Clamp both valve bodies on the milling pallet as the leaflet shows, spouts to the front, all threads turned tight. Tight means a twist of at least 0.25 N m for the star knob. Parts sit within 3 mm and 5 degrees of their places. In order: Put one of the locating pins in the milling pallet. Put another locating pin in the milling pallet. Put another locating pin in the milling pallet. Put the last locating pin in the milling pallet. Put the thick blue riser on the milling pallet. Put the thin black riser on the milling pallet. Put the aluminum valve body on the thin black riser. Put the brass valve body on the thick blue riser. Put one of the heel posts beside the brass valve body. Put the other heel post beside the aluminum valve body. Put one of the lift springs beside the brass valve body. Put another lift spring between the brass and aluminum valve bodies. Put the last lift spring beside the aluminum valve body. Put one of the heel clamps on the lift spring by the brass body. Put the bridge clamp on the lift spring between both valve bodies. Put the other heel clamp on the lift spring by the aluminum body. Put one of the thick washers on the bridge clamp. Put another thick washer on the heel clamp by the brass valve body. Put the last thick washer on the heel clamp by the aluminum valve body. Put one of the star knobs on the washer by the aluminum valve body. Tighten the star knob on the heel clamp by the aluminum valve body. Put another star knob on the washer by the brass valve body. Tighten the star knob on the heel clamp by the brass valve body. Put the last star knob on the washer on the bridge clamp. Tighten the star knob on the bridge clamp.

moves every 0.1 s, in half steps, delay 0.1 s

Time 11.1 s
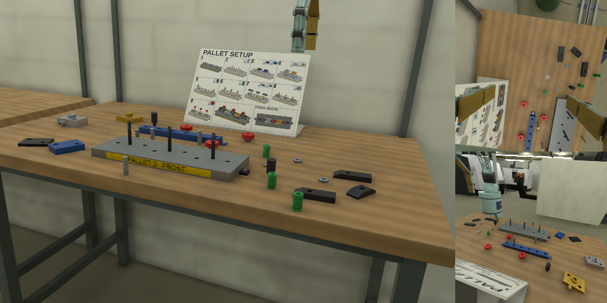C518 R554514509500600500464500407176e567374405

hold
R494494501
R485484501
R460480503
R431482504500498500460
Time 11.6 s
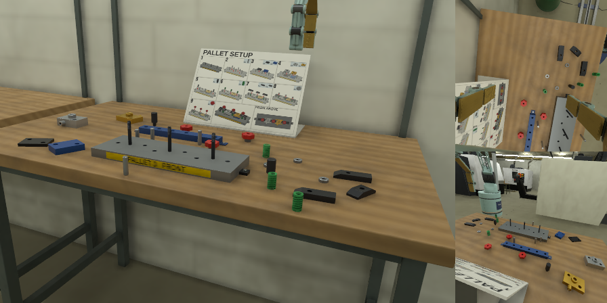C518 R552512509500600500464500407176e566374405

R400492507500496500460
R381504509500494500460
R374518509500494500460
R374534511500492500460
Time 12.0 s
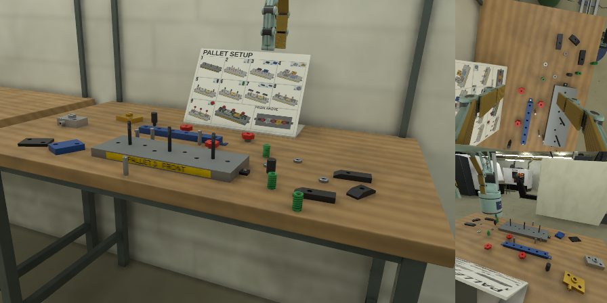C518 R530511511500600500467500406132e556376406

R378546510500492502460
R383558507501492502460
R393572508501492502460
R402584508501492504460
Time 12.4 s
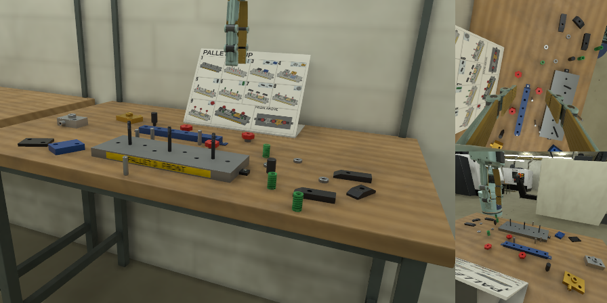C518 R505521513502600499472500404074e541386411

R416600509501492504469
R429610506503492503500
R446612504503492503500
R462612503503494505500
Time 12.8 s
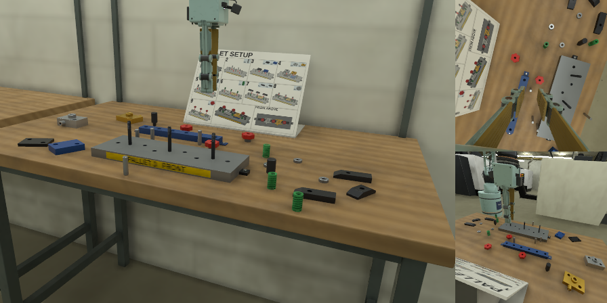C518 R487542514502600499478499402036e528400419

R479600503503496505500
R489584502
R496560501
R502538500
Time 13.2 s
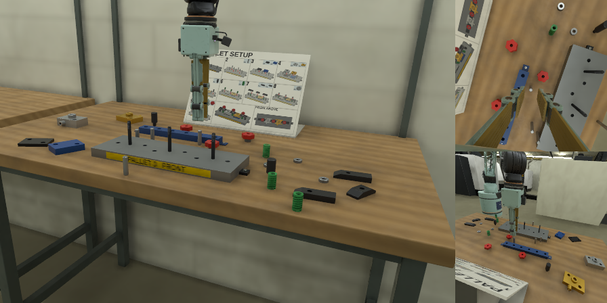C518 R483560514501600499480499402036e523412425

R502518500
R502506500
hold
hold
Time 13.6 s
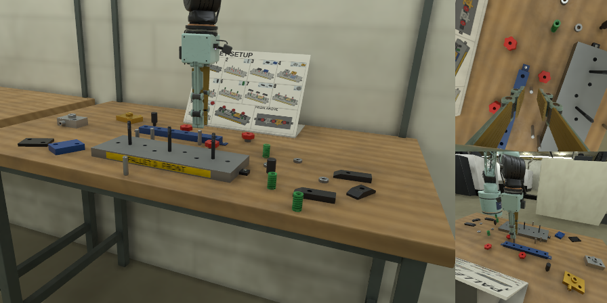C518 R483566514500600500480500402036e522414426

R500502500
R500510500
R498522500
R498534500
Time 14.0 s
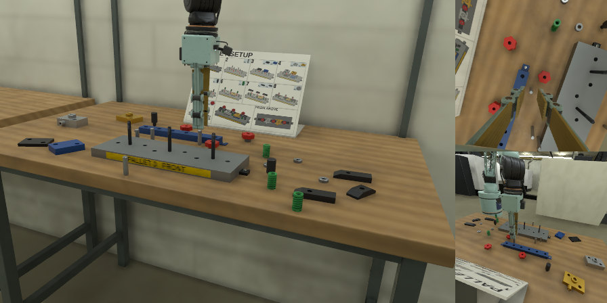C518 R483567514500600500480500402036e522414426

R500542500
R500536500
R500524500
R500508500502498500500
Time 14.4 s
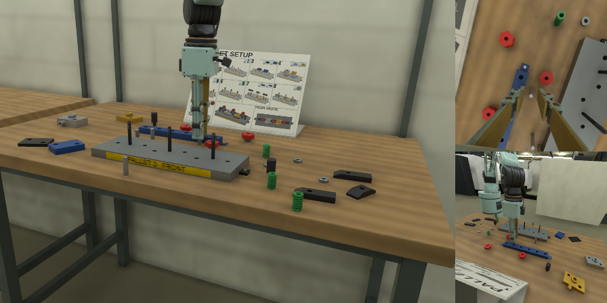C518 R483575514500600499480499402036e521419428

hold
hold
R500498500500500500464
hold
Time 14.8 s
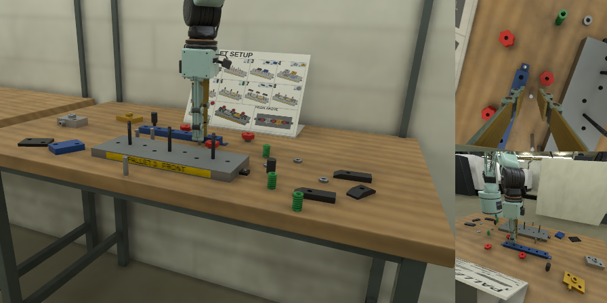C518 R483575514500600500481500402036e521419429

R500500500
hold
hold
hold
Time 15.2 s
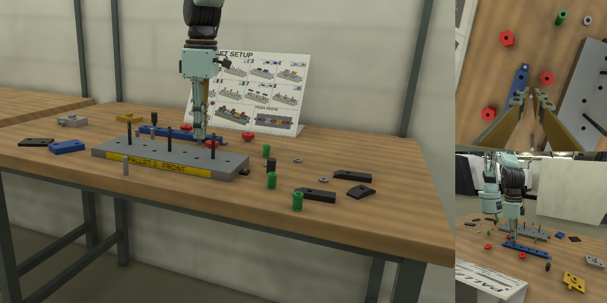C518 R483575514500600500481500402011e521419429

hold
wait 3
R500486498
R497470493
R495450470
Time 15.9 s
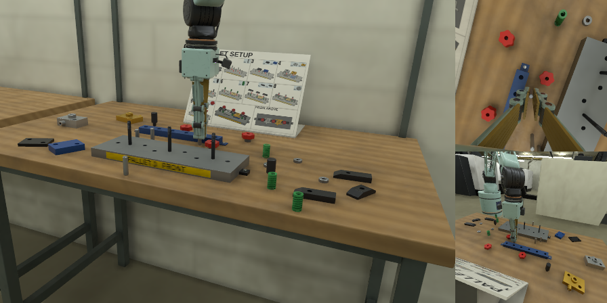C518 R483575514500600500481500402010e521418428

R489446442
R484452410
R479466388
R478486384
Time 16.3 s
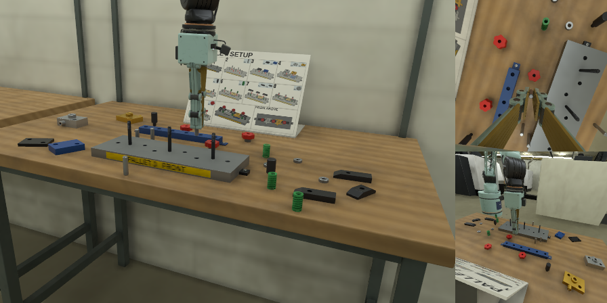C518 R481564503499600502481502402010e521405419

R482500395
R486514421
R491522444
R494526472
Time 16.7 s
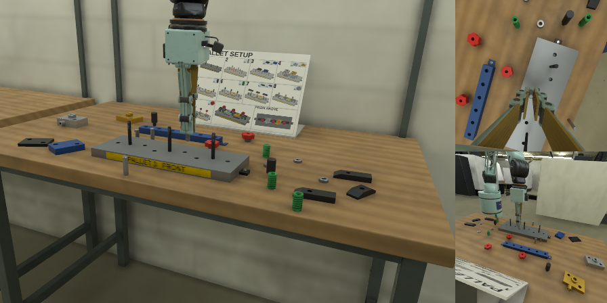C518 R477563481500600502481502402010e517394408

R498524491
R500514500
hold
hold
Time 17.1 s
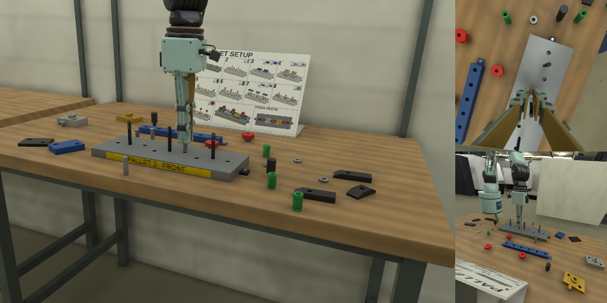C518 R476568478500600500481500402010e515396409

hold
R500504500
R500506502
R500508502
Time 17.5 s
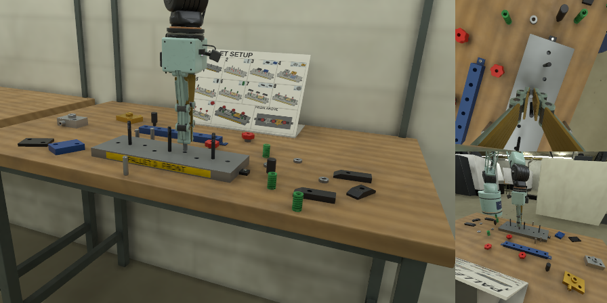C518 R476568478500600500481500402010e516396409

R500510500
R500510500
R500512500
R500510500
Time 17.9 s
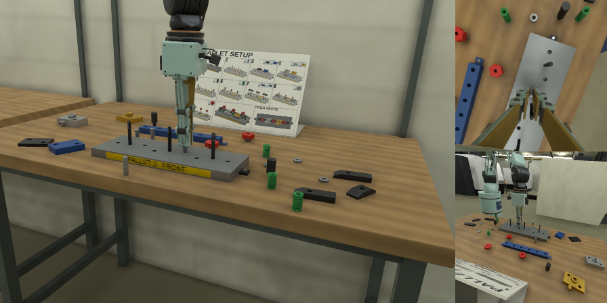C518 R476570478500600500481500402010e515397410

R500512500
R500510500
R500508500
hold
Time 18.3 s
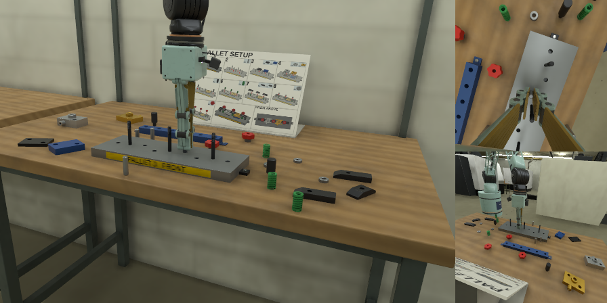C518 R476572478500600500481500402010e514399411

hold
R500502500500500500512
hold
hold
hold
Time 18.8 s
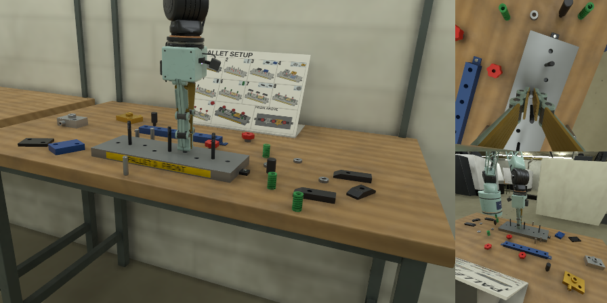C518 R476573478500600500481500402011e514399411

hold
hold
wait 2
R500486500
R500470500
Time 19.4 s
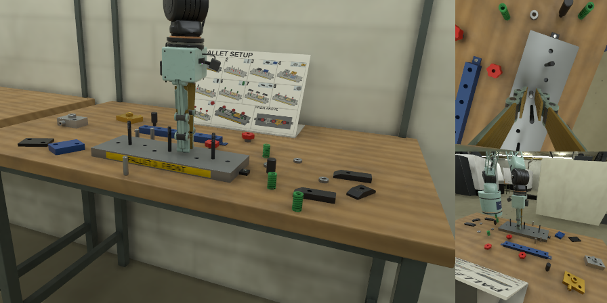C518 R476573478500600500481500402022e514399411

R500448500
R500438500
R500438500
R500448502
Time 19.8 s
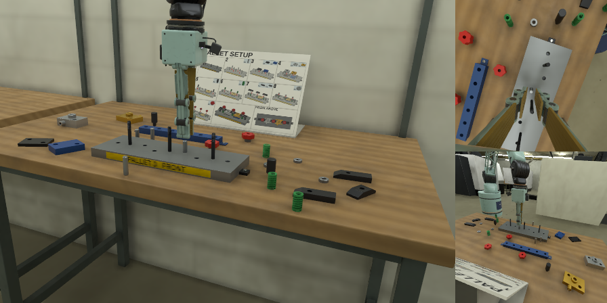C518 R476562478500600501481500402022e517393407

R488462518
R473474535498502500514
R453486561498508500500
R436496579500512500500
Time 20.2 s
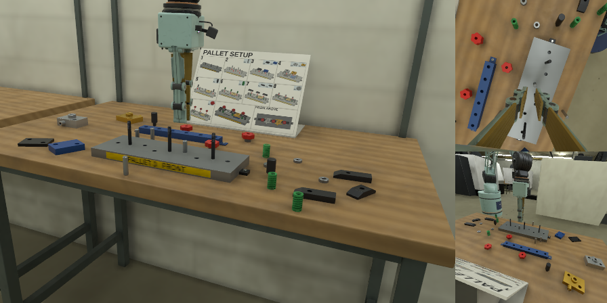C518 R472554483500600500480500402022e517391405

R424506595500514500500
R421516599502514500500
R426526596504514501500
R433534583503512503500
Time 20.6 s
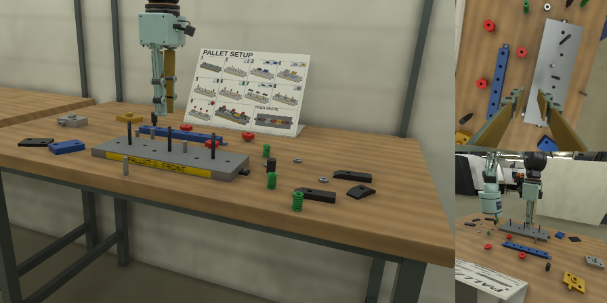C518 R457555502501600498470499405036e510407415

R448542566505510503500
R462546547505506503500
R478538524
R491528510
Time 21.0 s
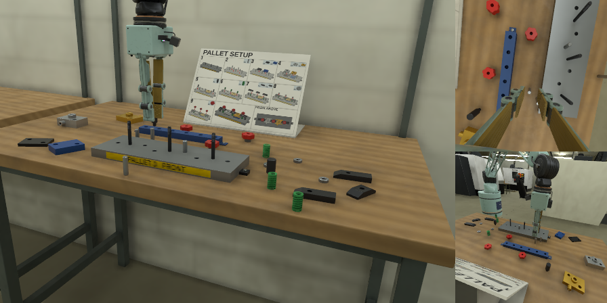C518 R447563514501600498464499407036e503428424

R498514501
hold
R500502502
hold
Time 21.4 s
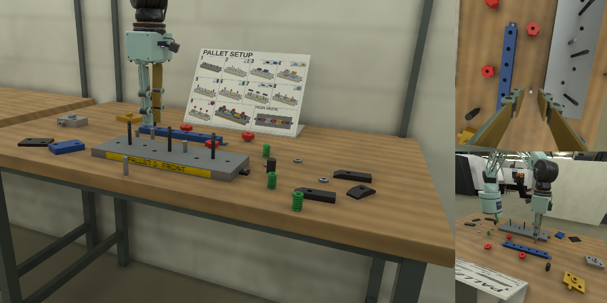C518 R447565515500600500464500407036e502430425

R500504500
R500512500500502500500
R500524500
R500540502
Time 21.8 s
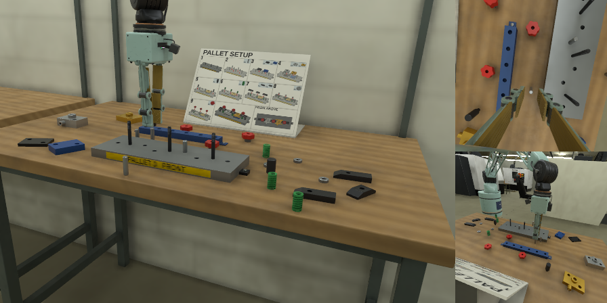C518 R447566515500600500464500407036e502430425

R500548500
R500540500
R500524500
R500510500
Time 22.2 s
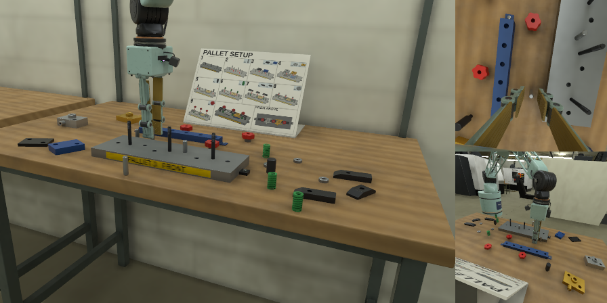C518 R447576515500600500463500407036e501435427

hold
hold
R500498500500500500464
R500500500
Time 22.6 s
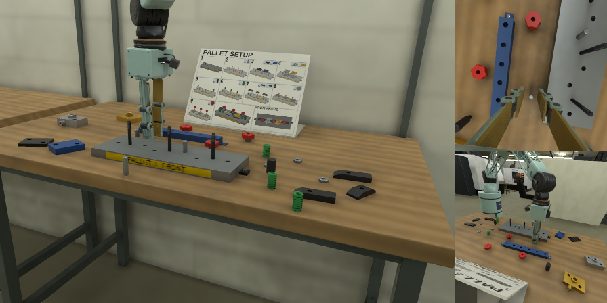C518 R447576515500600500463500407036e501435427

hold
hold
hold
hold
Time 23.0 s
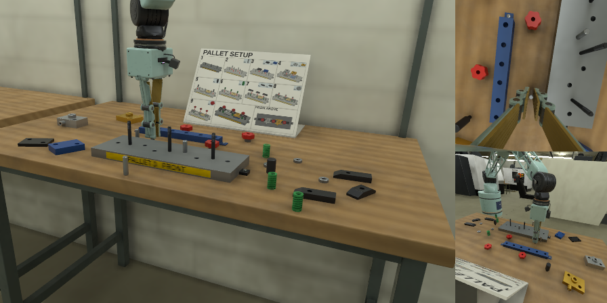C518 R447576515500600500463500407011e501436427

hold
hold
R500488500
R499474496
R501452480
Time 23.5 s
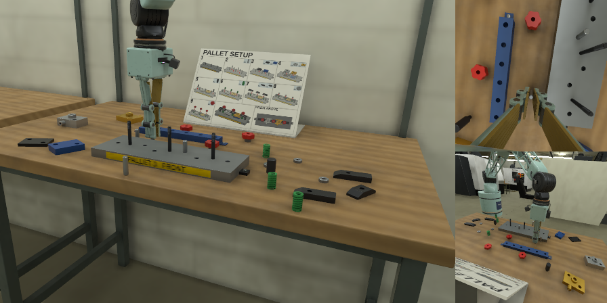C518 R447576515500600500463500407010e501435427

R501444461
R500444432500500500500
R501462408
R502484406
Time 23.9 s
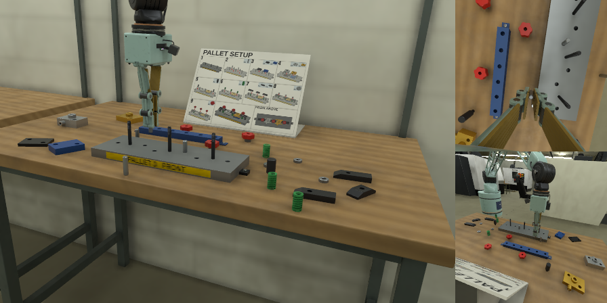C518 R447565507499600501463501407010e502421420

R500500422
R500516447
R501524469
R501526488
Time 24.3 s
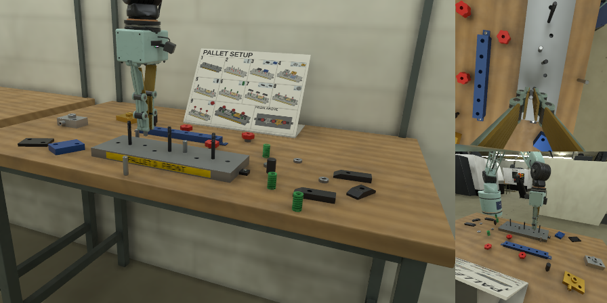C518 R447564492499600502463502407010e501409411

R499522498
R500512502
R500504500
hold
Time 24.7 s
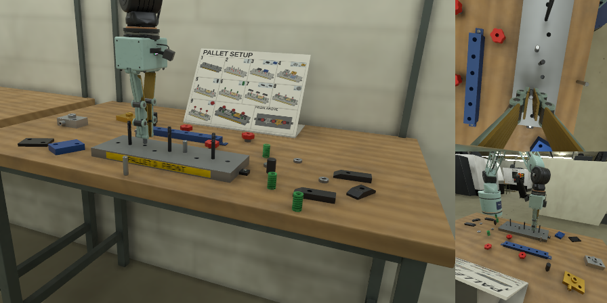C518 R447569489500600500463500407010e500412412

hold
R500502500
R500504500
R500506500
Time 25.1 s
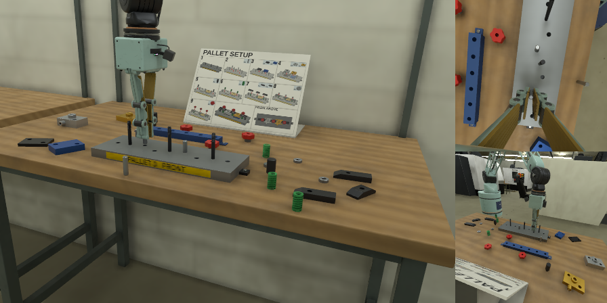C518 R447569489500600500463500407010e500412412

R498508500
R498510500
R500512500
R500512500
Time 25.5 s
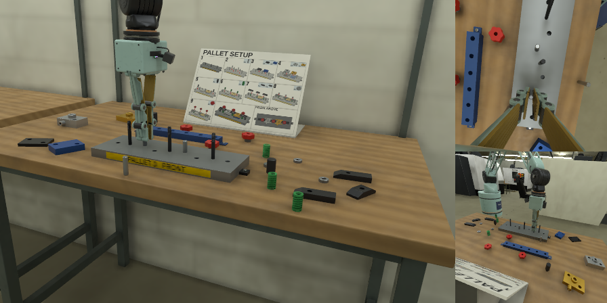C518 R447571489500600500463500407010e500413413

R500510500
R500510500
R500510500
R500508500
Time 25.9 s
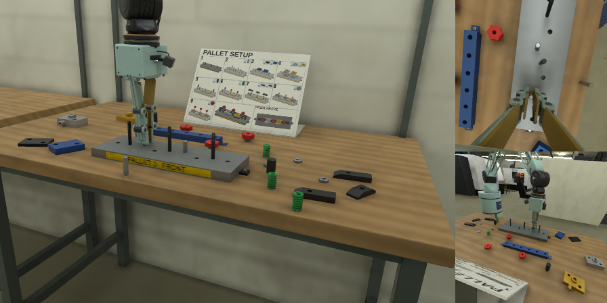C518 R447573489500600500463500407010e499414413

hold
hold
R500500500
hold
hold
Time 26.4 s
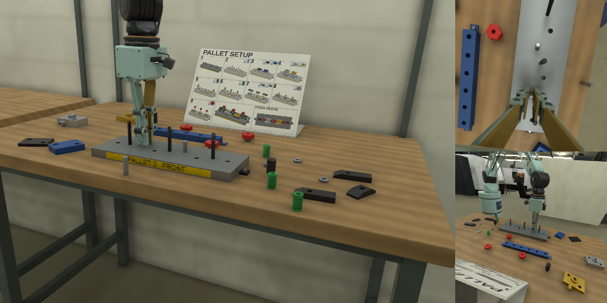C518 R447574489500600500463500407010e499415414

hold
R500500500500500500512
hold
hold
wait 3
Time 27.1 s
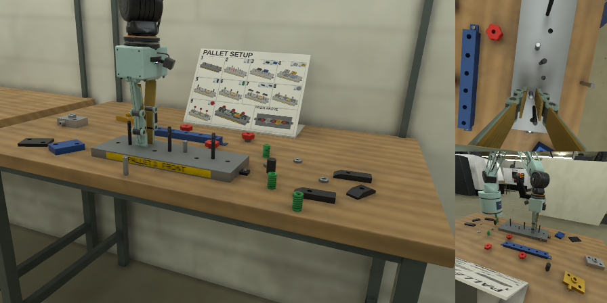C518 R447574489500600500463500407022e499415414

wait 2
R500488500
R500474500
R500458500
R499452496500500500514
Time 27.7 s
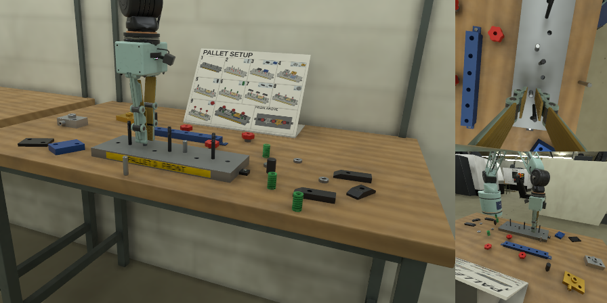C518 R447570489500600500463500407022e500413413

R499458477
R497466452
R495478419
R492486393
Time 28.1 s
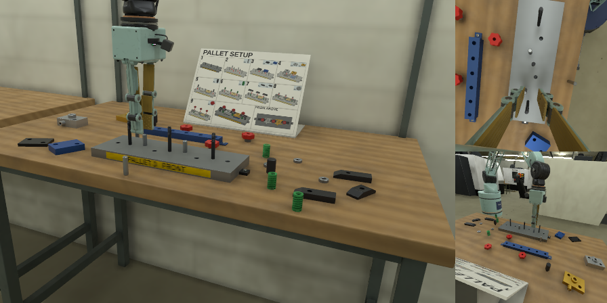C518 R446562482499600501463500407036e501405408

R491496381
R492504387
R493514406
R495518427
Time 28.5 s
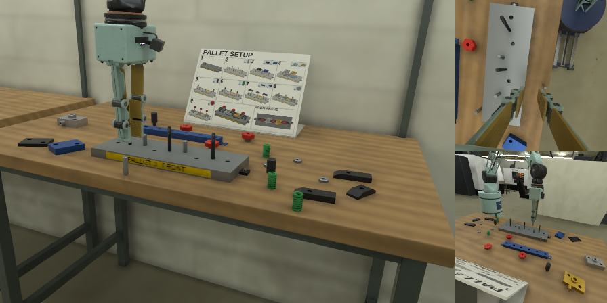C518 R445562458499600502463502407036e499393395

R496518456
R499518477
hold
hold
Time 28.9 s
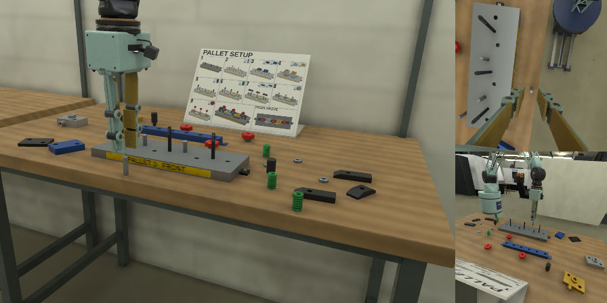C518 R444566450500600501463501407036e496392391

R500500502
hold
hold
hold
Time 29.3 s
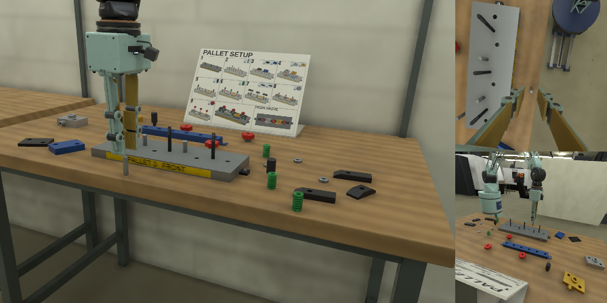C518 R444566450500600500463500407036e496392391

R500510498
R499524498
R498540500
R498546500500498500500
R500538500
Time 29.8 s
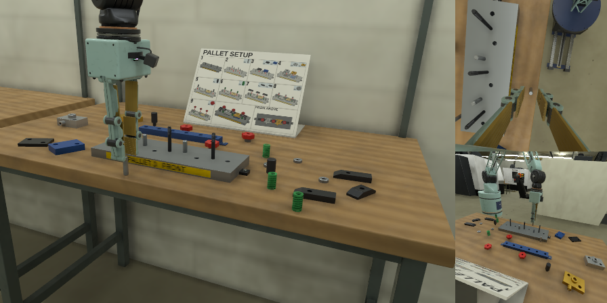C518 R444570450500600500463500407036e494395393

R500524500500500500500
hold
R500504500
hold
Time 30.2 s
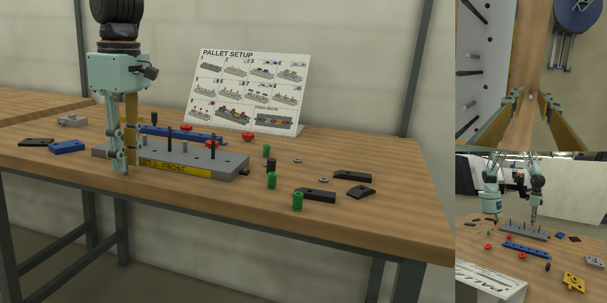C518 R444576450500600500464500407036e493399395

R500500500500500500464
hold
hold
hold
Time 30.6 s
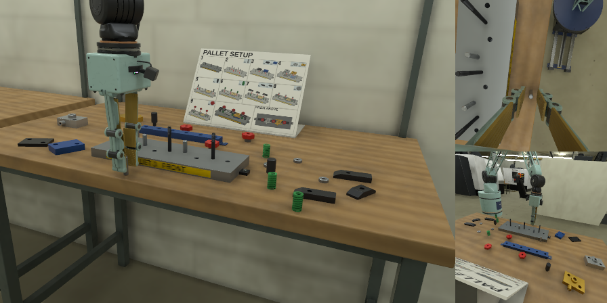C518 R444576450500600500464500407027e493399395

hold
hold
hold
hold
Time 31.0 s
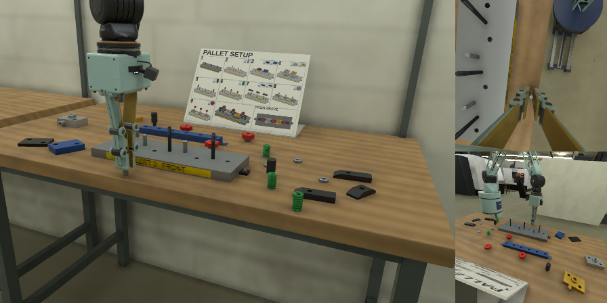C518 R444576450500600500464500407010e493399395

R500488500
R501474502
R510456519500504500500
R517446541500510500500
R529450570498514500500
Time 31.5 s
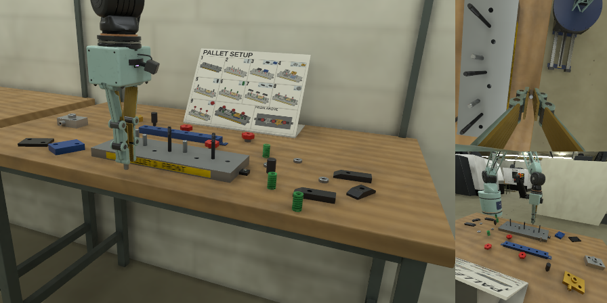C518 R444571451500600500463500407010e495396394

R538466593498518500500
R539488597498518500500
R535502586502514500500
R526514566504510499500
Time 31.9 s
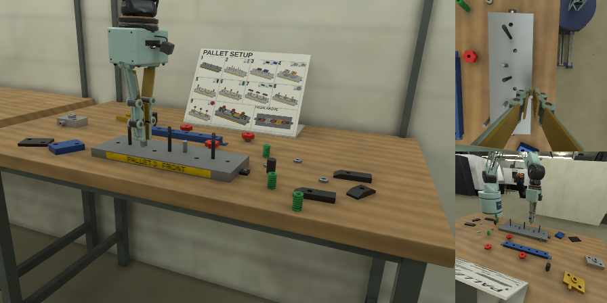C518 R450563466500600499453499411010e502397401

R517522543
R508524520
R503520507
hold
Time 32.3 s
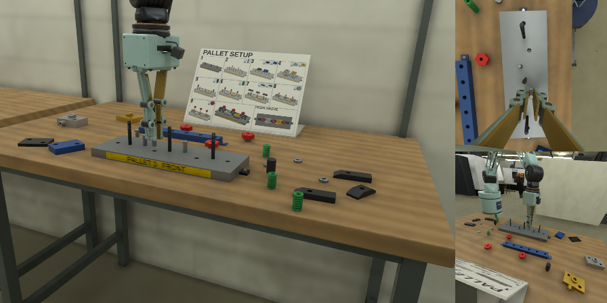C518 R455567478500600498448499414010e504402408

hold
R499500498
hold
R500502500
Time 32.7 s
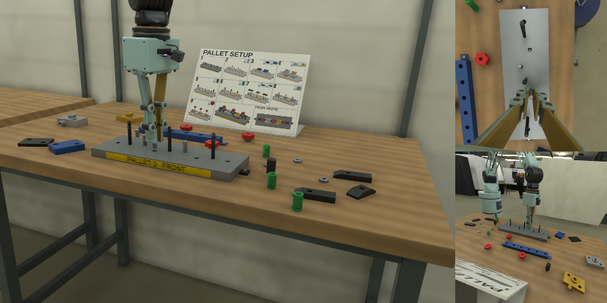C518 R455568478500600500448500414010e504403408

hold
hold
R500504502500502502500
R500508502
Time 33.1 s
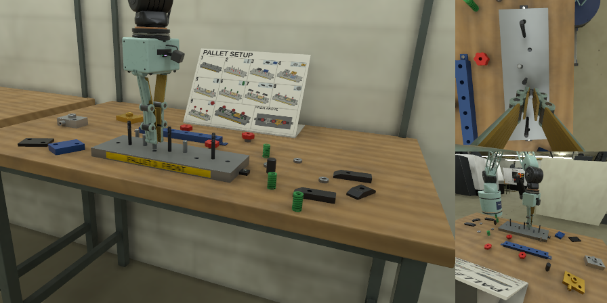C518 R455569478500600500448500414010e504403408

R500510500
R500510500
R500512500
R500512500
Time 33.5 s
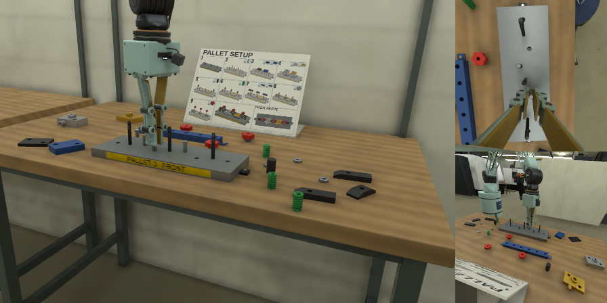C518 R455570478500600499448499415010e504404409

R500512500
R500510500
R500508500
R500504500
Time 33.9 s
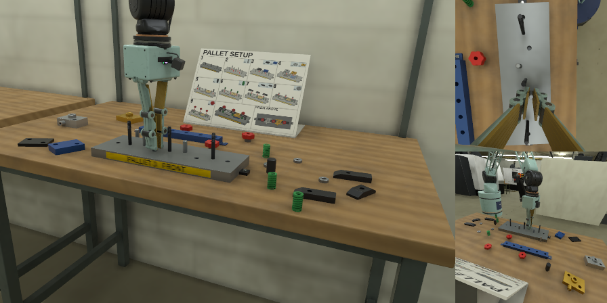C518 R455573478500600499448499415010e503406409

hold
hold
R500500500500500500512
hold
hold
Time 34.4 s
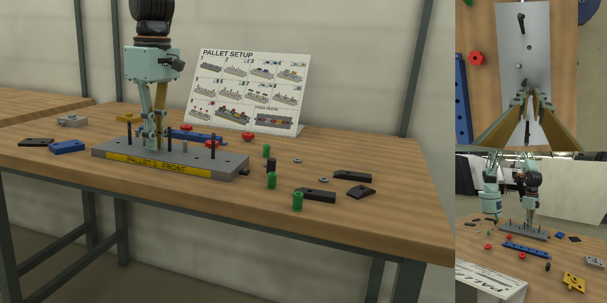C518 R455574478500600499448499415010e503406410

hold
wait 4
R500488500
R500472500
R500448502
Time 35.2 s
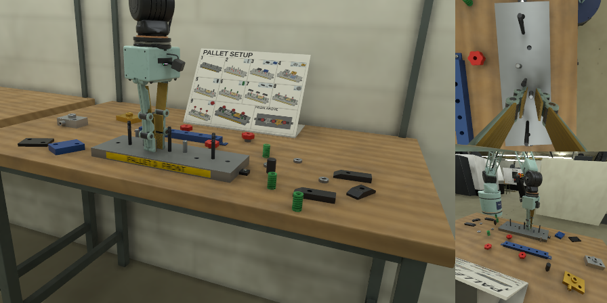C518 R455573478500600499448499415022e503405409

R496434507500500500514
R483432527500504500500
R469440554500508500500
R452462581499512498500
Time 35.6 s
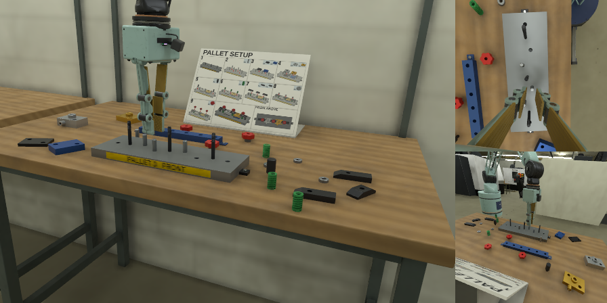C518 R454560481499600501447500415031e506399406

R441482601499516498500
R439508603500516500500
R445530594501514502500
R459546570503510503500
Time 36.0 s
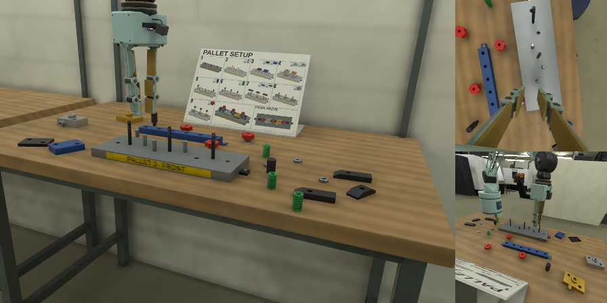C518 R443555499501600498439499421036e501414414

R472554547503508503500
R486544523505504503500
R495530511
R500516502
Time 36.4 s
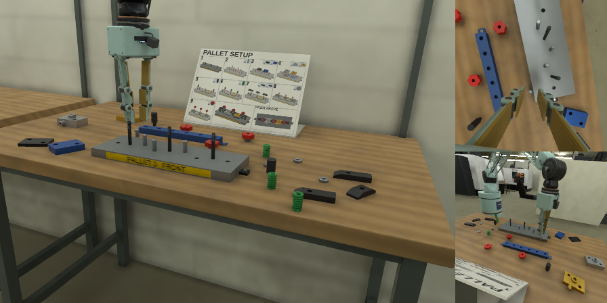C518 R437564510501600498434499425036e496432422

hold
hold
hold
R500510500
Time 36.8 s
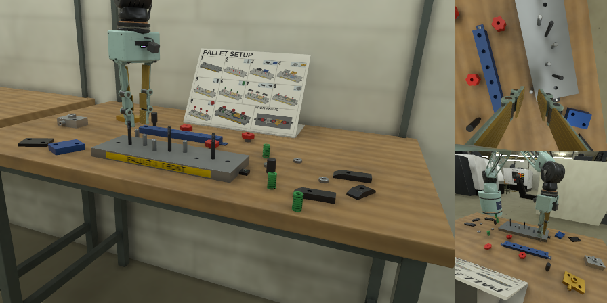C518 R436565510500600500434500425036e497431422

R500520500
R500532500
R498536500
R498530500
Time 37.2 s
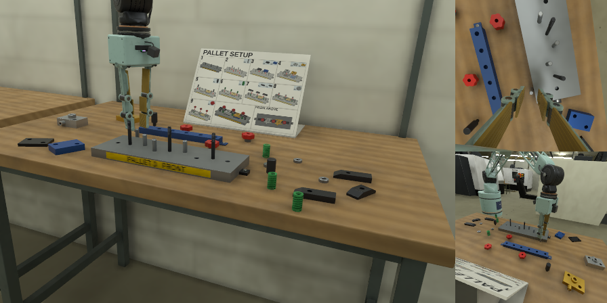C518 R437569510500600500434500425036e496433422

R500520502
R500508500
R500502500
hold
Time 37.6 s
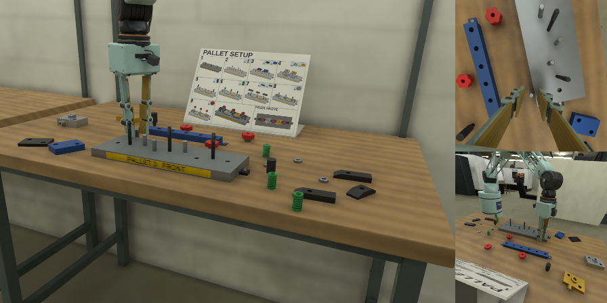C518 R436574511500600500434500425036e495436423

R500500500500500498464
hold
hold
hold
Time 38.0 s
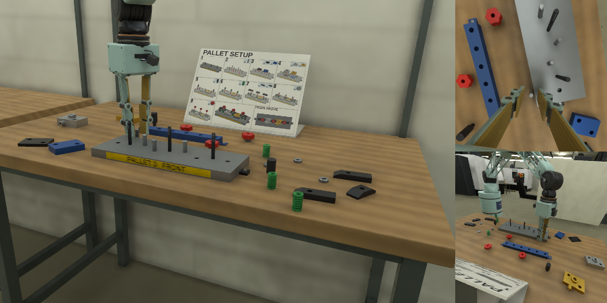C518 R436574510500600500434500425036e495436423

hold
hold
hold
hold
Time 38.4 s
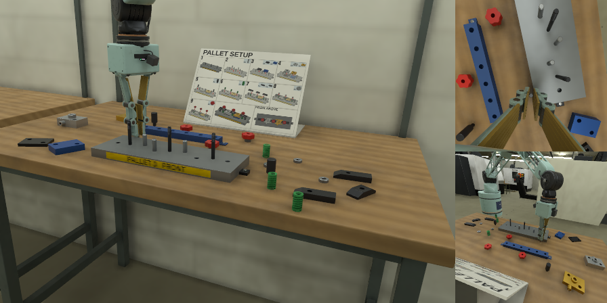C518 R436574510500600500434500425010e495436423

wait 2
R500488500
R502472500
R505448495
R513434489
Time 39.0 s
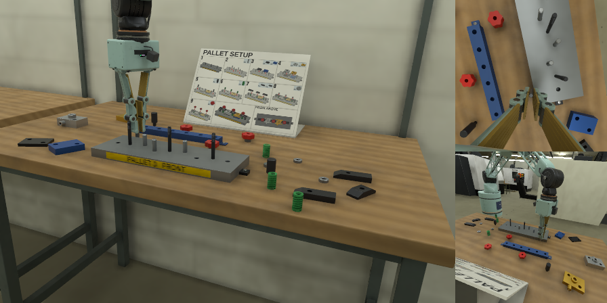C518 R436571511500600500434500425010e495434423

R534420471
R555418451
R573430433
R584448423
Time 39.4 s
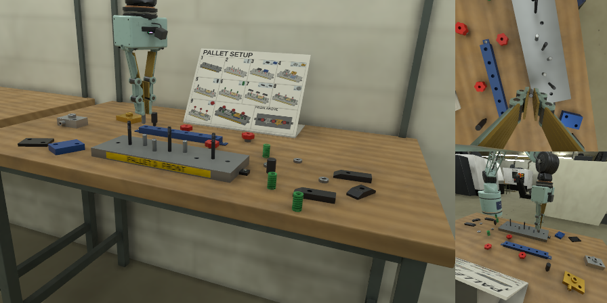C518 R443556505499600502434501425010e501416416

R591468419
R594478415
R594494415
R594506415
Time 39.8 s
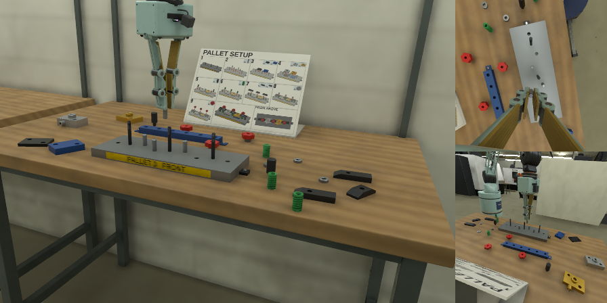C518 R461548488498600503434501425010e513393405

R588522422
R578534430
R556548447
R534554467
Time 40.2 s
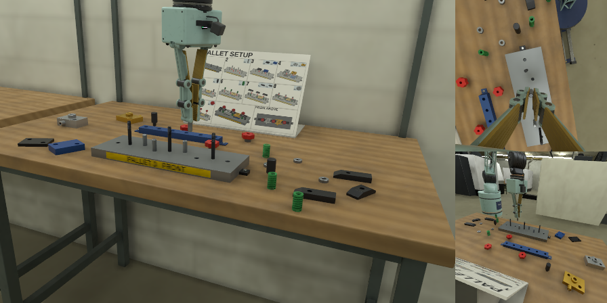C518 R481553470499600502434501425010e522382399

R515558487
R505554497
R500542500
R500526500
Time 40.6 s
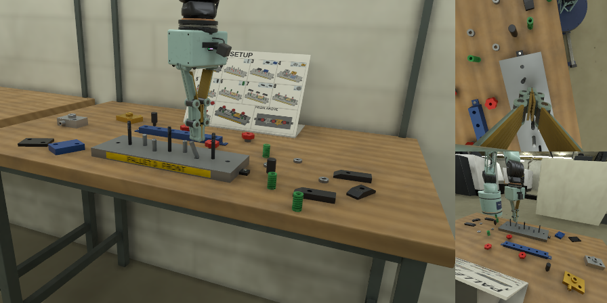C518 R484564467501600499434500425000e520387403

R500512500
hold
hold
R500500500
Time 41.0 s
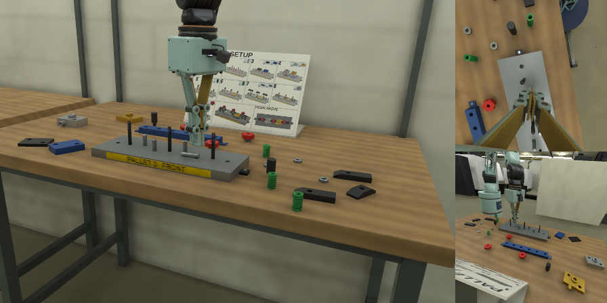C518 R484567467500600500434500425000e519389404

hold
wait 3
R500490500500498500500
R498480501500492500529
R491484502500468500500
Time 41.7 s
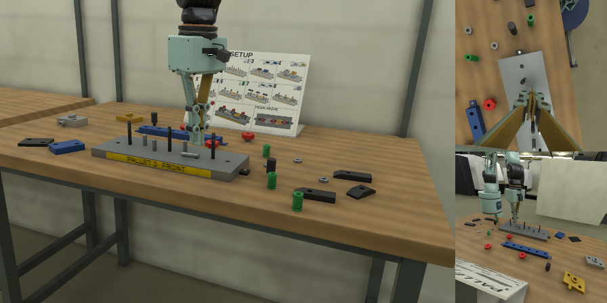C518 R484565467500600500435500424000e520388404

R485498503498442500500
R485510501498438500500
R489512502500450500500
R496508501500472502500
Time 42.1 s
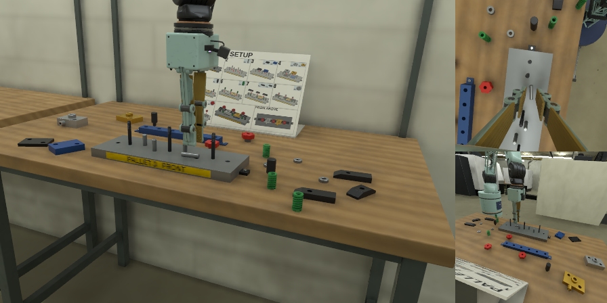C518 R482565467501600499467500406029e519388404

hold
hold
hold
R500508500
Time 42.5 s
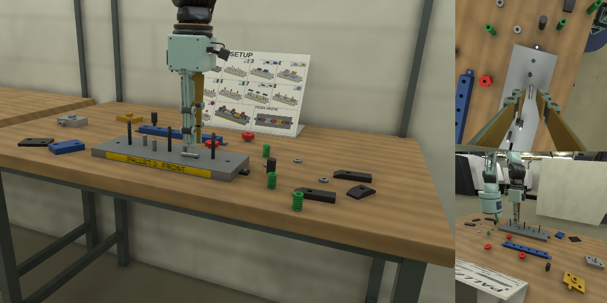C518 R481566467500600499475499403029e518389404

R500518498502500500500
R500530498502498500500
R500536498
R502532500
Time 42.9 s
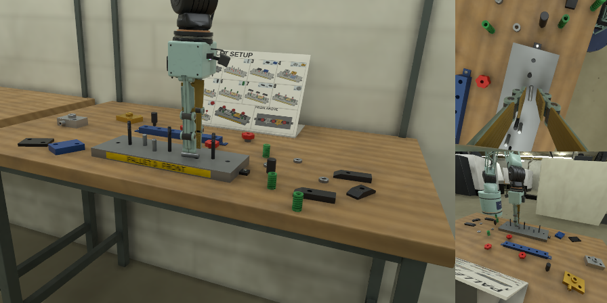C518 R481570467500600500476500403029e517391405

R500520500
R500506500
hold
hold
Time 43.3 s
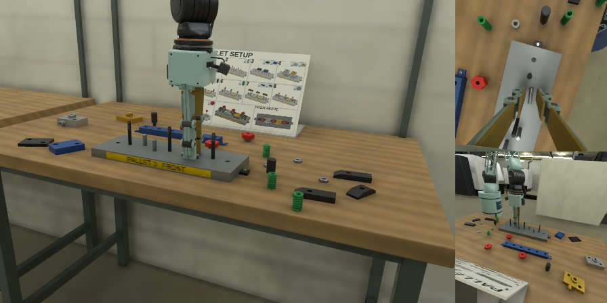C518 R481574467500600500476500403029e516394407

R500500500500498500471
hold
hold
hold
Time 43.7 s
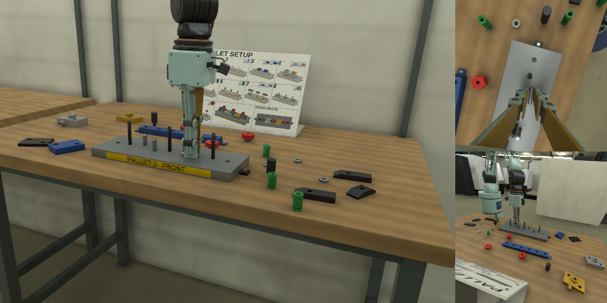C518 R481574467500600500477500403011e516394407

hold
hold
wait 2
R500486500
R500470500
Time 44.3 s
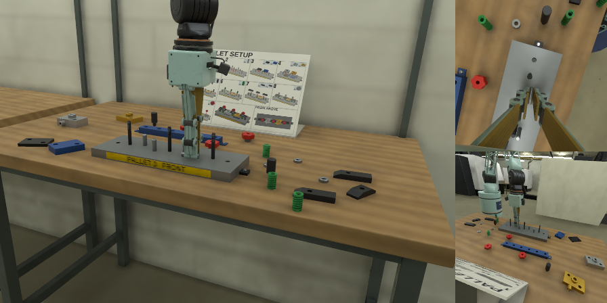C518 R481574467500600500477500403010e516394407

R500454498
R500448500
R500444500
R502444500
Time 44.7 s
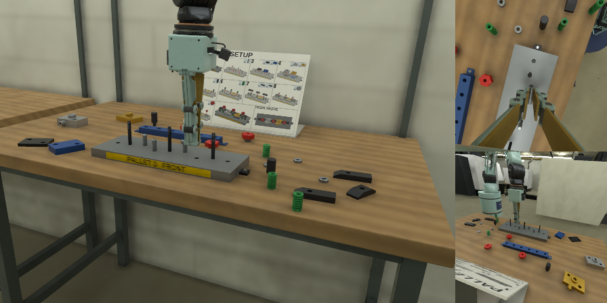C518 R481564467499600501477500403010e519388403

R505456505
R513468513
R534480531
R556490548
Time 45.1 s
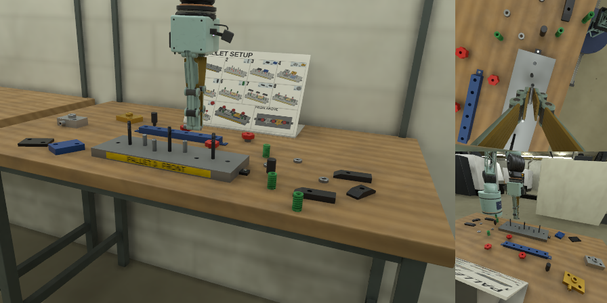C518 R483556468500600500477500403010e522383400

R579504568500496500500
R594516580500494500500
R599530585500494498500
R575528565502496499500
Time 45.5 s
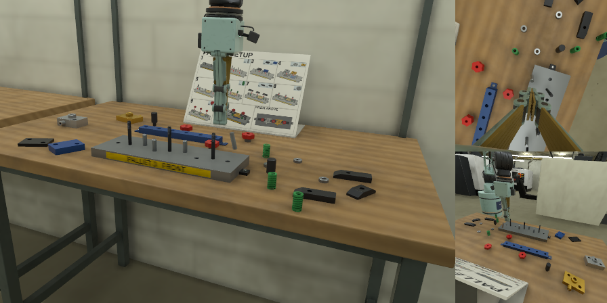C518 R501557484499600499479499402000e532386408

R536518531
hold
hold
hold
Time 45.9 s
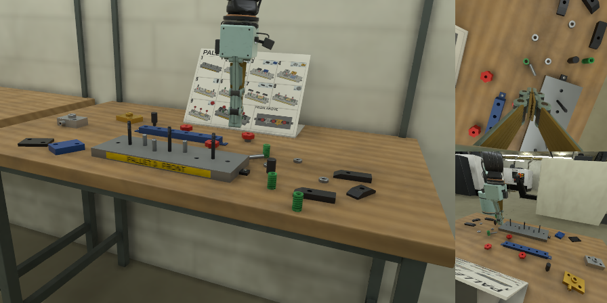C518 R508560490499600499481499402000e537390414

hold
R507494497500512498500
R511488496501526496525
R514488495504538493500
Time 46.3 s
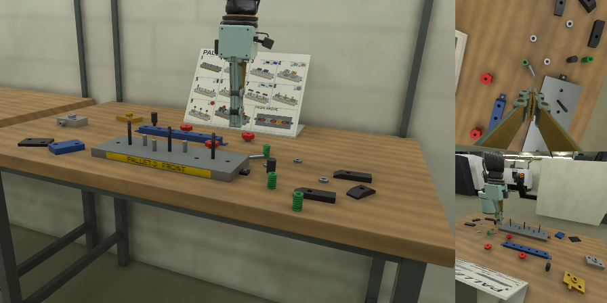C518 R509559489501600500475500403000e537390413

R514494495507548489500
R514500495507552489500
R514502495507552489500
R512502495509552490500
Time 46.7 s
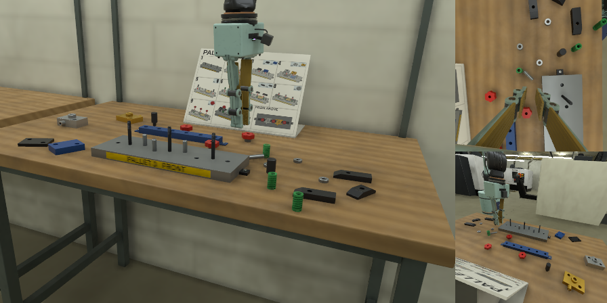C518 R512558488507600503443506418025e536388411

R509504496511552490500
R509504496511552490500
R511506496511552490500
R511508496512552491500
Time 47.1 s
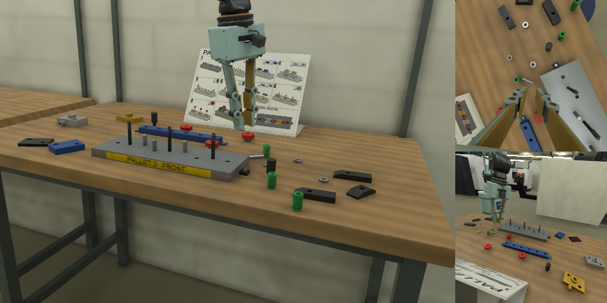C518 R514559488515599505417515446025e533388410

R509508496514550491500
R507508497516550492500
R507508497516550492500
R507508497516550492500
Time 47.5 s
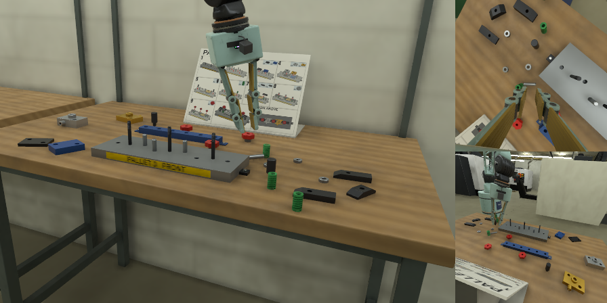C518 R516560487523597508404524483025e529389410

R509510498518550492500
R507510496520550492500
R505510497520550494500
R504512499522550495500
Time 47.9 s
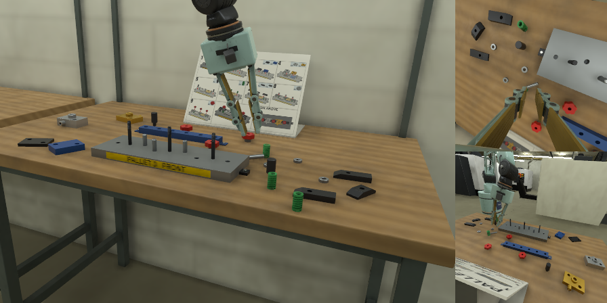C518 R518562486531594511406528522025e525391410

R504512499524550495500
R505512497524550495500
R503510497526550496500
R502512499526550496500
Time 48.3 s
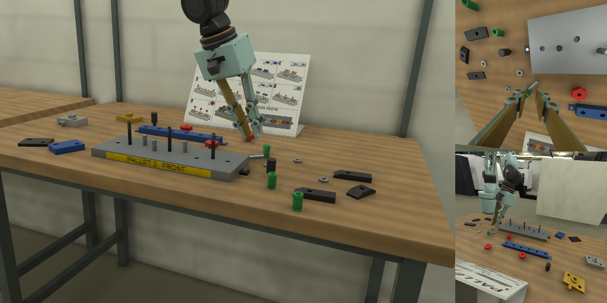C518 R519565486538591514423523559025e521394410

R502512499528548496500
R504516501530548495500
R502518499530548497500
R500518500523538497500
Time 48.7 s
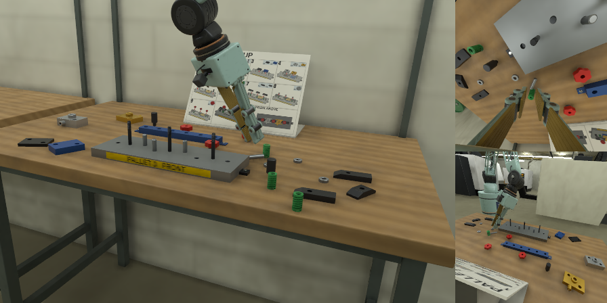C518 R519567486545588517446512583025e516398411

R502518499517524498500
R500512500509512498500
hold
hold
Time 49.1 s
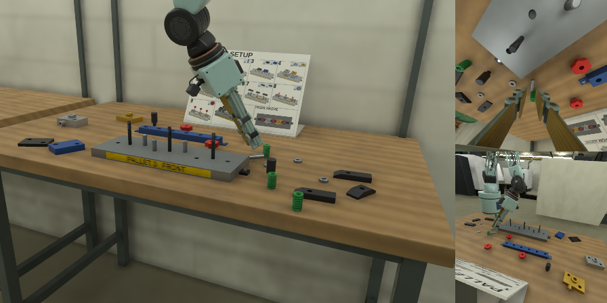C518 R519571486550585518465501594025e512402412

hold
R500510500
R500520500502498500500
R498532500
R498536500
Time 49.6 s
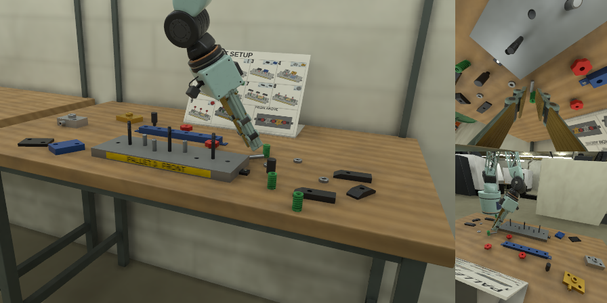C518 R519573486550585518464501593025e512403413

R498532501
R500520500
hold
hold
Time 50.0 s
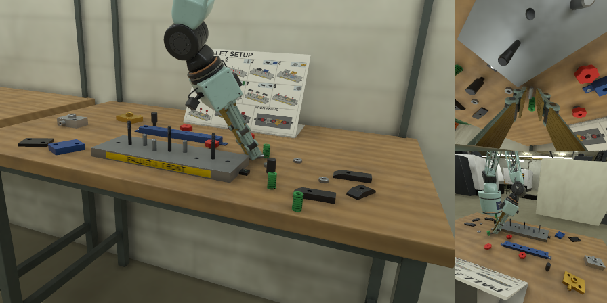C518 R519579486550585519464500593025e510408415

R500500500
R500500500500500502483
hold
R500500500
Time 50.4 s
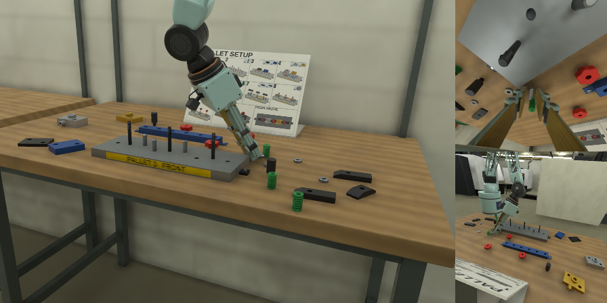C518 R519579486549585519464500593025e510408415

hold
hold
hold
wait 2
R500488500
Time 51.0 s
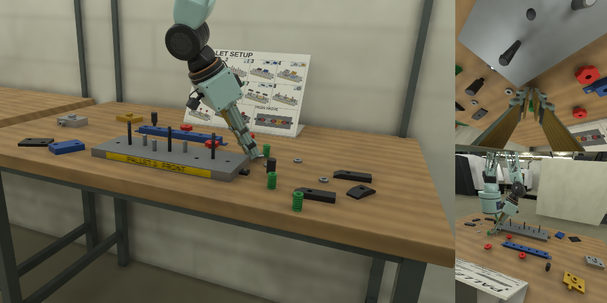C518 R519579486549585519464500593011e510407415

R498472500499496498500
R495452497491480494500
R491442496484462488500
R487444493477446482500
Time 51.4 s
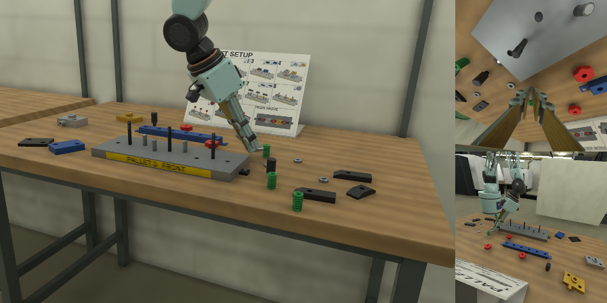C518 R518572485549585520455505589011e511404413

R484456490473436477500
R482466490470432472500
R478470489470432470500
R477472486468434470500
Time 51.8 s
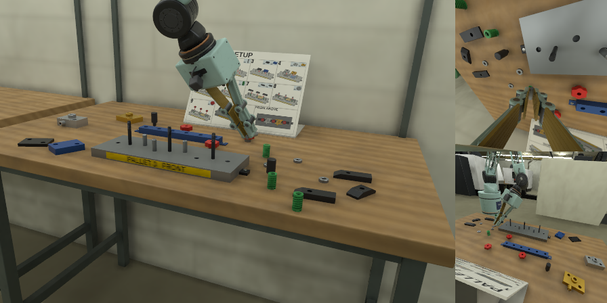C518 R516564484551582527425527561011e509397406

R477474484469434468500
R473478485467434466500
R473482483467436466500
R471484483467438464500
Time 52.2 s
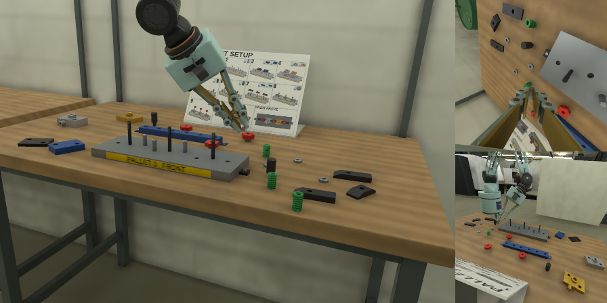C518 R510558481554577534416554510011e504394400

R471484483466440463500
R469484482466440461500
R471486483466440461500
R470488481465442459500
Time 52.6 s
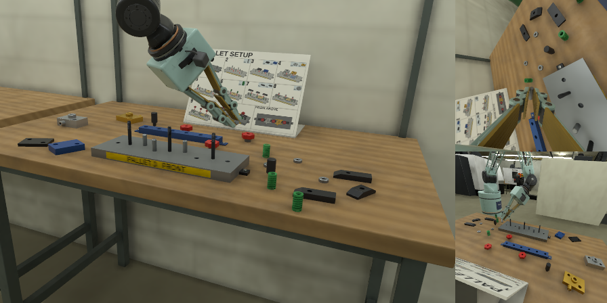C518 R503554477556571542446570454011e497394395

R467490482465442457500
R467492482463444454500
R470494481463446454500
R469494482463448454500
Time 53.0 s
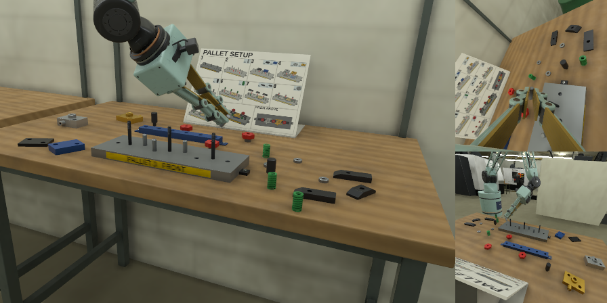C518 R497552473559565548495562422011e490395390

R468494480464448452500
R466496480464448451500
R464500479462450450500
R460500476464454452500
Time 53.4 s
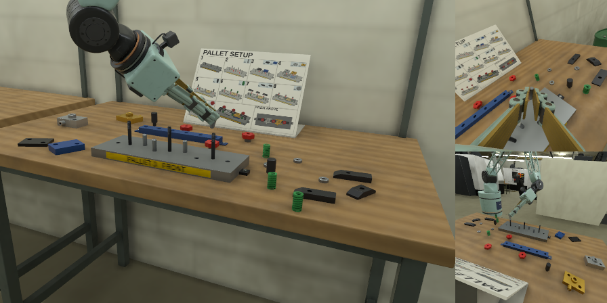C518 R490551468560558555545532416011e483398385

R455504473467460455500
R460512476478474470500
R473520485491488486500
R489534493
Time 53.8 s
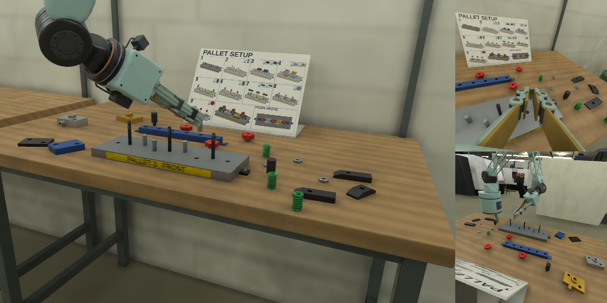C518 R481553463561553558569500427011e474403380

R497548497
R500554500
R500552500
R498540500
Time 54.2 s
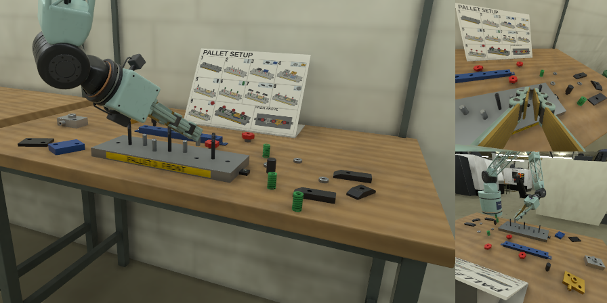C518 R480563463562553558569500427011e470411382

R500528498
R500512498
hold
R500500500
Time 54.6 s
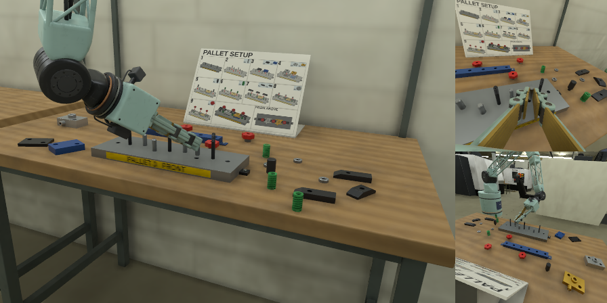C518 R480568463562553559569500427011e467416384

hold
hold
R500504500
R498508501
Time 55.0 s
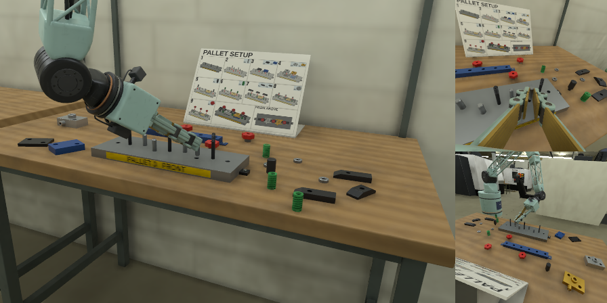C518 R480568463561553559569500428011e467415384

R498512501
R498512500
R500512500500498500500
R500512500
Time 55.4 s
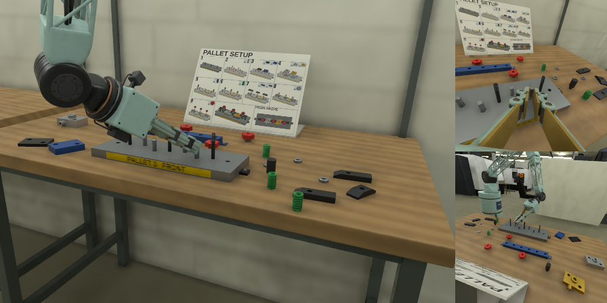C518 R480570463561553559569500428011e466417384

R500512500
R500510500
R500510500
R500510500
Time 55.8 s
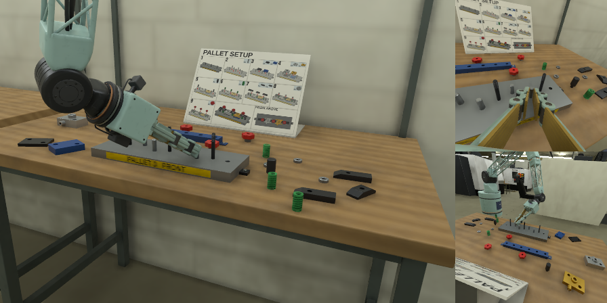C518 R480572463561553559569500428011e466419385

R500506500
hold
R500502500
hold
R500502500498500500511
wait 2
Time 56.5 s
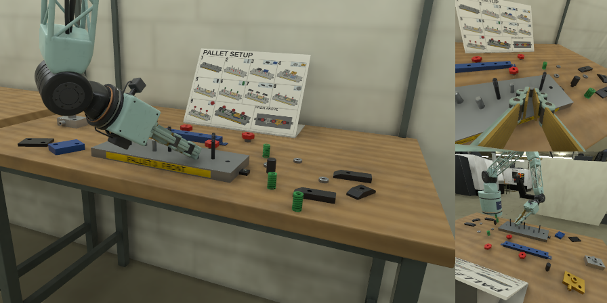C518 R480573463561553559569500428011e465420385

hold
hold
hold
R500488500
R500472500
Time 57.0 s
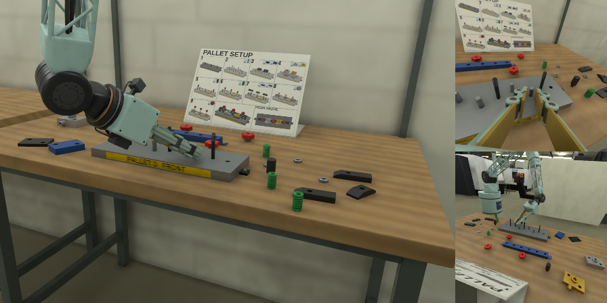C518 R480574463561553559569499428022e465420385

R500452500
R500442502
R496444501
R485454505500502500500
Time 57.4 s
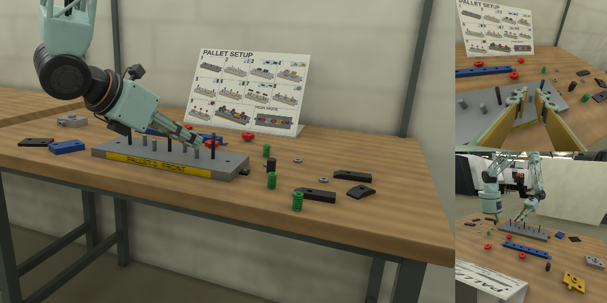C518 R480565463561553559570500428022e468413383

R458466513498502501500
R430474525492502506540
R404480533484502517540
R388488537478500526540
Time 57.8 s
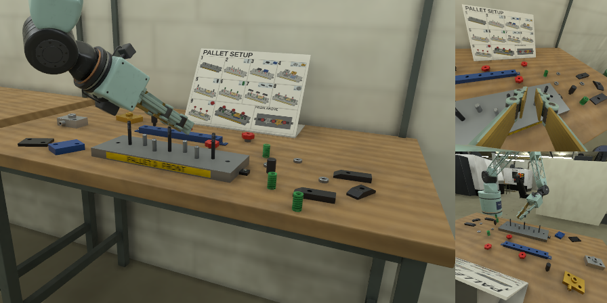C518 R472557466560556557569499428023e470408381

R380494539472498532540
R377500541469498536527
R379504541468498540500
R379508541468498540500
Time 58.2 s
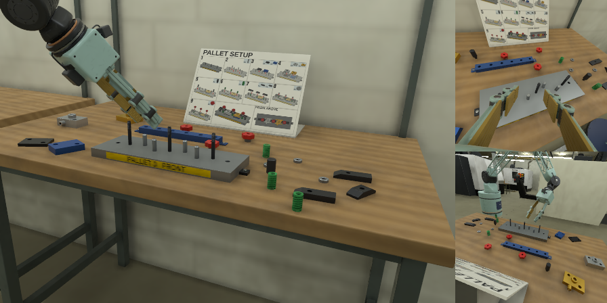C518 R447555473548576543568498427076e473409384

R377510541468498540500
R377518541468498542500
R381524542470498542500
R383530542470500540500
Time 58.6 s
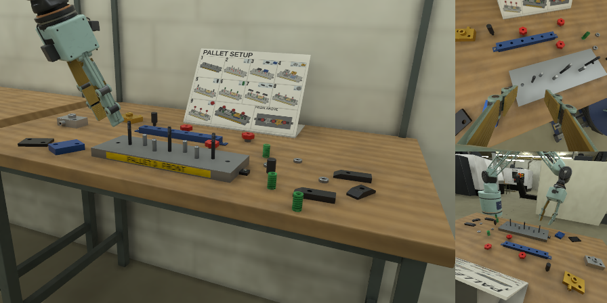C518 R424556480531592525568497427076e474419394

R390538538473500537500
R404548533478498532500
R429550524486498523500
R451550517494500515500
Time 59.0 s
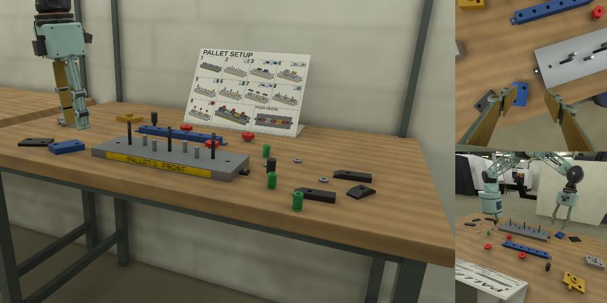C518 R399563489507600502568497427076e472442407

R473542510500500510500
R490528506500500508500
R499516504
hold
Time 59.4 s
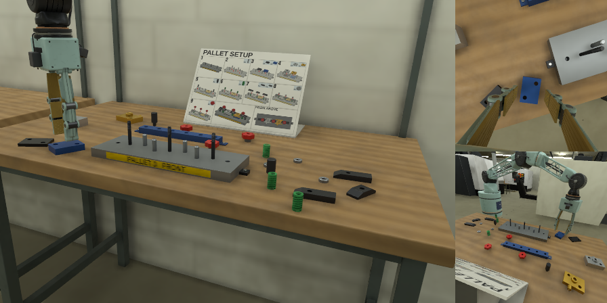C518 R392571491501600499568498427076e470454410

hold
hold
R500516500502500500500
R500530500
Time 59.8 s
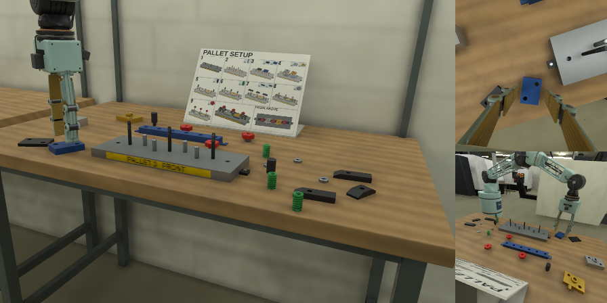C518 R392572491500600499568500427076e471453411

R500536500
R500530500
R500516500
hold
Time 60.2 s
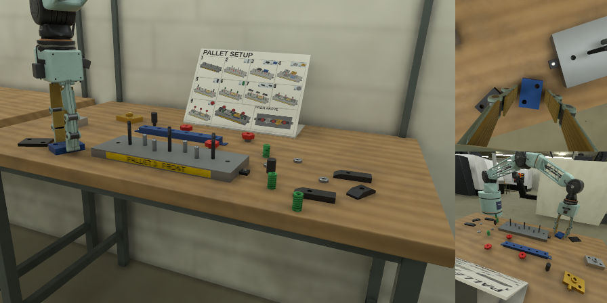C518 R392578491500600500568500427076e470456411

hold
R500498502500500500473
hold
R500500500
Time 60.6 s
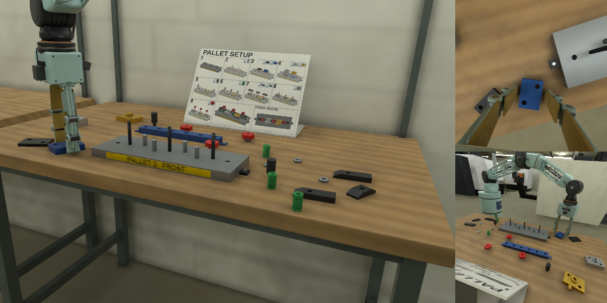C518 R392579491500600500568500427076e470456411

hold
hold
hold
R500500500500500500492
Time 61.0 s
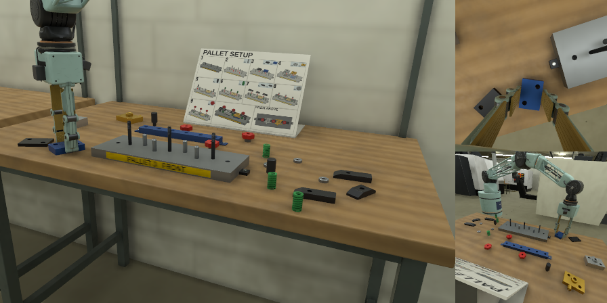C518 R392579491500600500568500427055e470456411

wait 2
R500488500
R502472500
R515446497500504500500
R530426493500510500500
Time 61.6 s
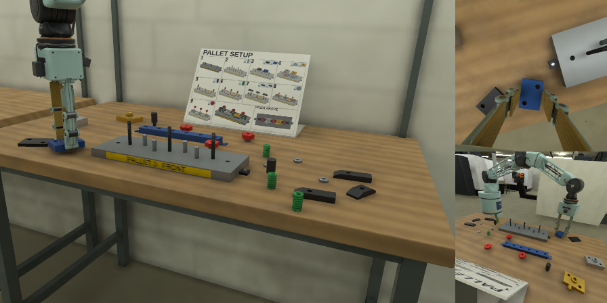C518 R392576491500600500568500427055e470455411

R554418488500522500500
R576424483498532500500
R595436479497540497500
R608446478497544497500
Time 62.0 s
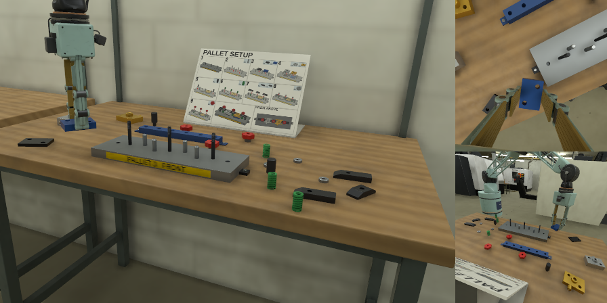C518 R402562489498600502557502418055e478432408

R617458476497546497500
R619466475495548497500
R621474475495548497500
R623480476495548495500
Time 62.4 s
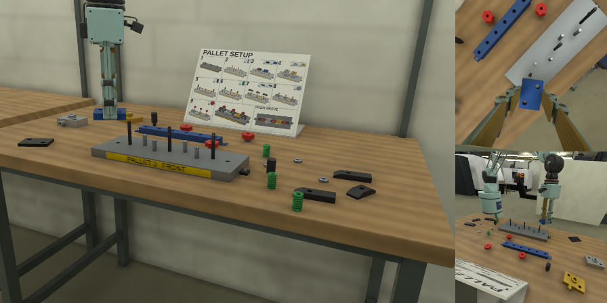C518 R426553484497600502526503403055e493408404

R623488476495548495500
R623492476495548495500
R621498475495546497500
R619504477497544497500
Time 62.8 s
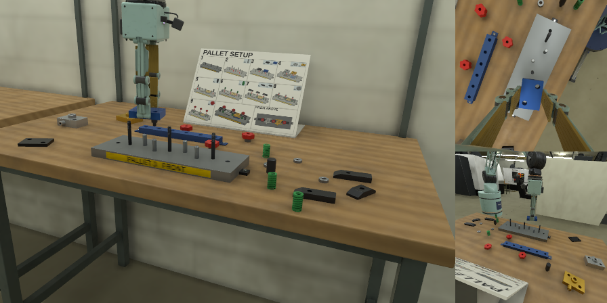C518 R455550478498600501486501401055e507393401

R608512478497534495500
R590516482497522495500
R564524488497510495500
R543530492497504495500
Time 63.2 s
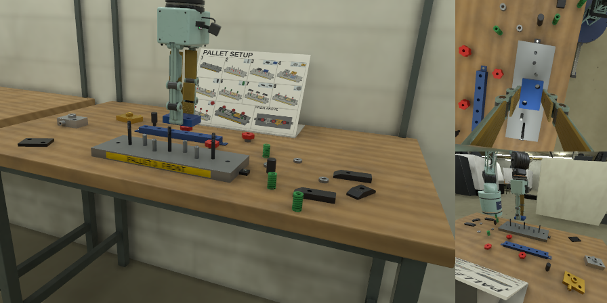C518 R476552473498600501465500406055e519385400

R521540497
R506546499
R500540500
R498528500
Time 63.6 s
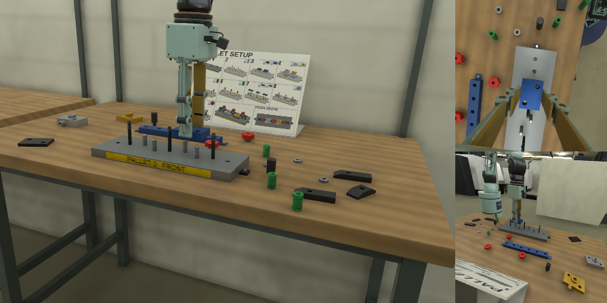C518 R480561472500600499464499407055e520388404

R500510500
R500504500
R500500500
hold
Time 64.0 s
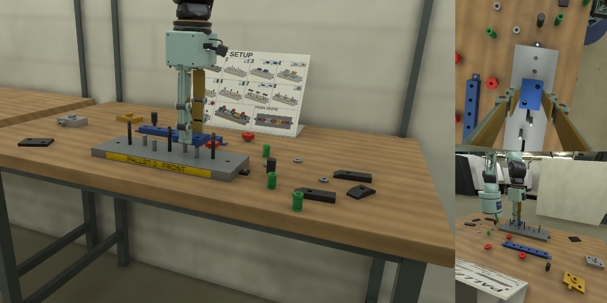C518 R480564472500600500464500407055e519390405

hold
R500500500
R500504500
R500506500
R498508500
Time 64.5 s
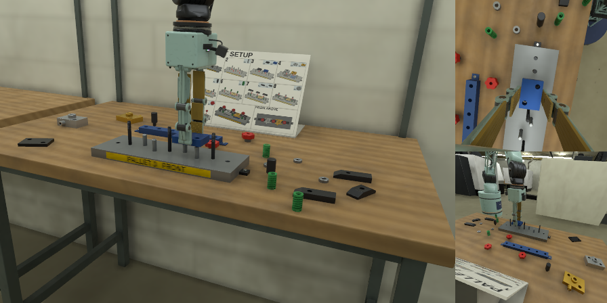C518 R480565472500600500464500407055e519390405

R500510500
R500512500
R500512500
R500510500
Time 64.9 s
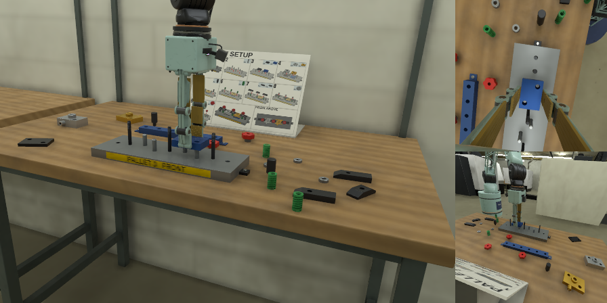C518 R480567472500600500464500407055e518392407

R500510500
R500508500
R500510500
R500510500
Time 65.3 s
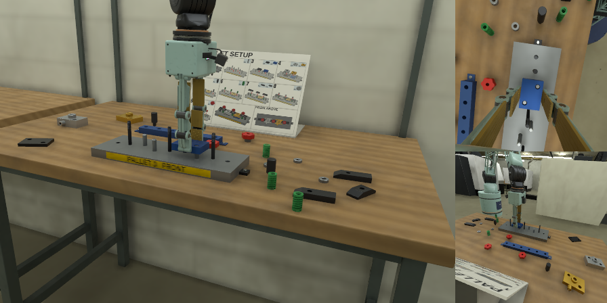C518 R480569472500600500464500407055e517393408

R500510500
R500510498
R500510498
R500510500
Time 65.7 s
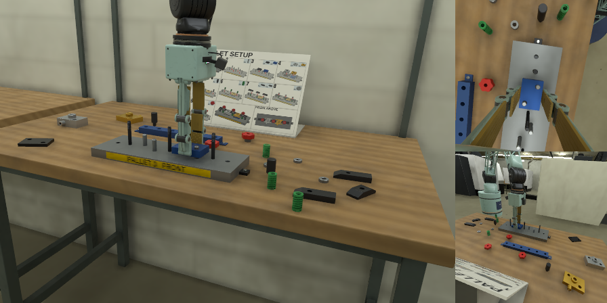C518 R480572472500600500464500407055e517395409

R500506500
hold
R500500500
R500500500500502500500
hold
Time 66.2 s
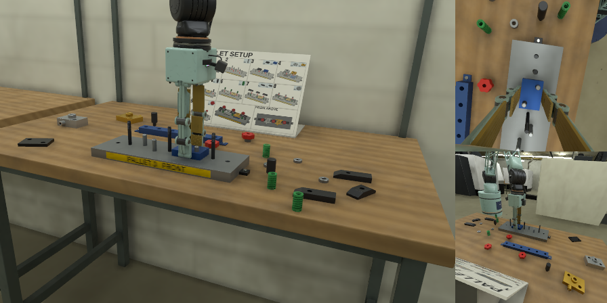C518 R480573472500600500464500407055e516395409

hold
R500502500500500500511
hold
hold
hold
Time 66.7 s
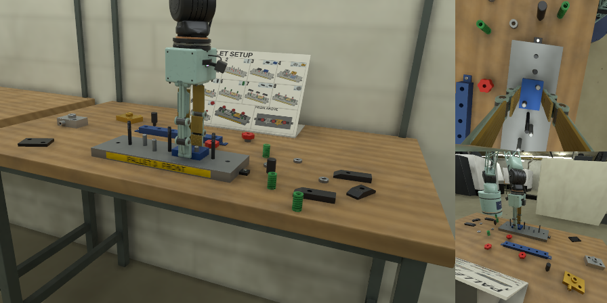C518 R480573472500600500463500407055e516395409

R500500500
hold
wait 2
R500490500
R500476500
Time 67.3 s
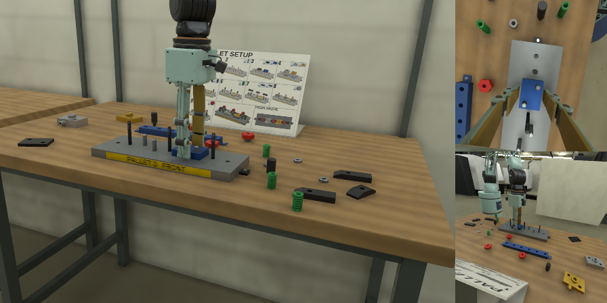C518 R480573472500600500463500407066e516396409

R500454500
R500436500
R500422500
R500418500
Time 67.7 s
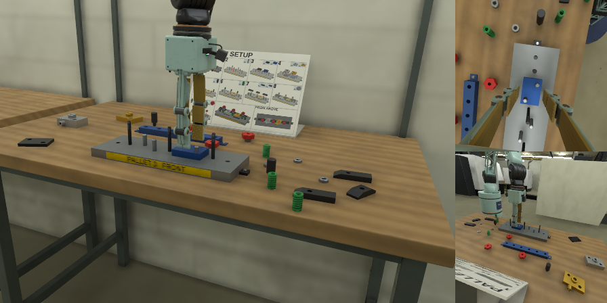C518 R480567472500600500463500407066e519390405

R500430500
R500444500
R500464502
R500478502
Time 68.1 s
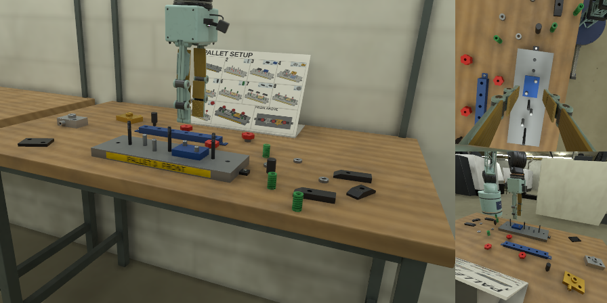C518 R480549472499600501463500407066e522382399

hold
R500498500
hold
hold
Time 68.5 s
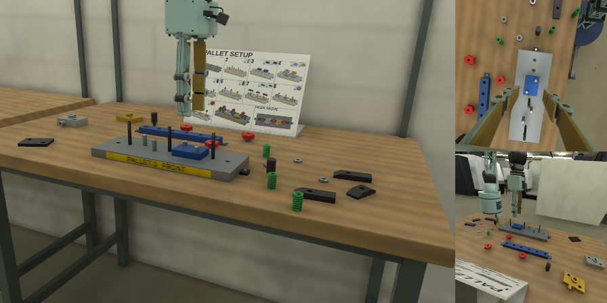C518 R480546472500600500463500407066e523381398

B502500500
B509500500
B519500500
B530500500
B539500501
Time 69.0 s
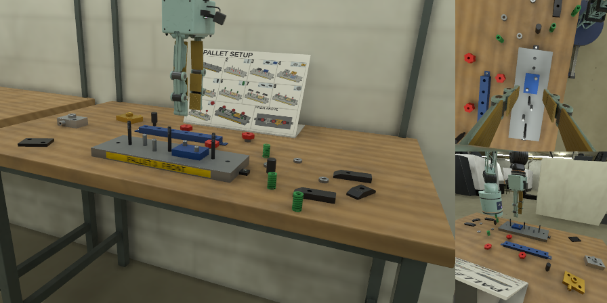C518 R477546474499600500463500407066e520381399

B547500501
B554499501
B559499500
B563500500
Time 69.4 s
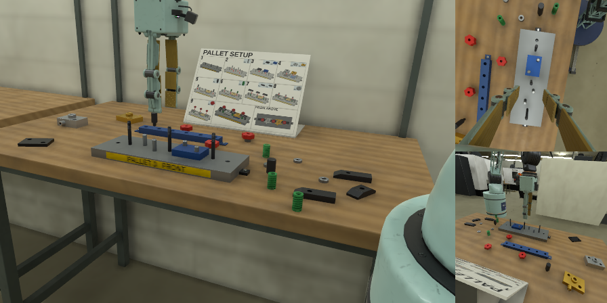C518 R462546479499600500463500407066e502381406

B565500501
B566499501
B564499501
B561500501
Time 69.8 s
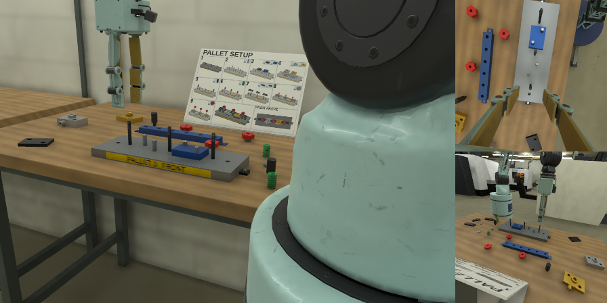C518 R436546489500600500464500407066e476381416

B556500500
B550499500
B543499500
B534500501
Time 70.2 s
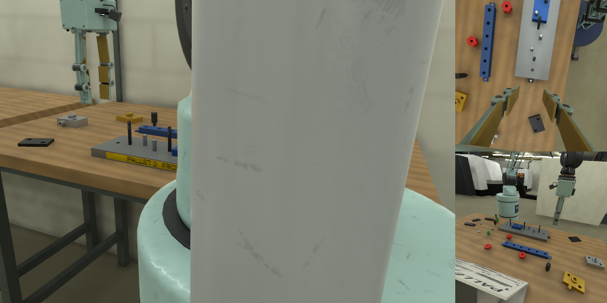C518 R410547499500600500464500407066e453381424

B525500501
B515500500
R502500500
hold
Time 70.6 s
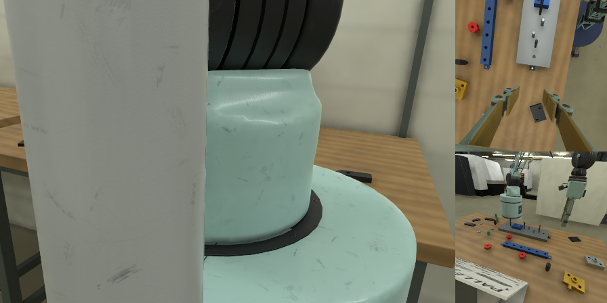C518 R399547503500600500464500407066e442381428

hold
hold
hold
hold
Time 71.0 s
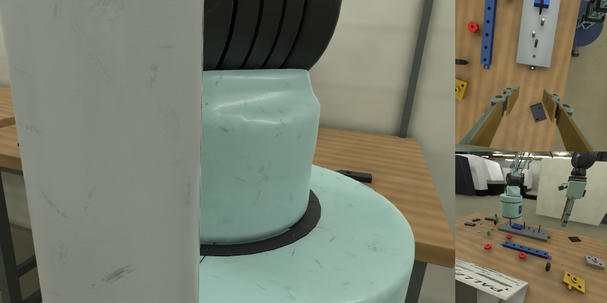C518 R399547503500600500464500407066e442381428

R490492500
R475484500500496500510
R443486499500488500500
R412502500500478500500
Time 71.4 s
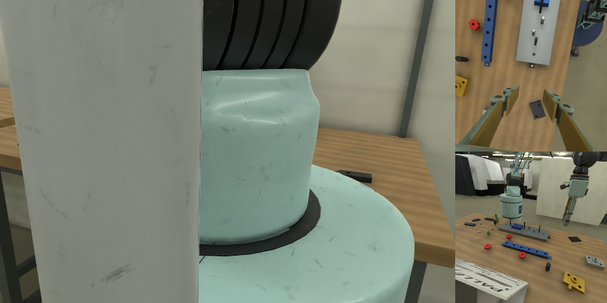C518 R396544503500600500466500406073e441381428

R389530501500468500500
R385554500500460500500
R403580500500458500500
R426596499501462502500
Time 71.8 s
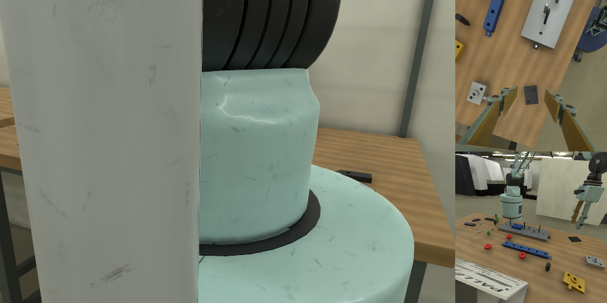C518 R376550503501600499486499401076e428390429

R457594500503472505500
R480578499503482505500
R494552499503490505500
R498532500
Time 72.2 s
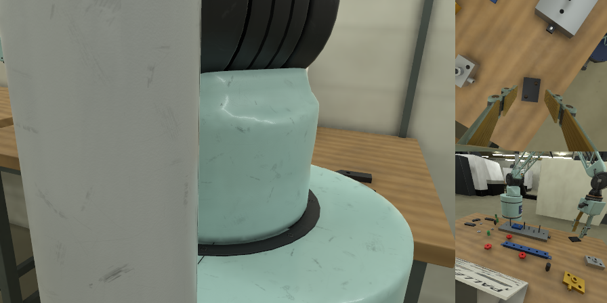C518 R365569503502600499508499400076e417404435

R500514500
hold
hold
hold
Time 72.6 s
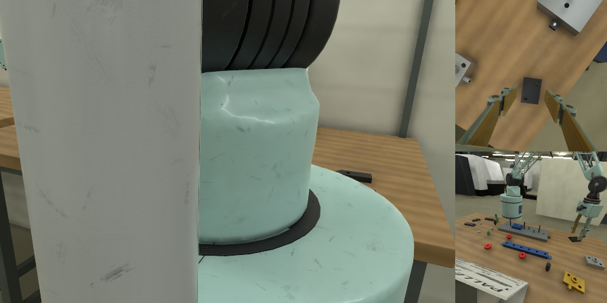C518 R365572502500600500509500400076e417406436

R500508500
R500518500
R498528500
R498532500
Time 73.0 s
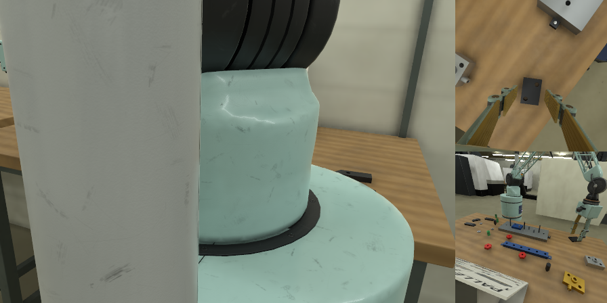C518 R365575502500600500509500400076e416406436

R500528500
R500520500
hold
R500502500
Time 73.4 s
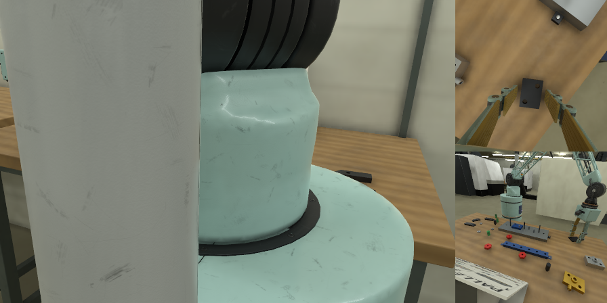C518 R365580502500600500509500400076e415410438

hold
R500500500500500500472
hold
hold
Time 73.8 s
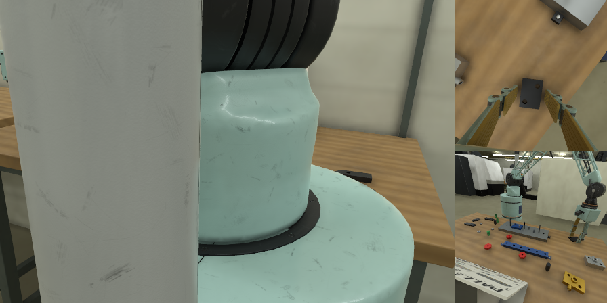C518 R365580502500600500509500400071e415410438

hold
hold
hold
R500500500500500500492
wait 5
R500488500
R502472500
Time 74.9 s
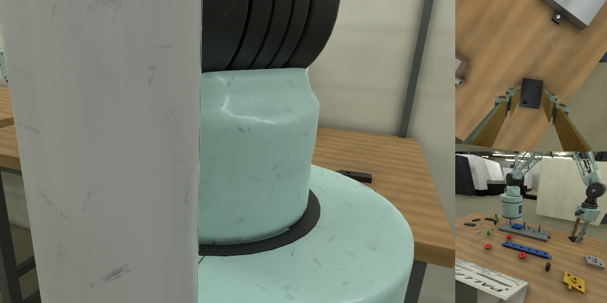C518 R365580502500600500509500400055e415410438

R515446497
R530430495500504500500
R559422487498510500500
R584426483498514500500
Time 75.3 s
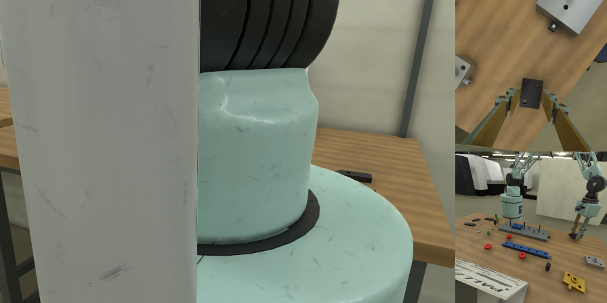C518 R367572502500600501509501400055e419402435

R604438477496518499500
R613450475497520497500
R615464474497520497500
R619472475497520495500
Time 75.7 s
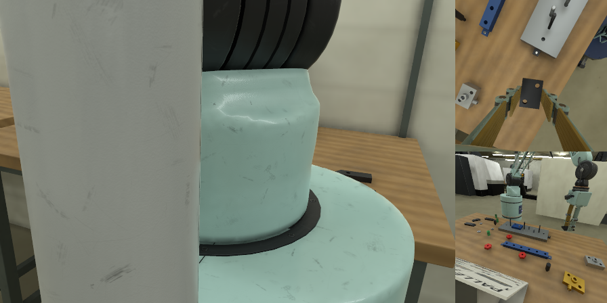C518 R388557497498600502496501400055e434386429

R621478475495522495500
R621484475495522495500
R621490475497520495500
R621496473497520495500
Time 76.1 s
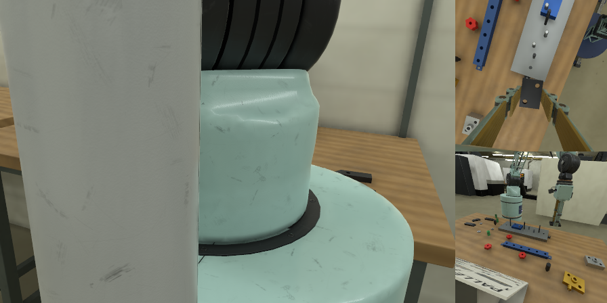C518 R410552493498600501482501402055e449375426

R619502475497518495500
R615508476497518495500
R600512478499514496500
R583516480499508496500
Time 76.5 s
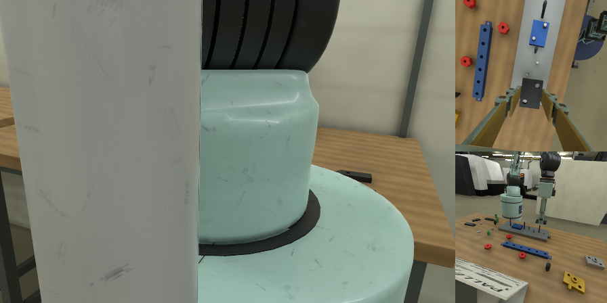C518 R438552487498600501467500406055e463369424

R557524487
R534530494
R515540497
R504544499
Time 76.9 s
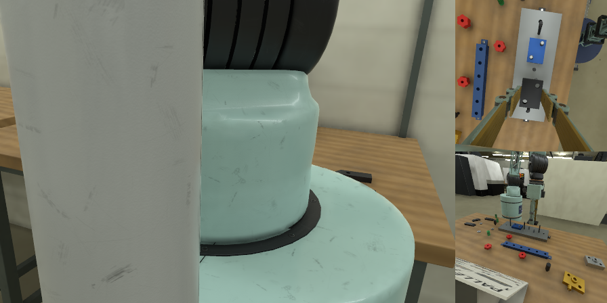C518 R451556484499600500464500407055e469370427

R500538500
R500524500500500500500
R500512500
hold
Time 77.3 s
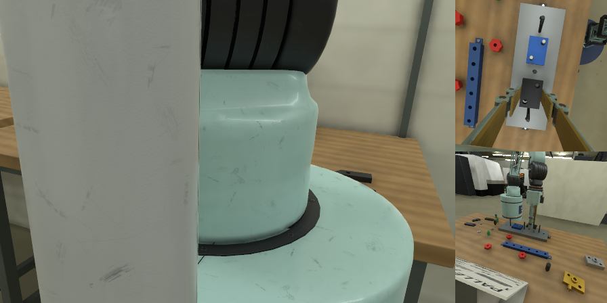C518 R451564484500600500464500407055e467375432

hold
hold
hold
R499502498
R499504498
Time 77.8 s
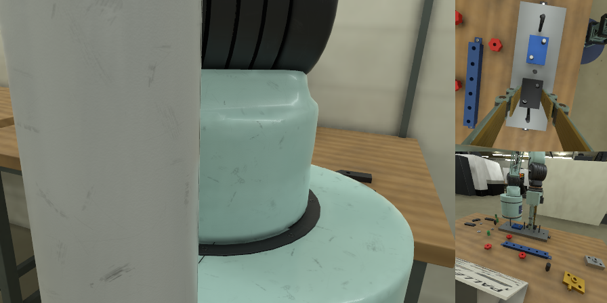C518 R451565484500600500464500407055e467375433

R498508500
R500510500
R500512500
R500512498
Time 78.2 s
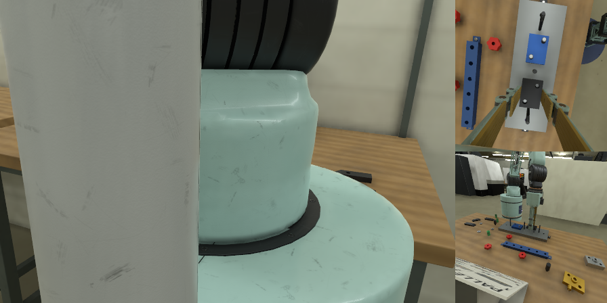C518 R451567484500600500464500407055e467376434

R500512500
R500510500
R500510500
R500510500
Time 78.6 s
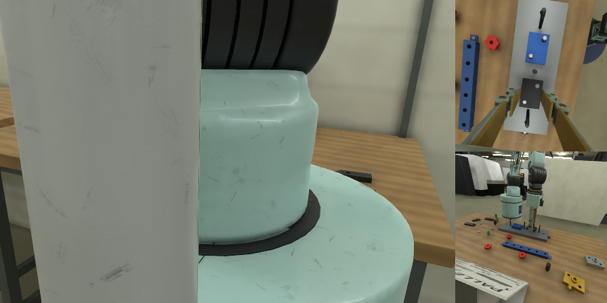C518 R451569483500600500464500407055e466378435

R500512500
R500510500
R500510500
R500512500
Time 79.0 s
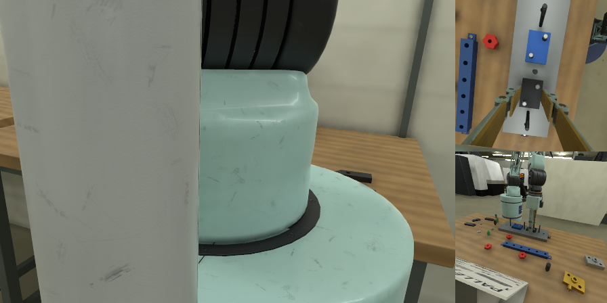C518 R451571484500600500464500407055e466379437

R500512500
R500508500
hold
R500500500
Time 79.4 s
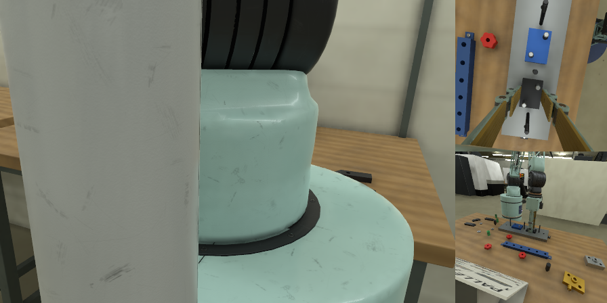C518 R451574484500600500464500407055e465381439

hold
hold
R500500500500500500511
hold
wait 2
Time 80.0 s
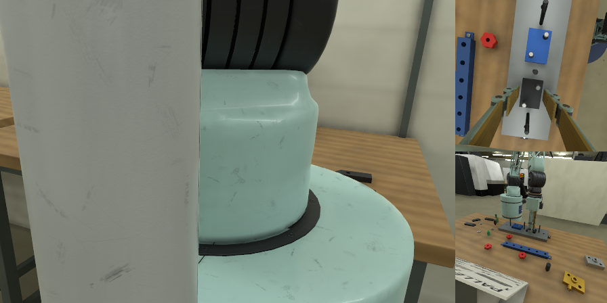C518 R451574484500600500464500407066e465381439

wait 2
R500488500
R500472500
R500452498
R500440500
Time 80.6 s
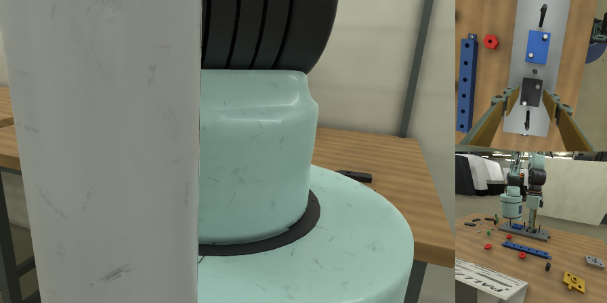C518 R451570483500600500464500407066e466379437

R495440505
R485450513
R463464534
R440470556500500500510
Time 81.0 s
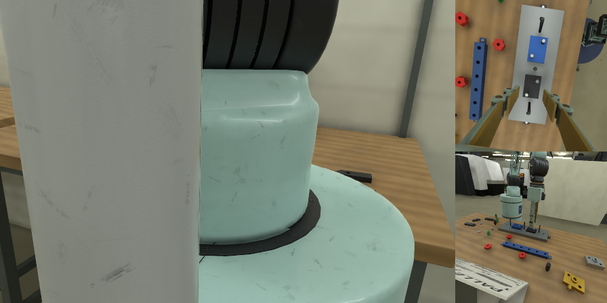C518 R449558485500600500464500407066e468372429

R421476574
R410482584
R406490587
R404496586
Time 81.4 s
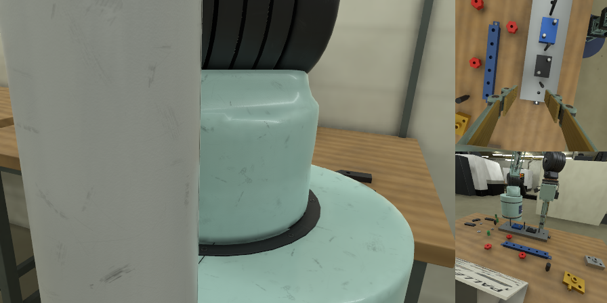C518 R432553501501600499464500407076e461375431

R406498587
R406502587
R405506589503500503500
R403510588
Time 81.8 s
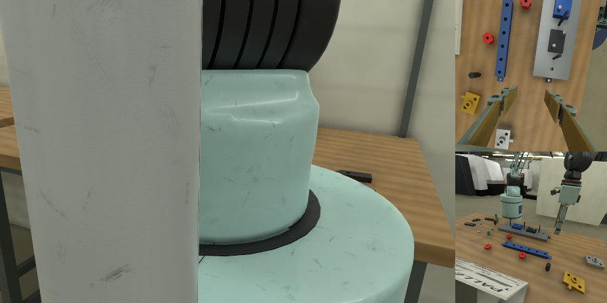C518 R413552519501600498464499407076e450387439

R405514589
R406516587
R406522585
R408528585
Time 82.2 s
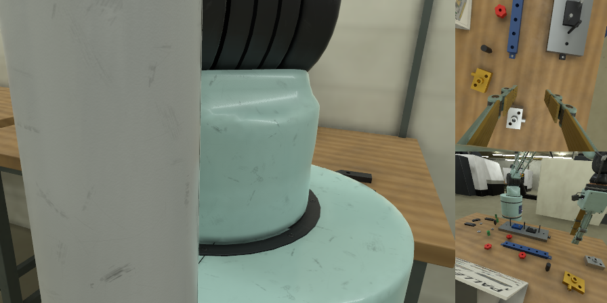C518 R393554537502600498464499407076e439404449

R413536580
R424540570
R442546554
R460546538
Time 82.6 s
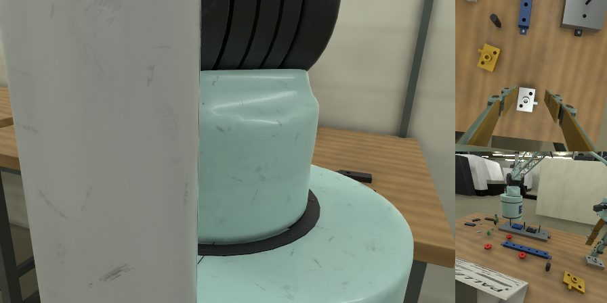C518 R376561553502600498464499407076e428428458

R476540523
R489528510
R497514503
hold
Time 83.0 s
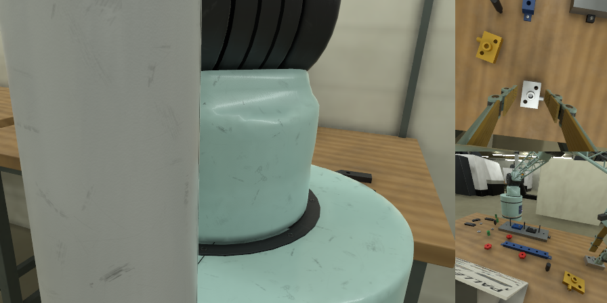C518 R372568557501600499464499407076e425439462

hold
hold
R498512500
R498524500
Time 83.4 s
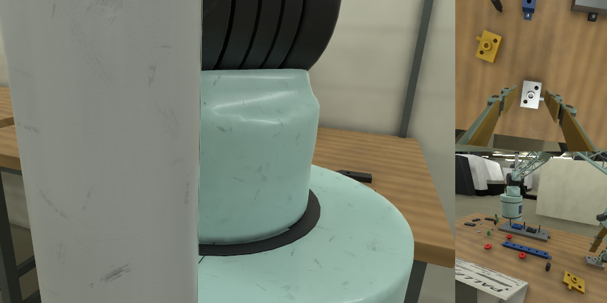C518 R372568557500600500464500407076e425438462

R498540500
R499546498
R499540498
R500524500
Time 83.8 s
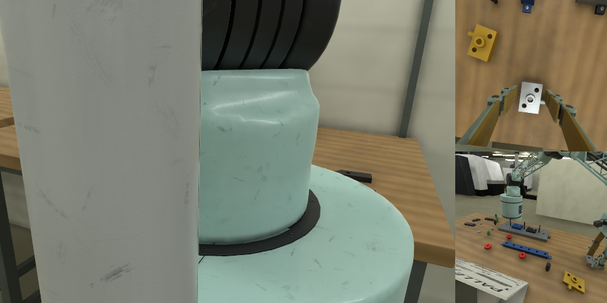C518 R371575557500600500464500407076e424442463

R500510500
R500504500
hold
R500498500500500500472
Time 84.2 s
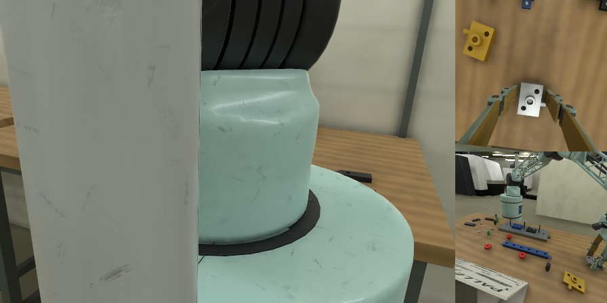C518 R371579556500600500464500407076e424444463

hold
hold
hold
hold
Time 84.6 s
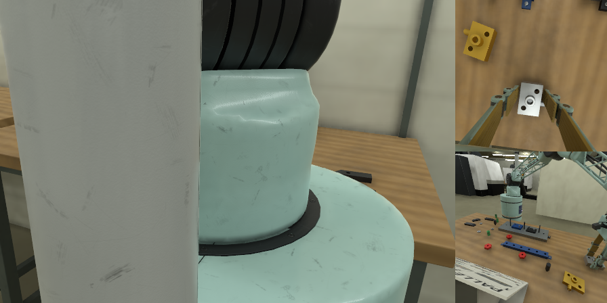C518 R371578556500600500464500407067e424444463

hold
hold
R500500500500500500492
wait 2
R500488500
R502472499
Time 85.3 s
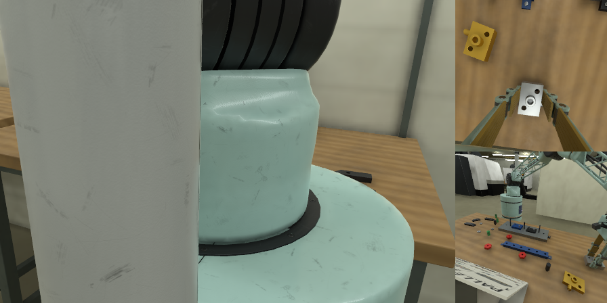C518 R371578556500600500464500407055e424444463

R513444489
R528424476
R549418456
R568426440
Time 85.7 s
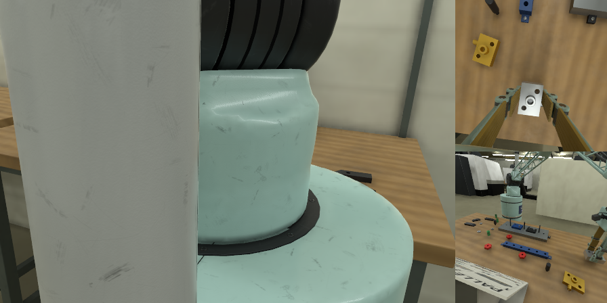C518 R375567553500600501464501407055e426434460

R581440429
R588450422
R593460419
R593468417
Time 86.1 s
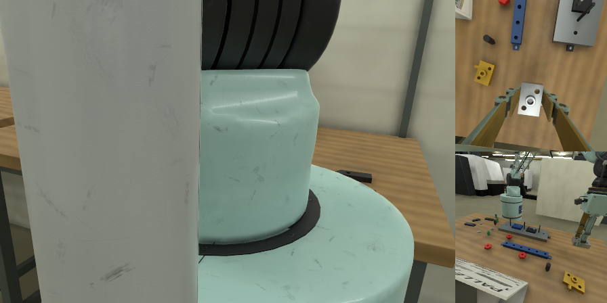C518 R390556540498600503464502407055e437407450

R593474417
R593480417
R596484416
R596488416
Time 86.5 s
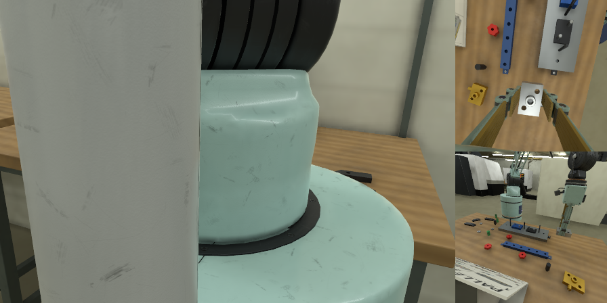C518 R412551520498600502464502407055e448388440

R596492416
R596496416
R596502416
R593506417
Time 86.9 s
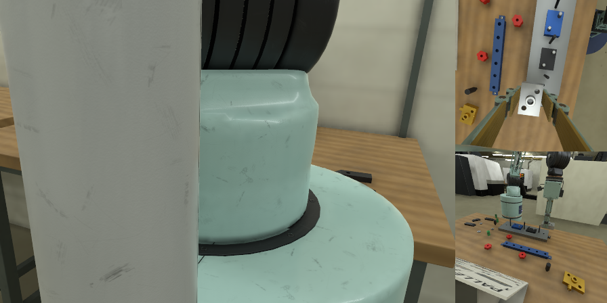C518 R432550502498600502464502407055e460375431

R588512422
R578516430
R559522448
R542526463
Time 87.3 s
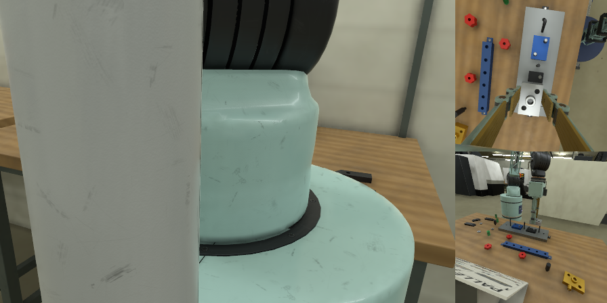C518 R448552488498600502464501407055e469368425

R523534481
R508542494
R502538500
R500526500
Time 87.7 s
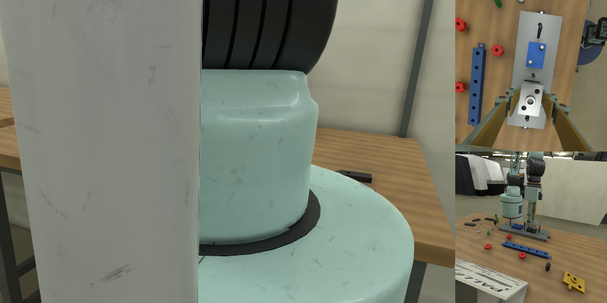C518 R454559482500600500464500407055e470371429

R500510500
hold
hold
hold
R500500500
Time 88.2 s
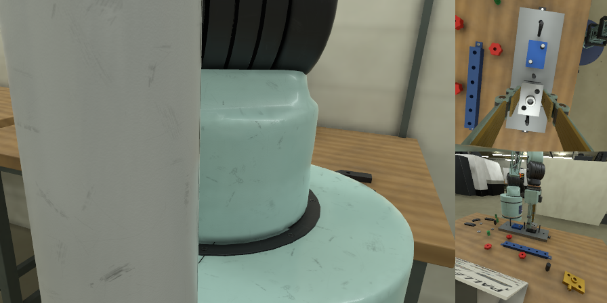C518 R454563482500600500464500407055e469373431

hold
R498504500
R498506500
R500508500
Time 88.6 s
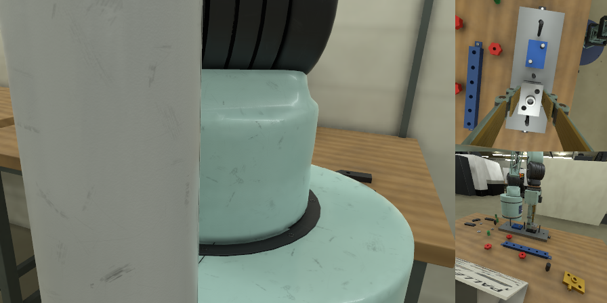C518 R454564482500600500464500407055e469374432

R500508500
R500510500501500502500
R500510500
R500508500
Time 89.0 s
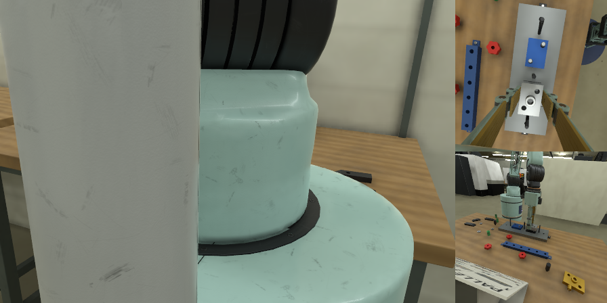C518 R454566482500600500464500407055e469375433

R500508500
R500510500
R500510500
R500510500
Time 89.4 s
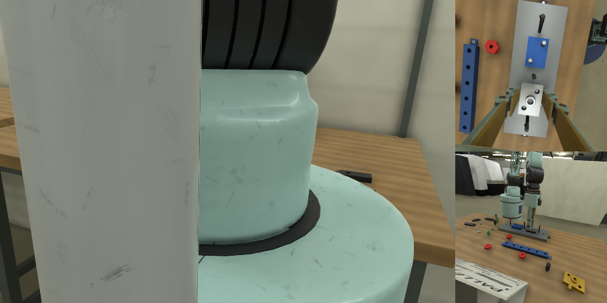C518 R454569482499600500464500407055e468377435

hold
hold
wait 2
R500502500500500500510
hold
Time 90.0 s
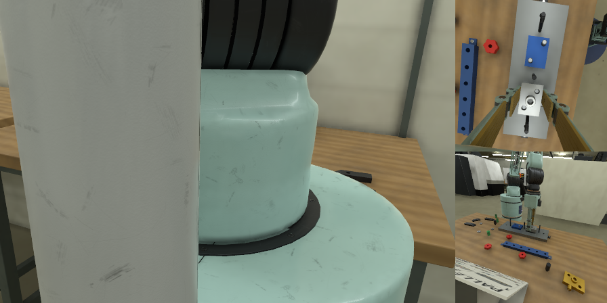C518 R454570482499600500464500407055e468377436

hold
hold
hold
hold
R500488500
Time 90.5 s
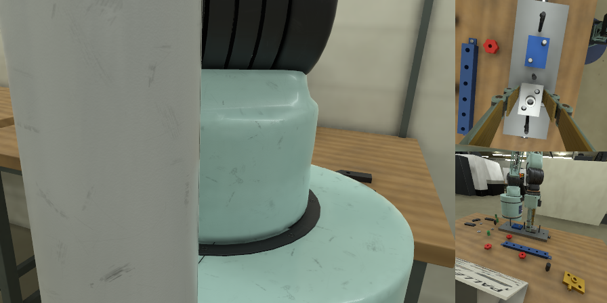C518 R454570482499600500464500407066e468378436

R500472500
R500454500
R500448502
R495450513
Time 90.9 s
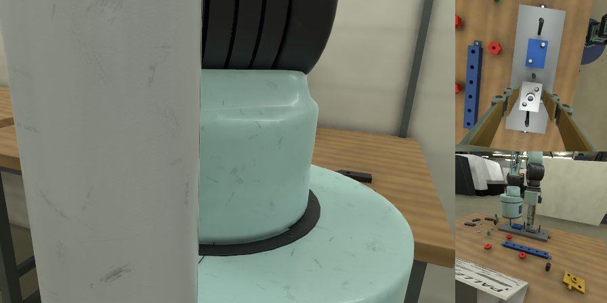C518 R454565482499600501464500407066e469374432

R486460532
R473470563498502500500
R461476587498504500510
R453484604500506500500
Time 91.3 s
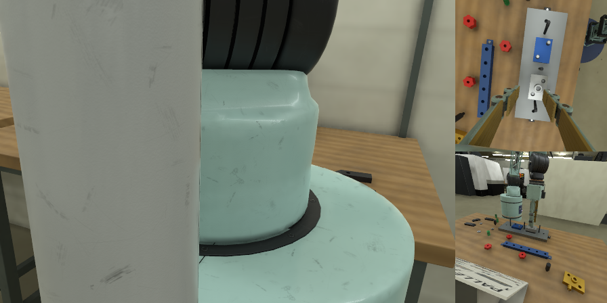C518 R450555492499600500463500407066e470371429

R449488611500508500500
R448494615502508500500
R448498617502508500500
R448502617504508501500
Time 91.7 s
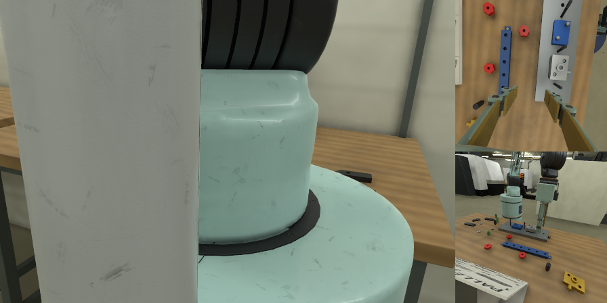C518 R439552515500600498458499409076e465380438

R450506618506510501500
R448510615506510501500
R448512615505508503500
R448518617505508503500
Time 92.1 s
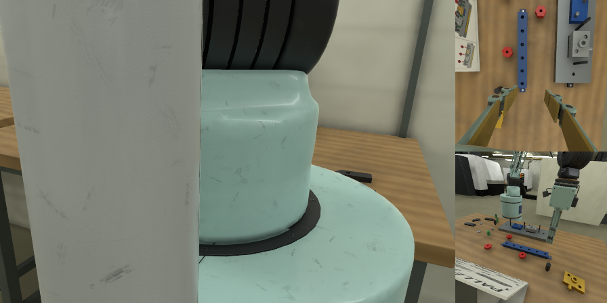C518 R429552539501600498452499412076e459395450

R448522615505508503500
R449526611506508501500
R452530608506508501500
R456538601506508501500
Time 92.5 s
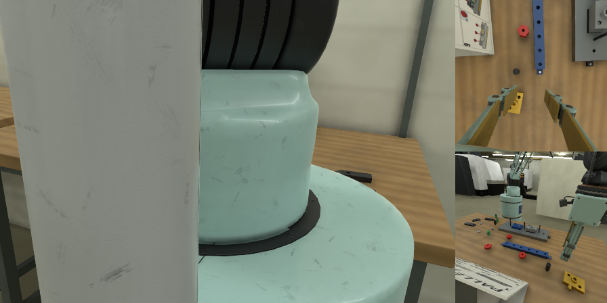C518 R419556563501600497447498415076e453417463

R460546589507506504500
R467550570
R478550550
R487542530506502501500
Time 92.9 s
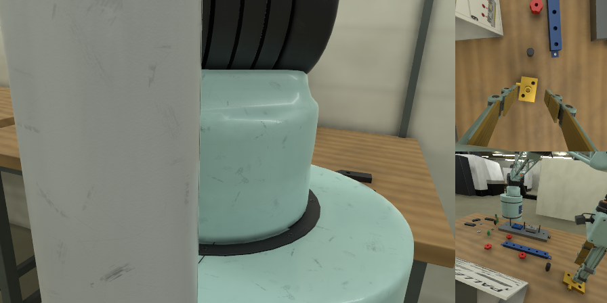C518 R411565580500600498444498417076e449443474

R494532515
R497518505
hold
R500500500
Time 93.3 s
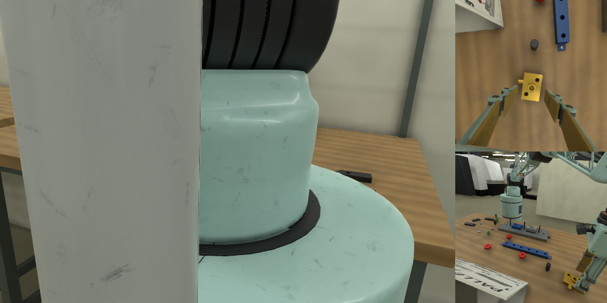C518 R410570582500600499443500418076e447451476

hold
hold
hold
hold
R502502499
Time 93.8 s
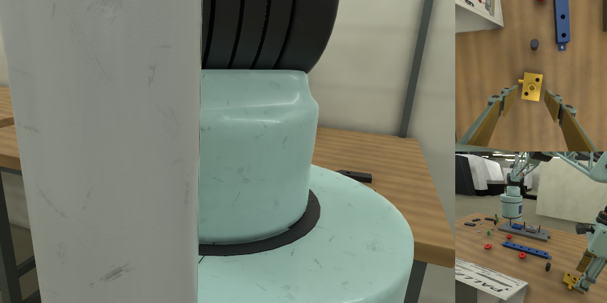C518 R410570582500600500443500418076e448450476

hold
R500502500
hold
hold
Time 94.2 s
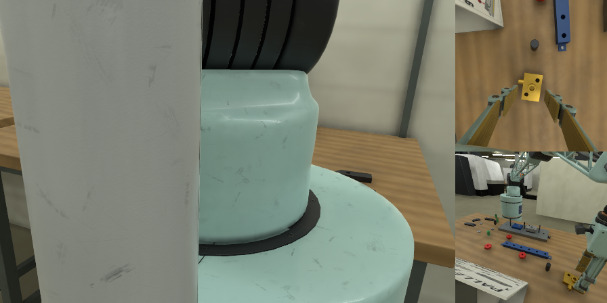C518 R410570582500600500443500418076e448450476

R500510500
R500520500
R498534500
R498538500500498500500
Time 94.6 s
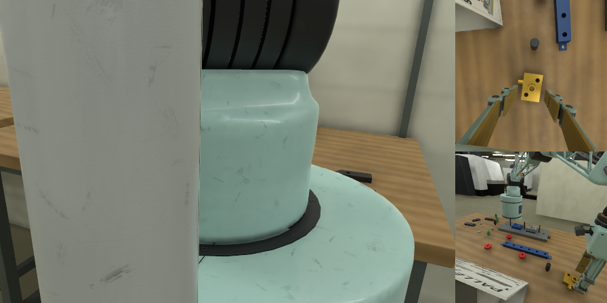C518 R410572582500600500443500418076e448451476

R498534500
R500524500
hold
R500506500
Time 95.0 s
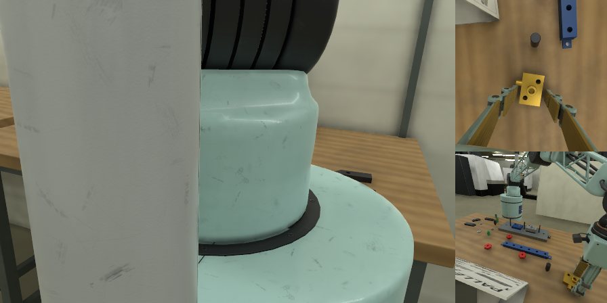C518 R410579582500600500444500417076e447455477

hold
R500500500500500500473
R500498500
hold
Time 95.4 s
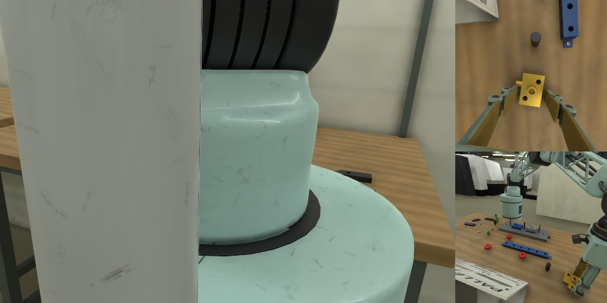C518 R410580582500600500444500417076e447455477

hold
hold
hold
hold
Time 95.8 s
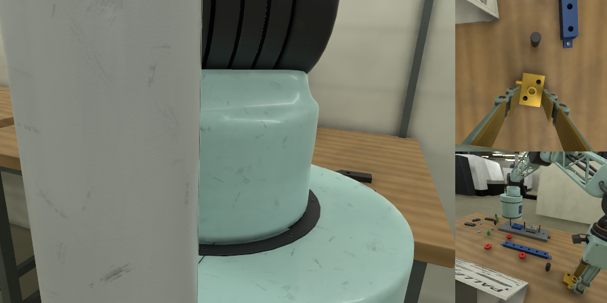C518 R410580582500600500444500417055e447455477

R500500500500500500492
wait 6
R500486500
R503470497500502500500
R513440480500508500500
R525422465500516500500
R538416445498530500500
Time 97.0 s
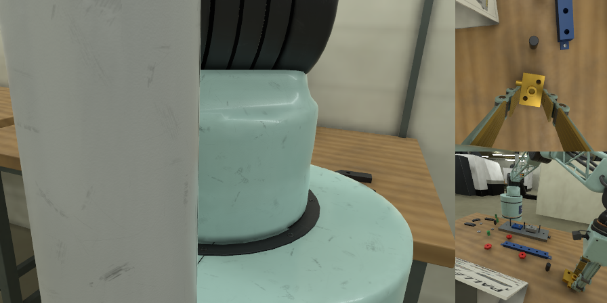C518 R411575581500600500442500419055e448449476

R547428431496542499500
R551444422496554499500
R552454420494564499500
R552462418492570498500
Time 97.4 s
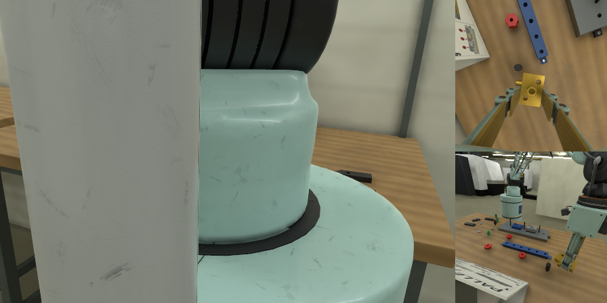C518 R420561567498600503421500439055e454421466

R554468420492572498500
R554472418495572497500
R557476417495572497500
R555480416492574498500
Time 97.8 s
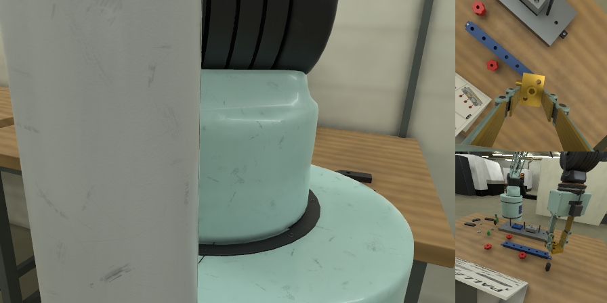C518 R431555550498600503401499488055e461402456

R555480416492574498500
R555484416492572498500
R557486415494572499500
R559488415494574499500
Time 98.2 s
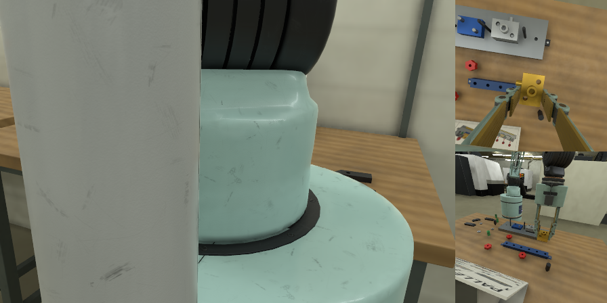C518 R443552532499600502409498541055e467388446

R557488415494574499500
R555490414494574499500
R558492413494574501500
R558494413494574501500
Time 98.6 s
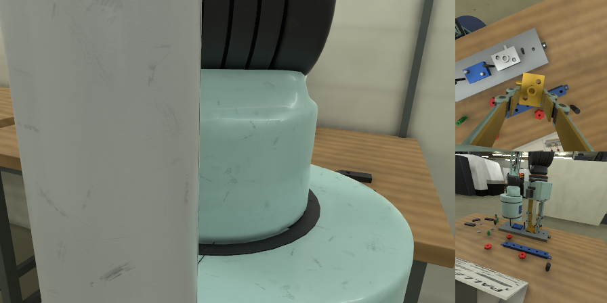C518 R455551514499600502444498583055e474377437

R558498413494574501500
R560500409494574499500
R563502406494574499500
R564508404494564499500
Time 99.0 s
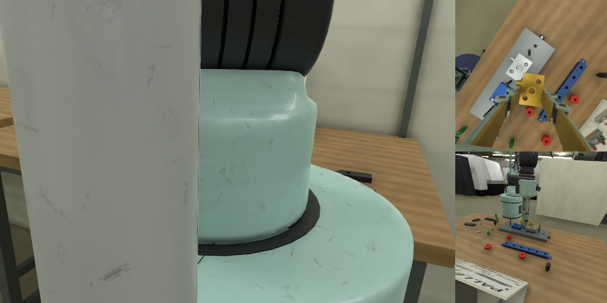C518 R466551497499600502490498599055e481368428

R563512408494548499500
R551516424494530499500
R539520441496514499500
R522530466497504497500
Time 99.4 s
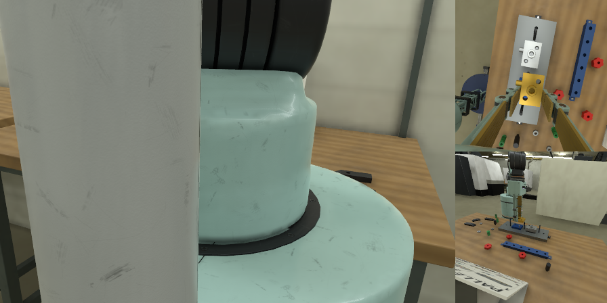C518 R480554476499600502534499594055e488363423

R510540486
R500538498496500499500
R500528502
R500514500
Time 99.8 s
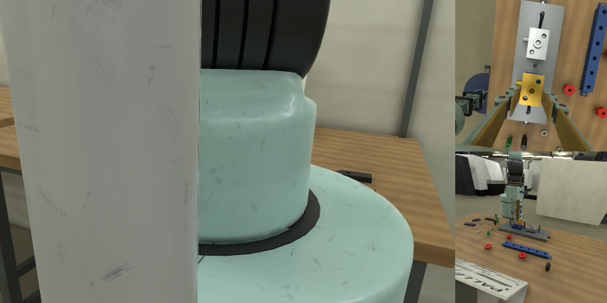C518 R483562471500600500536500593055e488368428

hold
hold
hold
hold
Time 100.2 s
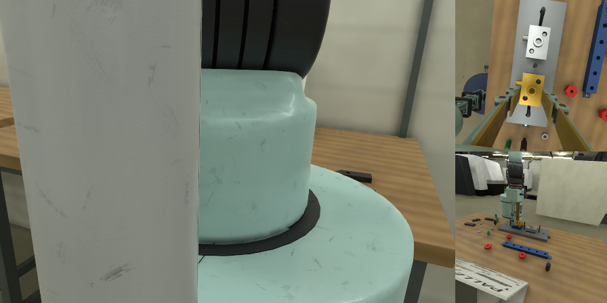C518 R483565471500600500536500593055e488369430

hold
hold
R500494500
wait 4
R498498501
R496500501
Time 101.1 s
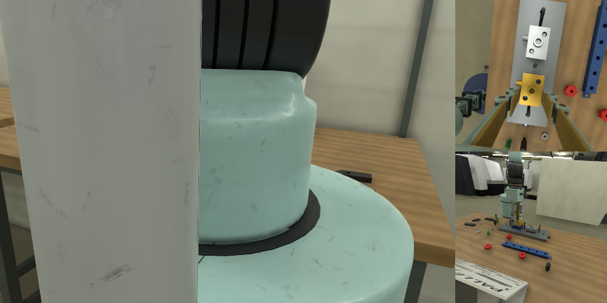C518 R483564471500600500536500593055e488369430

R496504501
R498506500
R500506500
R500506500
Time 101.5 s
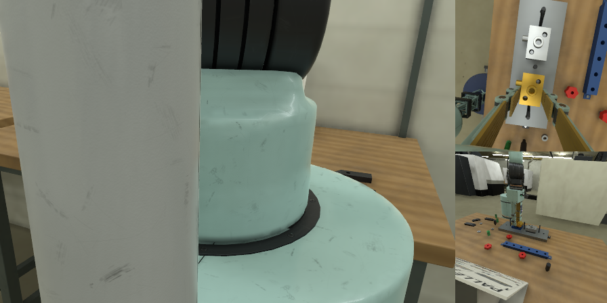C518 R482566471500600500536500593055e487370432

R500506500
R500508500
R500504498
hold
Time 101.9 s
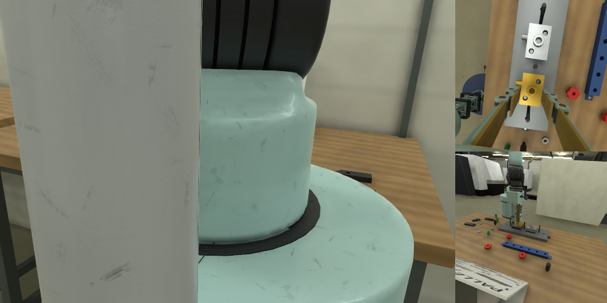C518 R482568472500600500536500593055e487372434

hold
hold
R500496500500500500500
hold
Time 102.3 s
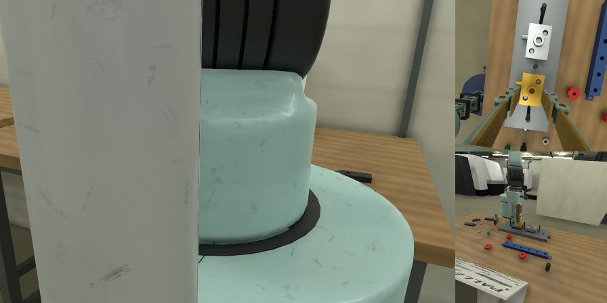C518 R482568471499600500536500593055e487372434

hold
hold
hold
hold
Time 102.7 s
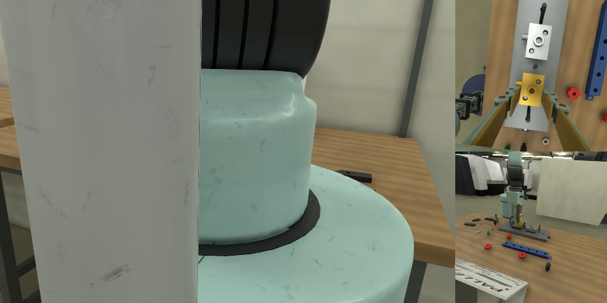C518 R482568471499600500536500593055e488372434

hold
hold
R500500500500500500510
hold
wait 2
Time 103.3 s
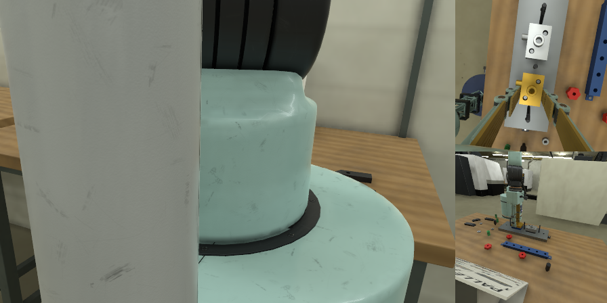C518 R482568471499600500536500593063e488372434

hold
hold
R500490500
R502478500
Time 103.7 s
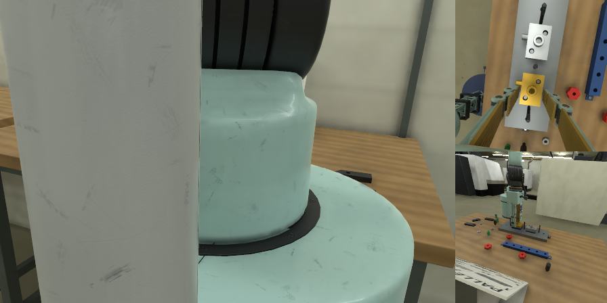C518 R482568471499600500536500593066e488372434

R502462499500500498500
R507456497
R525460489
R552470481498504500478
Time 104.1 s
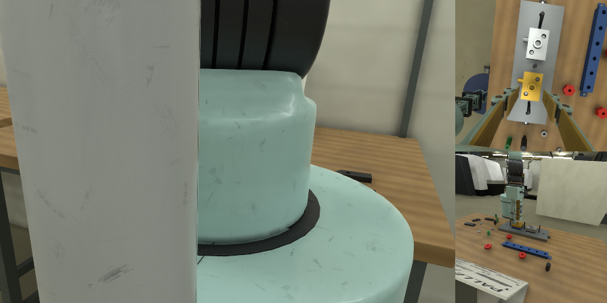C518 R483560471500600501536499593066e488367428

R581482470498508501500
R603488463500512500500
R617496456500514500500
R618504454499514498500
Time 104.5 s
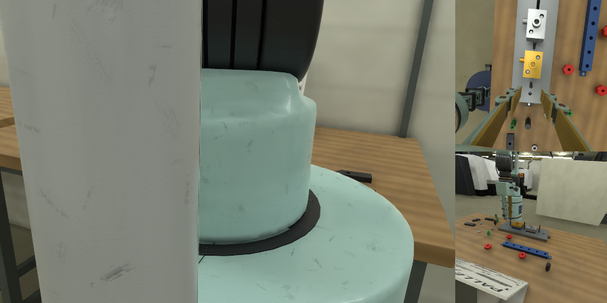C518 R502557464498600501542500591047e500362422

R612514459497514495500
R599522462497512495500
R579528469497508495500
R559532477497506495500
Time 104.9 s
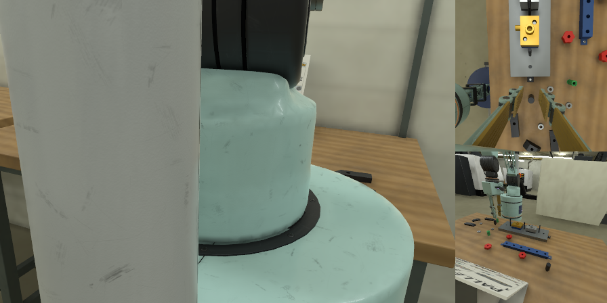C518 R524560456497600501550501586044e517362420

R532530487
R514522493
R503512497
R500506498501500496500
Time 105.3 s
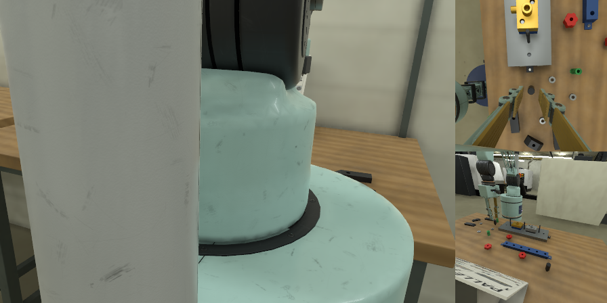C518 R530565453498600500552501585044e524366424

R500502500
hold
hold
R500512502
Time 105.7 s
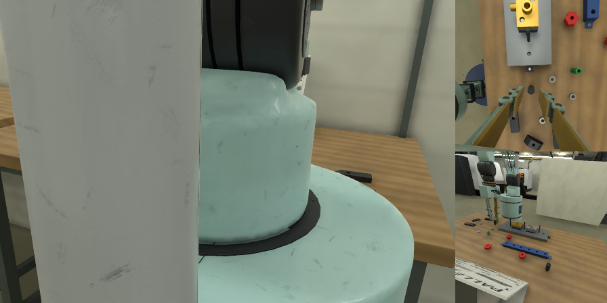C518 R530565453500600500552500585044e524366424

R498524501
R497540503
R497544503
R498538501
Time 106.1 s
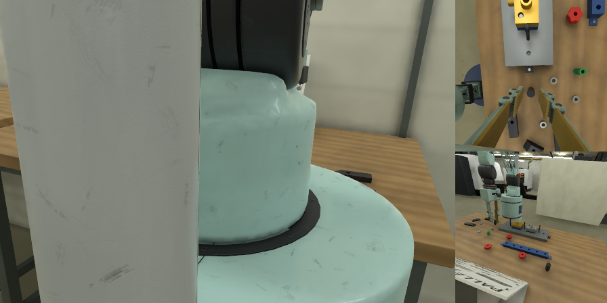C518 R530571453500600500552500585044e524370429

R500526500
hold
R500504500500500500500
hold
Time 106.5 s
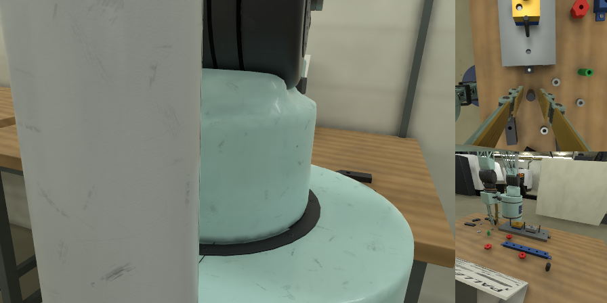C518 R530576454500600500552500585044e526375435

R500500502500500500471
hold
hold
hold
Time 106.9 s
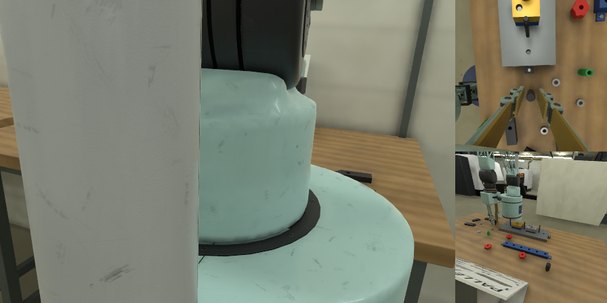C518 R530576454500600500552500585032e525375435

hold
hold
hold
R500500500500500500493
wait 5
R500488500
R498476501
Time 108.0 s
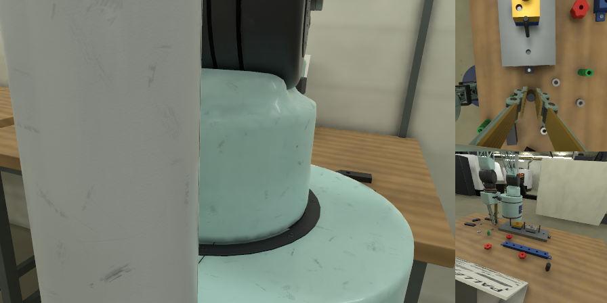C518 R530576454500600500552500585020e525375435

R483458504500496500500
R464448512500490500500
R437452522498486500500
R417464530498482500500
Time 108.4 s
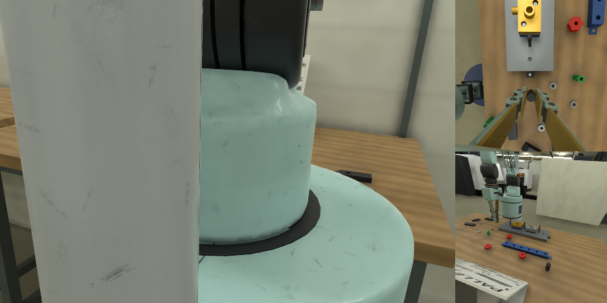C518 R526568455500600500549500587020e521369428

R412484533500482500500
R422500527501484502500
R442516521501490504500
R460522513
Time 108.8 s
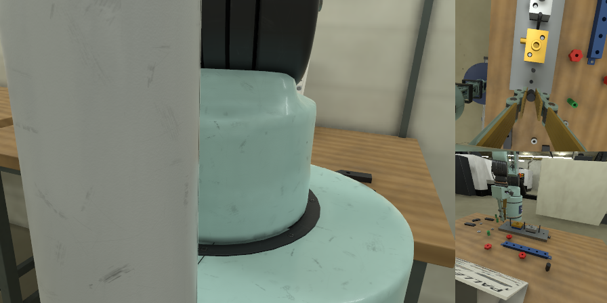C518 R509564461502600500538499592020e505366427

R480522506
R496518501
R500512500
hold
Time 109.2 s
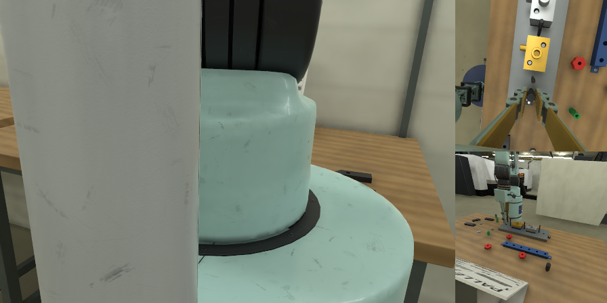C518 R504568463501600500536500593020e503370432

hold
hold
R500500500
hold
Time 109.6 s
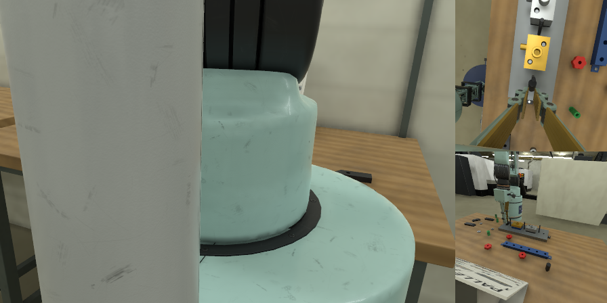C518 R505568463501600499537500593015e503370432

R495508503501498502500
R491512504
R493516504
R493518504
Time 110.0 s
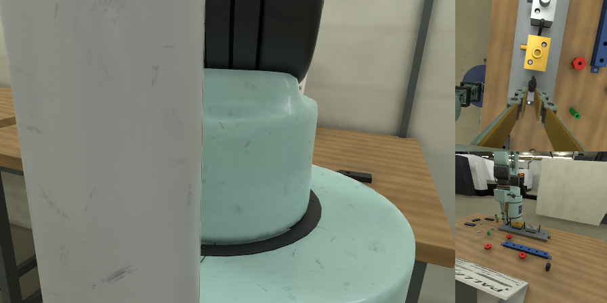C518 R504568463500600500536500593017e503370432

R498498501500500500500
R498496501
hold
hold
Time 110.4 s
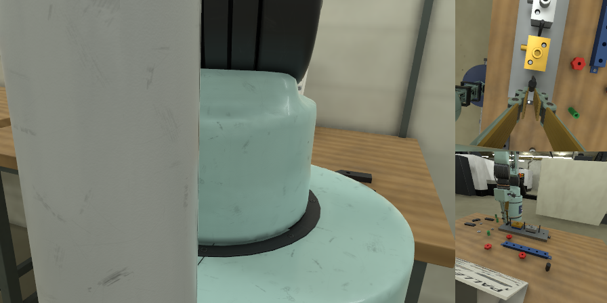C518 R504567463500600500536500593015e503369431

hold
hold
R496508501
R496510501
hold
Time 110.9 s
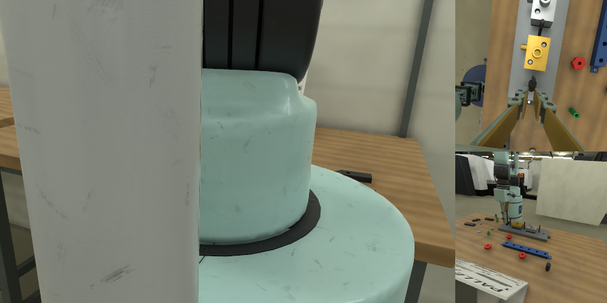C518 R504568463500600500536500593015e503369431

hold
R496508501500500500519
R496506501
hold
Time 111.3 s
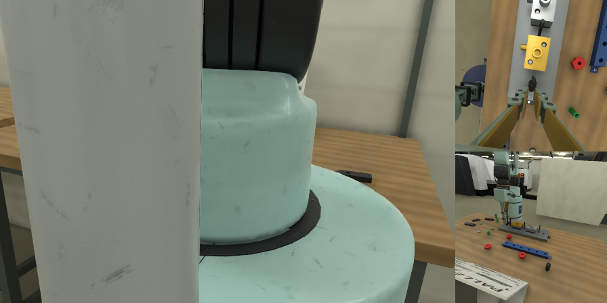C518 R504568463500600500536500593015e503369431

hold
hold
hold
hold
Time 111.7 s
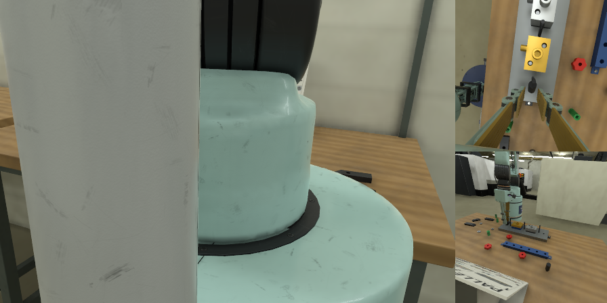C518 R504569463500600500536500593034e503370432

hold
hold
R493502504
R486504507
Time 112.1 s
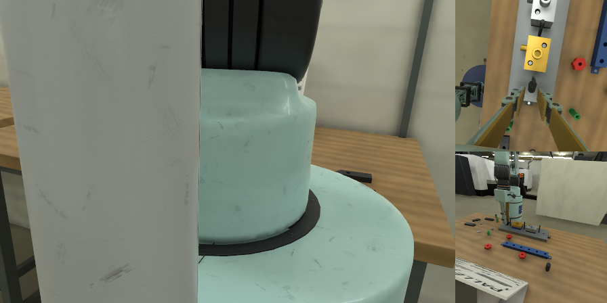C518 R504568463500600500536500593034e503370432

R482506508
R484504507
R490502506
R498500501500500502500
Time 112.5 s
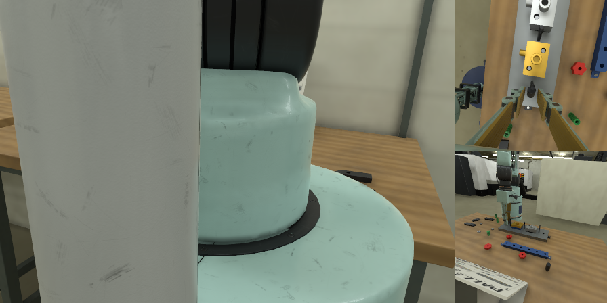C518 R500570465500600500536500593034e500371433

R500500500
R500500500500500500479
hold
hold
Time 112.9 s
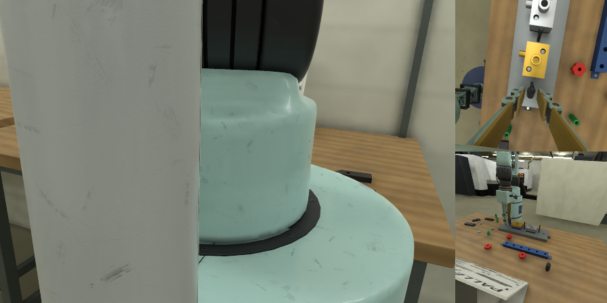C518 R500570465500600500536500593034e500371433

hold
hold
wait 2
R500500500500500500490
hold
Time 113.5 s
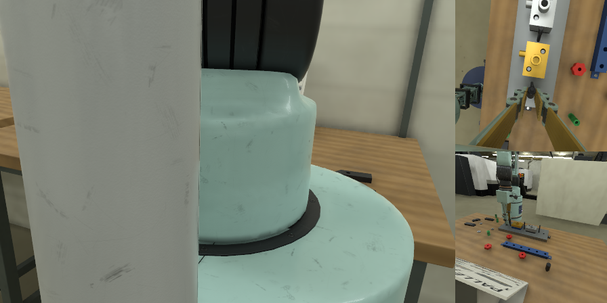C518 R500569465500600500536500593020e500371433

hold
hold
hold
R502496499499498504500
R502494499498494508500
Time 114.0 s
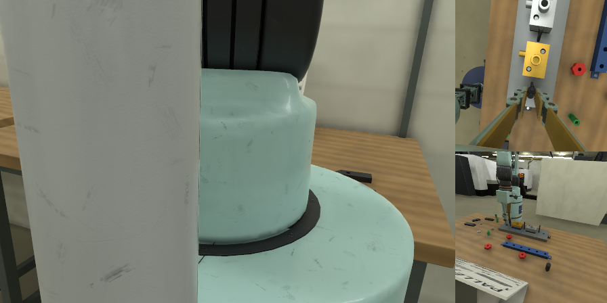C518 R500569465500600500536500593020e500371433

R504492499499492512500
R504494501499490514500
R506494499498488516500
R506494499498488518500
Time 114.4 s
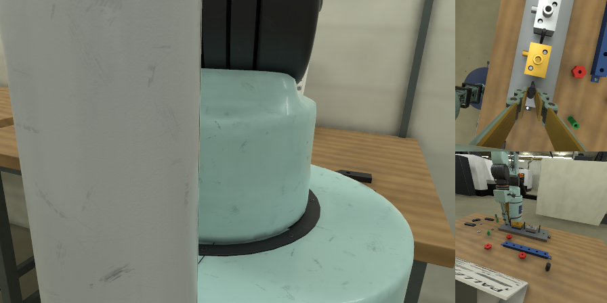C518 R501568464492600499529504596020e505370432

R508494500499486520500
R510494500500482525500
R512494501501480529500
R515496499502476535500
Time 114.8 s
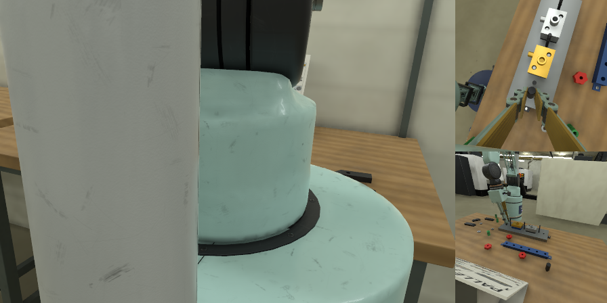C518 R503567464478597496517508598020e515372433

R517498498504472542500
R521500499507470547500
R519500498509472547500
R517502498511478542500
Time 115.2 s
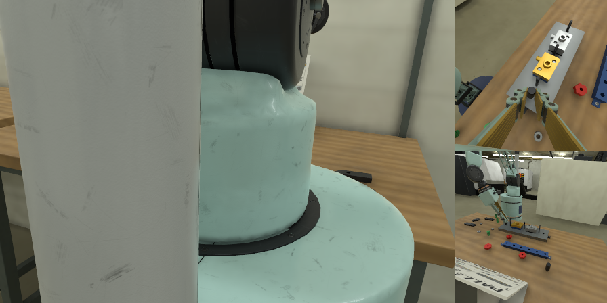C518 R506566464452587492494505600020e533378436

R511502498506486526500
hold
hold
hold
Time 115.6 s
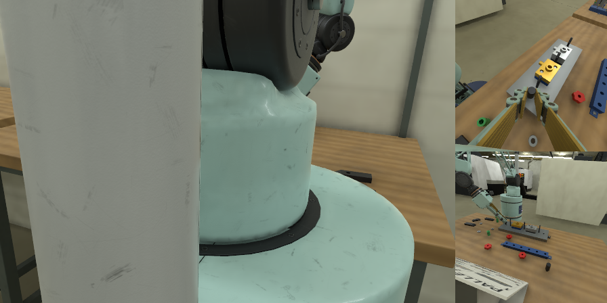C518 R508567464439579491485500599020e547387440

hold
hold
R500502498
R497506497500500502500
R494510499
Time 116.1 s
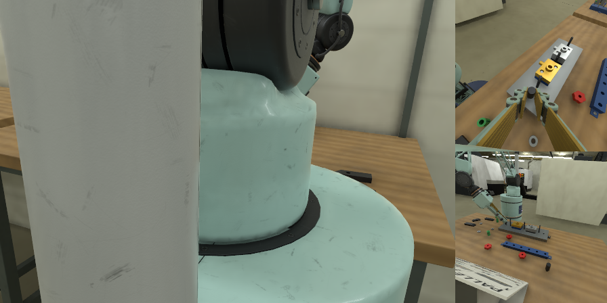C518 R508567464440579491485500599020e546387440

R496512499
R500510500
R502510499
R502512500
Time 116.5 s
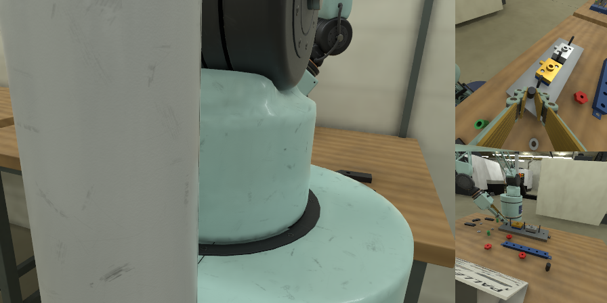C518 R507569463439579491485500599020e547389442

R500512500
R500510500
R500506498
hold
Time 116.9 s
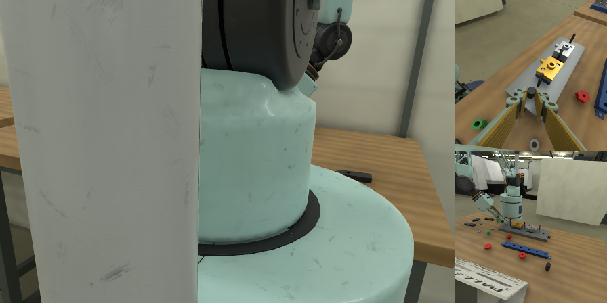C518 R507572463439579491485500599020e547391444

hold
R500500500500500500500
hold
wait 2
R500500500500500500512
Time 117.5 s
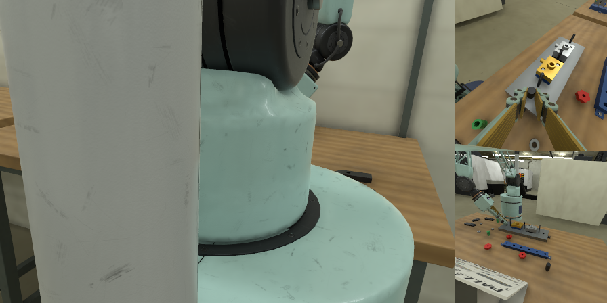C518 R507572463439578491485499599020e548391444

hold
hold
hold
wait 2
R500490500499500498500
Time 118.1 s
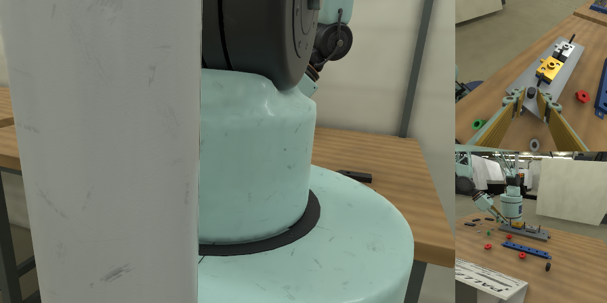C518 R507572463438578491485499599032e548391444

R502476500
R502456500
R502444500
R494444507
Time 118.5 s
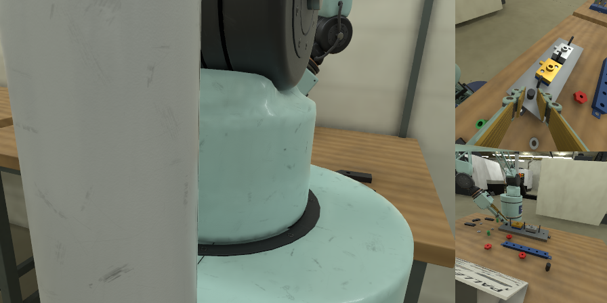C518 R507568463439579491485500599032e546387440

R485454521500498500500
R468468548504492499500
R450474571509488496512
R438480590516478492500
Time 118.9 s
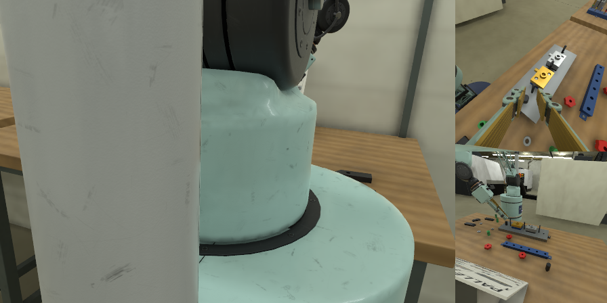C518 R506557467440580491484499599032e539379435

R431482599521470489500
R430486605526464486500
R428492604530462485500
R428494604531460483500
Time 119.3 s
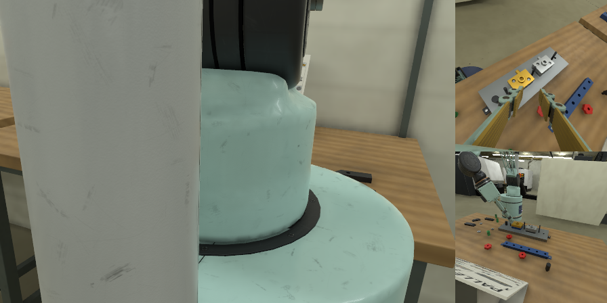C518 R491553489450586489462489592044e522378439

R430498605529458482500
R430500607527456482500
R430502607525456481500
R428504604525456481500
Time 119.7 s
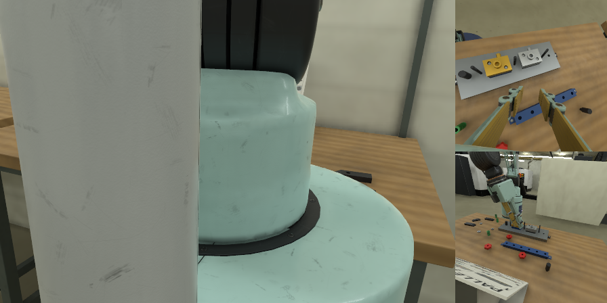C518 R478552508463593491436482575044e503381444

R428506604523456481500
R430512605521454480500
R430514607519454480500
R430518605515454479500
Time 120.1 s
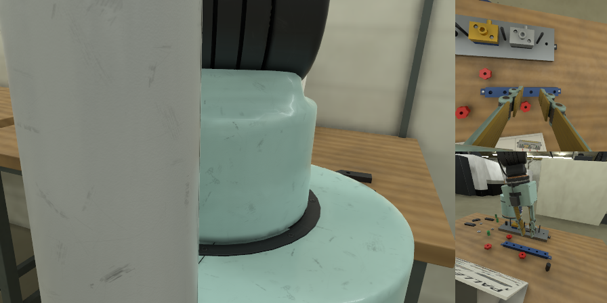C518 R461553533481598494411485542044e487390451

R431520603513456480500
R436528598512464484500
R442532587511474488500
R455534568508484492500
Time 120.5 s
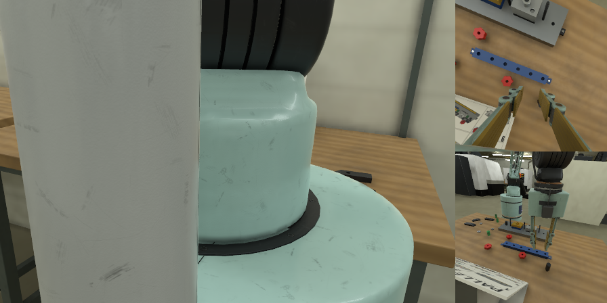C518 R448556552494600496401495514044e471406461

R468536550507492496500
R482532531506496499500
R495526513
R501514504
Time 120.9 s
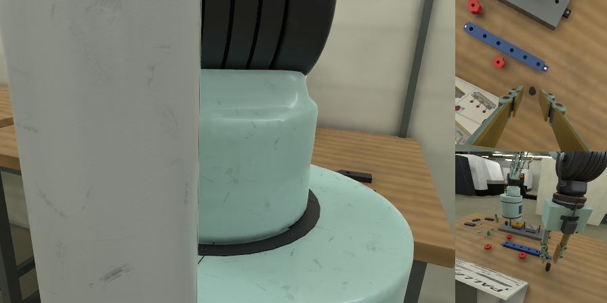C518 R439563565501600498400501502044e464419468

R502506500
hold
hold
R499512498
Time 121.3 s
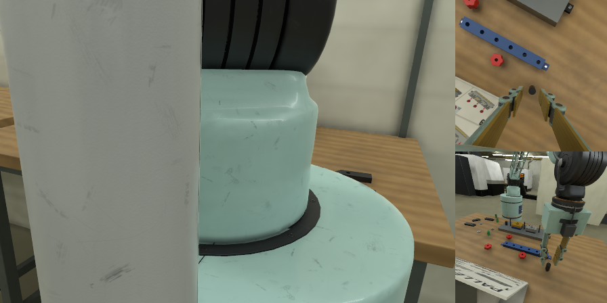C518 R439565566500600500400500502044e464420468

R497526497
R497544497
R496550499
R498542500
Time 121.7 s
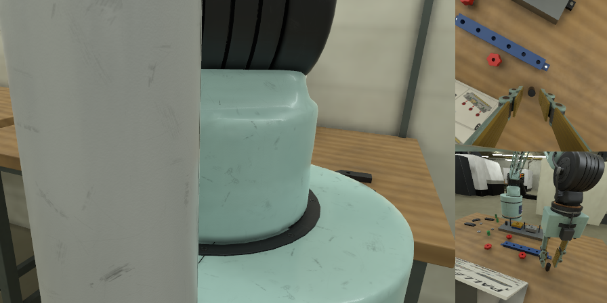C518 R439570565500600500400500503044e464422469

R498526500
R500512498
hold
R500500500
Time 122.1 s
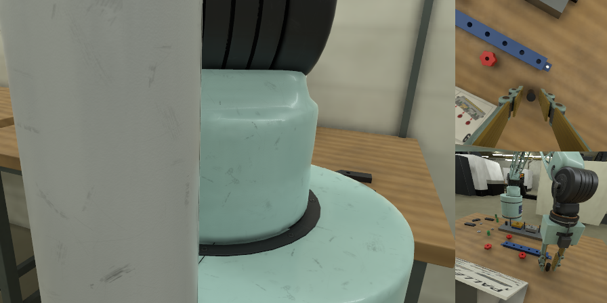C518 R438576565500600500400500503044e463426471

R500498500500500500470
hold
hold
hold
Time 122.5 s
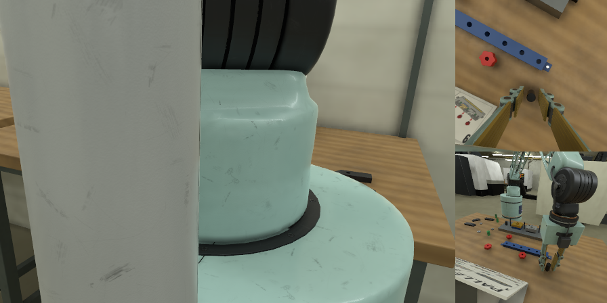C518 R438576565500600500400500503034e463425471

hold
hold
R500500502500500500492
hold
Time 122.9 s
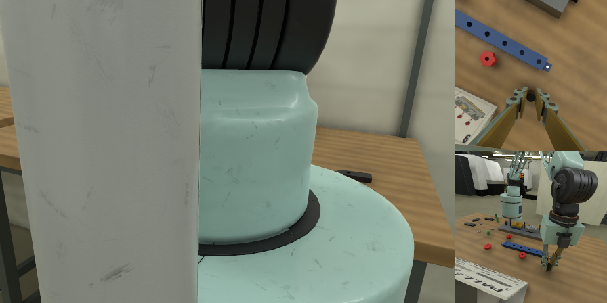C518 R438576565500600500400500503021e463425471

R500500500
hold
hold
hold
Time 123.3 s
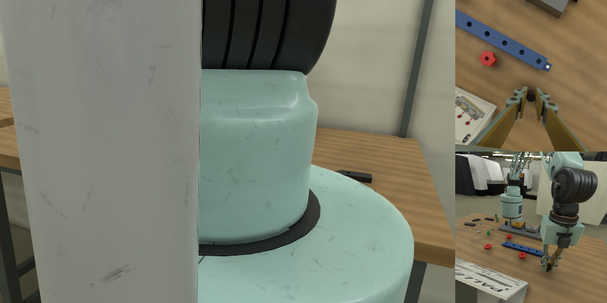C518 R438576565500600500400500503020e463425471

hold
R500488500
R499474494502498500500
R496456472502496500500
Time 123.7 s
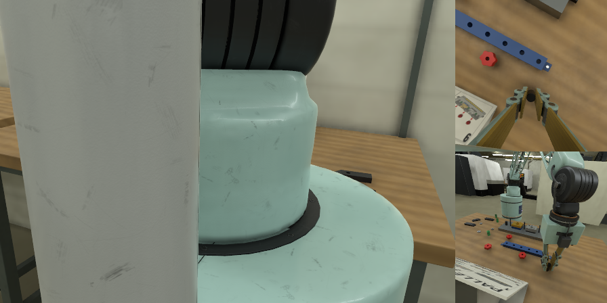C518 R438575565500600500400500502020e463425471

R492446447500492500500
R487446417498484500500
R484456393496476499500
R483470379496472499500
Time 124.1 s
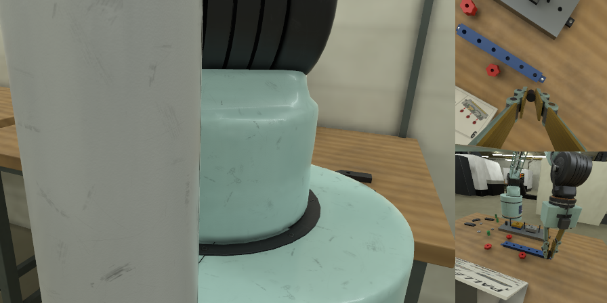C518 R436565552499600502400499493020e463411462

R482478375494472499500
R482486375494472499500
R482494377494470499500
R482500377494470499500
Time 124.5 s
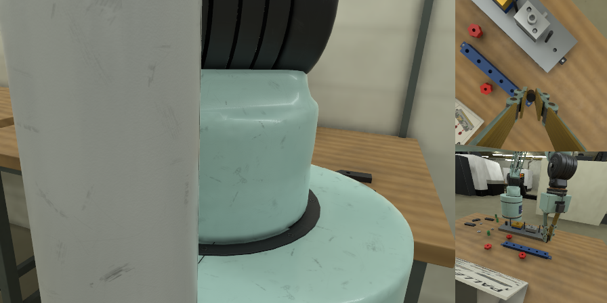C518 R433561526499600503404500473020e460393448

R481504378494472499500
R483510389494478499500
R487516407494484499500
R490524430494490499500
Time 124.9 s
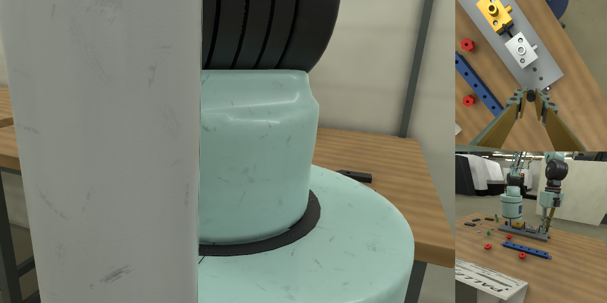C518 R429562502499600503410501456020e456382437

R493526453494494501500
R497526477
R499522494
R500512500
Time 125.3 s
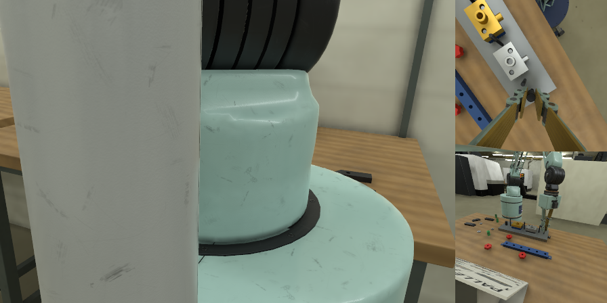C518 R428568493500600500412500452020e453382435

R500504500
hold
hold
hold
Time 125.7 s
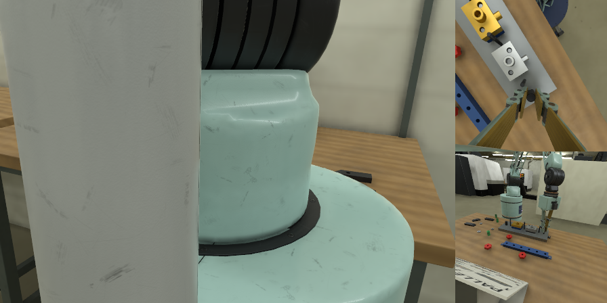C518 R428569493499600500412499452020e453383437

R498502500500500498500
R497506497
R497510497
R498510500
R500510500
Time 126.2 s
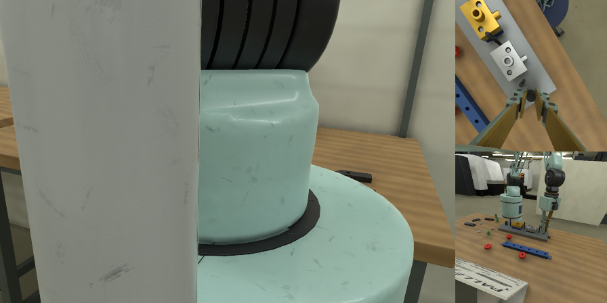C518 R427570493500600500412500452020e452384437

R500510500
R500510500
R500510500
R500508500
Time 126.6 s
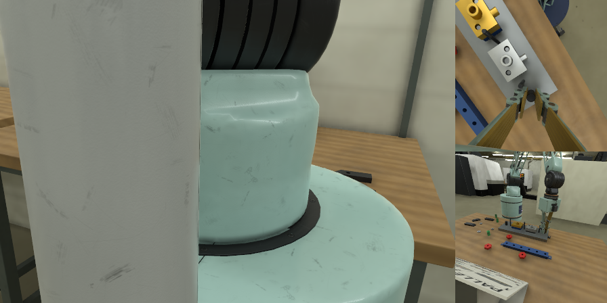C518 R427572493500600500412500452020e451386438

hold
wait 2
R500502500500500500511
hold
hold
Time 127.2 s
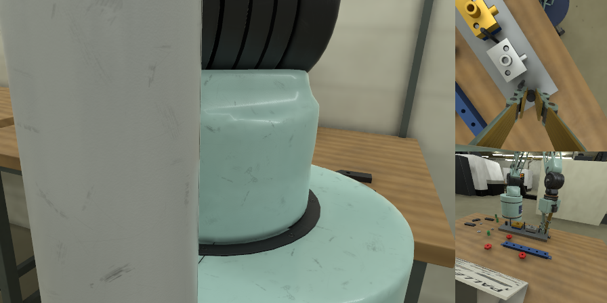C518 R427573493500600500412500452020e451386439

hold
hold
hold
R500488500
R500474500
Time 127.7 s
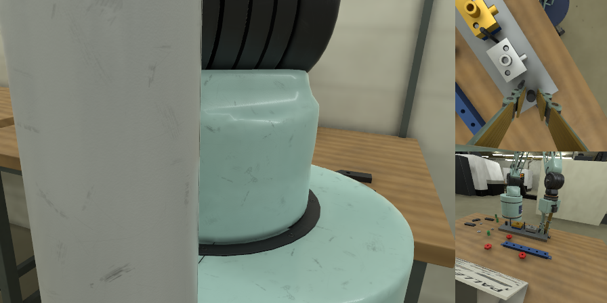C518 R427574493500600500412500452032e451387439

R500454500
R500440500
R500426500
R500420500
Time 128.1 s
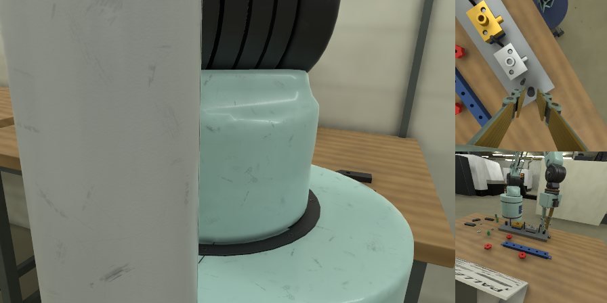C518 R427563493500600500412500452032e453381434

R500428500
R500442500
R500460502
R500476500
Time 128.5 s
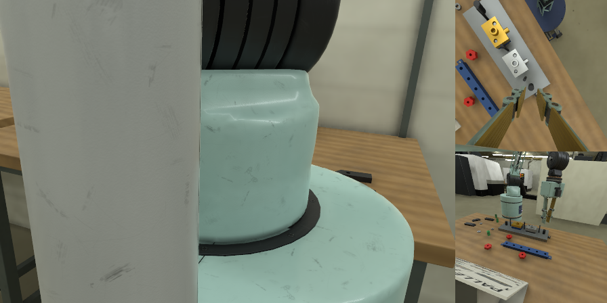C518 R427549493500600501412500452032e457372425

R500490502
hold
R500500500
hold
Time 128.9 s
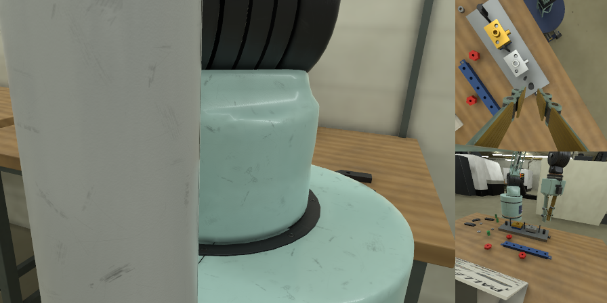C518 R427547493500600500412500452032e458371424

hold
B495500500
B486500500
B474500500
B464500500
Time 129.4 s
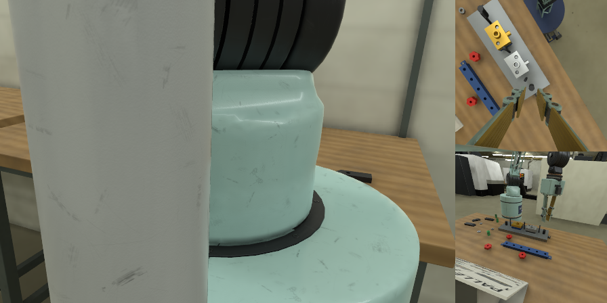C518 R429547492500600500412500452032e460371423

B455500500
B448501501
B442501501
B438501501
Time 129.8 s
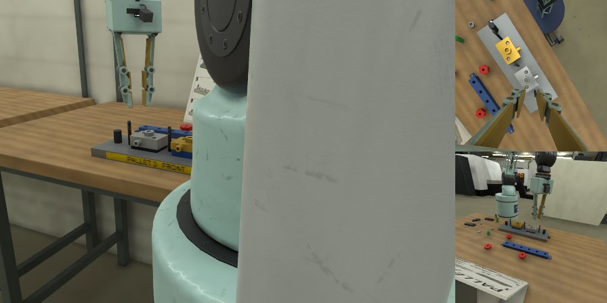C518 R446547485500600500412500452032e476371417

B436501500
B435500500
B436500500
B439501501
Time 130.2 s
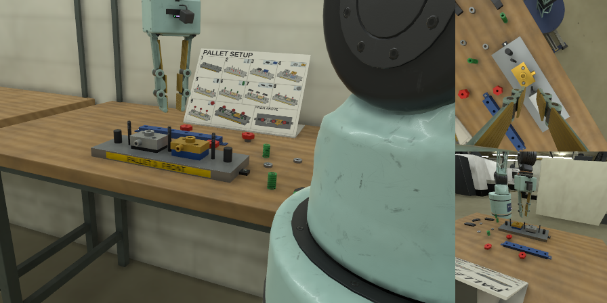C518 R471546475500600500412500452032e501371407

B443501501
B450501500
B457501500
B467500500
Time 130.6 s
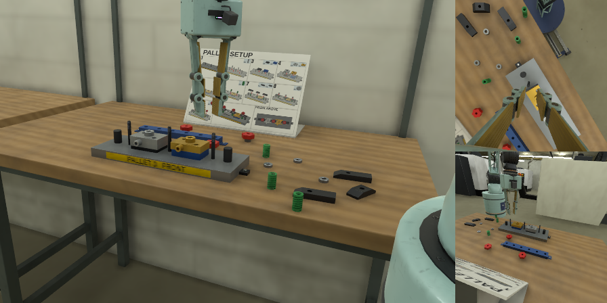C518 R494546466500600500412500452032e524371398

B476500500
B487501500
hold
hold
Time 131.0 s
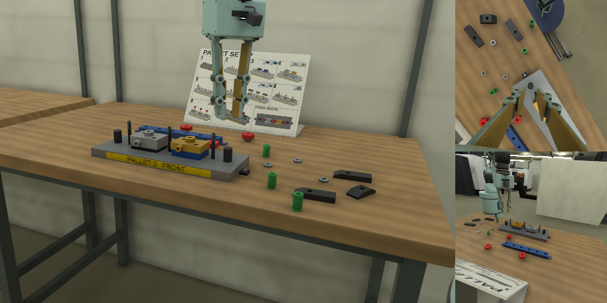C518 R504546462499600500412500452032e534371394

hold
hold
hold
hold
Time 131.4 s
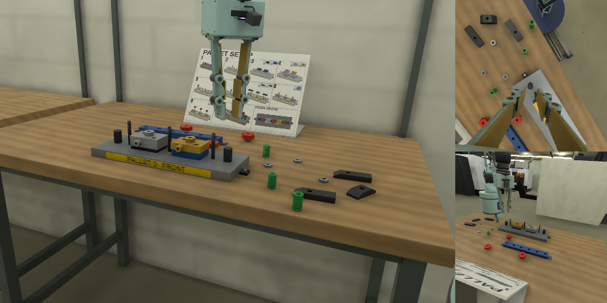C518 R503546462500600500412500452032e534371394

R508490494
R518484484500498500510
R542484463500490500500
R563496443500482500500
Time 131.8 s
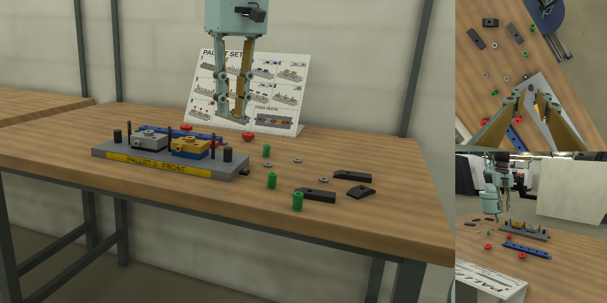C518 R506544460500600500413500451032e535369392

R581518429500476500500
R586540424498472500500
R575566433499470498500
R560580446499472498500
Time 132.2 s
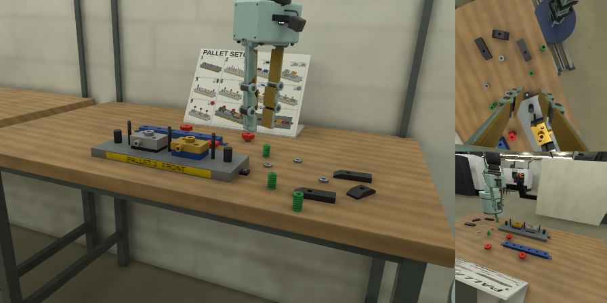C518 R523550445499600501424500436042e543364387

R536582467499478498500
R520570484497486497500
R506550491
R501532496499498498500
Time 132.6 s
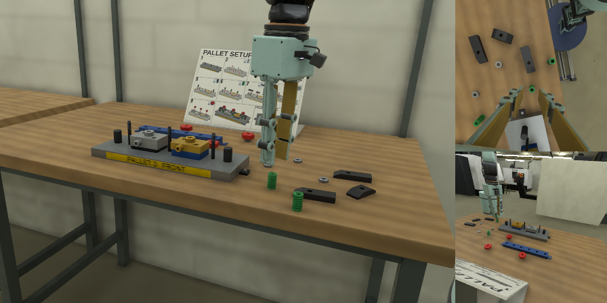C518 R530566439499600500434500425042e544370397

R500512498
hold
R500500500
hold
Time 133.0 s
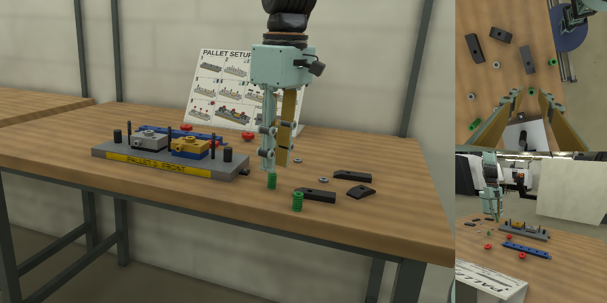C518 R530568438500600500434500425042e543373400

hold
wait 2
R498500501
hold
R500500500
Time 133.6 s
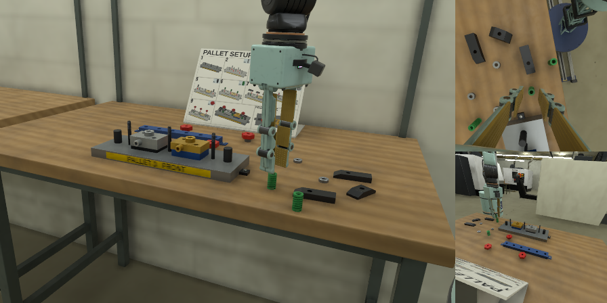C518 R529568439500600500434500425042e542373400

hold
hold
R500510500
R500522500
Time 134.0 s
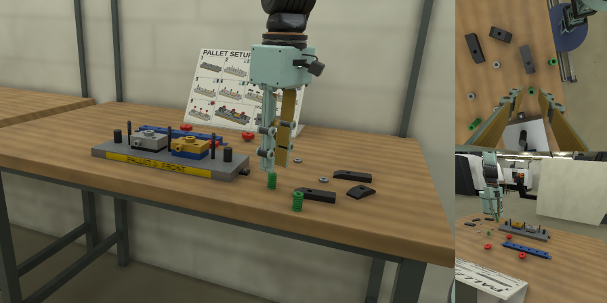C518 R529568439500600500434500425042e542373400

R498538500
R499542498
R500536498
R500522500
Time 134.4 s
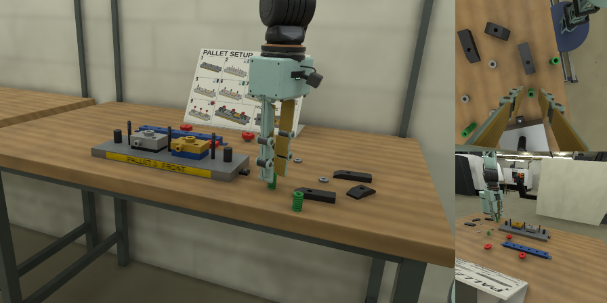C518 R529575438500600499434500425042e541378405

R500510500
hold
hold
R500498500502500500471
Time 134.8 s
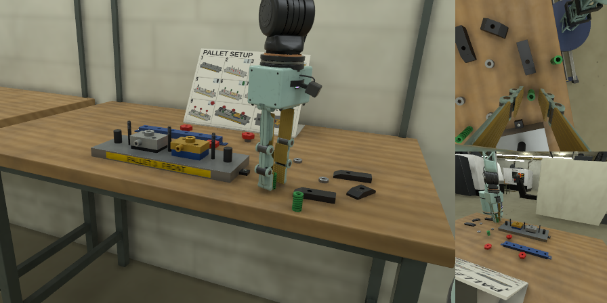C518 R529579438500600500434500425042e540381408

R500500500
hold
hold
hold
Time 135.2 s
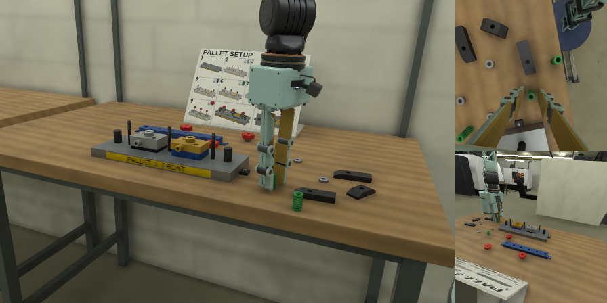C518 R529578438500600501434500425039e540380407

hold
hold
R500500500500500500492
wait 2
R500488500
R498474501500498500500
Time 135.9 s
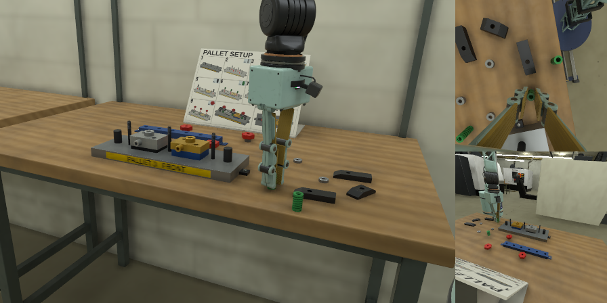C518 R529578438500600500434500425019e540380407

R495450503500496500500
R488430509498492500500
R472414524498486500500
R454410538498480500500
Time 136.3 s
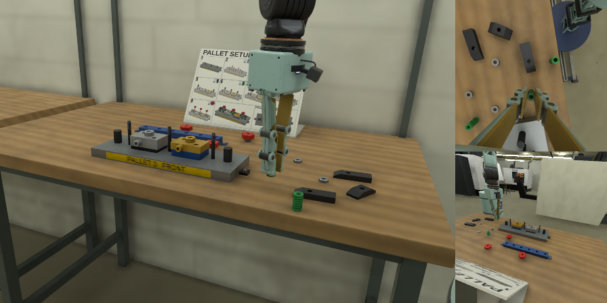C518 R528569439500600501436501423019e542373400

R436422553498478500500
R423438564500476500500
R413460572500476500500
R413476572501478502500
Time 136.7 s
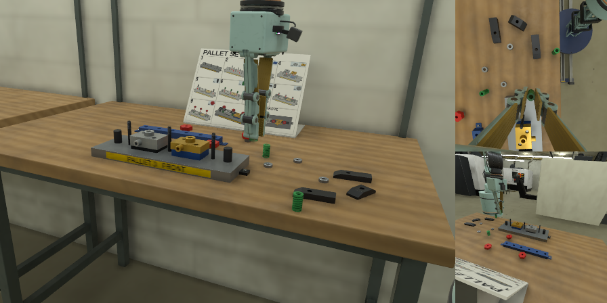C518 R518553448500600500447500415019e539367391

R421492566503480503500
R431504556503486505500
R449516541503492505500
R466524529
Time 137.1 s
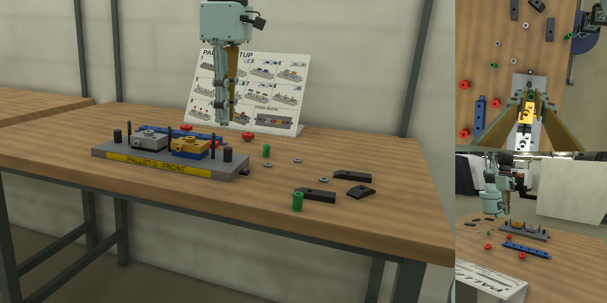C518 R499549463501600499461500408019e531373395

R484524515503498503500
R495520503
R500512500
hold
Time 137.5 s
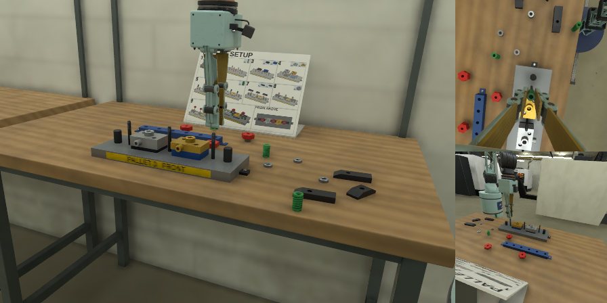C518 R495553467500600500463500407019e528378399

R500500500
hold
hold
R498504500
R498508500
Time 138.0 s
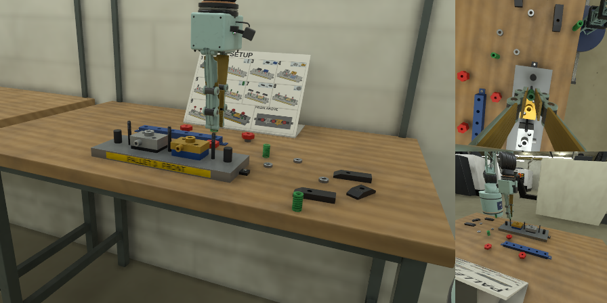C518 R495554467500600501463501407019e528378399

R498510500
R498510500
R500510500
R500512500
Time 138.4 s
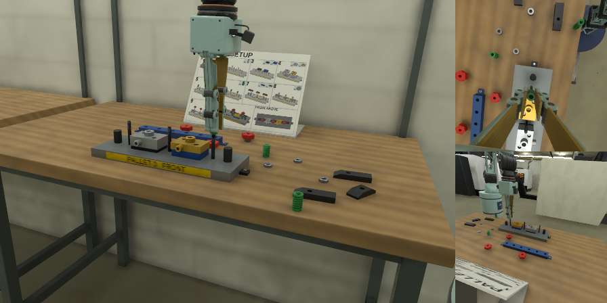C518 R495556467500600501463501407019e527379400

R500510500
hold
hold
R500500500
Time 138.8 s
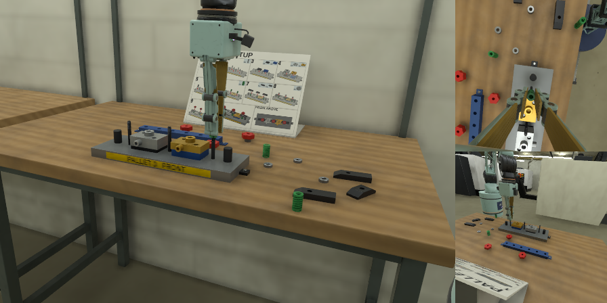C518 R495558467500600501463501407019e527380401

R500510500
R500522500
R500536500
R500544500
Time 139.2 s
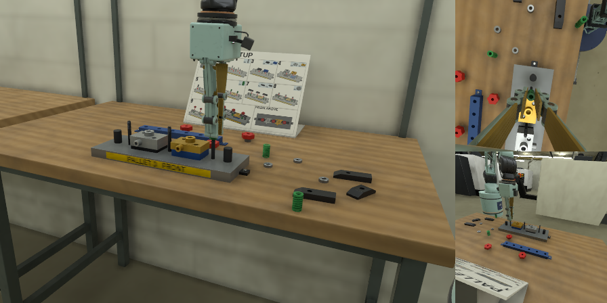C518 R495560467500600500463500407019e526381402

R500546500
R500544500
R500532500
R500522500
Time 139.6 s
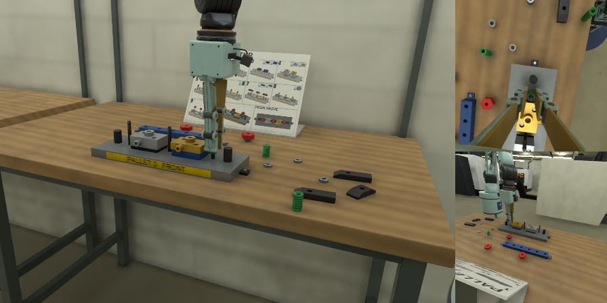C518 R495568467500600500463500407019e524387407

R500512500
hold
hold
R500502500500500500511
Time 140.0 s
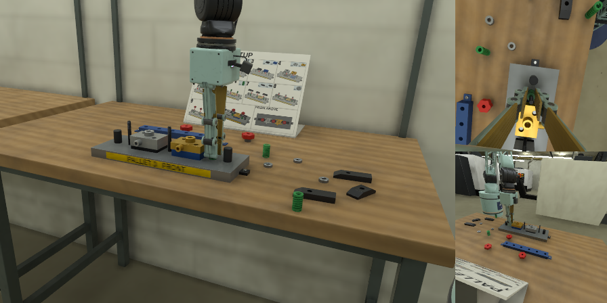C518 R495572467500600501463501407019e523388409

hold
hold
hold
hold
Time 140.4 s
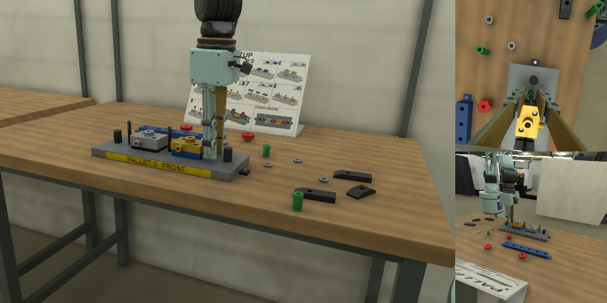C518 R495573467500600501463501407030e523389409

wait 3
R500488500
R500472500
R500452498
R500440500
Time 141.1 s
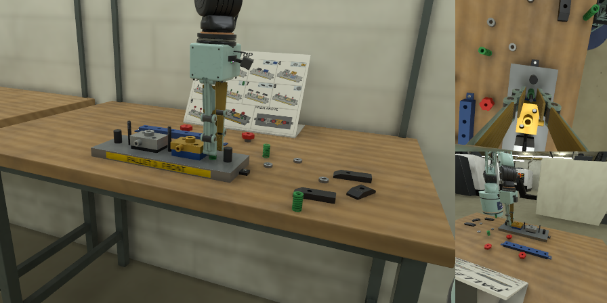C518 R495569467500600501463501407030e524387407

R500440500
R503448497
R511462486
R526470469498500500512
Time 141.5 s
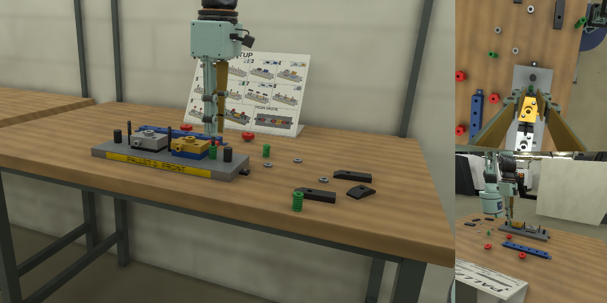C518 R495557466500600501463501407030e527379401

R545480447
R563486426
R574492413
R580498406
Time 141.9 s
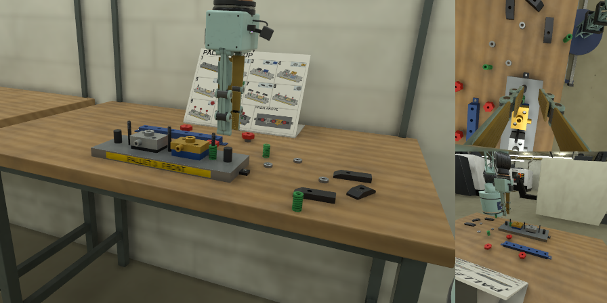C518 R506553453499600501463501407042e533371394

R580504404
R580510406
R579518408
R577526407
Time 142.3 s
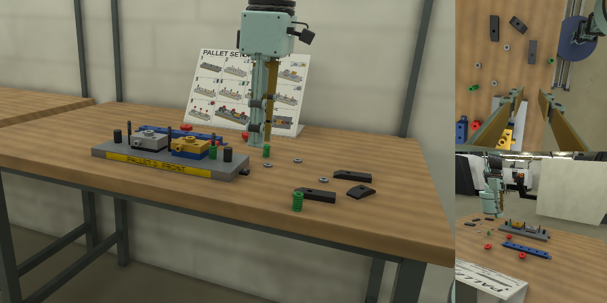C518 R522554433498600502463502407042e541363386

R572534414
R561540426
R543546447495500497500
R529546466
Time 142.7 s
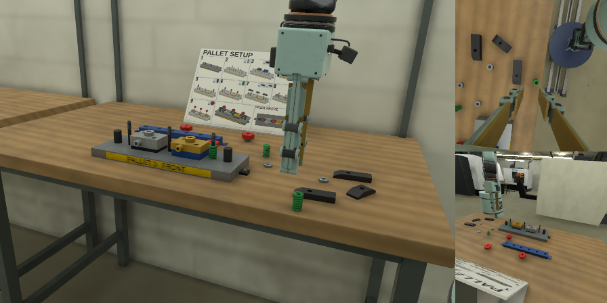C518 R537561416499600502463501407042e547362386

R514538483
R506524493
R501512496
R500504500
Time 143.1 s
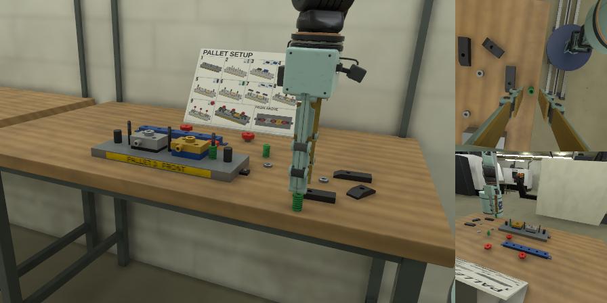C518 R539568413500600500463500407042e546367393

hold
hold
R500510500
R500524500
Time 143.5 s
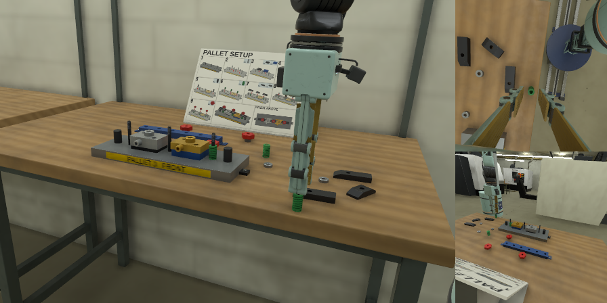C518 R539569413500600500463500407042e546367394

R498536501500498500500
R498542500
R500536500
R500524500
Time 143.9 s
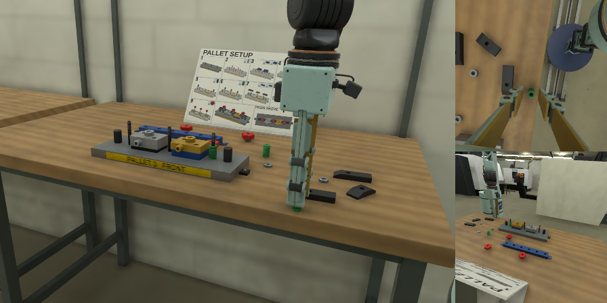C518 R539576413500600499464500407042e543373400

R500508500
hold
hold
R500500500500500500471
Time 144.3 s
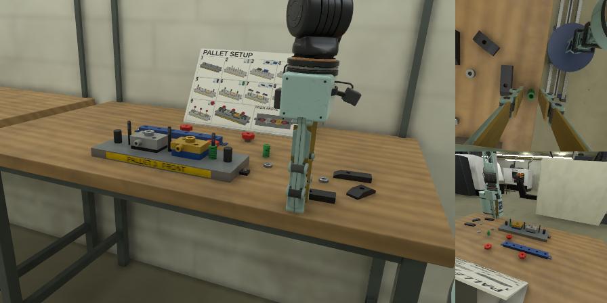C518 R539578413500600500464500407042e542376403

hold
hold
hold
hold
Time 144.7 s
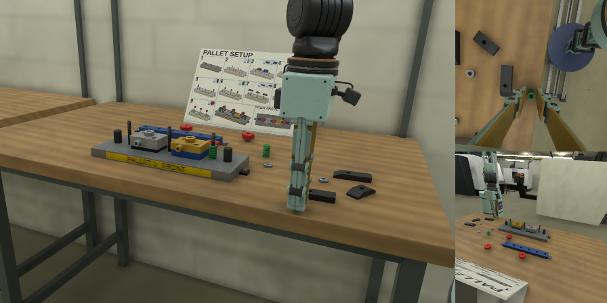C518 R539578413500600500464500407021e542376403

hold
hold
R500500500500500500492
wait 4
R500488500
R498470501
R489442510
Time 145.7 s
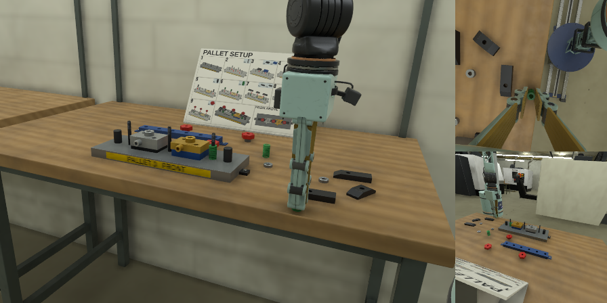C518 R539578413500600500464500407019e542375403

R476422523
R453414540
R433420558
R417434573
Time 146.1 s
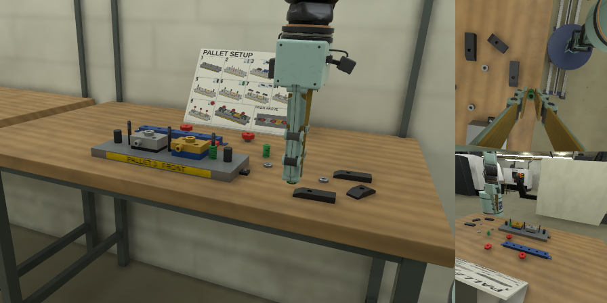C518 R536565416500600500464500407019e544364389

R409446579
R405458582
R402468584
R401476588
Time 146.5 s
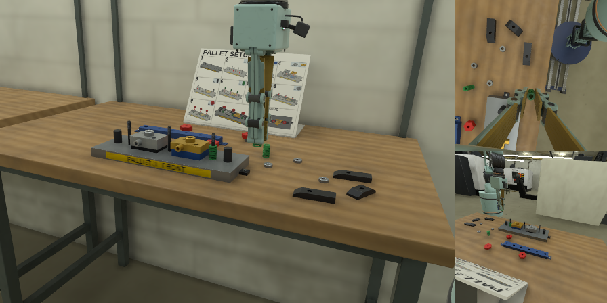C518 R519551431502600499464500407019e538362383

R401482588
R399490587
R399496587
R399502587
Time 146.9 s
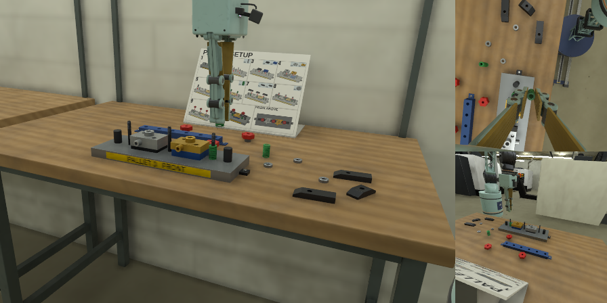C518 R496546452502600498464499407019e529369388

R402506586
R407514581
R418520571
R438528555
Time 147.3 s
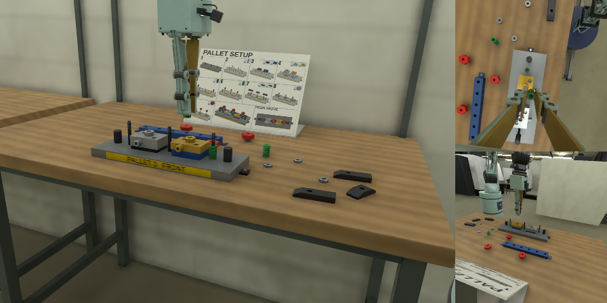C518 R478546468502600498464499407019e518381398

R456532537
R477530519
R492526506
hold
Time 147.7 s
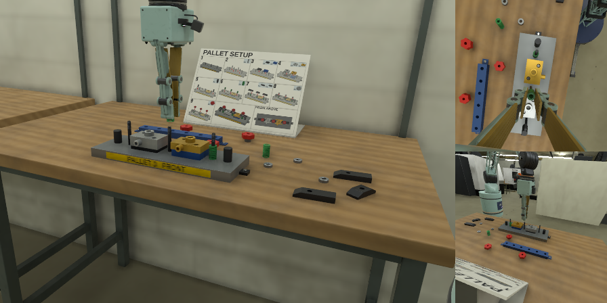C518 R466552478501600499464499407019e512390404

R500506500
hold
hold
hold
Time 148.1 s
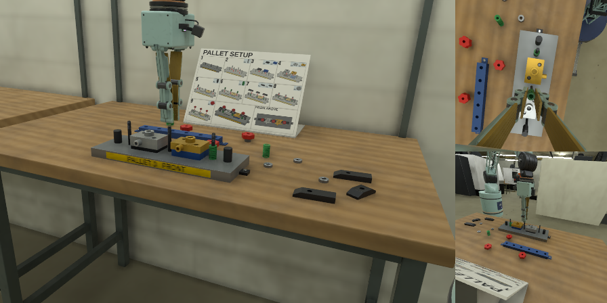C518 R466554478500600500464500407019e512390404

hold
hold
R499504498
R497508497
R499510498
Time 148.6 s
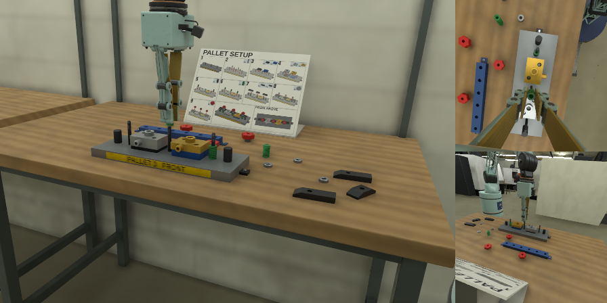C518 R466554478500600500464500407019e512390404

R500510500
R500512500
R500512500
hold
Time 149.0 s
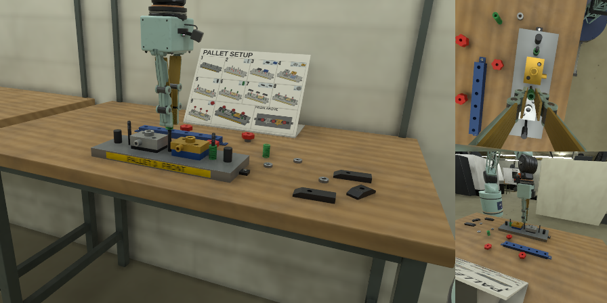C518 R465557478500600500464500407019e511391405

hold
R500500500
R500512500
R500524500
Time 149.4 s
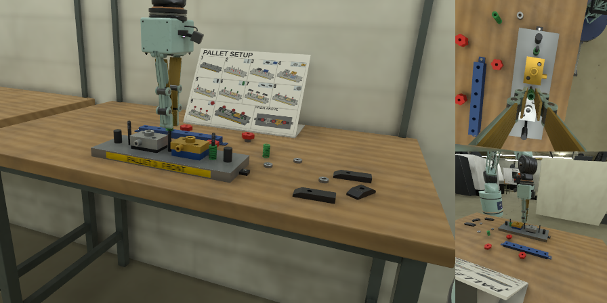C518 R465558478500600500464500407019e511392405

R500536500
R500542500
R500546502
R500544500
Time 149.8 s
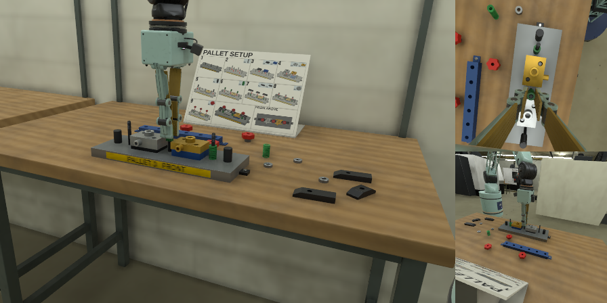C518 R465566478500600499464500407019e509396408

R500532500
R500522500
R500512500
hold
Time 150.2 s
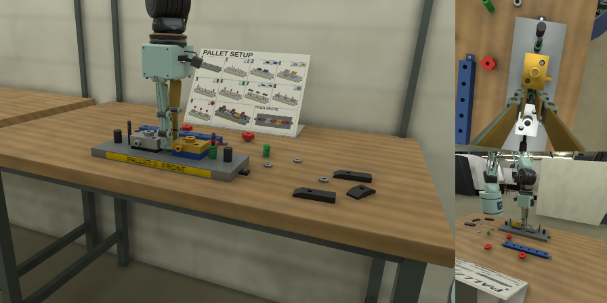C518 R465572478500600500464500407019e507400411

hold
R500500500500500500511
hold
hold
hold
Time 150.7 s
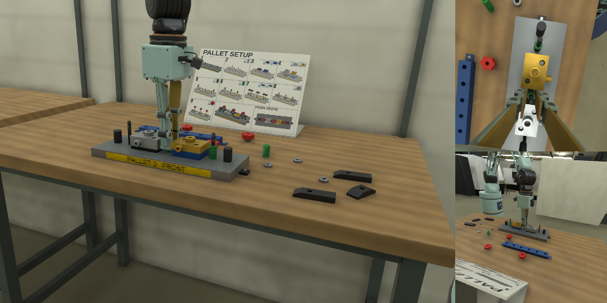C518 R465572478500600500464500407024e507400411

hold
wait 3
R500486500
R500470500
R500446500
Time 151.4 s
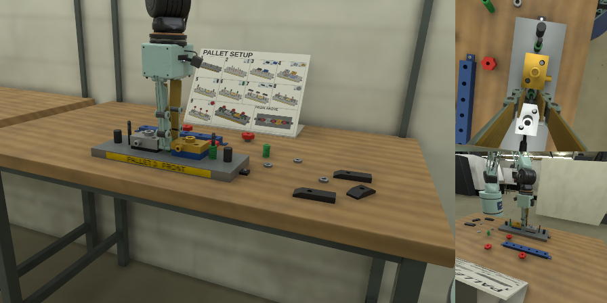C518 R465570478500600500464500407030e508400410

R500436500
R502438500
R508450500
R533466508498502500500
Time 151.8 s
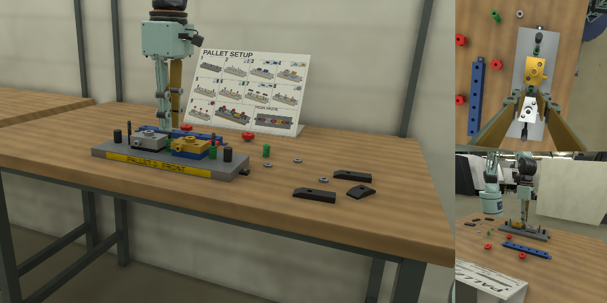C518 R466559478500600500464500407030e510392406

R562474515498506500512
R595484522500512500500
R617490528500518500500
R629498528498522500500
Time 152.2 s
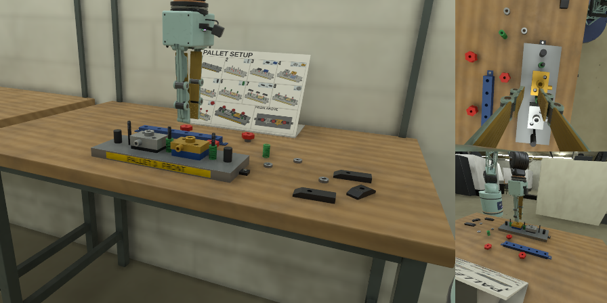C518 R478553481500600500460500408039e519387405

R630506531499522498500
R630514531500522498500
R629520528500522498500
R621532528500520498500
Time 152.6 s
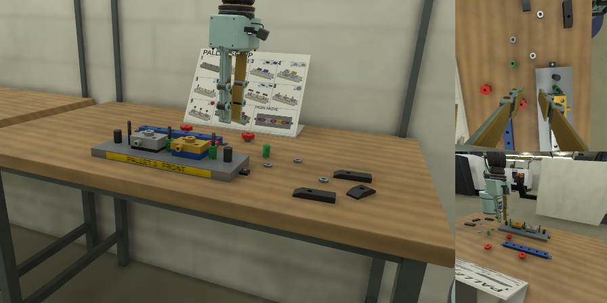C518 R505554487499600500446499416042e535385410

R606540523499518496500
R580548519501514496500
R555550513501508496500
R530540505
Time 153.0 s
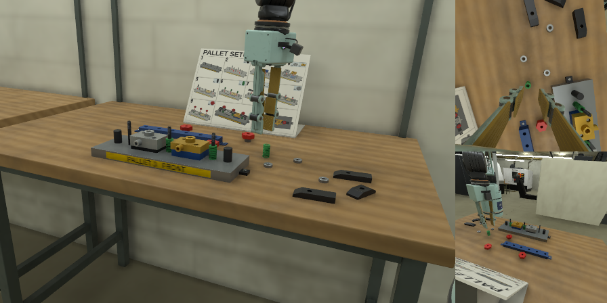C518 R529563492498600499434498424042e548388417

R509528504
R500514500
hold
hold
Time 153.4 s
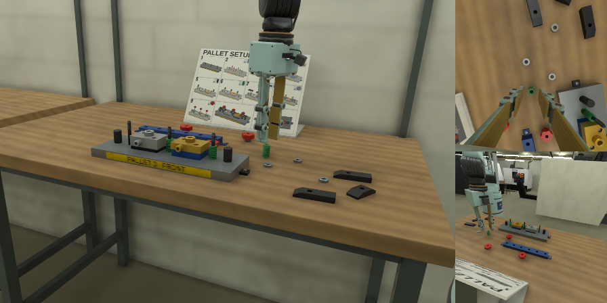C518 R531568493499600499434499425042e549392421

hold
R500512500
R500524500
R498538500
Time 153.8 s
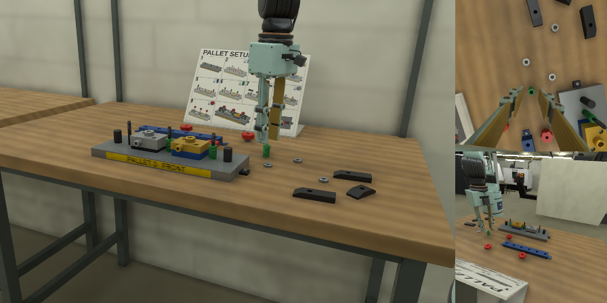C518 R531569493500600500434500425042e548392421

R498542500
R500534500
R500524500
hold
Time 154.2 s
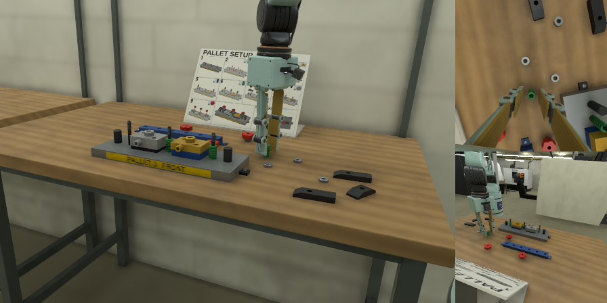C518 R531578493500600499434500425042e547397425

R500502500
hold
R500500500500500500471
hold
hold
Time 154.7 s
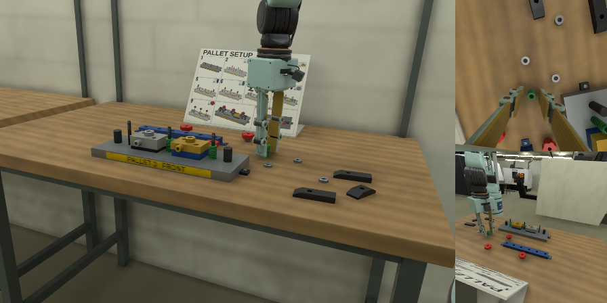C518 R531578493500600500434500425042e547398425

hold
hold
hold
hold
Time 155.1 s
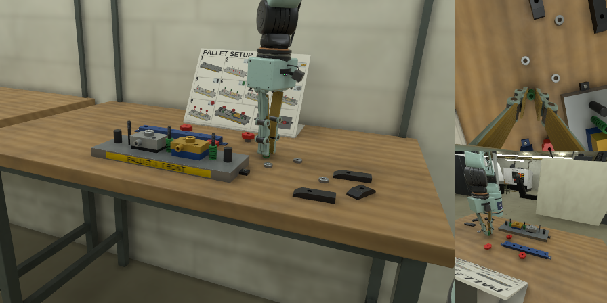C518 R531578493500600500434500425019e547398425

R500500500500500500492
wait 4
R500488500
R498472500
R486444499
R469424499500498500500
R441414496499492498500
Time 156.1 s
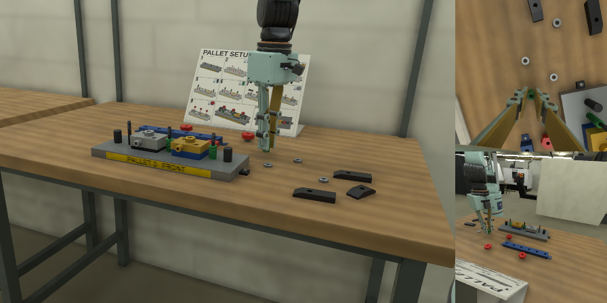C518 R530572493500600500434500425020e547394422

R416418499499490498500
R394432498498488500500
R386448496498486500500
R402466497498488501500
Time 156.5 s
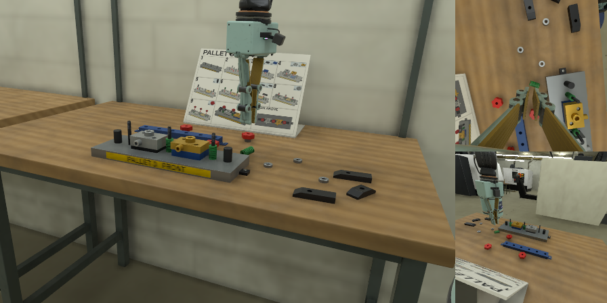C518 R514555492501600501439501421011e539386413

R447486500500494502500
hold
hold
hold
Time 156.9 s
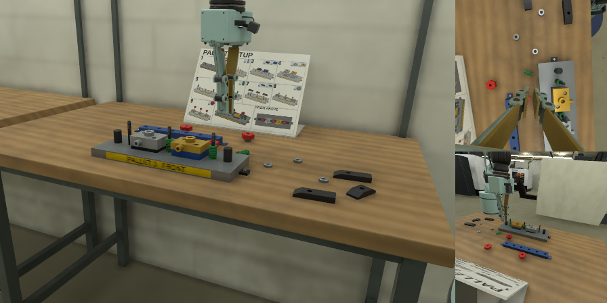C518 R501551492501600500444501417011e532386411

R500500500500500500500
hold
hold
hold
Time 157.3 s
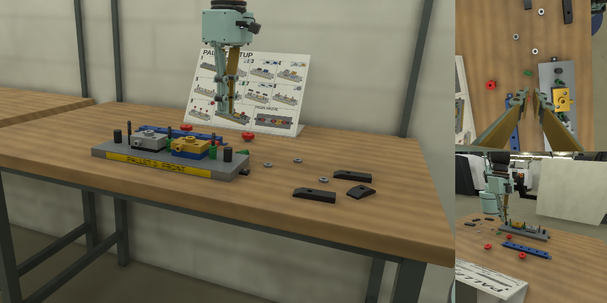C518 R501551492501600500444501417011e533386411

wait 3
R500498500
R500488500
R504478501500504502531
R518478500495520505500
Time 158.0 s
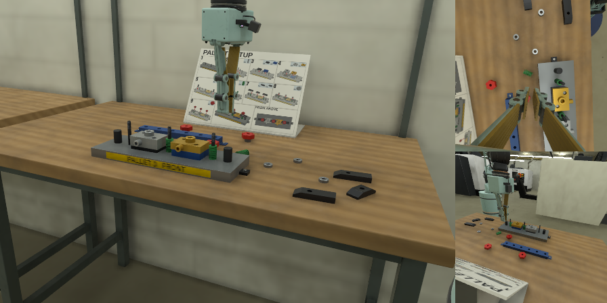C518 R501549492501600500443501418011e533386410

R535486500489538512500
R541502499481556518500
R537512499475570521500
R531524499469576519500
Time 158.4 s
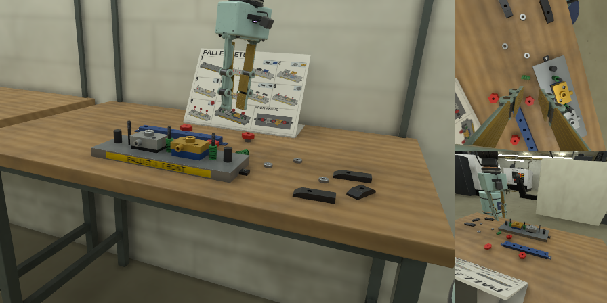C518 R507547492493600495425491435042e540385412

R527528500465576516500
R525532500462574514500
R521536499458574513500
R515538499456572510500
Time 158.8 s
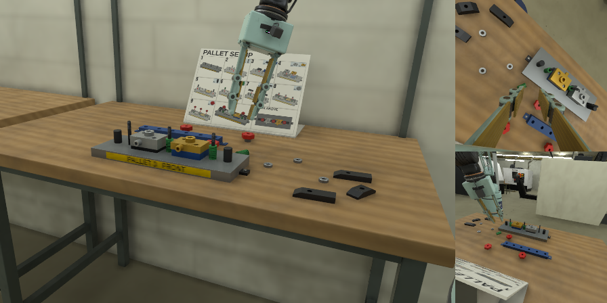C518 R513552492476595481404473488042e551393422

R513538499453570507500
R510540500450568505500
R508542500448566504500
R506546499446562502500
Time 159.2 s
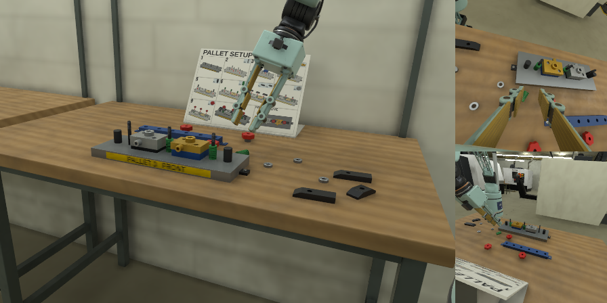C518 R516560491459585468414476546042e561406434

R504546499449554500500
R502540500463536500500
R500530498481516502500
R500514498
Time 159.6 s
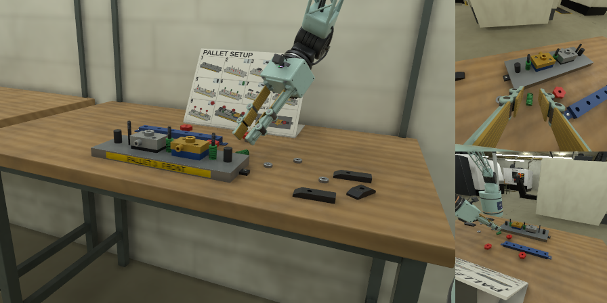C518 R517570492445572458439500579042e568423444

R500506500500502502500
R500500500
hold
hold
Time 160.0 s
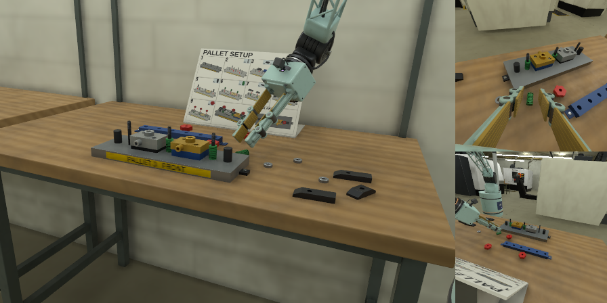C518 R517571491444571458440500580042e569425445

hold
R498510500
R499520498500498500500
R497532497500496500500
R498536500
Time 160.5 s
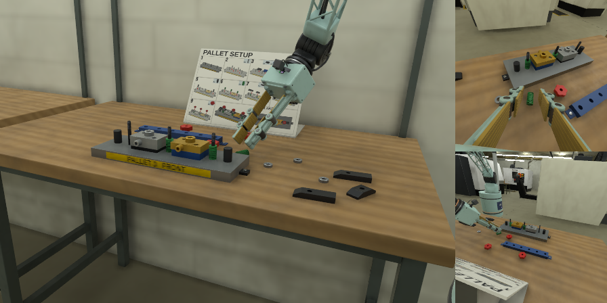C518 R517573491444571458440500580042e569427446

R498530500500498500500
R500520500
hold
hold
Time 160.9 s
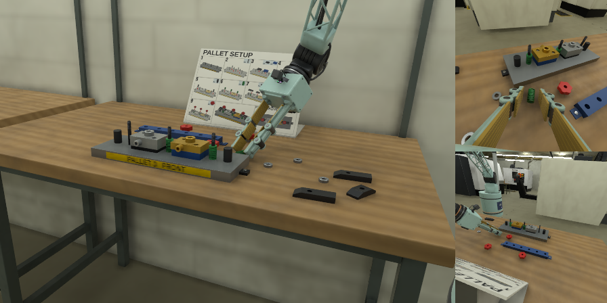C518 R516579491445571456438501579042e568432448

R500500500502500500471
hold
hold
hold
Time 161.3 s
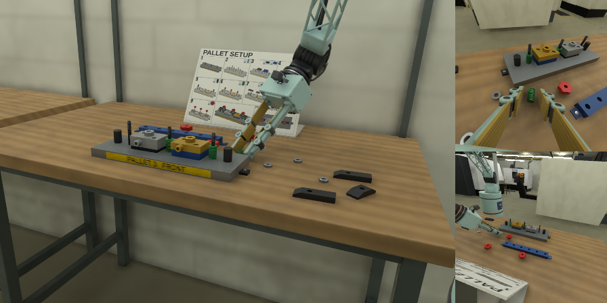C518 R516579491444571457438500579042e568432448

hold
hold
hold
R500500500500500500494
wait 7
R502500500
hold
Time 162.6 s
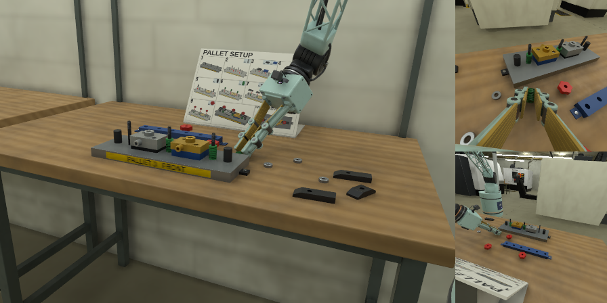C518 R516579491444571457438500579018e568432448

hold
hold
R500486500500502498500
R500472500500502492500
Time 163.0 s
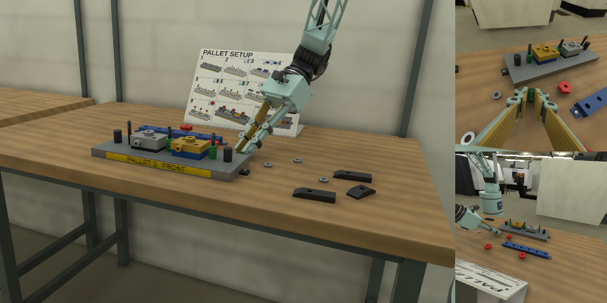C518 R517579491444571457438500579018e568432448

R501460502502504474500
R500458502505508454500
R499456504507510442500
R499462506511512437500
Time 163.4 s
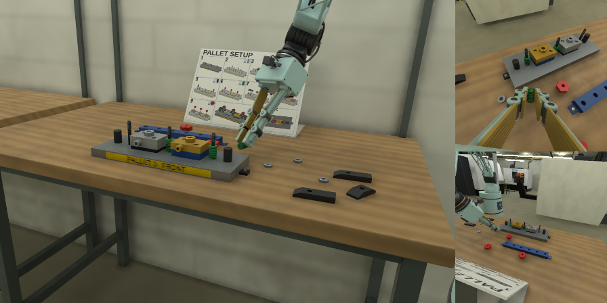C518 R517572491454579460443508582018e563421443

R498470508510512439500
R496470507512512441500
R497472514514512442500
R496474518516514442500
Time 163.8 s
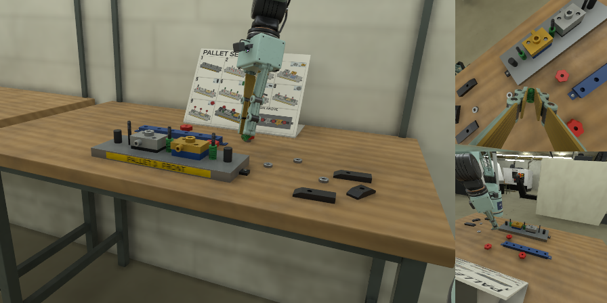C518 R517564493490595470461524589018e547408432

R494486523518514443500
R494498525520514443500
R494514523524512442500
R497528520526512440500
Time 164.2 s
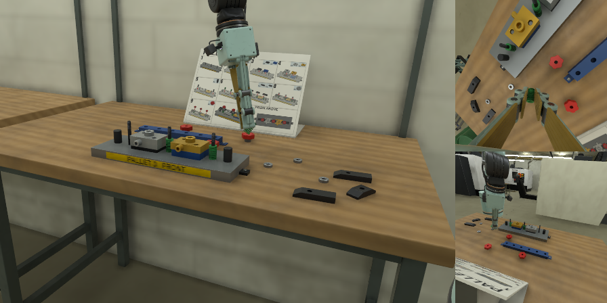C518 R516561497520596479479525594018e531408428

R497532514529512439500
R498536510531512439500
R498542508532510444500
R499550506528506453500
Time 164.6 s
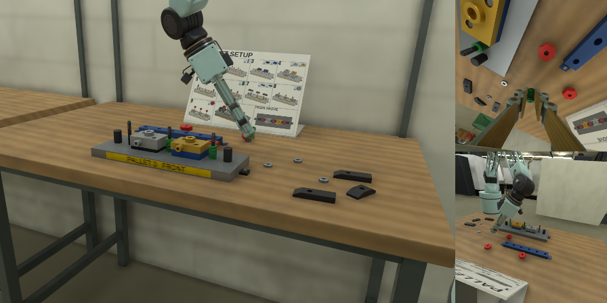C518 R516569500558581492499510599018e511421428

R500544502518502469500
R500530500
R500514500
hold
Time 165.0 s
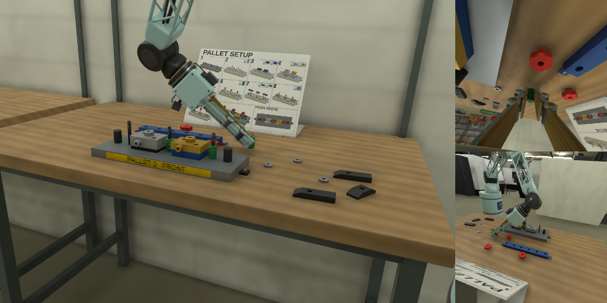C518 R516576501572569499502500600018e499436429

hold
hold
R500502500
R498506500500502502500
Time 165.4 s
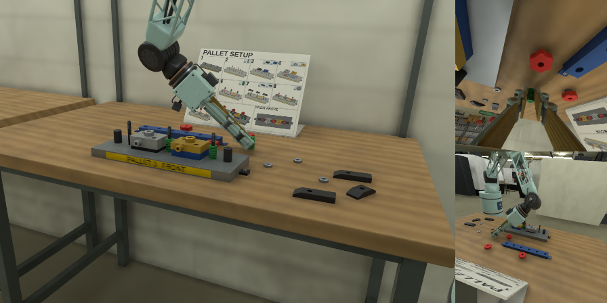C518 R516577501572570499502500600018e499436429

R496510499
R496510499
R498508500
R498506500
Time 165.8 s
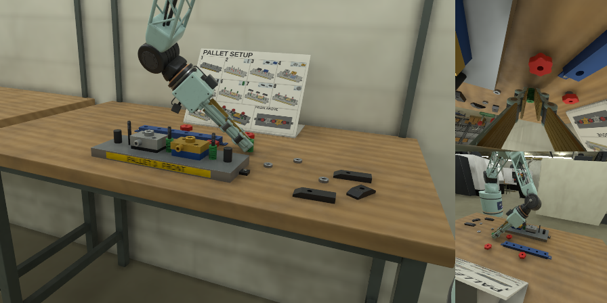C518 R515578501571570498503500600018e499437429

hold
hold
hold
R502500500500500500511
hold
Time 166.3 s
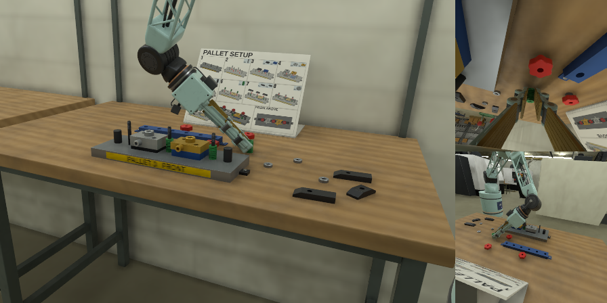C518 R515579501571570498503500600018e499438429

R500500500
hold
hold
hold
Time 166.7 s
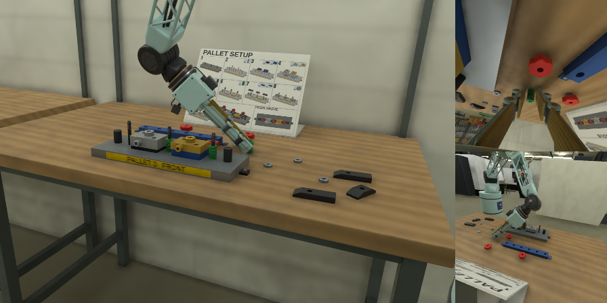C518 R515579501571570498503500600030e499438429

R500488500
R500474500
R500458500
R500452500501502504512
R502460500510514517500
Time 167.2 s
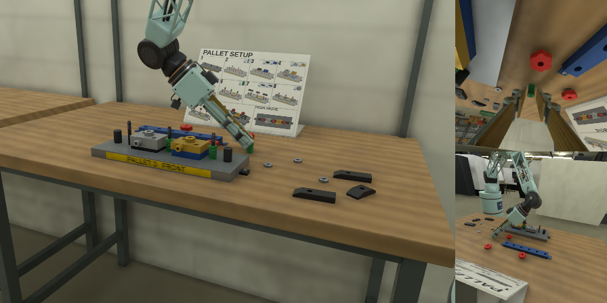C518 R515575501571570498503500600030e499434428

R506472501524528530500
R510484500529540542500
R509492498529546550500
R511496498526550553500
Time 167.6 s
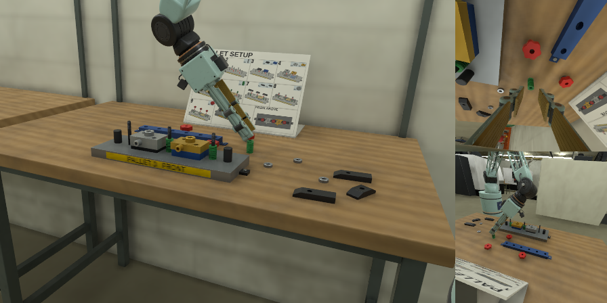C518 R516568501557582499520487597042e509419425

R511498498522552555500
R510498500518554556500
R512500501512554554500
R512502501505546546500
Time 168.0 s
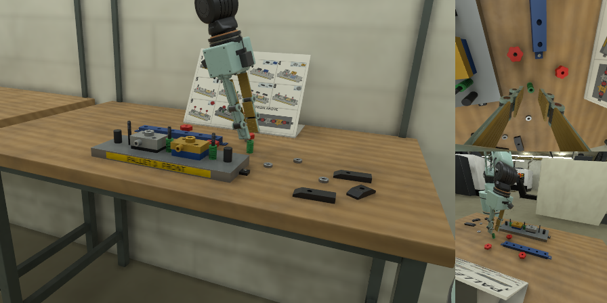C518 R518568501525597500559485579042e528402423

R510504502502532535500
R504504501499516520500
R502502500500506508500
hold
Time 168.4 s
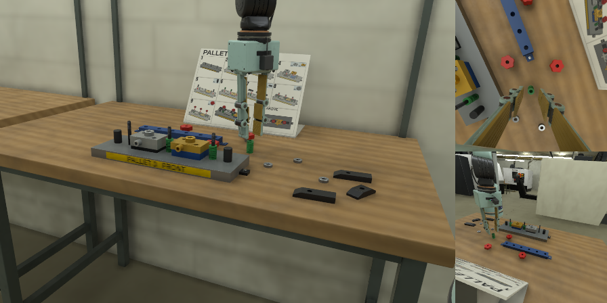C518 R520568501502600501578498562042e541397423

hold
R500510502
R500524502498500501500
R500538502
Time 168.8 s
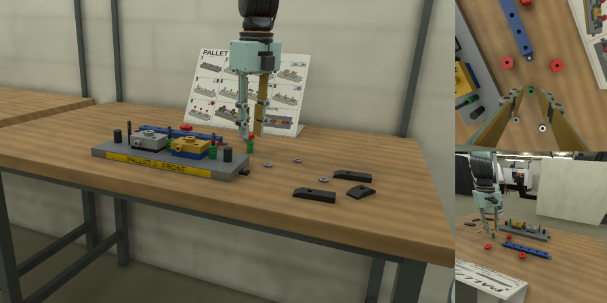C518 R520569501501600501579499561042e541397423

R500544500500498502500
R500538500
R500524500
R500510500
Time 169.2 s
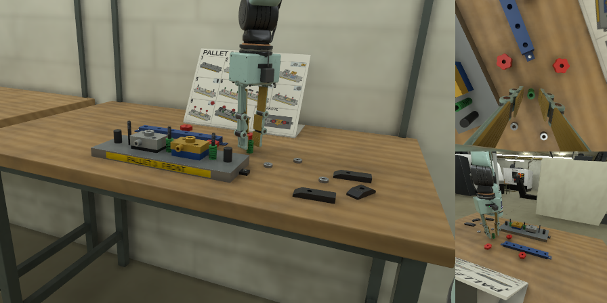C518 R520577501500600499578501562042e541403427

hold
hold
R500500500500500500472
hold
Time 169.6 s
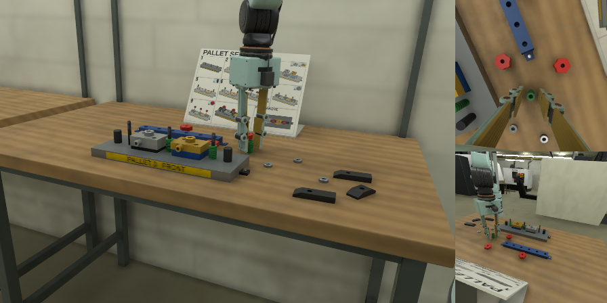C518 R520578501500600500578500562042e541403428

hold
hold
hold
hold
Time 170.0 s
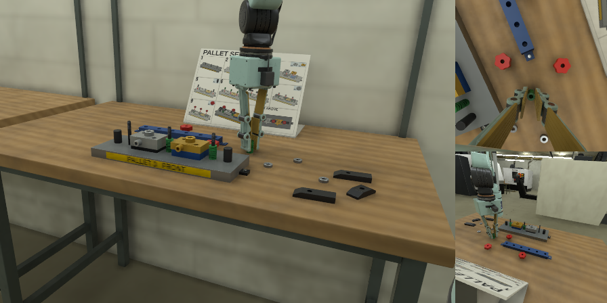C518 R520578501500600500578501562019e541404428

R500500500500500500493
R500500500500500500504
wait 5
R500486500
R496470499
R486442497500498500500
R468422495500494500500
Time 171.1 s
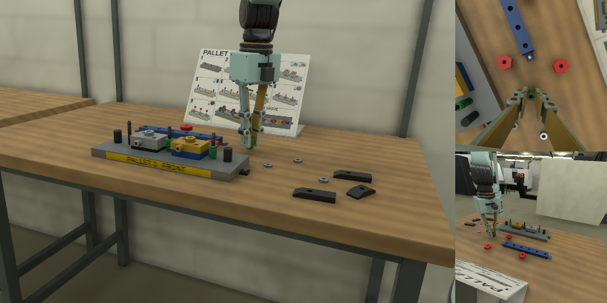C518 R520576501499600500578500562019e541402427

R441410490498486500500
R414416488499480498500
R393432485499478498500
R382446485498476500500
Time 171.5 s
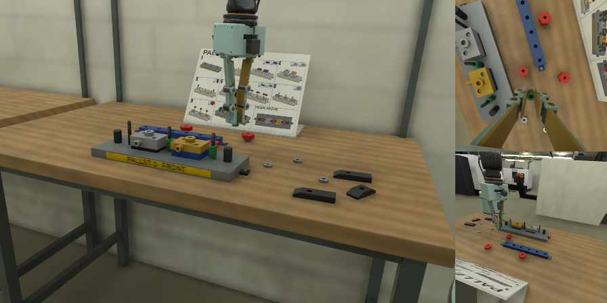C518 R505556499500600501571500571019e536392418

R376460485498474501500
R372472484498474501500
R371480482500474502500
R371488482501476502500
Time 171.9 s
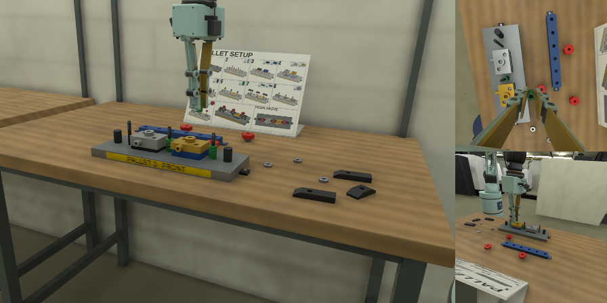C518 R479548495501600499557500582019e522392412

R371494482501476502500
R371500482499476504500
R380510484499480504500
R396516486499486504500
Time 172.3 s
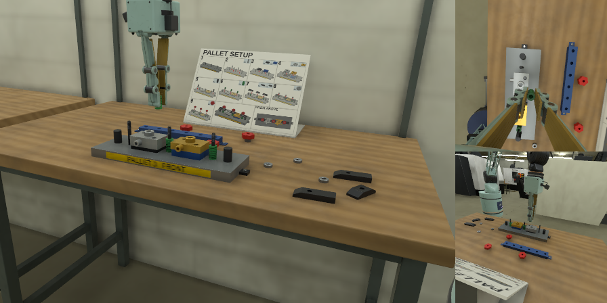C518 R455547492502600500543500590019e507398409

R420524489501492504500
R446530493501496504500
R472530497
R492524500
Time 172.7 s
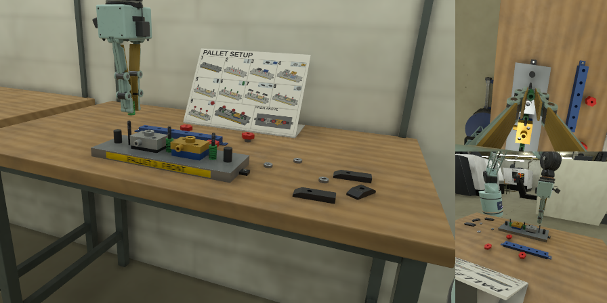C518 R438551490502600499536500593019e496406408

R500512500
hold
hold
hold
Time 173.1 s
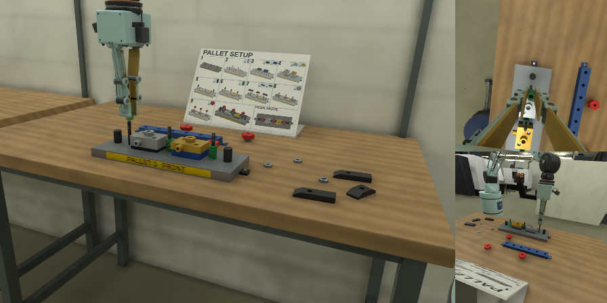C518 R437554489500600500536500593019e496407409

R500502500
R498506501
R496508501500498500500
R498510500
R500510500
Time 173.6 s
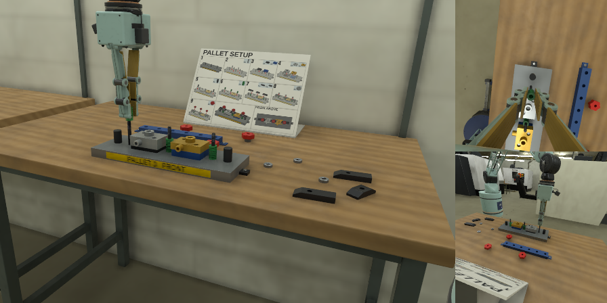C518 R436555490500600499536501593019e495408409

R500512500
R500510500
R500506500
hold
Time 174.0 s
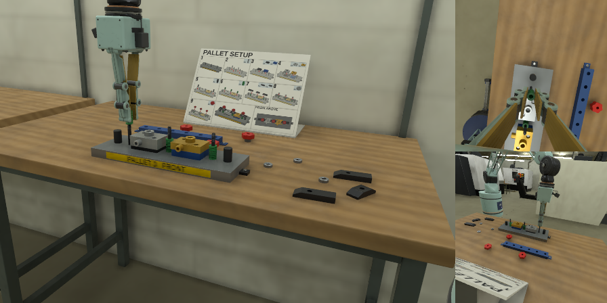C518 R436557490500600499535501593019e495409410

hold
R500510500
R500522500
R500538500
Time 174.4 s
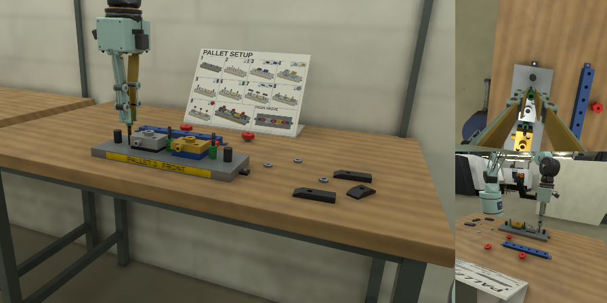C518 R436559490500600499536500593019e495410410

R500544500
R500546500
R500544500
R500534500
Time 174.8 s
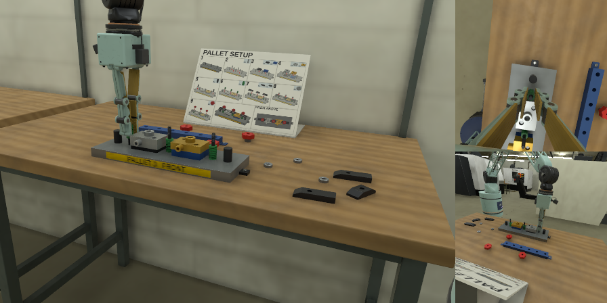C518 R436568490501600499536501593019e493415412

R500524500
R500510500
R500502500
hold
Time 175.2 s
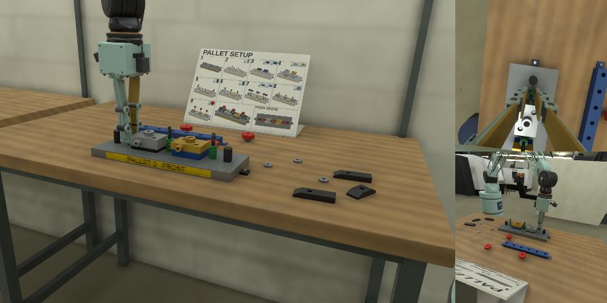C518 R436572490500600500536500593019e492417414

hold
R500502500500500500511
hold
hold
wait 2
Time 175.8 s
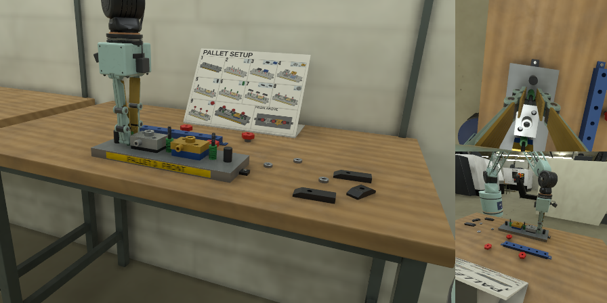C518 R436573490500600499536500593030e492418414

R500498500
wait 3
R500488500
R500472500
R500450500
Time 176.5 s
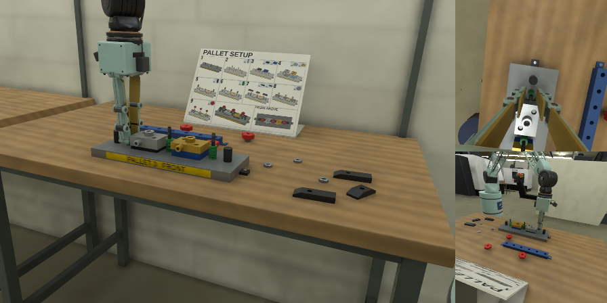C518 R436572490500600499536500593030e492417413

R500440500
R502440499
R510450494
R530462485
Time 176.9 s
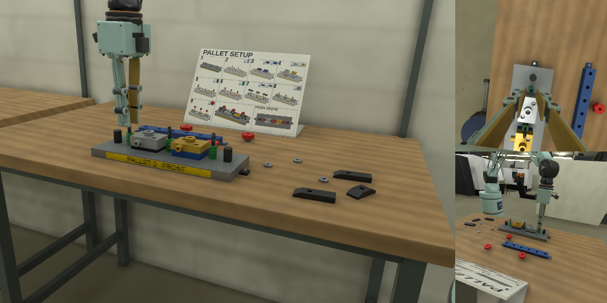C518 R436560489500600500536500593030e495410410

R556468472500500500520
R582476456
R601480446
R608486441
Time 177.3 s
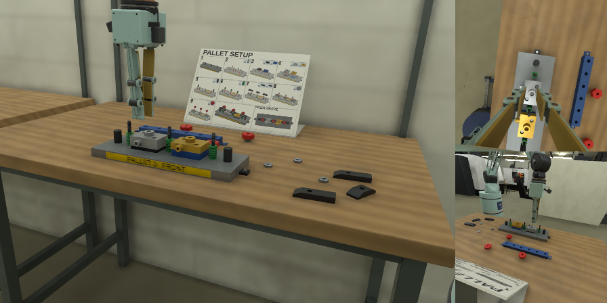C518 R450553482499600501536499593034e502398405

R613490440497498497500
R613494440
R613496440
R611500440
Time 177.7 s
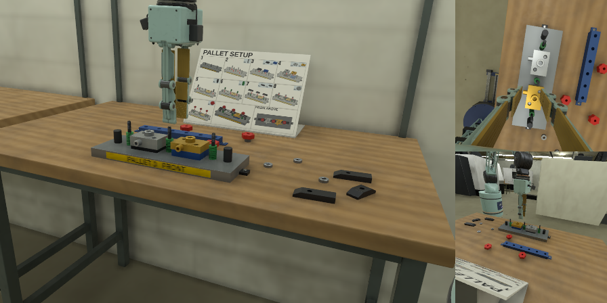C518 R473551470498600502535499594050e516383399

R611504440497498495500
R613506440
R613508440497498495500
R613510440
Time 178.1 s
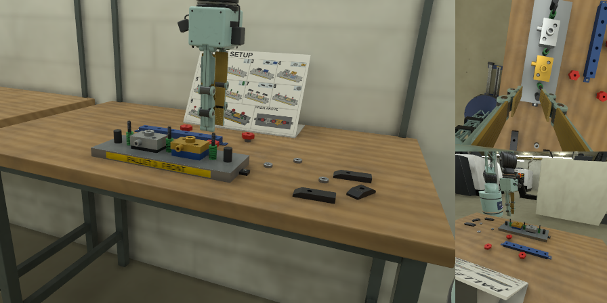C518 R497552457499600502534499594050e528373394

R611512440495498497500
R613516440
R612522442497498495500
R608528441
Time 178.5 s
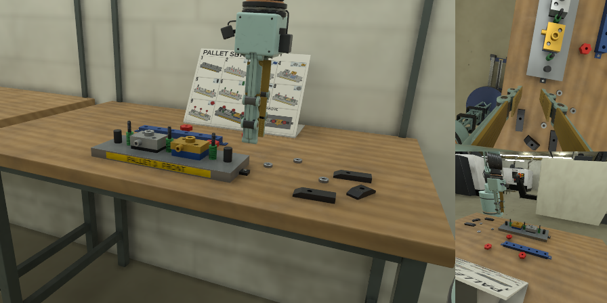C518 R521555444498600501533500595050e540367391

R606534443497498495500
R598540449
R585544454
R562548465
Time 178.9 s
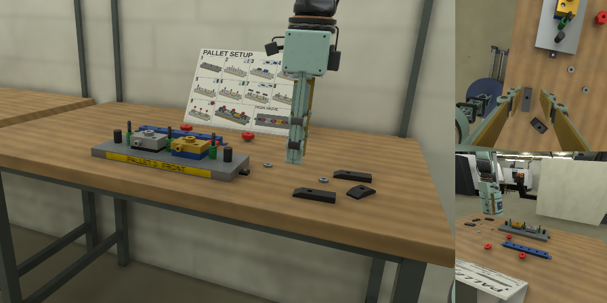C518 R540561434499600501532499595050e552366393

R542550477
R521540489
R510526494
R502512499
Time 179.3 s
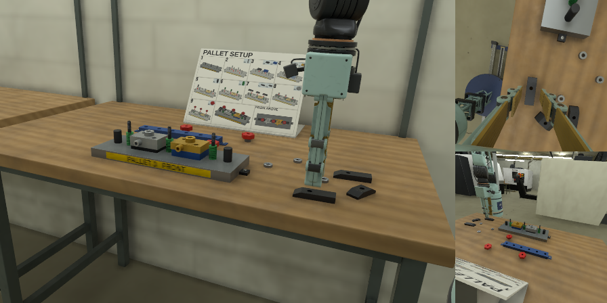C518 R550570428499600500532500595050e556371401

hold
hold
hold
R498508501
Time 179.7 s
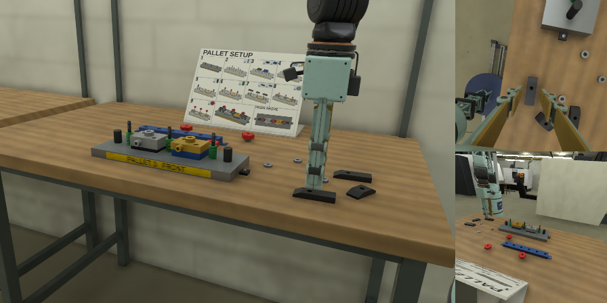C518 R550572428500600500532500595050e555372402

R498518501500498500500
R498530501
R498534500
R496528501
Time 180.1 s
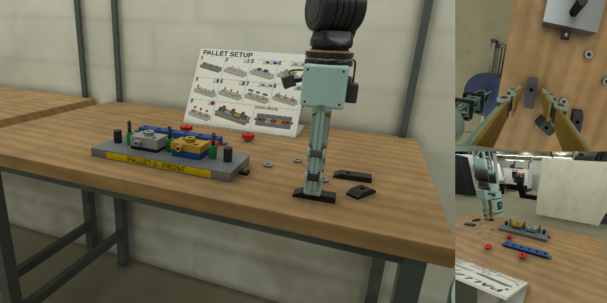C518 R550576428500600500531500595050e554375406

R498518500
R500508500
hold
hold
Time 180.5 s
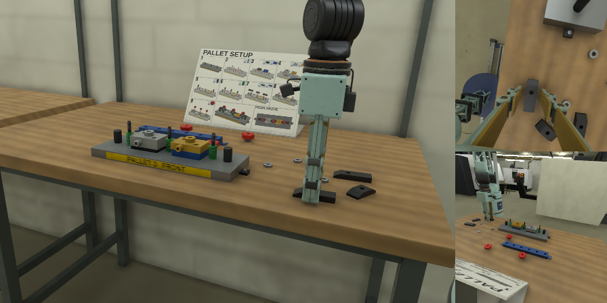C518 R549580428500600500531500595050e553379409

R500500500500500500472
hold
hold
hold
hold
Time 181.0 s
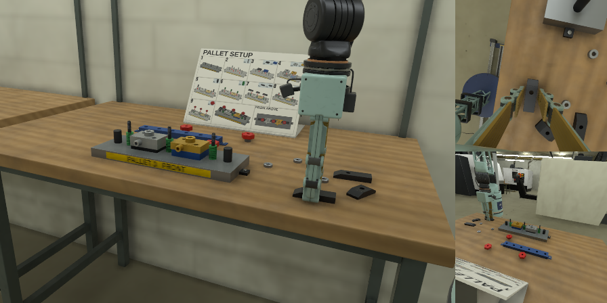C518 R549580428500600500531500595031e553379410

hold
hold
hold
R500486500500500500490
R498470501
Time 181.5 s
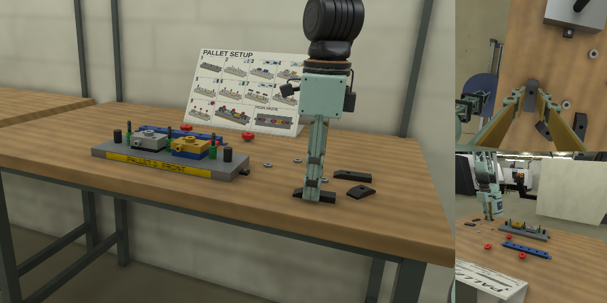C518 R549580428500600500531500595029e553379409

R490444506
R480422514
R458410529500502500500
R438412545
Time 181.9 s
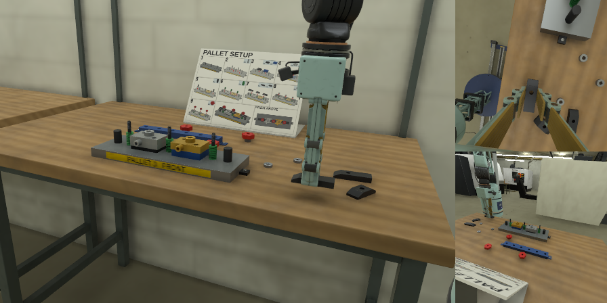C518 R547569430500600500531500595029e554371400

R418428559498502500500
R409444565500504500500
R401460569501504502500
R397470570
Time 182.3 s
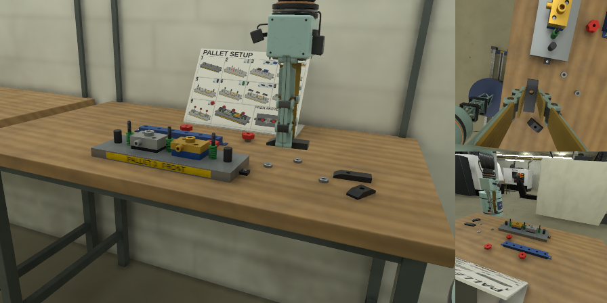C518 R532553441502600499533500594029e547364390

R397482572501502502500
R397492572501504502500
R406504566
R419512557503502505500
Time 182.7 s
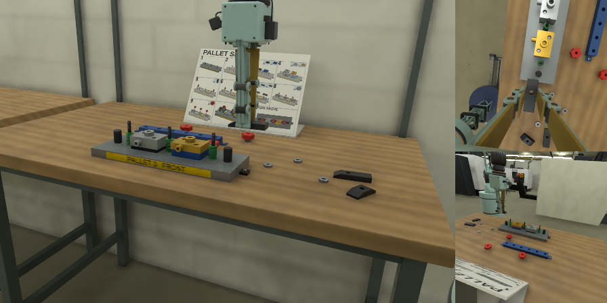C518 R510549456503600498535501593029e536369393

R438520543
R458526529
R480524514
R495520505503500503500
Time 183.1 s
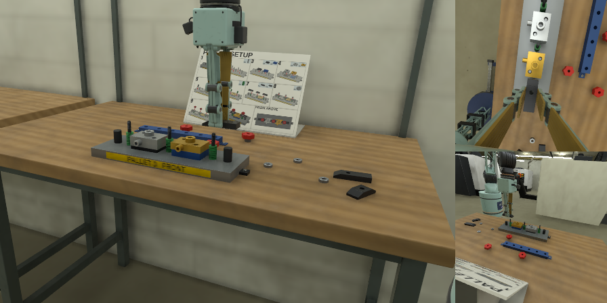C518 R497552465502600498536501593029e528377399

R502512500
hold
hold
hold
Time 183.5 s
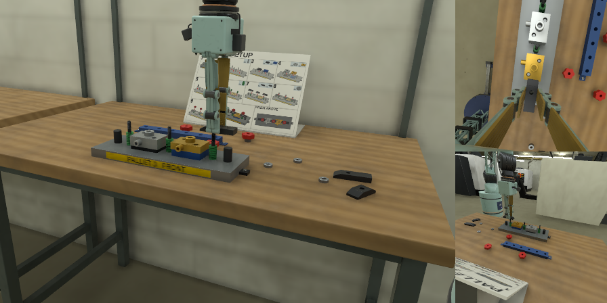C518 R496556466501600500536500593029e528378400

R498500500
R496502499
R496504501
R498506501
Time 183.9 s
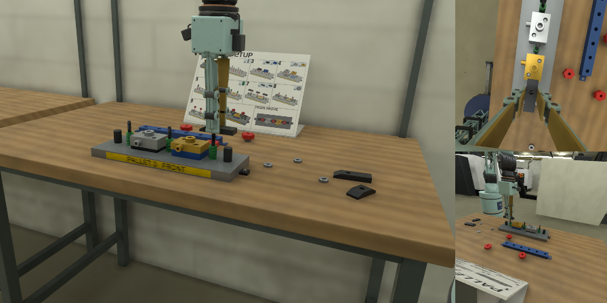C518 R496556466501600500536500593029e527379400

R500510500
R500512498
R500512500
R500510500
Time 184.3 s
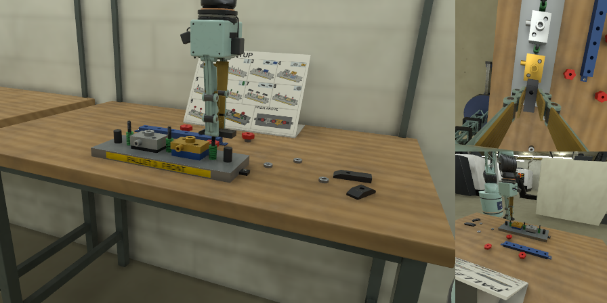C518 R495558466501600500536500593029e527380401

R500508500
R500510500
R500510500
R500510500
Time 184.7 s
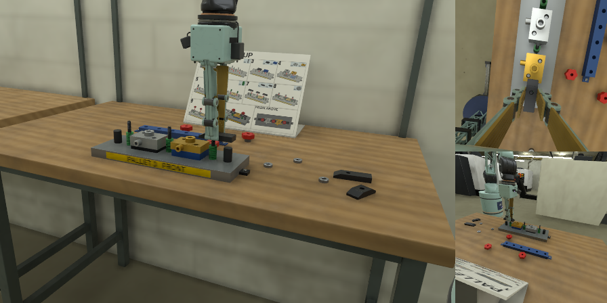C518 R495561466501600500536500593029e526381403

R500508500
R500510500
R500510500
R500510500
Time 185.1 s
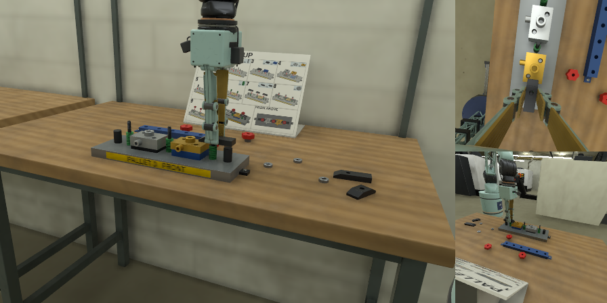C518 R495563466501600500536500593029e525383404

R500506498
hold
hold
hold
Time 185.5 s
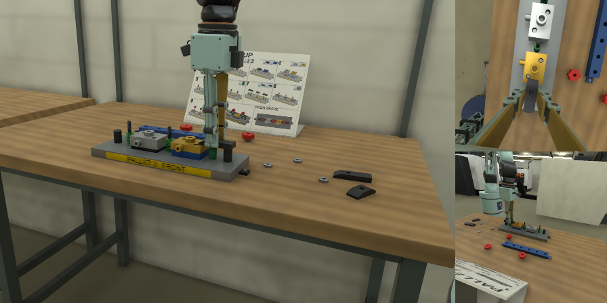C518 R495565466501600500536500593029e525384405

R500500500500500500510
hold
hold
hold
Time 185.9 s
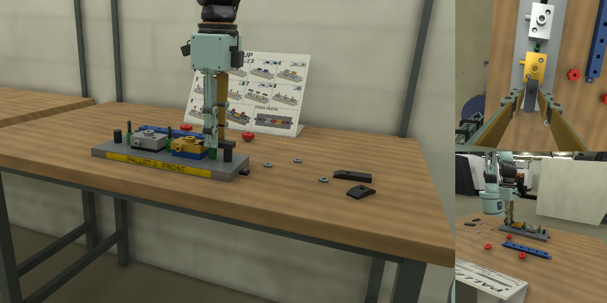C518 R495565466501600500536500593037e525384405

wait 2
R500488500
R502474500
R515462495500498500500
R534464487500496500510
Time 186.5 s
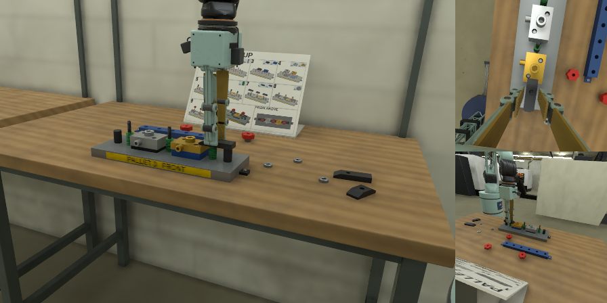C518 R496562466501600500536500593040e526382403

R568468475498488500500
R597476465498476500500
R617482458498464500500
R622490453498456500500
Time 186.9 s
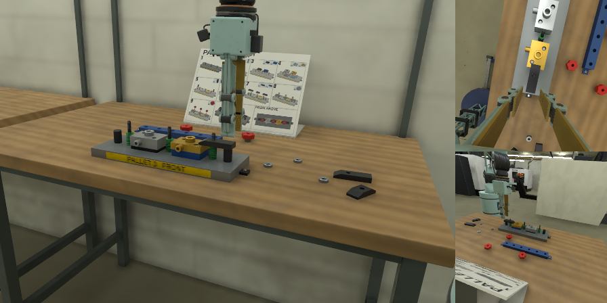C518 R508555461500600500527500596050e535374398

R624496453499452498500
R626502454499452498500
R626508452497452497500
R624514453497450495500
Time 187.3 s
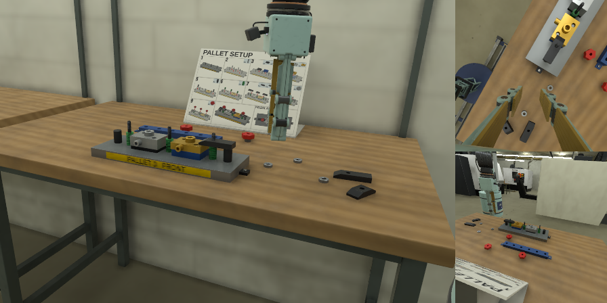C518 R531554453499600501498499600050e551367394

R622520455499450496500
R622524455499452496500
R615534457497458495500
R601544462497464495500
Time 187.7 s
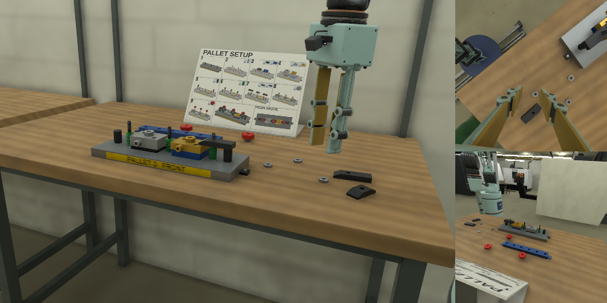C518 R561558442498600501458498591050e567365395

R577550471499476496500
R554552480499486496500
R527542488
R511530496
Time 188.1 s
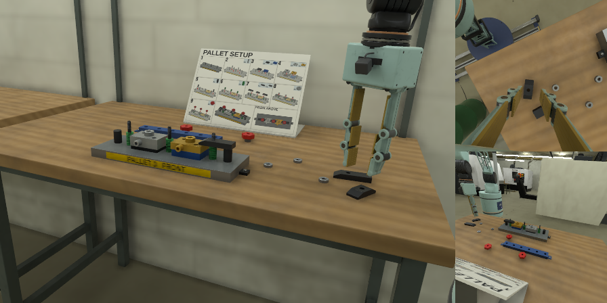C518 R578568435498600501441498581050e579370402

R502514499499500496500
R500506500
hold
hold
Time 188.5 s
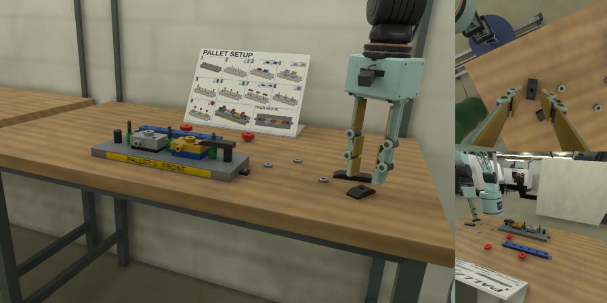C518 R579572435500600500441500580050e579373405

R500510502
R498520501
R498532501
R498536500
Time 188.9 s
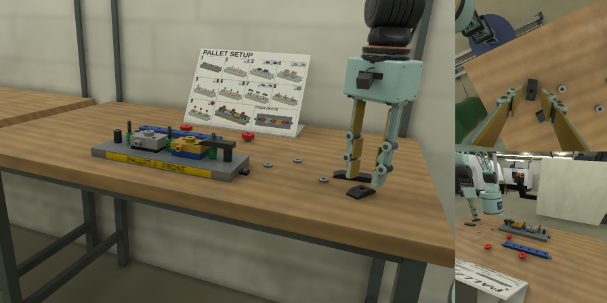C518 R579574435500600500441500580050e578374407

R498530500
R498518500
R500506500
hold
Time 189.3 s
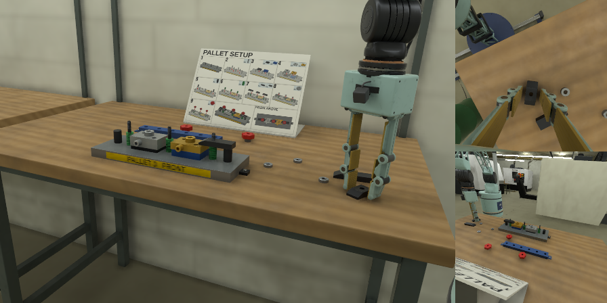C518 R579580435500600500441500580050e578379412

hold
R500500500500500500472
hold
hold
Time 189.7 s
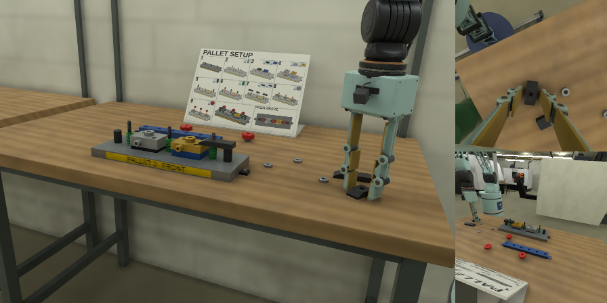C518 R579580435500600500441500580050e578379413

hold
hold
hold
hold
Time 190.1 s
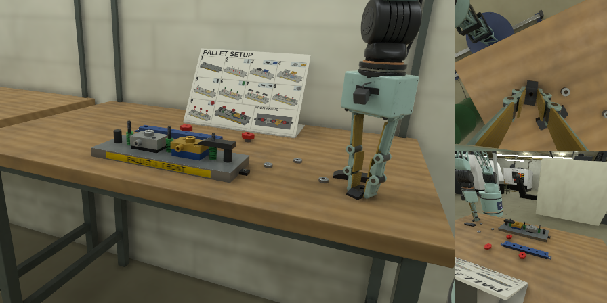C518 R579580435500600500441500580029e578379413

hold
R498488500
R496470501500498500500
R486444505500494500500
R471424512500488500500
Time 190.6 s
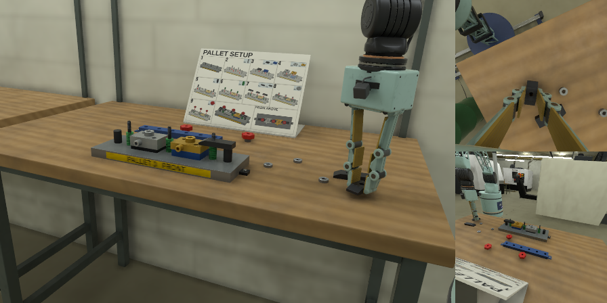C518 R578577435500600500440500580029e578377410

R444418522498474500500
R419422530498458500500
R401434536498444501500
R392446540500434502500
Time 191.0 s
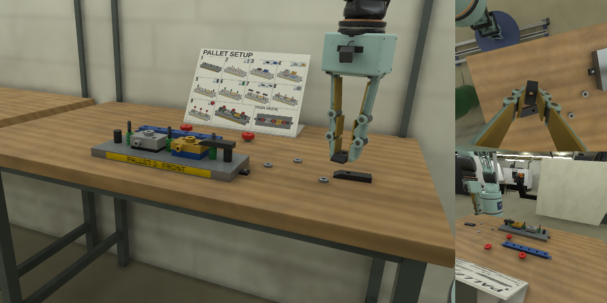C518 R565559440502600500423501564029e570366397

R387458543501430504500
R385466543501428504500
R385472545501428504500
R382478546501428504500
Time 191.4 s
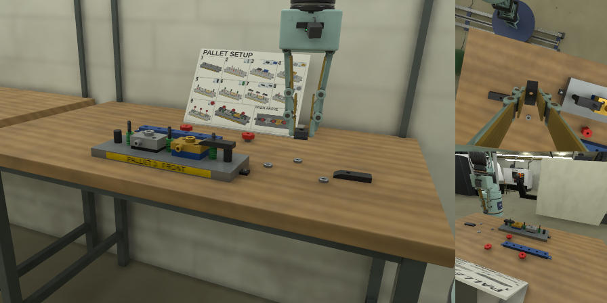C518 R542550449502600500402502517029e556364391

R380482546499428504500
R378486545501428506500
R378490545501430506500
R380496546501430504500
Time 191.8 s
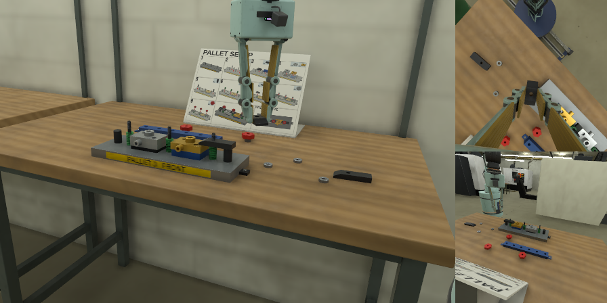C518 R520547457502600499404502471029e542367392

R380498546501428504500
R380504546503430505500
R380508546503432505500
R380512546503440505500
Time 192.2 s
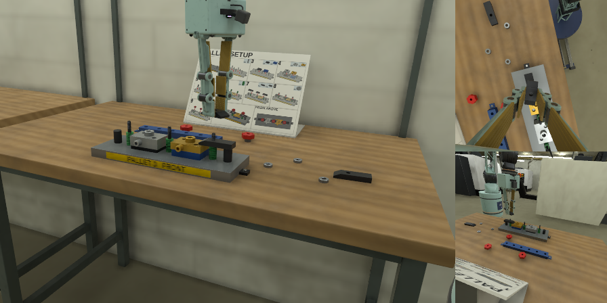C518 R495546467502600499431501428029e529374396

R391516542503454505500
R405522537503470505500
R428530528503482505500
R450534519503492505500
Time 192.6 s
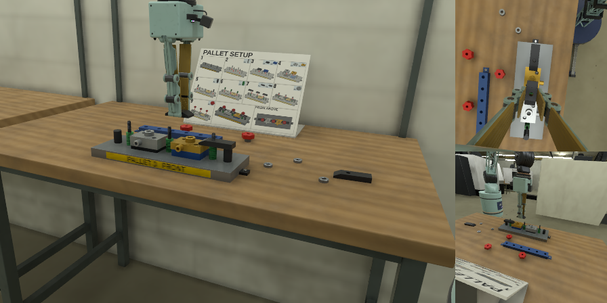C518 R470550476502600499461500408029e516385401

R475530509
R493522503
R502512500
hold
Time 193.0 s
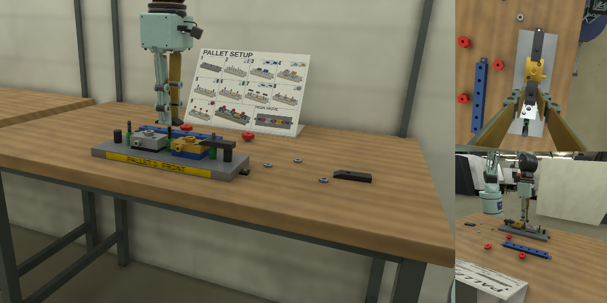C518 R465555478500600501463501407029e511390404

R500500500
hold
hold
R498504500
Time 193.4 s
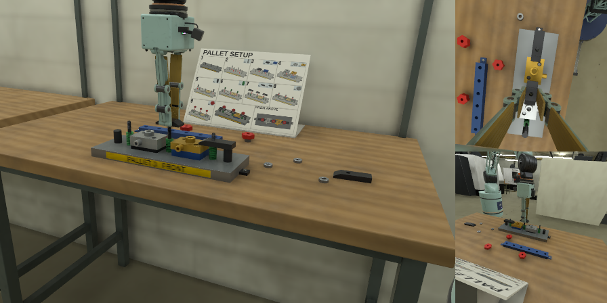C518 R465556478500600501463500407029e511390404

R498506500498498500500
R498510500
R500510500
R500512500
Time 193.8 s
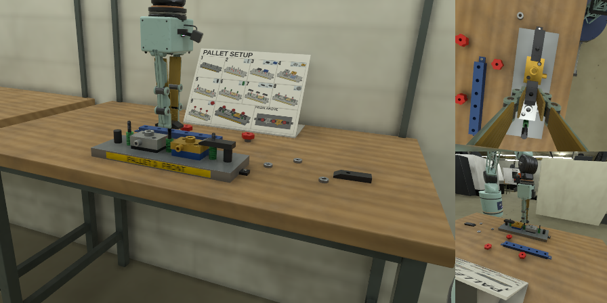C518 R465557478500600499464500407029e511392405

R500510500
R500510498
R500510498
R500510500
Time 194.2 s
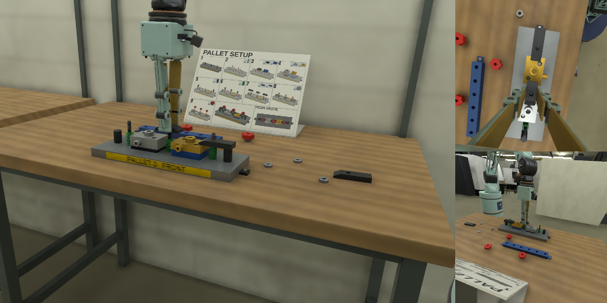C518 R465560478500600500464500407029e510393406

R500510502
R500510500
R500510500
R500510500
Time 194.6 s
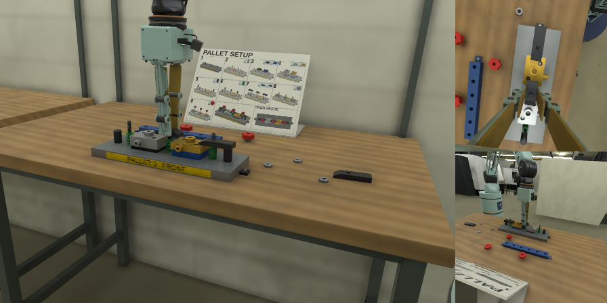C518 R465562478500600500464500407029e510394407

R500512500
R500512500
R500508500
hold
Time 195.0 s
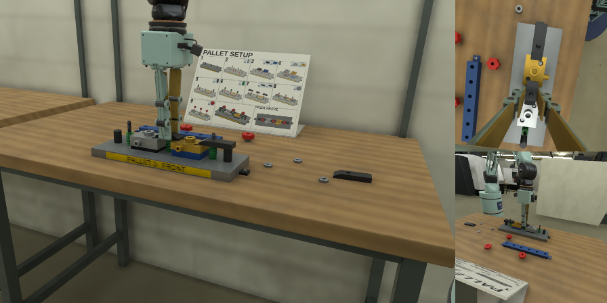C518 R465565478500600500464500407029e509396408

hold
R500502500500500500510
hold
hold
hold
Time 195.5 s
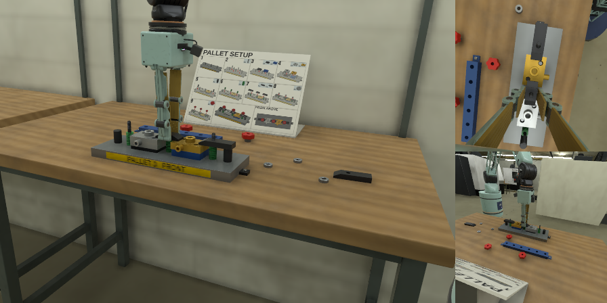C518 R465565478500600500464500407040e509396408

hold
hold
R500488500
R502474499
R513462497500502500500
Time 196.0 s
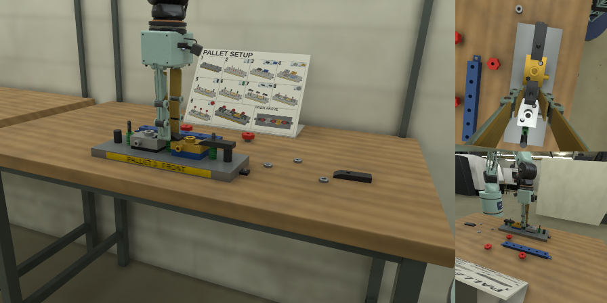C518 R465564478500600500464500407040e509396408

R528462496500506500500
R558466491500518502500
R586470483500534500510
R601478483498554500500
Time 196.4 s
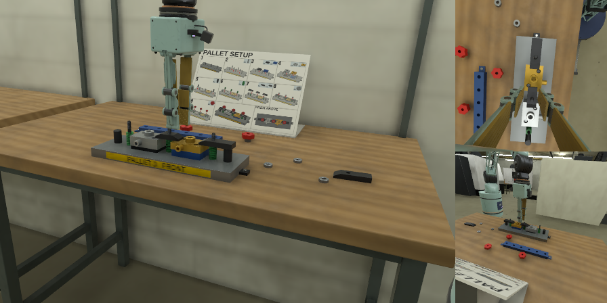C518 R474556476499600501455500410040e514389404

R599484482498568500500
R596492484498576500500
R592494485497578497500
R590496486497578497500
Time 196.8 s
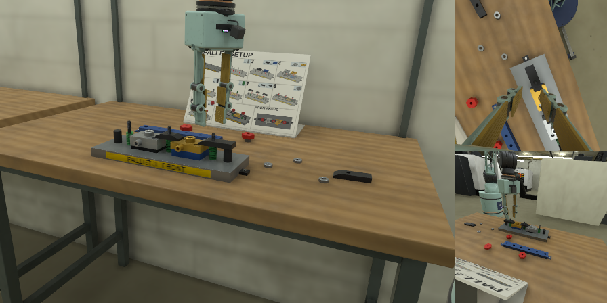C518 R495553473498600501418499443050e528380402

R590498486497580497500
R590498484499580498500
R588502484499580498500
R588504484497578497500
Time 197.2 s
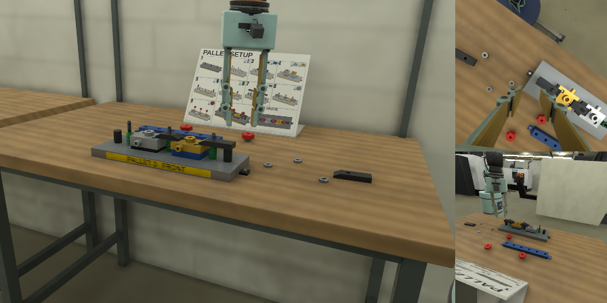C518 R514553469498600501400498499050e539375401

R590502484497578497500
R590506484497580495500
R588508484499580496500
R588510484499580498500
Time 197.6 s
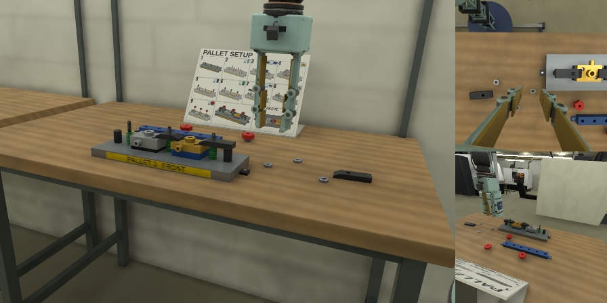C518 R533553466499600500417499555050e549372401

R590510484499578498500
R590514486499578498500
R588516486499580496500
R590520484499580496500
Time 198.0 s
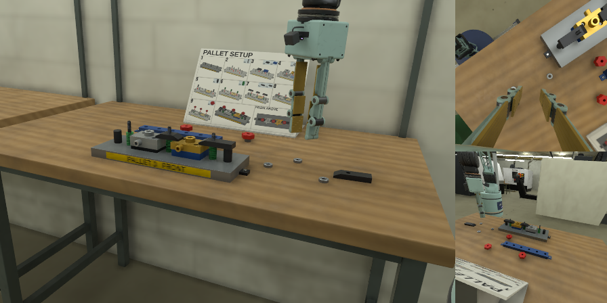C518 R552556463498600500462499592050e560371401

R590524484499578498500
R592532483499570498500
R590542484499558496500
R571548486499538496500
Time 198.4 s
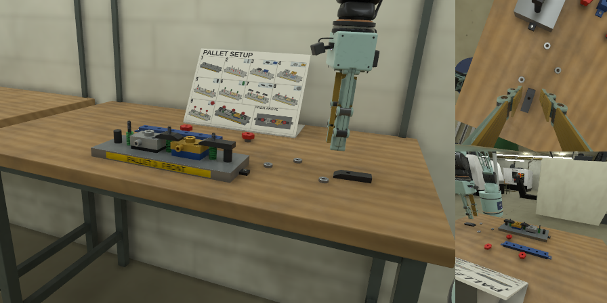C518 R571562459499600500516500599050e572372404

R549548491501520496500
R525538498501508496500
R509526498
R502512500
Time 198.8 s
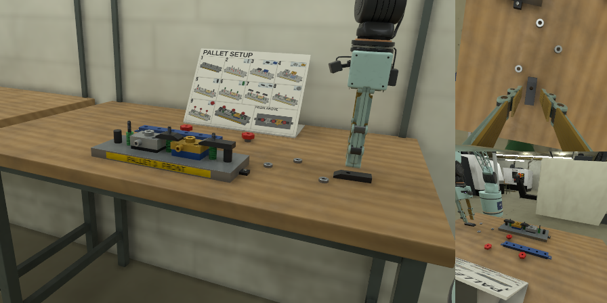C518 R580570458499600500530500595050e580377410

hold
hold
hold
R498510500
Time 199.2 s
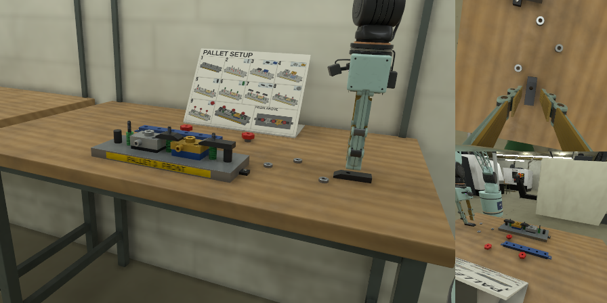C518 R580572458500600500530500595050e579378411

R498520500
R496532499
R496536499500500502500
R498530500
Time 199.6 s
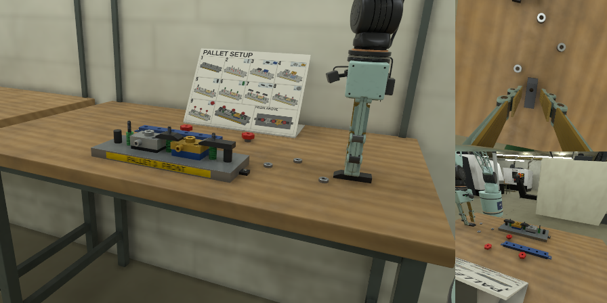C518 R580577457500600500530500595050e579381414

R500518500
R500508500
hold
hold
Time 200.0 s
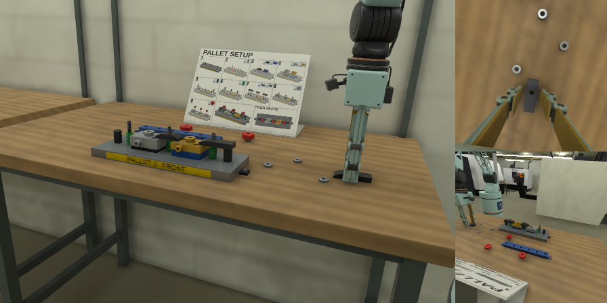C518 R580580458500600500530500595050e579385418

R500498500500500500472
hold
hold
hold
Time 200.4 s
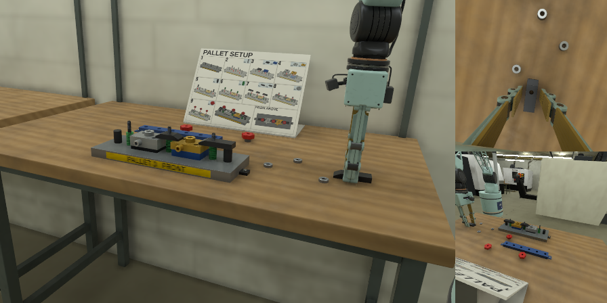C518 R580580458500600500530501595043e579385418

hold
hold
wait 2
R498486500
R496470501500498500500
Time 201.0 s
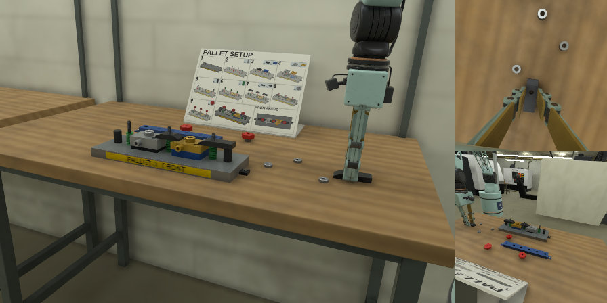C518 R580580458500600499530501595029e579385418

R481442504500492500500
R461424509500486500500
R429416514500470498500
R405426521500452500500
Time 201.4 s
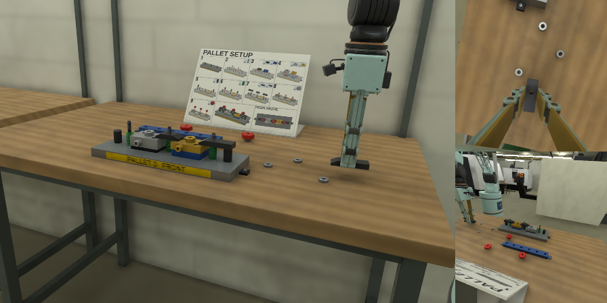C518 R575569459499600500525500597029e576377410

R391440526498436500500
R387452525498426501500
R385462526500420502500
R385468526501418504500
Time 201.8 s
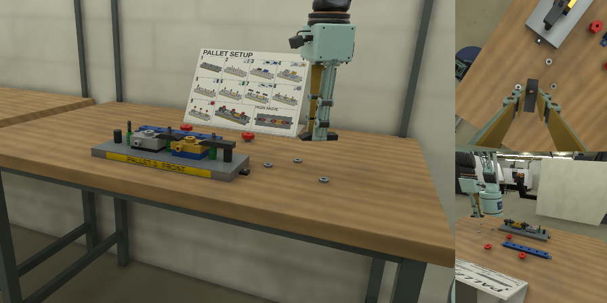C518 R557557463501600500488500599029e562371402

R383474526501418504500
R383478526499418504500
R381482525499418504500
R382484528499416504500
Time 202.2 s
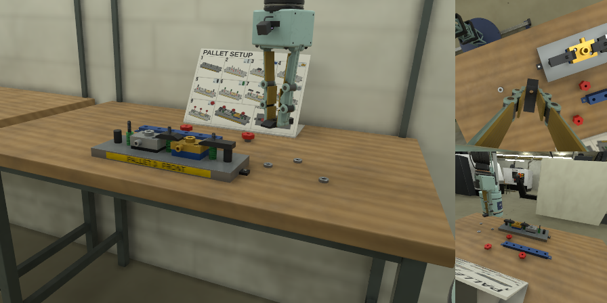C518 R530550469502600500428501570029e548372400

R383486526501418504500
R381490527501418504500
R381492527501418504500
R381494527501418504500
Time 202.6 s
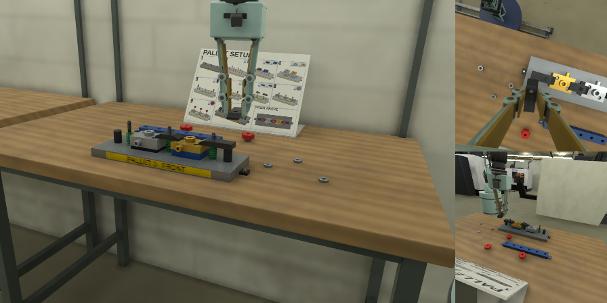C518 R505547474502600499401502515029e534376400

R381498527501418504500
R381498527501418504500
R382502528501418504500
R383504526503418505500
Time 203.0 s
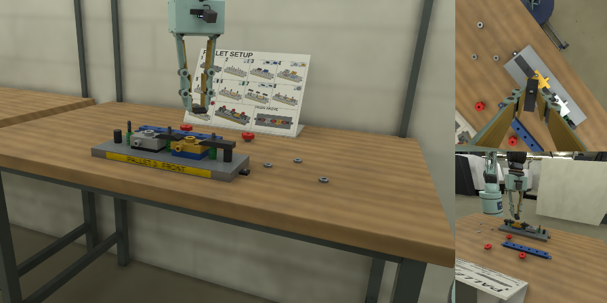C518 R479546480502600499410501456029e520384403

R379508527503424505500
R376512528503432503500
R382518528503448503500
R396522525503466505500
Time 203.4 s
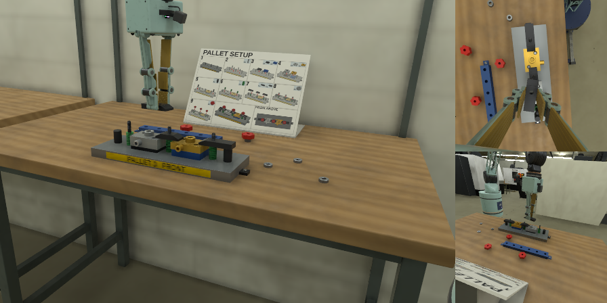C518 R454547485502600499448500415029e506395405

R422526519503482505500
R445530514503492505500
R473528508
R493522504
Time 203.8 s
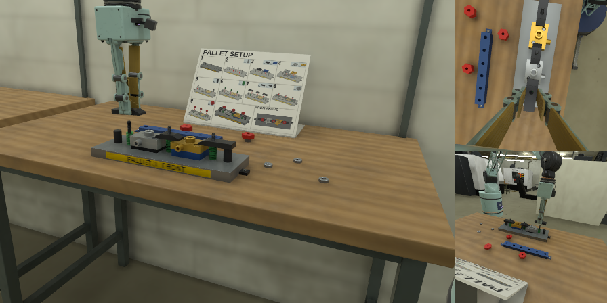C518 R436553489502600499464500407029e495408408

R502512500
hold
R500498500
hold
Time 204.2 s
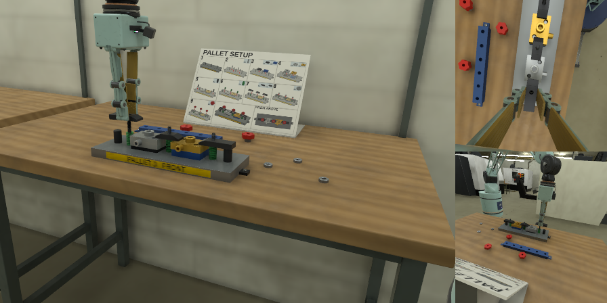C518 R435556490500600501464501407029e495409409

R500500500
R500500500
R500502500500500502500
R500506500
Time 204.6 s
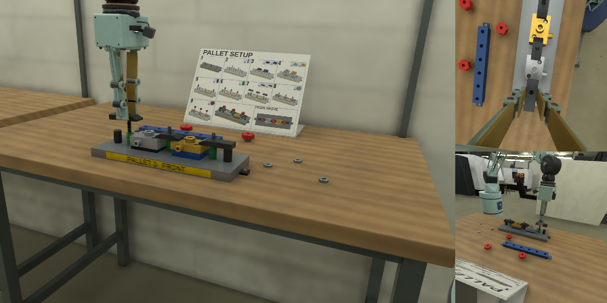C518 R435556490501600500464501407029e495409409

R500510500
R500510500
R500510500
R500510500
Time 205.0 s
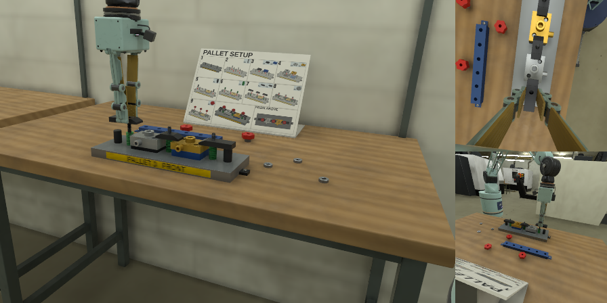C518 R435558490500600500464500407029e494410410

R500510500
R500510500
R500510500
R500510500
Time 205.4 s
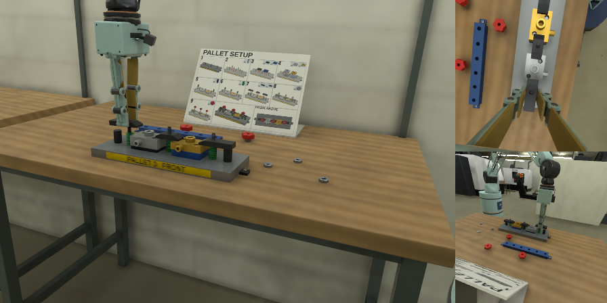C518 R435560490500600500464500407029e494411410

R500510500
R500510498
R500512498
R500510500
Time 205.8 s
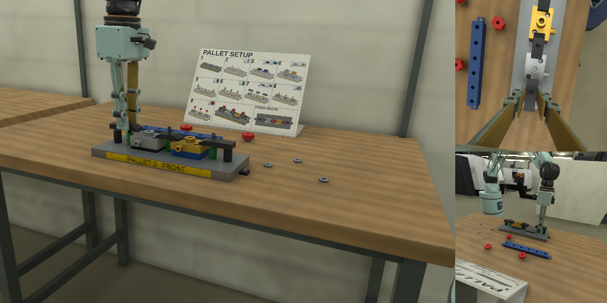C518 R435563490500600500464500407029e494412411

R500506500
R502504500
hold
hold
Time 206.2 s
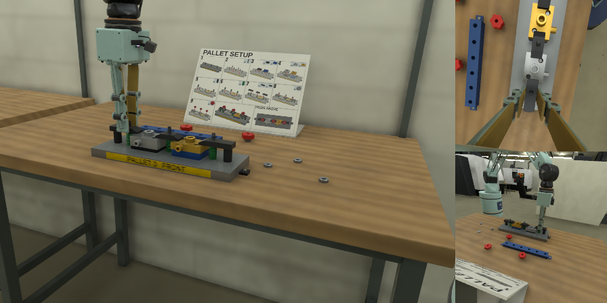C518 R435564490499600501464500407029e494413411

R500498500500500500500
hold
hold
hold
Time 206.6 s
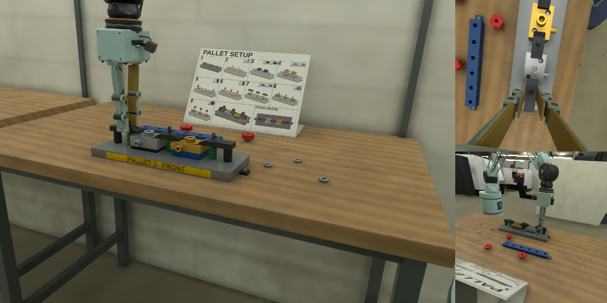C518 R435564490499600500464500407029e494412411

R500500500500500500510
hold
hold
hold
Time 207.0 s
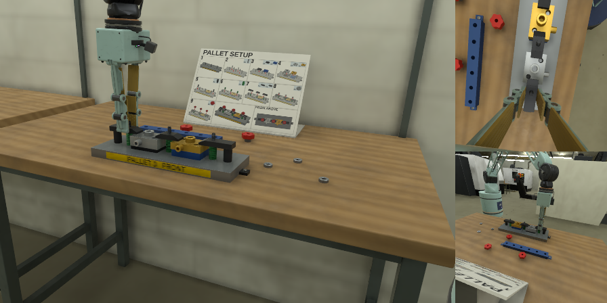C518 R435564490499600500464500407032e494412411

hold
hold
R500490500500500498500
R502478500
R504464501
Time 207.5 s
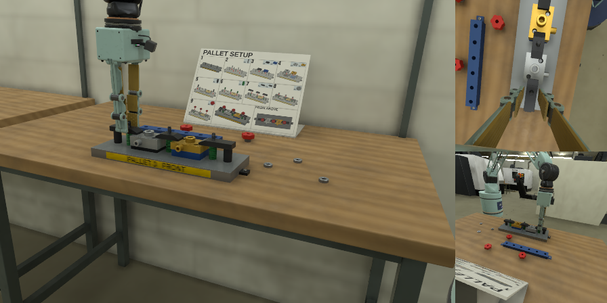C518 R435563490500600501464500407040e494412411

R513458499
R537460499498502500500
R568464498498506500504
R599474497498514500500
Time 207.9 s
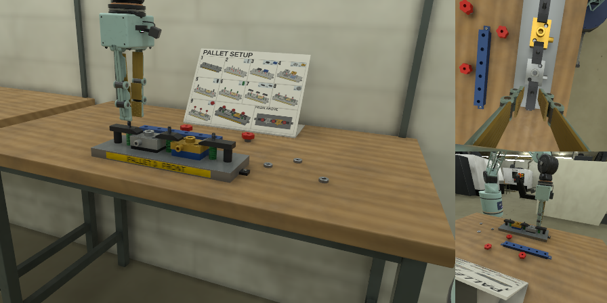C518 R440555490500600501463501407040e497406409

R617480493498520500500
R627486493498526500500
R627492495499530498500
R627494493499530498500
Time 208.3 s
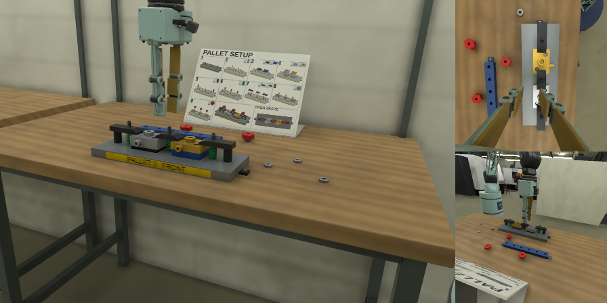C518 R465551488498600501448500414044e511394408

R627498493497530497500
R629502493497532495500
R628506495497532495500
R627510493497532495500
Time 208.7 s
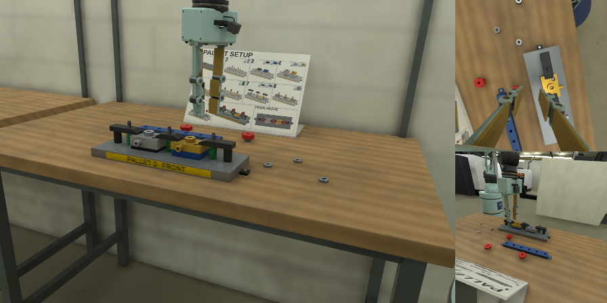C518 R492551487499600501430500428044e526386408

R628512495499532498500
R627518495499532498500
R627522495499530496500
R625528494499530496500
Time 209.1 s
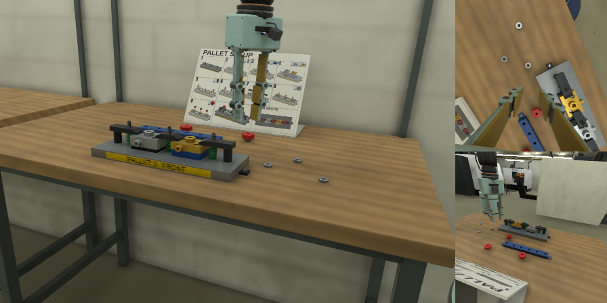C518 R519554486498600501416499447044e541382409

R621532494499530496500
R612540496499526496500
R596548496499518496500
R571552496499510496500
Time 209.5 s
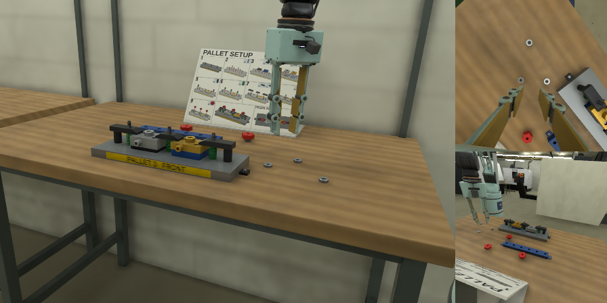C518 R544562484499600500407499464044e555382413

R546552496499506496500
R523542499
R508526500
R502512500
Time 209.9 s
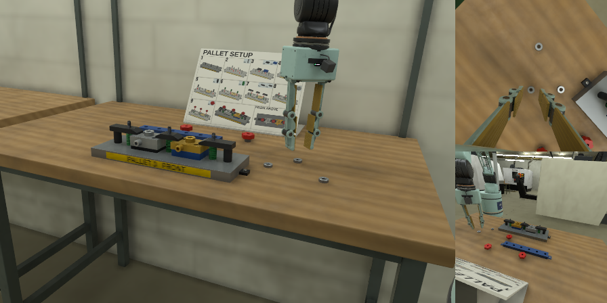C518 R552571484499600499405499468044e561387419

hold
hold
hold
R500508500
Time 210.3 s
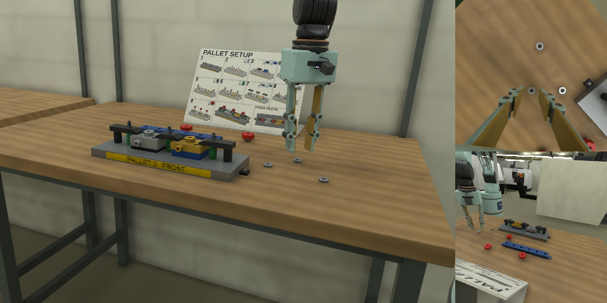C518 R552572484500600500405500468044e561389420

R498518500
R498530500502500500500
R499536498
R499530498
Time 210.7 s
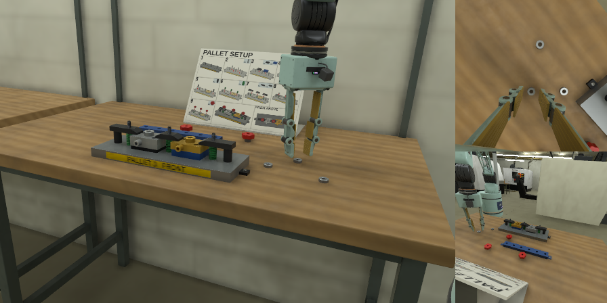C518 R552576484500600500405500468044e560391422

R500520500
hold
hold
hold
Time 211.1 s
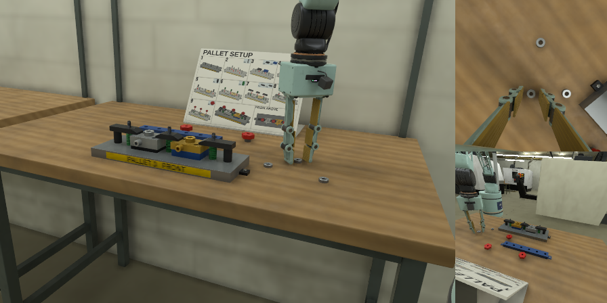C518 R552580484500600500405500468044e560393424

R498500500500500500473
hold
hold
hold
hold
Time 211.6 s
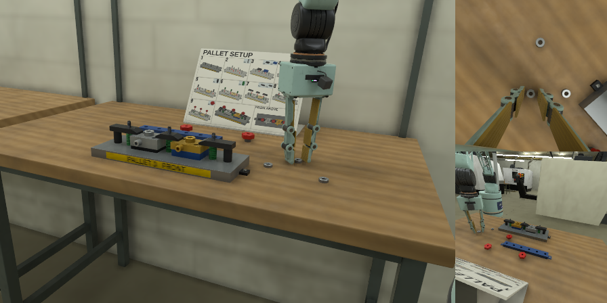C518 R552580484500600500405500468031e560393424

hold
hold
R500500500500500500493
R500500500500500500504
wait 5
R500486500
R498468500
R484440498500498500500
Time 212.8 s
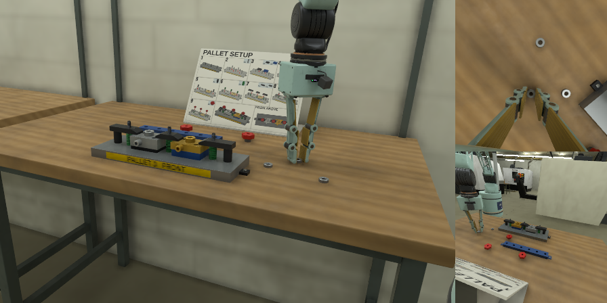C518 R552579484500600500405500468022e560393424

R466422496
R435412495498496500500
R409416495498494500500
R388432494498492500500
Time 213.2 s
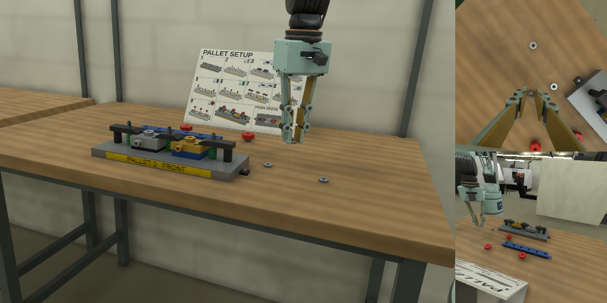C518 R545564483500600502406500466022e556383414

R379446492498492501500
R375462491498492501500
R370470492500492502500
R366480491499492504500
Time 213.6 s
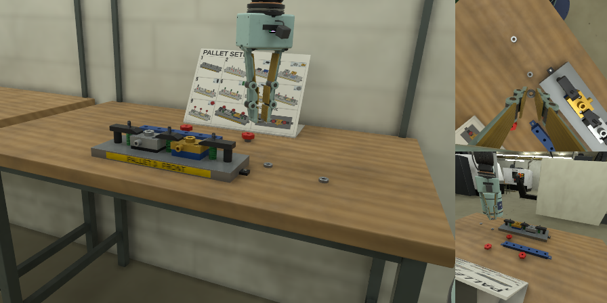C518 R520551481501600501408502461022e543378406

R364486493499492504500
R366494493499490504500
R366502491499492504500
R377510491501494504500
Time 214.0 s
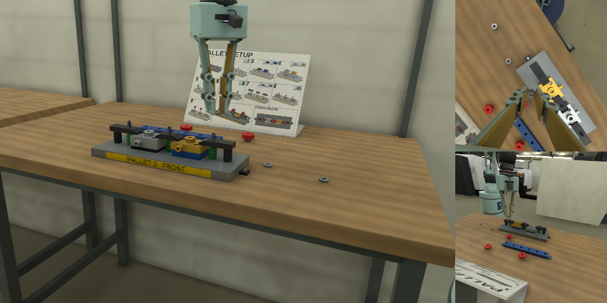C518 R496548480502600500410502457022e527381403

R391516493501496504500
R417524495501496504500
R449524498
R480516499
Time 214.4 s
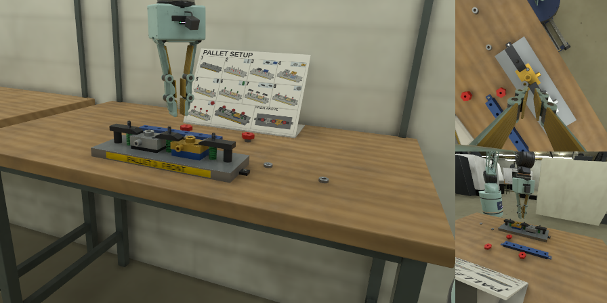C518 R470550478502600500412502452017e514387402

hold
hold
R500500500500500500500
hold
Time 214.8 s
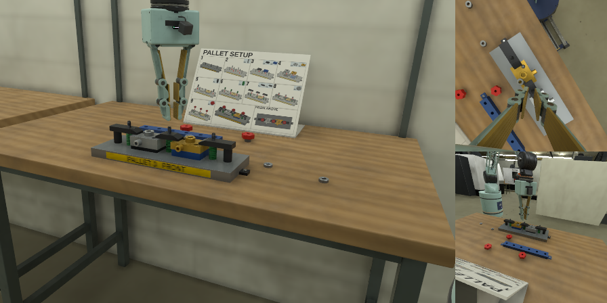C518 R467552478501600501412501452017e513389403

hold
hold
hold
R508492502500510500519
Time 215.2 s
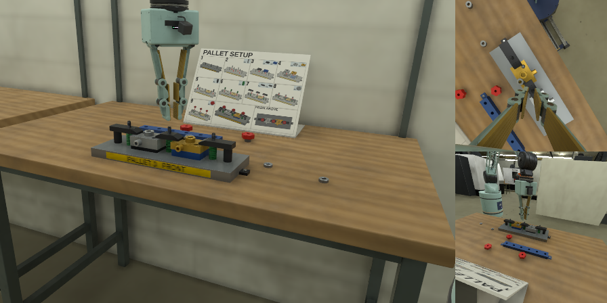C518 R467552478501600501412501452017e512389403

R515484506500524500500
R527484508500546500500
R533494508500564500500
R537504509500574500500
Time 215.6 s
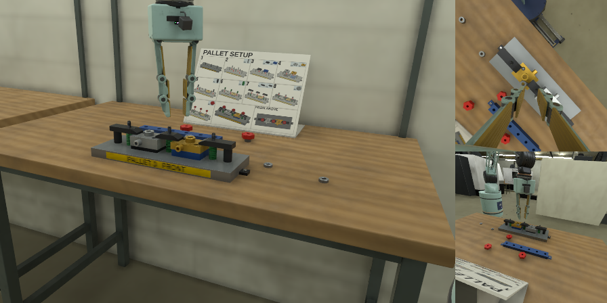C518 R471550479501600500403501475036e514387403

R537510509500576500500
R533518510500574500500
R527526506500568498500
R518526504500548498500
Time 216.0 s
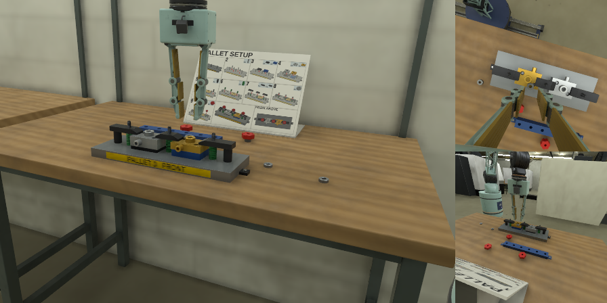C518 R477552481501600500403501523036e519387405

R508522502500526500500
R502512500
hold
hold
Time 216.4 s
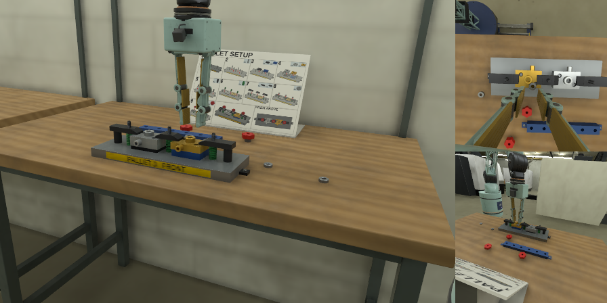C518 R480557481501600499411501546036e519389407

hold
R498508501
R498518501
R498532501
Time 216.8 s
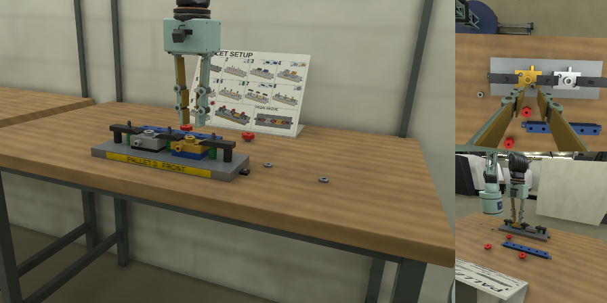C518 R480557481501600500411501546036e519390408

R498536500
R498532500
R500520500
R500506500501500502500
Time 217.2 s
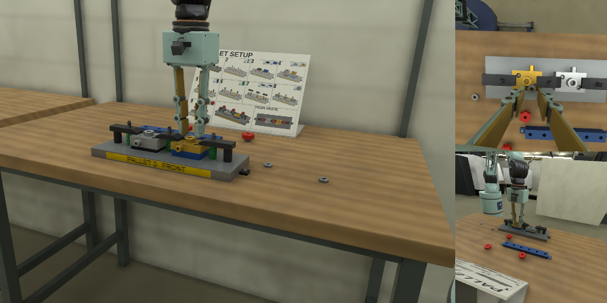C518 R479564481501600499411502546036e517394410

R500502500
hold
R500500500500500500481
hold
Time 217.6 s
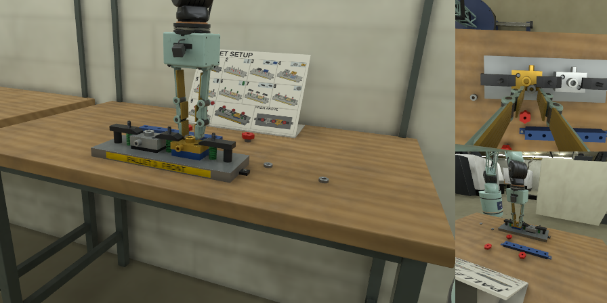C518 R479565482500600500411500546036e517394411

hold
hold
hold
hold
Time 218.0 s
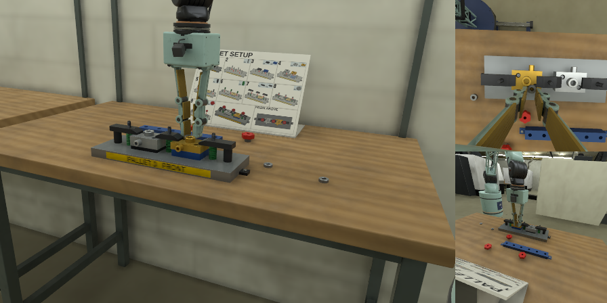C518 R479565482500600500411500545022e517394411

R500500500500500500493
R500500500500500500504
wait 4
R500490500
R498474500
R492450498500496498500
R480438499500492498500
R462444497499488498500
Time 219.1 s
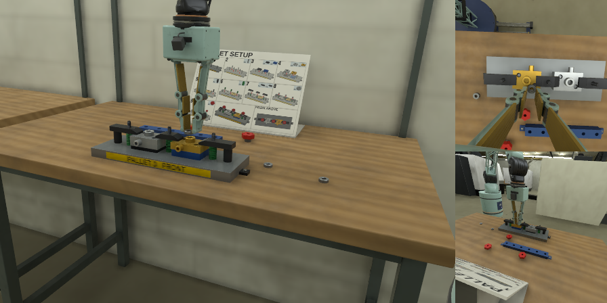C518 R479559481500600500410500545022e518391408

R449464500499488498500
R451494499499490498500
R461518499500494500500
R478526499
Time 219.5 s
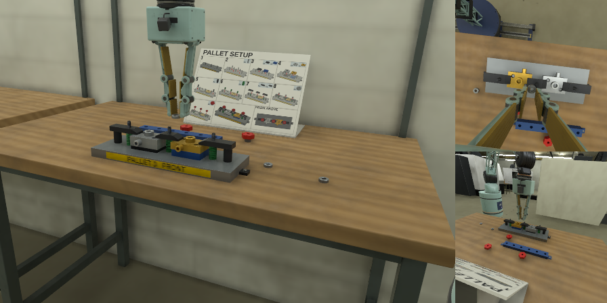C518 R470551481502600500407502537022e514389404

R492522498
R500512500
hold
hold
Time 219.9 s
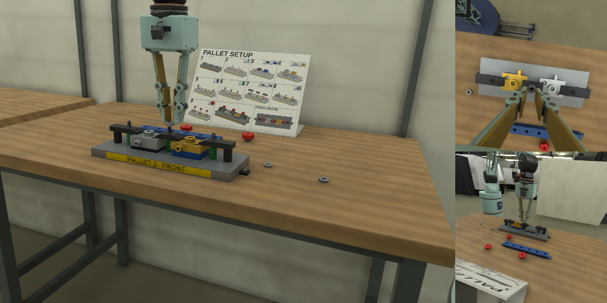C518 R467556481502600500407501536022e511392406

hold
hold
R499504498500498500500
R497506497
R496510499
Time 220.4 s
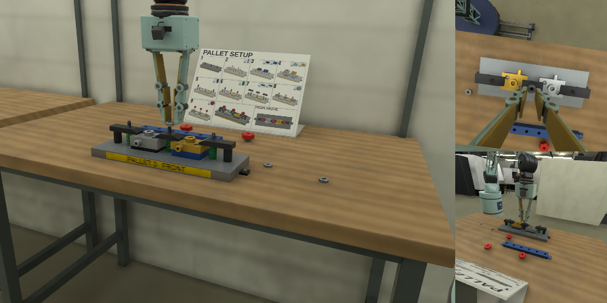C518 R467556481501600500407501536022e511392406

R498510500
R500512500
R500510500500500502500
R500510500
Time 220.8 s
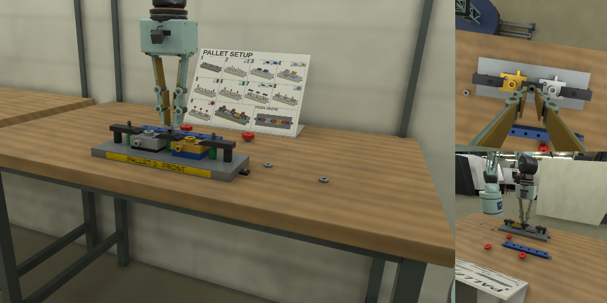C518 R466558481501600500407501536022e511393407

R500512500
R500512500
R500512500
hold
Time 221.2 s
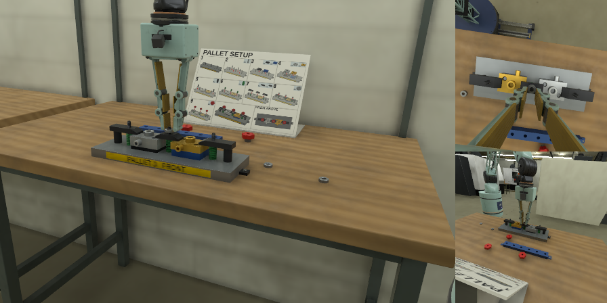C518 R466560481501600500407501536022e510395408

hold
hold
R500502500500500500511
hold
hold
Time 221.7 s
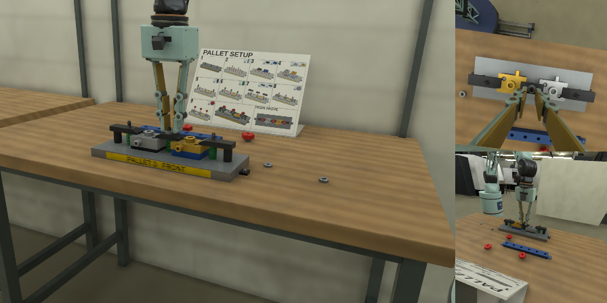C518 R466561481501600500407501536022e510395408

hold
hold
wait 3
R500486500
R502474499
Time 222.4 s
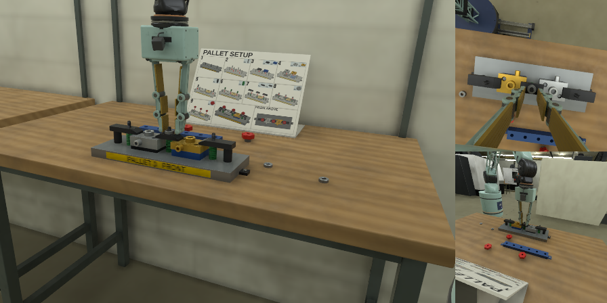C518 R466561481501600500407501536034e510395408

R515464495
R533464489500500500510
R566466481
R595472471
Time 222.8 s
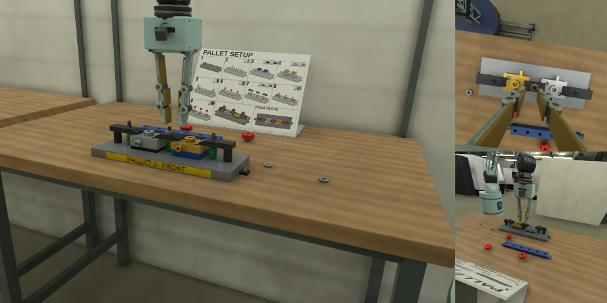C518 R468556480501600500407500536034e514390405

R617482466
R624488463
R624494461
R626498462
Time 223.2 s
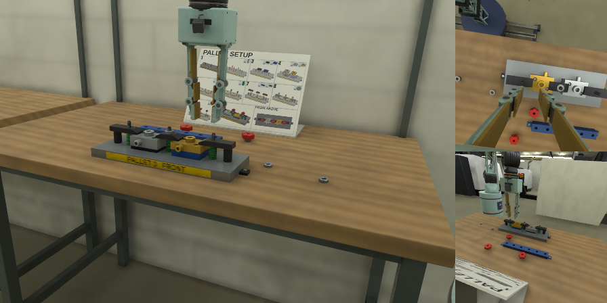C518 R492551473499600501407499536044e527379400

R626504462
R626508462
R627514460
R626518462
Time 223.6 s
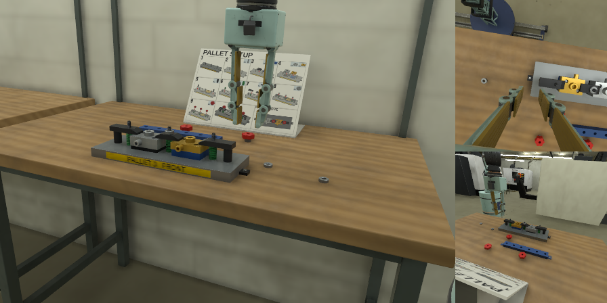C518 R519551464499600501407498536044e543371398

R624526463
R622532463
R611542466
R598550470
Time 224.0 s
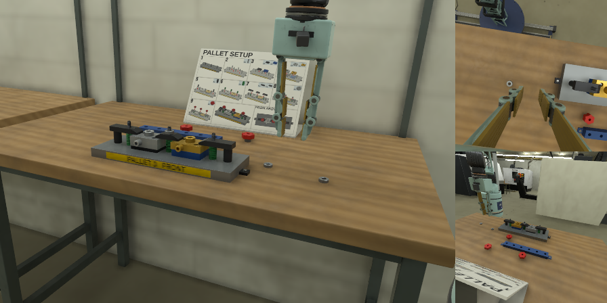C518 R545556456499600501407498535044e557369399

R573556478
R548554487
R524544493
R509530498
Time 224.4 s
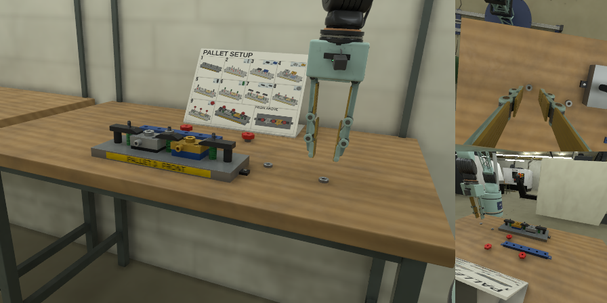C518 R560566452499600500407499536044e566373406

R502514500
hold
R500500500500502498500
hold
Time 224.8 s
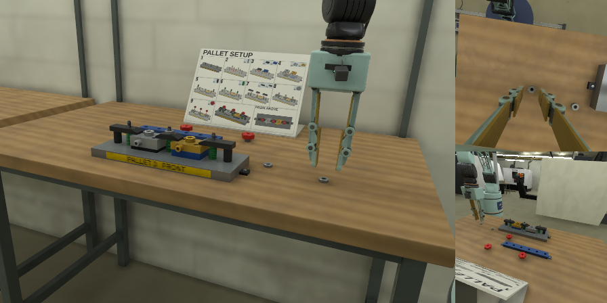C518 R562571451500600500407500536044e566376409

hold
R500512500
R499522498
R496536499
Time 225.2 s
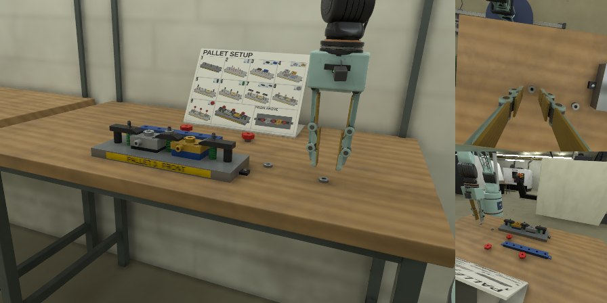C518 R562571451501600500407501536044e566377409

R496540499
R498534500
R500522498
hold
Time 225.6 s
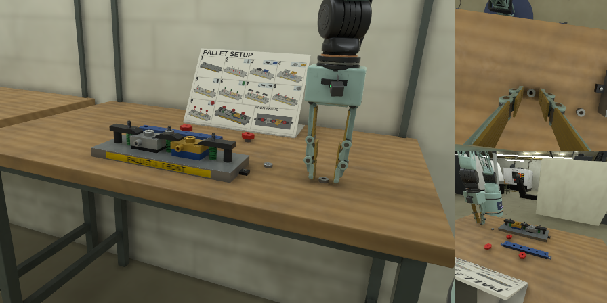C518 R562579451501600500407501536044e565382415

R500502500
hold
R500500500500498502473
hold
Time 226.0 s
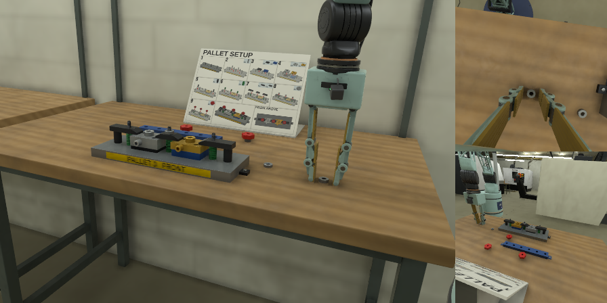C518 R562580451501600500407501536044e565383415

R500500500500500500500
hold
hold
hold
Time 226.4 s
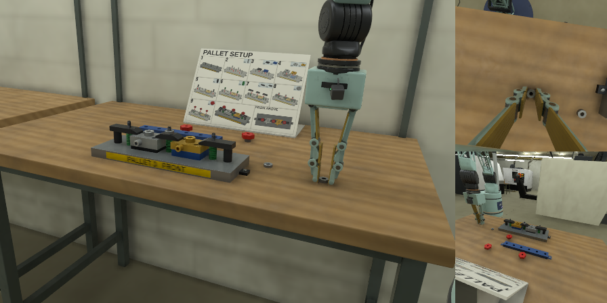C518 R562580451500600500407500536023e565383415

R500500500500500500493
R500500500500500500504
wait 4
R500488500
R498470500
R487442501500496500500
R472420506498488500500
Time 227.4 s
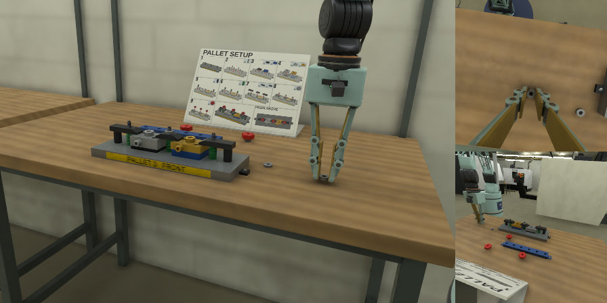C518 R562579451500600500407500536022e565381413

R443410513498478500500
R419414520498468500500
R397430525498462500500
R386444529498462500500
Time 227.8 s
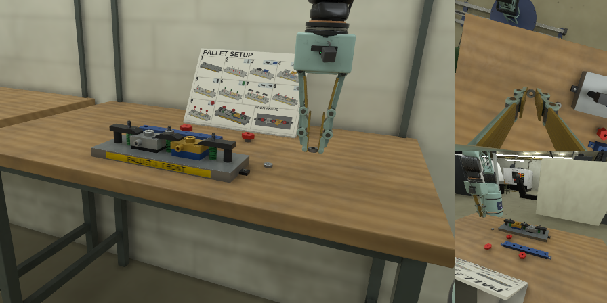C518 R553562453501600501403500525022e559370400

R378460529500462502500
R374472530499460504500
R371484531501460504500
R373494532501462504500
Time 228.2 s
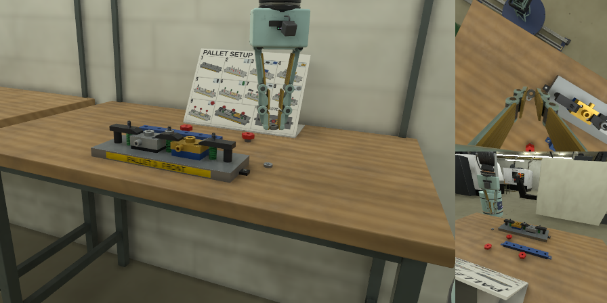C518 R530551458503600500400503497022e545369395

R382504528501468504500
R397512525501476504500
R422522519501486504500
R443528513501494504500
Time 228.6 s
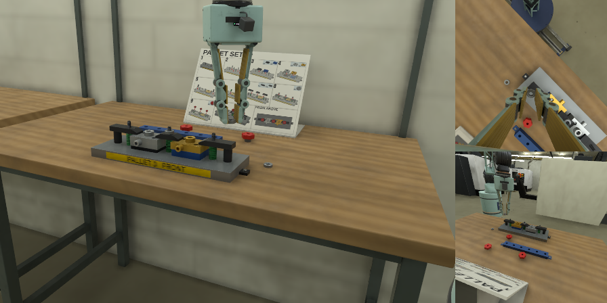C518 R502550465503600500405503470022e531374397

R470528507
R489524502501498504500
R500512500
R502504500501500502500
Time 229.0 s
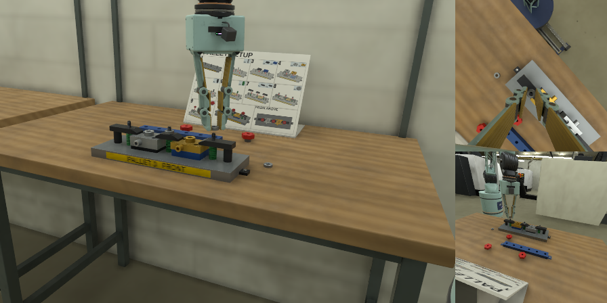C518 R495555467502600500405502468022e526379400

hold
hold
hold
R498504500
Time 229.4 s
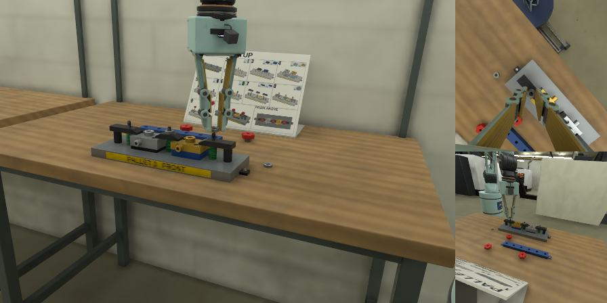C518 R495556467501600500405501467022e527379400

R496508499
R496510499
R498510500
R500512500
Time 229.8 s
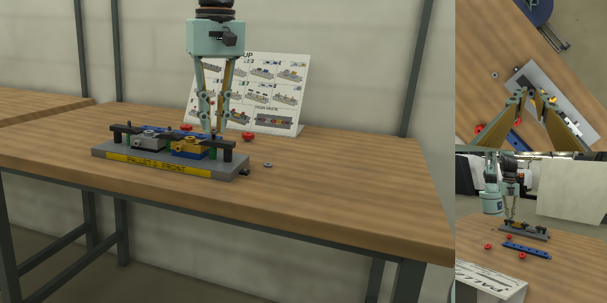C518 R494557467501600500405501467022e526380401

R502512500
R500512500
R500510500
R500512500
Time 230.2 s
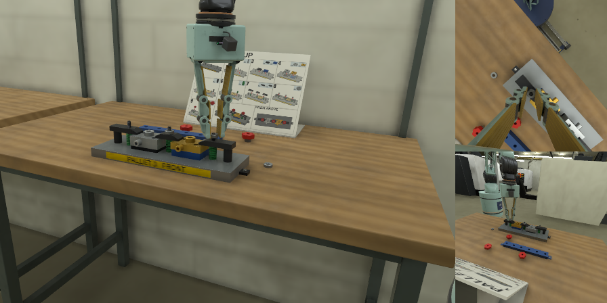C518 R494560467501600500405501467022e525381402

R500510500
R500506500
hold
hold
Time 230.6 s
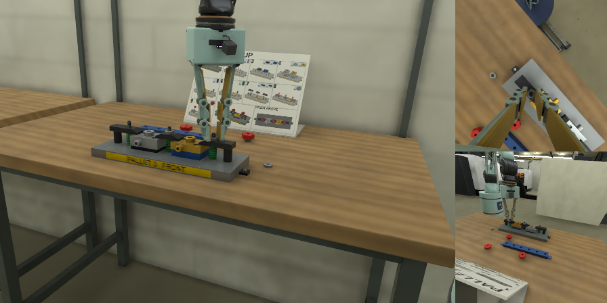C518 R494561466501600500405501467022e525382403

R500502500500500500511
hold
hold
hold
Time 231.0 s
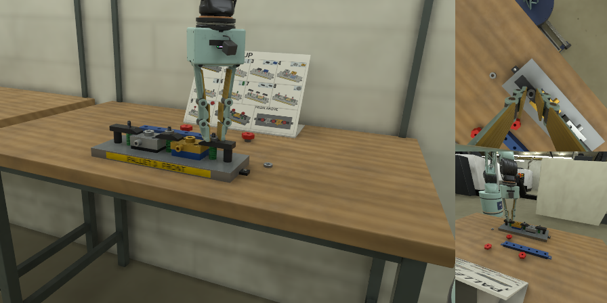C518 R494562466501600501405501467031e525382403

hold
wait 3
R500488502
R500474502
R506464501
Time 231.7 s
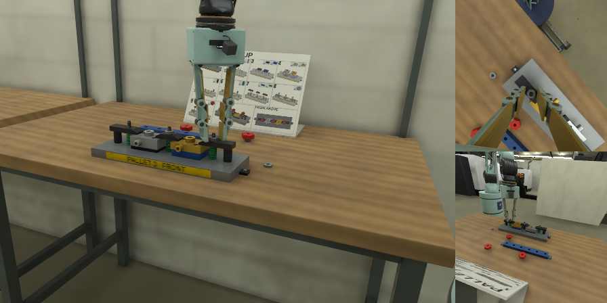C518 R494561467501600500405501467034e525382403

R516466502500502500510
R544474506500508500500
R575484514500514500500
R604502520498524501500
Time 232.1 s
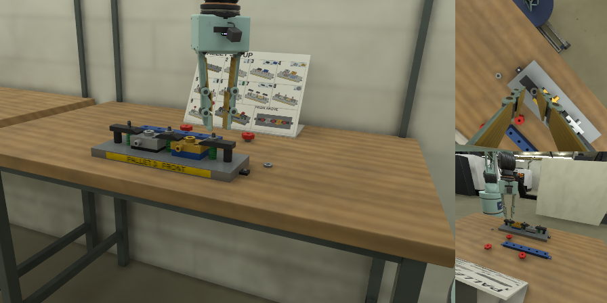C518 R498554467501600501405501470035e529377400

R616522521498532500500
R610542520498532500500
R593556516500530498500
R565564511501522496500
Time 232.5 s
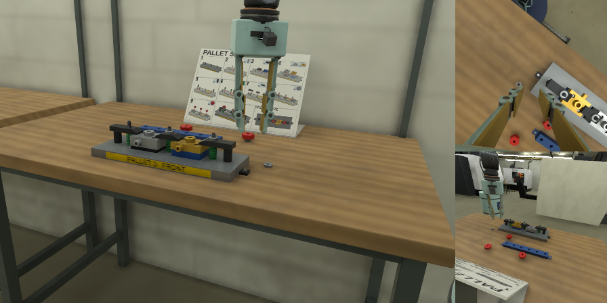C518 R521558471499600500401499489044e543378405

R536562504501514496500
R514546501501508496500
R506530501
R500512500
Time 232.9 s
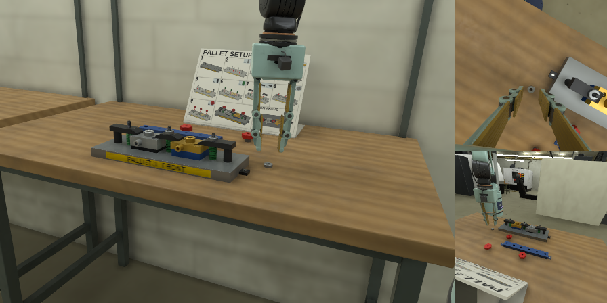C518 R531570473500600499400500502044e547385414

hold
hold
hold
R500510500
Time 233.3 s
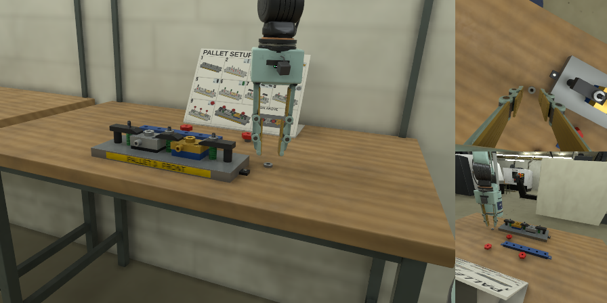C518 R531572473501600500400501502044e546386415

R498520500
R498532500
R499536498500500502500
R499532498
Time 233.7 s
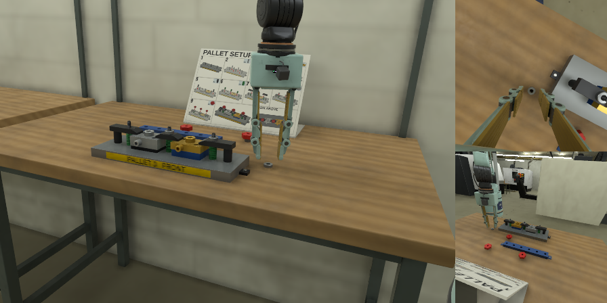C518 R531574473501600500400501502044e545388417

R500520500
R500508500502500500500
hold
hold
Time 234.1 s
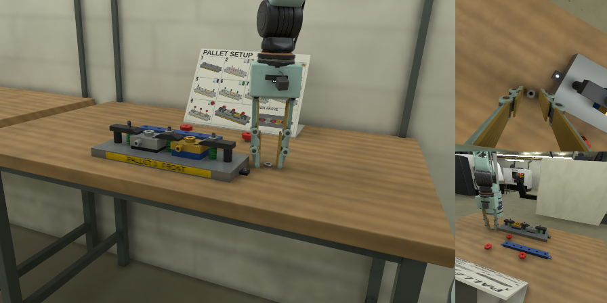C518 R530580473500600500400500502044e545391419

R500500498500500500473
hold
hold
hold
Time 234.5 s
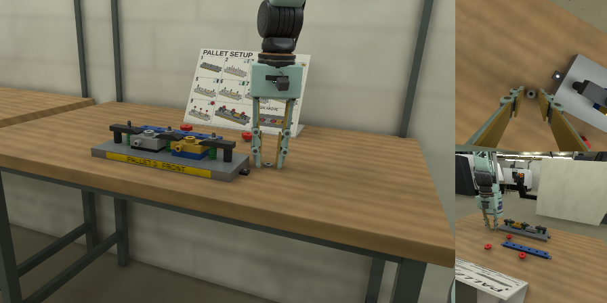C518 R531580473500600500400500502039e545391419

hold
hold
R500500500500500500493
R500500500500500500504
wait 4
R498486501
R496470501
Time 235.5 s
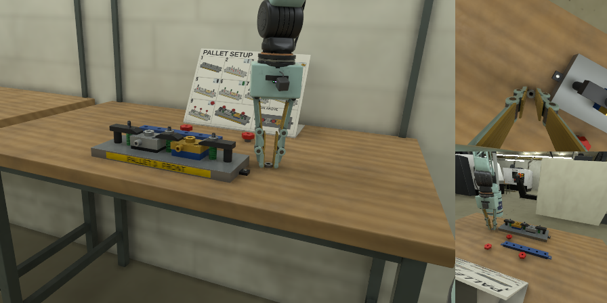C518 R531580473500600500400500502023e545391419

R485444501500498500500
R470426505500494500500
R442416509498486500500
R416418515498478500500
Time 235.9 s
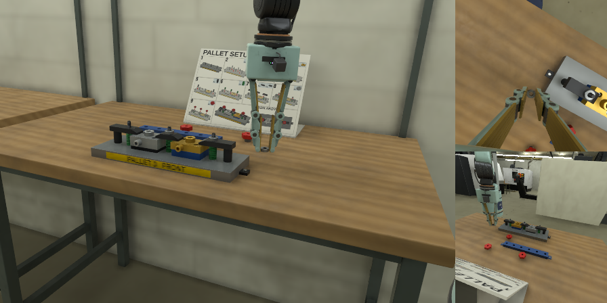C518 R526567473500600501400500499023e544384413

R397432519498474500500
R386444520500472500500
R380462523500470500500
R376470522500470502500
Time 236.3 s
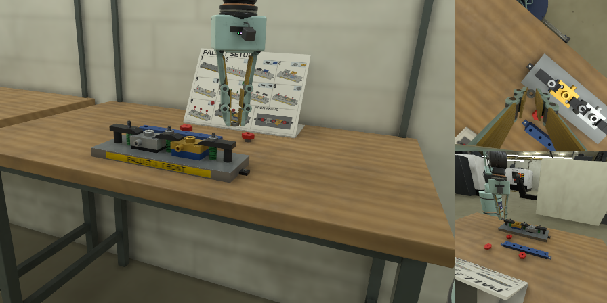C518 R507554477501600500402501482023e535380405

R374478522500472502500
R372482521501472504500
R371490523501470504500
R371496523501470504500
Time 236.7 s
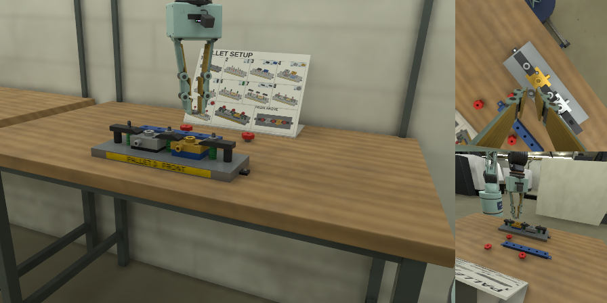C518 R478548482502600500409502459023e521385404

R371502523501472504500
R376508522503474505500
R384514520503478505500
R399520517503484505500
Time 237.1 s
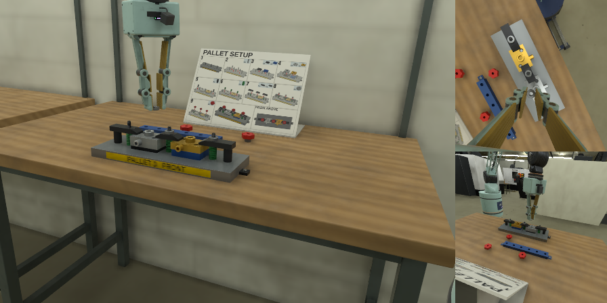C518 R452548486502600499419501442023e506395406

R423528515501490502500
R446532510
R474530506
R493524504503500505500
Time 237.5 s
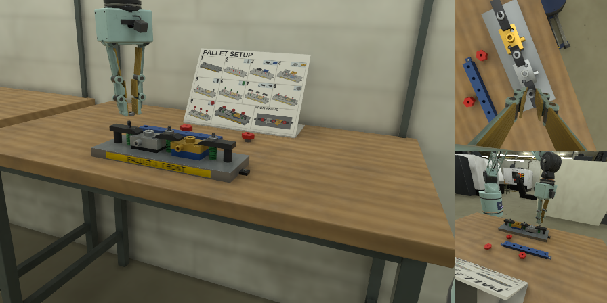C518 R437554489502600499422501437023e496407408

R500516502
hold
hold
hold
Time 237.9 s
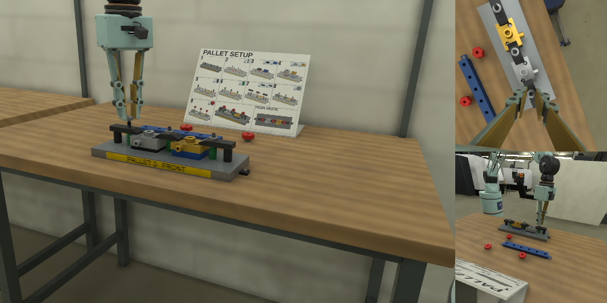C518 R436556489500600501422501437023e495408409

hold
R500502500
R500504498
R500508498
R500510500
R500512502
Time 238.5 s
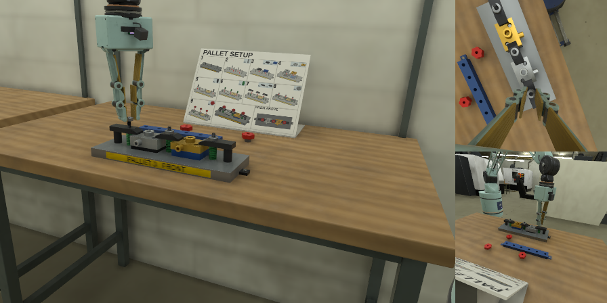C518 R436557489500600501422501437023e495408409

R500512500
R500510500
R500510500
R500512500
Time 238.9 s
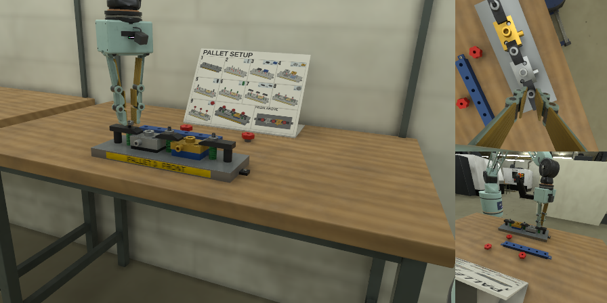C518 R436559489501600500422501437023e495409410

R500512500
hold
hold
R500502500500500500511
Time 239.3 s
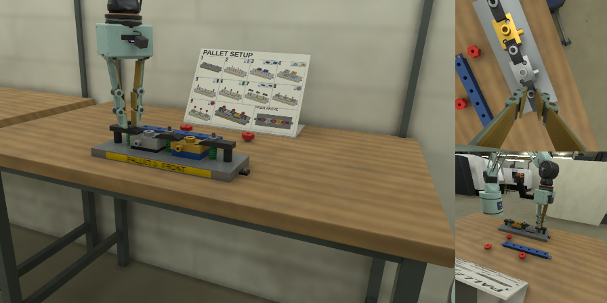C518 R436561489500600501422501437023e494410410

hold
hold
hold
hold
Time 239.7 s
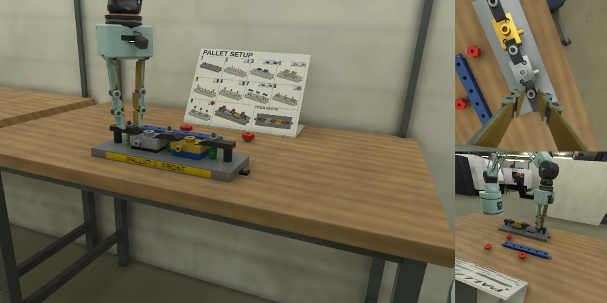C518 R436562489500600501422501437034e494411410

hold
R500488500
R502476500
R508466510500498500500
R513468524500492500527
R524474545498476500500
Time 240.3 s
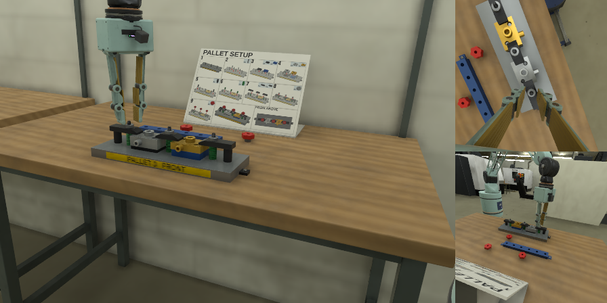C518 R437557490500600501423501437034e495408409

R534482557498460500500
R535490562498448500500
R532494557500442500500
R531498552502440500500
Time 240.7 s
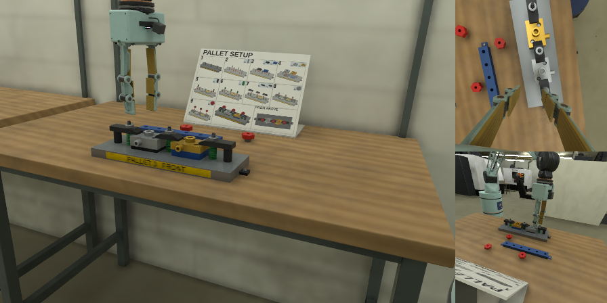C518 R443553500500600500442500419061e500411415

R531502551502440500500
R529502552502440500500
R529504552502440500500
R529508550500440500500
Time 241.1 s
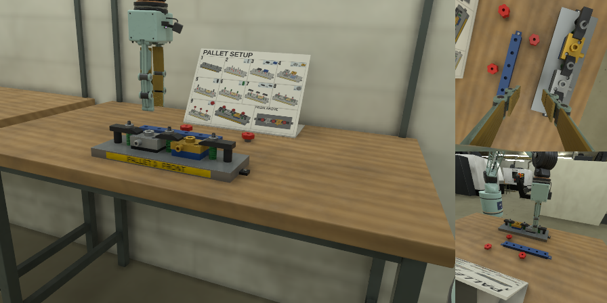C518 R450552512500600500483500401061e504416421

R529508550502440500500
R529508552502438500500
R529510552502438499500
R529514552502440499500
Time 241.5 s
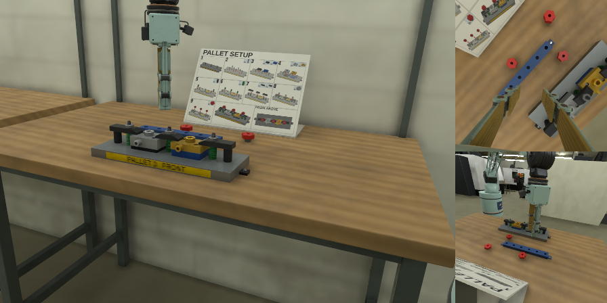C518 R456554522500600499528499404061e508423427

R528518548502440500500
R529518550502438500500
R529524550502438500500
R527530550502440500500
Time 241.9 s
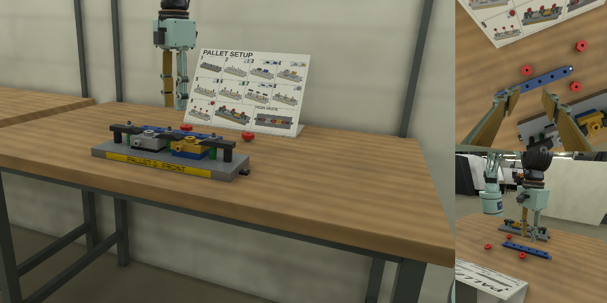C518 R462557533501600499568499427061e511433434

R530538548502442500500
R525548543502454500500
R517550533502468500500
R508542518502484500500
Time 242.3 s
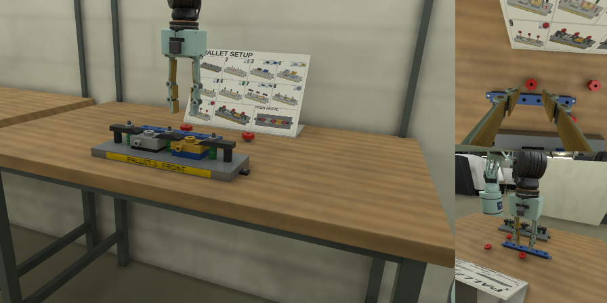C518 R468563542501600499590499457061e514446440

R504528507
hold
R500502500
R500498500502500500500
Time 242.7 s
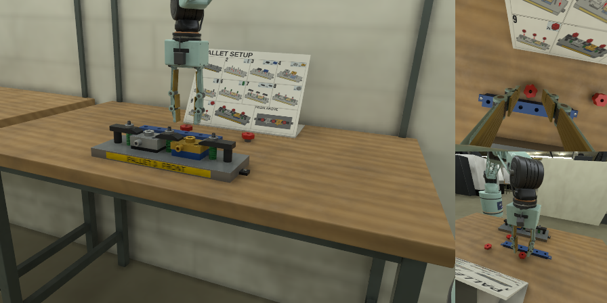C518 R469571545500600499595499467061e514452443

hold
hold
R498514501
R497530503
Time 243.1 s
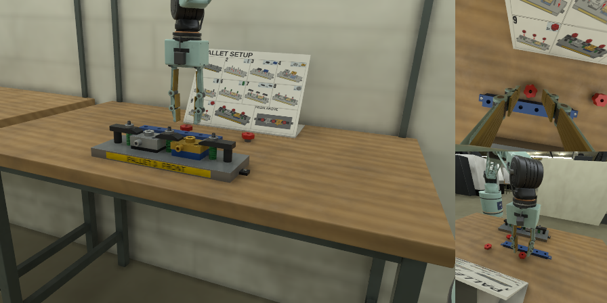C518 R469571545500600500595500467061e514450442

R497536503502500500500
R500526502
R500512498
hold
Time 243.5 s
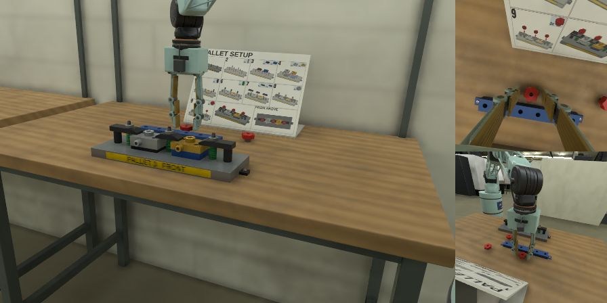C518 R469577546500600500595500467061e514454443

hold
R500500500500500500470
hold
R500500500
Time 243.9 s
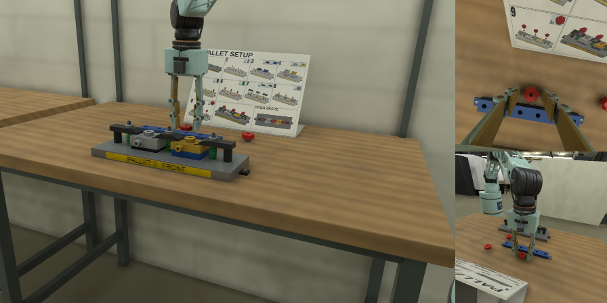C518 R469577546500600501595500467061e514454443

hold
hold
hold
hold
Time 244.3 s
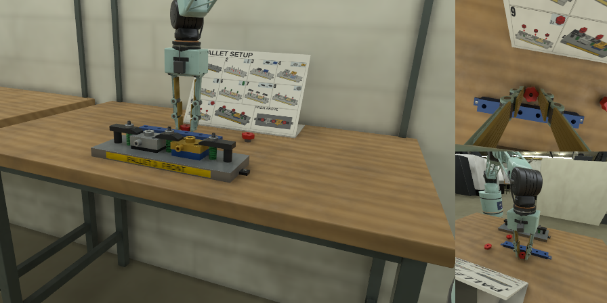C518 R469577546500600501595500467040e514454443

hold
R500488500
R499472498
R494444490500496500500
R486422480500492500500
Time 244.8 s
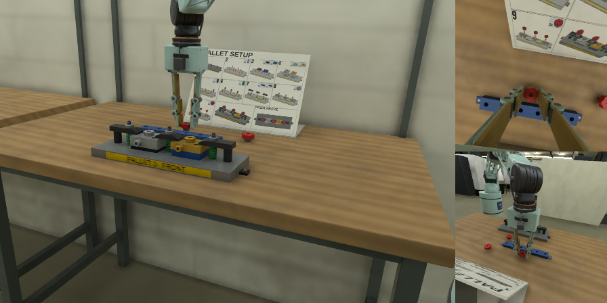C518 R469574545500600501595500468039e514452442

R475408457499486498500
R462412434499478498500
R451426412499474498500
R445440403497472497500
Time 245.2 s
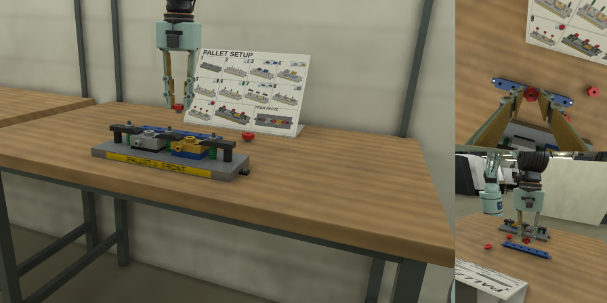C518 R463556535500600502598501480039e512434435

R440458396496472499500
R439470393494474499500
R437482391496474499500
R438492395494474499500
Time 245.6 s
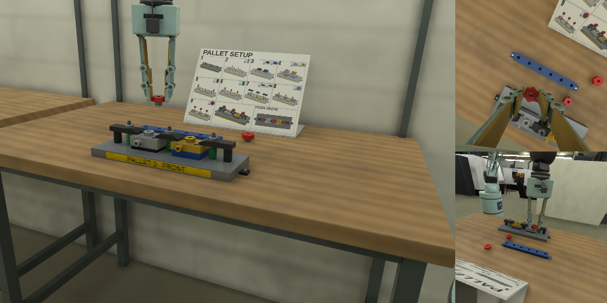C518 R450547513500600502600500500039e506414421

R445502403496478499500
R452508417496484499500
R464520436496490499500
R475526457
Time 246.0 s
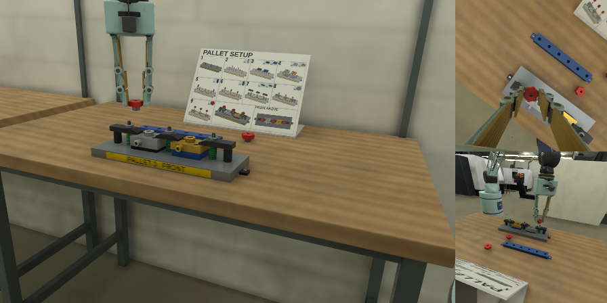C518 R440548495501600502599499513039e499405409

R489526479
R496520493
hold
R500504502
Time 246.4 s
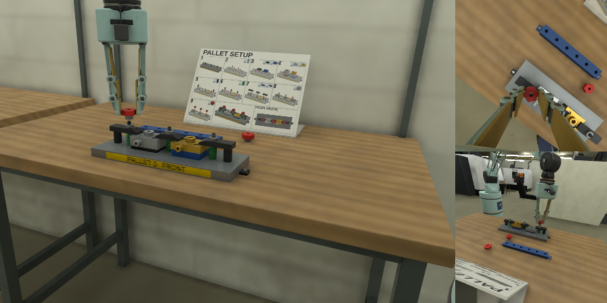C518 R436553489501600501599499515039e496406408

hold
hold
hold
R500502500500498502500
R500506502
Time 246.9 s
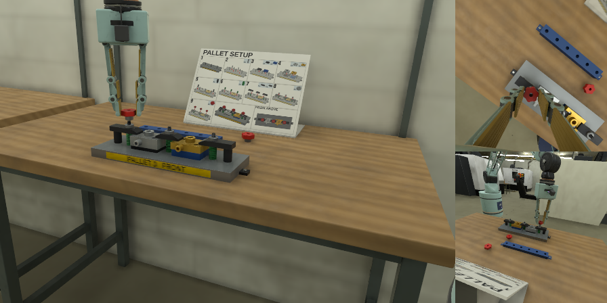C518 R436553489501600501599499515039e496407408

R500510502
R500512500
R500510500
hold
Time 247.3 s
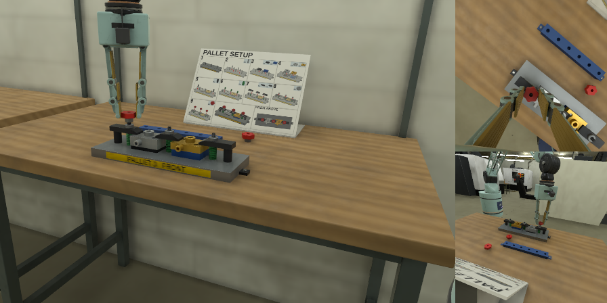C518 R436555490500600500599500516039e496408409

R500500500
hold
hold
hold
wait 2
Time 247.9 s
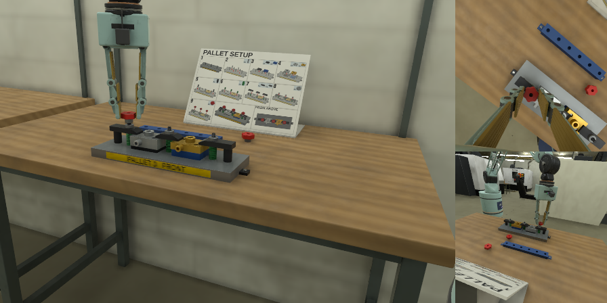C518 R436555490500600500599500516039e496407409

R502502500
R502502500500506500500
R502502500500534500500
R502502500500564500500
R502504500500580500500
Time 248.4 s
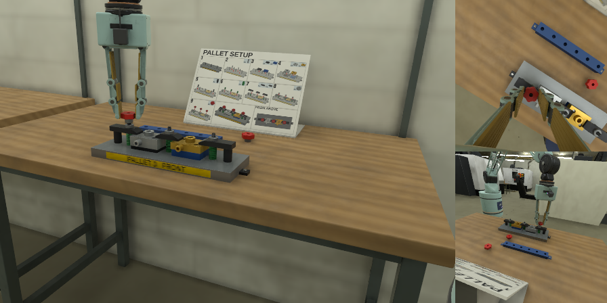C518 R436555490500600500600500499039e496407409

R500504500500584500500
R500504500500584500500
R500504502500582502500
R500504502500582502500
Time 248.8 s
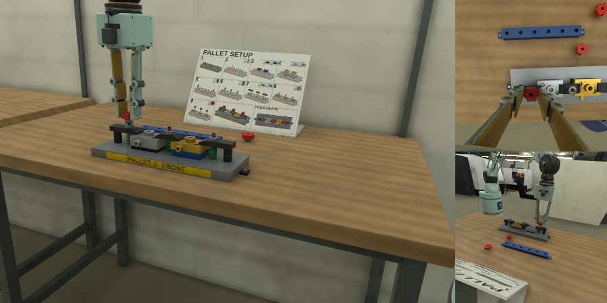C518 R436555490500600500585500448039e496408409

R500504502500582500500
R500504502500582500500
R500504502500584502500
R500504502501584502500
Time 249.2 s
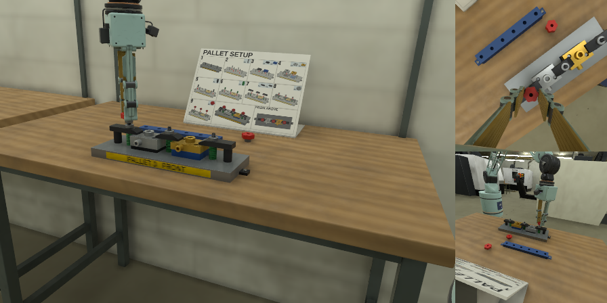C518 R436555489500600500534500406039e496408409

R500504502500584500500
R500504502500582502500
R499504504501582502500
R499504504500582500500
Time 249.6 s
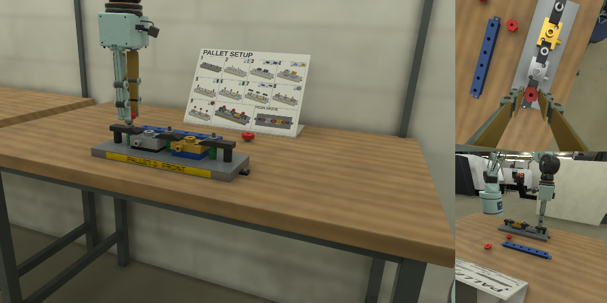C518 R436555489500600500473500404039e496407409

R499504504500582500500
R499504504502584500500
R499504504502584500500
R499504504501582502500
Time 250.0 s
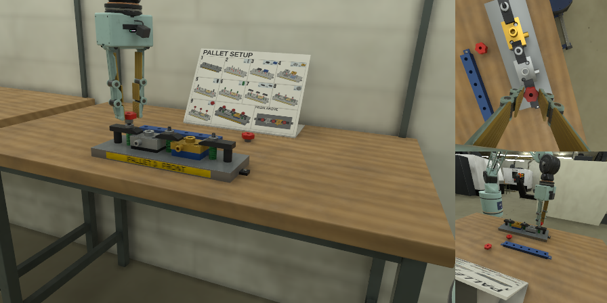C518 R436555489500600500423500437039e495408409

R501504504501582502500
R501504504502582500500
R501504504500584500500
R501504504502584500500
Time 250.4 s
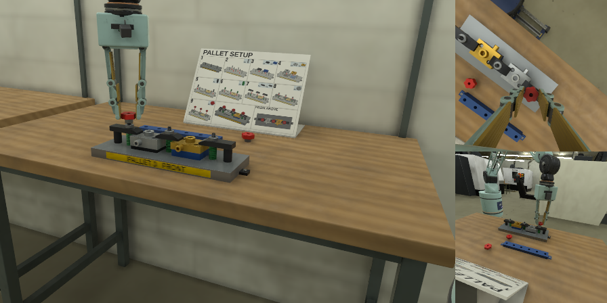C518 R436555489500600500400500492039e495408409

R501504504502582500500
R501504504502582500500
R501504504501584502500
R501504504502582500500
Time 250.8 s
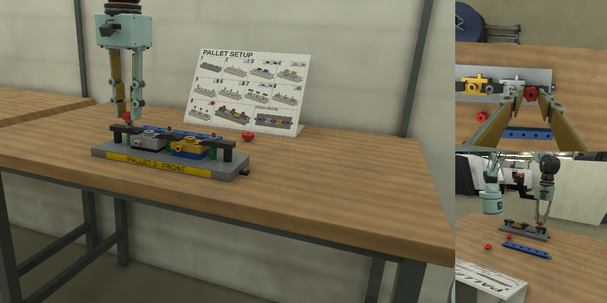C518 R436555489500600500414500551039e495408409

R503504505502582500500
R503504505501582502500
R503504505502584500500
R503504505502584500500
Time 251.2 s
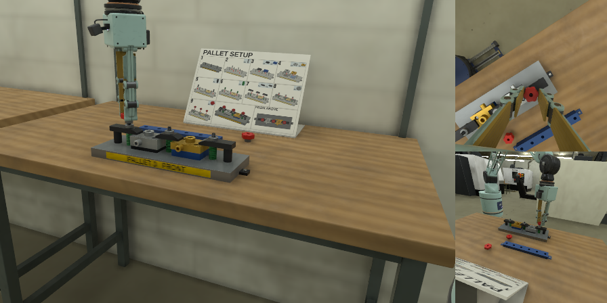C518 R436555489500600500459500591039e495408409

R503504503502582500500
R503504503502582500500
R503504503500582500500
R503504503500584500500
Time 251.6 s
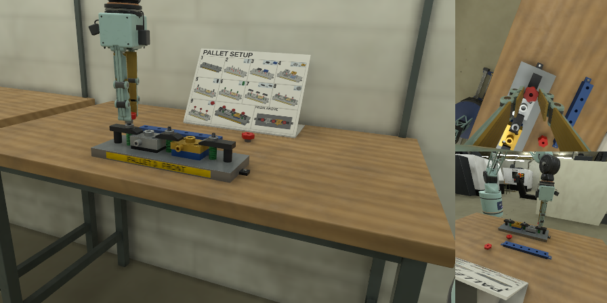C518 R436556489500600500519500598039e496408409

R503504503502582500500
R503504503500560500500
R503502503500528500500
hold
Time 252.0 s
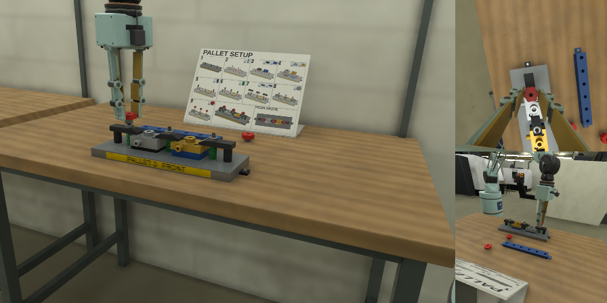C518 R436556490500600500563500578039e496408409

hold
R500500500
hold
hold
hold
R500500500
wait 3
R500500500500500500511
hold
hold
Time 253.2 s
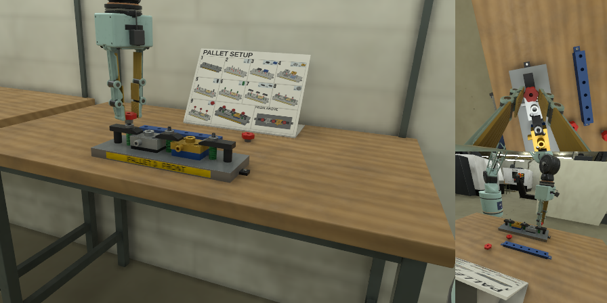C518 R436556489500600500564500577039e495408409

hold
hold
R500500500500476500500
R502502500500444500500
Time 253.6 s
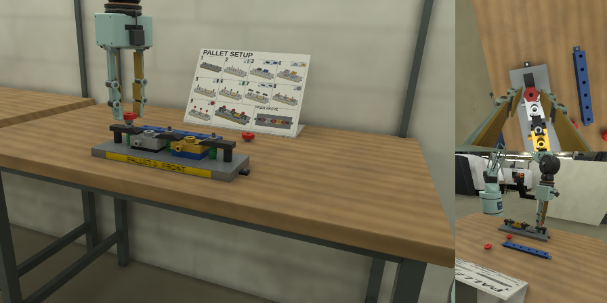C518 R436556489500600500564500577051e495408409

R502502500500424500500
R502502500500418500500
R500500500500418500500
R500500500502418500500
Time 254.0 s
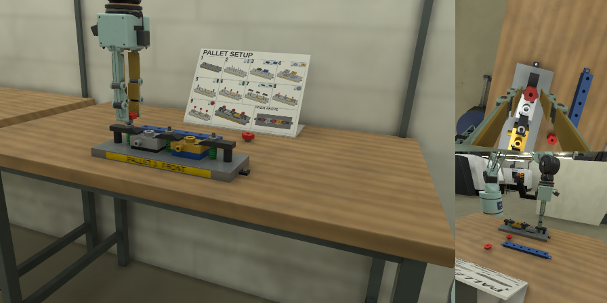C518 R436556490500600500519500598051e496408409

R500500500502418500500
R500500500500418498500
R500500502500418498500
R500502502500420500500
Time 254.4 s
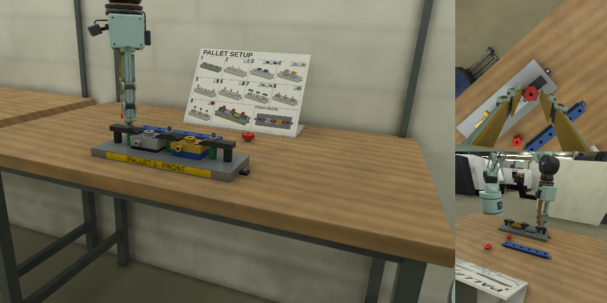C518 R436556489500600501459499591051e496408409

R500500500500420500500
R500500500500418500500
R500500500500418500500
R500500500500418500500
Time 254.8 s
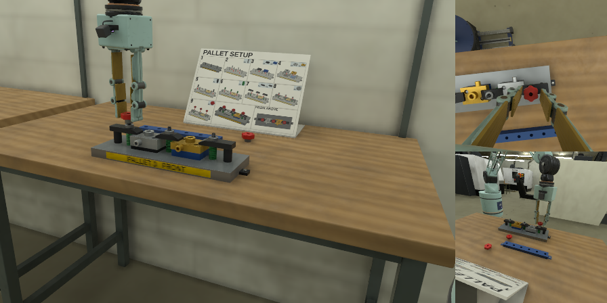C518 R436556490500600501414499552051e496408409

R500500500500420498500
R500500500500420498500
R500500500500418500500
R500500500500418500500
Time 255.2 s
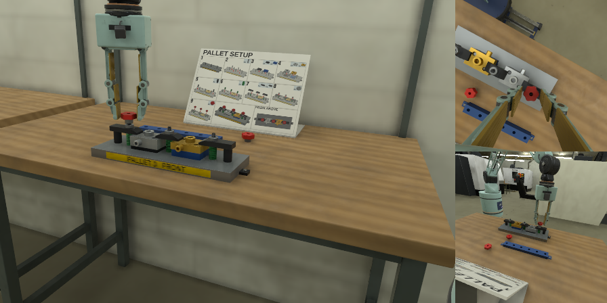C518 R436556490500600501400500494051e495408409

R500500500500418500500
R500500500500418500500
R500500500500420500500
R500500500500420500500
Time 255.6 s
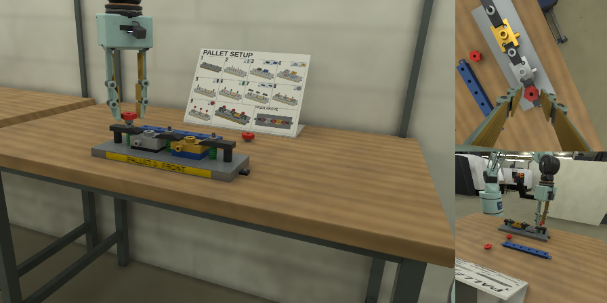C518 R436556490500600500422500437051e496408409

R500500500500418498500
R500500500500418498500
R500500498500420500500
R500500500500420500500
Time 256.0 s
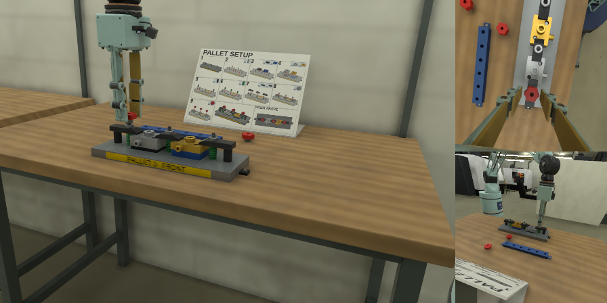C518 R436556490500600500472500404051e495408409

R500500500500418500500
R500500500500418500500
R502500500500418500500
R500500500500418500500
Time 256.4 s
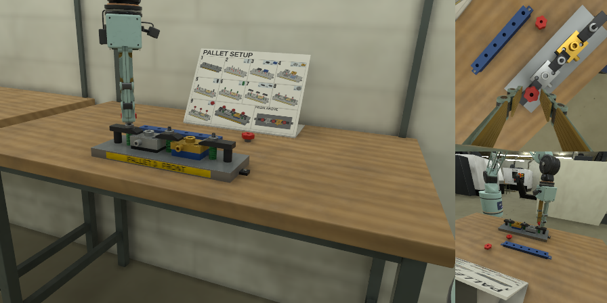C518 R436556490500600500532500405051e495408409

R500500500500420500500
R500500500502420500500
R500500500502418500500
R500500500500418500500
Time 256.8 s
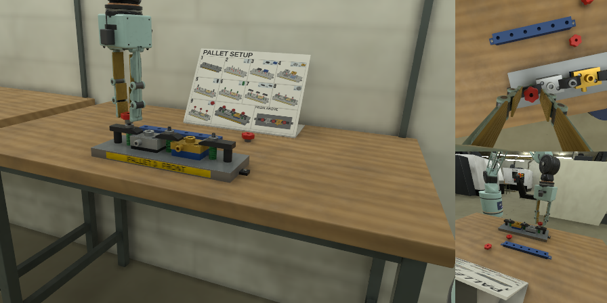C518 R436556490500600500580501440051e496408409

R500500500500420500500
R500500500500420500500
R500500500500418498500
R500500502500422498500
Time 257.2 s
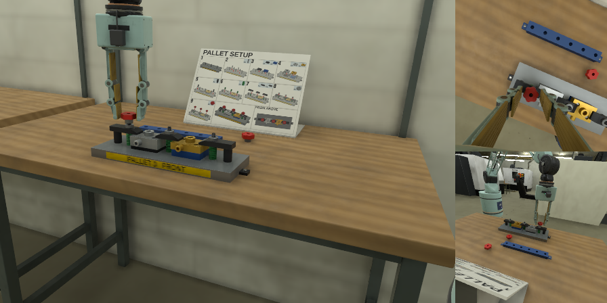C518 R436556489499600500600501497051e496408409

R500502500500448500500
hold
hold
R498498500500502500478
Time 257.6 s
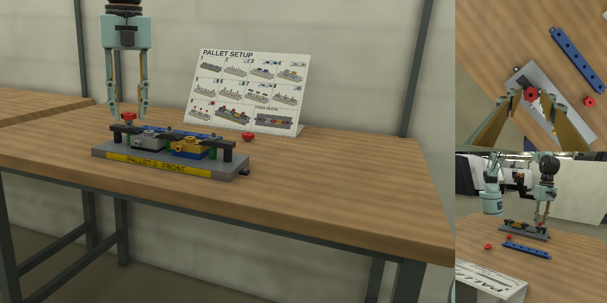C518 R436556490500600500594500535051e496408409

hold
R500500500
hold
hold
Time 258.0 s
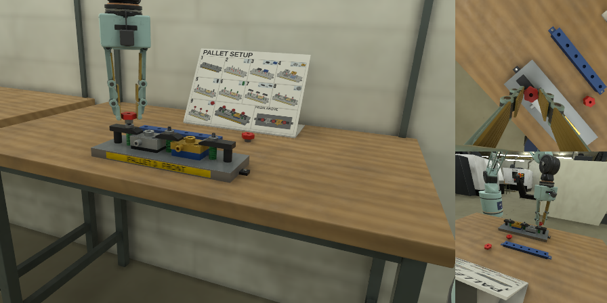C518 R436556490500600501594500534040e496408409

hold
R500502500500504500500
R500502500500530500500
R500502500500562500500
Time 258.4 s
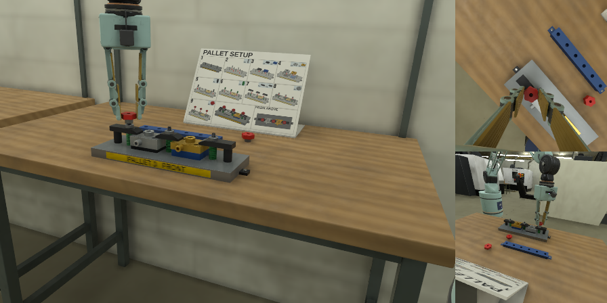C518 R436556490500600500595500531039e496408409

R500502500500580500500
R500502500500582500500
R500502500500582500500
R500502500500582502500
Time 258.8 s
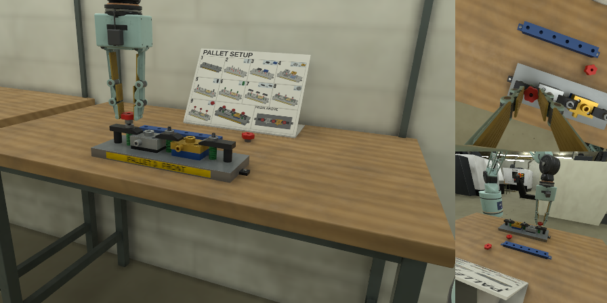C518 R436556490500600501598500482039e495408409

R500502500500582502500
R500502500500580502500
R500502500500580502500
R498502501500582502500
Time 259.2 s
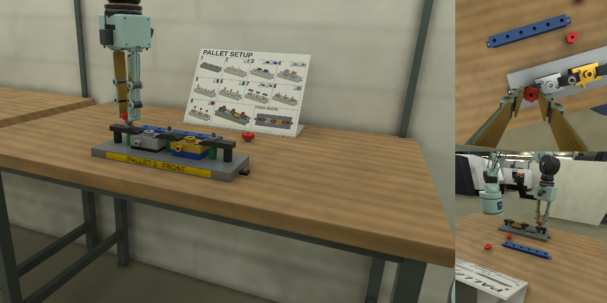C518 R436556489500600500565500424039e495408409

R498502501500582502500
R498502501500582502500
R498502501501582502500
R498502501501582502500
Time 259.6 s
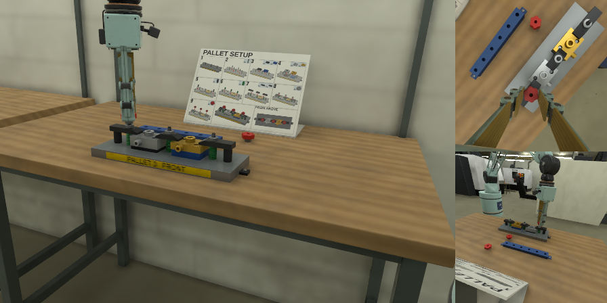C518 R436556489501600500509500400039e495408409

R498502501501582502500
R500502502501582502500
R497502503501582502500
R497502503501582502500
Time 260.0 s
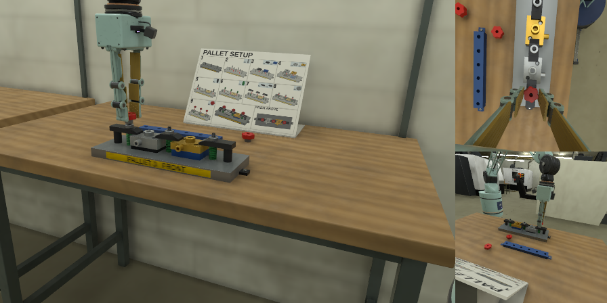C518 R436556489500600500451500413039e495408409

R497502503501582502500
R499502504501582502500
R499502504502580500500
R499502504502582500500
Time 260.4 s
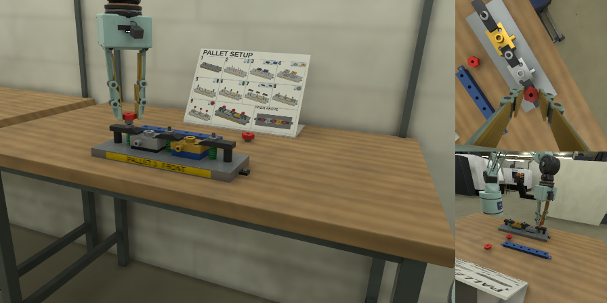C518 R436556489500600500413500450039e495408409

R499502504501582502500
R499502504502582500500
R499502504502582500500
R499502504501582502500
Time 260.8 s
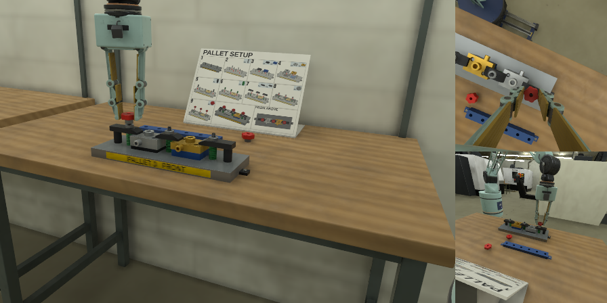C518 R436556489500600500401500516039e495408409

R501502504502582500500
R501502504502580500500
R501502504502580500500
R501502504502582500500
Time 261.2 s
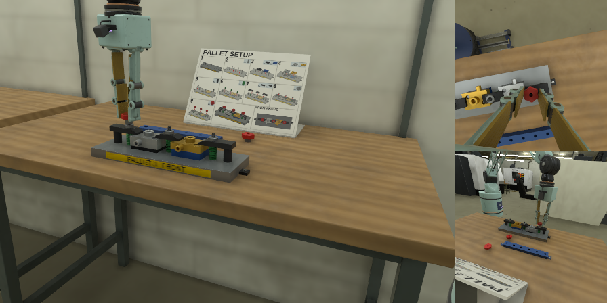C518 R436556489500600500428500570039e495408409

R501502502502582500500
R501502502502582500500
R501502502502582500500
R501502502502582500500
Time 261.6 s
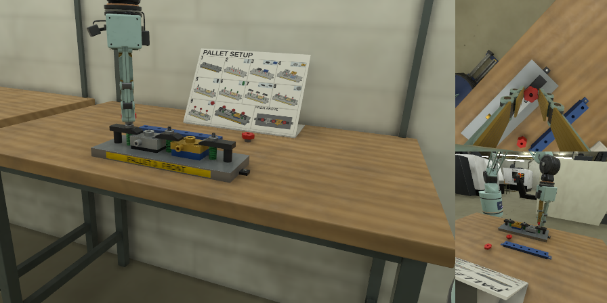C518 R436556489500600500481500598039e495408409

R501502502502582500500
R501502502502582500500
R501502502502582500500
R501502502502574500500
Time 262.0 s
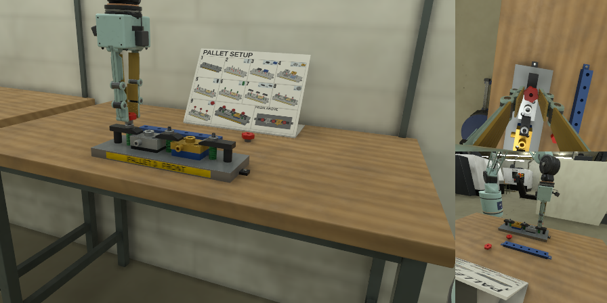C518 R436556489500600500541500591039e495408409

R502502500502544500500
hold
R502502500500502500500
hold
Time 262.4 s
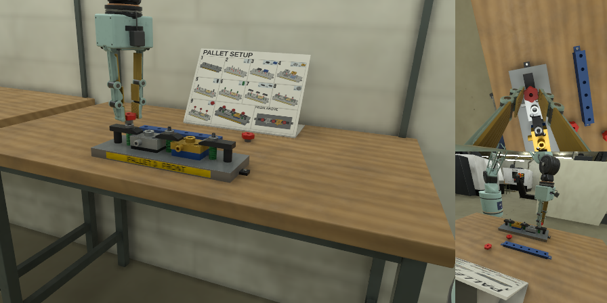C518 R436556489500600500564500577039e495408409

hold
R500500500500500500500
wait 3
R500500500500500500511
hold
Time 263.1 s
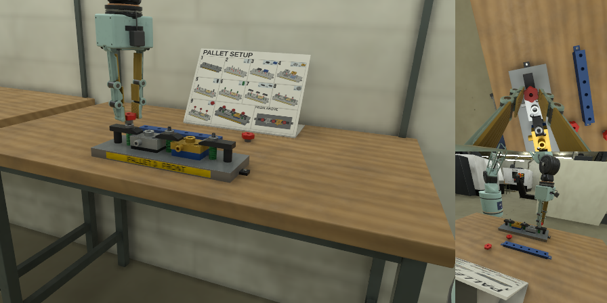C518 R436556490500600500565500576039e496408409

hold
hold
hold
hold
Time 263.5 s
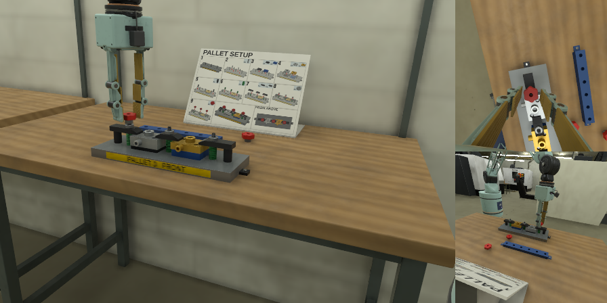C518 R436556490500600500565500576051e496408409

R500500500500496500500
R502500500500468500500
R502500500502436500500
R502502500502420500500
R500500500500418498500
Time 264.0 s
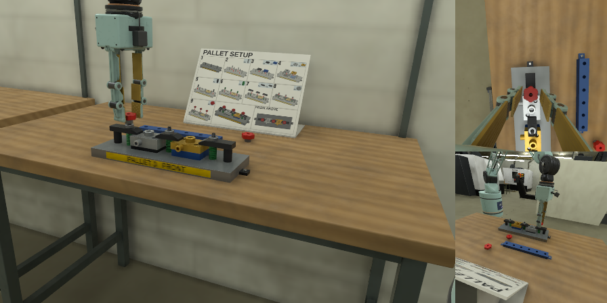C518 R436556490499600500545500589051e496408409

R500500502500418498500
R500500502500418500500
R500500500500420500500
R500502500500420500500
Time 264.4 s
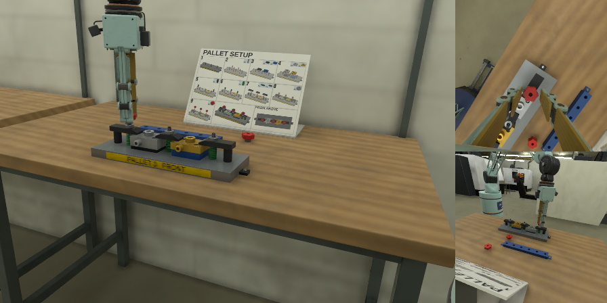C518 R436556490500600501486499599051e496408409

R500500500500418500500
R502500500500418500500
R500500500500418500500
R498500500500418498500
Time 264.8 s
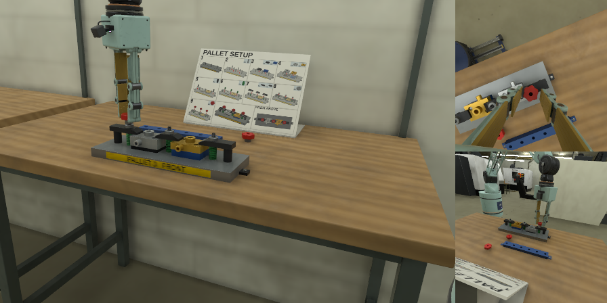C518 R436556490499600500432499573051e496408409

R500500500500420498500
R500500500500420500500
R500500500500418500500
R500500500500418500500
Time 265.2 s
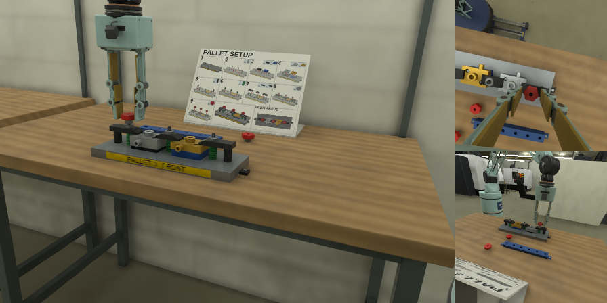C518 R436556490500600500402500521051e495408409

R500500500500418500500
R502500500500420500500
R500500500500420500500
R500500500500418500500
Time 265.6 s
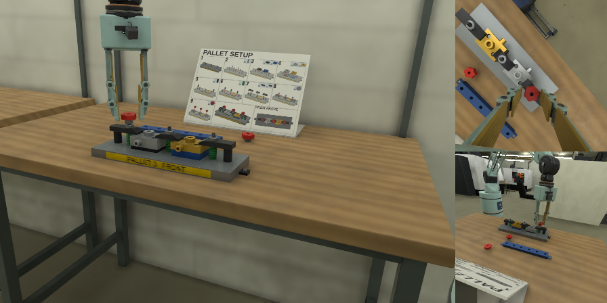C518 R436556490500600500408500461051e496408409

R500500500500418498500
R500500500500420498500
R498500500500420500500
R500500500500418500500
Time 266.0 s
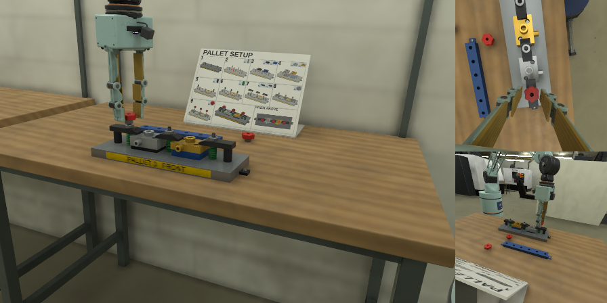C518 R436556490500600500446500416051e495408409

R500500500500418500500
R500500500500418500500
R500500500500418500500
R500500498502420500500
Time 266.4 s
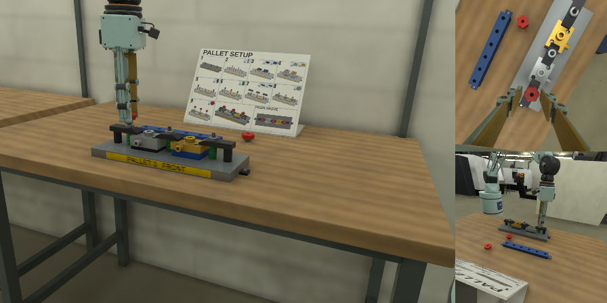C518 R436556490500600500505500400051e495408409

R500500500502420500500
R500500500500418500500
R500500502500418500500
R500500500500418500500
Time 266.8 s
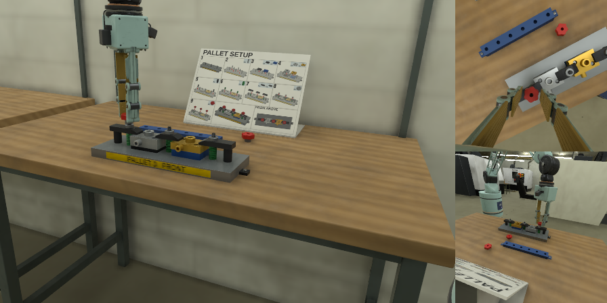C518 R436556490500600501561501421051e496408409

R500500500500420500500
R500500500500420498500
R500500500500418498500
R500500500500418500500
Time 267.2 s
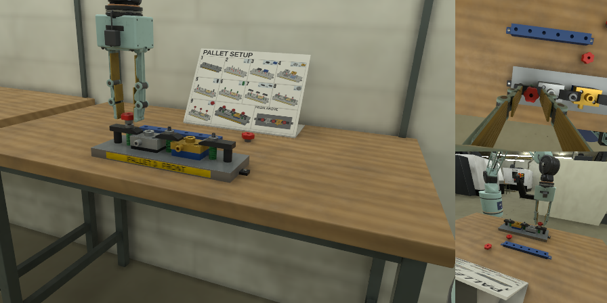C518 R436556490500600500595500470051e495408409

R502500500500420500500
R502500500500428500500
R500498500500456500500
R500500500500484500500
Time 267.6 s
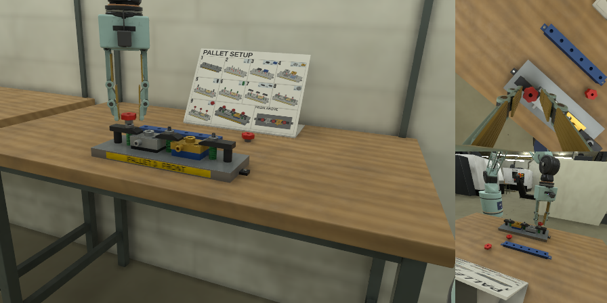C518 R436556490500600500598500522051e496408409

hold
R500500500500502500478
hold
hold
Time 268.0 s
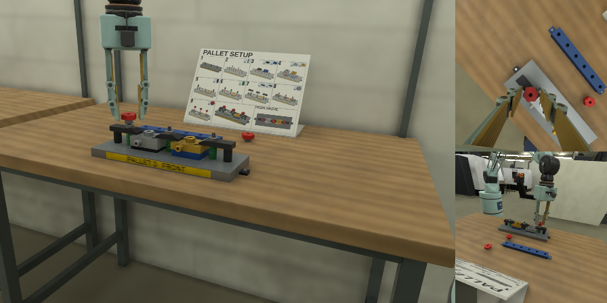C518 R436556490500600500594500535051e496408409

hold
hold
hold
R502500500500508500500
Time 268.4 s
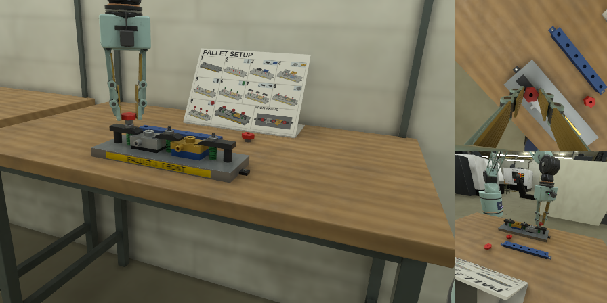C518 R436556490500600500594500534039e495408409

R502500500500536500500
R502500500500566500500
R502500500500582500500
R500500500500584500500
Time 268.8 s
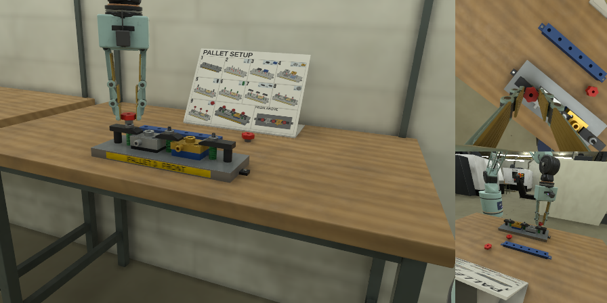C518 R436556490500600500600500510039e496408409

R500500500500582500500
R500500500500580500500
R500500500500580502500
R500500500500582502500
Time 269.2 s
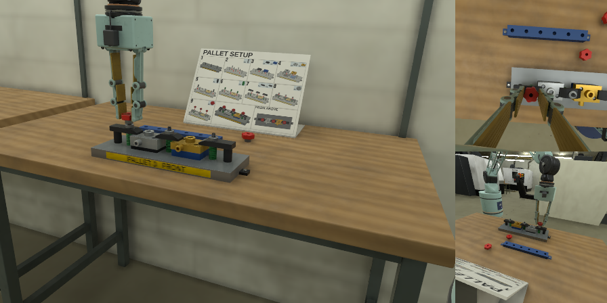C518 R436556490500600500587500451039e495408409

R500500500500582500500
R500500502500582502500
R500500502500582502500
R500500502500582500500
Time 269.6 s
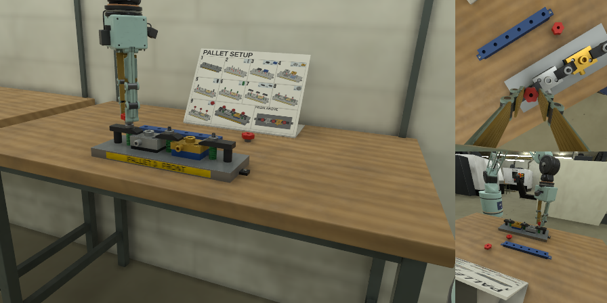C518 R437556489500600500550500413039e496408409

R498500501500582500500
R498500501501582502500
R497500503502580500500
R497500503500580500500
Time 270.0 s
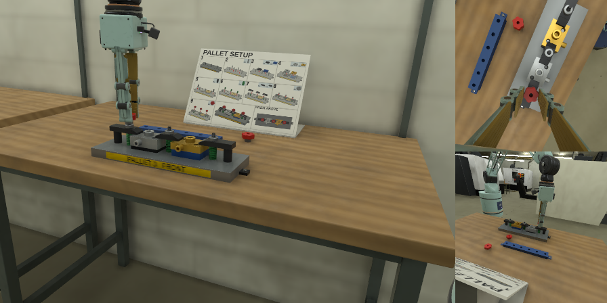C518 R437556489500600500491500400039e496408409

R499500504501582502500
R499500504501582502500
R499500504501582502500
R499500504500582500500
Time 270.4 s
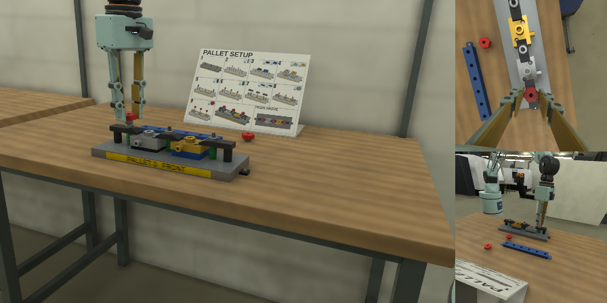C518 R436556489500600500430500428039e495408409

R499500506500582502500
R499500506501582502500
R499500506502582500500
R499500504501582502500
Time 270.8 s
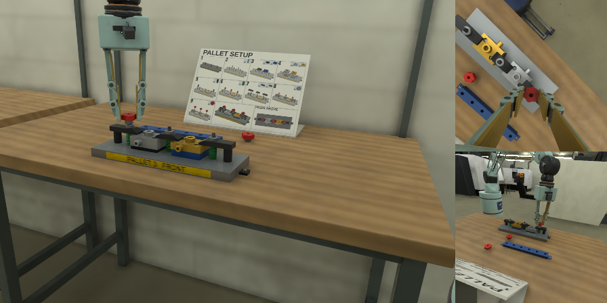C518 R436556489500600500402500482039e495408409

R501500504501582502500
R501500506502582500500
R501500504502580500500
R501500504502580500500
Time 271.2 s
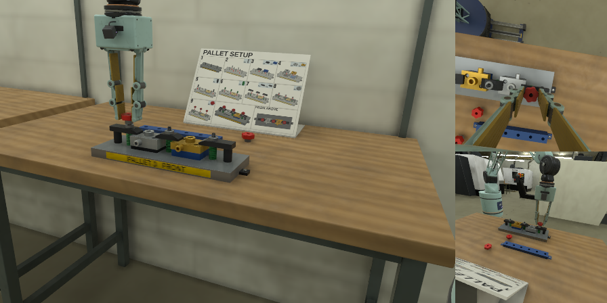C518 R436556489500600500409500541039e495409409

R503500505502582500500
R503500505502582500500
R503500505502582500500
R503500505502582500500
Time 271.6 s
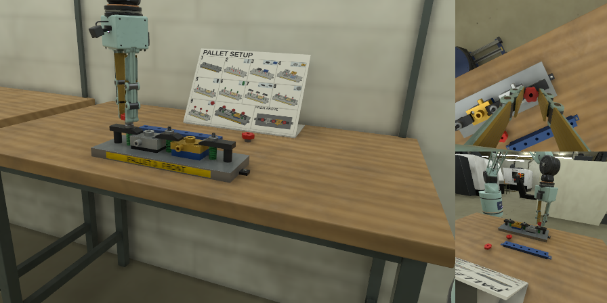C518 R436557489500600499449500586039e495409409

R503500503502582500500
R503500503502582500500
R503500503502580500500
R503500503502582500500
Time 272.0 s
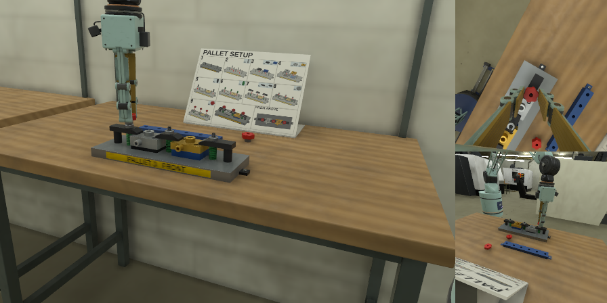C518 R436557489500600500499500600039e495408409

R503500503502582500500
R504500501502570500500
R504500501502538500500
hold
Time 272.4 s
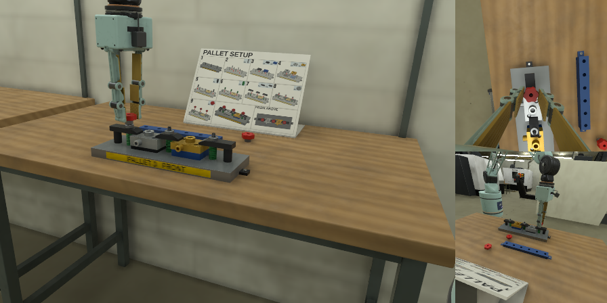C518 R436557490499600500560500580039e495408409

hold
R500500500500500500500
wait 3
R500500500500500500511
hold
hold
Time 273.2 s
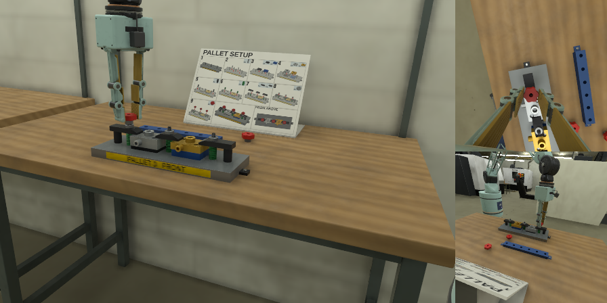C518 R436557490499600500565500576039e496408409

hold
hold
R502500500500476498500
R502500500500444498500
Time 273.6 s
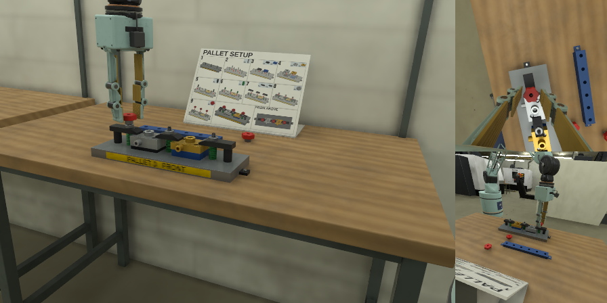C518 R436557490499600500565500576051e496408409

R502500500500424500500
R502500500500418500500
R502500500500418500500
R500500500500418500500
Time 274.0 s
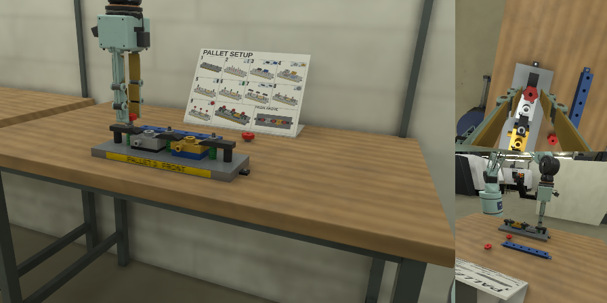C518 R436557490500600500520500598050e496408409

R500500500500418500500
R500500500500420500500
R500500500500420500500
R500500500500418500500
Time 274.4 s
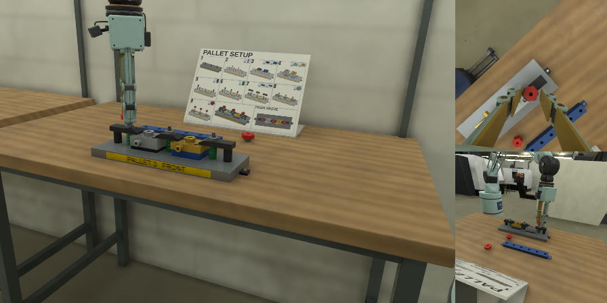C518 R436557490500600500461500592050e496408409

R500500500500418500500
R500500500502420499500
R500500500502420499500
R498500500500418500500
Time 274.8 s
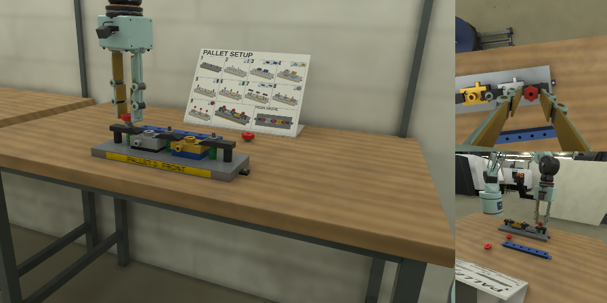C518 R436557490500600500415500553050e496408409

R500500502500418500500
R500502500500418500500
R500500498500418500500
R500500500500418498500
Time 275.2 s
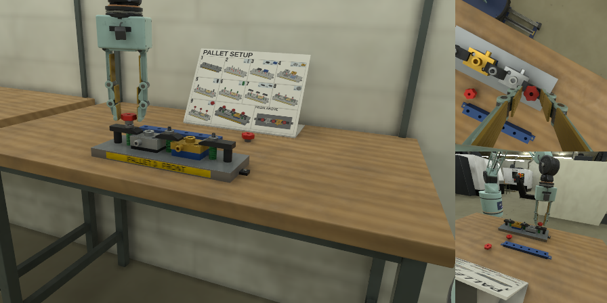C518 R436557490500600501400500495050e496408409

R500500502500420498500
R500500500500420500500
R500500500500418500500
R500498500500418500500
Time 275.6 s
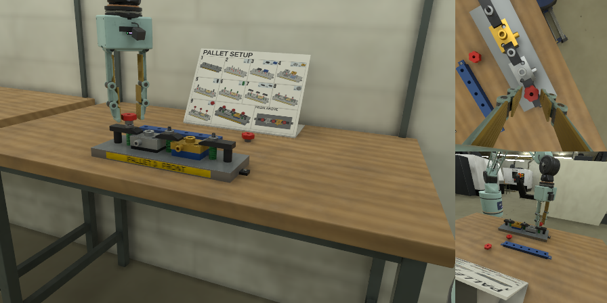C518 R436557490500600501417500445050e495408409

R500500500500420500500
R502502500500420500500
R500500500500418500500
R498498500500418498500
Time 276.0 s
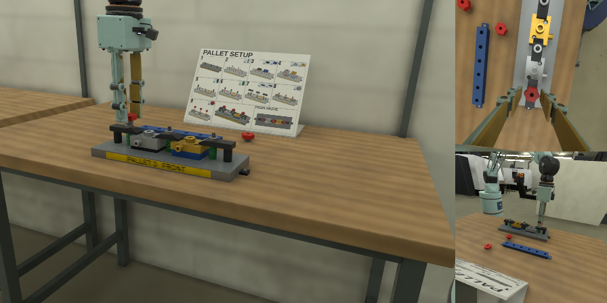C518 R436557490500600500463500407050e496408409

R500500500500420498500
R500502500500420500500
R502500500500418500500
R500500500500418500500
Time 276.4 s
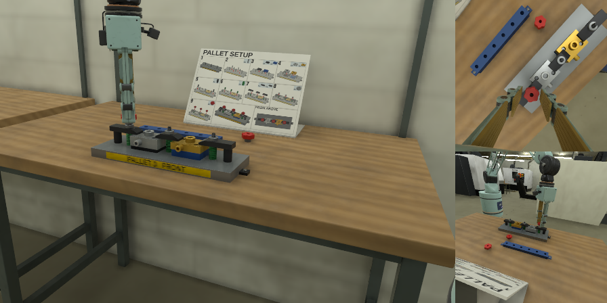C518 R436557490500600500530500405050e495408409

R500500500500418500500
R500500500500418500500
R500500500500420500500
R500500500500420500500
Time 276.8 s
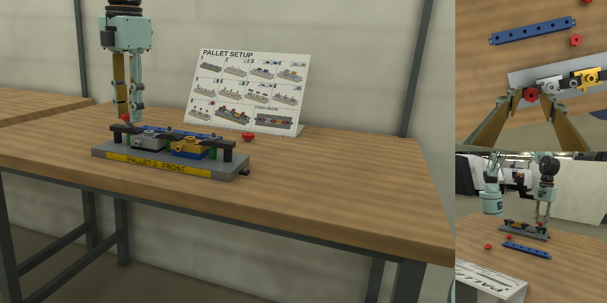C518 R436557490500600500580500440050e495408409

R500500500500418500500
R500500500500418500500
R500500500502420500500
R500500500500422500500
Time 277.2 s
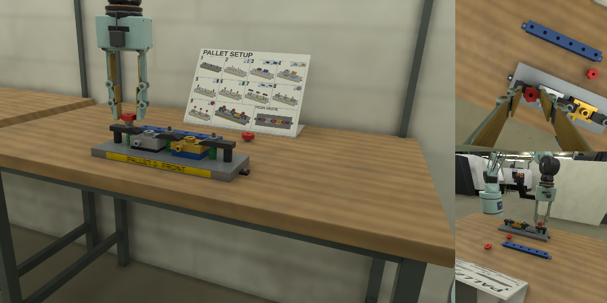C518 R436557490500600500599500489050e495408409

R500498500500446500500
R500500500500478500500
hold
R500500500500500500478
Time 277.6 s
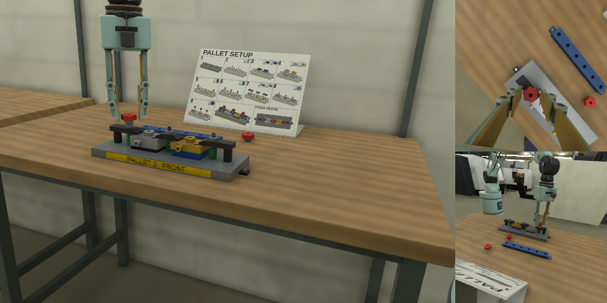C518 R436557490500600500594500535051e495408409

hold
hold
hold
hold
hold
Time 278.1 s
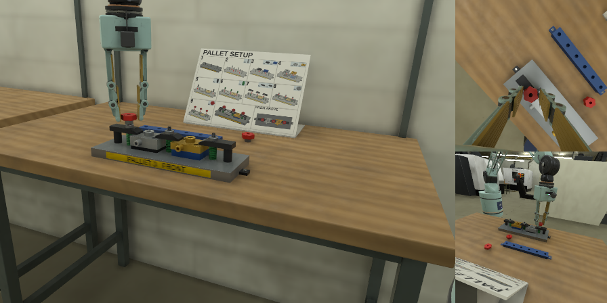C518 R436557490500600500594500535041e496408409

hold
hold
R502500500500504500500
R502500500500528500500
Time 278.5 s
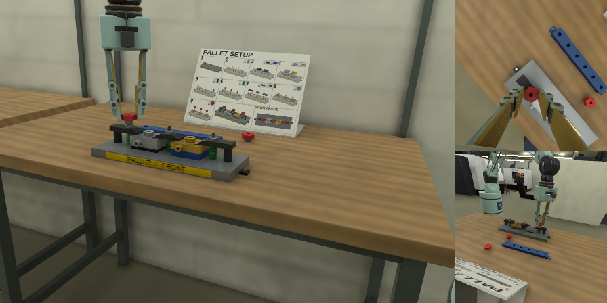C518 R436557490500600500594500535039e495408409

R502500500500560500500
R500500500500578500500
R500500500500582500500
R500500500500582500500
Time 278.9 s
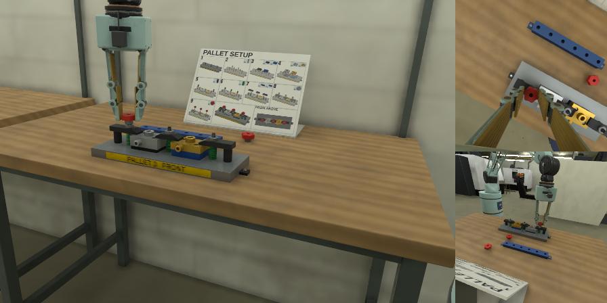C518 R436557490500600500600500491039e495408409

R500500500500582500500
R500500500500582500500
R500500500500582500500
R500500502500582502500
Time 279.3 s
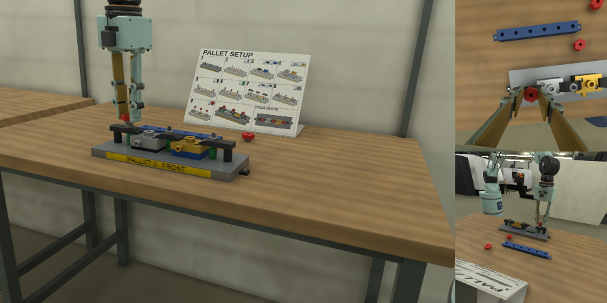C518 R436557490500600501577500436039e495408409

R500500502500582502500
R500500502500582502500
R500500502500580502500
R498500501500580502500
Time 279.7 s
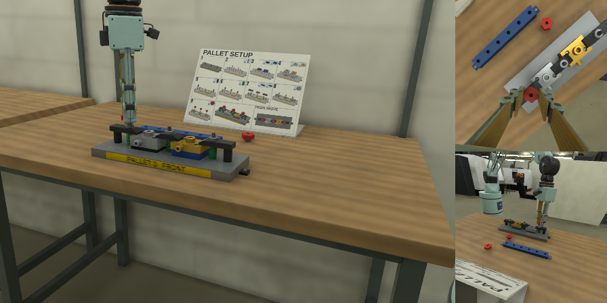C518 R436557489500600500526500403039e495408409

R498500501500582502500
R500500502501582502500
R499500504501582502500
R499500504501582502500
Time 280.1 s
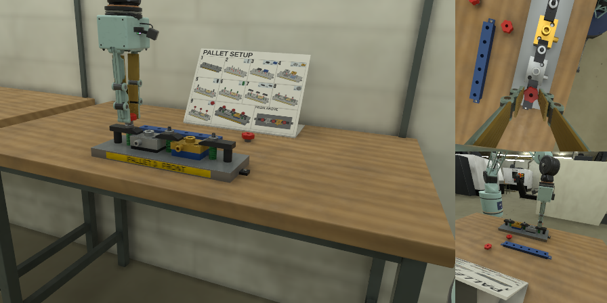C518 R436557489500600500466500406039e495408409

R499500504501582502500
R499500504501582502500
R499500504501582502500
R499500504501582502500
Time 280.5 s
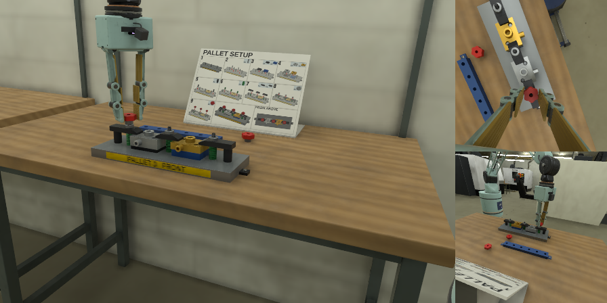C518 R436557489500600500418500442039e495408409

R499500504501582502500
R499500504502580500500
R501500504502580500500
R501500504502582500500
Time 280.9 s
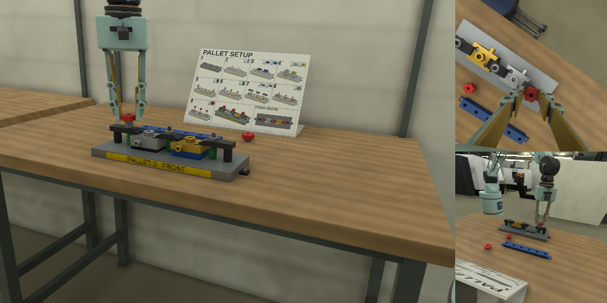C518 R436557489500600500400500499039e495408409

R501500504502582500500
R501500504502582500500
R501500504502582500500
R501500504502582500500
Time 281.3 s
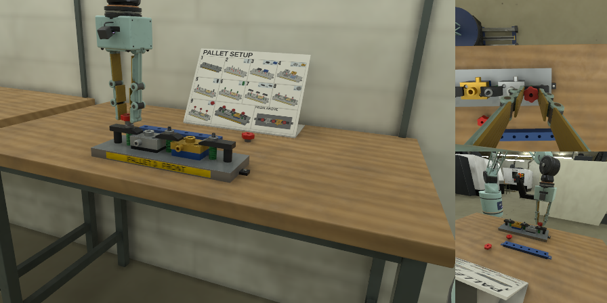C518 R436557489500600500413500550039e495409409

R501500504502582500500
R503500505502582500500
R503500505502582500500
R503500503502582500500
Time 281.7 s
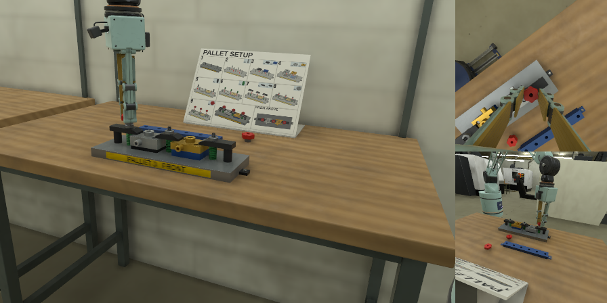C518 R436557489500600500458500591039e495409409

R503500503502582500500
R503500503502582500500
R503500503502580500500
R503500503502580500500
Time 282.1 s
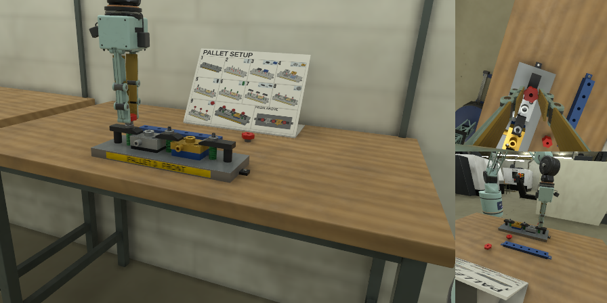C518 R436557489500600500525500597039e495409409

R503500503502576500500
R504500501502548500500
R502500500502518500500
hold
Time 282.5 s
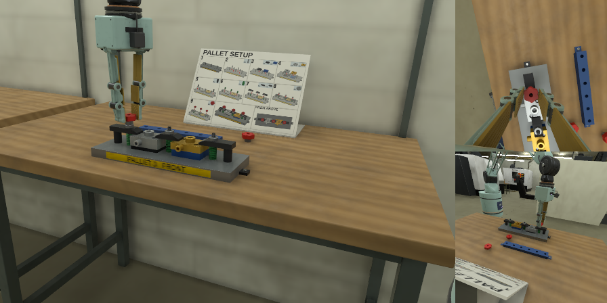C518 R436557490500600500564500577039e495409409

hold
R504500501500498500511
hold
hold
R502500500
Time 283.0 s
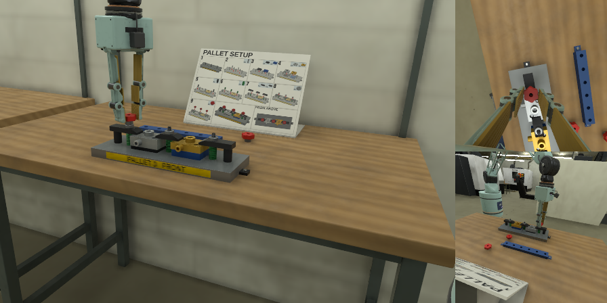C518 R436557490500600500564500577045e495408409

hold
hold
R500500500500494500500
R500500500500466500500
R500500500500436500500
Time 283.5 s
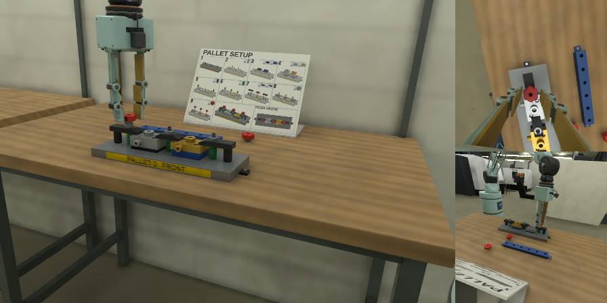C518 R436557490500600500563500578051e496408409

R500500500500422498500
R500500500502420499500
R500500500500418500500
R500500500500418500500
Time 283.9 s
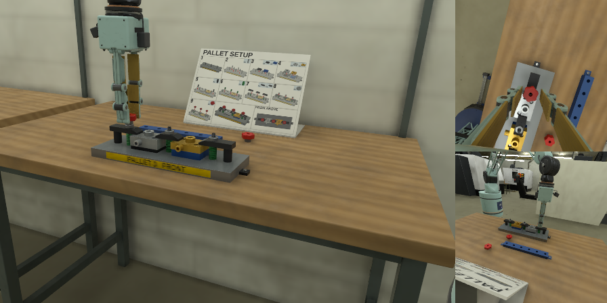C518 R436557490500600501515499599050e495408409

R500500502500420500500
R500500500500420500500
R500500500500420500500
R500500500500420500500
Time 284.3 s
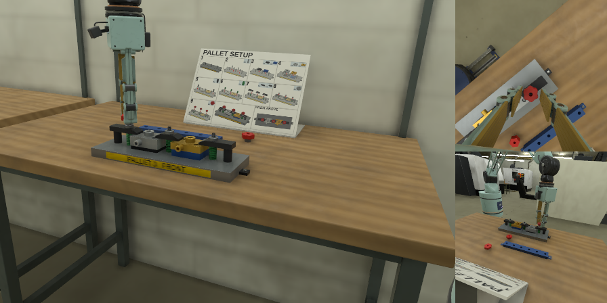C518 R436557490500600501463499593050e495408409

R500500500500420500500
R500500500500420500500
R500500500500420500500
R500500500500418498500
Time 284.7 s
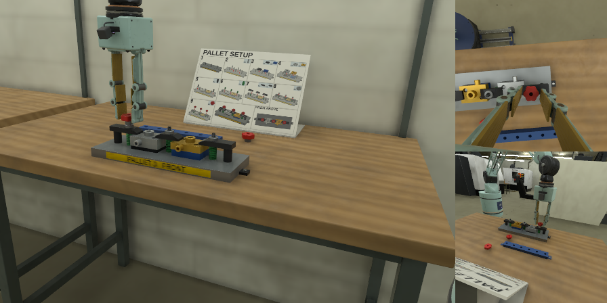C518 R436557490500600500417499556050e496408409

R500500500500420498500
R500502500500420500500
R500500500500420500500
R500498500500420500500
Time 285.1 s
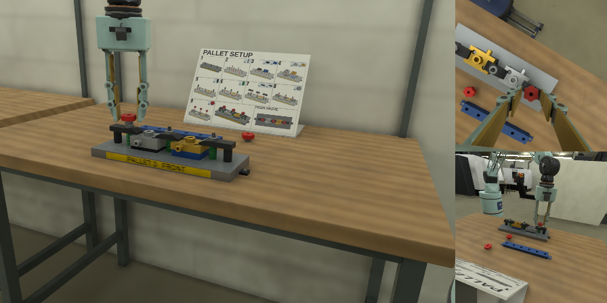C518 R436557490500600500400500491051e495409409

R498500500500420500500
R500500500500420500500
R500500500500420500500
R500500500500420500500
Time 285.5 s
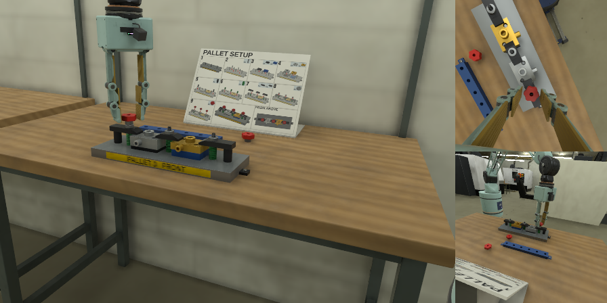C518 R436557490500600500423500436050e495409409

R502500500500418500500
R502500500502420500500
R500500500502444500500
R500500500500476500500
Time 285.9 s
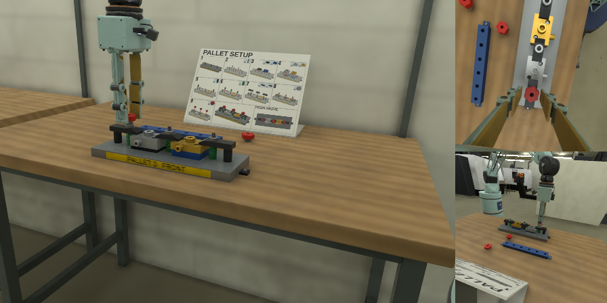C518 R436557490499600500473500404050e496408409

hold
R500500500500502500478
hold
hold
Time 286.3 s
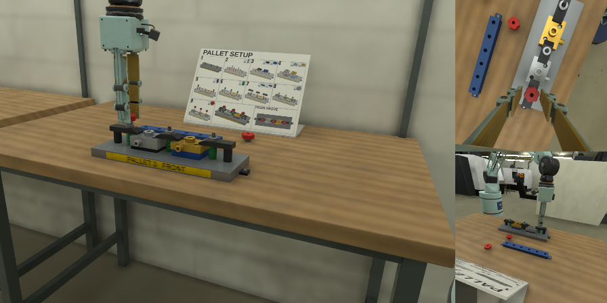C518 R436557490499600500483500401051e496408409

hold
hold
hold
hold
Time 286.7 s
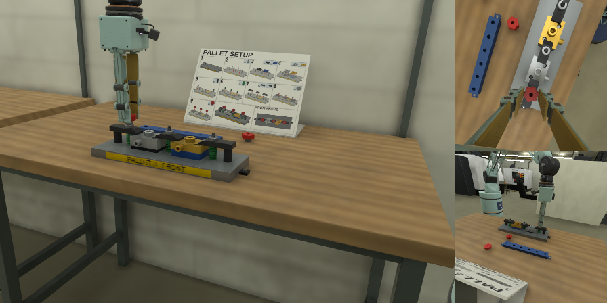C518 R436557489499600500483500401039e496408409

R500500502500524500500
R500500502500558500500
R500500502500578500500
R500500502500582500500
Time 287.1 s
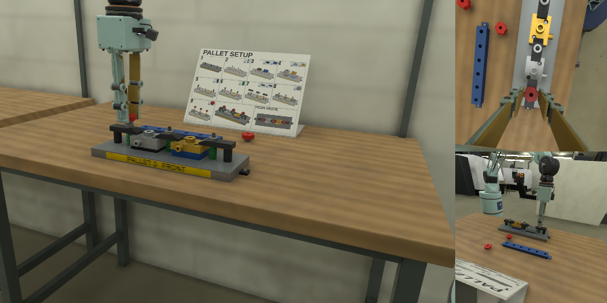C518 R436557489500600500457500410039e496408409

R500500502500584500500
R500500502500584500500
R501500502500584500500
R501500502500584500500
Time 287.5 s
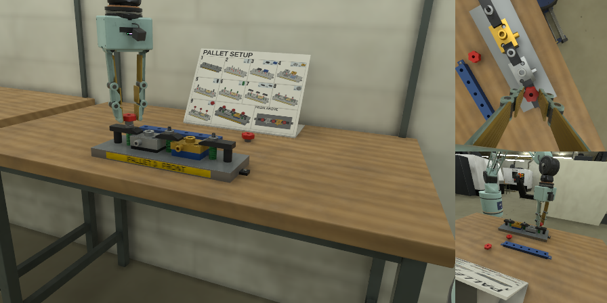C518 R436557489500600501413500451039e495408409

R501500502500584500500
R500500502500584500500
R500500502500584502500
R501500502500584502500
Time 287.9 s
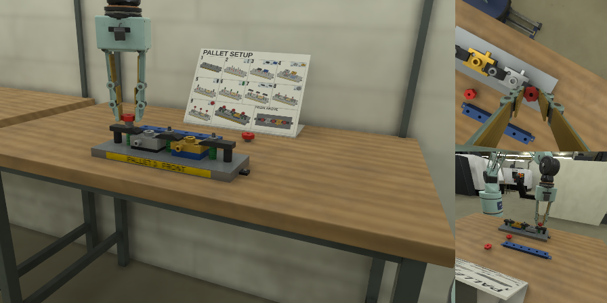C518 R436557489500600501400500510039e495408409

R501500504500582502500
R501500502500582502500
R501500502500584502500
R501500502500584502500
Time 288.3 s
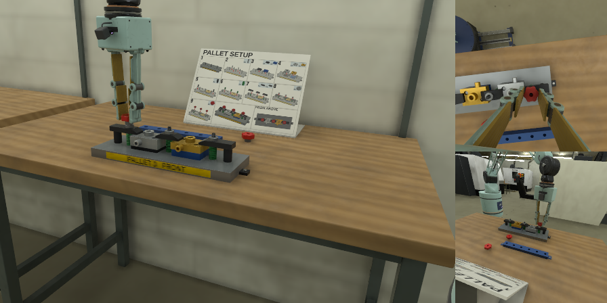C518 R436557489500600500424500565039e495409409

R501500502501584502500
R501500502501580502500
R501500502502564500500
R501500502502550500500
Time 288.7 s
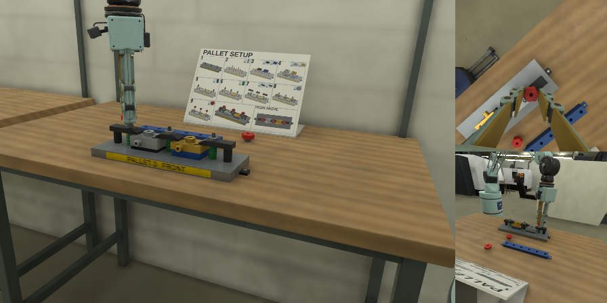C518 R436557489500600500472500596039e495409409

R501500502502546500500
R501500502502546500500
R501500502502546500500
R501500502502546500500
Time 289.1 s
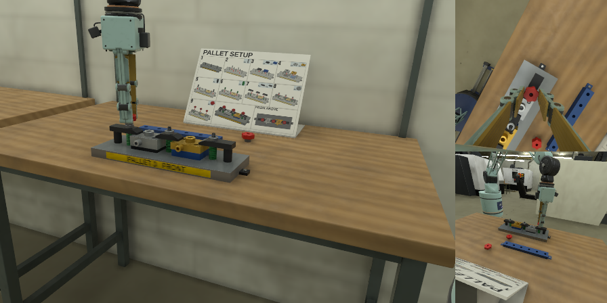C518 R436557489500600500503500600039e495409409

R501500502502546500500
R501500502502540500500
R501500502502526500500
hold
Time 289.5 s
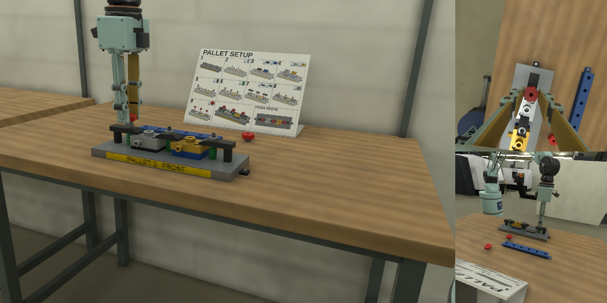C518 R436557489500600500530500595039e495409409

hold
R500500500500500500500
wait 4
R500500500500500500511
hold
hold
hold
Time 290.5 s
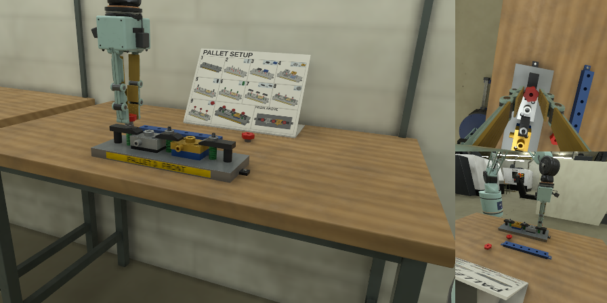C518 R436557489500600500532500595047e495408409

hold
hold
R501488502500504500500
R503474503
R509462504
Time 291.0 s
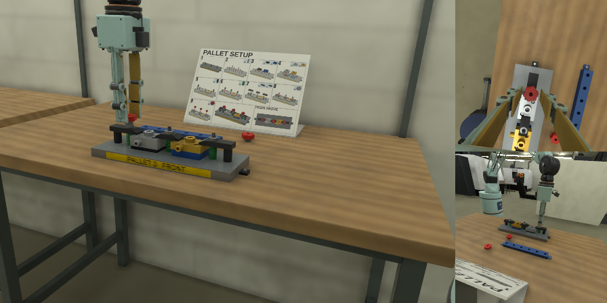C518 R436556490500600500533500594051e495408409

R522462509500496500500
R550466524500486500500
R576472534500474500510
R589482540500460500500
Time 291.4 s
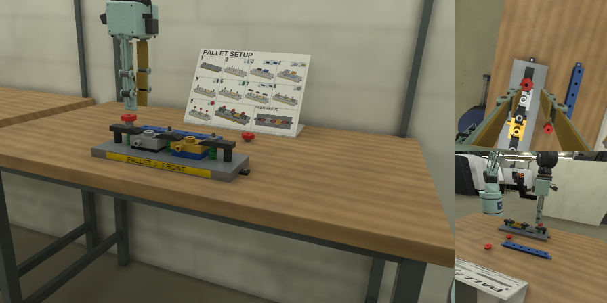C518 R441549492500600501529499596051e500403408

R589490540500450500500
R585494539500444498500
R583498538499442498500
R582504536499444498500
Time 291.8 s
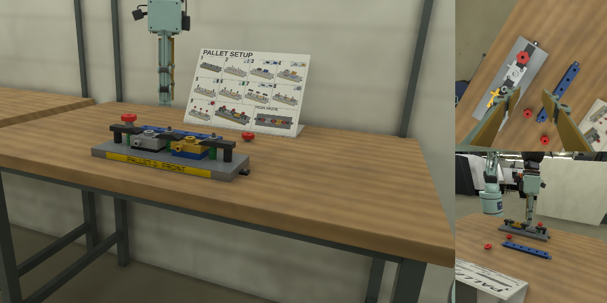C518 R462546501499600501489499599060e511399412

R584506536500444498500
R582508536502442499500
R583508538500442498500
R582512538501442496500
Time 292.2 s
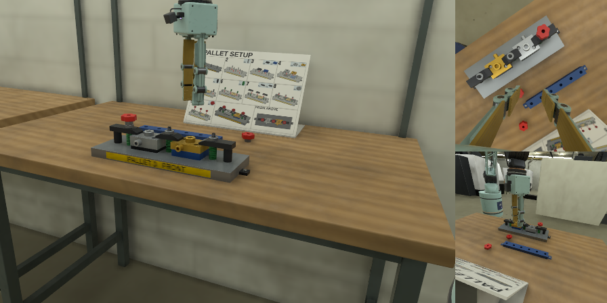C518 R478547508499600500454499589060e521399417

R582516538501442496500
R580520535502444499500
R582522536502444499500
R580528535502442499500
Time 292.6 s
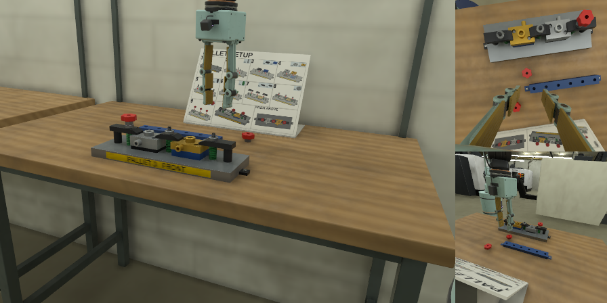C518 R495550516499600500421499561060e531401423

R578534537500442498500
R576548534500446498500
R571558531502452499500
R554560525502468499500
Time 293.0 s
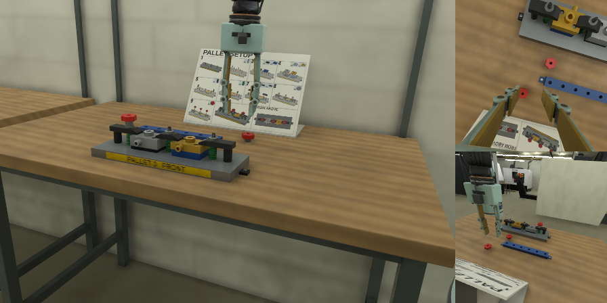C518 R512558523499600499403499523061e539407430

R533560516502482499500
R517544508
R506528501502498499500
R500512500
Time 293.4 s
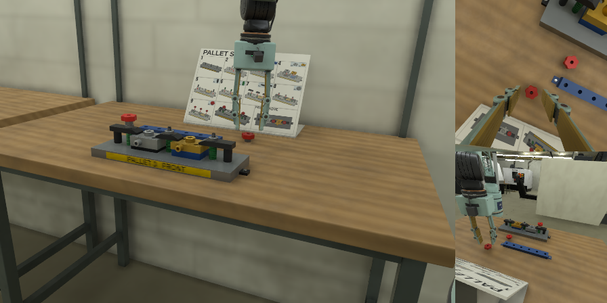C518 R521570527499600500400499506061e544414436

hold
hold
hold
R495514503500498498500
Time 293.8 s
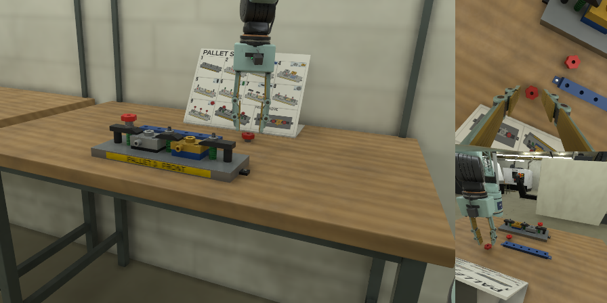C518 R521571527499600500400499506060e543415436

R494526507
R494534507500498500500
R500528502
R500516500
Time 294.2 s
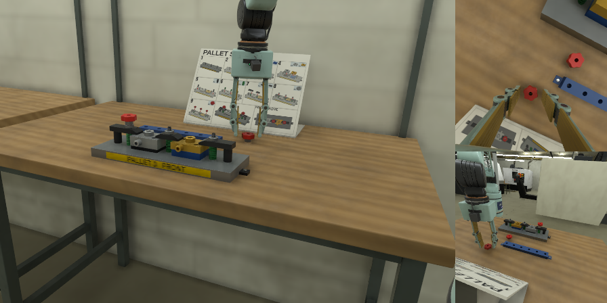C518 R520576528500600500400500504061e542418438

hold
hold
R500498500500500500470
R500500500
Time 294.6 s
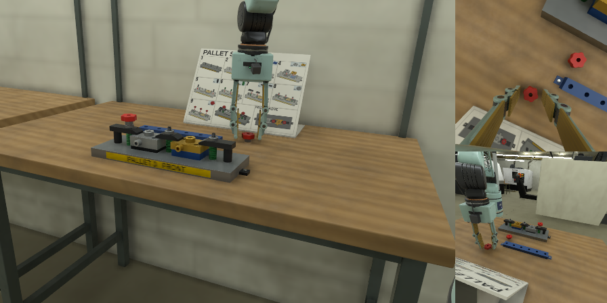C518 R520578528500600500400500504061e542419438

hold
hold
hold
hold
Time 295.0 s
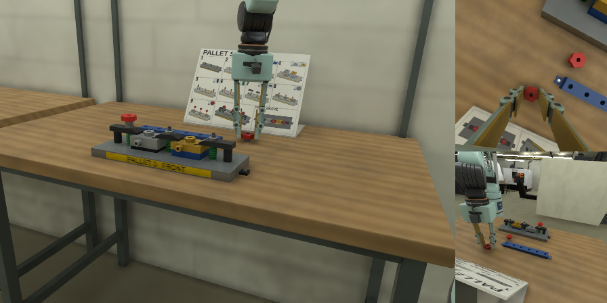C518 R520578528500600500400500504040e542419438

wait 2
R500486500
R499468498500496500500
R497440487500482500500
R491424477500464500500
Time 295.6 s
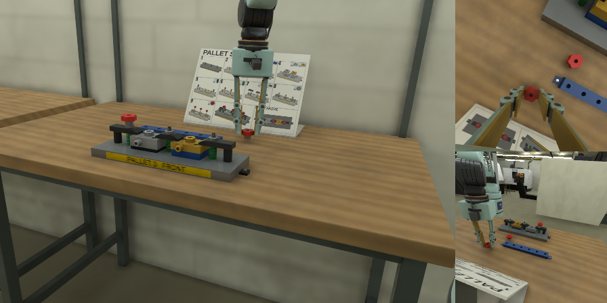C518 R519573528500600501400500501039e542417437

R485426466499446498500
R483438457497434497500
R480452452497428497500
R477456447496426499500
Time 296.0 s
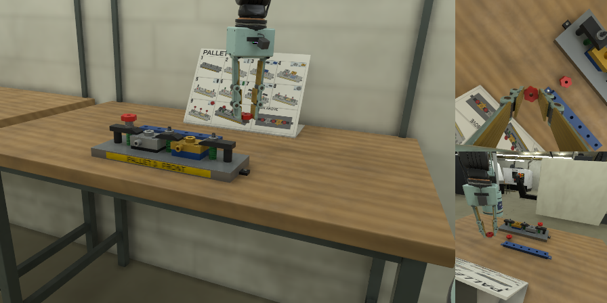C518 R517560521500600502406501467039e542404429

R476464443496426499500
R475470439496424499500
R475474439496424499500
R474478436496424499500
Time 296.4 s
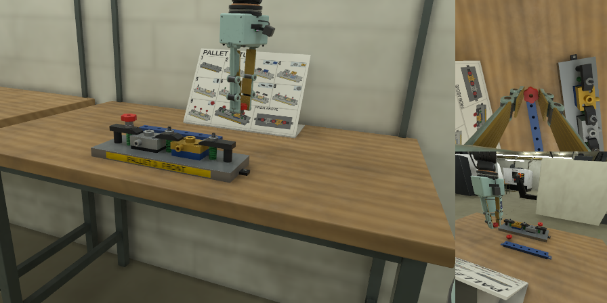C518 R511551508500600501443501418039e539394420

R474482436496424499500
R472486434498424501500
R470488433498424501500
R473490432498424500500
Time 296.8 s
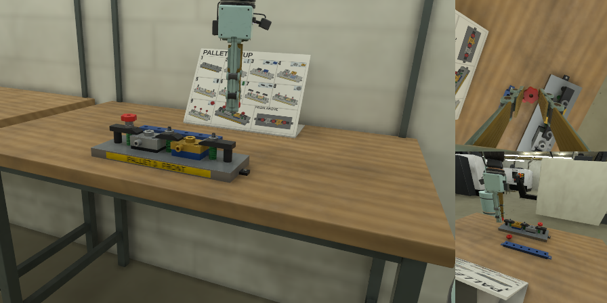C518 R506548496500600501490501401039e536385411

R473494432496422499500
R471500432496422499500
R468504427496426499500
R467510422498434500500
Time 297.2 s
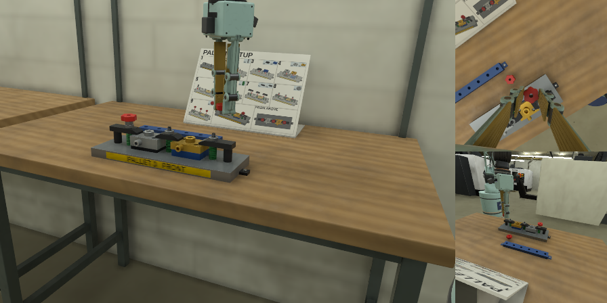C518 R500547479500600501552501414039e533379403

R473516432498456501500
R479524448498476501500
R490528473
R496524491
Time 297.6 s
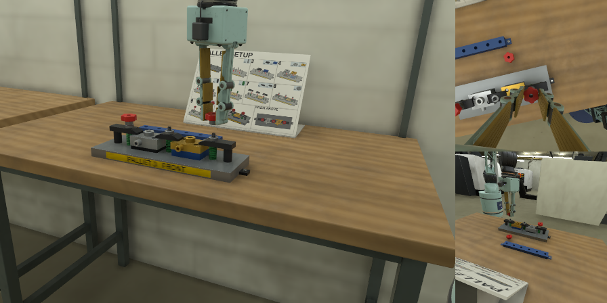C518 R494551466500600501574501433039e528376397

hold
R500504502
R500498500500500500500
hold
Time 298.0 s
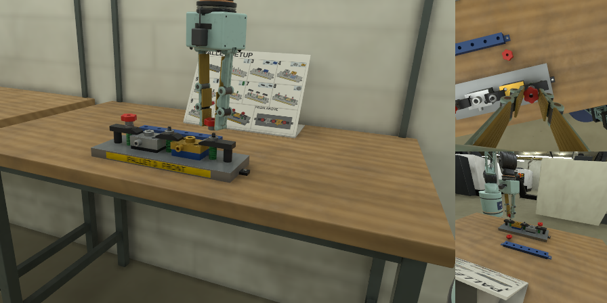C518 R494553466500600500574500433039e527378399

R500500500
R501504502
R503508503500498500500
R503510503
R503510503500498500500
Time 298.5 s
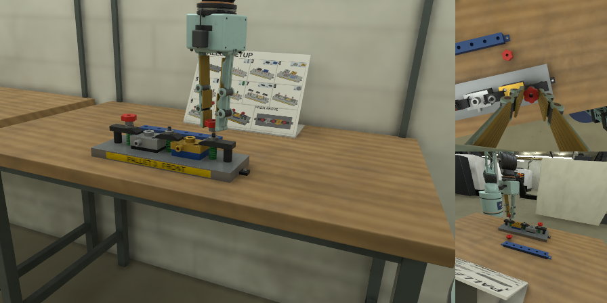C518 R494555467500600500575500434039e527378400

R501512502
R502512500
R500510500
hold
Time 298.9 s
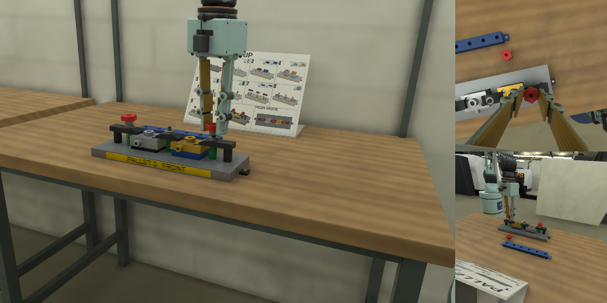C518 R495557467500600500575500434039e527380401

hold
R500504500500534500500
R502504500500568500500
R500504500500584500500
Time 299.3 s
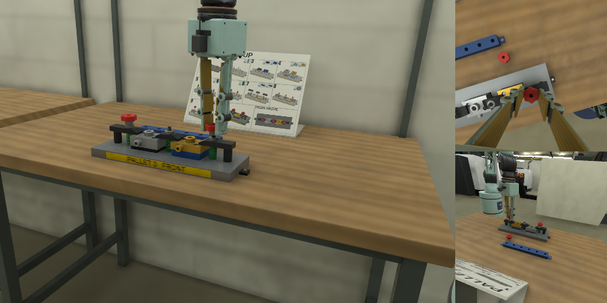C518 R495557467500600500569500427039e527380401

R500504500500586500500
R500504502500584500500
R500504502500584500500
R500504502500584500500
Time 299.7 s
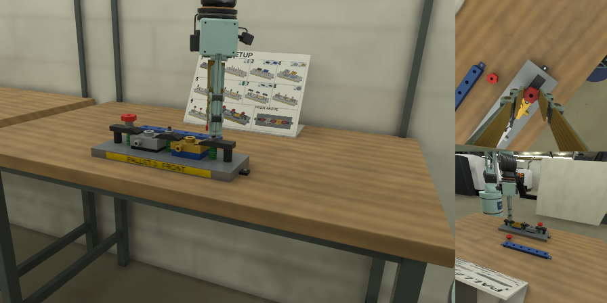C518 R495557467500600500507500400039e527380401

R500504502500586500500
R500504502500586500500
R500504502500584500500
R501504502500584500500
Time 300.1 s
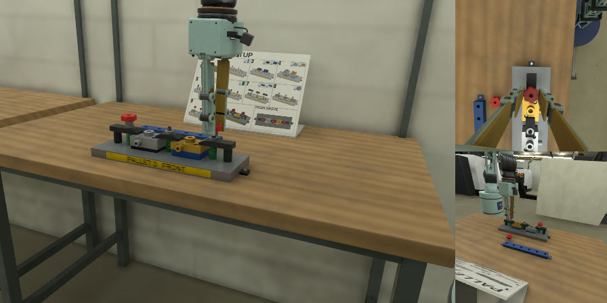C518 R495557467500600500447500415039e527380401

R501504502500586500500
R501504502500586500500
R501504502500584500500
R501504504500584500500
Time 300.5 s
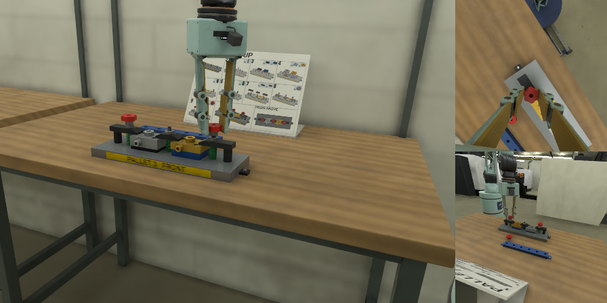C518 R495557466500600500407500463039e527379401

R501504504500584500500
R501504504500586500500
R501504504500586500500
R501504502500584500500
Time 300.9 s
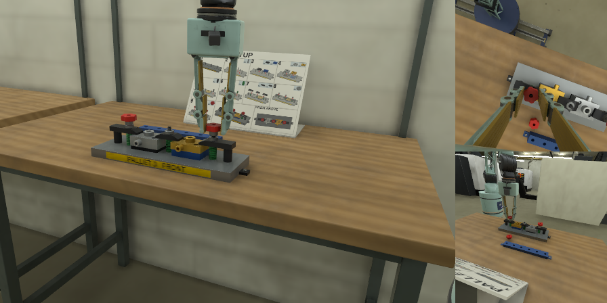C518 R494557466500600500403500524039e527380401

R501504502500584500500
R503504503500586500500
R503504503500586500500
R503504503500584500500
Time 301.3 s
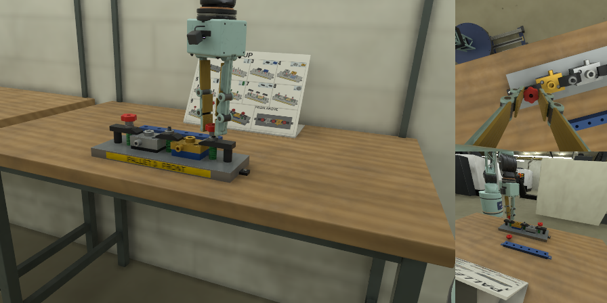C518 R494557466500600500429500571039e527380401

R503504503500584500500
R503504503500584500500
R503504503500586500500
R503504503500586500500
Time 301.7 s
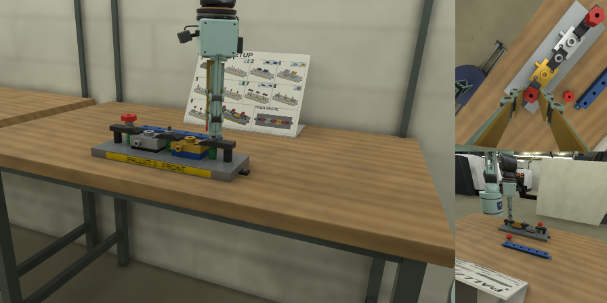C518 R494557467500600500491500600039e527380401

R503504503500584500500
R504504501500584500500
R504504501500586500500
R504504501500584500500
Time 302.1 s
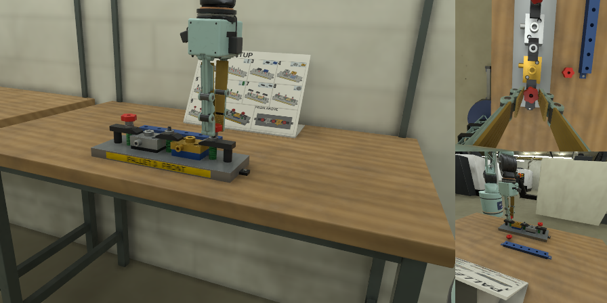C518 R494557467500600500544500590039e527380401

R504504501500556500500
R504504501500524500500
hold
hold
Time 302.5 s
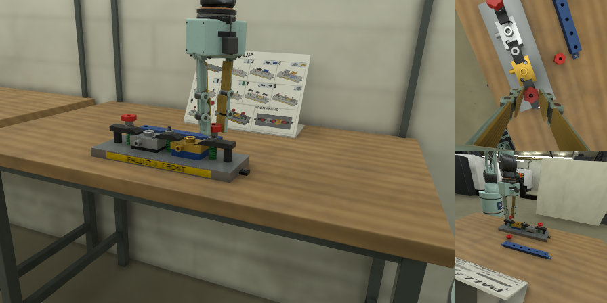C518 R494557467500600500576500565039e527380401

R500500500
hold
hold
hold
R500500500
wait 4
R500500500500500500512
hold
hold
hold
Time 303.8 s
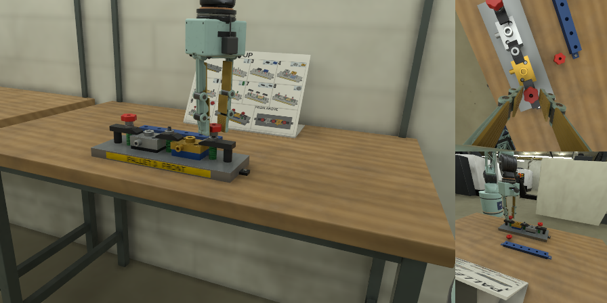C518 R494557467500600500576500564051e526380401

R500500500500486500500
R502502500500456500500
R502504500500432500500
R502504500500424500500
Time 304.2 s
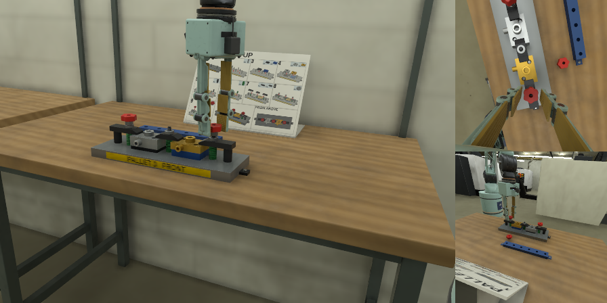C518 R494557467500600500567500575051e526380401

R500502500500420500500
R500500500500418500500
R500500500500418500500
R500500500500420500500
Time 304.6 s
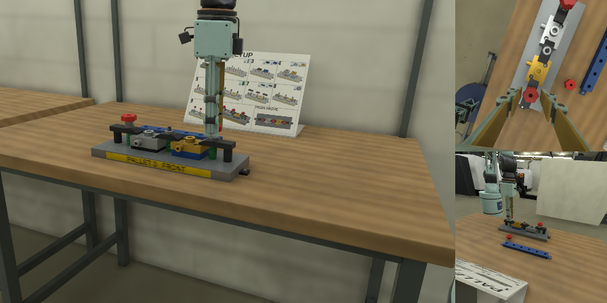C518 R495558467500600500506500600051e526380401

R500500500500420500500
R500500500500418500500
R500500500500418500500
R500500500500420500500
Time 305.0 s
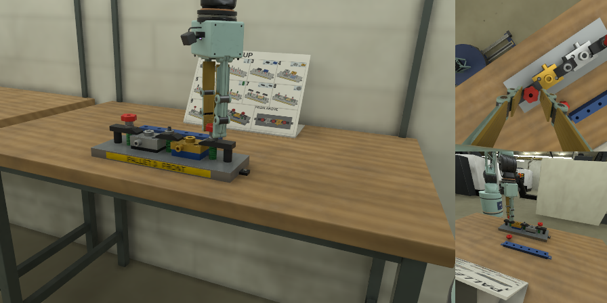C518 R495558467500600500448500585051e527380401

R500500500500420500500
R500500500500418500500
R500500500500418500500
R500500500500418500500
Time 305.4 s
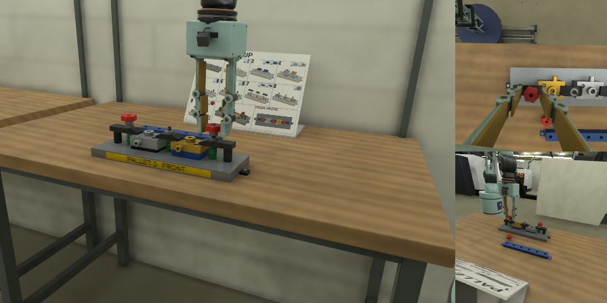C518 R495558467500600500408500540051e527380401

R500500500500418500500
R500500500500420500500
R500500500500420500500
R500500500500418500500
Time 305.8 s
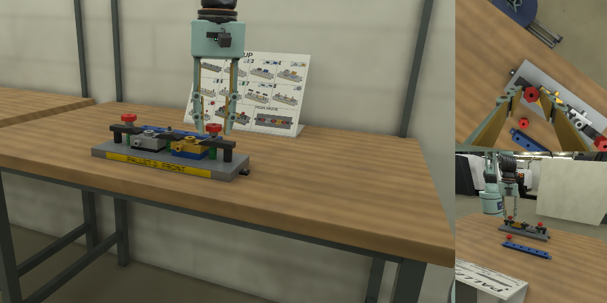C518 R495558467500600500402500481051e527380402

R500500500500418500500
R500500500500418500500
R500500500500418500500
R500500500500418500500
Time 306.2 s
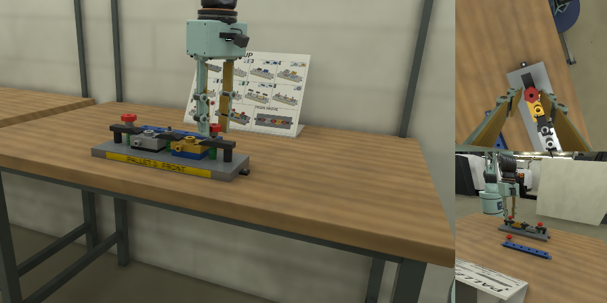C518 R494558467500600500425499433051e527380402

R500500500500420500500
R500500500500420500500
R500500500502418500500
R500500500502418500500
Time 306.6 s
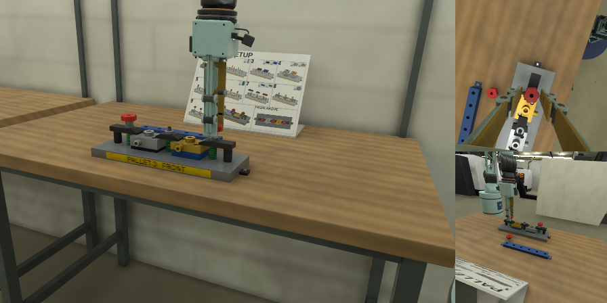C518 R494558467500600499484499401051e527380402

R500500500500420500500
R500500500500420500500
R500500500500418500500
R500498500500418500500
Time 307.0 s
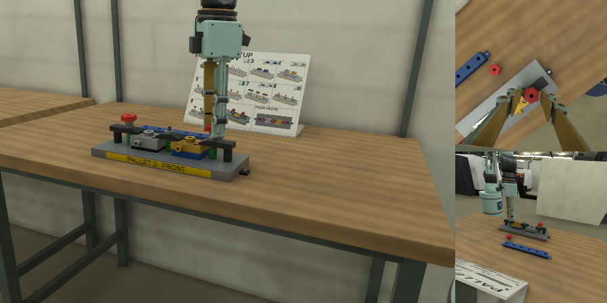C518 R494558467500600500537500407051e527380402

R500500500500418500500
R500500500500420500500
R500500500500420500500
R500500500500418500500
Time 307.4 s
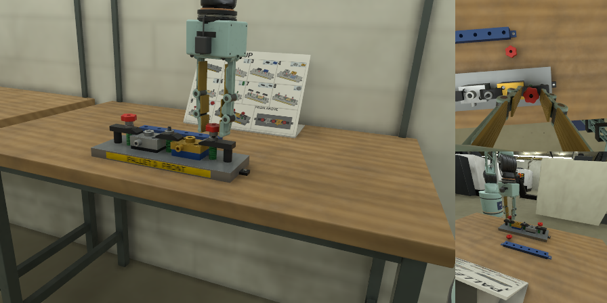C518 R495557467500600500587500451051e527380402

R500502500500418500500
R500500500500418500500
R500500500500434500500
R500500500500466500500
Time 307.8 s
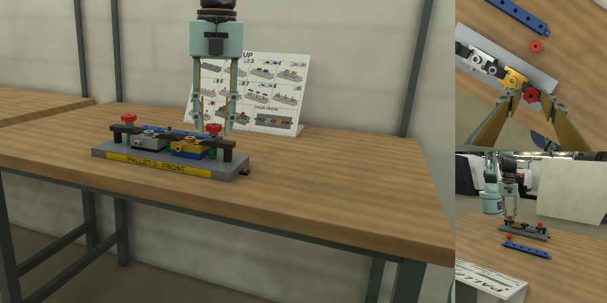C518 R495558467500600500600500509051e526380402

hold
R500500500
R500500500500502500478
hold
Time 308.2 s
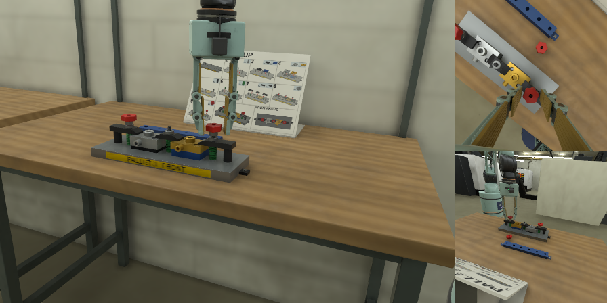C518 R495558467500600500598500518051e526380402

R500500500
hold
hold
hold
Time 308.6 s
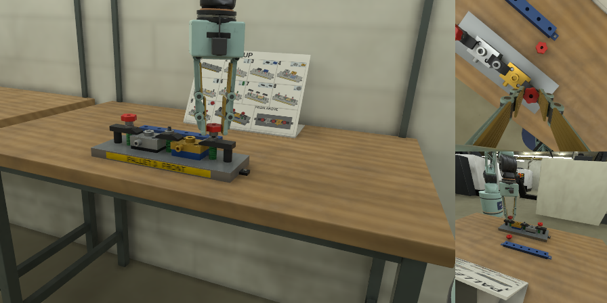C518 R494558467500600500598500518039e526380402

R502498500500516500500
R502500500500548500500
R502500500500572500500
R500500500500582500500
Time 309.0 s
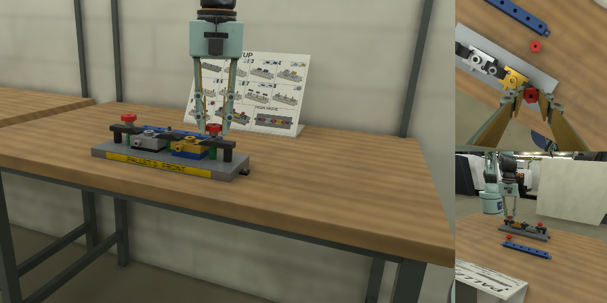C518 R494558467500600500600500502039e526380402

R500500500500582500500
R500500500500582500500
R500500500500582500500
R500500500500582500500
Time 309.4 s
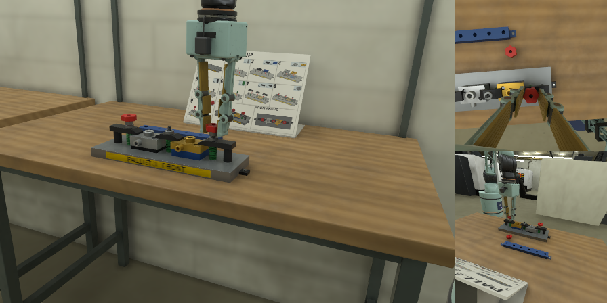C518 R495558467500600500579500438039e527380402

R500500500500582500500
R500500500500582500500
R500500500500580500500
R500500502500580500500
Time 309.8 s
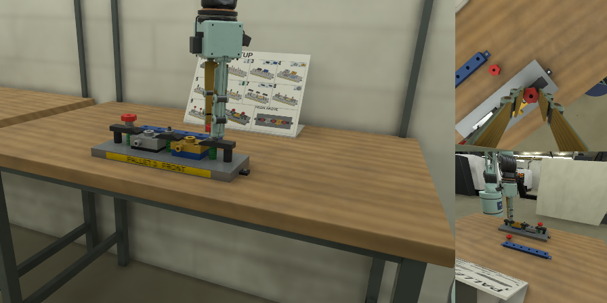C518 R495558467500600500529500404039e527380402

R500500502500582500500
R500500502500582500500
R500500502500582500500
R500500502500582500500
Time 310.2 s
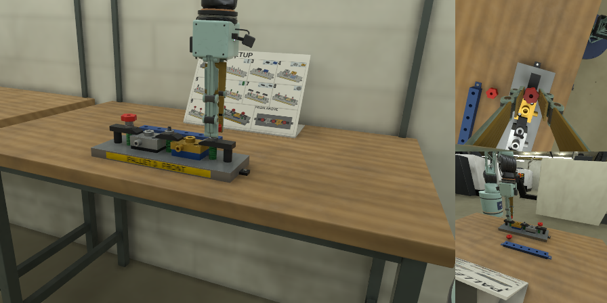C518 R495558467500600500477500403039e527380402

R500500502500582500500
R500500502500582500500
R499500504500582500500
R499500504500580500500
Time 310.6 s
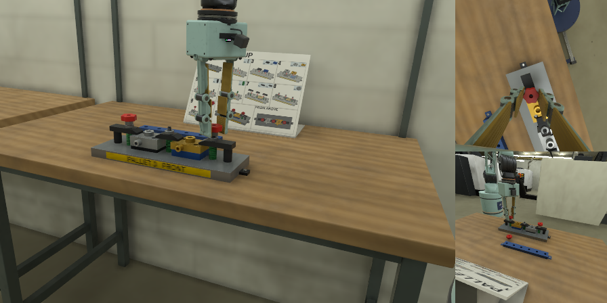C518 R495558466500600500420500440039e527380401

R499500504500580500500
R499500504500582500500
R501500504500582500500
R501500504500582500500
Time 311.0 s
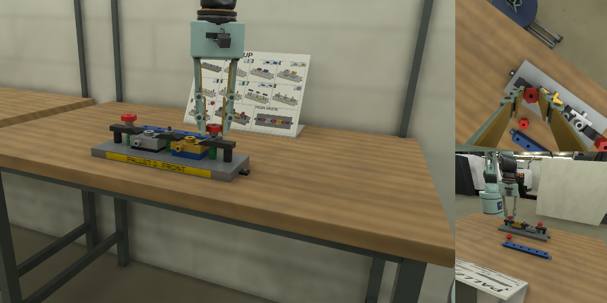C518 R494558466500600500401500488039e526380401

R501500504500582500500
R501500504500580500500
R501500504500582500500
R501500504500582500500
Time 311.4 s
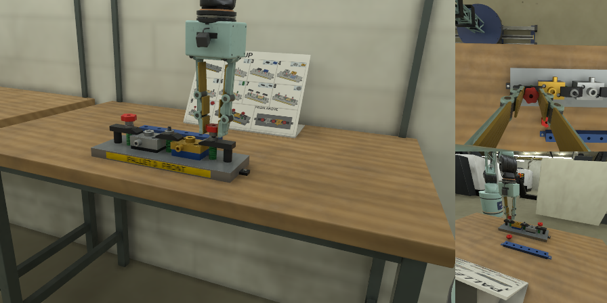C518 R494558466500600500416500554039e526380401

R503500503500582500500
R503500503500580502500
R503500503500582500500
R503500503500582500500
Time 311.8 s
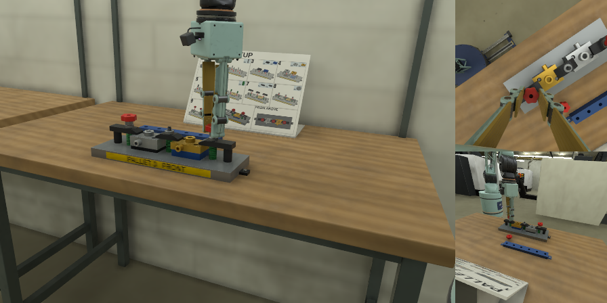C518 R494558467500600500462500592039e526380401

R503500503500582500500
R503500503500582500500
R504500501500582500500
R504500501500582500500
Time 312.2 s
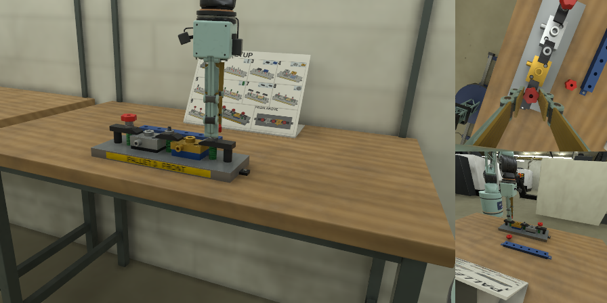C518 R494558467500600500522500598039e526380402

R504500501500580500500
R504500501500580500500
R504500501500560500500
R502500500500528500500
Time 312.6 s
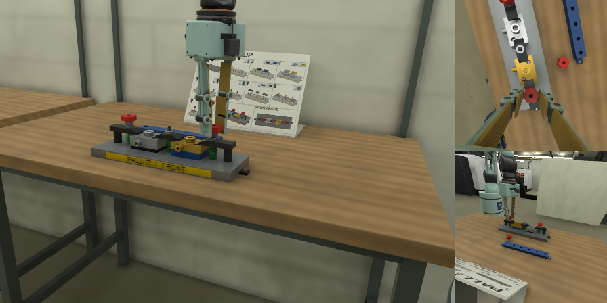C518 R494558467500600500572500569039e526380402

hold
R502498500500500500500
hold
R504500501500500500512
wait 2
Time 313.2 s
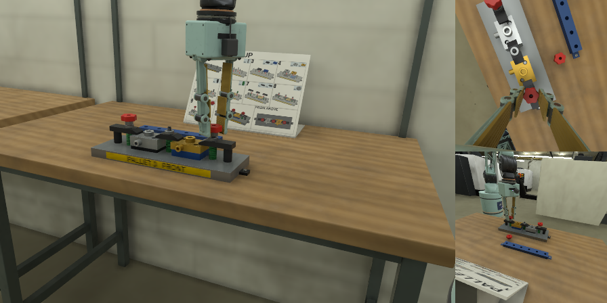C518 R494558467500600500577500564039e526380402

hold
hold
R498500500500478500500
R498500500500446500500
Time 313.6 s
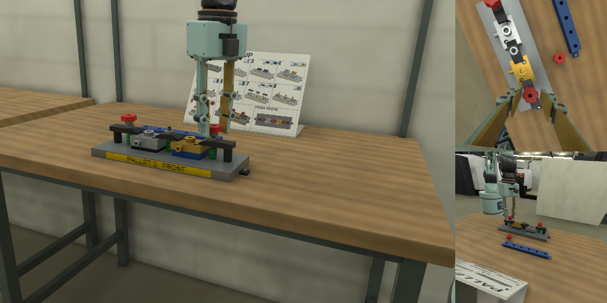C518 R495558467500600500577500564051e527380402

R500500500500424500500
R500500500500418500500
R500500498500418500500
R500500498500418500500
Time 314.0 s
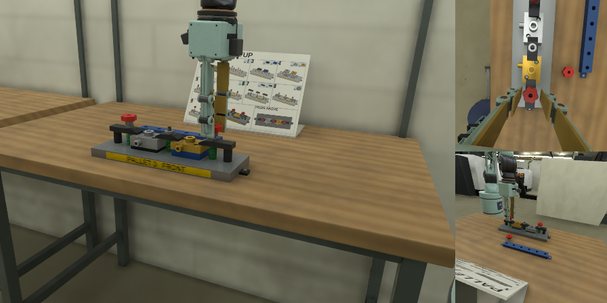C518 R495558467500600500538500593051e526380402

R500500500500418500500
R500500502500418500500
R500500500500418500500
R500500500500420500500
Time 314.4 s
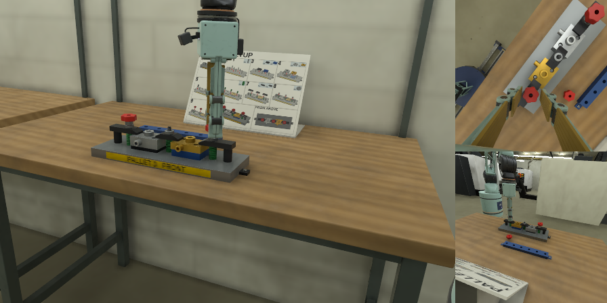C518 R495558467500600500478500597051e526380402

R500500500500420500500
R500500500500418500500
R500500500500418500500
R500498500500418500500
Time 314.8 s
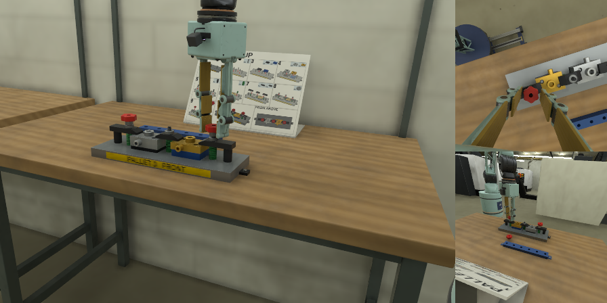C518 R495558467500600500431500573051e526380402

R500500500500418500500
R500500500500420500500
R500500500500420500500
R500500500500418500500
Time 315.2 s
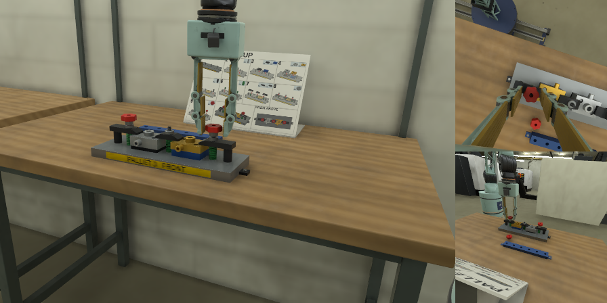C518 R495558467500600500401500513051e527380402

R500500500500418500500
R500500500500418500500
R500500500500418500500
R500500500500420500500
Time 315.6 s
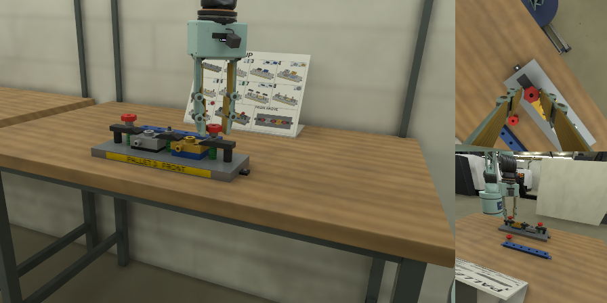C518 R495558467500600500412500453051e527380402

R500500500500420500500
R500500500500418500500
R500500500500418500500
R500500500500420500500
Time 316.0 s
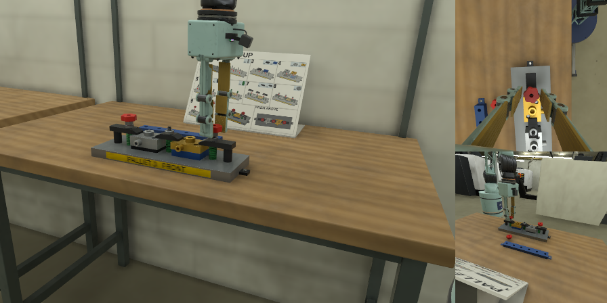C518 R495558467500600500454500411051e527380402

R500500500500420500500
R500500500500418500500
R500500500500418500500
R500500500502418500500
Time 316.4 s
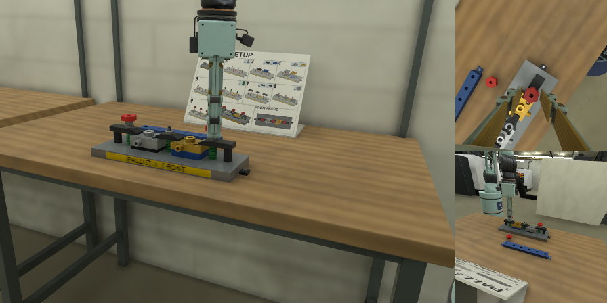C518 R495558467500600500513500401051e526380402

R500500500502418500500
R500500500500420500500
R500500500500420500500
R500500500500418500500
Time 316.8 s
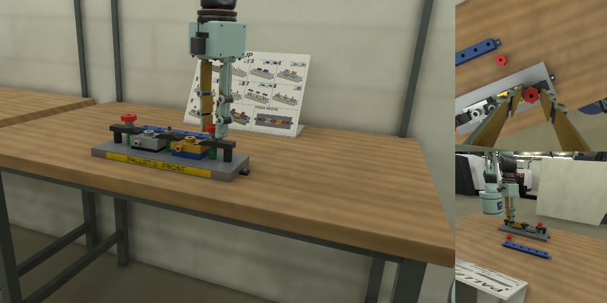C518 R495558467500600500562500421051e526380402

R500500500500418500500
R500500500500418500500
R500500500500418500500
R500500500500422500500
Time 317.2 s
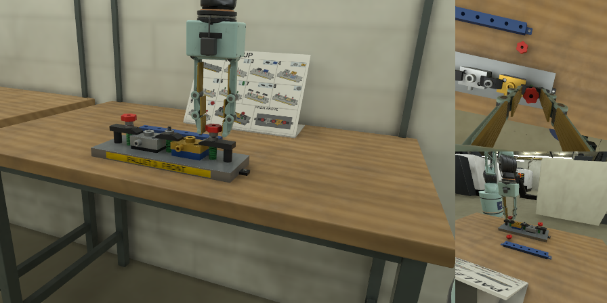C518 R494558467500600500598500478051e526380402

R500500500500446500500
hold
hold
R500500500500502500478
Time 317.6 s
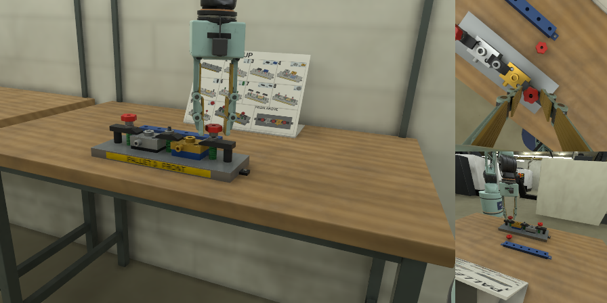C518 R495558467500600500598500518051e526380402

hold
hold
hold
hold
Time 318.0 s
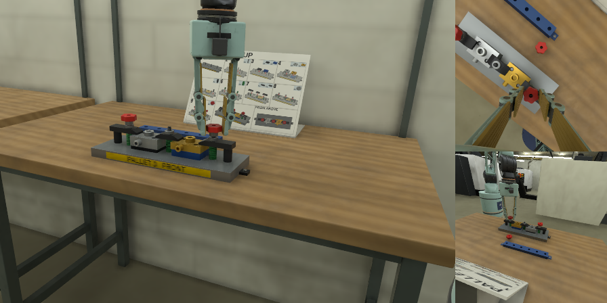C518 R494558467500600500599500517040e526380402

hold
R502502500500502500500
R502502500500526500500
R502502500500560500500
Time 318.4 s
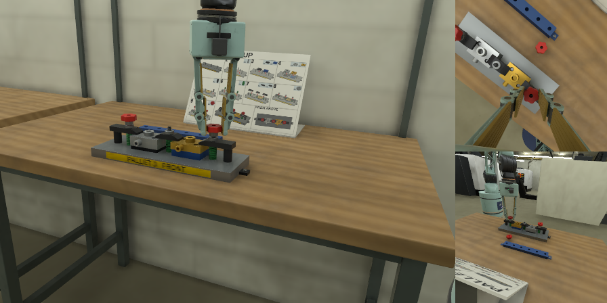C518 R494558467500600500599500517039e527380402

R502502500500578500500
R500502500500582500500
R500502500500584500500
R500502500500584500500
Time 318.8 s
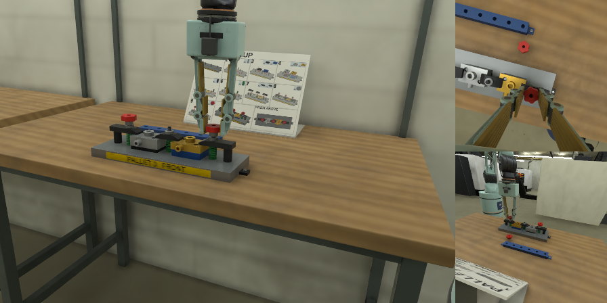C518 R494558467500600500594500467039e526380402

R502502500500582500500
R502502500500582500500
R500502500500582500500
R500502502500582500500
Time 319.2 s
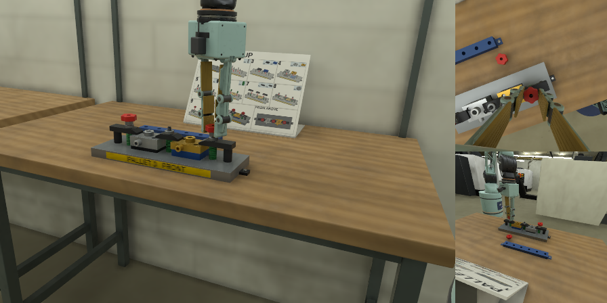C518 R495558467500600500558500419039e526380402

R500502502500582502500
R500502502500582502500
R500502502500582500500
R500502502500580500500
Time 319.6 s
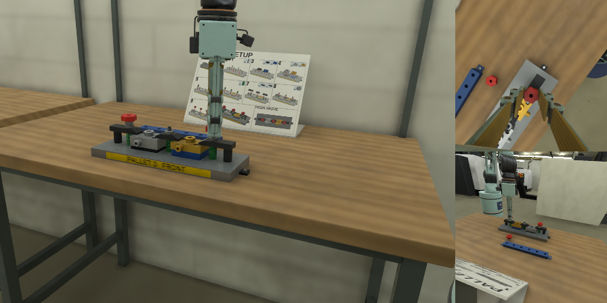C518 R495558467500600500501500400039e526380402

R500502502500580500500
R500502502500582500500
R500502502500582500500
R501502502500582500500
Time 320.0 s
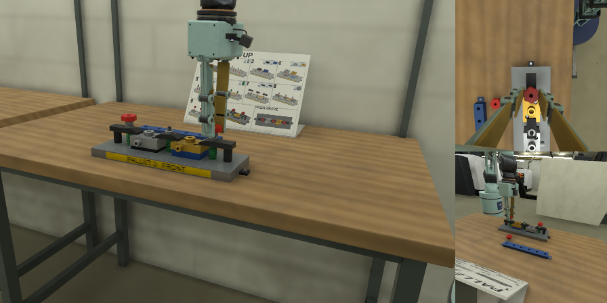C518 R495558467500600500443500417039e526380402

R501502502500582500500
R501502502500582500500
R500502502500580500500
R501502502500582500500
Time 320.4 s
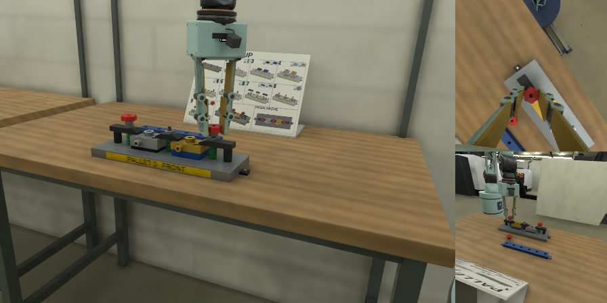C518 R494558467500600500409500458039e526380402

R501502502500582500500
R501502502500582500500
R501502502500582500500
R501502502500582500500
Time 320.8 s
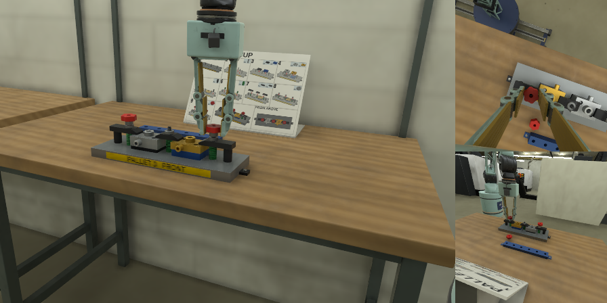C518 R494558467500600500403500525039e526380402

R501502502500582500500
R501502502500582500500
R501502502500580500500
R501502502500580500500
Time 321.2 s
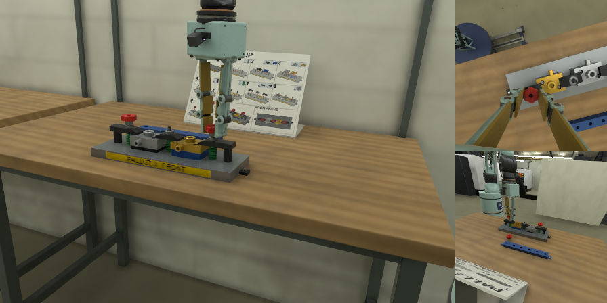C518 R494558467500600500435500576039e526380402

R501502502500582500500
R501502502500582500500
R501502502500582500500
R501502502500582500500
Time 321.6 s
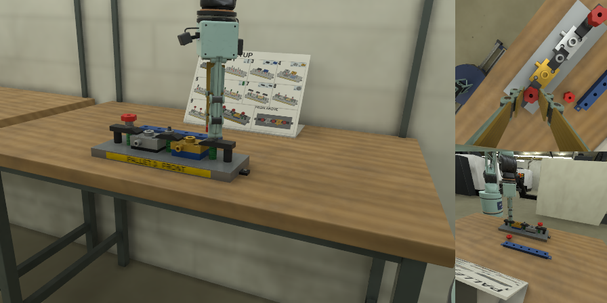C518 R494558467500600500489500599039e526380402

R501502502500582500500
R502502500500582500500
R502502500500582500500
R502502500500576500500
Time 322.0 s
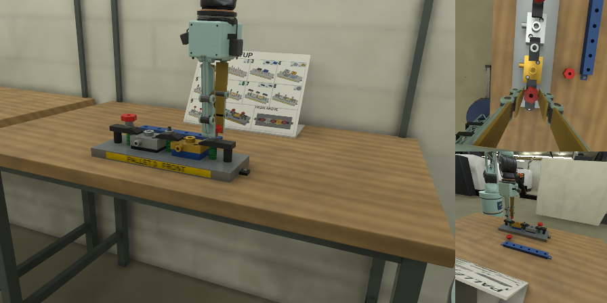C518 R494558467500600500549500587039e526380402

R502502500500546500500
R502502500500516500500
hold
hold
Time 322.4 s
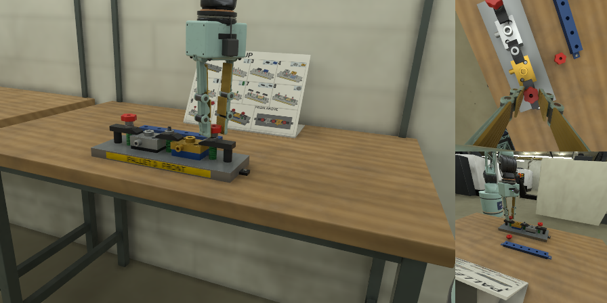C518 R494558467500600500576500565039e526380402

R500500500500500500500
hold
hold
hold
R500500500500500500512
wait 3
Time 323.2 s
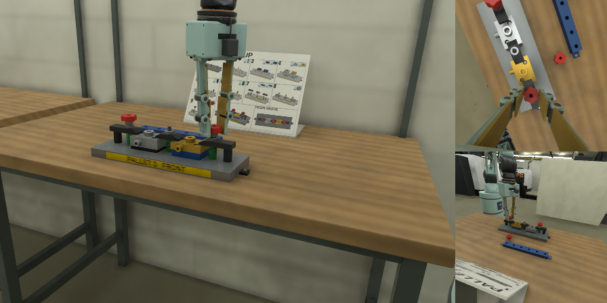C518 R494558467500600500577500564044e526380402

R500500500500496500500
R502500500500472500500
R502500500500442500500
R502500500500424500500
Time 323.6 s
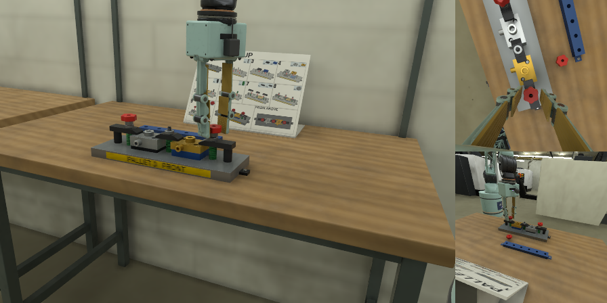C518 R495558467500600500567500574051e526380402

R500500500500420500500
R500500500500420500500
R500502500500418500500
R500502500500418500500
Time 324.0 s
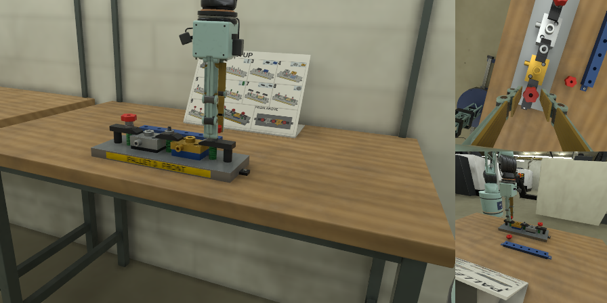C518 R495558467500600500514500599051e527380402

R500500500500418500500
R500498500500420500500
R500500500500420500500
R500500500500418500500
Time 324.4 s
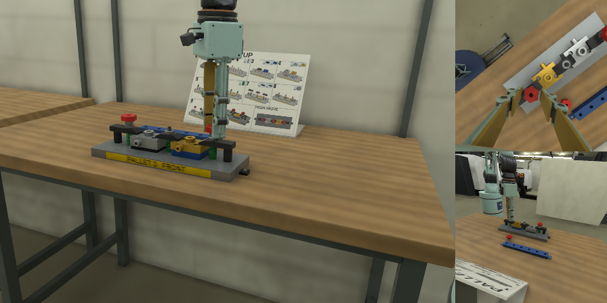C518 R495558467500600500455500589051e527380402

R500500500500418500500
R500500500500420500500
R500500500500420500500
R500500500500418500500
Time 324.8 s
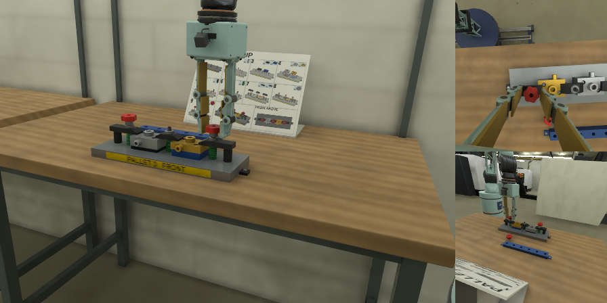C518 R495558467500600500416500554051e526380402

R500500500500418500500
R500500500500418500500
R500500500500420500500
R500500500500420500500
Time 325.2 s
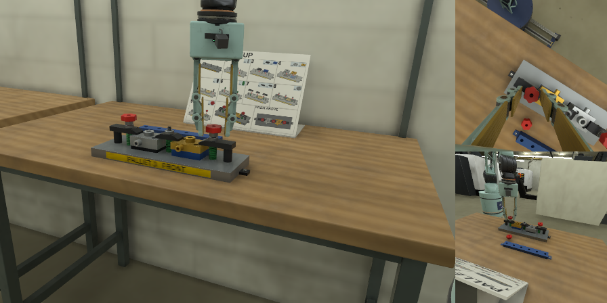C518 R495558467500600500400500496051e526380402

R500500502500418500500
R500500500500418500500
R500500500500418500500
R500500500500418500500
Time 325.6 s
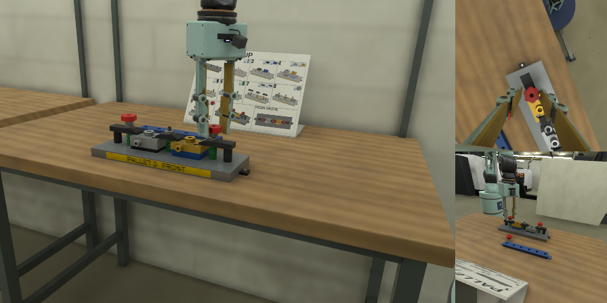C518 R495558467500600500425500433051e526380402

R500500500500420500500
R500500500500420500500
R500500500500418500500
R500500500500418500500
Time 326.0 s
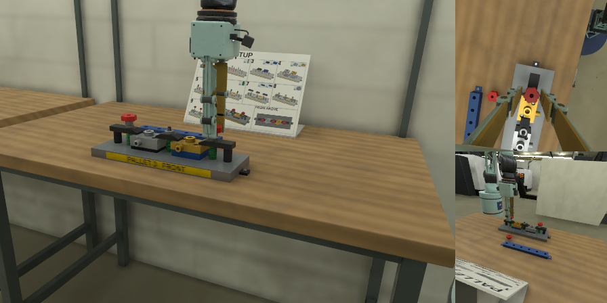C518 R495558467500600500477500403051e526380402

R500500500500418500500
R500500500500418500500
R500500500500418500500
R500500500500420502500
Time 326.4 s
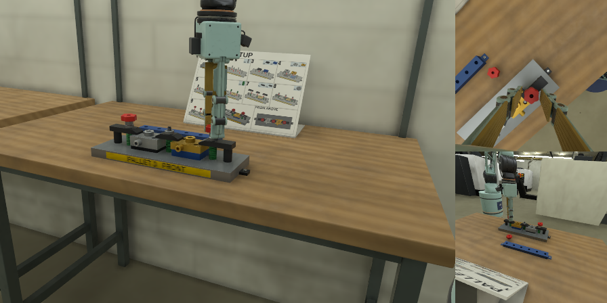C518 R495558467500600500537500407051e526380402

R500500500500420502500
R502500500500420500500
R500500500502418500500
R500500500502418500500
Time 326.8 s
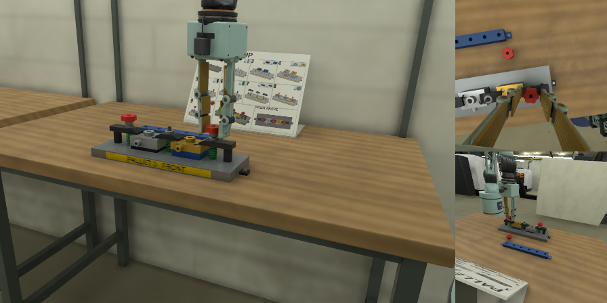C518 R495558467500600500579500438051e527380402

R500500500500418500500
R500500500500420500500
R500500500500424500500
R500500500500450500500
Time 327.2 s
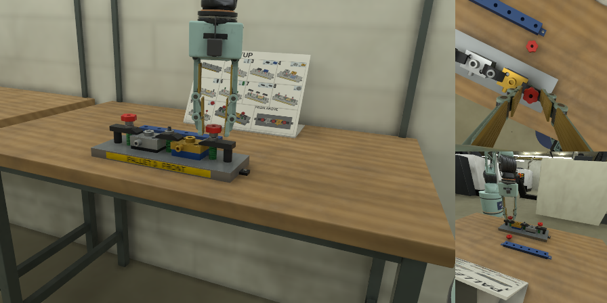C518 R495558467500600500600500495051e527380402

R500500500500480500500
hold
R500500500500502500478
R500500500
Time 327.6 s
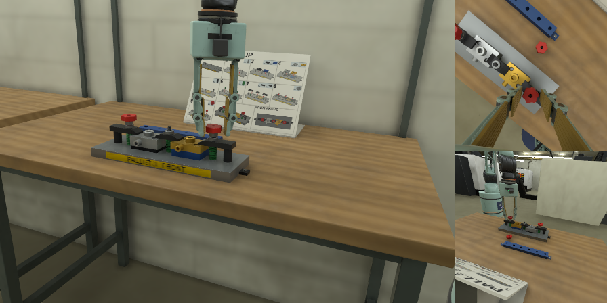C518 R495558467500600500598500518051e527380402

R500500500500500500500
hold
hold
hold
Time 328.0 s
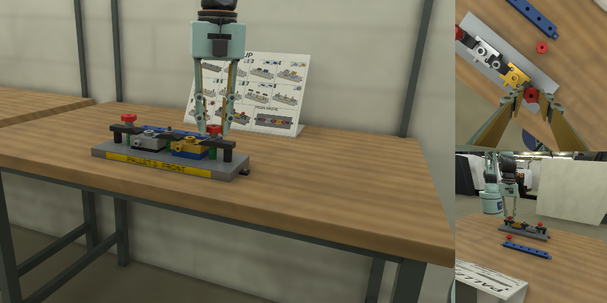C518 R494558467499600500598501518039e527380402

R502500500500504500500
R502500500500530500500
R502500500500562500500
R502500500500580500500
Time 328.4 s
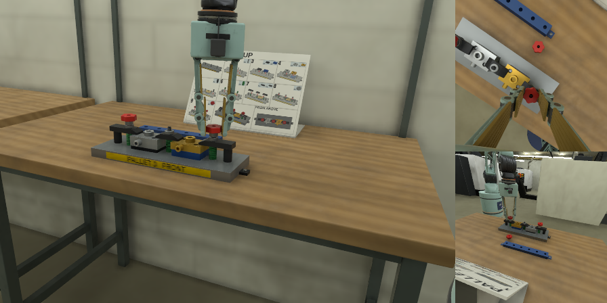C518 R494558467499600500600501503039e527380402

R502500500498584500500
R502500500498582500500
R502500500498582500500
R502500500500582500500
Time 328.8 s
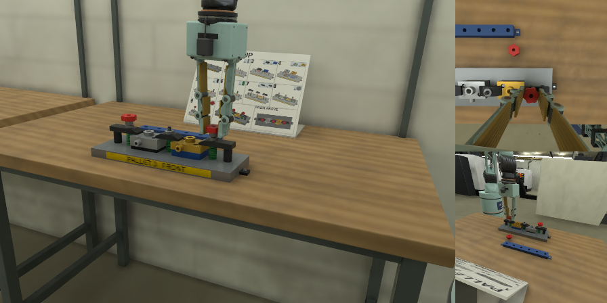C518 R495558467499600500584500445039e527380402

R500500500498582500500
R500500500498584500500
R500500500498584500500
R500500502498582500500
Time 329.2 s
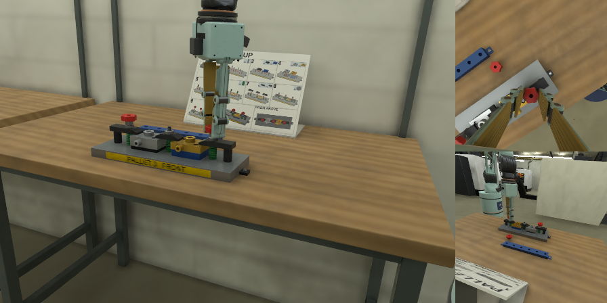C518 R495558467500600500537500407039e527380402

R500500502498582500500
R500500502498582500500
R500500502498582500500
R500500502498582500500
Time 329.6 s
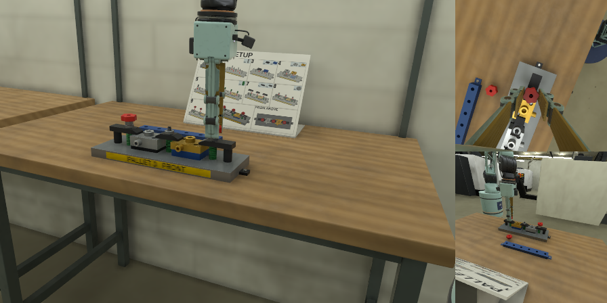C518 R495558467500600500477500403039e526380402

R500500502498582500500
R501500502498582501500
R501500502498580501500
R501500502498582501500
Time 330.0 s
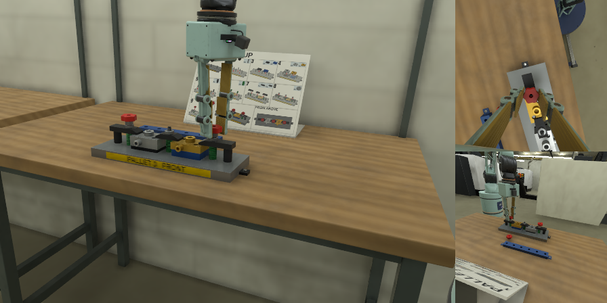C518 R495558466500600500425500434039e526380402

R499500504500582502500
R501500504500582502500
R501500504500582502500
R501500504500582502500
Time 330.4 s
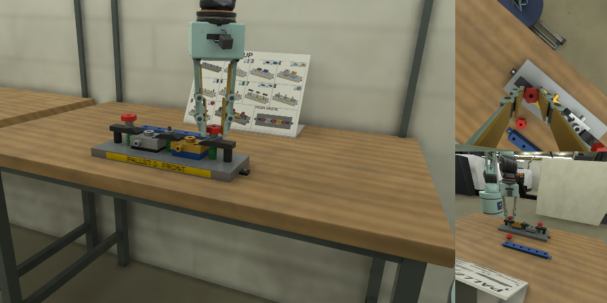C518 R494559466501600500401501489039e526380402

R501500504500580502500
R501500504500582502500
R503500503500582502500
R503500503500582502500
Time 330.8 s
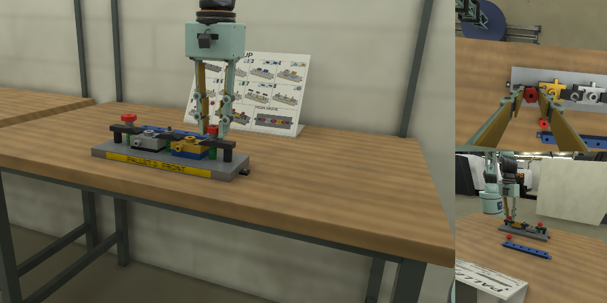C518 R494559466501600500412501548039e526381402

R503500503500582502500
R503500503500582502500
R503500503502582500500
R503500503502582500500
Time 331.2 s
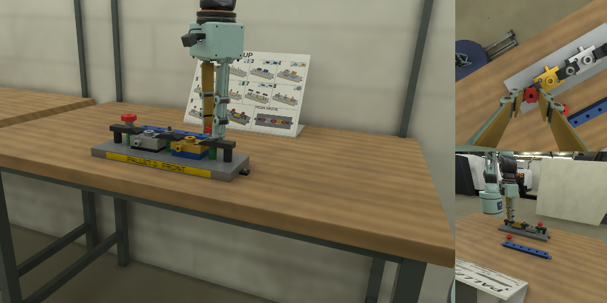C518 R494559467500600499448501586039e526381402

R503500503502582500500
R503500503500582500500
R503500503500580500500
R504500501500580500500
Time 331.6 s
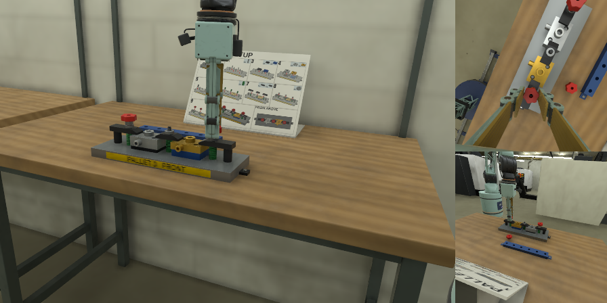C518 R494559467500600499507501600039e526381402

R504500501500582500500
R504500501500582500500
R504500501500574500500
R504500501500544500500
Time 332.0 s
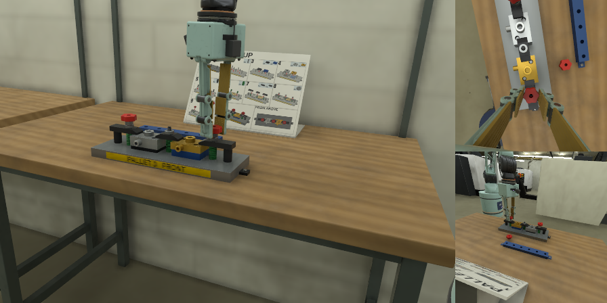C518 R494559467499600500568501573039e526381402

R504500501500516500500
hold
hold
R500500500500500500500
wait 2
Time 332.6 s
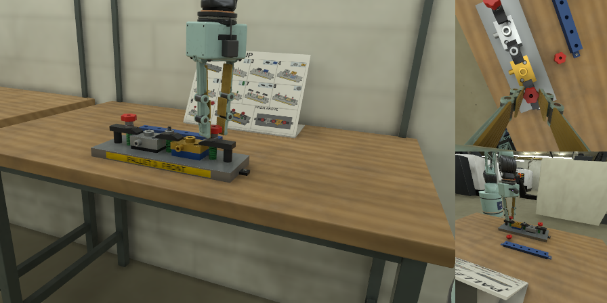C518 R494559467499600500578501563039e526381402

hold
R502500500500500500512
hold
hold
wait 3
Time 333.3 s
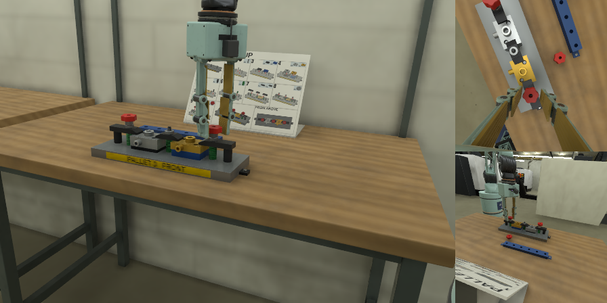C518 R495559467499600500578501563051e527381402

R500500500500494500500
R500500500500468500500
R500500500500438500500
R502500500500420500500
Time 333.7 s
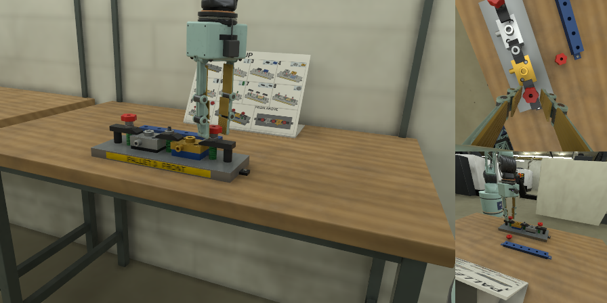C518 R495559467499600500571501570051e527381402

R502500500500418500500
R500500500500418500500
R500500500502420500500
R500500500502420500500
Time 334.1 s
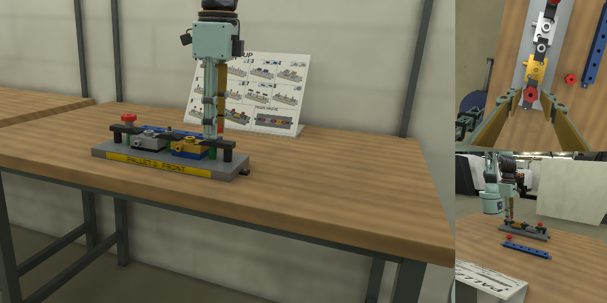C518 R495559467500600499519501598051e527381402

R500500500500420500500
R500500500500418500500
R500500500500420500500
R500500500500420500500
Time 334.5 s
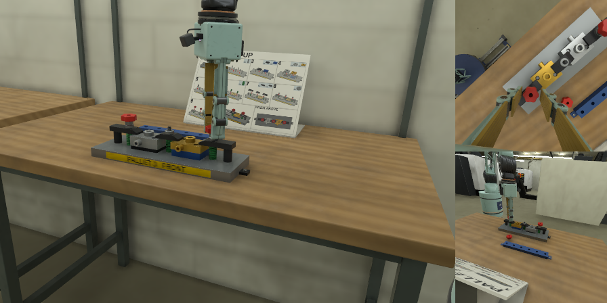C518 R495559467500600500460500592051e527381402

R500500500500420500500
R500500500500420500500
R500498500500418500500
R500500500500418500500
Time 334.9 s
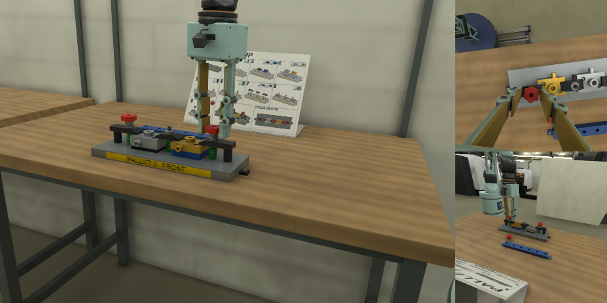C518 R495559467500600500415500553051e527381402

R500502500500420500500
R500500500500420500500
R500500500500420500500
R500500500500420500500
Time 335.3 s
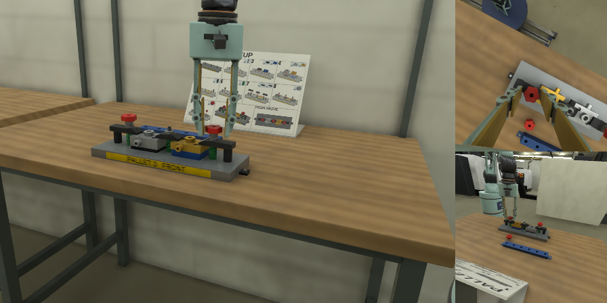C518 R495559467500600500400500496051e527381402

R500500500502420500500
R500500500502420500500
R500500500500418500500
R500500500500418500500
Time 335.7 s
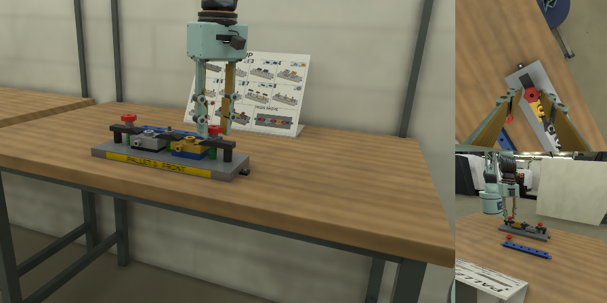C518 R495559467500600500416500446051e527380402

R500500500500420500500
R500498498500420500500
R500500500500420500500
R500502500500420500500
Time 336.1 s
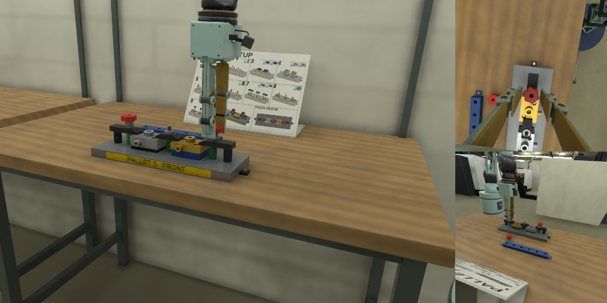C518 R495558467500600500469500405051e527380402

R500500500500420500500
R500500502500420500500
R500500500500418500500
R500500500500420500500
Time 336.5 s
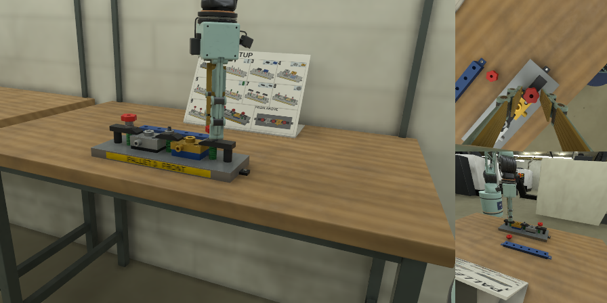C518 R495559467500600500528500404051e526381402

R500500500500444500500
R500500500500476500500
hold
R500500500502502500478
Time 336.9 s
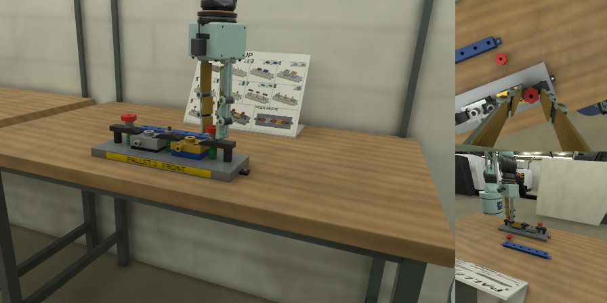C518 R495559467500600499564500423051e526381402

hold
R500500500500500500500
R500500500
hold
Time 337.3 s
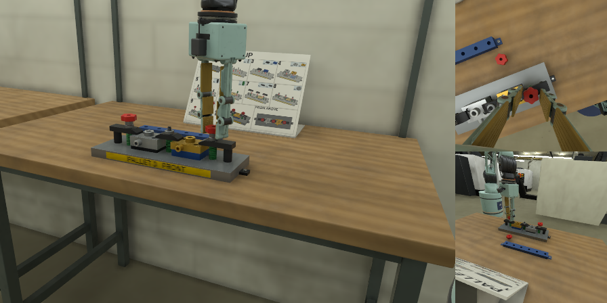C518 R495559467500600500564500423042e526380402

hold
R500500500500502500500
R500500500500526500500
R500500500500558500500
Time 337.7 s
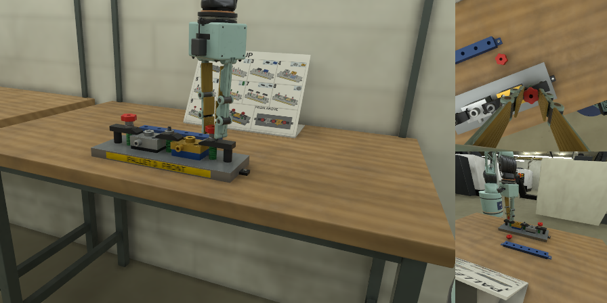C518 R495559467500600500564500423039e526381402

R500500500500578500500
R500500500500584500500
R500500502500584500500
R500500502500584500500
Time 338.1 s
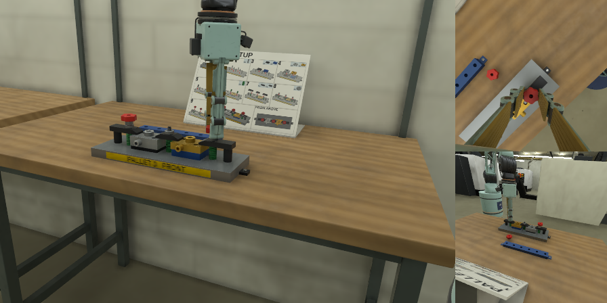C518 R495559467500600500518500402039e526380402

R500500502500584500500
R500500502500584500500
R499500504500584500500
R499500504500584500500
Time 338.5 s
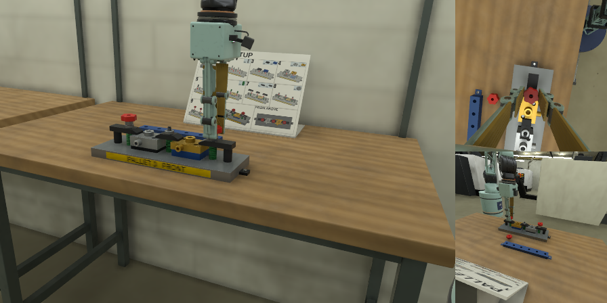C518 R495559466500600500457500410039e526380402

R499500504500584502500
R499500504500584502500
R499500504500582500500
R501500504500582502500
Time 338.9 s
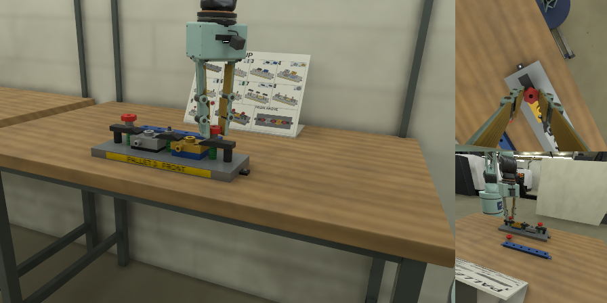C518 R495559466500600500416500446039e526380402

R501500504500584502500
R501500504500584500500
R501500504500584502500
R501500504500584502500
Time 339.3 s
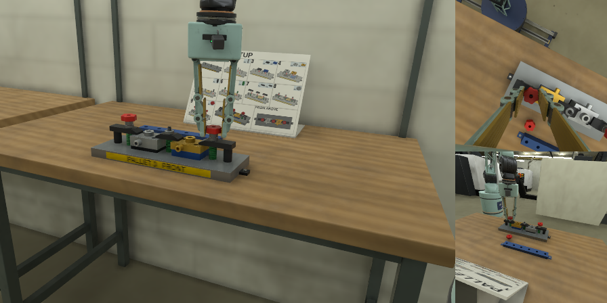C518 R494559466500600500401500512039e526381402

R503500505500584500500
R503500505500584500500
R503500505500584500500
R503500505500580500500
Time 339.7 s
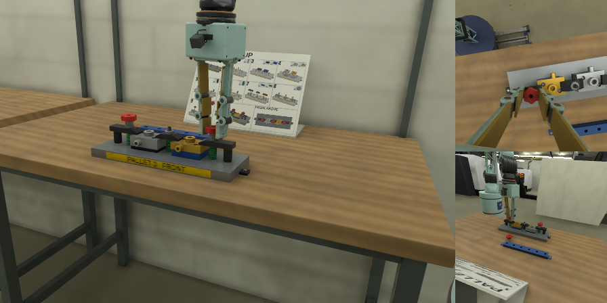C518 R494559466500600500422500562039e526381402

R503500503500566500500
R505500503500552500500
R505500503500544500500
R505500503500544500500
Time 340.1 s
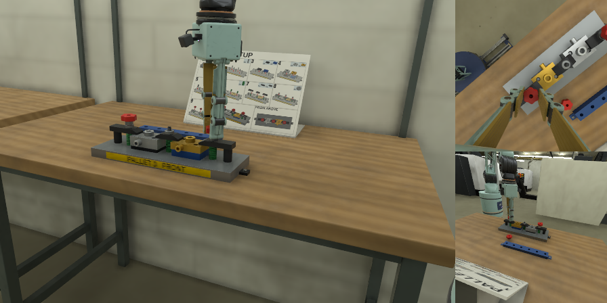C518 R494559467500600500467500595039e526381402

R505500503500544500500
R505500503500542500500
R504500501500532500500
R504500501500522500500
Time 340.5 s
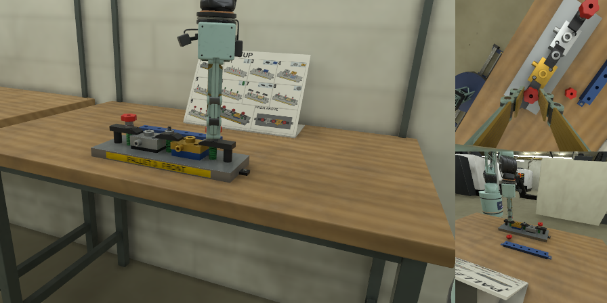C518 R494559467500600499497500600039e526381402

R504500501500518500500
R506500501500518500500
R506500501500518500500
R504500501500516500500
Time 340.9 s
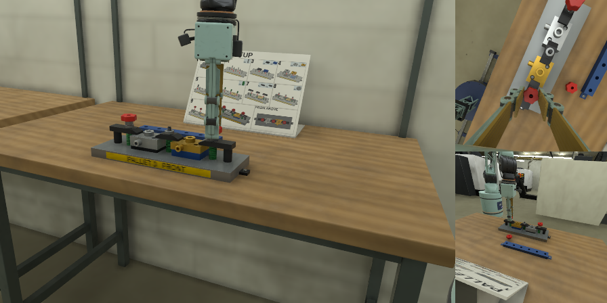C518 R494559467500600500510500600039e526381402

hold
hold
R500500500500500500500
hold
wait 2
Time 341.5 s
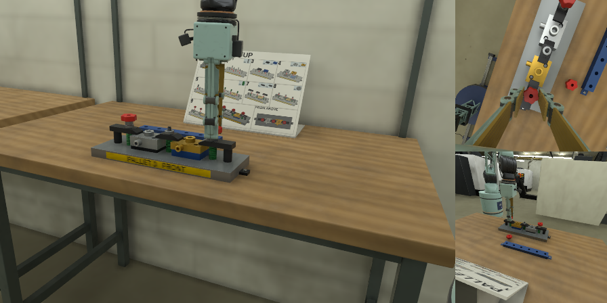C518 R494559467500600500515500599039e526381402

hold
R500500500500500500512
hold
hold
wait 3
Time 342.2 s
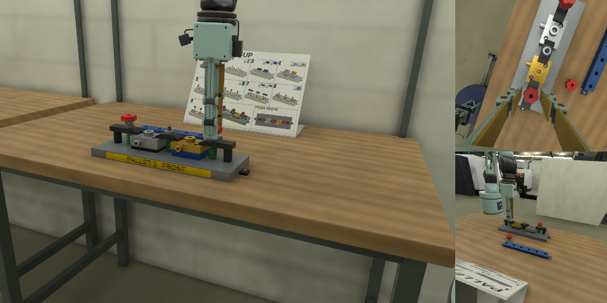C518 R494559467500600500515500599051e526381402

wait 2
R502486500500504500500
R504472501
R503462503
R502462511500496500510
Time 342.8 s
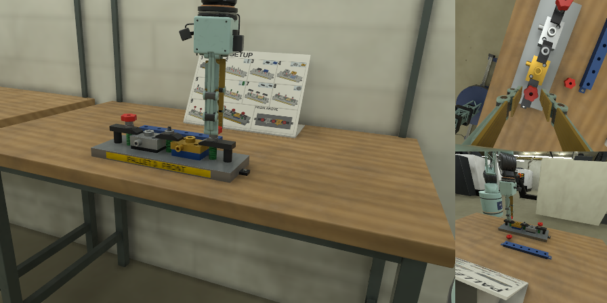C518 R495555467499600500517500599051e527379401

R499468531500478498500
R497478547500460498500
R496492552498446500500
R499500549500438500500
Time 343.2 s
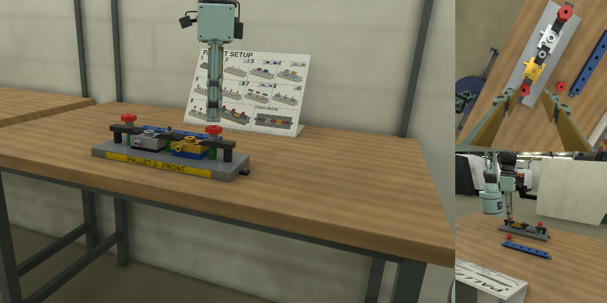C518 R494549474500600500497500600061e529378400

R499502547502434500500
R498508543502434500500
R498510543502432500500
R498510543502434500500
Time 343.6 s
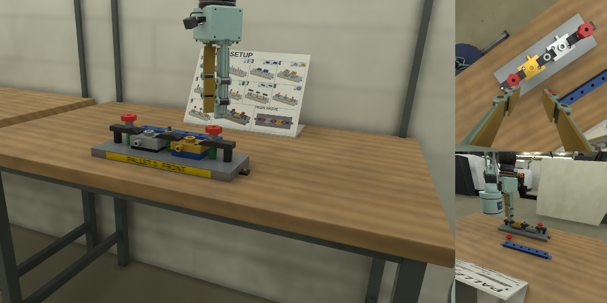C518 R494550483500600499450501587061e529383405

R497514540502434500500
R497518540502434500500
R499520539502432500500
R500524537502432500500
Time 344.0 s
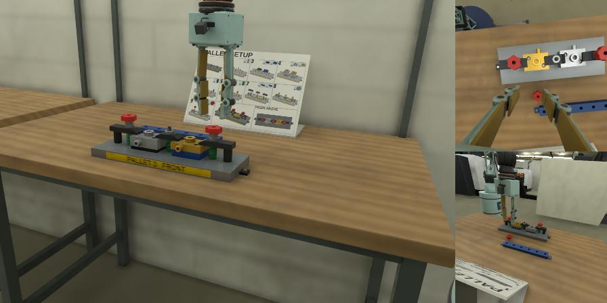C518 R493553492500600499415501552061e528389411

R500526533501434502500
R498530533501434502500
R499534529504432501500
R496540524504432501500
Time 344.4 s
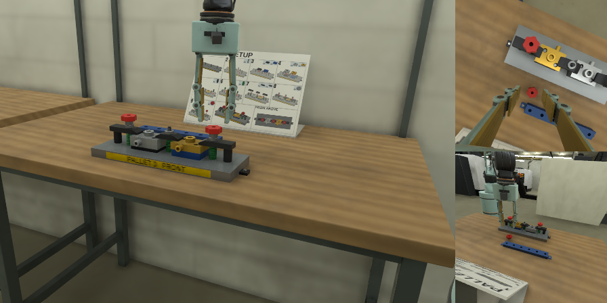C518 R494559499500600499400500504061e528396417

R497546520502438500500
R500550516502448500500
R500542508502468500500
R500528502
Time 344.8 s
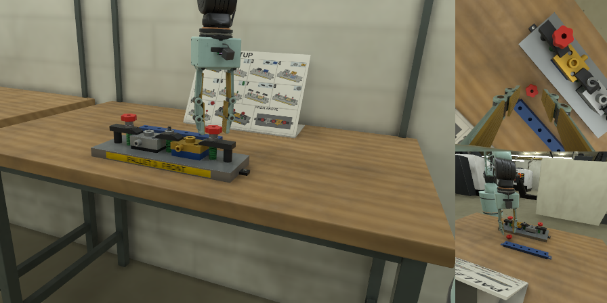C518 R493569503500600499407500462061e526403423

R500514500502498500500
hold
R500498500
hold
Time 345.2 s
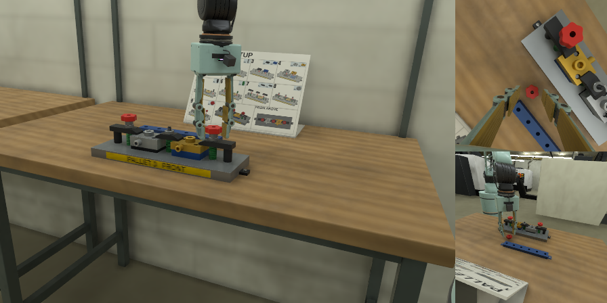C518 R493571503500600499408500460061e526406424

R498502500
R496514499502498500500
R494528499
R497532497
R498526500
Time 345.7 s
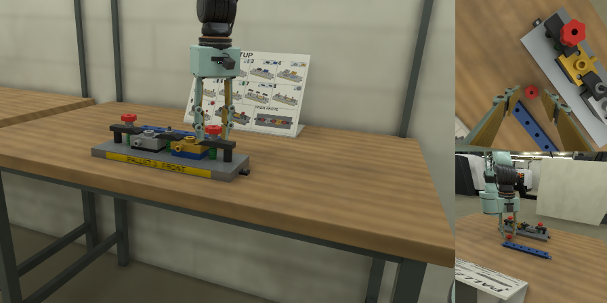C518 R492574503500600500409500459061e525407425

R500514500
R500506500
hold
R500500500500500500470
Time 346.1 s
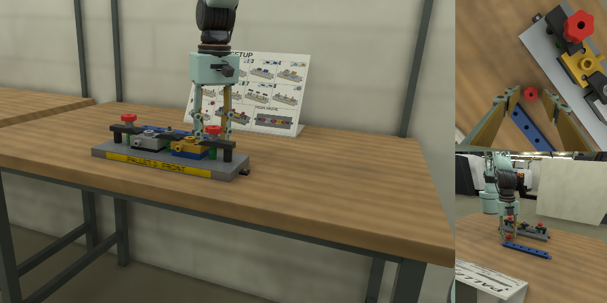C518 R492578503500600500409500459061e524409426

hold
hold
hold
hold
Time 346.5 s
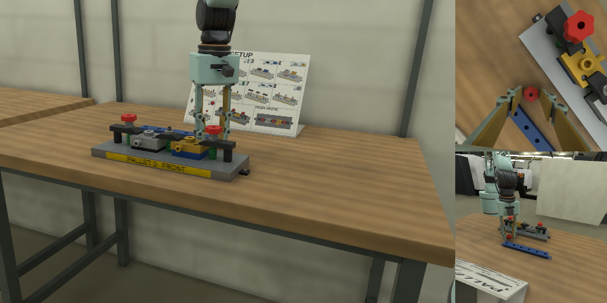C518 R492578503500600500409500459044e524409426

hold
hold
hold
R500484500500498500500
R499468498500492500500
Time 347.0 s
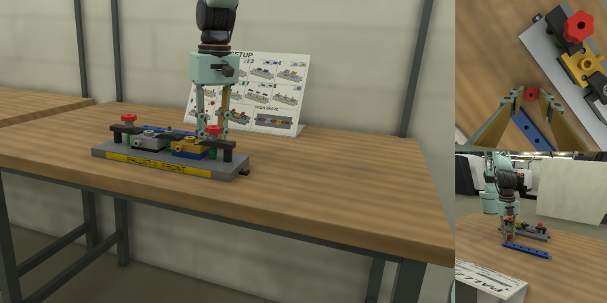C518 R492578503500600500409500459039e524409426

R497448495500474500500
R493442494500454500500
R490442491498438500500
R486450489498430500500
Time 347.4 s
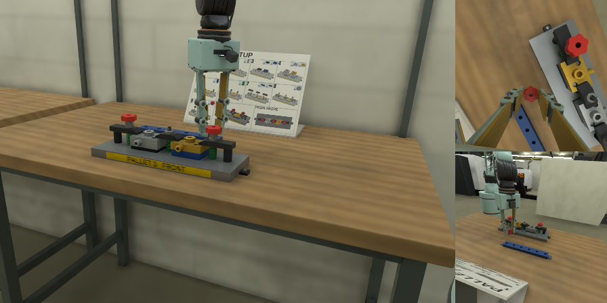C518 R491567502499600501422500438039e525403422

R483460486498426500500
R481460483498426500500
R478464480500426500500
R475466476500426500500
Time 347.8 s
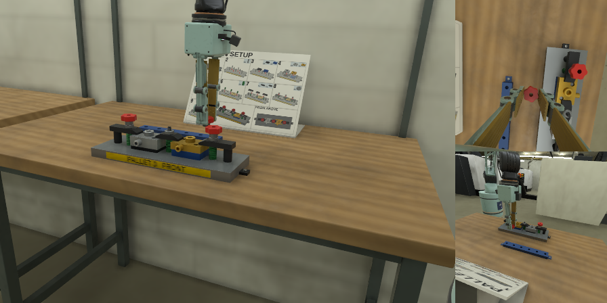C518 R488559499500600500459500409039e525397417

R471470473500424500500
R470474472498424500500
R468476472498424500500
R466480469498424500500
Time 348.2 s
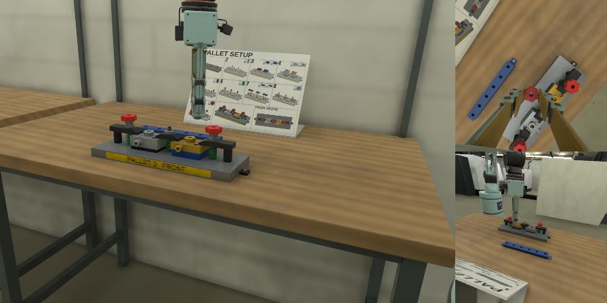C518 R482551493500600500521501402039e522392412

R465486467500424500500
R465490467500424500500
R462492462498422500500
R458498461498424501500
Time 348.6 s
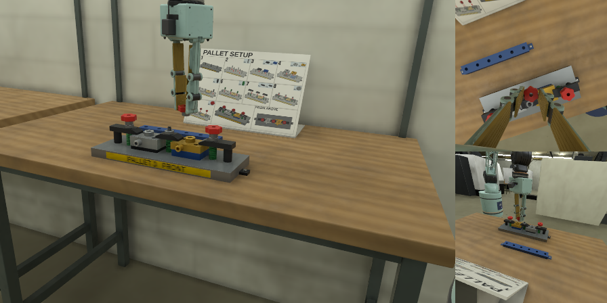C518 R474549486500600501571500430039e518389407

R459510464498442501500
R465518467500464502500
R478524480500482502500
R494520492
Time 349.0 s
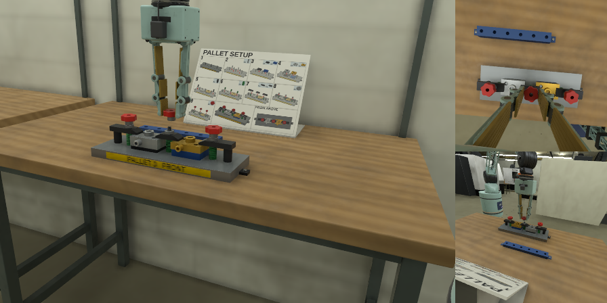C518 R466551479500600500592500461039e513388403

R500512500
hold
hold
hold
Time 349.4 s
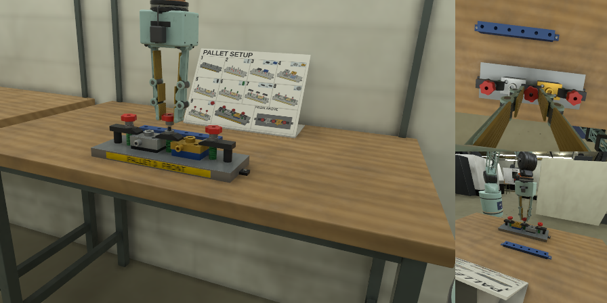C518 R466553478499600500592501462039e512390404

R500502500
R500504498500498498500
R500508498
R500510498
R500512500
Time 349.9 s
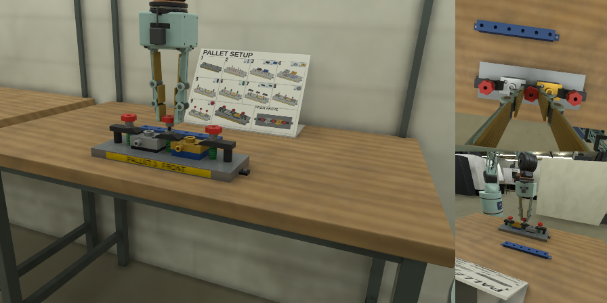C518 R466554478500600500593500463039e512390404

R498510500
hold
R500500500
R502500500
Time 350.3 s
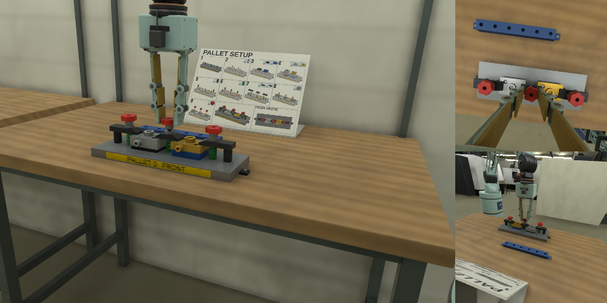C518 R465555478500600500593500463039e511391404

hold
hold
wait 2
R502502500
R502504500500504500500
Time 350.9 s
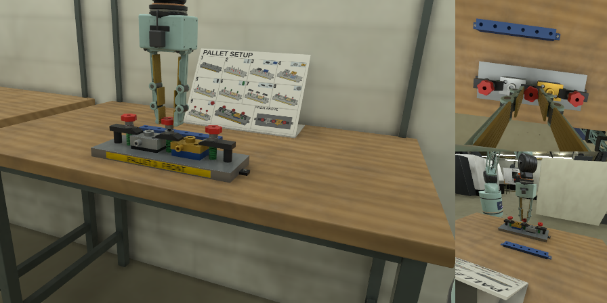C518 R465555478500600500593500463039e511391404

R502504500500532500500
R502504500500564500500
R502504500500580500500
R502504500500582500500
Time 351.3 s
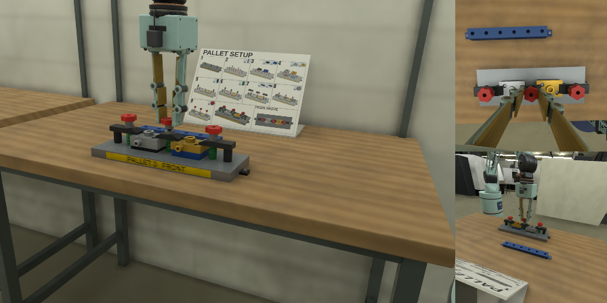C518 R465555478500600500582500442039e511391404

R502504500500582500500
R502504500500582500500
R502504500500582500500
R502504500500582500500
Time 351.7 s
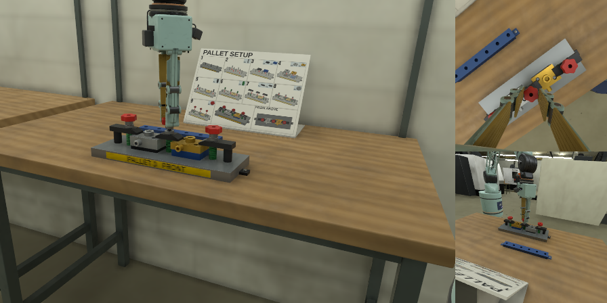C518 R465556478500600500535500406039e511391404

R502504500500582500500
R501504502500582500500
R501504502500582500500
R501504502500584500500
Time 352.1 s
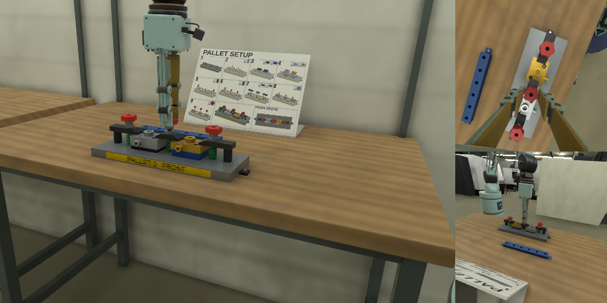C518 R465556478500600500475500403039e511391404

R501504502500584500500
R501504502500582500500
R501504502500582500500
R501504502500582500500
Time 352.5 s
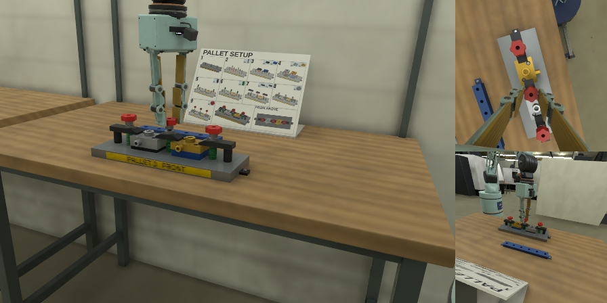C518 R465556478500600500424500435039e511391404

R501504502500582500500
R501504502500582500500
R501504502500582500500
R501504502500582500500
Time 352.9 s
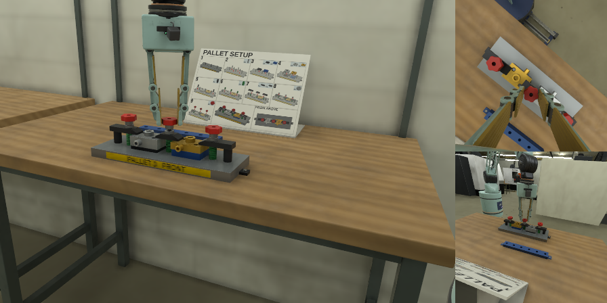C518 R465556478500600500402500482039e511391404

R503504503500582500500
R503504503500582502500
R503504503500582500500
R501504502500582500500
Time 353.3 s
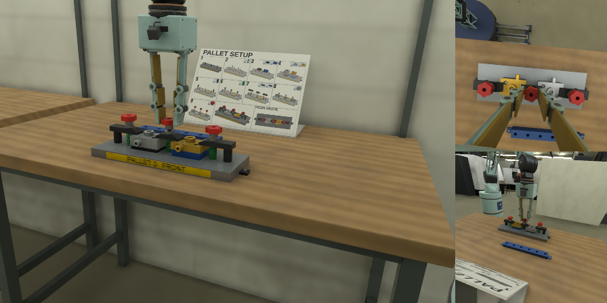C518 R465556478500600500409500541039e511391404

R502504500500582500500
R503504503500584500500
R503504503500582500500
R504504501500582500500
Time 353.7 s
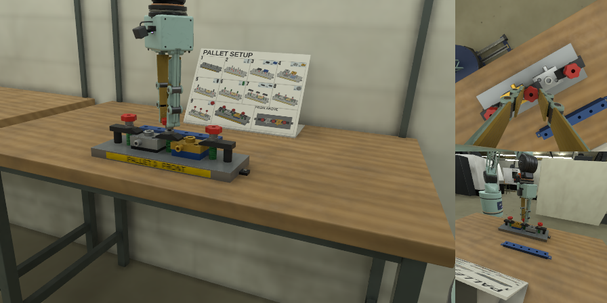C518 R465556478500600500448500585039e511391405

R502504500500582500500
R504504501500582500500
R504504501500582500500
R504504501500582500500
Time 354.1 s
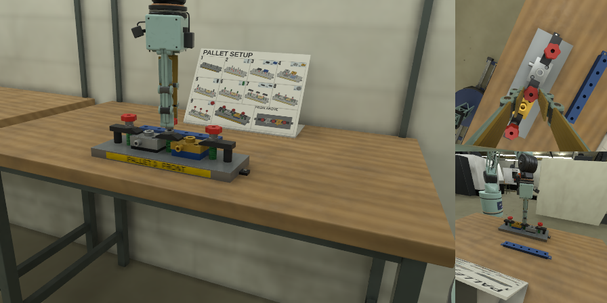C518 R465556478500600500513500599039e511391405

R504504501500582500500
R502504500500572500500
R502504500500542500500
hold
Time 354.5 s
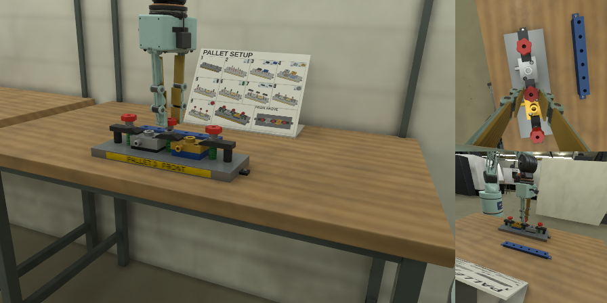C518 R465556478500600500565500576039e511391405

hold
R500500500
hold
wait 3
R500500500500500500511
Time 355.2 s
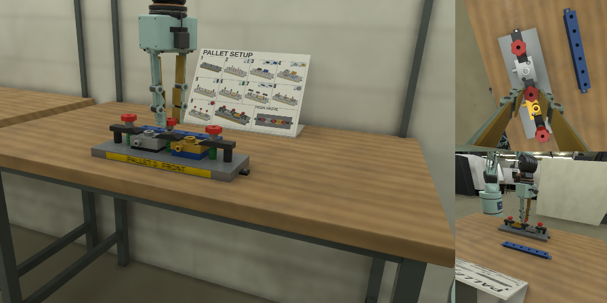C518 R465556478500600500570500572039e511391405

hold
hold
hold
hold
hold
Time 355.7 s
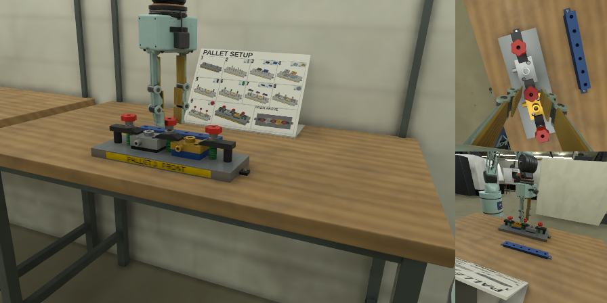C518 R465556478500600500570500572051e511391405

R500500500500482500500
R502502500500450500500
R502504500500428500500
R502504500500420500500
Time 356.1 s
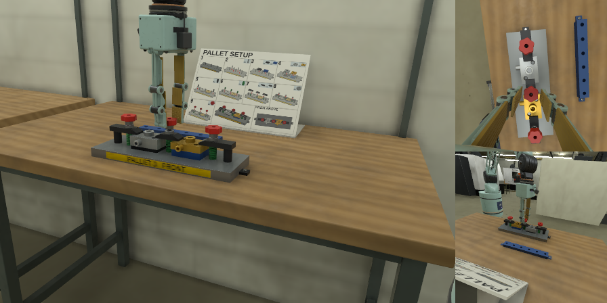C518 R465556478500600500551500586051e511391405

R500502500500418500500
R500500500500418500500
R500500500500418500500
R500500500500418500500
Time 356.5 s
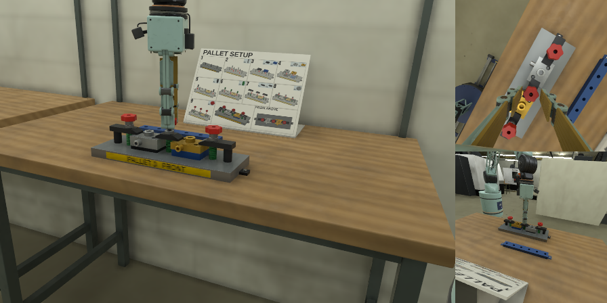C518 R466556478500600500500500600051e511391405

R500500500500418500500
R500500500500418500500
R500500500500418500500
R500500500500420500500
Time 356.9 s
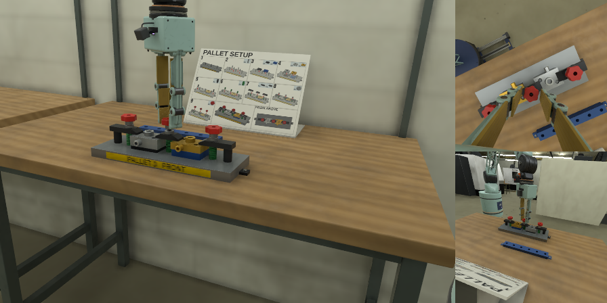C518 R466556478500600500436500577051e511391405

R500500500500420500500
R500500500500418500500
R500500500500418500500
R500500500500420500500
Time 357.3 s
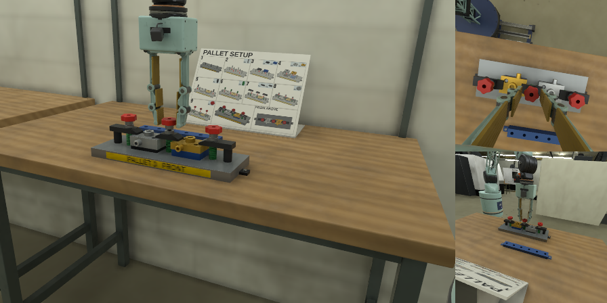C518 R466556478500600500404500527051e511391405

R500500500500420500500
R500500500500418500500
R500500500500418500500
R500500500500418500500
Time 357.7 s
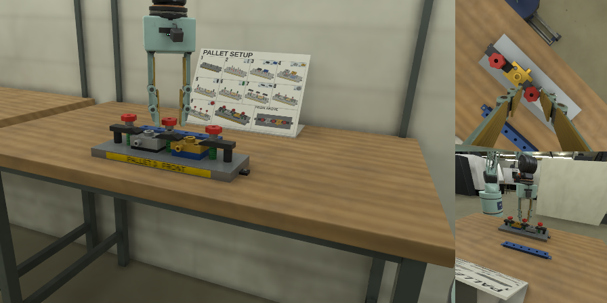C518 R466556478500600500406500467051e511391405

R500500500500418500500
R500500500500418500500
R500500500500420500500
R500500500500420500500
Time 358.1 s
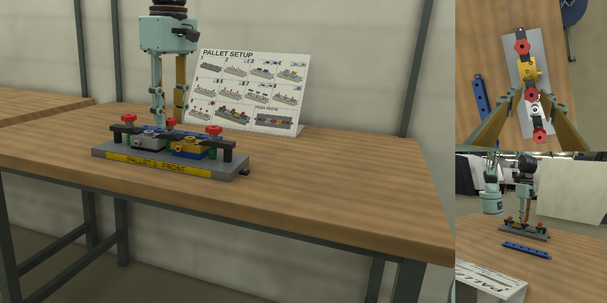C518 R466556478500600500436500423051e511391405

R500500500500420500500
R500500500500418500500
R500500500500418500500
R500500500500418500500
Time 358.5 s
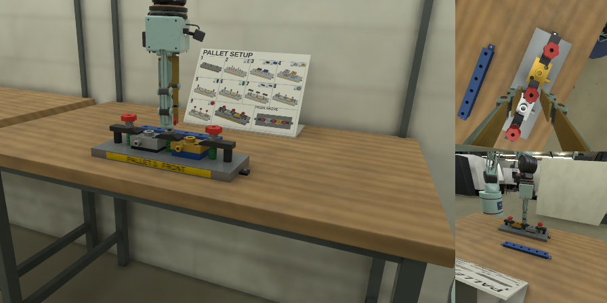C518 R466556478500600500499500400051e511391405

R500500500500418500500
R500500500500420500500
R500500500500420500500
R500500500500420500500
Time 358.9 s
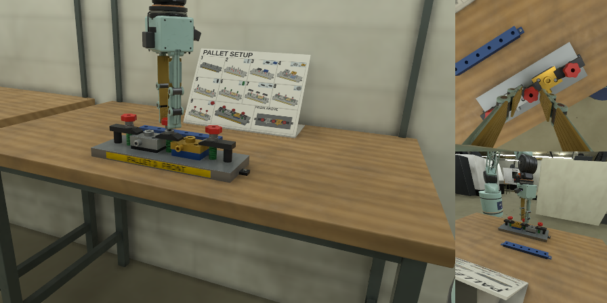C518 R466556478500600500556500417051e511391405

R500500500500418500500
R500500500500418500500
R500500500500418500500
R500500500500418500500
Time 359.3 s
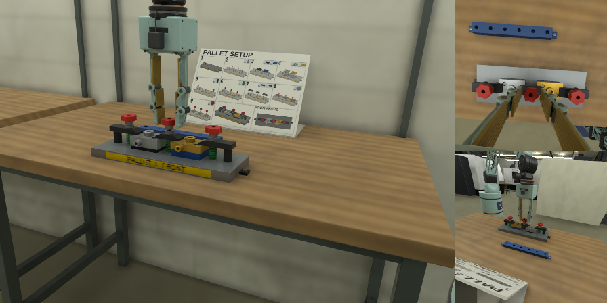C518 R466556478500600500593500464051e511391405

R500500500500420500500
R500500500500420502500
R500500500500442502500
R500500500500476500500
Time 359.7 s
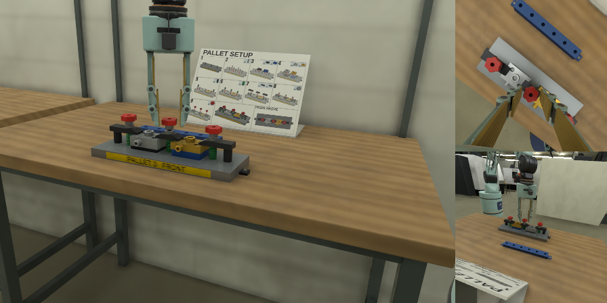C518 R466556478500600500597500522051e511391405

R500500500500496500500
R500500500500500500478
hold
hold
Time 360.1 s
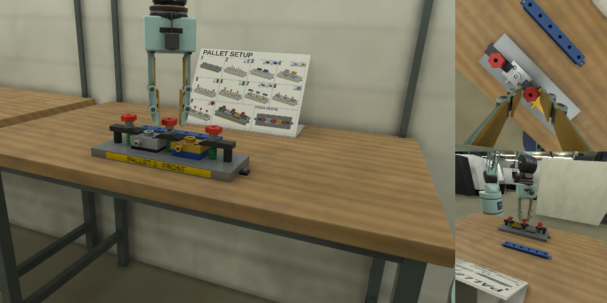C518 R466556478500600500596500528051e511391405

hold
hold
hold
R502500500500502500500
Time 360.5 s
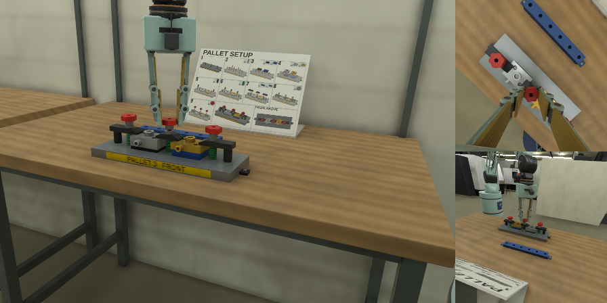C518 R465556478500600500596500527039e511391405

R502500500500526500500
R502500500500558500500
R502500500500576500500
R502500500500582500500
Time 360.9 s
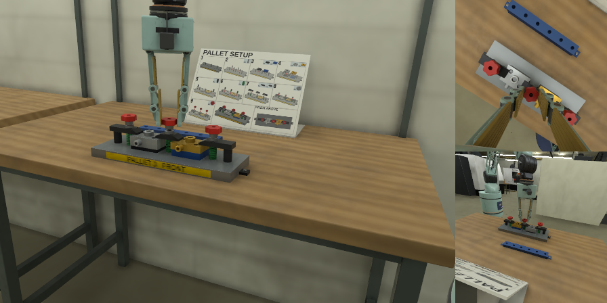C518 R465556478499600500600501507039e511391405

R502500500500584500500
R502500500500582500500
R502500500500582500500
R502500500500582500500
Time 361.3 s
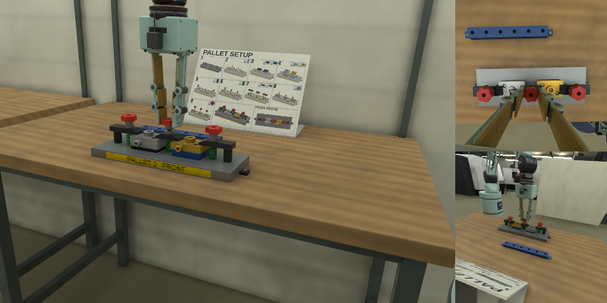C518 R465556478500600500582501443039e511391405

R502500500498584500500
R502500500498584500500
R502500500500582500500
R502500500500582500500
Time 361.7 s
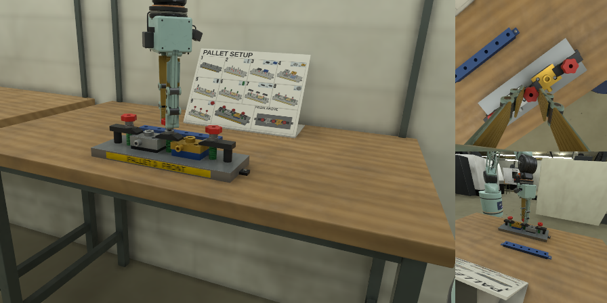C518 R465556478500600500535500406039e511391405

R502500500498584500500
R502500500498584500500
R502500500500584500500
R502500500498582500500
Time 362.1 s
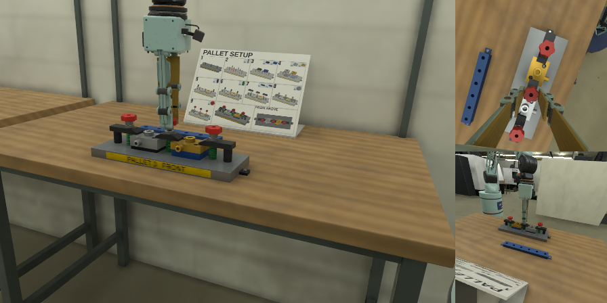C518 R465556478500600500474500403039e511391405

R502500500498582500500
R502500500500582500500
R502500500500584500500
R501500502500584500500
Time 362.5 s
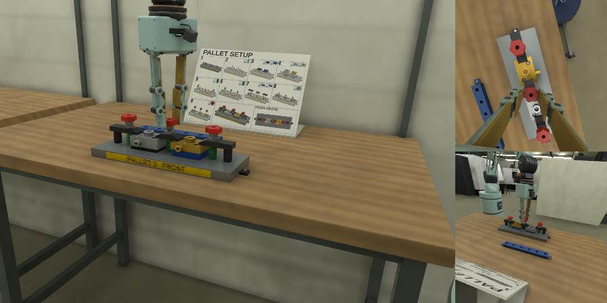C518 R465556478500600500424500435039e511391405

R501500502500584502500
R501500502500582502500
R502500500500582500500
R502500500500584500500
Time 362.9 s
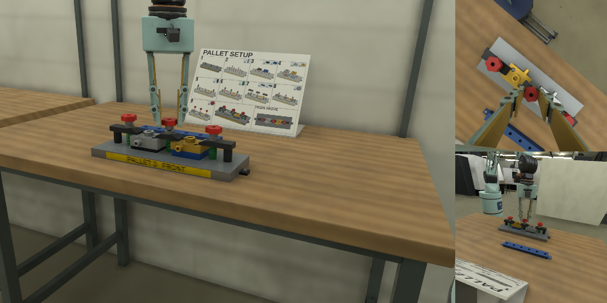C518 R465556478500600500401500483039e511391405

R502500500500584502500
R501500502500582502500
R501500502500582500500
R502500500500582500500
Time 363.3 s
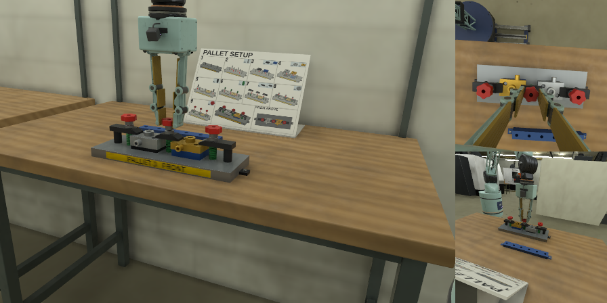C518 R465557478500600500410500543039e511391405

R502500500500582502500
R502500500500582500500
R502500500500582500500
R502500500500582500500
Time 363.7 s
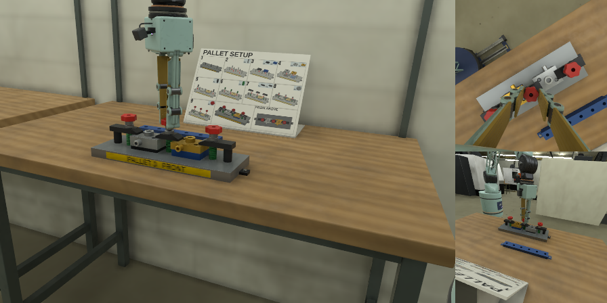C518 R465557478500600500457500590039e511391405

R502500500500584500500
R502500500500582500500
R502500500500582500500
R502500500500582500500
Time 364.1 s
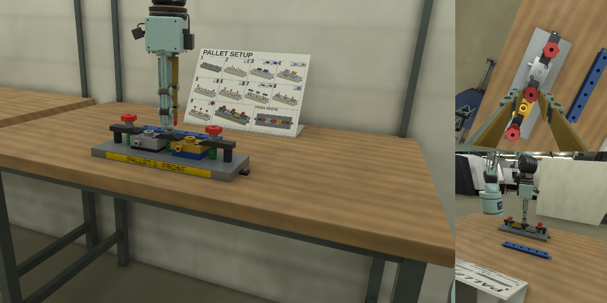C518 R465557478500600500517500599039e511391405

R502500500500582500500
R502500500500578500500
R502500500500552500500
hold
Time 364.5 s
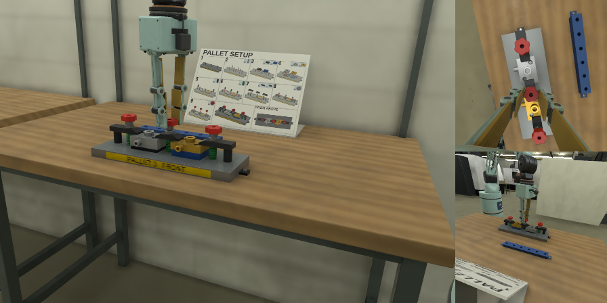C518 R465557478500600500568500574039e511391405

hold
R502500500500500500500
hold
R502500500500500500511
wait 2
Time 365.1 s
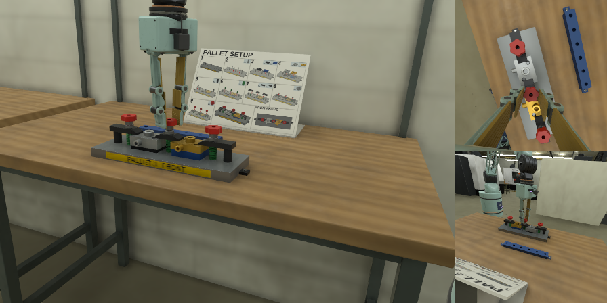C518 R465557478500600500571500571039e511391405

hold
R500500500500496500500
R500500500500470500500
R500500500500438500500
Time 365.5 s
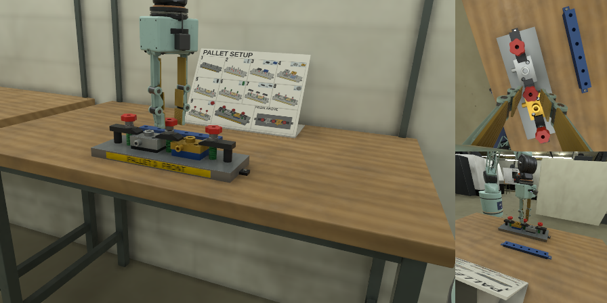C518 R466557478500600500570500571050e511391405

R498500500500420500500
R500500500500418500500
R500500500500418500500
R500500500502418500500
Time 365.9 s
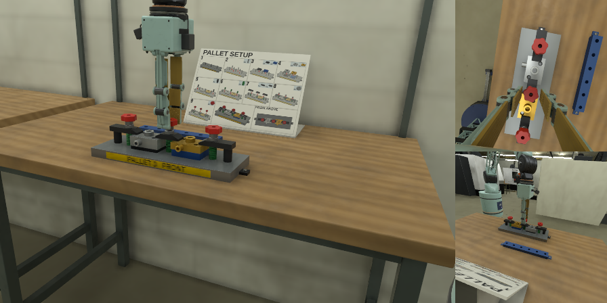C518 R466557478500600500525500597050e511391405

R500500500502418500500
R500500500500418500500
R500500500500418500500
R500500500500420500500
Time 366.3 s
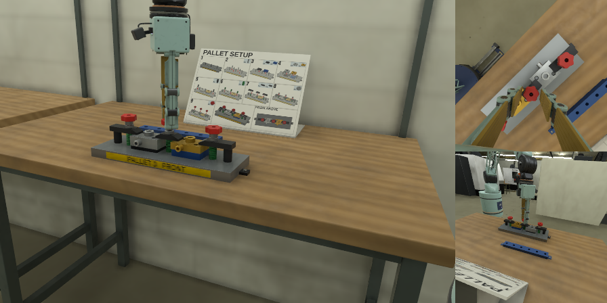C518 R466557478500600500465500594050e511391405

R500500500500420500500
R500500502500418500500
R500500500500418500500
R500500498500420500500
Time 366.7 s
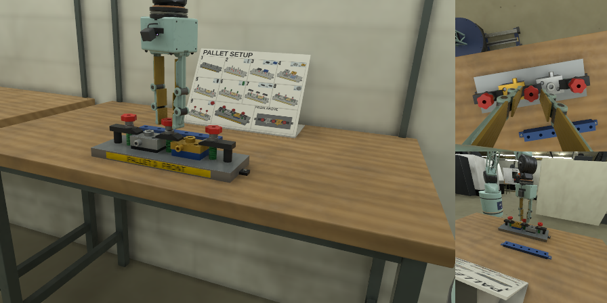C518 R466557478500600500417500556050e511391405

R500500500500420500500
R500500500500418500500
R500500500500418500500
R500500500500418500500
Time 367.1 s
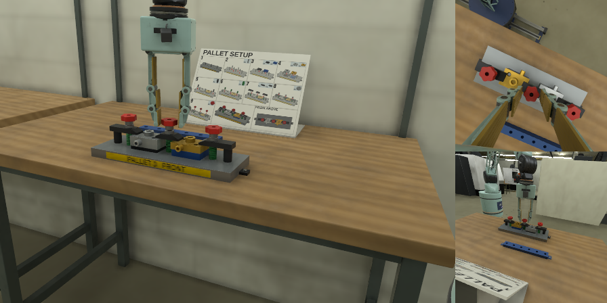C518 R466557478500600500400500499050e511391405

R500500500500420500500
R500500500500420500500
R500500500502418500500
R500502500502418500500
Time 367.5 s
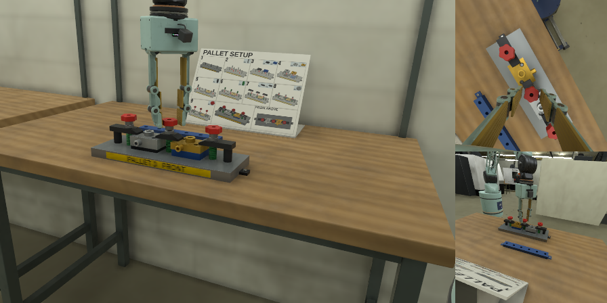C518 R466557478500600500418499442050e511391405

R500500500500418500500
R500500500500420500500
R500500500500420500500
R500498500500418500500
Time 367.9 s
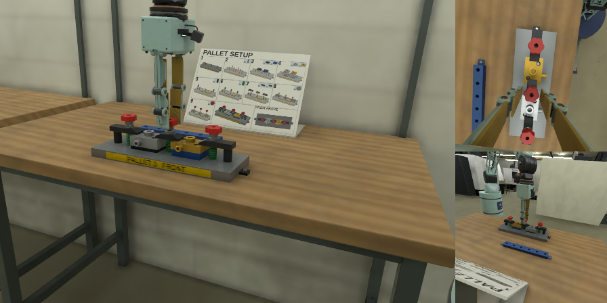C518 R466557478500600500466500406050e511391405

R500500502500418500500
R500500500500418500500
R500500498500420500500
R500500500502420500500
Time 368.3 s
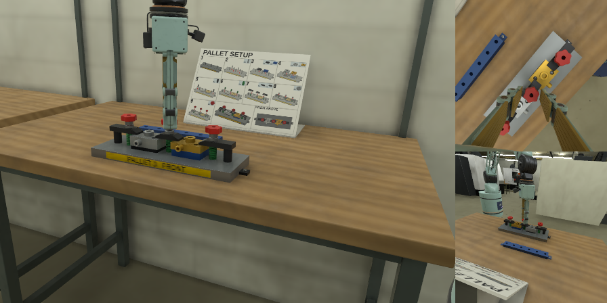C518 R466557478500600499526500404050e511391405

R500502500502418500500
R500500500500418500500
R500500500500418500500
R500500500500420500500
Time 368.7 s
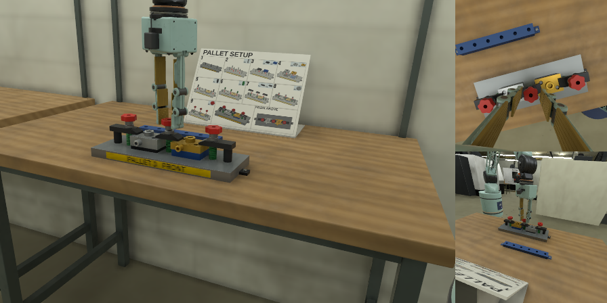C518 R466557478500600500577500436050e511391405

R500500500500420500500
R500500500500418500500
R500500500500418500500
R500500500500426500500
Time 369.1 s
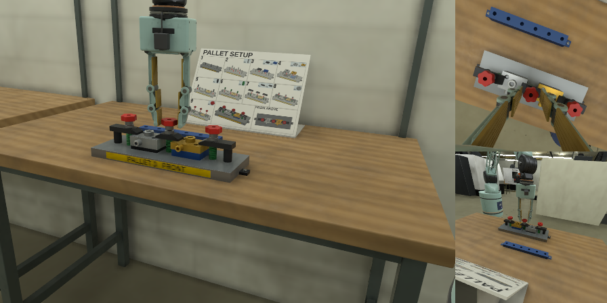C518 R466557478500600500600500491050e511391405

R500500500500456500500
hold
hold
R500500500500502500478
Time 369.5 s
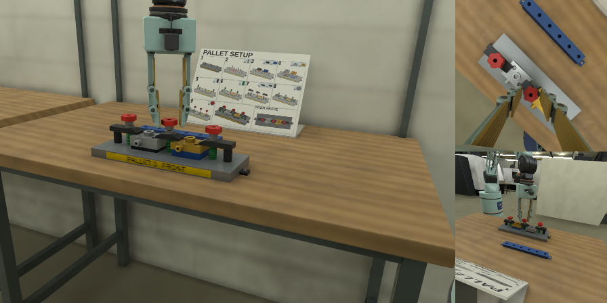C518 R466557478500600500596500526050e511391405

R500500500500500500500
hold
hold
hold
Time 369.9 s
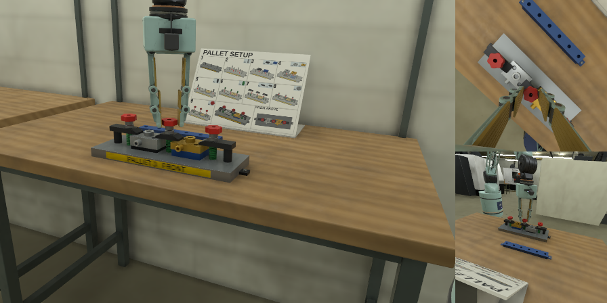C518 R466557478500600500596500526043e511391405

hold
R502500500500508500500
R502500500500538500500
R502500500500568500500
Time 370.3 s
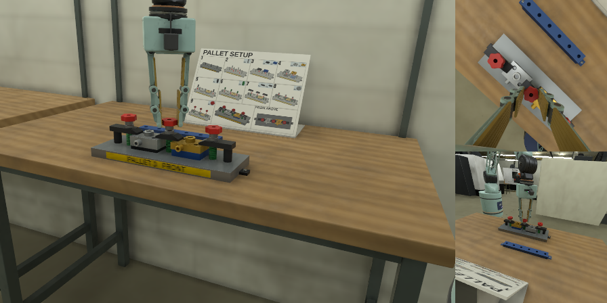C518 R465557478500600500597500524039e511391405

R502500500500580500500
R502500500500582500500
R502500500500584500500
R502500500500584500500
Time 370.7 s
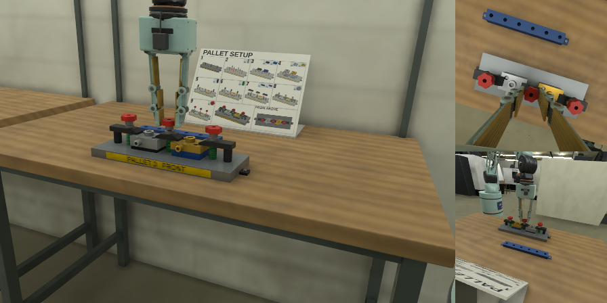C518 R465557478500600500598500479039e511391405

R502500500500584500500
R502500500500582500500
R502500500500582500500
R502500500500582500500
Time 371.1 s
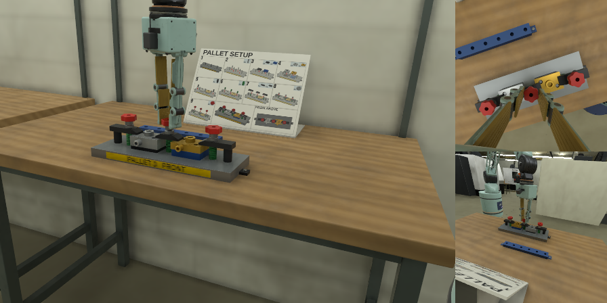C518 R465557478500600500568500426039e511391405

R502500500500584500500
R502500500500584500500
R502500500500582500500
R502500500500582500500
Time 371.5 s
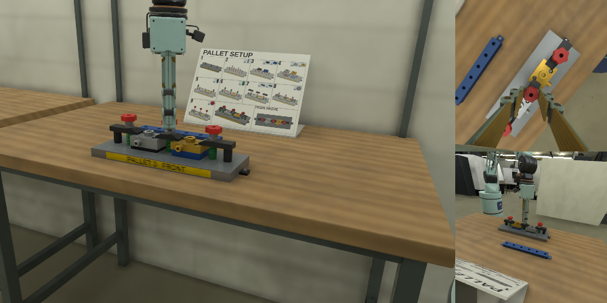C518 R465557478500600500506500400039e511391405

R502500500500584500500
R502500500500584500500
R502500500500582500500
R502500500500582500500
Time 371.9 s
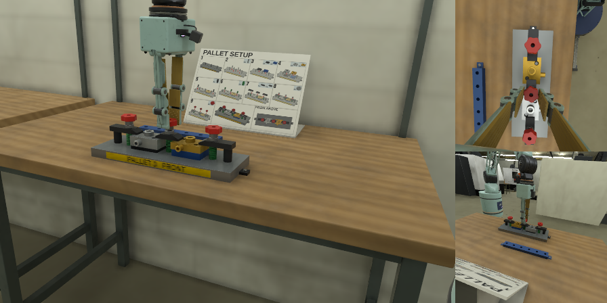C518 R465557478500600500448500415039e511391405

R502500500500582500500
R502500500500584500500
R502500500500584500500
R502500500500584500500
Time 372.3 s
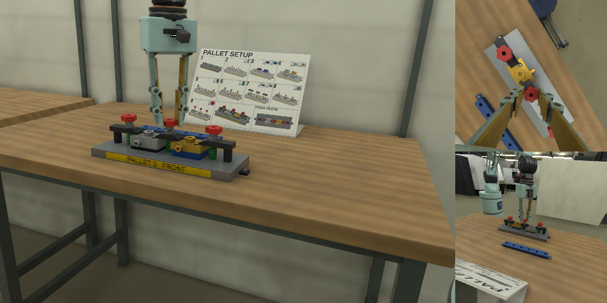C518 R465557478500600500408500460039e511391405

R502500500500582500500
R502500500500582500500
R502500500500584500500
R502500500500584500500
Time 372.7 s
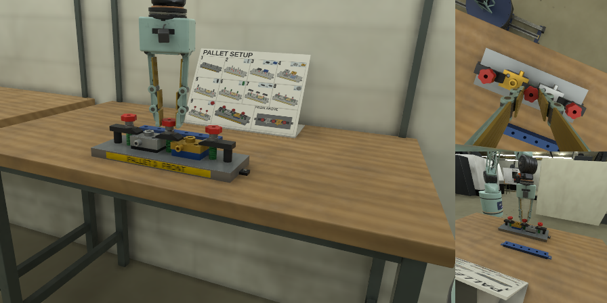C518 R465557478500600500401500512039e511391405

R502500500500582500500
R502500500500582500500
R502500500500584502500
R502500500500584502500
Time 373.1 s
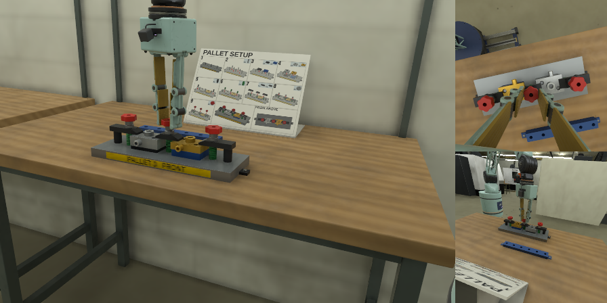C518 R465557478500600500431500572039e511391405

R502500500500582500500
R502500500500582500500
R502500500500584500500
R502500500500582500500
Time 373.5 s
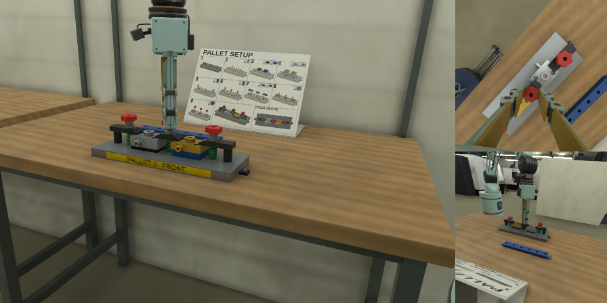C518 R465557478500600500485500599039e511392405

R502500500500582500500
R502500500500582500500
R502500500500582500500
R502500500500570500500
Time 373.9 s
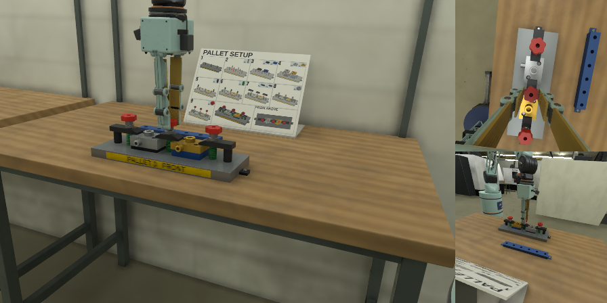C518 R465557478500600500544500590039e511392405

R502500500500540500500
hold
hold
R500500500
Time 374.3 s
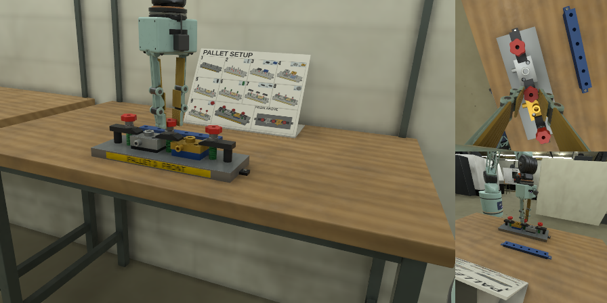C518 R465557478500600500571500571039e511392405

hold
hold
hold
R500500500500500500511
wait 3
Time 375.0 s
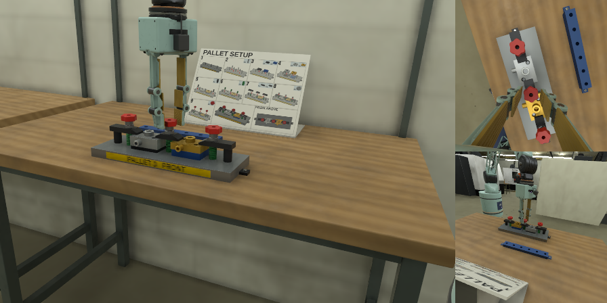C518 R465557478500600500571500571050e511392405

hold
R502500500500480500500
R502500500500448500500
R502500500500426500500
R500500500500420500500
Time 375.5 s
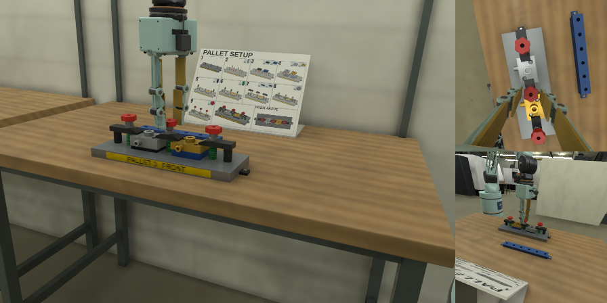C518 R466557478500600500563500578050e511392405

R500500500500418500500
R500500500500418500500
R500500500500420500500
R500500500500420500500
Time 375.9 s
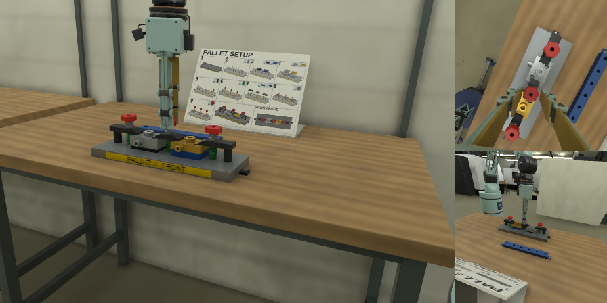C518 R466557478500600500500500600050e511392405

R500500500500418500500
R500500500500418500500
R500500500500418500500
R500500500500418500500
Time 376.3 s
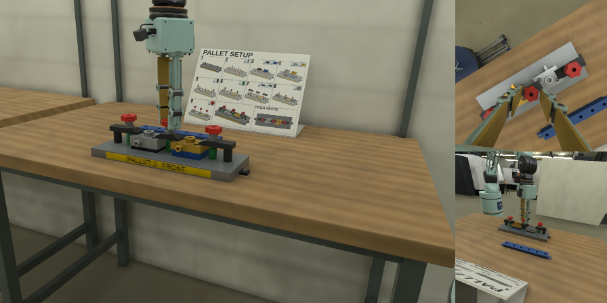C518 R466557478500600500443500582050e511391405

R500500500500418500500
R500500500500420500500
R500500500500420500500
R500500500500418500500
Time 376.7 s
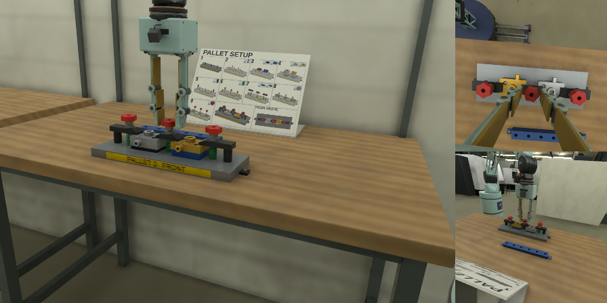C518 R466557478500600500406500535050e511391405

R500500500500418500500
R500500500500420500500
R500500500500420500500
R500500500500418500500
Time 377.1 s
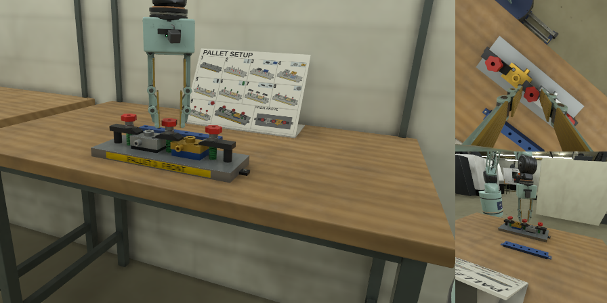C518 R466557478500600500402500482050e511391405

R500500500500418500500
R500500500500418500500
R500500500500420500500
R500500500500420500500
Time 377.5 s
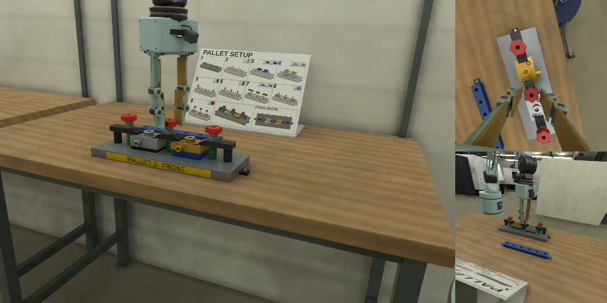C518 R466557478500600500429500429050e511391405

R500500500500418500500
R500500500500418500500
R500500500500418500500
R500500500500418500500
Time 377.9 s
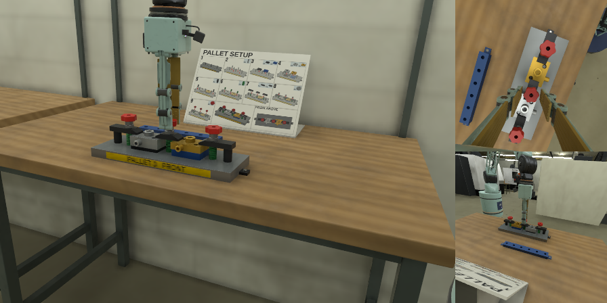C518 R466557478500600500490500400050e511392405

R500500500500420500500
R500500500500420500500
R500500500502418500500
R500500500502418500500
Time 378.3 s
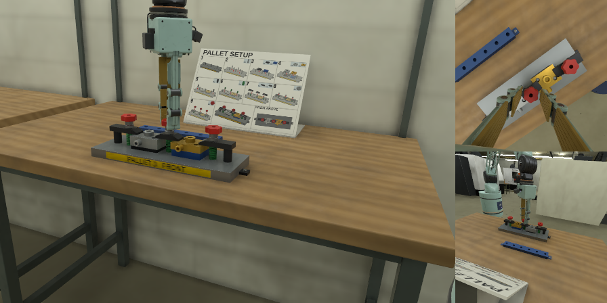C518 R466557478500600500549500413050e511392405

R500500500500420500500
R500500502500420500500
R500500500500418500500
R500500500500418500500
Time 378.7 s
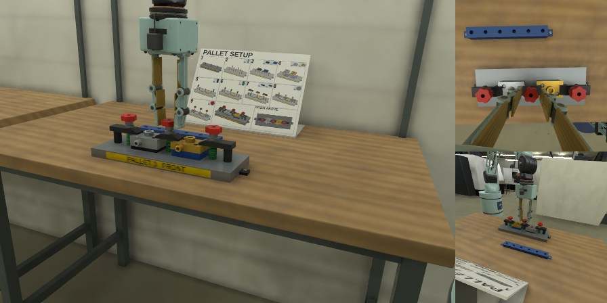C518 R466557478500600500590500456050e511391405

R500500500500418500500
R500500500500420500500
R500500500500444500500
R500500500500476500500
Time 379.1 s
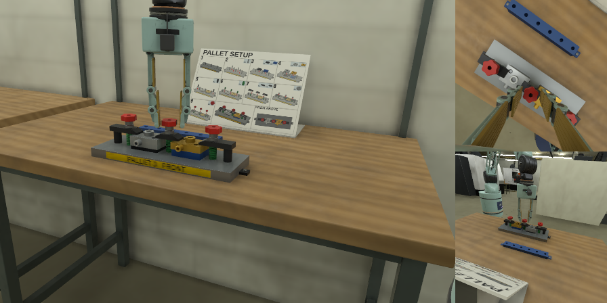C518 R466557478500600500600500509050e511391405

hold
R500500500500500500478
R500500500
hold
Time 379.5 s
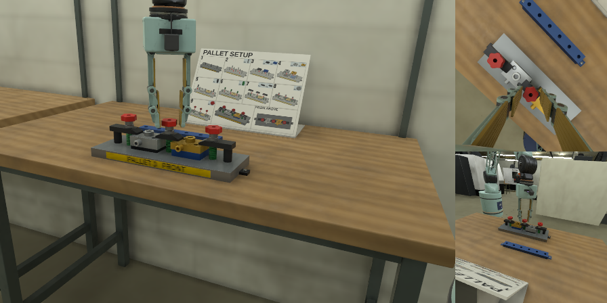C518 R466557478500600500596500527050e511392405

hold
hold
hold
R502498500500502500500
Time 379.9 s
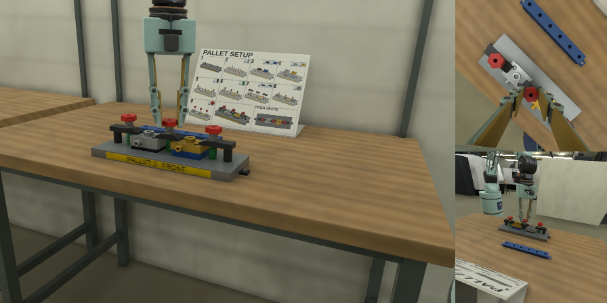C518 R465557478500600500596500527039e511392405

R502498500500526500500
R502498500500558500500
R502500500500576500500
R502500500500582500500
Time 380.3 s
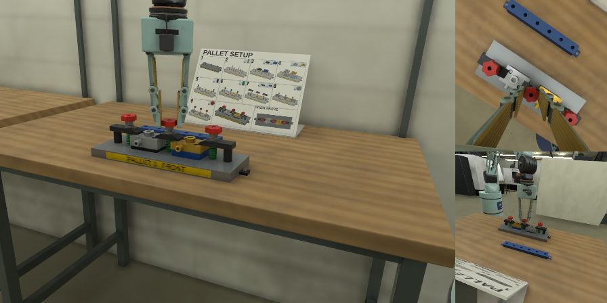C518 R465557478500600500600500500039e511392405

R502500500500582500500
R502500500500582500500
R502500500500584500500
R502500500500584500500
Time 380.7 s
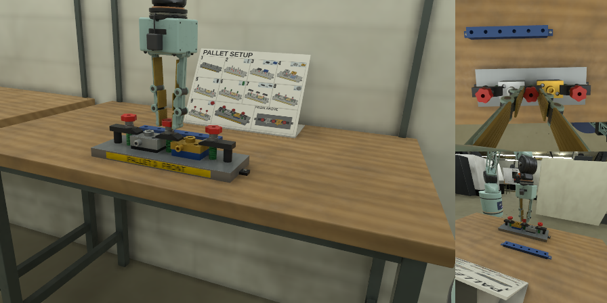C518 R465557478500600500586500449039e511391405

R502500500500584500500
R502500500500582500500
R502500500500582500500
R502500500500582500500
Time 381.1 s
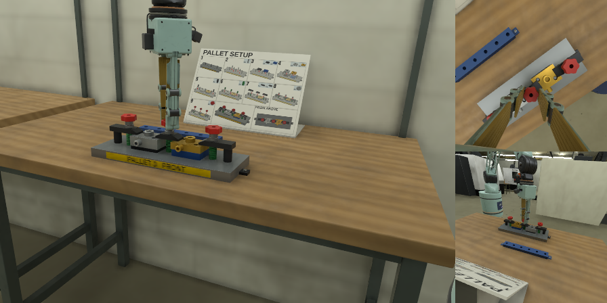C518 R465557478500600500535500406039e511392405

R502500500500584500500
R502500500500584500500
R501500502500584500500
R501500502500582500500
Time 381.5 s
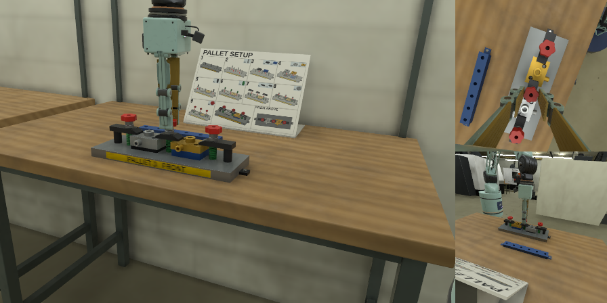C518 R465557478500600500475500403039e511392405

R501500502500582500500
R501500502500584500500
R501500502500584500500
R501500502500582500500
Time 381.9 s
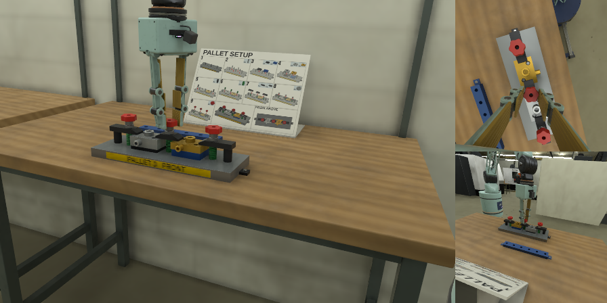C518 R465557478500600500424500435039e511392405

R501500502500582500500
R501500502500584500500
R501500502500584500500
R501500502500582500500
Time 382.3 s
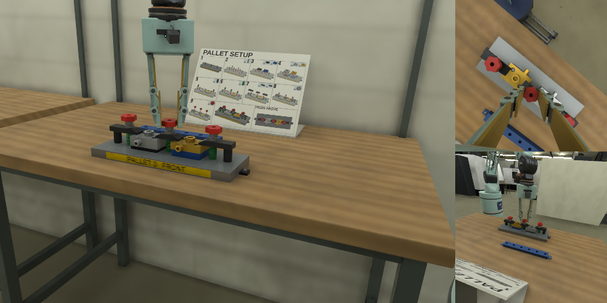C518 R465557478500600500400500490039e511392405

R501500502500582500500
R501500502500584500500
R501500502500584500500
R503500503500582500500
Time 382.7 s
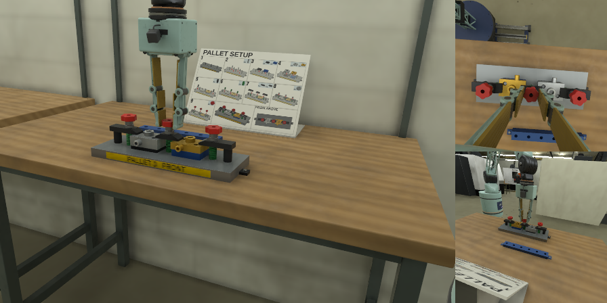C518 R465557478500600500413500549039e511392405

R503500503500582500500
R501500502500584500500
R502500500500584500500
R502500500500582500500
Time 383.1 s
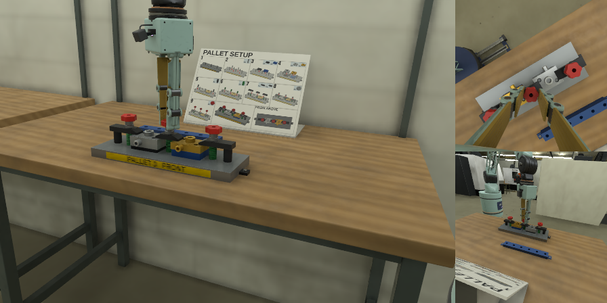C518 R465557478500600500456500590039e511392405

R504500501500582500500
R504500501500584500500
R504500501500584500500
R502500500500582500500
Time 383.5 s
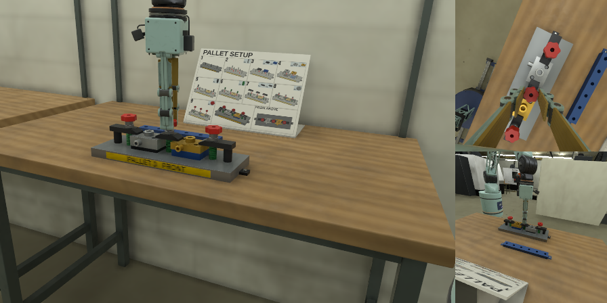C518 R465557478500600500508500600039e511392405

R502500500500582500500
R502500500500580500500
R504498501500554500500
hold
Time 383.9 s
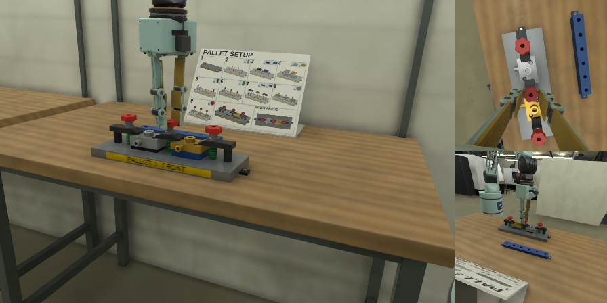C518 R465557478500600500567500574039e511392405

hold
hold
R500500500
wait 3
R502500500500500500511
hold
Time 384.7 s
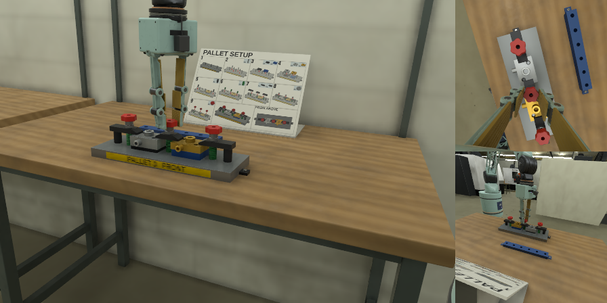C518 R465557478500600500570500572039e511392405

hold
hold
R500500500500490500500
R500500500500460500500
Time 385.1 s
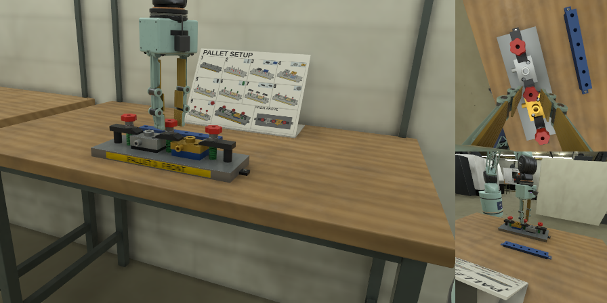C518 R466558478500600500569500572050e511392405

R500498500500432500500
R500498500500420500500
R502500500500418500500
R500502500500418500500
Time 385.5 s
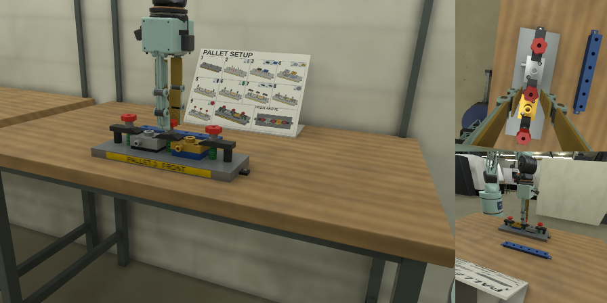C518 R466557478500600500534500594050e511392405

R500500500500418500500
R500500500500418500500
R500500500500420500500
R500500500500420500500
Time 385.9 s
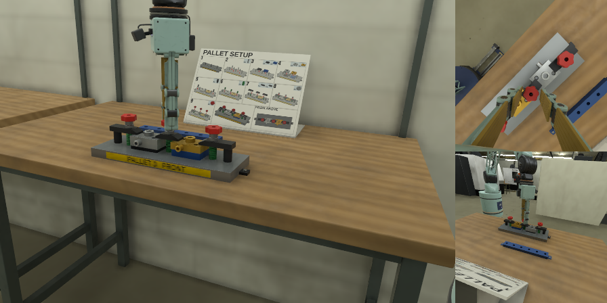C518 R466557478500600500474500596050e511392405

R500500500500418500500
R500500500500418500500
R500500500500418500500
R500500500500420500500
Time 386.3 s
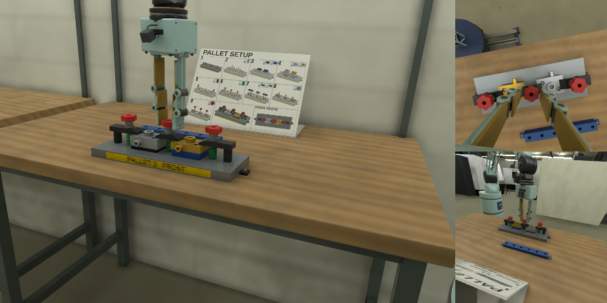C518 R466557478500600500419500558050e511392405

R500500500500420500500
R500500500500418500500
R500500500500418500500
R500500500500418500500
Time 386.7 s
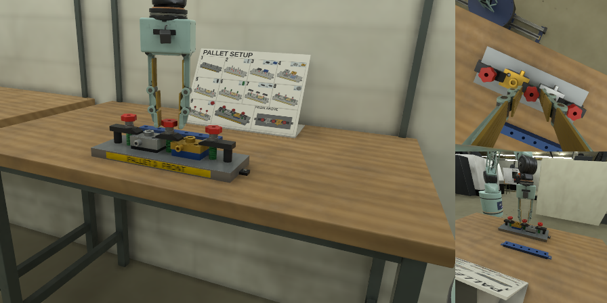C518 R466557478500600500400500509050e511392405

R500500500500420500500
R500500500500420500500
R500500500500418500500
R500500500500418500500
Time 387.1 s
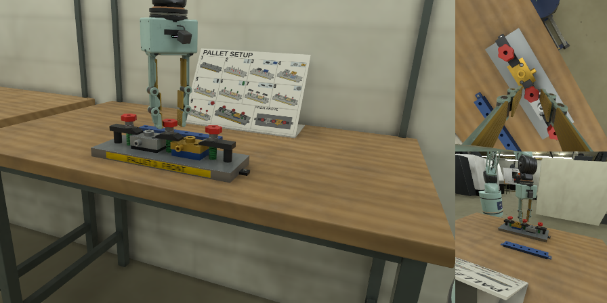C518 R466557478500600500417500444050e511392405

R500500500500420500500
R500500500500420500500
R500500500500418500500
R500500500500418500500
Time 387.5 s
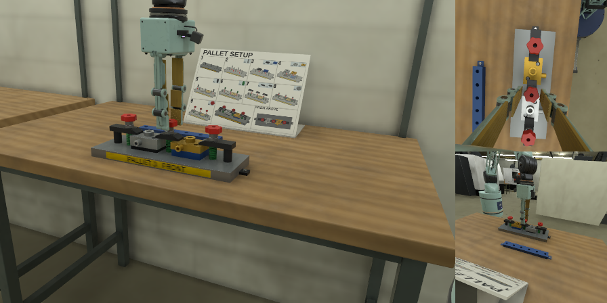C518 R466557478500600500457500410050e511392405

R500500500500418500500
R500500500500420500500
R500500500500444500500
R500500500500476500500
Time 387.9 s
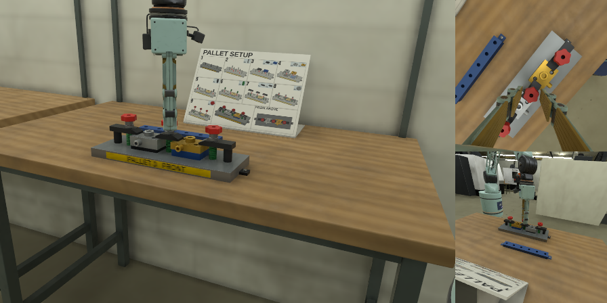C518 R466557478500600500523500403050e511392405

hold
R500500500500500500478
hold
hold
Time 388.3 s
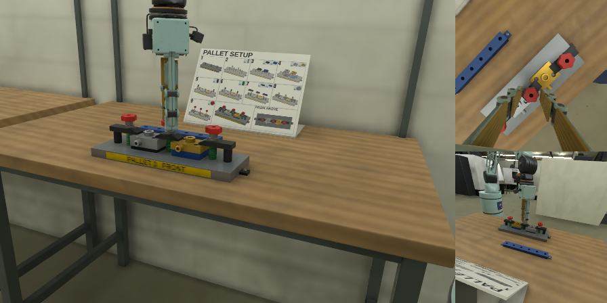C518 R466557478500600500528500404050e511392405

hold
hold
hold
R500500500500502500500
R500500500500526500500
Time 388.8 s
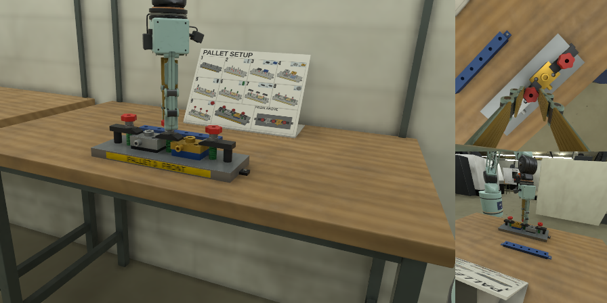C518 R466557478500600500528500404039e511392405

R500500500500558500500
R500500500500576500500
R500500502500580500500
R500500502500580500500
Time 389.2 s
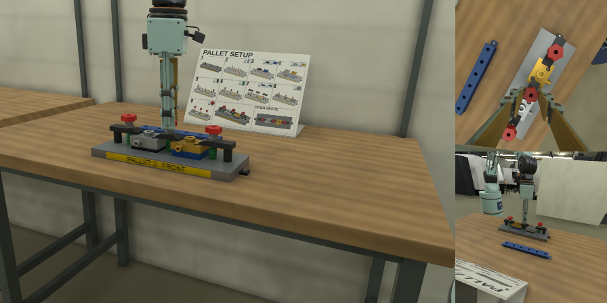C518 R466557478500600500500500400039e511392405

R500500502500582500500
R500500502500582500500
R500500502500582500500
R500500502500580500500
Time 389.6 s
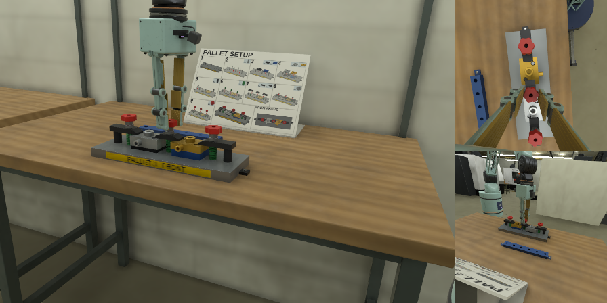C518 R466557478500600500443500418039e511392405

R501500502500582500500
R501500504500582500500
R501500504500582500500
R501500504500580500500
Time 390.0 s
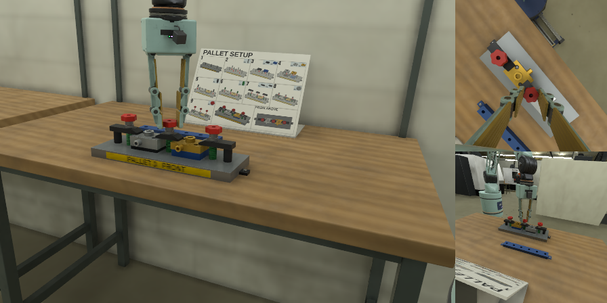C518 R465557478500600500406500465039e511392405

R501500504500580500500
R501500504500582500500
R503500503500582500500
R503500503500580500500
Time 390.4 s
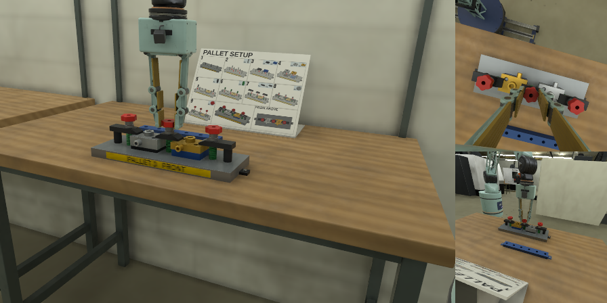C518 R465558478500600500403500524039e511392405

R503500503500580500500
R503500503500582500500
R503500503500582500500
R503500503500580500500
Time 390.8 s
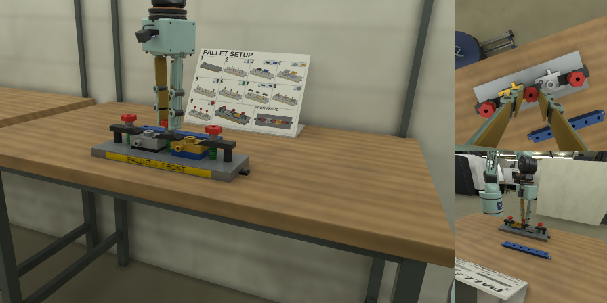C518 R465558478500600500440500580039e511392405

R503500503500568500500
R505500503500552500500
R506500501500544500500
R506500501500544500500
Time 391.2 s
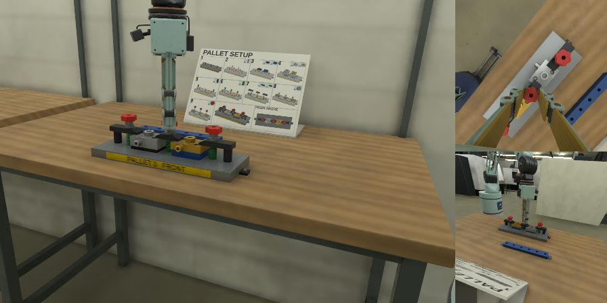C518 R465558478500600500485500599039e511392405

R504500501500544500500
R504500501500542500500
R504500501500534500500
R506500501500524500500
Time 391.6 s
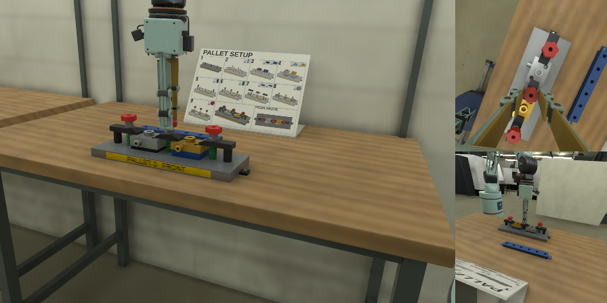C518 R465558478500600500512500599039e511392405

R506500501500518500500
R504500501500516500500
R504500501500516500500
R504500501500516500500
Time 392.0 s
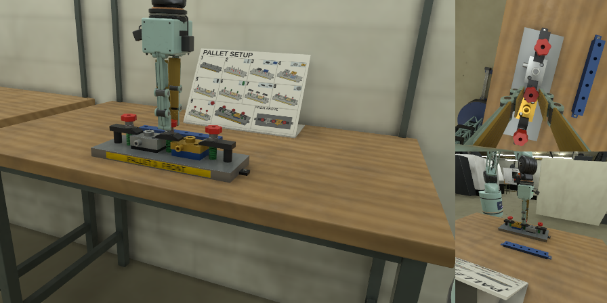C518 R465558478500600500527500596039e511392405

R504500501500512500500
hold
hold
R500500500500500500500
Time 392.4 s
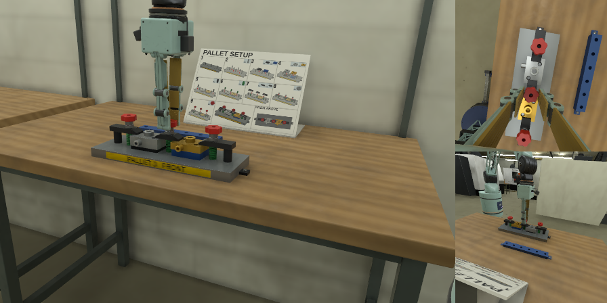C518 R465558478499600500535500594039e511392405

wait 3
R502500500500500500511
hold
hold
R500500500
hold
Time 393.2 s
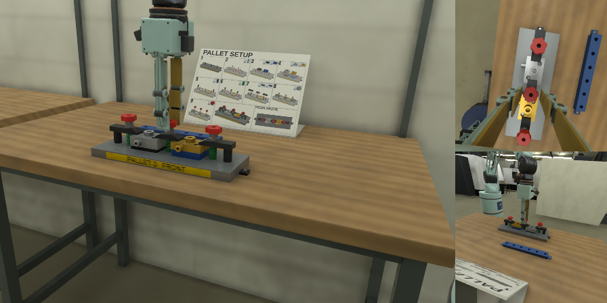C518 R465558478500600500535500594050e511392405

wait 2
R502490500500502500500
R504474501500504500540
R502452500
R500434500
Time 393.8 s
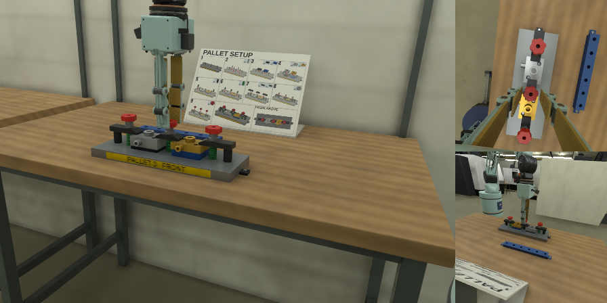C518 R465556478500600500536500593050e512390404

R500420500
R502418499
R500428500
R500444500
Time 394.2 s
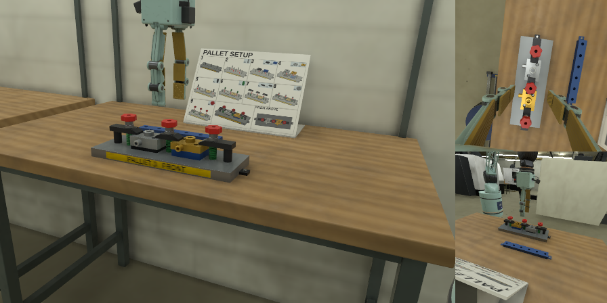C518 R466540478499600501536499593090e515382398

R500462500
R500478500
hold
hold
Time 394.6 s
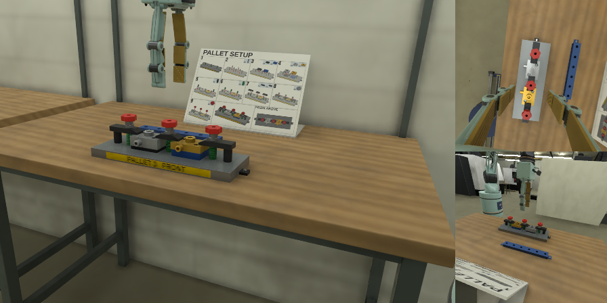C518 R466530478499600501536500593090e517379395

R500500500
hold
hold
hold
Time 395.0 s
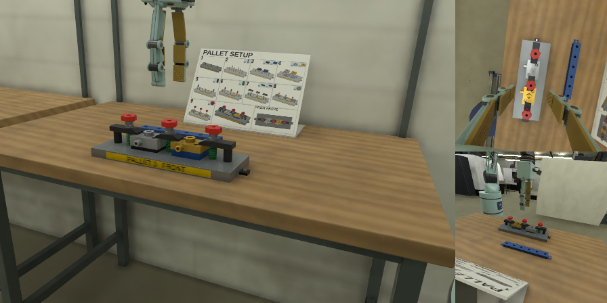C518 R466530478499600500536500593090e517379395

hold
hold
hold
hold
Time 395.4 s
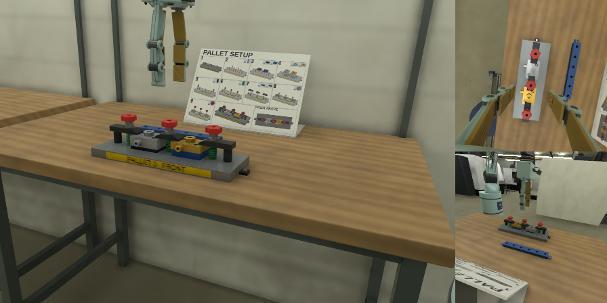C518 R466530478499600500536500593090e517379395

hold
hold
hold
hold
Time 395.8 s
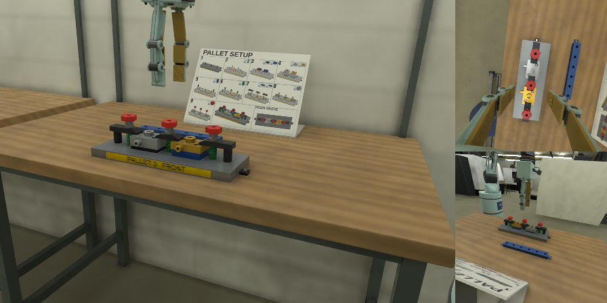C518 R466530478500600500536500593090e517379395

done
